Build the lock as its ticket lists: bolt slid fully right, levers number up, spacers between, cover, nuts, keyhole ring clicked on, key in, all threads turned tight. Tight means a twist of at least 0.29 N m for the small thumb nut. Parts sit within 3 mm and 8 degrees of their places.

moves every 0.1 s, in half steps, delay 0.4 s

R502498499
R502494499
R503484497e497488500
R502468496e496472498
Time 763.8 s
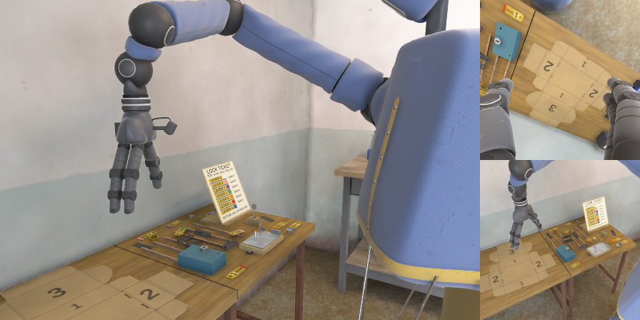C511 R449552436500600501485501401152t500408677i515590678m485590678e495438531

R502454496e496460498
R503448497e500458500
R502444499e501458502
R502452499e500462500
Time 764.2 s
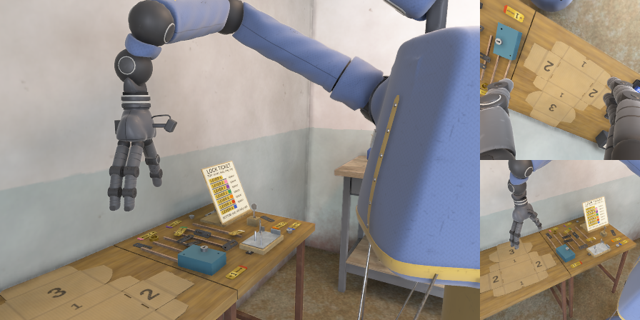C511 R449548436500600501485501401152t500408677i515590678m485590678e495434531

R502460499e497464500
R500460497e496464498
R500456497e497462500
R503454497e497462500
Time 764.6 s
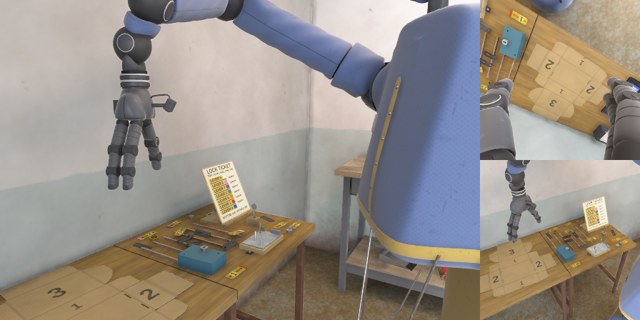C511 R449538436500600501484501401152t500408677i515590678m485590678e496424531

R503456497e497462500
R503460497e497464500
R503470497e494470499
R502482499e494482499
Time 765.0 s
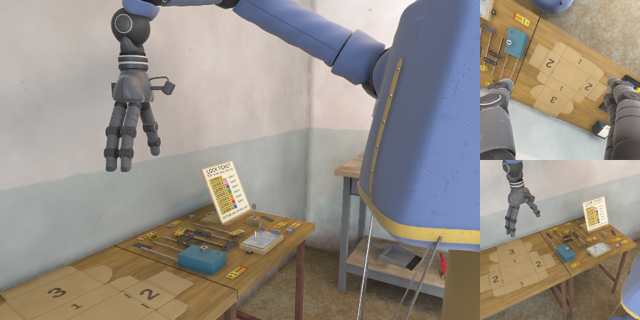C511 R449529436500600501485501401152t500408677i515590678m485590678e496415531

hold
hold
hold
R502496496
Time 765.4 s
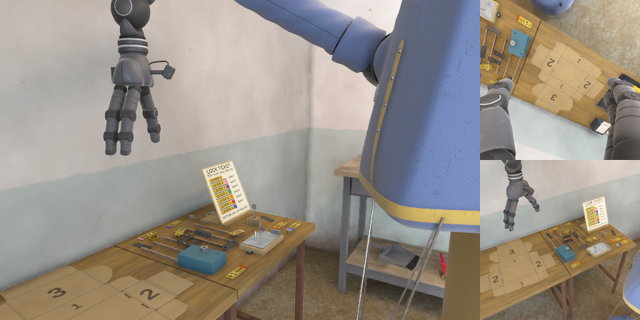C511 R449522436500600501485501401152t500408677i515590678m485590678e495408531

hold
B498505500
B494516500
B489530500
B484542500
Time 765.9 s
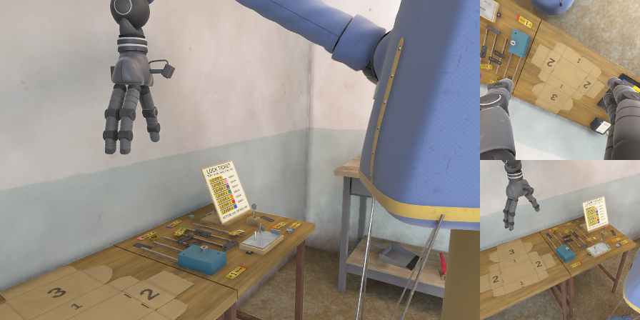C511 R449523436500600501485501401152t500408677i515590678m485590678e495408531

B481549499
B480553499
B481551500
B483545500
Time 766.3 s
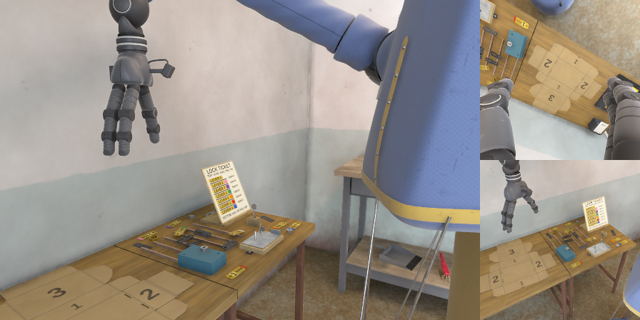C511 R451523427500600500485500401152t500408677i515590678m485590678e497408517

B486535500
B491523500
hold
hold
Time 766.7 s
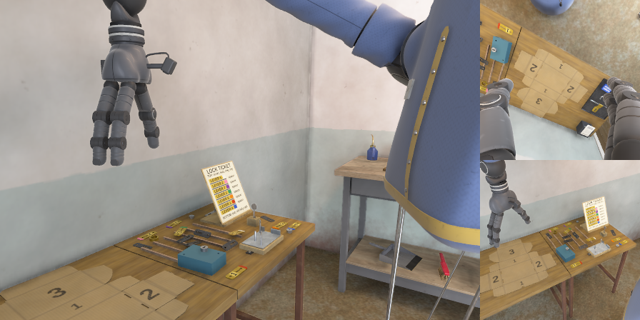C511 R455522405500600501484501401152t500408677i515590678m485590678e501408501

hold
hold
hold
hold
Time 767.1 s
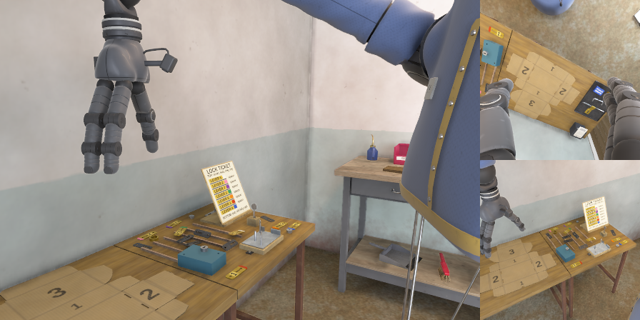C511 R458523394500600501484501401152t500408677i515590678m485590678e504408490

hold
hold
R502498499
Rt500511505i500494503m500494503
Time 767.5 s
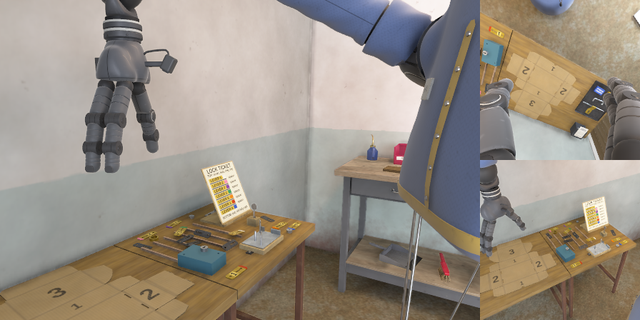C511 R457523395500600501484501401152t500408677i515590678m485590678e504408490

Rt500543513i500472510m500472510
Rt500583509i500444513m500444513
Rt500612488i500431508m500431508
Rt500599472i500449503m500449503
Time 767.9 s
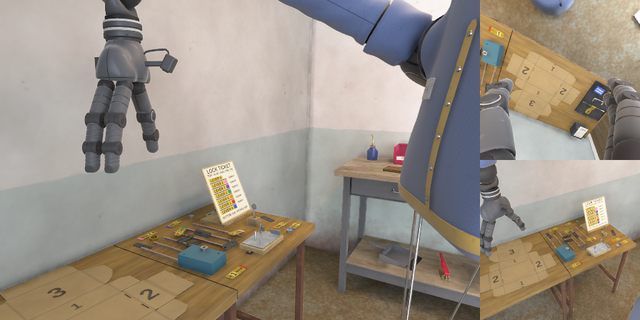C511 R457523395500600501484501401152t500408677i515590678m485590678e504408490

hold
hold
Rt500520487i500489499m500489499
Rt500519486
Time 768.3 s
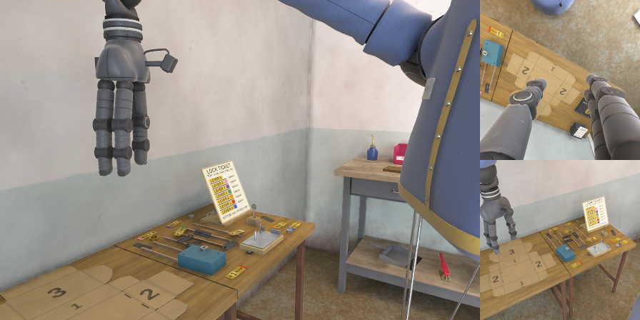C511 R457523395500600501484501401039t500483689i515545691m485545691e504408490

R505502506500498500500t500518487i500488499m500488499
R511508519500496500500t500519486i500488499m500488499
R518516540500492500500t500519485
R525522558500488500500t500520484i500485498m500487499
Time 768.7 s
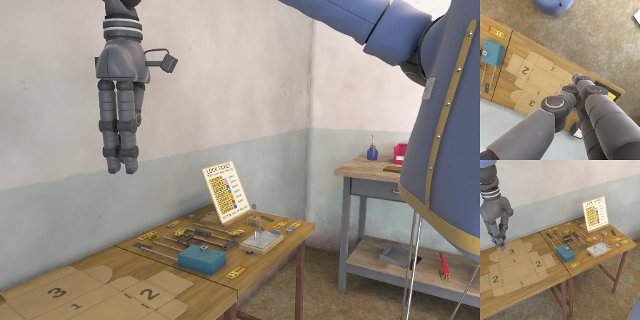C511 R457523395500600501484501401000t500524675i515531692m485531692e504408490

R532530575500484500500t500521483i500487499e518510571
R539536590500480500500m500487499e525512583
R542540600500478500500t500522482i500491499m500486498e530518592
R543542602500478500500t500521482i500490499m500487498e533524595
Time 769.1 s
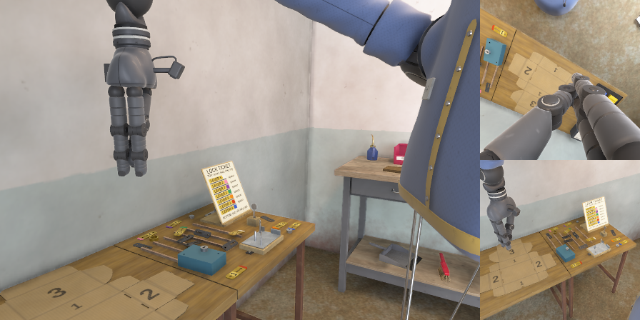C511 R461526404500600501490501401000t500522676i515529692m485530692e505410499

R542542603500480500500t500521482m500489499e537524591
R542542603502480499500t500520482i500490499m500489499e541526593
R542542603502478499500t500522481i500489499m500488499e544528591
R542542603501478502500t500520482m500488499e549528590
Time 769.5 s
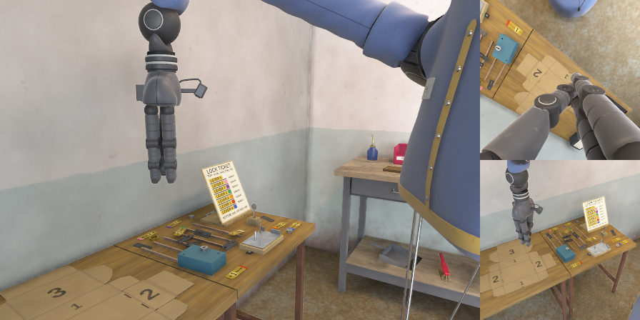C511 R469535425500600500506500400000t500522675i515529692m485528692e512412518

R543542602501478502500t500521481e552530587
R543542602502478499500t500522480i500489499e556532586
R542542603502480499500t500525477i500490499e559534581
R542542603502480499500t500525478i500491499e565538584
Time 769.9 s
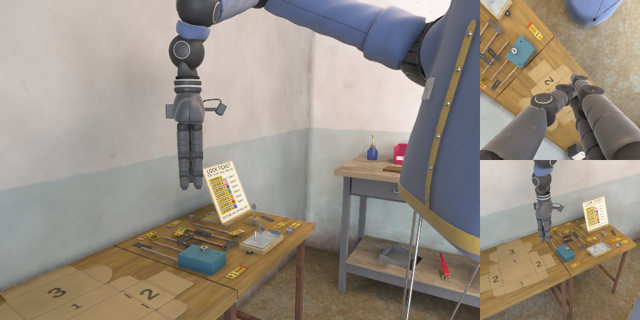C511 R478545448500600500522500402000t500521675i515528692m485528692e522418539

R542542603501478502500t500523479e571538582
R542542603501478502500t500523478e575540578
R542540603503480500500t500522479e578542575
R543542602502478499500t500524478e581546573
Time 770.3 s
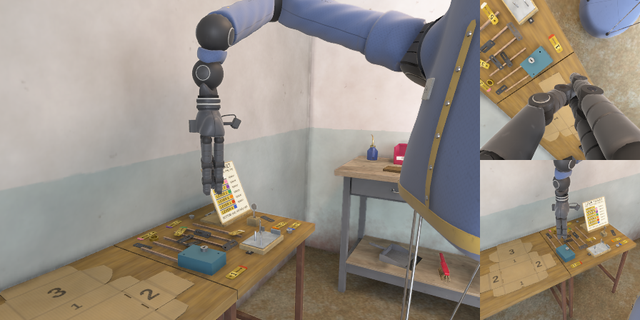C511 R486554468500600500535500406000t500520674i515527692m485527692e532423553

R543542602502478499500t500523479e586544569
R540542602501480502500t500524478e589548563
R537536591501482502500t500523479e587562560
R532528575503484500500t500524478e575568552
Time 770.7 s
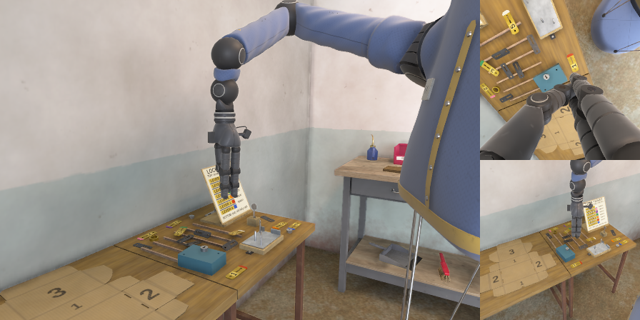C511 R496565494500600500552500415000t500519674i515526692m485526692e553433574

R525522555503488500500t500524479
R515514537503492500500
R508506519
hold
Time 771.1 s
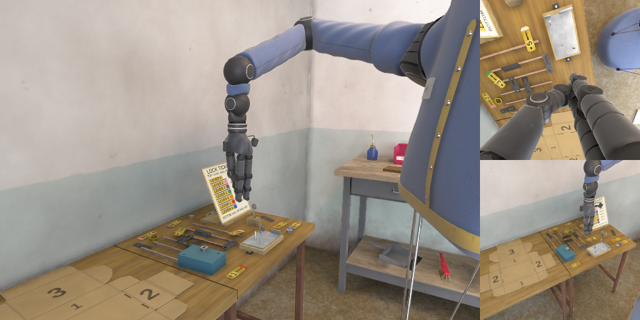C511 R504573514500600499564500423000t500519673i515526692m485526691e572445587

R502498499
hold
hold
R502496499500498500500
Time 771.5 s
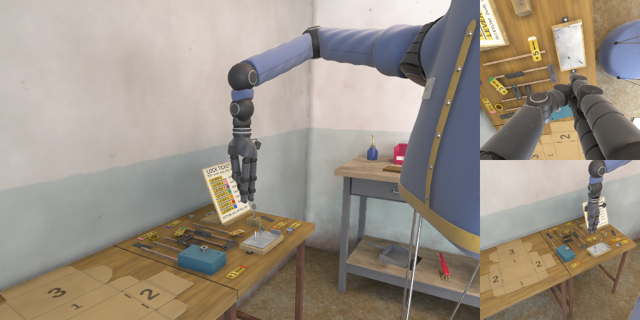C511 R506575520500600500567500425000t500519674i515526692m485526691e577449589

R499498498
R490502503504494499500
R476510509509488498500
R457520520513478494500
R439530530519470489500e405480454
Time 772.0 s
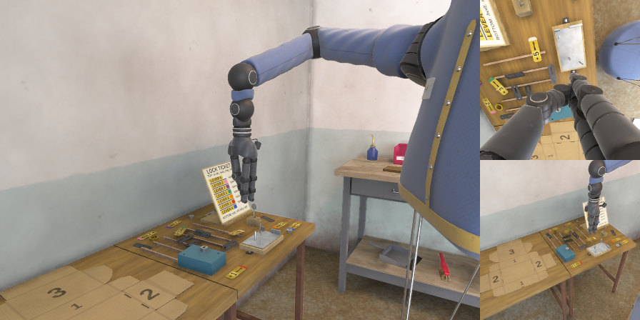C511 R506575520500600500567500426000t500519674i515526692m485526691e577449589

R424538537524462485500t500525479e377482433
R412542542527456483500t500524480e367492421
R409546544527454480500t500525479e362506409
R408546546528452477500t500524480e367512403
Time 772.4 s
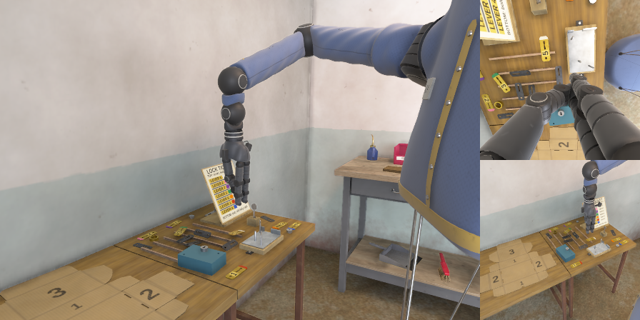C511 R497580525504599510578503437000t500519674i515526692m485526691e562446583

R409546547526454475500t500525479e370524395
R409548547527456473500t500524479e375536388
R406548547524456470500e380552381
R406548547524456467500e389566376
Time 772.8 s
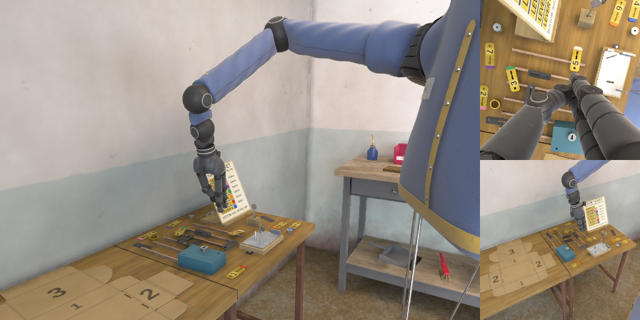C511 R477591536513594531594497467000t500519674i515526692m485526691e534445564

R409548547523458465500e398580372
R413546552522462464500e413600377
R427540556519466466500t500525479e438612403
R465530568515474474500t500524480e471594456
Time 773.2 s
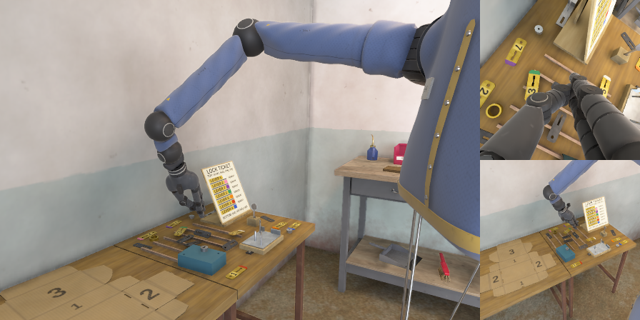C511 R457602547522583551597477496000t500519674i515526692m485526691e508455539

R503518578511482485500t500525479e499562506
R531506581t500524480
R545498572t500525479
R548496567t500524480
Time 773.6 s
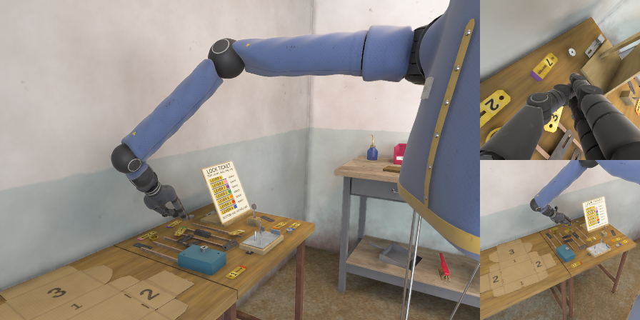C511 R442611559527570566587453514000t500519674i515526692m485526692e496475520

R543496561t500525479
R530496545500500500500t500524479
R520496527e515514524
R510496512
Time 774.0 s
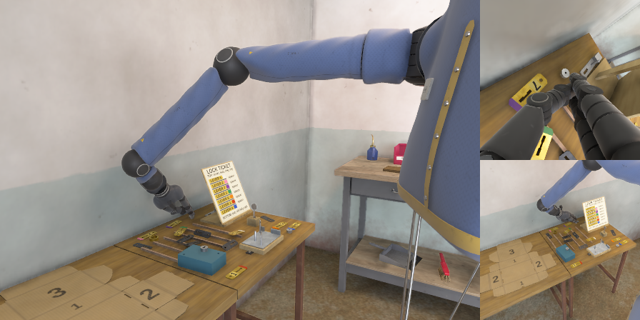C511 R448612574526568569585450516000t500519674i515526692m485526692e499476528

R505496503
hold
hold
hold
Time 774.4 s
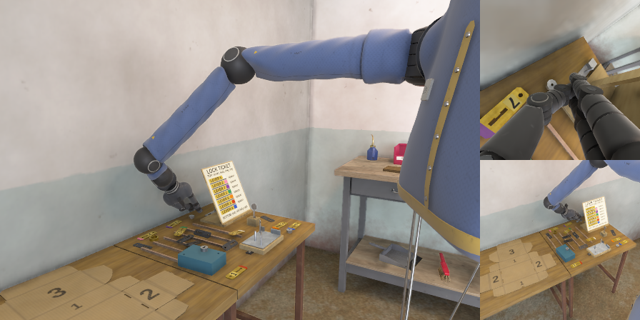C511 R454612583526568569585450516000t500519674i515526692m485526692e505474536

hold
R502494496
hold
R502494496
hold
Rt500524480
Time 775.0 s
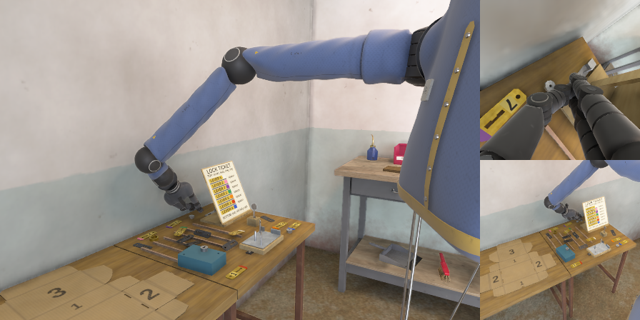C511 R454612583526568569585450516000t500519674i515526692m485526692e505474537

Rt500525479
R505498503t500524480
R513500515502500499500t500525479
R522504529503502500500t500524480
R530508542503502500500t500525479
R533512546503502500500t500524480e517528527
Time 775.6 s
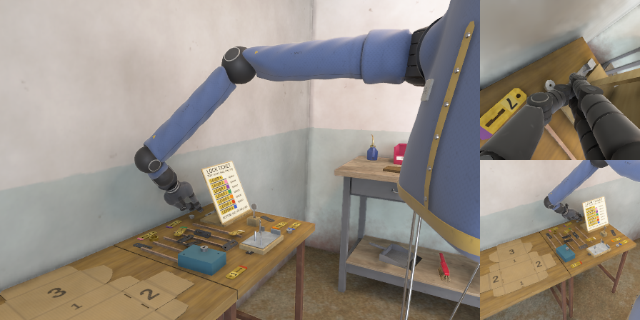C511 R455612583526568569585450516000t500519674i515526692m485526692e505474538

R530518540t500525479e515534524
R522522526t500524480e509534514
R512520511t500525479e502538506
R503510500t500524480e500534503
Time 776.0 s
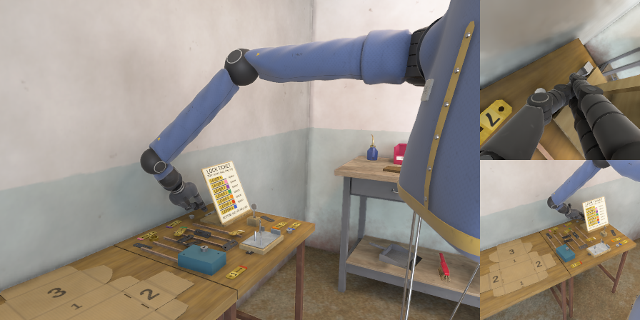C511 R460614591528566570585449514000t500519674i515526692m485526692e509476542

Rt500524479
hold
R502498499500500500500
hold
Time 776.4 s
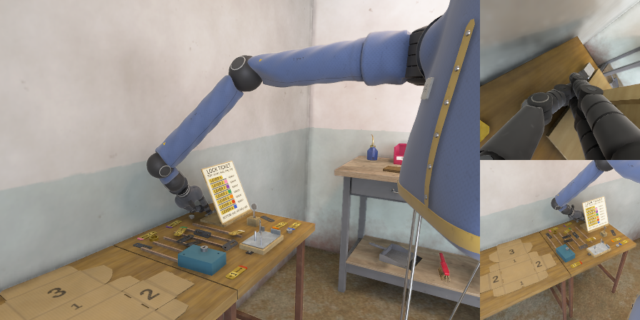C511 R462619595528566570585449514000t500520674i515526692m485526692e511481545

hold
R499500493t500524480
R493500485501500502500t500524479
R484500474t500524480
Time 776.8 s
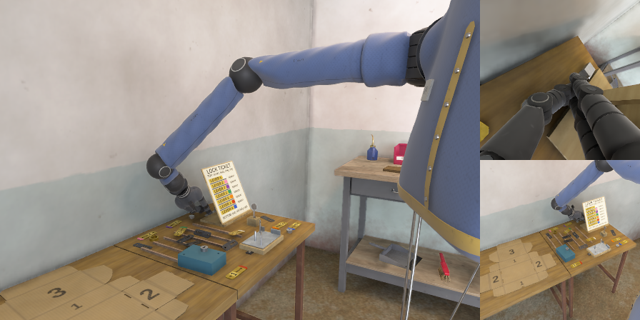C511 R462619595528566570585449514000t500520674i515526692m485526692e511481545

R475500466500500503500t500524479
R472500461t500524480
R472500461t500524479
R474500459t500523479
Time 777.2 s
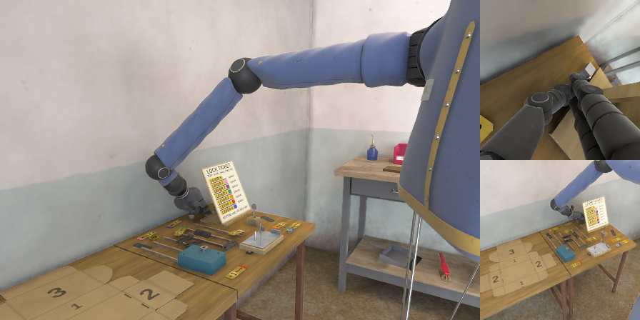C511 R461619593528565570585449514000t500520674i515526692m485527692e509482543

R475500461
R475500458497496500500
R477500457494492499500t500523479
R480500457490488501500
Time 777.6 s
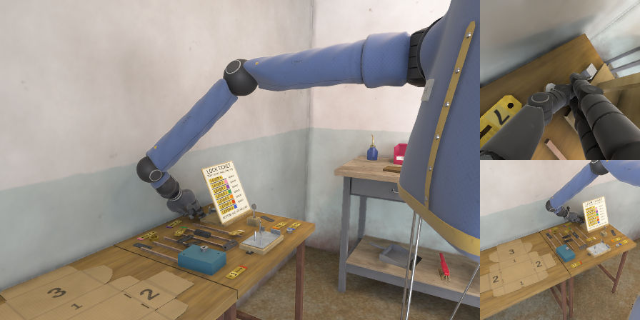C511 R455619586528566570585449514000t500520674i515527692m485528692e506484539

R480500457489486499500
R480498457487484497500t500522479
R480498457487482497500t500523479
R480498457487482497500t500522479
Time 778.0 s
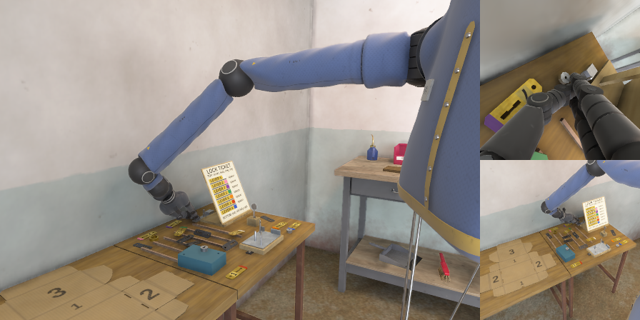C511 R450619577525568569584449520000t500520673i515527692m485528692e503484534

R480498457487482497500t500523479
R478498458487482497500
R477496460488482495500
R475498458488482495500
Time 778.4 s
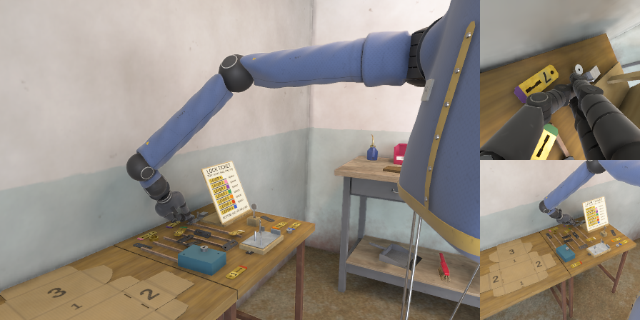C511 R445619568519572566578448534000t500520673i515527692m485528692e503480534

R475498458488482495500
R475496458489482493500
R475498461489482493500
R475498461489482493500m500490499
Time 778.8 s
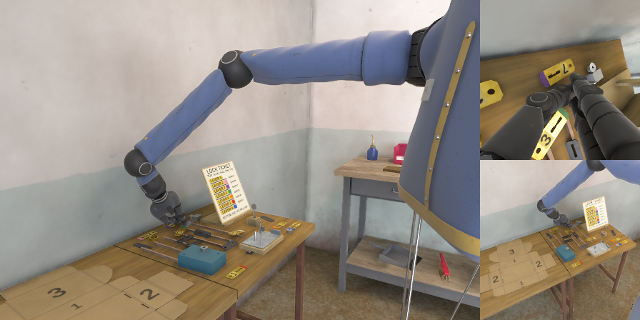C511 R441619561514576563571448547000t500520673i515527692m485527692e502478533

R475498461489482493500
R478498464492484494500
R483500470493486495500
R489500478495490497500
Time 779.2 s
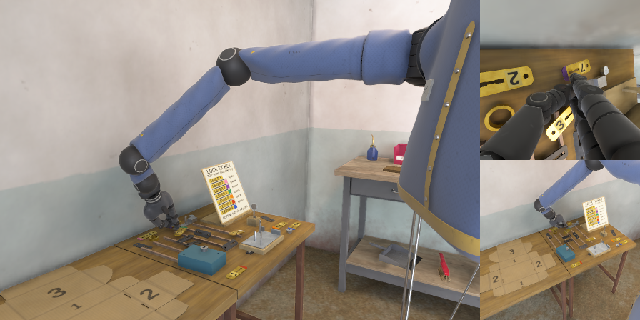C511 R435619552511581558560448561000t500520673i515527692m485527692e501476530

hold
Rt500522480
Rt500523479
Rt500522480
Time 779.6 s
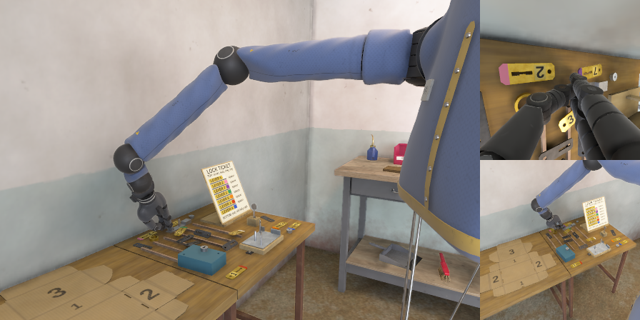C511 R431619546509583556552449568000t500520673i515527692m485527692e499475528

R502494499t500523479
R502486499t500522480
R503472500t500523479
R503452500t500522480e515500527
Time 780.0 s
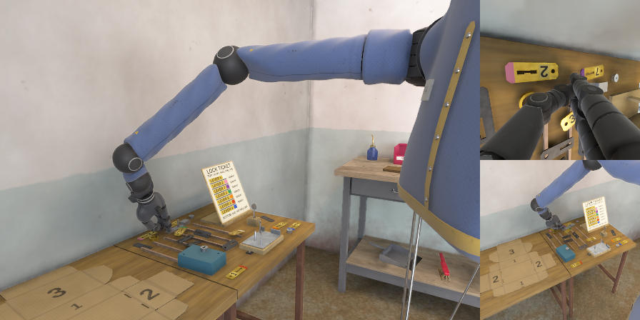C511 R430619546509583555551449569000t500520673i515527692m485527692e499475527

R502440499t500523479e515488524
R503440500t500522480e507480512
R502448496t500523479e503480503
R499458498t500522480
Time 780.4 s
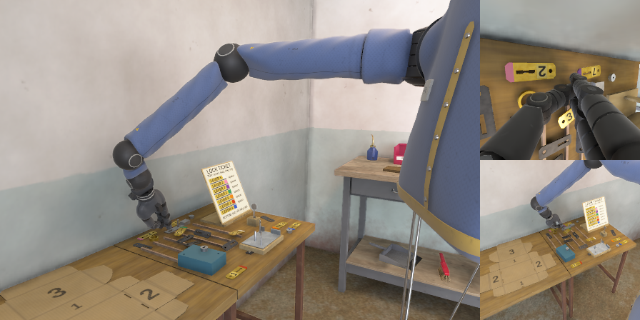C511 R430614546508583555551449570000t500520673i515527692m485526692e501473531

R503482497t500523479
R502490499t500522480
Rt500523479
hold
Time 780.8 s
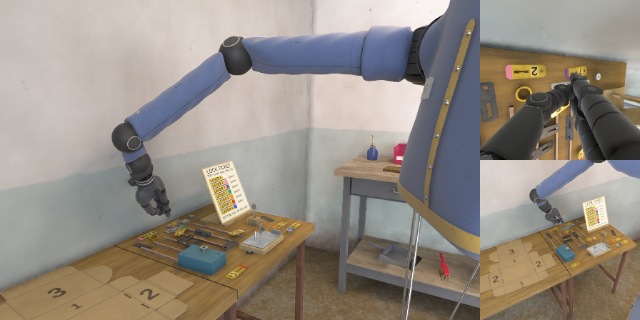C511 R430604546508583555551449570000t500520673i515527692m485526692e503466533

hold
Rt500514486i500496500m500495500
Rt500493499i500517500m500514500
Rt500453511i500537497m500537498
Rt500413509i500560489m500558490
Rt500403502i500547490m500552489
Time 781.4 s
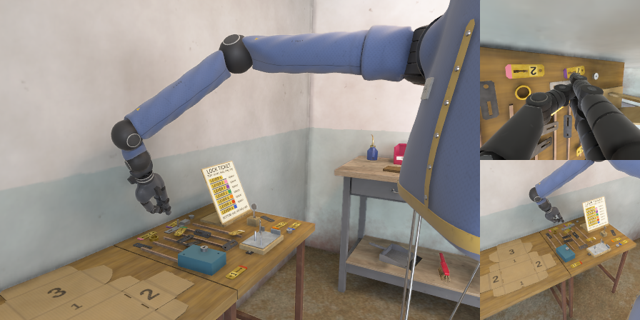C511 R430603546508583555551449570000t500520673i515526692m485526692e503466533

Rt500431493i500528492
Rt500461490i500517493m500516494
Rt500483494i500509496m500512495
Rt500493498m500512496
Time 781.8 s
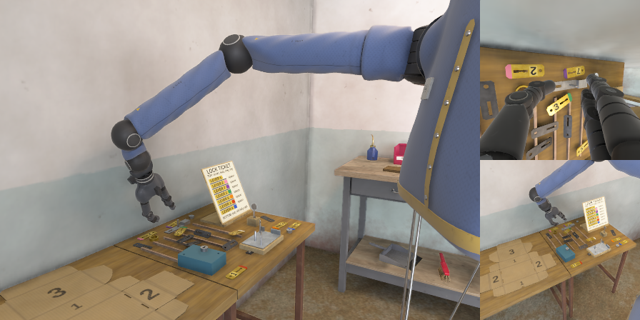C511 R430603546508583555551449570080t500462685i515568688m485562689e503466533

hold
Rt500500501m500511495
Rt500501501
R504496499500504503500t500513501i500492500m500494498
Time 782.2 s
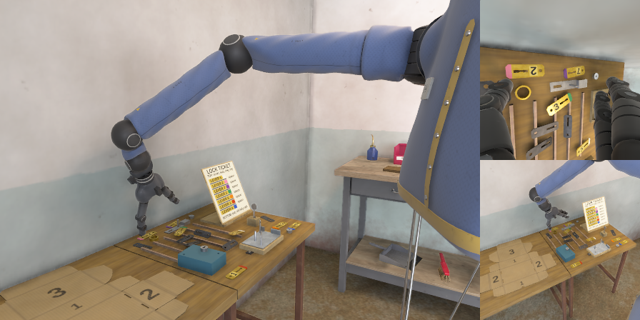C511 R430603546508583555551449570152t500406675i515591679m485581684e503466533

R509496498498510507500t500514501i500488500m500489499
R519496497496522514500t500513500i500489498m500489498
R527496498494536524500t500509500i500493498m500493498
R536496499492548528500t500507500i500492499m500492499
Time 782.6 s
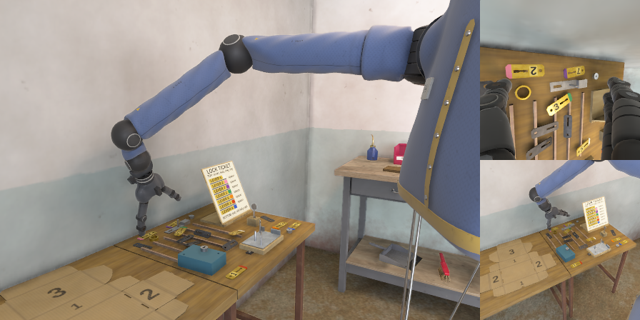C511 R431603546508583555552450569152t500409676i515589680m485589680e503466534

R538496499490554529500t500506500i500489500m500489500
R539496496490554529500t500505500i500488500m500489500
R539496496490556529500t500506500i500489500m500489500
R540496498489558527500t500507500i500489500m500489500
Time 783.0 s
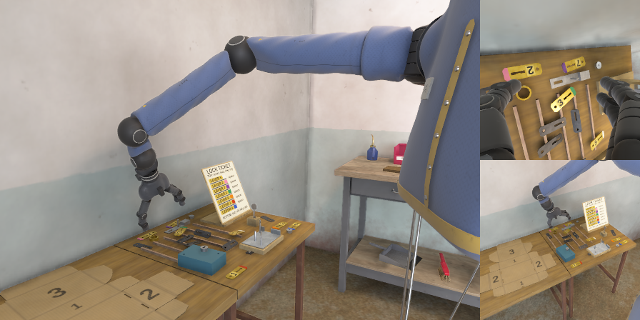C511 R436603546508587549575462555128t500425677i515576678m485575678e509466542

R540496498488558526500t500507500i500488500m500489500e549508553
R537496498488558523500t500507500i500489500m500489500
R536496499490558522500t500508500i500488500m500489500
R531498500488560520500t500509500i500489496m500489496
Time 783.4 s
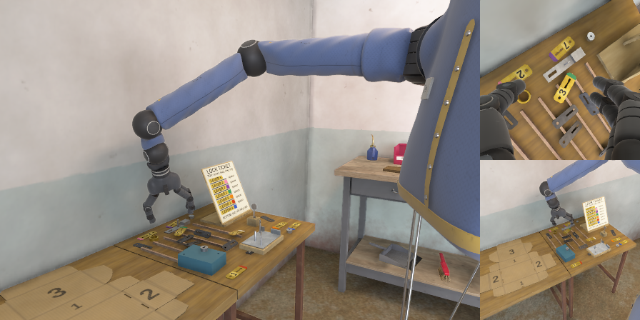C511 R444603545507592539597485520108t500432677i515562678m485562678e520468555

R528498503487560519500t500509500i500495500m500495500
R521496503488560517500t500509500i500496497m500495497
R515496506487560516500t500509499m500498498
R509500508487562513500t500502500i500497499m500496499e533518527
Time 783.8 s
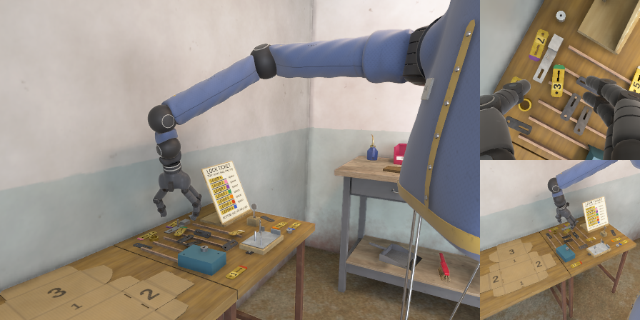C511 R451603545505595530598500482089t500439677i515550678m485551678e528469563

R502500512487562513500t500511499i500491498m500491498e528518518
R492500512489562512500t500504498i500499500m500500499e521520516
R492502515486562509500t500511499i500494499m500495499e521528516
R481496518486562509500t500499497i500505500m500505500e515522511
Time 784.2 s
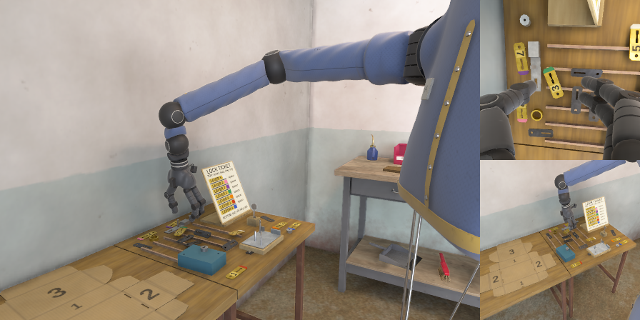C511 R454603546504598519580508440071t500450676i515544675m485544675e538473572

R477504519487562506500e505526503
R473502520485562504500
R473502520487562503500i500502500
R477502529488560502500
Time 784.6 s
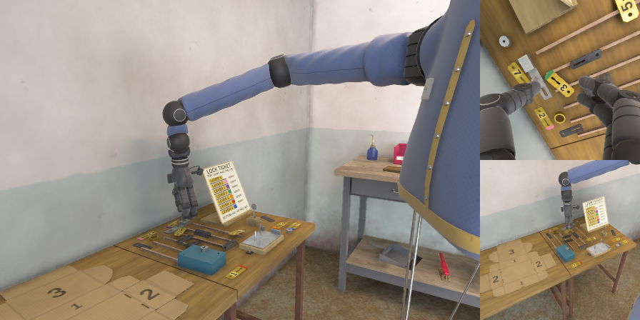C511 R452604549503600507537505407059t500458675i515539674m485540674e545477577

R484502537487560500500
R498500548489548499500
R519498557493528501500e524508516
R529496551498512501500
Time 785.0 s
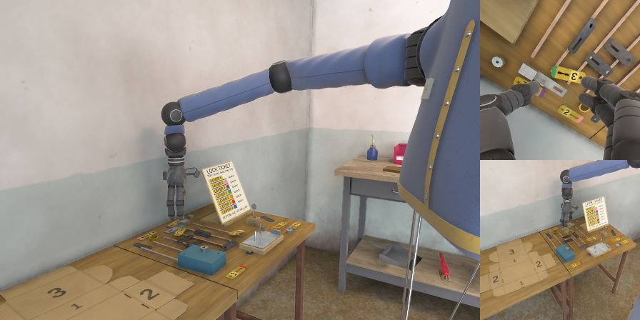C511 R446605554502600496491496401067t500455673i515544674m485544674e545482577

R527496535
R514496517
R506496508500500500500
hold
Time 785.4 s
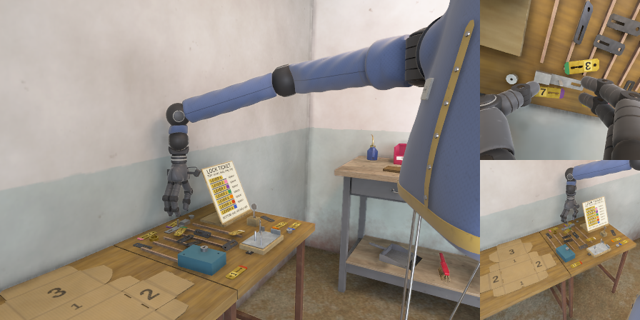C511 R448606566500599490466491406067t500455673i515544674m485544674e551484581

hold
hold
R501508494
R499520490501502502500
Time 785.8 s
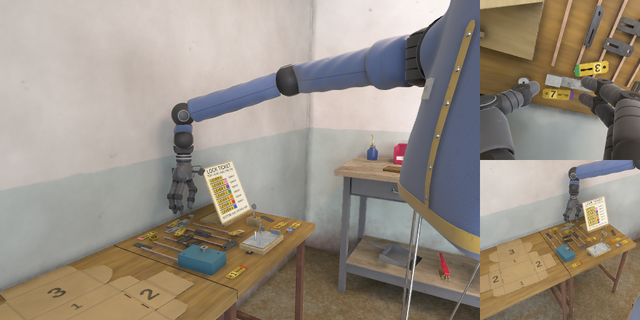C511 R450606568500599490466491406067t500455673i515544674m485544674e553484582

R499528490
R499532493
R500532497
R502528499
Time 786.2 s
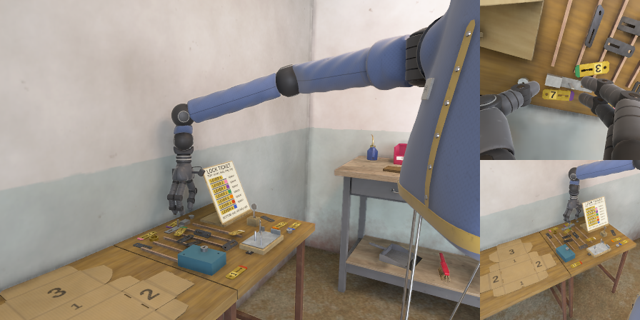C511 R450608568500599490466491406067t500455673i515544674m485544674e553484581

R503522497
R500516497
R500508497
hold
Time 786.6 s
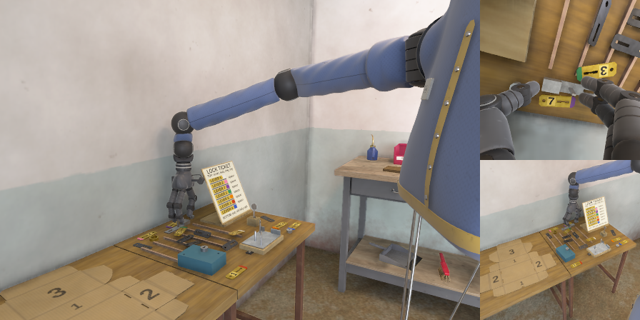C511 R449616567500600490465491407067t500455673i515544674m485544674e551489580

hold
R503502497
R503506497t500503496i500496494m500496494
R503506497502500499500t500505492i500495492m500495492
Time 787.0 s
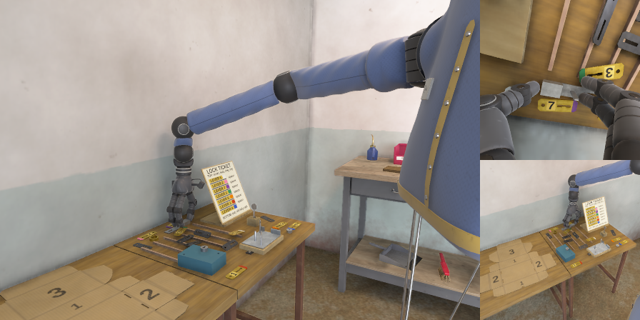C511 R449618567499600490465491407067t500455673i515543674m485544674e551490580

hold
R502498499t500504494i500495493m500498496
Rt500502503i500500501m500498501
Rt500504504i500497502m500494501
Rt500508503i500495502m500490500
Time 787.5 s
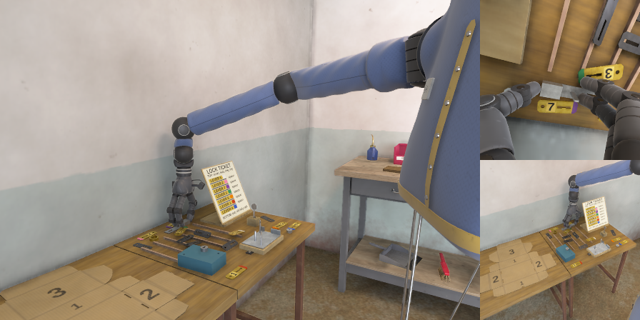C511 R449620567500600490465491407059t500458668i515539668m485540668e550491579

Rt500510499i500492499m500489498
R502496499t500511496i500493496m500489495
R502484499t500510495m500488494
R502470499
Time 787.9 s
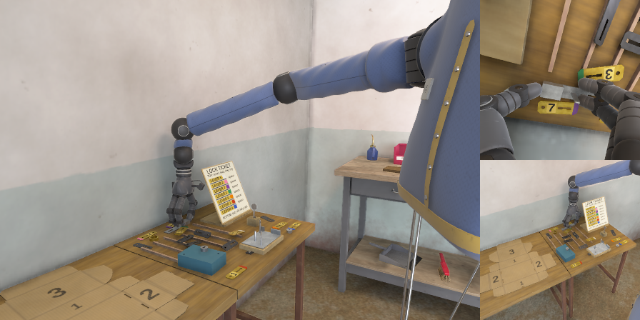C511 R449620567500600491465491407056t500460669i515537667m485540668e550491579

R500454497t500509495i500500499e498480501
R500446497t500509491i500499495m500488492
R500452497t500506492i500501495m500489492
R502468496t500504495i500502497m500490494
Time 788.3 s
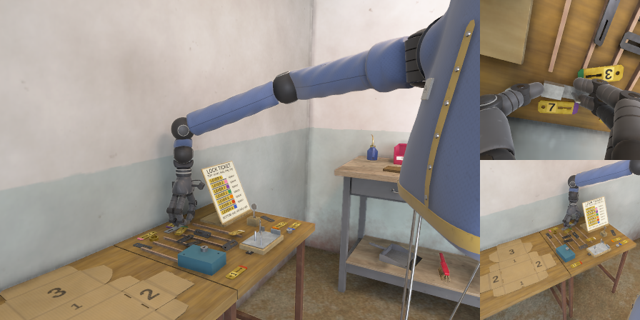C511 R449619567500600491465491407050t500462668i515529664m485540667e551491580

R502482499t500504497i500504500m500492496
R500492500t500504498
hold
Rt500504499i500502500m500494498
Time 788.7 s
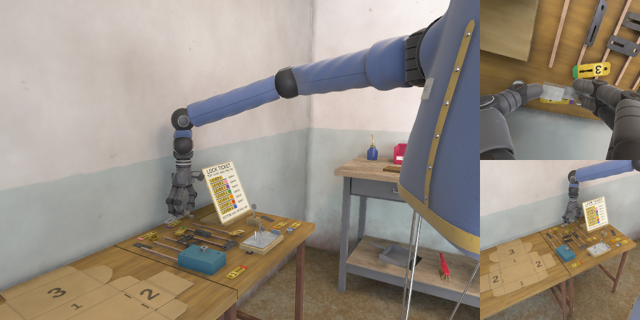C511 R449609567500600491465491407050t500461663i515528659m485540663e552485581

R502494496
R495494488t500503499
R488494473i500501500
R485492450m500495498
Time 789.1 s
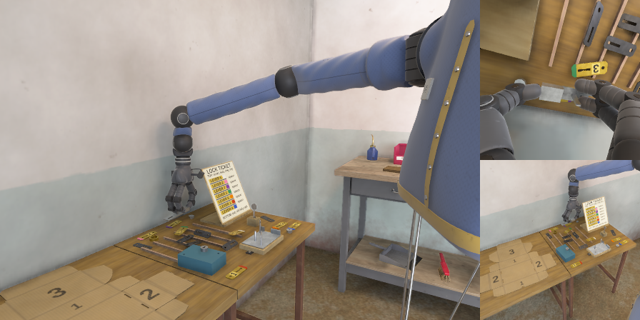C511 R449608567500600491465491407053t500460662i515531659m485539662e552485581

R491486430
R526474421500502503500e513496510
R568464425e548486530
R599464441
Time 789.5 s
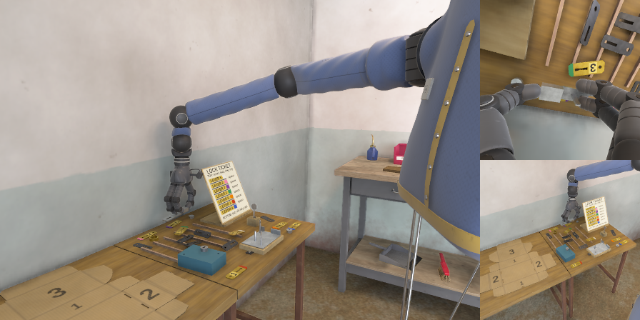C511 R448608565500600490465491407054t500459662i515533659m485539662e551485580

R612476453498500501500t500502497i500502501m500499500
R621488467498502501500t500501498
R601496481
R553498492
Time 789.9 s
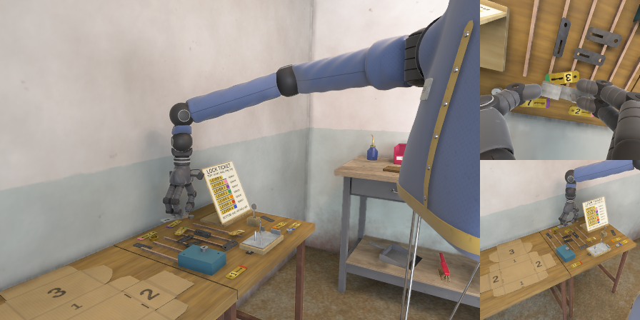C511 R456603548498600491465491407050t500462661i515533659m485535660e559483585

hold
hold
R496498495500490503500t500502500i500498500m500498500
R491500495499480506500t500505500i500495500m500495500
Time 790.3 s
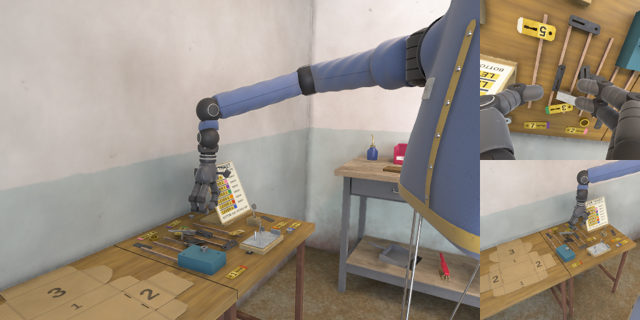C511 R477601542497600491464491407049t500463659i515535660m485535660e574484591

R482504494498464510500
R471508490496448514500t500504499i500495500m500495500
R467510488497438515500i500499500m500499500
R464512488497434518500t500504498i500498499m500498499e492502496
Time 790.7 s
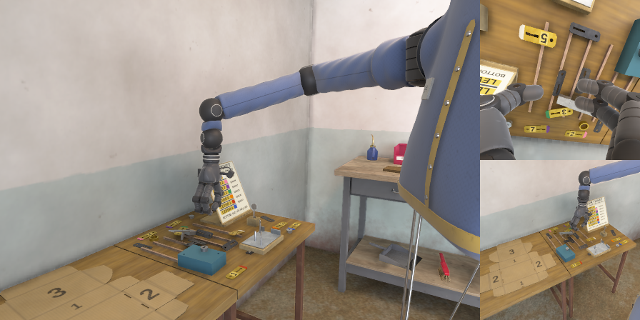C511 R477602542497600491467490406049t500463659i515534660m485535660e575484591

R464512488498434520500t500503500i500498500m500498500
R465510490499436521500t500502499i500497499m500497499
R464510488501436523500t500505498i500495498m500495498
R464512488502436524500t500501500i500499500m500499500
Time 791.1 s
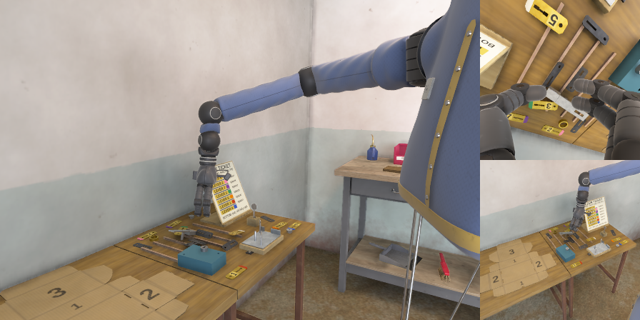C511 R470604540492599485509486401038t500468659i515529660m485530660e572485591

R467512488502438524500t500499501i500501501e492504496
R471510490502444522500e488502495
R478504492503458519500m500501501e489504496
R486502493503474513500
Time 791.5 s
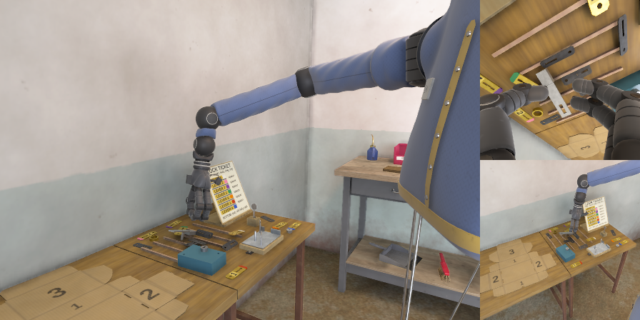C511 R463607538486597480551489415032t500472657i515526659m485527659e571486590

R495502497501488507500
hold
hold
R503496497
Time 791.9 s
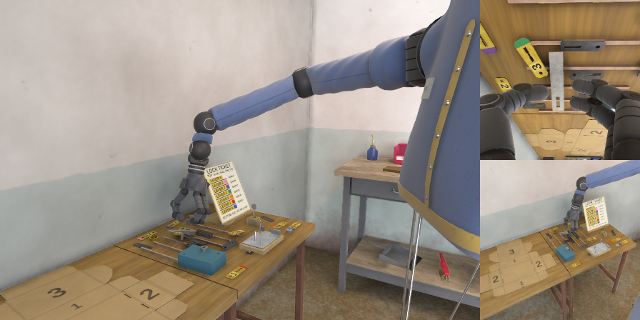C511 R456610536481595474582501442033t500471658i515527660m485527660e568486589

R503498497
R502504499499500498500
R502510499496498495500
R500518497496498495500
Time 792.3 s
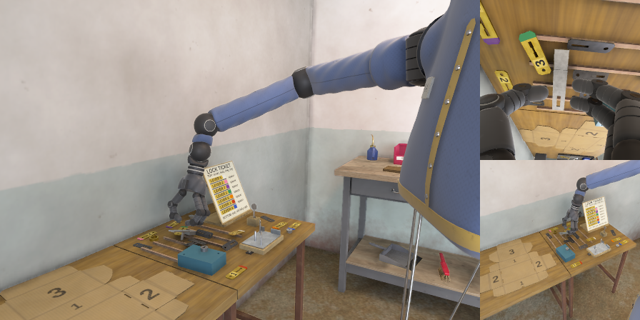C511 R455610535480594473585503447034t500471658i515527660m485527660e568486589

R499522496497498497500
R499518493
R499510493
R500504497500500500500
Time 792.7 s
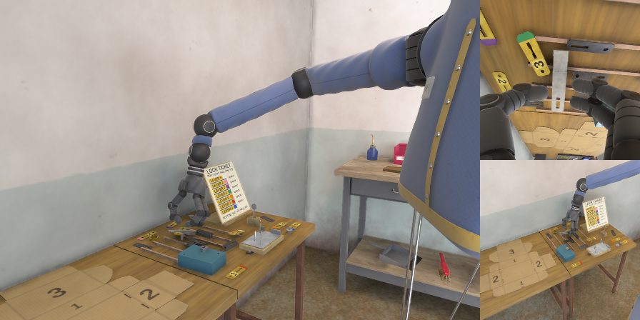C511 R455612535481594472585501447034t500471658i515527660m485527660e567487588

hold
hold
hold
Rt500506500i500495500m500495500
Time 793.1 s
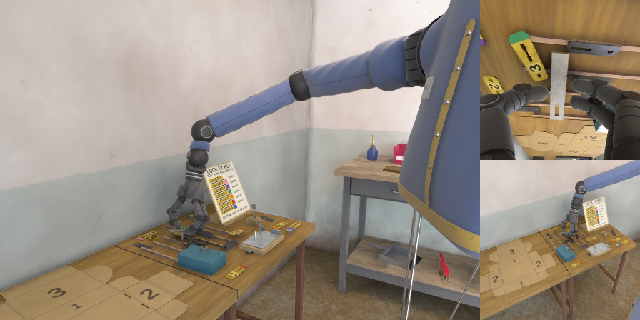C511 R454616534483594471585499448034t500471658i515527660m485527660e565489587

hold
Ri500495500m500495500
Rt500503500i500495500m500495500
Rt500502500i500495500m500495500
Rt500502500i500495500m500495500
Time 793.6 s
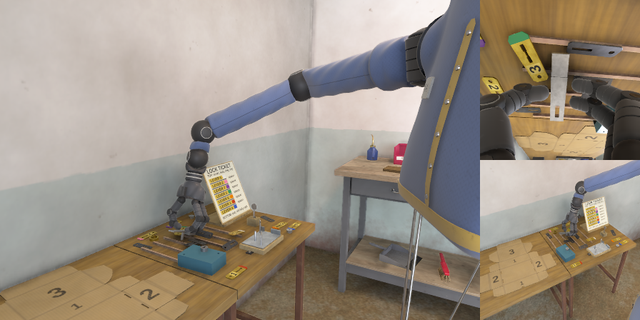C511 R454617534483594470586499448027t500475658i515524660m485524660e565489587

Rt500498500i500495500m500495500
Ri500495500m500495500
Rt500503499i500498499m500498499
hold
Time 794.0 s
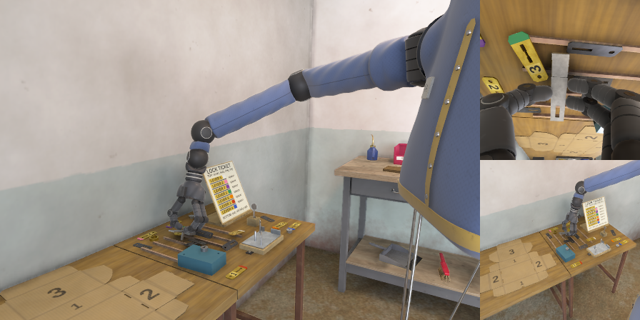C511 R454617534483594470586499448019t500478659i515519660m485518660e565489587

R500494497t500506498i500498498m500498498
R502488496t500506498m500496498
R502476496i500496498
R502464499t500506497i500495498m500494498
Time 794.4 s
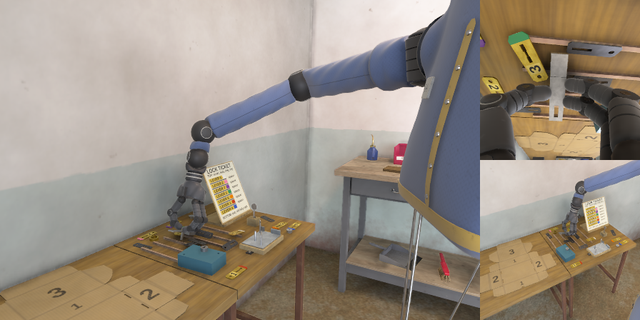C511 R454617534483594470585499448017t500476659i515516660m485516660e565489587

R502462499t500507496m500494497
R500468497i500497499m500492496
R500480497
Rt500508496i500497499m500490495
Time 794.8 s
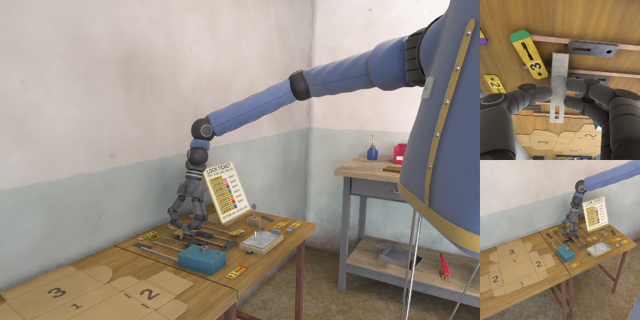C511 R455613534483594470585499448015t500478659i515514659m485517661e566488588

hold
hold
Rt500509495i500498499m500488494
R499496496
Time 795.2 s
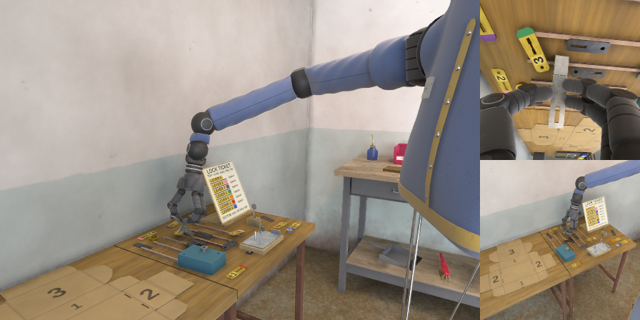C511 R455609534483594471585499448014t500479659i515512658m485518661e567486588

R497500490t500511495i500497499m500487494
R494504487
R494506487t500511494i500497499m500485492
R495506488
R495508488t500512494i500498500m500482491
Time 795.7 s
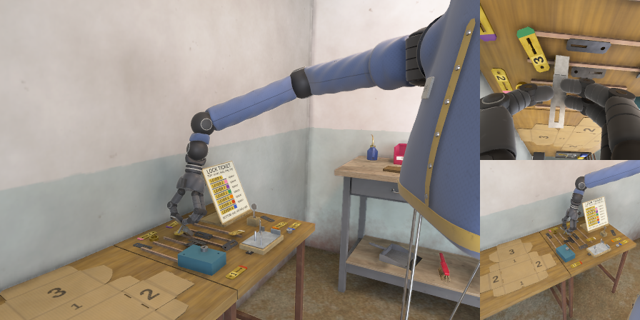C511 R454609534483594470585499448012t500479659i515509657m485518662e566486588

R495508488
R497508490t500513493i500498499m500481490
R496504493t500513493i500497499m500479489
R499502496t500510495i500496499m500489495
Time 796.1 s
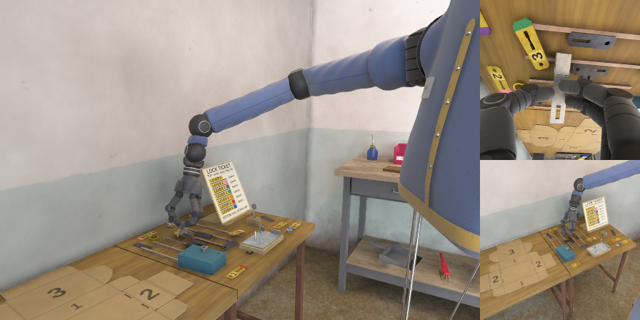C511 R453611532483594470586499448009t500481659i515506656m485519663e564487587

Rt500507498i500495499m500495500
Rt500507497i500494498m500495499
Rt500508496i500493498m500494498
Rt500509495i500492497m500492497
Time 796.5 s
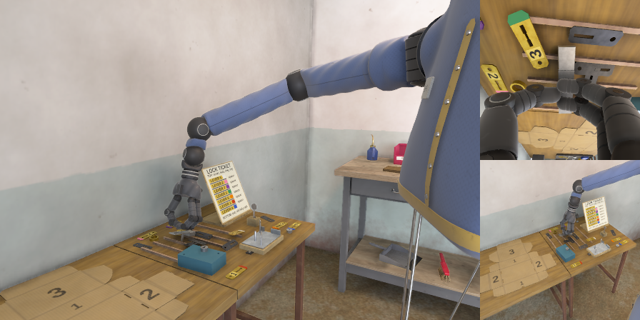C511 R452614530483594470586499448000t500491654i515505656m485504655e562489586

Rt500508495i500494497m500494497
Rt500499500i500504500m500503500
Rt500485504i500518503m500518503
Rt500478504i500525503m500525503
Rt500479504
Rt500488502m500513501
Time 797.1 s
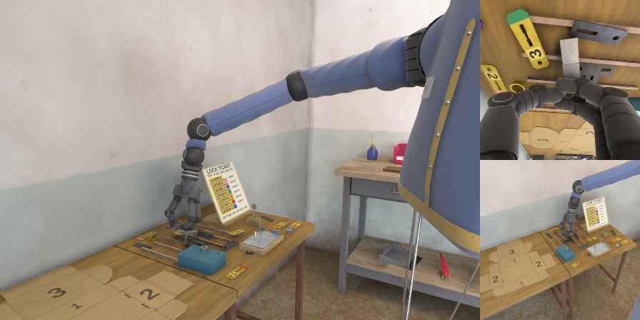C511 R451614530483594470586499448000t500493655i515503657m485502657e562489586

Ri500505500
Rt500499500
Rt500500499
hold
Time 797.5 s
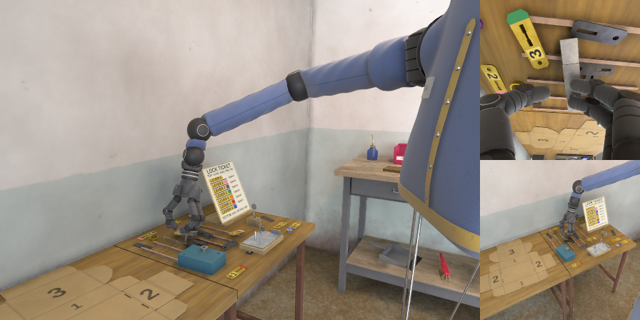C511 R451614530483594470585499448033t500471660i515527660m485526660e562489586

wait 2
R505490503500498500500
R512486508501496502500
R521492516501490502500
R528504521503482503500
R530510524501480504500
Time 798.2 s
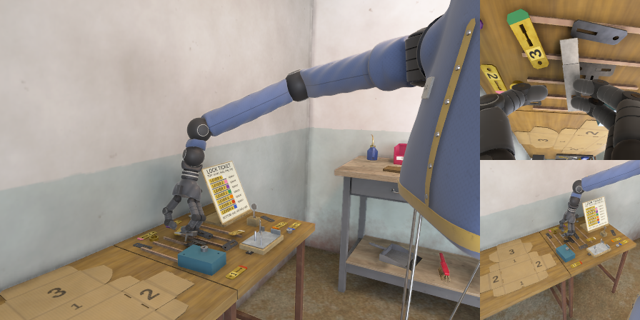C511 R452614530484594470586499449036t500470659i515528660m485528660e563489586

R531512521501482504500
R523514512501486502500
R514518504501490502500
R505518496
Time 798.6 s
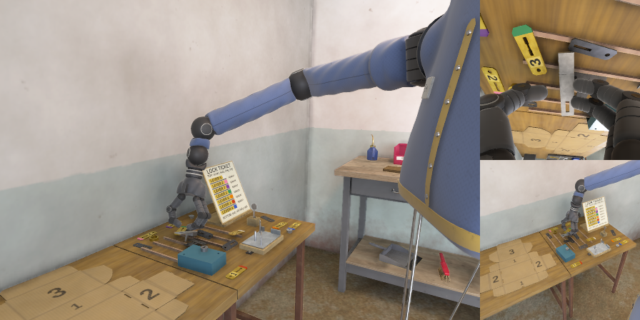C511 R457614535485594469591501458036t500470659i515528660m485528660e567488588

R501516494
R499514493
R499512493
hold
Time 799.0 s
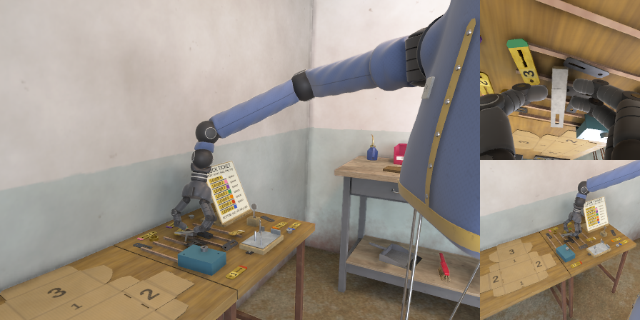C511 R460619537486594469594503466036t500470659i515528660m485528660e568489589

hold
R500498497
hold
hold
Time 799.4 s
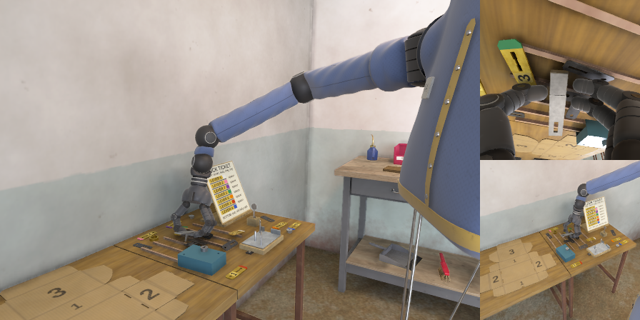C511 R460622536486594469594503465036t500470659i515528660m485528660e567491588

hold
Rt500505500i500495500m500495500
R502496499
Ri500495500m500495500
Rt500503500i500495500m500495500
Rt500497500i500495500m500495500
Rt500497500i500495500m500495500
Ri500495500m500495500
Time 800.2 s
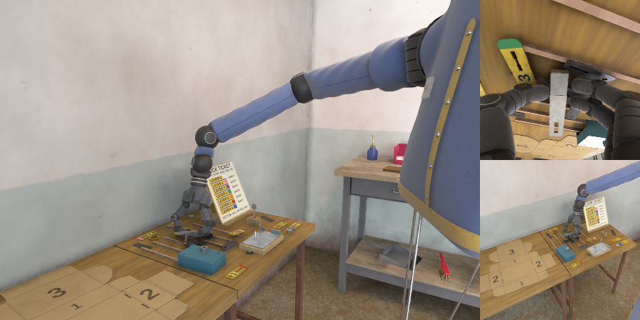C511 R460622536486594469594503465028t500474659i515525660m485525660e567491588

Ri500495500m500495500
Ri500499500m500495500
Rt500502500m500499500
Rt500506498i500498498m500498498
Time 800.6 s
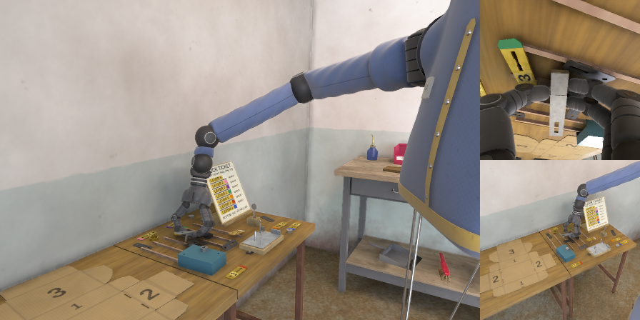C511 R460622536486594469594503465024t500472659i515519660m485519660e567491588

Rt500510497i500494497m500495497
Rt500512495i500492496m500492495
Rt500510496m500492496
Rt500510496i500491497m500491496
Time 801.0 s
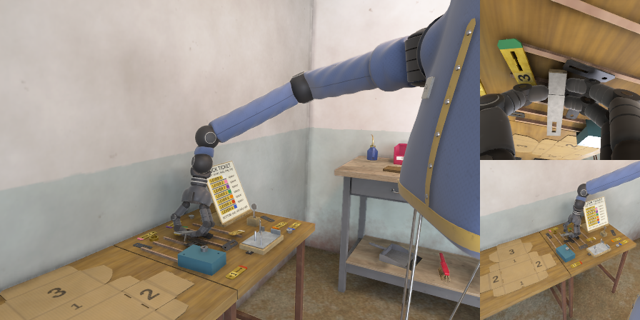C511 R460621536486594469594503465023t500472659i515518660m485516661e567491588

Rt500510496
hold
hold
R500490497
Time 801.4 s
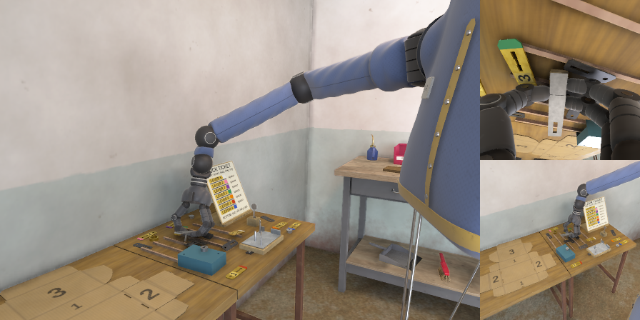C511 R460622536486594469594503465019t500475658i515517660m485516660e567491588

R502484499
R502476499
R502470499
R500470497
R502476499
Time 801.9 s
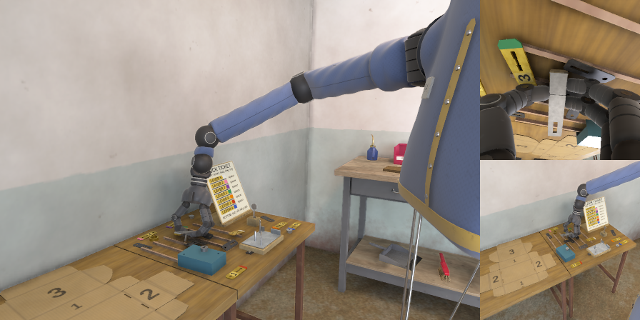C511 R460621536486594469594503465019t500475659i515517660m485516660e567490588

R502484499
hold
hold
hold
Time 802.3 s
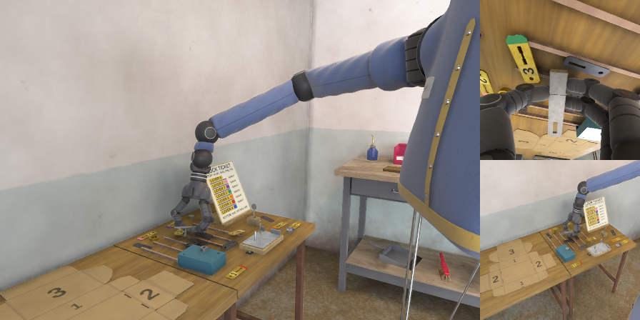C511 R459617536485594469594503465019t500475659i515517660m485516660e568489589

hold
R497496490502506499500
R491496479500514497500e484500493
R481494464502528496500
R471494449505542493500
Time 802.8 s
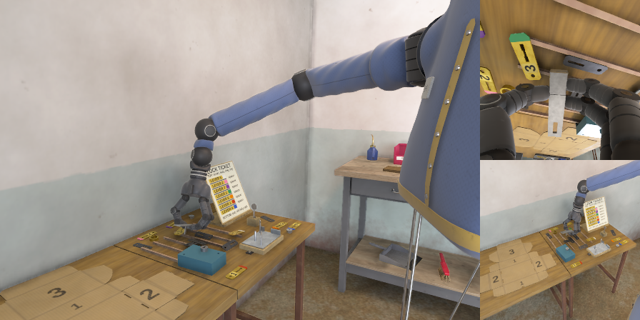C511 R459615536486594469594503465019t500475659i515517660m485516660e569488589

R461494434504552492500
R457496426502558493500
R454496423503562495500
R455494421502564496500e433518460
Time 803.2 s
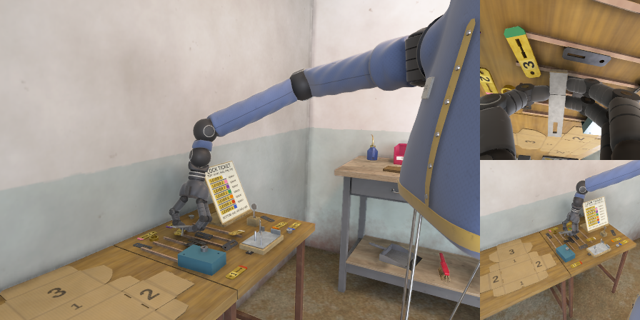C511 R457615532484594471589501455019t500475659i515517660m485516660e566488588

R455494421500564497500e433518457
R453494422500564500500e432522453
R454496423500564503500e431524448
R454496423498564504500
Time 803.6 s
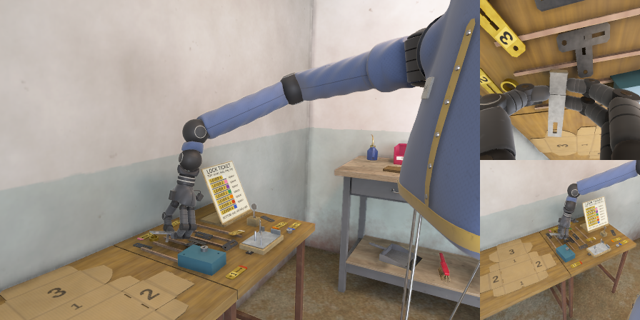C511 R446615515479596483558498418019t500475659i515517660m485516660e551493579

R454494423497564505500
R457496424498564507500
R460496430496556508500
R467498442496546508500e450520446
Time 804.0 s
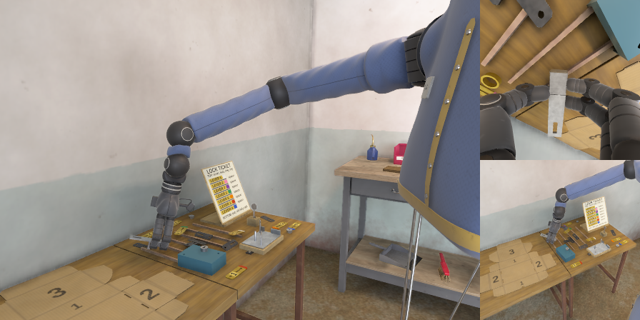C511 R437615501474596493519498402019t500475659i515517660m485516660e540496572

R482508466499530506500
R494514484500512503500
R502510496
hold
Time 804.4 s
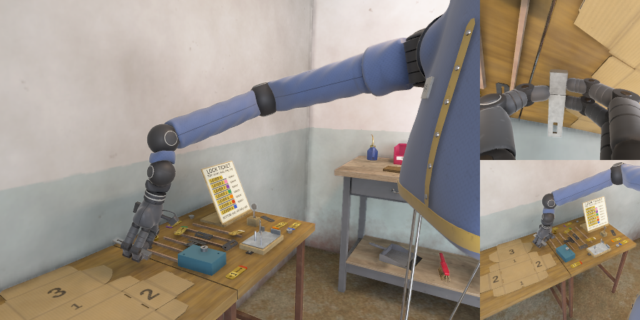C511 R426616484468595505470495405019t500475659i515517660m485516660e523503556

hold
R500496497
R500500497
R502504499
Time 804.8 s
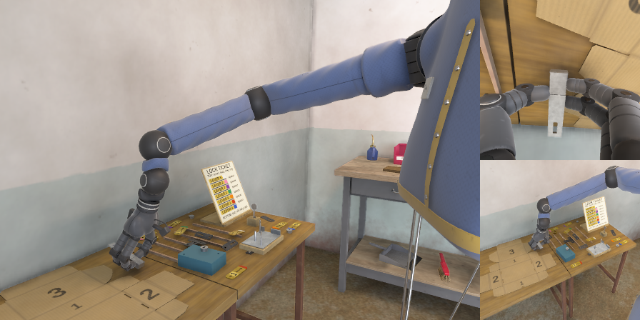C511 R424618481467594507461493408019t500475659i515517660m485516660e522505553

R500506500
R500506500
R502506499
R503506497
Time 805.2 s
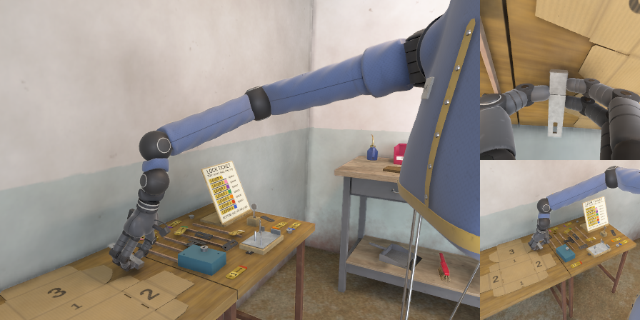C511 R424619481467594507461493408019t500475659i515517660m485516660e522506553

R503506497
R502494499
hold
R502496499
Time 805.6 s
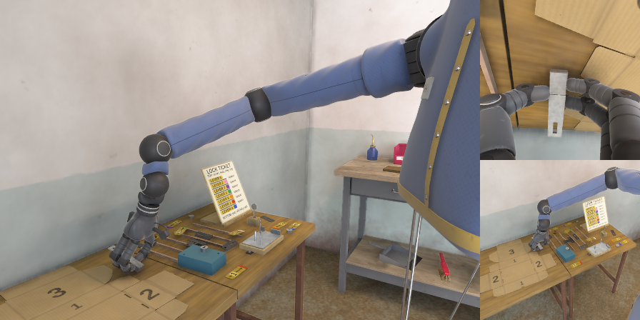C511 R424621481467594507461493408019t500475659i515517660m485516660e522507553

hold
hold
hold
Rt500508497i500493497m500494498
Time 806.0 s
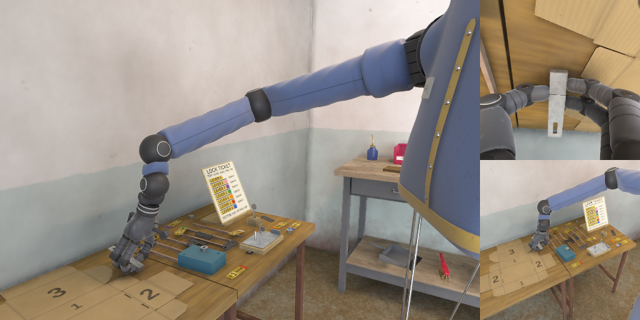C511 R424621481467594507461494408019t500475659i515517660m485516660e522507553

Rt500502499i500498499m500498499
Rt500499500i500501500m500501500
R502498499t500498500i500502500m500502500
Rt500497500i500503500m500503500
Rt500496500i500505500m500505500
Rt500489501i500515500m500517499
Rt500492501
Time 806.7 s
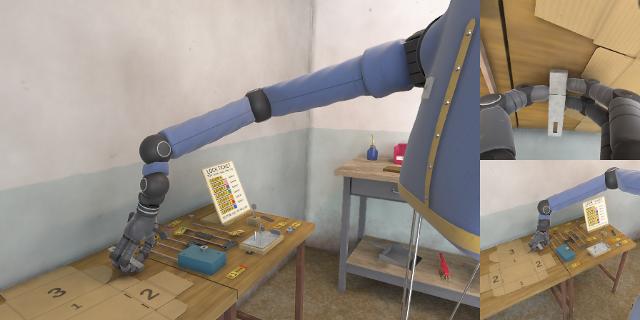C511 R424621481467594507461493408022t500473659i515518661m485518661e522507553

Ri500511499m500511499
Rt500500499
hold
hold
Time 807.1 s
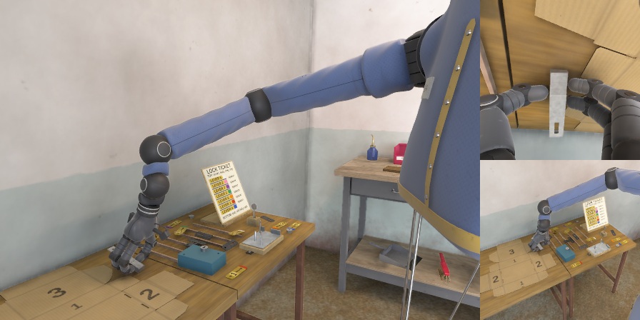C511 R424621481467594507461493408032t500469659i515524661m485524661e522507553

R502496499502502499500
R500494500507504496500
R498492501513504494500
R498490501516506492500
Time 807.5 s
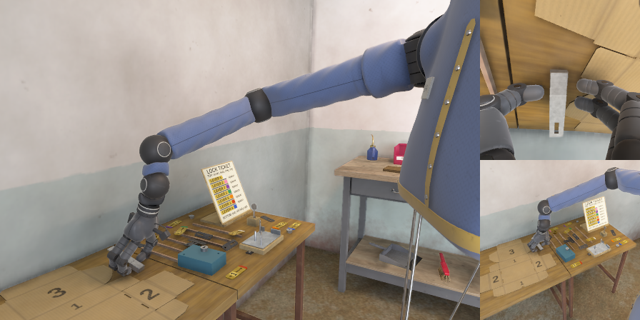C511 R424621481467594507461493408048t500464659i515534660m485534660e522507553

R497490503518506490500
R497490503521506491500e447468443
R498490504521508491500e441456432
R495486504521508491500e443454428
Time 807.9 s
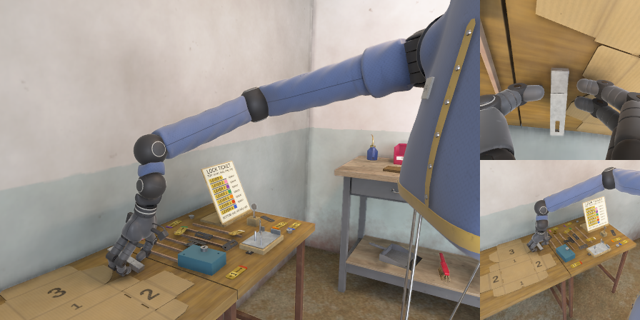C511 R424621482471594515458502409047t500464659i515534660m485534660e516506548

R497488505519508492500e451456434
R501490507515506493500e465466451
R503490510510502497500e480474473
R506490513e491478489
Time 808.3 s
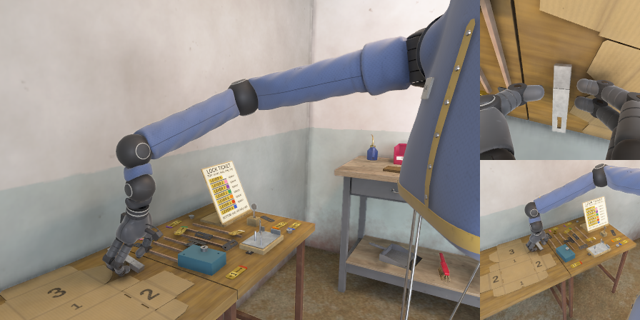C511 R423619484478593530455518413047t500464659i515534660m485534660e506497535

R509492514502502499500e498482501
R509490514i500499500m500499500e500480503
R509488514e500476503
R506472510e498464501
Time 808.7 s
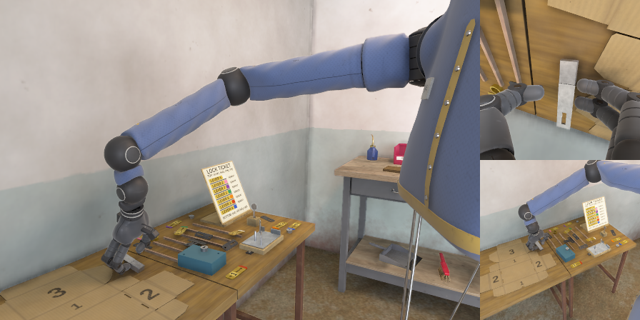C511 R423618487482591537453525415048t500464659i515535660m485535660e501490529

R505460506499500498500t500499501e499452506
R502460509486502493500t500502500i500498500m500498500e510460525
R500468513471506487500
R497486518459508482500t500503499i500497499m500497499
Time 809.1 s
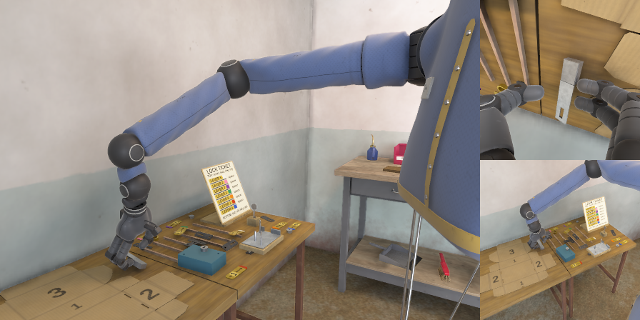C511 R425615490482591538452525416047t500464659i515534660m485534660e501483530

R497500521455508480500t500506497i500495498m500494498
R496504517463508484500t500501500i500499500m500499500
R498502510475506489500m500501501
R501500502488502495500
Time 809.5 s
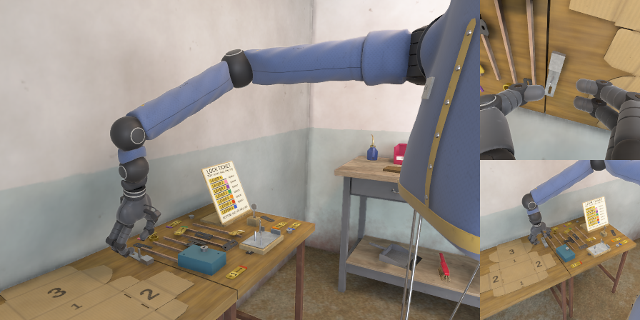C511 R425609492491597521451514414044t500466659i515532660m485532660e506478539

Ri500501501
hold
hold
hold
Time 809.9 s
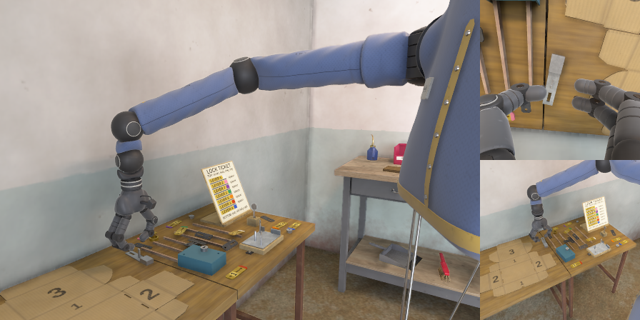C511 R424611494501600502448502414041t500468658i515531660m485531660e510482544

Rt500502500i500499500m500499500
R507502496500506500500
R516510497498514501500t500505499i500496499m500496499
R526524497498522501500t500501500i500499500m500499500
R527534495500526500500t500504499i500496499m500496499
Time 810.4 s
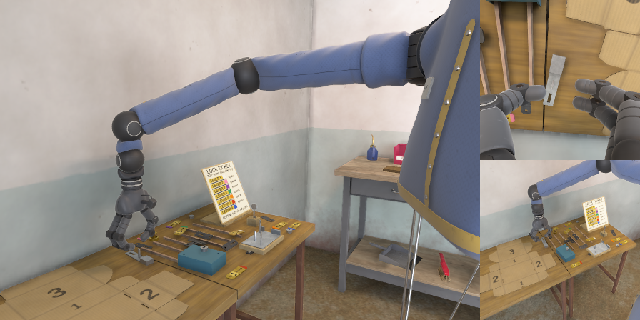C511 R425610495500600502448502414042t500467659i515531660m485531660e511482545

R519538497500518500500t500500499i500499500m500499500
R507534496t500503499i500496499m500496499e498524494
R498524491t500499501i500500501m500500501e491514486
R490512485500500500500
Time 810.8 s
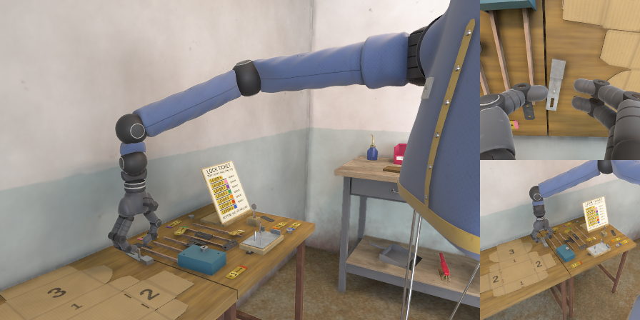C511 R428615494500600501438501421036t500471658i515529660m485529660e513487547

R489502483t500498501
R487498482i500501500m500501500
R487496485
R487496490t500501500i500499500m500499500
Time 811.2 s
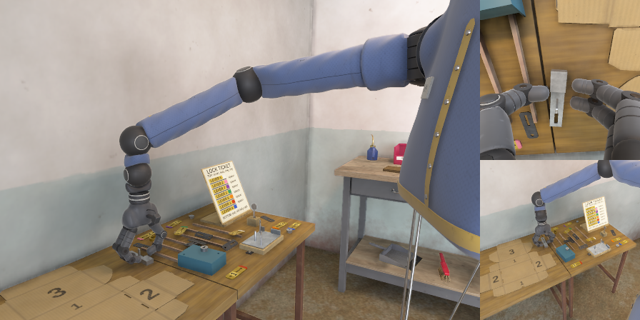C511 R429621493500600501434501425032t500472658i515527660m485527660e511490545

R484492506t500503499i500497499m500497499
R480488519t500504499
R480488522t500504499i500497499m500497499
R483490517t500503499i500497499m500497499
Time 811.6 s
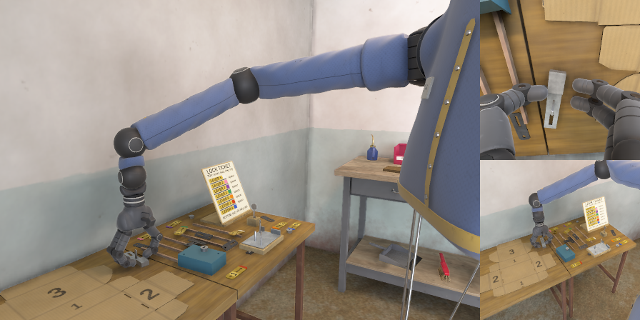C511 R426622490501600501434501425035t500470659i515528660m485528660e509490542

R489492509t500499501i500501501m500501501
hold
Ri500502501
hold
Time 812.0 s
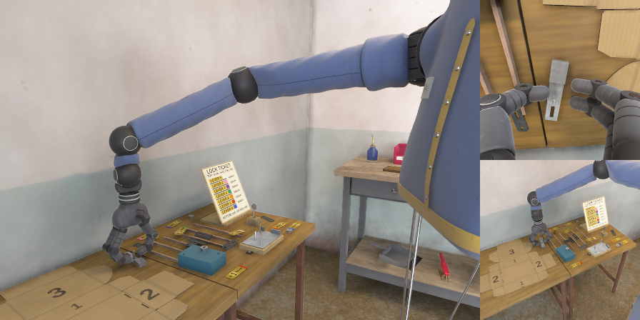C511 R421620494501600501434501425028t500474658i515525659m485525659e508490541

hold
hold
R503498500
hold
hold
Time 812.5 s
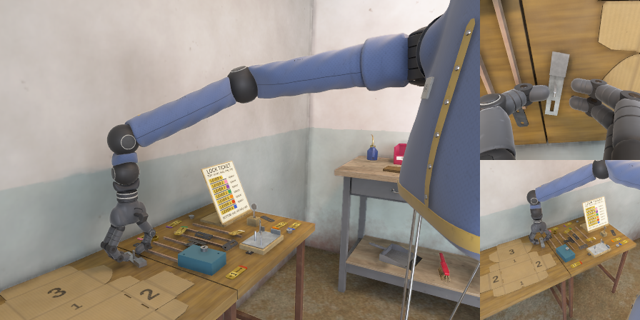C511 R420620495501600501434501425031t500473659i515526660m485526660e508489541

hold
R501500502500506500500
R501504504500510500500
R502510506501512502500
R504512505501514502500
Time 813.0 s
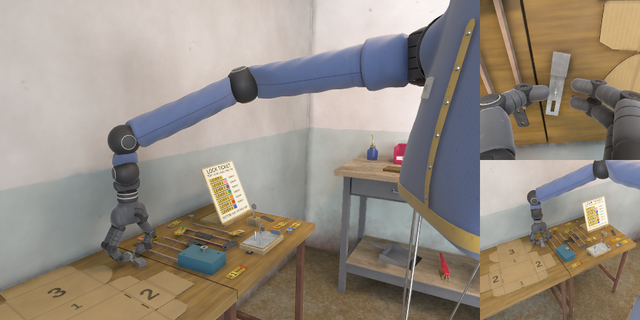C511 R421620495500600501434501425031t500473659i515526660m485526660e508490541

R504512502
R502508499
R500504497500500500500
hold
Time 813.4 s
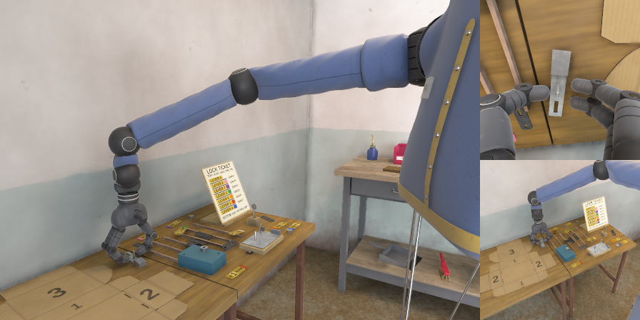C511 R421623496500600501427501431031t500473659i515526660m485526660e509492541

R502498499
hold
Rt500505500i500496500m500496500
Rt500506500i500495500m500495500
hold
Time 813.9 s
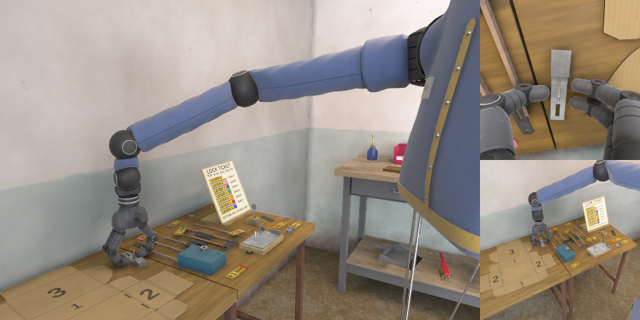C511 R421624496500600501427501432030t500473659i515526660m485526660e509493541

Rt500503500i500495500m500495500
Rt500498500i500496500m500495500
Rt500497500i500496500m500495500
Ri500496500m500499500
Ri500496500m500501500
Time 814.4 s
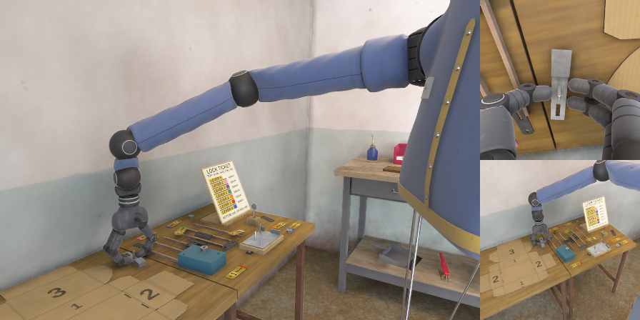C511 R421624497500600501427501432020t500478659i515521660m485521660e509493541

Rt500501500i500501500m500500501
Rt500504499i500499499m500497499
hold
R502490499t500504499
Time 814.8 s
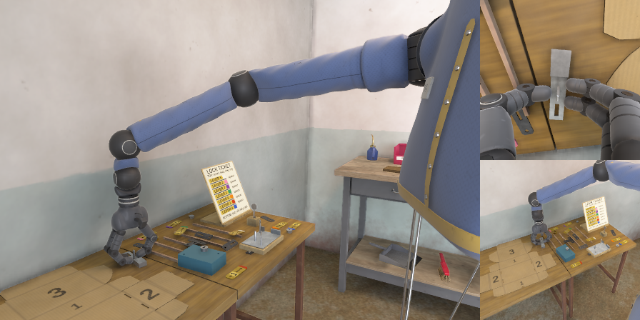C511 R421624496500600501427501432019t500476658i515516660m485518660e509493541

R502480499i500497499
R500472497t500504498m500497499
R502472496t500505498i500496499m500496499e495488497
R502480499t500505497m500495498e497488497
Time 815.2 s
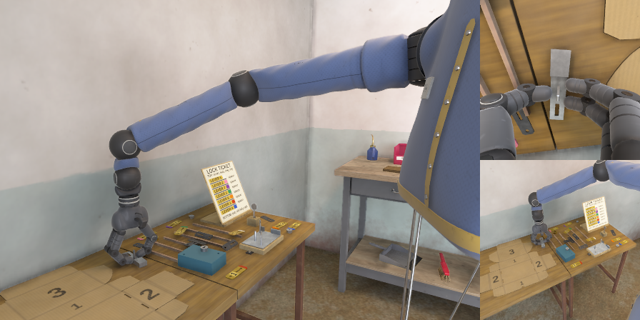C511 R421624497500600501427501432017t500477659i515517660m485517660e509493541

R502490499t500506498i500498500m500494498
Rt500506497i500498499m500493497
Rt500507497i500498499m500492496
Rt500507497i500497499m500491496
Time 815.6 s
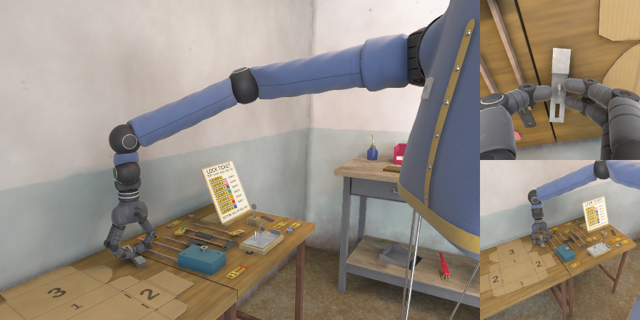C511 R421619497500600501427501432015t500478659i515514659m485518661e509489542

R500502497t500508496m500490495
R500508497
R502512499t500509496i500497500m500488495
R502514499t500507496i500498499m500491496
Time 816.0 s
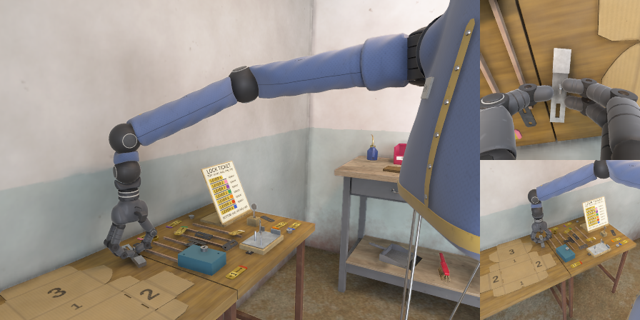C511 R421619497500600501427501432013t500479659i515512658m485518661e509489542

Rt500502499i500500499m500497499
Rt500494502i500506501m500507502
Rt500491503i500508501m500511503
Rt500487502i500515502m500514501
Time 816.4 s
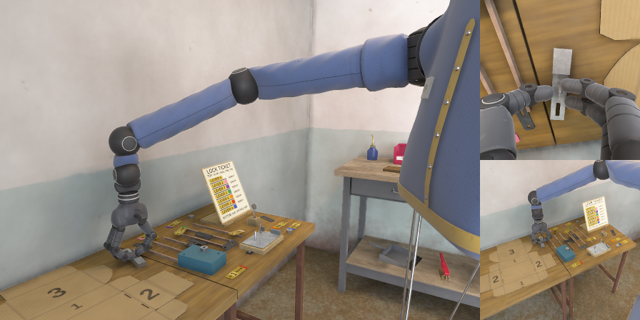C511 R421622496500600501427501432006t500483657i515509658m485513659e509491541

Rt500492501i500514502
Rt500495500
Rt500499499
Rm500501499
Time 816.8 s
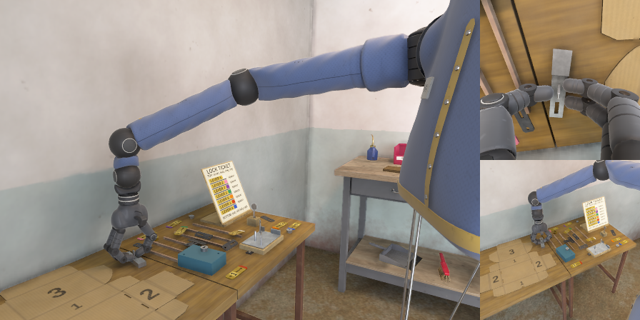C511 R421623496500600501427501432021t500475659i515516658m485521661e509491541

hold
hold
hold
R502486499t500497500i500505500m500504500
R502470499t500494500i500507500m500506500
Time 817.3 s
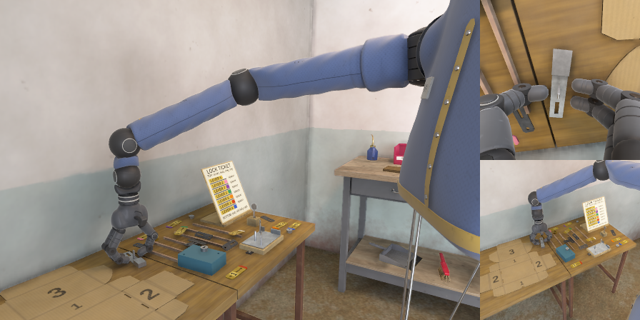C511 R421623496500600501427501432034t500471659i515527660m485528660e509491541

R502452499500498500500
R503442497500492500500t500497500i500503500m500502500
R505450493501472502500t500495505i500509510m500509510
R508468491504450502500t500492512i500509513m500509513e495468497
R509480489506438501500t500492512e494472492
R509486490506436501500i500504506m500504506e494476492
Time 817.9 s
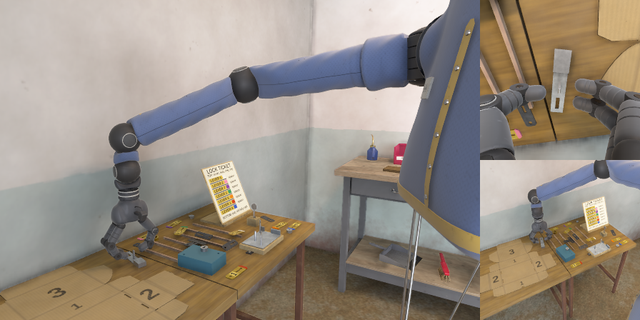C511 R421618497500600501427501431044t500466658i515532660m485532660e510489543

R509488489506436501500t500496504i500501502m500501502e491476492
R511490488504436499500t500498502e492478491
R511488488504436499500t500499500e494476492
R509490489506436501500
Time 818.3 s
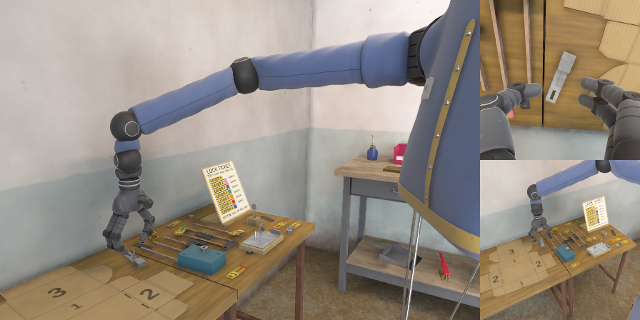C511 R422610495499600503453502412061t500458669i515542671m485542672e510481544

R509490489506436501500
R509490489507436499500
R511490488506438498500
R509492489506442498500e493480488
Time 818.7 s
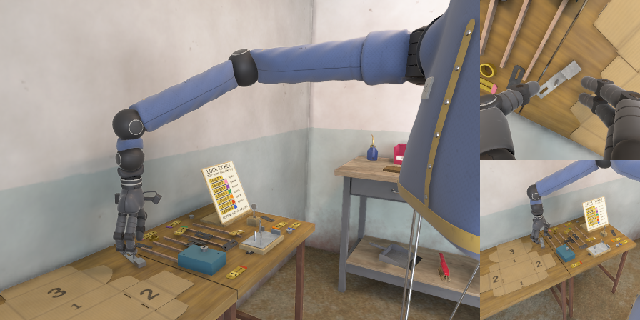C511 R424608493497600505506506400066t500455673i515544673m485543674e509473543

R506492492504458499500e493484488
R505494493504474499500e494488490
R503494497503488500500e496500495
R503496497500496500500
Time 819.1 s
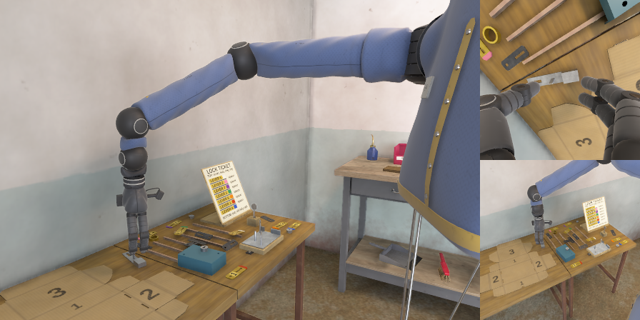C511 R426607491494600507551509414066t500455672i515543673m485543674e508468541

R502498499
hold
hold
Rt500493503i500507503m500507503
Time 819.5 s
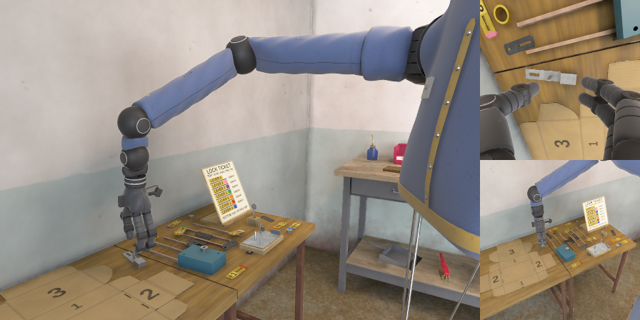C511 R426606491493599509565511425066t500455672i515543673m485543674e508466540

Rt500478507i500522507m500519506
Rt500466507i500534506m500531506
Rt500464502i500533502m500539501
Ri500527498m500528499
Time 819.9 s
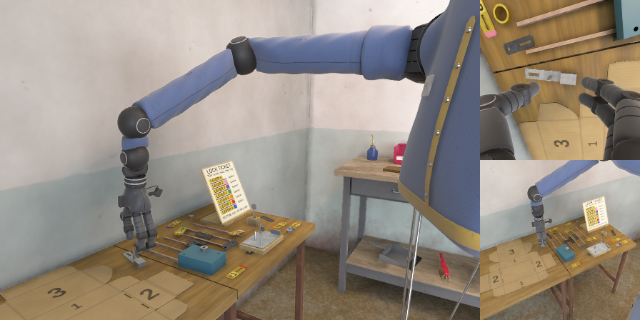C511 R426606491494599508565511425068t500454673i515545674m485545674e508466540

Rt500488498m500517498
Rt500491498m500506499
Rt500494498
Rt500502499i500497500m500497500
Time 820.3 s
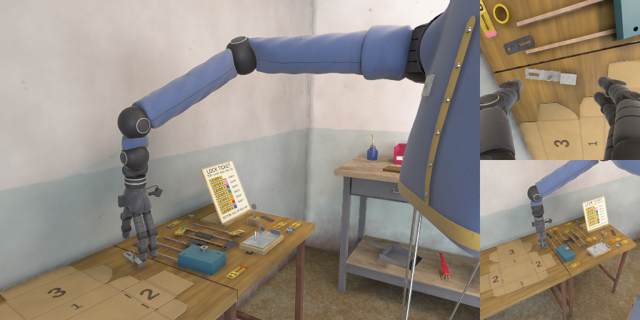C511 R426606491494599508565511425146t500415678i515582680m485584679e508466540

Rt500513500i500488500m500488500
R502498499i500488500
Rt500511499i500489499m500490499
Rt500508499i500489499m500490499
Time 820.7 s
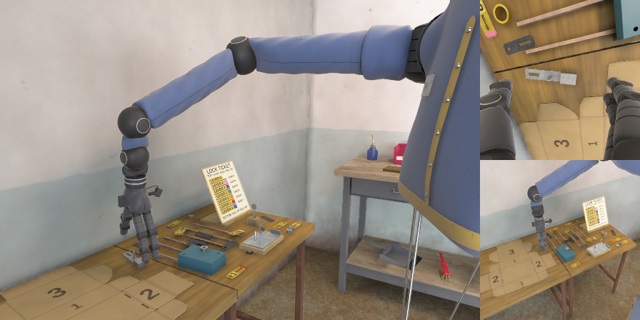C511 R426606491494599508565511425152t500407677i515590678m485590678e508466540

Rt500506500i500489500m500489500
Rt500506500i500488500m500488500
Rt500506500i500487500m500488500
Rt500507500i500488500m500488500
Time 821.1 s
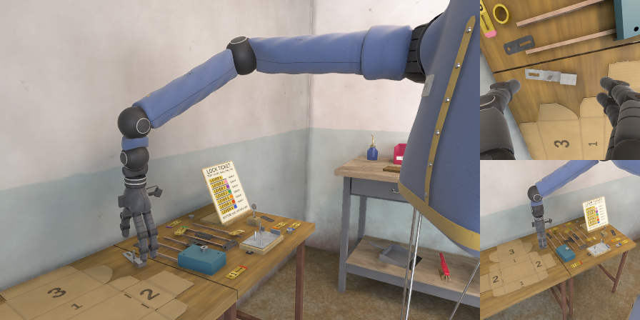C511 R426607491494599508565511425129t500423676i515574678m485575678e508466540

Rt500508500i500488500m500488500
Rt500508500i500487500m500488500
Rt500509500i500495500m500489500
Rt500509500i500495500m500495500
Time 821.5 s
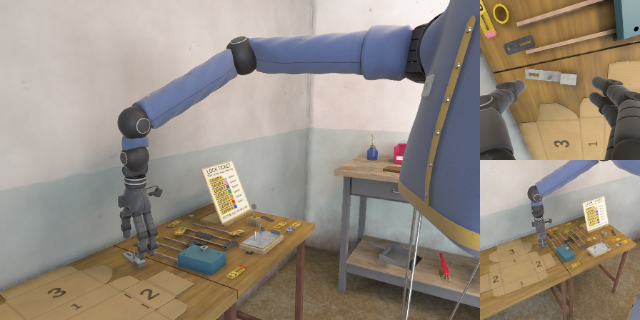C511 R426607491494599508565511425109t500430677i515561678m485562678e508466540

Rt500510500i500497500m500496500
Rt500510500
Rt500500499m500497500
Rt500508499i500491499m500491499
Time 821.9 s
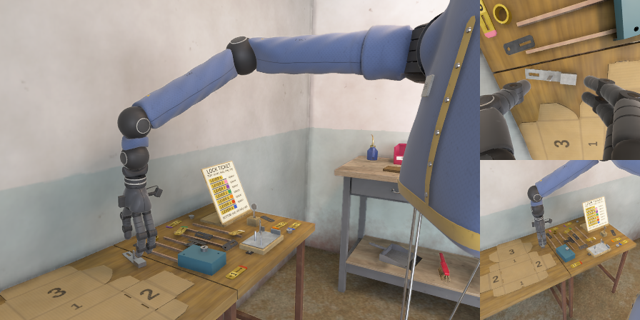C511 R426607491494599508565511425085t500441677i515549678m485548678e508466540

Rt500501500i500499500m500499500
Rt500512499i500493499m500494499
Rt500502501i500503501m500504501
hold
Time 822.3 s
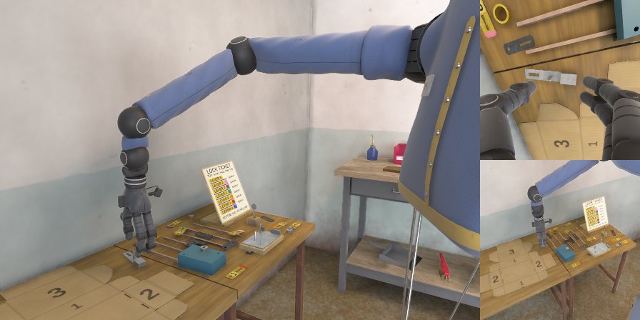C511 R426607491494599508565511425075t500448676i515546678m485545678e508466540

R503498497
Ri500502500m500502500
R502500499t500499500
R502502499
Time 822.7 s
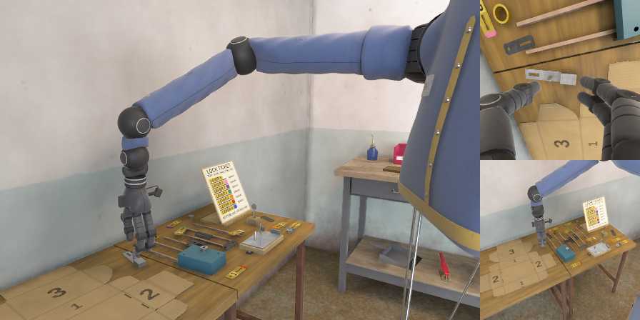C511 R426607491494599508565511425068t500454677i515544678m485544678e508466540

R502502499
R502502499
R502504499
R502504499
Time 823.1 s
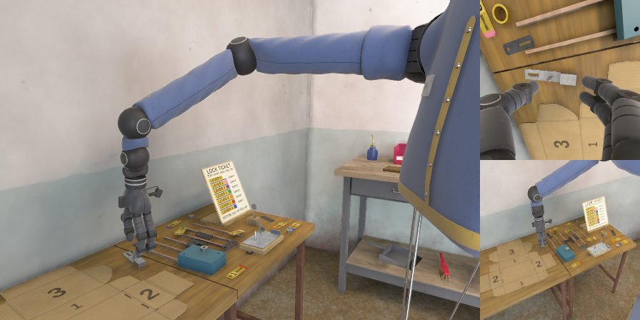C511 R427607491494599508565510425071t500453677i515546678m485546678e508467540

R502504499
R502504499
R502506499
R502506499
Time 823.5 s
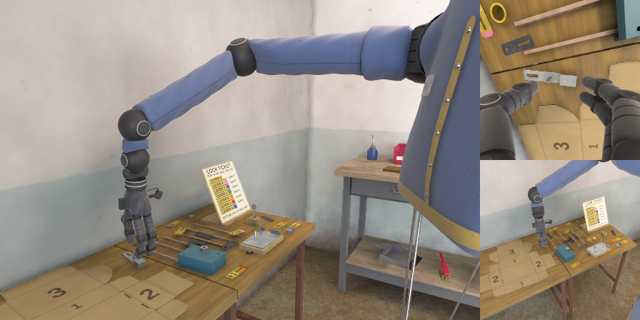C511 R427608491494599508565510425071t500452677i515546678m485546678e508468540

R502506499
R502504499
R503504497
R503504497
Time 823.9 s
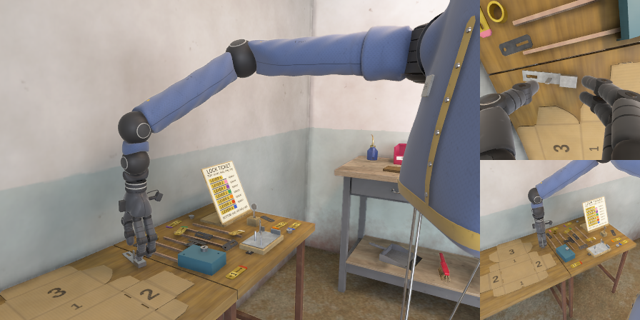C511 R426610491494599508565510425071t500452677i515546678m485546678e507469540

R502504499
R502504499
R502504499
R502504499
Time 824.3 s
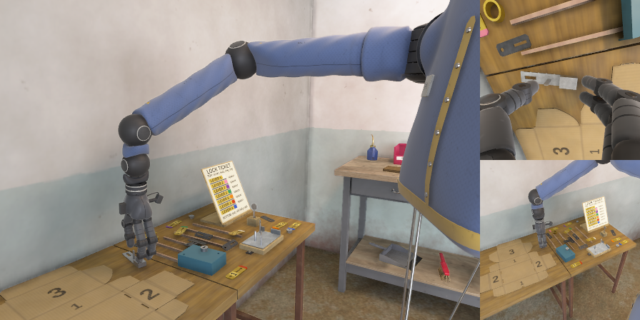C511 R427612491494599508565510425071t500452677i515546678m485546678e507470540

R502502499
R502500499
R502500499
R503500497502500499500
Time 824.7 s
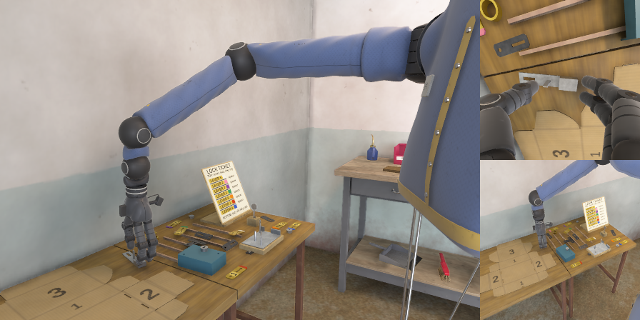C511 R427614491494599508565511425071t500452677i515546678m485546678e507471540

hold
R500498497
hold
R502498499
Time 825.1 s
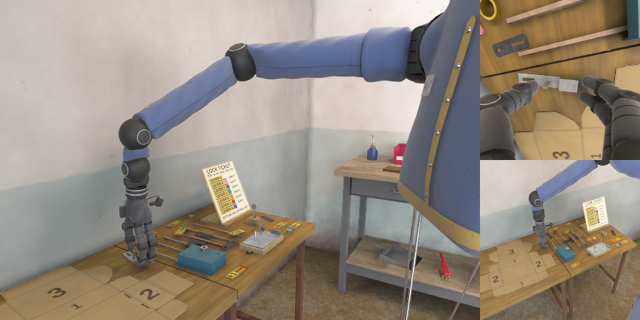C511 R427615491494599509565510425071t500452677i515546678m485546678e507472539

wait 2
R502504499501500502500
R502510499
R503514497
R500510497
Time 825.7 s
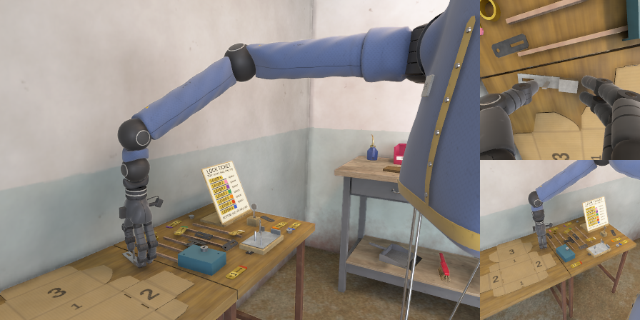C511 R427615491494599509565511425071t500452677i515546678m485546678e506472539

R500504497
hold
R502500499
Ri500501500
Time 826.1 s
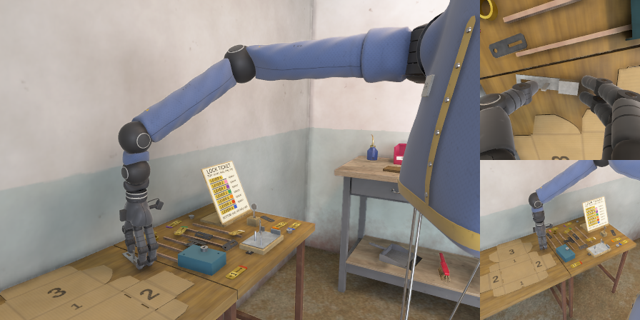C511 R427617491494599509565511425071t500452677i515546678m485546678e506473539

Rt500504500i500496500m500496500
Rt500505500i500495500m500495500
R502498499t500505500
Rt500505500i500495500m500495500
Rt500505500i500495500m500495500
Rt500501500i500495500m500495500
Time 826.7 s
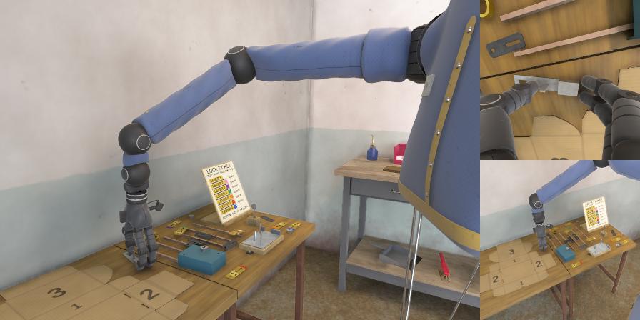C511 R427618491494599509565511425070t500453677i515545678m485546678e506474539

Rt500501499i500499500m500499500
R500496497t500508498i500495499m500496499
R502490499t500516496i500491498m500491498
R502484499t500520495i500486497m500487497
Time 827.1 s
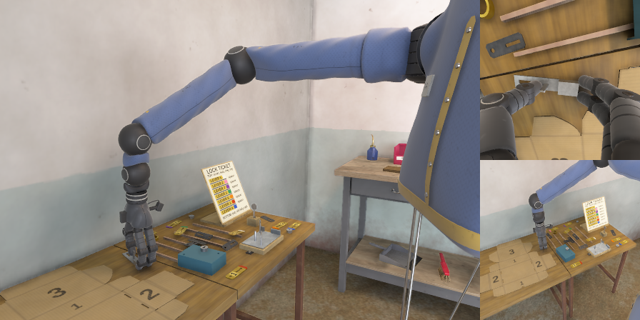C511 R427618491494599509565511425060t500457677i515539678m485540678e506474539

R502476499
R500470497t500518496i500485497m500485497
R503470497e503484503
R503476497e501490502
R502484499e500498500
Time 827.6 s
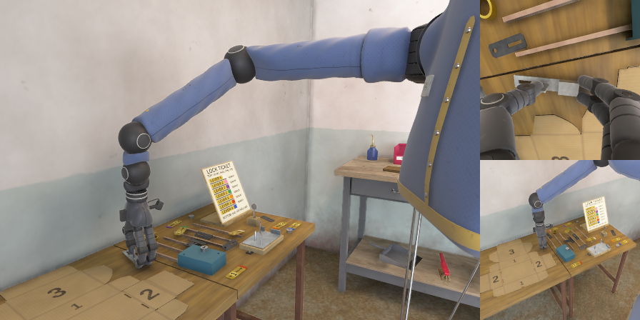C511 R427616491494599509565511425057t500461676i515539678m485540678e506473539

Re499502498
hold
hold
R500482497
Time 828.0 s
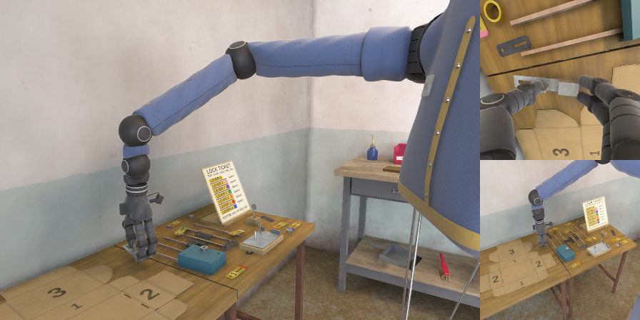C511 R427612491493599509565511425056t500461676i515539678m485540678e507470540

R504466499500498500500
R518444506500492500500
R537434513500484500500e529458535
R559444524499470498500e543454548
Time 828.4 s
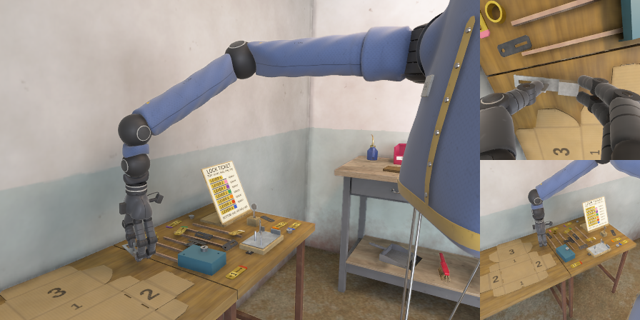C511 R427611491494599509565511425056t500461676i515539678m485540678e507469540

R579466533499458496500
R589486538499454496500
R589492538499452496500e570510574
R592496538499452496500e570524572
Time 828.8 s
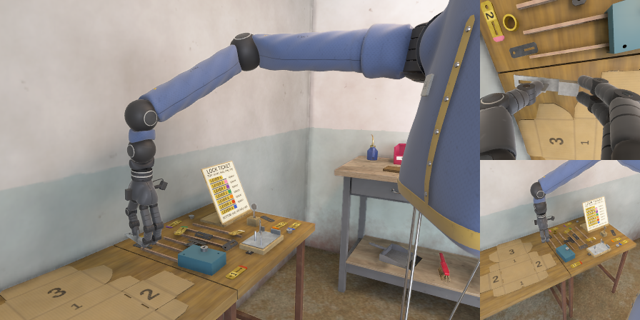C511 R432600493492599508572511431056t500461676i515539678m485540678e511463545

R592496538499452496500e580526574
R593496537500452497500e582528570
R593498537500452497500
R590496539499452498500
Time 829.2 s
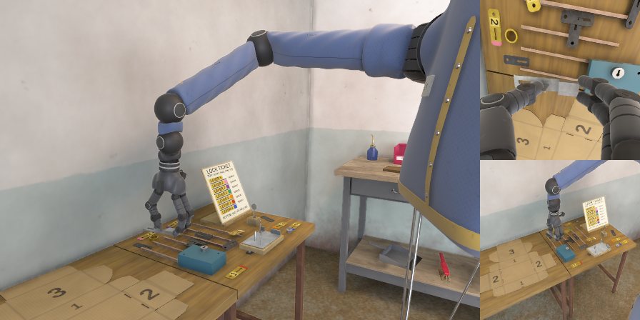C511 R451598502493600505591509460056t500461676i515539678m485540678e525458559

R592498538499452498500
R592496538499452498500e597526557
R592496538500452497500e600528555
R592498538499452498500
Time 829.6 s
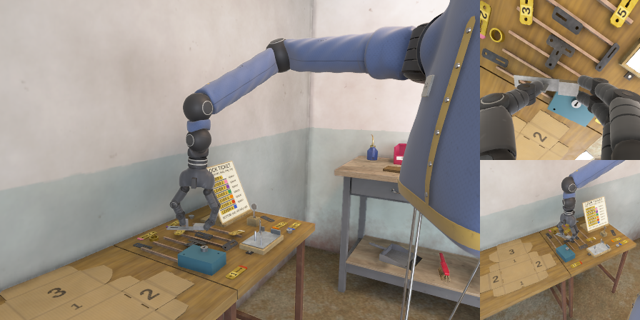C511 R473598512493600502600507500056t500461676i515539678m485540678e547462578

R592496538500452500500
R592496538500452500500
R592496538500452500500e616530536
R590496539498452501500e622532531
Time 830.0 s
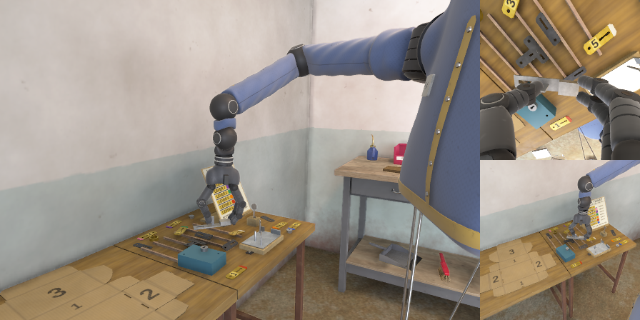C511 R493598520494600498593506536056t500461676i515539678m485540678e569467589

R590498539498452501500e621528524
R581502534498458501500e608522517
R566510526500466500500
R538518515500478500500
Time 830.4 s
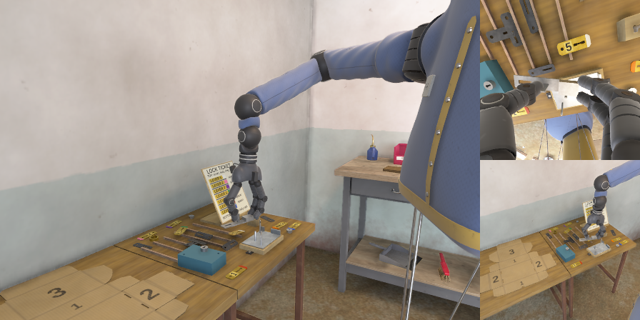C511 R510598528494600496577507564056t500461676i515539678m485540678e587470595

R514522504
R502512499
R500502497
hold
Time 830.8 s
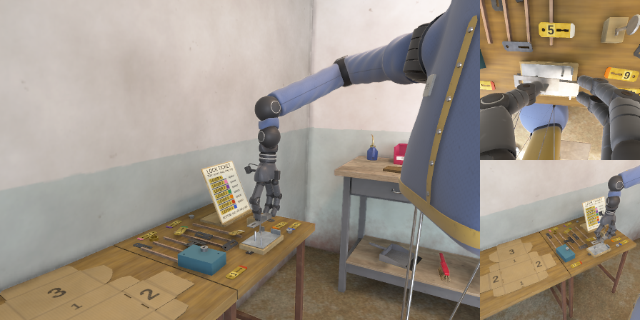C511 R526601535494600493554509584056t500461676i515539678m485540678e612475600

hold
hold
R500500497
R497504497
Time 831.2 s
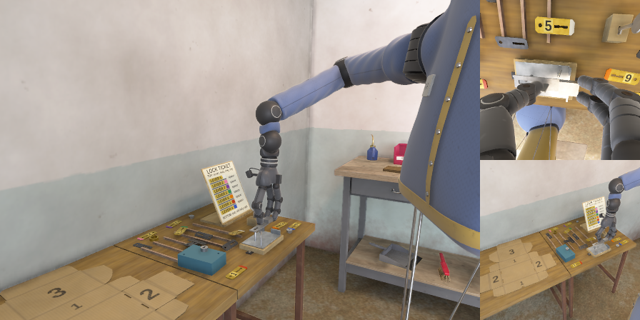C511 R526603535495600493554508584056t500461676i515539678m485540678e611476600

R500506497
R500506497
R502506499501500502500
R502506499
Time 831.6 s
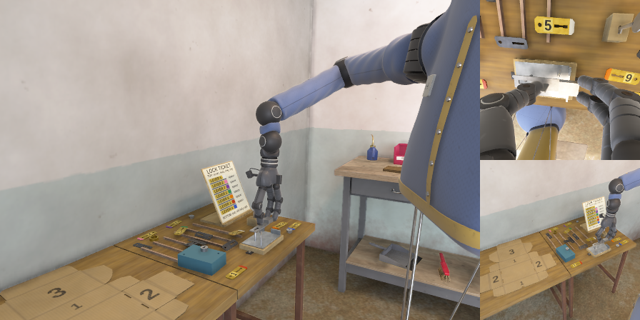C511 R526604535495600493554508584056t500461676i515539678m485540678e611476599

R502508499
R500504497
hold
R502496499
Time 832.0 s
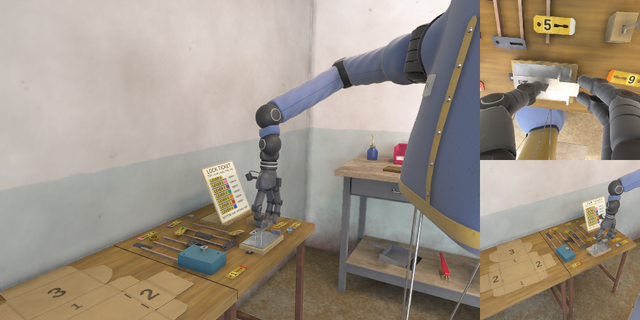C511 R526607535494600494554508584056t500461676i515539678m485540678e610476599

hold
hold
hold
R500498497500498500500
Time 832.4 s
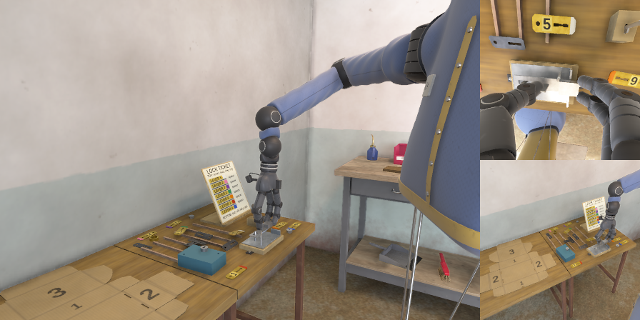C511 R526608535494600494554508584056t500461676i515539678m485540678e609477599

R500502497
R502504499
R502506499
R502506499
R503506497
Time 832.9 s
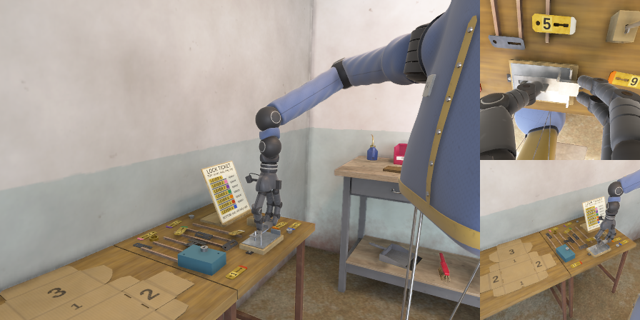C511 R526608535494600494553508584056t500461676i515539678m485540678e609477599

R503506497
R500508497
R500508497
R502502499e502512499
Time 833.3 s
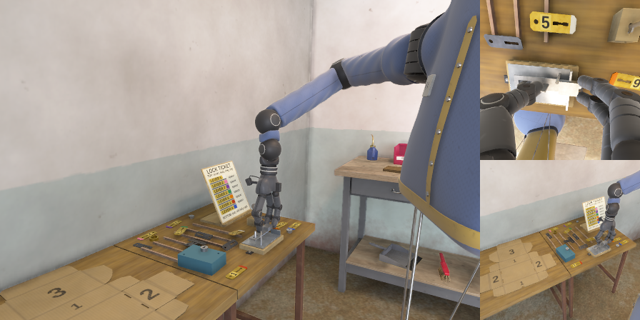C511 R526611535495600494553508584056t500461676i515539678m485540678e609477599

Re504510499
R502496499
hold
hold
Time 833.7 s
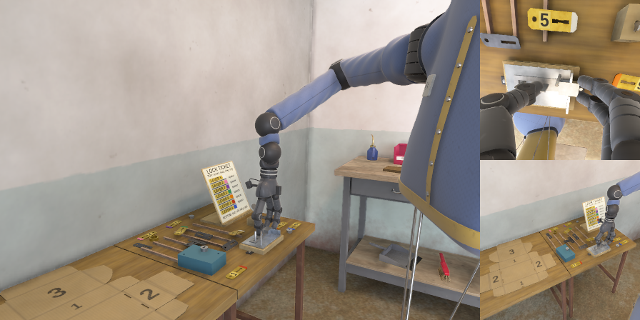C511 R526613535495600494553508584056t500461676i515539678m485540678e607478599

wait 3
R503496500
R505496503
R506496508
R508496509t500517497i500484496
R508496506
R505496503
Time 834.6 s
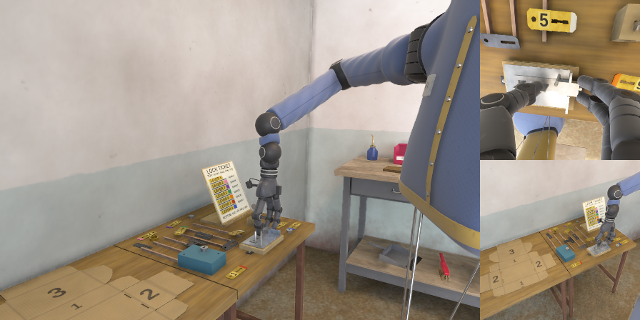C511 R526613536494600494553508584056t500461676i515539678m485540678e608478599

R504496502502500499500i500487497m500487497
R502496499500500500500
hold
hold
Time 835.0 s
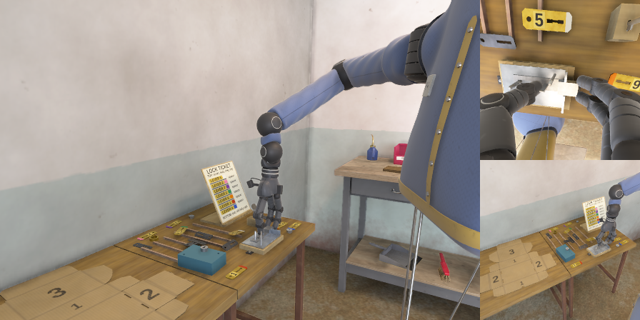C511 R527613537494600493553509584056t500459677i515537677m485538678e611478599

hold
R502496499502500499500
hold
Ri500488497m500488497
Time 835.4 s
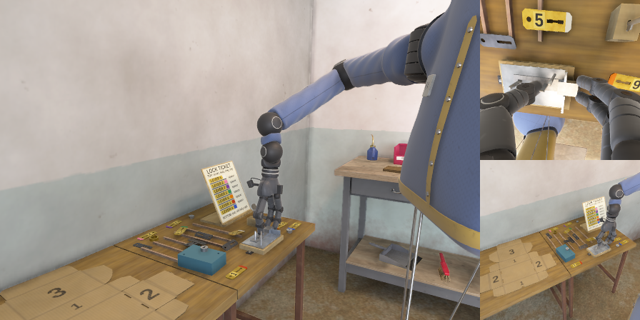C511 R527613537494600493553509584056t500459677i515537677m485538678e611478599

R502498499502500499500t500509499i500494499m500494499
Rt500499500i500501500m500501500
Rt500498500i500502500m500502500
Rt500497500i500503500m500503500
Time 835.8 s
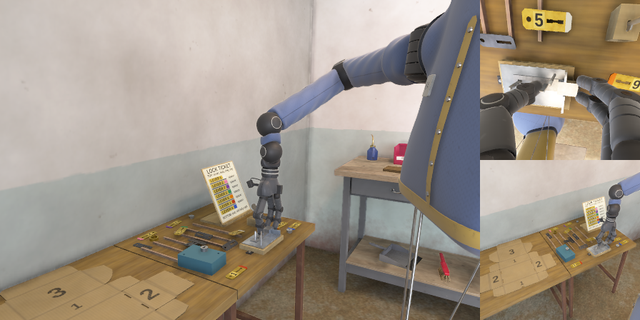C511 R527613537494600493553509584056t500459677i515537677m485538678e610478599

Rt500497500i500504500m500504500
Rt500496500i500506500m500505500
hold
hold
hold
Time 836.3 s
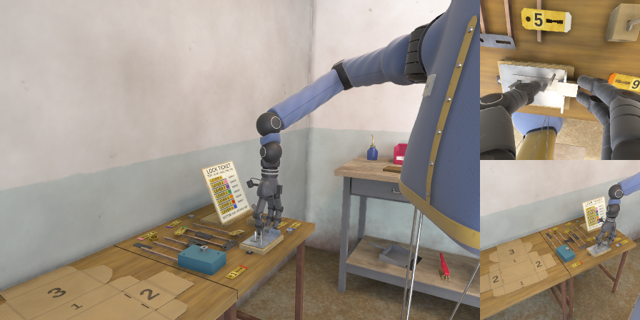C511 R527613537495600494553508584062t500456677i515539678m485541678e610478599

hold
hold
R503486497
R503474497
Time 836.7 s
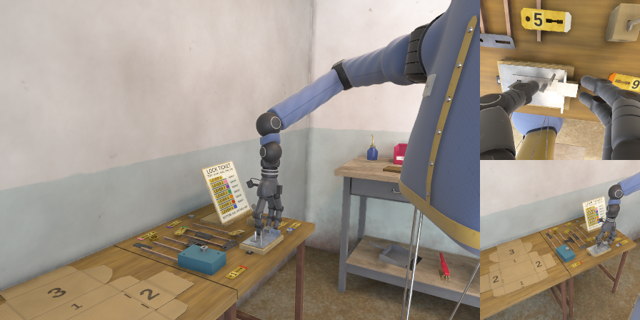C511 R527613537495600494553508584070t500453677i515545678m485545678e610478599

R500458497
R500448497
R502454499
R502470499
R502484496
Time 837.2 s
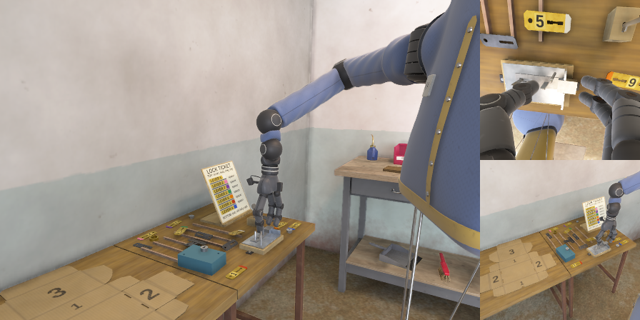C511 R527608537495600494553508584070t500453677i515545678m485545678e612477600

hold
hold
R502498499
Rt500501500i500501501m500500501
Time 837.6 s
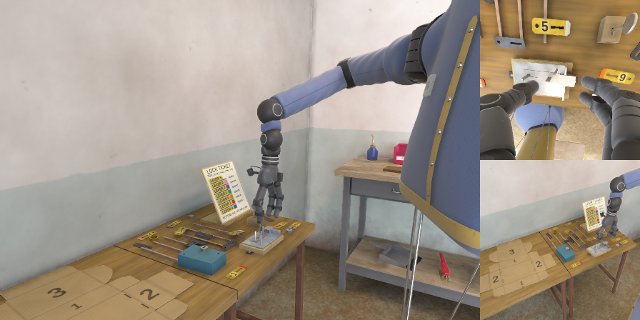C511 R527601537495600494553508584070t500453677i515545678m485545678e614477600

Rt500510503i500496504m500494503
Rt500538505i500485509m500492508
Rt500564498i500476510m500476510
Rt500580481i500470507m500473508
Rt500561478i500477503m500475504
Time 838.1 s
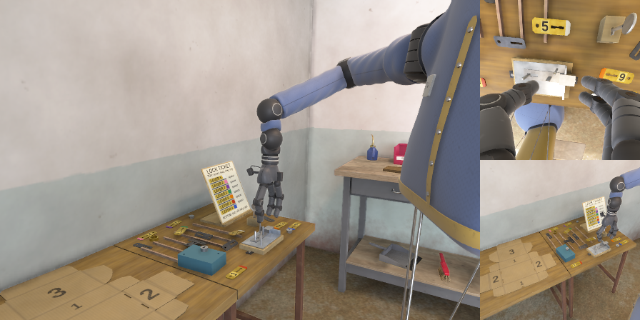C511 R527602537495600494553508584070t500453677i515545678m485545678e614477600

hold
Rt500523485i500486498
Rt500520487i500486498m500486498
R500494497t500518487i500487499m500487499
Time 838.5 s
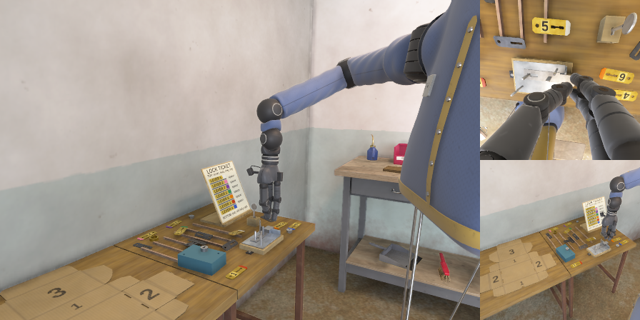C511 R527602537495600494553508584000t500522676i515527691m485528691e614477600

R500484497i500486499
R496474498t500518486i500488499m500487499
R476464496506494498500i500487499
R452462493512486495500t500521484i500487498m500486498
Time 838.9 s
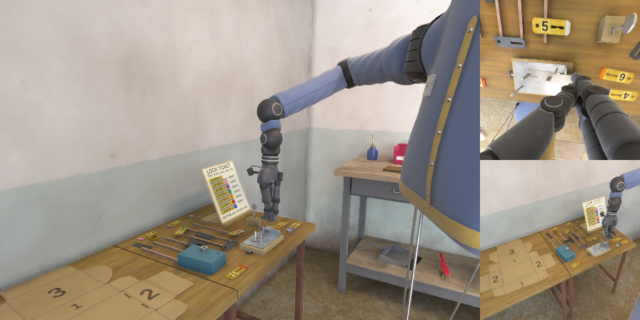C511 R527602537495600494553508584000t500524675i515529691m485529692e614477600

R430484488515480493500t500522483e379476483
R422510487516478492500t500522482m500488499e358478473
R416522487518478490500m500492499e350484464
R416524487518478490500t500522482i500489499e354490455
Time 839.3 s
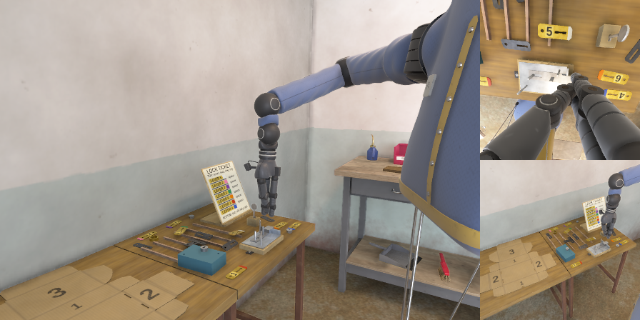C511 R522595537496600497549504587000t500520677i515528692m485528692e607474599

R414524488519476489500t500522481e353496446
R413528486519476489500t500526477i500490499e355502436
R410528486518476487500t500522480m500492499e363504429
R412526488518476487500t500524479i500491499e372508425
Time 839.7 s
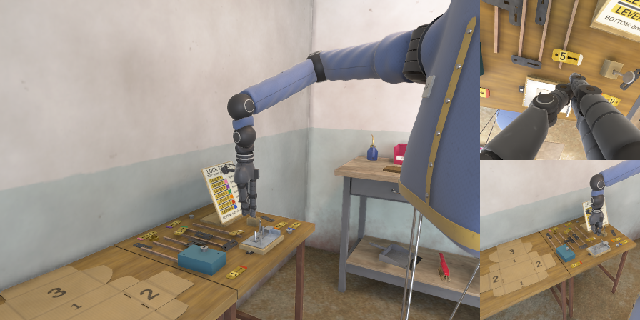C511 R504599535504599510534490594000t500519676i515526691m485527692e575470592

R420524489515478487500t500524478m500493499e383504423
R434520490512482490500t500524478e404494429
R455514493510488494500t500521480m500494499e433486444
R478506495506492498500t500520481m500495500e459492464
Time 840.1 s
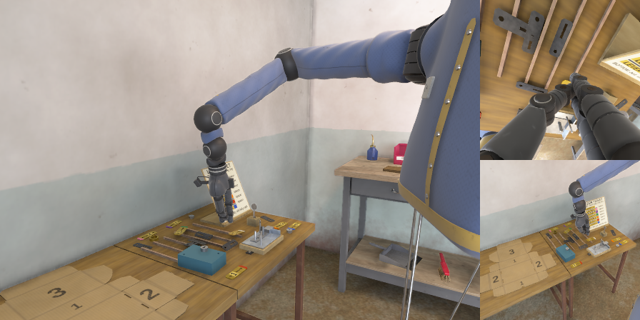C511 R485606533511597524514475596000t500520674i515527692m485527692e544470576

R490494498t500521481m500496500
Rt500520482
Rt500521481m500492499
Rt500520482m500490499
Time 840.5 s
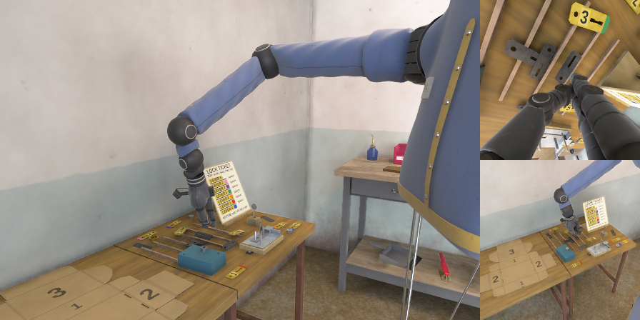C511 R474610532514594531503468595000t500521673i515527692m485528691e529468564

R500500497t500521481m500490499
R500508497t500521482m500493499
R502518499502500499500t500521481m500491499
R502526499t500521482m500490499
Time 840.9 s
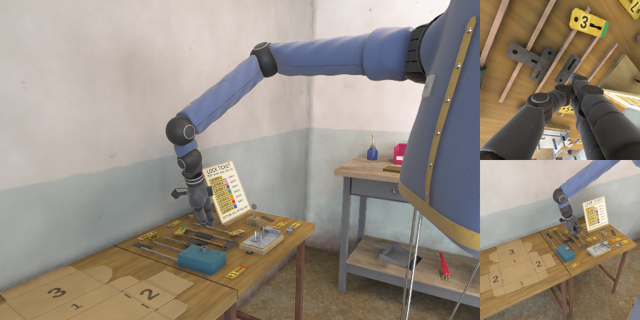C511 R474609532514594532503468595000t500521673i515527692m485528692e528467564

R500528497t500521481m500494499
R500520497t500521482m500492499
R502512499t500521481m500489499
Rt500521482
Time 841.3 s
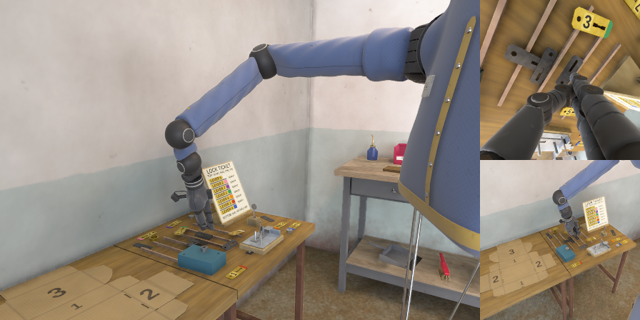C511 R474614532514594532503467594000t500521673i515527692m485528692e527470562

Rt500522481i500489499
Rt500521482i500490499
Rt500521481i500488499
R504502502t500521482i500486498
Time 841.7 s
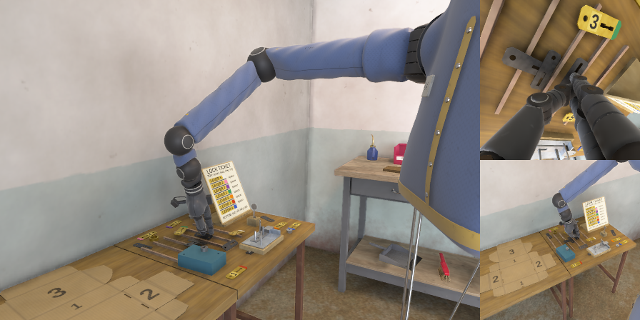C511 R473616531514593533503467594000t500521673i515527692m485527692e526472562

R508500506497502500500t500521481i500484498
R513498513t500521482i500483497
R516498516t500521481i500487498
R514500514497500500500t500521482i500491499
Rt500522481i500494499
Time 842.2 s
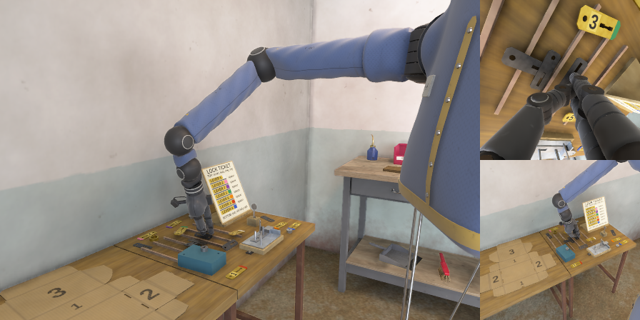C511 R473616532514593533503466594000t500521673i515526692m485527692e526472562

Rt500521482
Rt500521481i500491499
Rt500521482i500490499
R503494500t500522481
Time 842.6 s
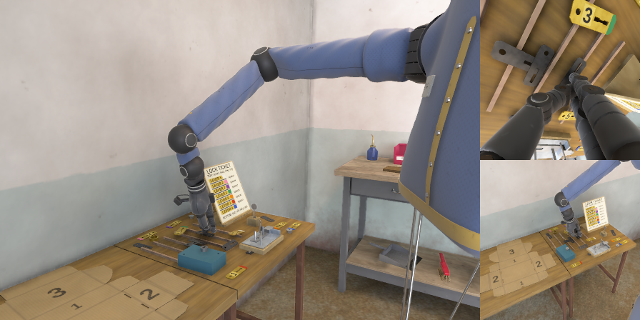C511 R475616534513594532503467594000t500521673i515527692m485527692e529471564

R503482500t500521482
R499468508t500522481
R491456526t500521482
R478458555t500522481
R465476589t500521482
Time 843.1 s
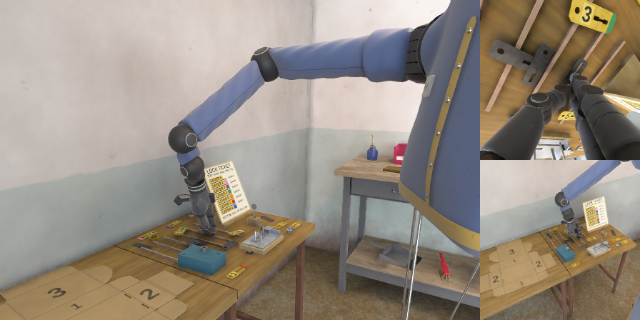C511 R475616535514594532503467595000t500521673i515527692m485527692e529471565

R456492612t500522481e516498513
R452498618500500500500t500521482e508500506
R454496614t500522481
R461496603t500521482
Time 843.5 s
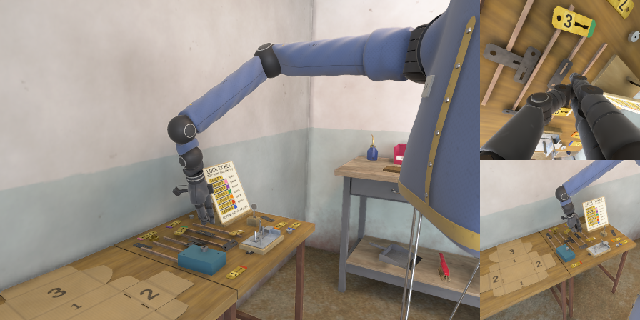C511 R472608544514594531503468595000t500521673i515527692m485527692e534467569

R467496585t500522481
R479496556t500521482
R489496530t500522481
R496496511t500521482
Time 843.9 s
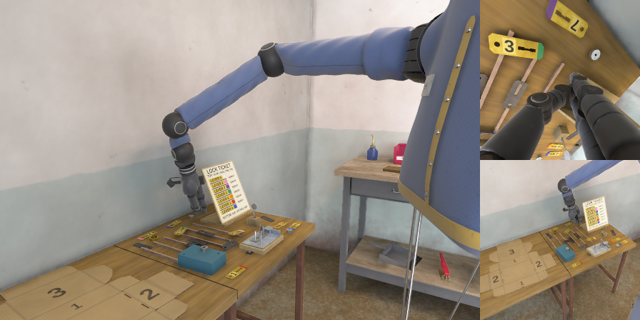C511 R463608566515594530503469595000t500521673i515527692m485527692e535467570

Rt500522481
Rt500521482
Rt500522481
Rt500521482
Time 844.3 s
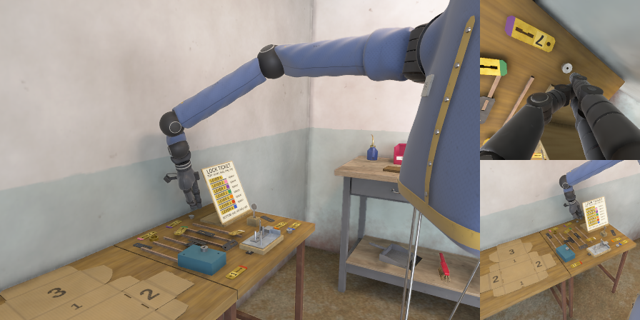C511 R457608580515594530503469595000t500521673i515527692m485527692e535468570

Rt500522481
R500496497t500521482
Rt500522481
Rt500521482
Rt500522481
Rt500521482
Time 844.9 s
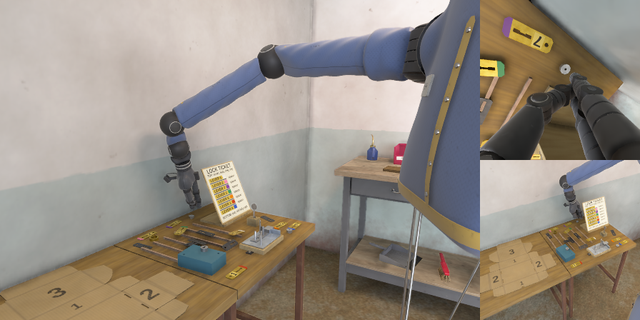C511 R457608580514594531503468595000t500521673i515527692m485527692e535468570

Rt500522481
R502502499t500521482
R502512499t500522481
R500522497t500521482
R500526497503500500500t500522481
R500522497t500521482
R502514499t500522481
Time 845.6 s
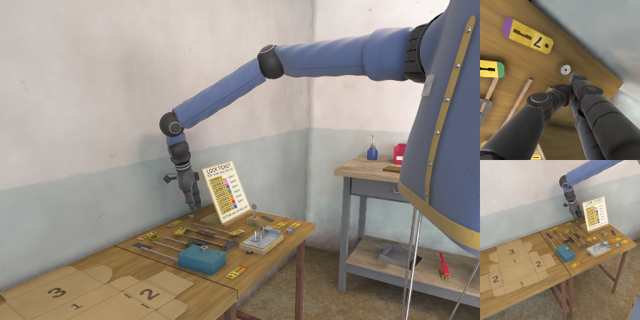C511 R457609580514594531503468595000t500521673i515527692m485527692e535468569

R502506499t500521482
Rt500522481
Rt500521482
Rt500522481
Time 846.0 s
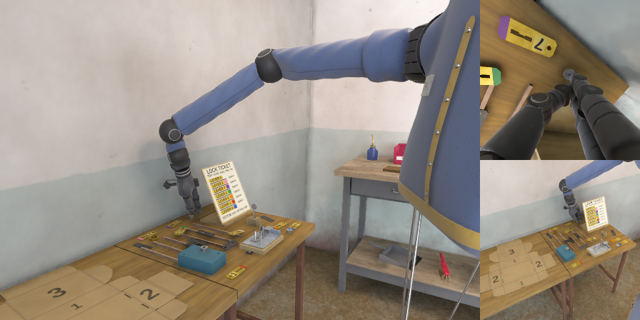C511 R457615580515594532503467594000t500521673i515527692m485527692e533472568

Rt500521482
R499498493t500522481
R497498484t500521482
R492498475498498501500t500522481
R490498469t500521482
R490498469t500522481
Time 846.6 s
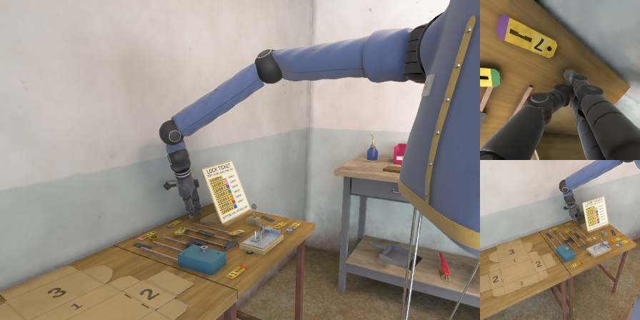C511 R457615580514594532503467594000t500521673i515527692m485527692e533473568

R492498475t500521482
R494498484
hold
hold
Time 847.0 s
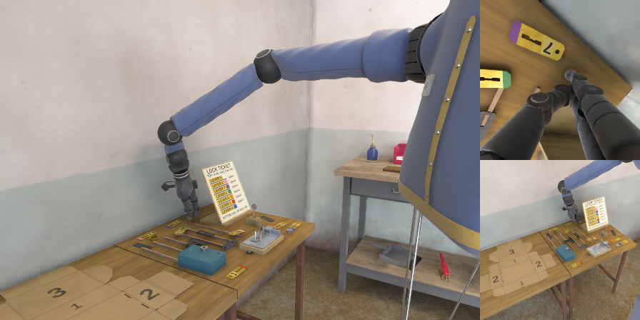C511 R455615575514594532503467594000t500521672i515528692m485528692e531473566

hold
R500488497
R500474497
R498454494500496497500
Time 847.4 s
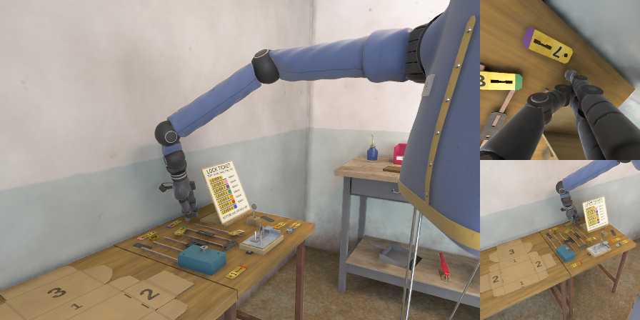C511 R454615573514594532503467594000t500521672i515528692m485528692e530473565

R492446491503490495500
R478468477508476485500
R466498466515462477500
R461516462517460473500
R466514468515464474500
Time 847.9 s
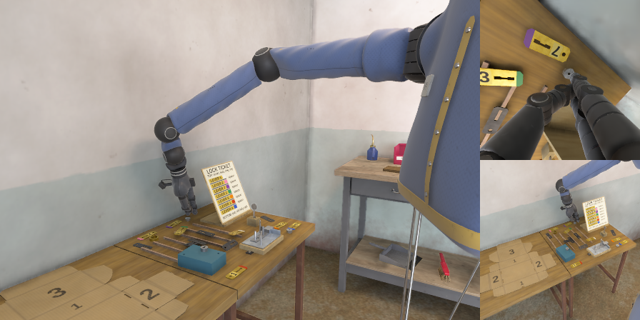C511 R453611572514594532501467594000t500521673i515527692m485528692e530470566

R478508477510474484500
R490504485508486491500
R498500494505494496500
hold
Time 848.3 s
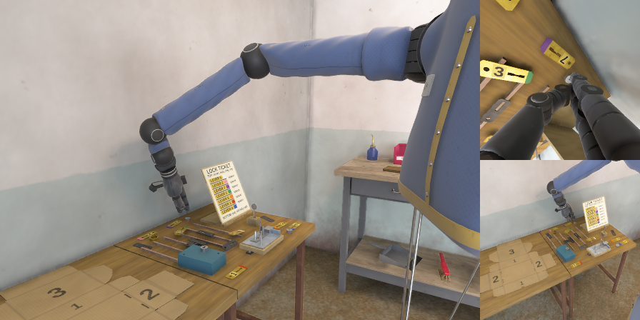C511 R446609566519587545471461587000t500521673i515527692m485528692e514471549

hold
hold
R500504497
R500514497
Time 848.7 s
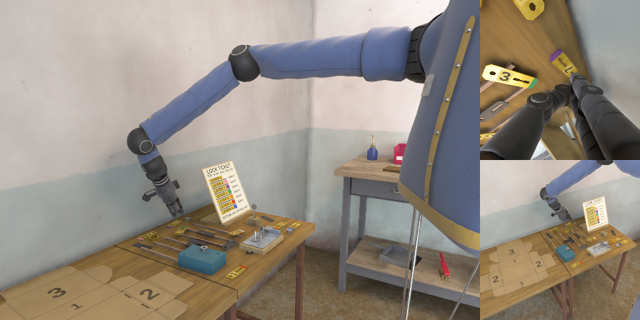C511 R444610564520584551460460582000t500521673i515527692m485528692e510472544

R500524497
R500528497
R503522497
R503512497
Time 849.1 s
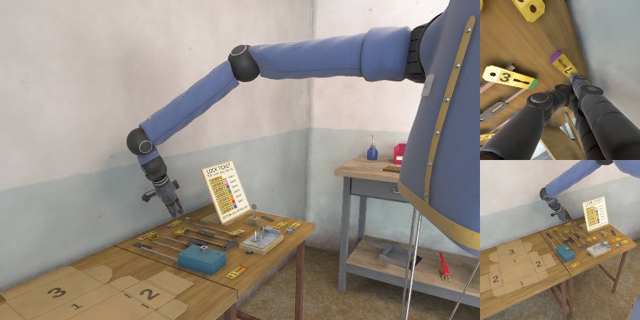C511 R443611564520584551460460582000t500521673i515527692m485528692e510472544

hold
R502498499
R502498499
hold
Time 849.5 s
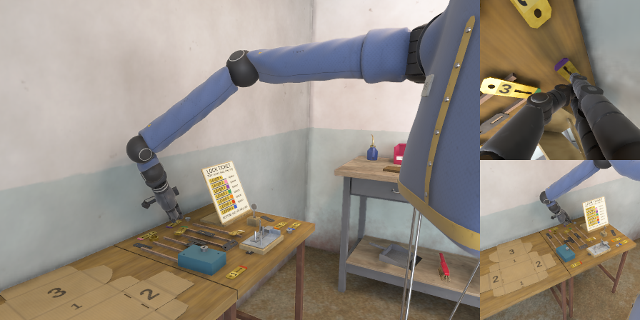C511 R443617564520584551460460582000t500521673i515527692m485528692e508477542

R503498497
R510500494
R521500491
R528500487503500500500
R534502485
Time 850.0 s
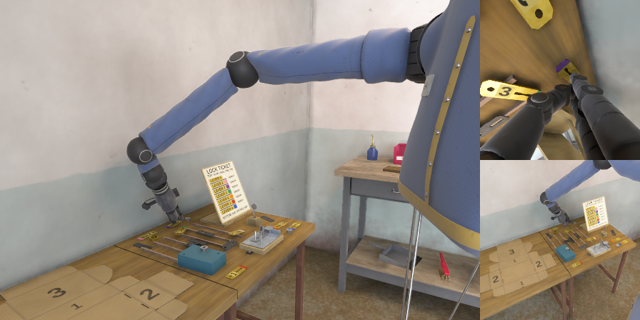C511 R443618564519584551460459582000t500521672i515527692m485528692e508477542

R534500482
R534500482
R530500486
R525500489
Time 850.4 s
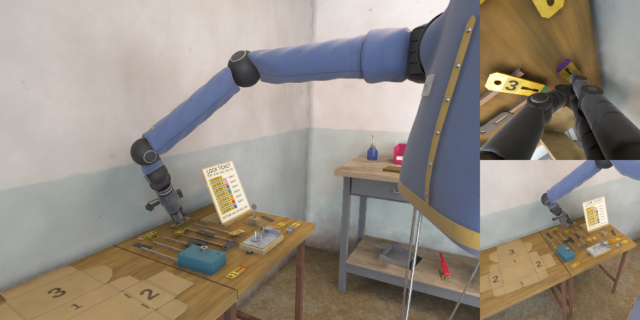C511 R448618561519583552460458581000t500521672i515528692m485528692e510476544

R515500493
hold
hold
R503490497
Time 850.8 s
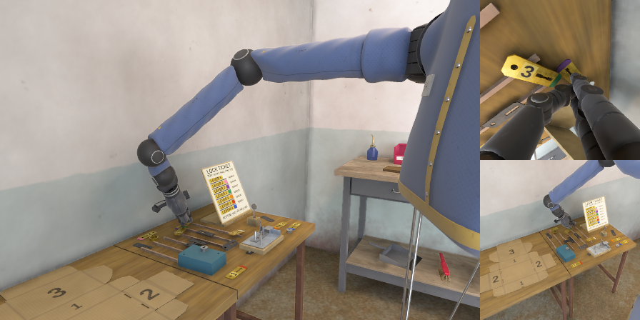C511 R454618559519583553460458581000t500521672i515528692m485528692e512475547

R502478496
R492462491
R479452481499498498500
R452464462499494498500
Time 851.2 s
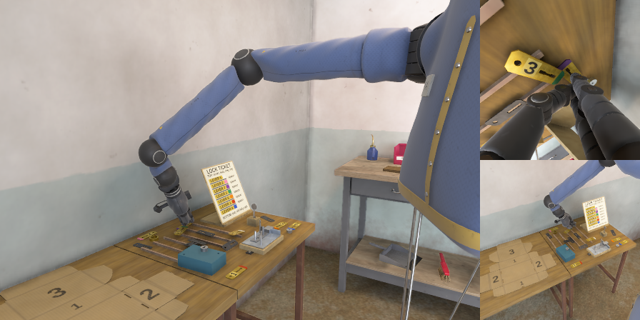C511 R455618558519583552460458581000t500521672i515527692m485528692e513474547

R429484442499492498500
R417498431500492500500
R415498433500492500500
R429496442500492500500
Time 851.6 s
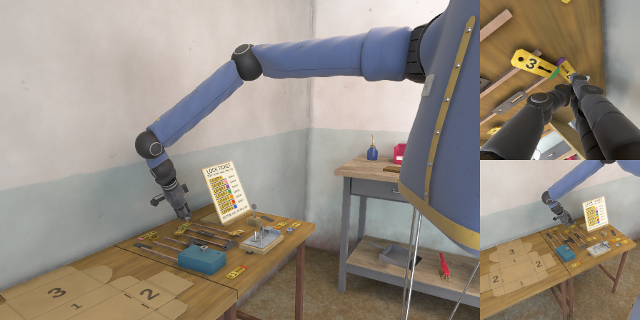C511 R449610554518584552458459581000t500521672i515527692m485528692e510470545

R443496454500492500500
R463496468
R478494480500498503500
R489496491
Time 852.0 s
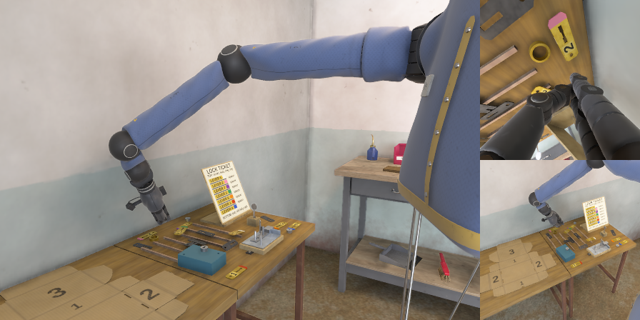C511 R432611541516584552453460579000t500521672i515527692m485528692e500475528

hold
hold
hold
R502504499
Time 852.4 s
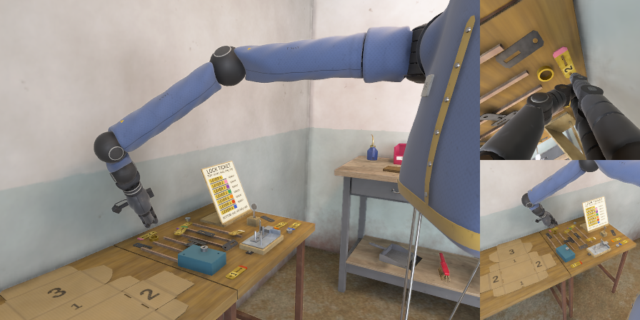C511 R425610536515584552452460578000t500521672i515527692m485528692e496476522

R503514500
R503524500
R503528500503498500500
R502522499
R502512496
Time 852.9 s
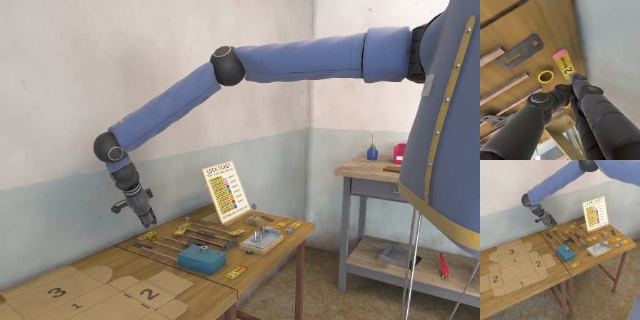C511 R425611536514584552452460578000t500521672i515527692m485528692e496476522

R503504497
hold
R502498499
hold
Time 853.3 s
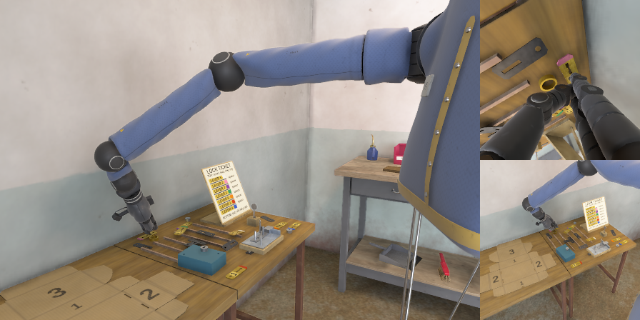C511 R425617536514583553451459577000t500521672i515527692m485528692e496481520

hold
hold
R505498503
R512500511
R519502520498502501500
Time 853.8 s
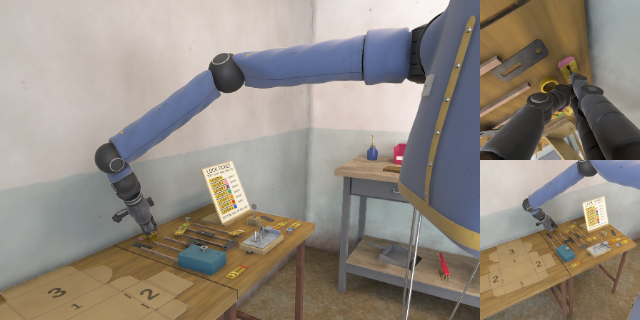C511 R425618536514583553451459577000t500521672i515527692m485528692e496481520

R526500525
R529500528
R530502524
R534500516
R539500504
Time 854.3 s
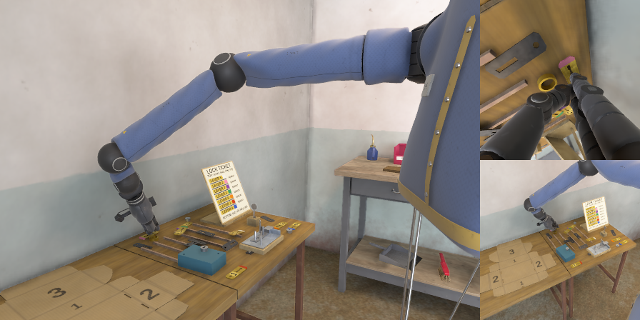C511 R427618539514584553451459577000t500521672i515527692m485528692e497481523

R540500492t500521481i500489499
R538500484t500521482i500490499
R535500479
R529500481
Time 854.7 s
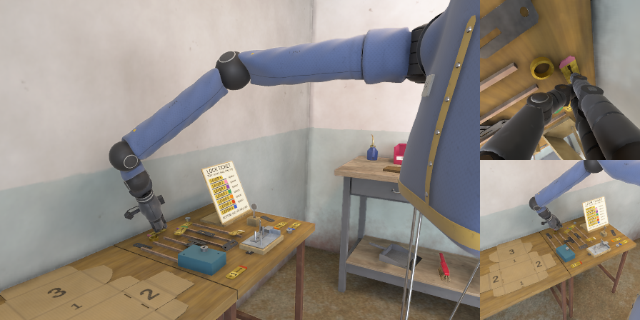C511 R433618544513584553452458577000t500521672i515528692m485528692e501479530

R521502488t500521482
hold
R506500498i500488499
Ri500486498
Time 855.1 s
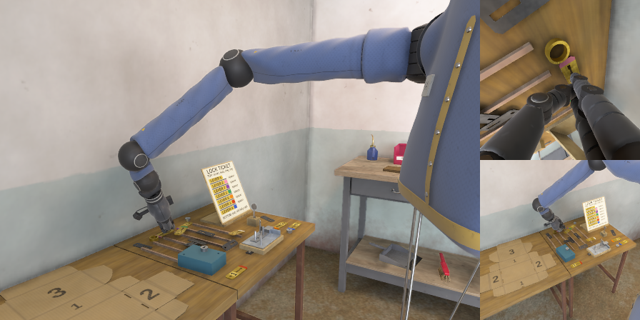C511 R441618541513584553452458577000t500521672i515528692m485528692e503477534

Ri500484498
R503498497t500520482i500484498
R503490497t500521481i500483497
R500476497t500520482i500487498
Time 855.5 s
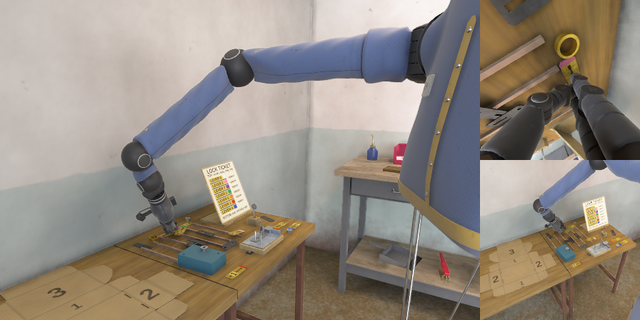C511 R443618540513584553452458577000t500521672i515528692m485528692e504477535

R492460491497504503500t500521481i500490499
R482452476494510508500t500520482i500494499
R463468450488520517500t500521482i500494499
R443486428482528525500t500520482i500492499m500490499
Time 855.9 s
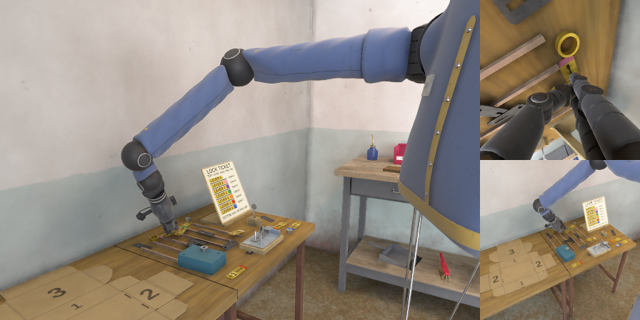C511 R443617539514584553452459577000t500521672i515526691m485528692e504475536

R436496420479532528500i500495500
R439496423478534526500t500519483i500497500
R448496434481530524500i500493499m500488498
R458496446484522518500t500519484i500489499m500490499
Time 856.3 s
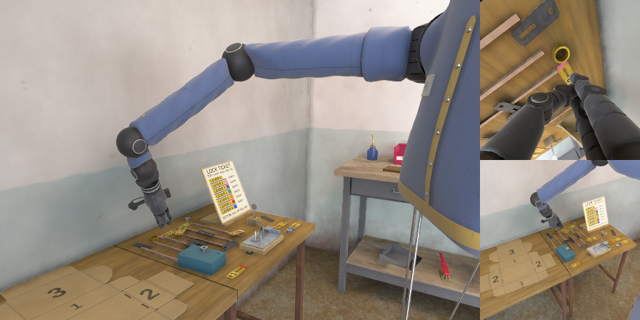C511 R435610530510589544468461586000t500522672i515527691m485528692e505473536

R473496465489514512500t500519483i500490499m500491499
R485496479492510506500t500518484i500493499m500494499
R494496490t500519484i500490499m500490499
Rt500519485i500489499m500489498
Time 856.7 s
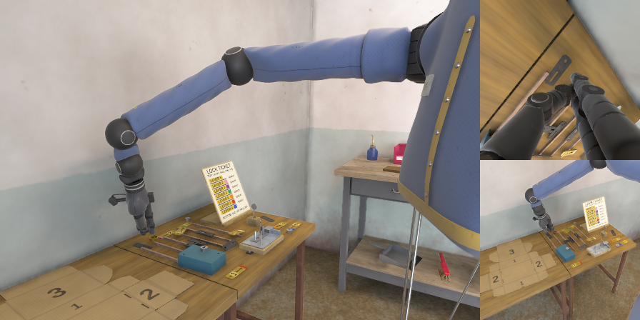C511 R424611516503595531491469595000t500522672i515528692m485528692e504475536

Rt500520483
Rt500519484
R502500499t500520483
R502508499501500502500t500518485
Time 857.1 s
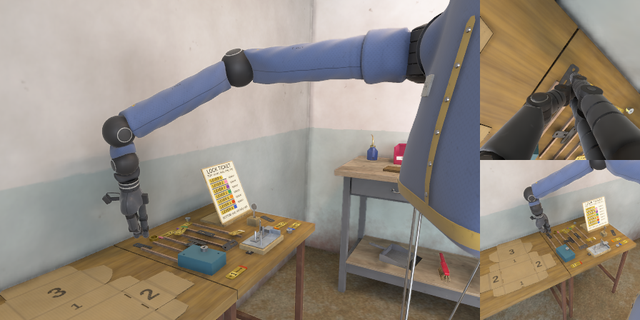C511 R421610512501596527498473596000t500521672i515527692m485528692e504476536

R503516500m500490498
R503522500503498503500m500490497
R501526502m500490498
R502522499
R502514499t500518485
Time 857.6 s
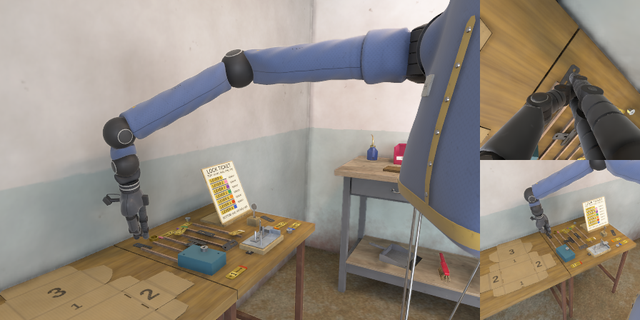C511 R421612513501596527499473596000t500521672i515526692m485528692e504477536

Rt500517486
Rt500518486i500490499m500491499
Rt500517487
hold
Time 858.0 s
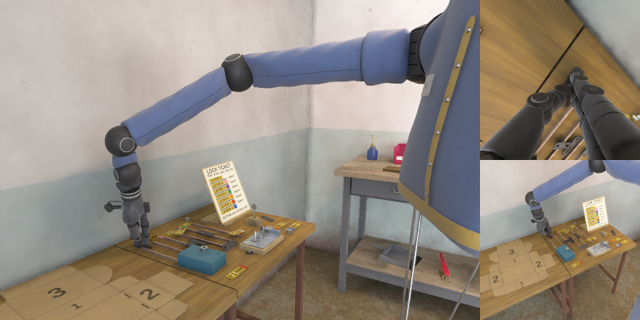C511 R421618513500596528498472596000t500522672i515527692m485526691e504481535

Rt500516487m500491499
R500500497t500517487i500489498
R500502497t500516488
Rt500518486i500491498m500490499
Rt500516487i500495500
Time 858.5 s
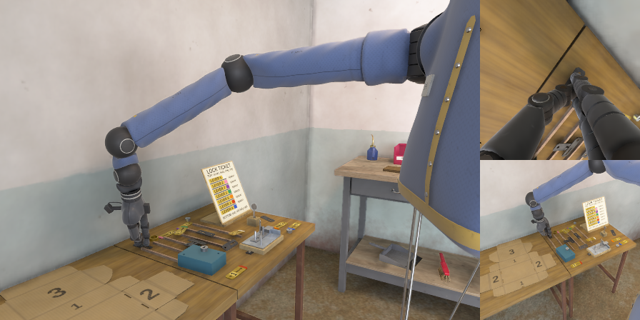C511 R421618513499596528498472596000t500522672i515528692m485527691e504481535

R500500503498492501500t500518485m500488499
R497500505497482500500t500516486i500494500m500491499
R495502509499474498500t500520483i500491499m500493499
R493502511500470500500t500518485i500490498m500494499
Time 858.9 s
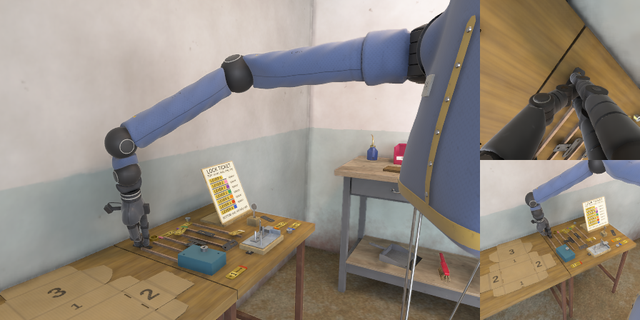C511 R421618513499596528498472596000t500524672i515528691m485528691e504481535

R495502512498468501500t500515488m500492499
R496502514497470500500t500517487i500495499
R495502512497474500500t500515488i500495500
R496502508500478500500t500518487i500495500m500491498
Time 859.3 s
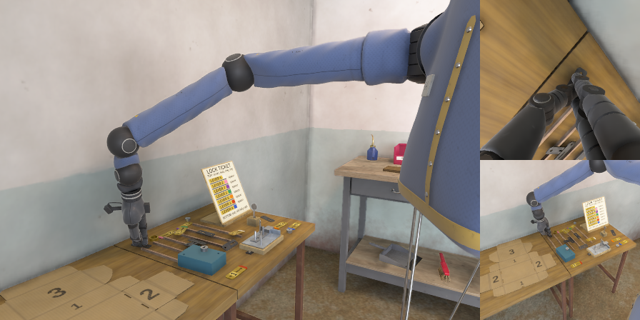C511 R420618514496596528484472595000t500523672i515530692m485531692e505479537

Rt500514490m500491498
R501500502t500516488i500496500m500491498
Rt500517488i500495500m500491497
Rt500520485
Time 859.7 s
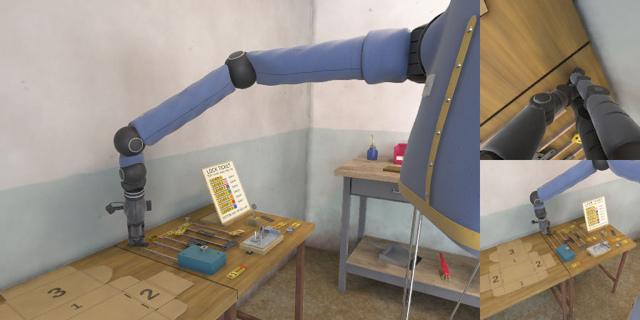C511 R418618517490596526465472590000t500523672i515529691m485531692e507477540

Rt500514490i500491499m500493497
Rt500515489i500490499m500488497
Ri500491499m500487498
R503492497t500512492i500493499m500488498
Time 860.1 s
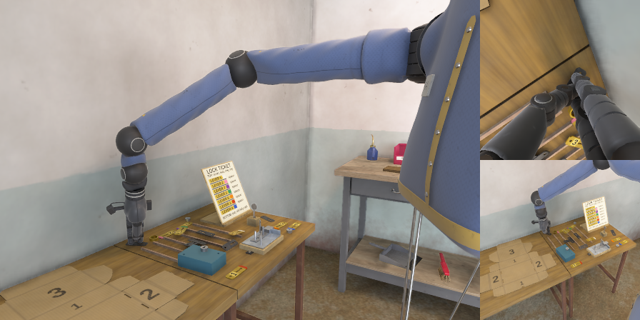C511 R418618518489596526463472588000t500524672i515531692m485531692e507477540

R503480497t500514490m500488499
R514464498502498499500t500511492i500494499
R536454499505494496500t500511491i500492499m500483497
R568460500510488494500m500484498
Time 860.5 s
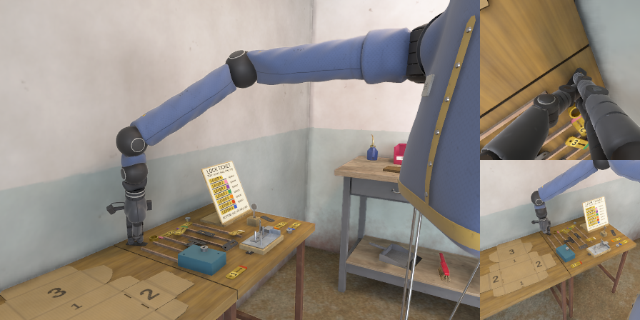C511 R418618518489596526463472588000t500527671i515533692m485530690e507477540

R604480499516484492500t500510492m500487499
R625494500521482488500t500511490i500493500m500484498
R631500500521480485500t500510491m500488499
R631500501520480483500t500510490m500487499e503488503
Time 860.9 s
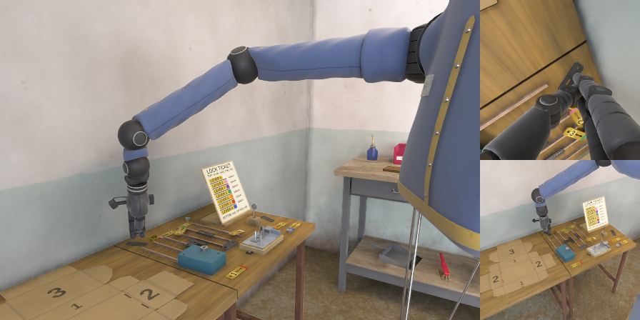C511 R423611518490596528459471586000t500528671i515532691m485530690e511470545

R632500502520482483500t500516485e499492498
R622500500520484483500i500495500m500488500e496498495
R609500500518486485500t500512489i500494500e490500488
R582498499514488488500t500517485m500488499e477480467
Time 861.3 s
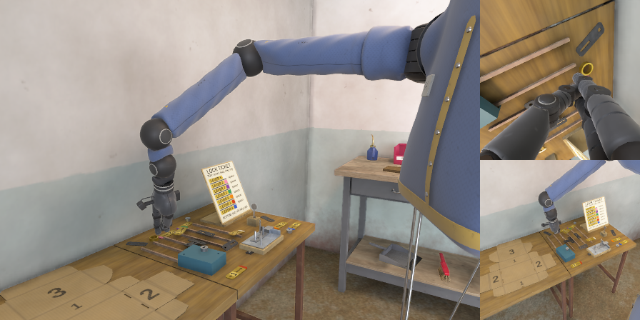C511 R446610519492592538447463576000t500527672i515532692m485530691e514467548

R557498499511492491500t500514488i500491498m500491499e476474465
R531498497t500516488i500490498m500493499e486490480
R513496500502500496500t500518485i500492498m500492499
R504500499t500513490i500494499m500490498
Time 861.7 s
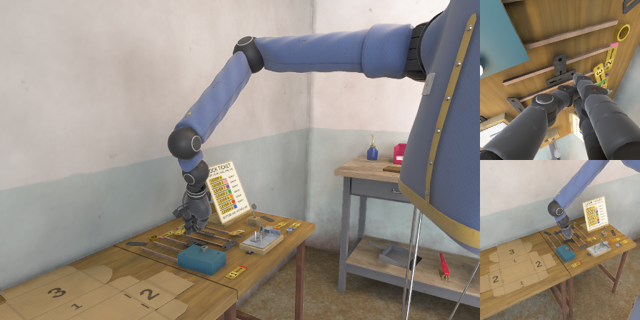C511 R474610520495586551433460562000t500525672i515533692m485531692e512462546

Rt500515488m500488498
Rt500512491i500492499m500487497
R500502497t500514489m500488498
R502510496503502500500t500517486i500492500m500487498
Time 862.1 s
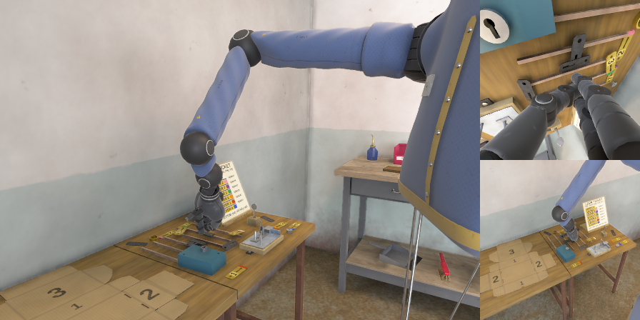C511 R479610520496584553430460559000t500526671i515530691m485531692e511461544

R502520496t500514488m500488499
R501528494503500500500i500492500m500486498
R502528496t500512489i500492499m500486499
R502518496t500513488i500493499m500487499
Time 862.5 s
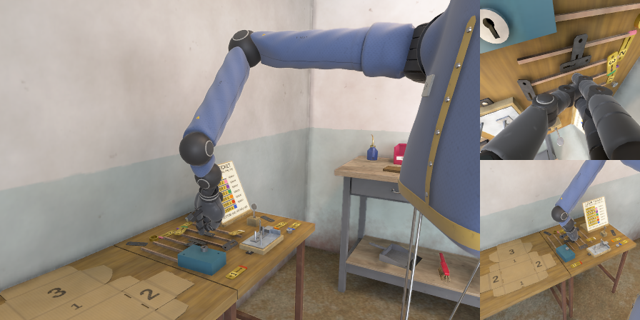C511 R479611520497584553430460559000t500527671i515531691m485529690e511461544

R503508497t500514487
R502502499t500518484i500493499m500488499
Rt500513488
Rt500515487i500493499
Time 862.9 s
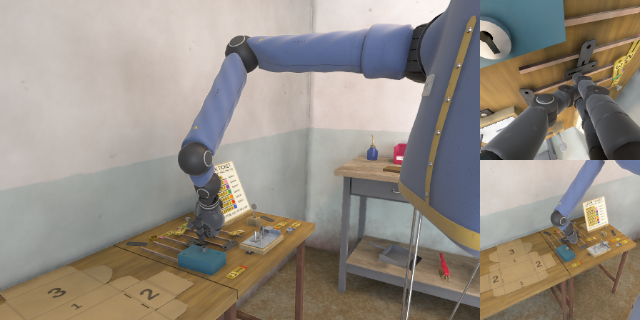C511 R479617519497583555430459558000t500526671i515531691m485530691e508466540

Ri500493498m500489498
R504498492t500513490i500493499
R509500482t500514489i500492499m500489498
R514502473t500515489i500491499m500488498
R516500466t500517486i500492499m500488497
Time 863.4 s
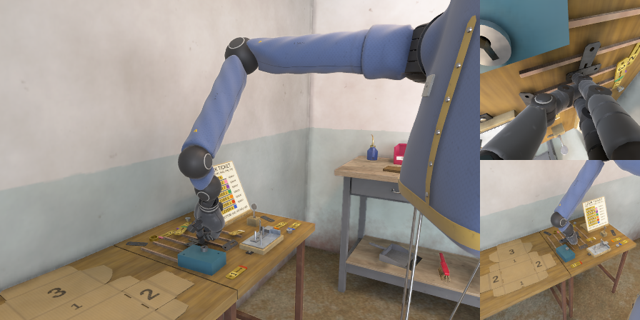C511 R479618519497583555430459558000t500526671i515531691m485531692e508467540

R519500463t500513491i500489499m500487497
R526500468t500514489m500488498
R531500472t500511490i500490499m500483497
R534500475t500513488m500488499
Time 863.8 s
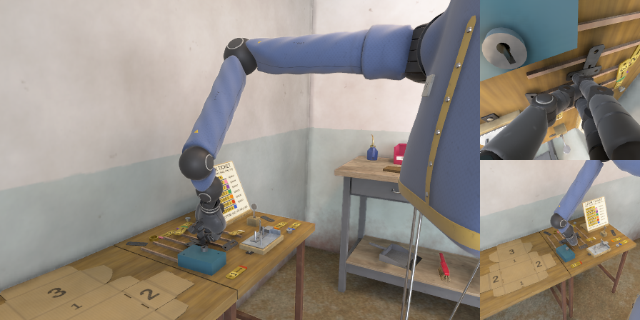C511 R481618515497583555430459558000t500527670i515532691m485530691e506468538

R535500476i500490499
R535500476m500484498
R535498476i500491498m500488499
R536500475t500512489m500485499
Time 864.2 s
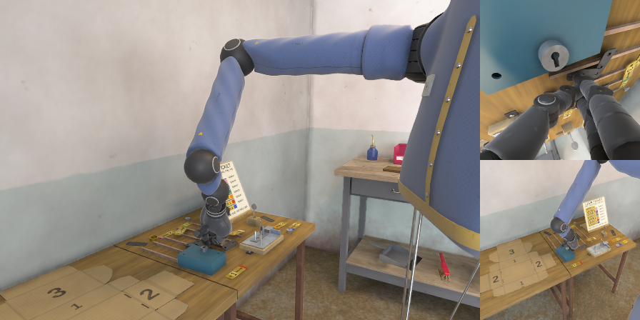C511 R486618509496583555430458558000t500528670i515532691m485530690e503469534

R534500475t500514487m500488500
R534502475t500512489i500491499m500487499
R535502476t500513488m500487498
R535500476t500515488i500489499
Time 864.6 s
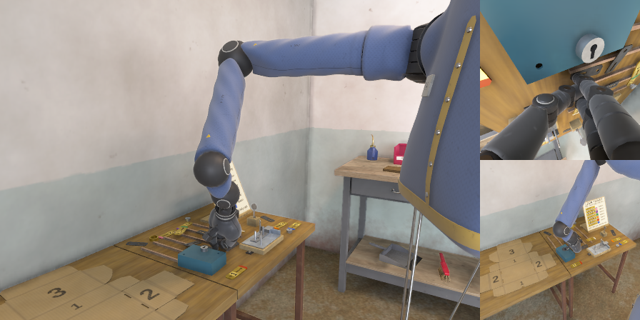C511 R494619504496583555430459558000t500528670i515531690m485530691e502471532

R534500475t500518485i500491500m500489498
R534502475t500513490i500489499m500488498
R534502475t500515488i500491500m500488497
R534500472t500512491m500487497
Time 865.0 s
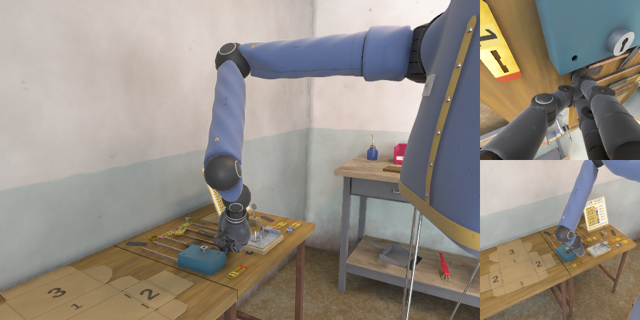C511 R501619499496583555430458558000t500527670i515531690m485531691e500474528

R534500472t500514489i500487499
R532500473t500511491i500488499m500483496
R532502473t500513488i500489498m500488499
R532502473t500511490
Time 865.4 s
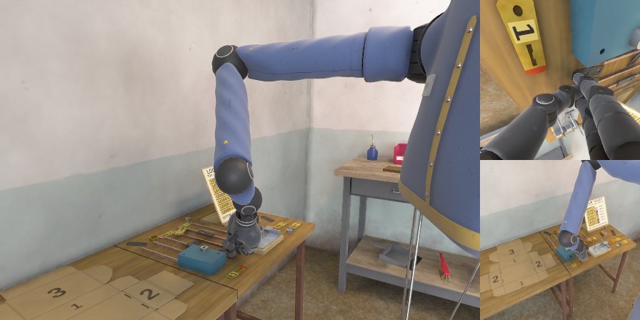C511 R508619494496583555430458558000t500528670i515534691m485530690e497476524

R531500474t500513488i500488498
R528500477t500511491i500484497
R520502483t500513489i500486498m500484497
Rt500512490i500487498m500488498
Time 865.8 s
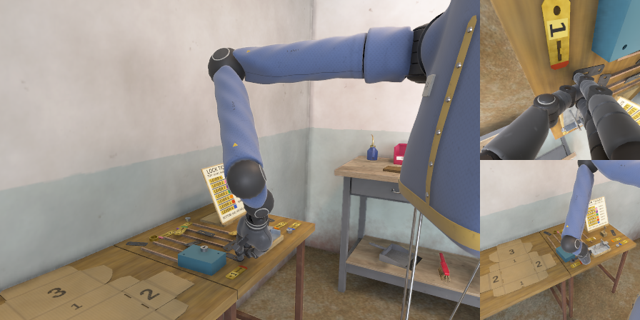C511 R514619489496583555430458558000t500529669i515535691m485530690e494479518

Rt500514489i500489498m500485497
Rt500511490i500487498m500484497
Rt500513489i500486498m500488499
R502496499t500511490i500487499
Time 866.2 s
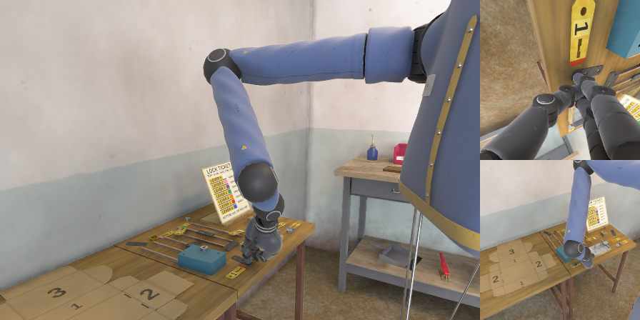C511 R519619485496583555430458558000t500529670i515533690m485530690e492479513

R502486499t500513488i500485499
R499470498497502500500t500511490i500489500e490424472
R495450494496506501500t500514488i500489499m500485498e486384449
R484450477494518505500t500513489i500492499m500488498e496398477
R472472463485536510500t500514489i500491499m500486497e516442526
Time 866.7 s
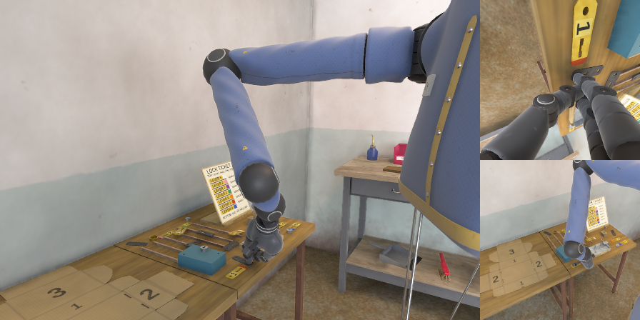C511 R519619485496583555430458558000t500528670i515532690m485531690e492478513

R460490455480546514500t500512490m500489498
R457496452479550515500t500514488i500491498m500485498
R459496451482548513500t500512490m500489499e524510560
R467496457485542510500t500514488m500484498e522518555
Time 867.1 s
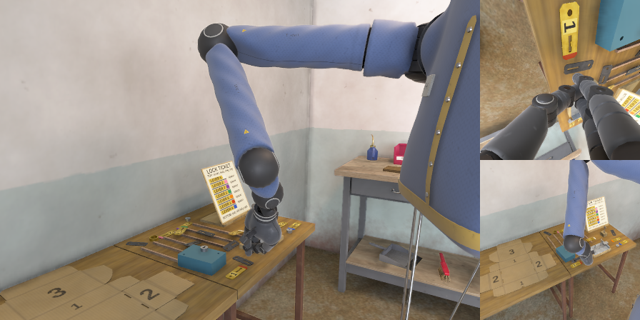C511 R518611483498585553435458563000t500528670i515532691m485530690e490462506

R476496468488532507500t500512490i500491499m500485498e519512544
R485496479491522505500t500514488m500488499e513510525
R493498488497512503500t500517486m500486497
R498498494498504501500t500513490m500488498
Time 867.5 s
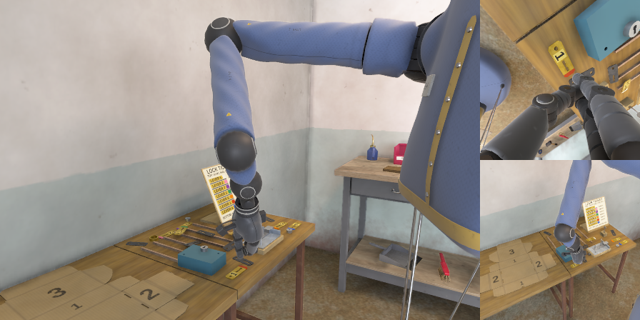C511 R508610472506592539469465588000t500528670i515531690m485530690e495459518

Rt500514489i500491500m500486497
Rt500511491m500484496
Rt500514488i500489499m500488498
Ri500490499m500489499
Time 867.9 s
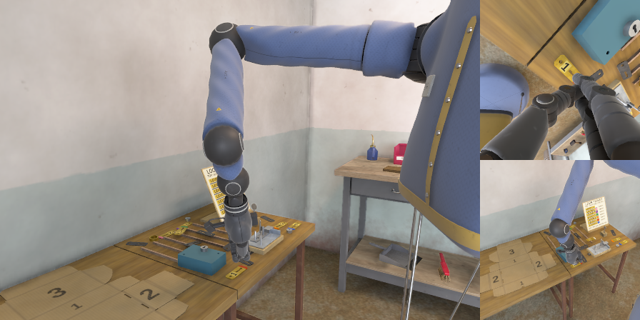C511 R505610468508594534484468593000t500529670i515532690m485530690e497460521

Rt500511490
Rt500513488m500488500
Rt500511489
Rt500514488m500485498
Rt500512490i500491498m500488498
Rt500515488
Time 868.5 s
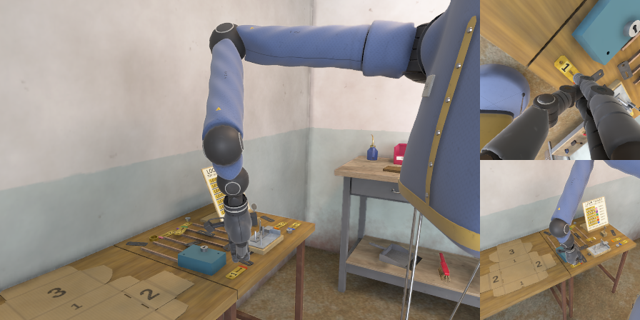C511 R505610468508594533483468593000t500528670i515533691m485530690e497460521

R502500499t500513490i500491498m500488497
R502508499t500514489i500491499m500486497
R502516499501500502500t500512491m500485497
R502524499t500513489i500491500m500489498
R499528498501498502500t500511491m500489499
R499524498t500513488i500489499
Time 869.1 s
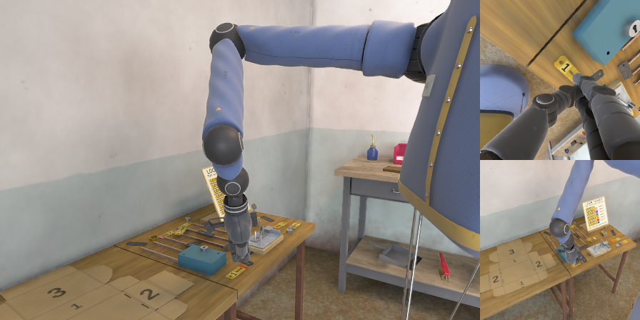C511 R505611468508594533483468593000t500529669i515531690m485530690e497461521

R502514499t500511490i500490499
R504506499t500513488m500488499
R502500499m500484498
Rt500512490m500488499
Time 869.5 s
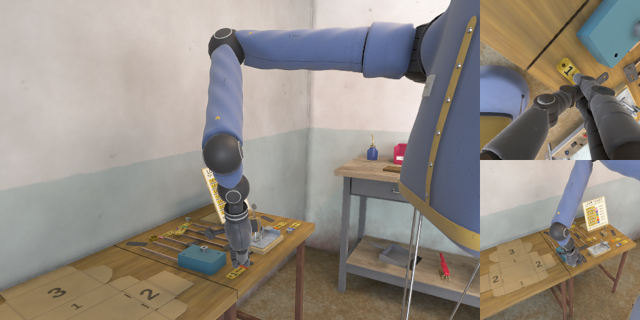C511 R505616468508594534483468593000t500529669i515533691m485530690e496465520

Rm500486497
R503498497t500514489i500490498m500489498
R512500493t500512491m500486497
R522502489t500514488i500491498m500489499
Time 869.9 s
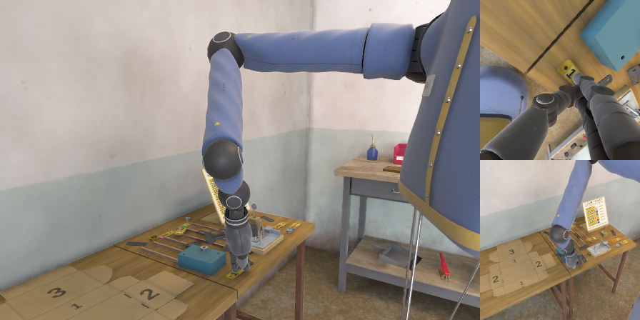C511 R505618468507594534483468593000t500528670i515532691m485530690e495467519

R528502487t500516486i500488498m500488498
R527502488498502501500t500512490i500487499m500489498
R516502492t500511492i500485499m500487497
Rt500515487i500482498
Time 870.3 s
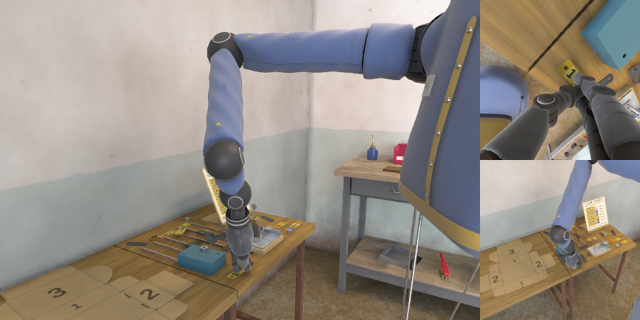C511 R507618467507594534483467593000t500529669i515533690m485530690e495467518

Rt500513489i500478497m500489498
Rt500515486m500489499
R503500497499500498500t500512489i500475495
R503490497t500510491i500474495m500488500
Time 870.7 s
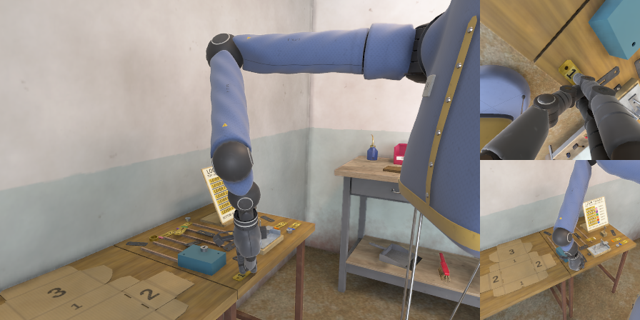C511 R510618466506594534484467593000t500530669i515533691m485530689e494468517

R502476499t500515486i500471494
R497458505497506500500t500514487i500487498
R491448518497516500500t500512490i500492499m500487498
R480464545496532501500t500514488i500493499m500487498
R470486570494550502500t500512490i500493500e560484601
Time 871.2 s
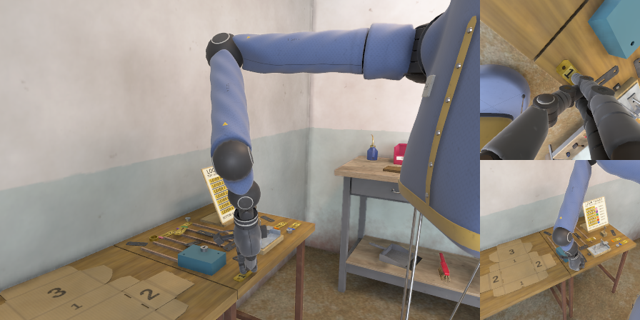C511 R510616466506594534484467593000t500528670i515529690m485530691e495467518

R463498580494558502500t500514488i500492500m500487497
R460498583496558501500t500517486
R461496582497560500500t500513490i500491499m500486497
R461496582500560497500t500514489i500491499m500490498
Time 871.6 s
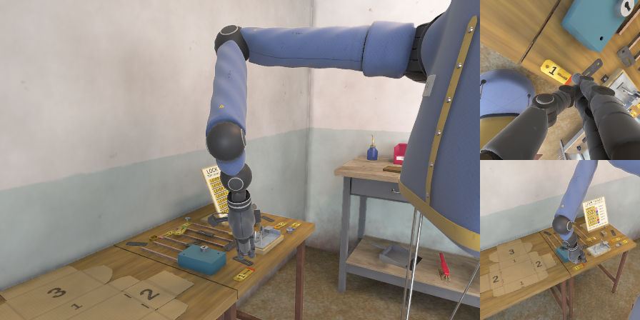C511 R507609473511595530501470595000t500528670i515531690m485530691e500461528

R463498580502558496500t500512490i500491499m500489499
R463498578502556496500t500514488i500490498e540510542
R468498568503550495500i500490498m500489500
R474496556505540496500t500511490i500491498m500484497
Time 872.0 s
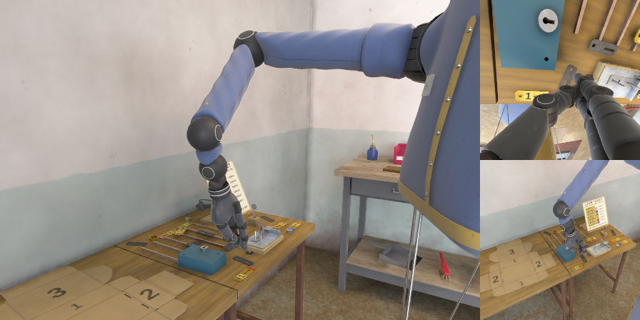C511 R498609493524595518547472584000t500529670i515533691m485529690e518461552

R482496538505528496500t500513489i500491498m500485497
R490498522503516497500t500512490i500491499m500486497
R496498508t500516487m500489498
R501496502501502502500t500513490
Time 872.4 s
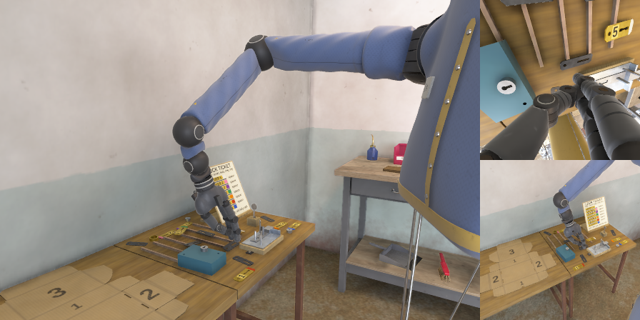C511 R491609508533594509574468560000t500529669i515532690m485530691e525463560

R502496499m500489498
Rt500510492
Rt500512490i500490500
Rt500510491
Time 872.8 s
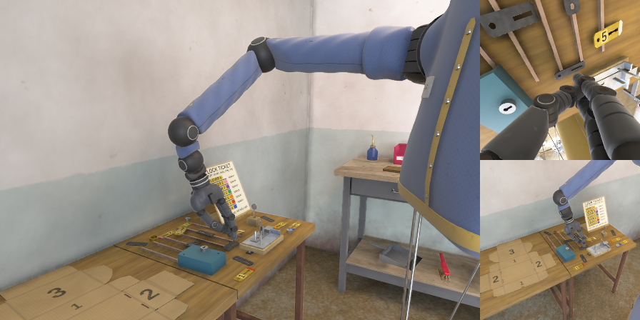C511 R489610511535593507577467554000t500530669i515532690m485530690e526463561

R502502499i500488499m500489499
R503510497i500490499
R503520497t500511490i500490498m500489500
R504528499
R504528499501500502500
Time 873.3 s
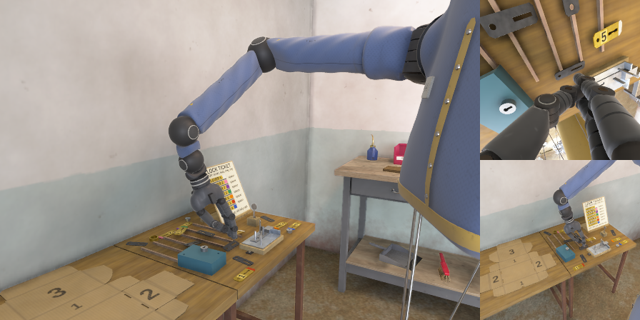C511 R489609511534594507578467554000t500530669i515534691m485530689e526463561

R502518499m500486498
R500508497t500516486m500487498
Rt500513489m500487497
Rt500513490i500491500m500487497
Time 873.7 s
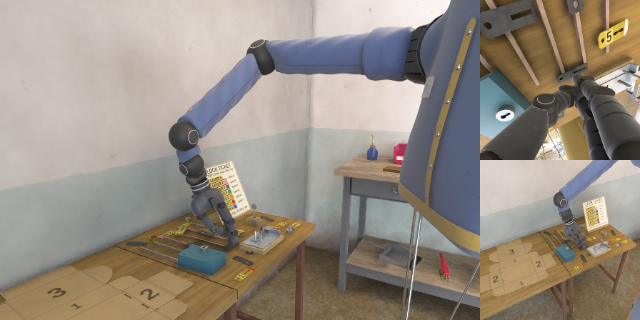C511 R490614511535594507578467554000t500529669i515532690m485530691e525466561

Rm500486496
Rt500511492m500489498
R505502496t500513490i500491499
R508506491t500511491i500490498
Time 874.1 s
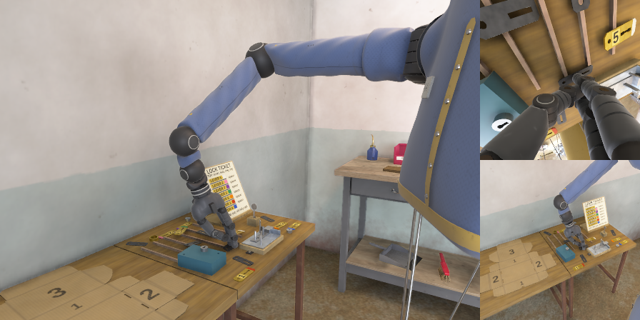C511 R490617511534594508578467553000t500529669i515532690m485529690e525468560

R506506482500502500500t500512489m500489499
R498502473t500512489i500489498m500489500
R492498468t500512489m500488500
R490500472i500490498m500488499
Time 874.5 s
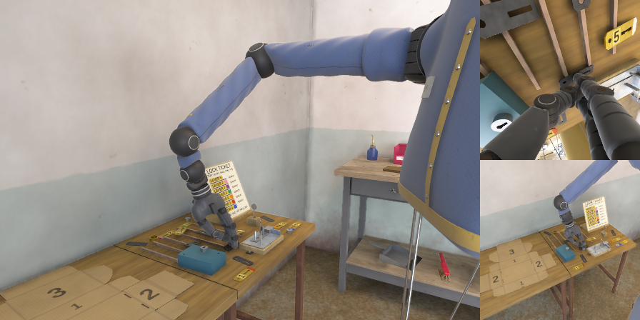C511 R490617511534594508578467553000t500530669i515533691m485530689e525468560

R495500481i500491499m500485498
R498500491i500490499m500486497
Rt500511491m500486497
Rt500511492m500488497
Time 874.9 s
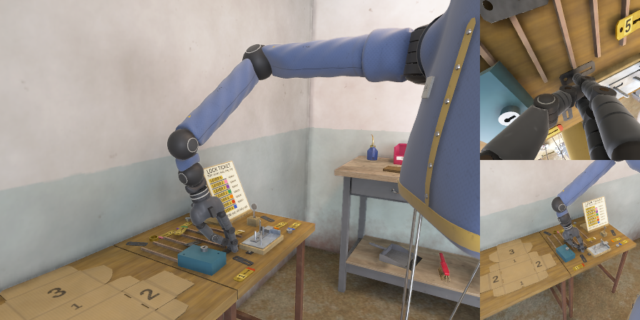C511 R489618505534594508578467553000t500529669i515532690m485531691e522470558

Ri500490500
R503494497t500513490
R503486497t500512490i500488499
R501470494498500504500i500489499m500489499
R494452487496500511500i500489498
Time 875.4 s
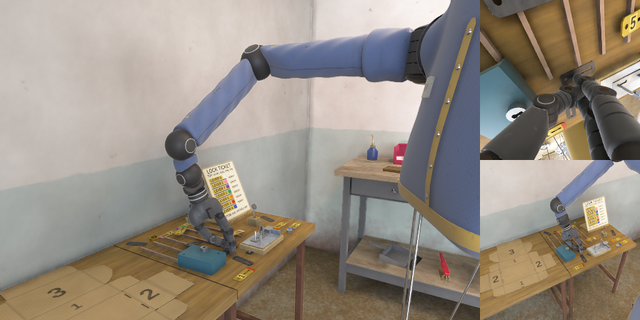C511 R488619504534594508578467552000t500530669i515533690m485529690e520470556

R491440479496500517500t500512489m500488500e529462525
R489438475495500519500i500490498m500488500
R487448475497500518500i500488498m500483497
R492466484497500513500i500491499m500486497
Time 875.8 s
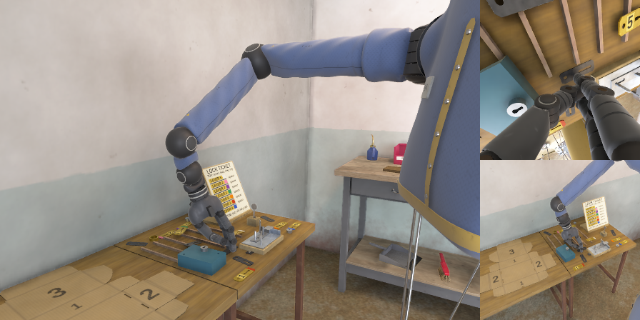C511 R488615503532594507579469553000t500530669i515533691m485530690e523467559

R494480490498500507500t500513490i500491499
Rm500489498
R503496497i500491500
Rt500511492
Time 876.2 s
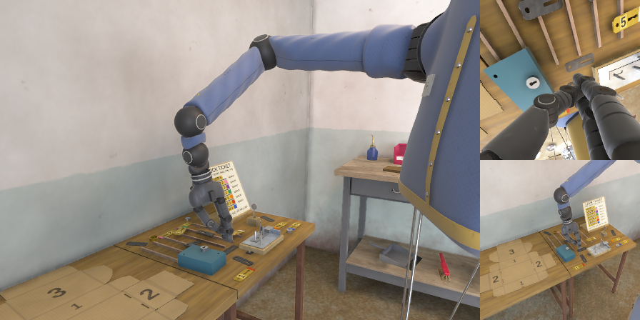C511 R485603498519598504582481554000t500529669i515531690m485530690e529460563

Rt500512490i500488499m500488498
Rt500506495i500488499m500495499
Rt500477511i500506499m500512500
Rt500436521i500533497m500537498
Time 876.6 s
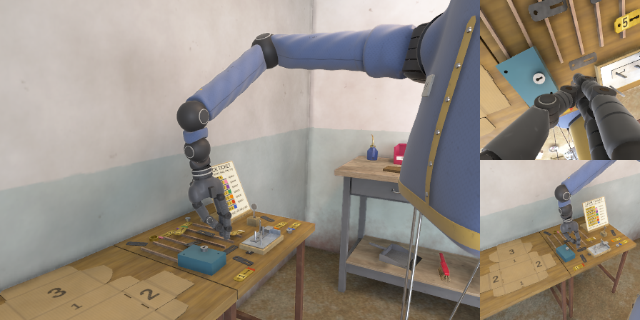C511 R485602497517598504583483554000t500530669i515533690m485530690e530460564

Rt500395514i500550492m500555493
Rt500398499i500550490m500553489
Rt500435489i500533490m500534489
Rt500468489i500518492
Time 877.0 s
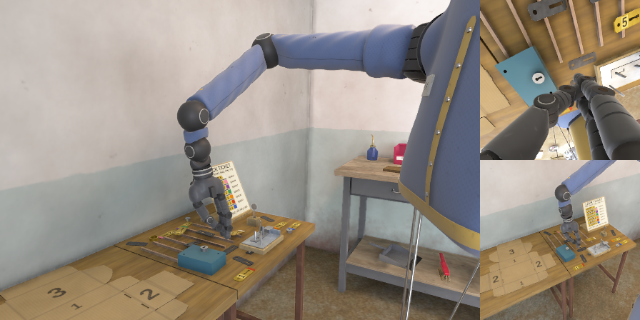C511 R485602497518598504583483554000t500524672i515534690m485533690e530460564

Rt500487495m500504497
Ri500503498m500502498
R500496497t500506499i500493499m500495498
R500492497t500513500i500488500m500492497
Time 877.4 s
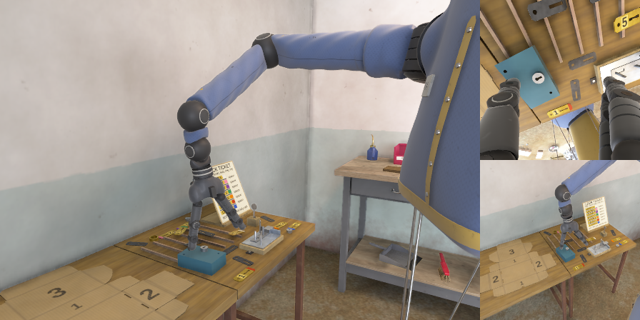C511 R485602497518598504583483554152t500412679i515589680m485590680e530460564

R502488499
R504482502t500508499i500490500m500497497
R509480505500504500500t500507499i500489499m500493498
R513482510501508502500t500507500i500489500m500490500
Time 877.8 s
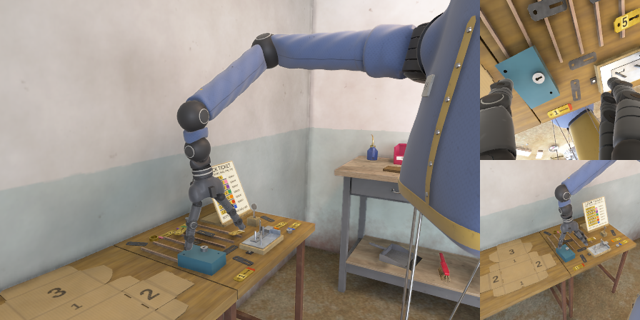C511 R485602497518598504583483554147t500414678i515584679m485582681e530460564

R521488516501510502500t500507500i500489500m500489500
R528496521503514503500t500507500i500488500m500488500
R533502527503518503500t500507500i500488500m500489500
R537504532503520503500t500507500i500488500m500489500e544508534
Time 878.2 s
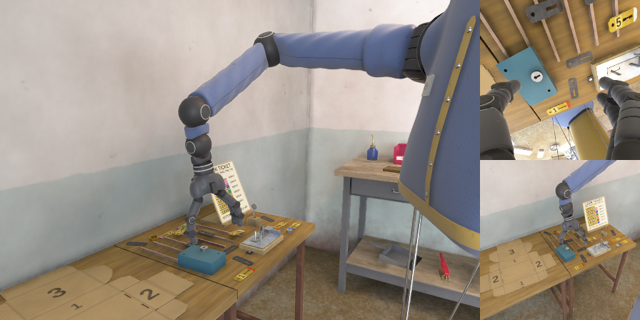C511 R486598499517598503584484551125t500424677i515571678m485573678e533458566

R542506535503522503500t500507500i500488500m500488500e547508534
R544506537503522503500t500508500i500488499m500489500
R544508537503522503500t500509500i500488494m500488499
R545508538503524503500t500509499i500488488m500488492
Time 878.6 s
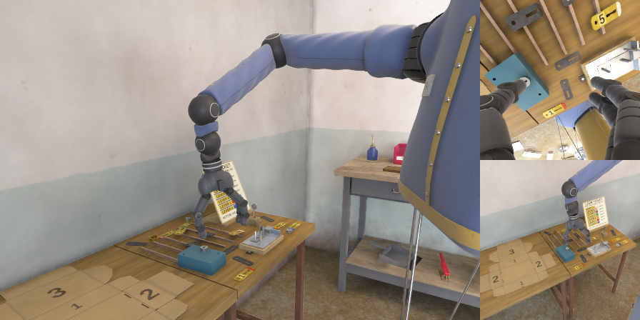C511 R493599505515599503590485540104t500432677i515558678m485560678e541459573

R545506538503524503500t500509500i500487484m500488488
R545506538503524503500t500509500i500489488m500488484e566526536
R545508538504524502500t500512493i500497493m500490488e570540538
R545508538504524502500t500512489i500497498m500497493
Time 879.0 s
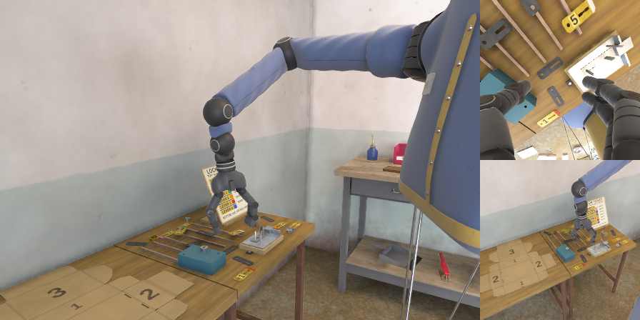C511 R502601513513599502596487524079t500442677i515542672m485546676e553461581

R543506539503524503500t500512485m500497498
R545506538503524503500t500511488
R545506538503522503500t500506498i500498499m500496499
R545508538503522503500t500496504i500499500m500499500
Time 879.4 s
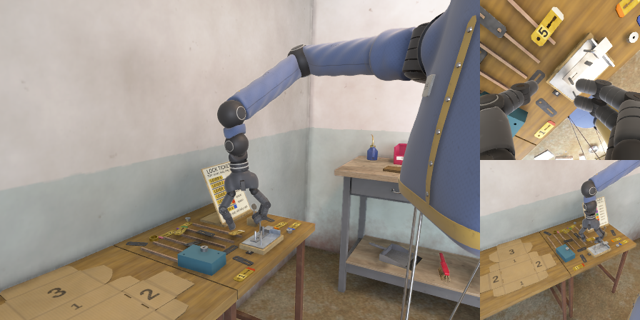C511 R511603522511599502599488505054t500456671i515533660m485532660e568467589

R545508538503524503500t500498500
R545506538503524503500t500502495
R545506538501524504500t500505494
R544508537501524504500t500503497i500498499m500497499
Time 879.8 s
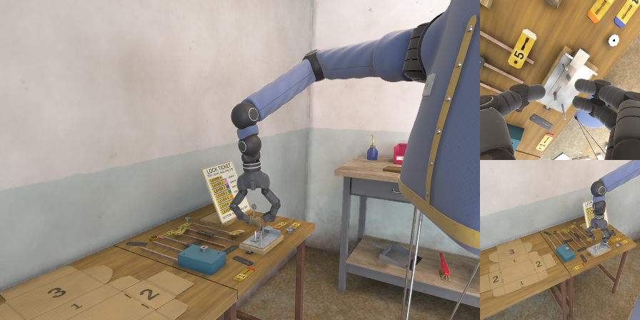C511 R521605531509600501599491488043t500465663i515531660m485530660e584471595

R545508538503524503500t500500499i500501500m500500501e582522515
R545506538501524502500t500501500i500501500m500501500e580522509
R545506538501524502500i500501500m500501500
R543506539503524503500m500501500
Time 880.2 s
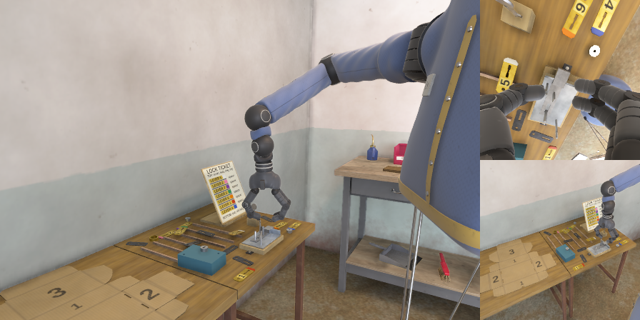C511 R530607540506600501595494470041t500467659i515530660m485530660e601474598

R543508539501524504500
R545508538500522503500
R545506538501522502500
R542506535503522503500
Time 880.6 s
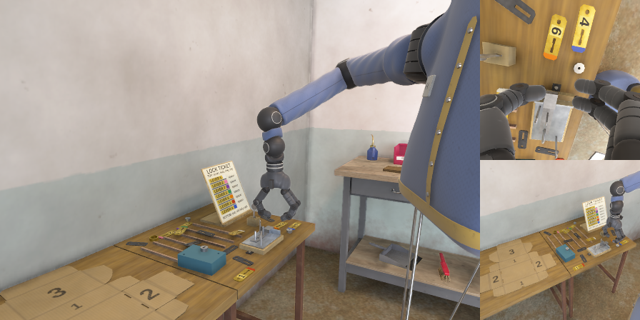C511 R538609547505600501589496455041t500467659i515531660m485530660e614477600

R538506533501522504500
R536504530500520503500
R532502526500516500500
R525502521501512502500
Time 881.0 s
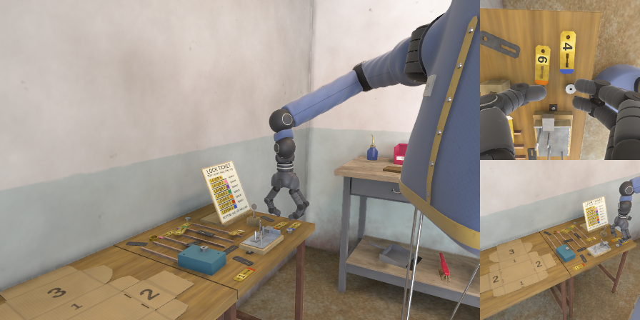C511 R549612557503600500579498439041t500467659i515531660m485531660e635480599

R521502516501510502500
R516500510500508500500
R512500508500506500500
R511500507501506502500
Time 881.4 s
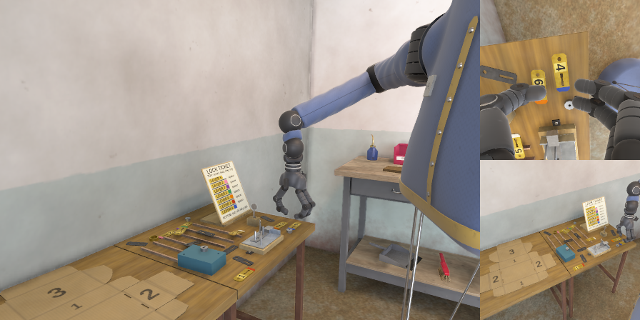C511 R555613563501600500571499429041t500467659i515531660m485531660e646481598

R509498505
R504496502500502500500
hold
R500498497
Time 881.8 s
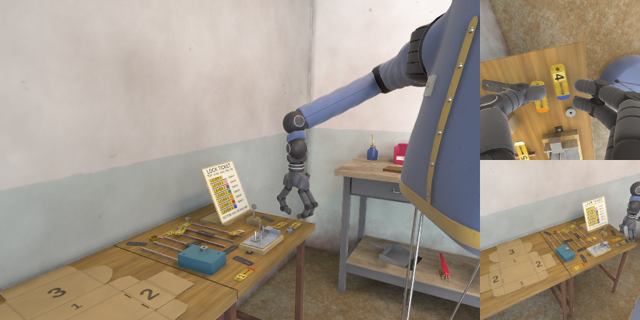C511 R558614566500600500567500425041t500467659i515531660m485531660e650482597

hold
R503502497
R503512497
R502526496
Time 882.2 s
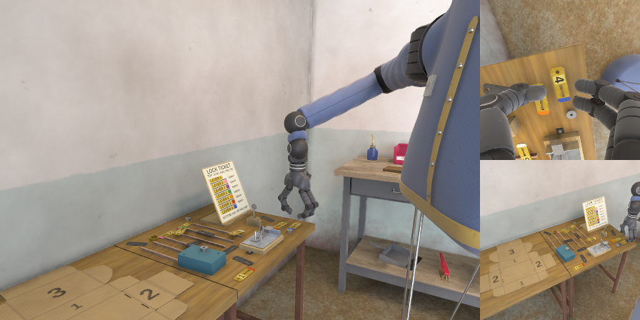C511 R558614566501600500566500425041t500467659i515531660m485531660e651482597

R503536495
R505534496
R503524497
R503514497
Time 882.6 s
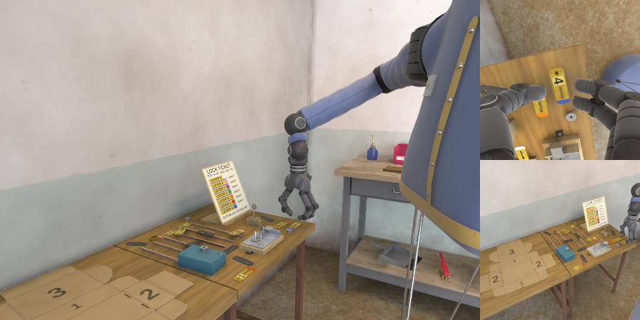C511 R558616566500600500566500425041t500467659i515531660m485531660e650482597

hold
hold
hold
hold
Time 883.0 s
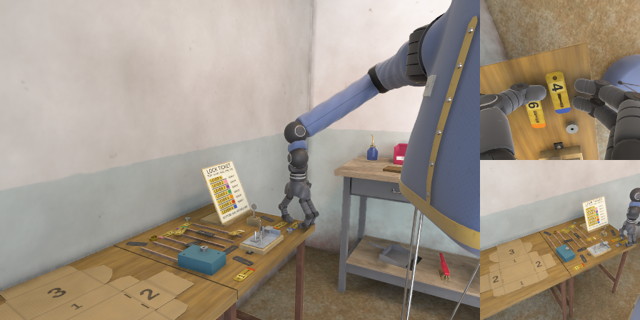C511 R559624565501600500566499425041t500467659i515531660m485531660e646481598

R499496498
hold
hold
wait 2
R500500497
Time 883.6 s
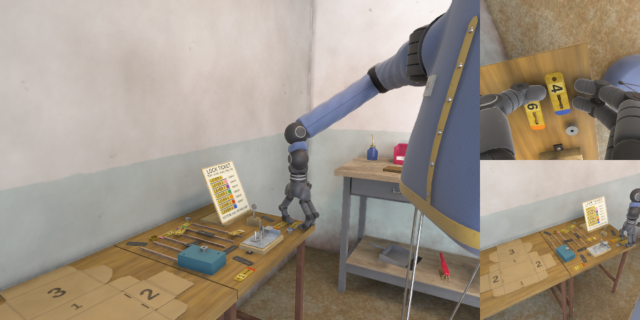C511 R559624565500600500566500425041t500467659i515531660m485531660e646481598

hold
R502496499
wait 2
R500498497
hold
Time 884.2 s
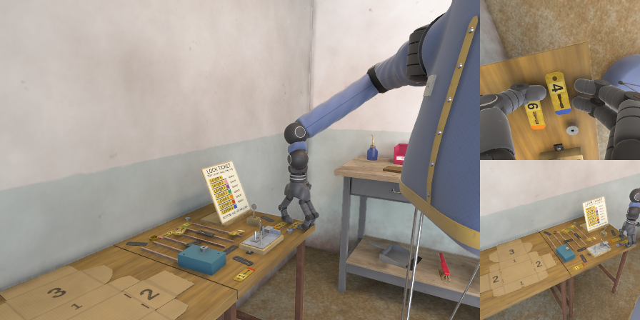C511 R559624565500600500566500425040t500468659i515530660m485531660e645481598

hold
Rt500501500m500499500
Rt500505500i500495500m500495500
hold
Rt500505500m500495500
Ri500496500m500495500
Rt500502500i500496500m500495500
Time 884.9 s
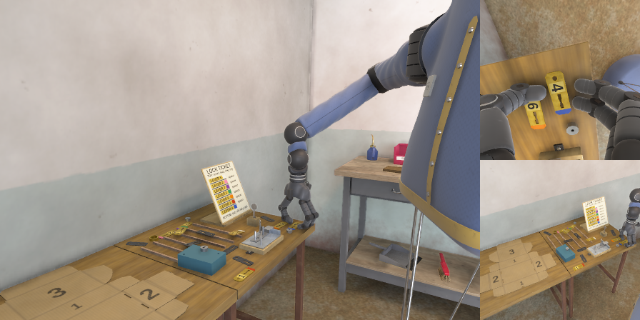C511 R559624565500600500566499425039t500469659i515530660m485530660e645481598

Rt500502500i500496500m500495500
Rt500503500i500496500m500495500
Rt500504500i500496500m500495500
Rt500504500i500496500m500495500
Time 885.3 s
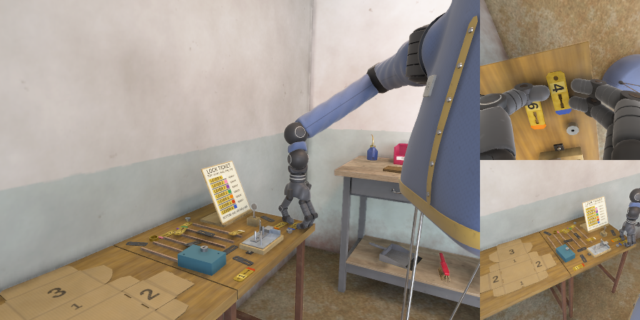C511 R558624565500600500566500425028t500473659i515524660m485524660e645481598

Rt500504500i500496501m500495500
Rt500499500i500496501m500500499
Rt500501499i500499500m500498499
Rt500503498i500498498m500497498
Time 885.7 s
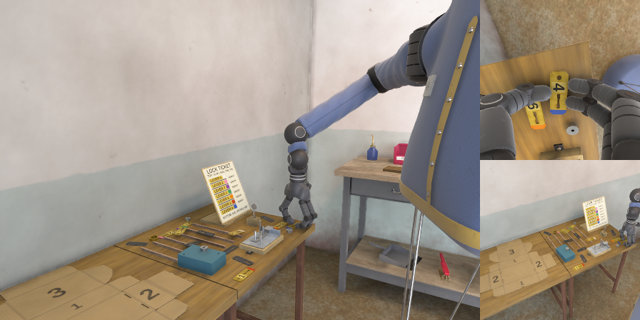C511 R559624565500600500566500425021t500476659i515520660m485519660e645481598

Rt500506497i500498497m500496498
R502492499
R502484499t500506497i500496498m500495498
R500470497
R500456497
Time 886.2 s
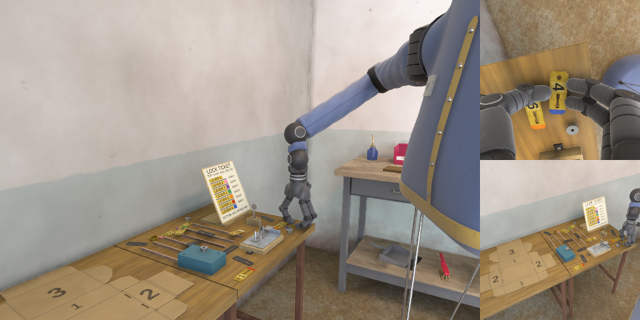C511 R559624565500600500566500425021t500476659i515519660m485519660e645481598

R503454497
R503466497
R499480498
hold
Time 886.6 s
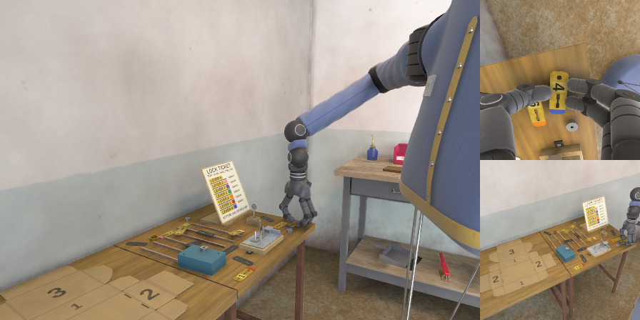C511 R558620565500600500566500425020t500476659i515519660m485519660e649481597

hold
hold
R503494497
R502484496
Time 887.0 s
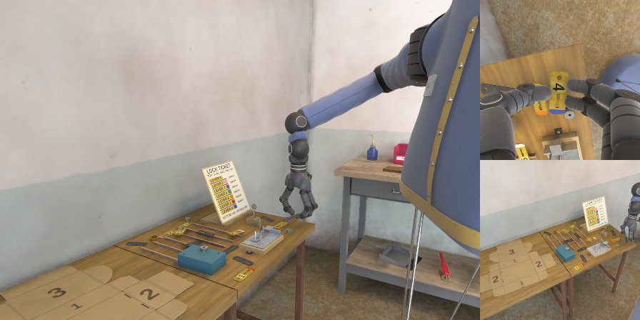C511 R559614565500600500566500425020t500476659i515519660m485519660e651481597

R498472494500504500500
R491458489500520500500
R483454480500538500500
R476462471500552500500
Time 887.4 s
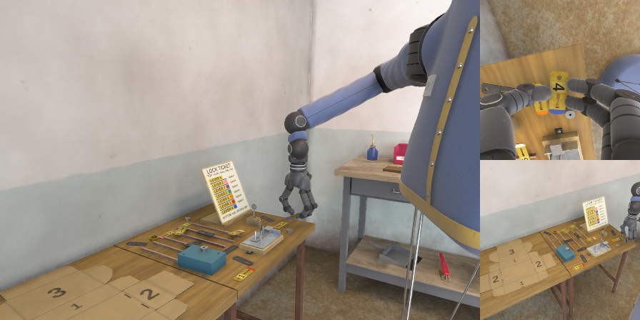C511 R559614565501600500566500425020t500476659i515519660m485519660e651481597

R470478467500562500500
R470490467500566500500
R471496465499566498500
R471496465499564498500
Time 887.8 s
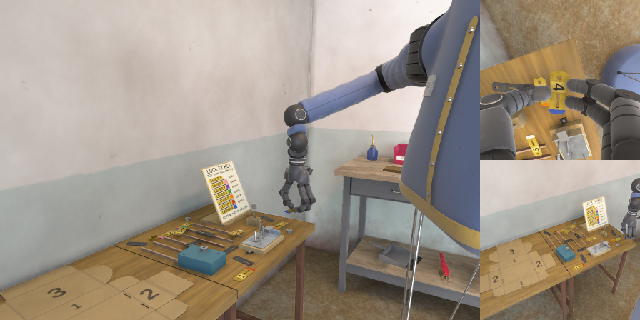C511 R556605562500600500550500413020t500476659i515519660m485519660e649480597

R469496466500564500500
R470496467500566500500
R470496467500566500500
R470496467500566500500
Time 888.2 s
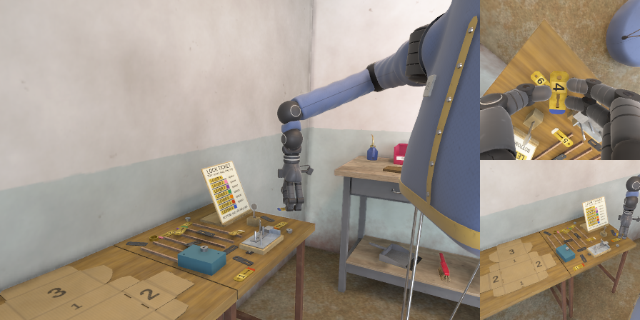C511 R549604556500600500503500400020t500476659i515519660m485519660e638480599

R471496465500566500500e449492504
R471496465500566500500e450492503
R469496466500566500500e449492501
R470498467500564500500
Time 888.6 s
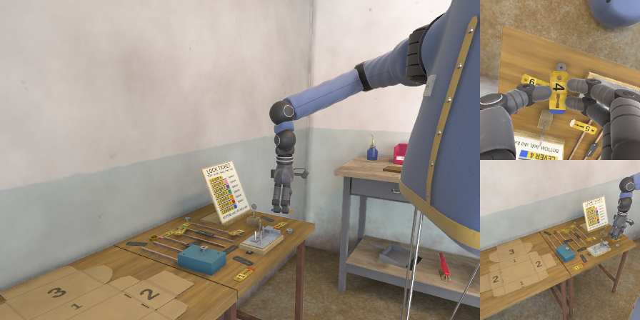C511 R543604550500600500461500408020t500476659i515519660m485519660e630480600

R470496467500564500500
R472496466500566500500
R472496466501566502500
R472496466501566502500e451496494
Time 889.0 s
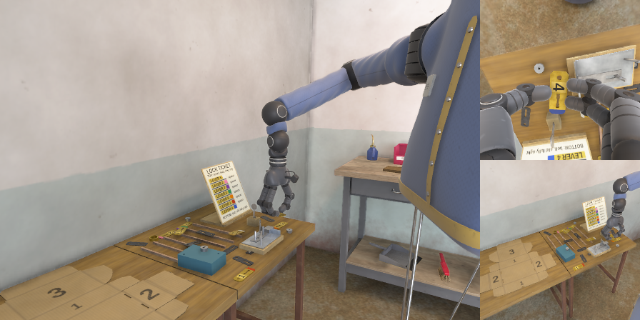C511 R536604542501600500418501443020t500476659i515519660m485519660e615478600

R469496466500566500500
R469496466498566501500
R472498466498564501500
R474504469500560500500
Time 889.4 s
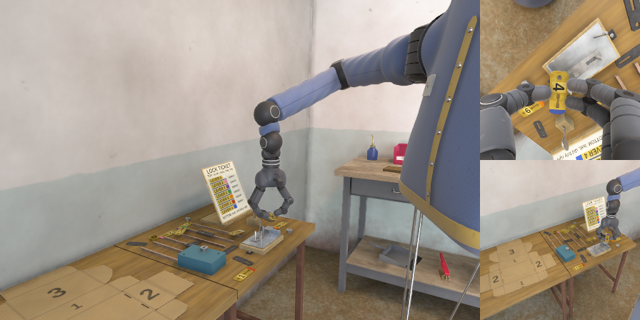C511 R529604535501600501401501488020t500476659i515519660m485519660e603477599

R477510472500552500500
R486518483500532500500e470502492
R496522493501512502500
R500512497
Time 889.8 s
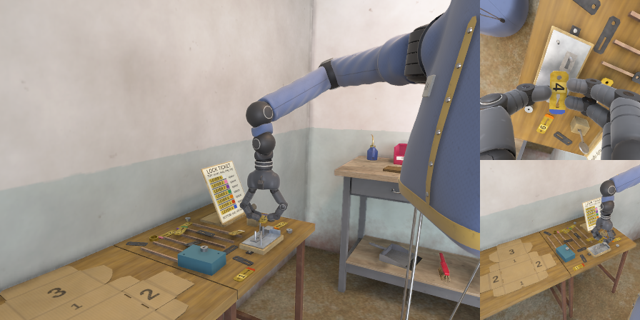C511 R523604529500600500405500531020t500476659i515519660m485519660e595478597

hold
hold
hold
hold
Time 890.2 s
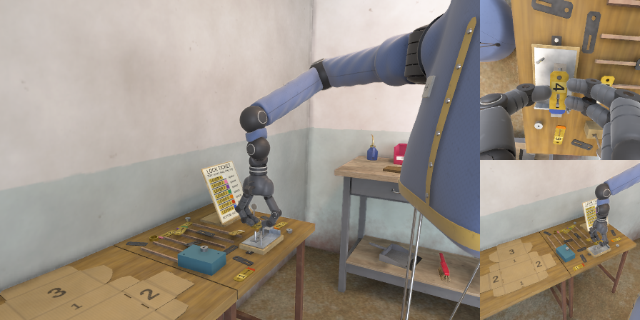C511 R519608525501600501416500554020t500476659i515519660m485519660e587478595

R500500497
R500504497500502500500
R500506497502502499500
R502508496
R502508496
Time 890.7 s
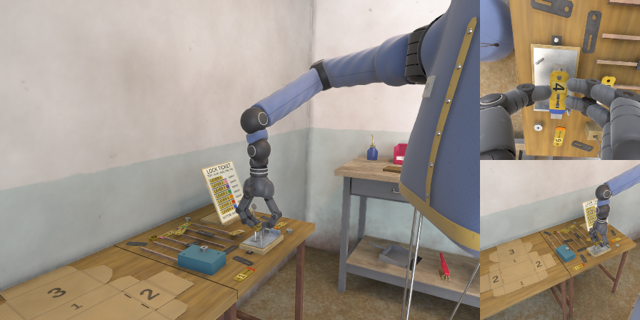C511 R519609525500600501416500554020t500476659i515519660m485519660e587479595

R502508499
R502508499
R502508499
R502508499
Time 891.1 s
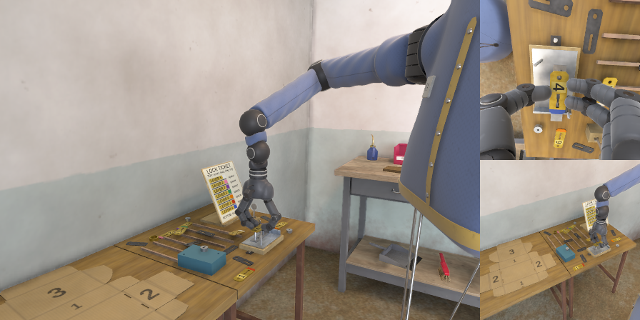C511 R519611525501600502416500555020t500476659i515519660m485519660e585480595

R502508499
R502508499
R502508499
R502508499
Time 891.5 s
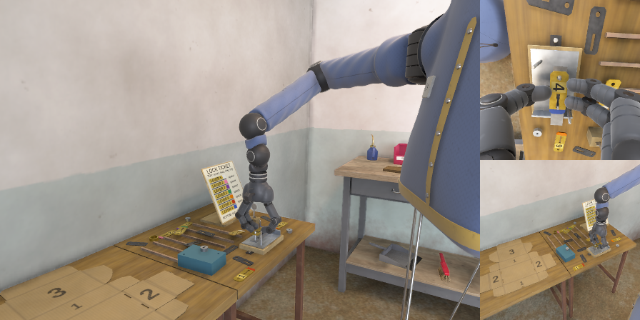C511 R519613525501600501416500555020t500476659i515519660m485519660e585480595

R502508499
R502508499
R502508499
hold
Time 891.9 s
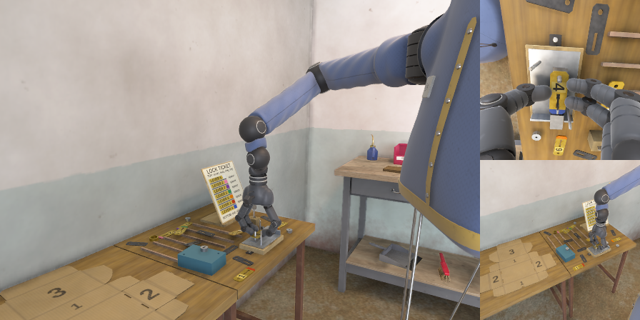C511 R519616525501600501416500555020t500476659i515519660m485519660e584481595

R502496499
hold
hold
hold
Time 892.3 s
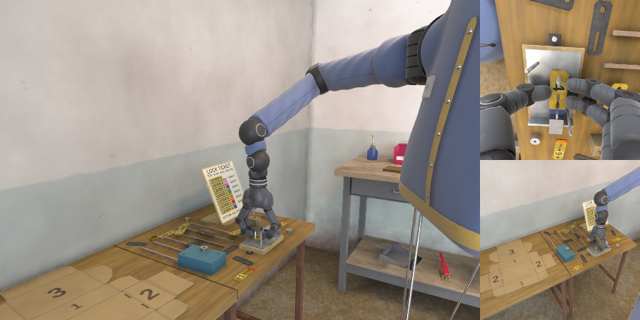C511 R519618525501600501416500555020t500476659i515519660m485519660e584483594

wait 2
Rt500506498
R503498497t500503499i500498499m500498499
Rt500499500i500501500m500501500
Rt500498500i500502500m500502500
Rt500496500i500503500m500503500
Rt500495500i500506500m500507500
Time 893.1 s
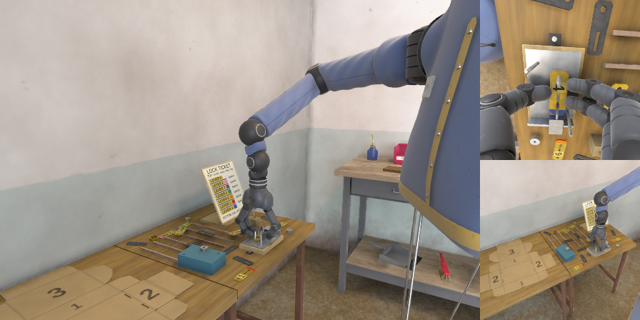C511 R519618525501600502416500555020t500476659i515519660m485519660e584483594

Rt500497500
Rt500499500i500504500
Rt500501500
hold
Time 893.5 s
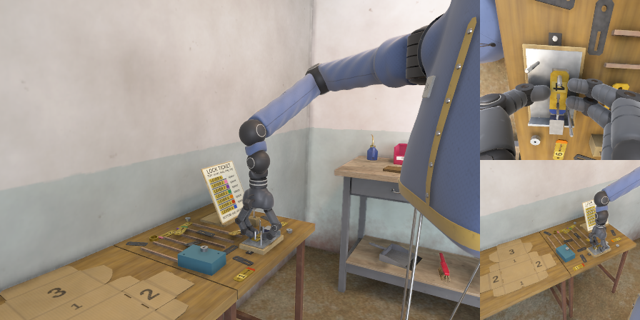C511 R519618525501600501416500555027t500473659i515522660m485522660e584483594

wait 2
R500484497
R500468497t500501500m500499500
R502444499t500503499i500498499m500498499
R502426499500496500500t500501500i500499500m500499500
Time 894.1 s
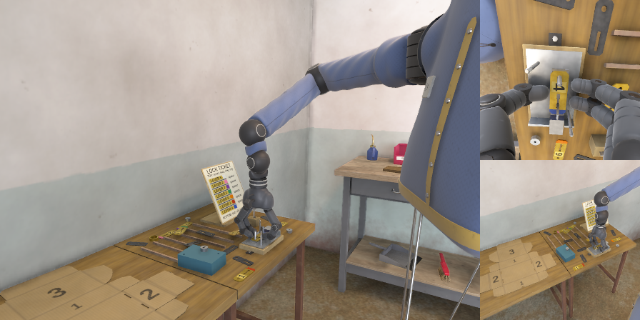C511 R519618525501600501416500555031t500472659i515526660m485526660e584483594

R499434493499478498500t500502499m500498499
R495454488499458498500t500500501m500499500e498478501
R493476485502442499500t500500501
R493490482502436499500t500499500
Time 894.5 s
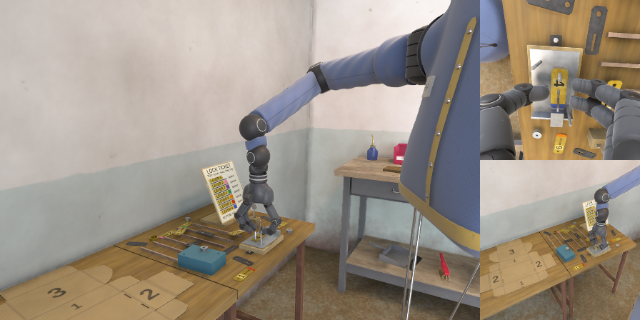C511 R519610525500600501416500554029t500474659i515525660m485525660e587479596

R495496481499434498500
R494496484499434498500t500500499
R494498484500436500500e483496496
R496498483500436500500e483496496
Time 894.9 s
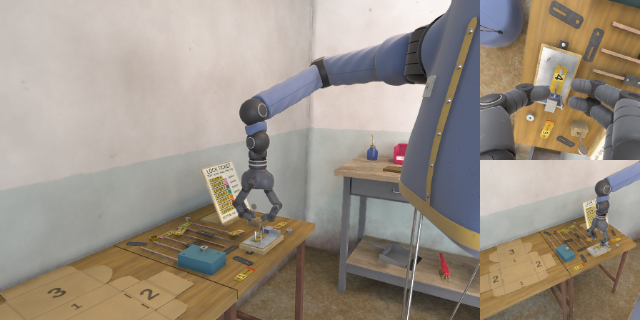C511 R518602523501600501403500523028t500474659i515525660m485524660e585476595

R495498481500434500500e486496496
R494496484500434500500
R493496485500434500500
R494498484500434500500
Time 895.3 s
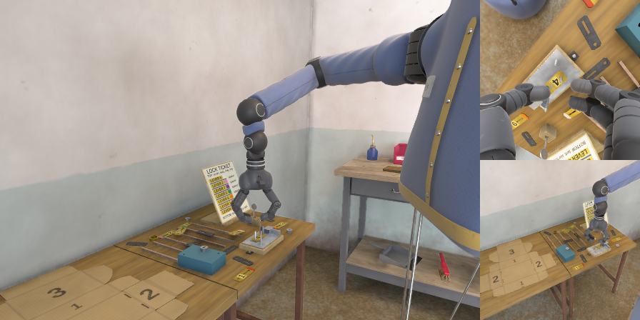C511 R517602520501600501403501474028t500474658i515525660m485524660e581476594

R493498482500436500500e486498496
R495496481499436498500e485496494
R496496483499434498500e485494494
R496498483500434500500e490498498
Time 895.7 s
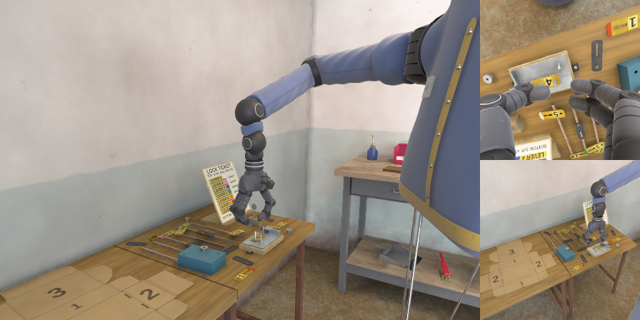C511 R515602516501600501428501431028t500474658i515525660m485524660e577475592

R494494484498434501500e488500495
R494498484498434501500e488496495
R494500484500434500500
R493496482500436500500
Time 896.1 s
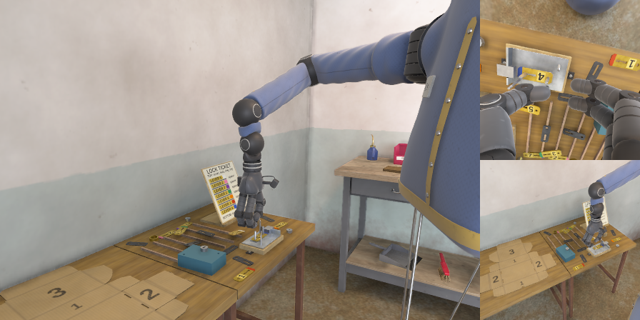C511 R514602513501600501469501405028t500474658i515525660m485524660e572474591

R495496481500436500500
R496496483498434501500
R496498483498434501500e486494493
R494498484500434500500
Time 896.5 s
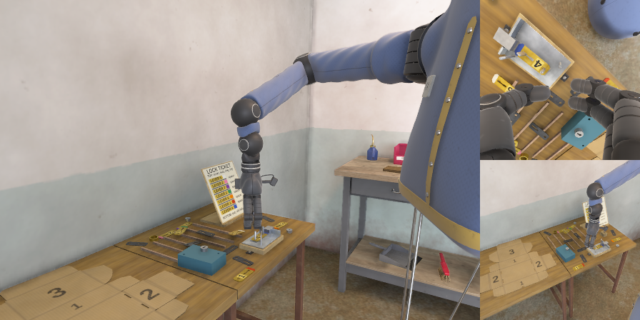C511 R512602510501600501519501402028t500474658i515525660m485524660e568473589

R493496482500434500500
R493496482500434500500
R494496484500436500500
R496498483500436500500e489496496
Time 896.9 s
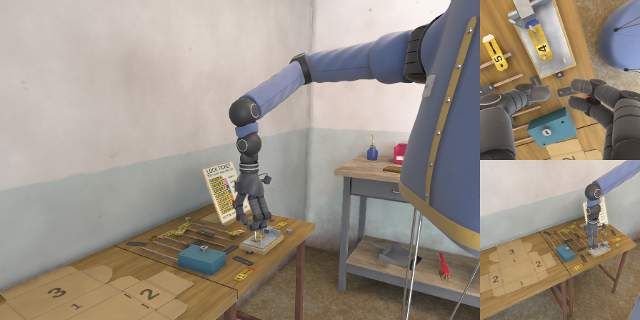C511 R511602506501600500563500423028t500474658i515525660m485524660e564472587

R496498483498434501500e491494495
R494496484498434501500e489494493
R494496484500434500500e488498495
R493498482500434500500e482496491
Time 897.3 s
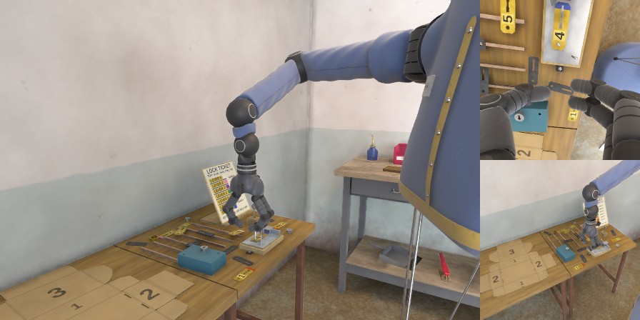C511 R509601503501600500592499462028t500474658i515525660m485524660e560472585

R495502481500436500500
R496504483500436500500
R496506483498434501500
R494514484498436501500e485502492
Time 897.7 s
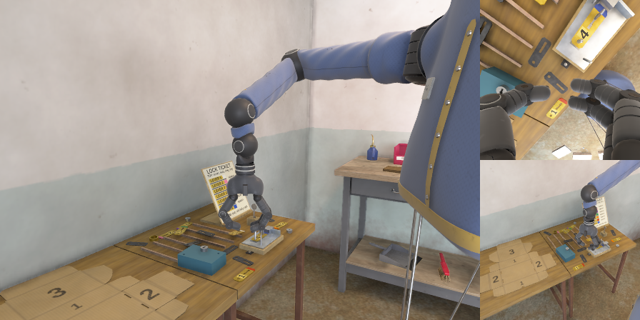C511 R508601500501600500600499505028t500474658i515525660m485524660e557470584

R497532487500448500500
R497546490500464500500
R501544494498482501500
R502530499
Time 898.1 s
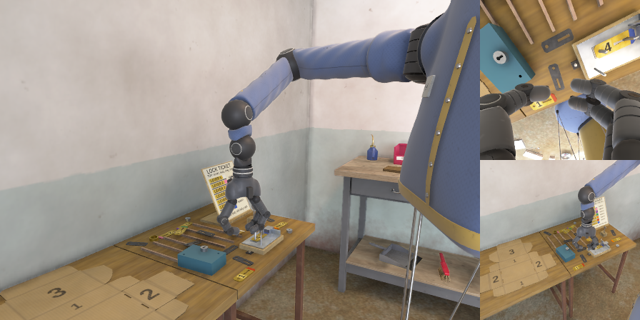C511 R506603496501600500582499557028t500474658i515525660m485524660e552470581

R504512499501500502500
R500502497
hold
hold
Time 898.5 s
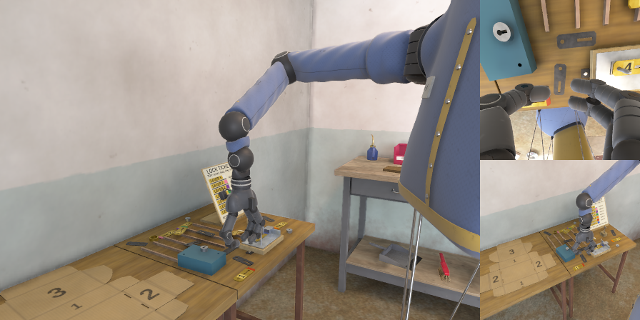C511 R506613495501600499567499574028t500474658i515525660m485524660e549475579

R503510497
R506522498
R507534496
R505538496
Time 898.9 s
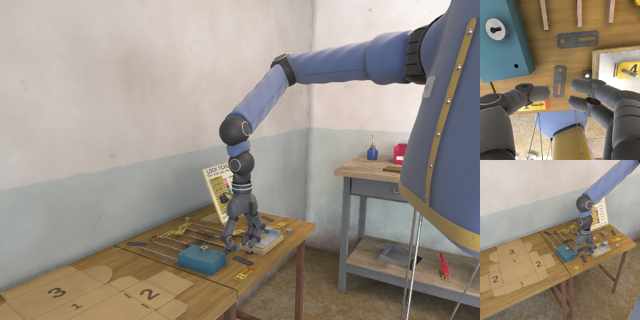C511 R505614495501600500567499574028t500474658i515525660m485524660e548475579

R503530497
R502518499500500503500
hold
R503500497
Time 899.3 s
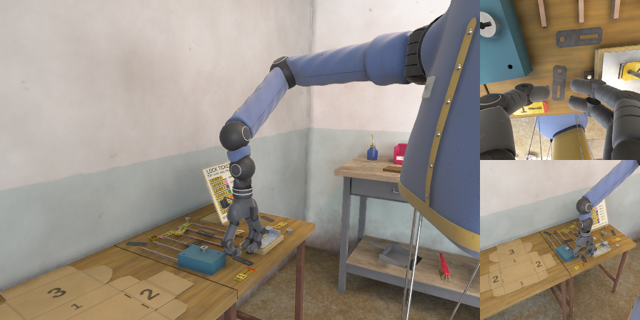C511 R506620495501600500567499574028t500474658i515525660m485524660e547480578

hold
hold
hold
R502500499
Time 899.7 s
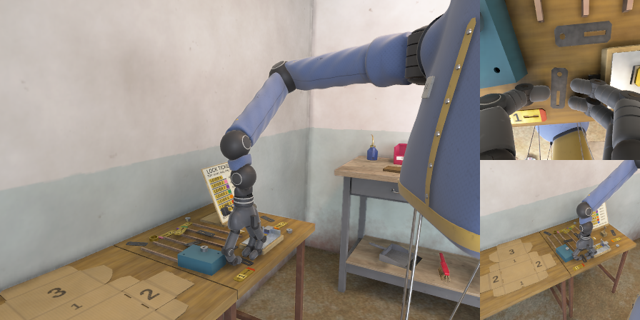C511 R506624495500600500567500574028t500474658i515525660m485524660e547482578

R502502499e500500500
R502496499e504502502
Rm500501501
R502498499
hold
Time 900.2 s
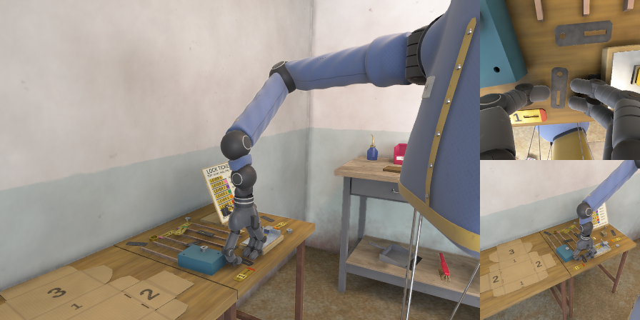C511 R507624494500600500567500574028t500474658i515524660m485524660e547482578

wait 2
Rt500503500i500497500m500497500
Rt500505500i500495500m500495500
hold
Rt500504500i500495500m500495500
Ri500495500m500495500
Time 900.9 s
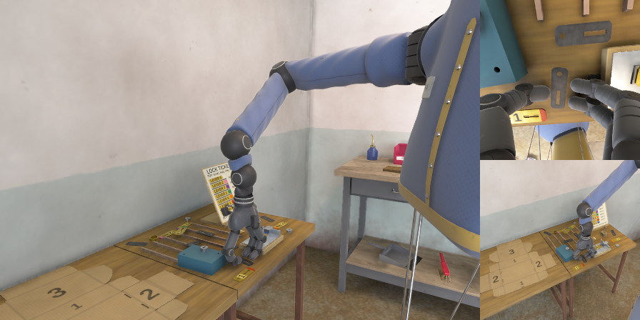C511 R507624494500600500567500574028t500474658i515525660m485524660e547482578

Rt500503500i500495500m500495500
Rt500499499i500500499m500499499
Rt500501498i500499498m500498498
Rt500503497i500498498m500497498
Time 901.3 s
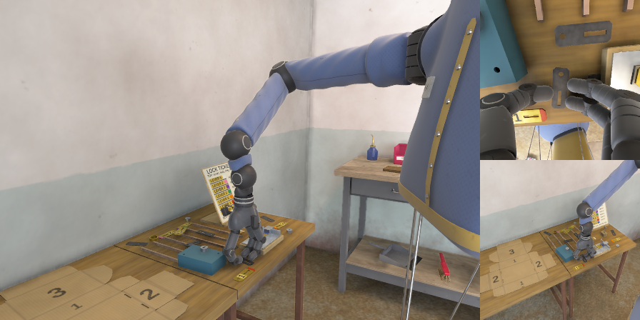C511 R506624495500600500567500574018t500479659i515519660m485519660e547482578

Rt500504498i500497499
Rt500505498i500496499
R502490499m500496499
R502480499
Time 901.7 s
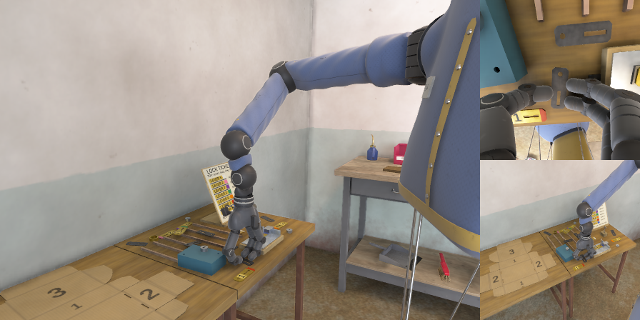C511 R506624495500600500567500574018t500478658i515518659m485518660e547482578

R500464497t500505498
R502454496
R502458496
R502470499
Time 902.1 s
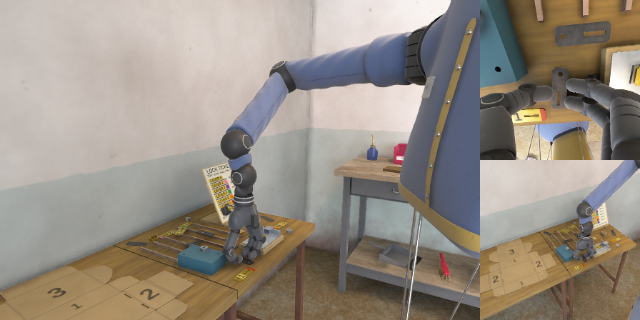C511 R506622495500600500567500574017t500478658i515518660m485518660e548481578

R502484499
hold
hold
R502484499500502500500
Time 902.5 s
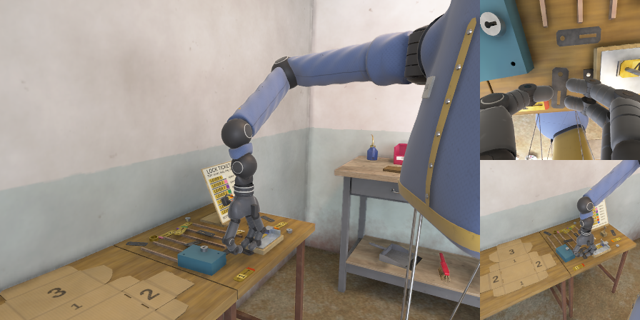C511 R507614494500600500567500574017t500478659i515518660m485518660e549477580

R502468499500508500500
R504456505500526500500e515478508
R505454509500544497500
R506460513500558497500
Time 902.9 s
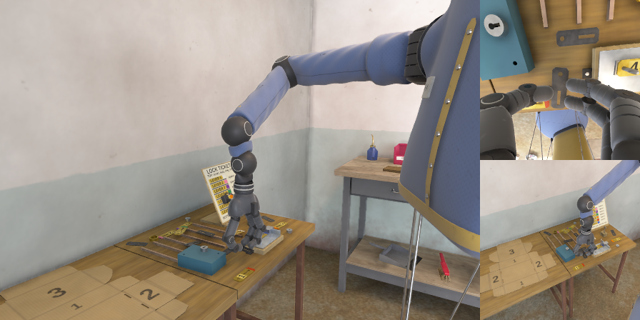C511 R507614495500600500567500574017t500478659i515518660m485518660e549477580

R509470514502566499500
R509478514500568500500e527492514
R507482515500568500500e527492514
R507484515502568499500
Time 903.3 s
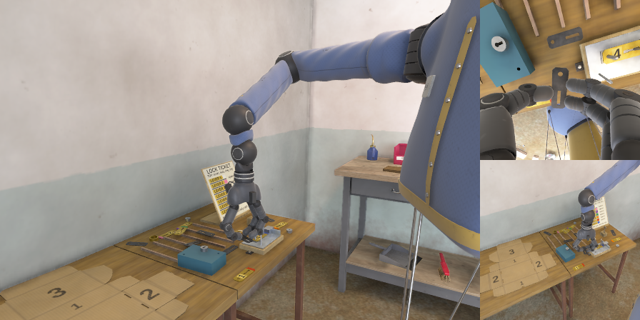C511 R507605496500600500583500556017t500478659i515518660m485518661e552473581

R510488515502568499500
R509490514502568499500
R509492514502568499500
R509494514500568500500e525504511
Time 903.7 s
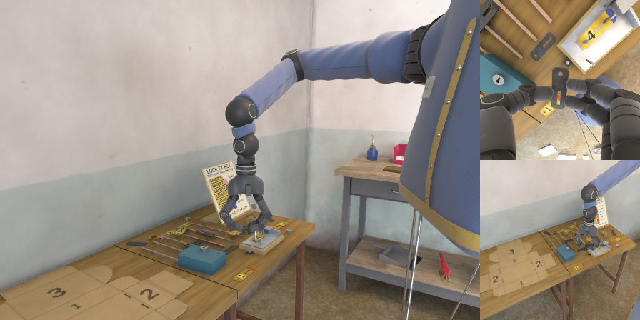C511 R509600500500600500600500501017t500478659i515518660m485518661e559471585

R509494514500568500500e525500511
R507494515502568499500e522502510
R508494516502568499500e526504512
R509496514500568500500e529506513
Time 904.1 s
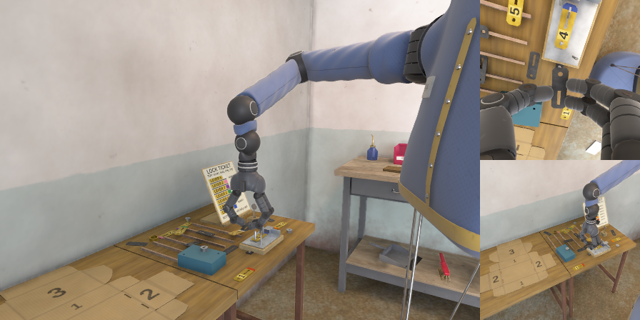C511 R511599504501600500587499451017t500478659i515518660m485518661e564472587

R509496514501568502500
R509498514502570499500
R510498515502570499500
R508498516502568499500
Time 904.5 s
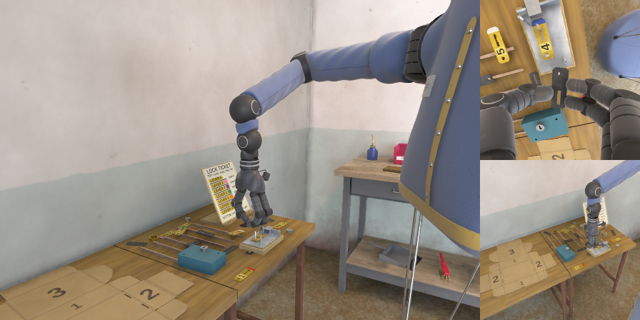C511 R512599508501600500552499414017t500478659i515518660m485518661e568472589

R507496515500568500500
R509496514500568500500
R510498515503568500500
R509498514503568500500
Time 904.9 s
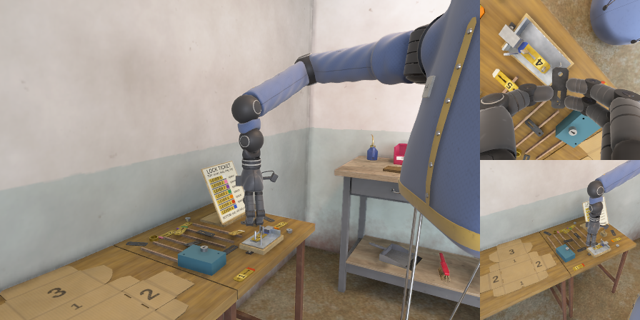C511 R514599511501600500502500400017t500478659i515518660m485518661e573474591

R509496514500568500500
R508496516500568500500
R508498516500568500500
R507498515502570499500
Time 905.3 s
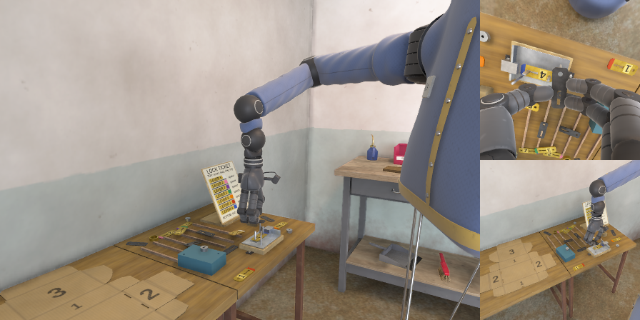C511 R515599515501600501452501412017t500478659i515518660m485518661e577476593

R509496514503570500500
R509496514501568502500e514482504
R509498514500568500500e517480504
R507496515500568500500e519496505
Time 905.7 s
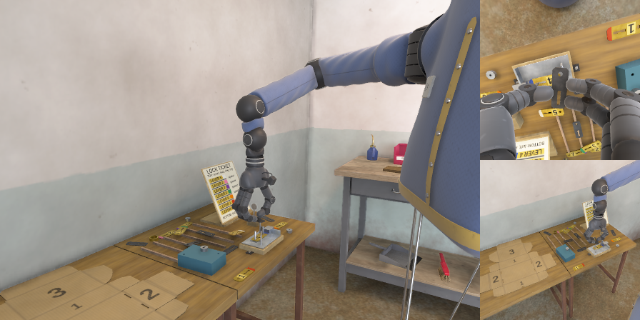C511 R517599518501600500419501442017t500478659i515518660m485518661e582477594

R510500515502568499500
R508502516503568500500
R507506515501566502500
R507522512501558502500e515508506
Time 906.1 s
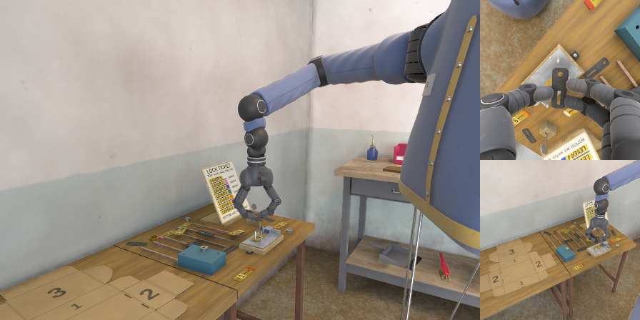C511 R518599522501600500400501497017t500478659i515518660m485518661e586475595

R508536509500548500500
R503538503500526500500
R503530500500508500500
R502516499
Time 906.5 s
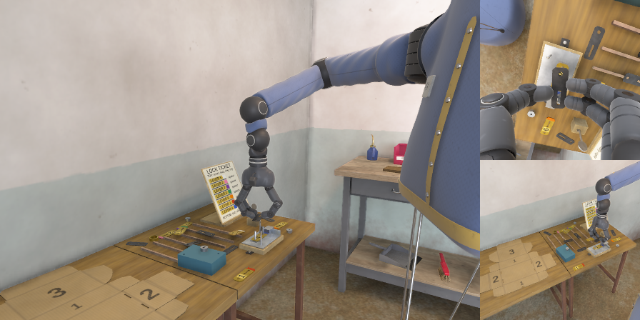C511 R520601525501600501408501539017t500478659i515518660m485518661e589477596

hold
hold
hold
R500498497501500502500
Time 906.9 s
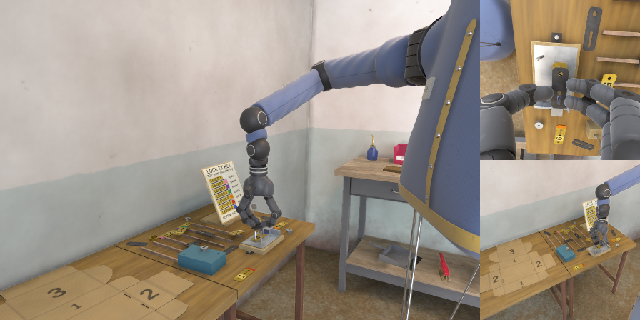C511 R520609526502600500416501555017t500478659i515518660m485518661e588479596

R502502496
R503506495501500502500
R502506496
R502506499
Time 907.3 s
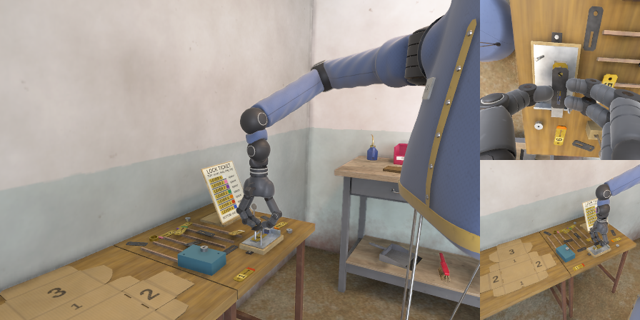C511 R520609526501600501416501554017t500478659i515518660m485518661e588480596

R502508499
R502510499
R502510499
R503508497
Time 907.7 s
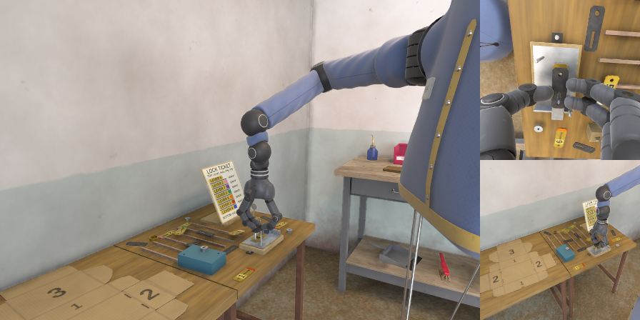C511 R520611526501600501416500554017t500478659i515518660m485518661e588480596

R503508497
R502508499
R502508499
R502508499
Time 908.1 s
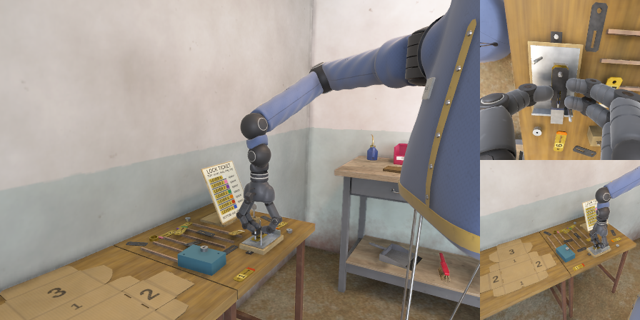C511 R520613526501600501416500554017t500478659i515518660m485518661e587481596

R502508499
R502508499
R502504499
hold
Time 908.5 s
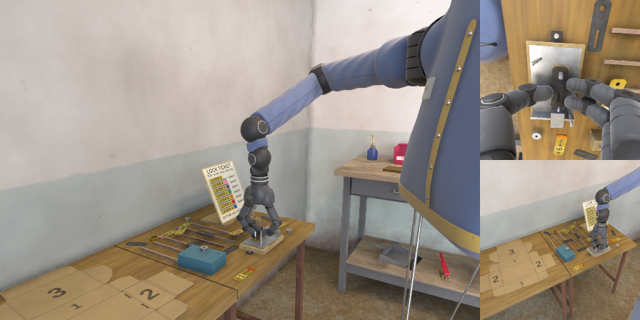C511 R520616526501600501416500554017t500478659i515518660m485518661e587483595

hold
hold
hold
hold
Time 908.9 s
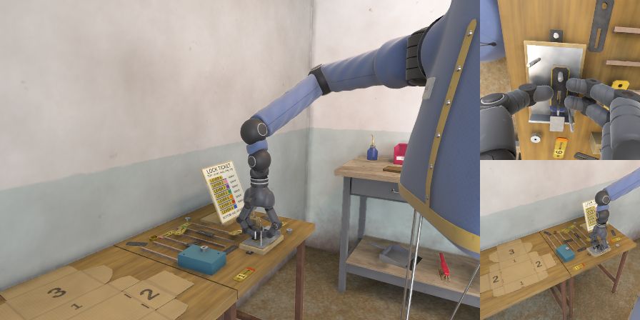C511 R520617526501600501416500554017t500478659i515518660m485518660e586483595

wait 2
Rt500503499i500497499m500497499
Rt500501500i500499500m500499500
Rt500499500i500501500m500501500
Rt500497500i500503500m500503500
Rt500496500i500505500m500505500
Rt500493500i500508500m500509500
R500496497t500495500i500507500m500508500
Rt500498500i500504500m500504500
Ri500501500
hold
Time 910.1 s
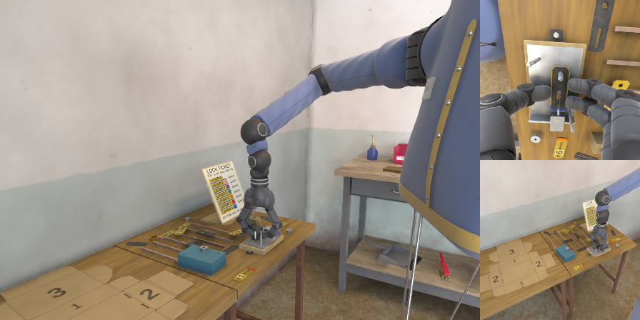C511 R520618526501600501416500554026t500474659i515523660m485522660e586483595

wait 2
R502484499
R502468499
R500442497
R501424494500496500500
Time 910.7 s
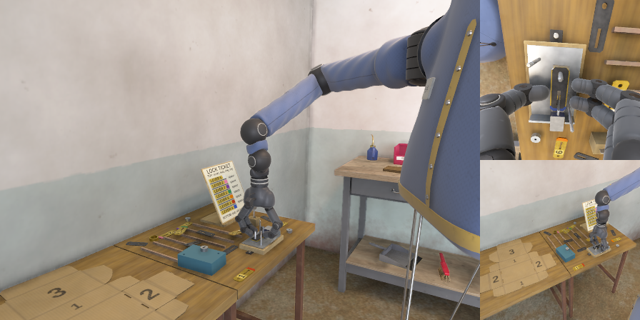C511 R520617526501600501416500554032t500472659i515526660m485527660e586483595

R497436481500474500500
R493460470502452499500e475482495
R491482461502438499500
R490494459502434499500
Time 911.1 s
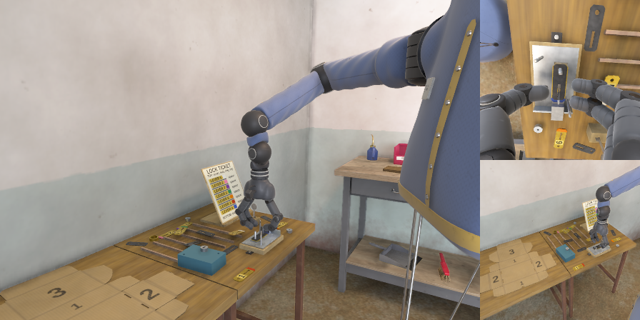C511 R520606526500600501416500554032t500472659i515526660m485527660e590480596

R492498460499432498500
R491496458499432498500e461496491
R492496460500434500500e461494491
R491496458500434500500e461498488
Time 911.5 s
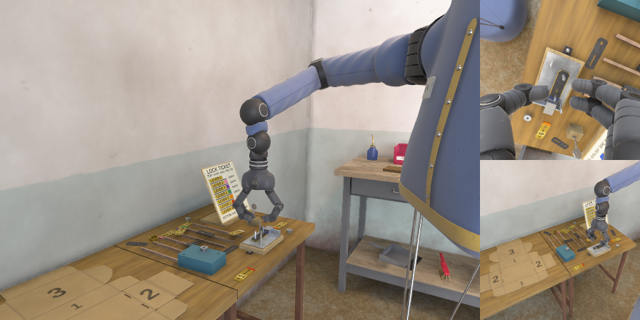C511 R519602520500600501402500520032t500472659i515526660m485527660e585478595

R492498460499434498500e463498487
R492498460500434500500
R492498460500434500500
R492498460500434500500
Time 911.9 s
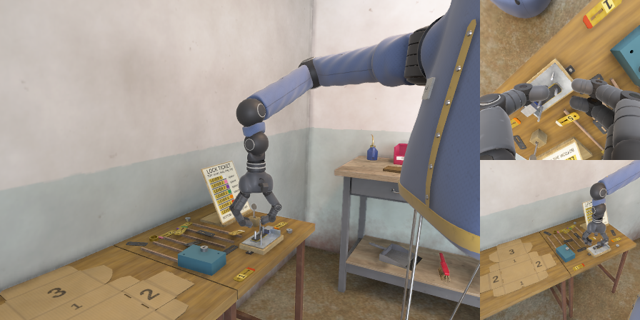C511 R516601511500600501405501470032t500472659i515526660m485527660e576477592

R491498458500432500500
R491496458500432500500e463494481
R489496459499434498500
R491496461499434498500
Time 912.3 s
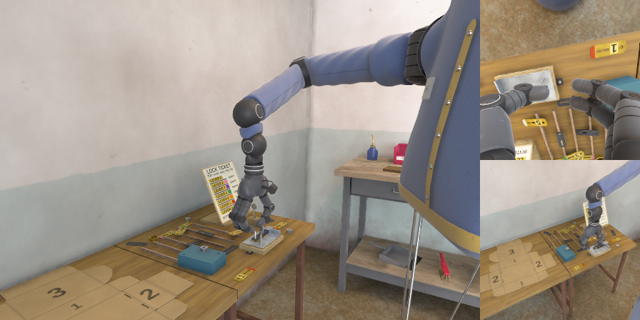C511 R514602502500600501436501423032t500472659i515526660m485527660e564477587

R492498460500434500500
R492498460500432500500
R492498460500434500500e464496478
R492498460498434501500
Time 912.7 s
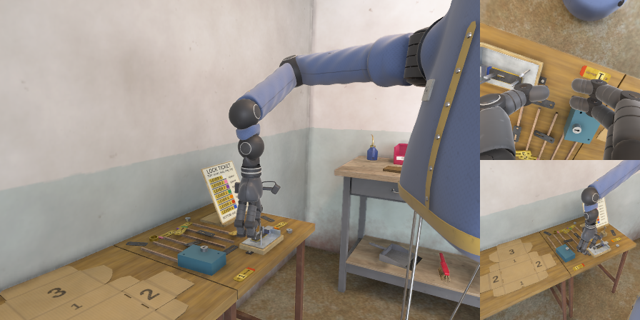C511 R512602494501600501475501403032t500472659i515526660m485527660e556476584

R492498460498432501500e465496477
R492498460500434500500e465494477
R489502459500434500500
R491512461500436500500
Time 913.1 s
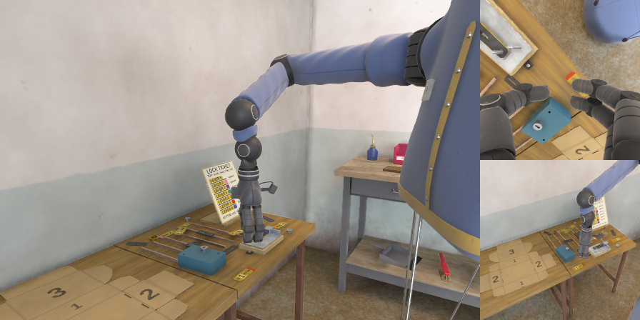C511 R510602485500600501532501405032t500472659i515526660m485527660e545476577

R494534468500450500500
R496552480500468500500
R498550491498484501500e495528497
R502534496498494501500e501518502
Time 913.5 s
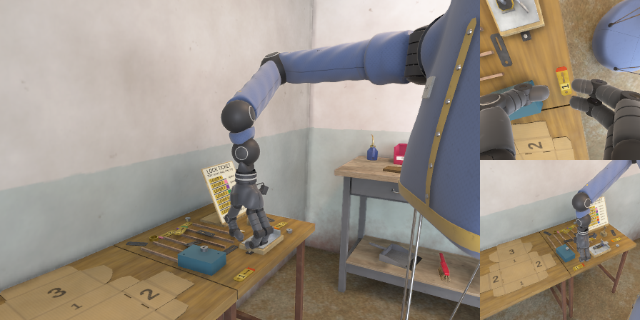C511 R508603478500600501569500428032t500472659i515526660m485527660e538475572

R503514497e505516503
R503502497e507508505
hold
hold
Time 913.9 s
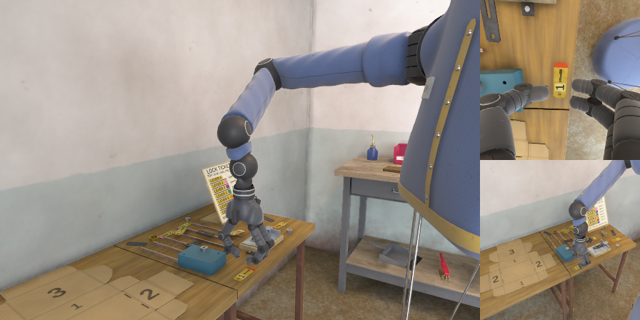C511 R507614474501600501583500445032t500472659i515526660m485527660e532481567

hold
hold
R500508497
R500522497
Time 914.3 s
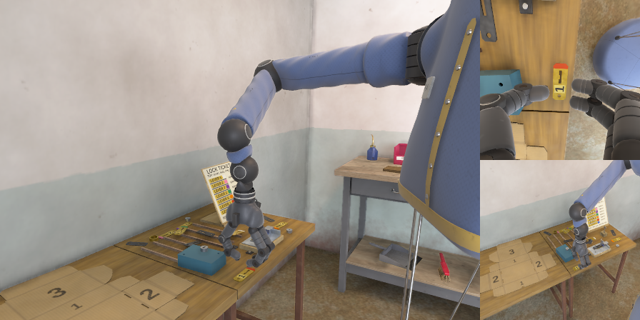C511 R507614474500600500583500445032t500472659i515526660m485527660e532482567

R503532497500498500500
R503536497
R502530499
R502518499
R502508499
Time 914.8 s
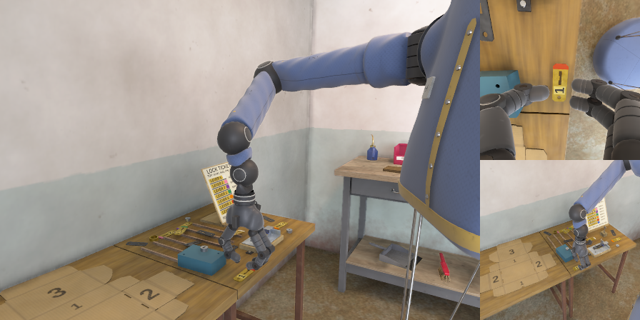C511 R507617474501600500583500445032t500472659i515526660m485527660e532484567

hold
hold
hold
hold
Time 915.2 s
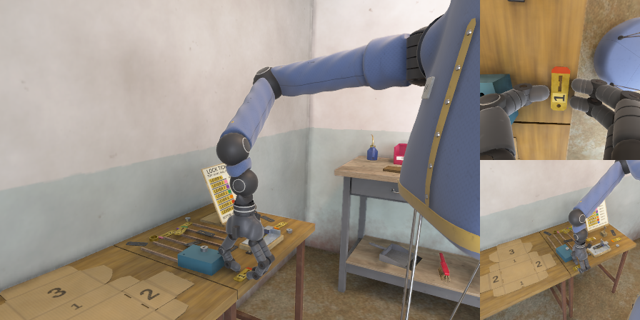C511 R507623474501600500584499445032t500472659i515526660m485527660e532488566

R502498499m500499500
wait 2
Rt500505500i500495500m500495500
hold
Ri500495500m500495500
Rt500503500i500495500m500495500
R502498499i500495500m500495500
Rt500498500i500495500m500499500
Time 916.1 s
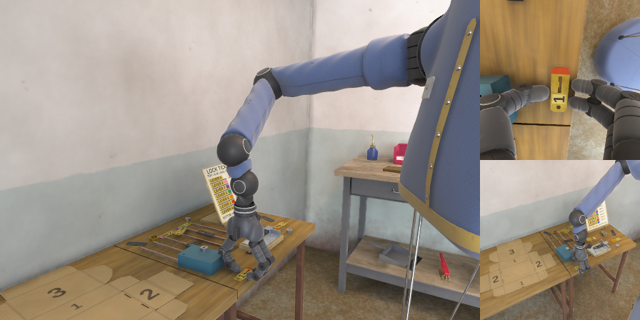C511 R507624474500600500584500445030t500473659i515526660m485525660e532489567

Rt500500499i500499499m500499499
Rt500502498i500499498m500498498
Rt500505497i500498498m500497498
hold
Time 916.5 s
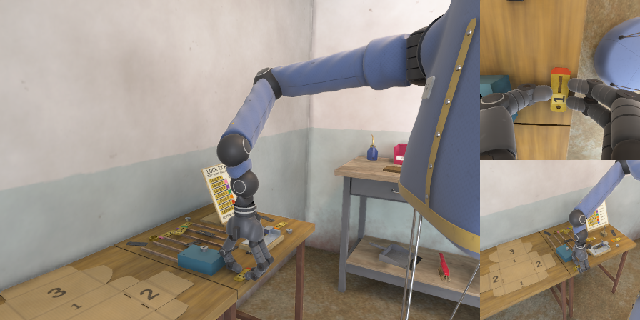C511 R507624474500600500584500445021t500477659i515520661m485520661e532489567

R503494497t500505498i500496499m500496499
R503484497
R502470499
R500458497t500505498m500495498e504474505
R500456497e504472505
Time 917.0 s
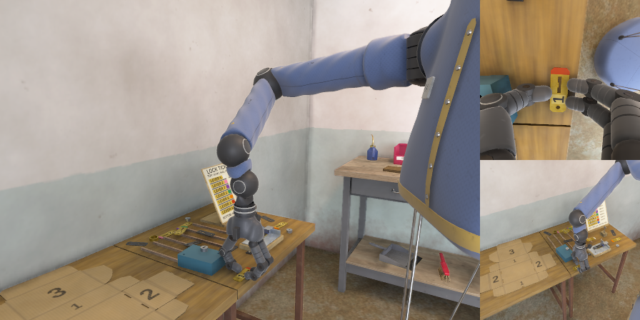C511 R507624474501600500584500445021t500476658i515520660m485520660e532489567

R500464497e505478506
R502478499
hold
hold
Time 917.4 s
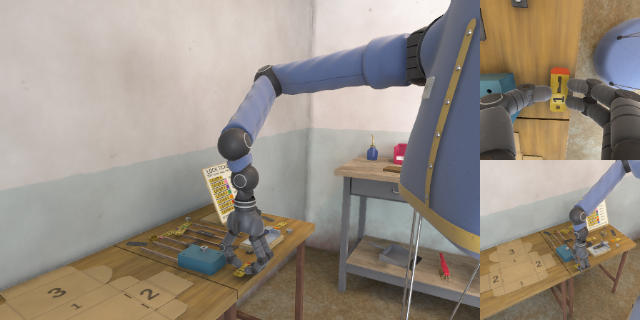C511 R507619474500600500584500445021t500476659i515519660m485519660e532485567

hold
R502486496
R502472499
R505450509
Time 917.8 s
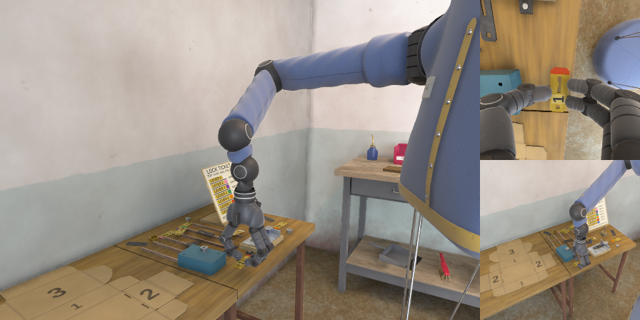C511 R507614474500600500584500445020t500476659i515519660m485519660e533482568

R509436524
R515440552
R522454583e598470567
R528472602e613478570
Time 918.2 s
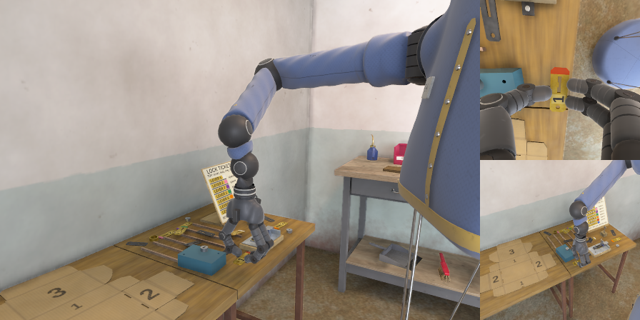C511 R507608475500600500584500445020t500476659i515519660m485519660e534479569

R530488608499500498500e625494568
R527496608e622500559
R528500609
R530498608
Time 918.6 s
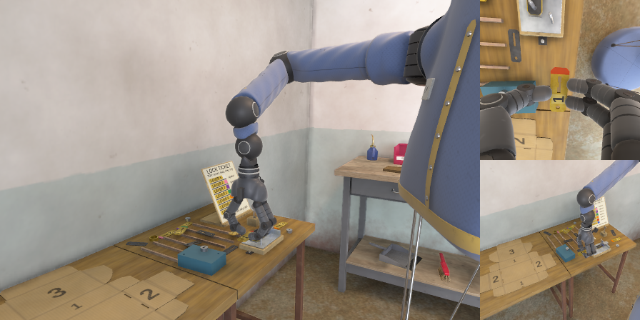C511 R512599491500600500584500445020t500476659i515519660m485519660e553472582

R529506601
R519524573
R512546539
R504544515e501514502
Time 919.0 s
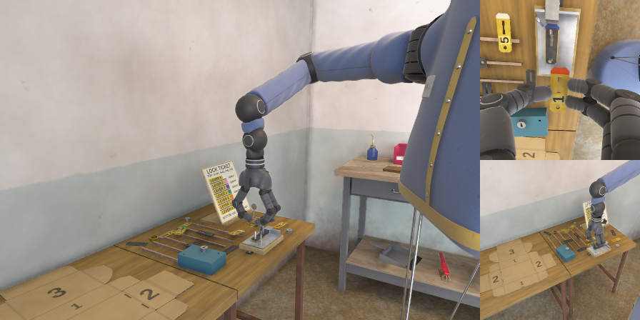C511 R517599512501600499584499445020t500476659i515519660m485519660e573472591

R503528503e494504499
R499510498e500504500
R503500497
hold
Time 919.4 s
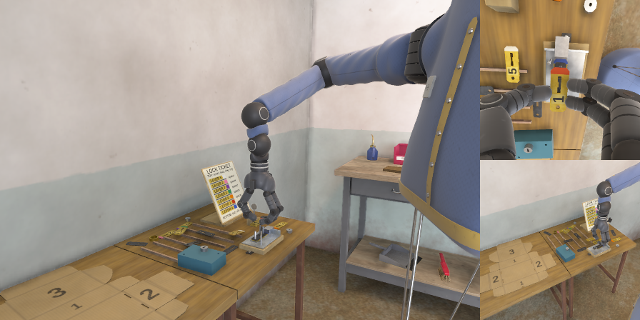C511 R521607526502600499584498445020t500476659i515519660m485519660e589476596

hold
hold
hold
hold
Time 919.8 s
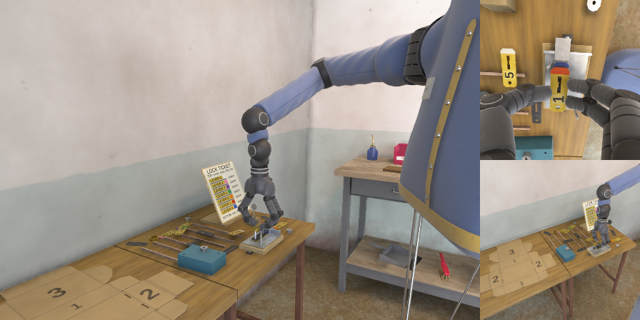C511 R521609526501600499584499445020t500476659i515519660m485519660e589477596

R500496497
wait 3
R503500497
R506504498
R507506499
R504506499
R502506499
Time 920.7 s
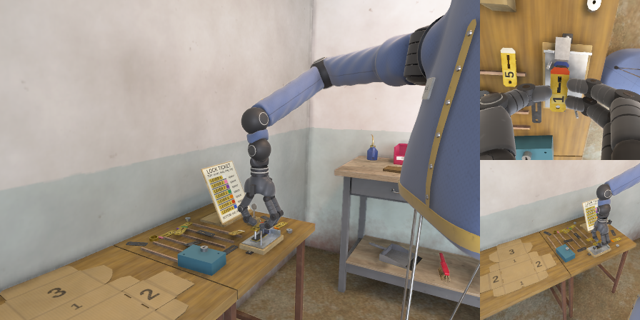C511 R520609526501600499584499445020t500476659i515519660m485519660e588477596

R502508499
R502508499
R502508499
R502508499
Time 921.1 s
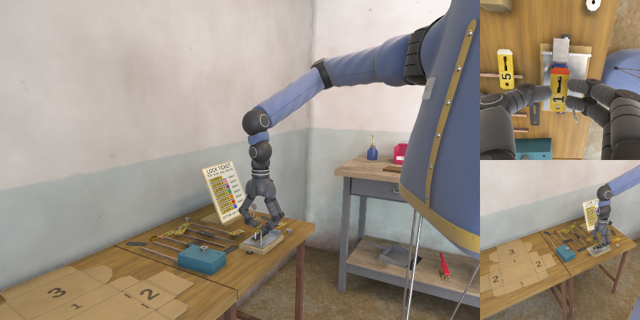C511 R521611526501600499584499445020t500476659i515519660m485519660e589477596

R502508499
R500508497
R500508497
R502508499
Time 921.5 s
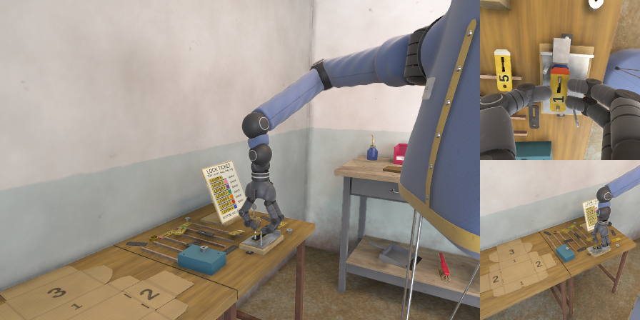C511 R521613526501600499584499445020t500476659i515519660m485519660e588478596

R502508499
R502504499
hold
hold
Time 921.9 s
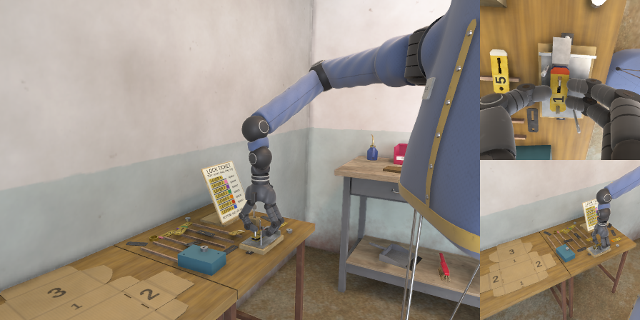C511 R521616526501600499584499445020t500476659i515519660m485519660e587480595

R503500497t500504498m500496498
Rt500502499i500499499m500499499
Rt500499500i500501500m500501500
Rt500498500i500502500m500502500
Rt500496500i500504500m500504500
Rt500495500i500505500m500505500
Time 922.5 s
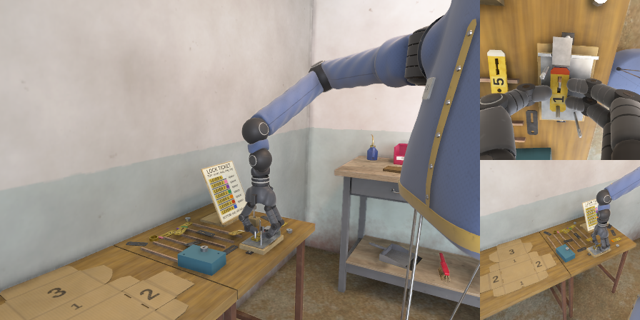C511 R521617526501600499584499445021t500476659i515519660m485519660e587480595

Rt500497500i500505500m500505500
Rt500499500
Rt500501500
hold
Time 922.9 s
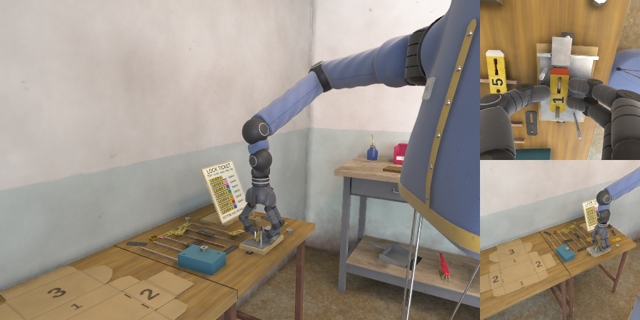C511 R522617526501600499584499445027t500473659i515522660m485522660e587480595

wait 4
R502496499
hold
hold
R502484499
R502466499t500501500
R500438497t500503499i500498499m500498499e517476504
R501418502502496499500t500501500i500499500m500499500
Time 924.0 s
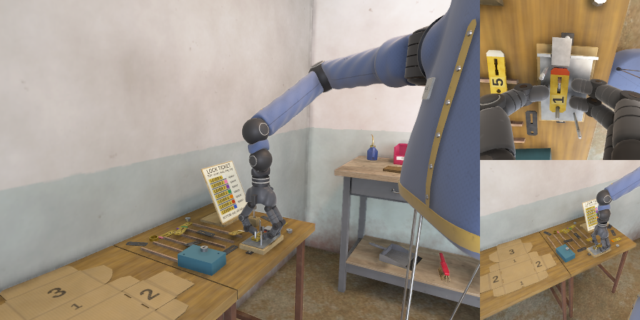C511 R522617527501600499584499445031t500472659i515526660m485526660e587480595

R507416528502482499500t500502499i500498499m500498499
R513432557500466500500t500500501i500499500m500499500
R518460584500450500500
R521484600503442500500
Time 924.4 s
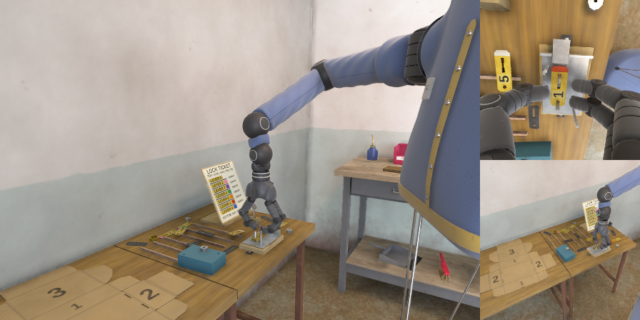C511 R522608527501600499584499446029t500474658i515525660m485525660e591476596

R522496607503438500500
R520496608503436500500
R521496610503436500500
R524496610503434500500
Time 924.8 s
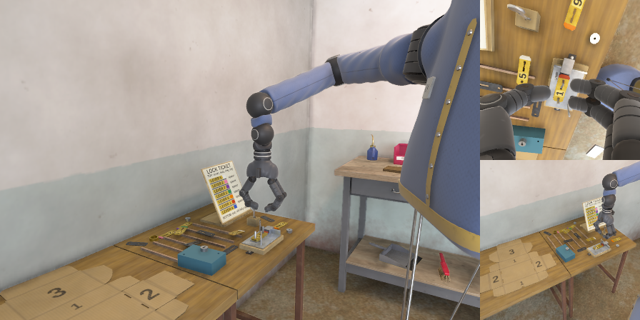C511 R524596541501600500596499472027t500474659i515524660m485524660e609475599

R523506609503436500500
R522522604503438500500
R516546578503452500500
R509570539503476500500
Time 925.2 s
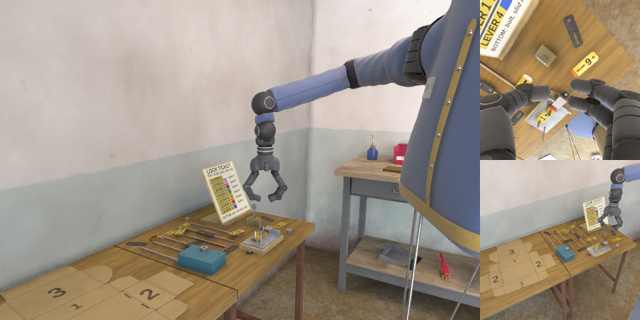C511 R528596562501600500599499513027t500474659i515524660m485524660e622477600

R503570510
R502548499
R502524496501500502500
hold
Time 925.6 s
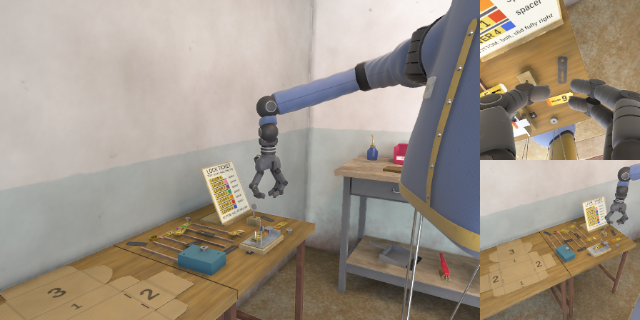C511 R532602583501600500584499554027t500474659i515524660m485524660e632479600

hold
hold
hold
hold
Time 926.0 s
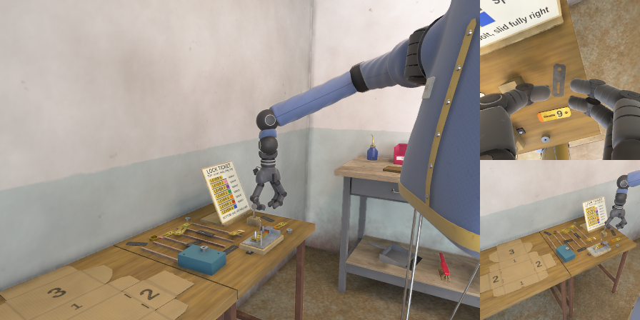C511 R533614585501600501582499557027t500474659i515524660m485524660e628480600

R502510499
R502522499
R500534500498500501500
R500538500
R500530497
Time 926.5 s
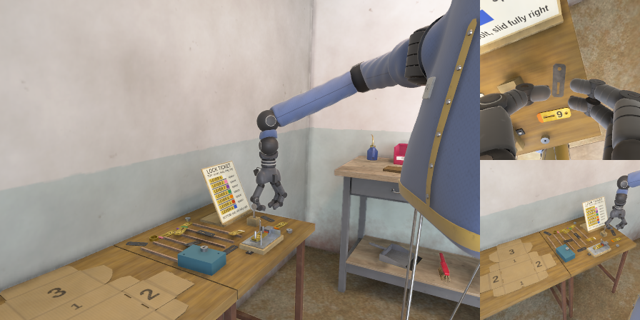C511 R532614585501600501582499557027t500474659i515524660m485524660e628480600

R500516497
R502506499501500502500
hold
hold
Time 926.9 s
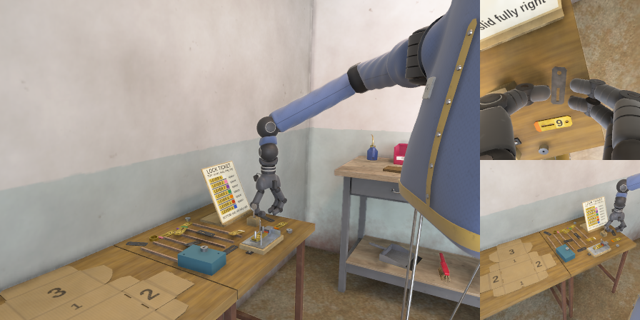C511 R532622585501600500582499557027t500474659i515524660m485524660e625482600

Rt500504499i500496500m500496500
Rt500505499
Ri500495500m500495500
Rt500503500i500495500m500495500
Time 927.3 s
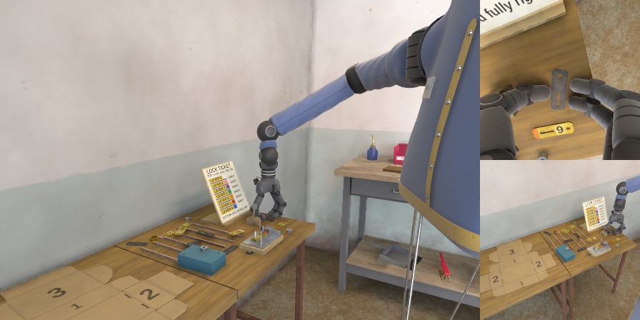C511 R532624585500600501582500557027t500474659i515524660m485524660e625482600

Rt500503500i500496500m500495500
Rt500498500i500501500m500501500
Rt500500499i500499499m500499499
Rt500502498i500498499m500498499
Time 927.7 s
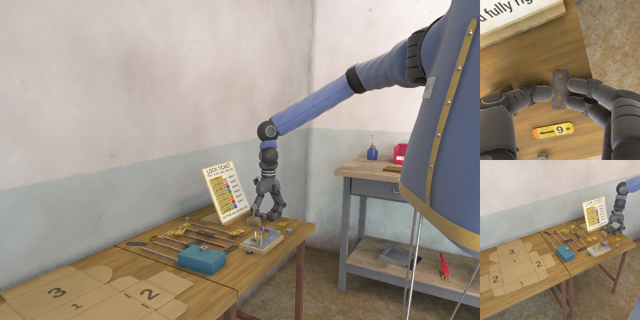C511 R532624585500600501582500557019t500479658i515520660m485520660e625482600

R502494499t500505498i500495499m500495499
R502488499
R502478499i500496498m500496498
R500464497t500506498i500495498m500495498
R502454496
R502458496i500496498m500496498
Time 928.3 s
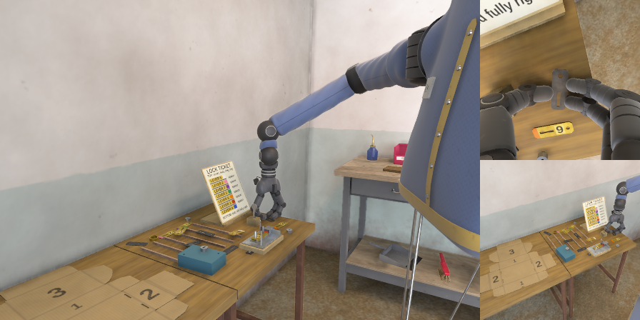C511 R532624585500600501582500557017t500478658i515518660m485518660e625482600

R502470499
hold
R502494499
hold
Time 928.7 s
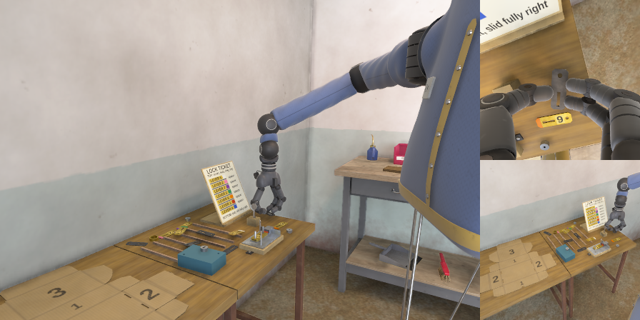C511 R532615585500600501582500557017t500478659i515518660m485518660e629481600

hold
R502484496
R501468494500504500500
R498452488500520500500
R497444481500536500500
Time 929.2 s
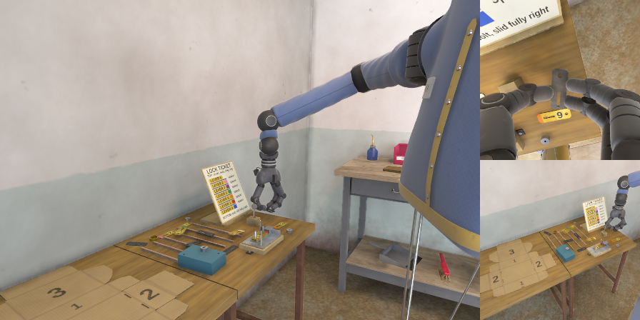C511 R532614585500600501582500557017t500478659i515518660m485518660e629481600

R497450474499550498500
R494460468499560498500
R493474467499564498500
R495482465500566500500
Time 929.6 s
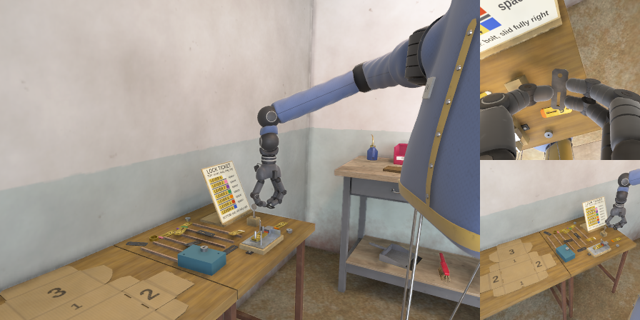C511 R532607584500600501588500548017t500478659i515518660m485518660e632480600

R495488465500566500500
R495490465500566500500
R496494467499568498500
R496496467499568498500
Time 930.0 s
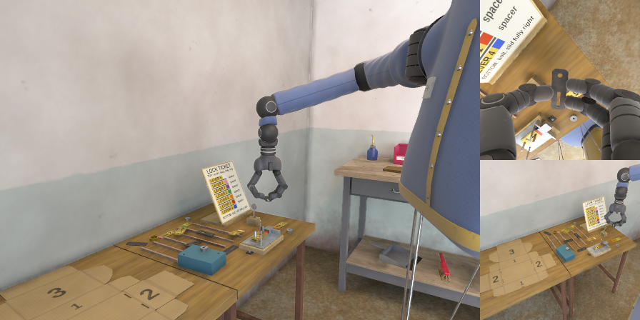C511 R531600577500600500600500505017t500478659i515518660m485518660e630479600

R493496467498566501500
R495496465498566501500
R496496467499566498500
R496496467499566498500
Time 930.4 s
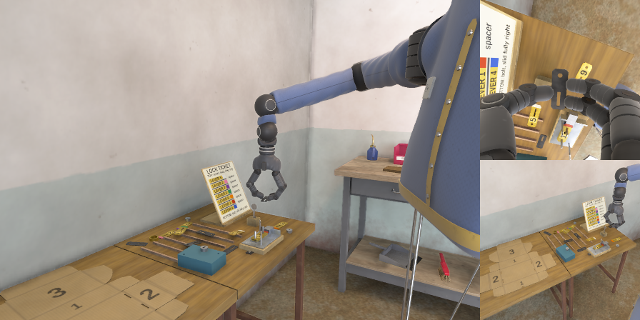C511 R529599571501600500590500456017t500478659i515518660m485518660e627480600

R493498467500566500500
R496498467500566500500
R496496467499566498500
R495496465499566498500
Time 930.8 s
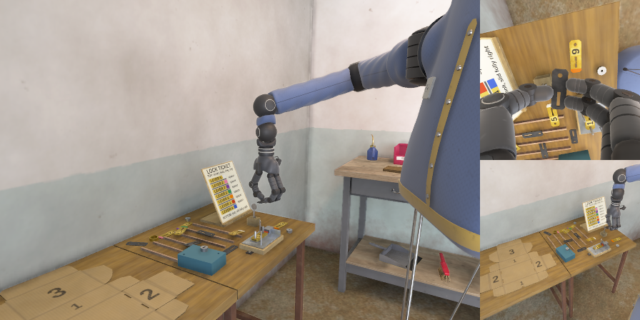C511 R528598564500600500563500422017t500478659i515518660m485518660e624480600

R493496467500566500500
R495496465500566500500
R495496465499566498500
R495496465499568498500
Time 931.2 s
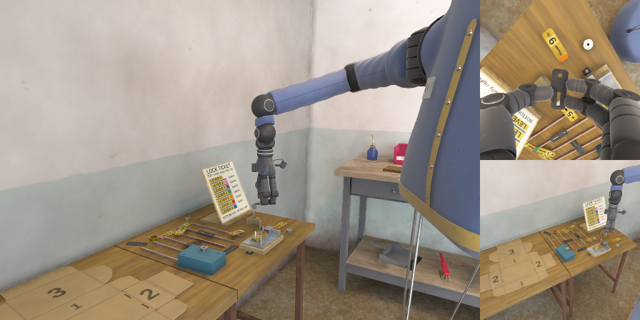C511 R527598558501600500518499402017t500478659i515518660m485518660e620480600

R496498467500568500500
R496498467500566500500
R496496467499566498500
R496496467499566498500e466472500
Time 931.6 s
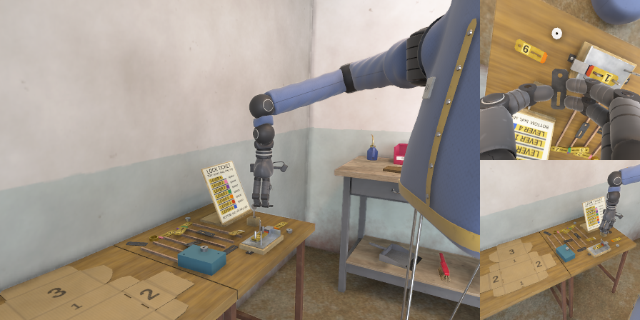C511 R525598550501600499462500407017t500478659i515518660m485518660e614482600

R496496467502566499500e465466498
R492494462502576499500e462470498
R494494461502580499500
R496498464499572498500
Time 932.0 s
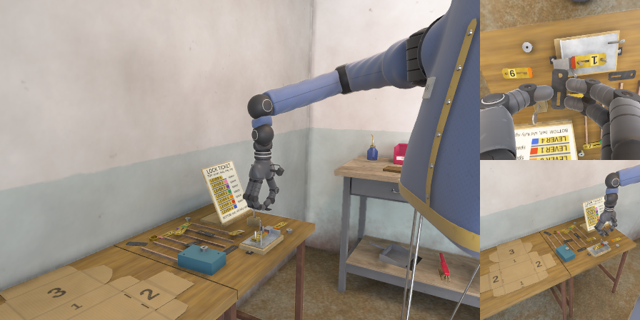C511 R524598543501600499423500436017t500478659i515518660m485518660e609482599

R496498467499568498500
R496498467500566500500
R495500465500566500500e472500495
R495504465500564500500
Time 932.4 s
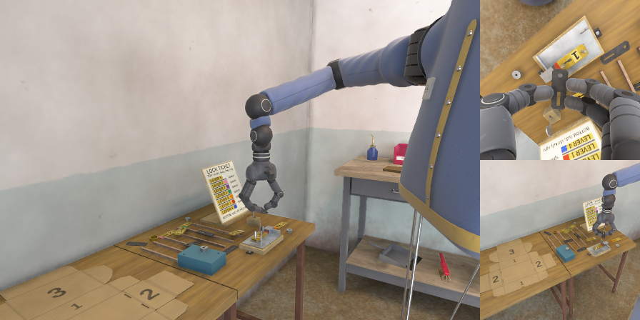C511 R522598536501600500402501482017t500478659i515518660m485518660e602478598

R495522473500554500500
R499540480499540498500
R501542489499522498500t500506496
R501530494
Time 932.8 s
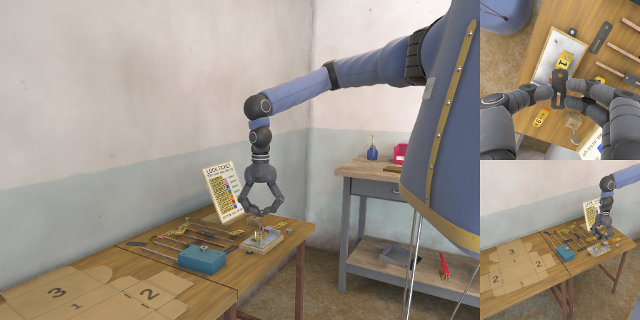C511 R521599529501600499405501532017t500478659i515518660m485518660e595478597

R502514499
hold
R500496497501500502500
hold
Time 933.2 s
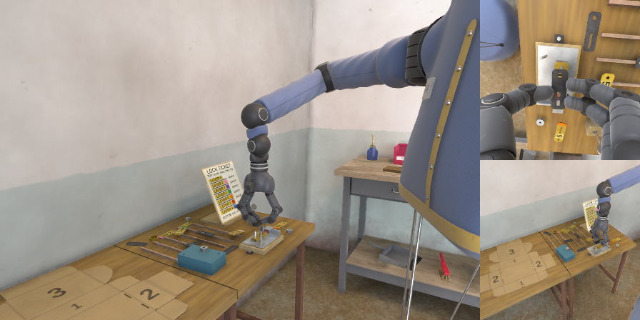C511 R521607526502600498416503554017t500478659i515518660m485518660e591482596

hold
R502498499
R500502497
R498504494503502500500
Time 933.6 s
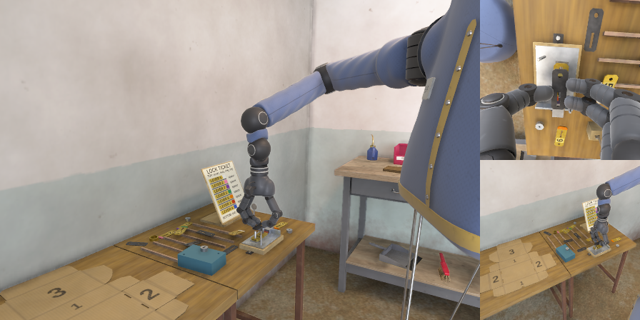C511 R520608526501600499416502554017t500478659i515518660m485518660e591482596

R498506494
R500508497
R502510499
R502508499
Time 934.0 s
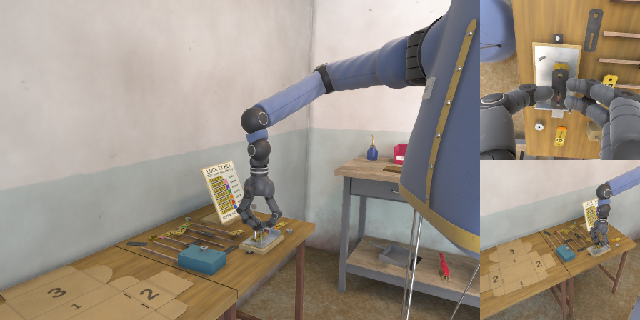C511 R520609526501600499416502554017t500478659i515518660m485518660e590482596

R500508497
R500508497
R502508499e501498502
R503508497
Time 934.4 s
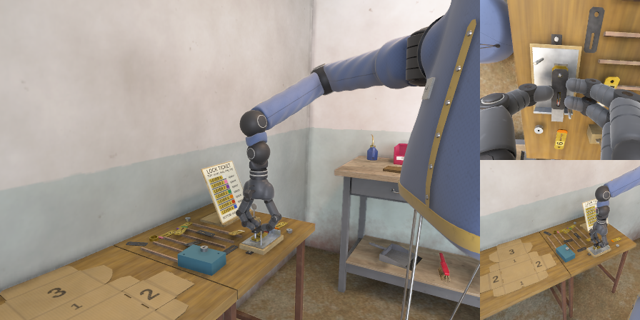C511 R520612525501600500417501555017t500478659i515518660m485518660e589483596

R503508497
R502508499
R502508499
R502506499
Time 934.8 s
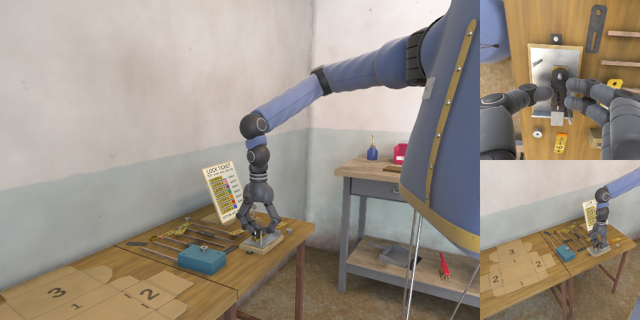C511 R520614526501600500416501555017t500478659i515518660m485518660e587483595

hold
R502496499
hold
hold
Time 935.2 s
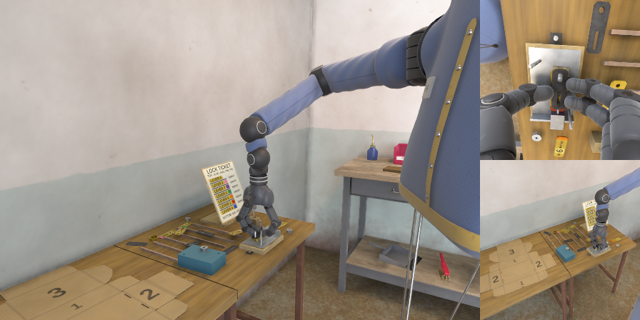C511 R520616525501600500416501555017t500479659i515518660m485518660e587484595

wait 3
Rt500503498i500498499m500498499
Rt500501500i500499500m500499500
Rt500499500i500501500m500501500
Rt500497500i500503500m500503500
Rt500495500i500505500m500505500
Rt500494500i500507500m500507500
Rt500496500
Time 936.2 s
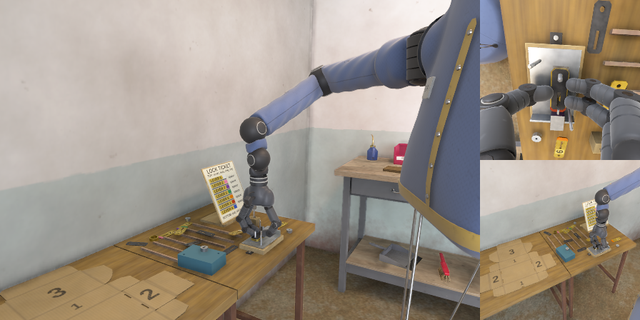C511 R520616525501600500417501555017t500478659i515518660m485518660e587484595

hold
hold
hold
hold
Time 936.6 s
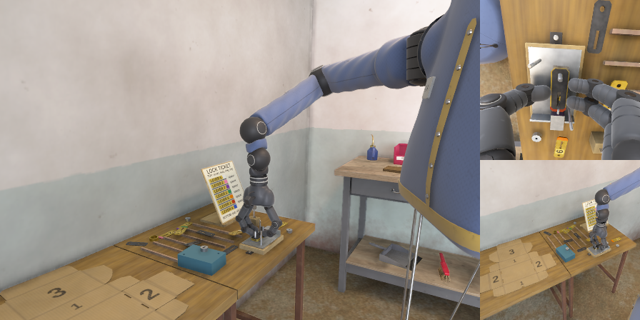C511 R520616526501600500417501555028t500473659i515524660m485524660e587484595

Rt500501500
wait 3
R500484497
R500468497
R503442497
R504422502
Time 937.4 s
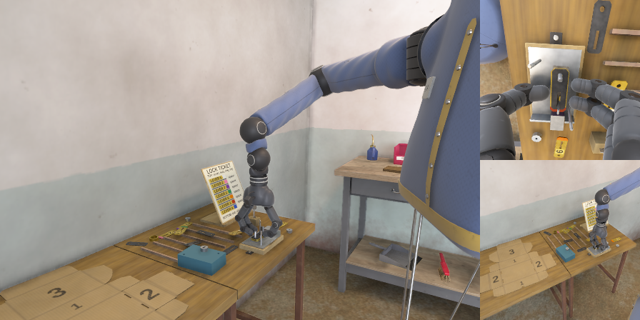C511 R520616526501600500416501555031t500473659i515526660m485526660e587484595

R516420526500502500500
R532434554500504500500
R548460582500506500500
R556486599502506499500
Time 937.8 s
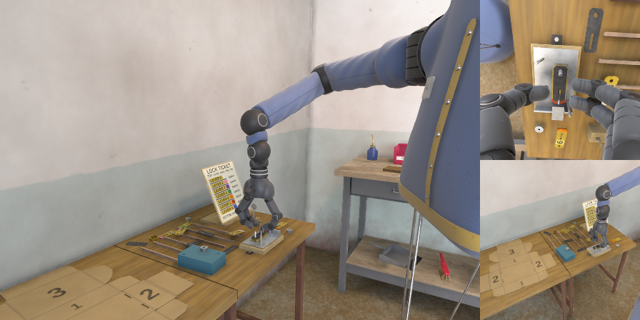C511 R520605526501600500416501555031t500473659i515526660m485526660e591481596

R560498606503506500500
R560502606503508500500
R558516598
R550534586500506500500
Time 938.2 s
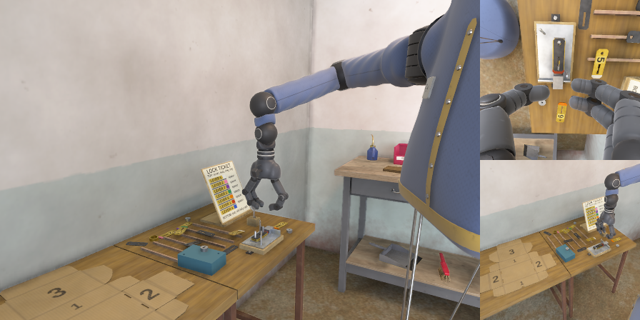C511 R528596539500600500418501558031t500473659i515526660m485526660e607479599

R531558553
R512570521503502500500
R503560503
R500536497
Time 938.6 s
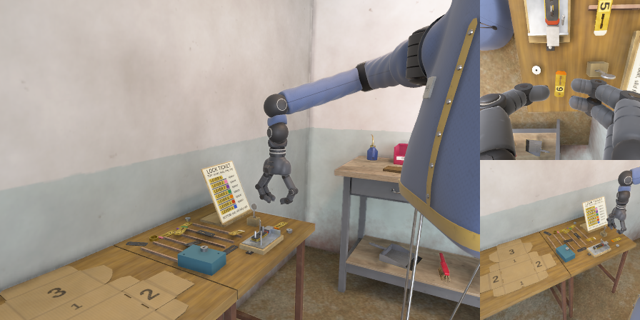C511 R541601564500600500421501562031t500473659i515526660m485526660e636480599

R502512496
R503500497
hold
hold
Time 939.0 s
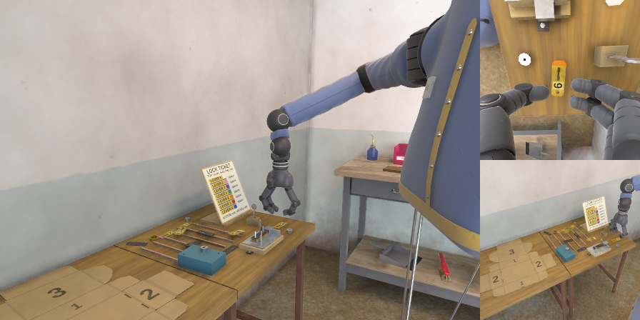C511 R542614567501600500422500563031t500473659i515526660m485526660e634481599

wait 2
R500508497
R499522496
R499534496
R500538497
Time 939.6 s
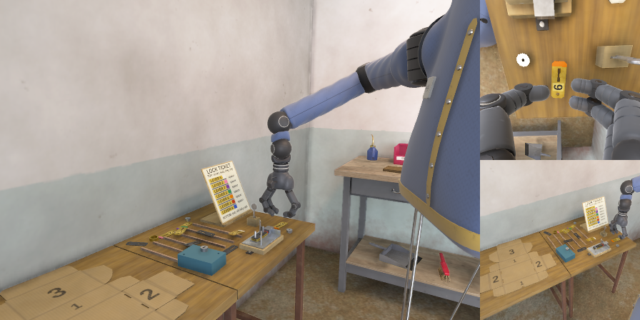C511 R542614567500600501422500563031t500473659i515526660m485526660e634481599

R500530497
R502516499
R502506499
hold
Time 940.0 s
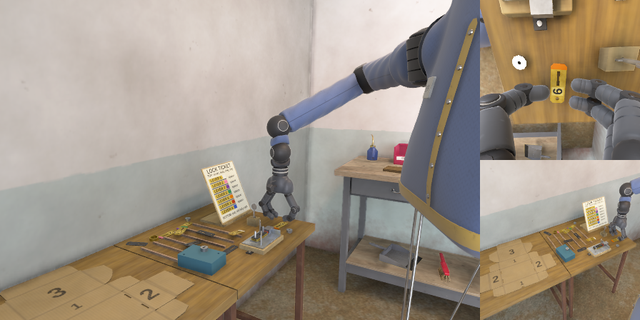C511 R542620566501600500422500563031t500473659i515526660m485526660e630482600

hold
Rt500504500i500496500m500496500
Rt500505500i500495500m500495500
Ri500495500m500495500
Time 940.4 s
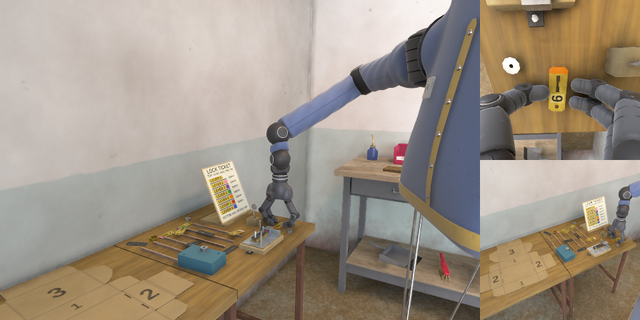C511 R542624566500600501422500563030t500473659i515526660m485526660e629483600

Rt500503500i500495500m500495500
Rt500503500i500495500m500495500
Rt500498500i500499500m500499500
Rt500500499i500499499m500499499
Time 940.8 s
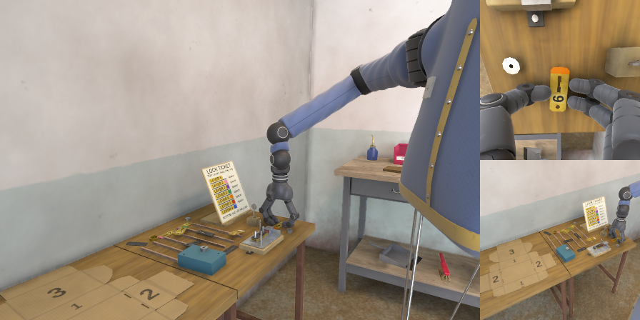C511 R542624566500600500422500563022t500477659i515522660m485522660e629483600

Rt500502498i500498498m500497498
R502496499t500504498i500497498m500497498
R502488499
R500478497t500505498i500496499m500496499
R500462497
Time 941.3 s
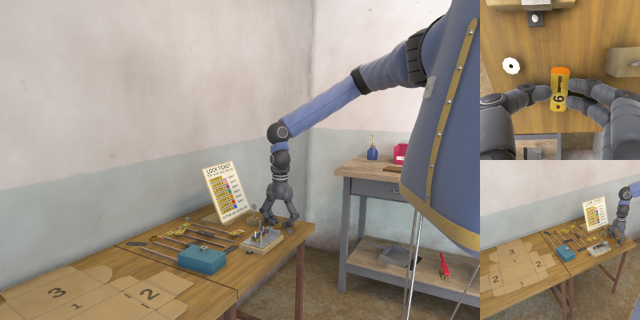C511 R542624566500600500422500563021t500476658i515520660m485520660e629483600

R500452497500498500500
R503460497
R500472497
hold
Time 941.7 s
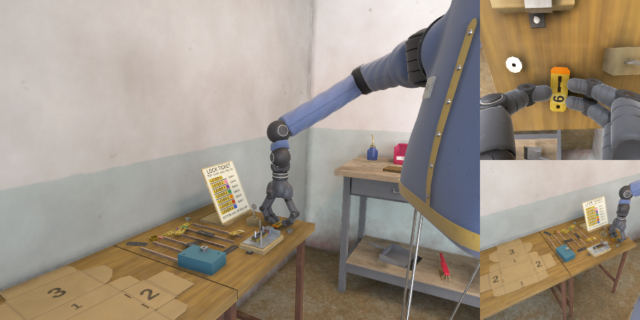C511 R542620566500600501422500563021t500477659i515520660m485520660e631482600

R502494499
R502496499
hold
R500494497
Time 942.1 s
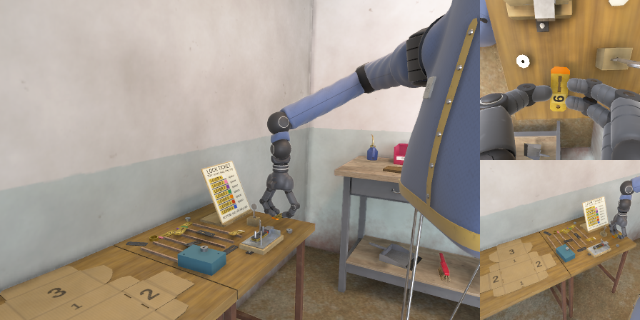C511 R542614566500600500421500562020t500477659i515520660m485520661e633481599

R500484497
R501472494500494500500
R497460487500476500500
R491456479500456500500
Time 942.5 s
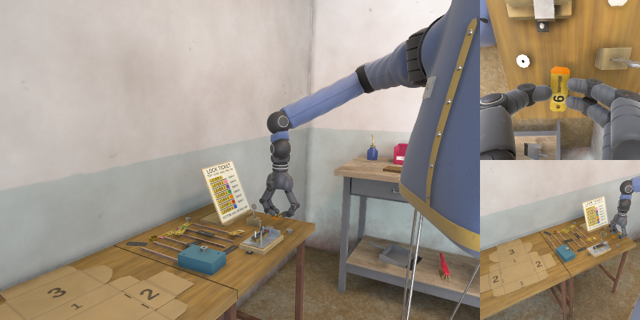C511 R542614566500600500421500562020t500477659i515520660m485520661e633481599

R487466475500444500500
R484476472500436500500
R486486470500432500500
R484492469500434500500
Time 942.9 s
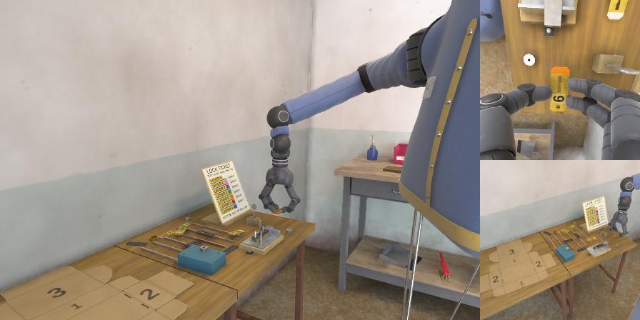C511 R541607564500600500412500547020t500477659i515520660m485520661e634480599

R486496467500434500500i500495498m500495498
R487496469500434500500
R486496470500434500500
R484496469500434500500e469498503
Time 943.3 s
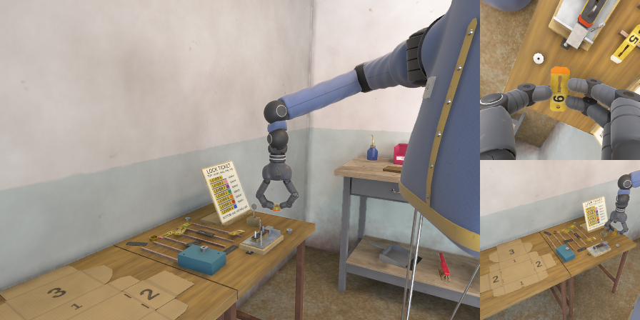C511 R537604558500600500400500500020t500477659i515520660m485520661e630481600

R484498469500432500500
R484496472500434500500
R486496470500434500500
R486496470498434501500
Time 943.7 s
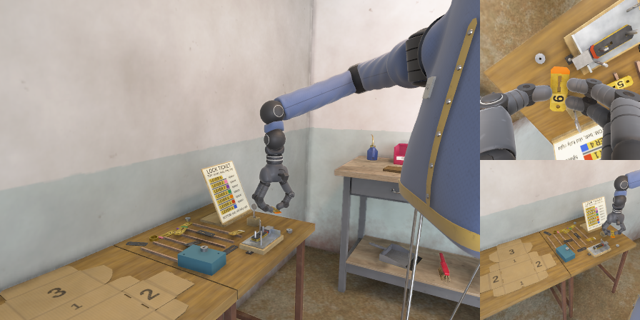C511 R534604552500600500413500451020t500476659i515519660m485519660e623481600

R487496469498434501500
R487496469501432502500
R486496470501432502500e466498497
R484498469500434500500
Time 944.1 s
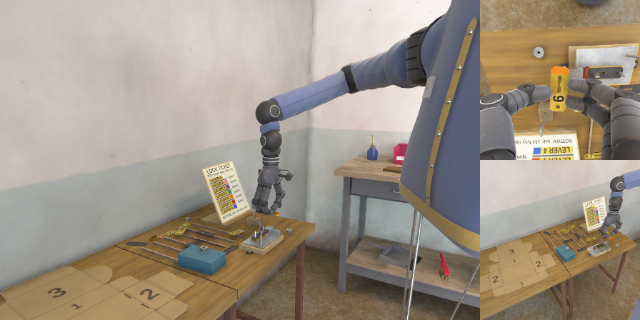C511 R530604546500600499447499415020t500476659i515519660m485519660e616482600

R484496469500434500500
R487496469500434500500
R486496470500434503500
R486498470500432503500
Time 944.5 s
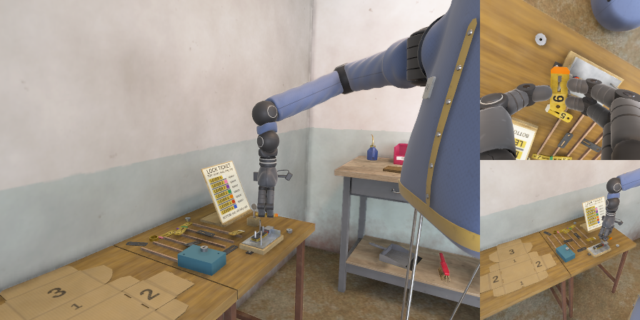C511 R527604539500600499495499400020t500476659i515519660m485519660e609482599

R486496470500432500500e468498496
R486496470500434500500e468494496
R486502470501438502500
R488512473501444502500
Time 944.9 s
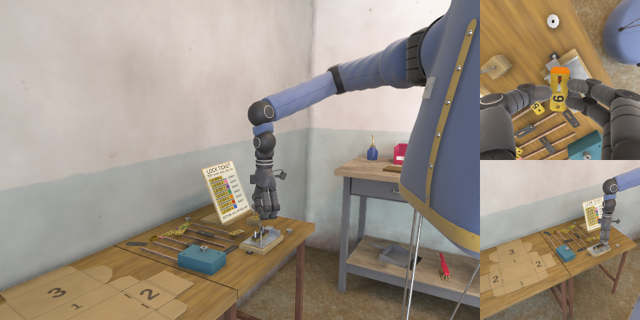C511 R524604534500600499538499408020t500476659i515519660m485519660e604482599

R494518484498466501500
R499522493498488501500
R502514499
hold
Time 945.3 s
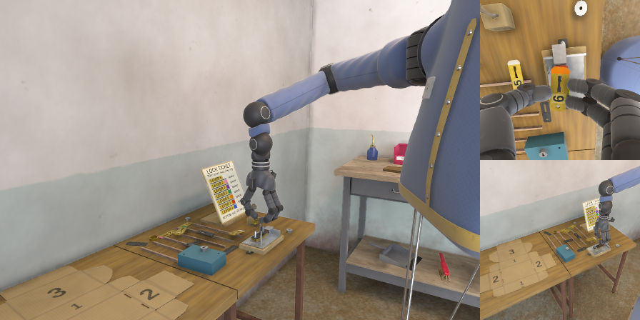C511 R521605528500600500577500436020t500476659i515519660m485519660e596482597

hold
hold
R506500495502500499500
R510502494502498499500
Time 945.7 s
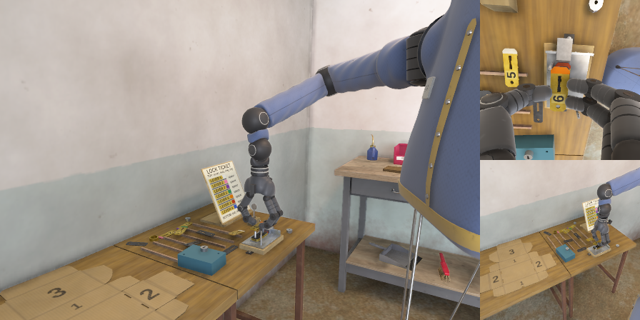C511 R520609527500600499583500445020t500476659i515519660m485519660e593484597

R509500495503498500500
hold
hold
hold
R500500497
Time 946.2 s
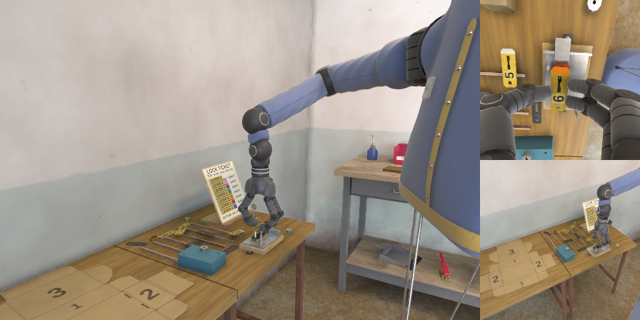C511 R521609526500600499584499445020t500476659i515519660m485519660e593484597

R499504498
R499508498
R502508499
R502508499
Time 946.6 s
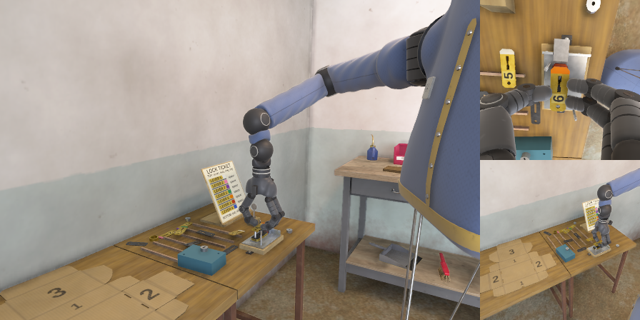C511 R521609526500600500584500446020t500476659i515519660m485519660e593484597

R500508497
R500508497
R502508496
R503508497
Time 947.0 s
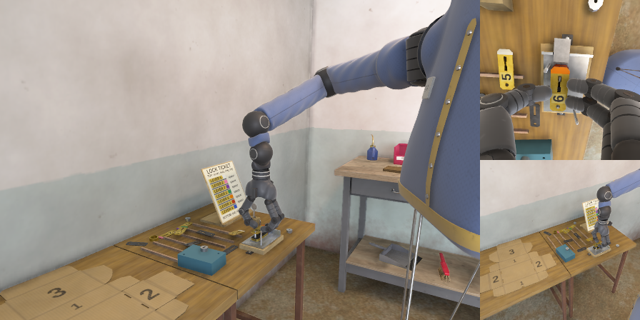C511 R521612526500600500584500446020t500476659i515519660m485519660e592485596

R502508499
R502506499
R502504499
hold
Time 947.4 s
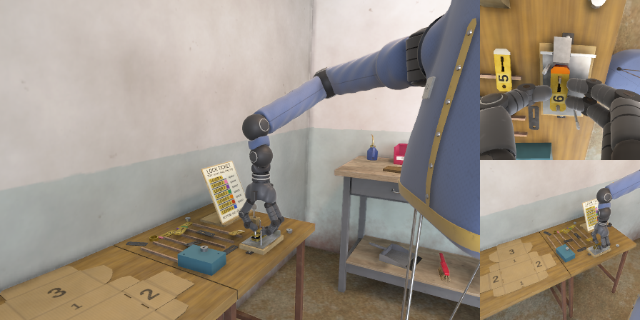C511 R521615526500600500584500446020t500476659i515519660m485519660e591486596

R502496499
hold
hold
hold
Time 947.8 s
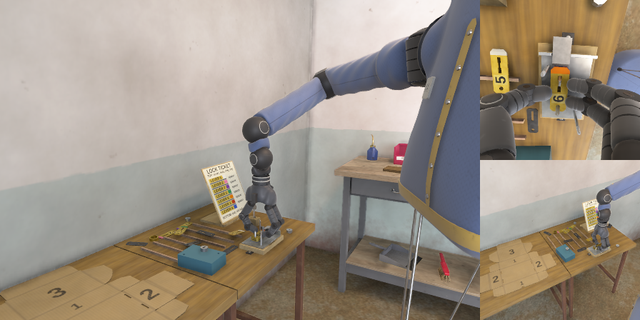C511 R521616526500600500584500446020t500476659i515519660m485519660e591487596

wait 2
R500498497t500504498i500497499m500497499
Rt500502499i500499499m500499499
Rt500499500i500501500m500501500
Rt500497500i500502500m500502500
Rt500496500i500504500m500504500
Rt500496500i500506500m500506500
R502496499
hold
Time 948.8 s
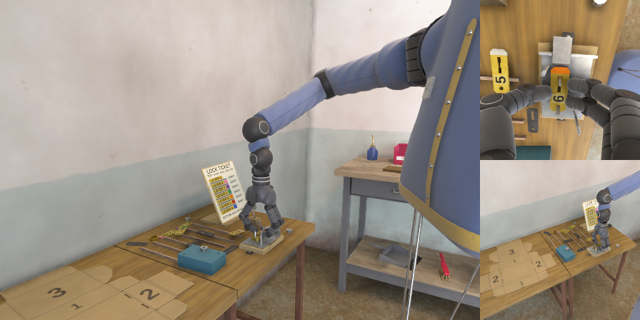C511 R521616526500600500584500446021t500476659i515520660m485520660e591487596

hold
hold
hold
hold
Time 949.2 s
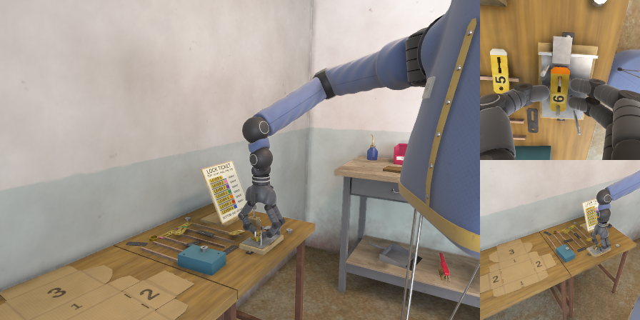C511 R521616526500600500584500446031t500472659i515526660m485525661e591487596

R500486497
R500472497t500502500i500499500m500499500
R503448497
R497434497
R462450495498502501500i500499500
R424478493495502504500
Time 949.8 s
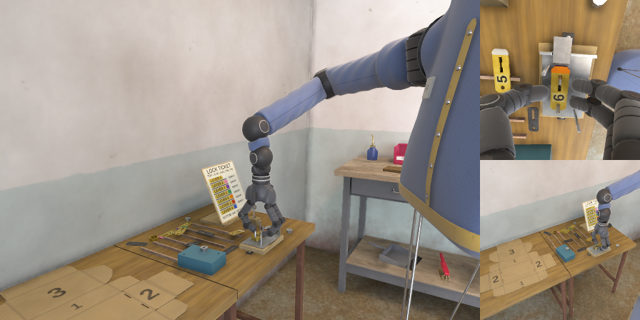C511 R521613526500600500584500446031t500472659i515526660m485526661e592486596

R401502494493500504500e444500486
R391514494493500504500e436504483
R388518494492502506500e436510480
R391520492494502508500e437516477
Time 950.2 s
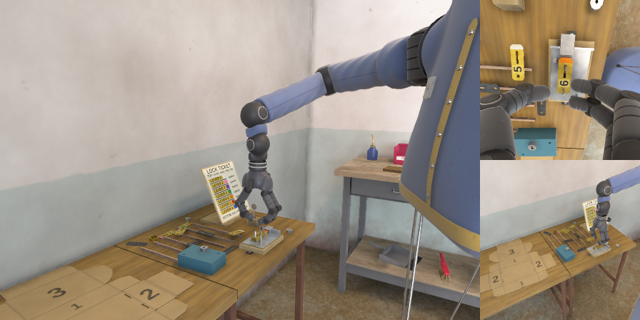C511 R516604526498600499583501445029t500474659i515525660m485525660e592484597

R391520492494500508500e438518476
R393518493492500506500e440518475
R407518494492502506500e450518477
R424514496495502507500e461514481
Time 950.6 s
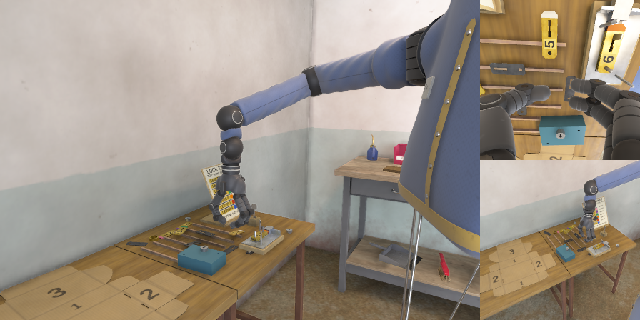C511 R489608524496600493583499444028t500474659i515525660m485525660e574485591

R448508497
R471502496498500504500
R487500497
hold
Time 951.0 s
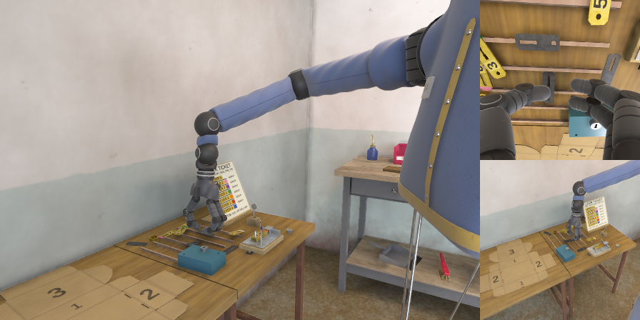C511 R468613523493599487583499444028t500474659i515525660m485525660e562488586

hold
hold
R505508496500500503500
R507520496500498503500
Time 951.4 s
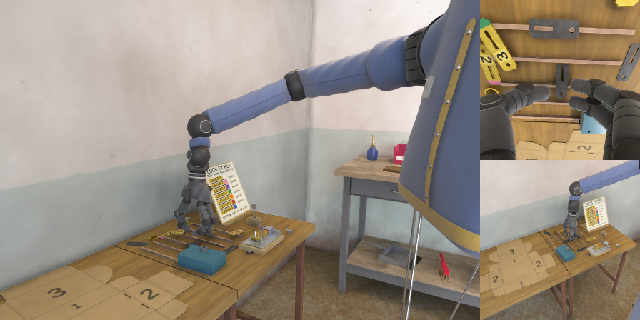C511 R464614523491599486583500444028t500474659i515525660m485525660e559489585

R507530496498498501500
R505530496497498503500
R505526496
R503516497
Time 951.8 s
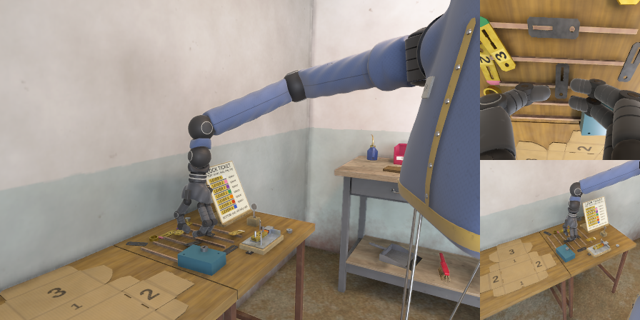C511 R464616522490599486583500444028t500474659i515525660m485525660e560490585

R502506499
hold
hold
Rt500505500i500495500m500495500
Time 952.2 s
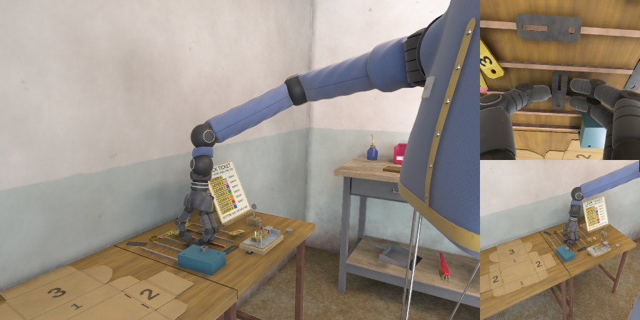C511 R465622522489598484584500445028t500474659i515525660m485525660e560493585

hold
Ri500495500m500495500
Rt500503500i500495500m500495500
Rt500503500i500495500m500495500
Rt500503500i500495500m500495500
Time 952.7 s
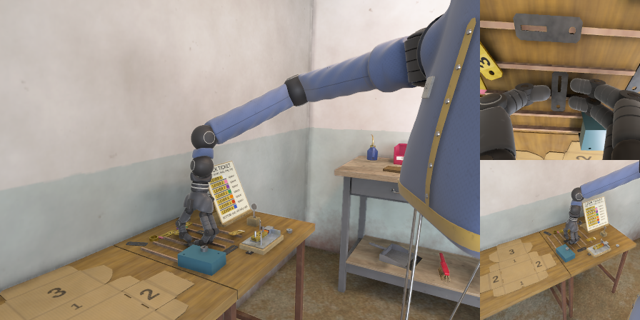C511 R465622522489598484584500445024t500476659i515523660m485523660e561494585

Rt500500498i500499499m500499499
Rt500501497i500499498m500499498
R502494499
R502484499t500504499i500497499m500497499
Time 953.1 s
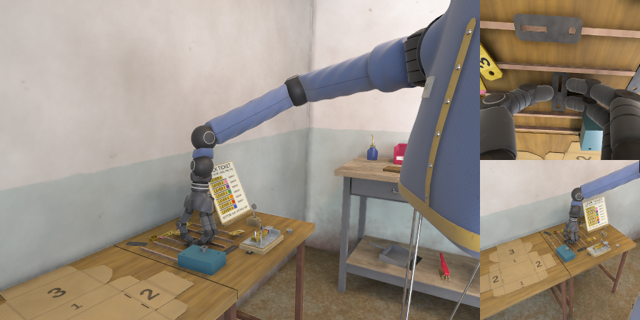C511 R465622522489598484584500445016t500479660i515518661m485518660e561494585

R500470497
R502456496
R500454497
R502464499e498484501
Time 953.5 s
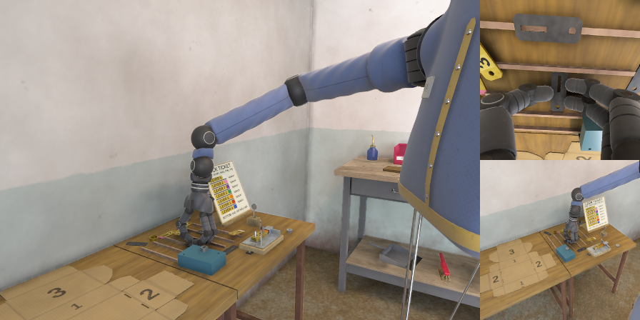C511 R465622522489598484584500445016t500479658i515517660m485518659e561493585

R503480497
R500490497
hold
hold
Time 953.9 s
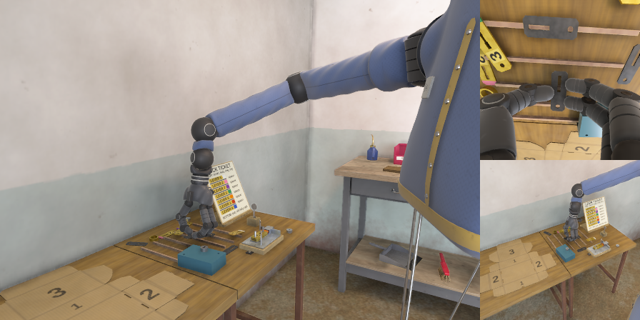C511 R465614522489598485584501445016t500479659i515517660m485518660e562490586

hold
R513494500502500499500
R528492500
R550488500504500499500
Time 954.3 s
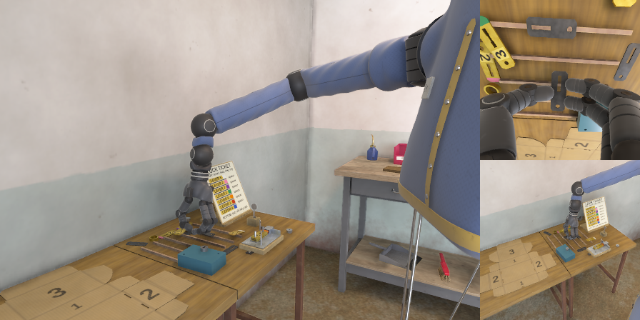C511 R465613522489598485584500445016t500479659i515517660m485518660e562489586

R572486502507498496500
R593482506509500495500
R608480504509500495500e558488522
R616480505510500494500e565486524
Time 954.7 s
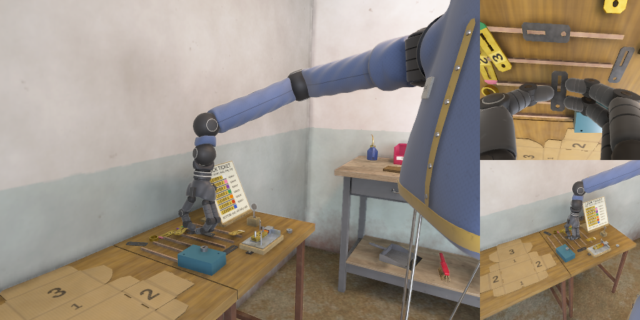C511 R471612522490599486584501445016t500479659i515517660m485518660e566488588

R616480505510500494500e562484521
R616480505510500494500
R613482505509498492500
R596492503508498494500
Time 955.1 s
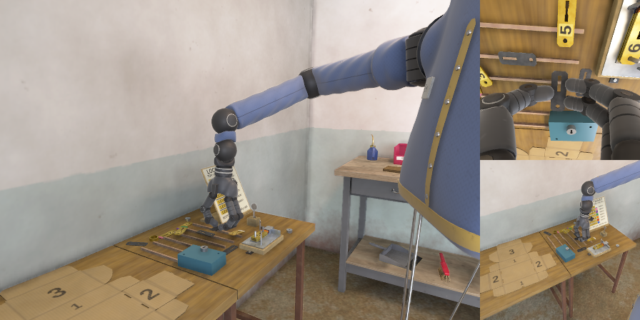C511 R493608524493600493584502445016t500479659i515517660m485518660e579486593

R575502503506500495500
R543514501
R516520500503500497500
R502514499
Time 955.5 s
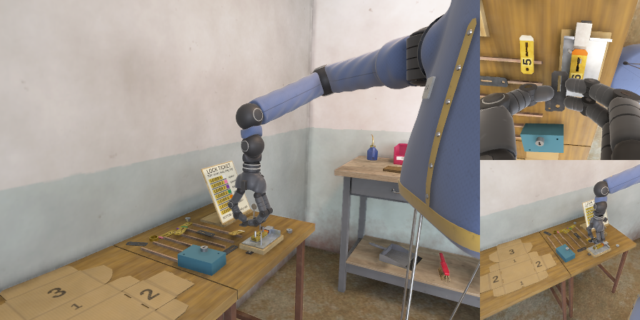C511 R516605526496600500584504446016t500479659i515517660m485518660e592484597

R500502497
hold
hold
R502498499499500498500
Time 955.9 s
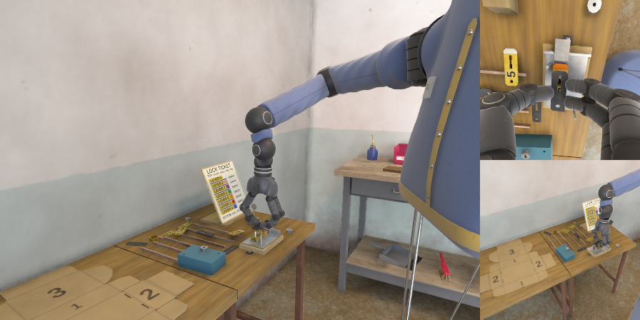C511 R521609526497600502584503446016t500479659i515517660m485518660e594485597

R500502497
R500506497497502497500
R500508497
R500508497
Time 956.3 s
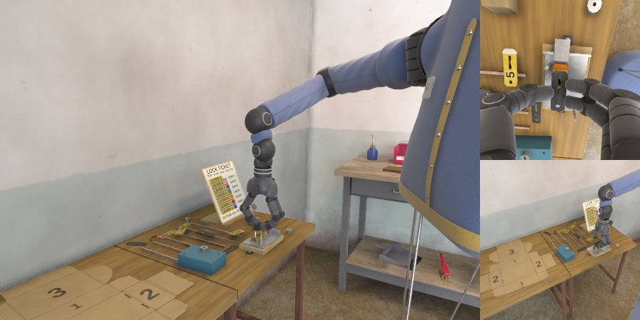C511 R521609526498600502584503446016t500479659i515517660m485518660e594485597

R502508499
R502508499
R502508499
R502508496
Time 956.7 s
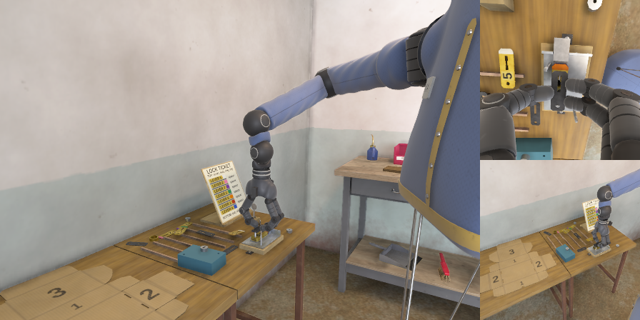C511 R521611526499600501584501445016t500479659i515517660m485518660e592486596

R502508496
R502508499
R502506499
hold
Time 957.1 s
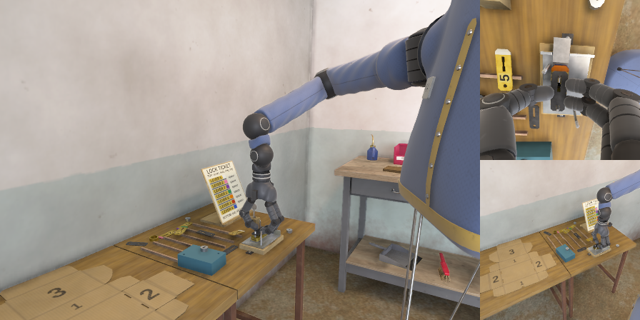C511 R521614526500600501584501445016t500479659i515517660m485518660e592487596

hold
hold
hold
hold
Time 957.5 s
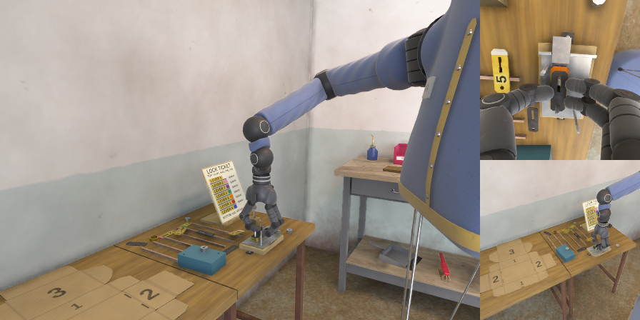C511 R521615526499600501584501445016t500479659i515517660m485517660e592488596

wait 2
Rt500503499
Rt500501499i500499499m500499499
Rt500499500i500501500m500501500
Rt500498500i500502500m500502500
Rt500497500i500503500m500503500
Rt500495500i500505500m500505500
Rt500493500i500509500m500507500
Rt500493500i500507500
Rt500496500
Rt500500499
Rt500502500
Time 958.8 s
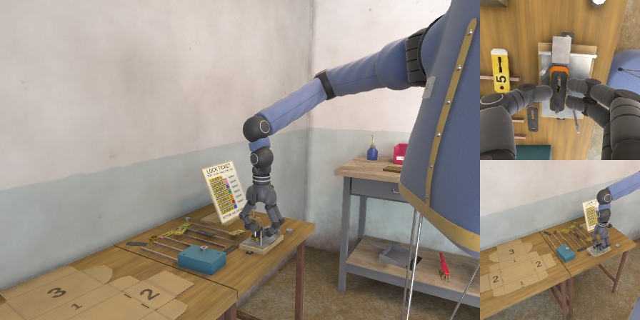C511 R521615526499600501584501445023t500475659i515520660m485521660e592488596

hold
hold
R502484499
R502468499
R500442497
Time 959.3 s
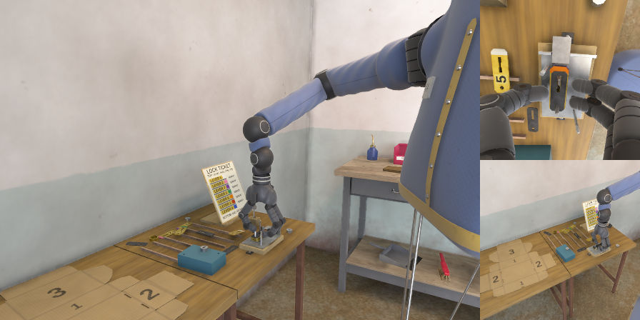C511 R521615526499600501584501445031t500472658i515526660m485526660e592488596

R496428498500506500500
R474446506500530500500
R453478513499552498500
R440500516499564498500e461496491
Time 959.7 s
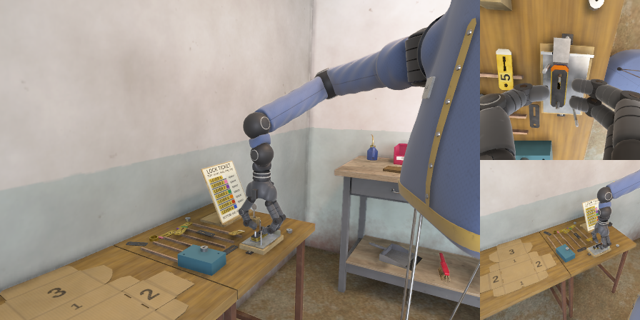C511 R521609526499600501584501446031t500472659i515526660m485526660e594486597

R440504516500566500500e460498489
R443504516500564500500
R446504516500566500500
R443504516501566502500
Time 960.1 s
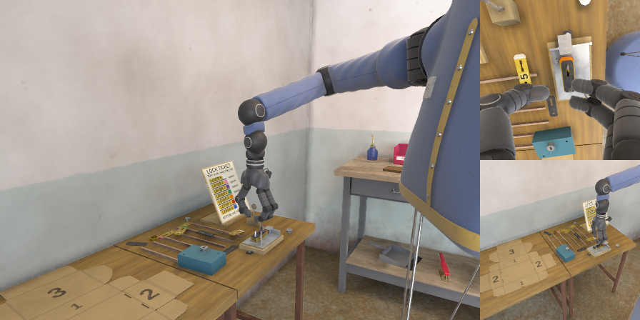C511 R514602528499600500566500425031t500472659i515526660m485526660e592484596

R442504517501564502500
R440504516500566500500
R443504516500566500500e463508487
R445506515501564502500e463502487
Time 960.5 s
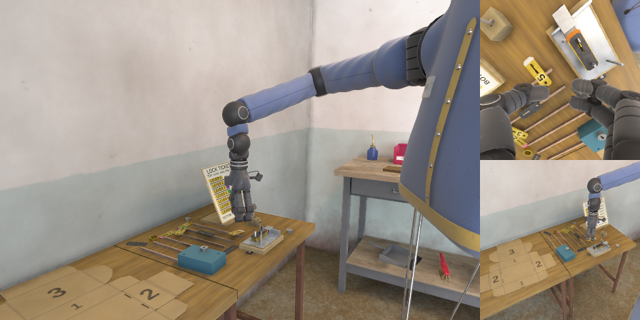C511 R500604533500600500516500401031t500472659i515526660m485526660e582485594

R443504516501564502500
R443504516501566502500
R443504516501566502500
R443504516501564502500
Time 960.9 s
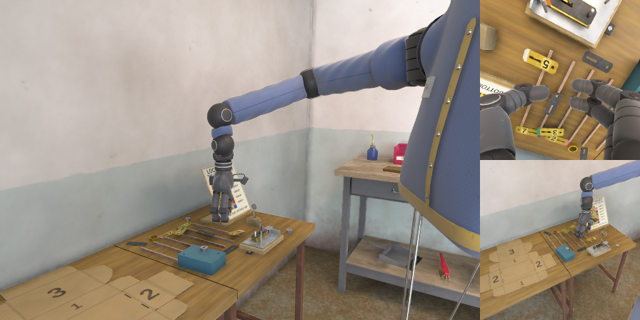C511 R487606537500600500467500405031t500472659i515526660m485526660e573486591

R443504516501564502500
R443504516501566502500e461510481
R443504516501566502500
R443504516501564502500
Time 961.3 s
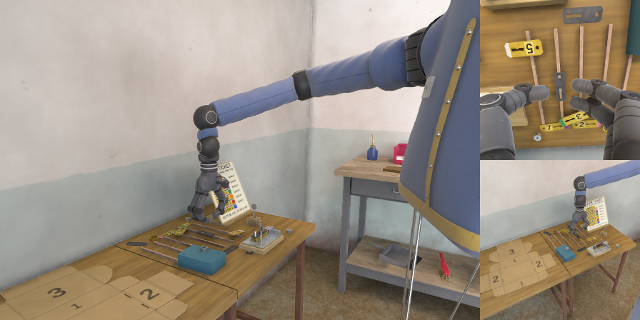C511 R476608540500600500430501428031t500472659i515526660m485526660e567488588

R445504515501564502500
R449504514501560502500
R455502512501552502500e464502478
R468500508501536502500e467484483
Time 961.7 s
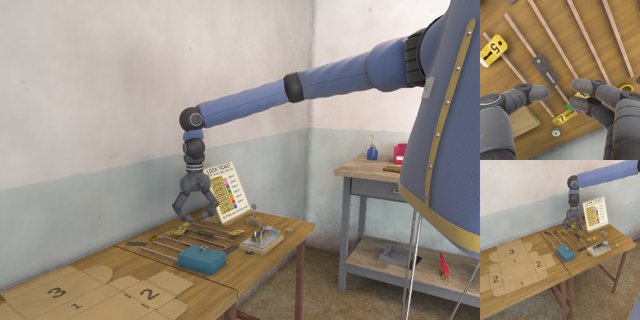C511 R461610544501600500403501476031t500472659i515526660m485526660e556492583

R478496505501524502500e477484488
R491496502e489498493
R497496500501504502500
hold
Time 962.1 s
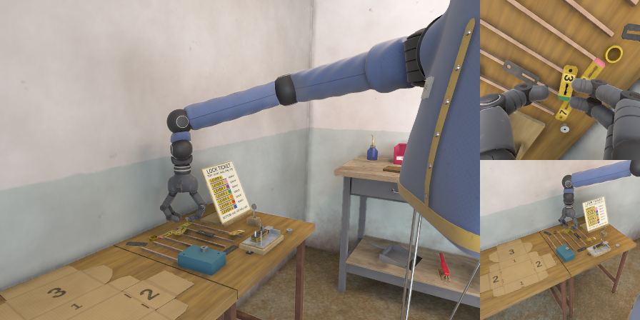C511 R451611547501600500401501514031t500472659i515526660m485526660e549491578

hold
R500510497
R499524498
R496536498498500501500
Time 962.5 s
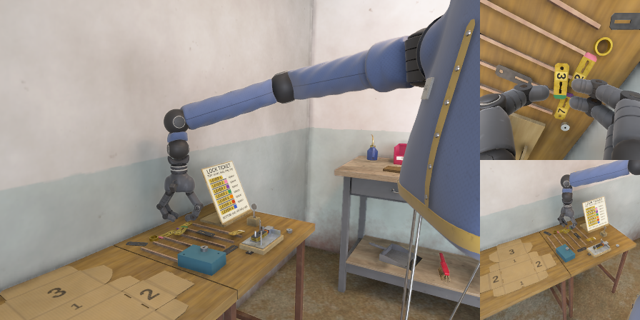C511 R450611548501600501402500520031t500472659i515526660m485526660e548491578

R494540499
R500534500
R500520500
R502506499
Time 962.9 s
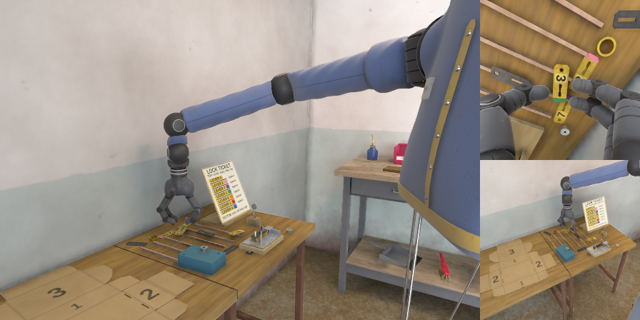C511 R449615548500600501402500519031t500472659i515526660m485526660e547492577

hold
R503498497
hold
Rt500504500i500496500m500496500
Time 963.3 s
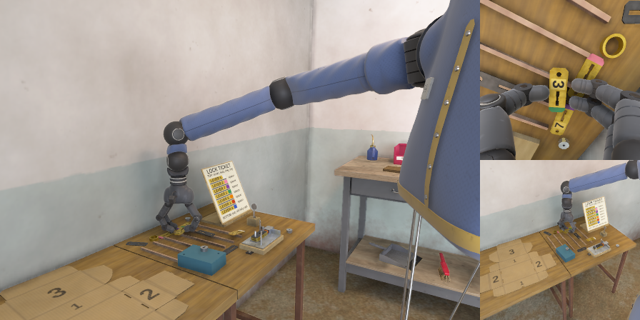C511 R448622548500600500402500520031t500472659i515526660m485526660e546496576

Rt500505500i500495500m500495500
Rm500495500
Rt500503500i500496501m500495500
Rt500503500i500496501m500495500
Rt500498500i500496501m500499500
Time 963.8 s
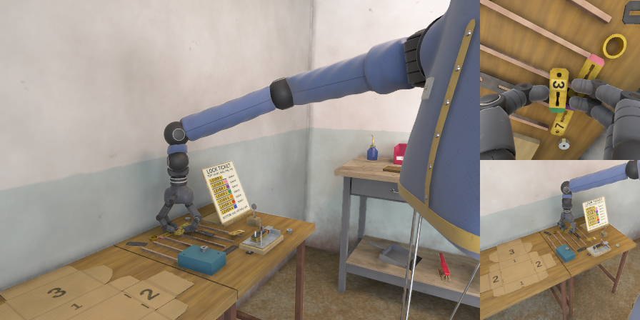C511 R448622548500600500402500519028t500474659i515525660m485524660e546496576

Rt500499500i500499500
Rt500501498i500499499m500498499
R502496499t500503498i500499499m500498499
R502488499
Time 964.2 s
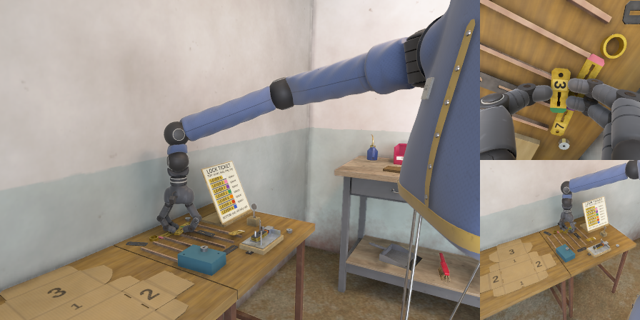C511 R448622548500600500402500519020t500477659i515520660m485520661e546496576

R502478499t500503499i500498499m500497499
R502462499
R502452499i500497499
R500458497e498478501
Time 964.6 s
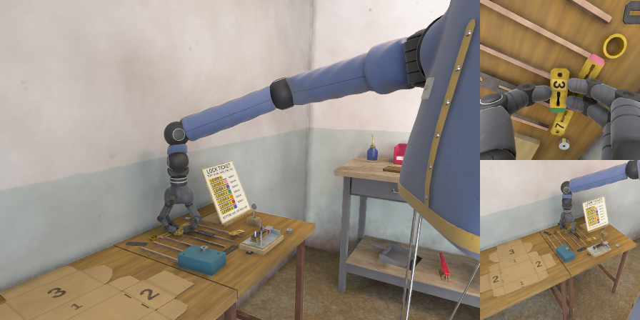C511 R449622548500600500402500519020t500477658i515519660m485519660e546496576

R499470496e496486498
R500484497
hold
hold
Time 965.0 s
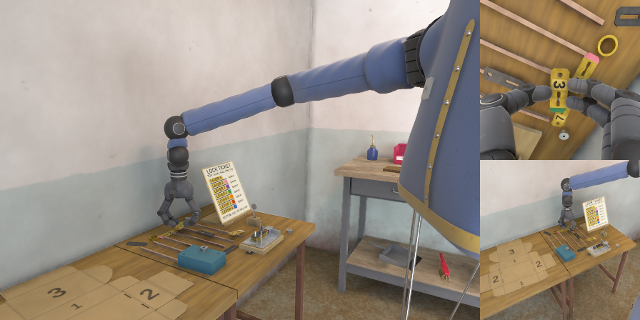C511 R449616548500600500402500519020t500477659i515519660m485519660e547494577

hold
R513494494500502500500
R529492488500504500500
R554490481500508500500
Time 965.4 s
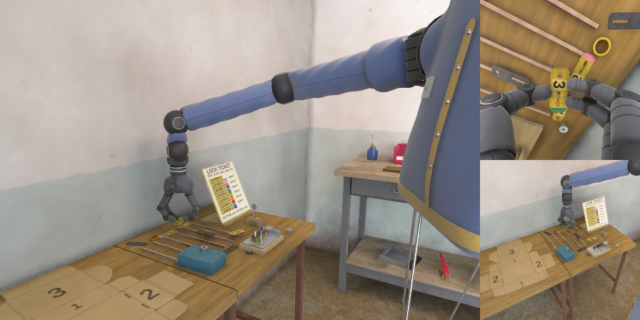C511 R449612548500600500402500519020t500477659i515519660m485519660e547491577

R578488474500512500500
R598486468500514500500e566498536
R613484463500516500500e572494536
R619482461500518500500e576494535
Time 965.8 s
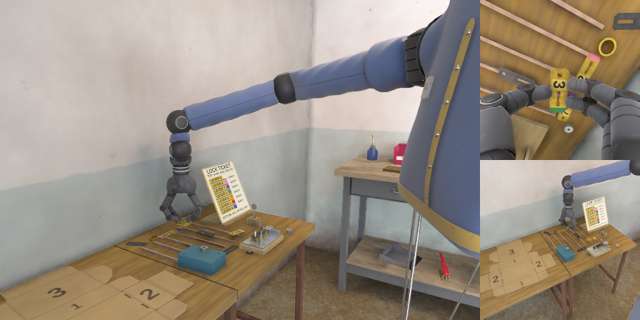C511 R455611546500600500403500523020t500477659i515519660m485519660e552491580

R620484460500518500500e577494533
R619486461499518498500
R619484461500518497500
R620484463500518497500
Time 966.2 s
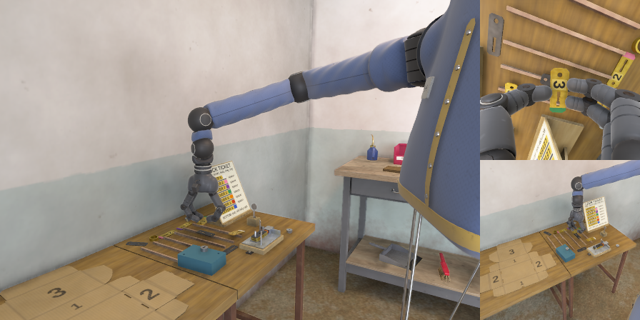C511 R474609540499600501405498532020t500477659i515519660m485519660e564490587

R617486462499518498500
R604494465499516498500e560496515
R583502472499512498500e545496510
R547514484499508498500e524504504
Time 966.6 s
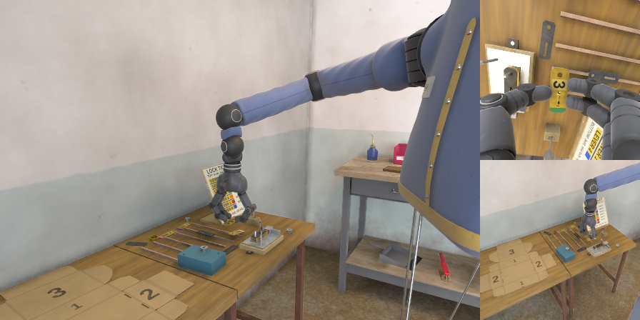C511 R503606531498600502411497546020t500476659i515519660m485519660e584489594

R515520493e504506499
R502514499
hold
R503498497
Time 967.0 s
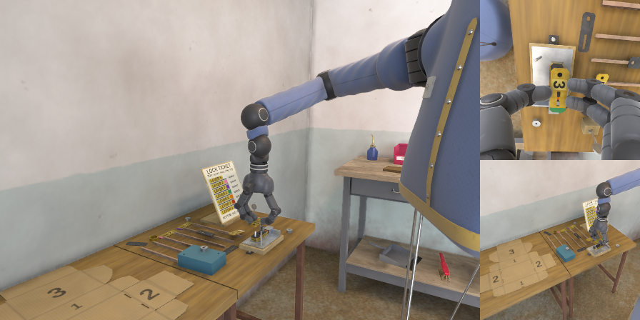C511 R520606526498600502416497555020t500476659i515519660m485519660e594489597

hold
hold
hold
R499498498
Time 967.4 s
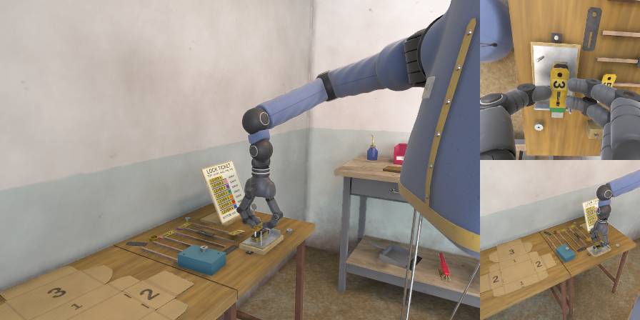C511 R520609526499600502416498555020t500476659i515519660m485519660e594489596

R497502500
R497506500
R499508498
R500508497
R500508497
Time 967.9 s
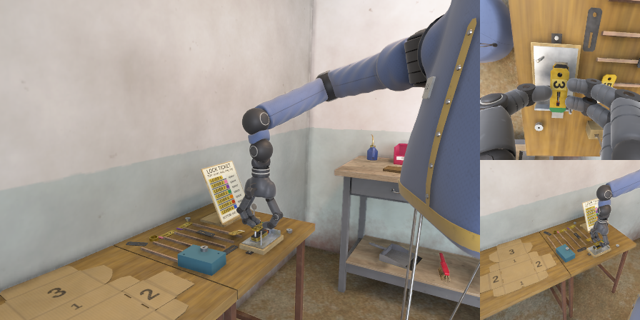C511 R520609526499600502416498555020t500476659i515519660m485519660e593489596

R500508497
R502508499
R502508499
R502508499
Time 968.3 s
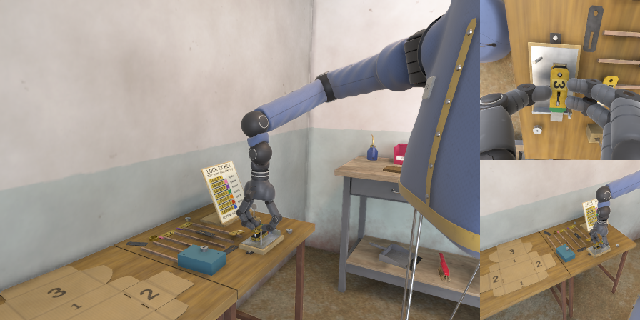C511 R520612526499600502416498555020t500476659i515519660m485519660e592490596

R502508499
R502504499
hold
R502496499
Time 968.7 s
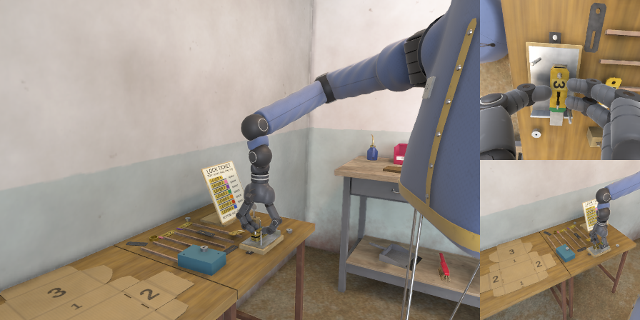C511 R520614526499600502416498555020t500476659i515519660m485519660e592491596

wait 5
R500498497t500502499i500499499m500498499
Rt500501500i500499500m500499500
Rt500498500i500501500m500501500
Rt500497500i500503500m500503500
Rt500495500i500505500m500505500
Ri500506500m500506500
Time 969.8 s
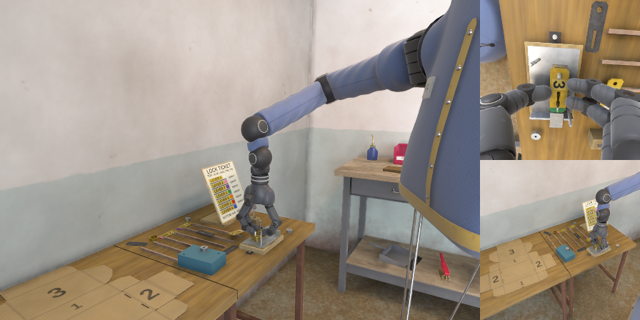C511 R520615526499600502416498555020t500476659i515519660m485519660e592492596

R503496497t500498500
hold
Rt500501500
hold
hold
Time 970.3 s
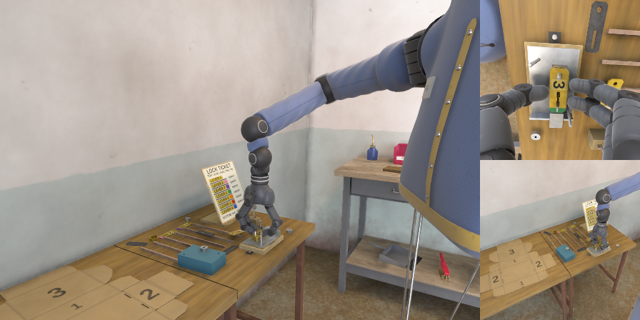C511 R520615526499600502416498555030t500472659i515525660m485525660e592492596

hold
R500486497
R500470497t500501500m500499500
R500444497t500503499i500498499m500498499
R492430494t500501500i500499500m500499500
R454446476
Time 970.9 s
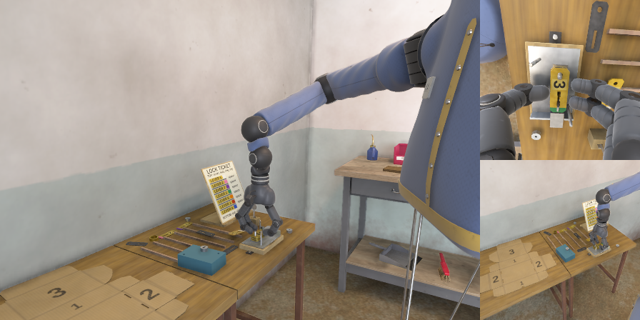C511 R520615526499600502416498555031t500473659i515526660m485526660e592492596

R416476455500500497500
R396496446499500496500e381508464
R398508449e389506460
R432532465499502498500e422504469
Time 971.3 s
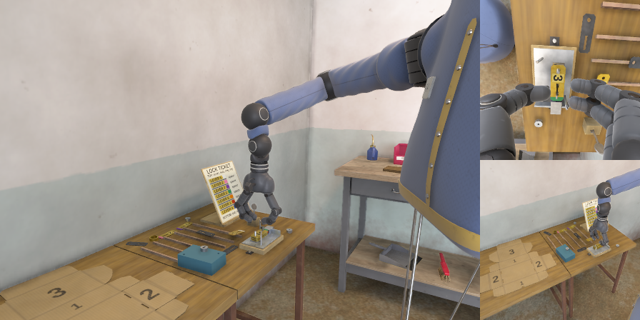C511 R518603525498600501416498555028t500474658i515525660m485525660e593489596

R470556483e459508482
R492550494e486512493
R502534499e497514497
R502514499
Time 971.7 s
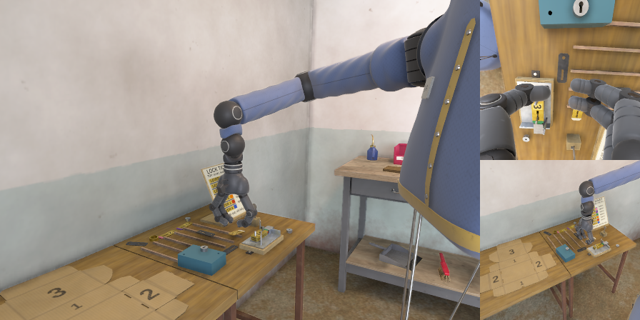C511 R497604515501600501416500555028t500474658i515525660m485525660e570490589

hold
hold
R503498497
hold
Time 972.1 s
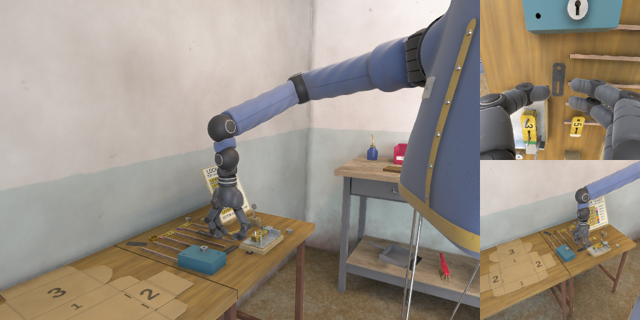C511 R494614514501600500417501556028t500474659i515525660m485525660e563492586

hold
R502508499
R504522499
R504534499501500502500
R502536499
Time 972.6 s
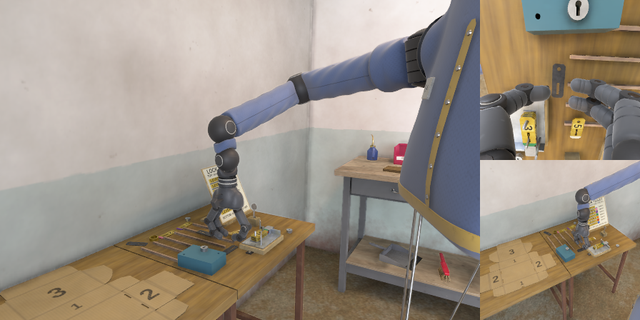C511 R494614513501600500417501556028t500474659i515525660m485525660e564492586

R502530499
R502518499
hold
hold
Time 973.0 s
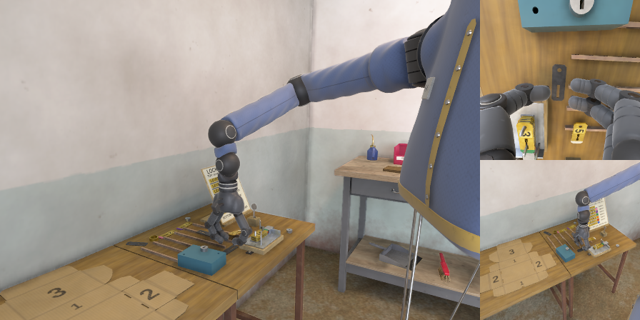C511 R495619514501600501417500556028t500474659i515525660m485525660e563494586

Rt500503500i500496500m500496500
Rt500504500i500495500m500495500
Rm500495500
Rt500503500i500495500m500495500
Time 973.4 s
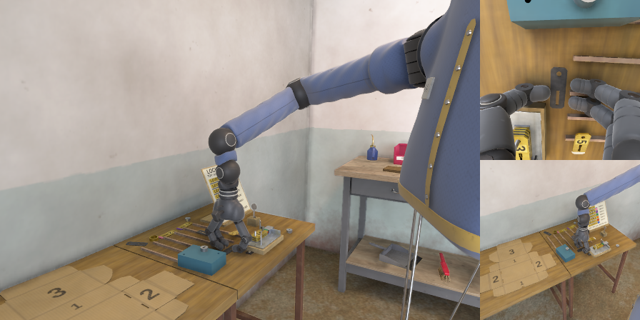C511 R495624514500600501417500556028t500474658i515525660m485525660e563497585

Rt500503500i500495500m500495500
Rt500503500i500495500m500495500
Rt500499500i500500499m500499500
R503500497t500501499i500499499m500499499
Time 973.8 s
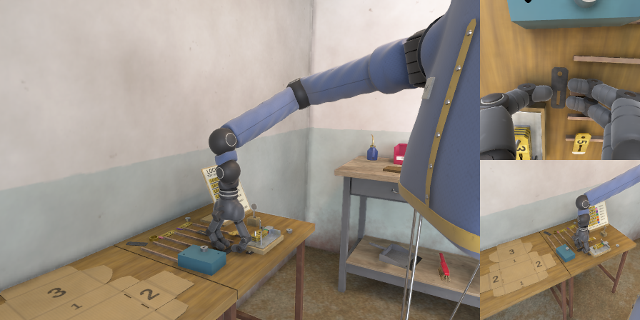C511 R495624514500600501417500556019t500478658i515520660m485519660e563497585

Rt500503497i500498498m500497498
Rt500504498i500497499
R502498499
R502490499t500505498i500496499m500496498
R502480499
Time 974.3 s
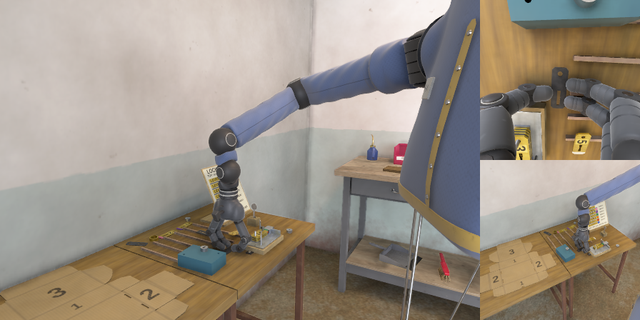C511 R495624514500600501417500556018t500478658i515518660m485518660e563497585

R500464497m500495498
R502454496e505476506
R502458496
R500470497
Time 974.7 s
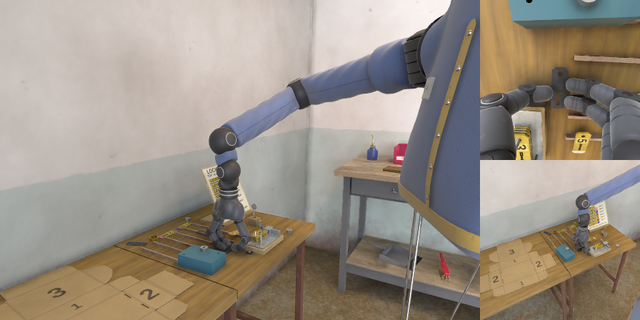C511 R495623514500600501417500556017t500478658i515518660m485518660e563497586

R502484499
hold
hold
hold
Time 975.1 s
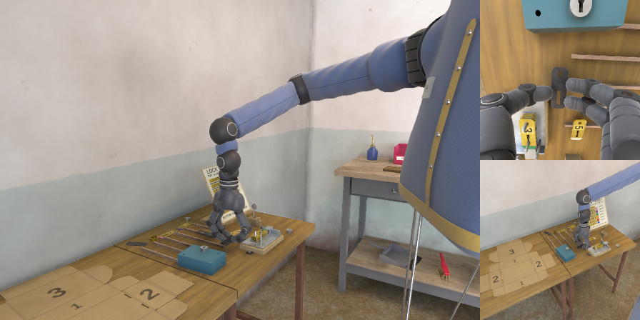C511 R495615513500600501417500556017t500478659i515518660m485518660e564492587

R502484499
R506470501
R522454508
R545448520
R576460535500498500500
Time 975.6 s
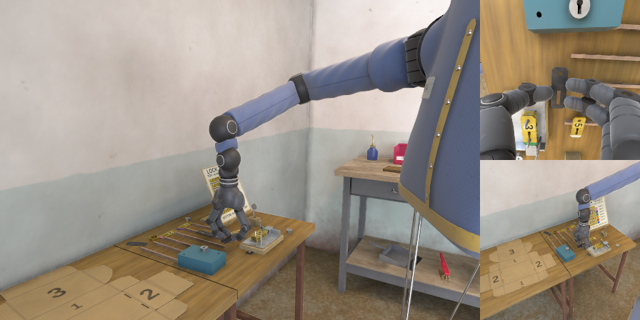C511 R495614514500600501417500556017t500478659i515518660m485518660e564492587

R595482546
R594502544499498498500e605492532
R575512534e585492523
R541520518
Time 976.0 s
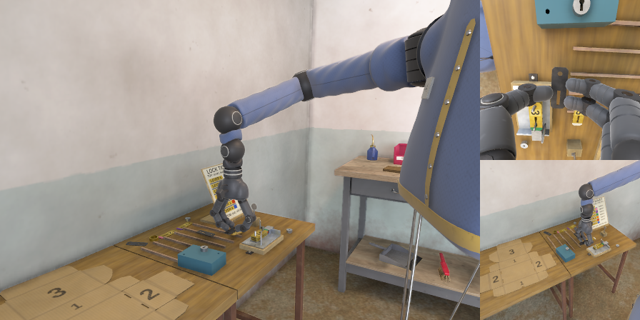C511 R502605517500600501417499555017t500478659i515518660m485518660e576487592

R512524505
R502516499
R500502497500500500500
hold
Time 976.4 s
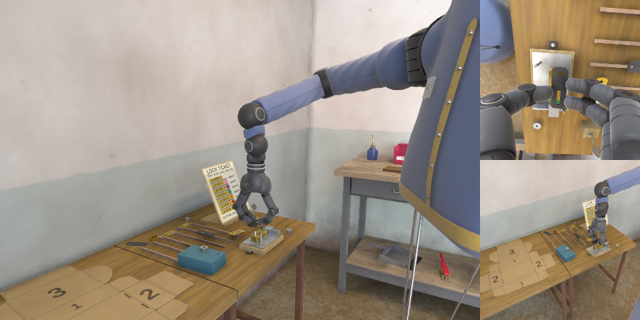C511 R520606526500600500416500554017t500478659i515518660m485518660e593486596

hold
R502498499
R502502499
R503506497498500501500
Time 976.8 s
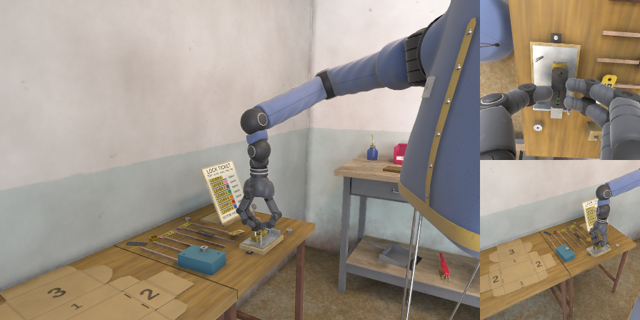C511 R520609526500600500416500554017t500478659i515518660m485518660e593487596

R503508497
R503508497
R502508499
R502508499
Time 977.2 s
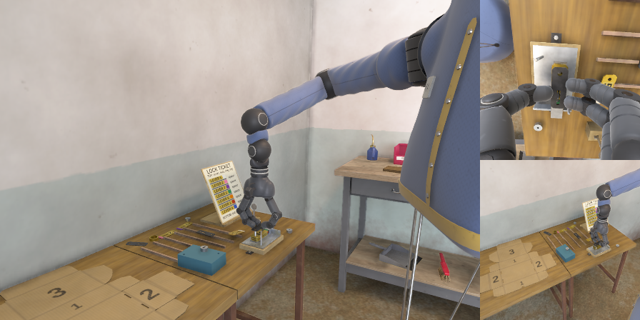C511 R520609526500600500416500554017t500478659i515518660m485518660e593487596

R502508499
R502508499
R502506499
R502502499
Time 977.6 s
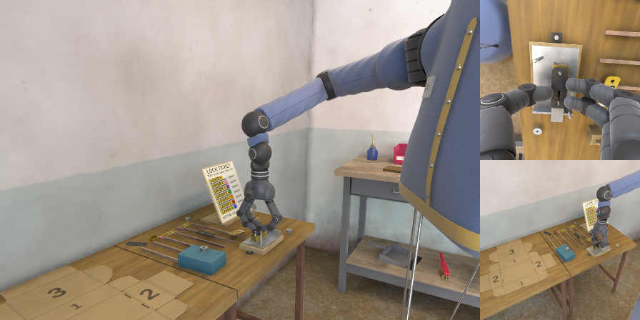C511 R520612526500600499416500554017t500478659i515518660m485518660e593489596

hold
hold
Rt500503499i500497499m500497499
Rt500501500i500499500m500499500
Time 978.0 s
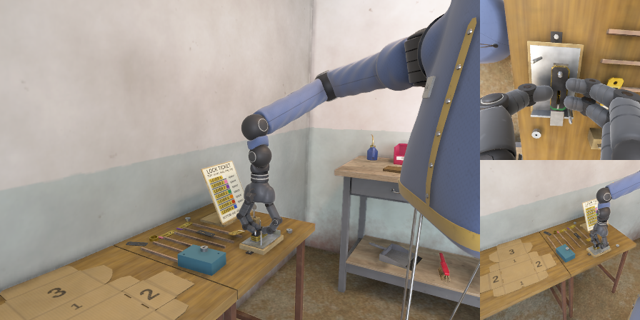C511 R520614526500600499416500554017t500478659i515518660m485518660e593489596

Rt500499500i500501500m500501500
Rt500497500i500503500m500503500
Rt500495500i500505500m500505500
Rt500493500i500508500m500508500
Rt500497500m500508500
Rm500505500
Rm500502500
hold
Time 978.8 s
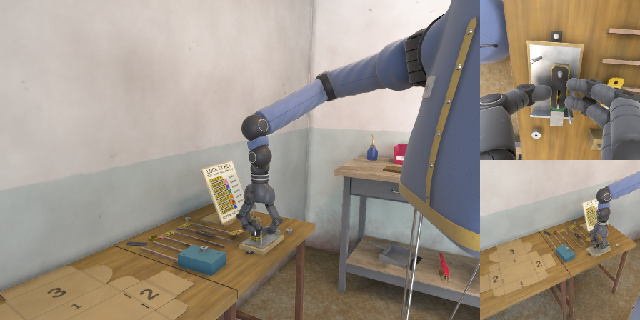C511 R520614526500600499416500554024t500474659i515521660m485520660e593489596

hold
hold
R500486497
R499472498
R480464507500498500500
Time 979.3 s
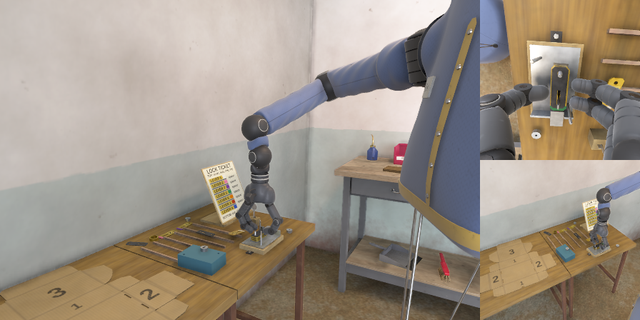C511 R520614526500600499416500554032t500472659i515526660m485527660e593489596

R455466514
R422482526500496497500e457492492
R399498535502494499500e439494486
R388506541502494499500
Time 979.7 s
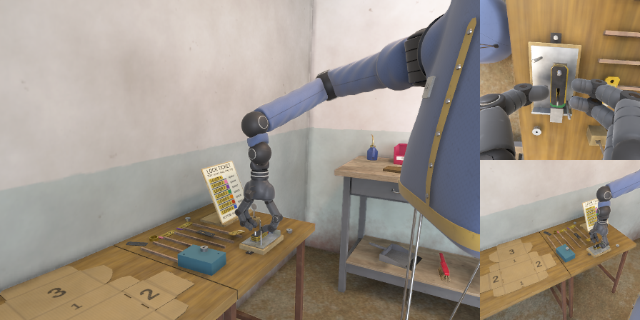C511 R519611526500600499416500554032t500472659i515526660m485527660e593488596

R388508541501494502500
R388508541501494502500
R390508540501494502500e423504470
R389508538503494503500
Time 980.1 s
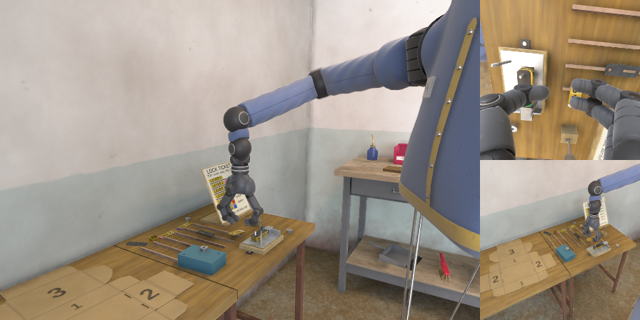C511 R501609533501600499414501551032t500472659i515526660m485527660e584487594

R387506539503494503500
R390508540504494502500
R391508541504494502500e418508454
R403508549503494503500e429504458
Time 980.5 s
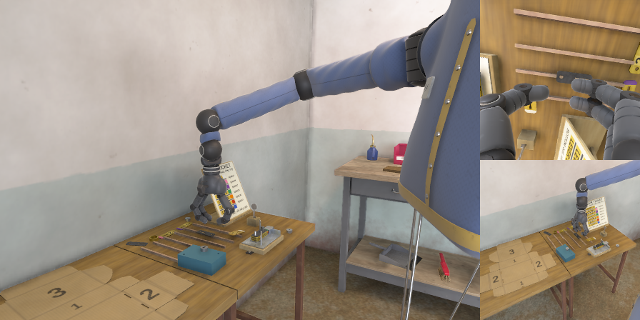C511 R473611543501600499412502547032t500472659i515526660m485527660e565488587

R422504557501494502500
R472502563
R513498562
R530498551503500503500
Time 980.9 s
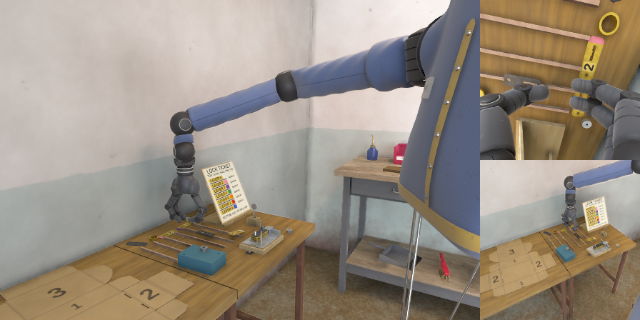C511 R452614551502600499410502543032t500472659i515526660m485527660e551489580

R523496530
R512498511
hold
hold
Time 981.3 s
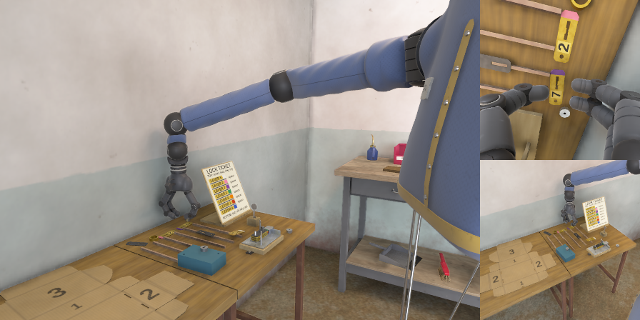C511 R448614566501600499409502541032t500472659i515526660m485527660e548490578

hold
hold
hold
R502508496501502502500
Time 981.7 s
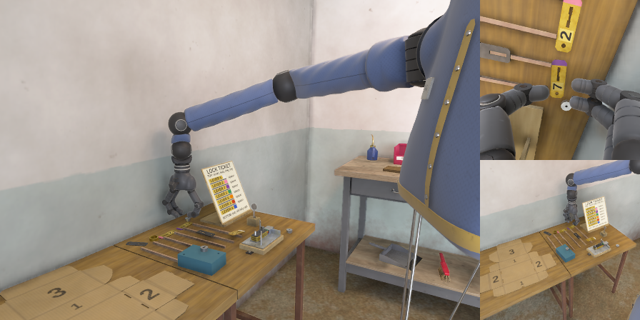C511 R449615567501600500409501541032t500472659i515526660m485527660e550490579

R502520493
R502530493500502500500
R499532493501502502500e483518488
R501526494501502502500
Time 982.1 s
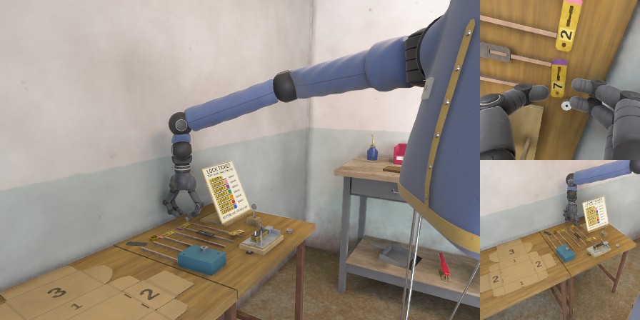C511 R449615567501600500409501542032t500472659i515526660m485527660e550490579

R502516496
R503508497
hold
hold
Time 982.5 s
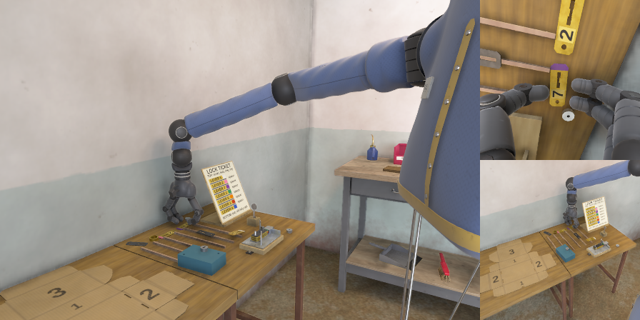C511 R449622566501600501410500543032t500472659i515526660m485527660e549492578

Rt500505500i500495500m500495500
hold
Rt500505500i500495500m500495500
Rt500503500i500495500m500495500
Rt500502500i500495500m500495500
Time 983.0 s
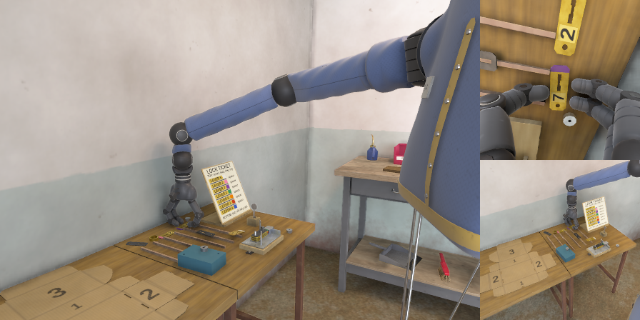C511 R450624566500600500410500543031t500472659i515526660m485526660e549494578

Rt500498500i500499500m500499500
Rt500500499i500499499m500499499
Rt500502498i500498498m500498498
Rt500504498i500497498m500497498
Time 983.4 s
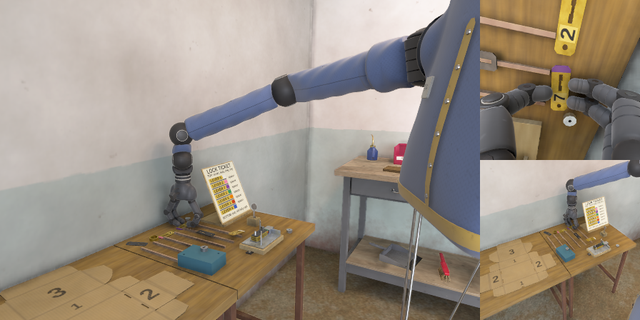C511 R450624566500600500410500543021t500477659i515521660m485521660e549494578

hold
R500492497i500496499m500496499
R500482497t500505499
R502468499t500505498
R502456499i500495498m500495498
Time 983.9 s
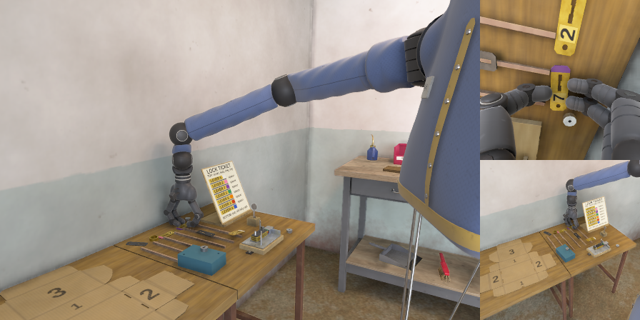C511 R450624566500600500410500543021t500477658i515520660m485520660e549494578

R502454499
R502464499
R500478497
hold
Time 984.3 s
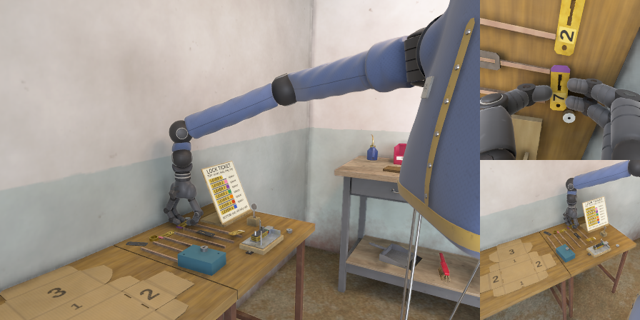C511 R449621566500600501410500543020t500477659i515520660m485520660e549492579

R502494499
hold
hold
R502496496
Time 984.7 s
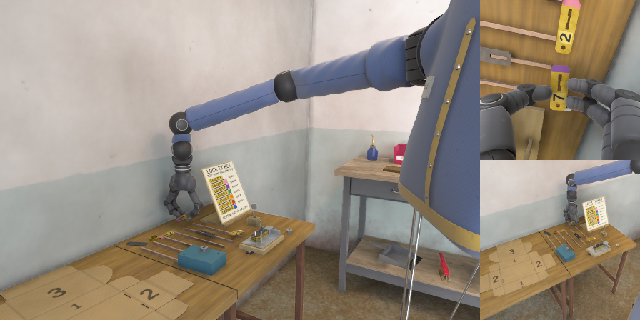C511 R449614566500600501410500543020t500477659i515520660m485520660e550490580

hold
R502496496
hold
hold
R503484497
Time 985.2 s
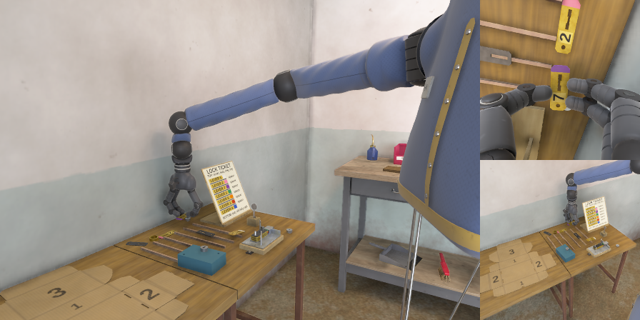C511 R449614566500600501410500543020t500477659i515520660m485520660e550489580

R506470495500496500500
R515456490500482500500e509480508
R527450483500468500500e519472513
R540460477500452500500e524478516
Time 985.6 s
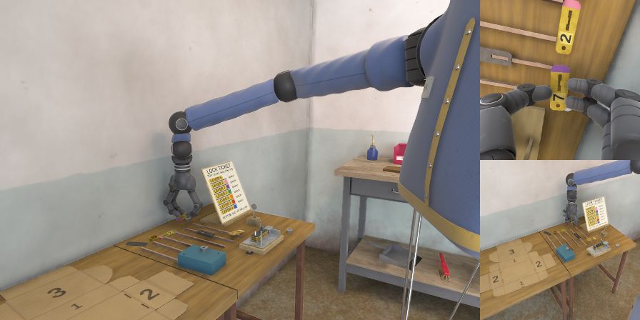C511 R450613566500600501410500543020t500477659i515520660m485520660e551489580

R549478472500442500500e527482517
R554492468499436498500
R554496468499436498500
R552498469500436500500
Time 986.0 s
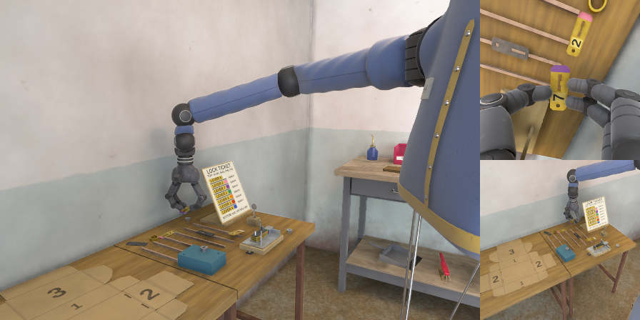C511 R455605563500600501402500522020t500477659i515520660m485520660e556483583

R552496469500436500500
R554496468499436498500
R554496468500436497500
R554496468502436499500
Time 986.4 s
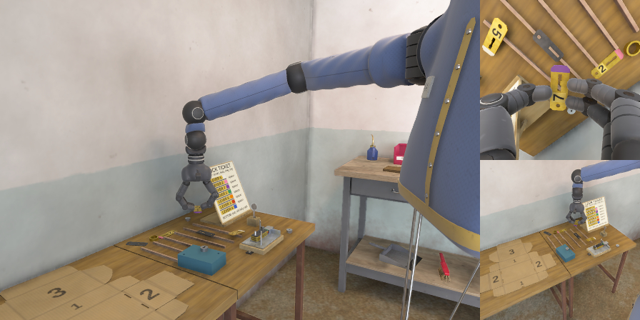C511 R465604557500600501402500480020t500477659i515520660m485520660e562481586

R553496466500436500500e525490511
R551496468499436498500e523490509
R552496469499436498500e523494509
R555498470499436498500e526498509
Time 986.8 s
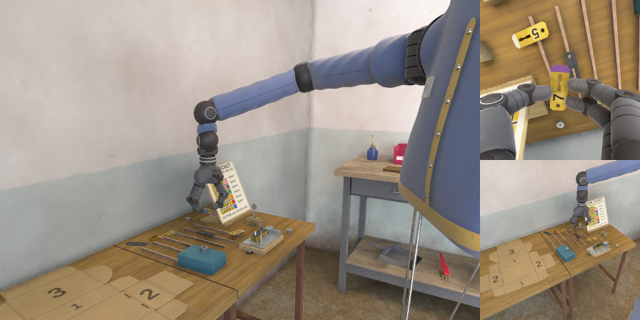C511 R478604550500600501427501431020t500477659i515520660m485520660e571480590

R554496468500436500500e523496509
R555498470500438500500
R552496469499438498500
R552496469499436498500
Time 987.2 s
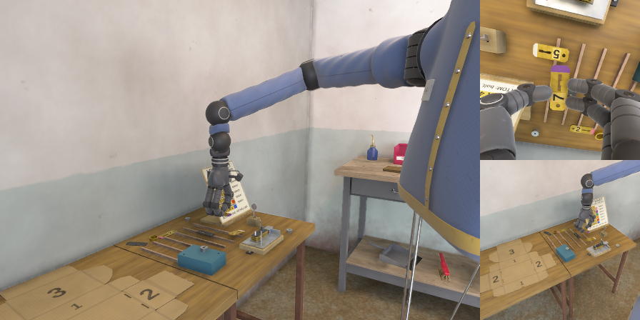C511 R489604543500600500468500405020t500477659i515520660m485520660e577478592

R554498468500436500500t500506497i500496499m500496499
R554498468500436500500e525496508
R554496468500436500500
R552496469500436500500
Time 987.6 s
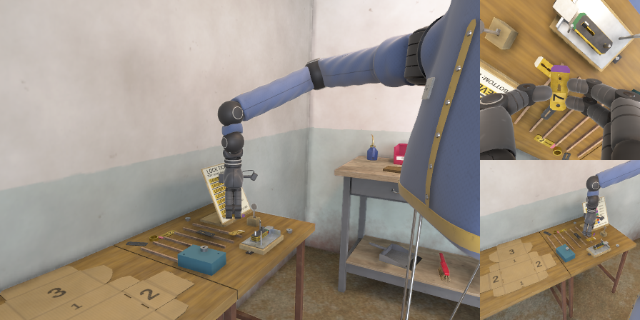C511 R501604537500600500516500401020t500477659i515520660m485520660e583478594

R552500469499438498500
R547504472499444498500
R539512475500452500500
R524518485500472500500
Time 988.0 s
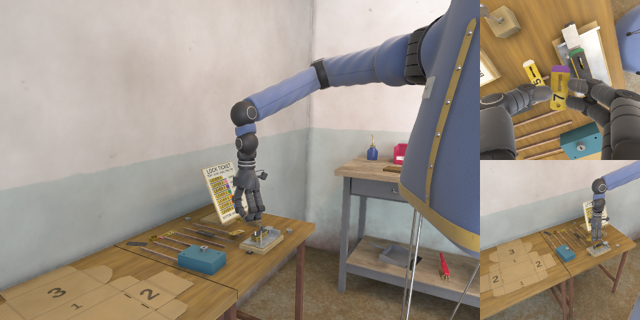C511 R512604531499600500560501420020t500477659i515520661m485520661e588478596

R510522494
R502514499
hold
hold
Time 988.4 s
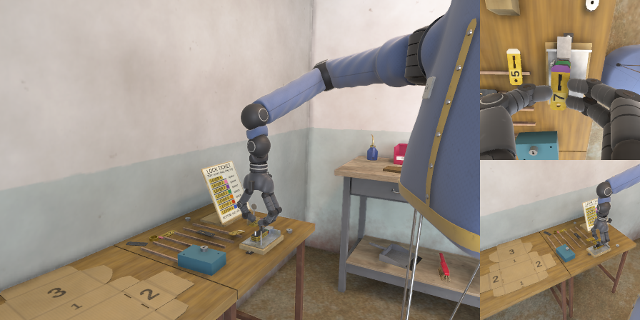C511 R520607526500600500584500445020t500477659i515520661m485520661e590480596

hold
hold
hold
R500496500
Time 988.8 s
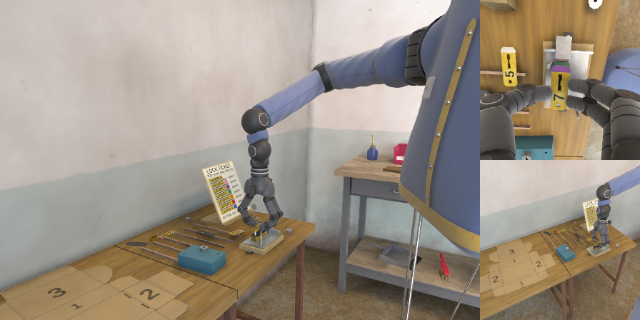C511 R520609526500600500584500445020t500477659i515520661m485520661e590480596

Re500492500
hold
hold
hold
R502498499
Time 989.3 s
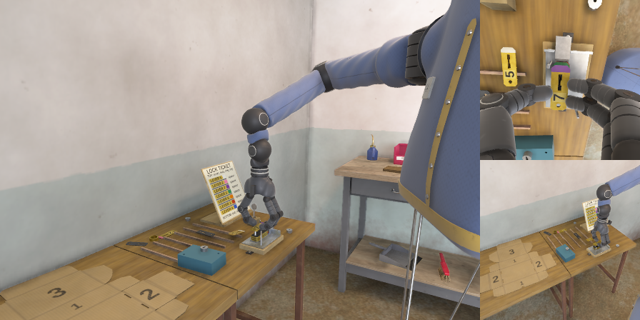C511 R520609526500600500583500445020t500477659i515520661m485520661e590480596

R503502497502498499500
R507506496
R506506495500500497500
R503506497
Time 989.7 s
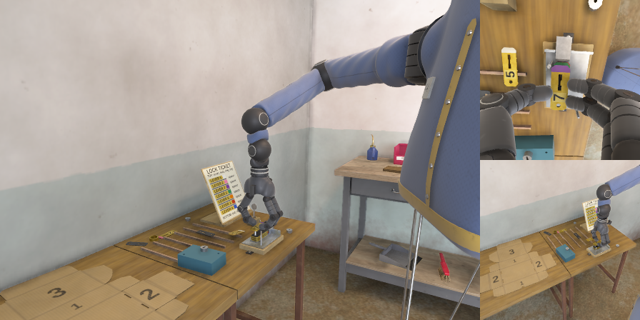C511 R520609526500600500583500445020t500477659i515520661m485520661e590479596

R502508499
R502508499
R502508499
R502508499
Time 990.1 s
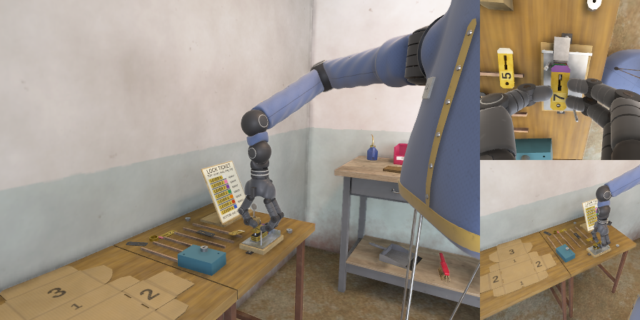C511 R521611526502600500584498445020t500477659i515520661m485520661e588480596

R502506499
Ri500495497m500495497
R502496499
hold
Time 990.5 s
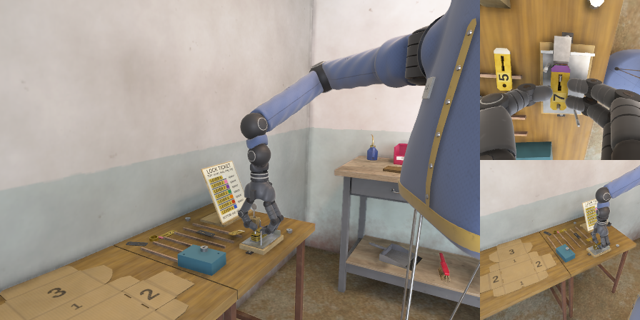C511 R521613526502600500584498445020t500477659i515520661m485520661e587481596

hold
hold
hold
hold
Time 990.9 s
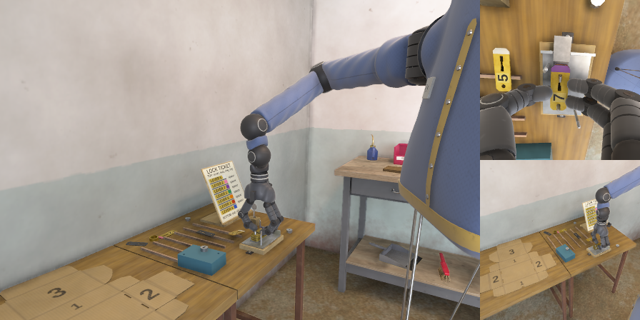C511 R521614526502600500584498445020t500477659i515520661m485520661e587481595

R503498497t500504498i500497499m500497499
Rt500501500i500499500m500499500
Rt500499500i500501500m500501500
Rt500497500i500503500m500503500
Rt500496500i500504500m500504500
Rt500496500i500506500m500506500
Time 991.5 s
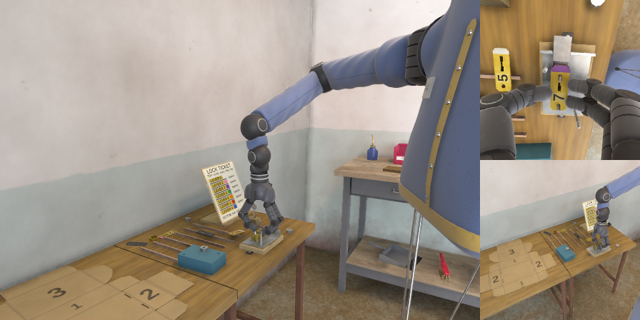C511 R521614526502600500584498445020t500477659i515520661m485520661e587481596

hold
hold
hold
hold
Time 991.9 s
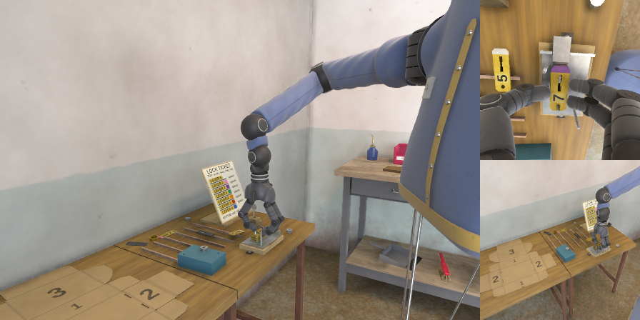C511 R521614526502600500584498445028t500473659i515523661m485523661e587481596

hold
Ri500500499
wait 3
R502484499
R499468498m500499499
R496444498500504500500t500503499i500499500m500498499
R488434502500512500500t500502500
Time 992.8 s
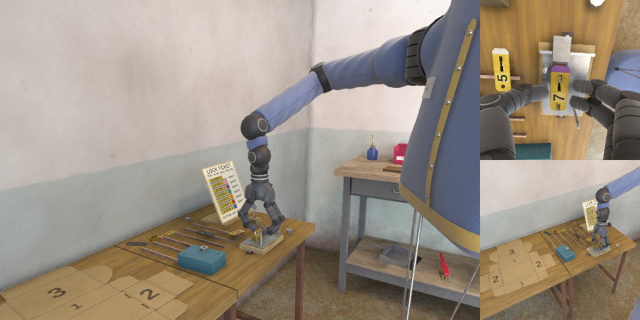C511 R521614526502600500584498445032t500472659i515526660m485526661e587481596

R463458512501534502500t500502499
R439494520503556500500t500503498i500497499m500497499e465494493
R427512522502566499500t500504498i500496499m500496499e454500489
R425512523500568500500t500499500i500499500m500499500e456502487
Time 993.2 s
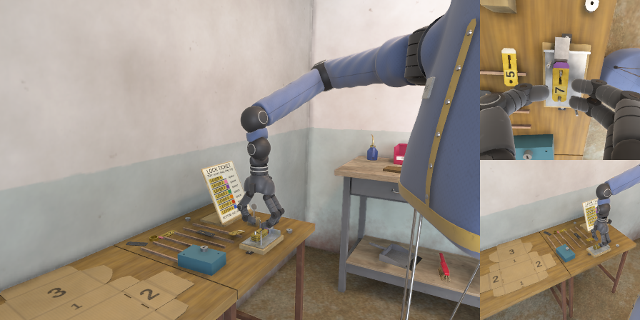C511 R520604526501600500581499442029t500474659i515526660m485525660e590478596

R430512522501566502500i500501501m500502501
R430510522503566503500t500498502
R428510523501566502500t500499501
R428512523501566502500
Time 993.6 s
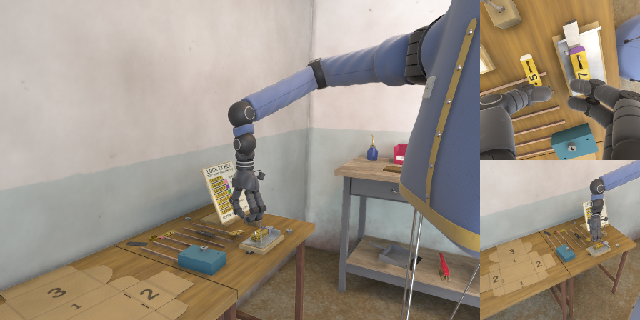C511 R505605531502600500547499412023t500476657i515523659m485522659e581477594

R427512522501566502500e457510483
R430512522503566503500e456510482
R436510520503560503500e459510482
R446508516501552502500
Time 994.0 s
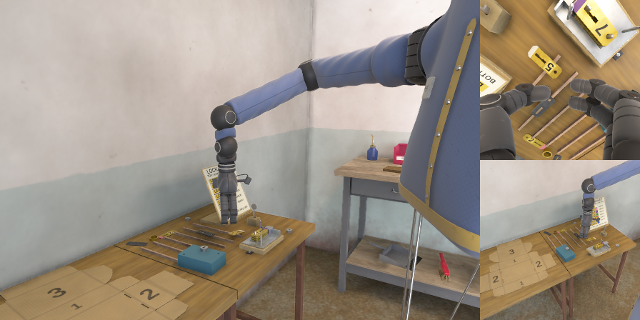C511 R491608536501600500505500400028t500474659i515524660m485524660e574479591

R461504512501538502500
R477502506501524502500
R491498502
hold
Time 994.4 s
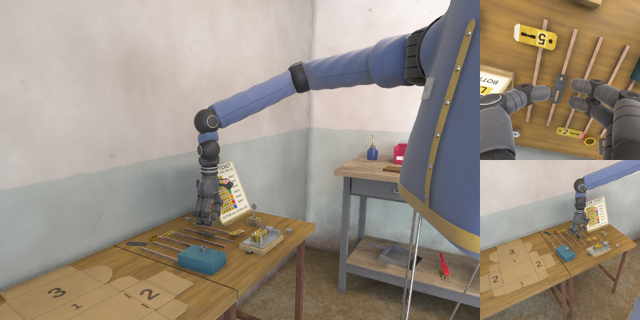C511 R475611541501600500455501411028t500474658i515524660m485525660e562481586

hold
hold
R503510497
R506524498
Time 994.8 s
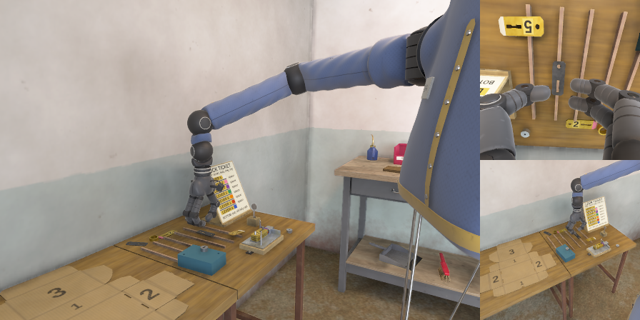C511 R471612542501600501446501416028t500474658i515524660m485525660e560482585

R506534498
R506536498500500503500
R506530498
R503518497
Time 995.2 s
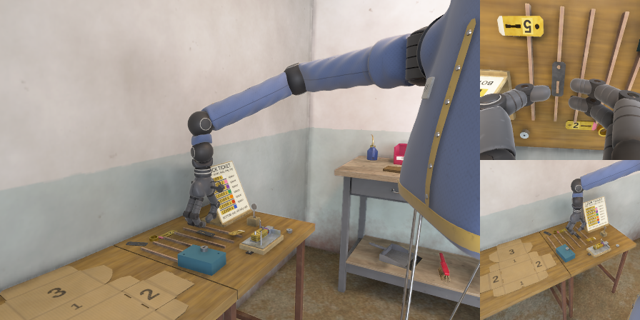C511 R472614542501600501446501416028t500474658i515524660m485525660e560483585

R500506497
hold
hold
hold
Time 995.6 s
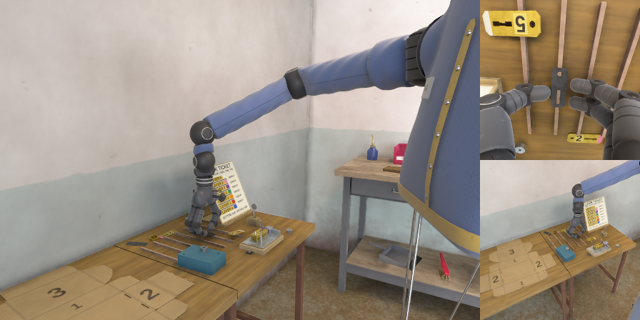C511 R472622542500600500446500416028t500474658i515524660m485525660e560487585

Rt500506500i500495500m500495500
hold
Ri500495500m500495500
Rt500503500i500495500m500495500
Rt500502500i500495500m500495500
Rt500499500i500499500m500499500
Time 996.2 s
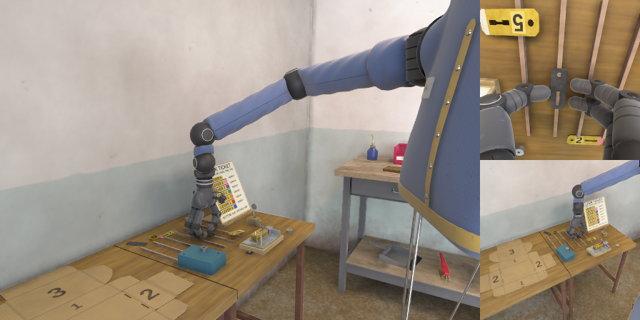C511 R472622542499600500446500416027t500475659i515524660m485524660e560487585

Rt500500499i500499499m500499499
Rt500501498
R502492499t500503499i500497499m500498499
R502484499t500503499
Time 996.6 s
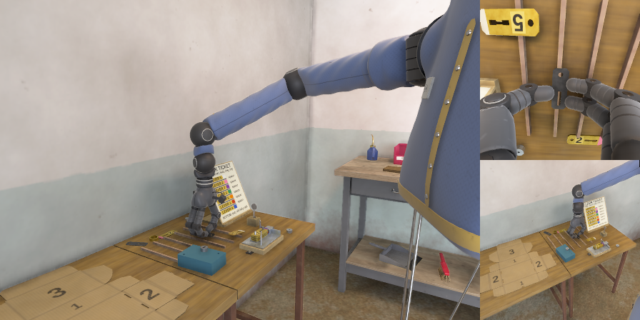C511 R472622542499600500446500416016t500480659i515518661m485518661e560487585

R502470499
R502456499e498480501
R500454497
R500464497
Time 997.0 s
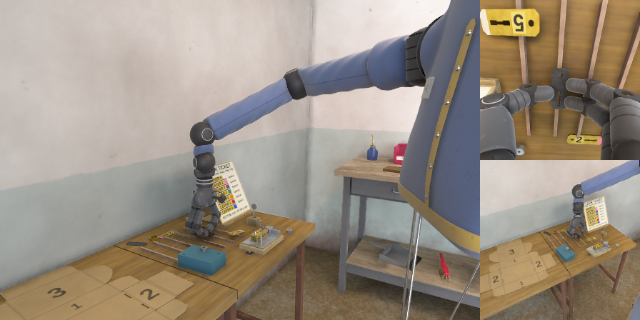C511 R472621542499600500446500416016t500480658i515518660m485518660e560487585

R500478497
hold
hold
R502496499
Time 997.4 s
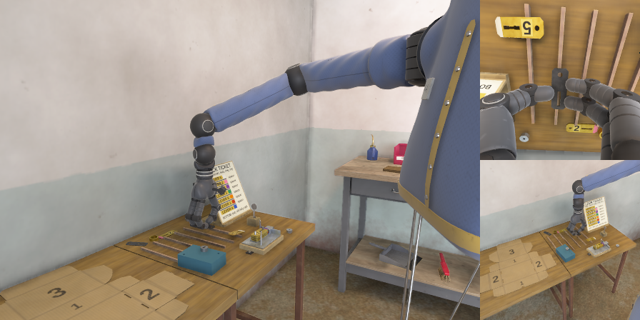C511 R472614542499600500446500416015t500480658i515517660m485518660e561483586

hold
hold
R509496495500506500500
R518494493500516500500
R531492487500530500500
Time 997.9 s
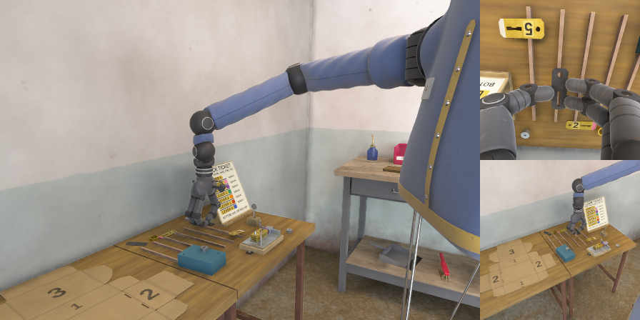C511 R472612542499600500446500416015t500480658i515517660m485518660e562482586

R546490483500542500500
R559488480500552500500
R565486477500558500500e544500518
R566486476500562500500
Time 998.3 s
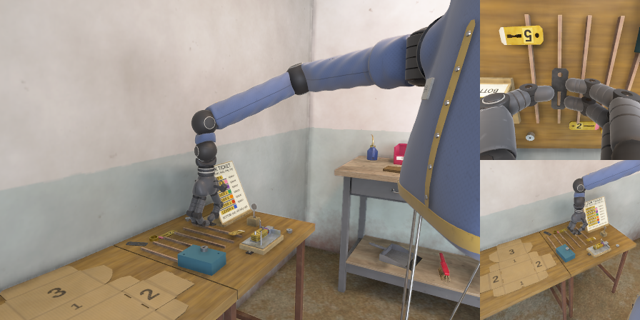C511 R476611541499600501436500423015t500480658i515517660m485518660e564483587

R565484475500564500500
R568486475498564501500
R568486475498562501500
R569488476500562500500e543500514
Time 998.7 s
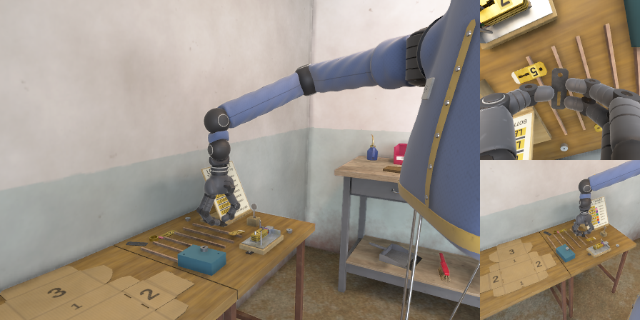C511 R489609537499600501410500456015t500480658i515517660m485518660e573483591

R566486476500564500500e539494512
R565486475498564501500
R566488476498562501500
R559496480498554501500
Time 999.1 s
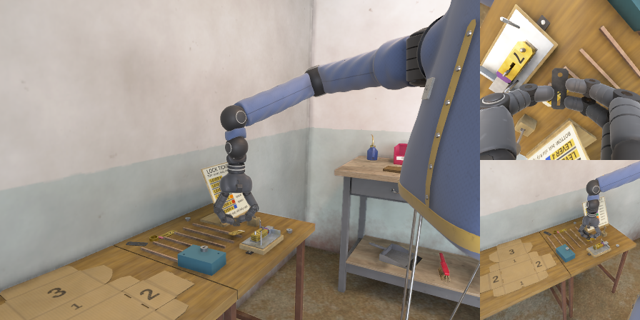C511 R504607532498600502400498502015t500480658i515517660m485518660e583484594

R547506482500544500500
R527516488499526498500
R509520495
R502512499
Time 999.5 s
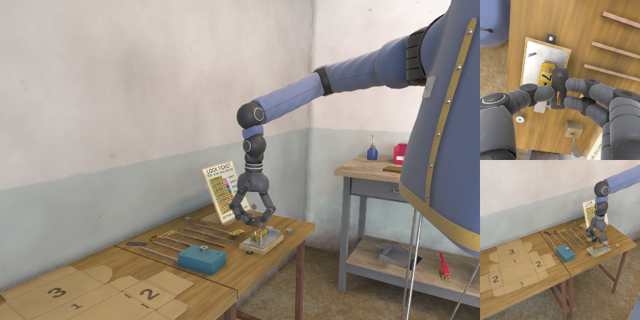C511 R517605527497600502411496546015t500480658i515517660m485518660e592484596

hold
hold
hold
R500502497
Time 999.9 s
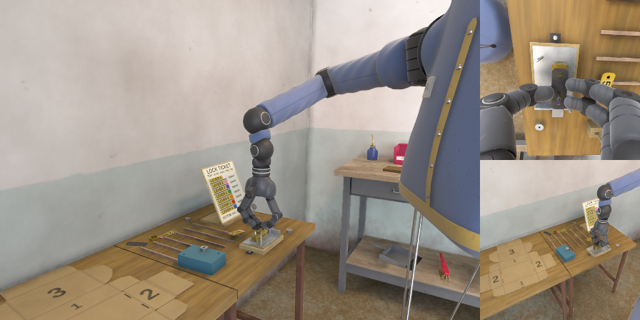C511 R520609526498600502417497556015t500480658i515517660m485518660e592486596

R497506497499498498500
R497508497
R500508497
R502508499
R502508499
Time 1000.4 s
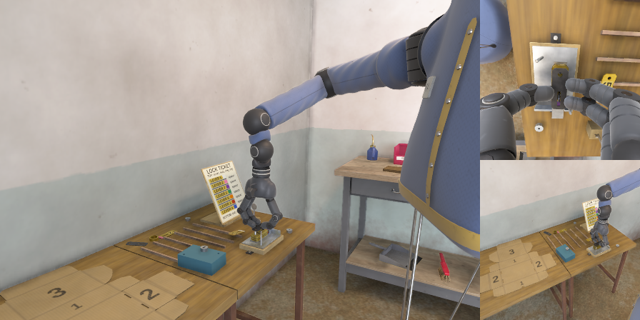C511 R520610526499600502417498555015t500480659i515517660m485518660e592486596

R502508499
R502508499
hold
R502496499
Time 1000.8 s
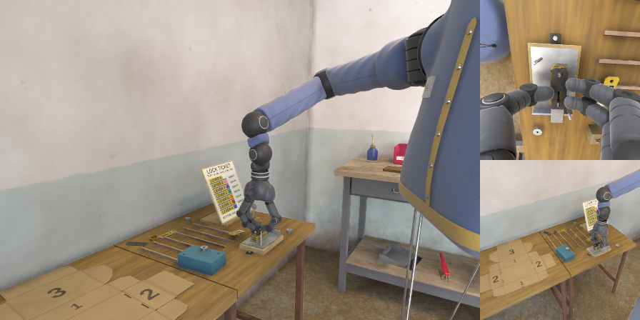C511 R520612526499600501417498555015t500480659i515517660m485518660e591487596

hold
hold
hold
hold
hold
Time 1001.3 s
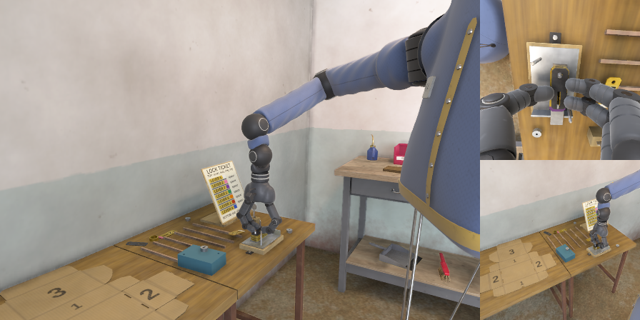C511 R520613526499600501416498555015t500480658i515517660m485518660e591488596

Rt500502499i500498499
Rt500501500i500499500m500499500
R502498496t500499500i500501500m500501500
Rt500498500i500502500m500502500
Rt500496500i500504500m500504500
Rt500495500i500505500m500505500
Rt500492500i500508500m500507500
Rt500492501i500506500
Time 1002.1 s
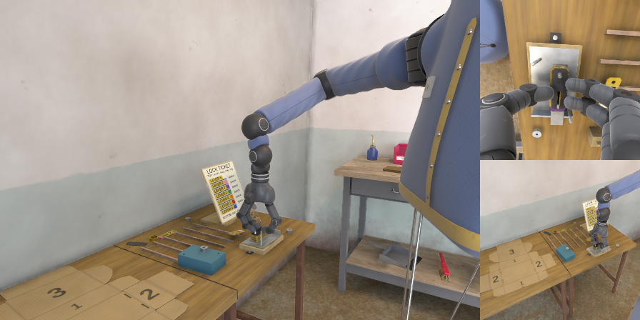C511 R520613526499600501417498555016t500479658i515518660m485518660e591488596

Rt500496501
Rt500501500
R502496499
hold
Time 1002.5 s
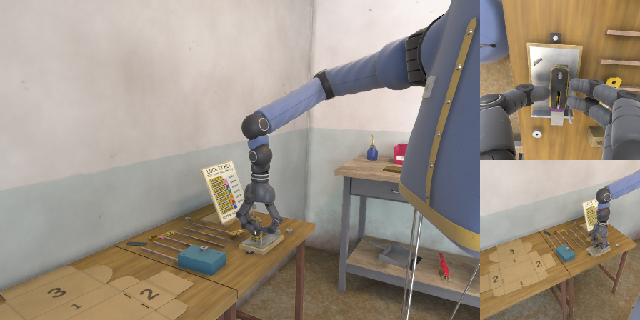C511 R520613526499600501417498555031t500472658i515525660m485525660e591488596

hold
R500484497
R494470499
R468466506
R438470513
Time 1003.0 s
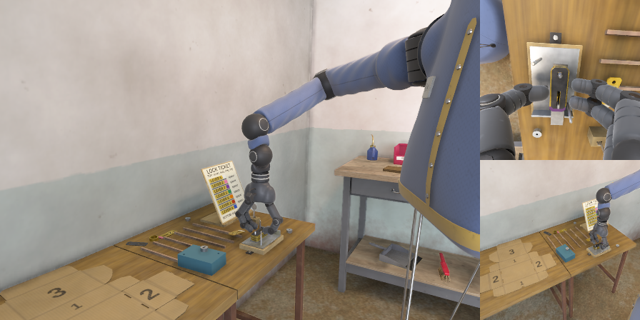C511 R520613526499600501417498555031t500472658i515526660m485526660e591488596

R406482521
R385492528502498499500e429496481
R378496529e419496474
R378496529500498500500e423496473
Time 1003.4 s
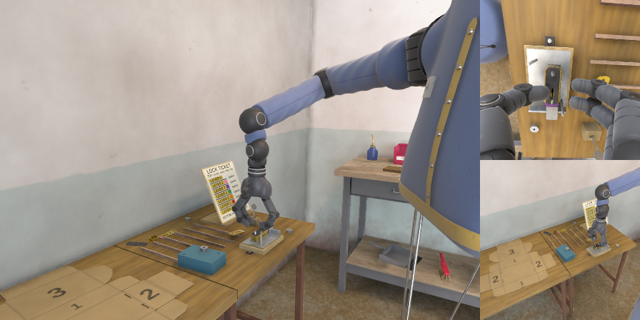C511 R513608527499600501416498555031t500472658i515526660m485526660e588486595

R378496529
R378494532
R378496529501498502500
R378498529e413500455
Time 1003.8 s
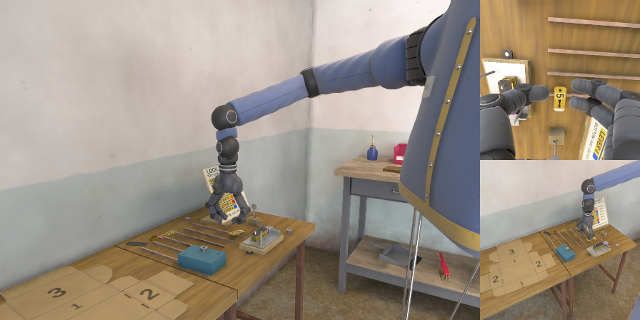C511 R490607533500600501416500554031t500472658i515526660m485526660e575486592

R378496529
R381496529501498502500
R401510525
R424524519
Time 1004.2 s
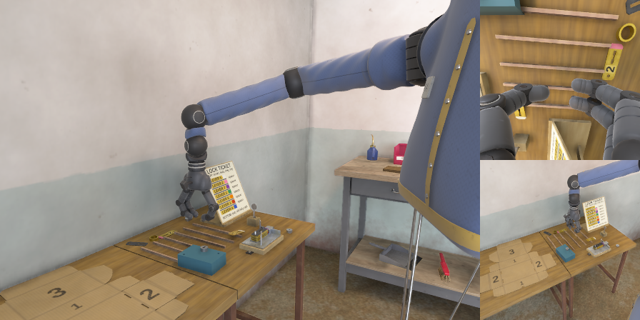C511 R464607540501600500415501553031t500473658i515526660m485526660e558486584

R459530511
R490526503
R504516499e496510495
Re493502495
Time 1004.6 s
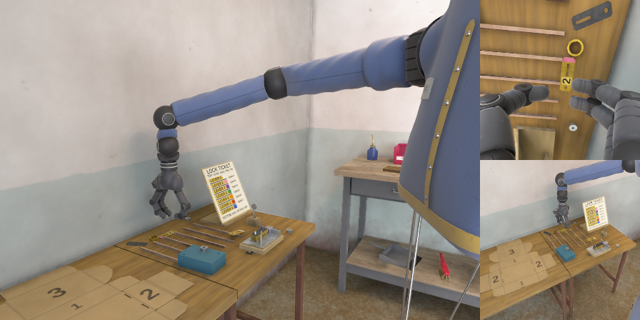C511 R440609546502600499415502553031t500473658i515526660m485526660e540487573

hold
hold
R503510497
R505524496501502502500
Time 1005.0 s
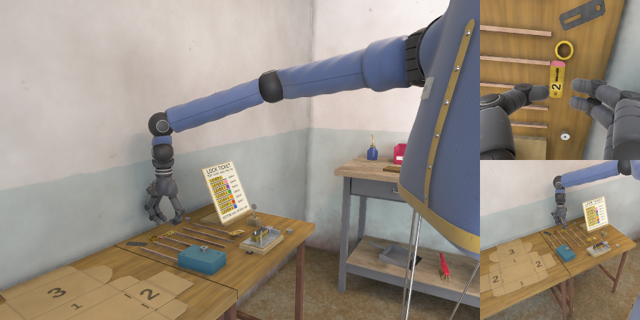C511 R436614546501600500415501552031t500473658i515526660m485526660e535489569

R506534495
R505538493
R503532495500502500500
R503518497
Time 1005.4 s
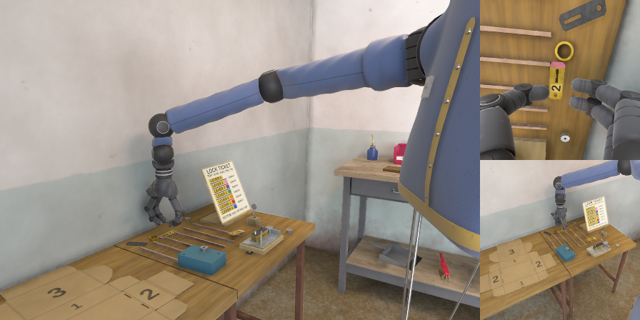C511 R436617546500600501415500553031t500473658i515526660m485526660e535491569

R503506497
hold
hold
R502498499t500505500i500495500m500495500
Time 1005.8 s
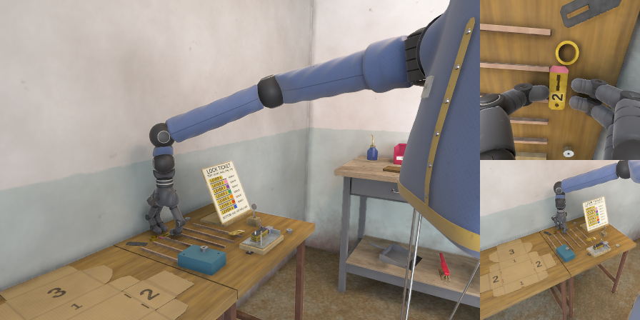C511 R437624546501600501416500554031t500473658i515526660m485526660e535495568

hold
Rm500495500
Rt500498500i500495500m500495500
Ri500495500m500495500
Rm500495500
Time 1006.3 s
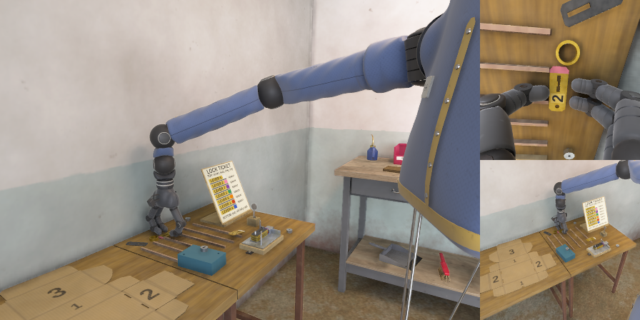C511 R437624546500600501416500554027t500475658i515524660m485524660e535495568

Ri500495500m500495500
Ri500495500m500500501
Rt500502500i500499500m500499500
Rt500505499i500499499m500499499
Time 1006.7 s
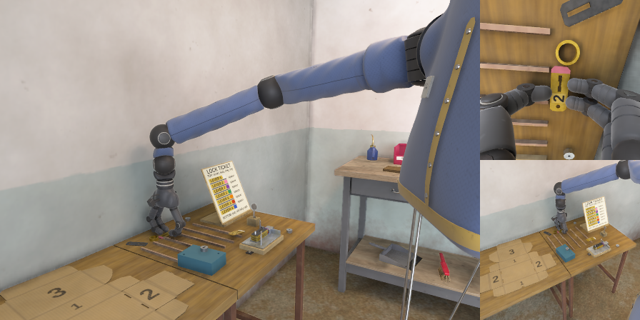C511 R437624546500600501416500554021t500475658i515519660m485518660e535495568

Rt500506498i500498498m500497498
Rt500506498i500497498m500496498
R502494499t500507498i500495498m500495498
R502486499
R502472499
R503456497
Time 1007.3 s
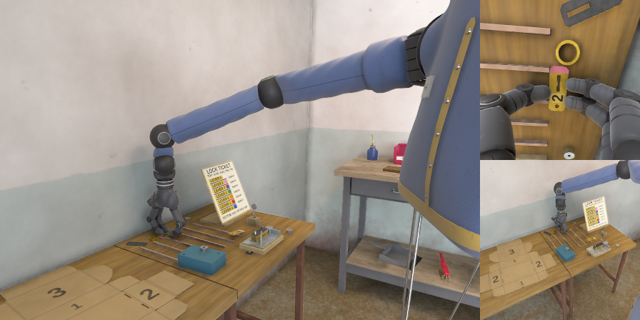C511 R437624546500600501416500554020t500475659i515518660m485518660e535495568

R503452497e497478503
R500462497
R500476497
hold
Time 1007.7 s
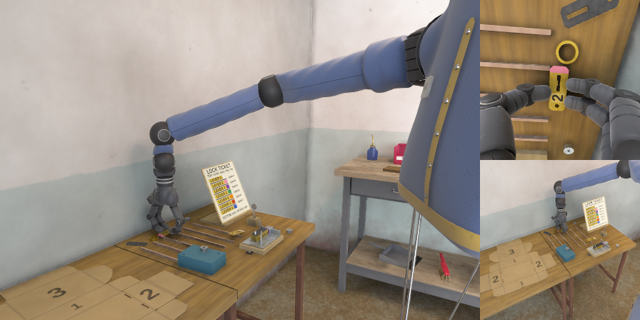C511 R437619546500600501416500554020t500475660i515518660m485518660e536493569

hold
hold
R509494495500490500500
R520492493500480500500
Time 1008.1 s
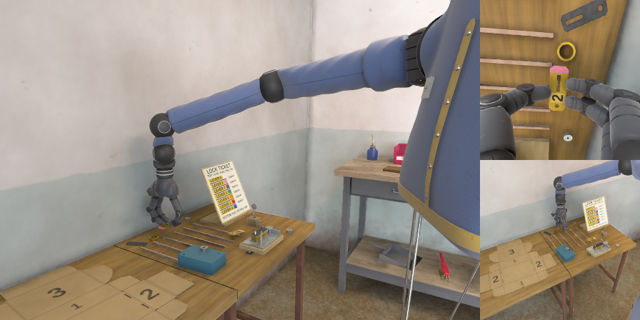C511 R437614546500600501416500554020t500475660i515518660m485518660e536490570

R532492492500468500500
R542492488500456500500
R552490488500446500500
R558490485500440500500e533482524
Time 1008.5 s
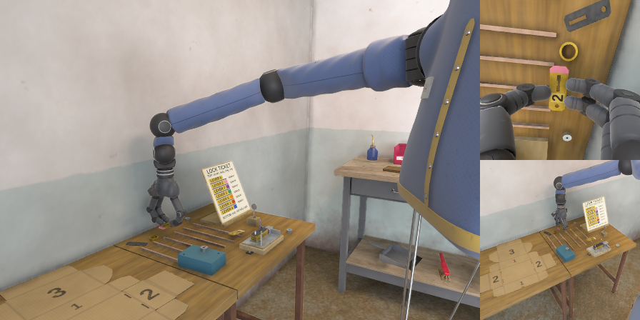C511 R438614545500600501413500550020t500475660i515518660m485518660e536490570

R561490486500436500500e533482524
R558488483500436500500e535486523
R561490483502436499500e536486522
R562488484502436499500e532486520
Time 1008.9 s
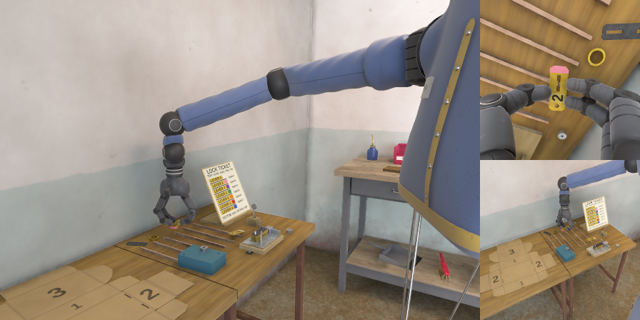C511 R448613543500600501401500516020t500475660i515518660m485518660e543487575

R561490483499436498500e535488520
R562490484499436498500e538490520
R560488484500436500500e534490519
R560490484502436499500e531490516
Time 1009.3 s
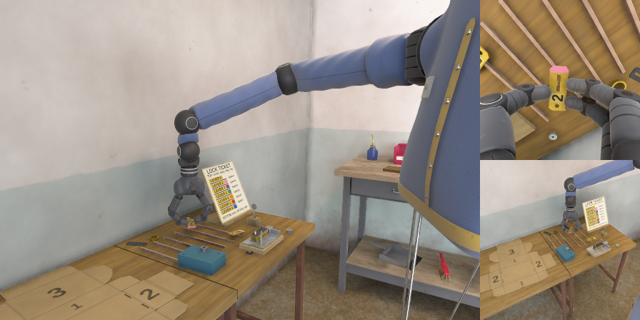C511 R462611540499600502407500462020t500475660i515518660m485518660e553482582

R561490486500436497500e531494516
R558486485499436498500e534490516
R562492484500436500500e541496518
R562488484500436500500t500507496e538494518
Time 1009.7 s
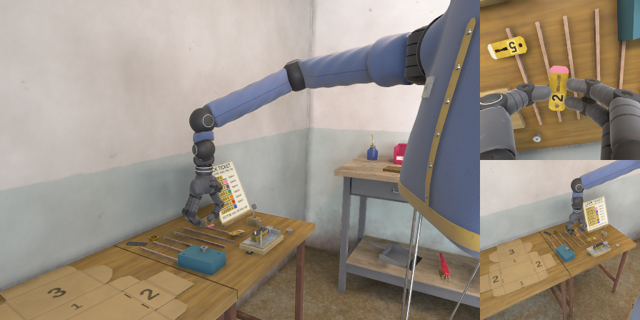C511 R476610537499600501436500423020t500475660i515518660m485518660e562479586

R561490483502436499500e534496516
R560488484502436499500e536496515
R560490484502436499500e541496515
R561490486500436500500e540498514
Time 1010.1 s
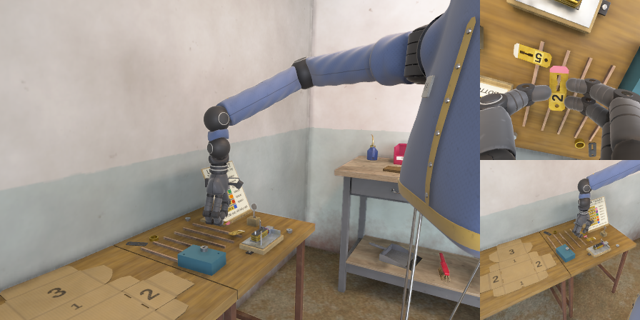C511 R487608534499600501473500404020t500475660i515518660m485518660e568477589

R561490483502434499500e540500514
R561490483502436499500e539502512
R560490484502436499500e540498511
R558490485500438500500e541500512
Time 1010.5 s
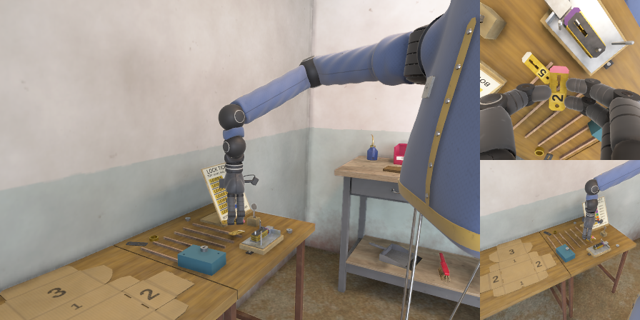C511 R502606531498600501528501404020t500475660i515518661m485518661e579476593

R554498486500442500500e537504510
R547508487502452499500
R526516491502472499500
R510520497
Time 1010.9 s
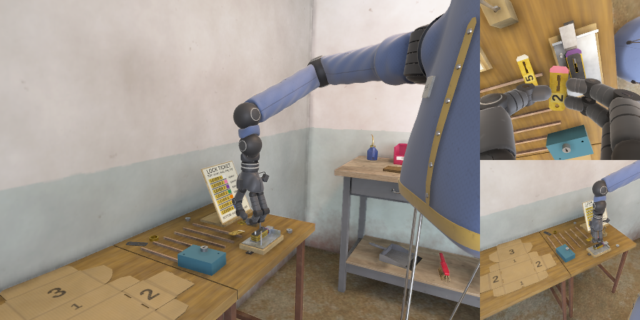C511 R513605528498600501565502424020t500475660i515518661m485518661e585475595

R502514499
R502502499
hold
hold
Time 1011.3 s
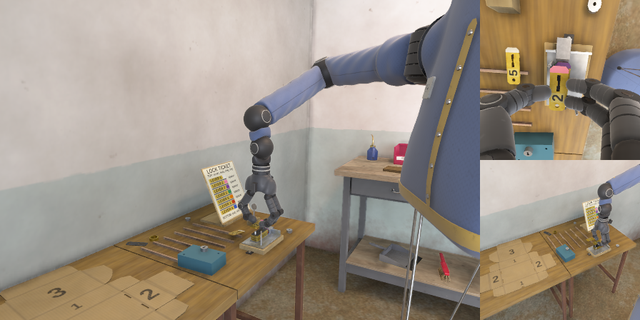C511 R520608526498600501584502446020t500475660i515518661m485518661e589477596

R505498496
R506498495
R506498495500500503500
hold
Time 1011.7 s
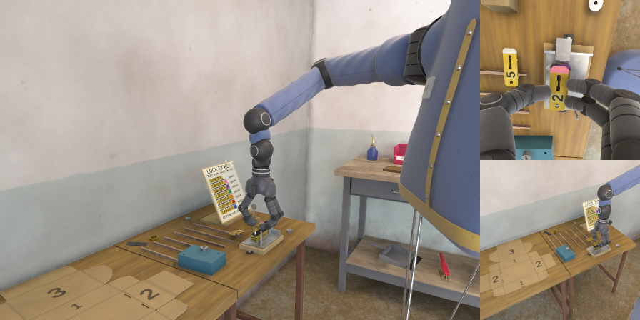C511 R521609526499600501584502446020t500475660i515518661m485518661e589477596

hold
hold
R502500499502500499500
R502504499
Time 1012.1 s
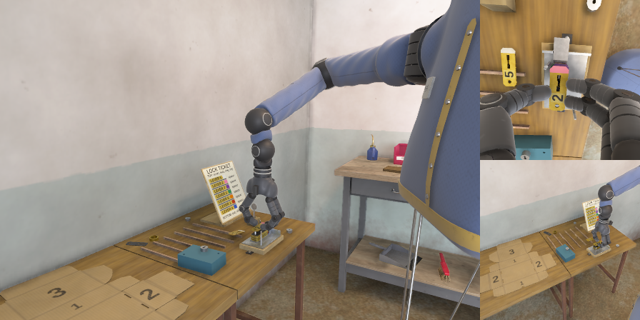C511 R522609526497600501584503446020t500475660i515518661m485518661e591478596

R500506497502500499500
R502508499
R502508499
R503508497
R503506497
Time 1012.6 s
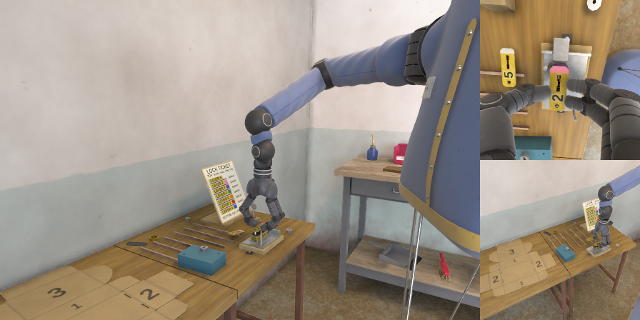C511 R521610526498600501584502446020t500475660i515518661m485518661e589478596

R502502499
R502496499
hold
hold
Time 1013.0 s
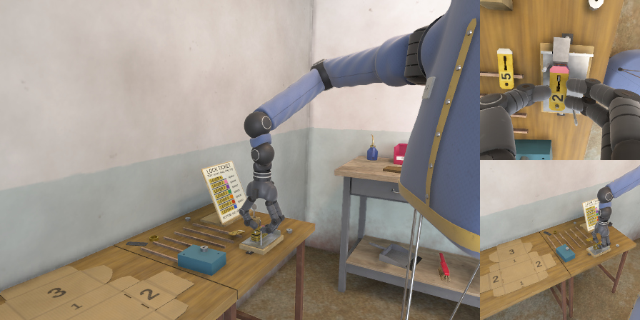C511 R522613526498600502584502446020t500475660i515518661m485518661e588479596

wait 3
Rt500507496i500496499m500496499
Rt500503498i500498499m500498499
Rt500499500i500501500m500501500
R502498499t500498500i500502500m500502500
Rt500496500i500503500m500503500
Rt500494500i500508500m500508500
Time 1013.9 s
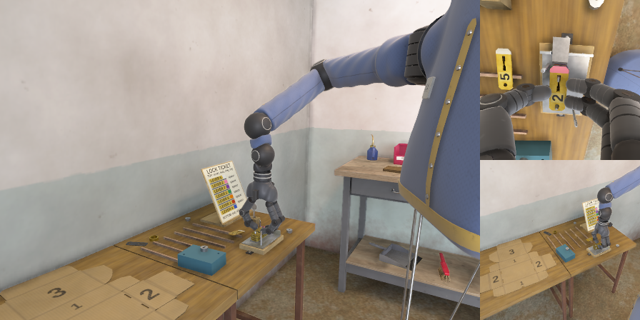C511 R521613526498600502584502446020t500475659i515518661m485518661e588479596

Rt500498499
Ri500505499m500505499
hold
Rt500501500
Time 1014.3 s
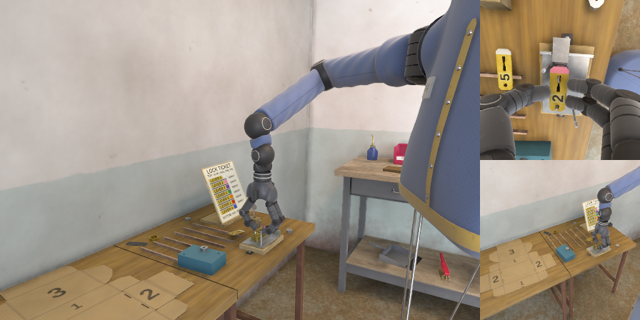C511 R522613526498600502584502446025t500473659i515520661m485520661e589479596

hold
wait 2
R500484497
R500470497t500501500
R493450498500504500500t500503499i500498499m500498499
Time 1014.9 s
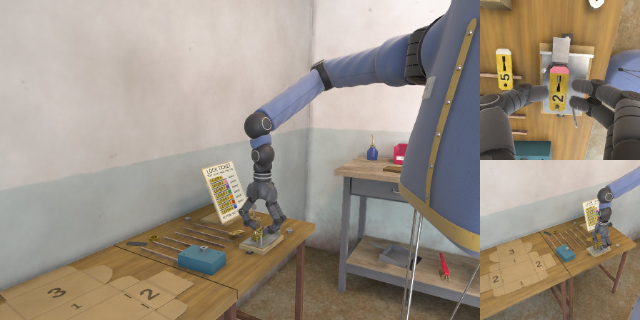C511 R522613526498600502584502446032t500472658i515526660m485526660e589479596

R477440498500508500500t500502500i500498500m500498500
R438462497500518500500i500499500m500499500
R401496497499528498500t500503499i500498499m500498499e414492475
R380512496499532498500t500500499i500499500m500499500e397496466
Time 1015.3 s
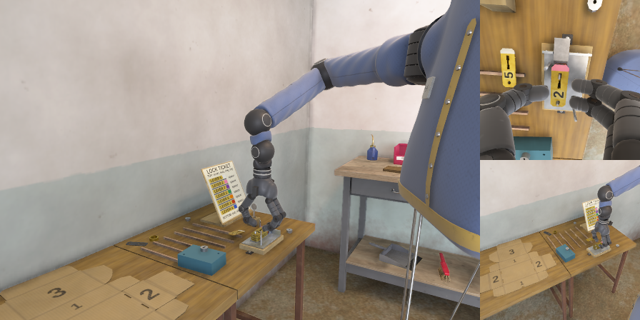C511 R521607526498600501583502445031t500473658i515526660m485526660e590477596

R378512497500534500500t500500501m500500501e402500464
R381510498501534502500t500499501i500500501m500501501e410506463
R381508498501534502500e412508464
R381510498500534503500e416508458
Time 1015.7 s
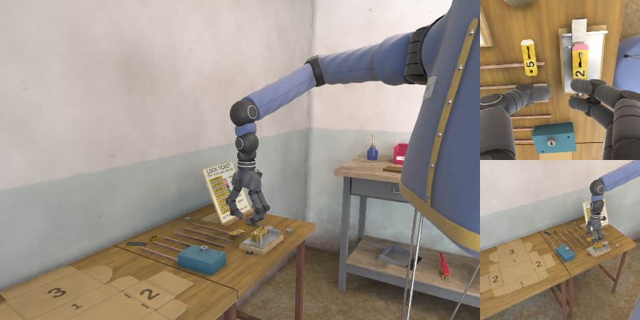C511 R502604526499600501572501431026t500475658i515524659m485524659e575474592

R380510496500534503500
R381512498501536502500
R381510498501534502500
R381512498501534502500e417520441
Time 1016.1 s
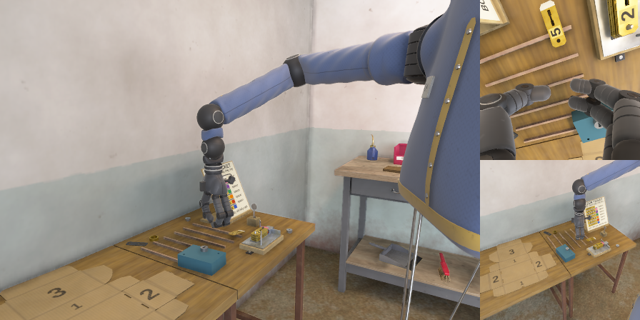C511 R475607526500600501552501414027t500474659i515524660m485525660e555475583

R381510498501534502500e415520433
R382508499501534502500e417524429
R385508500503534503500
R402514498503528503500
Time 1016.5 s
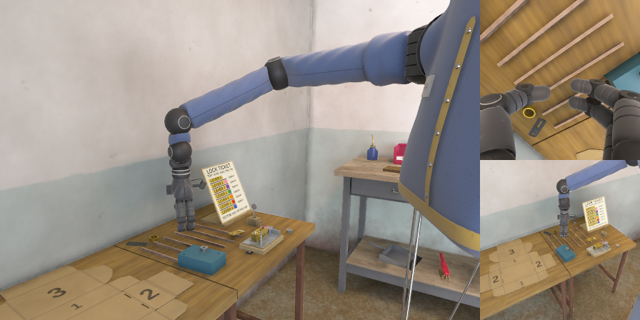C511 R452610525501600501531500405027t500474659i515524660m485525660e541478574

R418506498503522503500
R445502499501516502500
R466500500501510502500
R484498500500506503500
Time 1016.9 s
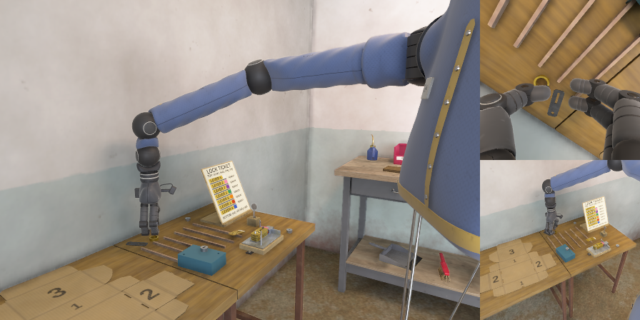C511 R424613525501600501504500400027t500474659i515524660m485525660e519484555

hold
R503496500501500502500
hold
hold
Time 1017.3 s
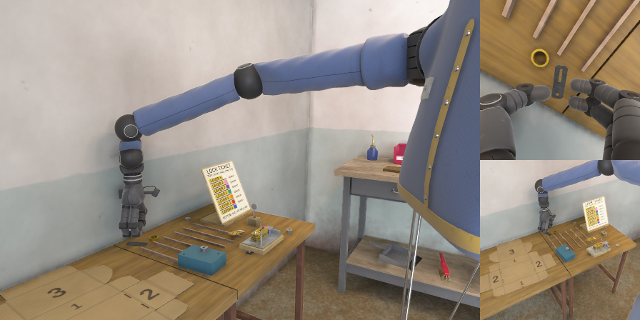C511 R415614525501600500495500400027t500474659i515524660m485525660e514486548

hold
R504508499501504502500
R504522499501508502500
R504534499500510500500
R506538498500510500500
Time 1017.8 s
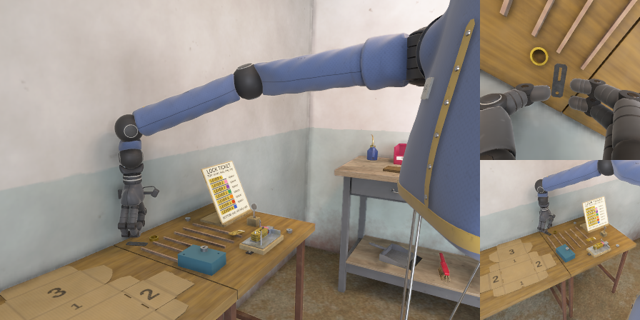C511 R415614525501600501495501400027t500474659i515524660m485525660e513487548

R504530499e495518488
R504518499e494514490
R502504499e495512491
hold
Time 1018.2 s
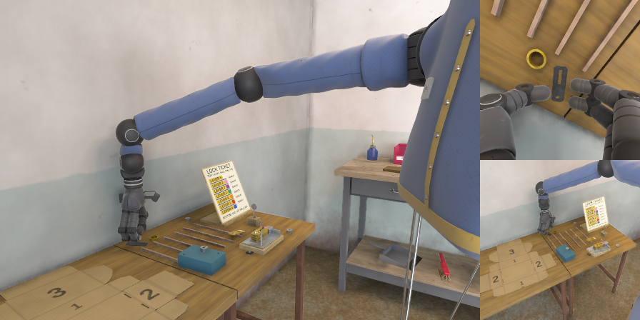C511 R416619525500600501490501401027t500474659i515524660m485525660e513490547

Ri500501500
hold
R502498499t500504500i500496500m500496500
Rt500505500m500495500
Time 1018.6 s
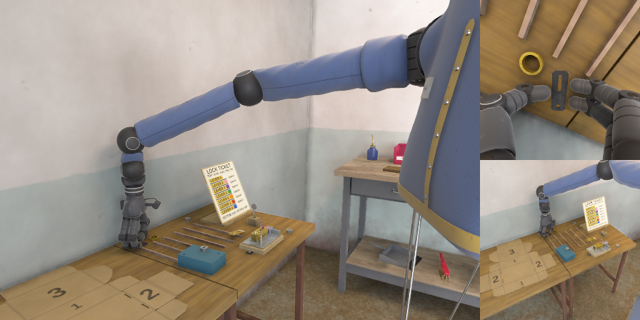C511 R416624525500600501487501401027t500474659i515524660m485525660e513492547

Ri500495500
Rt500503500i500495500m500495500
Rt500503500i500496500m500495500
Rt500498500i500500501
Rt500500499i500499499m500499499
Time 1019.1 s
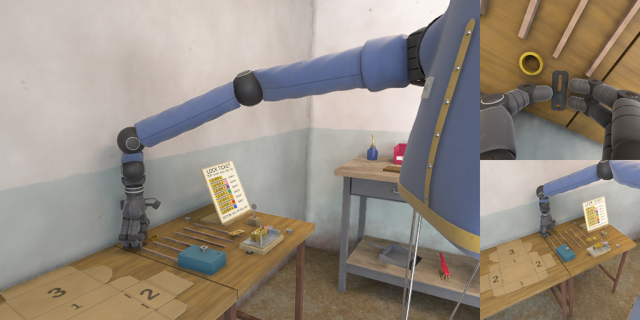C511 R416624525500600501487501401021t500478658i515521660m485521660e513492547

Rt500502498i500498499m500499499
Rt500504497i500497498m500498498
R502490499t500504498
R502478499t500505498i500496499m500496499
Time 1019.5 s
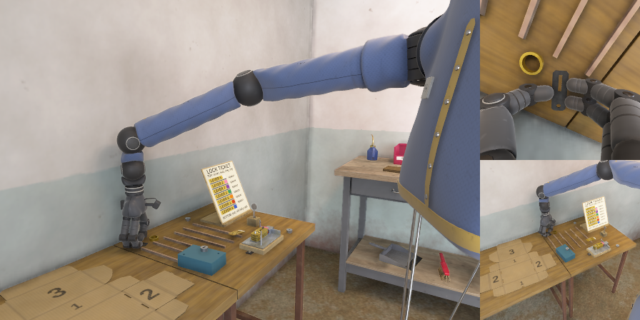C511 R416624525500600501487501401018t500478659i515519660m485518660e513492547

R503462497
R503452497
R503458497
R500470497
R500484497
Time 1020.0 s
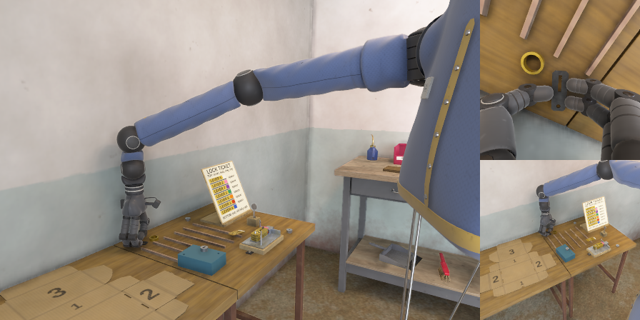C511 R416621525500600501487501401017t500479658i515519660m485519660e514490548

hold
hold
R516496497500496500500
R531494497500492500500
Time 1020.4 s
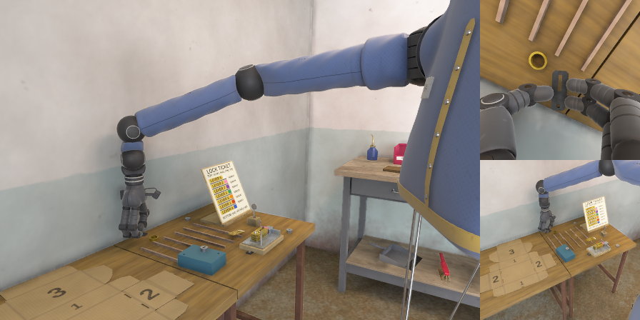C511 R416615525500600501487501401017t500479658i515518660m485518660e515487549

R557490499500484500500e534486537
R581488500500476500500
R604486499500468500500
R621486498499464498500
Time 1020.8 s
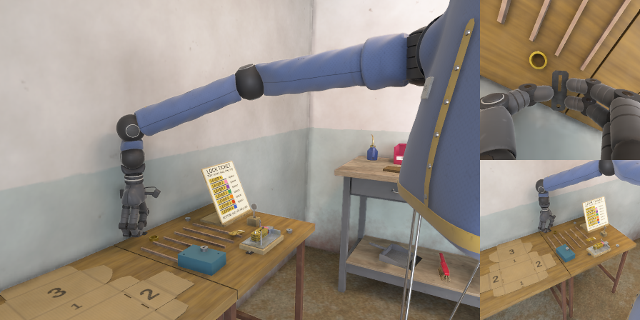C511 R418614525500600501489501401017t500479658i515518660m485518660e517486552

R628484500499462498500e578480568
R628484500499460498500
R629484499497460497500
R629486499499460496500
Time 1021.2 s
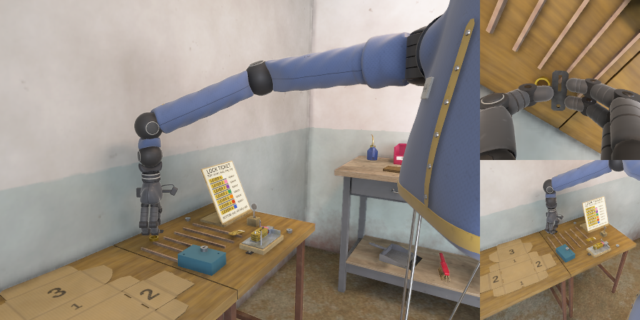C511 R437612525499600501509501400017t500479658i515518660m485518660e531482566

R629486499500462497500
R629486499500462497500
R631486500499460498500
R629486499497460497500
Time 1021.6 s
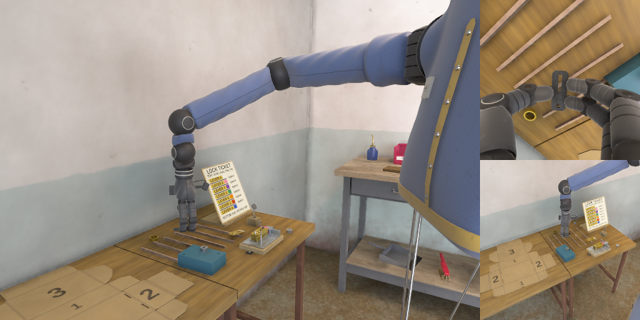C511 R464609525499600501538501407017t500479658i515518660m485518660e550478580

R629486499499460496500
R625486500500462497500
R609492500499468498500e580488524
R587502498499474498500e564490517
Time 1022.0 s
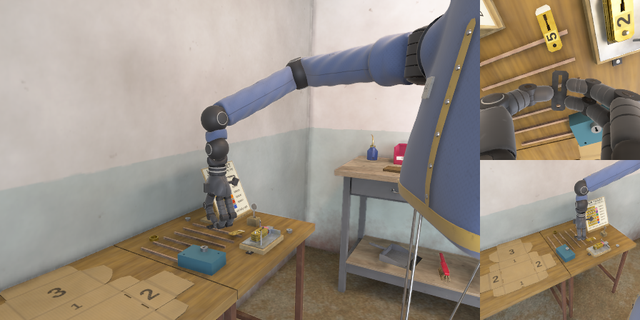C511 R492607526499600501563501423017t500479658i515518660m485518660e571478590

R548514499500484497500e530504508
R517524499e505512503
R500516500e497508500
hold
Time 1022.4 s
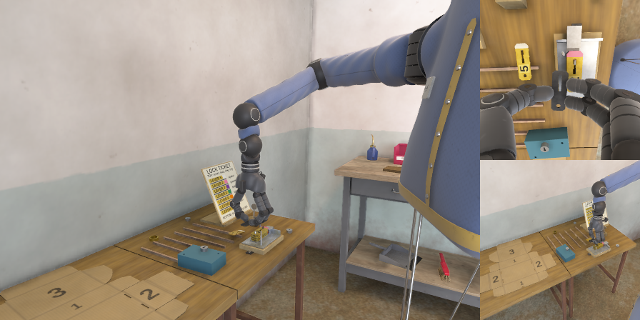C511 R517605526500600500581500442017t500479658i515518660m485518660e588476596

R502496499
hold
hold
R500502497498500501500
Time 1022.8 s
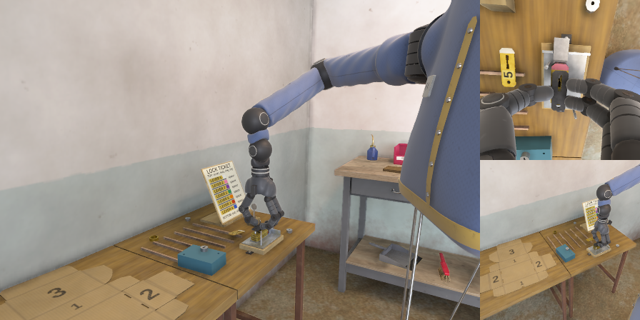C511 R521609526501600500584499446017t500479658i515518660m485518660e588478596

R499506498
R502508499
R502508499
R502508499
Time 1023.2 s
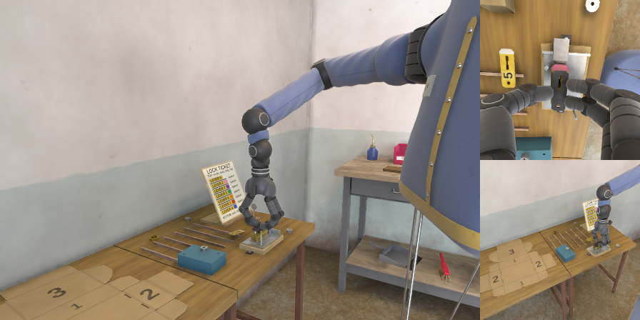C511 R521609526501600500584499446017t500479658i515518660m485518660e589478596

R503504497
R503500497
hold
hold
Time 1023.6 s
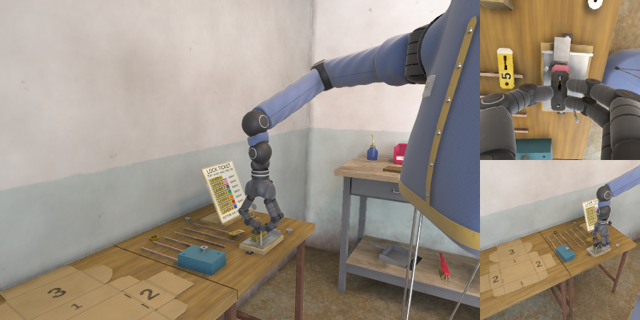C511 R521612526501600500584499446017t500479658i515518660m485518660e589479596

Rt500503499i500497499m500497499
Rt500501500i500499500m500499500
Rt500499500i500501500m500501500
R500498497t500497500i500503500m500503500
Rt500495500i500505500m500505500
Rt500493501i500508500m500508500
Rt500496500i500507500m500507500
Ri500504500m500504500
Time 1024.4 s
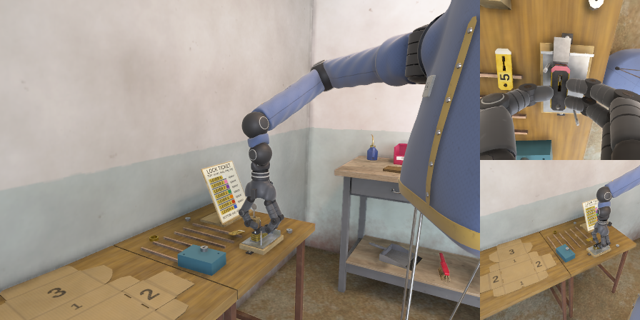C511 R521612526501600499584499446017t500478659i515518660m485518660e589479596

Ri500501500
hold
hold
hold
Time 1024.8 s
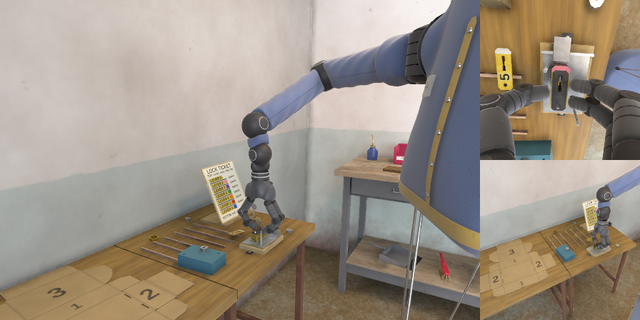C511 R521612526501600499584499446030t500472659i515525660m485525660e588479596

R502486499
R502472499
R498450501498500501500
R488440510497500503500e528480505
R460456536495500507500e538486508
R432482562492500512500e540496508
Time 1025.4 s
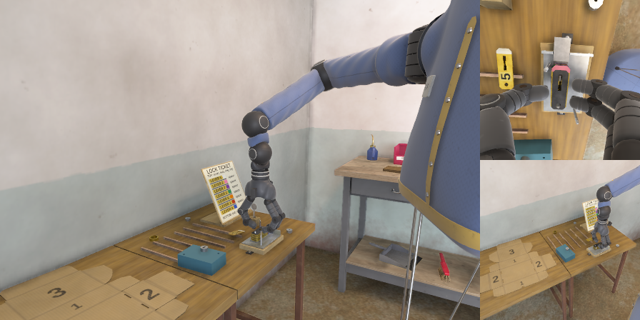C511 R521610526501600499584499446032t500472659i515526660m485526660e589479596

R421500574489500515500
R424508571489498515500
R449532551493498511500
R474552525496500508500
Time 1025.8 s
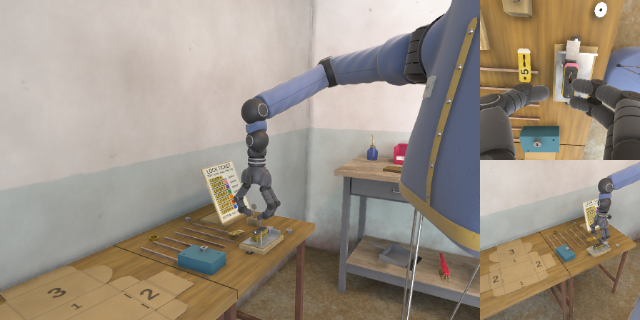C511 R515602532497600496584501446032t500472659i515526660m485526660e594476597

R492548506
R502532499
R503514497
hold
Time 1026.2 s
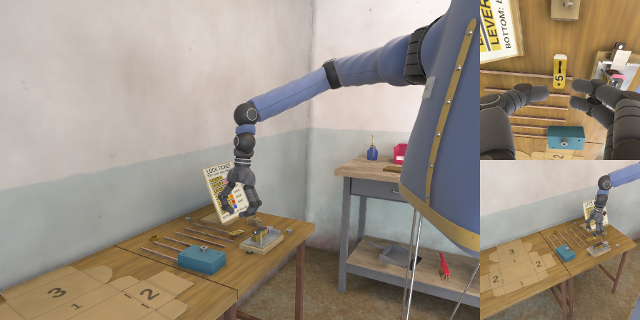C511 R500608545489599489584503446032t500472659i515526660m485526660e598478598

hold
hold
R503508497500500497500
R507522499499498496500e482502497
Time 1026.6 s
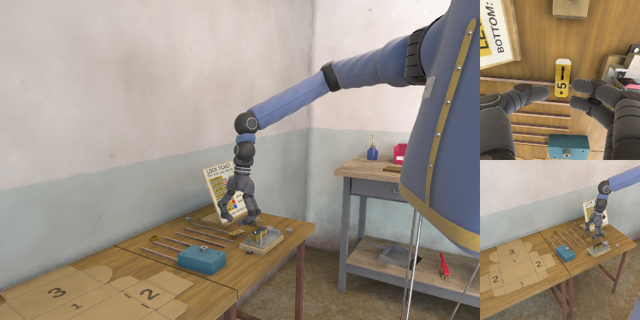C511 R500613545488599489584504446032t500472659i515526660m485526660e598480598

R507532499
R507532499497498497500
R507528499
R502518499
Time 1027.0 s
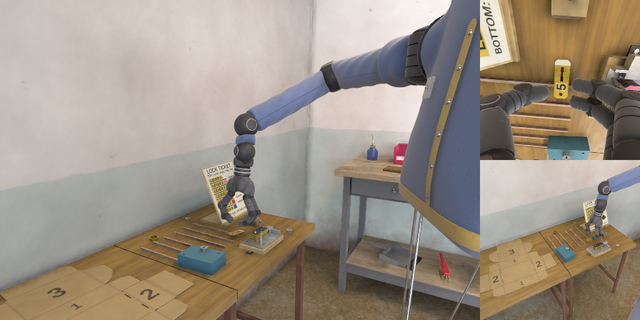C511 R501616545490599488584502446032t500472659i515526660m485526660e596480598

hold
R502498499
hold
hold
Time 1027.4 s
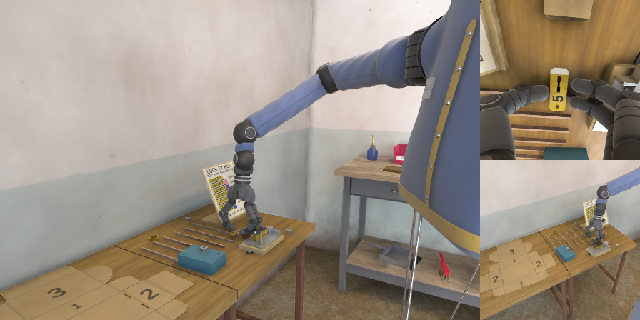C511 R502622545492599487585500447032t500472659i515526660m485526660e594482597

Rt500506500i500495500m500495500
hold
Ri500495500m500495500
Rt500503500i500495500m500495500
Rt500502500i500495500m500495500
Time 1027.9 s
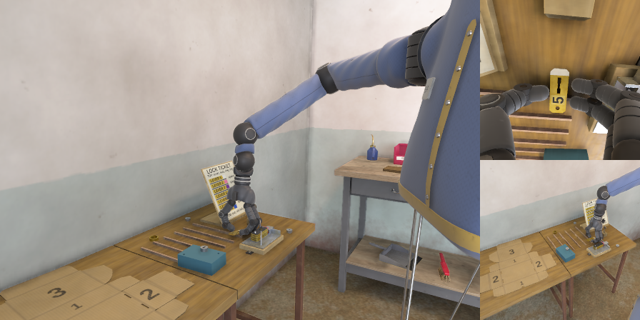C511 R502622545491599487585500447032t500472659i515526660m485526660e594482597

Rt500498500i500499500m500500501
Rt500500498i500499498m500499499
Rt500502497i500498498m500498498
Rt500506497i500495498m500495498
hold
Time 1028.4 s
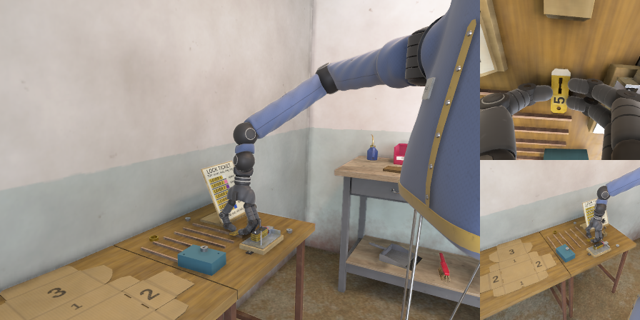C511 R502622545491599487585500447021t500477659i515520661m485520660e594482597

R500492497
R500486497t500505498
R502472499
R502456499
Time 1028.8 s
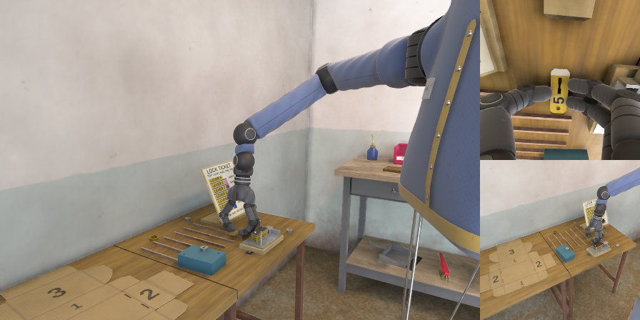C511 R502622545491599487585500447021t500477658i515520660m485520660e594482597

R502454496
R500464497
R502478499
hold
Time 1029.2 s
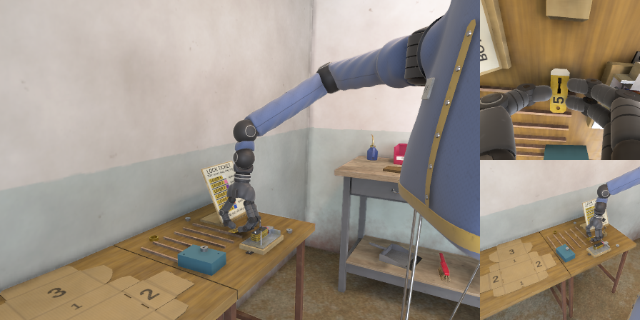C511 R502617545491599487585501447021t500476659i515520660m485520660e596481597

hold
hold
R500486497
R502472496
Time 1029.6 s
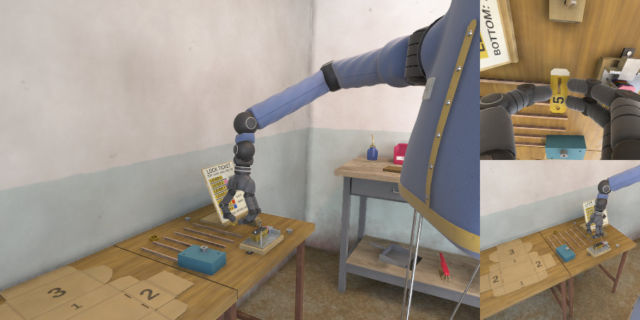C511 R502613545491599487585501447021t500476659i515519660m485520660e598479598

R509454489502500499500e513484503
R520442481503500497500e514482504
R539444460509502495500e506486501
R559458440514502491500e490490498
R572478427517502489500e469490494
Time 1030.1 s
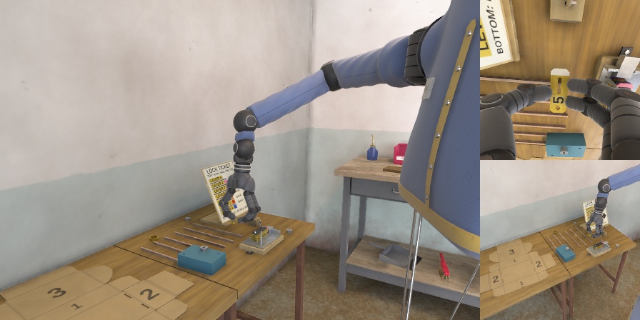C511 R502609545491599487585501447021t500476659i515519660m485520660e599478598

R572500427517502489500
R553528448511502491500
R527548473
R512546490502500499500
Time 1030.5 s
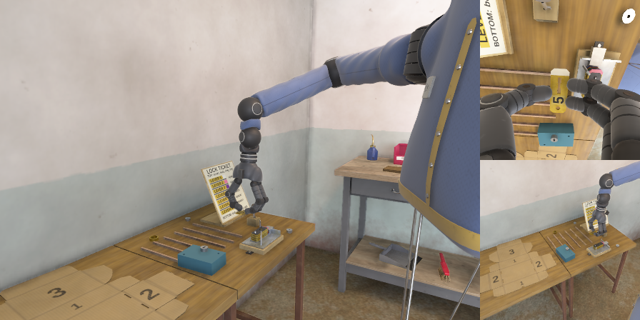C511 R512599536495600495584502446021t500476659i515519660m485519660e598475598

R506528498502500499500
R503510497
hold
hold
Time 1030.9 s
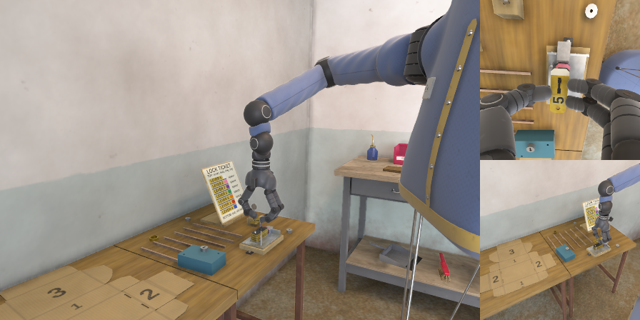C511 R521606527499600501584501445021t500476659i515519660m485520660e591478596

hold
R502500499
R502504499
R502506496501500502500
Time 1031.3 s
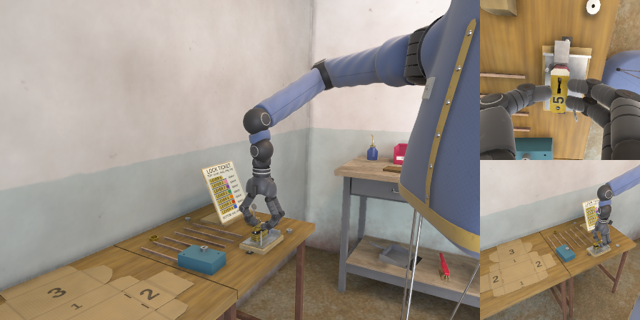C511 R521609527500600502584501445021t500476659i515519660m485520660e589478596

R502508496
R502508499
R502506499
hold
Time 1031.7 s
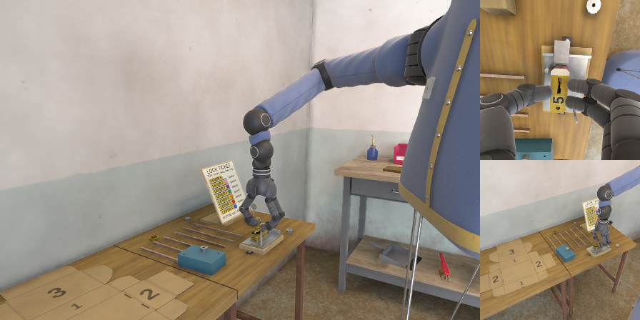C511 R522610527499600502584502445021t500476659i515519660m485520660e589479596

R502496499
hold
hold
hold
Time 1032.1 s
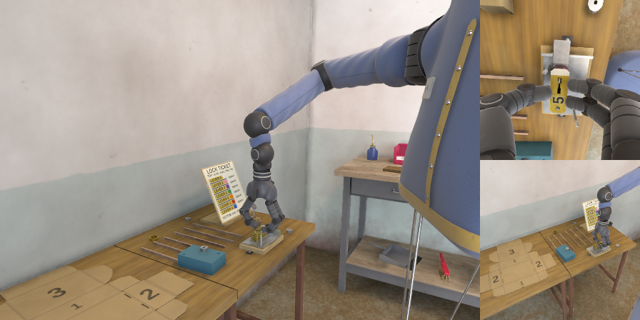C511 R522612527499600502584502445021t500476659i515519660m485519660e589479596

hold
hold
R500498497t500505498i500497499m500497499
Rt500502500i500499500m500499500
Rt500499500i500501500m500501500
Rt500497500i500502500m500502500
Rt500496500i500504500m500504500
Rt500496500i500506500m500506500
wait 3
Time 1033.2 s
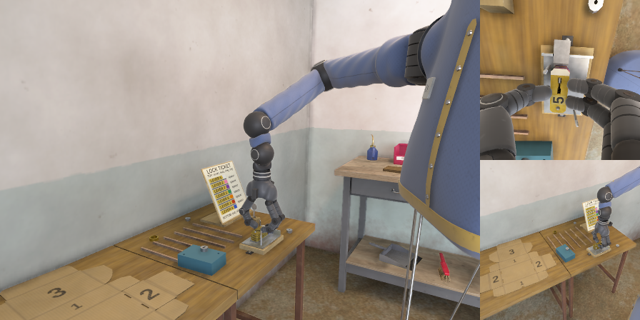C511 R521612527499600502584502445023t500475659i515521660m485521660e589479596

hold
hold
hold
R502486499t500501500
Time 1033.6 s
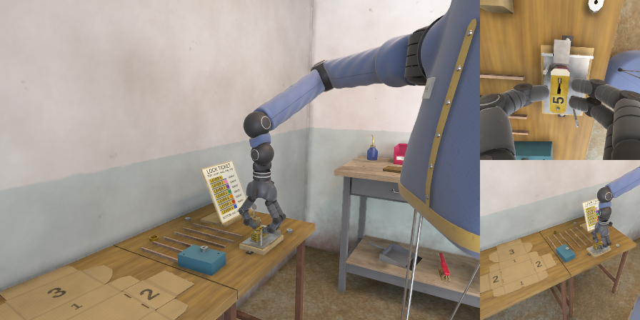C511 R521612527499600502584502445031t500472659i515526660m485526660e589479596

R502474499t500498500i500503500m500503500
R502456496t500491502i500511504m500511504
R498444494500496500500t500487510i500519517m500519517
R479450481500478500500t500476517i500525517m500525517
R459466466499460498500t500478515i500520512m500520512
R449482457500450497500t500485508i500512504m500512504e425482479
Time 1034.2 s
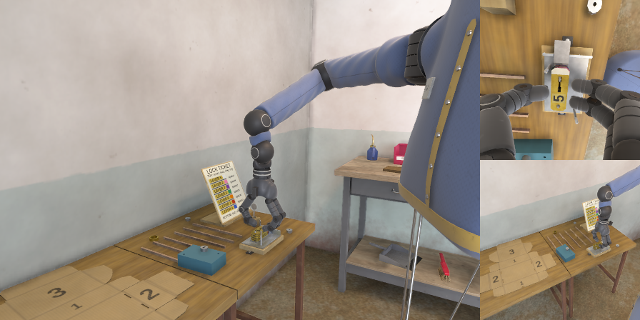C511 R522609527499600502584502445033t500471659i515527660m485527660e591478596

R443492454502446499500
R442496452500444500500i500502500m500502500
R446498454500442500500t500499499
R444496455500442500500
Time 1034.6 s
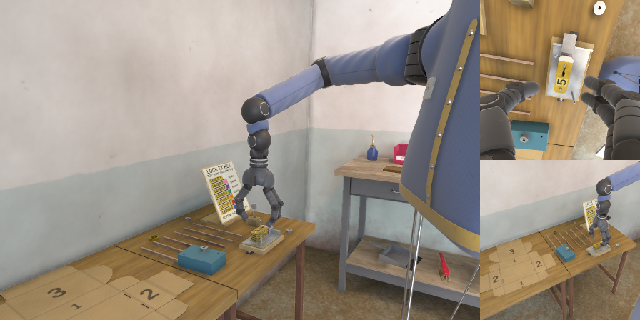C511 R516600522499600501593501463084t500446676i515553678m485553678e582474594

R443496454500444500500e428490466
R443496454500444500500
R443496454500444500500
R443496454500444500500
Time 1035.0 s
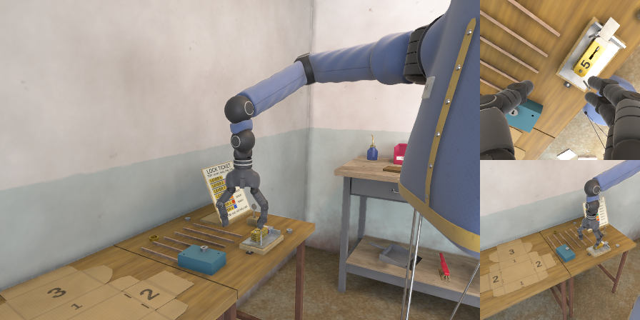C511 R505600514500600501600500500090t500443677i515556678m485556678e569473589

R443496454498444501500
R444496455498444501500e444496461
R447498455500446500500e444492461
R454496460500454500500e452496464
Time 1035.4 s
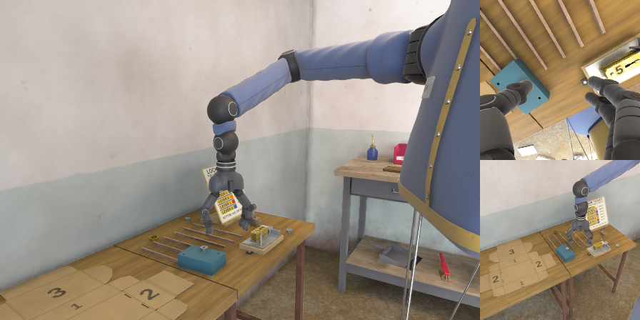C511 R492599504500600501591499542091t500443677i515556678m485556678e552471581

R463494468500464503500e465492474
R476498478500474503500e479498484
R486496486500484500500
R495500494
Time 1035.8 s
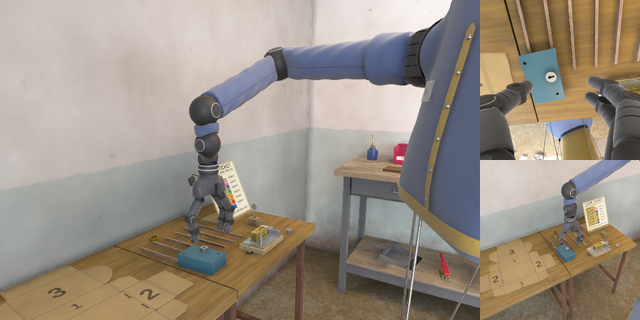C511 R478599493501600501562499578091t500443677i515556678m485556678e536469570

hold
hold
hold
R500506500
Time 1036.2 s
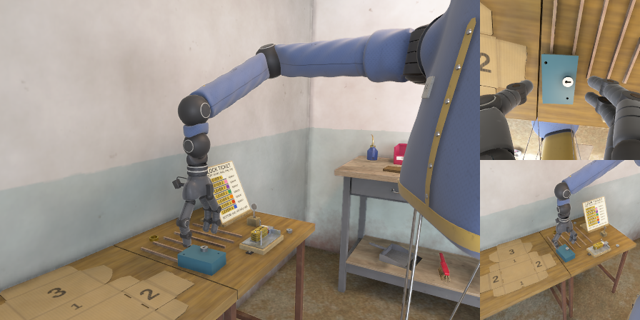C511 R473599490501600501548499588091t500443677i515556678m485556678e532468567

R497518500
R496532501500498503500
R497540503
R500536503
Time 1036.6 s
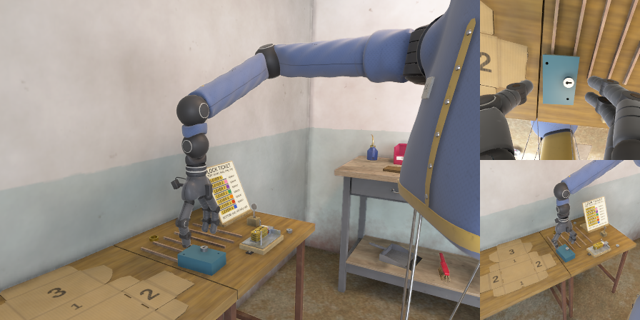C511 R473599490501600501548499588091t500443677i515556678m485556678e532468567

R502528499
R502524499
R502526499
R500522497
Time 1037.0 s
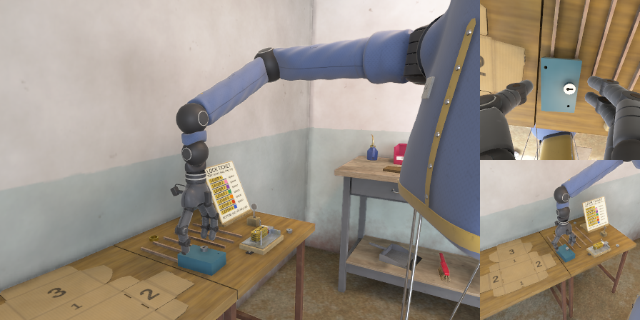C511 R472606490500600500547500588091t500443677i515556678m485556678e531472567

R500516497
R502508499
hold
hold
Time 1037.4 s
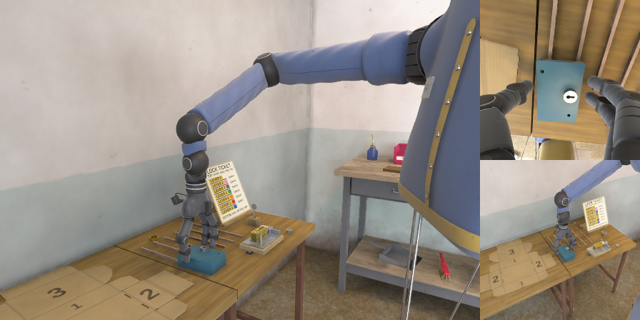C511 R472613490500600500547500588091t500443677i515556678m485556678e531476566

hold
Rt500505500i500495500m500495500
hold
Rt500505500i500495500m500495500
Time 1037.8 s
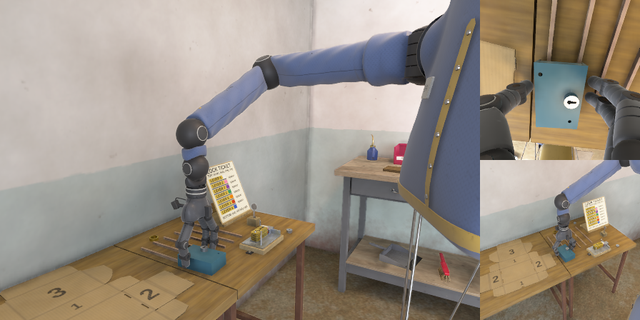C511 R472616491499600500547500588091t500443677i515556678m485556678e530478566

Rt500505500i500495500m500495500
Rt500505500i500495500m500495500
Rt500505499i500495499m500495499
Rt500499500i500495497m500495497
Rt500501500i500499500m500499500
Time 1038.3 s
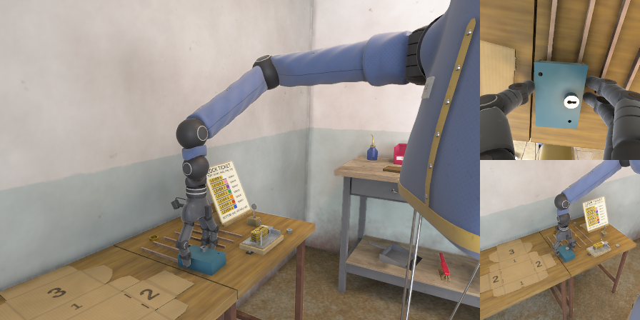C511 R472616490499600500547500588083t500447677i515552678m485552678e530478566

Rt500510499i500494500m500494500
Rt500520497i500489500m500489500
Rt500525496i500483499m500484499
Rt500523496i500483498m500484498
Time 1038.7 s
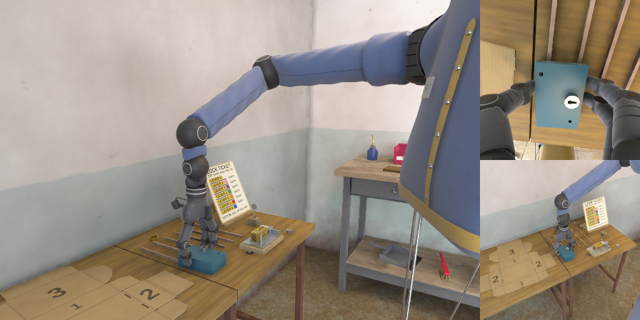C511 R472616490499600500547500588076t500449676i515547677m485547677e530478566

R502492499t500524495i500481497m500481497
R502486499
R500474497
R502460496
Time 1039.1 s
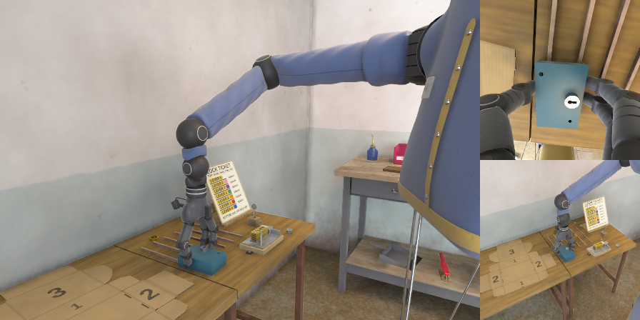C511 R472615490499600500547500588072t500452676i515547678m485547678e530478566

R503458497
R502464499
R500476500
R500488497e496490495
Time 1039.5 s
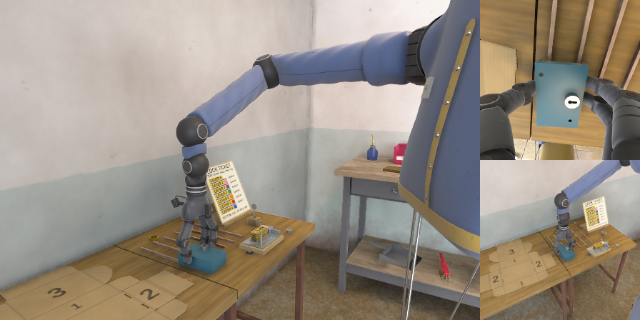C511 R472612490499600500547500588072t500452676i515547678m485547678e531476567

hold
hold
hold
R503484500
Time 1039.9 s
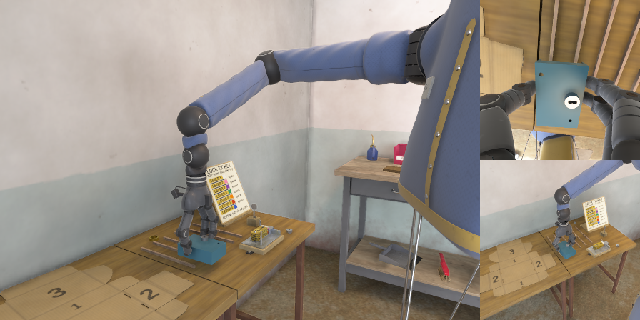C511 R472607491499600500547500588072t500452676i515547678m485547678e532474567

R503470500499502498500
R509448505499510498500
R520434512502520499500
R542438525500536500500
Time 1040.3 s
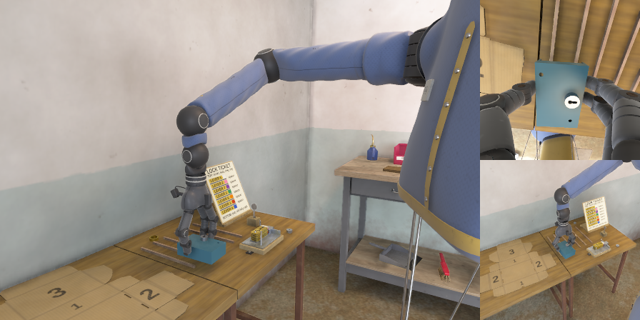C511 R472606490499600500547500588072t500452676i515547678m485547678e532472567

R560454538499552498500e564486546
R570474546499560498500
R570488546499562498500
R571498548500562497500
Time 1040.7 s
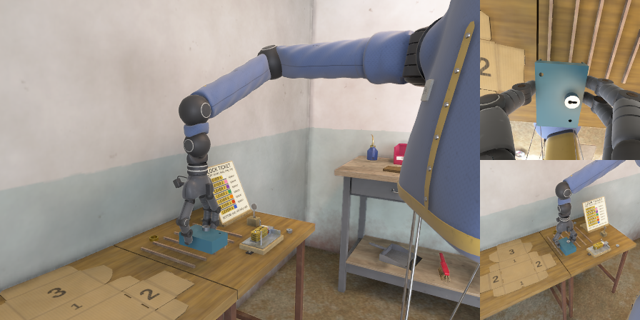C511 R475596493499600500557500582072t500452676i515547678m485547678e539467572

R569494549500562497500
R571494548500562497500e586512543
R572496546499564498500e586506538
R571496545499564498500
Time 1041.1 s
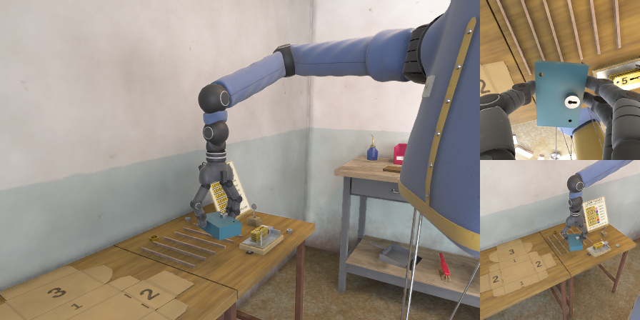C511 R490592503499600500587501549072t500452676i515547678m485547678e555468583

R570494546500562497500
R571498548500562497500
R570496546499560498500
R560502538499552498500
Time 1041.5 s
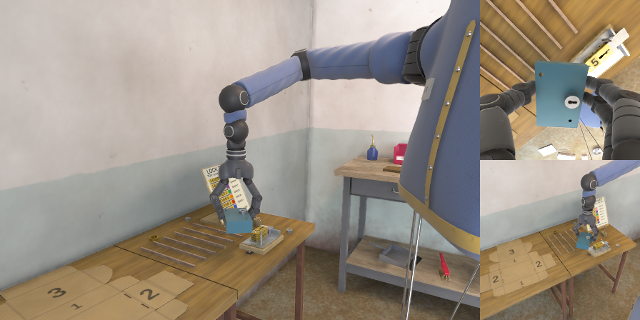C511 R505591514500600499600500503072t500452676i515547678m485547678e574470591

R546510530500540497500
R524518516502522499500
R508520504500508500500
R503512497
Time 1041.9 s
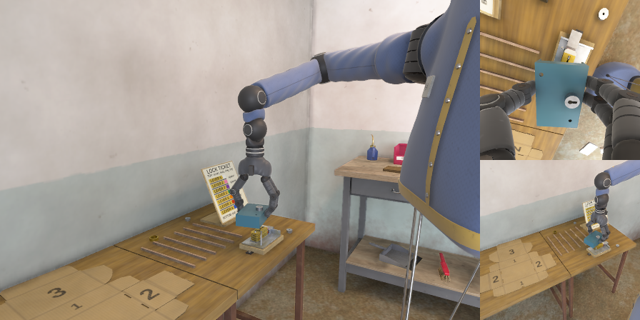C511 R520592524500600499591500459072t500452676i515547678m485547678e594473597

hold
hold
hold
R502504499
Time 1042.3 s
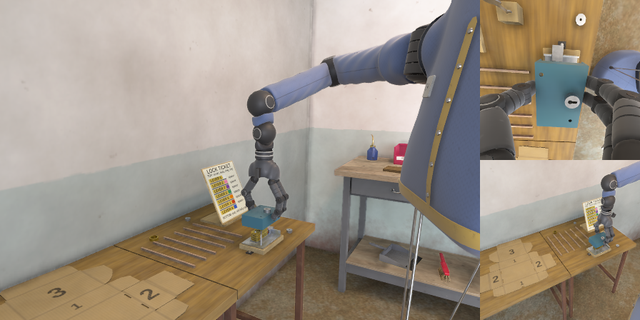C511 R524596527501600499584499446072t500452676i515547678m485547678e597475598

R502514499501498502500
R502524499
R503530497e494506499
R500526497
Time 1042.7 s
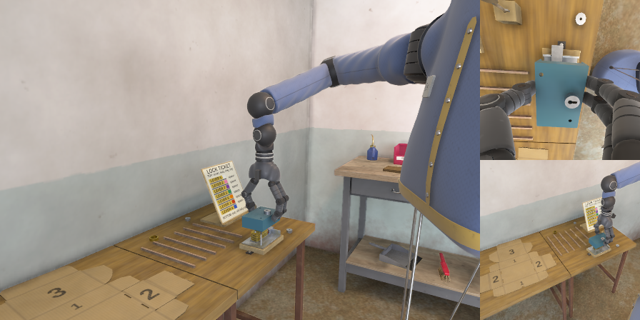C511 R524597527500600499584499446072t500452676i515547678m485547678e597476598

R500518497
R503508497
hold
hold
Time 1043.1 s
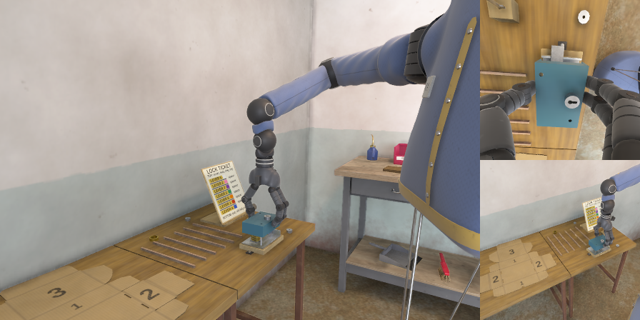C511 R524604528500600500585500447072t500452676i515547678m485547678e595477597

hold
hold
R500498497
R500502497498502501500
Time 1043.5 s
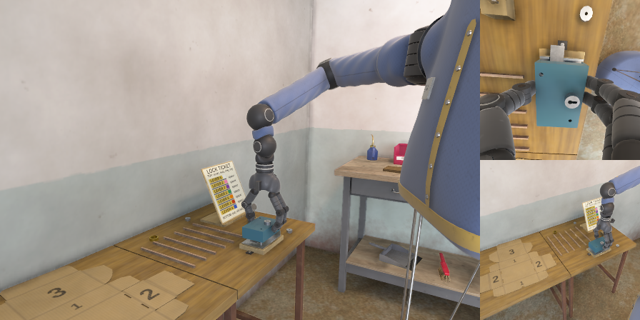C511 R524606527500600499585500447072t500452676i515547678m485547678e595477597

R502504499
R502506499
R502506499
R502506499
R502506499
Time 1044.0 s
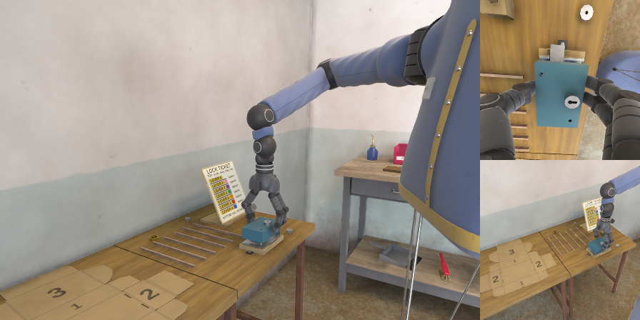C511 R524607527500600499584500446072t500452676i515547678m485547678e595478597

R502506496
R502504496
R502500499
hold
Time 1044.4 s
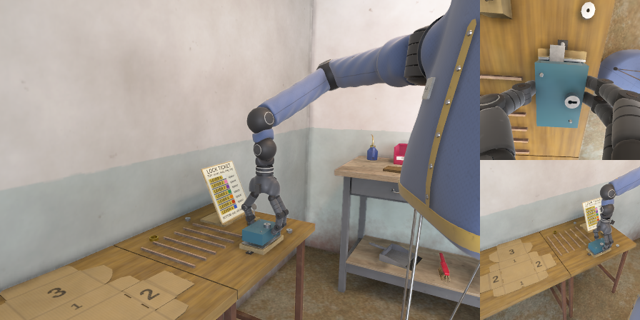C511 R524609527500600499584500446072t500452676i515547678m485547678e595479597

hold
R500500497t500520496i500484498m500484497
Rt500508499i500493499m500493499
Rt500499500i500500501m500500501
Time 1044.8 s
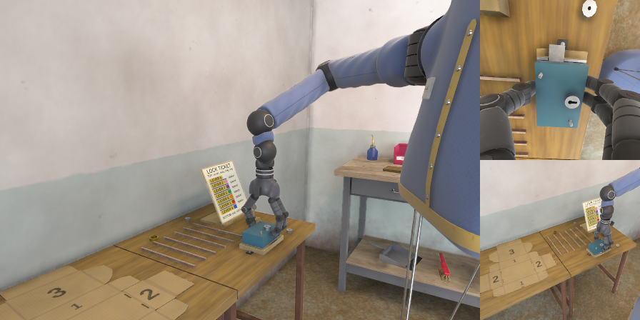C511 R524610527500600499584500446072t500452676i515547678m485547678e594479597

Rt500498500i500502500m500502500
Rt500497500i500503500m500503500
Rt500496501i500504500m500504500
Rt500495500i500505500m500505500
R503496497t500496500
Rt500498500i500502500m500502500
hold
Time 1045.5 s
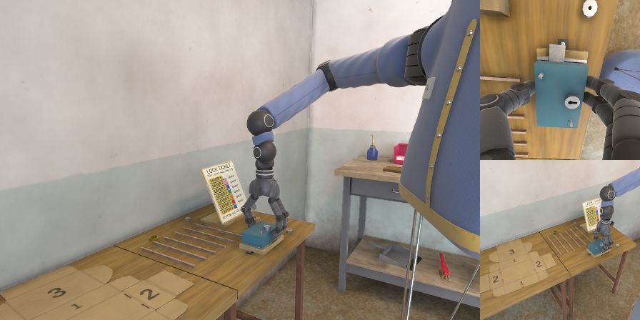C511 R524611527500600499584500446077t500450676i515549678m485549678e594479597

hold
hold
R500490497
R500482497
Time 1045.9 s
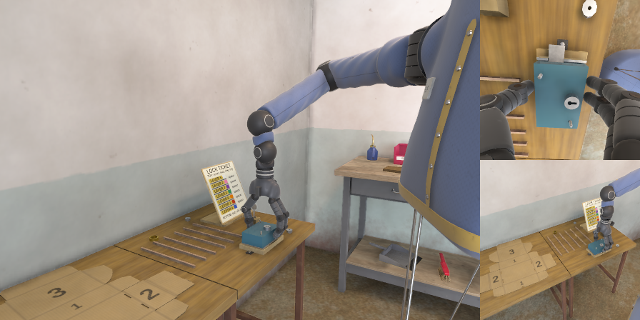C511 R524611527500600499584500446086t500445677i515553678m485553678e594479597

R502472499
R502460499
R502448499
R502442499t500504500i500496500m500496500e517482502
R515452508502502499500t500512493i500488492m500488492
R529470523502506499500t500512492i500488492
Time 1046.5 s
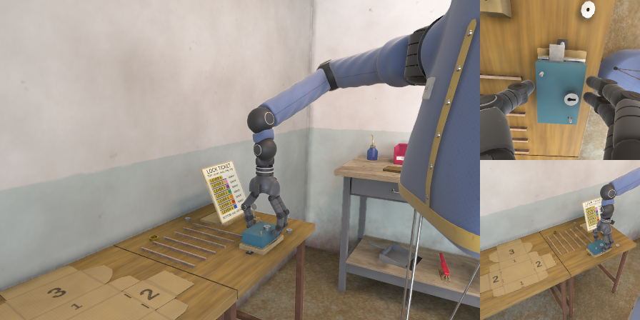C511 R524607527499600499584500446086t500445677i515553678m485553678e596478598

R542500535502508499500t500511488i500487486m500487486
R553526545502510499500t500512487i500488488m500488488
R557538549502512499500t500510490i500489491m500489491
R555536548503512500500t500507494i500490496m500490496
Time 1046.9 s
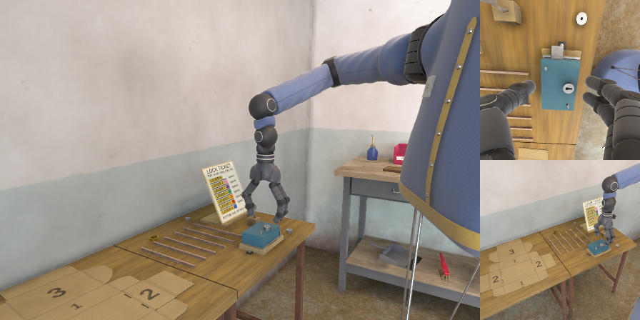C511 R525597528499600499584500445077t500449676i515549677m485549677e600475598

R551534543503510500500t500503498
R546530540503510500500t500503500
R538524533500508500500t500503500
R529518525500506500500t500494503
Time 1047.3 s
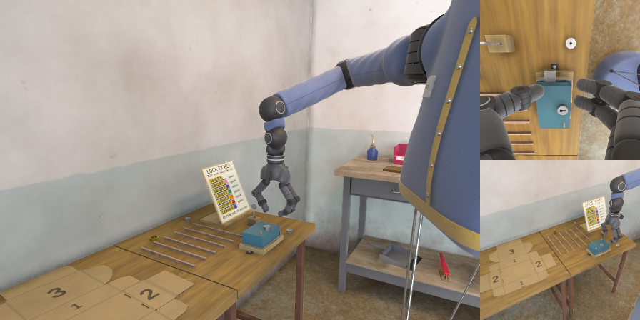C511 R536601538500600500579500439044t500465661i515532661m485532661e615478600

R521510516t500504500i500499500m500499500
R513506510503502500500
hold
hold
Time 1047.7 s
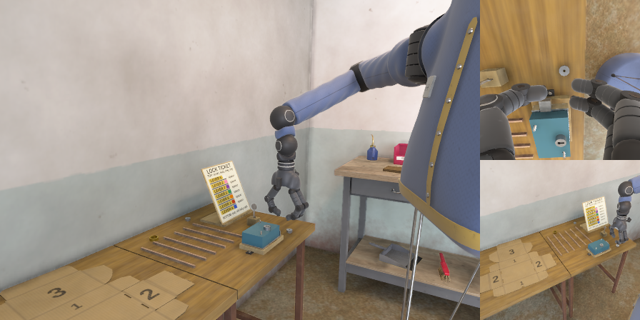C511 R546609547500600500575500433033t500470659i515526660m485526660e630480600

R500496497
hold
R502498496
R503508495
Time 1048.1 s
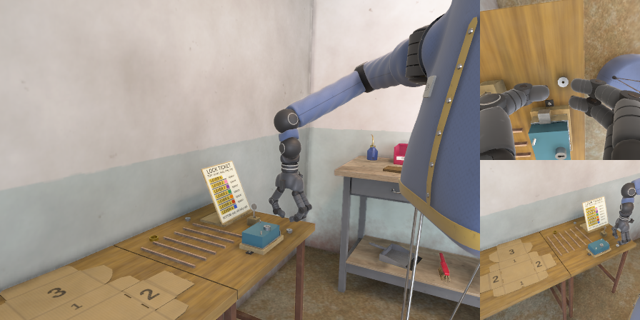C511 R548611550500600501574501432029t500473659i515525660m485525660e632481600

R505518493498500501500
R505528496
R505534496
R503532495500502500500
R502526496
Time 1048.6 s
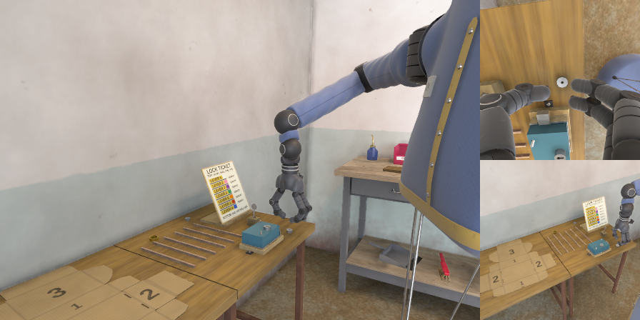C511 R549613549500600501574501432029t500474659i515525660m485525660e632481600

R502522499500500500500
R502518499
hold
R502500499
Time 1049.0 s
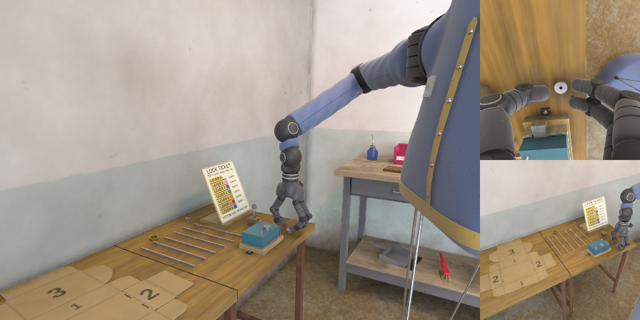C511 R549620548500600500573500432029t500474659i515525660m485525660e629482600

hold
hold
Rt500503500i500496500m500496500
Rt500504500i500495500m500495500
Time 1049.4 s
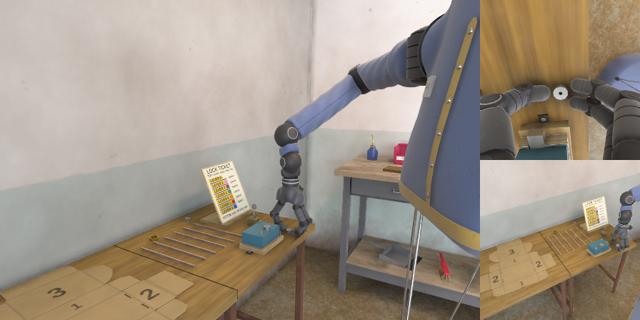C511 R549623549500600500573500432029t500474659i515525660m485525660e627482600

Ri500495500m500495500
Rt500503500i500495500m500495500
Rt500503500i500495500m500495500
Rt500503500i500495500m500495500
Rt500504500i500495500m500495500
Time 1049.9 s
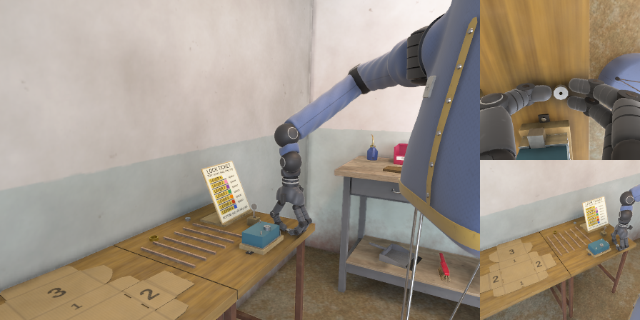C511 R549623549500600500573500432023t500476659i515522660m485522660e627482600

Rt500504500i500495500m500495500
Rt500499500i500495500m500499500
Rt500500499i500499499m500499499
Rt500503498i500498498m500497498
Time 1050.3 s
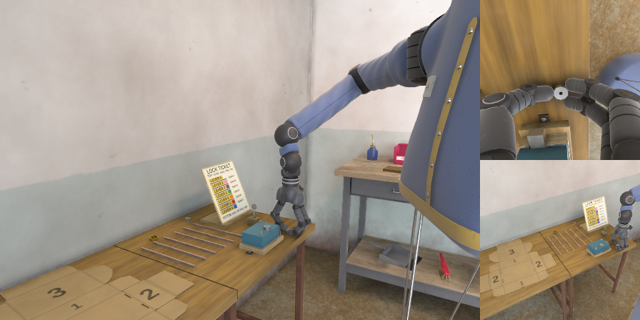C511 R549623549500600500573500432013t500480659i515516660m485516660e627482600

Rt500506497i500498498m500496498
R500496497
R500488497i500497499
R502478499
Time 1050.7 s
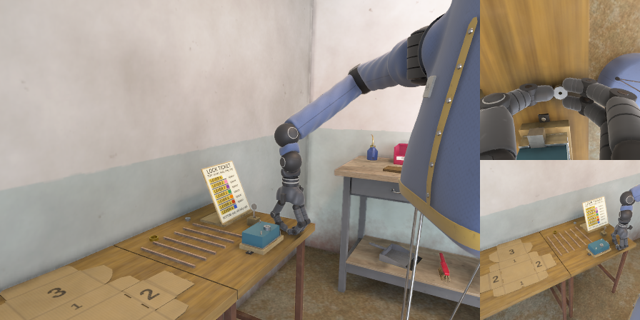C511 R549623549500600500573500432012t500480659i515513660m485515660e627482600

R503464497m500496499
R503454497
R502460499
R500472497
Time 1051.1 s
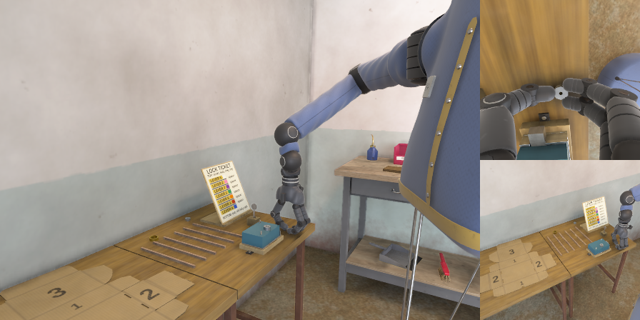C511 R549621548500600500573500432010t500481658i515513660m485514660e628482600

R500484497t500505497i500496498m500495497
Rt500506497
Ri500495498
R502498499m500495498
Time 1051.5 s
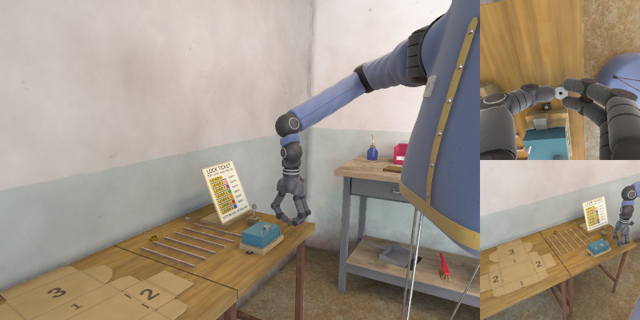C511 R549614548500600500573500432010t500481658i515513660m485514661e632481600

hold
hold
R500484497500498500500
R497468497500494500500
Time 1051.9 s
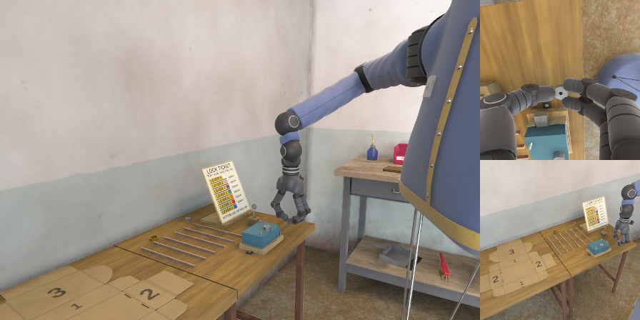C511 R549613548500600500573500432009t500482658i515513660m485514660e632481600

R492454494500476500500
R485450489498458501500
R477460488498444501500
R474474488500436500500
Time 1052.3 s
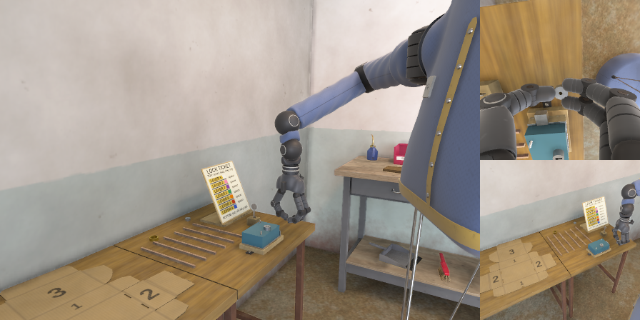C511 R549610548500600500575500433009t500482658i515512660m485513660e633481599

R473484486500432500500
R473492486498430501500
R473496486500432503500
R473498486500432503500
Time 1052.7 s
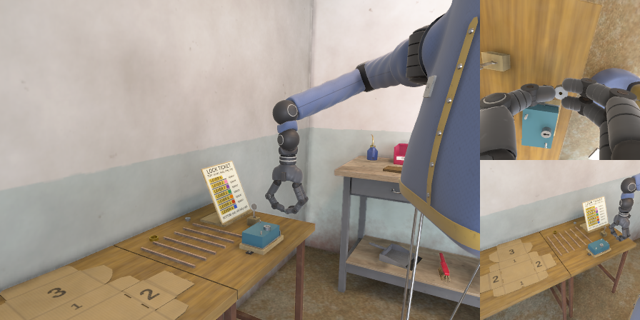C511 R545603547499600499592500461009t500482658i515512660m485513660e633480600

R474500485500432503500e471496503
R474500485500432503500e470494502
R473500486501432504500e472494500
R474502488500432503500
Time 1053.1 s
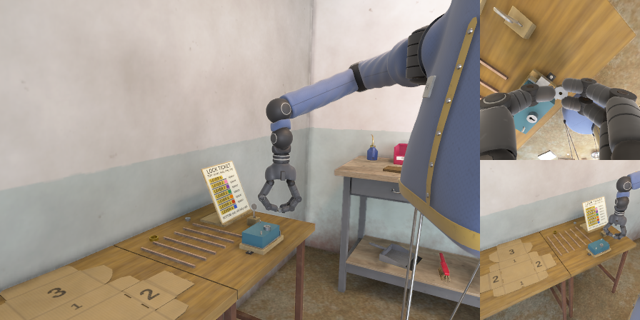C511 R538602544499600498598501519009t500482658i515512660m485513660e624480600

R474502488500432503500
R474502485498430504500
R474502485499430506500
R473500486501432504500
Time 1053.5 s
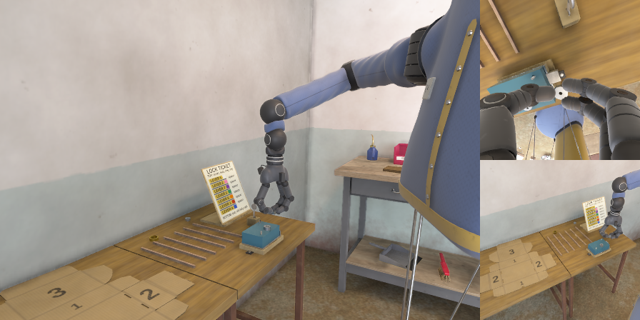C511 R532603541499600497576503565009t500482658i515512660m485513660e617479600

R474500488501434504500e473496499
R477502488501438504500e475492498
R481500490501454504500e486498499
R491498492500472503500e493502498
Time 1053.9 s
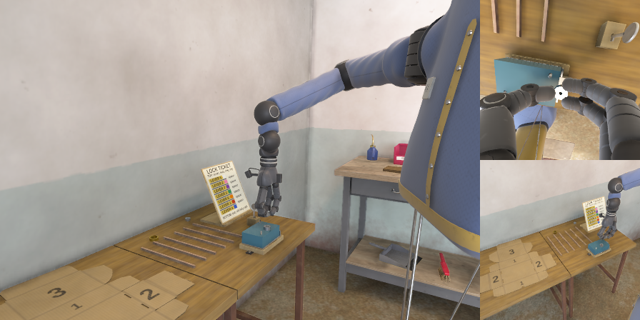C511 R527604539498600496539504592009t500482658i515512660m485513660e612479600

R497498497498486501500
hold
hold
R500496497
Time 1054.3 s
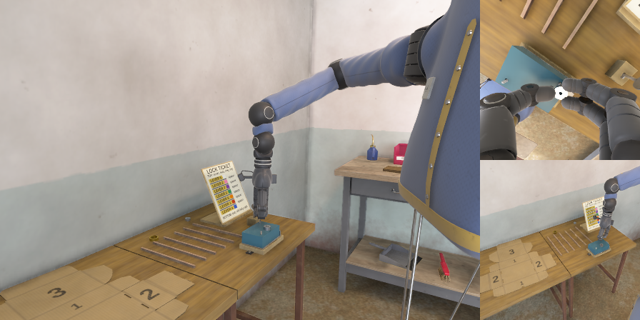C511 R522605537497600495499505600009t500482658i515512660m485513660e605478599

hold
R499498496500500497500
R499500496499498496500
R499502496
R500506497499500498500
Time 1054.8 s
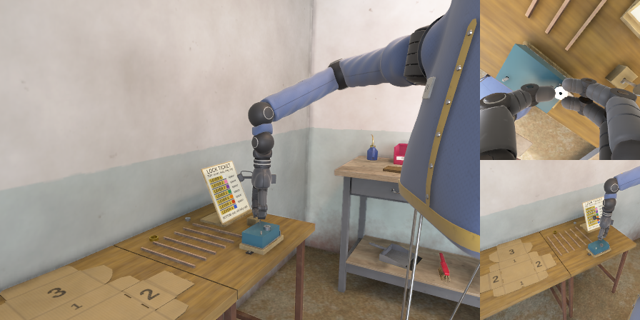C511 R522605537497600495497505600009t500482658i515512660m485513660e605478599

R502508499
R502508499
R502496499
hold
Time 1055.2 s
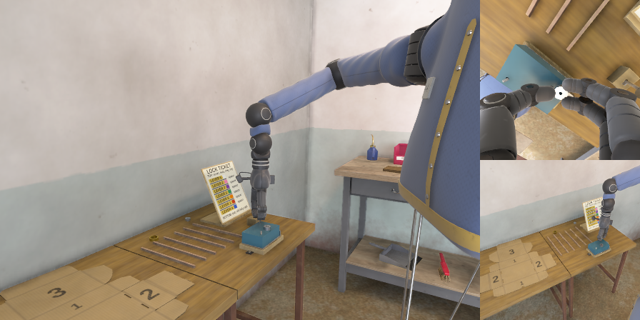C511 R521606536500600494496506600009t500482658i515512660m485513660e603478599

hold
hold
hold
hold
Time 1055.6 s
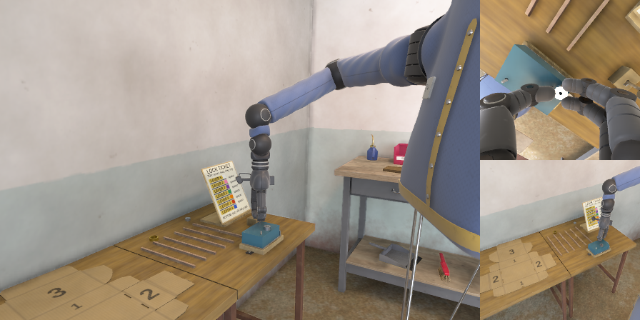C511 R521606536500600494496506600009t500482658i515512660m485513660e603478599

hold
hold
R500498497
hold
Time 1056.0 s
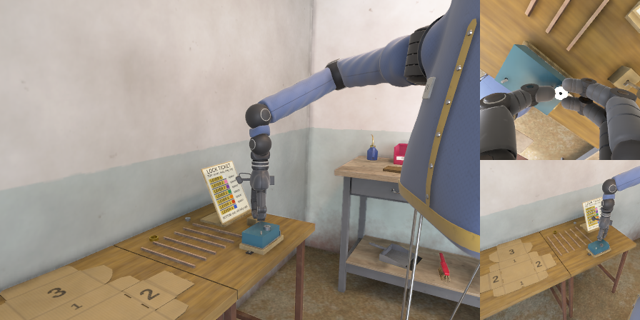C511 R521606536500600494496506600009t500482658i515512660m485513660e603478599

R502500499
hold
R503498497
hold
hold
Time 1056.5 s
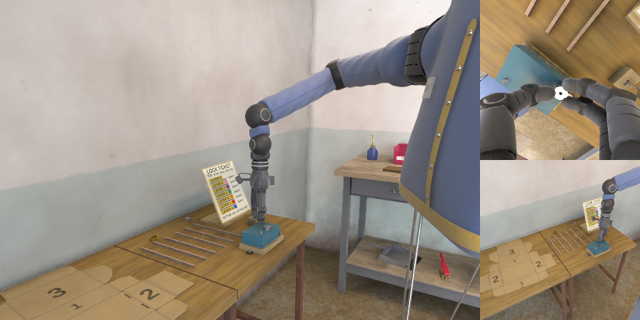C511 R521606536500600494496506600009t500482658i515512660m485513660e603478599

R502498496
hold
R500500497
R499498498
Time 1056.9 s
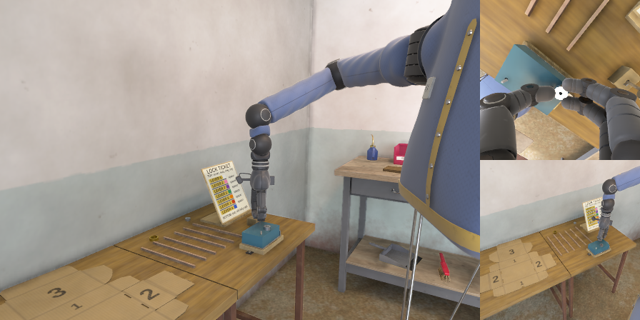C511 R521606536500600494496506600009t500482658i515512660m485513660e603478599

hold
R500498500
hold
R503498500
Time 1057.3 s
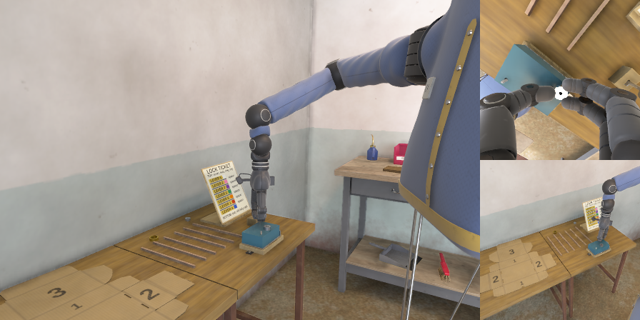C511 R521607536500600494496506600009t500482658i515512660m485513660e603478599

R503498497
R503500497
hold
R500498497
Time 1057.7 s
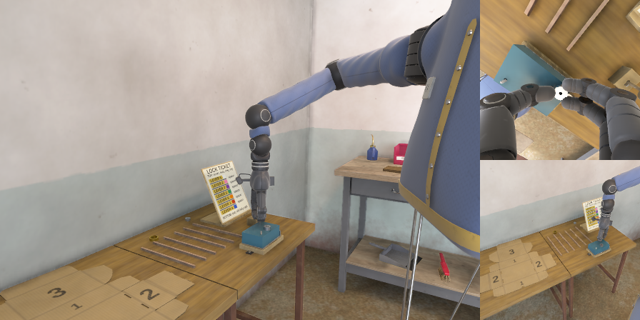C511 R521607536500600494496506600009t500482658i515512660m485513660e603478599

hold
R500498497
hold
hold
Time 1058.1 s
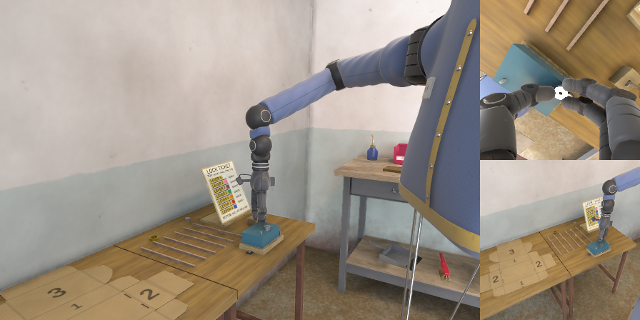C511 R521607536500600494496506600009t500482658i515512660m485513660e603478599

R500496497500522500500
R500496497500548500500
R499498498500564500500
R499498498500568500500
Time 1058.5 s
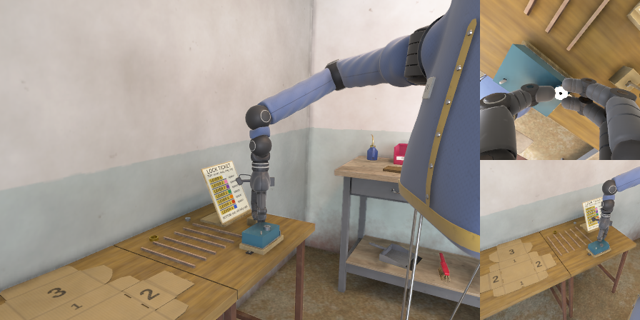C511 R521607536500600494496506600009t500482658i515512660m485513660e603478599

R499496498500564500500
R500496500500556500500t500505499i500495497m500495498e506498501
R500496500500534500500
hold
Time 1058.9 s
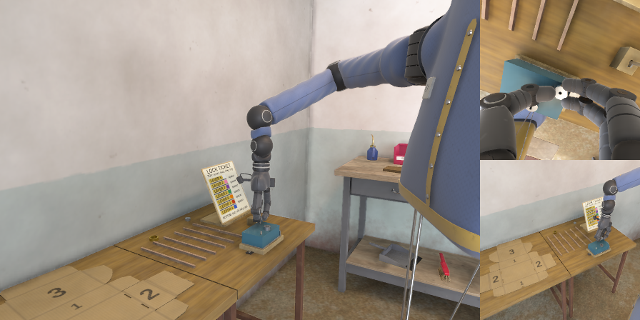C511 R521607536497600494538506592007t500483657i515512660m485513660e604480599

hold
Rt500503499i500496497m500496498
Rt500501499i500499499m500498499
Rt500499500i500501500m500501500
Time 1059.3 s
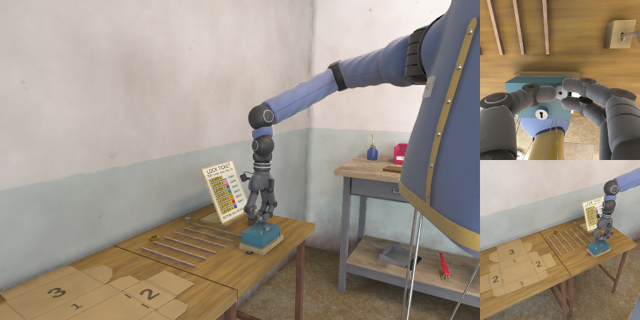C511 R521607536496600495562507579007t500483658i515512661m485513660e605479599

Rt500498500i500502500m500502500
Rt500496500i500504500m500504500
Rt500495500i500505500m500505500
R500498497t500491501i500512500m500511500
Rt500494500i500509499m500511499
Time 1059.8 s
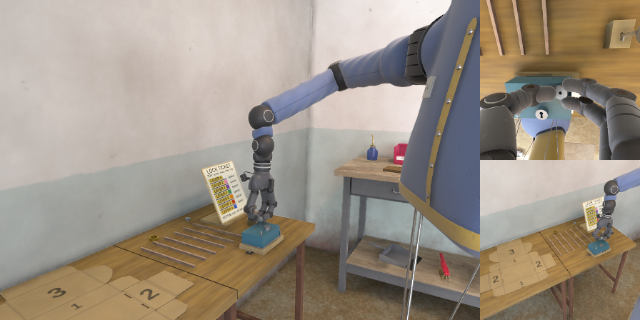C511 R521607536496600495561507579008t500483658i515513661m485514660e605479599

Rt500497501m500507500
Rm500501500
Rt500498500i500503500m500501500
R503496500503496500500t500489501i500511501m500509501
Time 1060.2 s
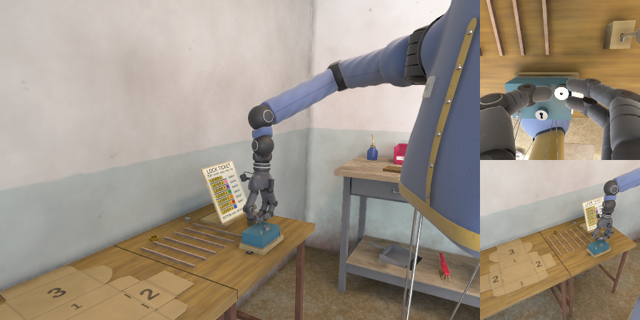C511 R521607536496600495561507579026t500474658i515523661m485524660e605479599

R503494503503492500500t500486508i500519514m500518514
R503492503502488499500t500480518i500515516m500515516
R504490507503484497500t500486516
R505490509506480498500i500506507m500506507
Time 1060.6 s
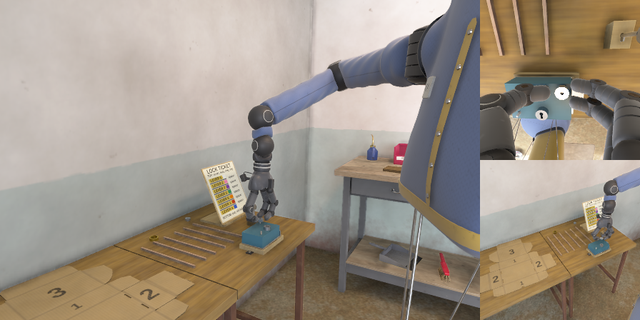C511 R521607536496600495561506579030t500473658i515526660m485526660e605479599

R506492510506476498500t500494504
R506496510505474496500t500497500
R506496510505476496500t500500498
R506494508506478498500
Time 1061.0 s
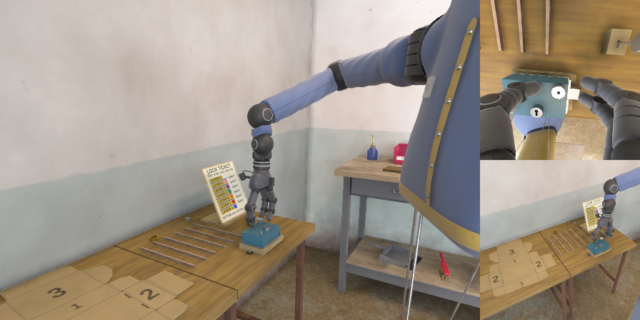C511 R521605539497600497551504586067t500454676i515544676m485544676e605479599

R505494506506482498500t500501500
Rt500499501
hold
R502496499500500500500
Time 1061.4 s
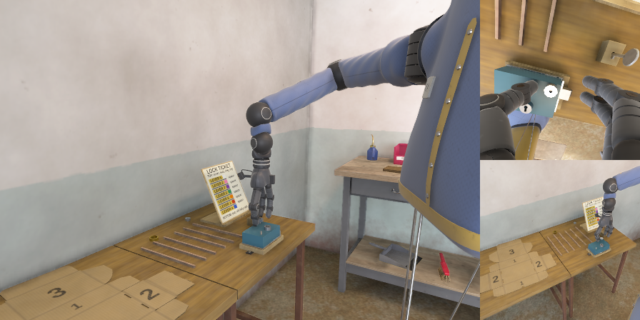C511 R522605541499600500534500594073t500452676i515547678m485547678e604478599

hold
R504496502
R509496514
R512496524497498500500
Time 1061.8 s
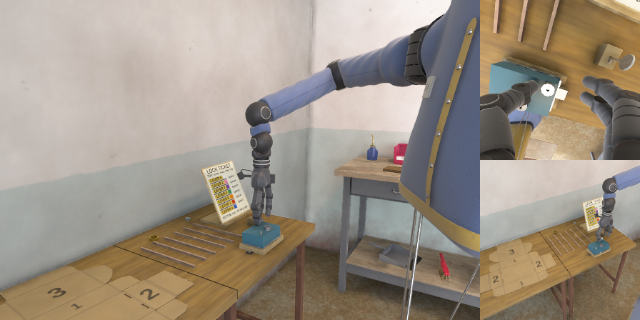C511 R522605542500600501530499595074t500451676i515547678m485547678e604478599

R501496523
R487498519t500504500
R480498522t500508500
R485498528t500510500
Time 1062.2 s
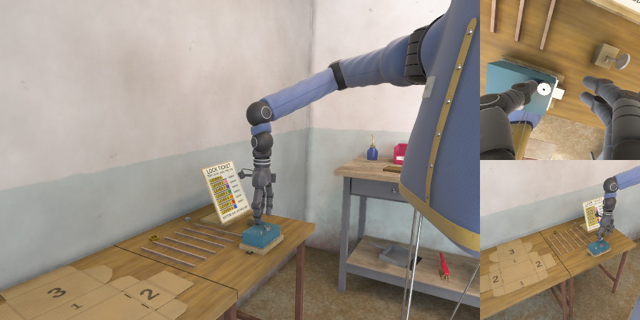C511 R523604545500600500530500595077t500448677i515547678m485547678e607478599

R504496530t500510500
R523496525t500509500
R532496510t500504500
R535496495
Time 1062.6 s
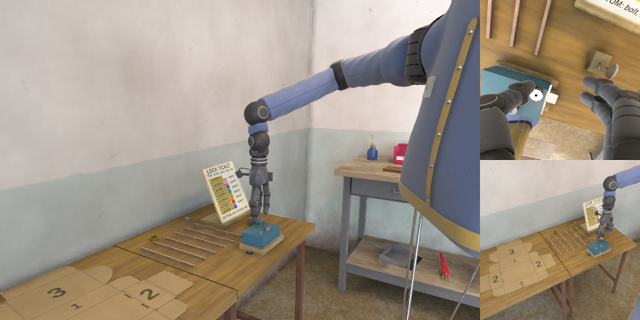C511 R520604549500600500530500596077t500448677i515547678m485547678e607478599

R532496489t500497500
R531498484t500494500
R525498474t500493500
R515498464t500493500
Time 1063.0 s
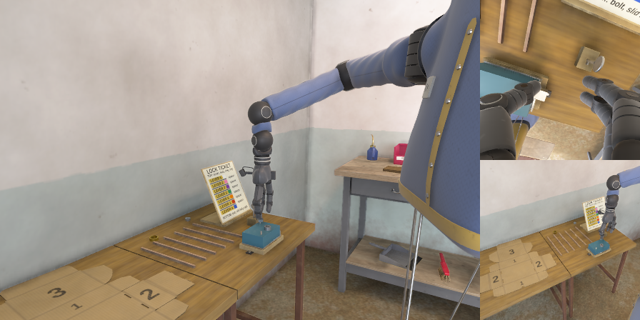C511 R526604553500600500530500595067t500458677i515547678m485547678e614479600

R493496464e469494500
R475498474t500497500
R467496491t500501500
R468496506
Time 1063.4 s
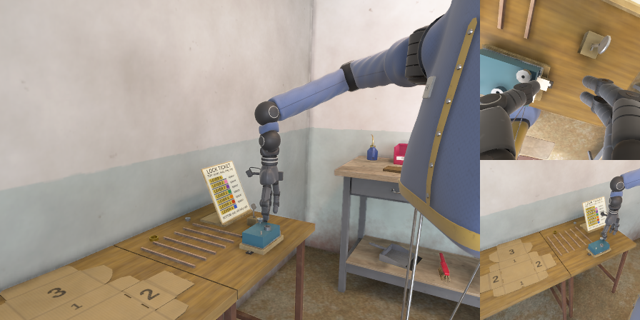C511 R531604548500600500530500596072t500453677i515547678m485547678e617479600

R471496512
R473496515t500508500
R478498524t500510500
R486498533t500511500
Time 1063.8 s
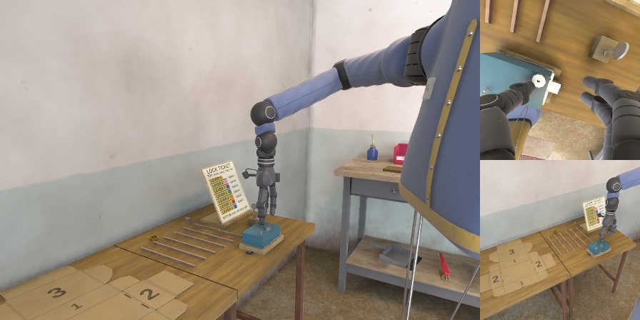C511 R525604545501600500529500596080t500445677i515547678m485547678e609478599

R506498532t500510499
R525496524t500508499
R532496510
R533496496t500501500
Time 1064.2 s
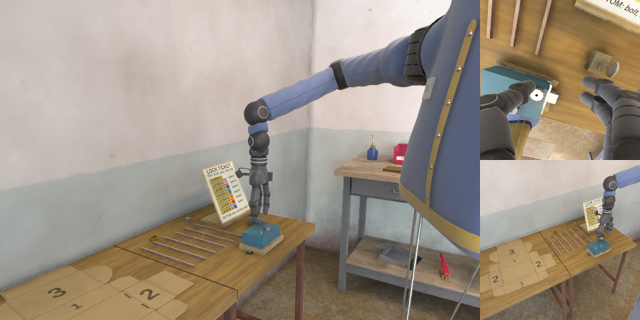C511 R520604548500600500529500596077t500448677i515547678m485547678e606478599

R532496489t500497501
R530498486t500494501
R524498475t500493501
R516496466t500493500
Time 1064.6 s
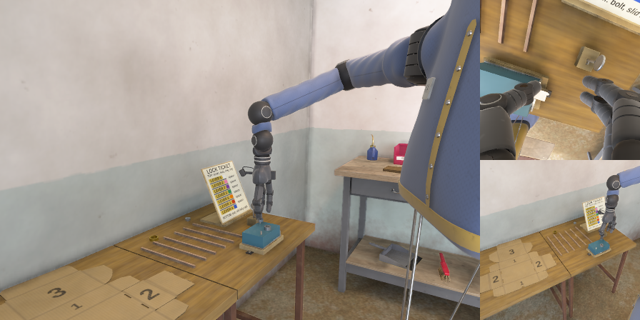C511 R526604553500600500530500595067t500458676i515547678m485547678e614479600

R495496465t500493500
R475498474t500497500
R468498490e458492496
R467498504t500501500
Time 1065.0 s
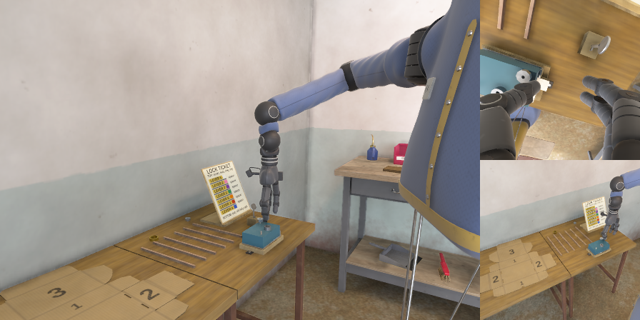C511 R531604548500600500530500596072t500453677i515547678m485547678e617479600

R468496511
R473498515t500508500
R478498524t500509500
R486496530t500510499
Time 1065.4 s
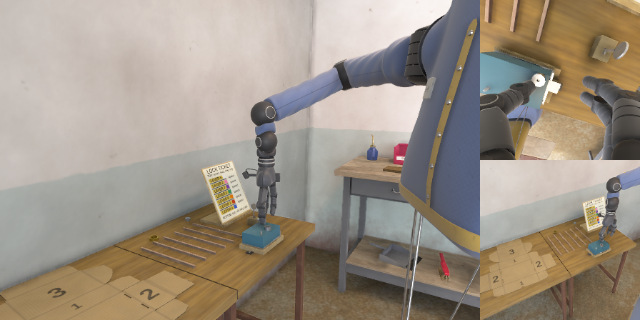C511 R525604545501600500529500596080t500445677i515547678m485547678e609478599

R506496532t500510499
R525496526t500508499
R533496512
R533496496t500500501
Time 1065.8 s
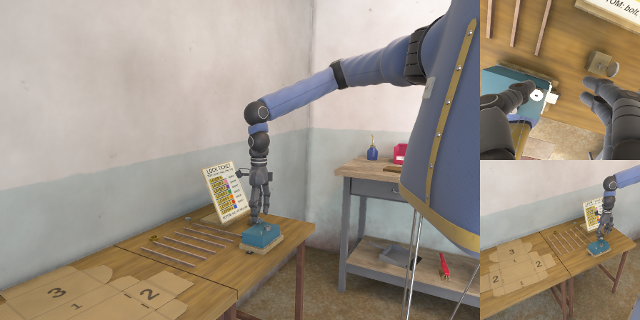C511 R520604549500600500529500596076t500449677i515547678m485547678e607478599

R531498487t500497501
R530498483t500494501
R525498474t500493500
R516496466t500493500
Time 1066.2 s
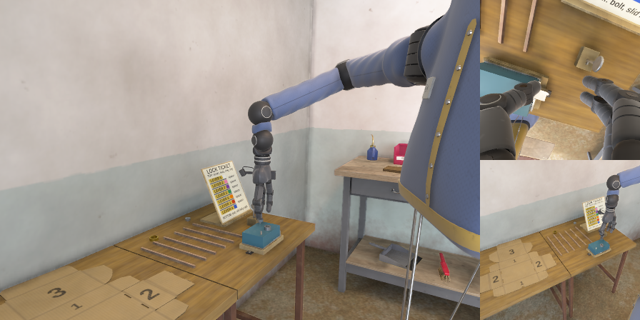C511 R525604553500600500530500595068t500456676i515547678m485547678e613478600

R493496467t500494500
R474498475t500499500
R468498490
R470496504t500501500
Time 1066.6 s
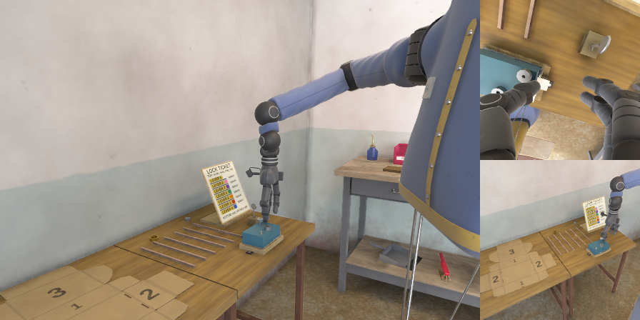C511 R531604548500600500530500596073t500452677i515547678m485547678e616479600

R481496508t500504500
R492498506t500508500
Rt500510500
Rt500511500
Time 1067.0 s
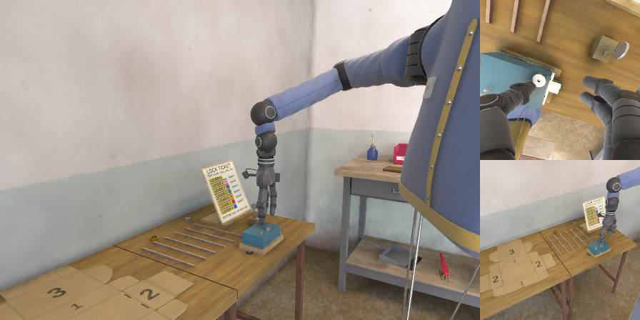C511 R525604545500600500529500596080t500445677i515547678m485547678e609479599

Rt500512500
Rt500513499
Rt500514499
Rt500515499
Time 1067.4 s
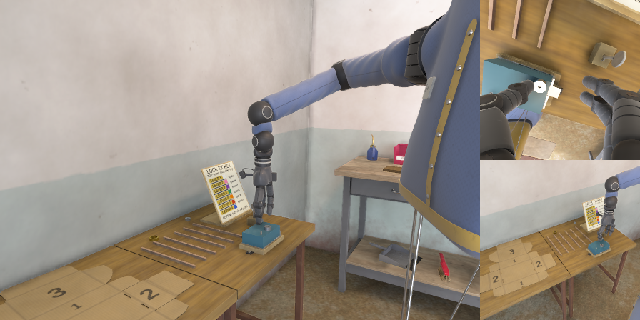C511 R524604545500600499529501596079t500446677i515547678m485547678e609479599

Rt500516499
R495498509t500517499
R485498513t500518498
R481498524t500518498e486494499
R486498533502502499500t500518498
R505498535t500516498
R523498528
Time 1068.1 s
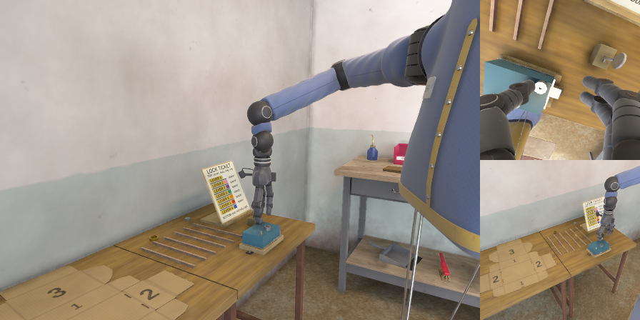C511 R522604545500600499529501596077t500448677i515547678m485547678e607479599

R532496513t500493501
R531496497t500487502
R531498490
R528498487t500493501
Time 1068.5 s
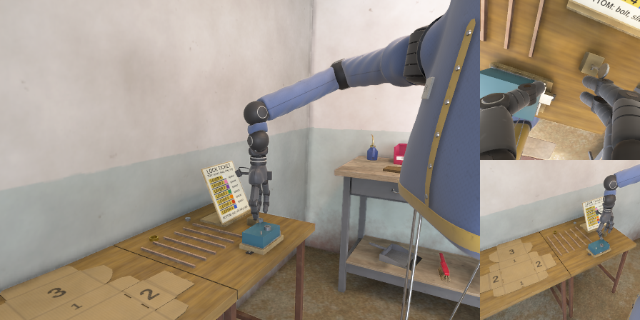C511 R522604553501600499530500595060t500465675i515547678m485547678e610478600

R525498477t500494500
R517496467t500493500
R499496464t500492500
R477496470t500493500
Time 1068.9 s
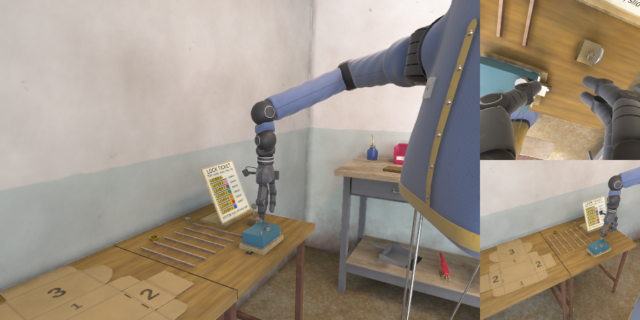C511 R529604551501600500530500595068t500456676i515547678m485547678e616479600

R470498486t500498500
R467498501
R471498512
R473498515t500506500
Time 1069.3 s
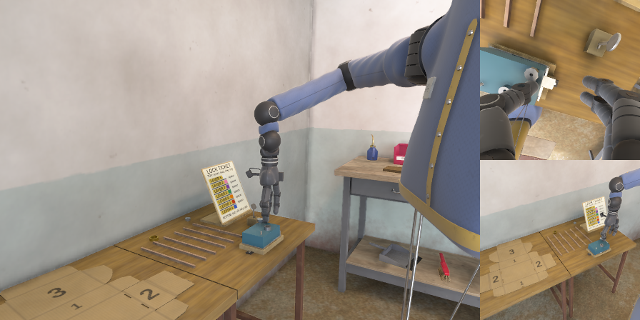C511 R529604545501600500530500596074t500451676i515547678m485547678e612479600

R480498522t500508500e490494501
R485498528t500509500
R502496530t500510500
R522498526t500509500
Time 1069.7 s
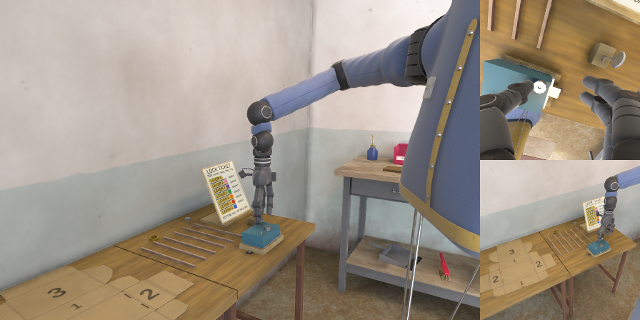C511 R522604546501600499529500596080t500444676i515547678m485547678e607479599

R532498513
R534498500
R534498490
R531496484t500498500
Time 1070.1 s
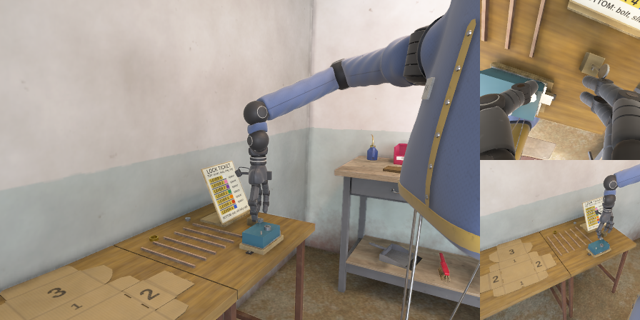C511 R521604552501600499530500595073t500452677i515547678m485547678e608478599

R526496475t500496500
R517498467t500495500
R499498467
R478496474t500497500
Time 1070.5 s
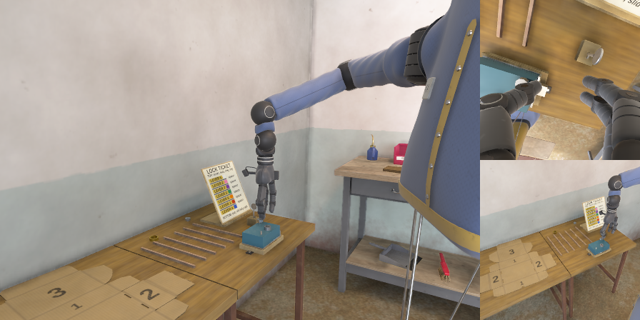C511 R528604552500600500530500595067t500457676i515547678m485547678e615479600

R469496487t500496501
R464496501
R466498513
R472498516t500505500
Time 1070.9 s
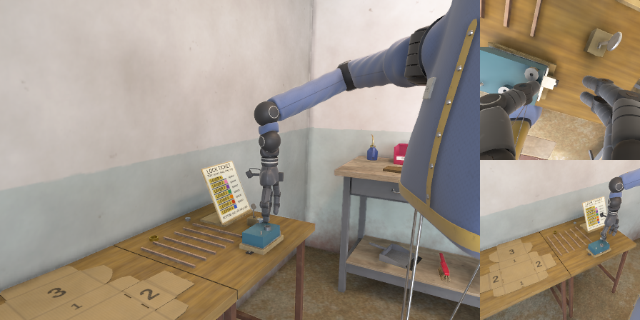C511 R529604545501600500530500596071t500454676i515547678m485547678e612479600

R480498522t500507499e493494501
R487498529t500508499e500494500
R502498530t500509499
R520498527t500508499
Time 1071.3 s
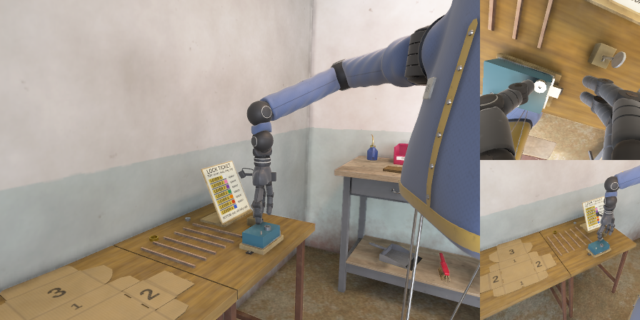C511 R523604546501600499529500596080t500445677i515547678m485547678e608479599

R533498514t500506500
R534498500
R535498489
R531496484t500498500
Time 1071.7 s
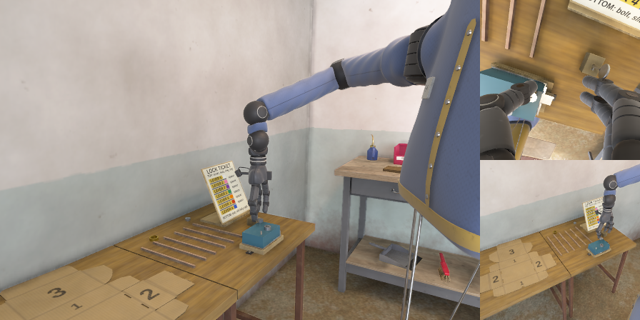C511 R522604552501600499530500595072t500453676i515547678m485547678e610478599

R525496477t500496500
R516498469t500495500
R499498467t500494501
R480496473t500495501
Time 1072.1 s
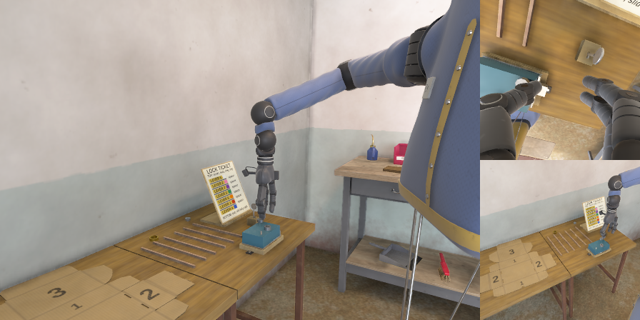C511 R528604552501600500530500595067t500457676i515547678m485547678e615478600

R470496486
R467496501t500495501
R476498509t500499500
R490500506t500504500
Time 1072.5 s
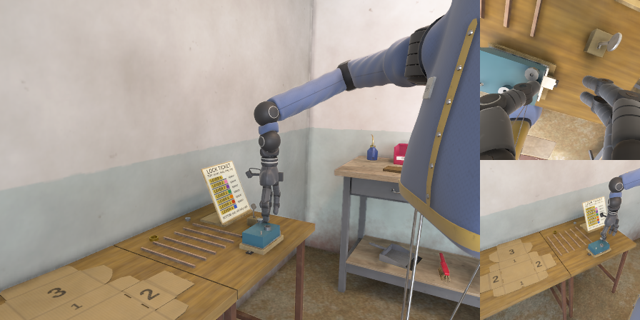C511 R529604545501600500530500596070t500455676i515547678m485547678e612479600

R498500504t500506500
Rt500508499
Rt500509499
Rt500510499
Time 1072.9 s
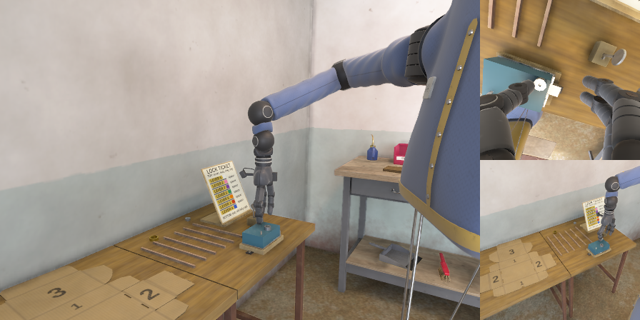C511 R524604545501600499529501596080t500445677i515547678m485547678e609479599

Rt500511499
R499498506t500512499
R491498508t500513499
R482500515t500514499
R482500525t500514499e493494501
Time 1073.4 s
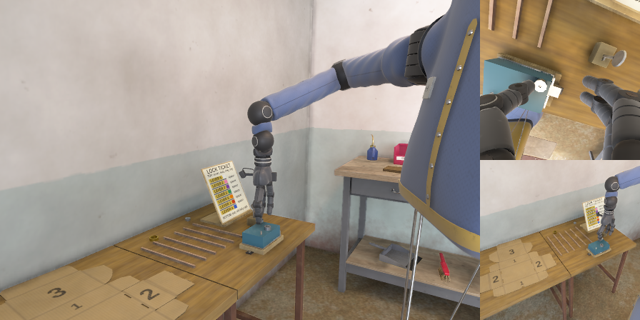C511 R524604545501600499529501596079t500446677i515547678m485547678e608479599

R491500533t500513499
R508500532
R525498524
R530496508t500495501
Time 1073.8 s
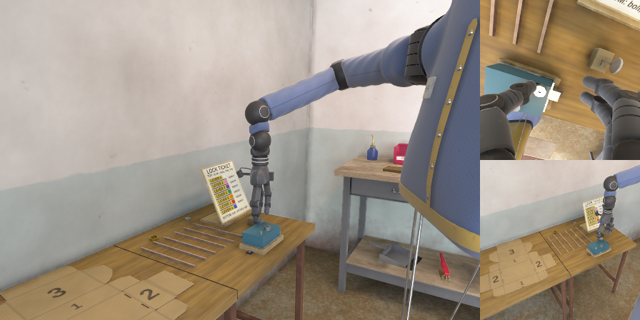C511 R521604547500600499530501595074t500451676i515547678m485547678e607478599

R530496496t500492501
R531496490t500491501
R528496484
R524498472t500494501
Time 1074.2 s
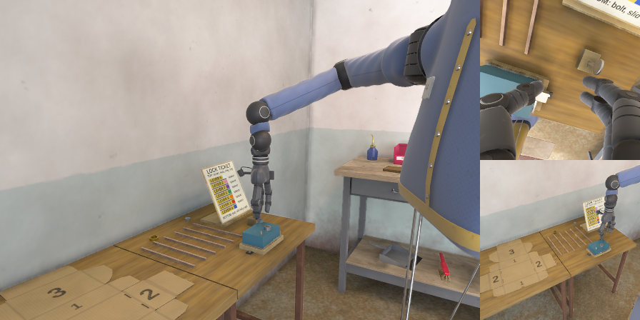C511 R524604553501600499530500595064t500461675i515547678m485547678e611478600

R513498466t500493501
R492498465t500492501
R474498475t500494500
R470498492t500496500
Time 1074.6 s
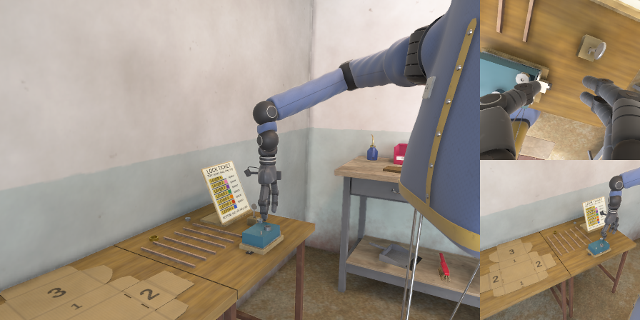C511 R530604550500600500530500595069t500456676i515547678m485547678e617479600

R470498504
R482498507t500502500
Rt500505500
Rt500507500
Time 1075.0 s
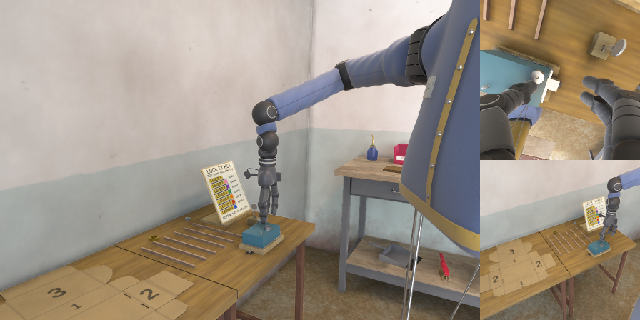C511 R527604545501600500529500596078t500447677i515547678m485547678e610479599

Rt500508500
Rt500510500
Rt500511500
Rt500512499
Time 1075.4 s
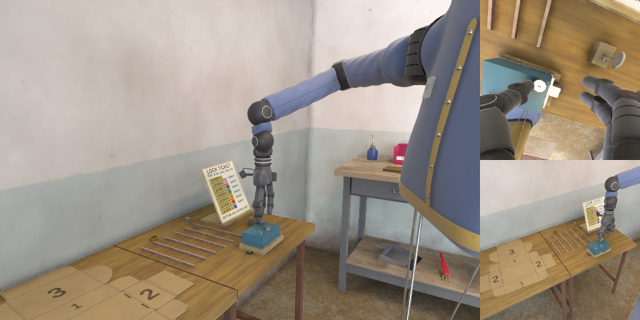C511 R524604545501600499529501596080t500444677i515547678m485547678e609479599

Rt500512499
R500500503t500513499
R493500488t500514499e482496500
R487498475e466492497
R487498469t500511499
R494498468t500501500i500496495m500496495
R499498474t500494500i500488483m500488483
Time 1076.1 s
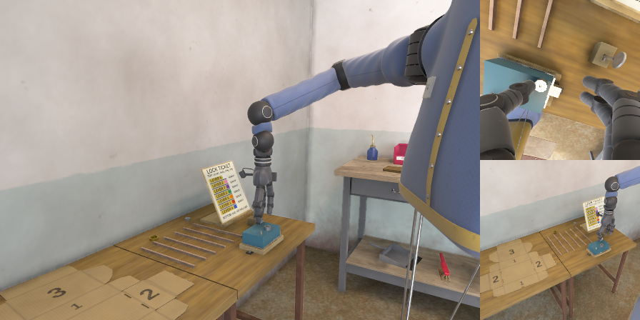C511 R524604545501600499529501596078t500447677i515547678m485547678e608479599

R500498482t500493501i500488483m500488483
R499502490t500494500i500490487m500490487
R500504497i500490495m500490495
R502506499i500490499m500490499
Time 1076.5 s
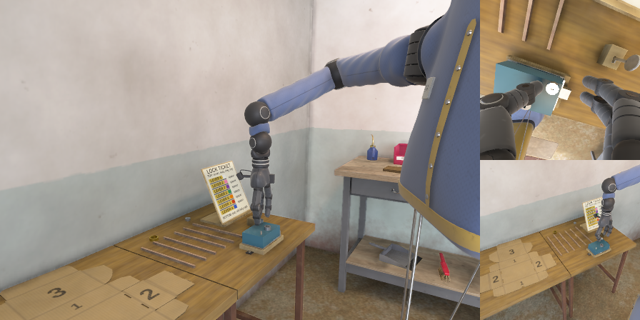C511 R522604539501600500530500595064t500460676i515546678m485546678e602477598

R502508499t500501499i500499499m500499499
R502510499t500506497i500499499m500500499
R501512502t500510496i500499498m500499498
R501512502t500513493i500494498m500494498
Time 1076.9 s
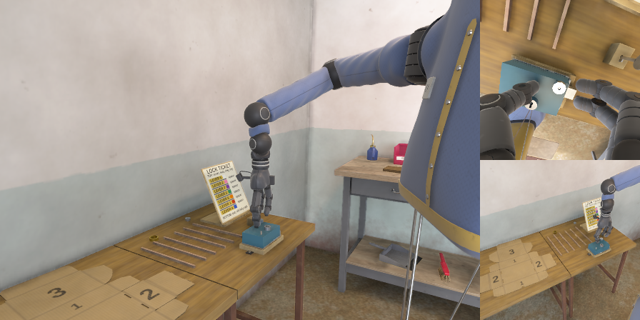C511 R522605537501600500530500595056t500453676i515532660m485532660e600478598

R504510502t500512493i500494499m500493499
Rt500508494i500495500
R503502497t500504494i500496500m500496500
Rt500505493i500496500m500496500
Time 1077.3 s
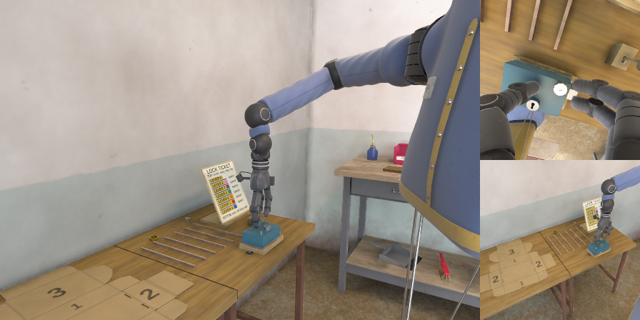C511 R521606537500600498530502595047t500457672i515527659m485527659e600478598

Rt500508494i500502502m500502502
Rt500507496i500498502m500499502
Rt500506499i500497502m500497502
Rt500505500
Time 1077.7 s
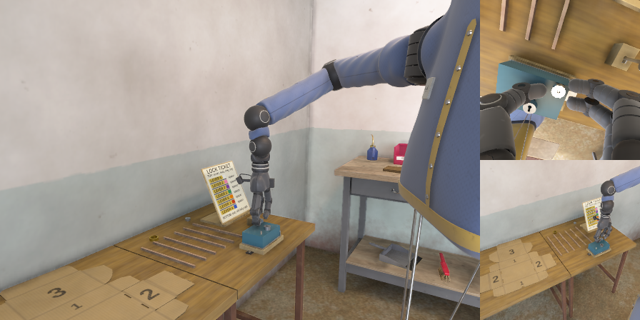C511 R522608537501600499530500595030t500468664i515521658m485521658e599479598

Rt500505500i500495500m500495500
Rt500505500i500494500m500495500
Rt500499500m500495500
Ri500495500m500495500
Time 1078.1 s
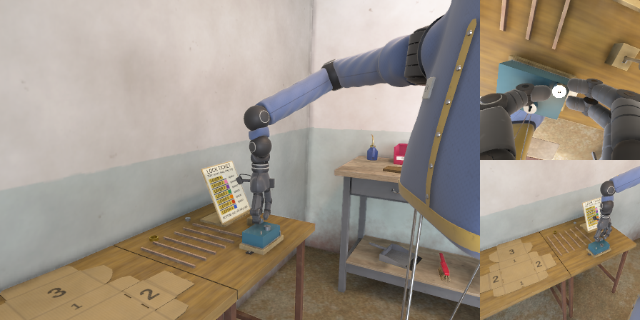C511 R522608537501600500530500595020t500476659i515519660m485519660e599478598

Ri500494499m500495499
Rm500499500
Rt500508496i500496497m500496497
Rt500515492i500491494m500491494
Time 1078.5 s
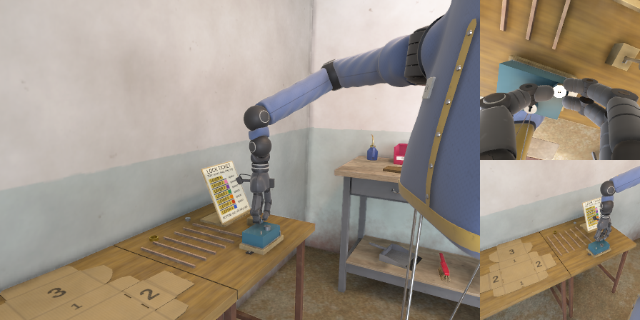C511 R521607537501600500530500595012t500479659i515513660m485513660e599478598

Rt500520489i500486491m500486491
R502496499500506500500t500516491i500487492m500487492
R502496499500540500500t500518491i500485492m500485492
R502498499500578500500t500518490i500485491m500484491
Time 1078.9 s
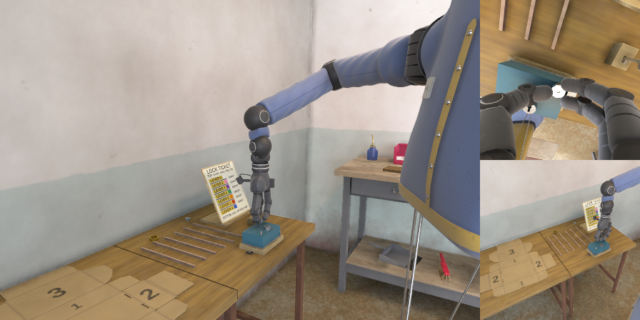C511 R522608537501600500530500595010t500479658i515511660m485512660e599478598

R502498499502594499500t500519489i500484490e501502502
R502498499502598499500i500483489m500483489
R500498497500598500500
R500498500501598502500e503500500
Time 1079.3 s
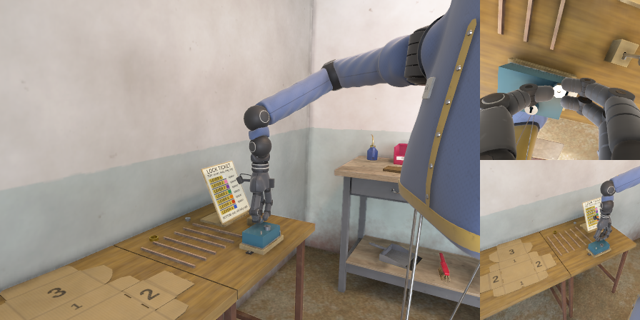C511 R522607537501600500542500591009t500480659i515511661m485512661e599479598

R500498500500598500500
R500498500500598500500
R500498500502598499500
R498498501502596499500
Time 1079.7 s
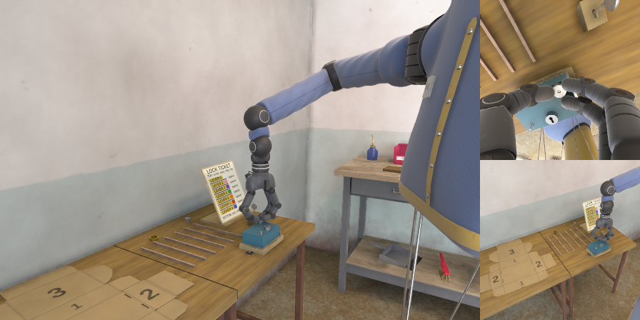C511 R522607537501600500595500532009t500480659i515511661m485512661e600479598

R498498501500588500500e504498502
R498498501500576500500
R498498501500568500500
R500498503500564500500
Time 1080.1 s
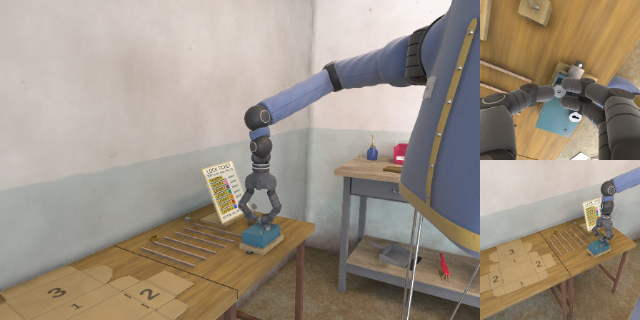C511 R522607537501600500592499461009t500480659i515512661m485512661e599480598

R500498503500564500500
R500498503500564500500
R500498503501564502500e502500499
R500498503503564500500
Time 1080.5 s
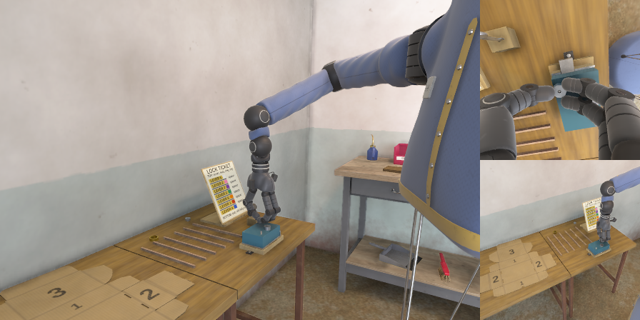C511 R522607537501600500556499417009t500481659i515512661m485513661e600480598

R500498503500564500500
R500498503500564500500
R500498503500564500500
R500498503500564500500e503498500
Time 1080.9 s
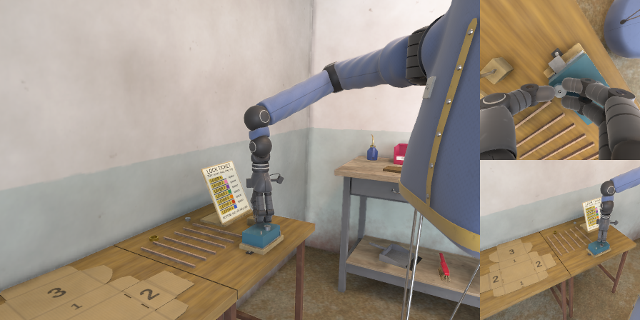C511 R522607537500600500512500401009t500481659i515512661m485513661e600481598

R500498503500564500500
R500498503502564499500
R500498503502564499500
R500498503501564502500
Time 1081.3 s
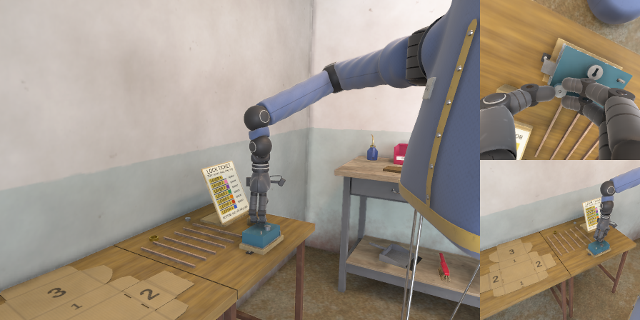C511 R522607537501600500471500404009t500481659i515512661m485513661e600481598

R503498503501564502500
R503498503500564500500e506500501
R503498503500564500500t500518489i500481487m500481488
R503498503500564500500
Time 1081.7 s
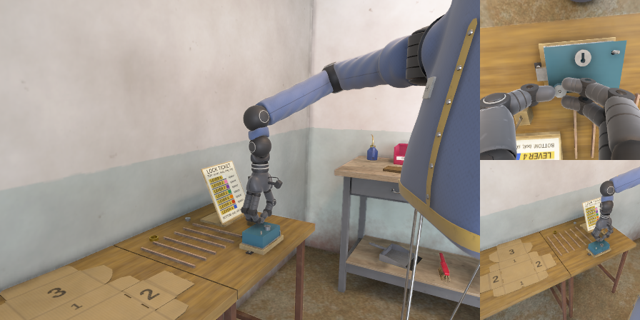C511 R522607537501600500426501433009t500481659i515512661m485513661e600482598

R503498503502566499500
R503498503502566499500
R503498503500556500500e503496500
R503498503500538500500i500483488
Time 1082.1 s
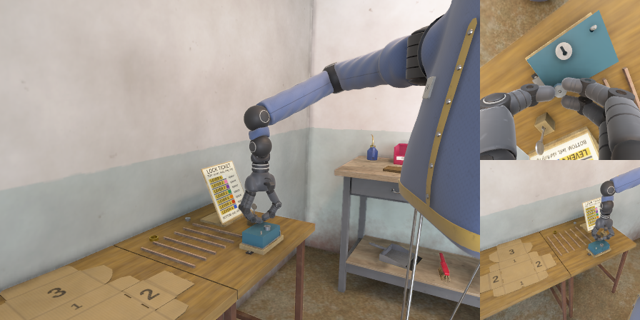C511 R521607537500600500403500475009t500481659i515512661m485513661e601482598

R503498503500526500500
R502498499500498500500
hold
hold
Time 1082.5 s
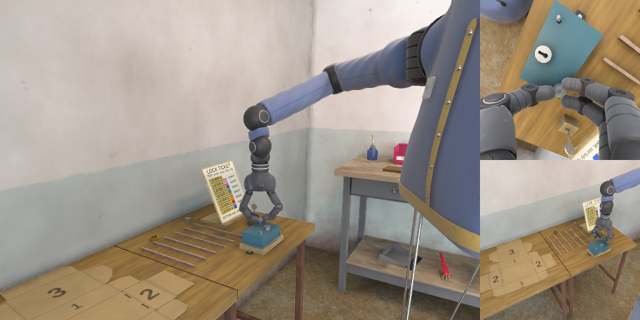C511 R521607537501600500401500514009t500481659i515511661m485513661e600482598

hold
Rt500518490i500482488
Rt500514492i500485490m500484491
Rt500506497i500494497m500494497
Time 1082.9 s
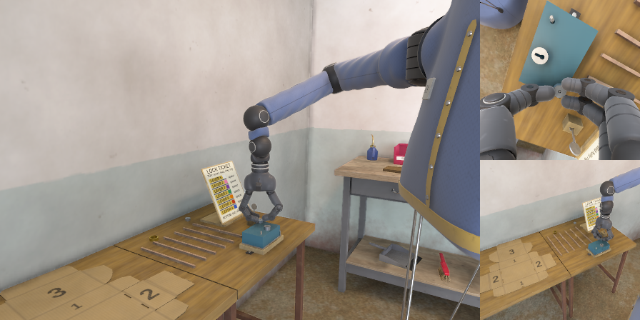C511 R521607537501600500402501518009t500481659i515511661m485513661e600482598

Rt500499500i500501500m500501500
Rt500498500i500502500m500502500
Rt500496500i500504500m500504500
Rt500495500i500505500m500505500
Rt500493500i500511500m500509500
Rt500498500i500509499m500507499
Ri500506499
hold
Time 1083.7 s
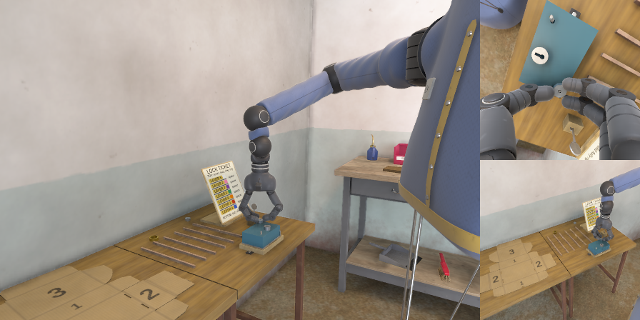C511 R521608537501600500402501518014t500478659i515514661m485515661e600482598

hold
hold
R500484497
R500470497t500498500i500502500m500502500
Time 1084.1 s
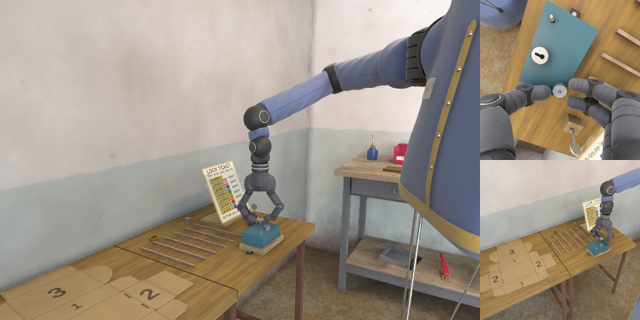C511 R521608537501600500402501518025t500475659i515523660m485523660e600482598

R494450499500498500500
R481440503500494500500
R445464512500482500500
R407496523500472500500e430492488
R387516527502468499500e412494479
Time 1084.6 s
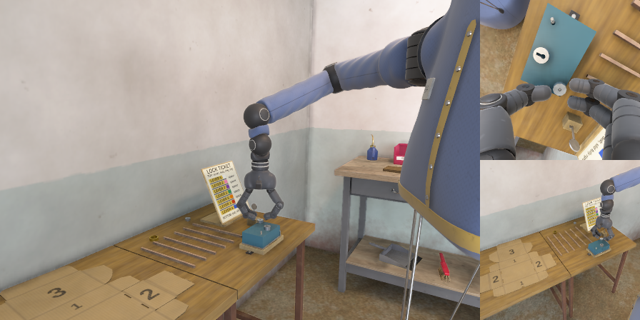C511 R521604537501600500402501518026t500475659i515524660m485524660e601480598

R385516528503466500500e411502478
R390516527501466502500e417500475
R390514527500466503500
R388514528501466502500
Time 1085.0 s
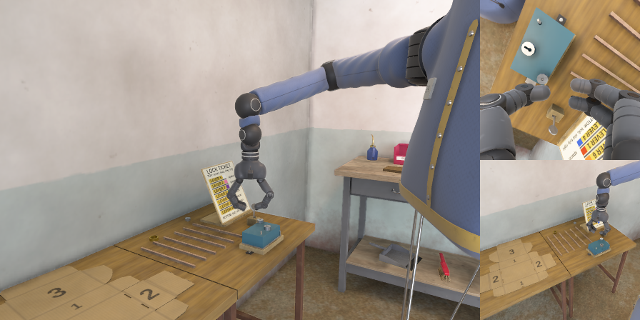C511 R507599540501600499400501503029t500474659i515525661m485525660e588478596

R388518528503466503500
R387518527503466503500e411504459
R388516528503466503500e410504455
R388514528503466503500e407508450
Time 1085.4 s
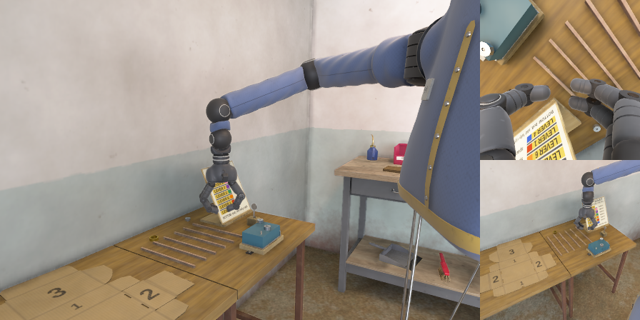C511 R485602546501600499402501480029t500474659i515525661m485525660e574478592

R393516532501466502500e414512444
R419512547501470502500e434512456
R453510562503478503500e464508475
R496504571503488503500
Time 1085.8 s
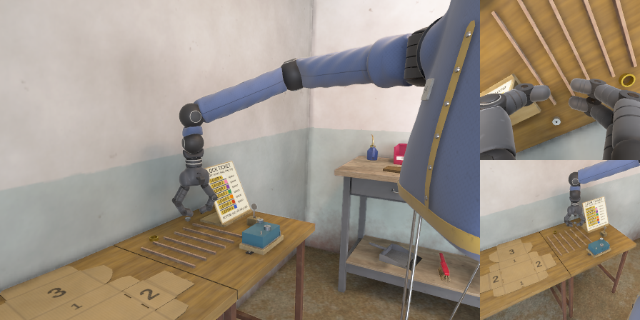C511 R457607553502600500412501453029t500474659i515525661m485525660e550479580

R528496568
R543496563
R540498558
R532498544501500502500
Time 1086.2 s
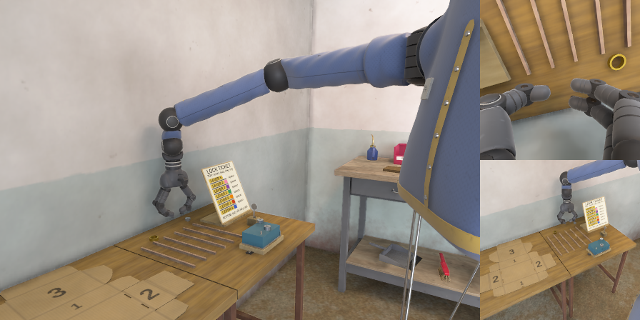C511 R442610564502600500422501437029t500474659i515525661m485525660e542480574

R520496527
hold
R503496500
hold
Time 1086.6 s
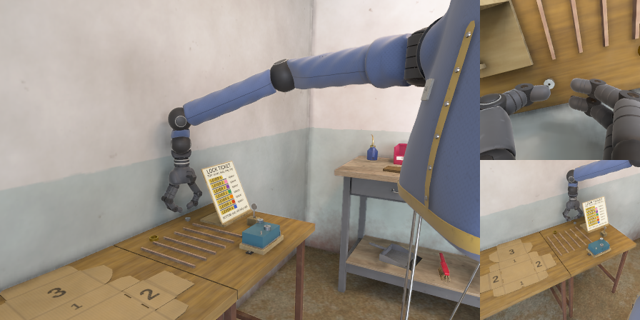C511 R449610578501600500423501436029t500474659i515525661m485525660e550480580

hold
R502508499
R500520500
R500530500e483516488
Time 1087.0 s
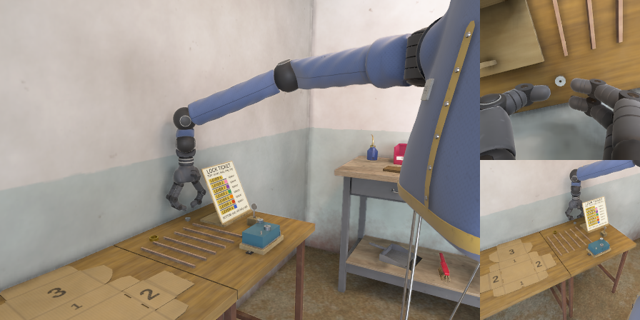C511 R451610580500600500423501436029t500474659i515525661m485525660e551480581

R502534499499500498500
R503530497
R502526499
R502522499
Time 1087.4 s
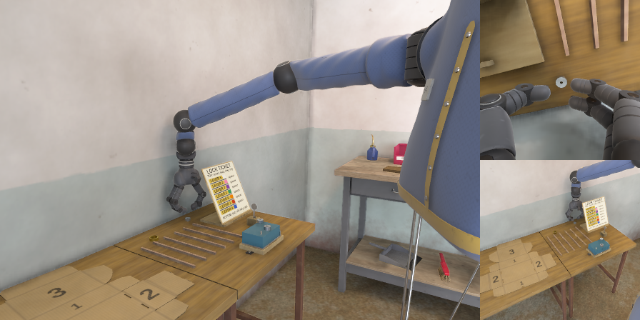C511 R451615581501600500423501436029t500474659i515525661m485525660e550482580

R504518499
R502508499
hold
hold
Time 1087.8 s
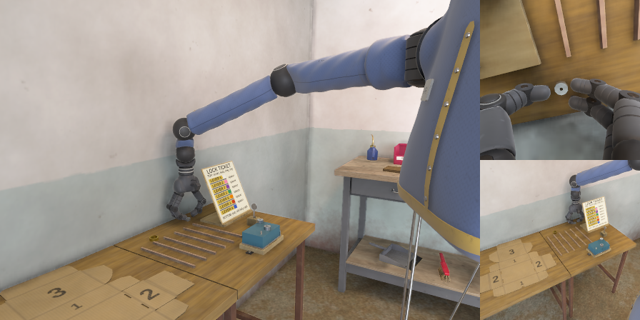C511 R451622580501600500423501436029t500474659i515525661m485525660e548485578

R503496497
Rt500505500i500495500m500496500
R502496499t500506500m500495500
Ri500494500m500495500
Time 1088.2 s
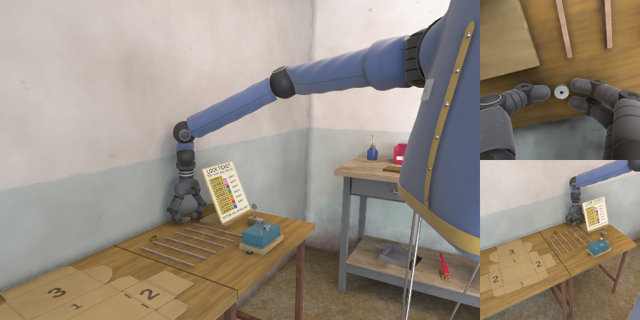C511 R451623580501600500423501436029t500474659i515525661m485525660e548486578

Rt500504500i500494500m500495500
Ri500494500m500495500
Rt500503500i500494500m500495500
Rt500498500i500500499m500495500
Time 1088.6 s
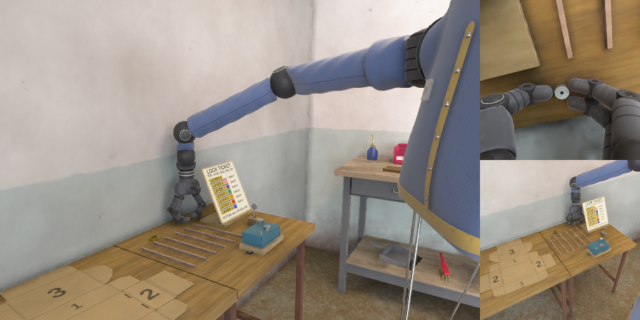C511 R451623581501600500423501436019t500479659i515520661m485521660e548486578

Rm500495500
Rt500498499m500495500
Rt500503498i500497499m500500499
Rt500506498i500495499m500500499
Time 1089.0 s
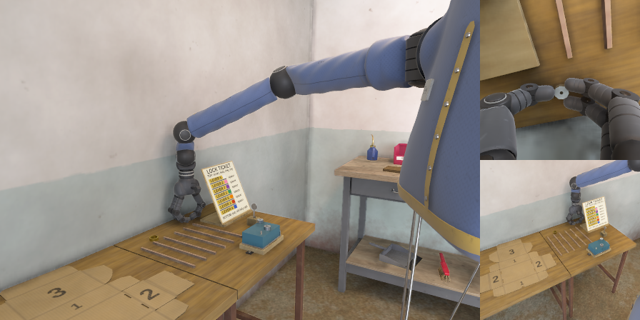C511 R451623580501600500423501436013t500480659i515516661m485516660e548486578

Rt500505498i500496499
R502494499t500503499m500499499
R502488499t500503499i500497499m500498499
R502478499
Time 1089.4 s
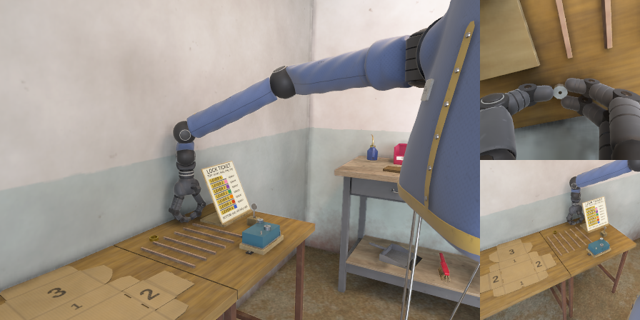C511 R451623581501600500423501436013t500479658i515516660m485513660e548486578

R503462497m500497498
R503452497t500504498i500495498m500496498
R503458497
R500470497
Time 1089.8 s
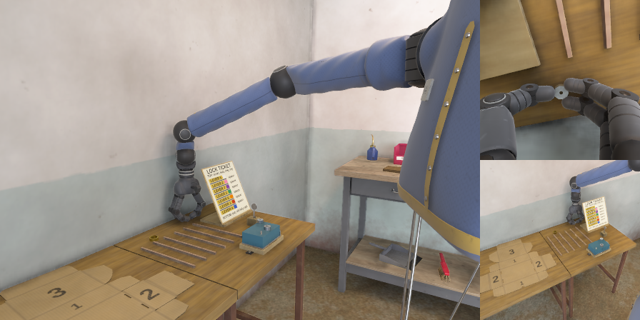C511 R451622581501600500423501436011t500481658i515515660m485514660e548485579

R500484497500500500500
hold
hold
R494496487
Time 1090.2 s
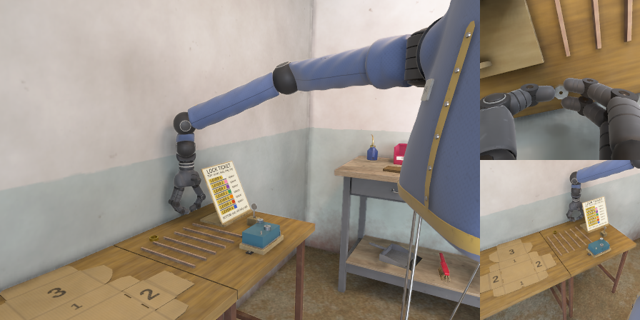C511 R451614581501600500423501436010t500481658i515514660m485513659e550482580

R485496473e476502484
R473496455e464502475
R464496441e457508471
R462496430500498500500e453510469
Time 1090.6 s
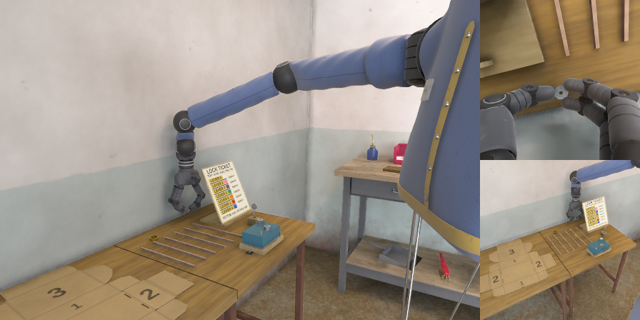C511 R451613580501600500423501436010t500481658i515514660m485513659e550482580

R467494429500492500500t500504499m500498500e459506469
R491490424501474502500e474498485
R522488424501454502500e498488501
R551486436501442502500e521480516
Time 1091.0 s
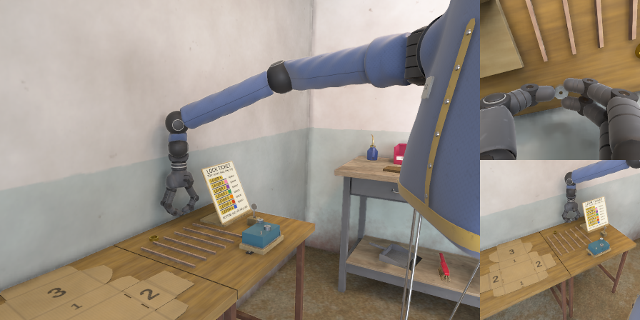C511 R443614568501600500423501436010t500481658i515514660m485513659e542481575

R568484451502436499500
R573484457502434499500t500505497i500495497m500497498
R573486457502434499500i500494497m500496498
R573486457502434499500t500506497
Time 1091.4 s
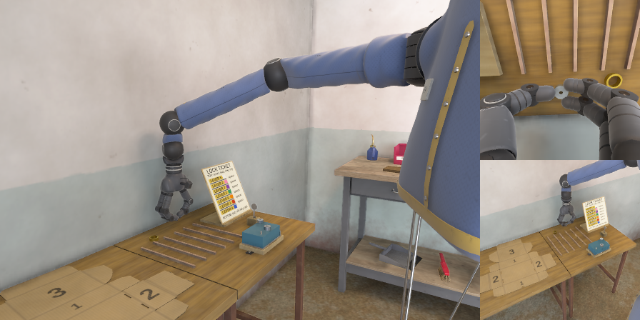C511 R446612553500600501446501416010t500481659i515514660m485513660e543478575

R573486457500434497500i500493497m500496498e534482519
R574486457500434497500e527484514
R573484460503434497500e527488514
R572482458503434497500e527484514
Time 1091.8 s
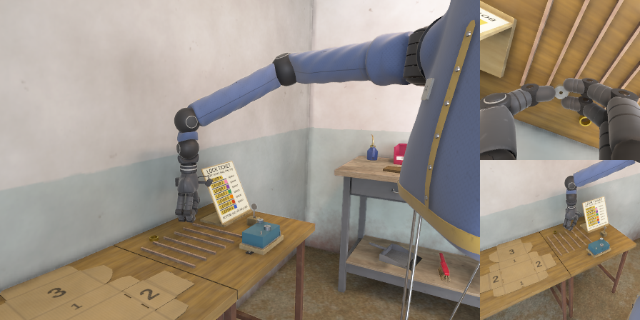C511 R460610545500600503487503401010t500481659i515514660m485513660e549474579

R573488457502434496500e527488514
R573486457502436496500e531506516
R573486457502436496500e535520517
R575488458502434496500e529516513
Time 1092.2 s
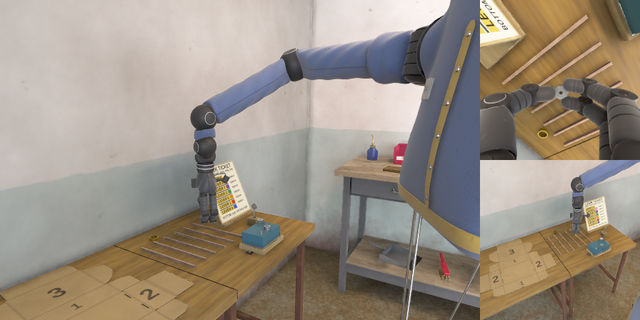C511 R478607536499600505542505409009t500481659i515513659m485513660e558469584

R573486457503434495500e522500510
R573486457503434495500e516494507
R573486457503434495500e516494507
R572486455503436495500e512496505
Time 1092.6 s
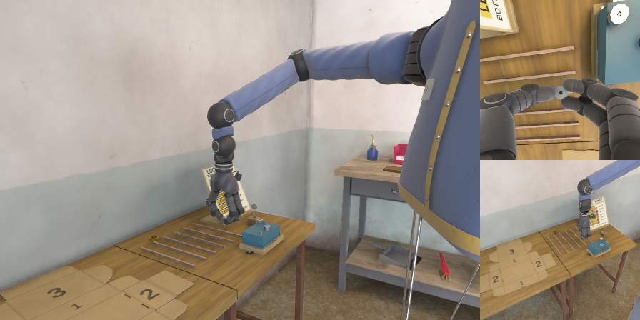C511 R492605528499600506576505436009t500481659i515513659m485513660e564470587

R571486457503436495500e514498507
R563494463502444496500e507500502
R552504469502454496500e504508502
R531516482502472496500e497514500
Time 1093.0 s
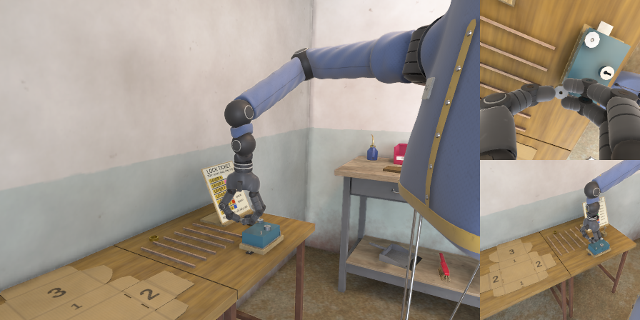C511 R508602519498600508598503481009t500481659i515513659m485513660e568469589

R512522493
R500514497499500498500t500505498i500495497m500497499
Rt500504498m500498499
hold
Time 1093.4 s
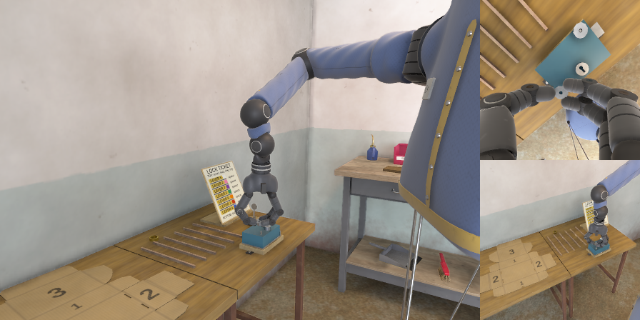C511 R520603512498600509598500521009t500481659i515513659m485513660e568470589

Ri500495498
R502496499i500496498
R503496500495500507500
R504498499490500513500e581526531
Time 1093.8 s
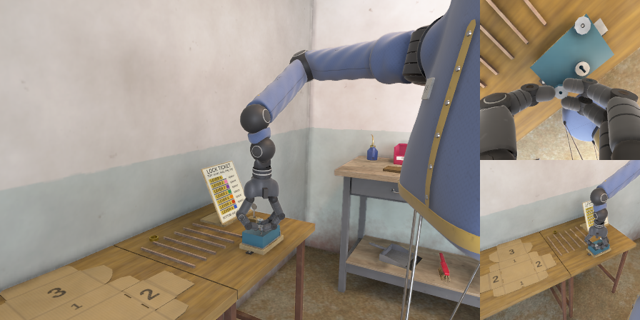C511 R520605512499600508598500521009t500481659i515513659m485513660e567471589

R507502499490500513500
R503504500494500508500t500505498i500495498m500497499e554530520
R500508500m500498499
R499510498498500501500
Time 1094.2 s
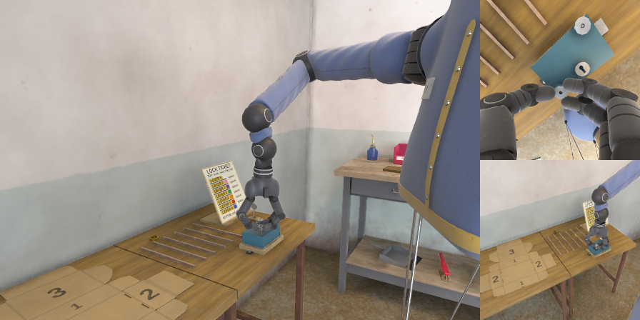C511 R521605512494600505598505521009t500481659i515513659m485513660e575473592

R500496497500500500500m500497500
Rt500506498m500497500
Rm500497499
Rt500506497
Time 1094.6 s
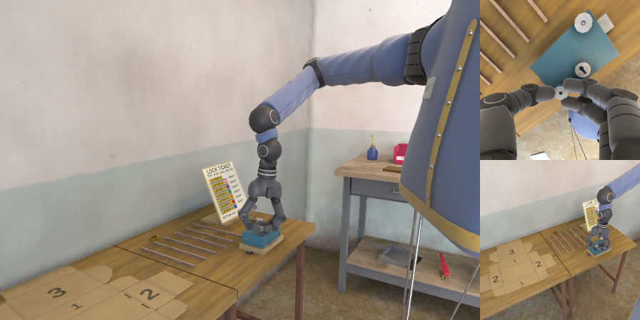C511 R521606512491600502597508521009t500481659i515513659m485513659e580477594

hold
hold
Ri500494497m500496498
R502498499
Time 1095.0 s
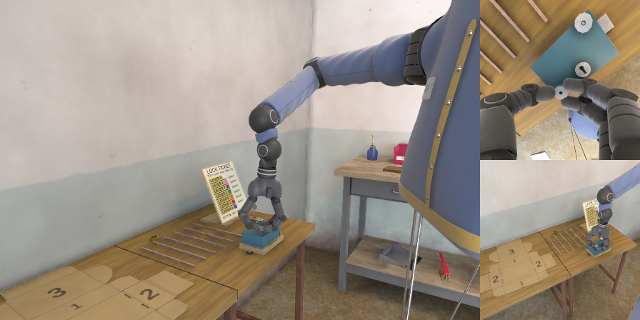C511 R521606512491600502597508521009t500481659i515513659m485513660e581477594

hold
R503498500
hold
R503498497
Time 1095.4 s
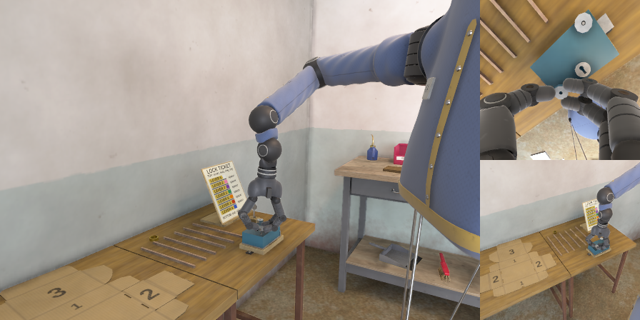C511 R521606512491600502597508521009t500481659i515513659m485512660e581477594

hold
hold
R500500497
hold
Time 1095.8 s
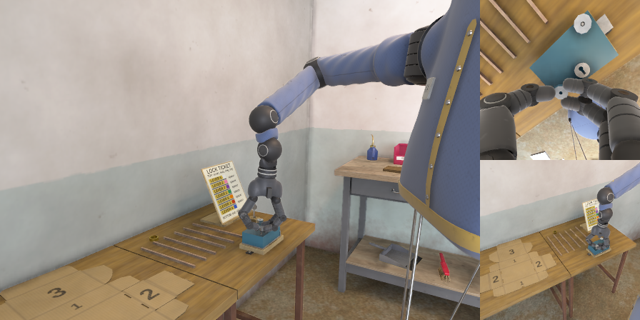C511 R521606512491600502597508521009t500481659i515513659m485512660e581477594

R500498497
R499498498
hold
R502498499
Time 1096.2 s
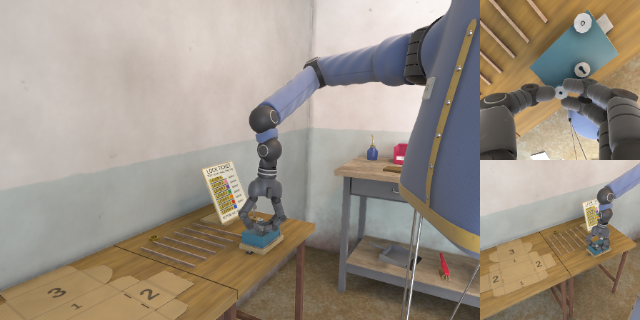C511 R521606512491600502597508521009t500481659i515513659m485512660e581477594

R504498499
hold
R503500497
R502500496
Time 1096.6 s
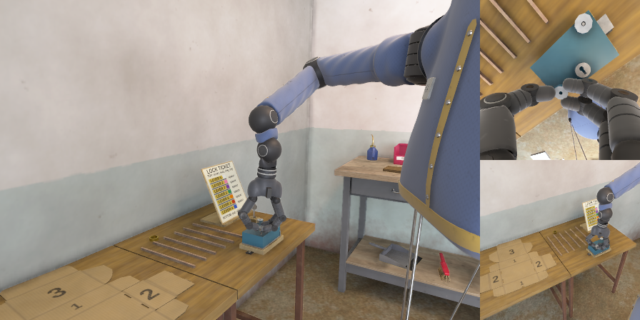C511 R521606512491600502597508521009t500481659i515513659m485512660e581477594

R501498494
R500498497
hold
hold
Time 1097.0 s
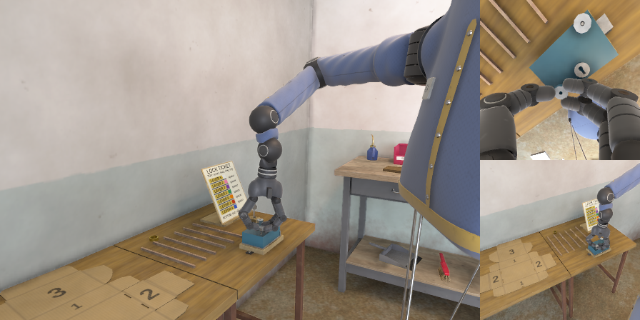C511 R521606512491600502597508521009t500481659i515513659m485512660e581477594

hold
R502494499
R502492499
R500492497
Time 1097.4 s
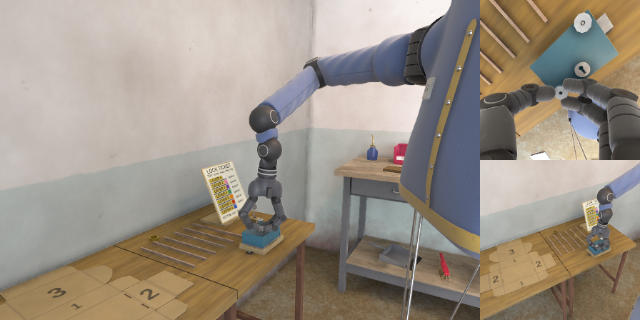C511 R521606512491600502597508521009t500481659i515513659m485512660e581477594

hold
Rt500507496i500495499m500497499
hold
R502498499500500503500
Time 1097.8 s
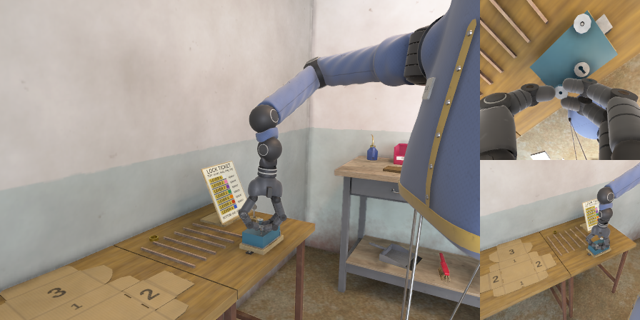C511 R521605512491600502597508521009t500481659i515513659m485512660e581477594

R502498499498498510500
R502498499496498514500
R503500497497498513500
R502506496
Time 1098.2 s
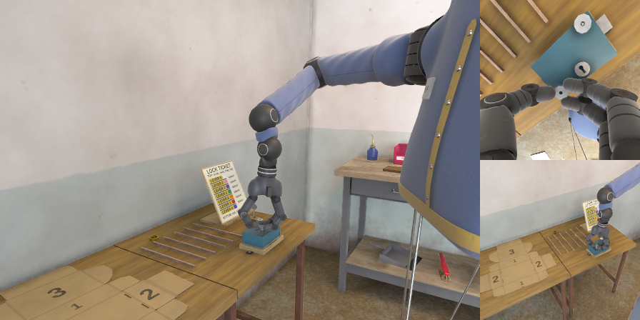C511 R521605512490600502597509521009t500482659i515513660m485513660e582477594

R500510497500500503500
R500498497500500500500
hold
hold
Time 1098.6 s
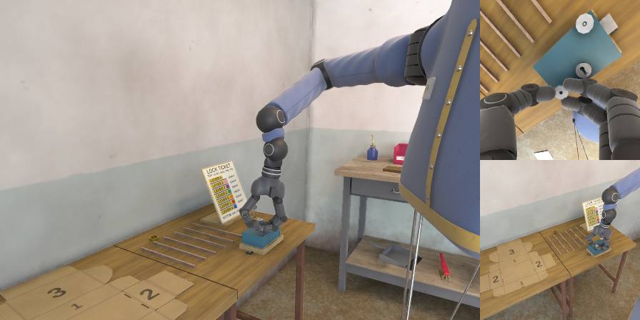C511 R521606512483599500596517522009t500482659i515513660m485513660e588479596

hold
hold
hold
hold
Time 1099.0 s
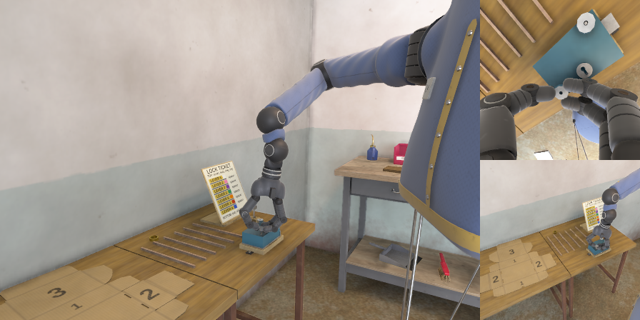C511 R520606512483599500596517522009t500482659i515513660m485513660e589479596

Rt500506497i500494496
R502498499498500501500
hold
hold
hold
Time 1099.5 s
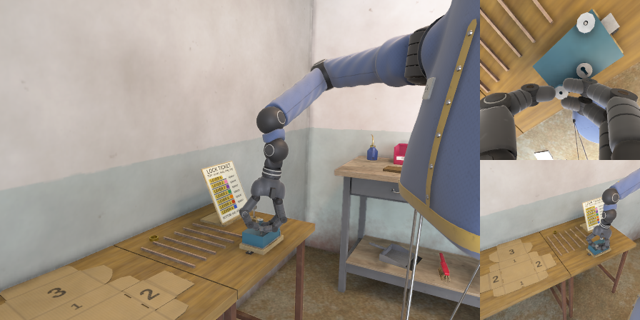C511 R520606512483599500596517522009t500482659i515513660m485513660e589479596

R502498496
hold
Rt500505498i500496499
R500500497t500504498m500498499
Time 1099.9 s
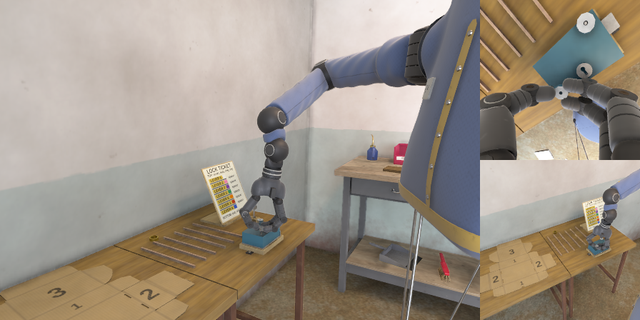C511 R520606512482598499596518522009t500482659i515513659m485513660e590479596

hold
R499498498t500505498m500497499
R500498500t500506497i500495498
Rt500507497
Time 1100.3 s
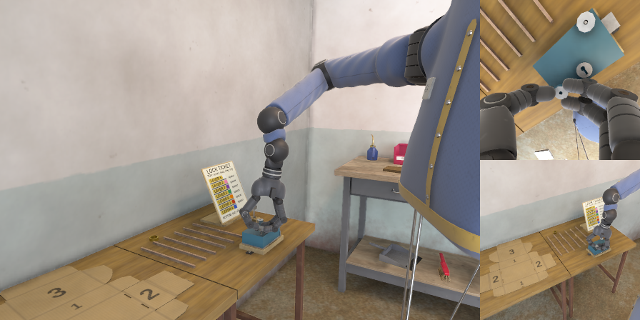C511 R521606512482598499596517522009t500482659i515513659m485513660e590479596

R503498500
R504500499
R503500497t500506497
R502498496
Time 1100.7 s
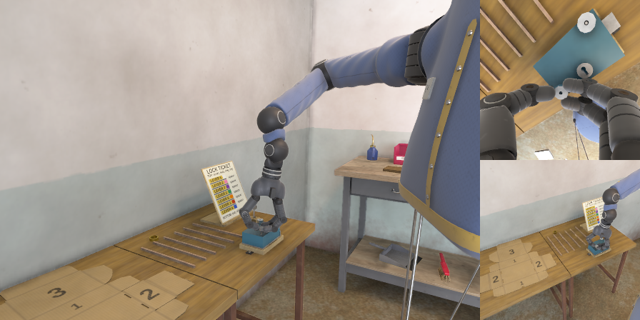C511 R520606512482598499596517522009t500481659i515513659m485513660e590479596

R501498494
hold
hold
R502498499
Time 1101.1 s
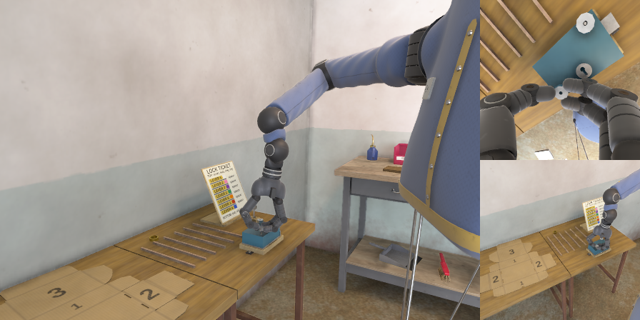C511 R521606512482598499596518522009t500482659i515513659m485513660e590479596

hold
hold
hold
R502494499
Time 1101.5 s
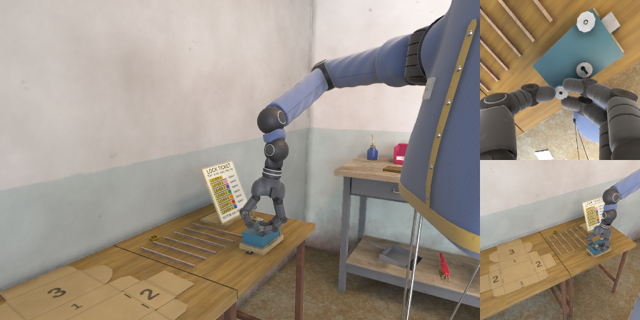C511 R521606512482598499596517522009t500482659i515513659m485513660e590479596

R502492499
R500492497m500496498
hold
hold
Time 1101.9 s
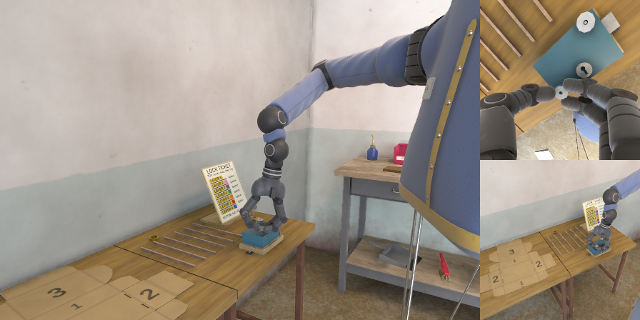C511 R521606512482598499596517522009t500482659i515513659m485513660e590479596

hold
R502498499502502499500
R499500498503502497500
R497502497
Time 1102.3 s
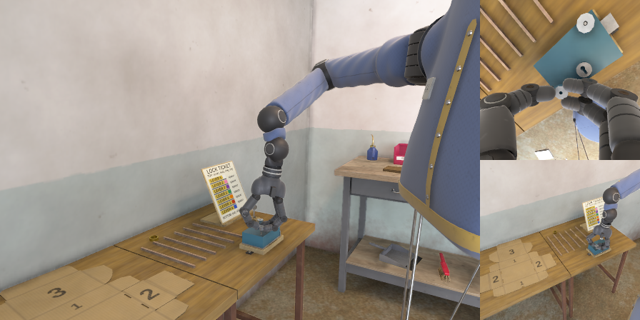C511 R521605512482598499596517522009t500482659i515513659m485513660e590479596

R500506497502500499500
R503508497
R502496499
hold
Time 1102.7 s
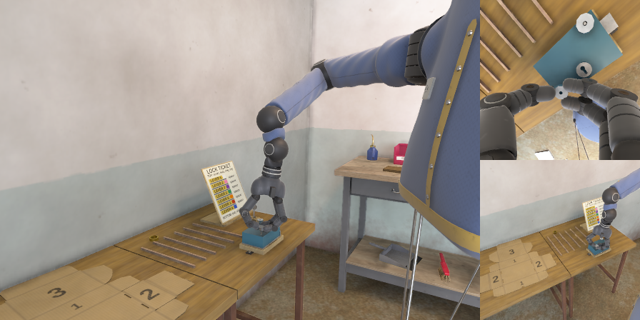C511 R520606512483599500596516521009t500482659i515513659m485513660e588479596

hold
R502498496
hold
hold
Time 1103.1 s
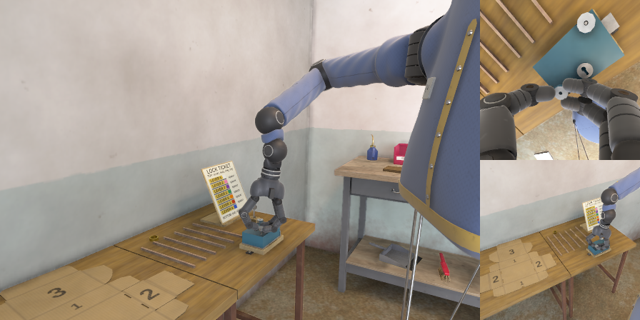C511 R520606512484599501596516521009t500482659i515513659m485512660e587479596

hold
hold
hold
hold
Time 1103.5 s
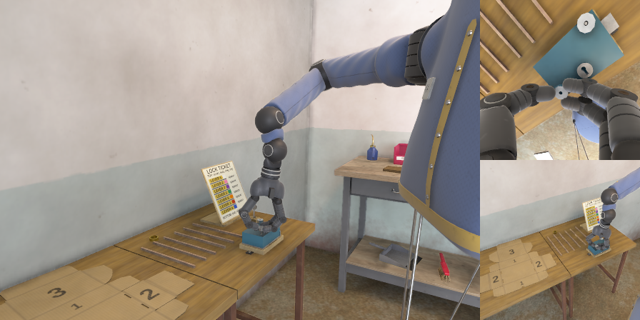C511 R520606512484599501596516521009t500482659i515513659m485512660e587479596

hold
hold
R502500496
hold
R500498497
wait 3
R500498500
hold
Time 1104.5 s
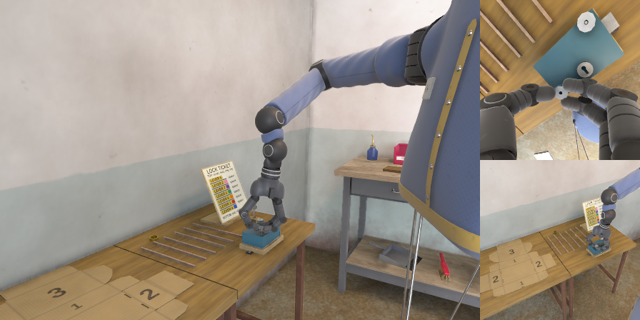C511 R520606512484599501596516521009t500482659i515513659m485512660e587479595

R502500499
R503500497
R505498496
hold
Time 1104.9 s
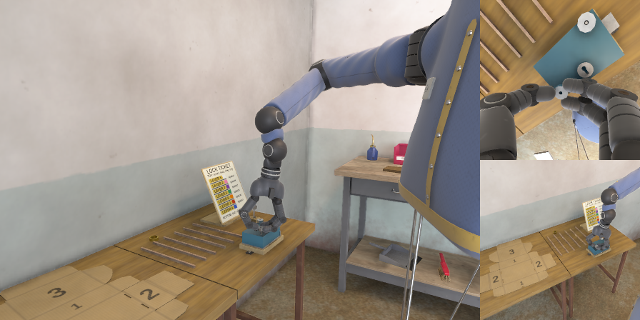C511 R520606512484599500596516521009t500482659i515513659m485512660e587479596

R502498496
R500498497
hold
R500498500
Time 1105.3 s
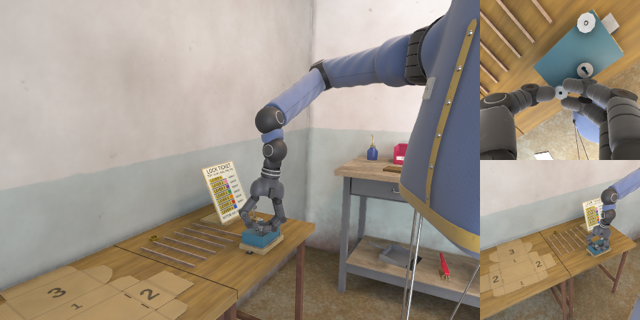C511 R520606512484599500596516521009t500482659i515513659m485512660e587479596

hold
hold
R502492499
R502488499
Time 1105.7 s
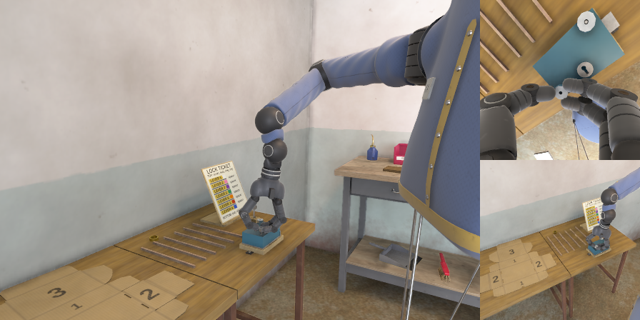C511 R520606512484599501596516521008t500482659i515513659m485512660e587479595

hold
R500494497
hold
hold
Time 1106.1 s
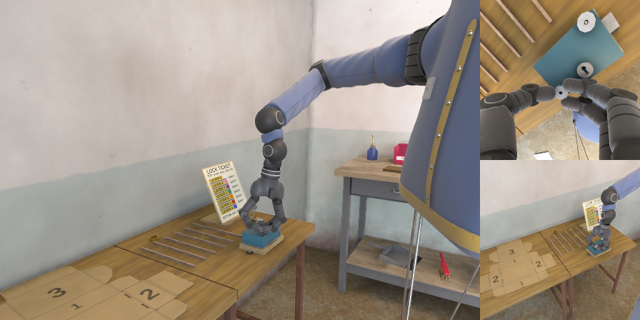C511 R520606512484599501596516521008t500482659i515513659m485512660e587479596

hold
R503498497502500506500
R505498496502500512500
R506502498
R504506499
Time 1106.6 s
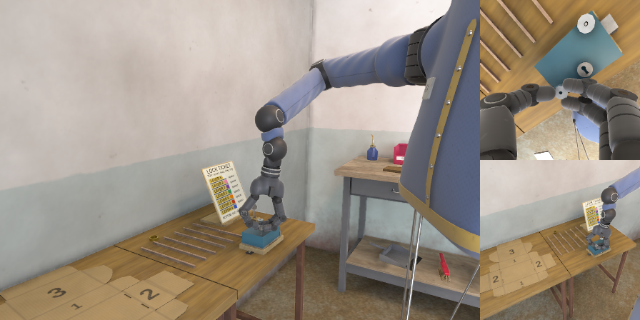C511 R520605512484599501596516521008t500482659i515513659m485512660e587479596

R500510497
R500510497
R502496499
hold
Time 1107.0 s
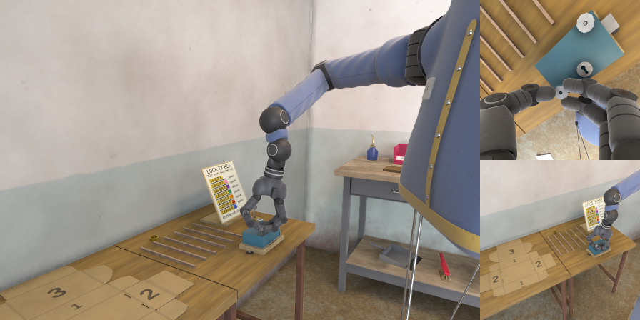C511 R520606512479598501595520522008t500482659i515513659m485512660e590480596

hold
hold
hold
hold
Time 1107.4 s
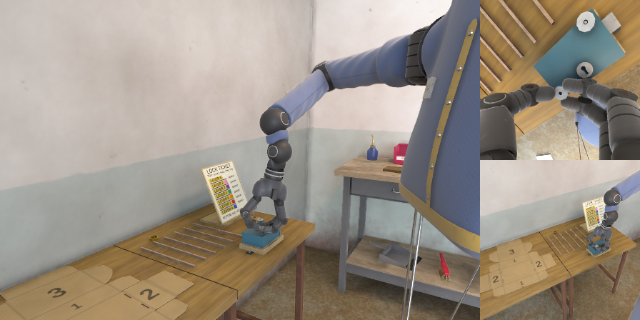C511 R520606512479598501595521522008t500482659i515513659m485512660e591480596

hold
hold
hold
R503498497
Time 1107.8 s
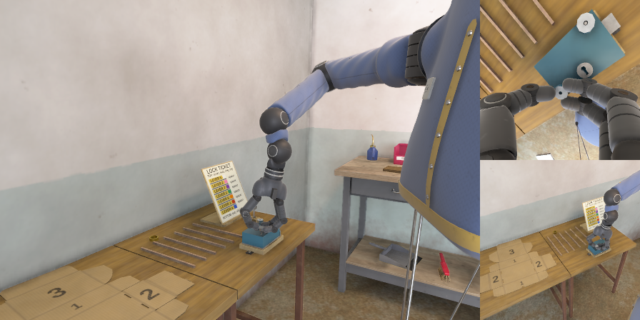C511 R520606512479598501595520522008t500482659i515513659m485512660e591480596

hold
hold
hold
hold
R500500497
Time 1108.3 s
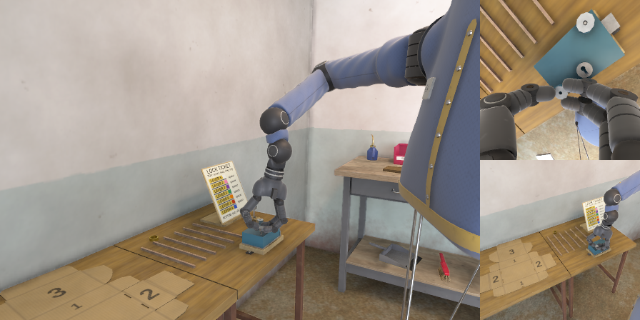C511 R521606512479598501595520522008t500482659i515513659m485512660e591480596

R500498497
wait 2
R500500500
R502498499
hold
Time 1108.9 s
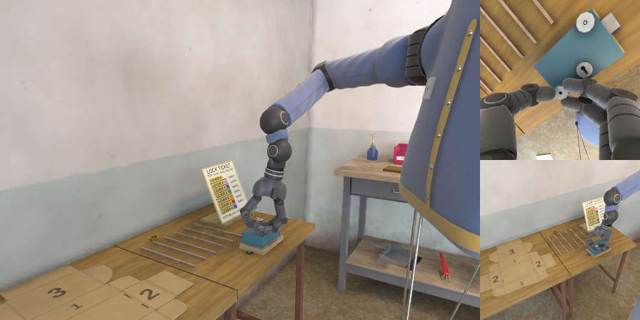C511 R520606512479598501595520522008t500482659i515513659m485512660e591480596

R503500497
hold
R502498496
hold
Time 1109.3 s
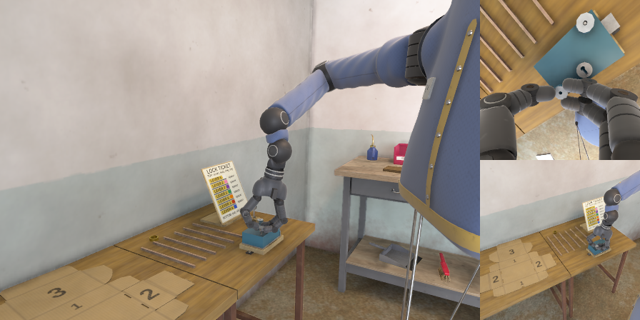C511 R520606512479598501595520522008t500482659i515513659m485512660e591480596

R500498497
hold
R502498499
hold
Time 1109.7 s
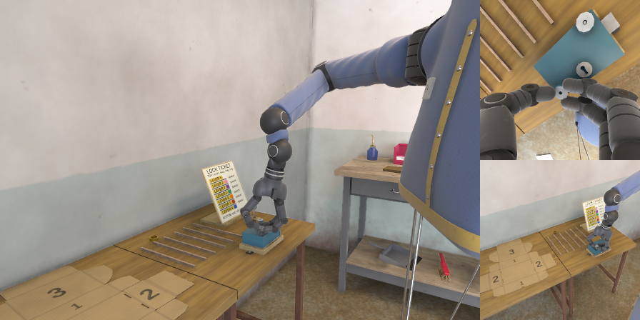C511 R521606511479598501595520522008t500482659i515513659m485512660e591480596

hold
R500494497
R500492497
hold
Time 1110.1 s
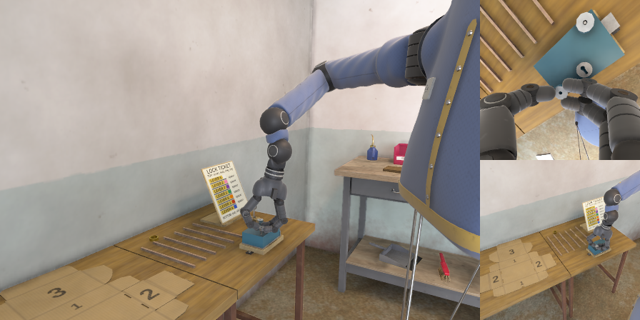C511 R521606512479598501595520522008t500482659i515513659m485512660e591480596

R502496499t500506497i500496499m500497499
hold
hold
R503496497500500503500
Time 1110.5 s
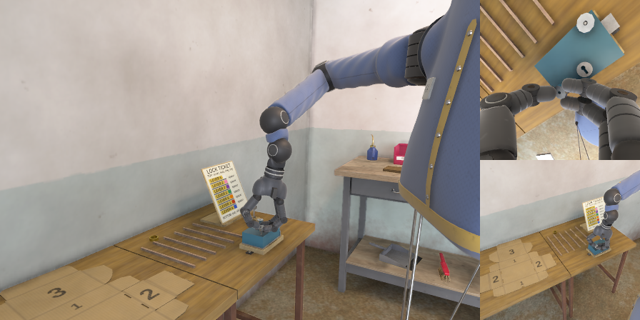C511 R520605512479598501595520522006t500483659i515512659m485512660e591480596

R503496497495498504500
R504498499491496508500
R504498502485496513500
R504498502483496514500
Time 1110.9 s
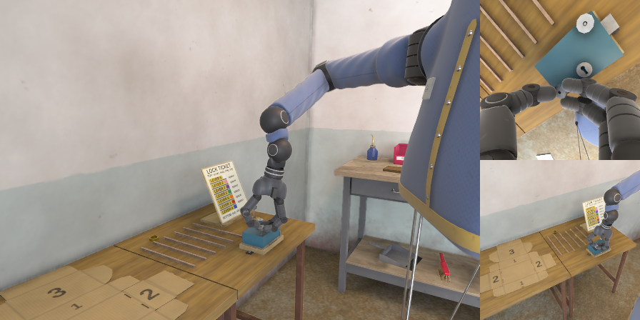C511 R520605512478598501595521522006t500483659i515512659m485512660e592480597

R503502500489496512500
R502508499
R500512497
R500496497
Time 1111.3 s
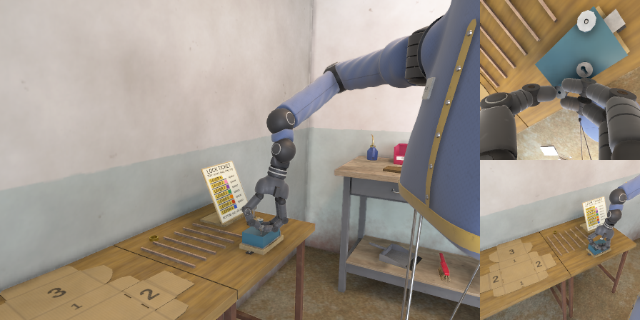C511 R521605512472595491593530522006t500483659i515512659m485512660e607482599

hold
hold
hold
hold
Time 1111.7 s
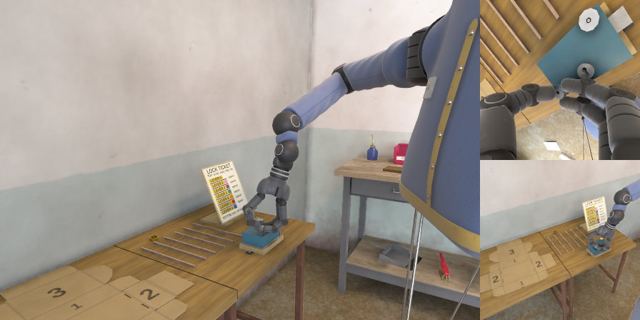C511 R521606511469595489592532522006t500482659i515511659m485510659e611482599

hold
R502498499
hold
hold
hold
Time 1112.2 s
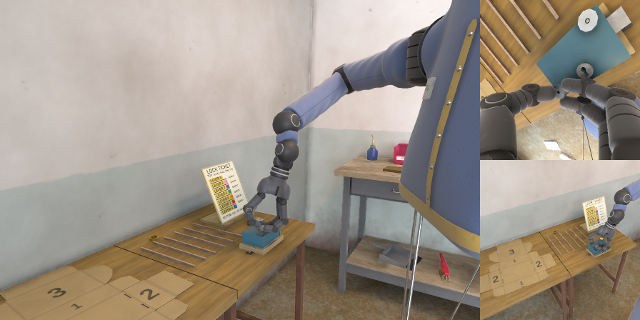C511 R521606512469594489592533522006t500483659i515511659m485511659e611482599

R502500499
R503500497
R503498497
hold
R500498497
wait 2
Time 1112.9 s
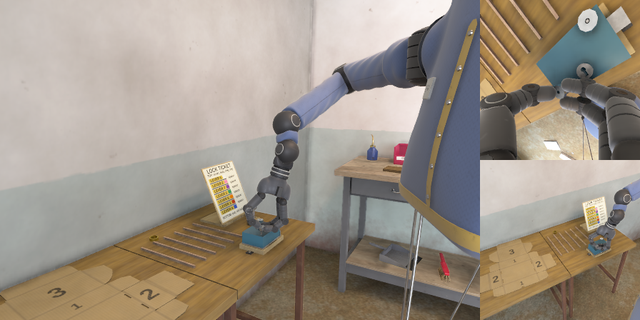C511 R521606512469594489592533522006t500483659i515511659m485511659e611482599

R500498500
R500500500
R503500500
R504498499
hold
R503500495
Rt500507495m500499500
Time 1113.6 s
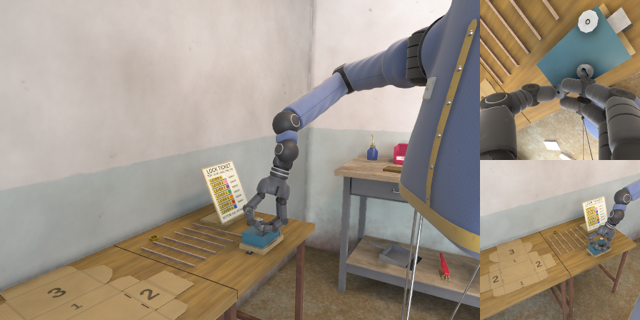C511 R521606512469594489592533522006t500483659i515511659m485511659e612482599

R502498496
hold
hold
R502498499
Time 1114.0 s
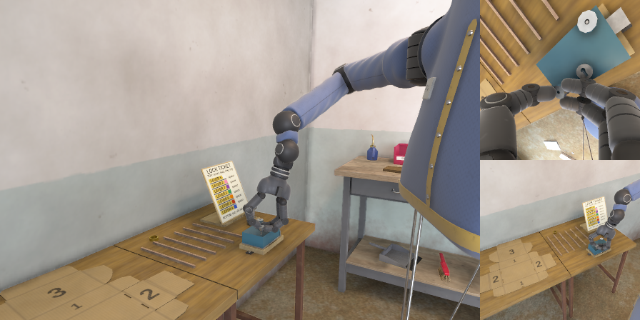C511 R521606512469594489592533522006t500483659i515511659m485511659e612482599

hold
hold
R502494499
R502492499
R500492497
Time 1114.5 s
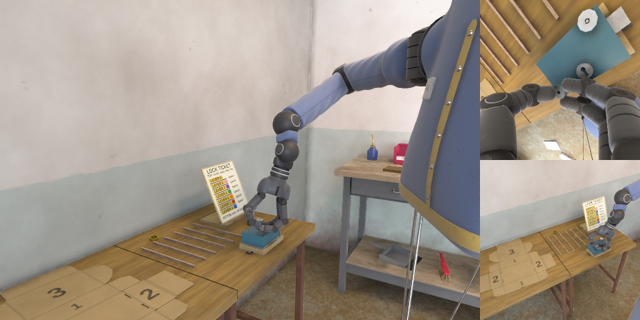C511 R521606512469594489592533522006t500483659i515511659m485511659e611482599

hold
hold
hold
R502498499498500504500
R502498499497498513500
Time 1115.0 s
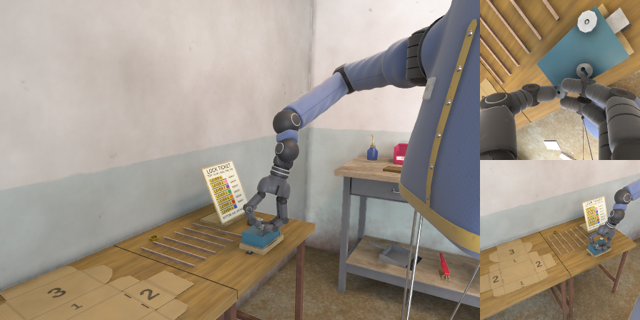C511 R521605512469594489592533522006t500483659i515511659m485511660e612482599

R503498497496496524500
R503498497495494535500
R503500500496494532500
R503504503497496521500
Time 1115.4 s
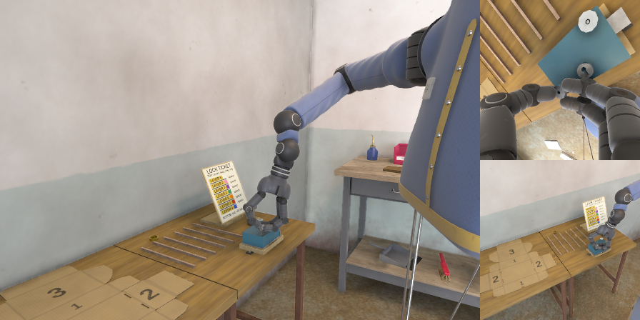C511 R521605512467594488591535522006t500483659i515511659m485511660e613482600

R498510501499498511500
R498512501
R498496501498500501500
hold
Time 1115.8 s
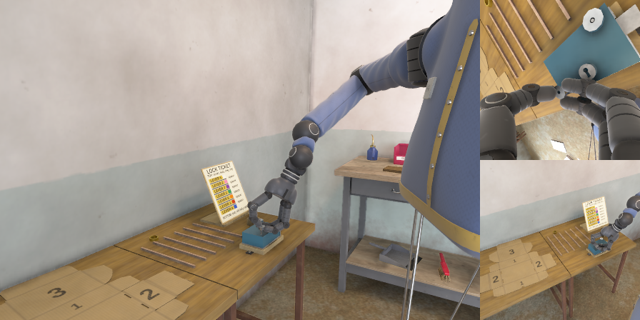C511 R521605511450585484582552524006t500483659i515511659m485511660e630484600

R497498500498498501500
hold
hold
hold
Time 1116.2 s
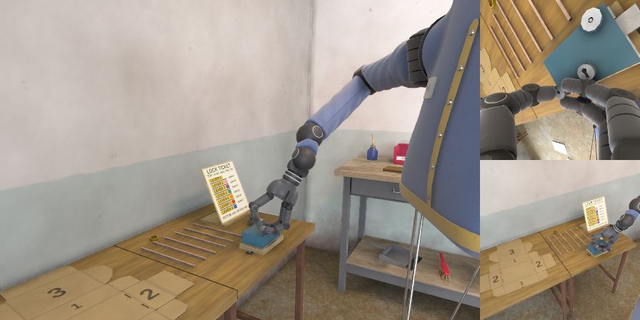C511 R521605511448584484581554523006t500483659i515511659m485511660e632484599

R498498501500498503500
R497498503
hold
R498500501
hold
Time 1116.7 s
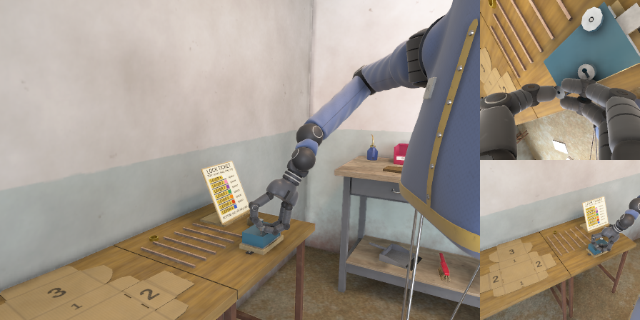C511 R521605511448584484581554524006t500483659i515511659m485511660e632484599

R498498501
hold
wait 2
R497498500
R496498501
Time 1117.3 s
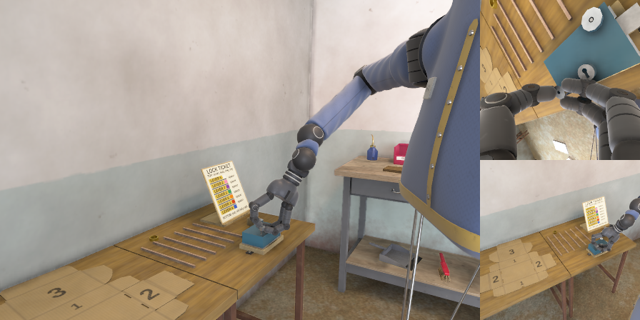C511 R521605511448584483580555523006t500483659i515511659m485511660e633484599

R497500503
hold
R498498504
R500500503
hold
R498498501
R499498498
R497498500
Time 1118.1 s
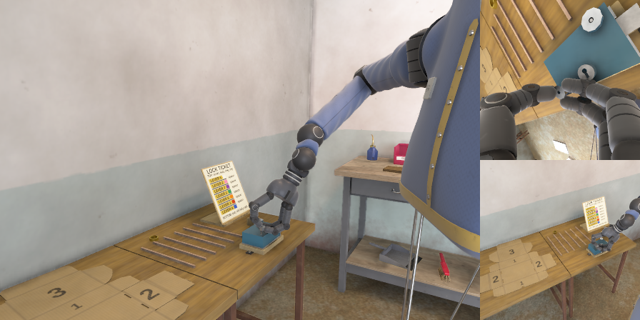C511 R521605511448584484580555523006t500483659i515511659m485511660e633484599

hold
hold
hold
R497496503
R498494501
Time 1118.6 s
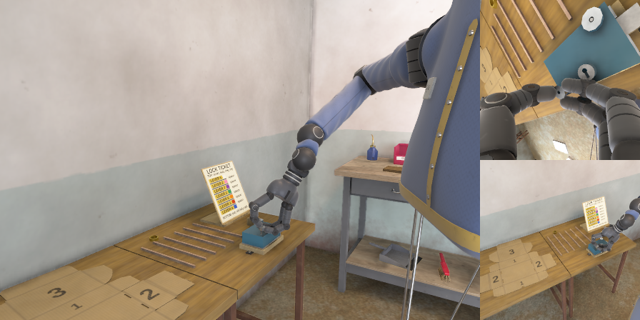C511 R521605511448584483580555523006t500483659i515511659m485511660e633484599

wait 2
R500492497
R499486490
R492478484503498497500
R484476477504500492500
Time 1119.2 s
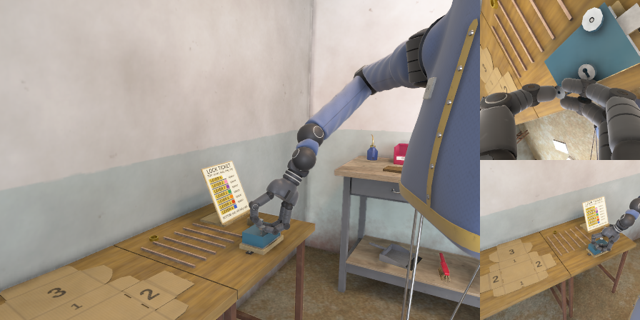C511 R521605511448583483580555523006t500483659i515512659m485511660e633484599

R473486471505500481500
R463494465508500472500e358514496
R458498465511500470500e339518488
R458502465511500470500e339524475
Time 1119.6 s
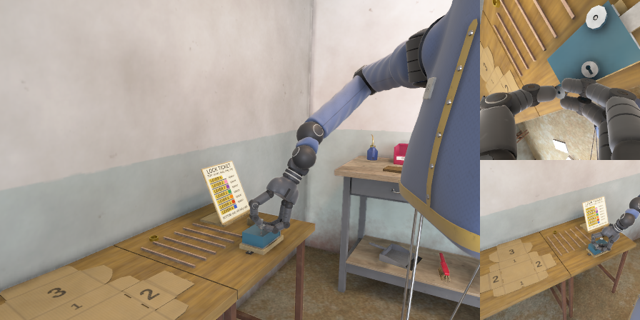C511 R520603509448584484580555524006t500483659i515511659m485511660e632484599

R458500465510500468500e341522466
R459510464511500470500e345522458
R461520465511500473500
R470532470509500480500
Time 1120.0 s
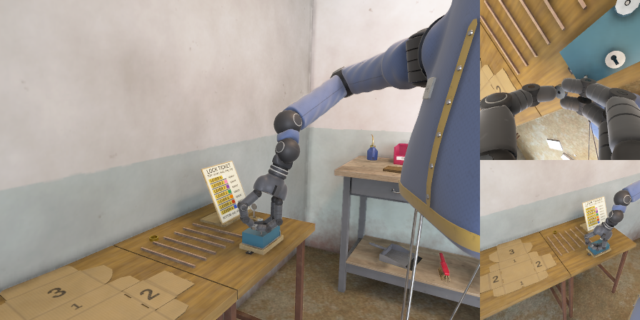C511 R512602503465593489589537527006t500483659i515511659m485511660e597487597

R483542480505502488500
R494548487
R497548490502500499500
R498542491
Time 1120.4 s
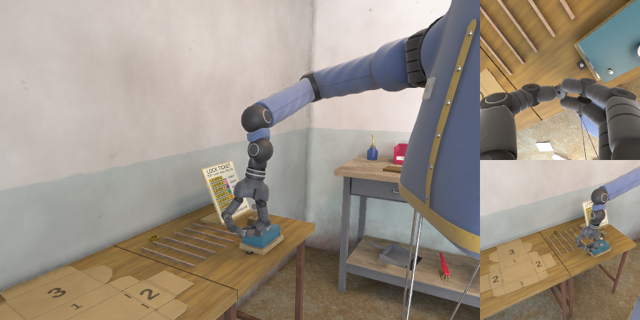C511 R504606496484599495594516529006t500483659i515511659m485511660e568491588

R495534494
R499524496
R500514497
R502506499
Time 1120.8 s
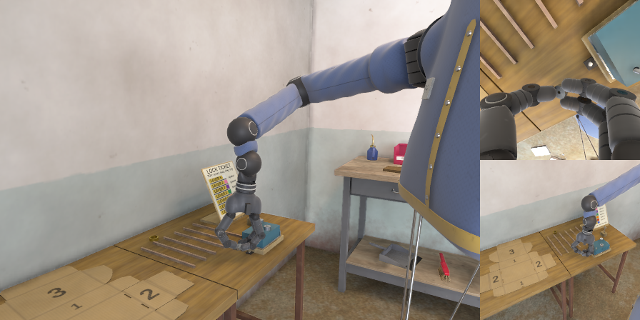C511 R503615494489599497595512529006t500483659i515511659m485511660e563496586

hold
hold
hold
Rt500504497i500498500m500499500
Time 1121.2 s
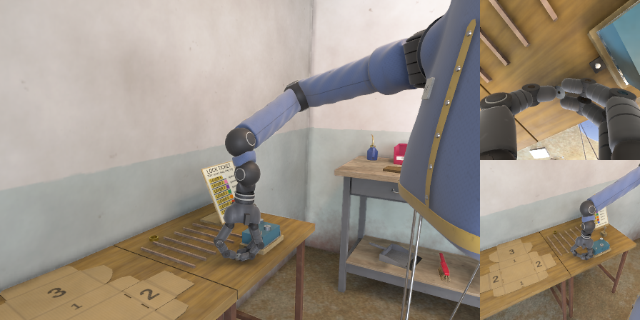C511 R502621493489599497595512529006t500483659i515511659m485511660e562499584

Rt500501500i500499500m500499500
Rt500499500i500501500m500501500
Rt500497500i500503500m500503500
Rt500496500i500504500m500504500
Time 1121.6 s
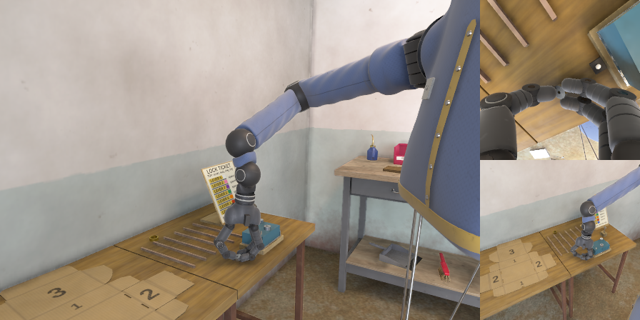C511 R502622493488599497595512529006t500483659i515512659m485511660e562499584

Rt500494500i500507500m500508500
Rt500492499i500511500m500511500
Rt500494499m500510500
Ri500506501
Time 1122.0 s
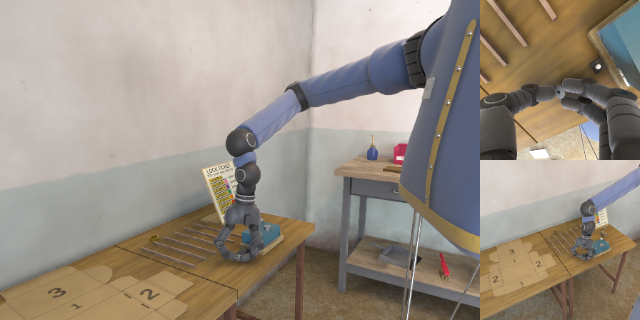C511 R502622493488599497595512529011t500480659i515514659m485514660e562499584

Rt500499500i500503501
hold
hold
hold
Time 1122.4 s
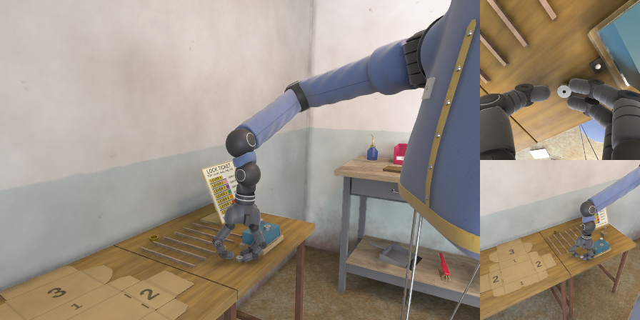C511 R502622493488599497595512529028t500473658i515524659m485524660e562499584

hold
R503500500502500493500
R506502501503500487500
R504504499504500486500e467496483
R506504501506500485500
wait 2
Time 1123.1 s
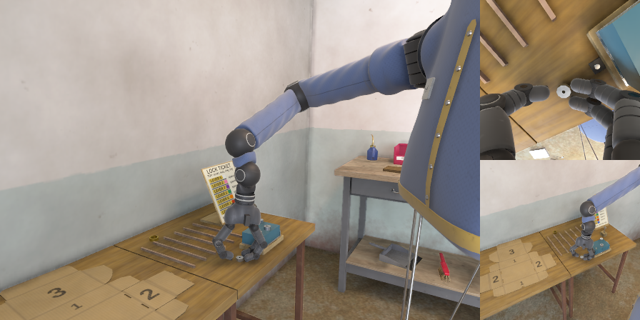C511 R502622494490599497595510529030t500473658i515525660m485525660e561499584

hold
hold
Rt500506500i500495500m500495500
hold
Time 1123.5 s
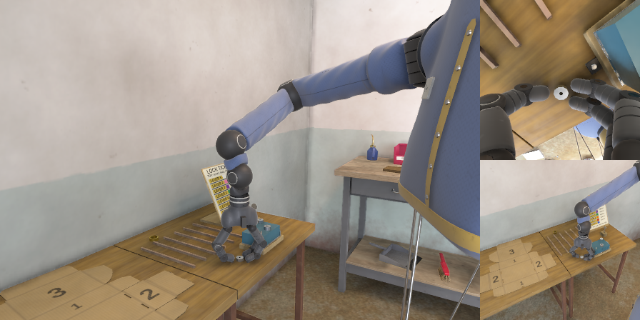C511 R503623494500600500596500529030t500473658i515525660m485525660e555499581

Rt500506500i500495500m500495500
Ri500495500m500495500
Rt500502500i500495500m500495500
Rt500502500i500495500m500495500
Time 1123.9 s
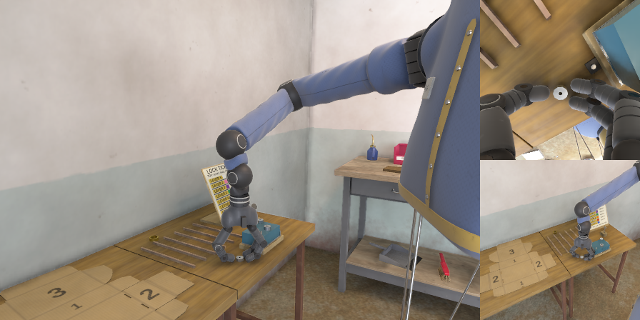C511 R503623494500600500596500529025t500475658i515523660m485523660e554499581

Rt500503500i500495500m500495500
Rt500499500i500495500m500495500
Ri500495500m500501500
Rt500501499i500499499m500499499
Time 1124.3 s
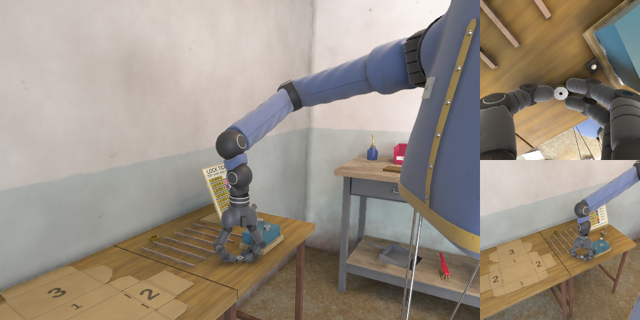C511 R503623494500600500596500529016t500479659i515518660m485518660e554499581

Rt500505498i500499499m500498499
Rt500506497i500499498m500496498
R502492499t500505498
R502480499i500497498m500496498
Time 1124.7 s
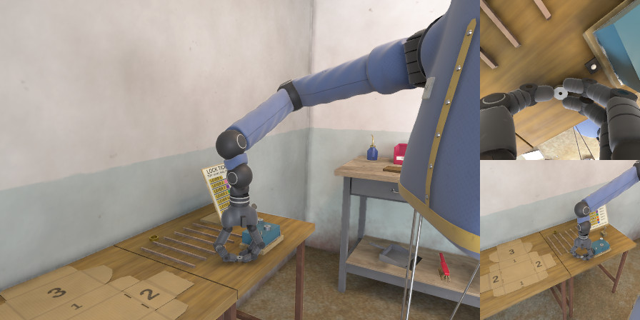C511 R503623494500600500596500529012t500479659i515513661m485515660e554499581

R502464499
R500448497
R500446497i500497499e501468504
R500456497e498464504
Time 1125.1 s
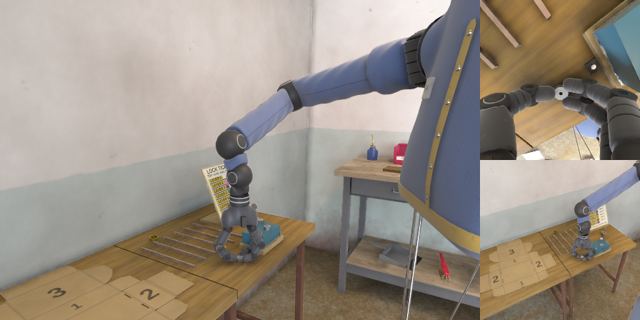C511 R503622494500600500596500529010t500481658i515513660m485515660e555498581

R502472496t500505498m500496498e498478501
Re500494500
Ri500496498
Rm500495498
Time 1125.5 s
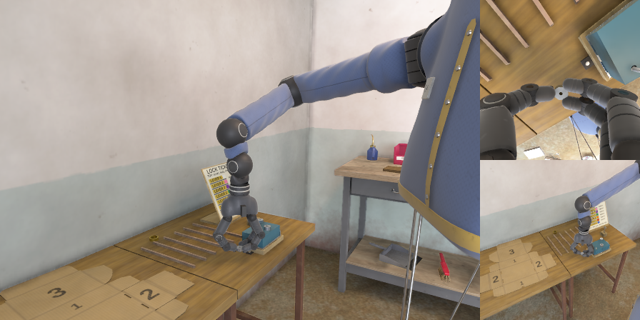C511 R503613494499600500596501529010t500481658i515513660m485514660e555492582

hold
hold
hold
R500498497
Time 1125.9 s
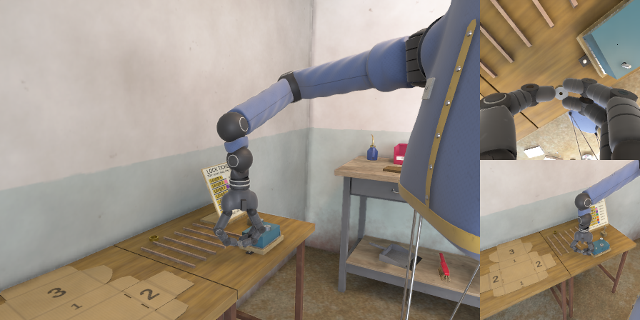C511 R503611494500600500596500529009t500482658i515513660m485514660e554490582

hold
hold
hold
R502486499e500486500
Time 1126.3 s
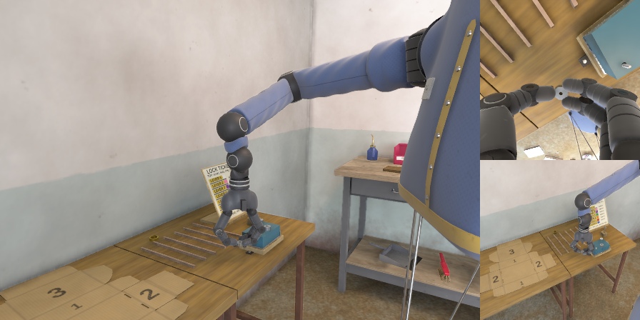C511 R503611494500600500596500529009t500482658i515513660m485514660e554491582

R504476499e500468503
R511460504e511458509
R524450514500502503500e538462523
R547462534499506506500
R568486550499508508500
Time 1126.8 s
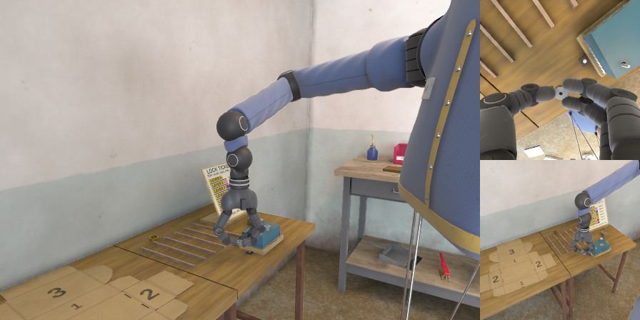C511 R503609494499600500596501529009t500482658i515513660m485514660e554487582

R569504549498508510500
R556508539498508507500
R537508526498506504500
R520504515
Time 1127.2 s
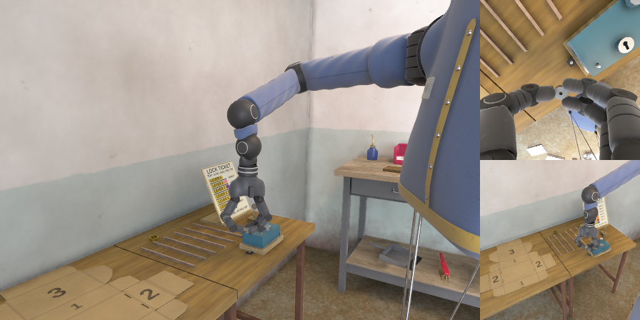C511 R512602501495600500597505525009t500482658i515513660m485514660e568482589

R512500505
R506498501
hold
hold
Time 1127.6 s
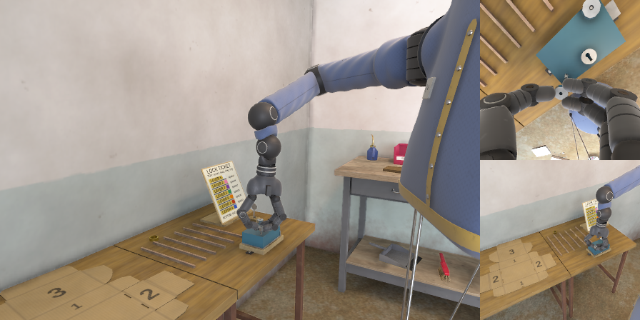C511 R521604507491600498597509521009t500482658i515513660m485514660e583484594

R499498506500500503500
R497500513501500504500
R498500517499500506500
R497500515
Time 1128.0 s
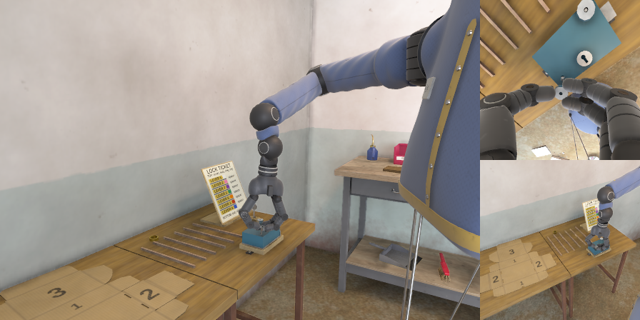C511 R521604508491600498597509521009t500482658i515513660m485514660e584484595

Ri500497499
hold
hold
R500498500
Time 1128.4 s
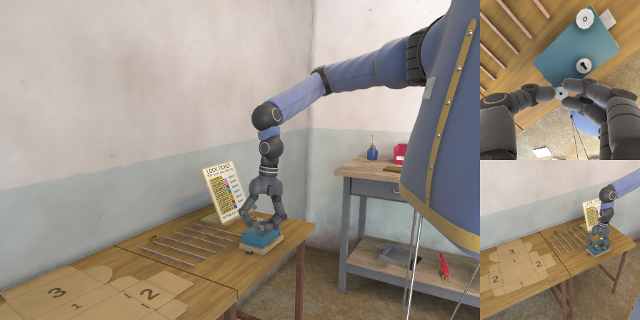C511 R521605511488599498597512521009t500482658i515513660m485514660e588484596

R500500500498502501500
R500502500
R502506499498500501500
R500508497t500506497
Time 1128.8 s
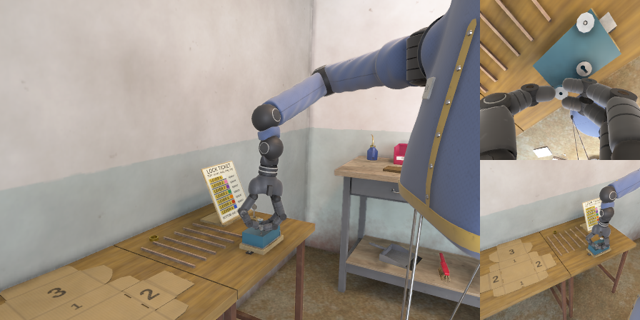C511 R520605512488599498597512521009t500482658i515513660m485514660e590484596

R500508497
R500496497i500496499
hold
hold
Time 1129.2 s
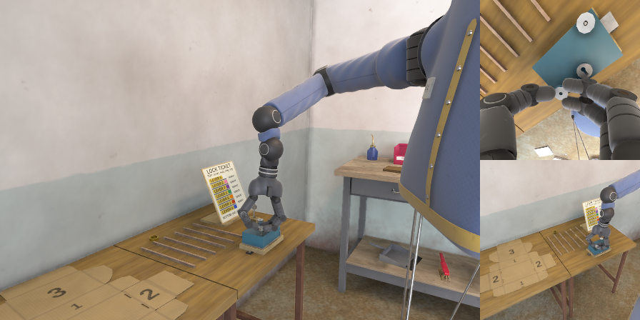C511 R520606512488599497597513520009t500482658i515513660m485514659e591485596

hold
hold
hold
Rm500496499
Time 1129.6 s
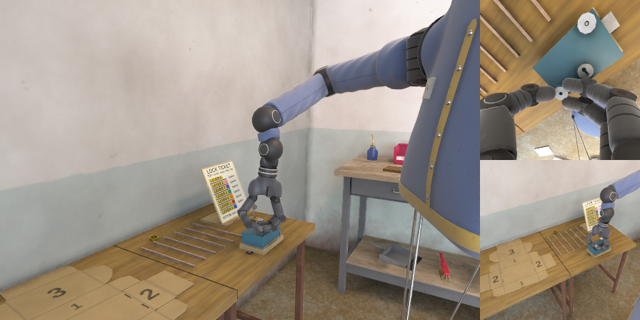C511 R520606512488599497597513521009t500482658i515513660m485514659e591485596

Rt500504498i500498499m500497500
Rm500497499
Rt500505498i500497499
R503500497t500506497i500496498m500496498
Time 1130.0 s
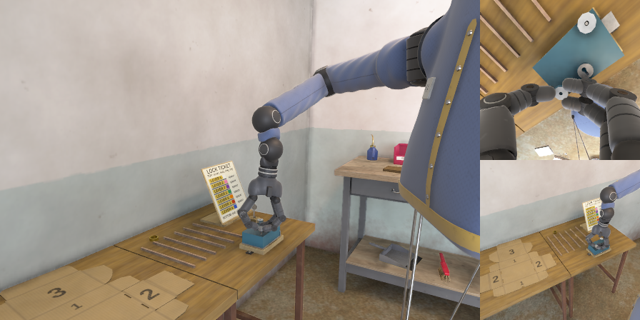C511 R520606512488599497597513521009t500482658i515513660m485514659e591485596

R502500496t500505498i500497499
R502498496t500505497
Rt500506497i500496499
R500498497i500496498m500496498
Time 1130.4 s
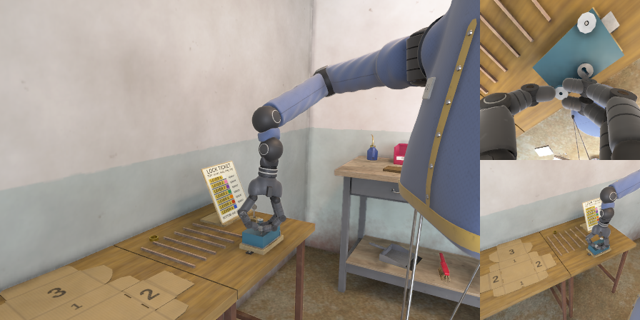C511 R520606512488599497597513521009t500482658i515513660m485514660e591485596

Rm500496499
R499500498
R500500500t500505497i500498499m500497499
hold
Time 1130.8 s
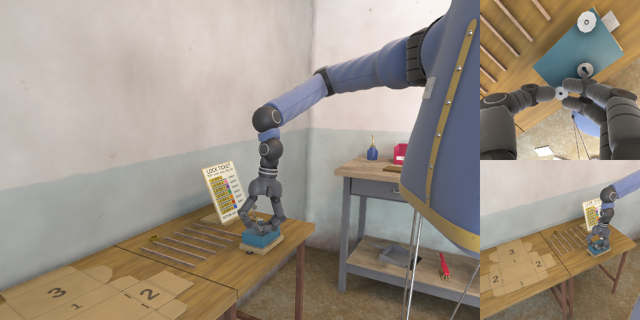C511 R520606512488599497597513521009t500482658i515513660m485514660e591485596

R503498500t500506497i500497499m500496499
R504498499
hold
R502500496i500496498
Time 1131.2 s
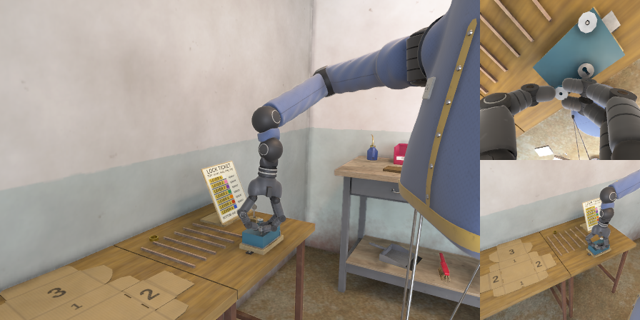C511 R520606512488599497597513521009t500482658i515513660m485514660e591485596

hold
R502498496
hold
hold
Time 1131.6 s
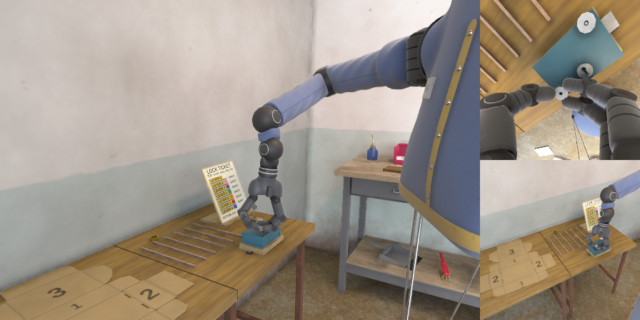C511 R520606512488599497597513521009t500482658i515513660m485514660e591485596

R500498500
hold
Ri500497499m500496498
Rt500505497
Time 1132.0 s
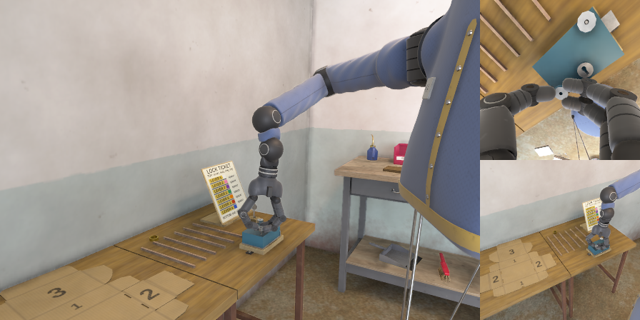C511 R520606512488599497597513521009t500482658i515513660m485514660e591485596

hold
R502494496
R502492496
hold
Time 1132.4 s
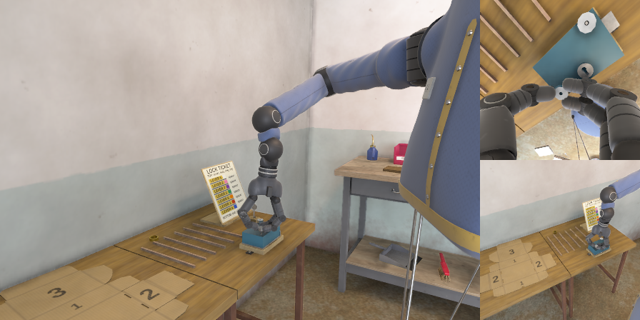C511 R520606512488599497597513521009t500482658i515513660m485514660e591485596

hold
R502496499
hold
R502496499
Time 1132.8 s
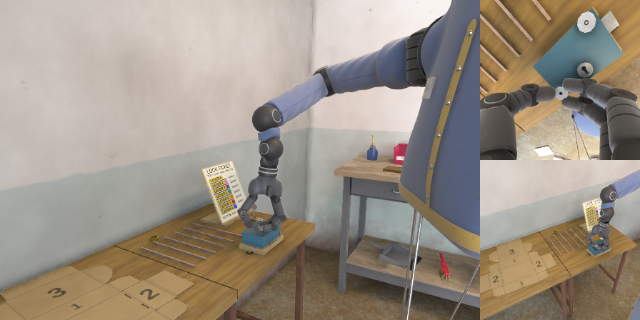C511 R520605512488599497597513521009t500482658i515513660m485514660e591485596

R502496499
hold
R502496499
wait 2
R502498499501500502500
R502498496504500505500
R503500495504500505500
R503506495503500503500
R503508497
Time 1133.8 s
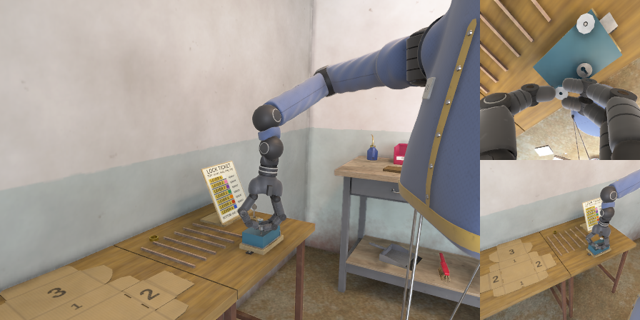C511 R520605512487599497597513521009t500482658i515513660m485514660e592485596

R502508499
R500508500
R502506499
R502500499
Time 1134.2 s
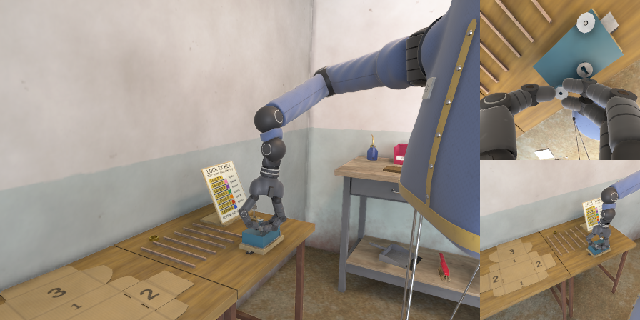C511 R520607512485599499597515521009t500482658i515513660m485514660e591486596

R502496499t500506497i500496499
hold
hold
hold
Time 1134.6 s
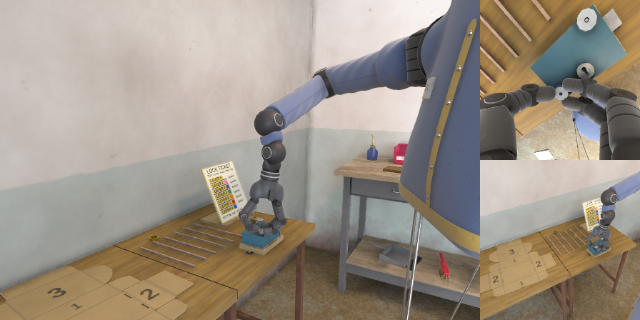C511 R520608512485599499597515521009t500482658i515513660m485514660e591486596

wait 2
R500498500500522500500
R500498500500548500500
R502498499500564500500
R502498499500570500500
R502498499500566500500e465498490
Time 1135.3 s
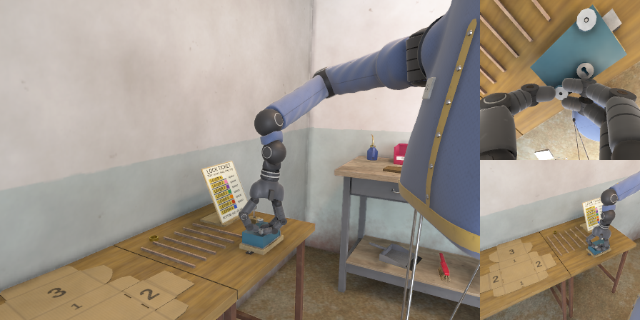C511 R520608512485599500598515515009t500482658i515512660m485514660e590486596

R503498500502556499500
R500498500503534500500
hold
R503498500500502500500
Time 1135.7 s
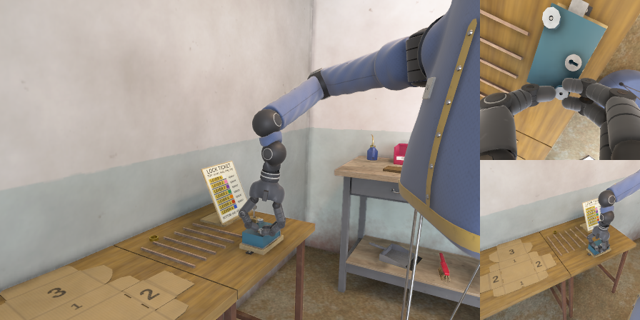C511 R520608512486599506593515468009t500482658i515512660m485514660e583487594

hold
R502496499
hold
R500498497
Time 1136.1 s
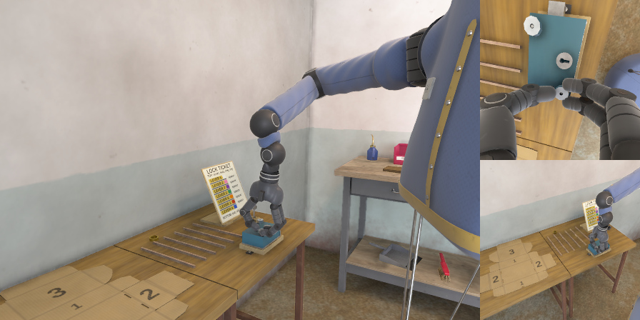C511 R520608512487599509587516454008t500482658i515512660m485514660e580487593

hold
R502496499
hold
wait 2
Ri500496497m500495498
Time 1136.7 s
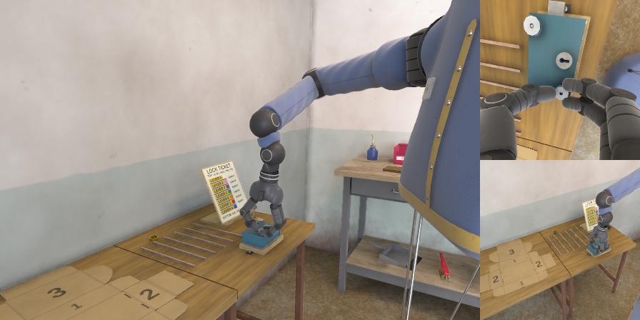C511 R520608512487599509587516454009t500482658i515513660m485515660e580487593

Rt500502499i500498499m500497499
Rt500499500i500501500m500501500
Rt500498500i500502500m500502500
Rt500497500i500503500m500503500
Rt500496500i500504500m500504500
Rt500492500i500511500m500509500
Rt500495500m500509500
Ri500507500m500506500
Rm500502500
Ri500499500m500498500
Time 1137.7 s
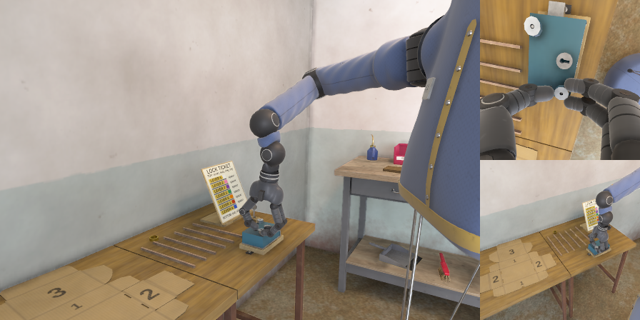C511 R520608512487599509587516454016t500479658i515516661m485518660e580487593

R503498497500496500500t500492501i500507500m500507500
R504496499500492497500t500487505i500516508m500515508
R506492501499484496500t500483514i500517515m500517516
R507490499498474494500t500485517m500512514
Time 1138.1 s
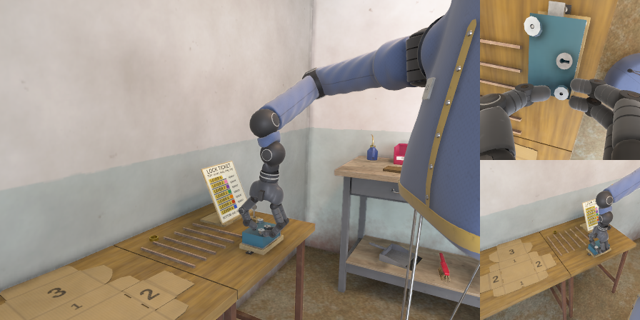C511 R520608512487599509587516454028t500474658i515525661m485525660e580487593

R512488498498466491500t500490512
R513486500497460490500i500505504m500505504
R513490500497458490500t500495502
R514492498497456487500t500500499i500504502
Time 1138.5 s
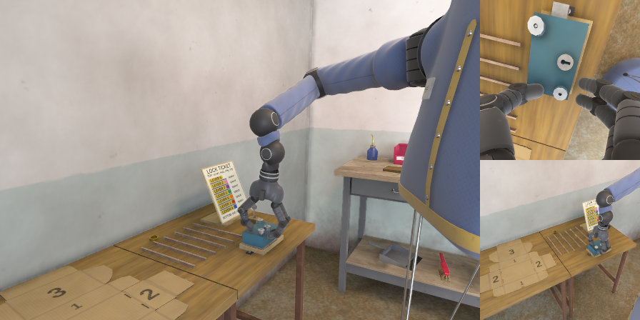C511 R521607512489599507593512465062t500457671i515542674m485542674e582486594

R514492498498460488500t500500499e504494502
R510494499498466491500e504492502
R507496499498478494500e508496504
hold
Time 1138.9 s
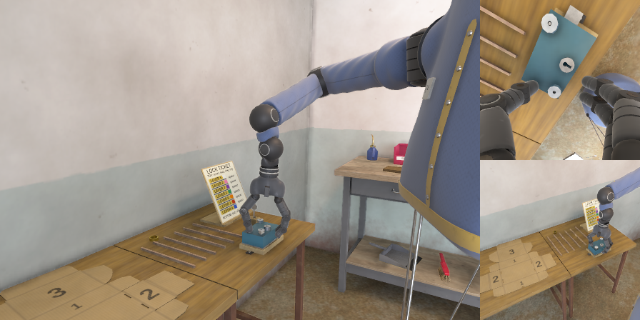C511 R524605513495600503599506491073t500451677i515546677m485547678e585485595

hold
hold
hold
hold
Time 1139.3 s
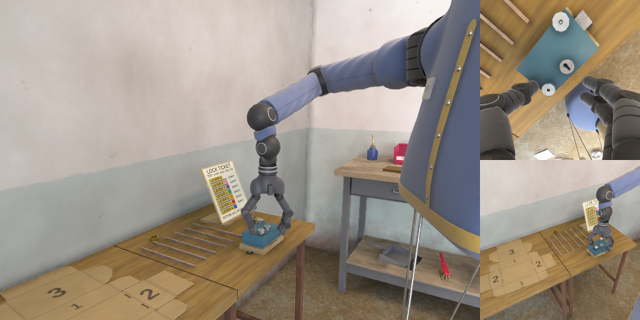C511 R526605513500600500599500513073t500452676i515547678m485547678e585484595

hold
R502498496
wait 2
R503496497
R517494499
R528494503
R523496512501498502500
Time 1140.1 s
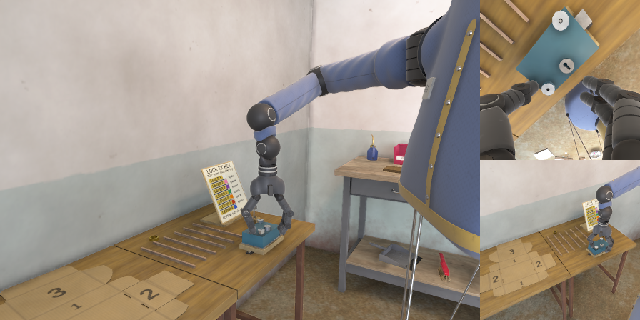C511 R526605513500600500599500512073t500452676i515547678m485547678e584484595

R512498521t500503500
R515498527500500500500t500507500
R525498526
R532496510t500508500
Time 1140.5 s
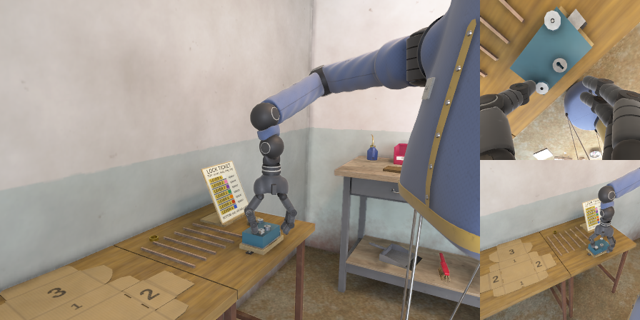C511 R529604514500600501599500513079t500446676i515547678m485547678e589484596

R534496490t500507500
R522498474t500502500
R513500466
R505498462t500496500e473500496
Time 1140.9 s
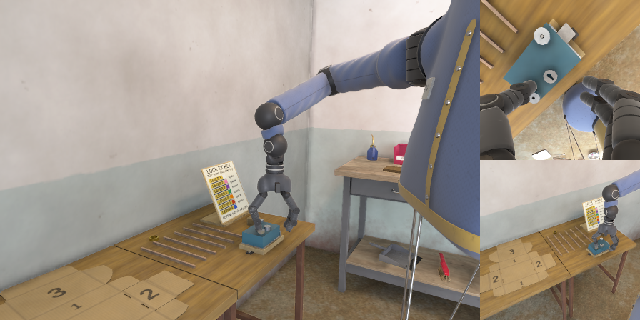C511 R534604519500600500599500513073t500452676i515547678m485547678e597484598

R501498463t500494501e468500493
R486498465t500493501e462504492
R474498469t500492501e457504489
R467498488t500492501e475500495
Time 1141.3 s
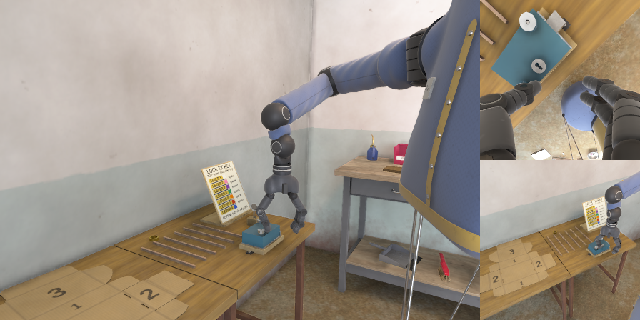C511 R537604514499600501599500512067t500457676i515547678m485547678e596485597

R468498511t500493500e497494500
R481496527t500499500e519492505
R494496531t500501500e536500509
R500498531t500504500e540500511
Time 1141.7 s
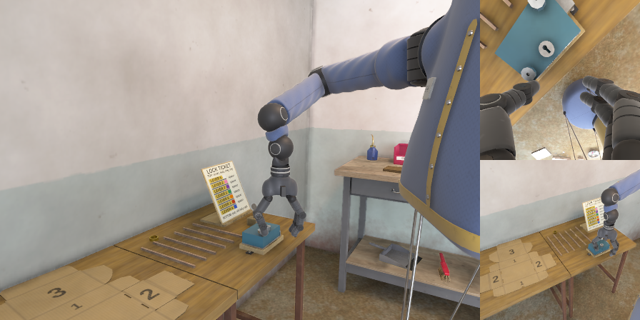C511 R533604508500600501599500513074t500450677i515547678m485547678e585485595

R503498529t500507499
R513498528t500509499
R523498525t500509499
R532496507t500508500
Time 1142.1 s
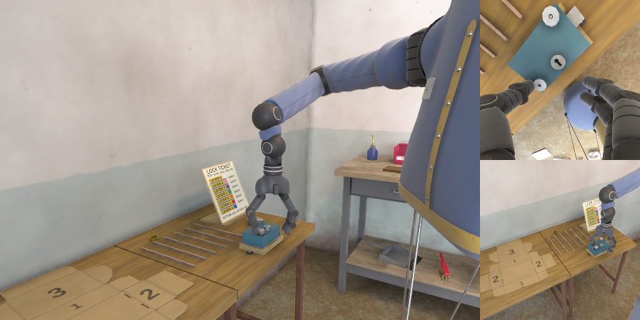C511 R529604514500600500599500514080t500445677i515547678m485547678e589484596

R535496489t500507500
R524498475
R512498467t500501500
R505498462t500498500
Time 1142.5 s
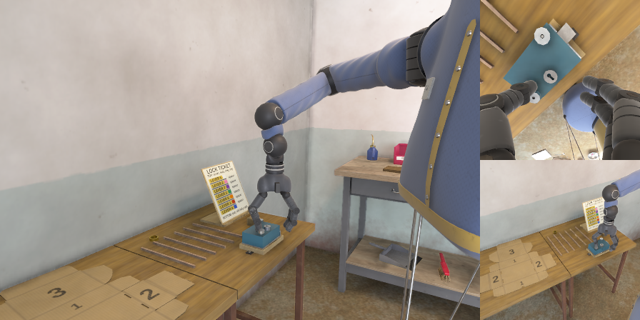C511 R532604519500600500599500513073t500451676i515547678m485547678e595484597

R501498463t500496500
R489498465t500494501
R476498471t500493501
R470498492t500494501e472492492
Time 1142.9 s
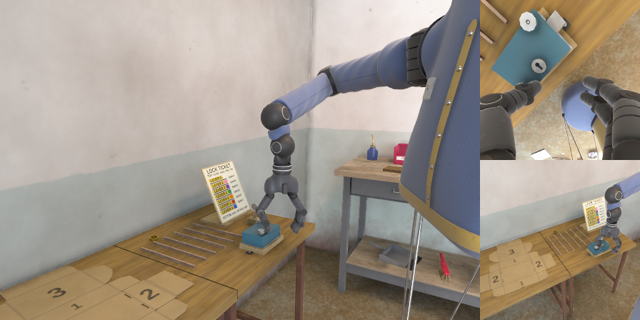C511 R537604513500600501599500513067t500458676i515547678m485547678e593485597

R468498511t500494500e498492501
R481496524e521494506
R496496532t500498500
R501496533
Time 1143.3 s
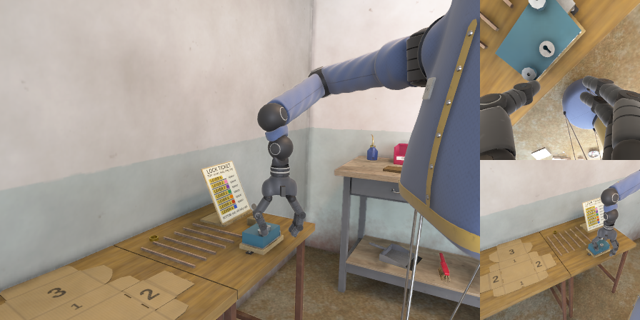C511 R533604508500600501599500513072t500452677i515547678m485547678e584485595

R504498530t500504500
R513498528t500507500
R523498525t500508500
R532498507t500508500
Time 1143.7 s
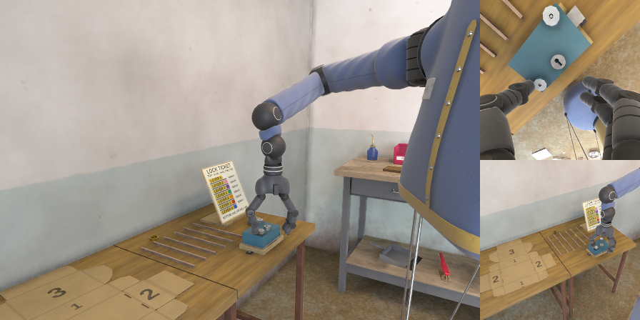C511 R529604514500600500599500514080t500445677i515547678m485547678e589484596

R534498490
R524498475
R513498466
R506496461
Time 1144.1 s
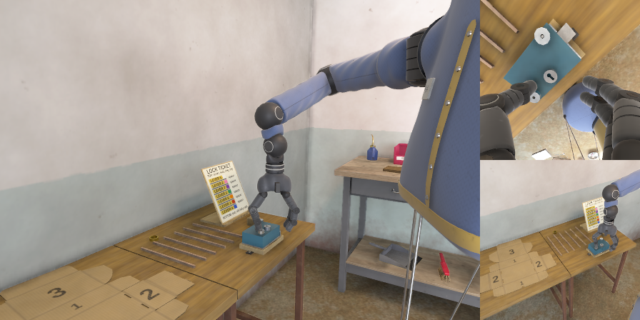C511 R533604518500600500599500513073t500452677i515547678m485547678e597484597

R499496462t500496500
R486498465t500495500
R476498471t500494500
R470498492t500494500
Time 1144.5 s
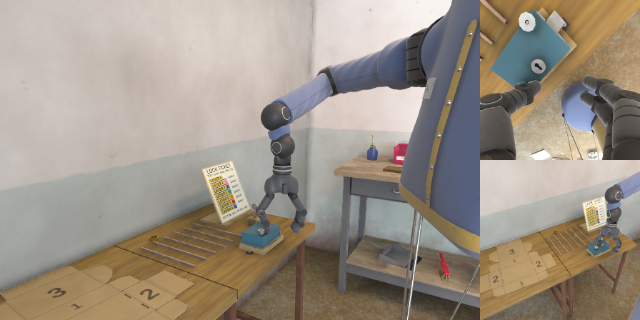C511 R537604513500600501599500512067t500457676i515547678m485547678e593485597

R468498511t500494500e498492501
R481496524
R493496529
R501498523
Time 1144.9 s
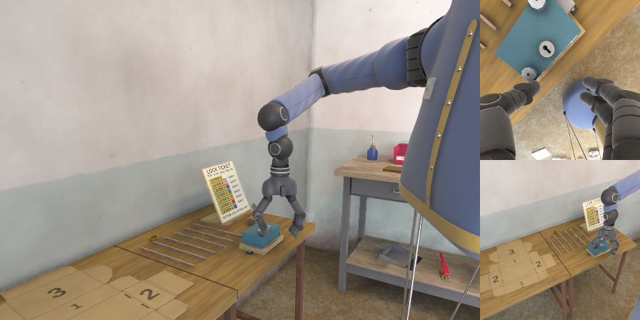C511 R533604508500600501599500513072t500453676i515547678m485547678e585486595

Rt500504500
Rt500506500
Rt500508500
Rt500509500
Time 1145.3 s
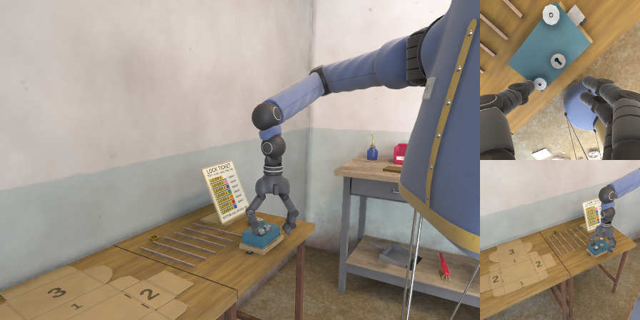C511 R529604512500600500599500514080t500445676i515547678m485547678e587484595

R503498510t500510500
R505498522t500511500
R514498530t500511500
R525498526t500511500
R533498509t500510500
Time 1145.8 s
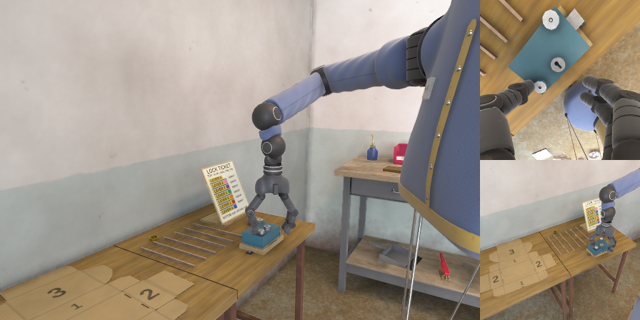C511 R529604513499600501599500513079t500446676i515547678m485547678e589484596

R535496489t500506500
R524496475t500497500
R512498467t500494500
R506498464t500493500
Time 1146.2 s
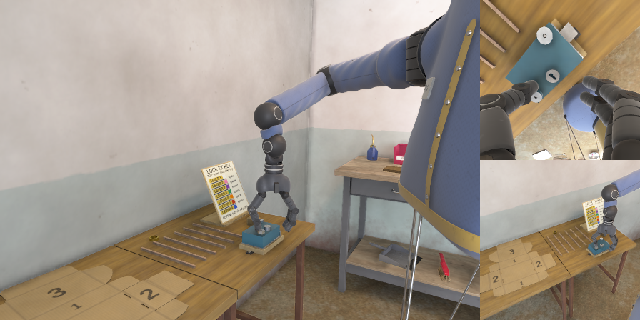C511 R532604519500600500599500513069t500455677i515547678m485547678e597484598

R501498463t500493500
R487498466t500492500e461500491
R476498471t500491500e457498489
R468496490t500491500e476498494
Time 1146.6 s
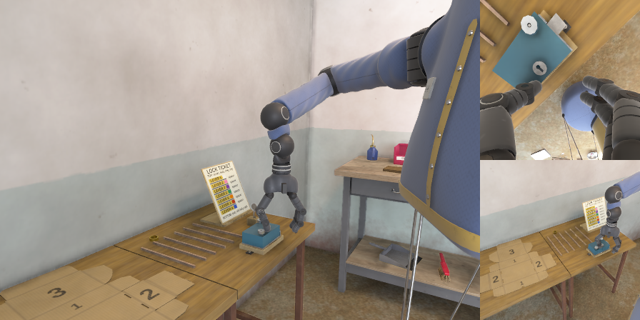C511 R537604515500600501599500513067t500458677i515547678m485547678e595485597

R468496511t500492500e501496502
R479496525
R494498531t500498500
R500498531t500501500
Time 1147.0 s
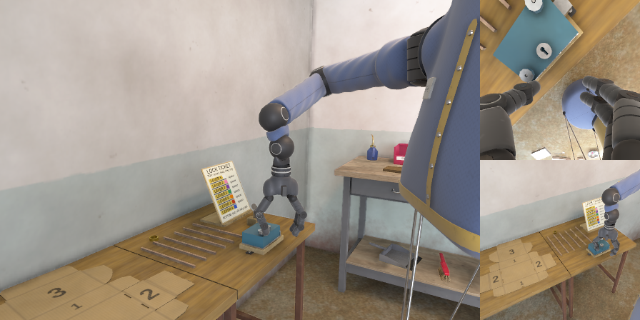C511 R534604508500600501599500513073t500452676i515547678m485547678e585485595

R503498529t500504500
R510498528t500507500
R522498526t500508500
R530496508t500507500
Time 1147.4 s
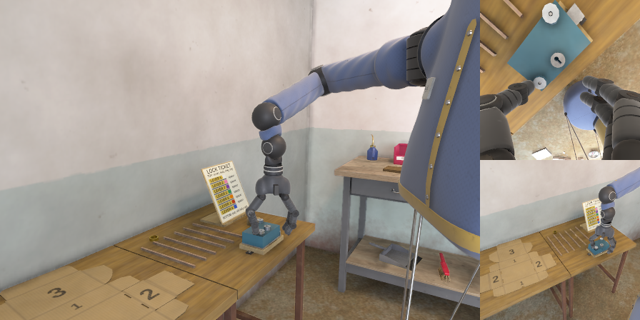C511 R530604512500600500599500513080t500445676i515547678m485547678e587484595

R532496489t500505500
R522498474t500501500
R513498466
R508498460t500497501
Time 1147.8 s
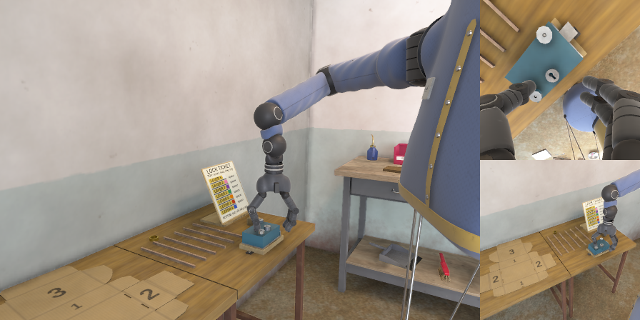C511 R533604519500600500599500513075t500450676i515547678m485547678e597484598

R499498462t500495501
R486498465t500494501e457498489
R474498469t500492501
R467498488t500491501
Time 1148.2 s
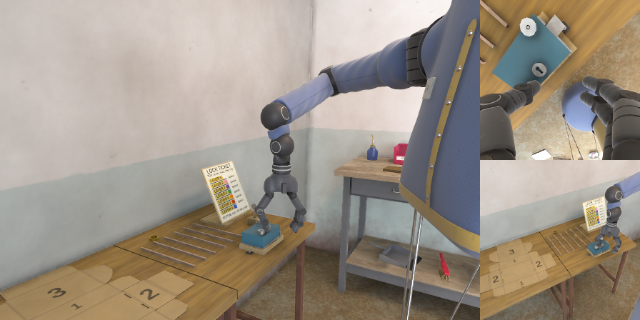C511 R537604514500600501599500512068t500456676i515547678m485547678e594485597

R468498511
R479496525t500496500
R495496528
R501498520t500501500
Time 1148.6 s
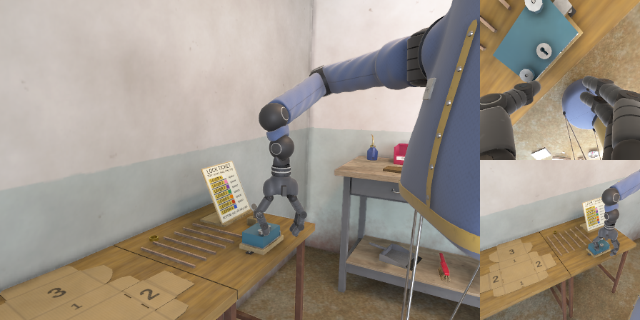C511 R534604508500600501599500513072t500453677i515547678m485547678e585485595

Rt500504500
Rt500507499
Rt500508499
Rt500509499
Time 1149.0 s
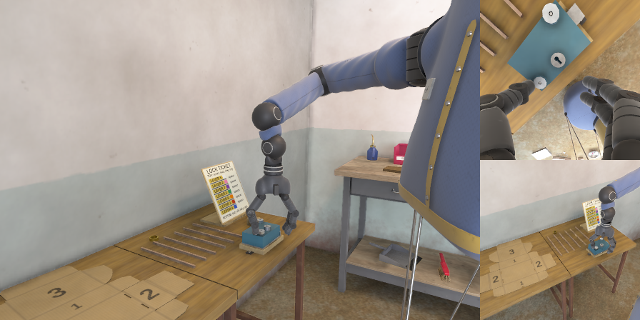C511 R530604512500600500599500513080t500445677i515547678m485547678e587484595

R504498502t500510500
R503498513t500510500
R506498523t500511500
R517498527t500511499
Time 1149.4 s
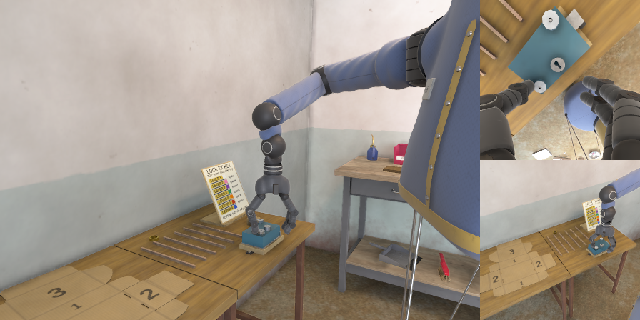C511 R529604513500600501599500513079t500446676i515547678m485547678e588484596

R526498522t500510499
R534498503t500508499
R531498484t500503500
R519498473t500496500
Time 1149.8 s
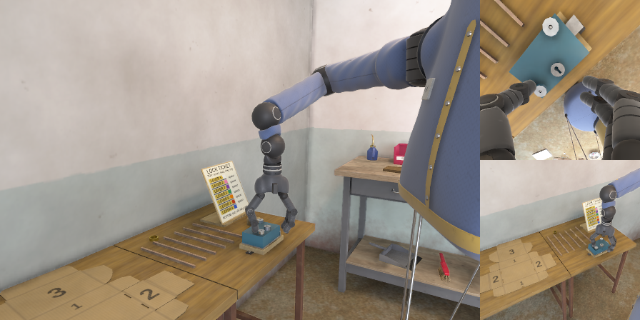C511 R530604517499600501599500513075t500450677i515547678m485547678e593484597

R510498468t500494500
R506496464t500494500
R499496464t500493501e468498493
R485498466t500492501
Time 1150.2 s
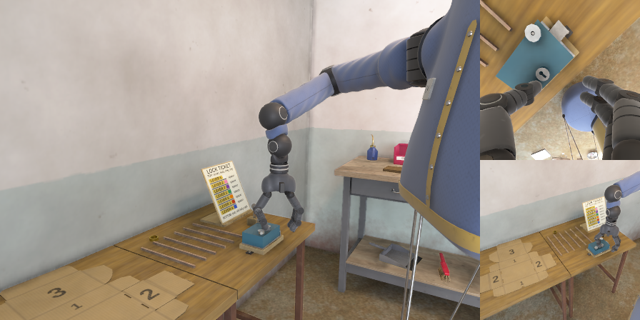C511 R535604517499600500599500513067t500458676i515547678m485547678e597484598

R473498473t500491501
R466498494t500491501
R469498516t500493501
R485496526
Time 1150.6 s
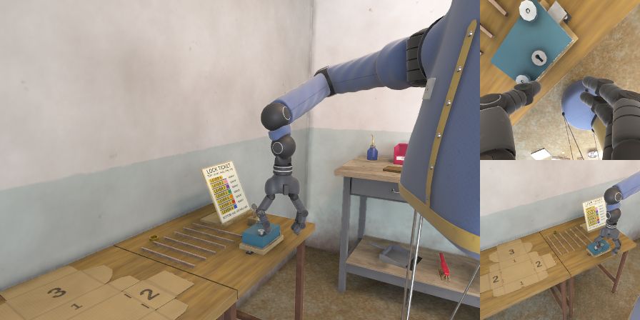C511 R537604511500600501599500513068t500457676i515547678m485547678e591485596

R496496527
R501496517t500502500
Rt500505500
R502498499t500506500
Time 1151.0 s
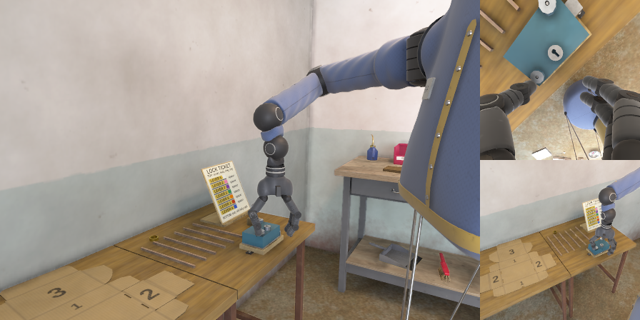C511 R530604509500600501599500513077t500448677i515547678m485547678e585485595

Rt500508499
Rt500508499
Rt500509499
R500498500t500509499
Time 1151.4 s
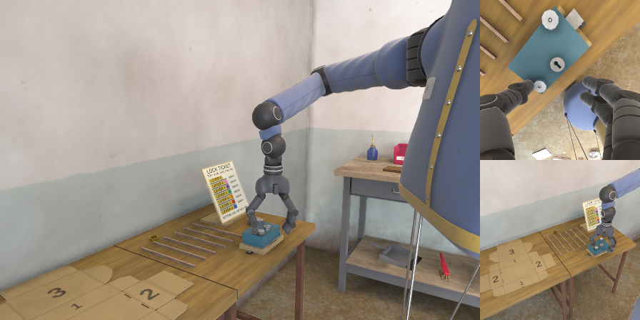C511 R530604513500600500599500513080t500444677i515547678m485547678e588484596

R484498500t500510499
R470498499t500510499
R466498494t500507500
R472498492t500504493i500493491m500493491
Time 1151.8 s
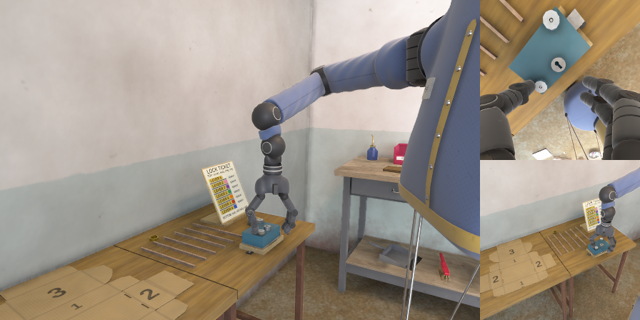C511 R529604513500600501599500513078t500446677i515547678m485547678e588484596

R481498493t500506488i500487482m500487482
R489500493t500507484i500488484m500488484
R496502495t500508488i500490490m500490490
R500504497i500490497m500490497
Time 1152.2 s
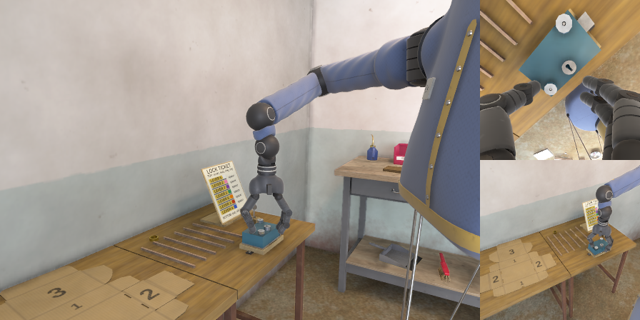C511 R524604513500600501599500513068t500457676i515547678m485547678e584484594

R502506499t500503498i500494499m500494499
R502506499t500502500i500495500m500495500
R502504499t500505501i500496500m500496500e503498500
R503504497t500507500i500496500
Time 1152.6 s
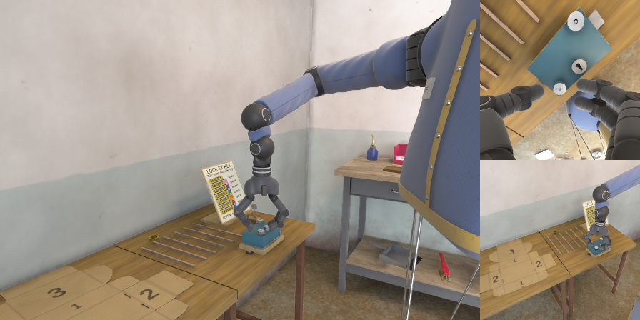C511 R521605512500600501599500513045t500465661i515533661m485533661e581485593

Rt500503499i500500499m500500499
R502500499t500499500i500499500m500499500
Rt500499500
Rt500502499i500497499m500497499
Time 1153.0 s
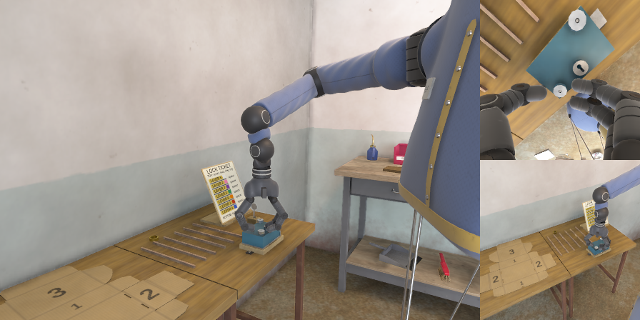C511 R521607512500600501599500513034t500470659i515526660m485526660e580485593

Rt500501500i500499500m500499500
Rt500502500m500499500
R500498497500492500500t500500501m500501501
R500498497500466500500t500502500i500499500m500499500
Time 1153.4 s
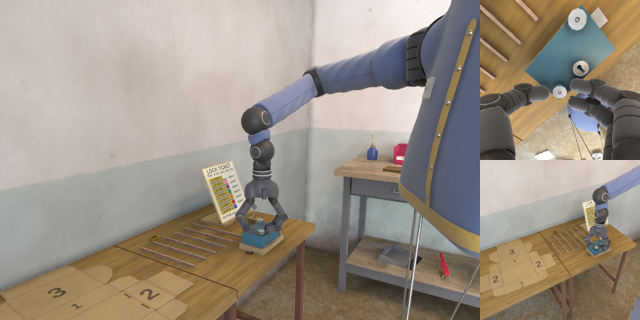C511 R521608512500600501599500513028t500473658i515524660m485523660e580485593

R503498497500440500500t500501500i500500501m500500501
R503498497500430500500t500502500i500499500m500499500
R502498499500440500500m500501500e503496500
R502498499500466500500m500500499
Ri500501501
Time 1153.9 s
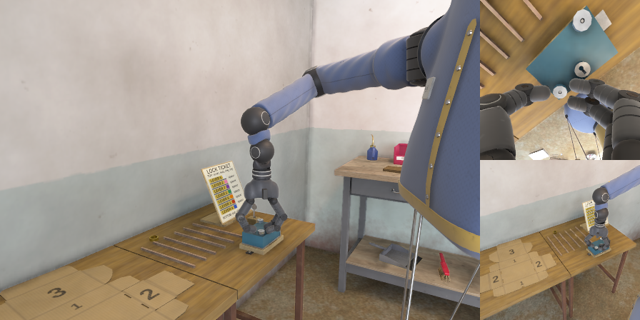C511 R521608512500600500595500530026t500474658i515523660m485523660e580485593

hold
hold
Rt500505500i500496500m500496500
Ri500495500m500496501
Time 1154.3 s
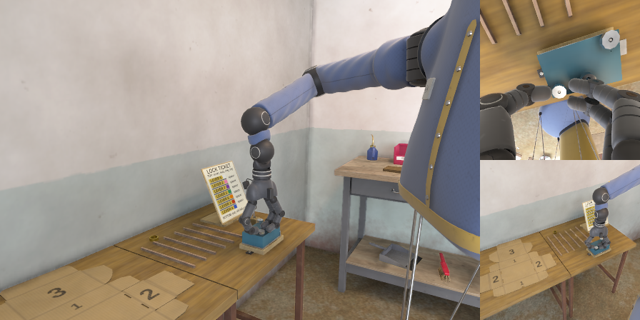C511 R521608512500600500579500561024t500476659i515522660m485523660e580485593

Rm500496501
Rt500499500i500495500m500495500
Rt500498500i500495500m500495500
Ri500495500m500495500
Ri500495500m500495500
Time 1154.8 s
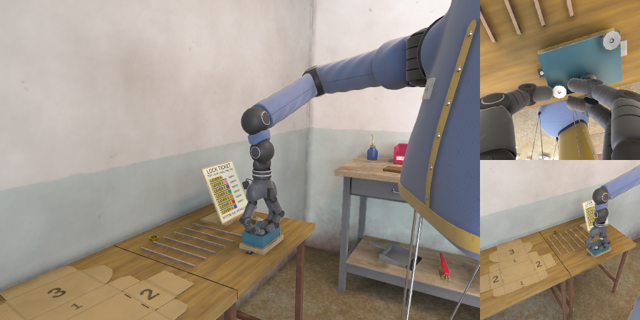C511 R521608512500600500579500561019t500479659i515519660m485520660e580485593

Ri500495500m500495500
Ri500495500m500495500
Rt500503499i500498500m500499499
Rt500510496i500495497m500494496
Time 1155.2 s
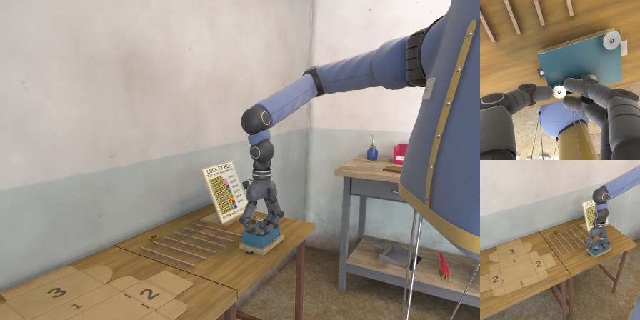C511 R521608512500600500579500561014t500478659i515514660m485515660e580485593

Rt500517491i500490493m500488492
R500498497500510500500t500517491i500488492m500487492
R500498497500542500500t500513493i500490493m500488493
R500498497500574500500t500514492i500488492m500487492
R500498497500586500500t500516491i500487492m500485491e503500500
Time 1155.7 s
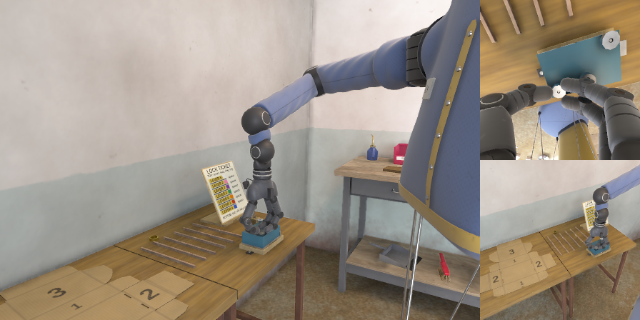C511 R521608512500600500579500561010t500479659i515510660m485513661e580485593

R500498497501588502500t500518490i500485491m500483490
R499498498501588502500t500518489i500485490
R500498500500584500500
R500498500500576500500
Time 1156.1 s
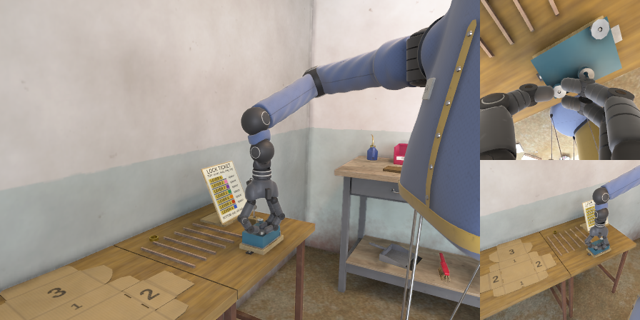C511 R521608512500600500596500527010t500480658i515511660m485513661e580485593

R500498500500568500500e504496502
R500498500500564500500
R500498500500562500500
R500498500500564500500
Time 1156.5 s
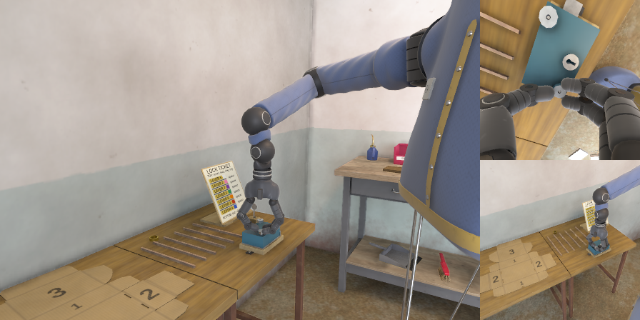C511 R521608512500600500596500471010t500480659i515511661m485514661e580486593

R500498500501564502500
R500498500501564502500
R500498500500564500500e508500504
R498498501500564500500
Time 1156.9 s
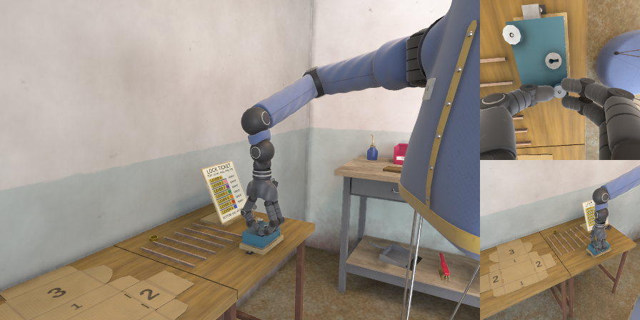C511 R521608512500600500566500425009t500480659i515511661m485514661e580486593

R500498500500564500500
R501498502500564500500
R501498502500564500500e506500501
R501498502500562500500
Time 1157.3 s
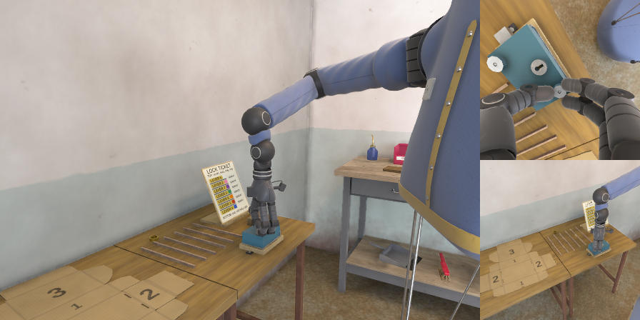C511 R521608511500600500530500405009t500480659i515511661m485514661e581487593

R501498502500564500500
R501498502502564499500
R501498502502564499500
R501496502500564500500e506498501
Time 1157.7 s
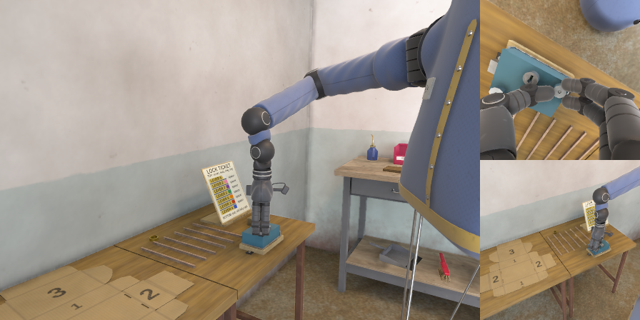C511 R521608511500600500477500403009t500480658i515511661m485514661e581487593

R501496502500564500500
R501498502500564500500
R503498503500566500500
R503498503500566500500
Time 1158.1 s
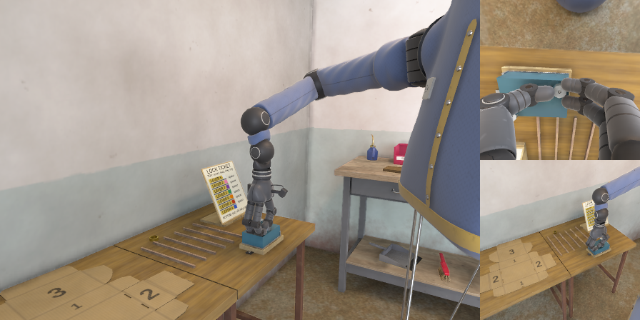C511 R521608511500600500435500424009t500480659i515511661m485514661e581488593

R503498503502564499500e505500503
R501498502502564499500t500517490i500485489m500481488
R501498502500560500500
R503498503500546500500
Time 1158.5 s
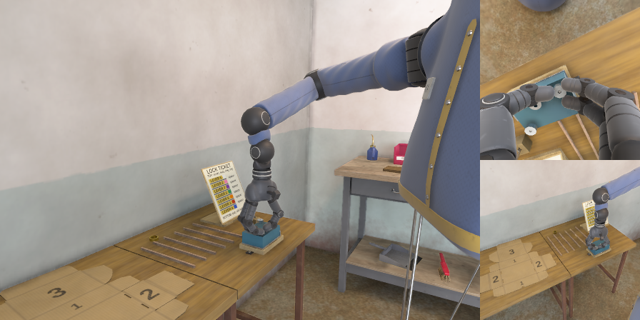C511 R521608511500600500407500463009t500480658i515511661m485514661e582489593

R503498503500530500500t500516491i500490493
R503496503500522500500e508492504
R503496503500522500500
R501498504500522500500i500492494m500480487
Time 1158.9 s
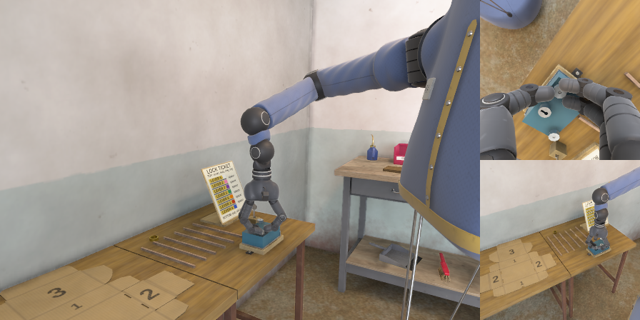C511 R521608511500600500400500506007t500481658i515506658m485515661e581489593

R501498504500520500500
hold
hold
R502498499500500500500
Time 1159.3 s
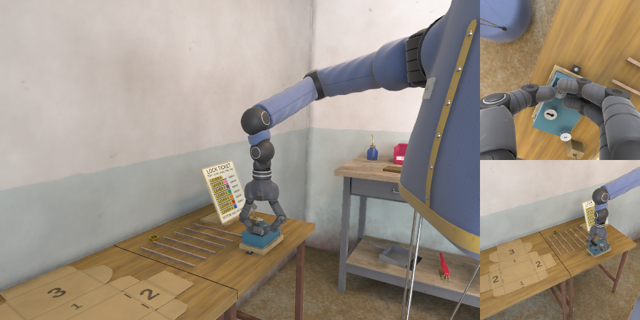C511 R521608511500600501403500523006t500482658i515505658m485515662e581488593

Ri500493495m500479486
hold
hold
hold
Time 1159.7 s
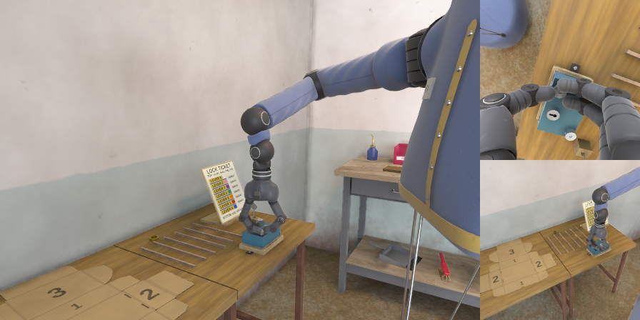C511 R521608511500600501404500529006t500482658i515505658m485515661e580488593

Rt500513493i500494497m500482489
Rt500506497i500498498m500492495
Rt500499500i500501500m500501500
Rt500498500i500502500m500502500
Rt500496500i500504500m500503500
Rt500495500i500505500m500505500
Rt500493500i500517501m500508499
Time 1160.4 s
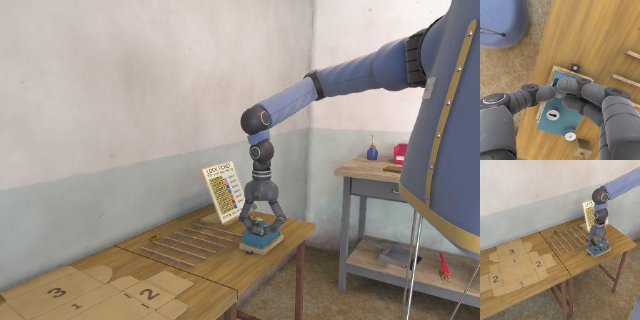C511 R521608511500600501404500529006t500482658i515505658m485515662e580489593

Rt500497501i500520503m500506499
Ri500521503
Ri500509502m500501499
Rt500501500i500500501
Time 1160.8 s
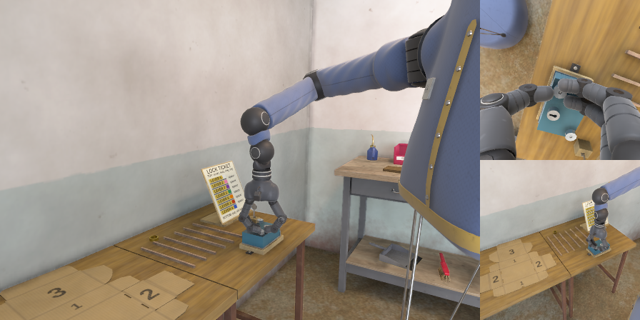C511 R521608511500600500404500529013t500477658i515507657m485518661e580489593

Ri500496501
Ri500496500
hold
hold
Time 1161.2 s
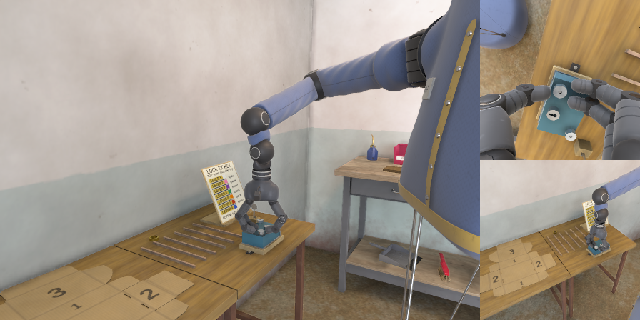C511 R521608511500600500404500529028t500475659i515527660m485523660e581489593

R500484497
R499468498t500495500i500505500m500505500
R492448499500496500500
R474442503500490500500
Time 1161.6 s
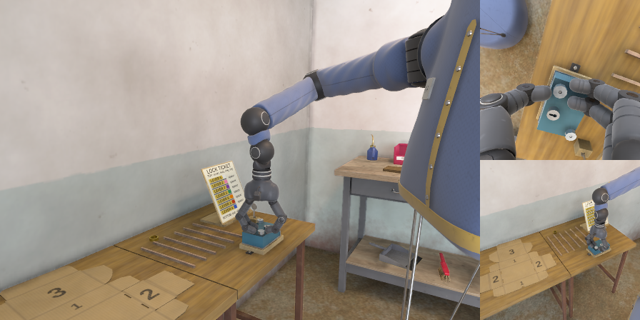C511 R521608511500600500404500529025t500476659i515523660m485523660e581489593

R436466514500480500500t500498500
R400498524502468499500e452494486
R382516528502462499500e438500479
R380516527501462502500e438502476
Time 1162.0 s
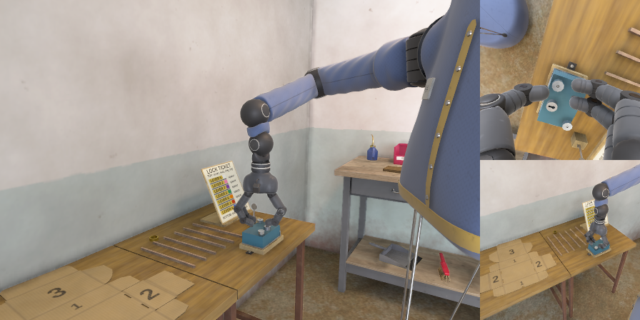C511 R518599512500600500403500526034t500471659i515527660m485527660e581485594

R381514529501462502500e436500473
R381514529501460502500
R381514529501460502500
R382516528500460503500
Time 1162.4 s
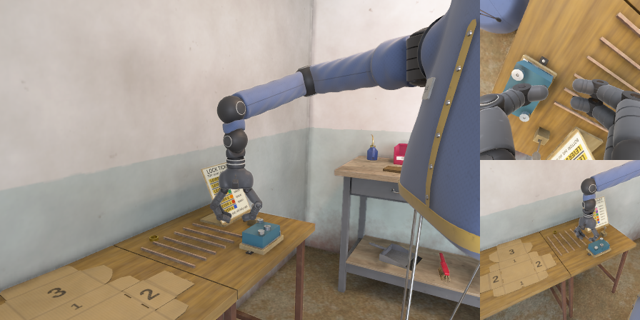C511 R498600517501600500400501504035t500470659i515528660m485528660e571485590

R381516529501460504500e430502460
R381516529503462503500e423500452
R381514529503462503500e418504446
R384514526503462503500e424508443
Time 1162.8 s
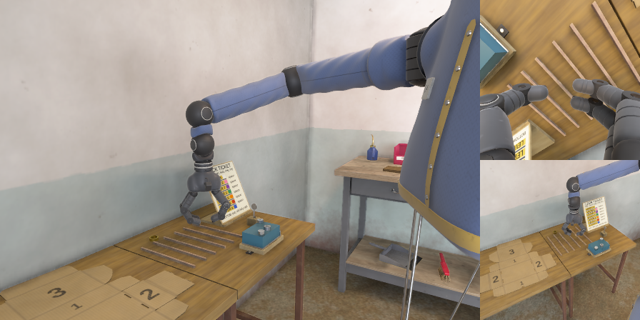C511 R472604523502600500403502474035t500470659i515528660m485528660e556485583

R400512524503466503500e434508446
R417508519501472504500e442506452
R442506515501482504500
R466504510503488503500
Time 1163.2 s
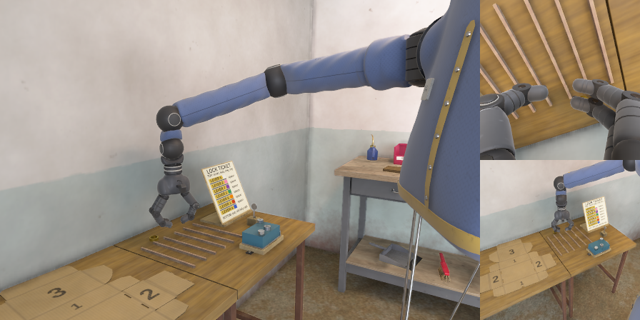C511 R442609531502600500417501444035t500470659i515528660m485528660e536486570

R487498503
hold
R500496497
hold
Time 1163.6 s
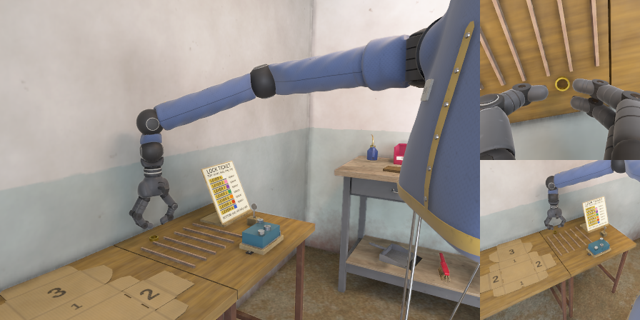C511 R429611534501600500426500433035t500470659i515528660m485528660e527486563

R500500497500500500500
R502508499
R502518499
R500528497
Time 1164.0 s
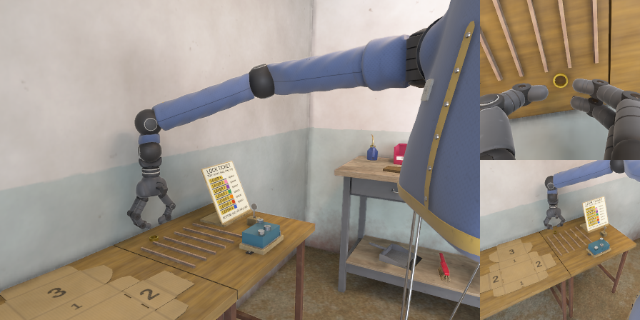C511 R428611534500600500427500432035t500470659i515528660m485528660e526486562

R500534497
R502532499
R502526499
R503520497
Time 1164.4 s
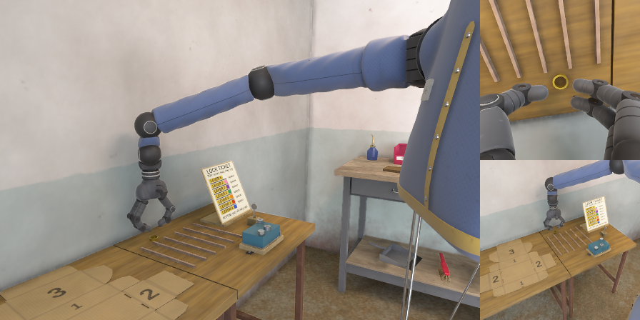C511 R428615534500600500427500432035t500470659i515528660m485528660e525488561

R502516499
R502508499
hold
hold
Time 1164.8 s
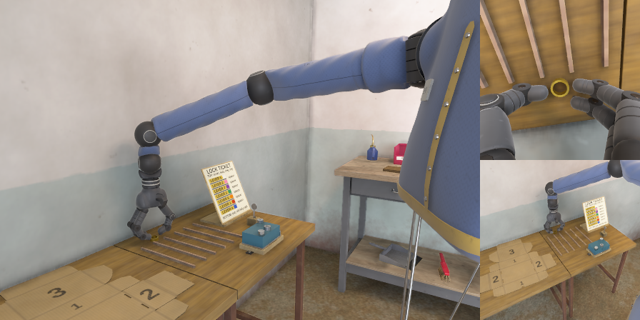C511 R428622534501600500427501432035t500470659i515528660m485528660e525492559

hold
hold
Rt500506500i500496500m500496500
Ri500495500m500495500
Rt500506500i500495500
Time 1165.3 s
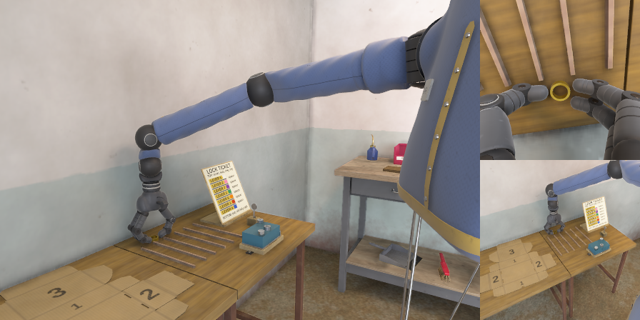C511 R428623534500600500427500432035t500470659i515528660m485528660e524493559

Ri500495500m500495500
Rt500502500i500495500m500495500
Rt500502500i500495500m500495500
Rt500498500i500499500m500499500
Rt500501498i500499499m500499499
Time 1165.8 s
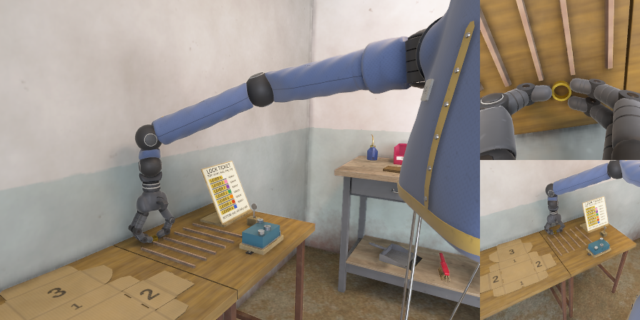C511 R428623534500600500427500432024t500477659i515523660m485523660e524493559

Rt500504497i500497498m500497498
Rt500507496i500495497m500495497
Rt500506497
R502488499t500507498i500494498m500494498
R502476499
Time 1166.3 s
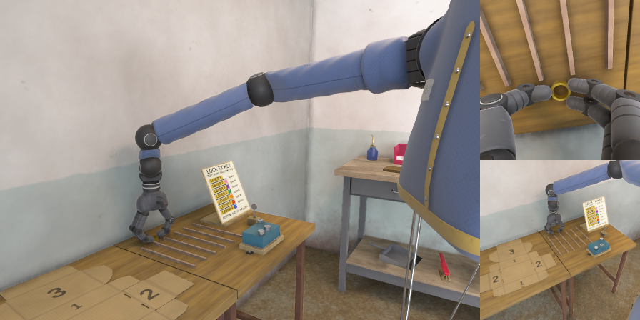C511 R428623534500600500427500432022t500476658i515520660m485521660e524493559

R500462497e496482498
R500452497i500493497
R502458499
R503472500
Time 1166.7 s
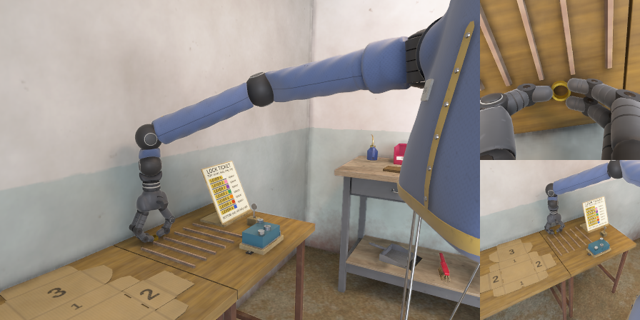C511 R428621534500600500427500432020t500478658i515520660m485520660e525492560

R502484499
hold
hold
hold
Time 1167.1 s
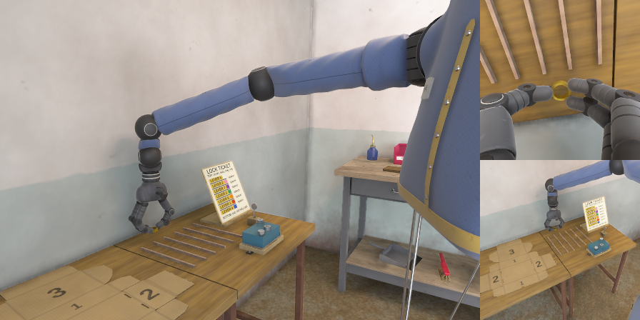C511 R428614534500600500427500432020t500478658i515520661m485520660e526488561

R502482496
R506466498500498500500
R522446495500490500500
R545438494499478498500
R578452490499460498500e549464543
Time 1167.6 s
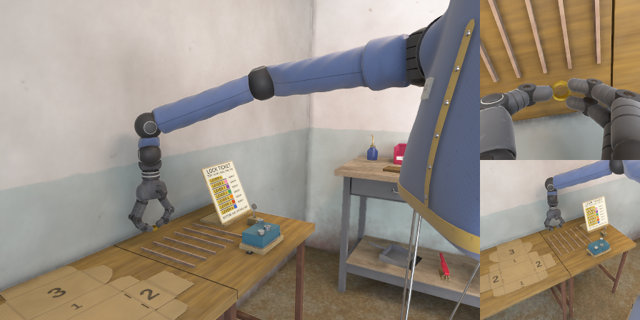C511 R428613534500600500427500432020t500478658i515520661m485520660e526487561

R608476486499444498500
R624494483499434498500
R628502482499432498500
R628504482499432498500
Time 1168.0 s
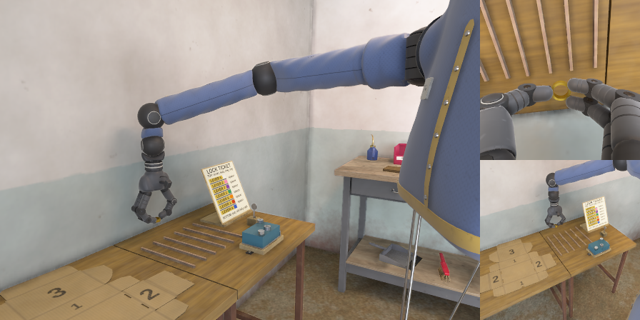C511 R434602533500600500436500423020t500478658i515520661m485520660e534480569

R628504482499432498500
R631506482499432496500
R631506482499432496500i500493496m500493496e572492536
R631504482497432497500e578490537
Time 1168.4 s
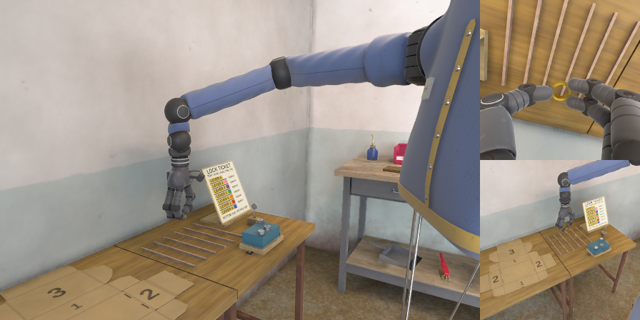C511 R457602531500600500473500404020t500478658i515520661m485520660e547478578

R629504483499432498500e582498536
R626506483499432498500e578506528
R621506483497436497500e579508526
R605502485497446497500e570508522
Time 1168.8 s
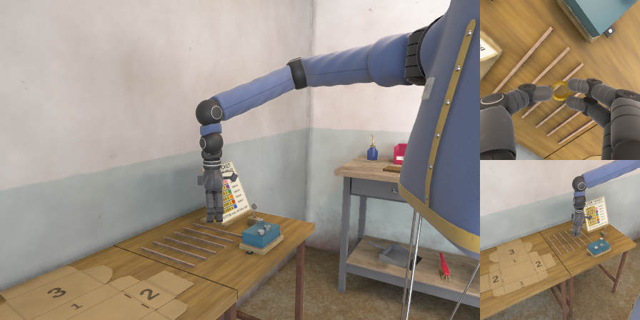C511 R488603527501600500529500404020t500478658i515520660m485520660e569476589

R583500488499456498500e558506517
R558500491499470498500
R536500493499482498500
R517498496499492498500
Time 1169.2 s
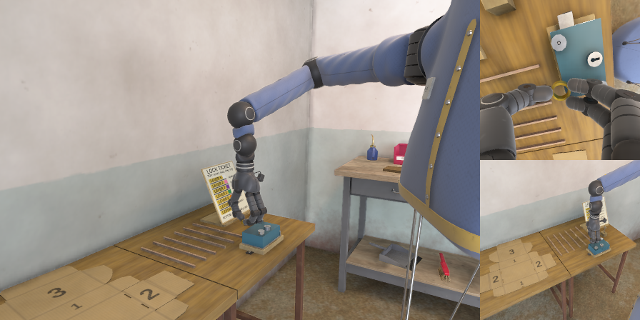C511 R515605524501600500571499429020t500478658i515520660m485520660e585477595

hold
hold
R503500497503500500500
R506500498506498501500
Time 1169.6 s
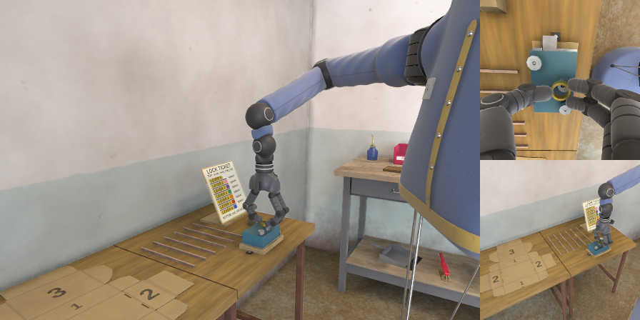C511 R526605522502600499584498445020t500478658i515520660m485520660e591478596

hold
R502498499501500502500
hold
hold
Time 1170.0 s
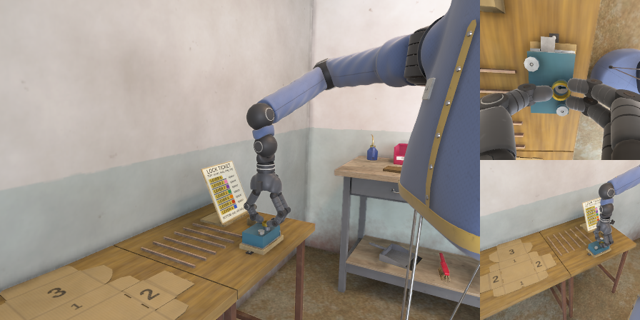C511 R526605522502600500584498446020t500478658i515520660m485520660e590478596

hold
R502500499
R503504497500502500500
R503506497
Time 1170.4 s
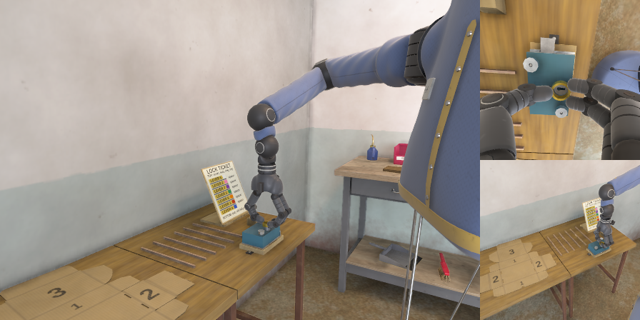C511 R526606523501600501584500446020t500478658i515520660m485520660e590478596

R502508499
R502508499
R502508499
R502504499
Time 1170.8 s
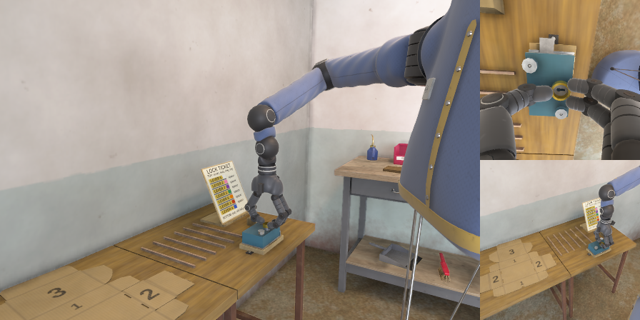C511 R527607523501600501584499445020t500478658i515520660m485520660e590478596

R502496499t500505498
hold
hold
hold
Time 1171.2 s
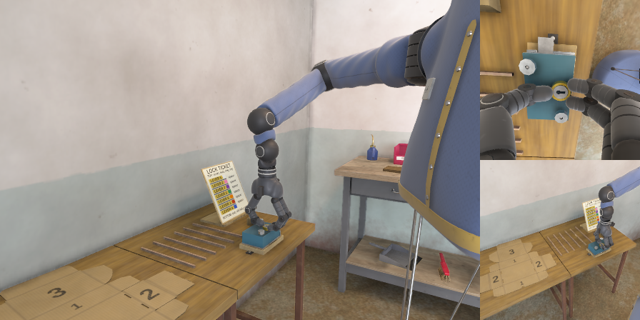C511 R527609523501600501584499445020t500477658i515520660m485520660e590479596

hold
hold
R502496499
Rt500502500i500497499m500497499
Rt500499500i500501500m500501500
Rt500498500i500502500m500502500
Rt500497500i500504500m500503500
Rt500496500i500505500m500505500
Rt500494500i500507500m500506500
Rt500496500i500505500m500505500
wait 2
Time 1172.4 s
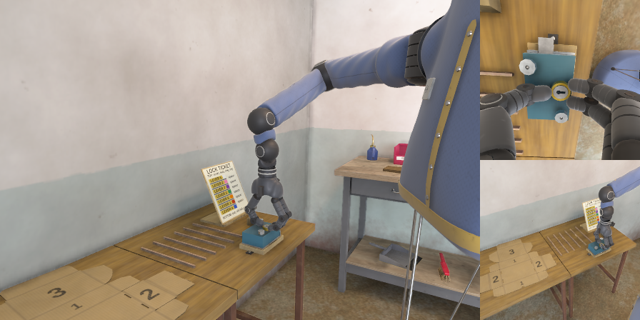C511 R527609523501600501584499445025t500475659i515523660m485522660e590479596

hold
hold
R500484497
R502468499t500506500i500495500m500495500
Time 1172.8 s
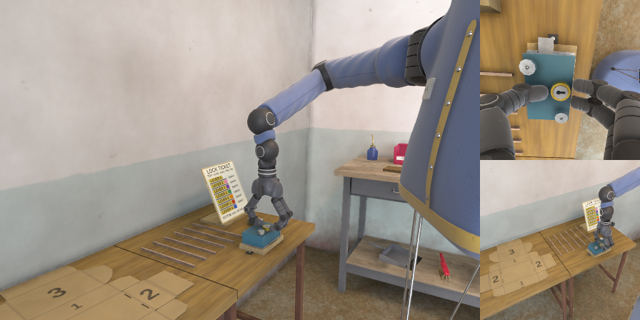C511 R527609523501600501584499445035t500470659i515528660m485528660e590479596

R500446503498504501500t500507500
R499434511500514500500i500495500m500495500
R496452532500536500500i500495500m500496500
R488480554500556500500t500497500i500499500m500499500
R487496566500564500500t500499499i500498499m500498499
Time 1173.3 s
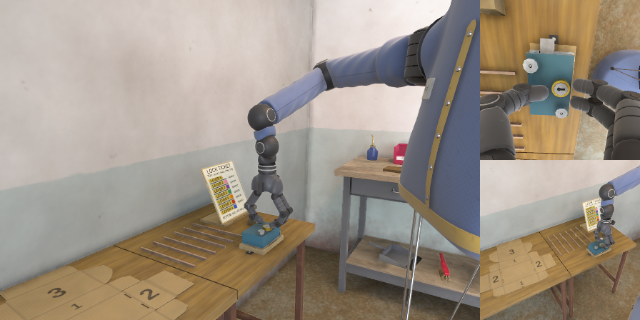C511 R526604523501600501584500445031t500473659i515526660m485526660e591479596

R485498567501566502500t500501500i500499500m500499500
R487498566503566500500t500502499i500498499m500498499
R488496564503566500500t500505498i500496498m500496498
R488496564501566502500t500501500i500499500m500499500
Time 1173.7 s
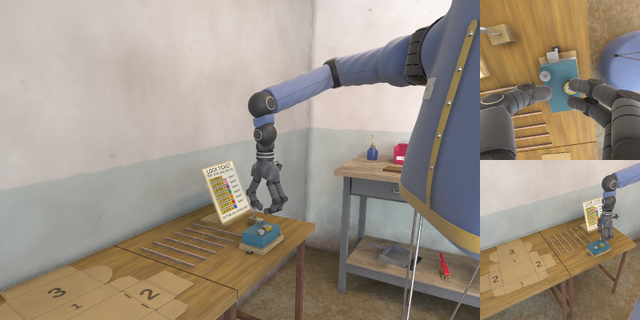C511 R524596534501600500558500418024t500475659i515522660m485522660e602477598

R487496566501566502500t500503499i500498499m500498499
R486496564501566502500t500499501i500502501m500501501
R486496564501566502500m500501501
R489498559501560502500t500499501
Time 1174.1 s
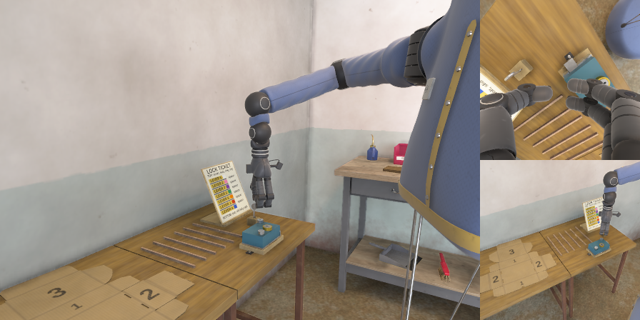C511 R521596546501600501517500402018t500478657i515519659m485519659e607478599

R491498552501552502500
R494496536501538502500
R495496522501524502500
R499496508500510500500
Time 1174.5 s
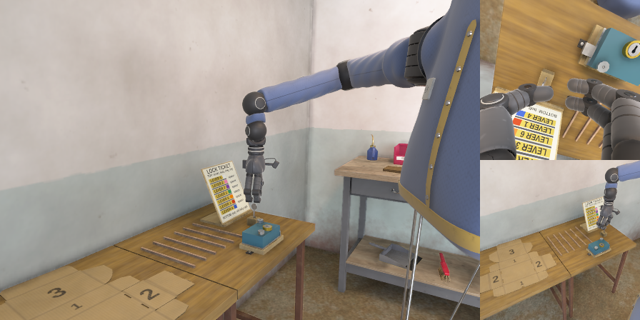C511 R518597562500600500463500407019t500478658i515520660m485520660e614479600

R500496500500502500500
hold
hold
R503506500
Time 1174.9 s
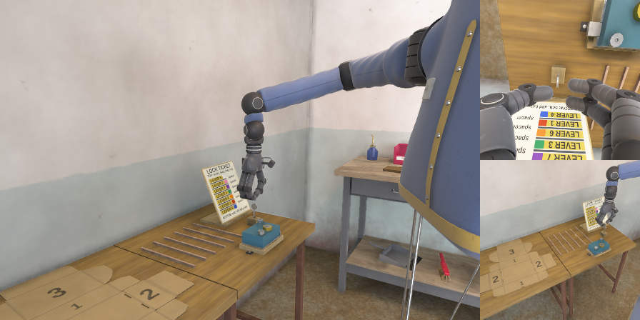C511 R517597568500600500445500416020t500478658i515521660m485520660e615479600

R503518500
R504526499
R504530499
R502528499
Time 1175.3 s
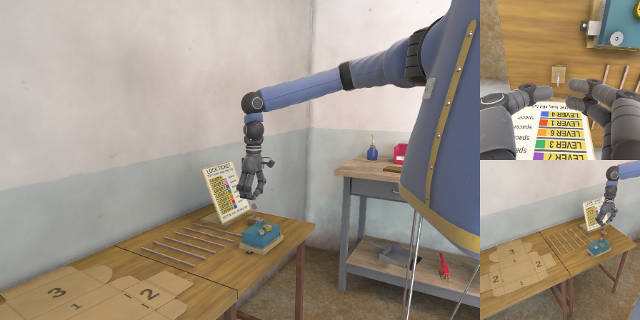C511 R517597568500600500445500416020t500478658i515521660m485520660e615479600

R502526499e483490501
R500520497
R500512497501500502500
R506508498
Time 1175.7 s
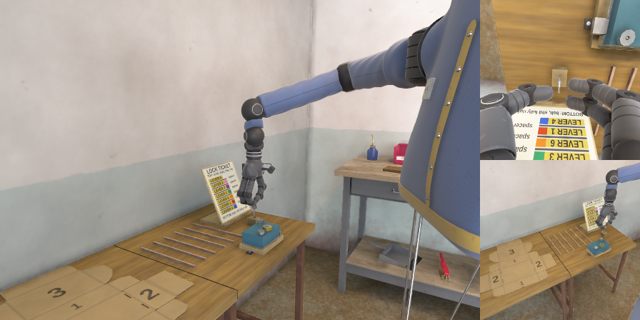C511 R517604569500600500446500416020t500478658i515521660m485520660e613480600

hold
hold
R500496497
Rt500505500i500496500m500496500
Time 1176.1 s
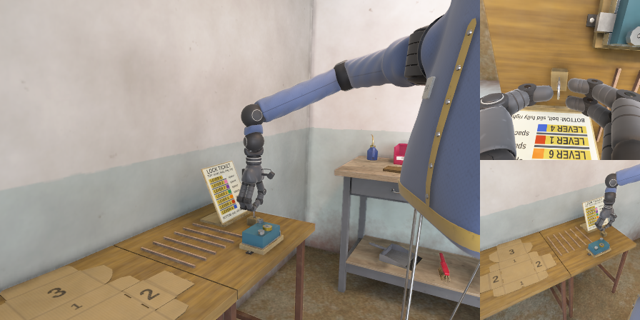C511 R517608568500600501446501416020t500478658i515521660m485520660e611479600

Rm500495500
Rt500505500i500495500m500495500
Rt500503500i500495500m500495500
Rt500503500i500496500m500495500
Rt500503500i500495500m500495500
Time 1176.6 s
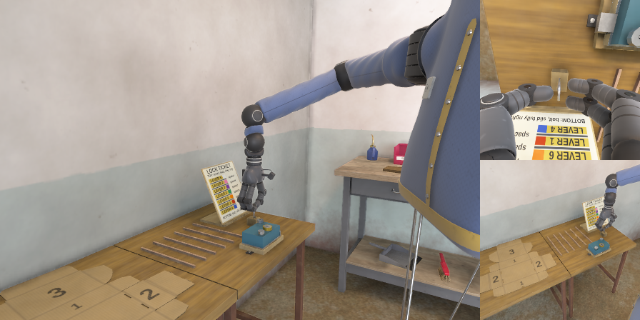C511 R517608568500600501446500416016t500480658i515519660m485519660e612479600

Rt500503500i500495500m500495500
Rt500504500m500495500
Rt500504500i500495500m500496500
Rt500500499i500500499m500499499
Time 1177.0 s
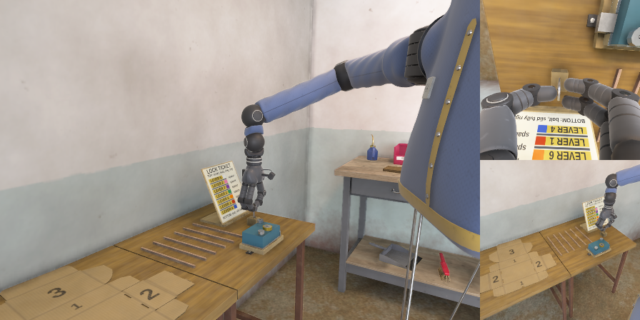C511 R517608568500600501446500416006t500485659i515514660m485513660e612479600

Rt500503497i500497498m500497497
R502498499t500506495i500495496m500495496
R502496499t500507496i500494497m500494497
R500488497t500507496
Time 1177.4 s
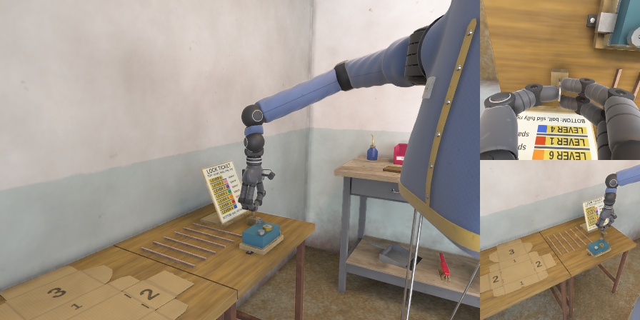C511 R517608568500600501446500416000t500487659i515510660m485509661e612479600

R500478497
R502472499
R502470499m500494497
R500470497
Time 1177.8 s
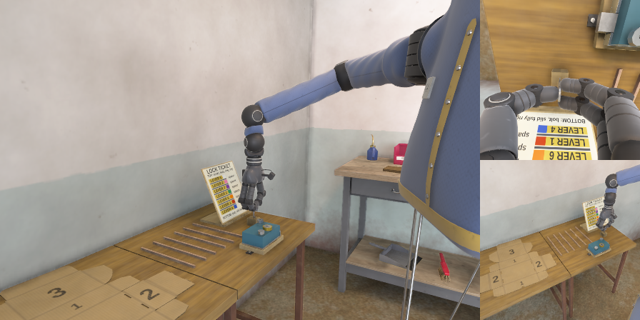C511 R517608569500600501446500416000t500488657i515509659m485508659e612479600

R502470496
R500470497
R500470497
R500470497
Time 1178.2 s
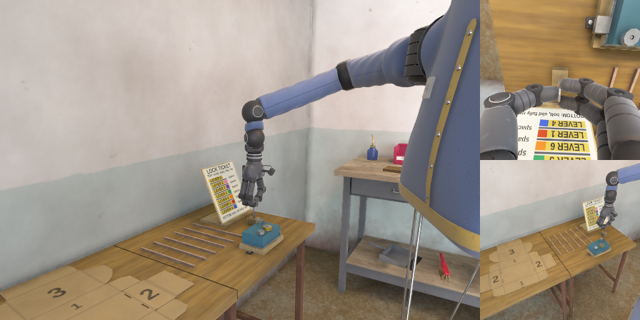C511 R517603569499600501445500416000t500488658i515509659m485508659e613478600

R502474499
R502482499
hold
hold
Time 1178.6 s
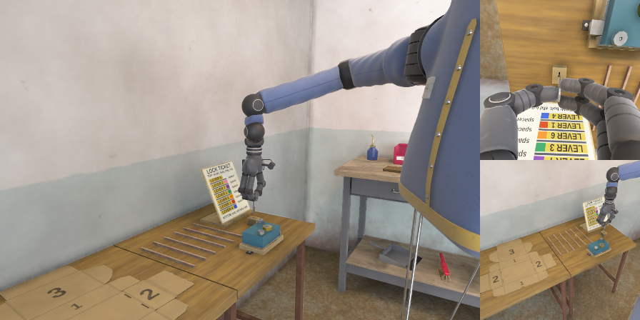C511 R517597568499600501446500416000t500488658i515509659m485508659e615477600

hold
R502484496
R504468489
R509458464
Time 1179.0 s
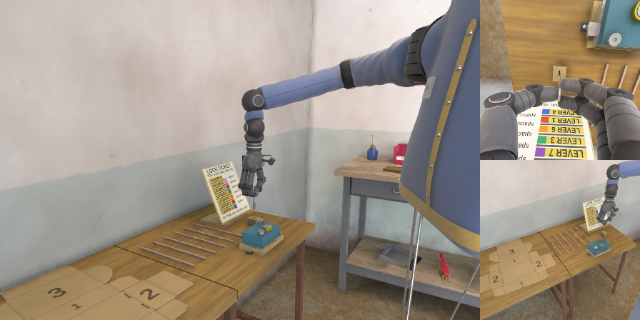C511 R517594569500600501446500416000t500488658i515509659m485508659e615477600

R515458433502498499500
R520472402
R525488380500500497500
R527498370
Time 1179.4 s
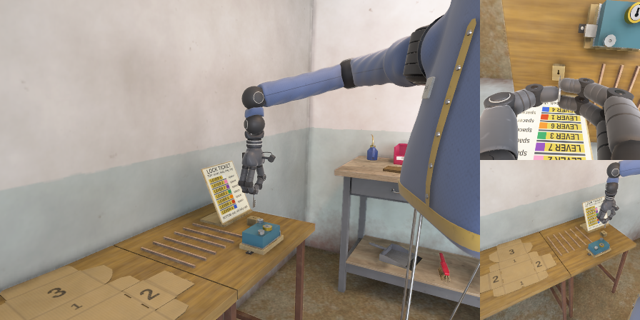C511 R518589565499600501445500416000t500488658i515509659m485507659e616476600

R526500372499498498500
R523504387499498498500
R521510407
R512520446
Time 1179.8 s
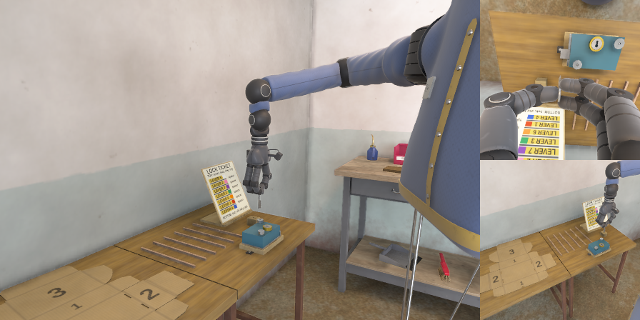C511 R522586542500600502446502416000t500488658i515509659m485507659e608476599

R506524479
R503516497
Re499478498
Re497474500
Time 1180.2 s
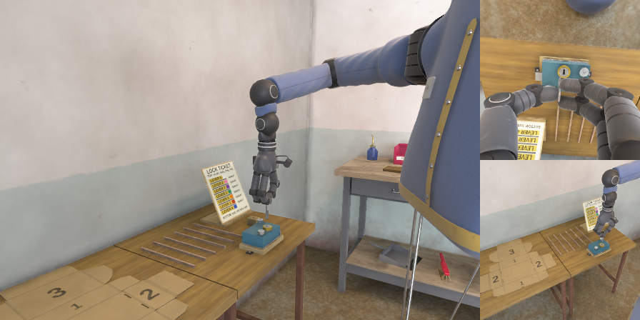C511 R526589523501600502447502415000t500488658i515509659m485507659e596477597

Re499480498
Re499480498
Re499480498
hold
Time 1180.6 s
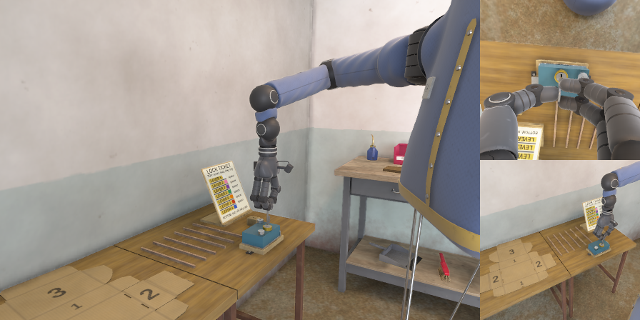C511 R527591523501600502447502415000t500488658i515509659m485507659e595477597

R500498497
R497500497502500499500
R497504497
R500508497
R503508497
R503508497
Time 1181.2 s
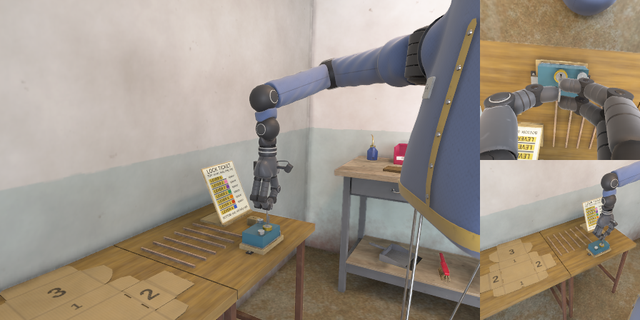C511 R526591523501600502447502415000t500488658i515509659m485507659e595477597

R503508497
R502508499
R502508499
R500508497
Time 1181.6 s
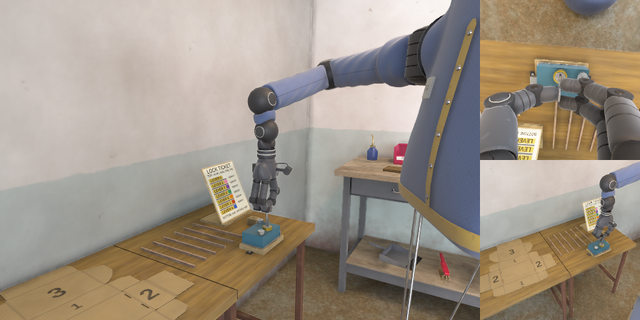C511 R526593523501600502447503415000t500488658i515509659m485507659e594478597

R500508497
R502508499
R502508499
R502508499
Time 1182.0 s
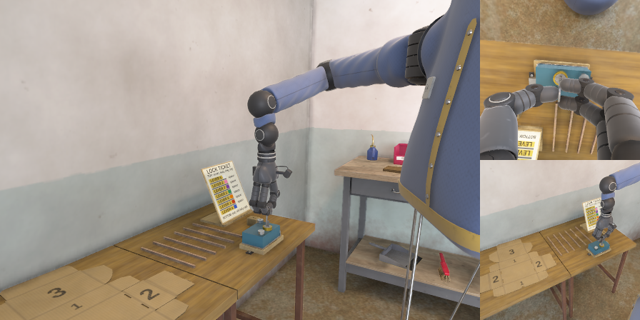C511 R526596523502600502447503415000t500488658i515509659m485507659e593479597

R502508499
R502508499
R500508497
R500508497
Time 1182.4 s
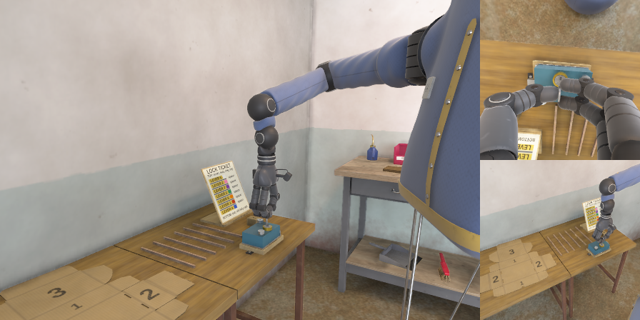C511 R526599523501600502447503415000t500488658i515509659m485507659e593480597

R502508496
R503508497
R502508499
R502506499
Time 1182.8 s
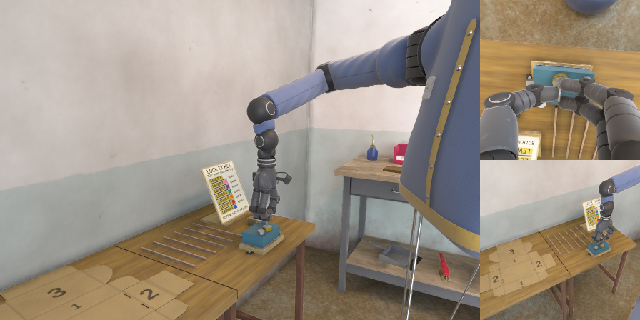C511 R526601523502600502447503415000t500488658i515509659m485507659e592481597

hold
hold
R500498497t500507497i500494498
Rt500503499i500497499m500497499
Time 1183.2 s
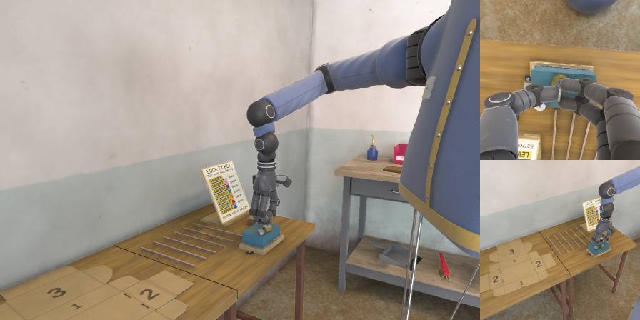C511 R526603523501600502447502415000t500488658i515509659m485507659e592482597

Rt500499500i500501500m500500501
Rt500498500i500502500m500502500
Rt500497499i500503499m500503499
Rt500497499i500504499m500504499
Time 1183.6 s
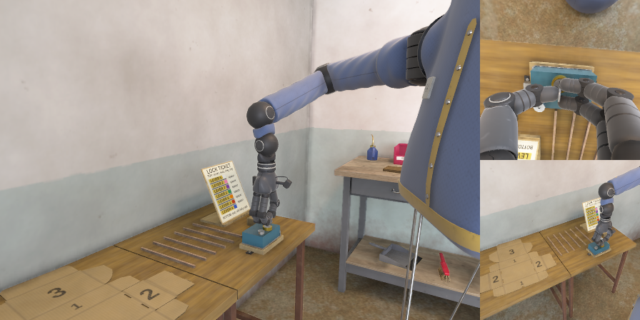C511 R526604523501600502447502415000t500488658i515509659m485507659e592482597

Rt500493500i500508500m500510500
Rt500495501
Rt500496501i500506501
hold
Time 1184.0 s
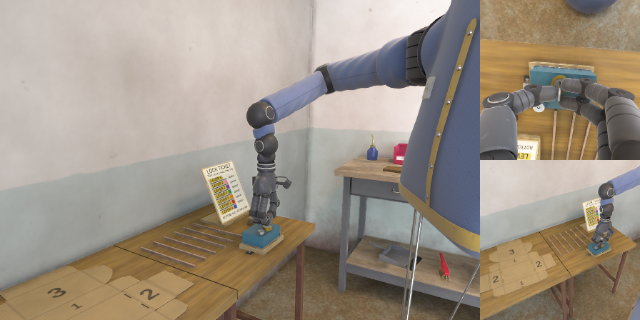C511 R526604523501600502447502415002t500486658i515511659m485509660e592482597

hold
hold
hold
R503486497
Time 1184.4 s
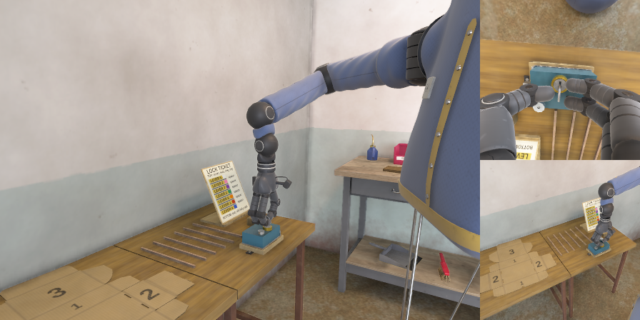C511 R526604523501600502447502415016t500480658i515519659m485519660e592482597

R503474497
R502458499
R500446497e515478506
R502436499
R500430497
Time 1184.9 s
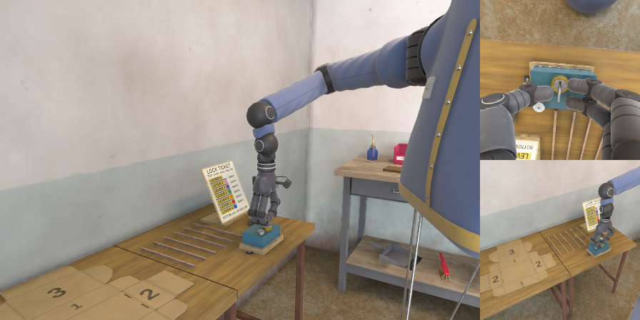C511 R526602523501600502447502415018t500479659i515519660m485519660e593482597

R502426496
R500428497
R500444497e510478502
R500464497e508480504
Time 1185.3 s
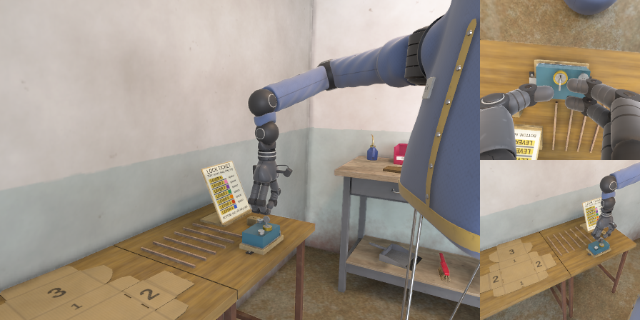C511 R526591523501600502447502415018t500479659i515519660m485519660e595477597

R502482499
R502494499
hold
hold
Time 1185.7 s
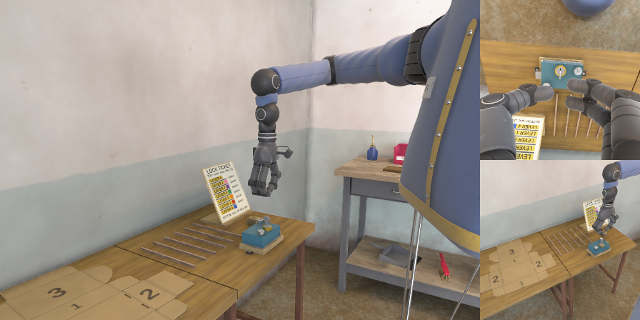C511 R526578523501600502447502415018t500479659i515519660m485519660e597472598

hold
hold
hold
hold
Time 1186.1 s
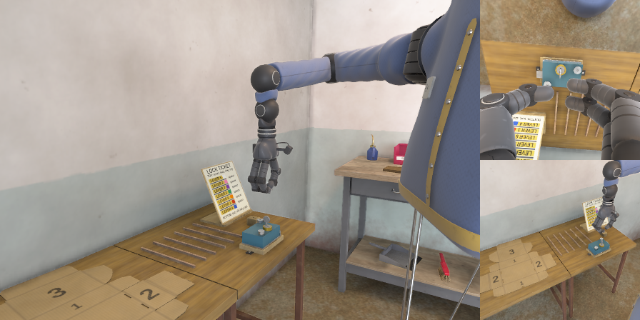C511 R526577523501600502447502415018t500479659i515519660m485519660e596472597

hold
hold
hold
hold
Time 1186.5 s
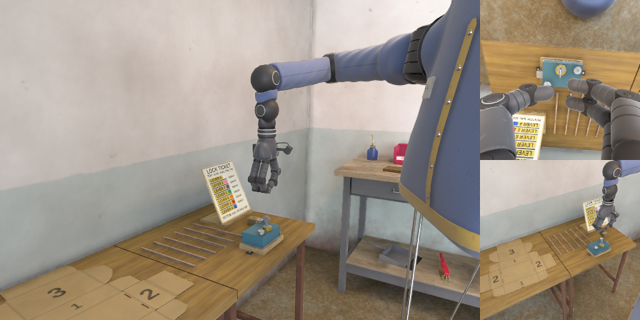C511 R526577523501600502447503415018t500479659i515519660m485519660e596472597

hold
hold
hold
hold
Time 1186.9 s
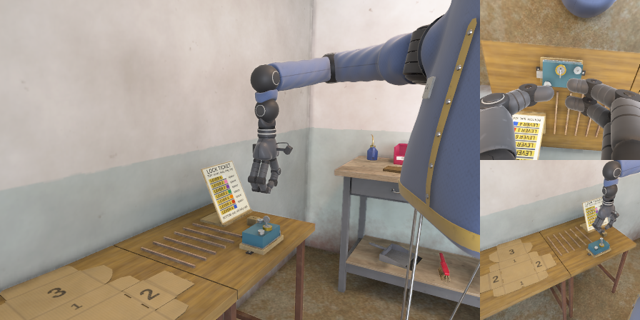C511 R526577523501600502447503415018t500479659i515519660m485519660e596472597

done
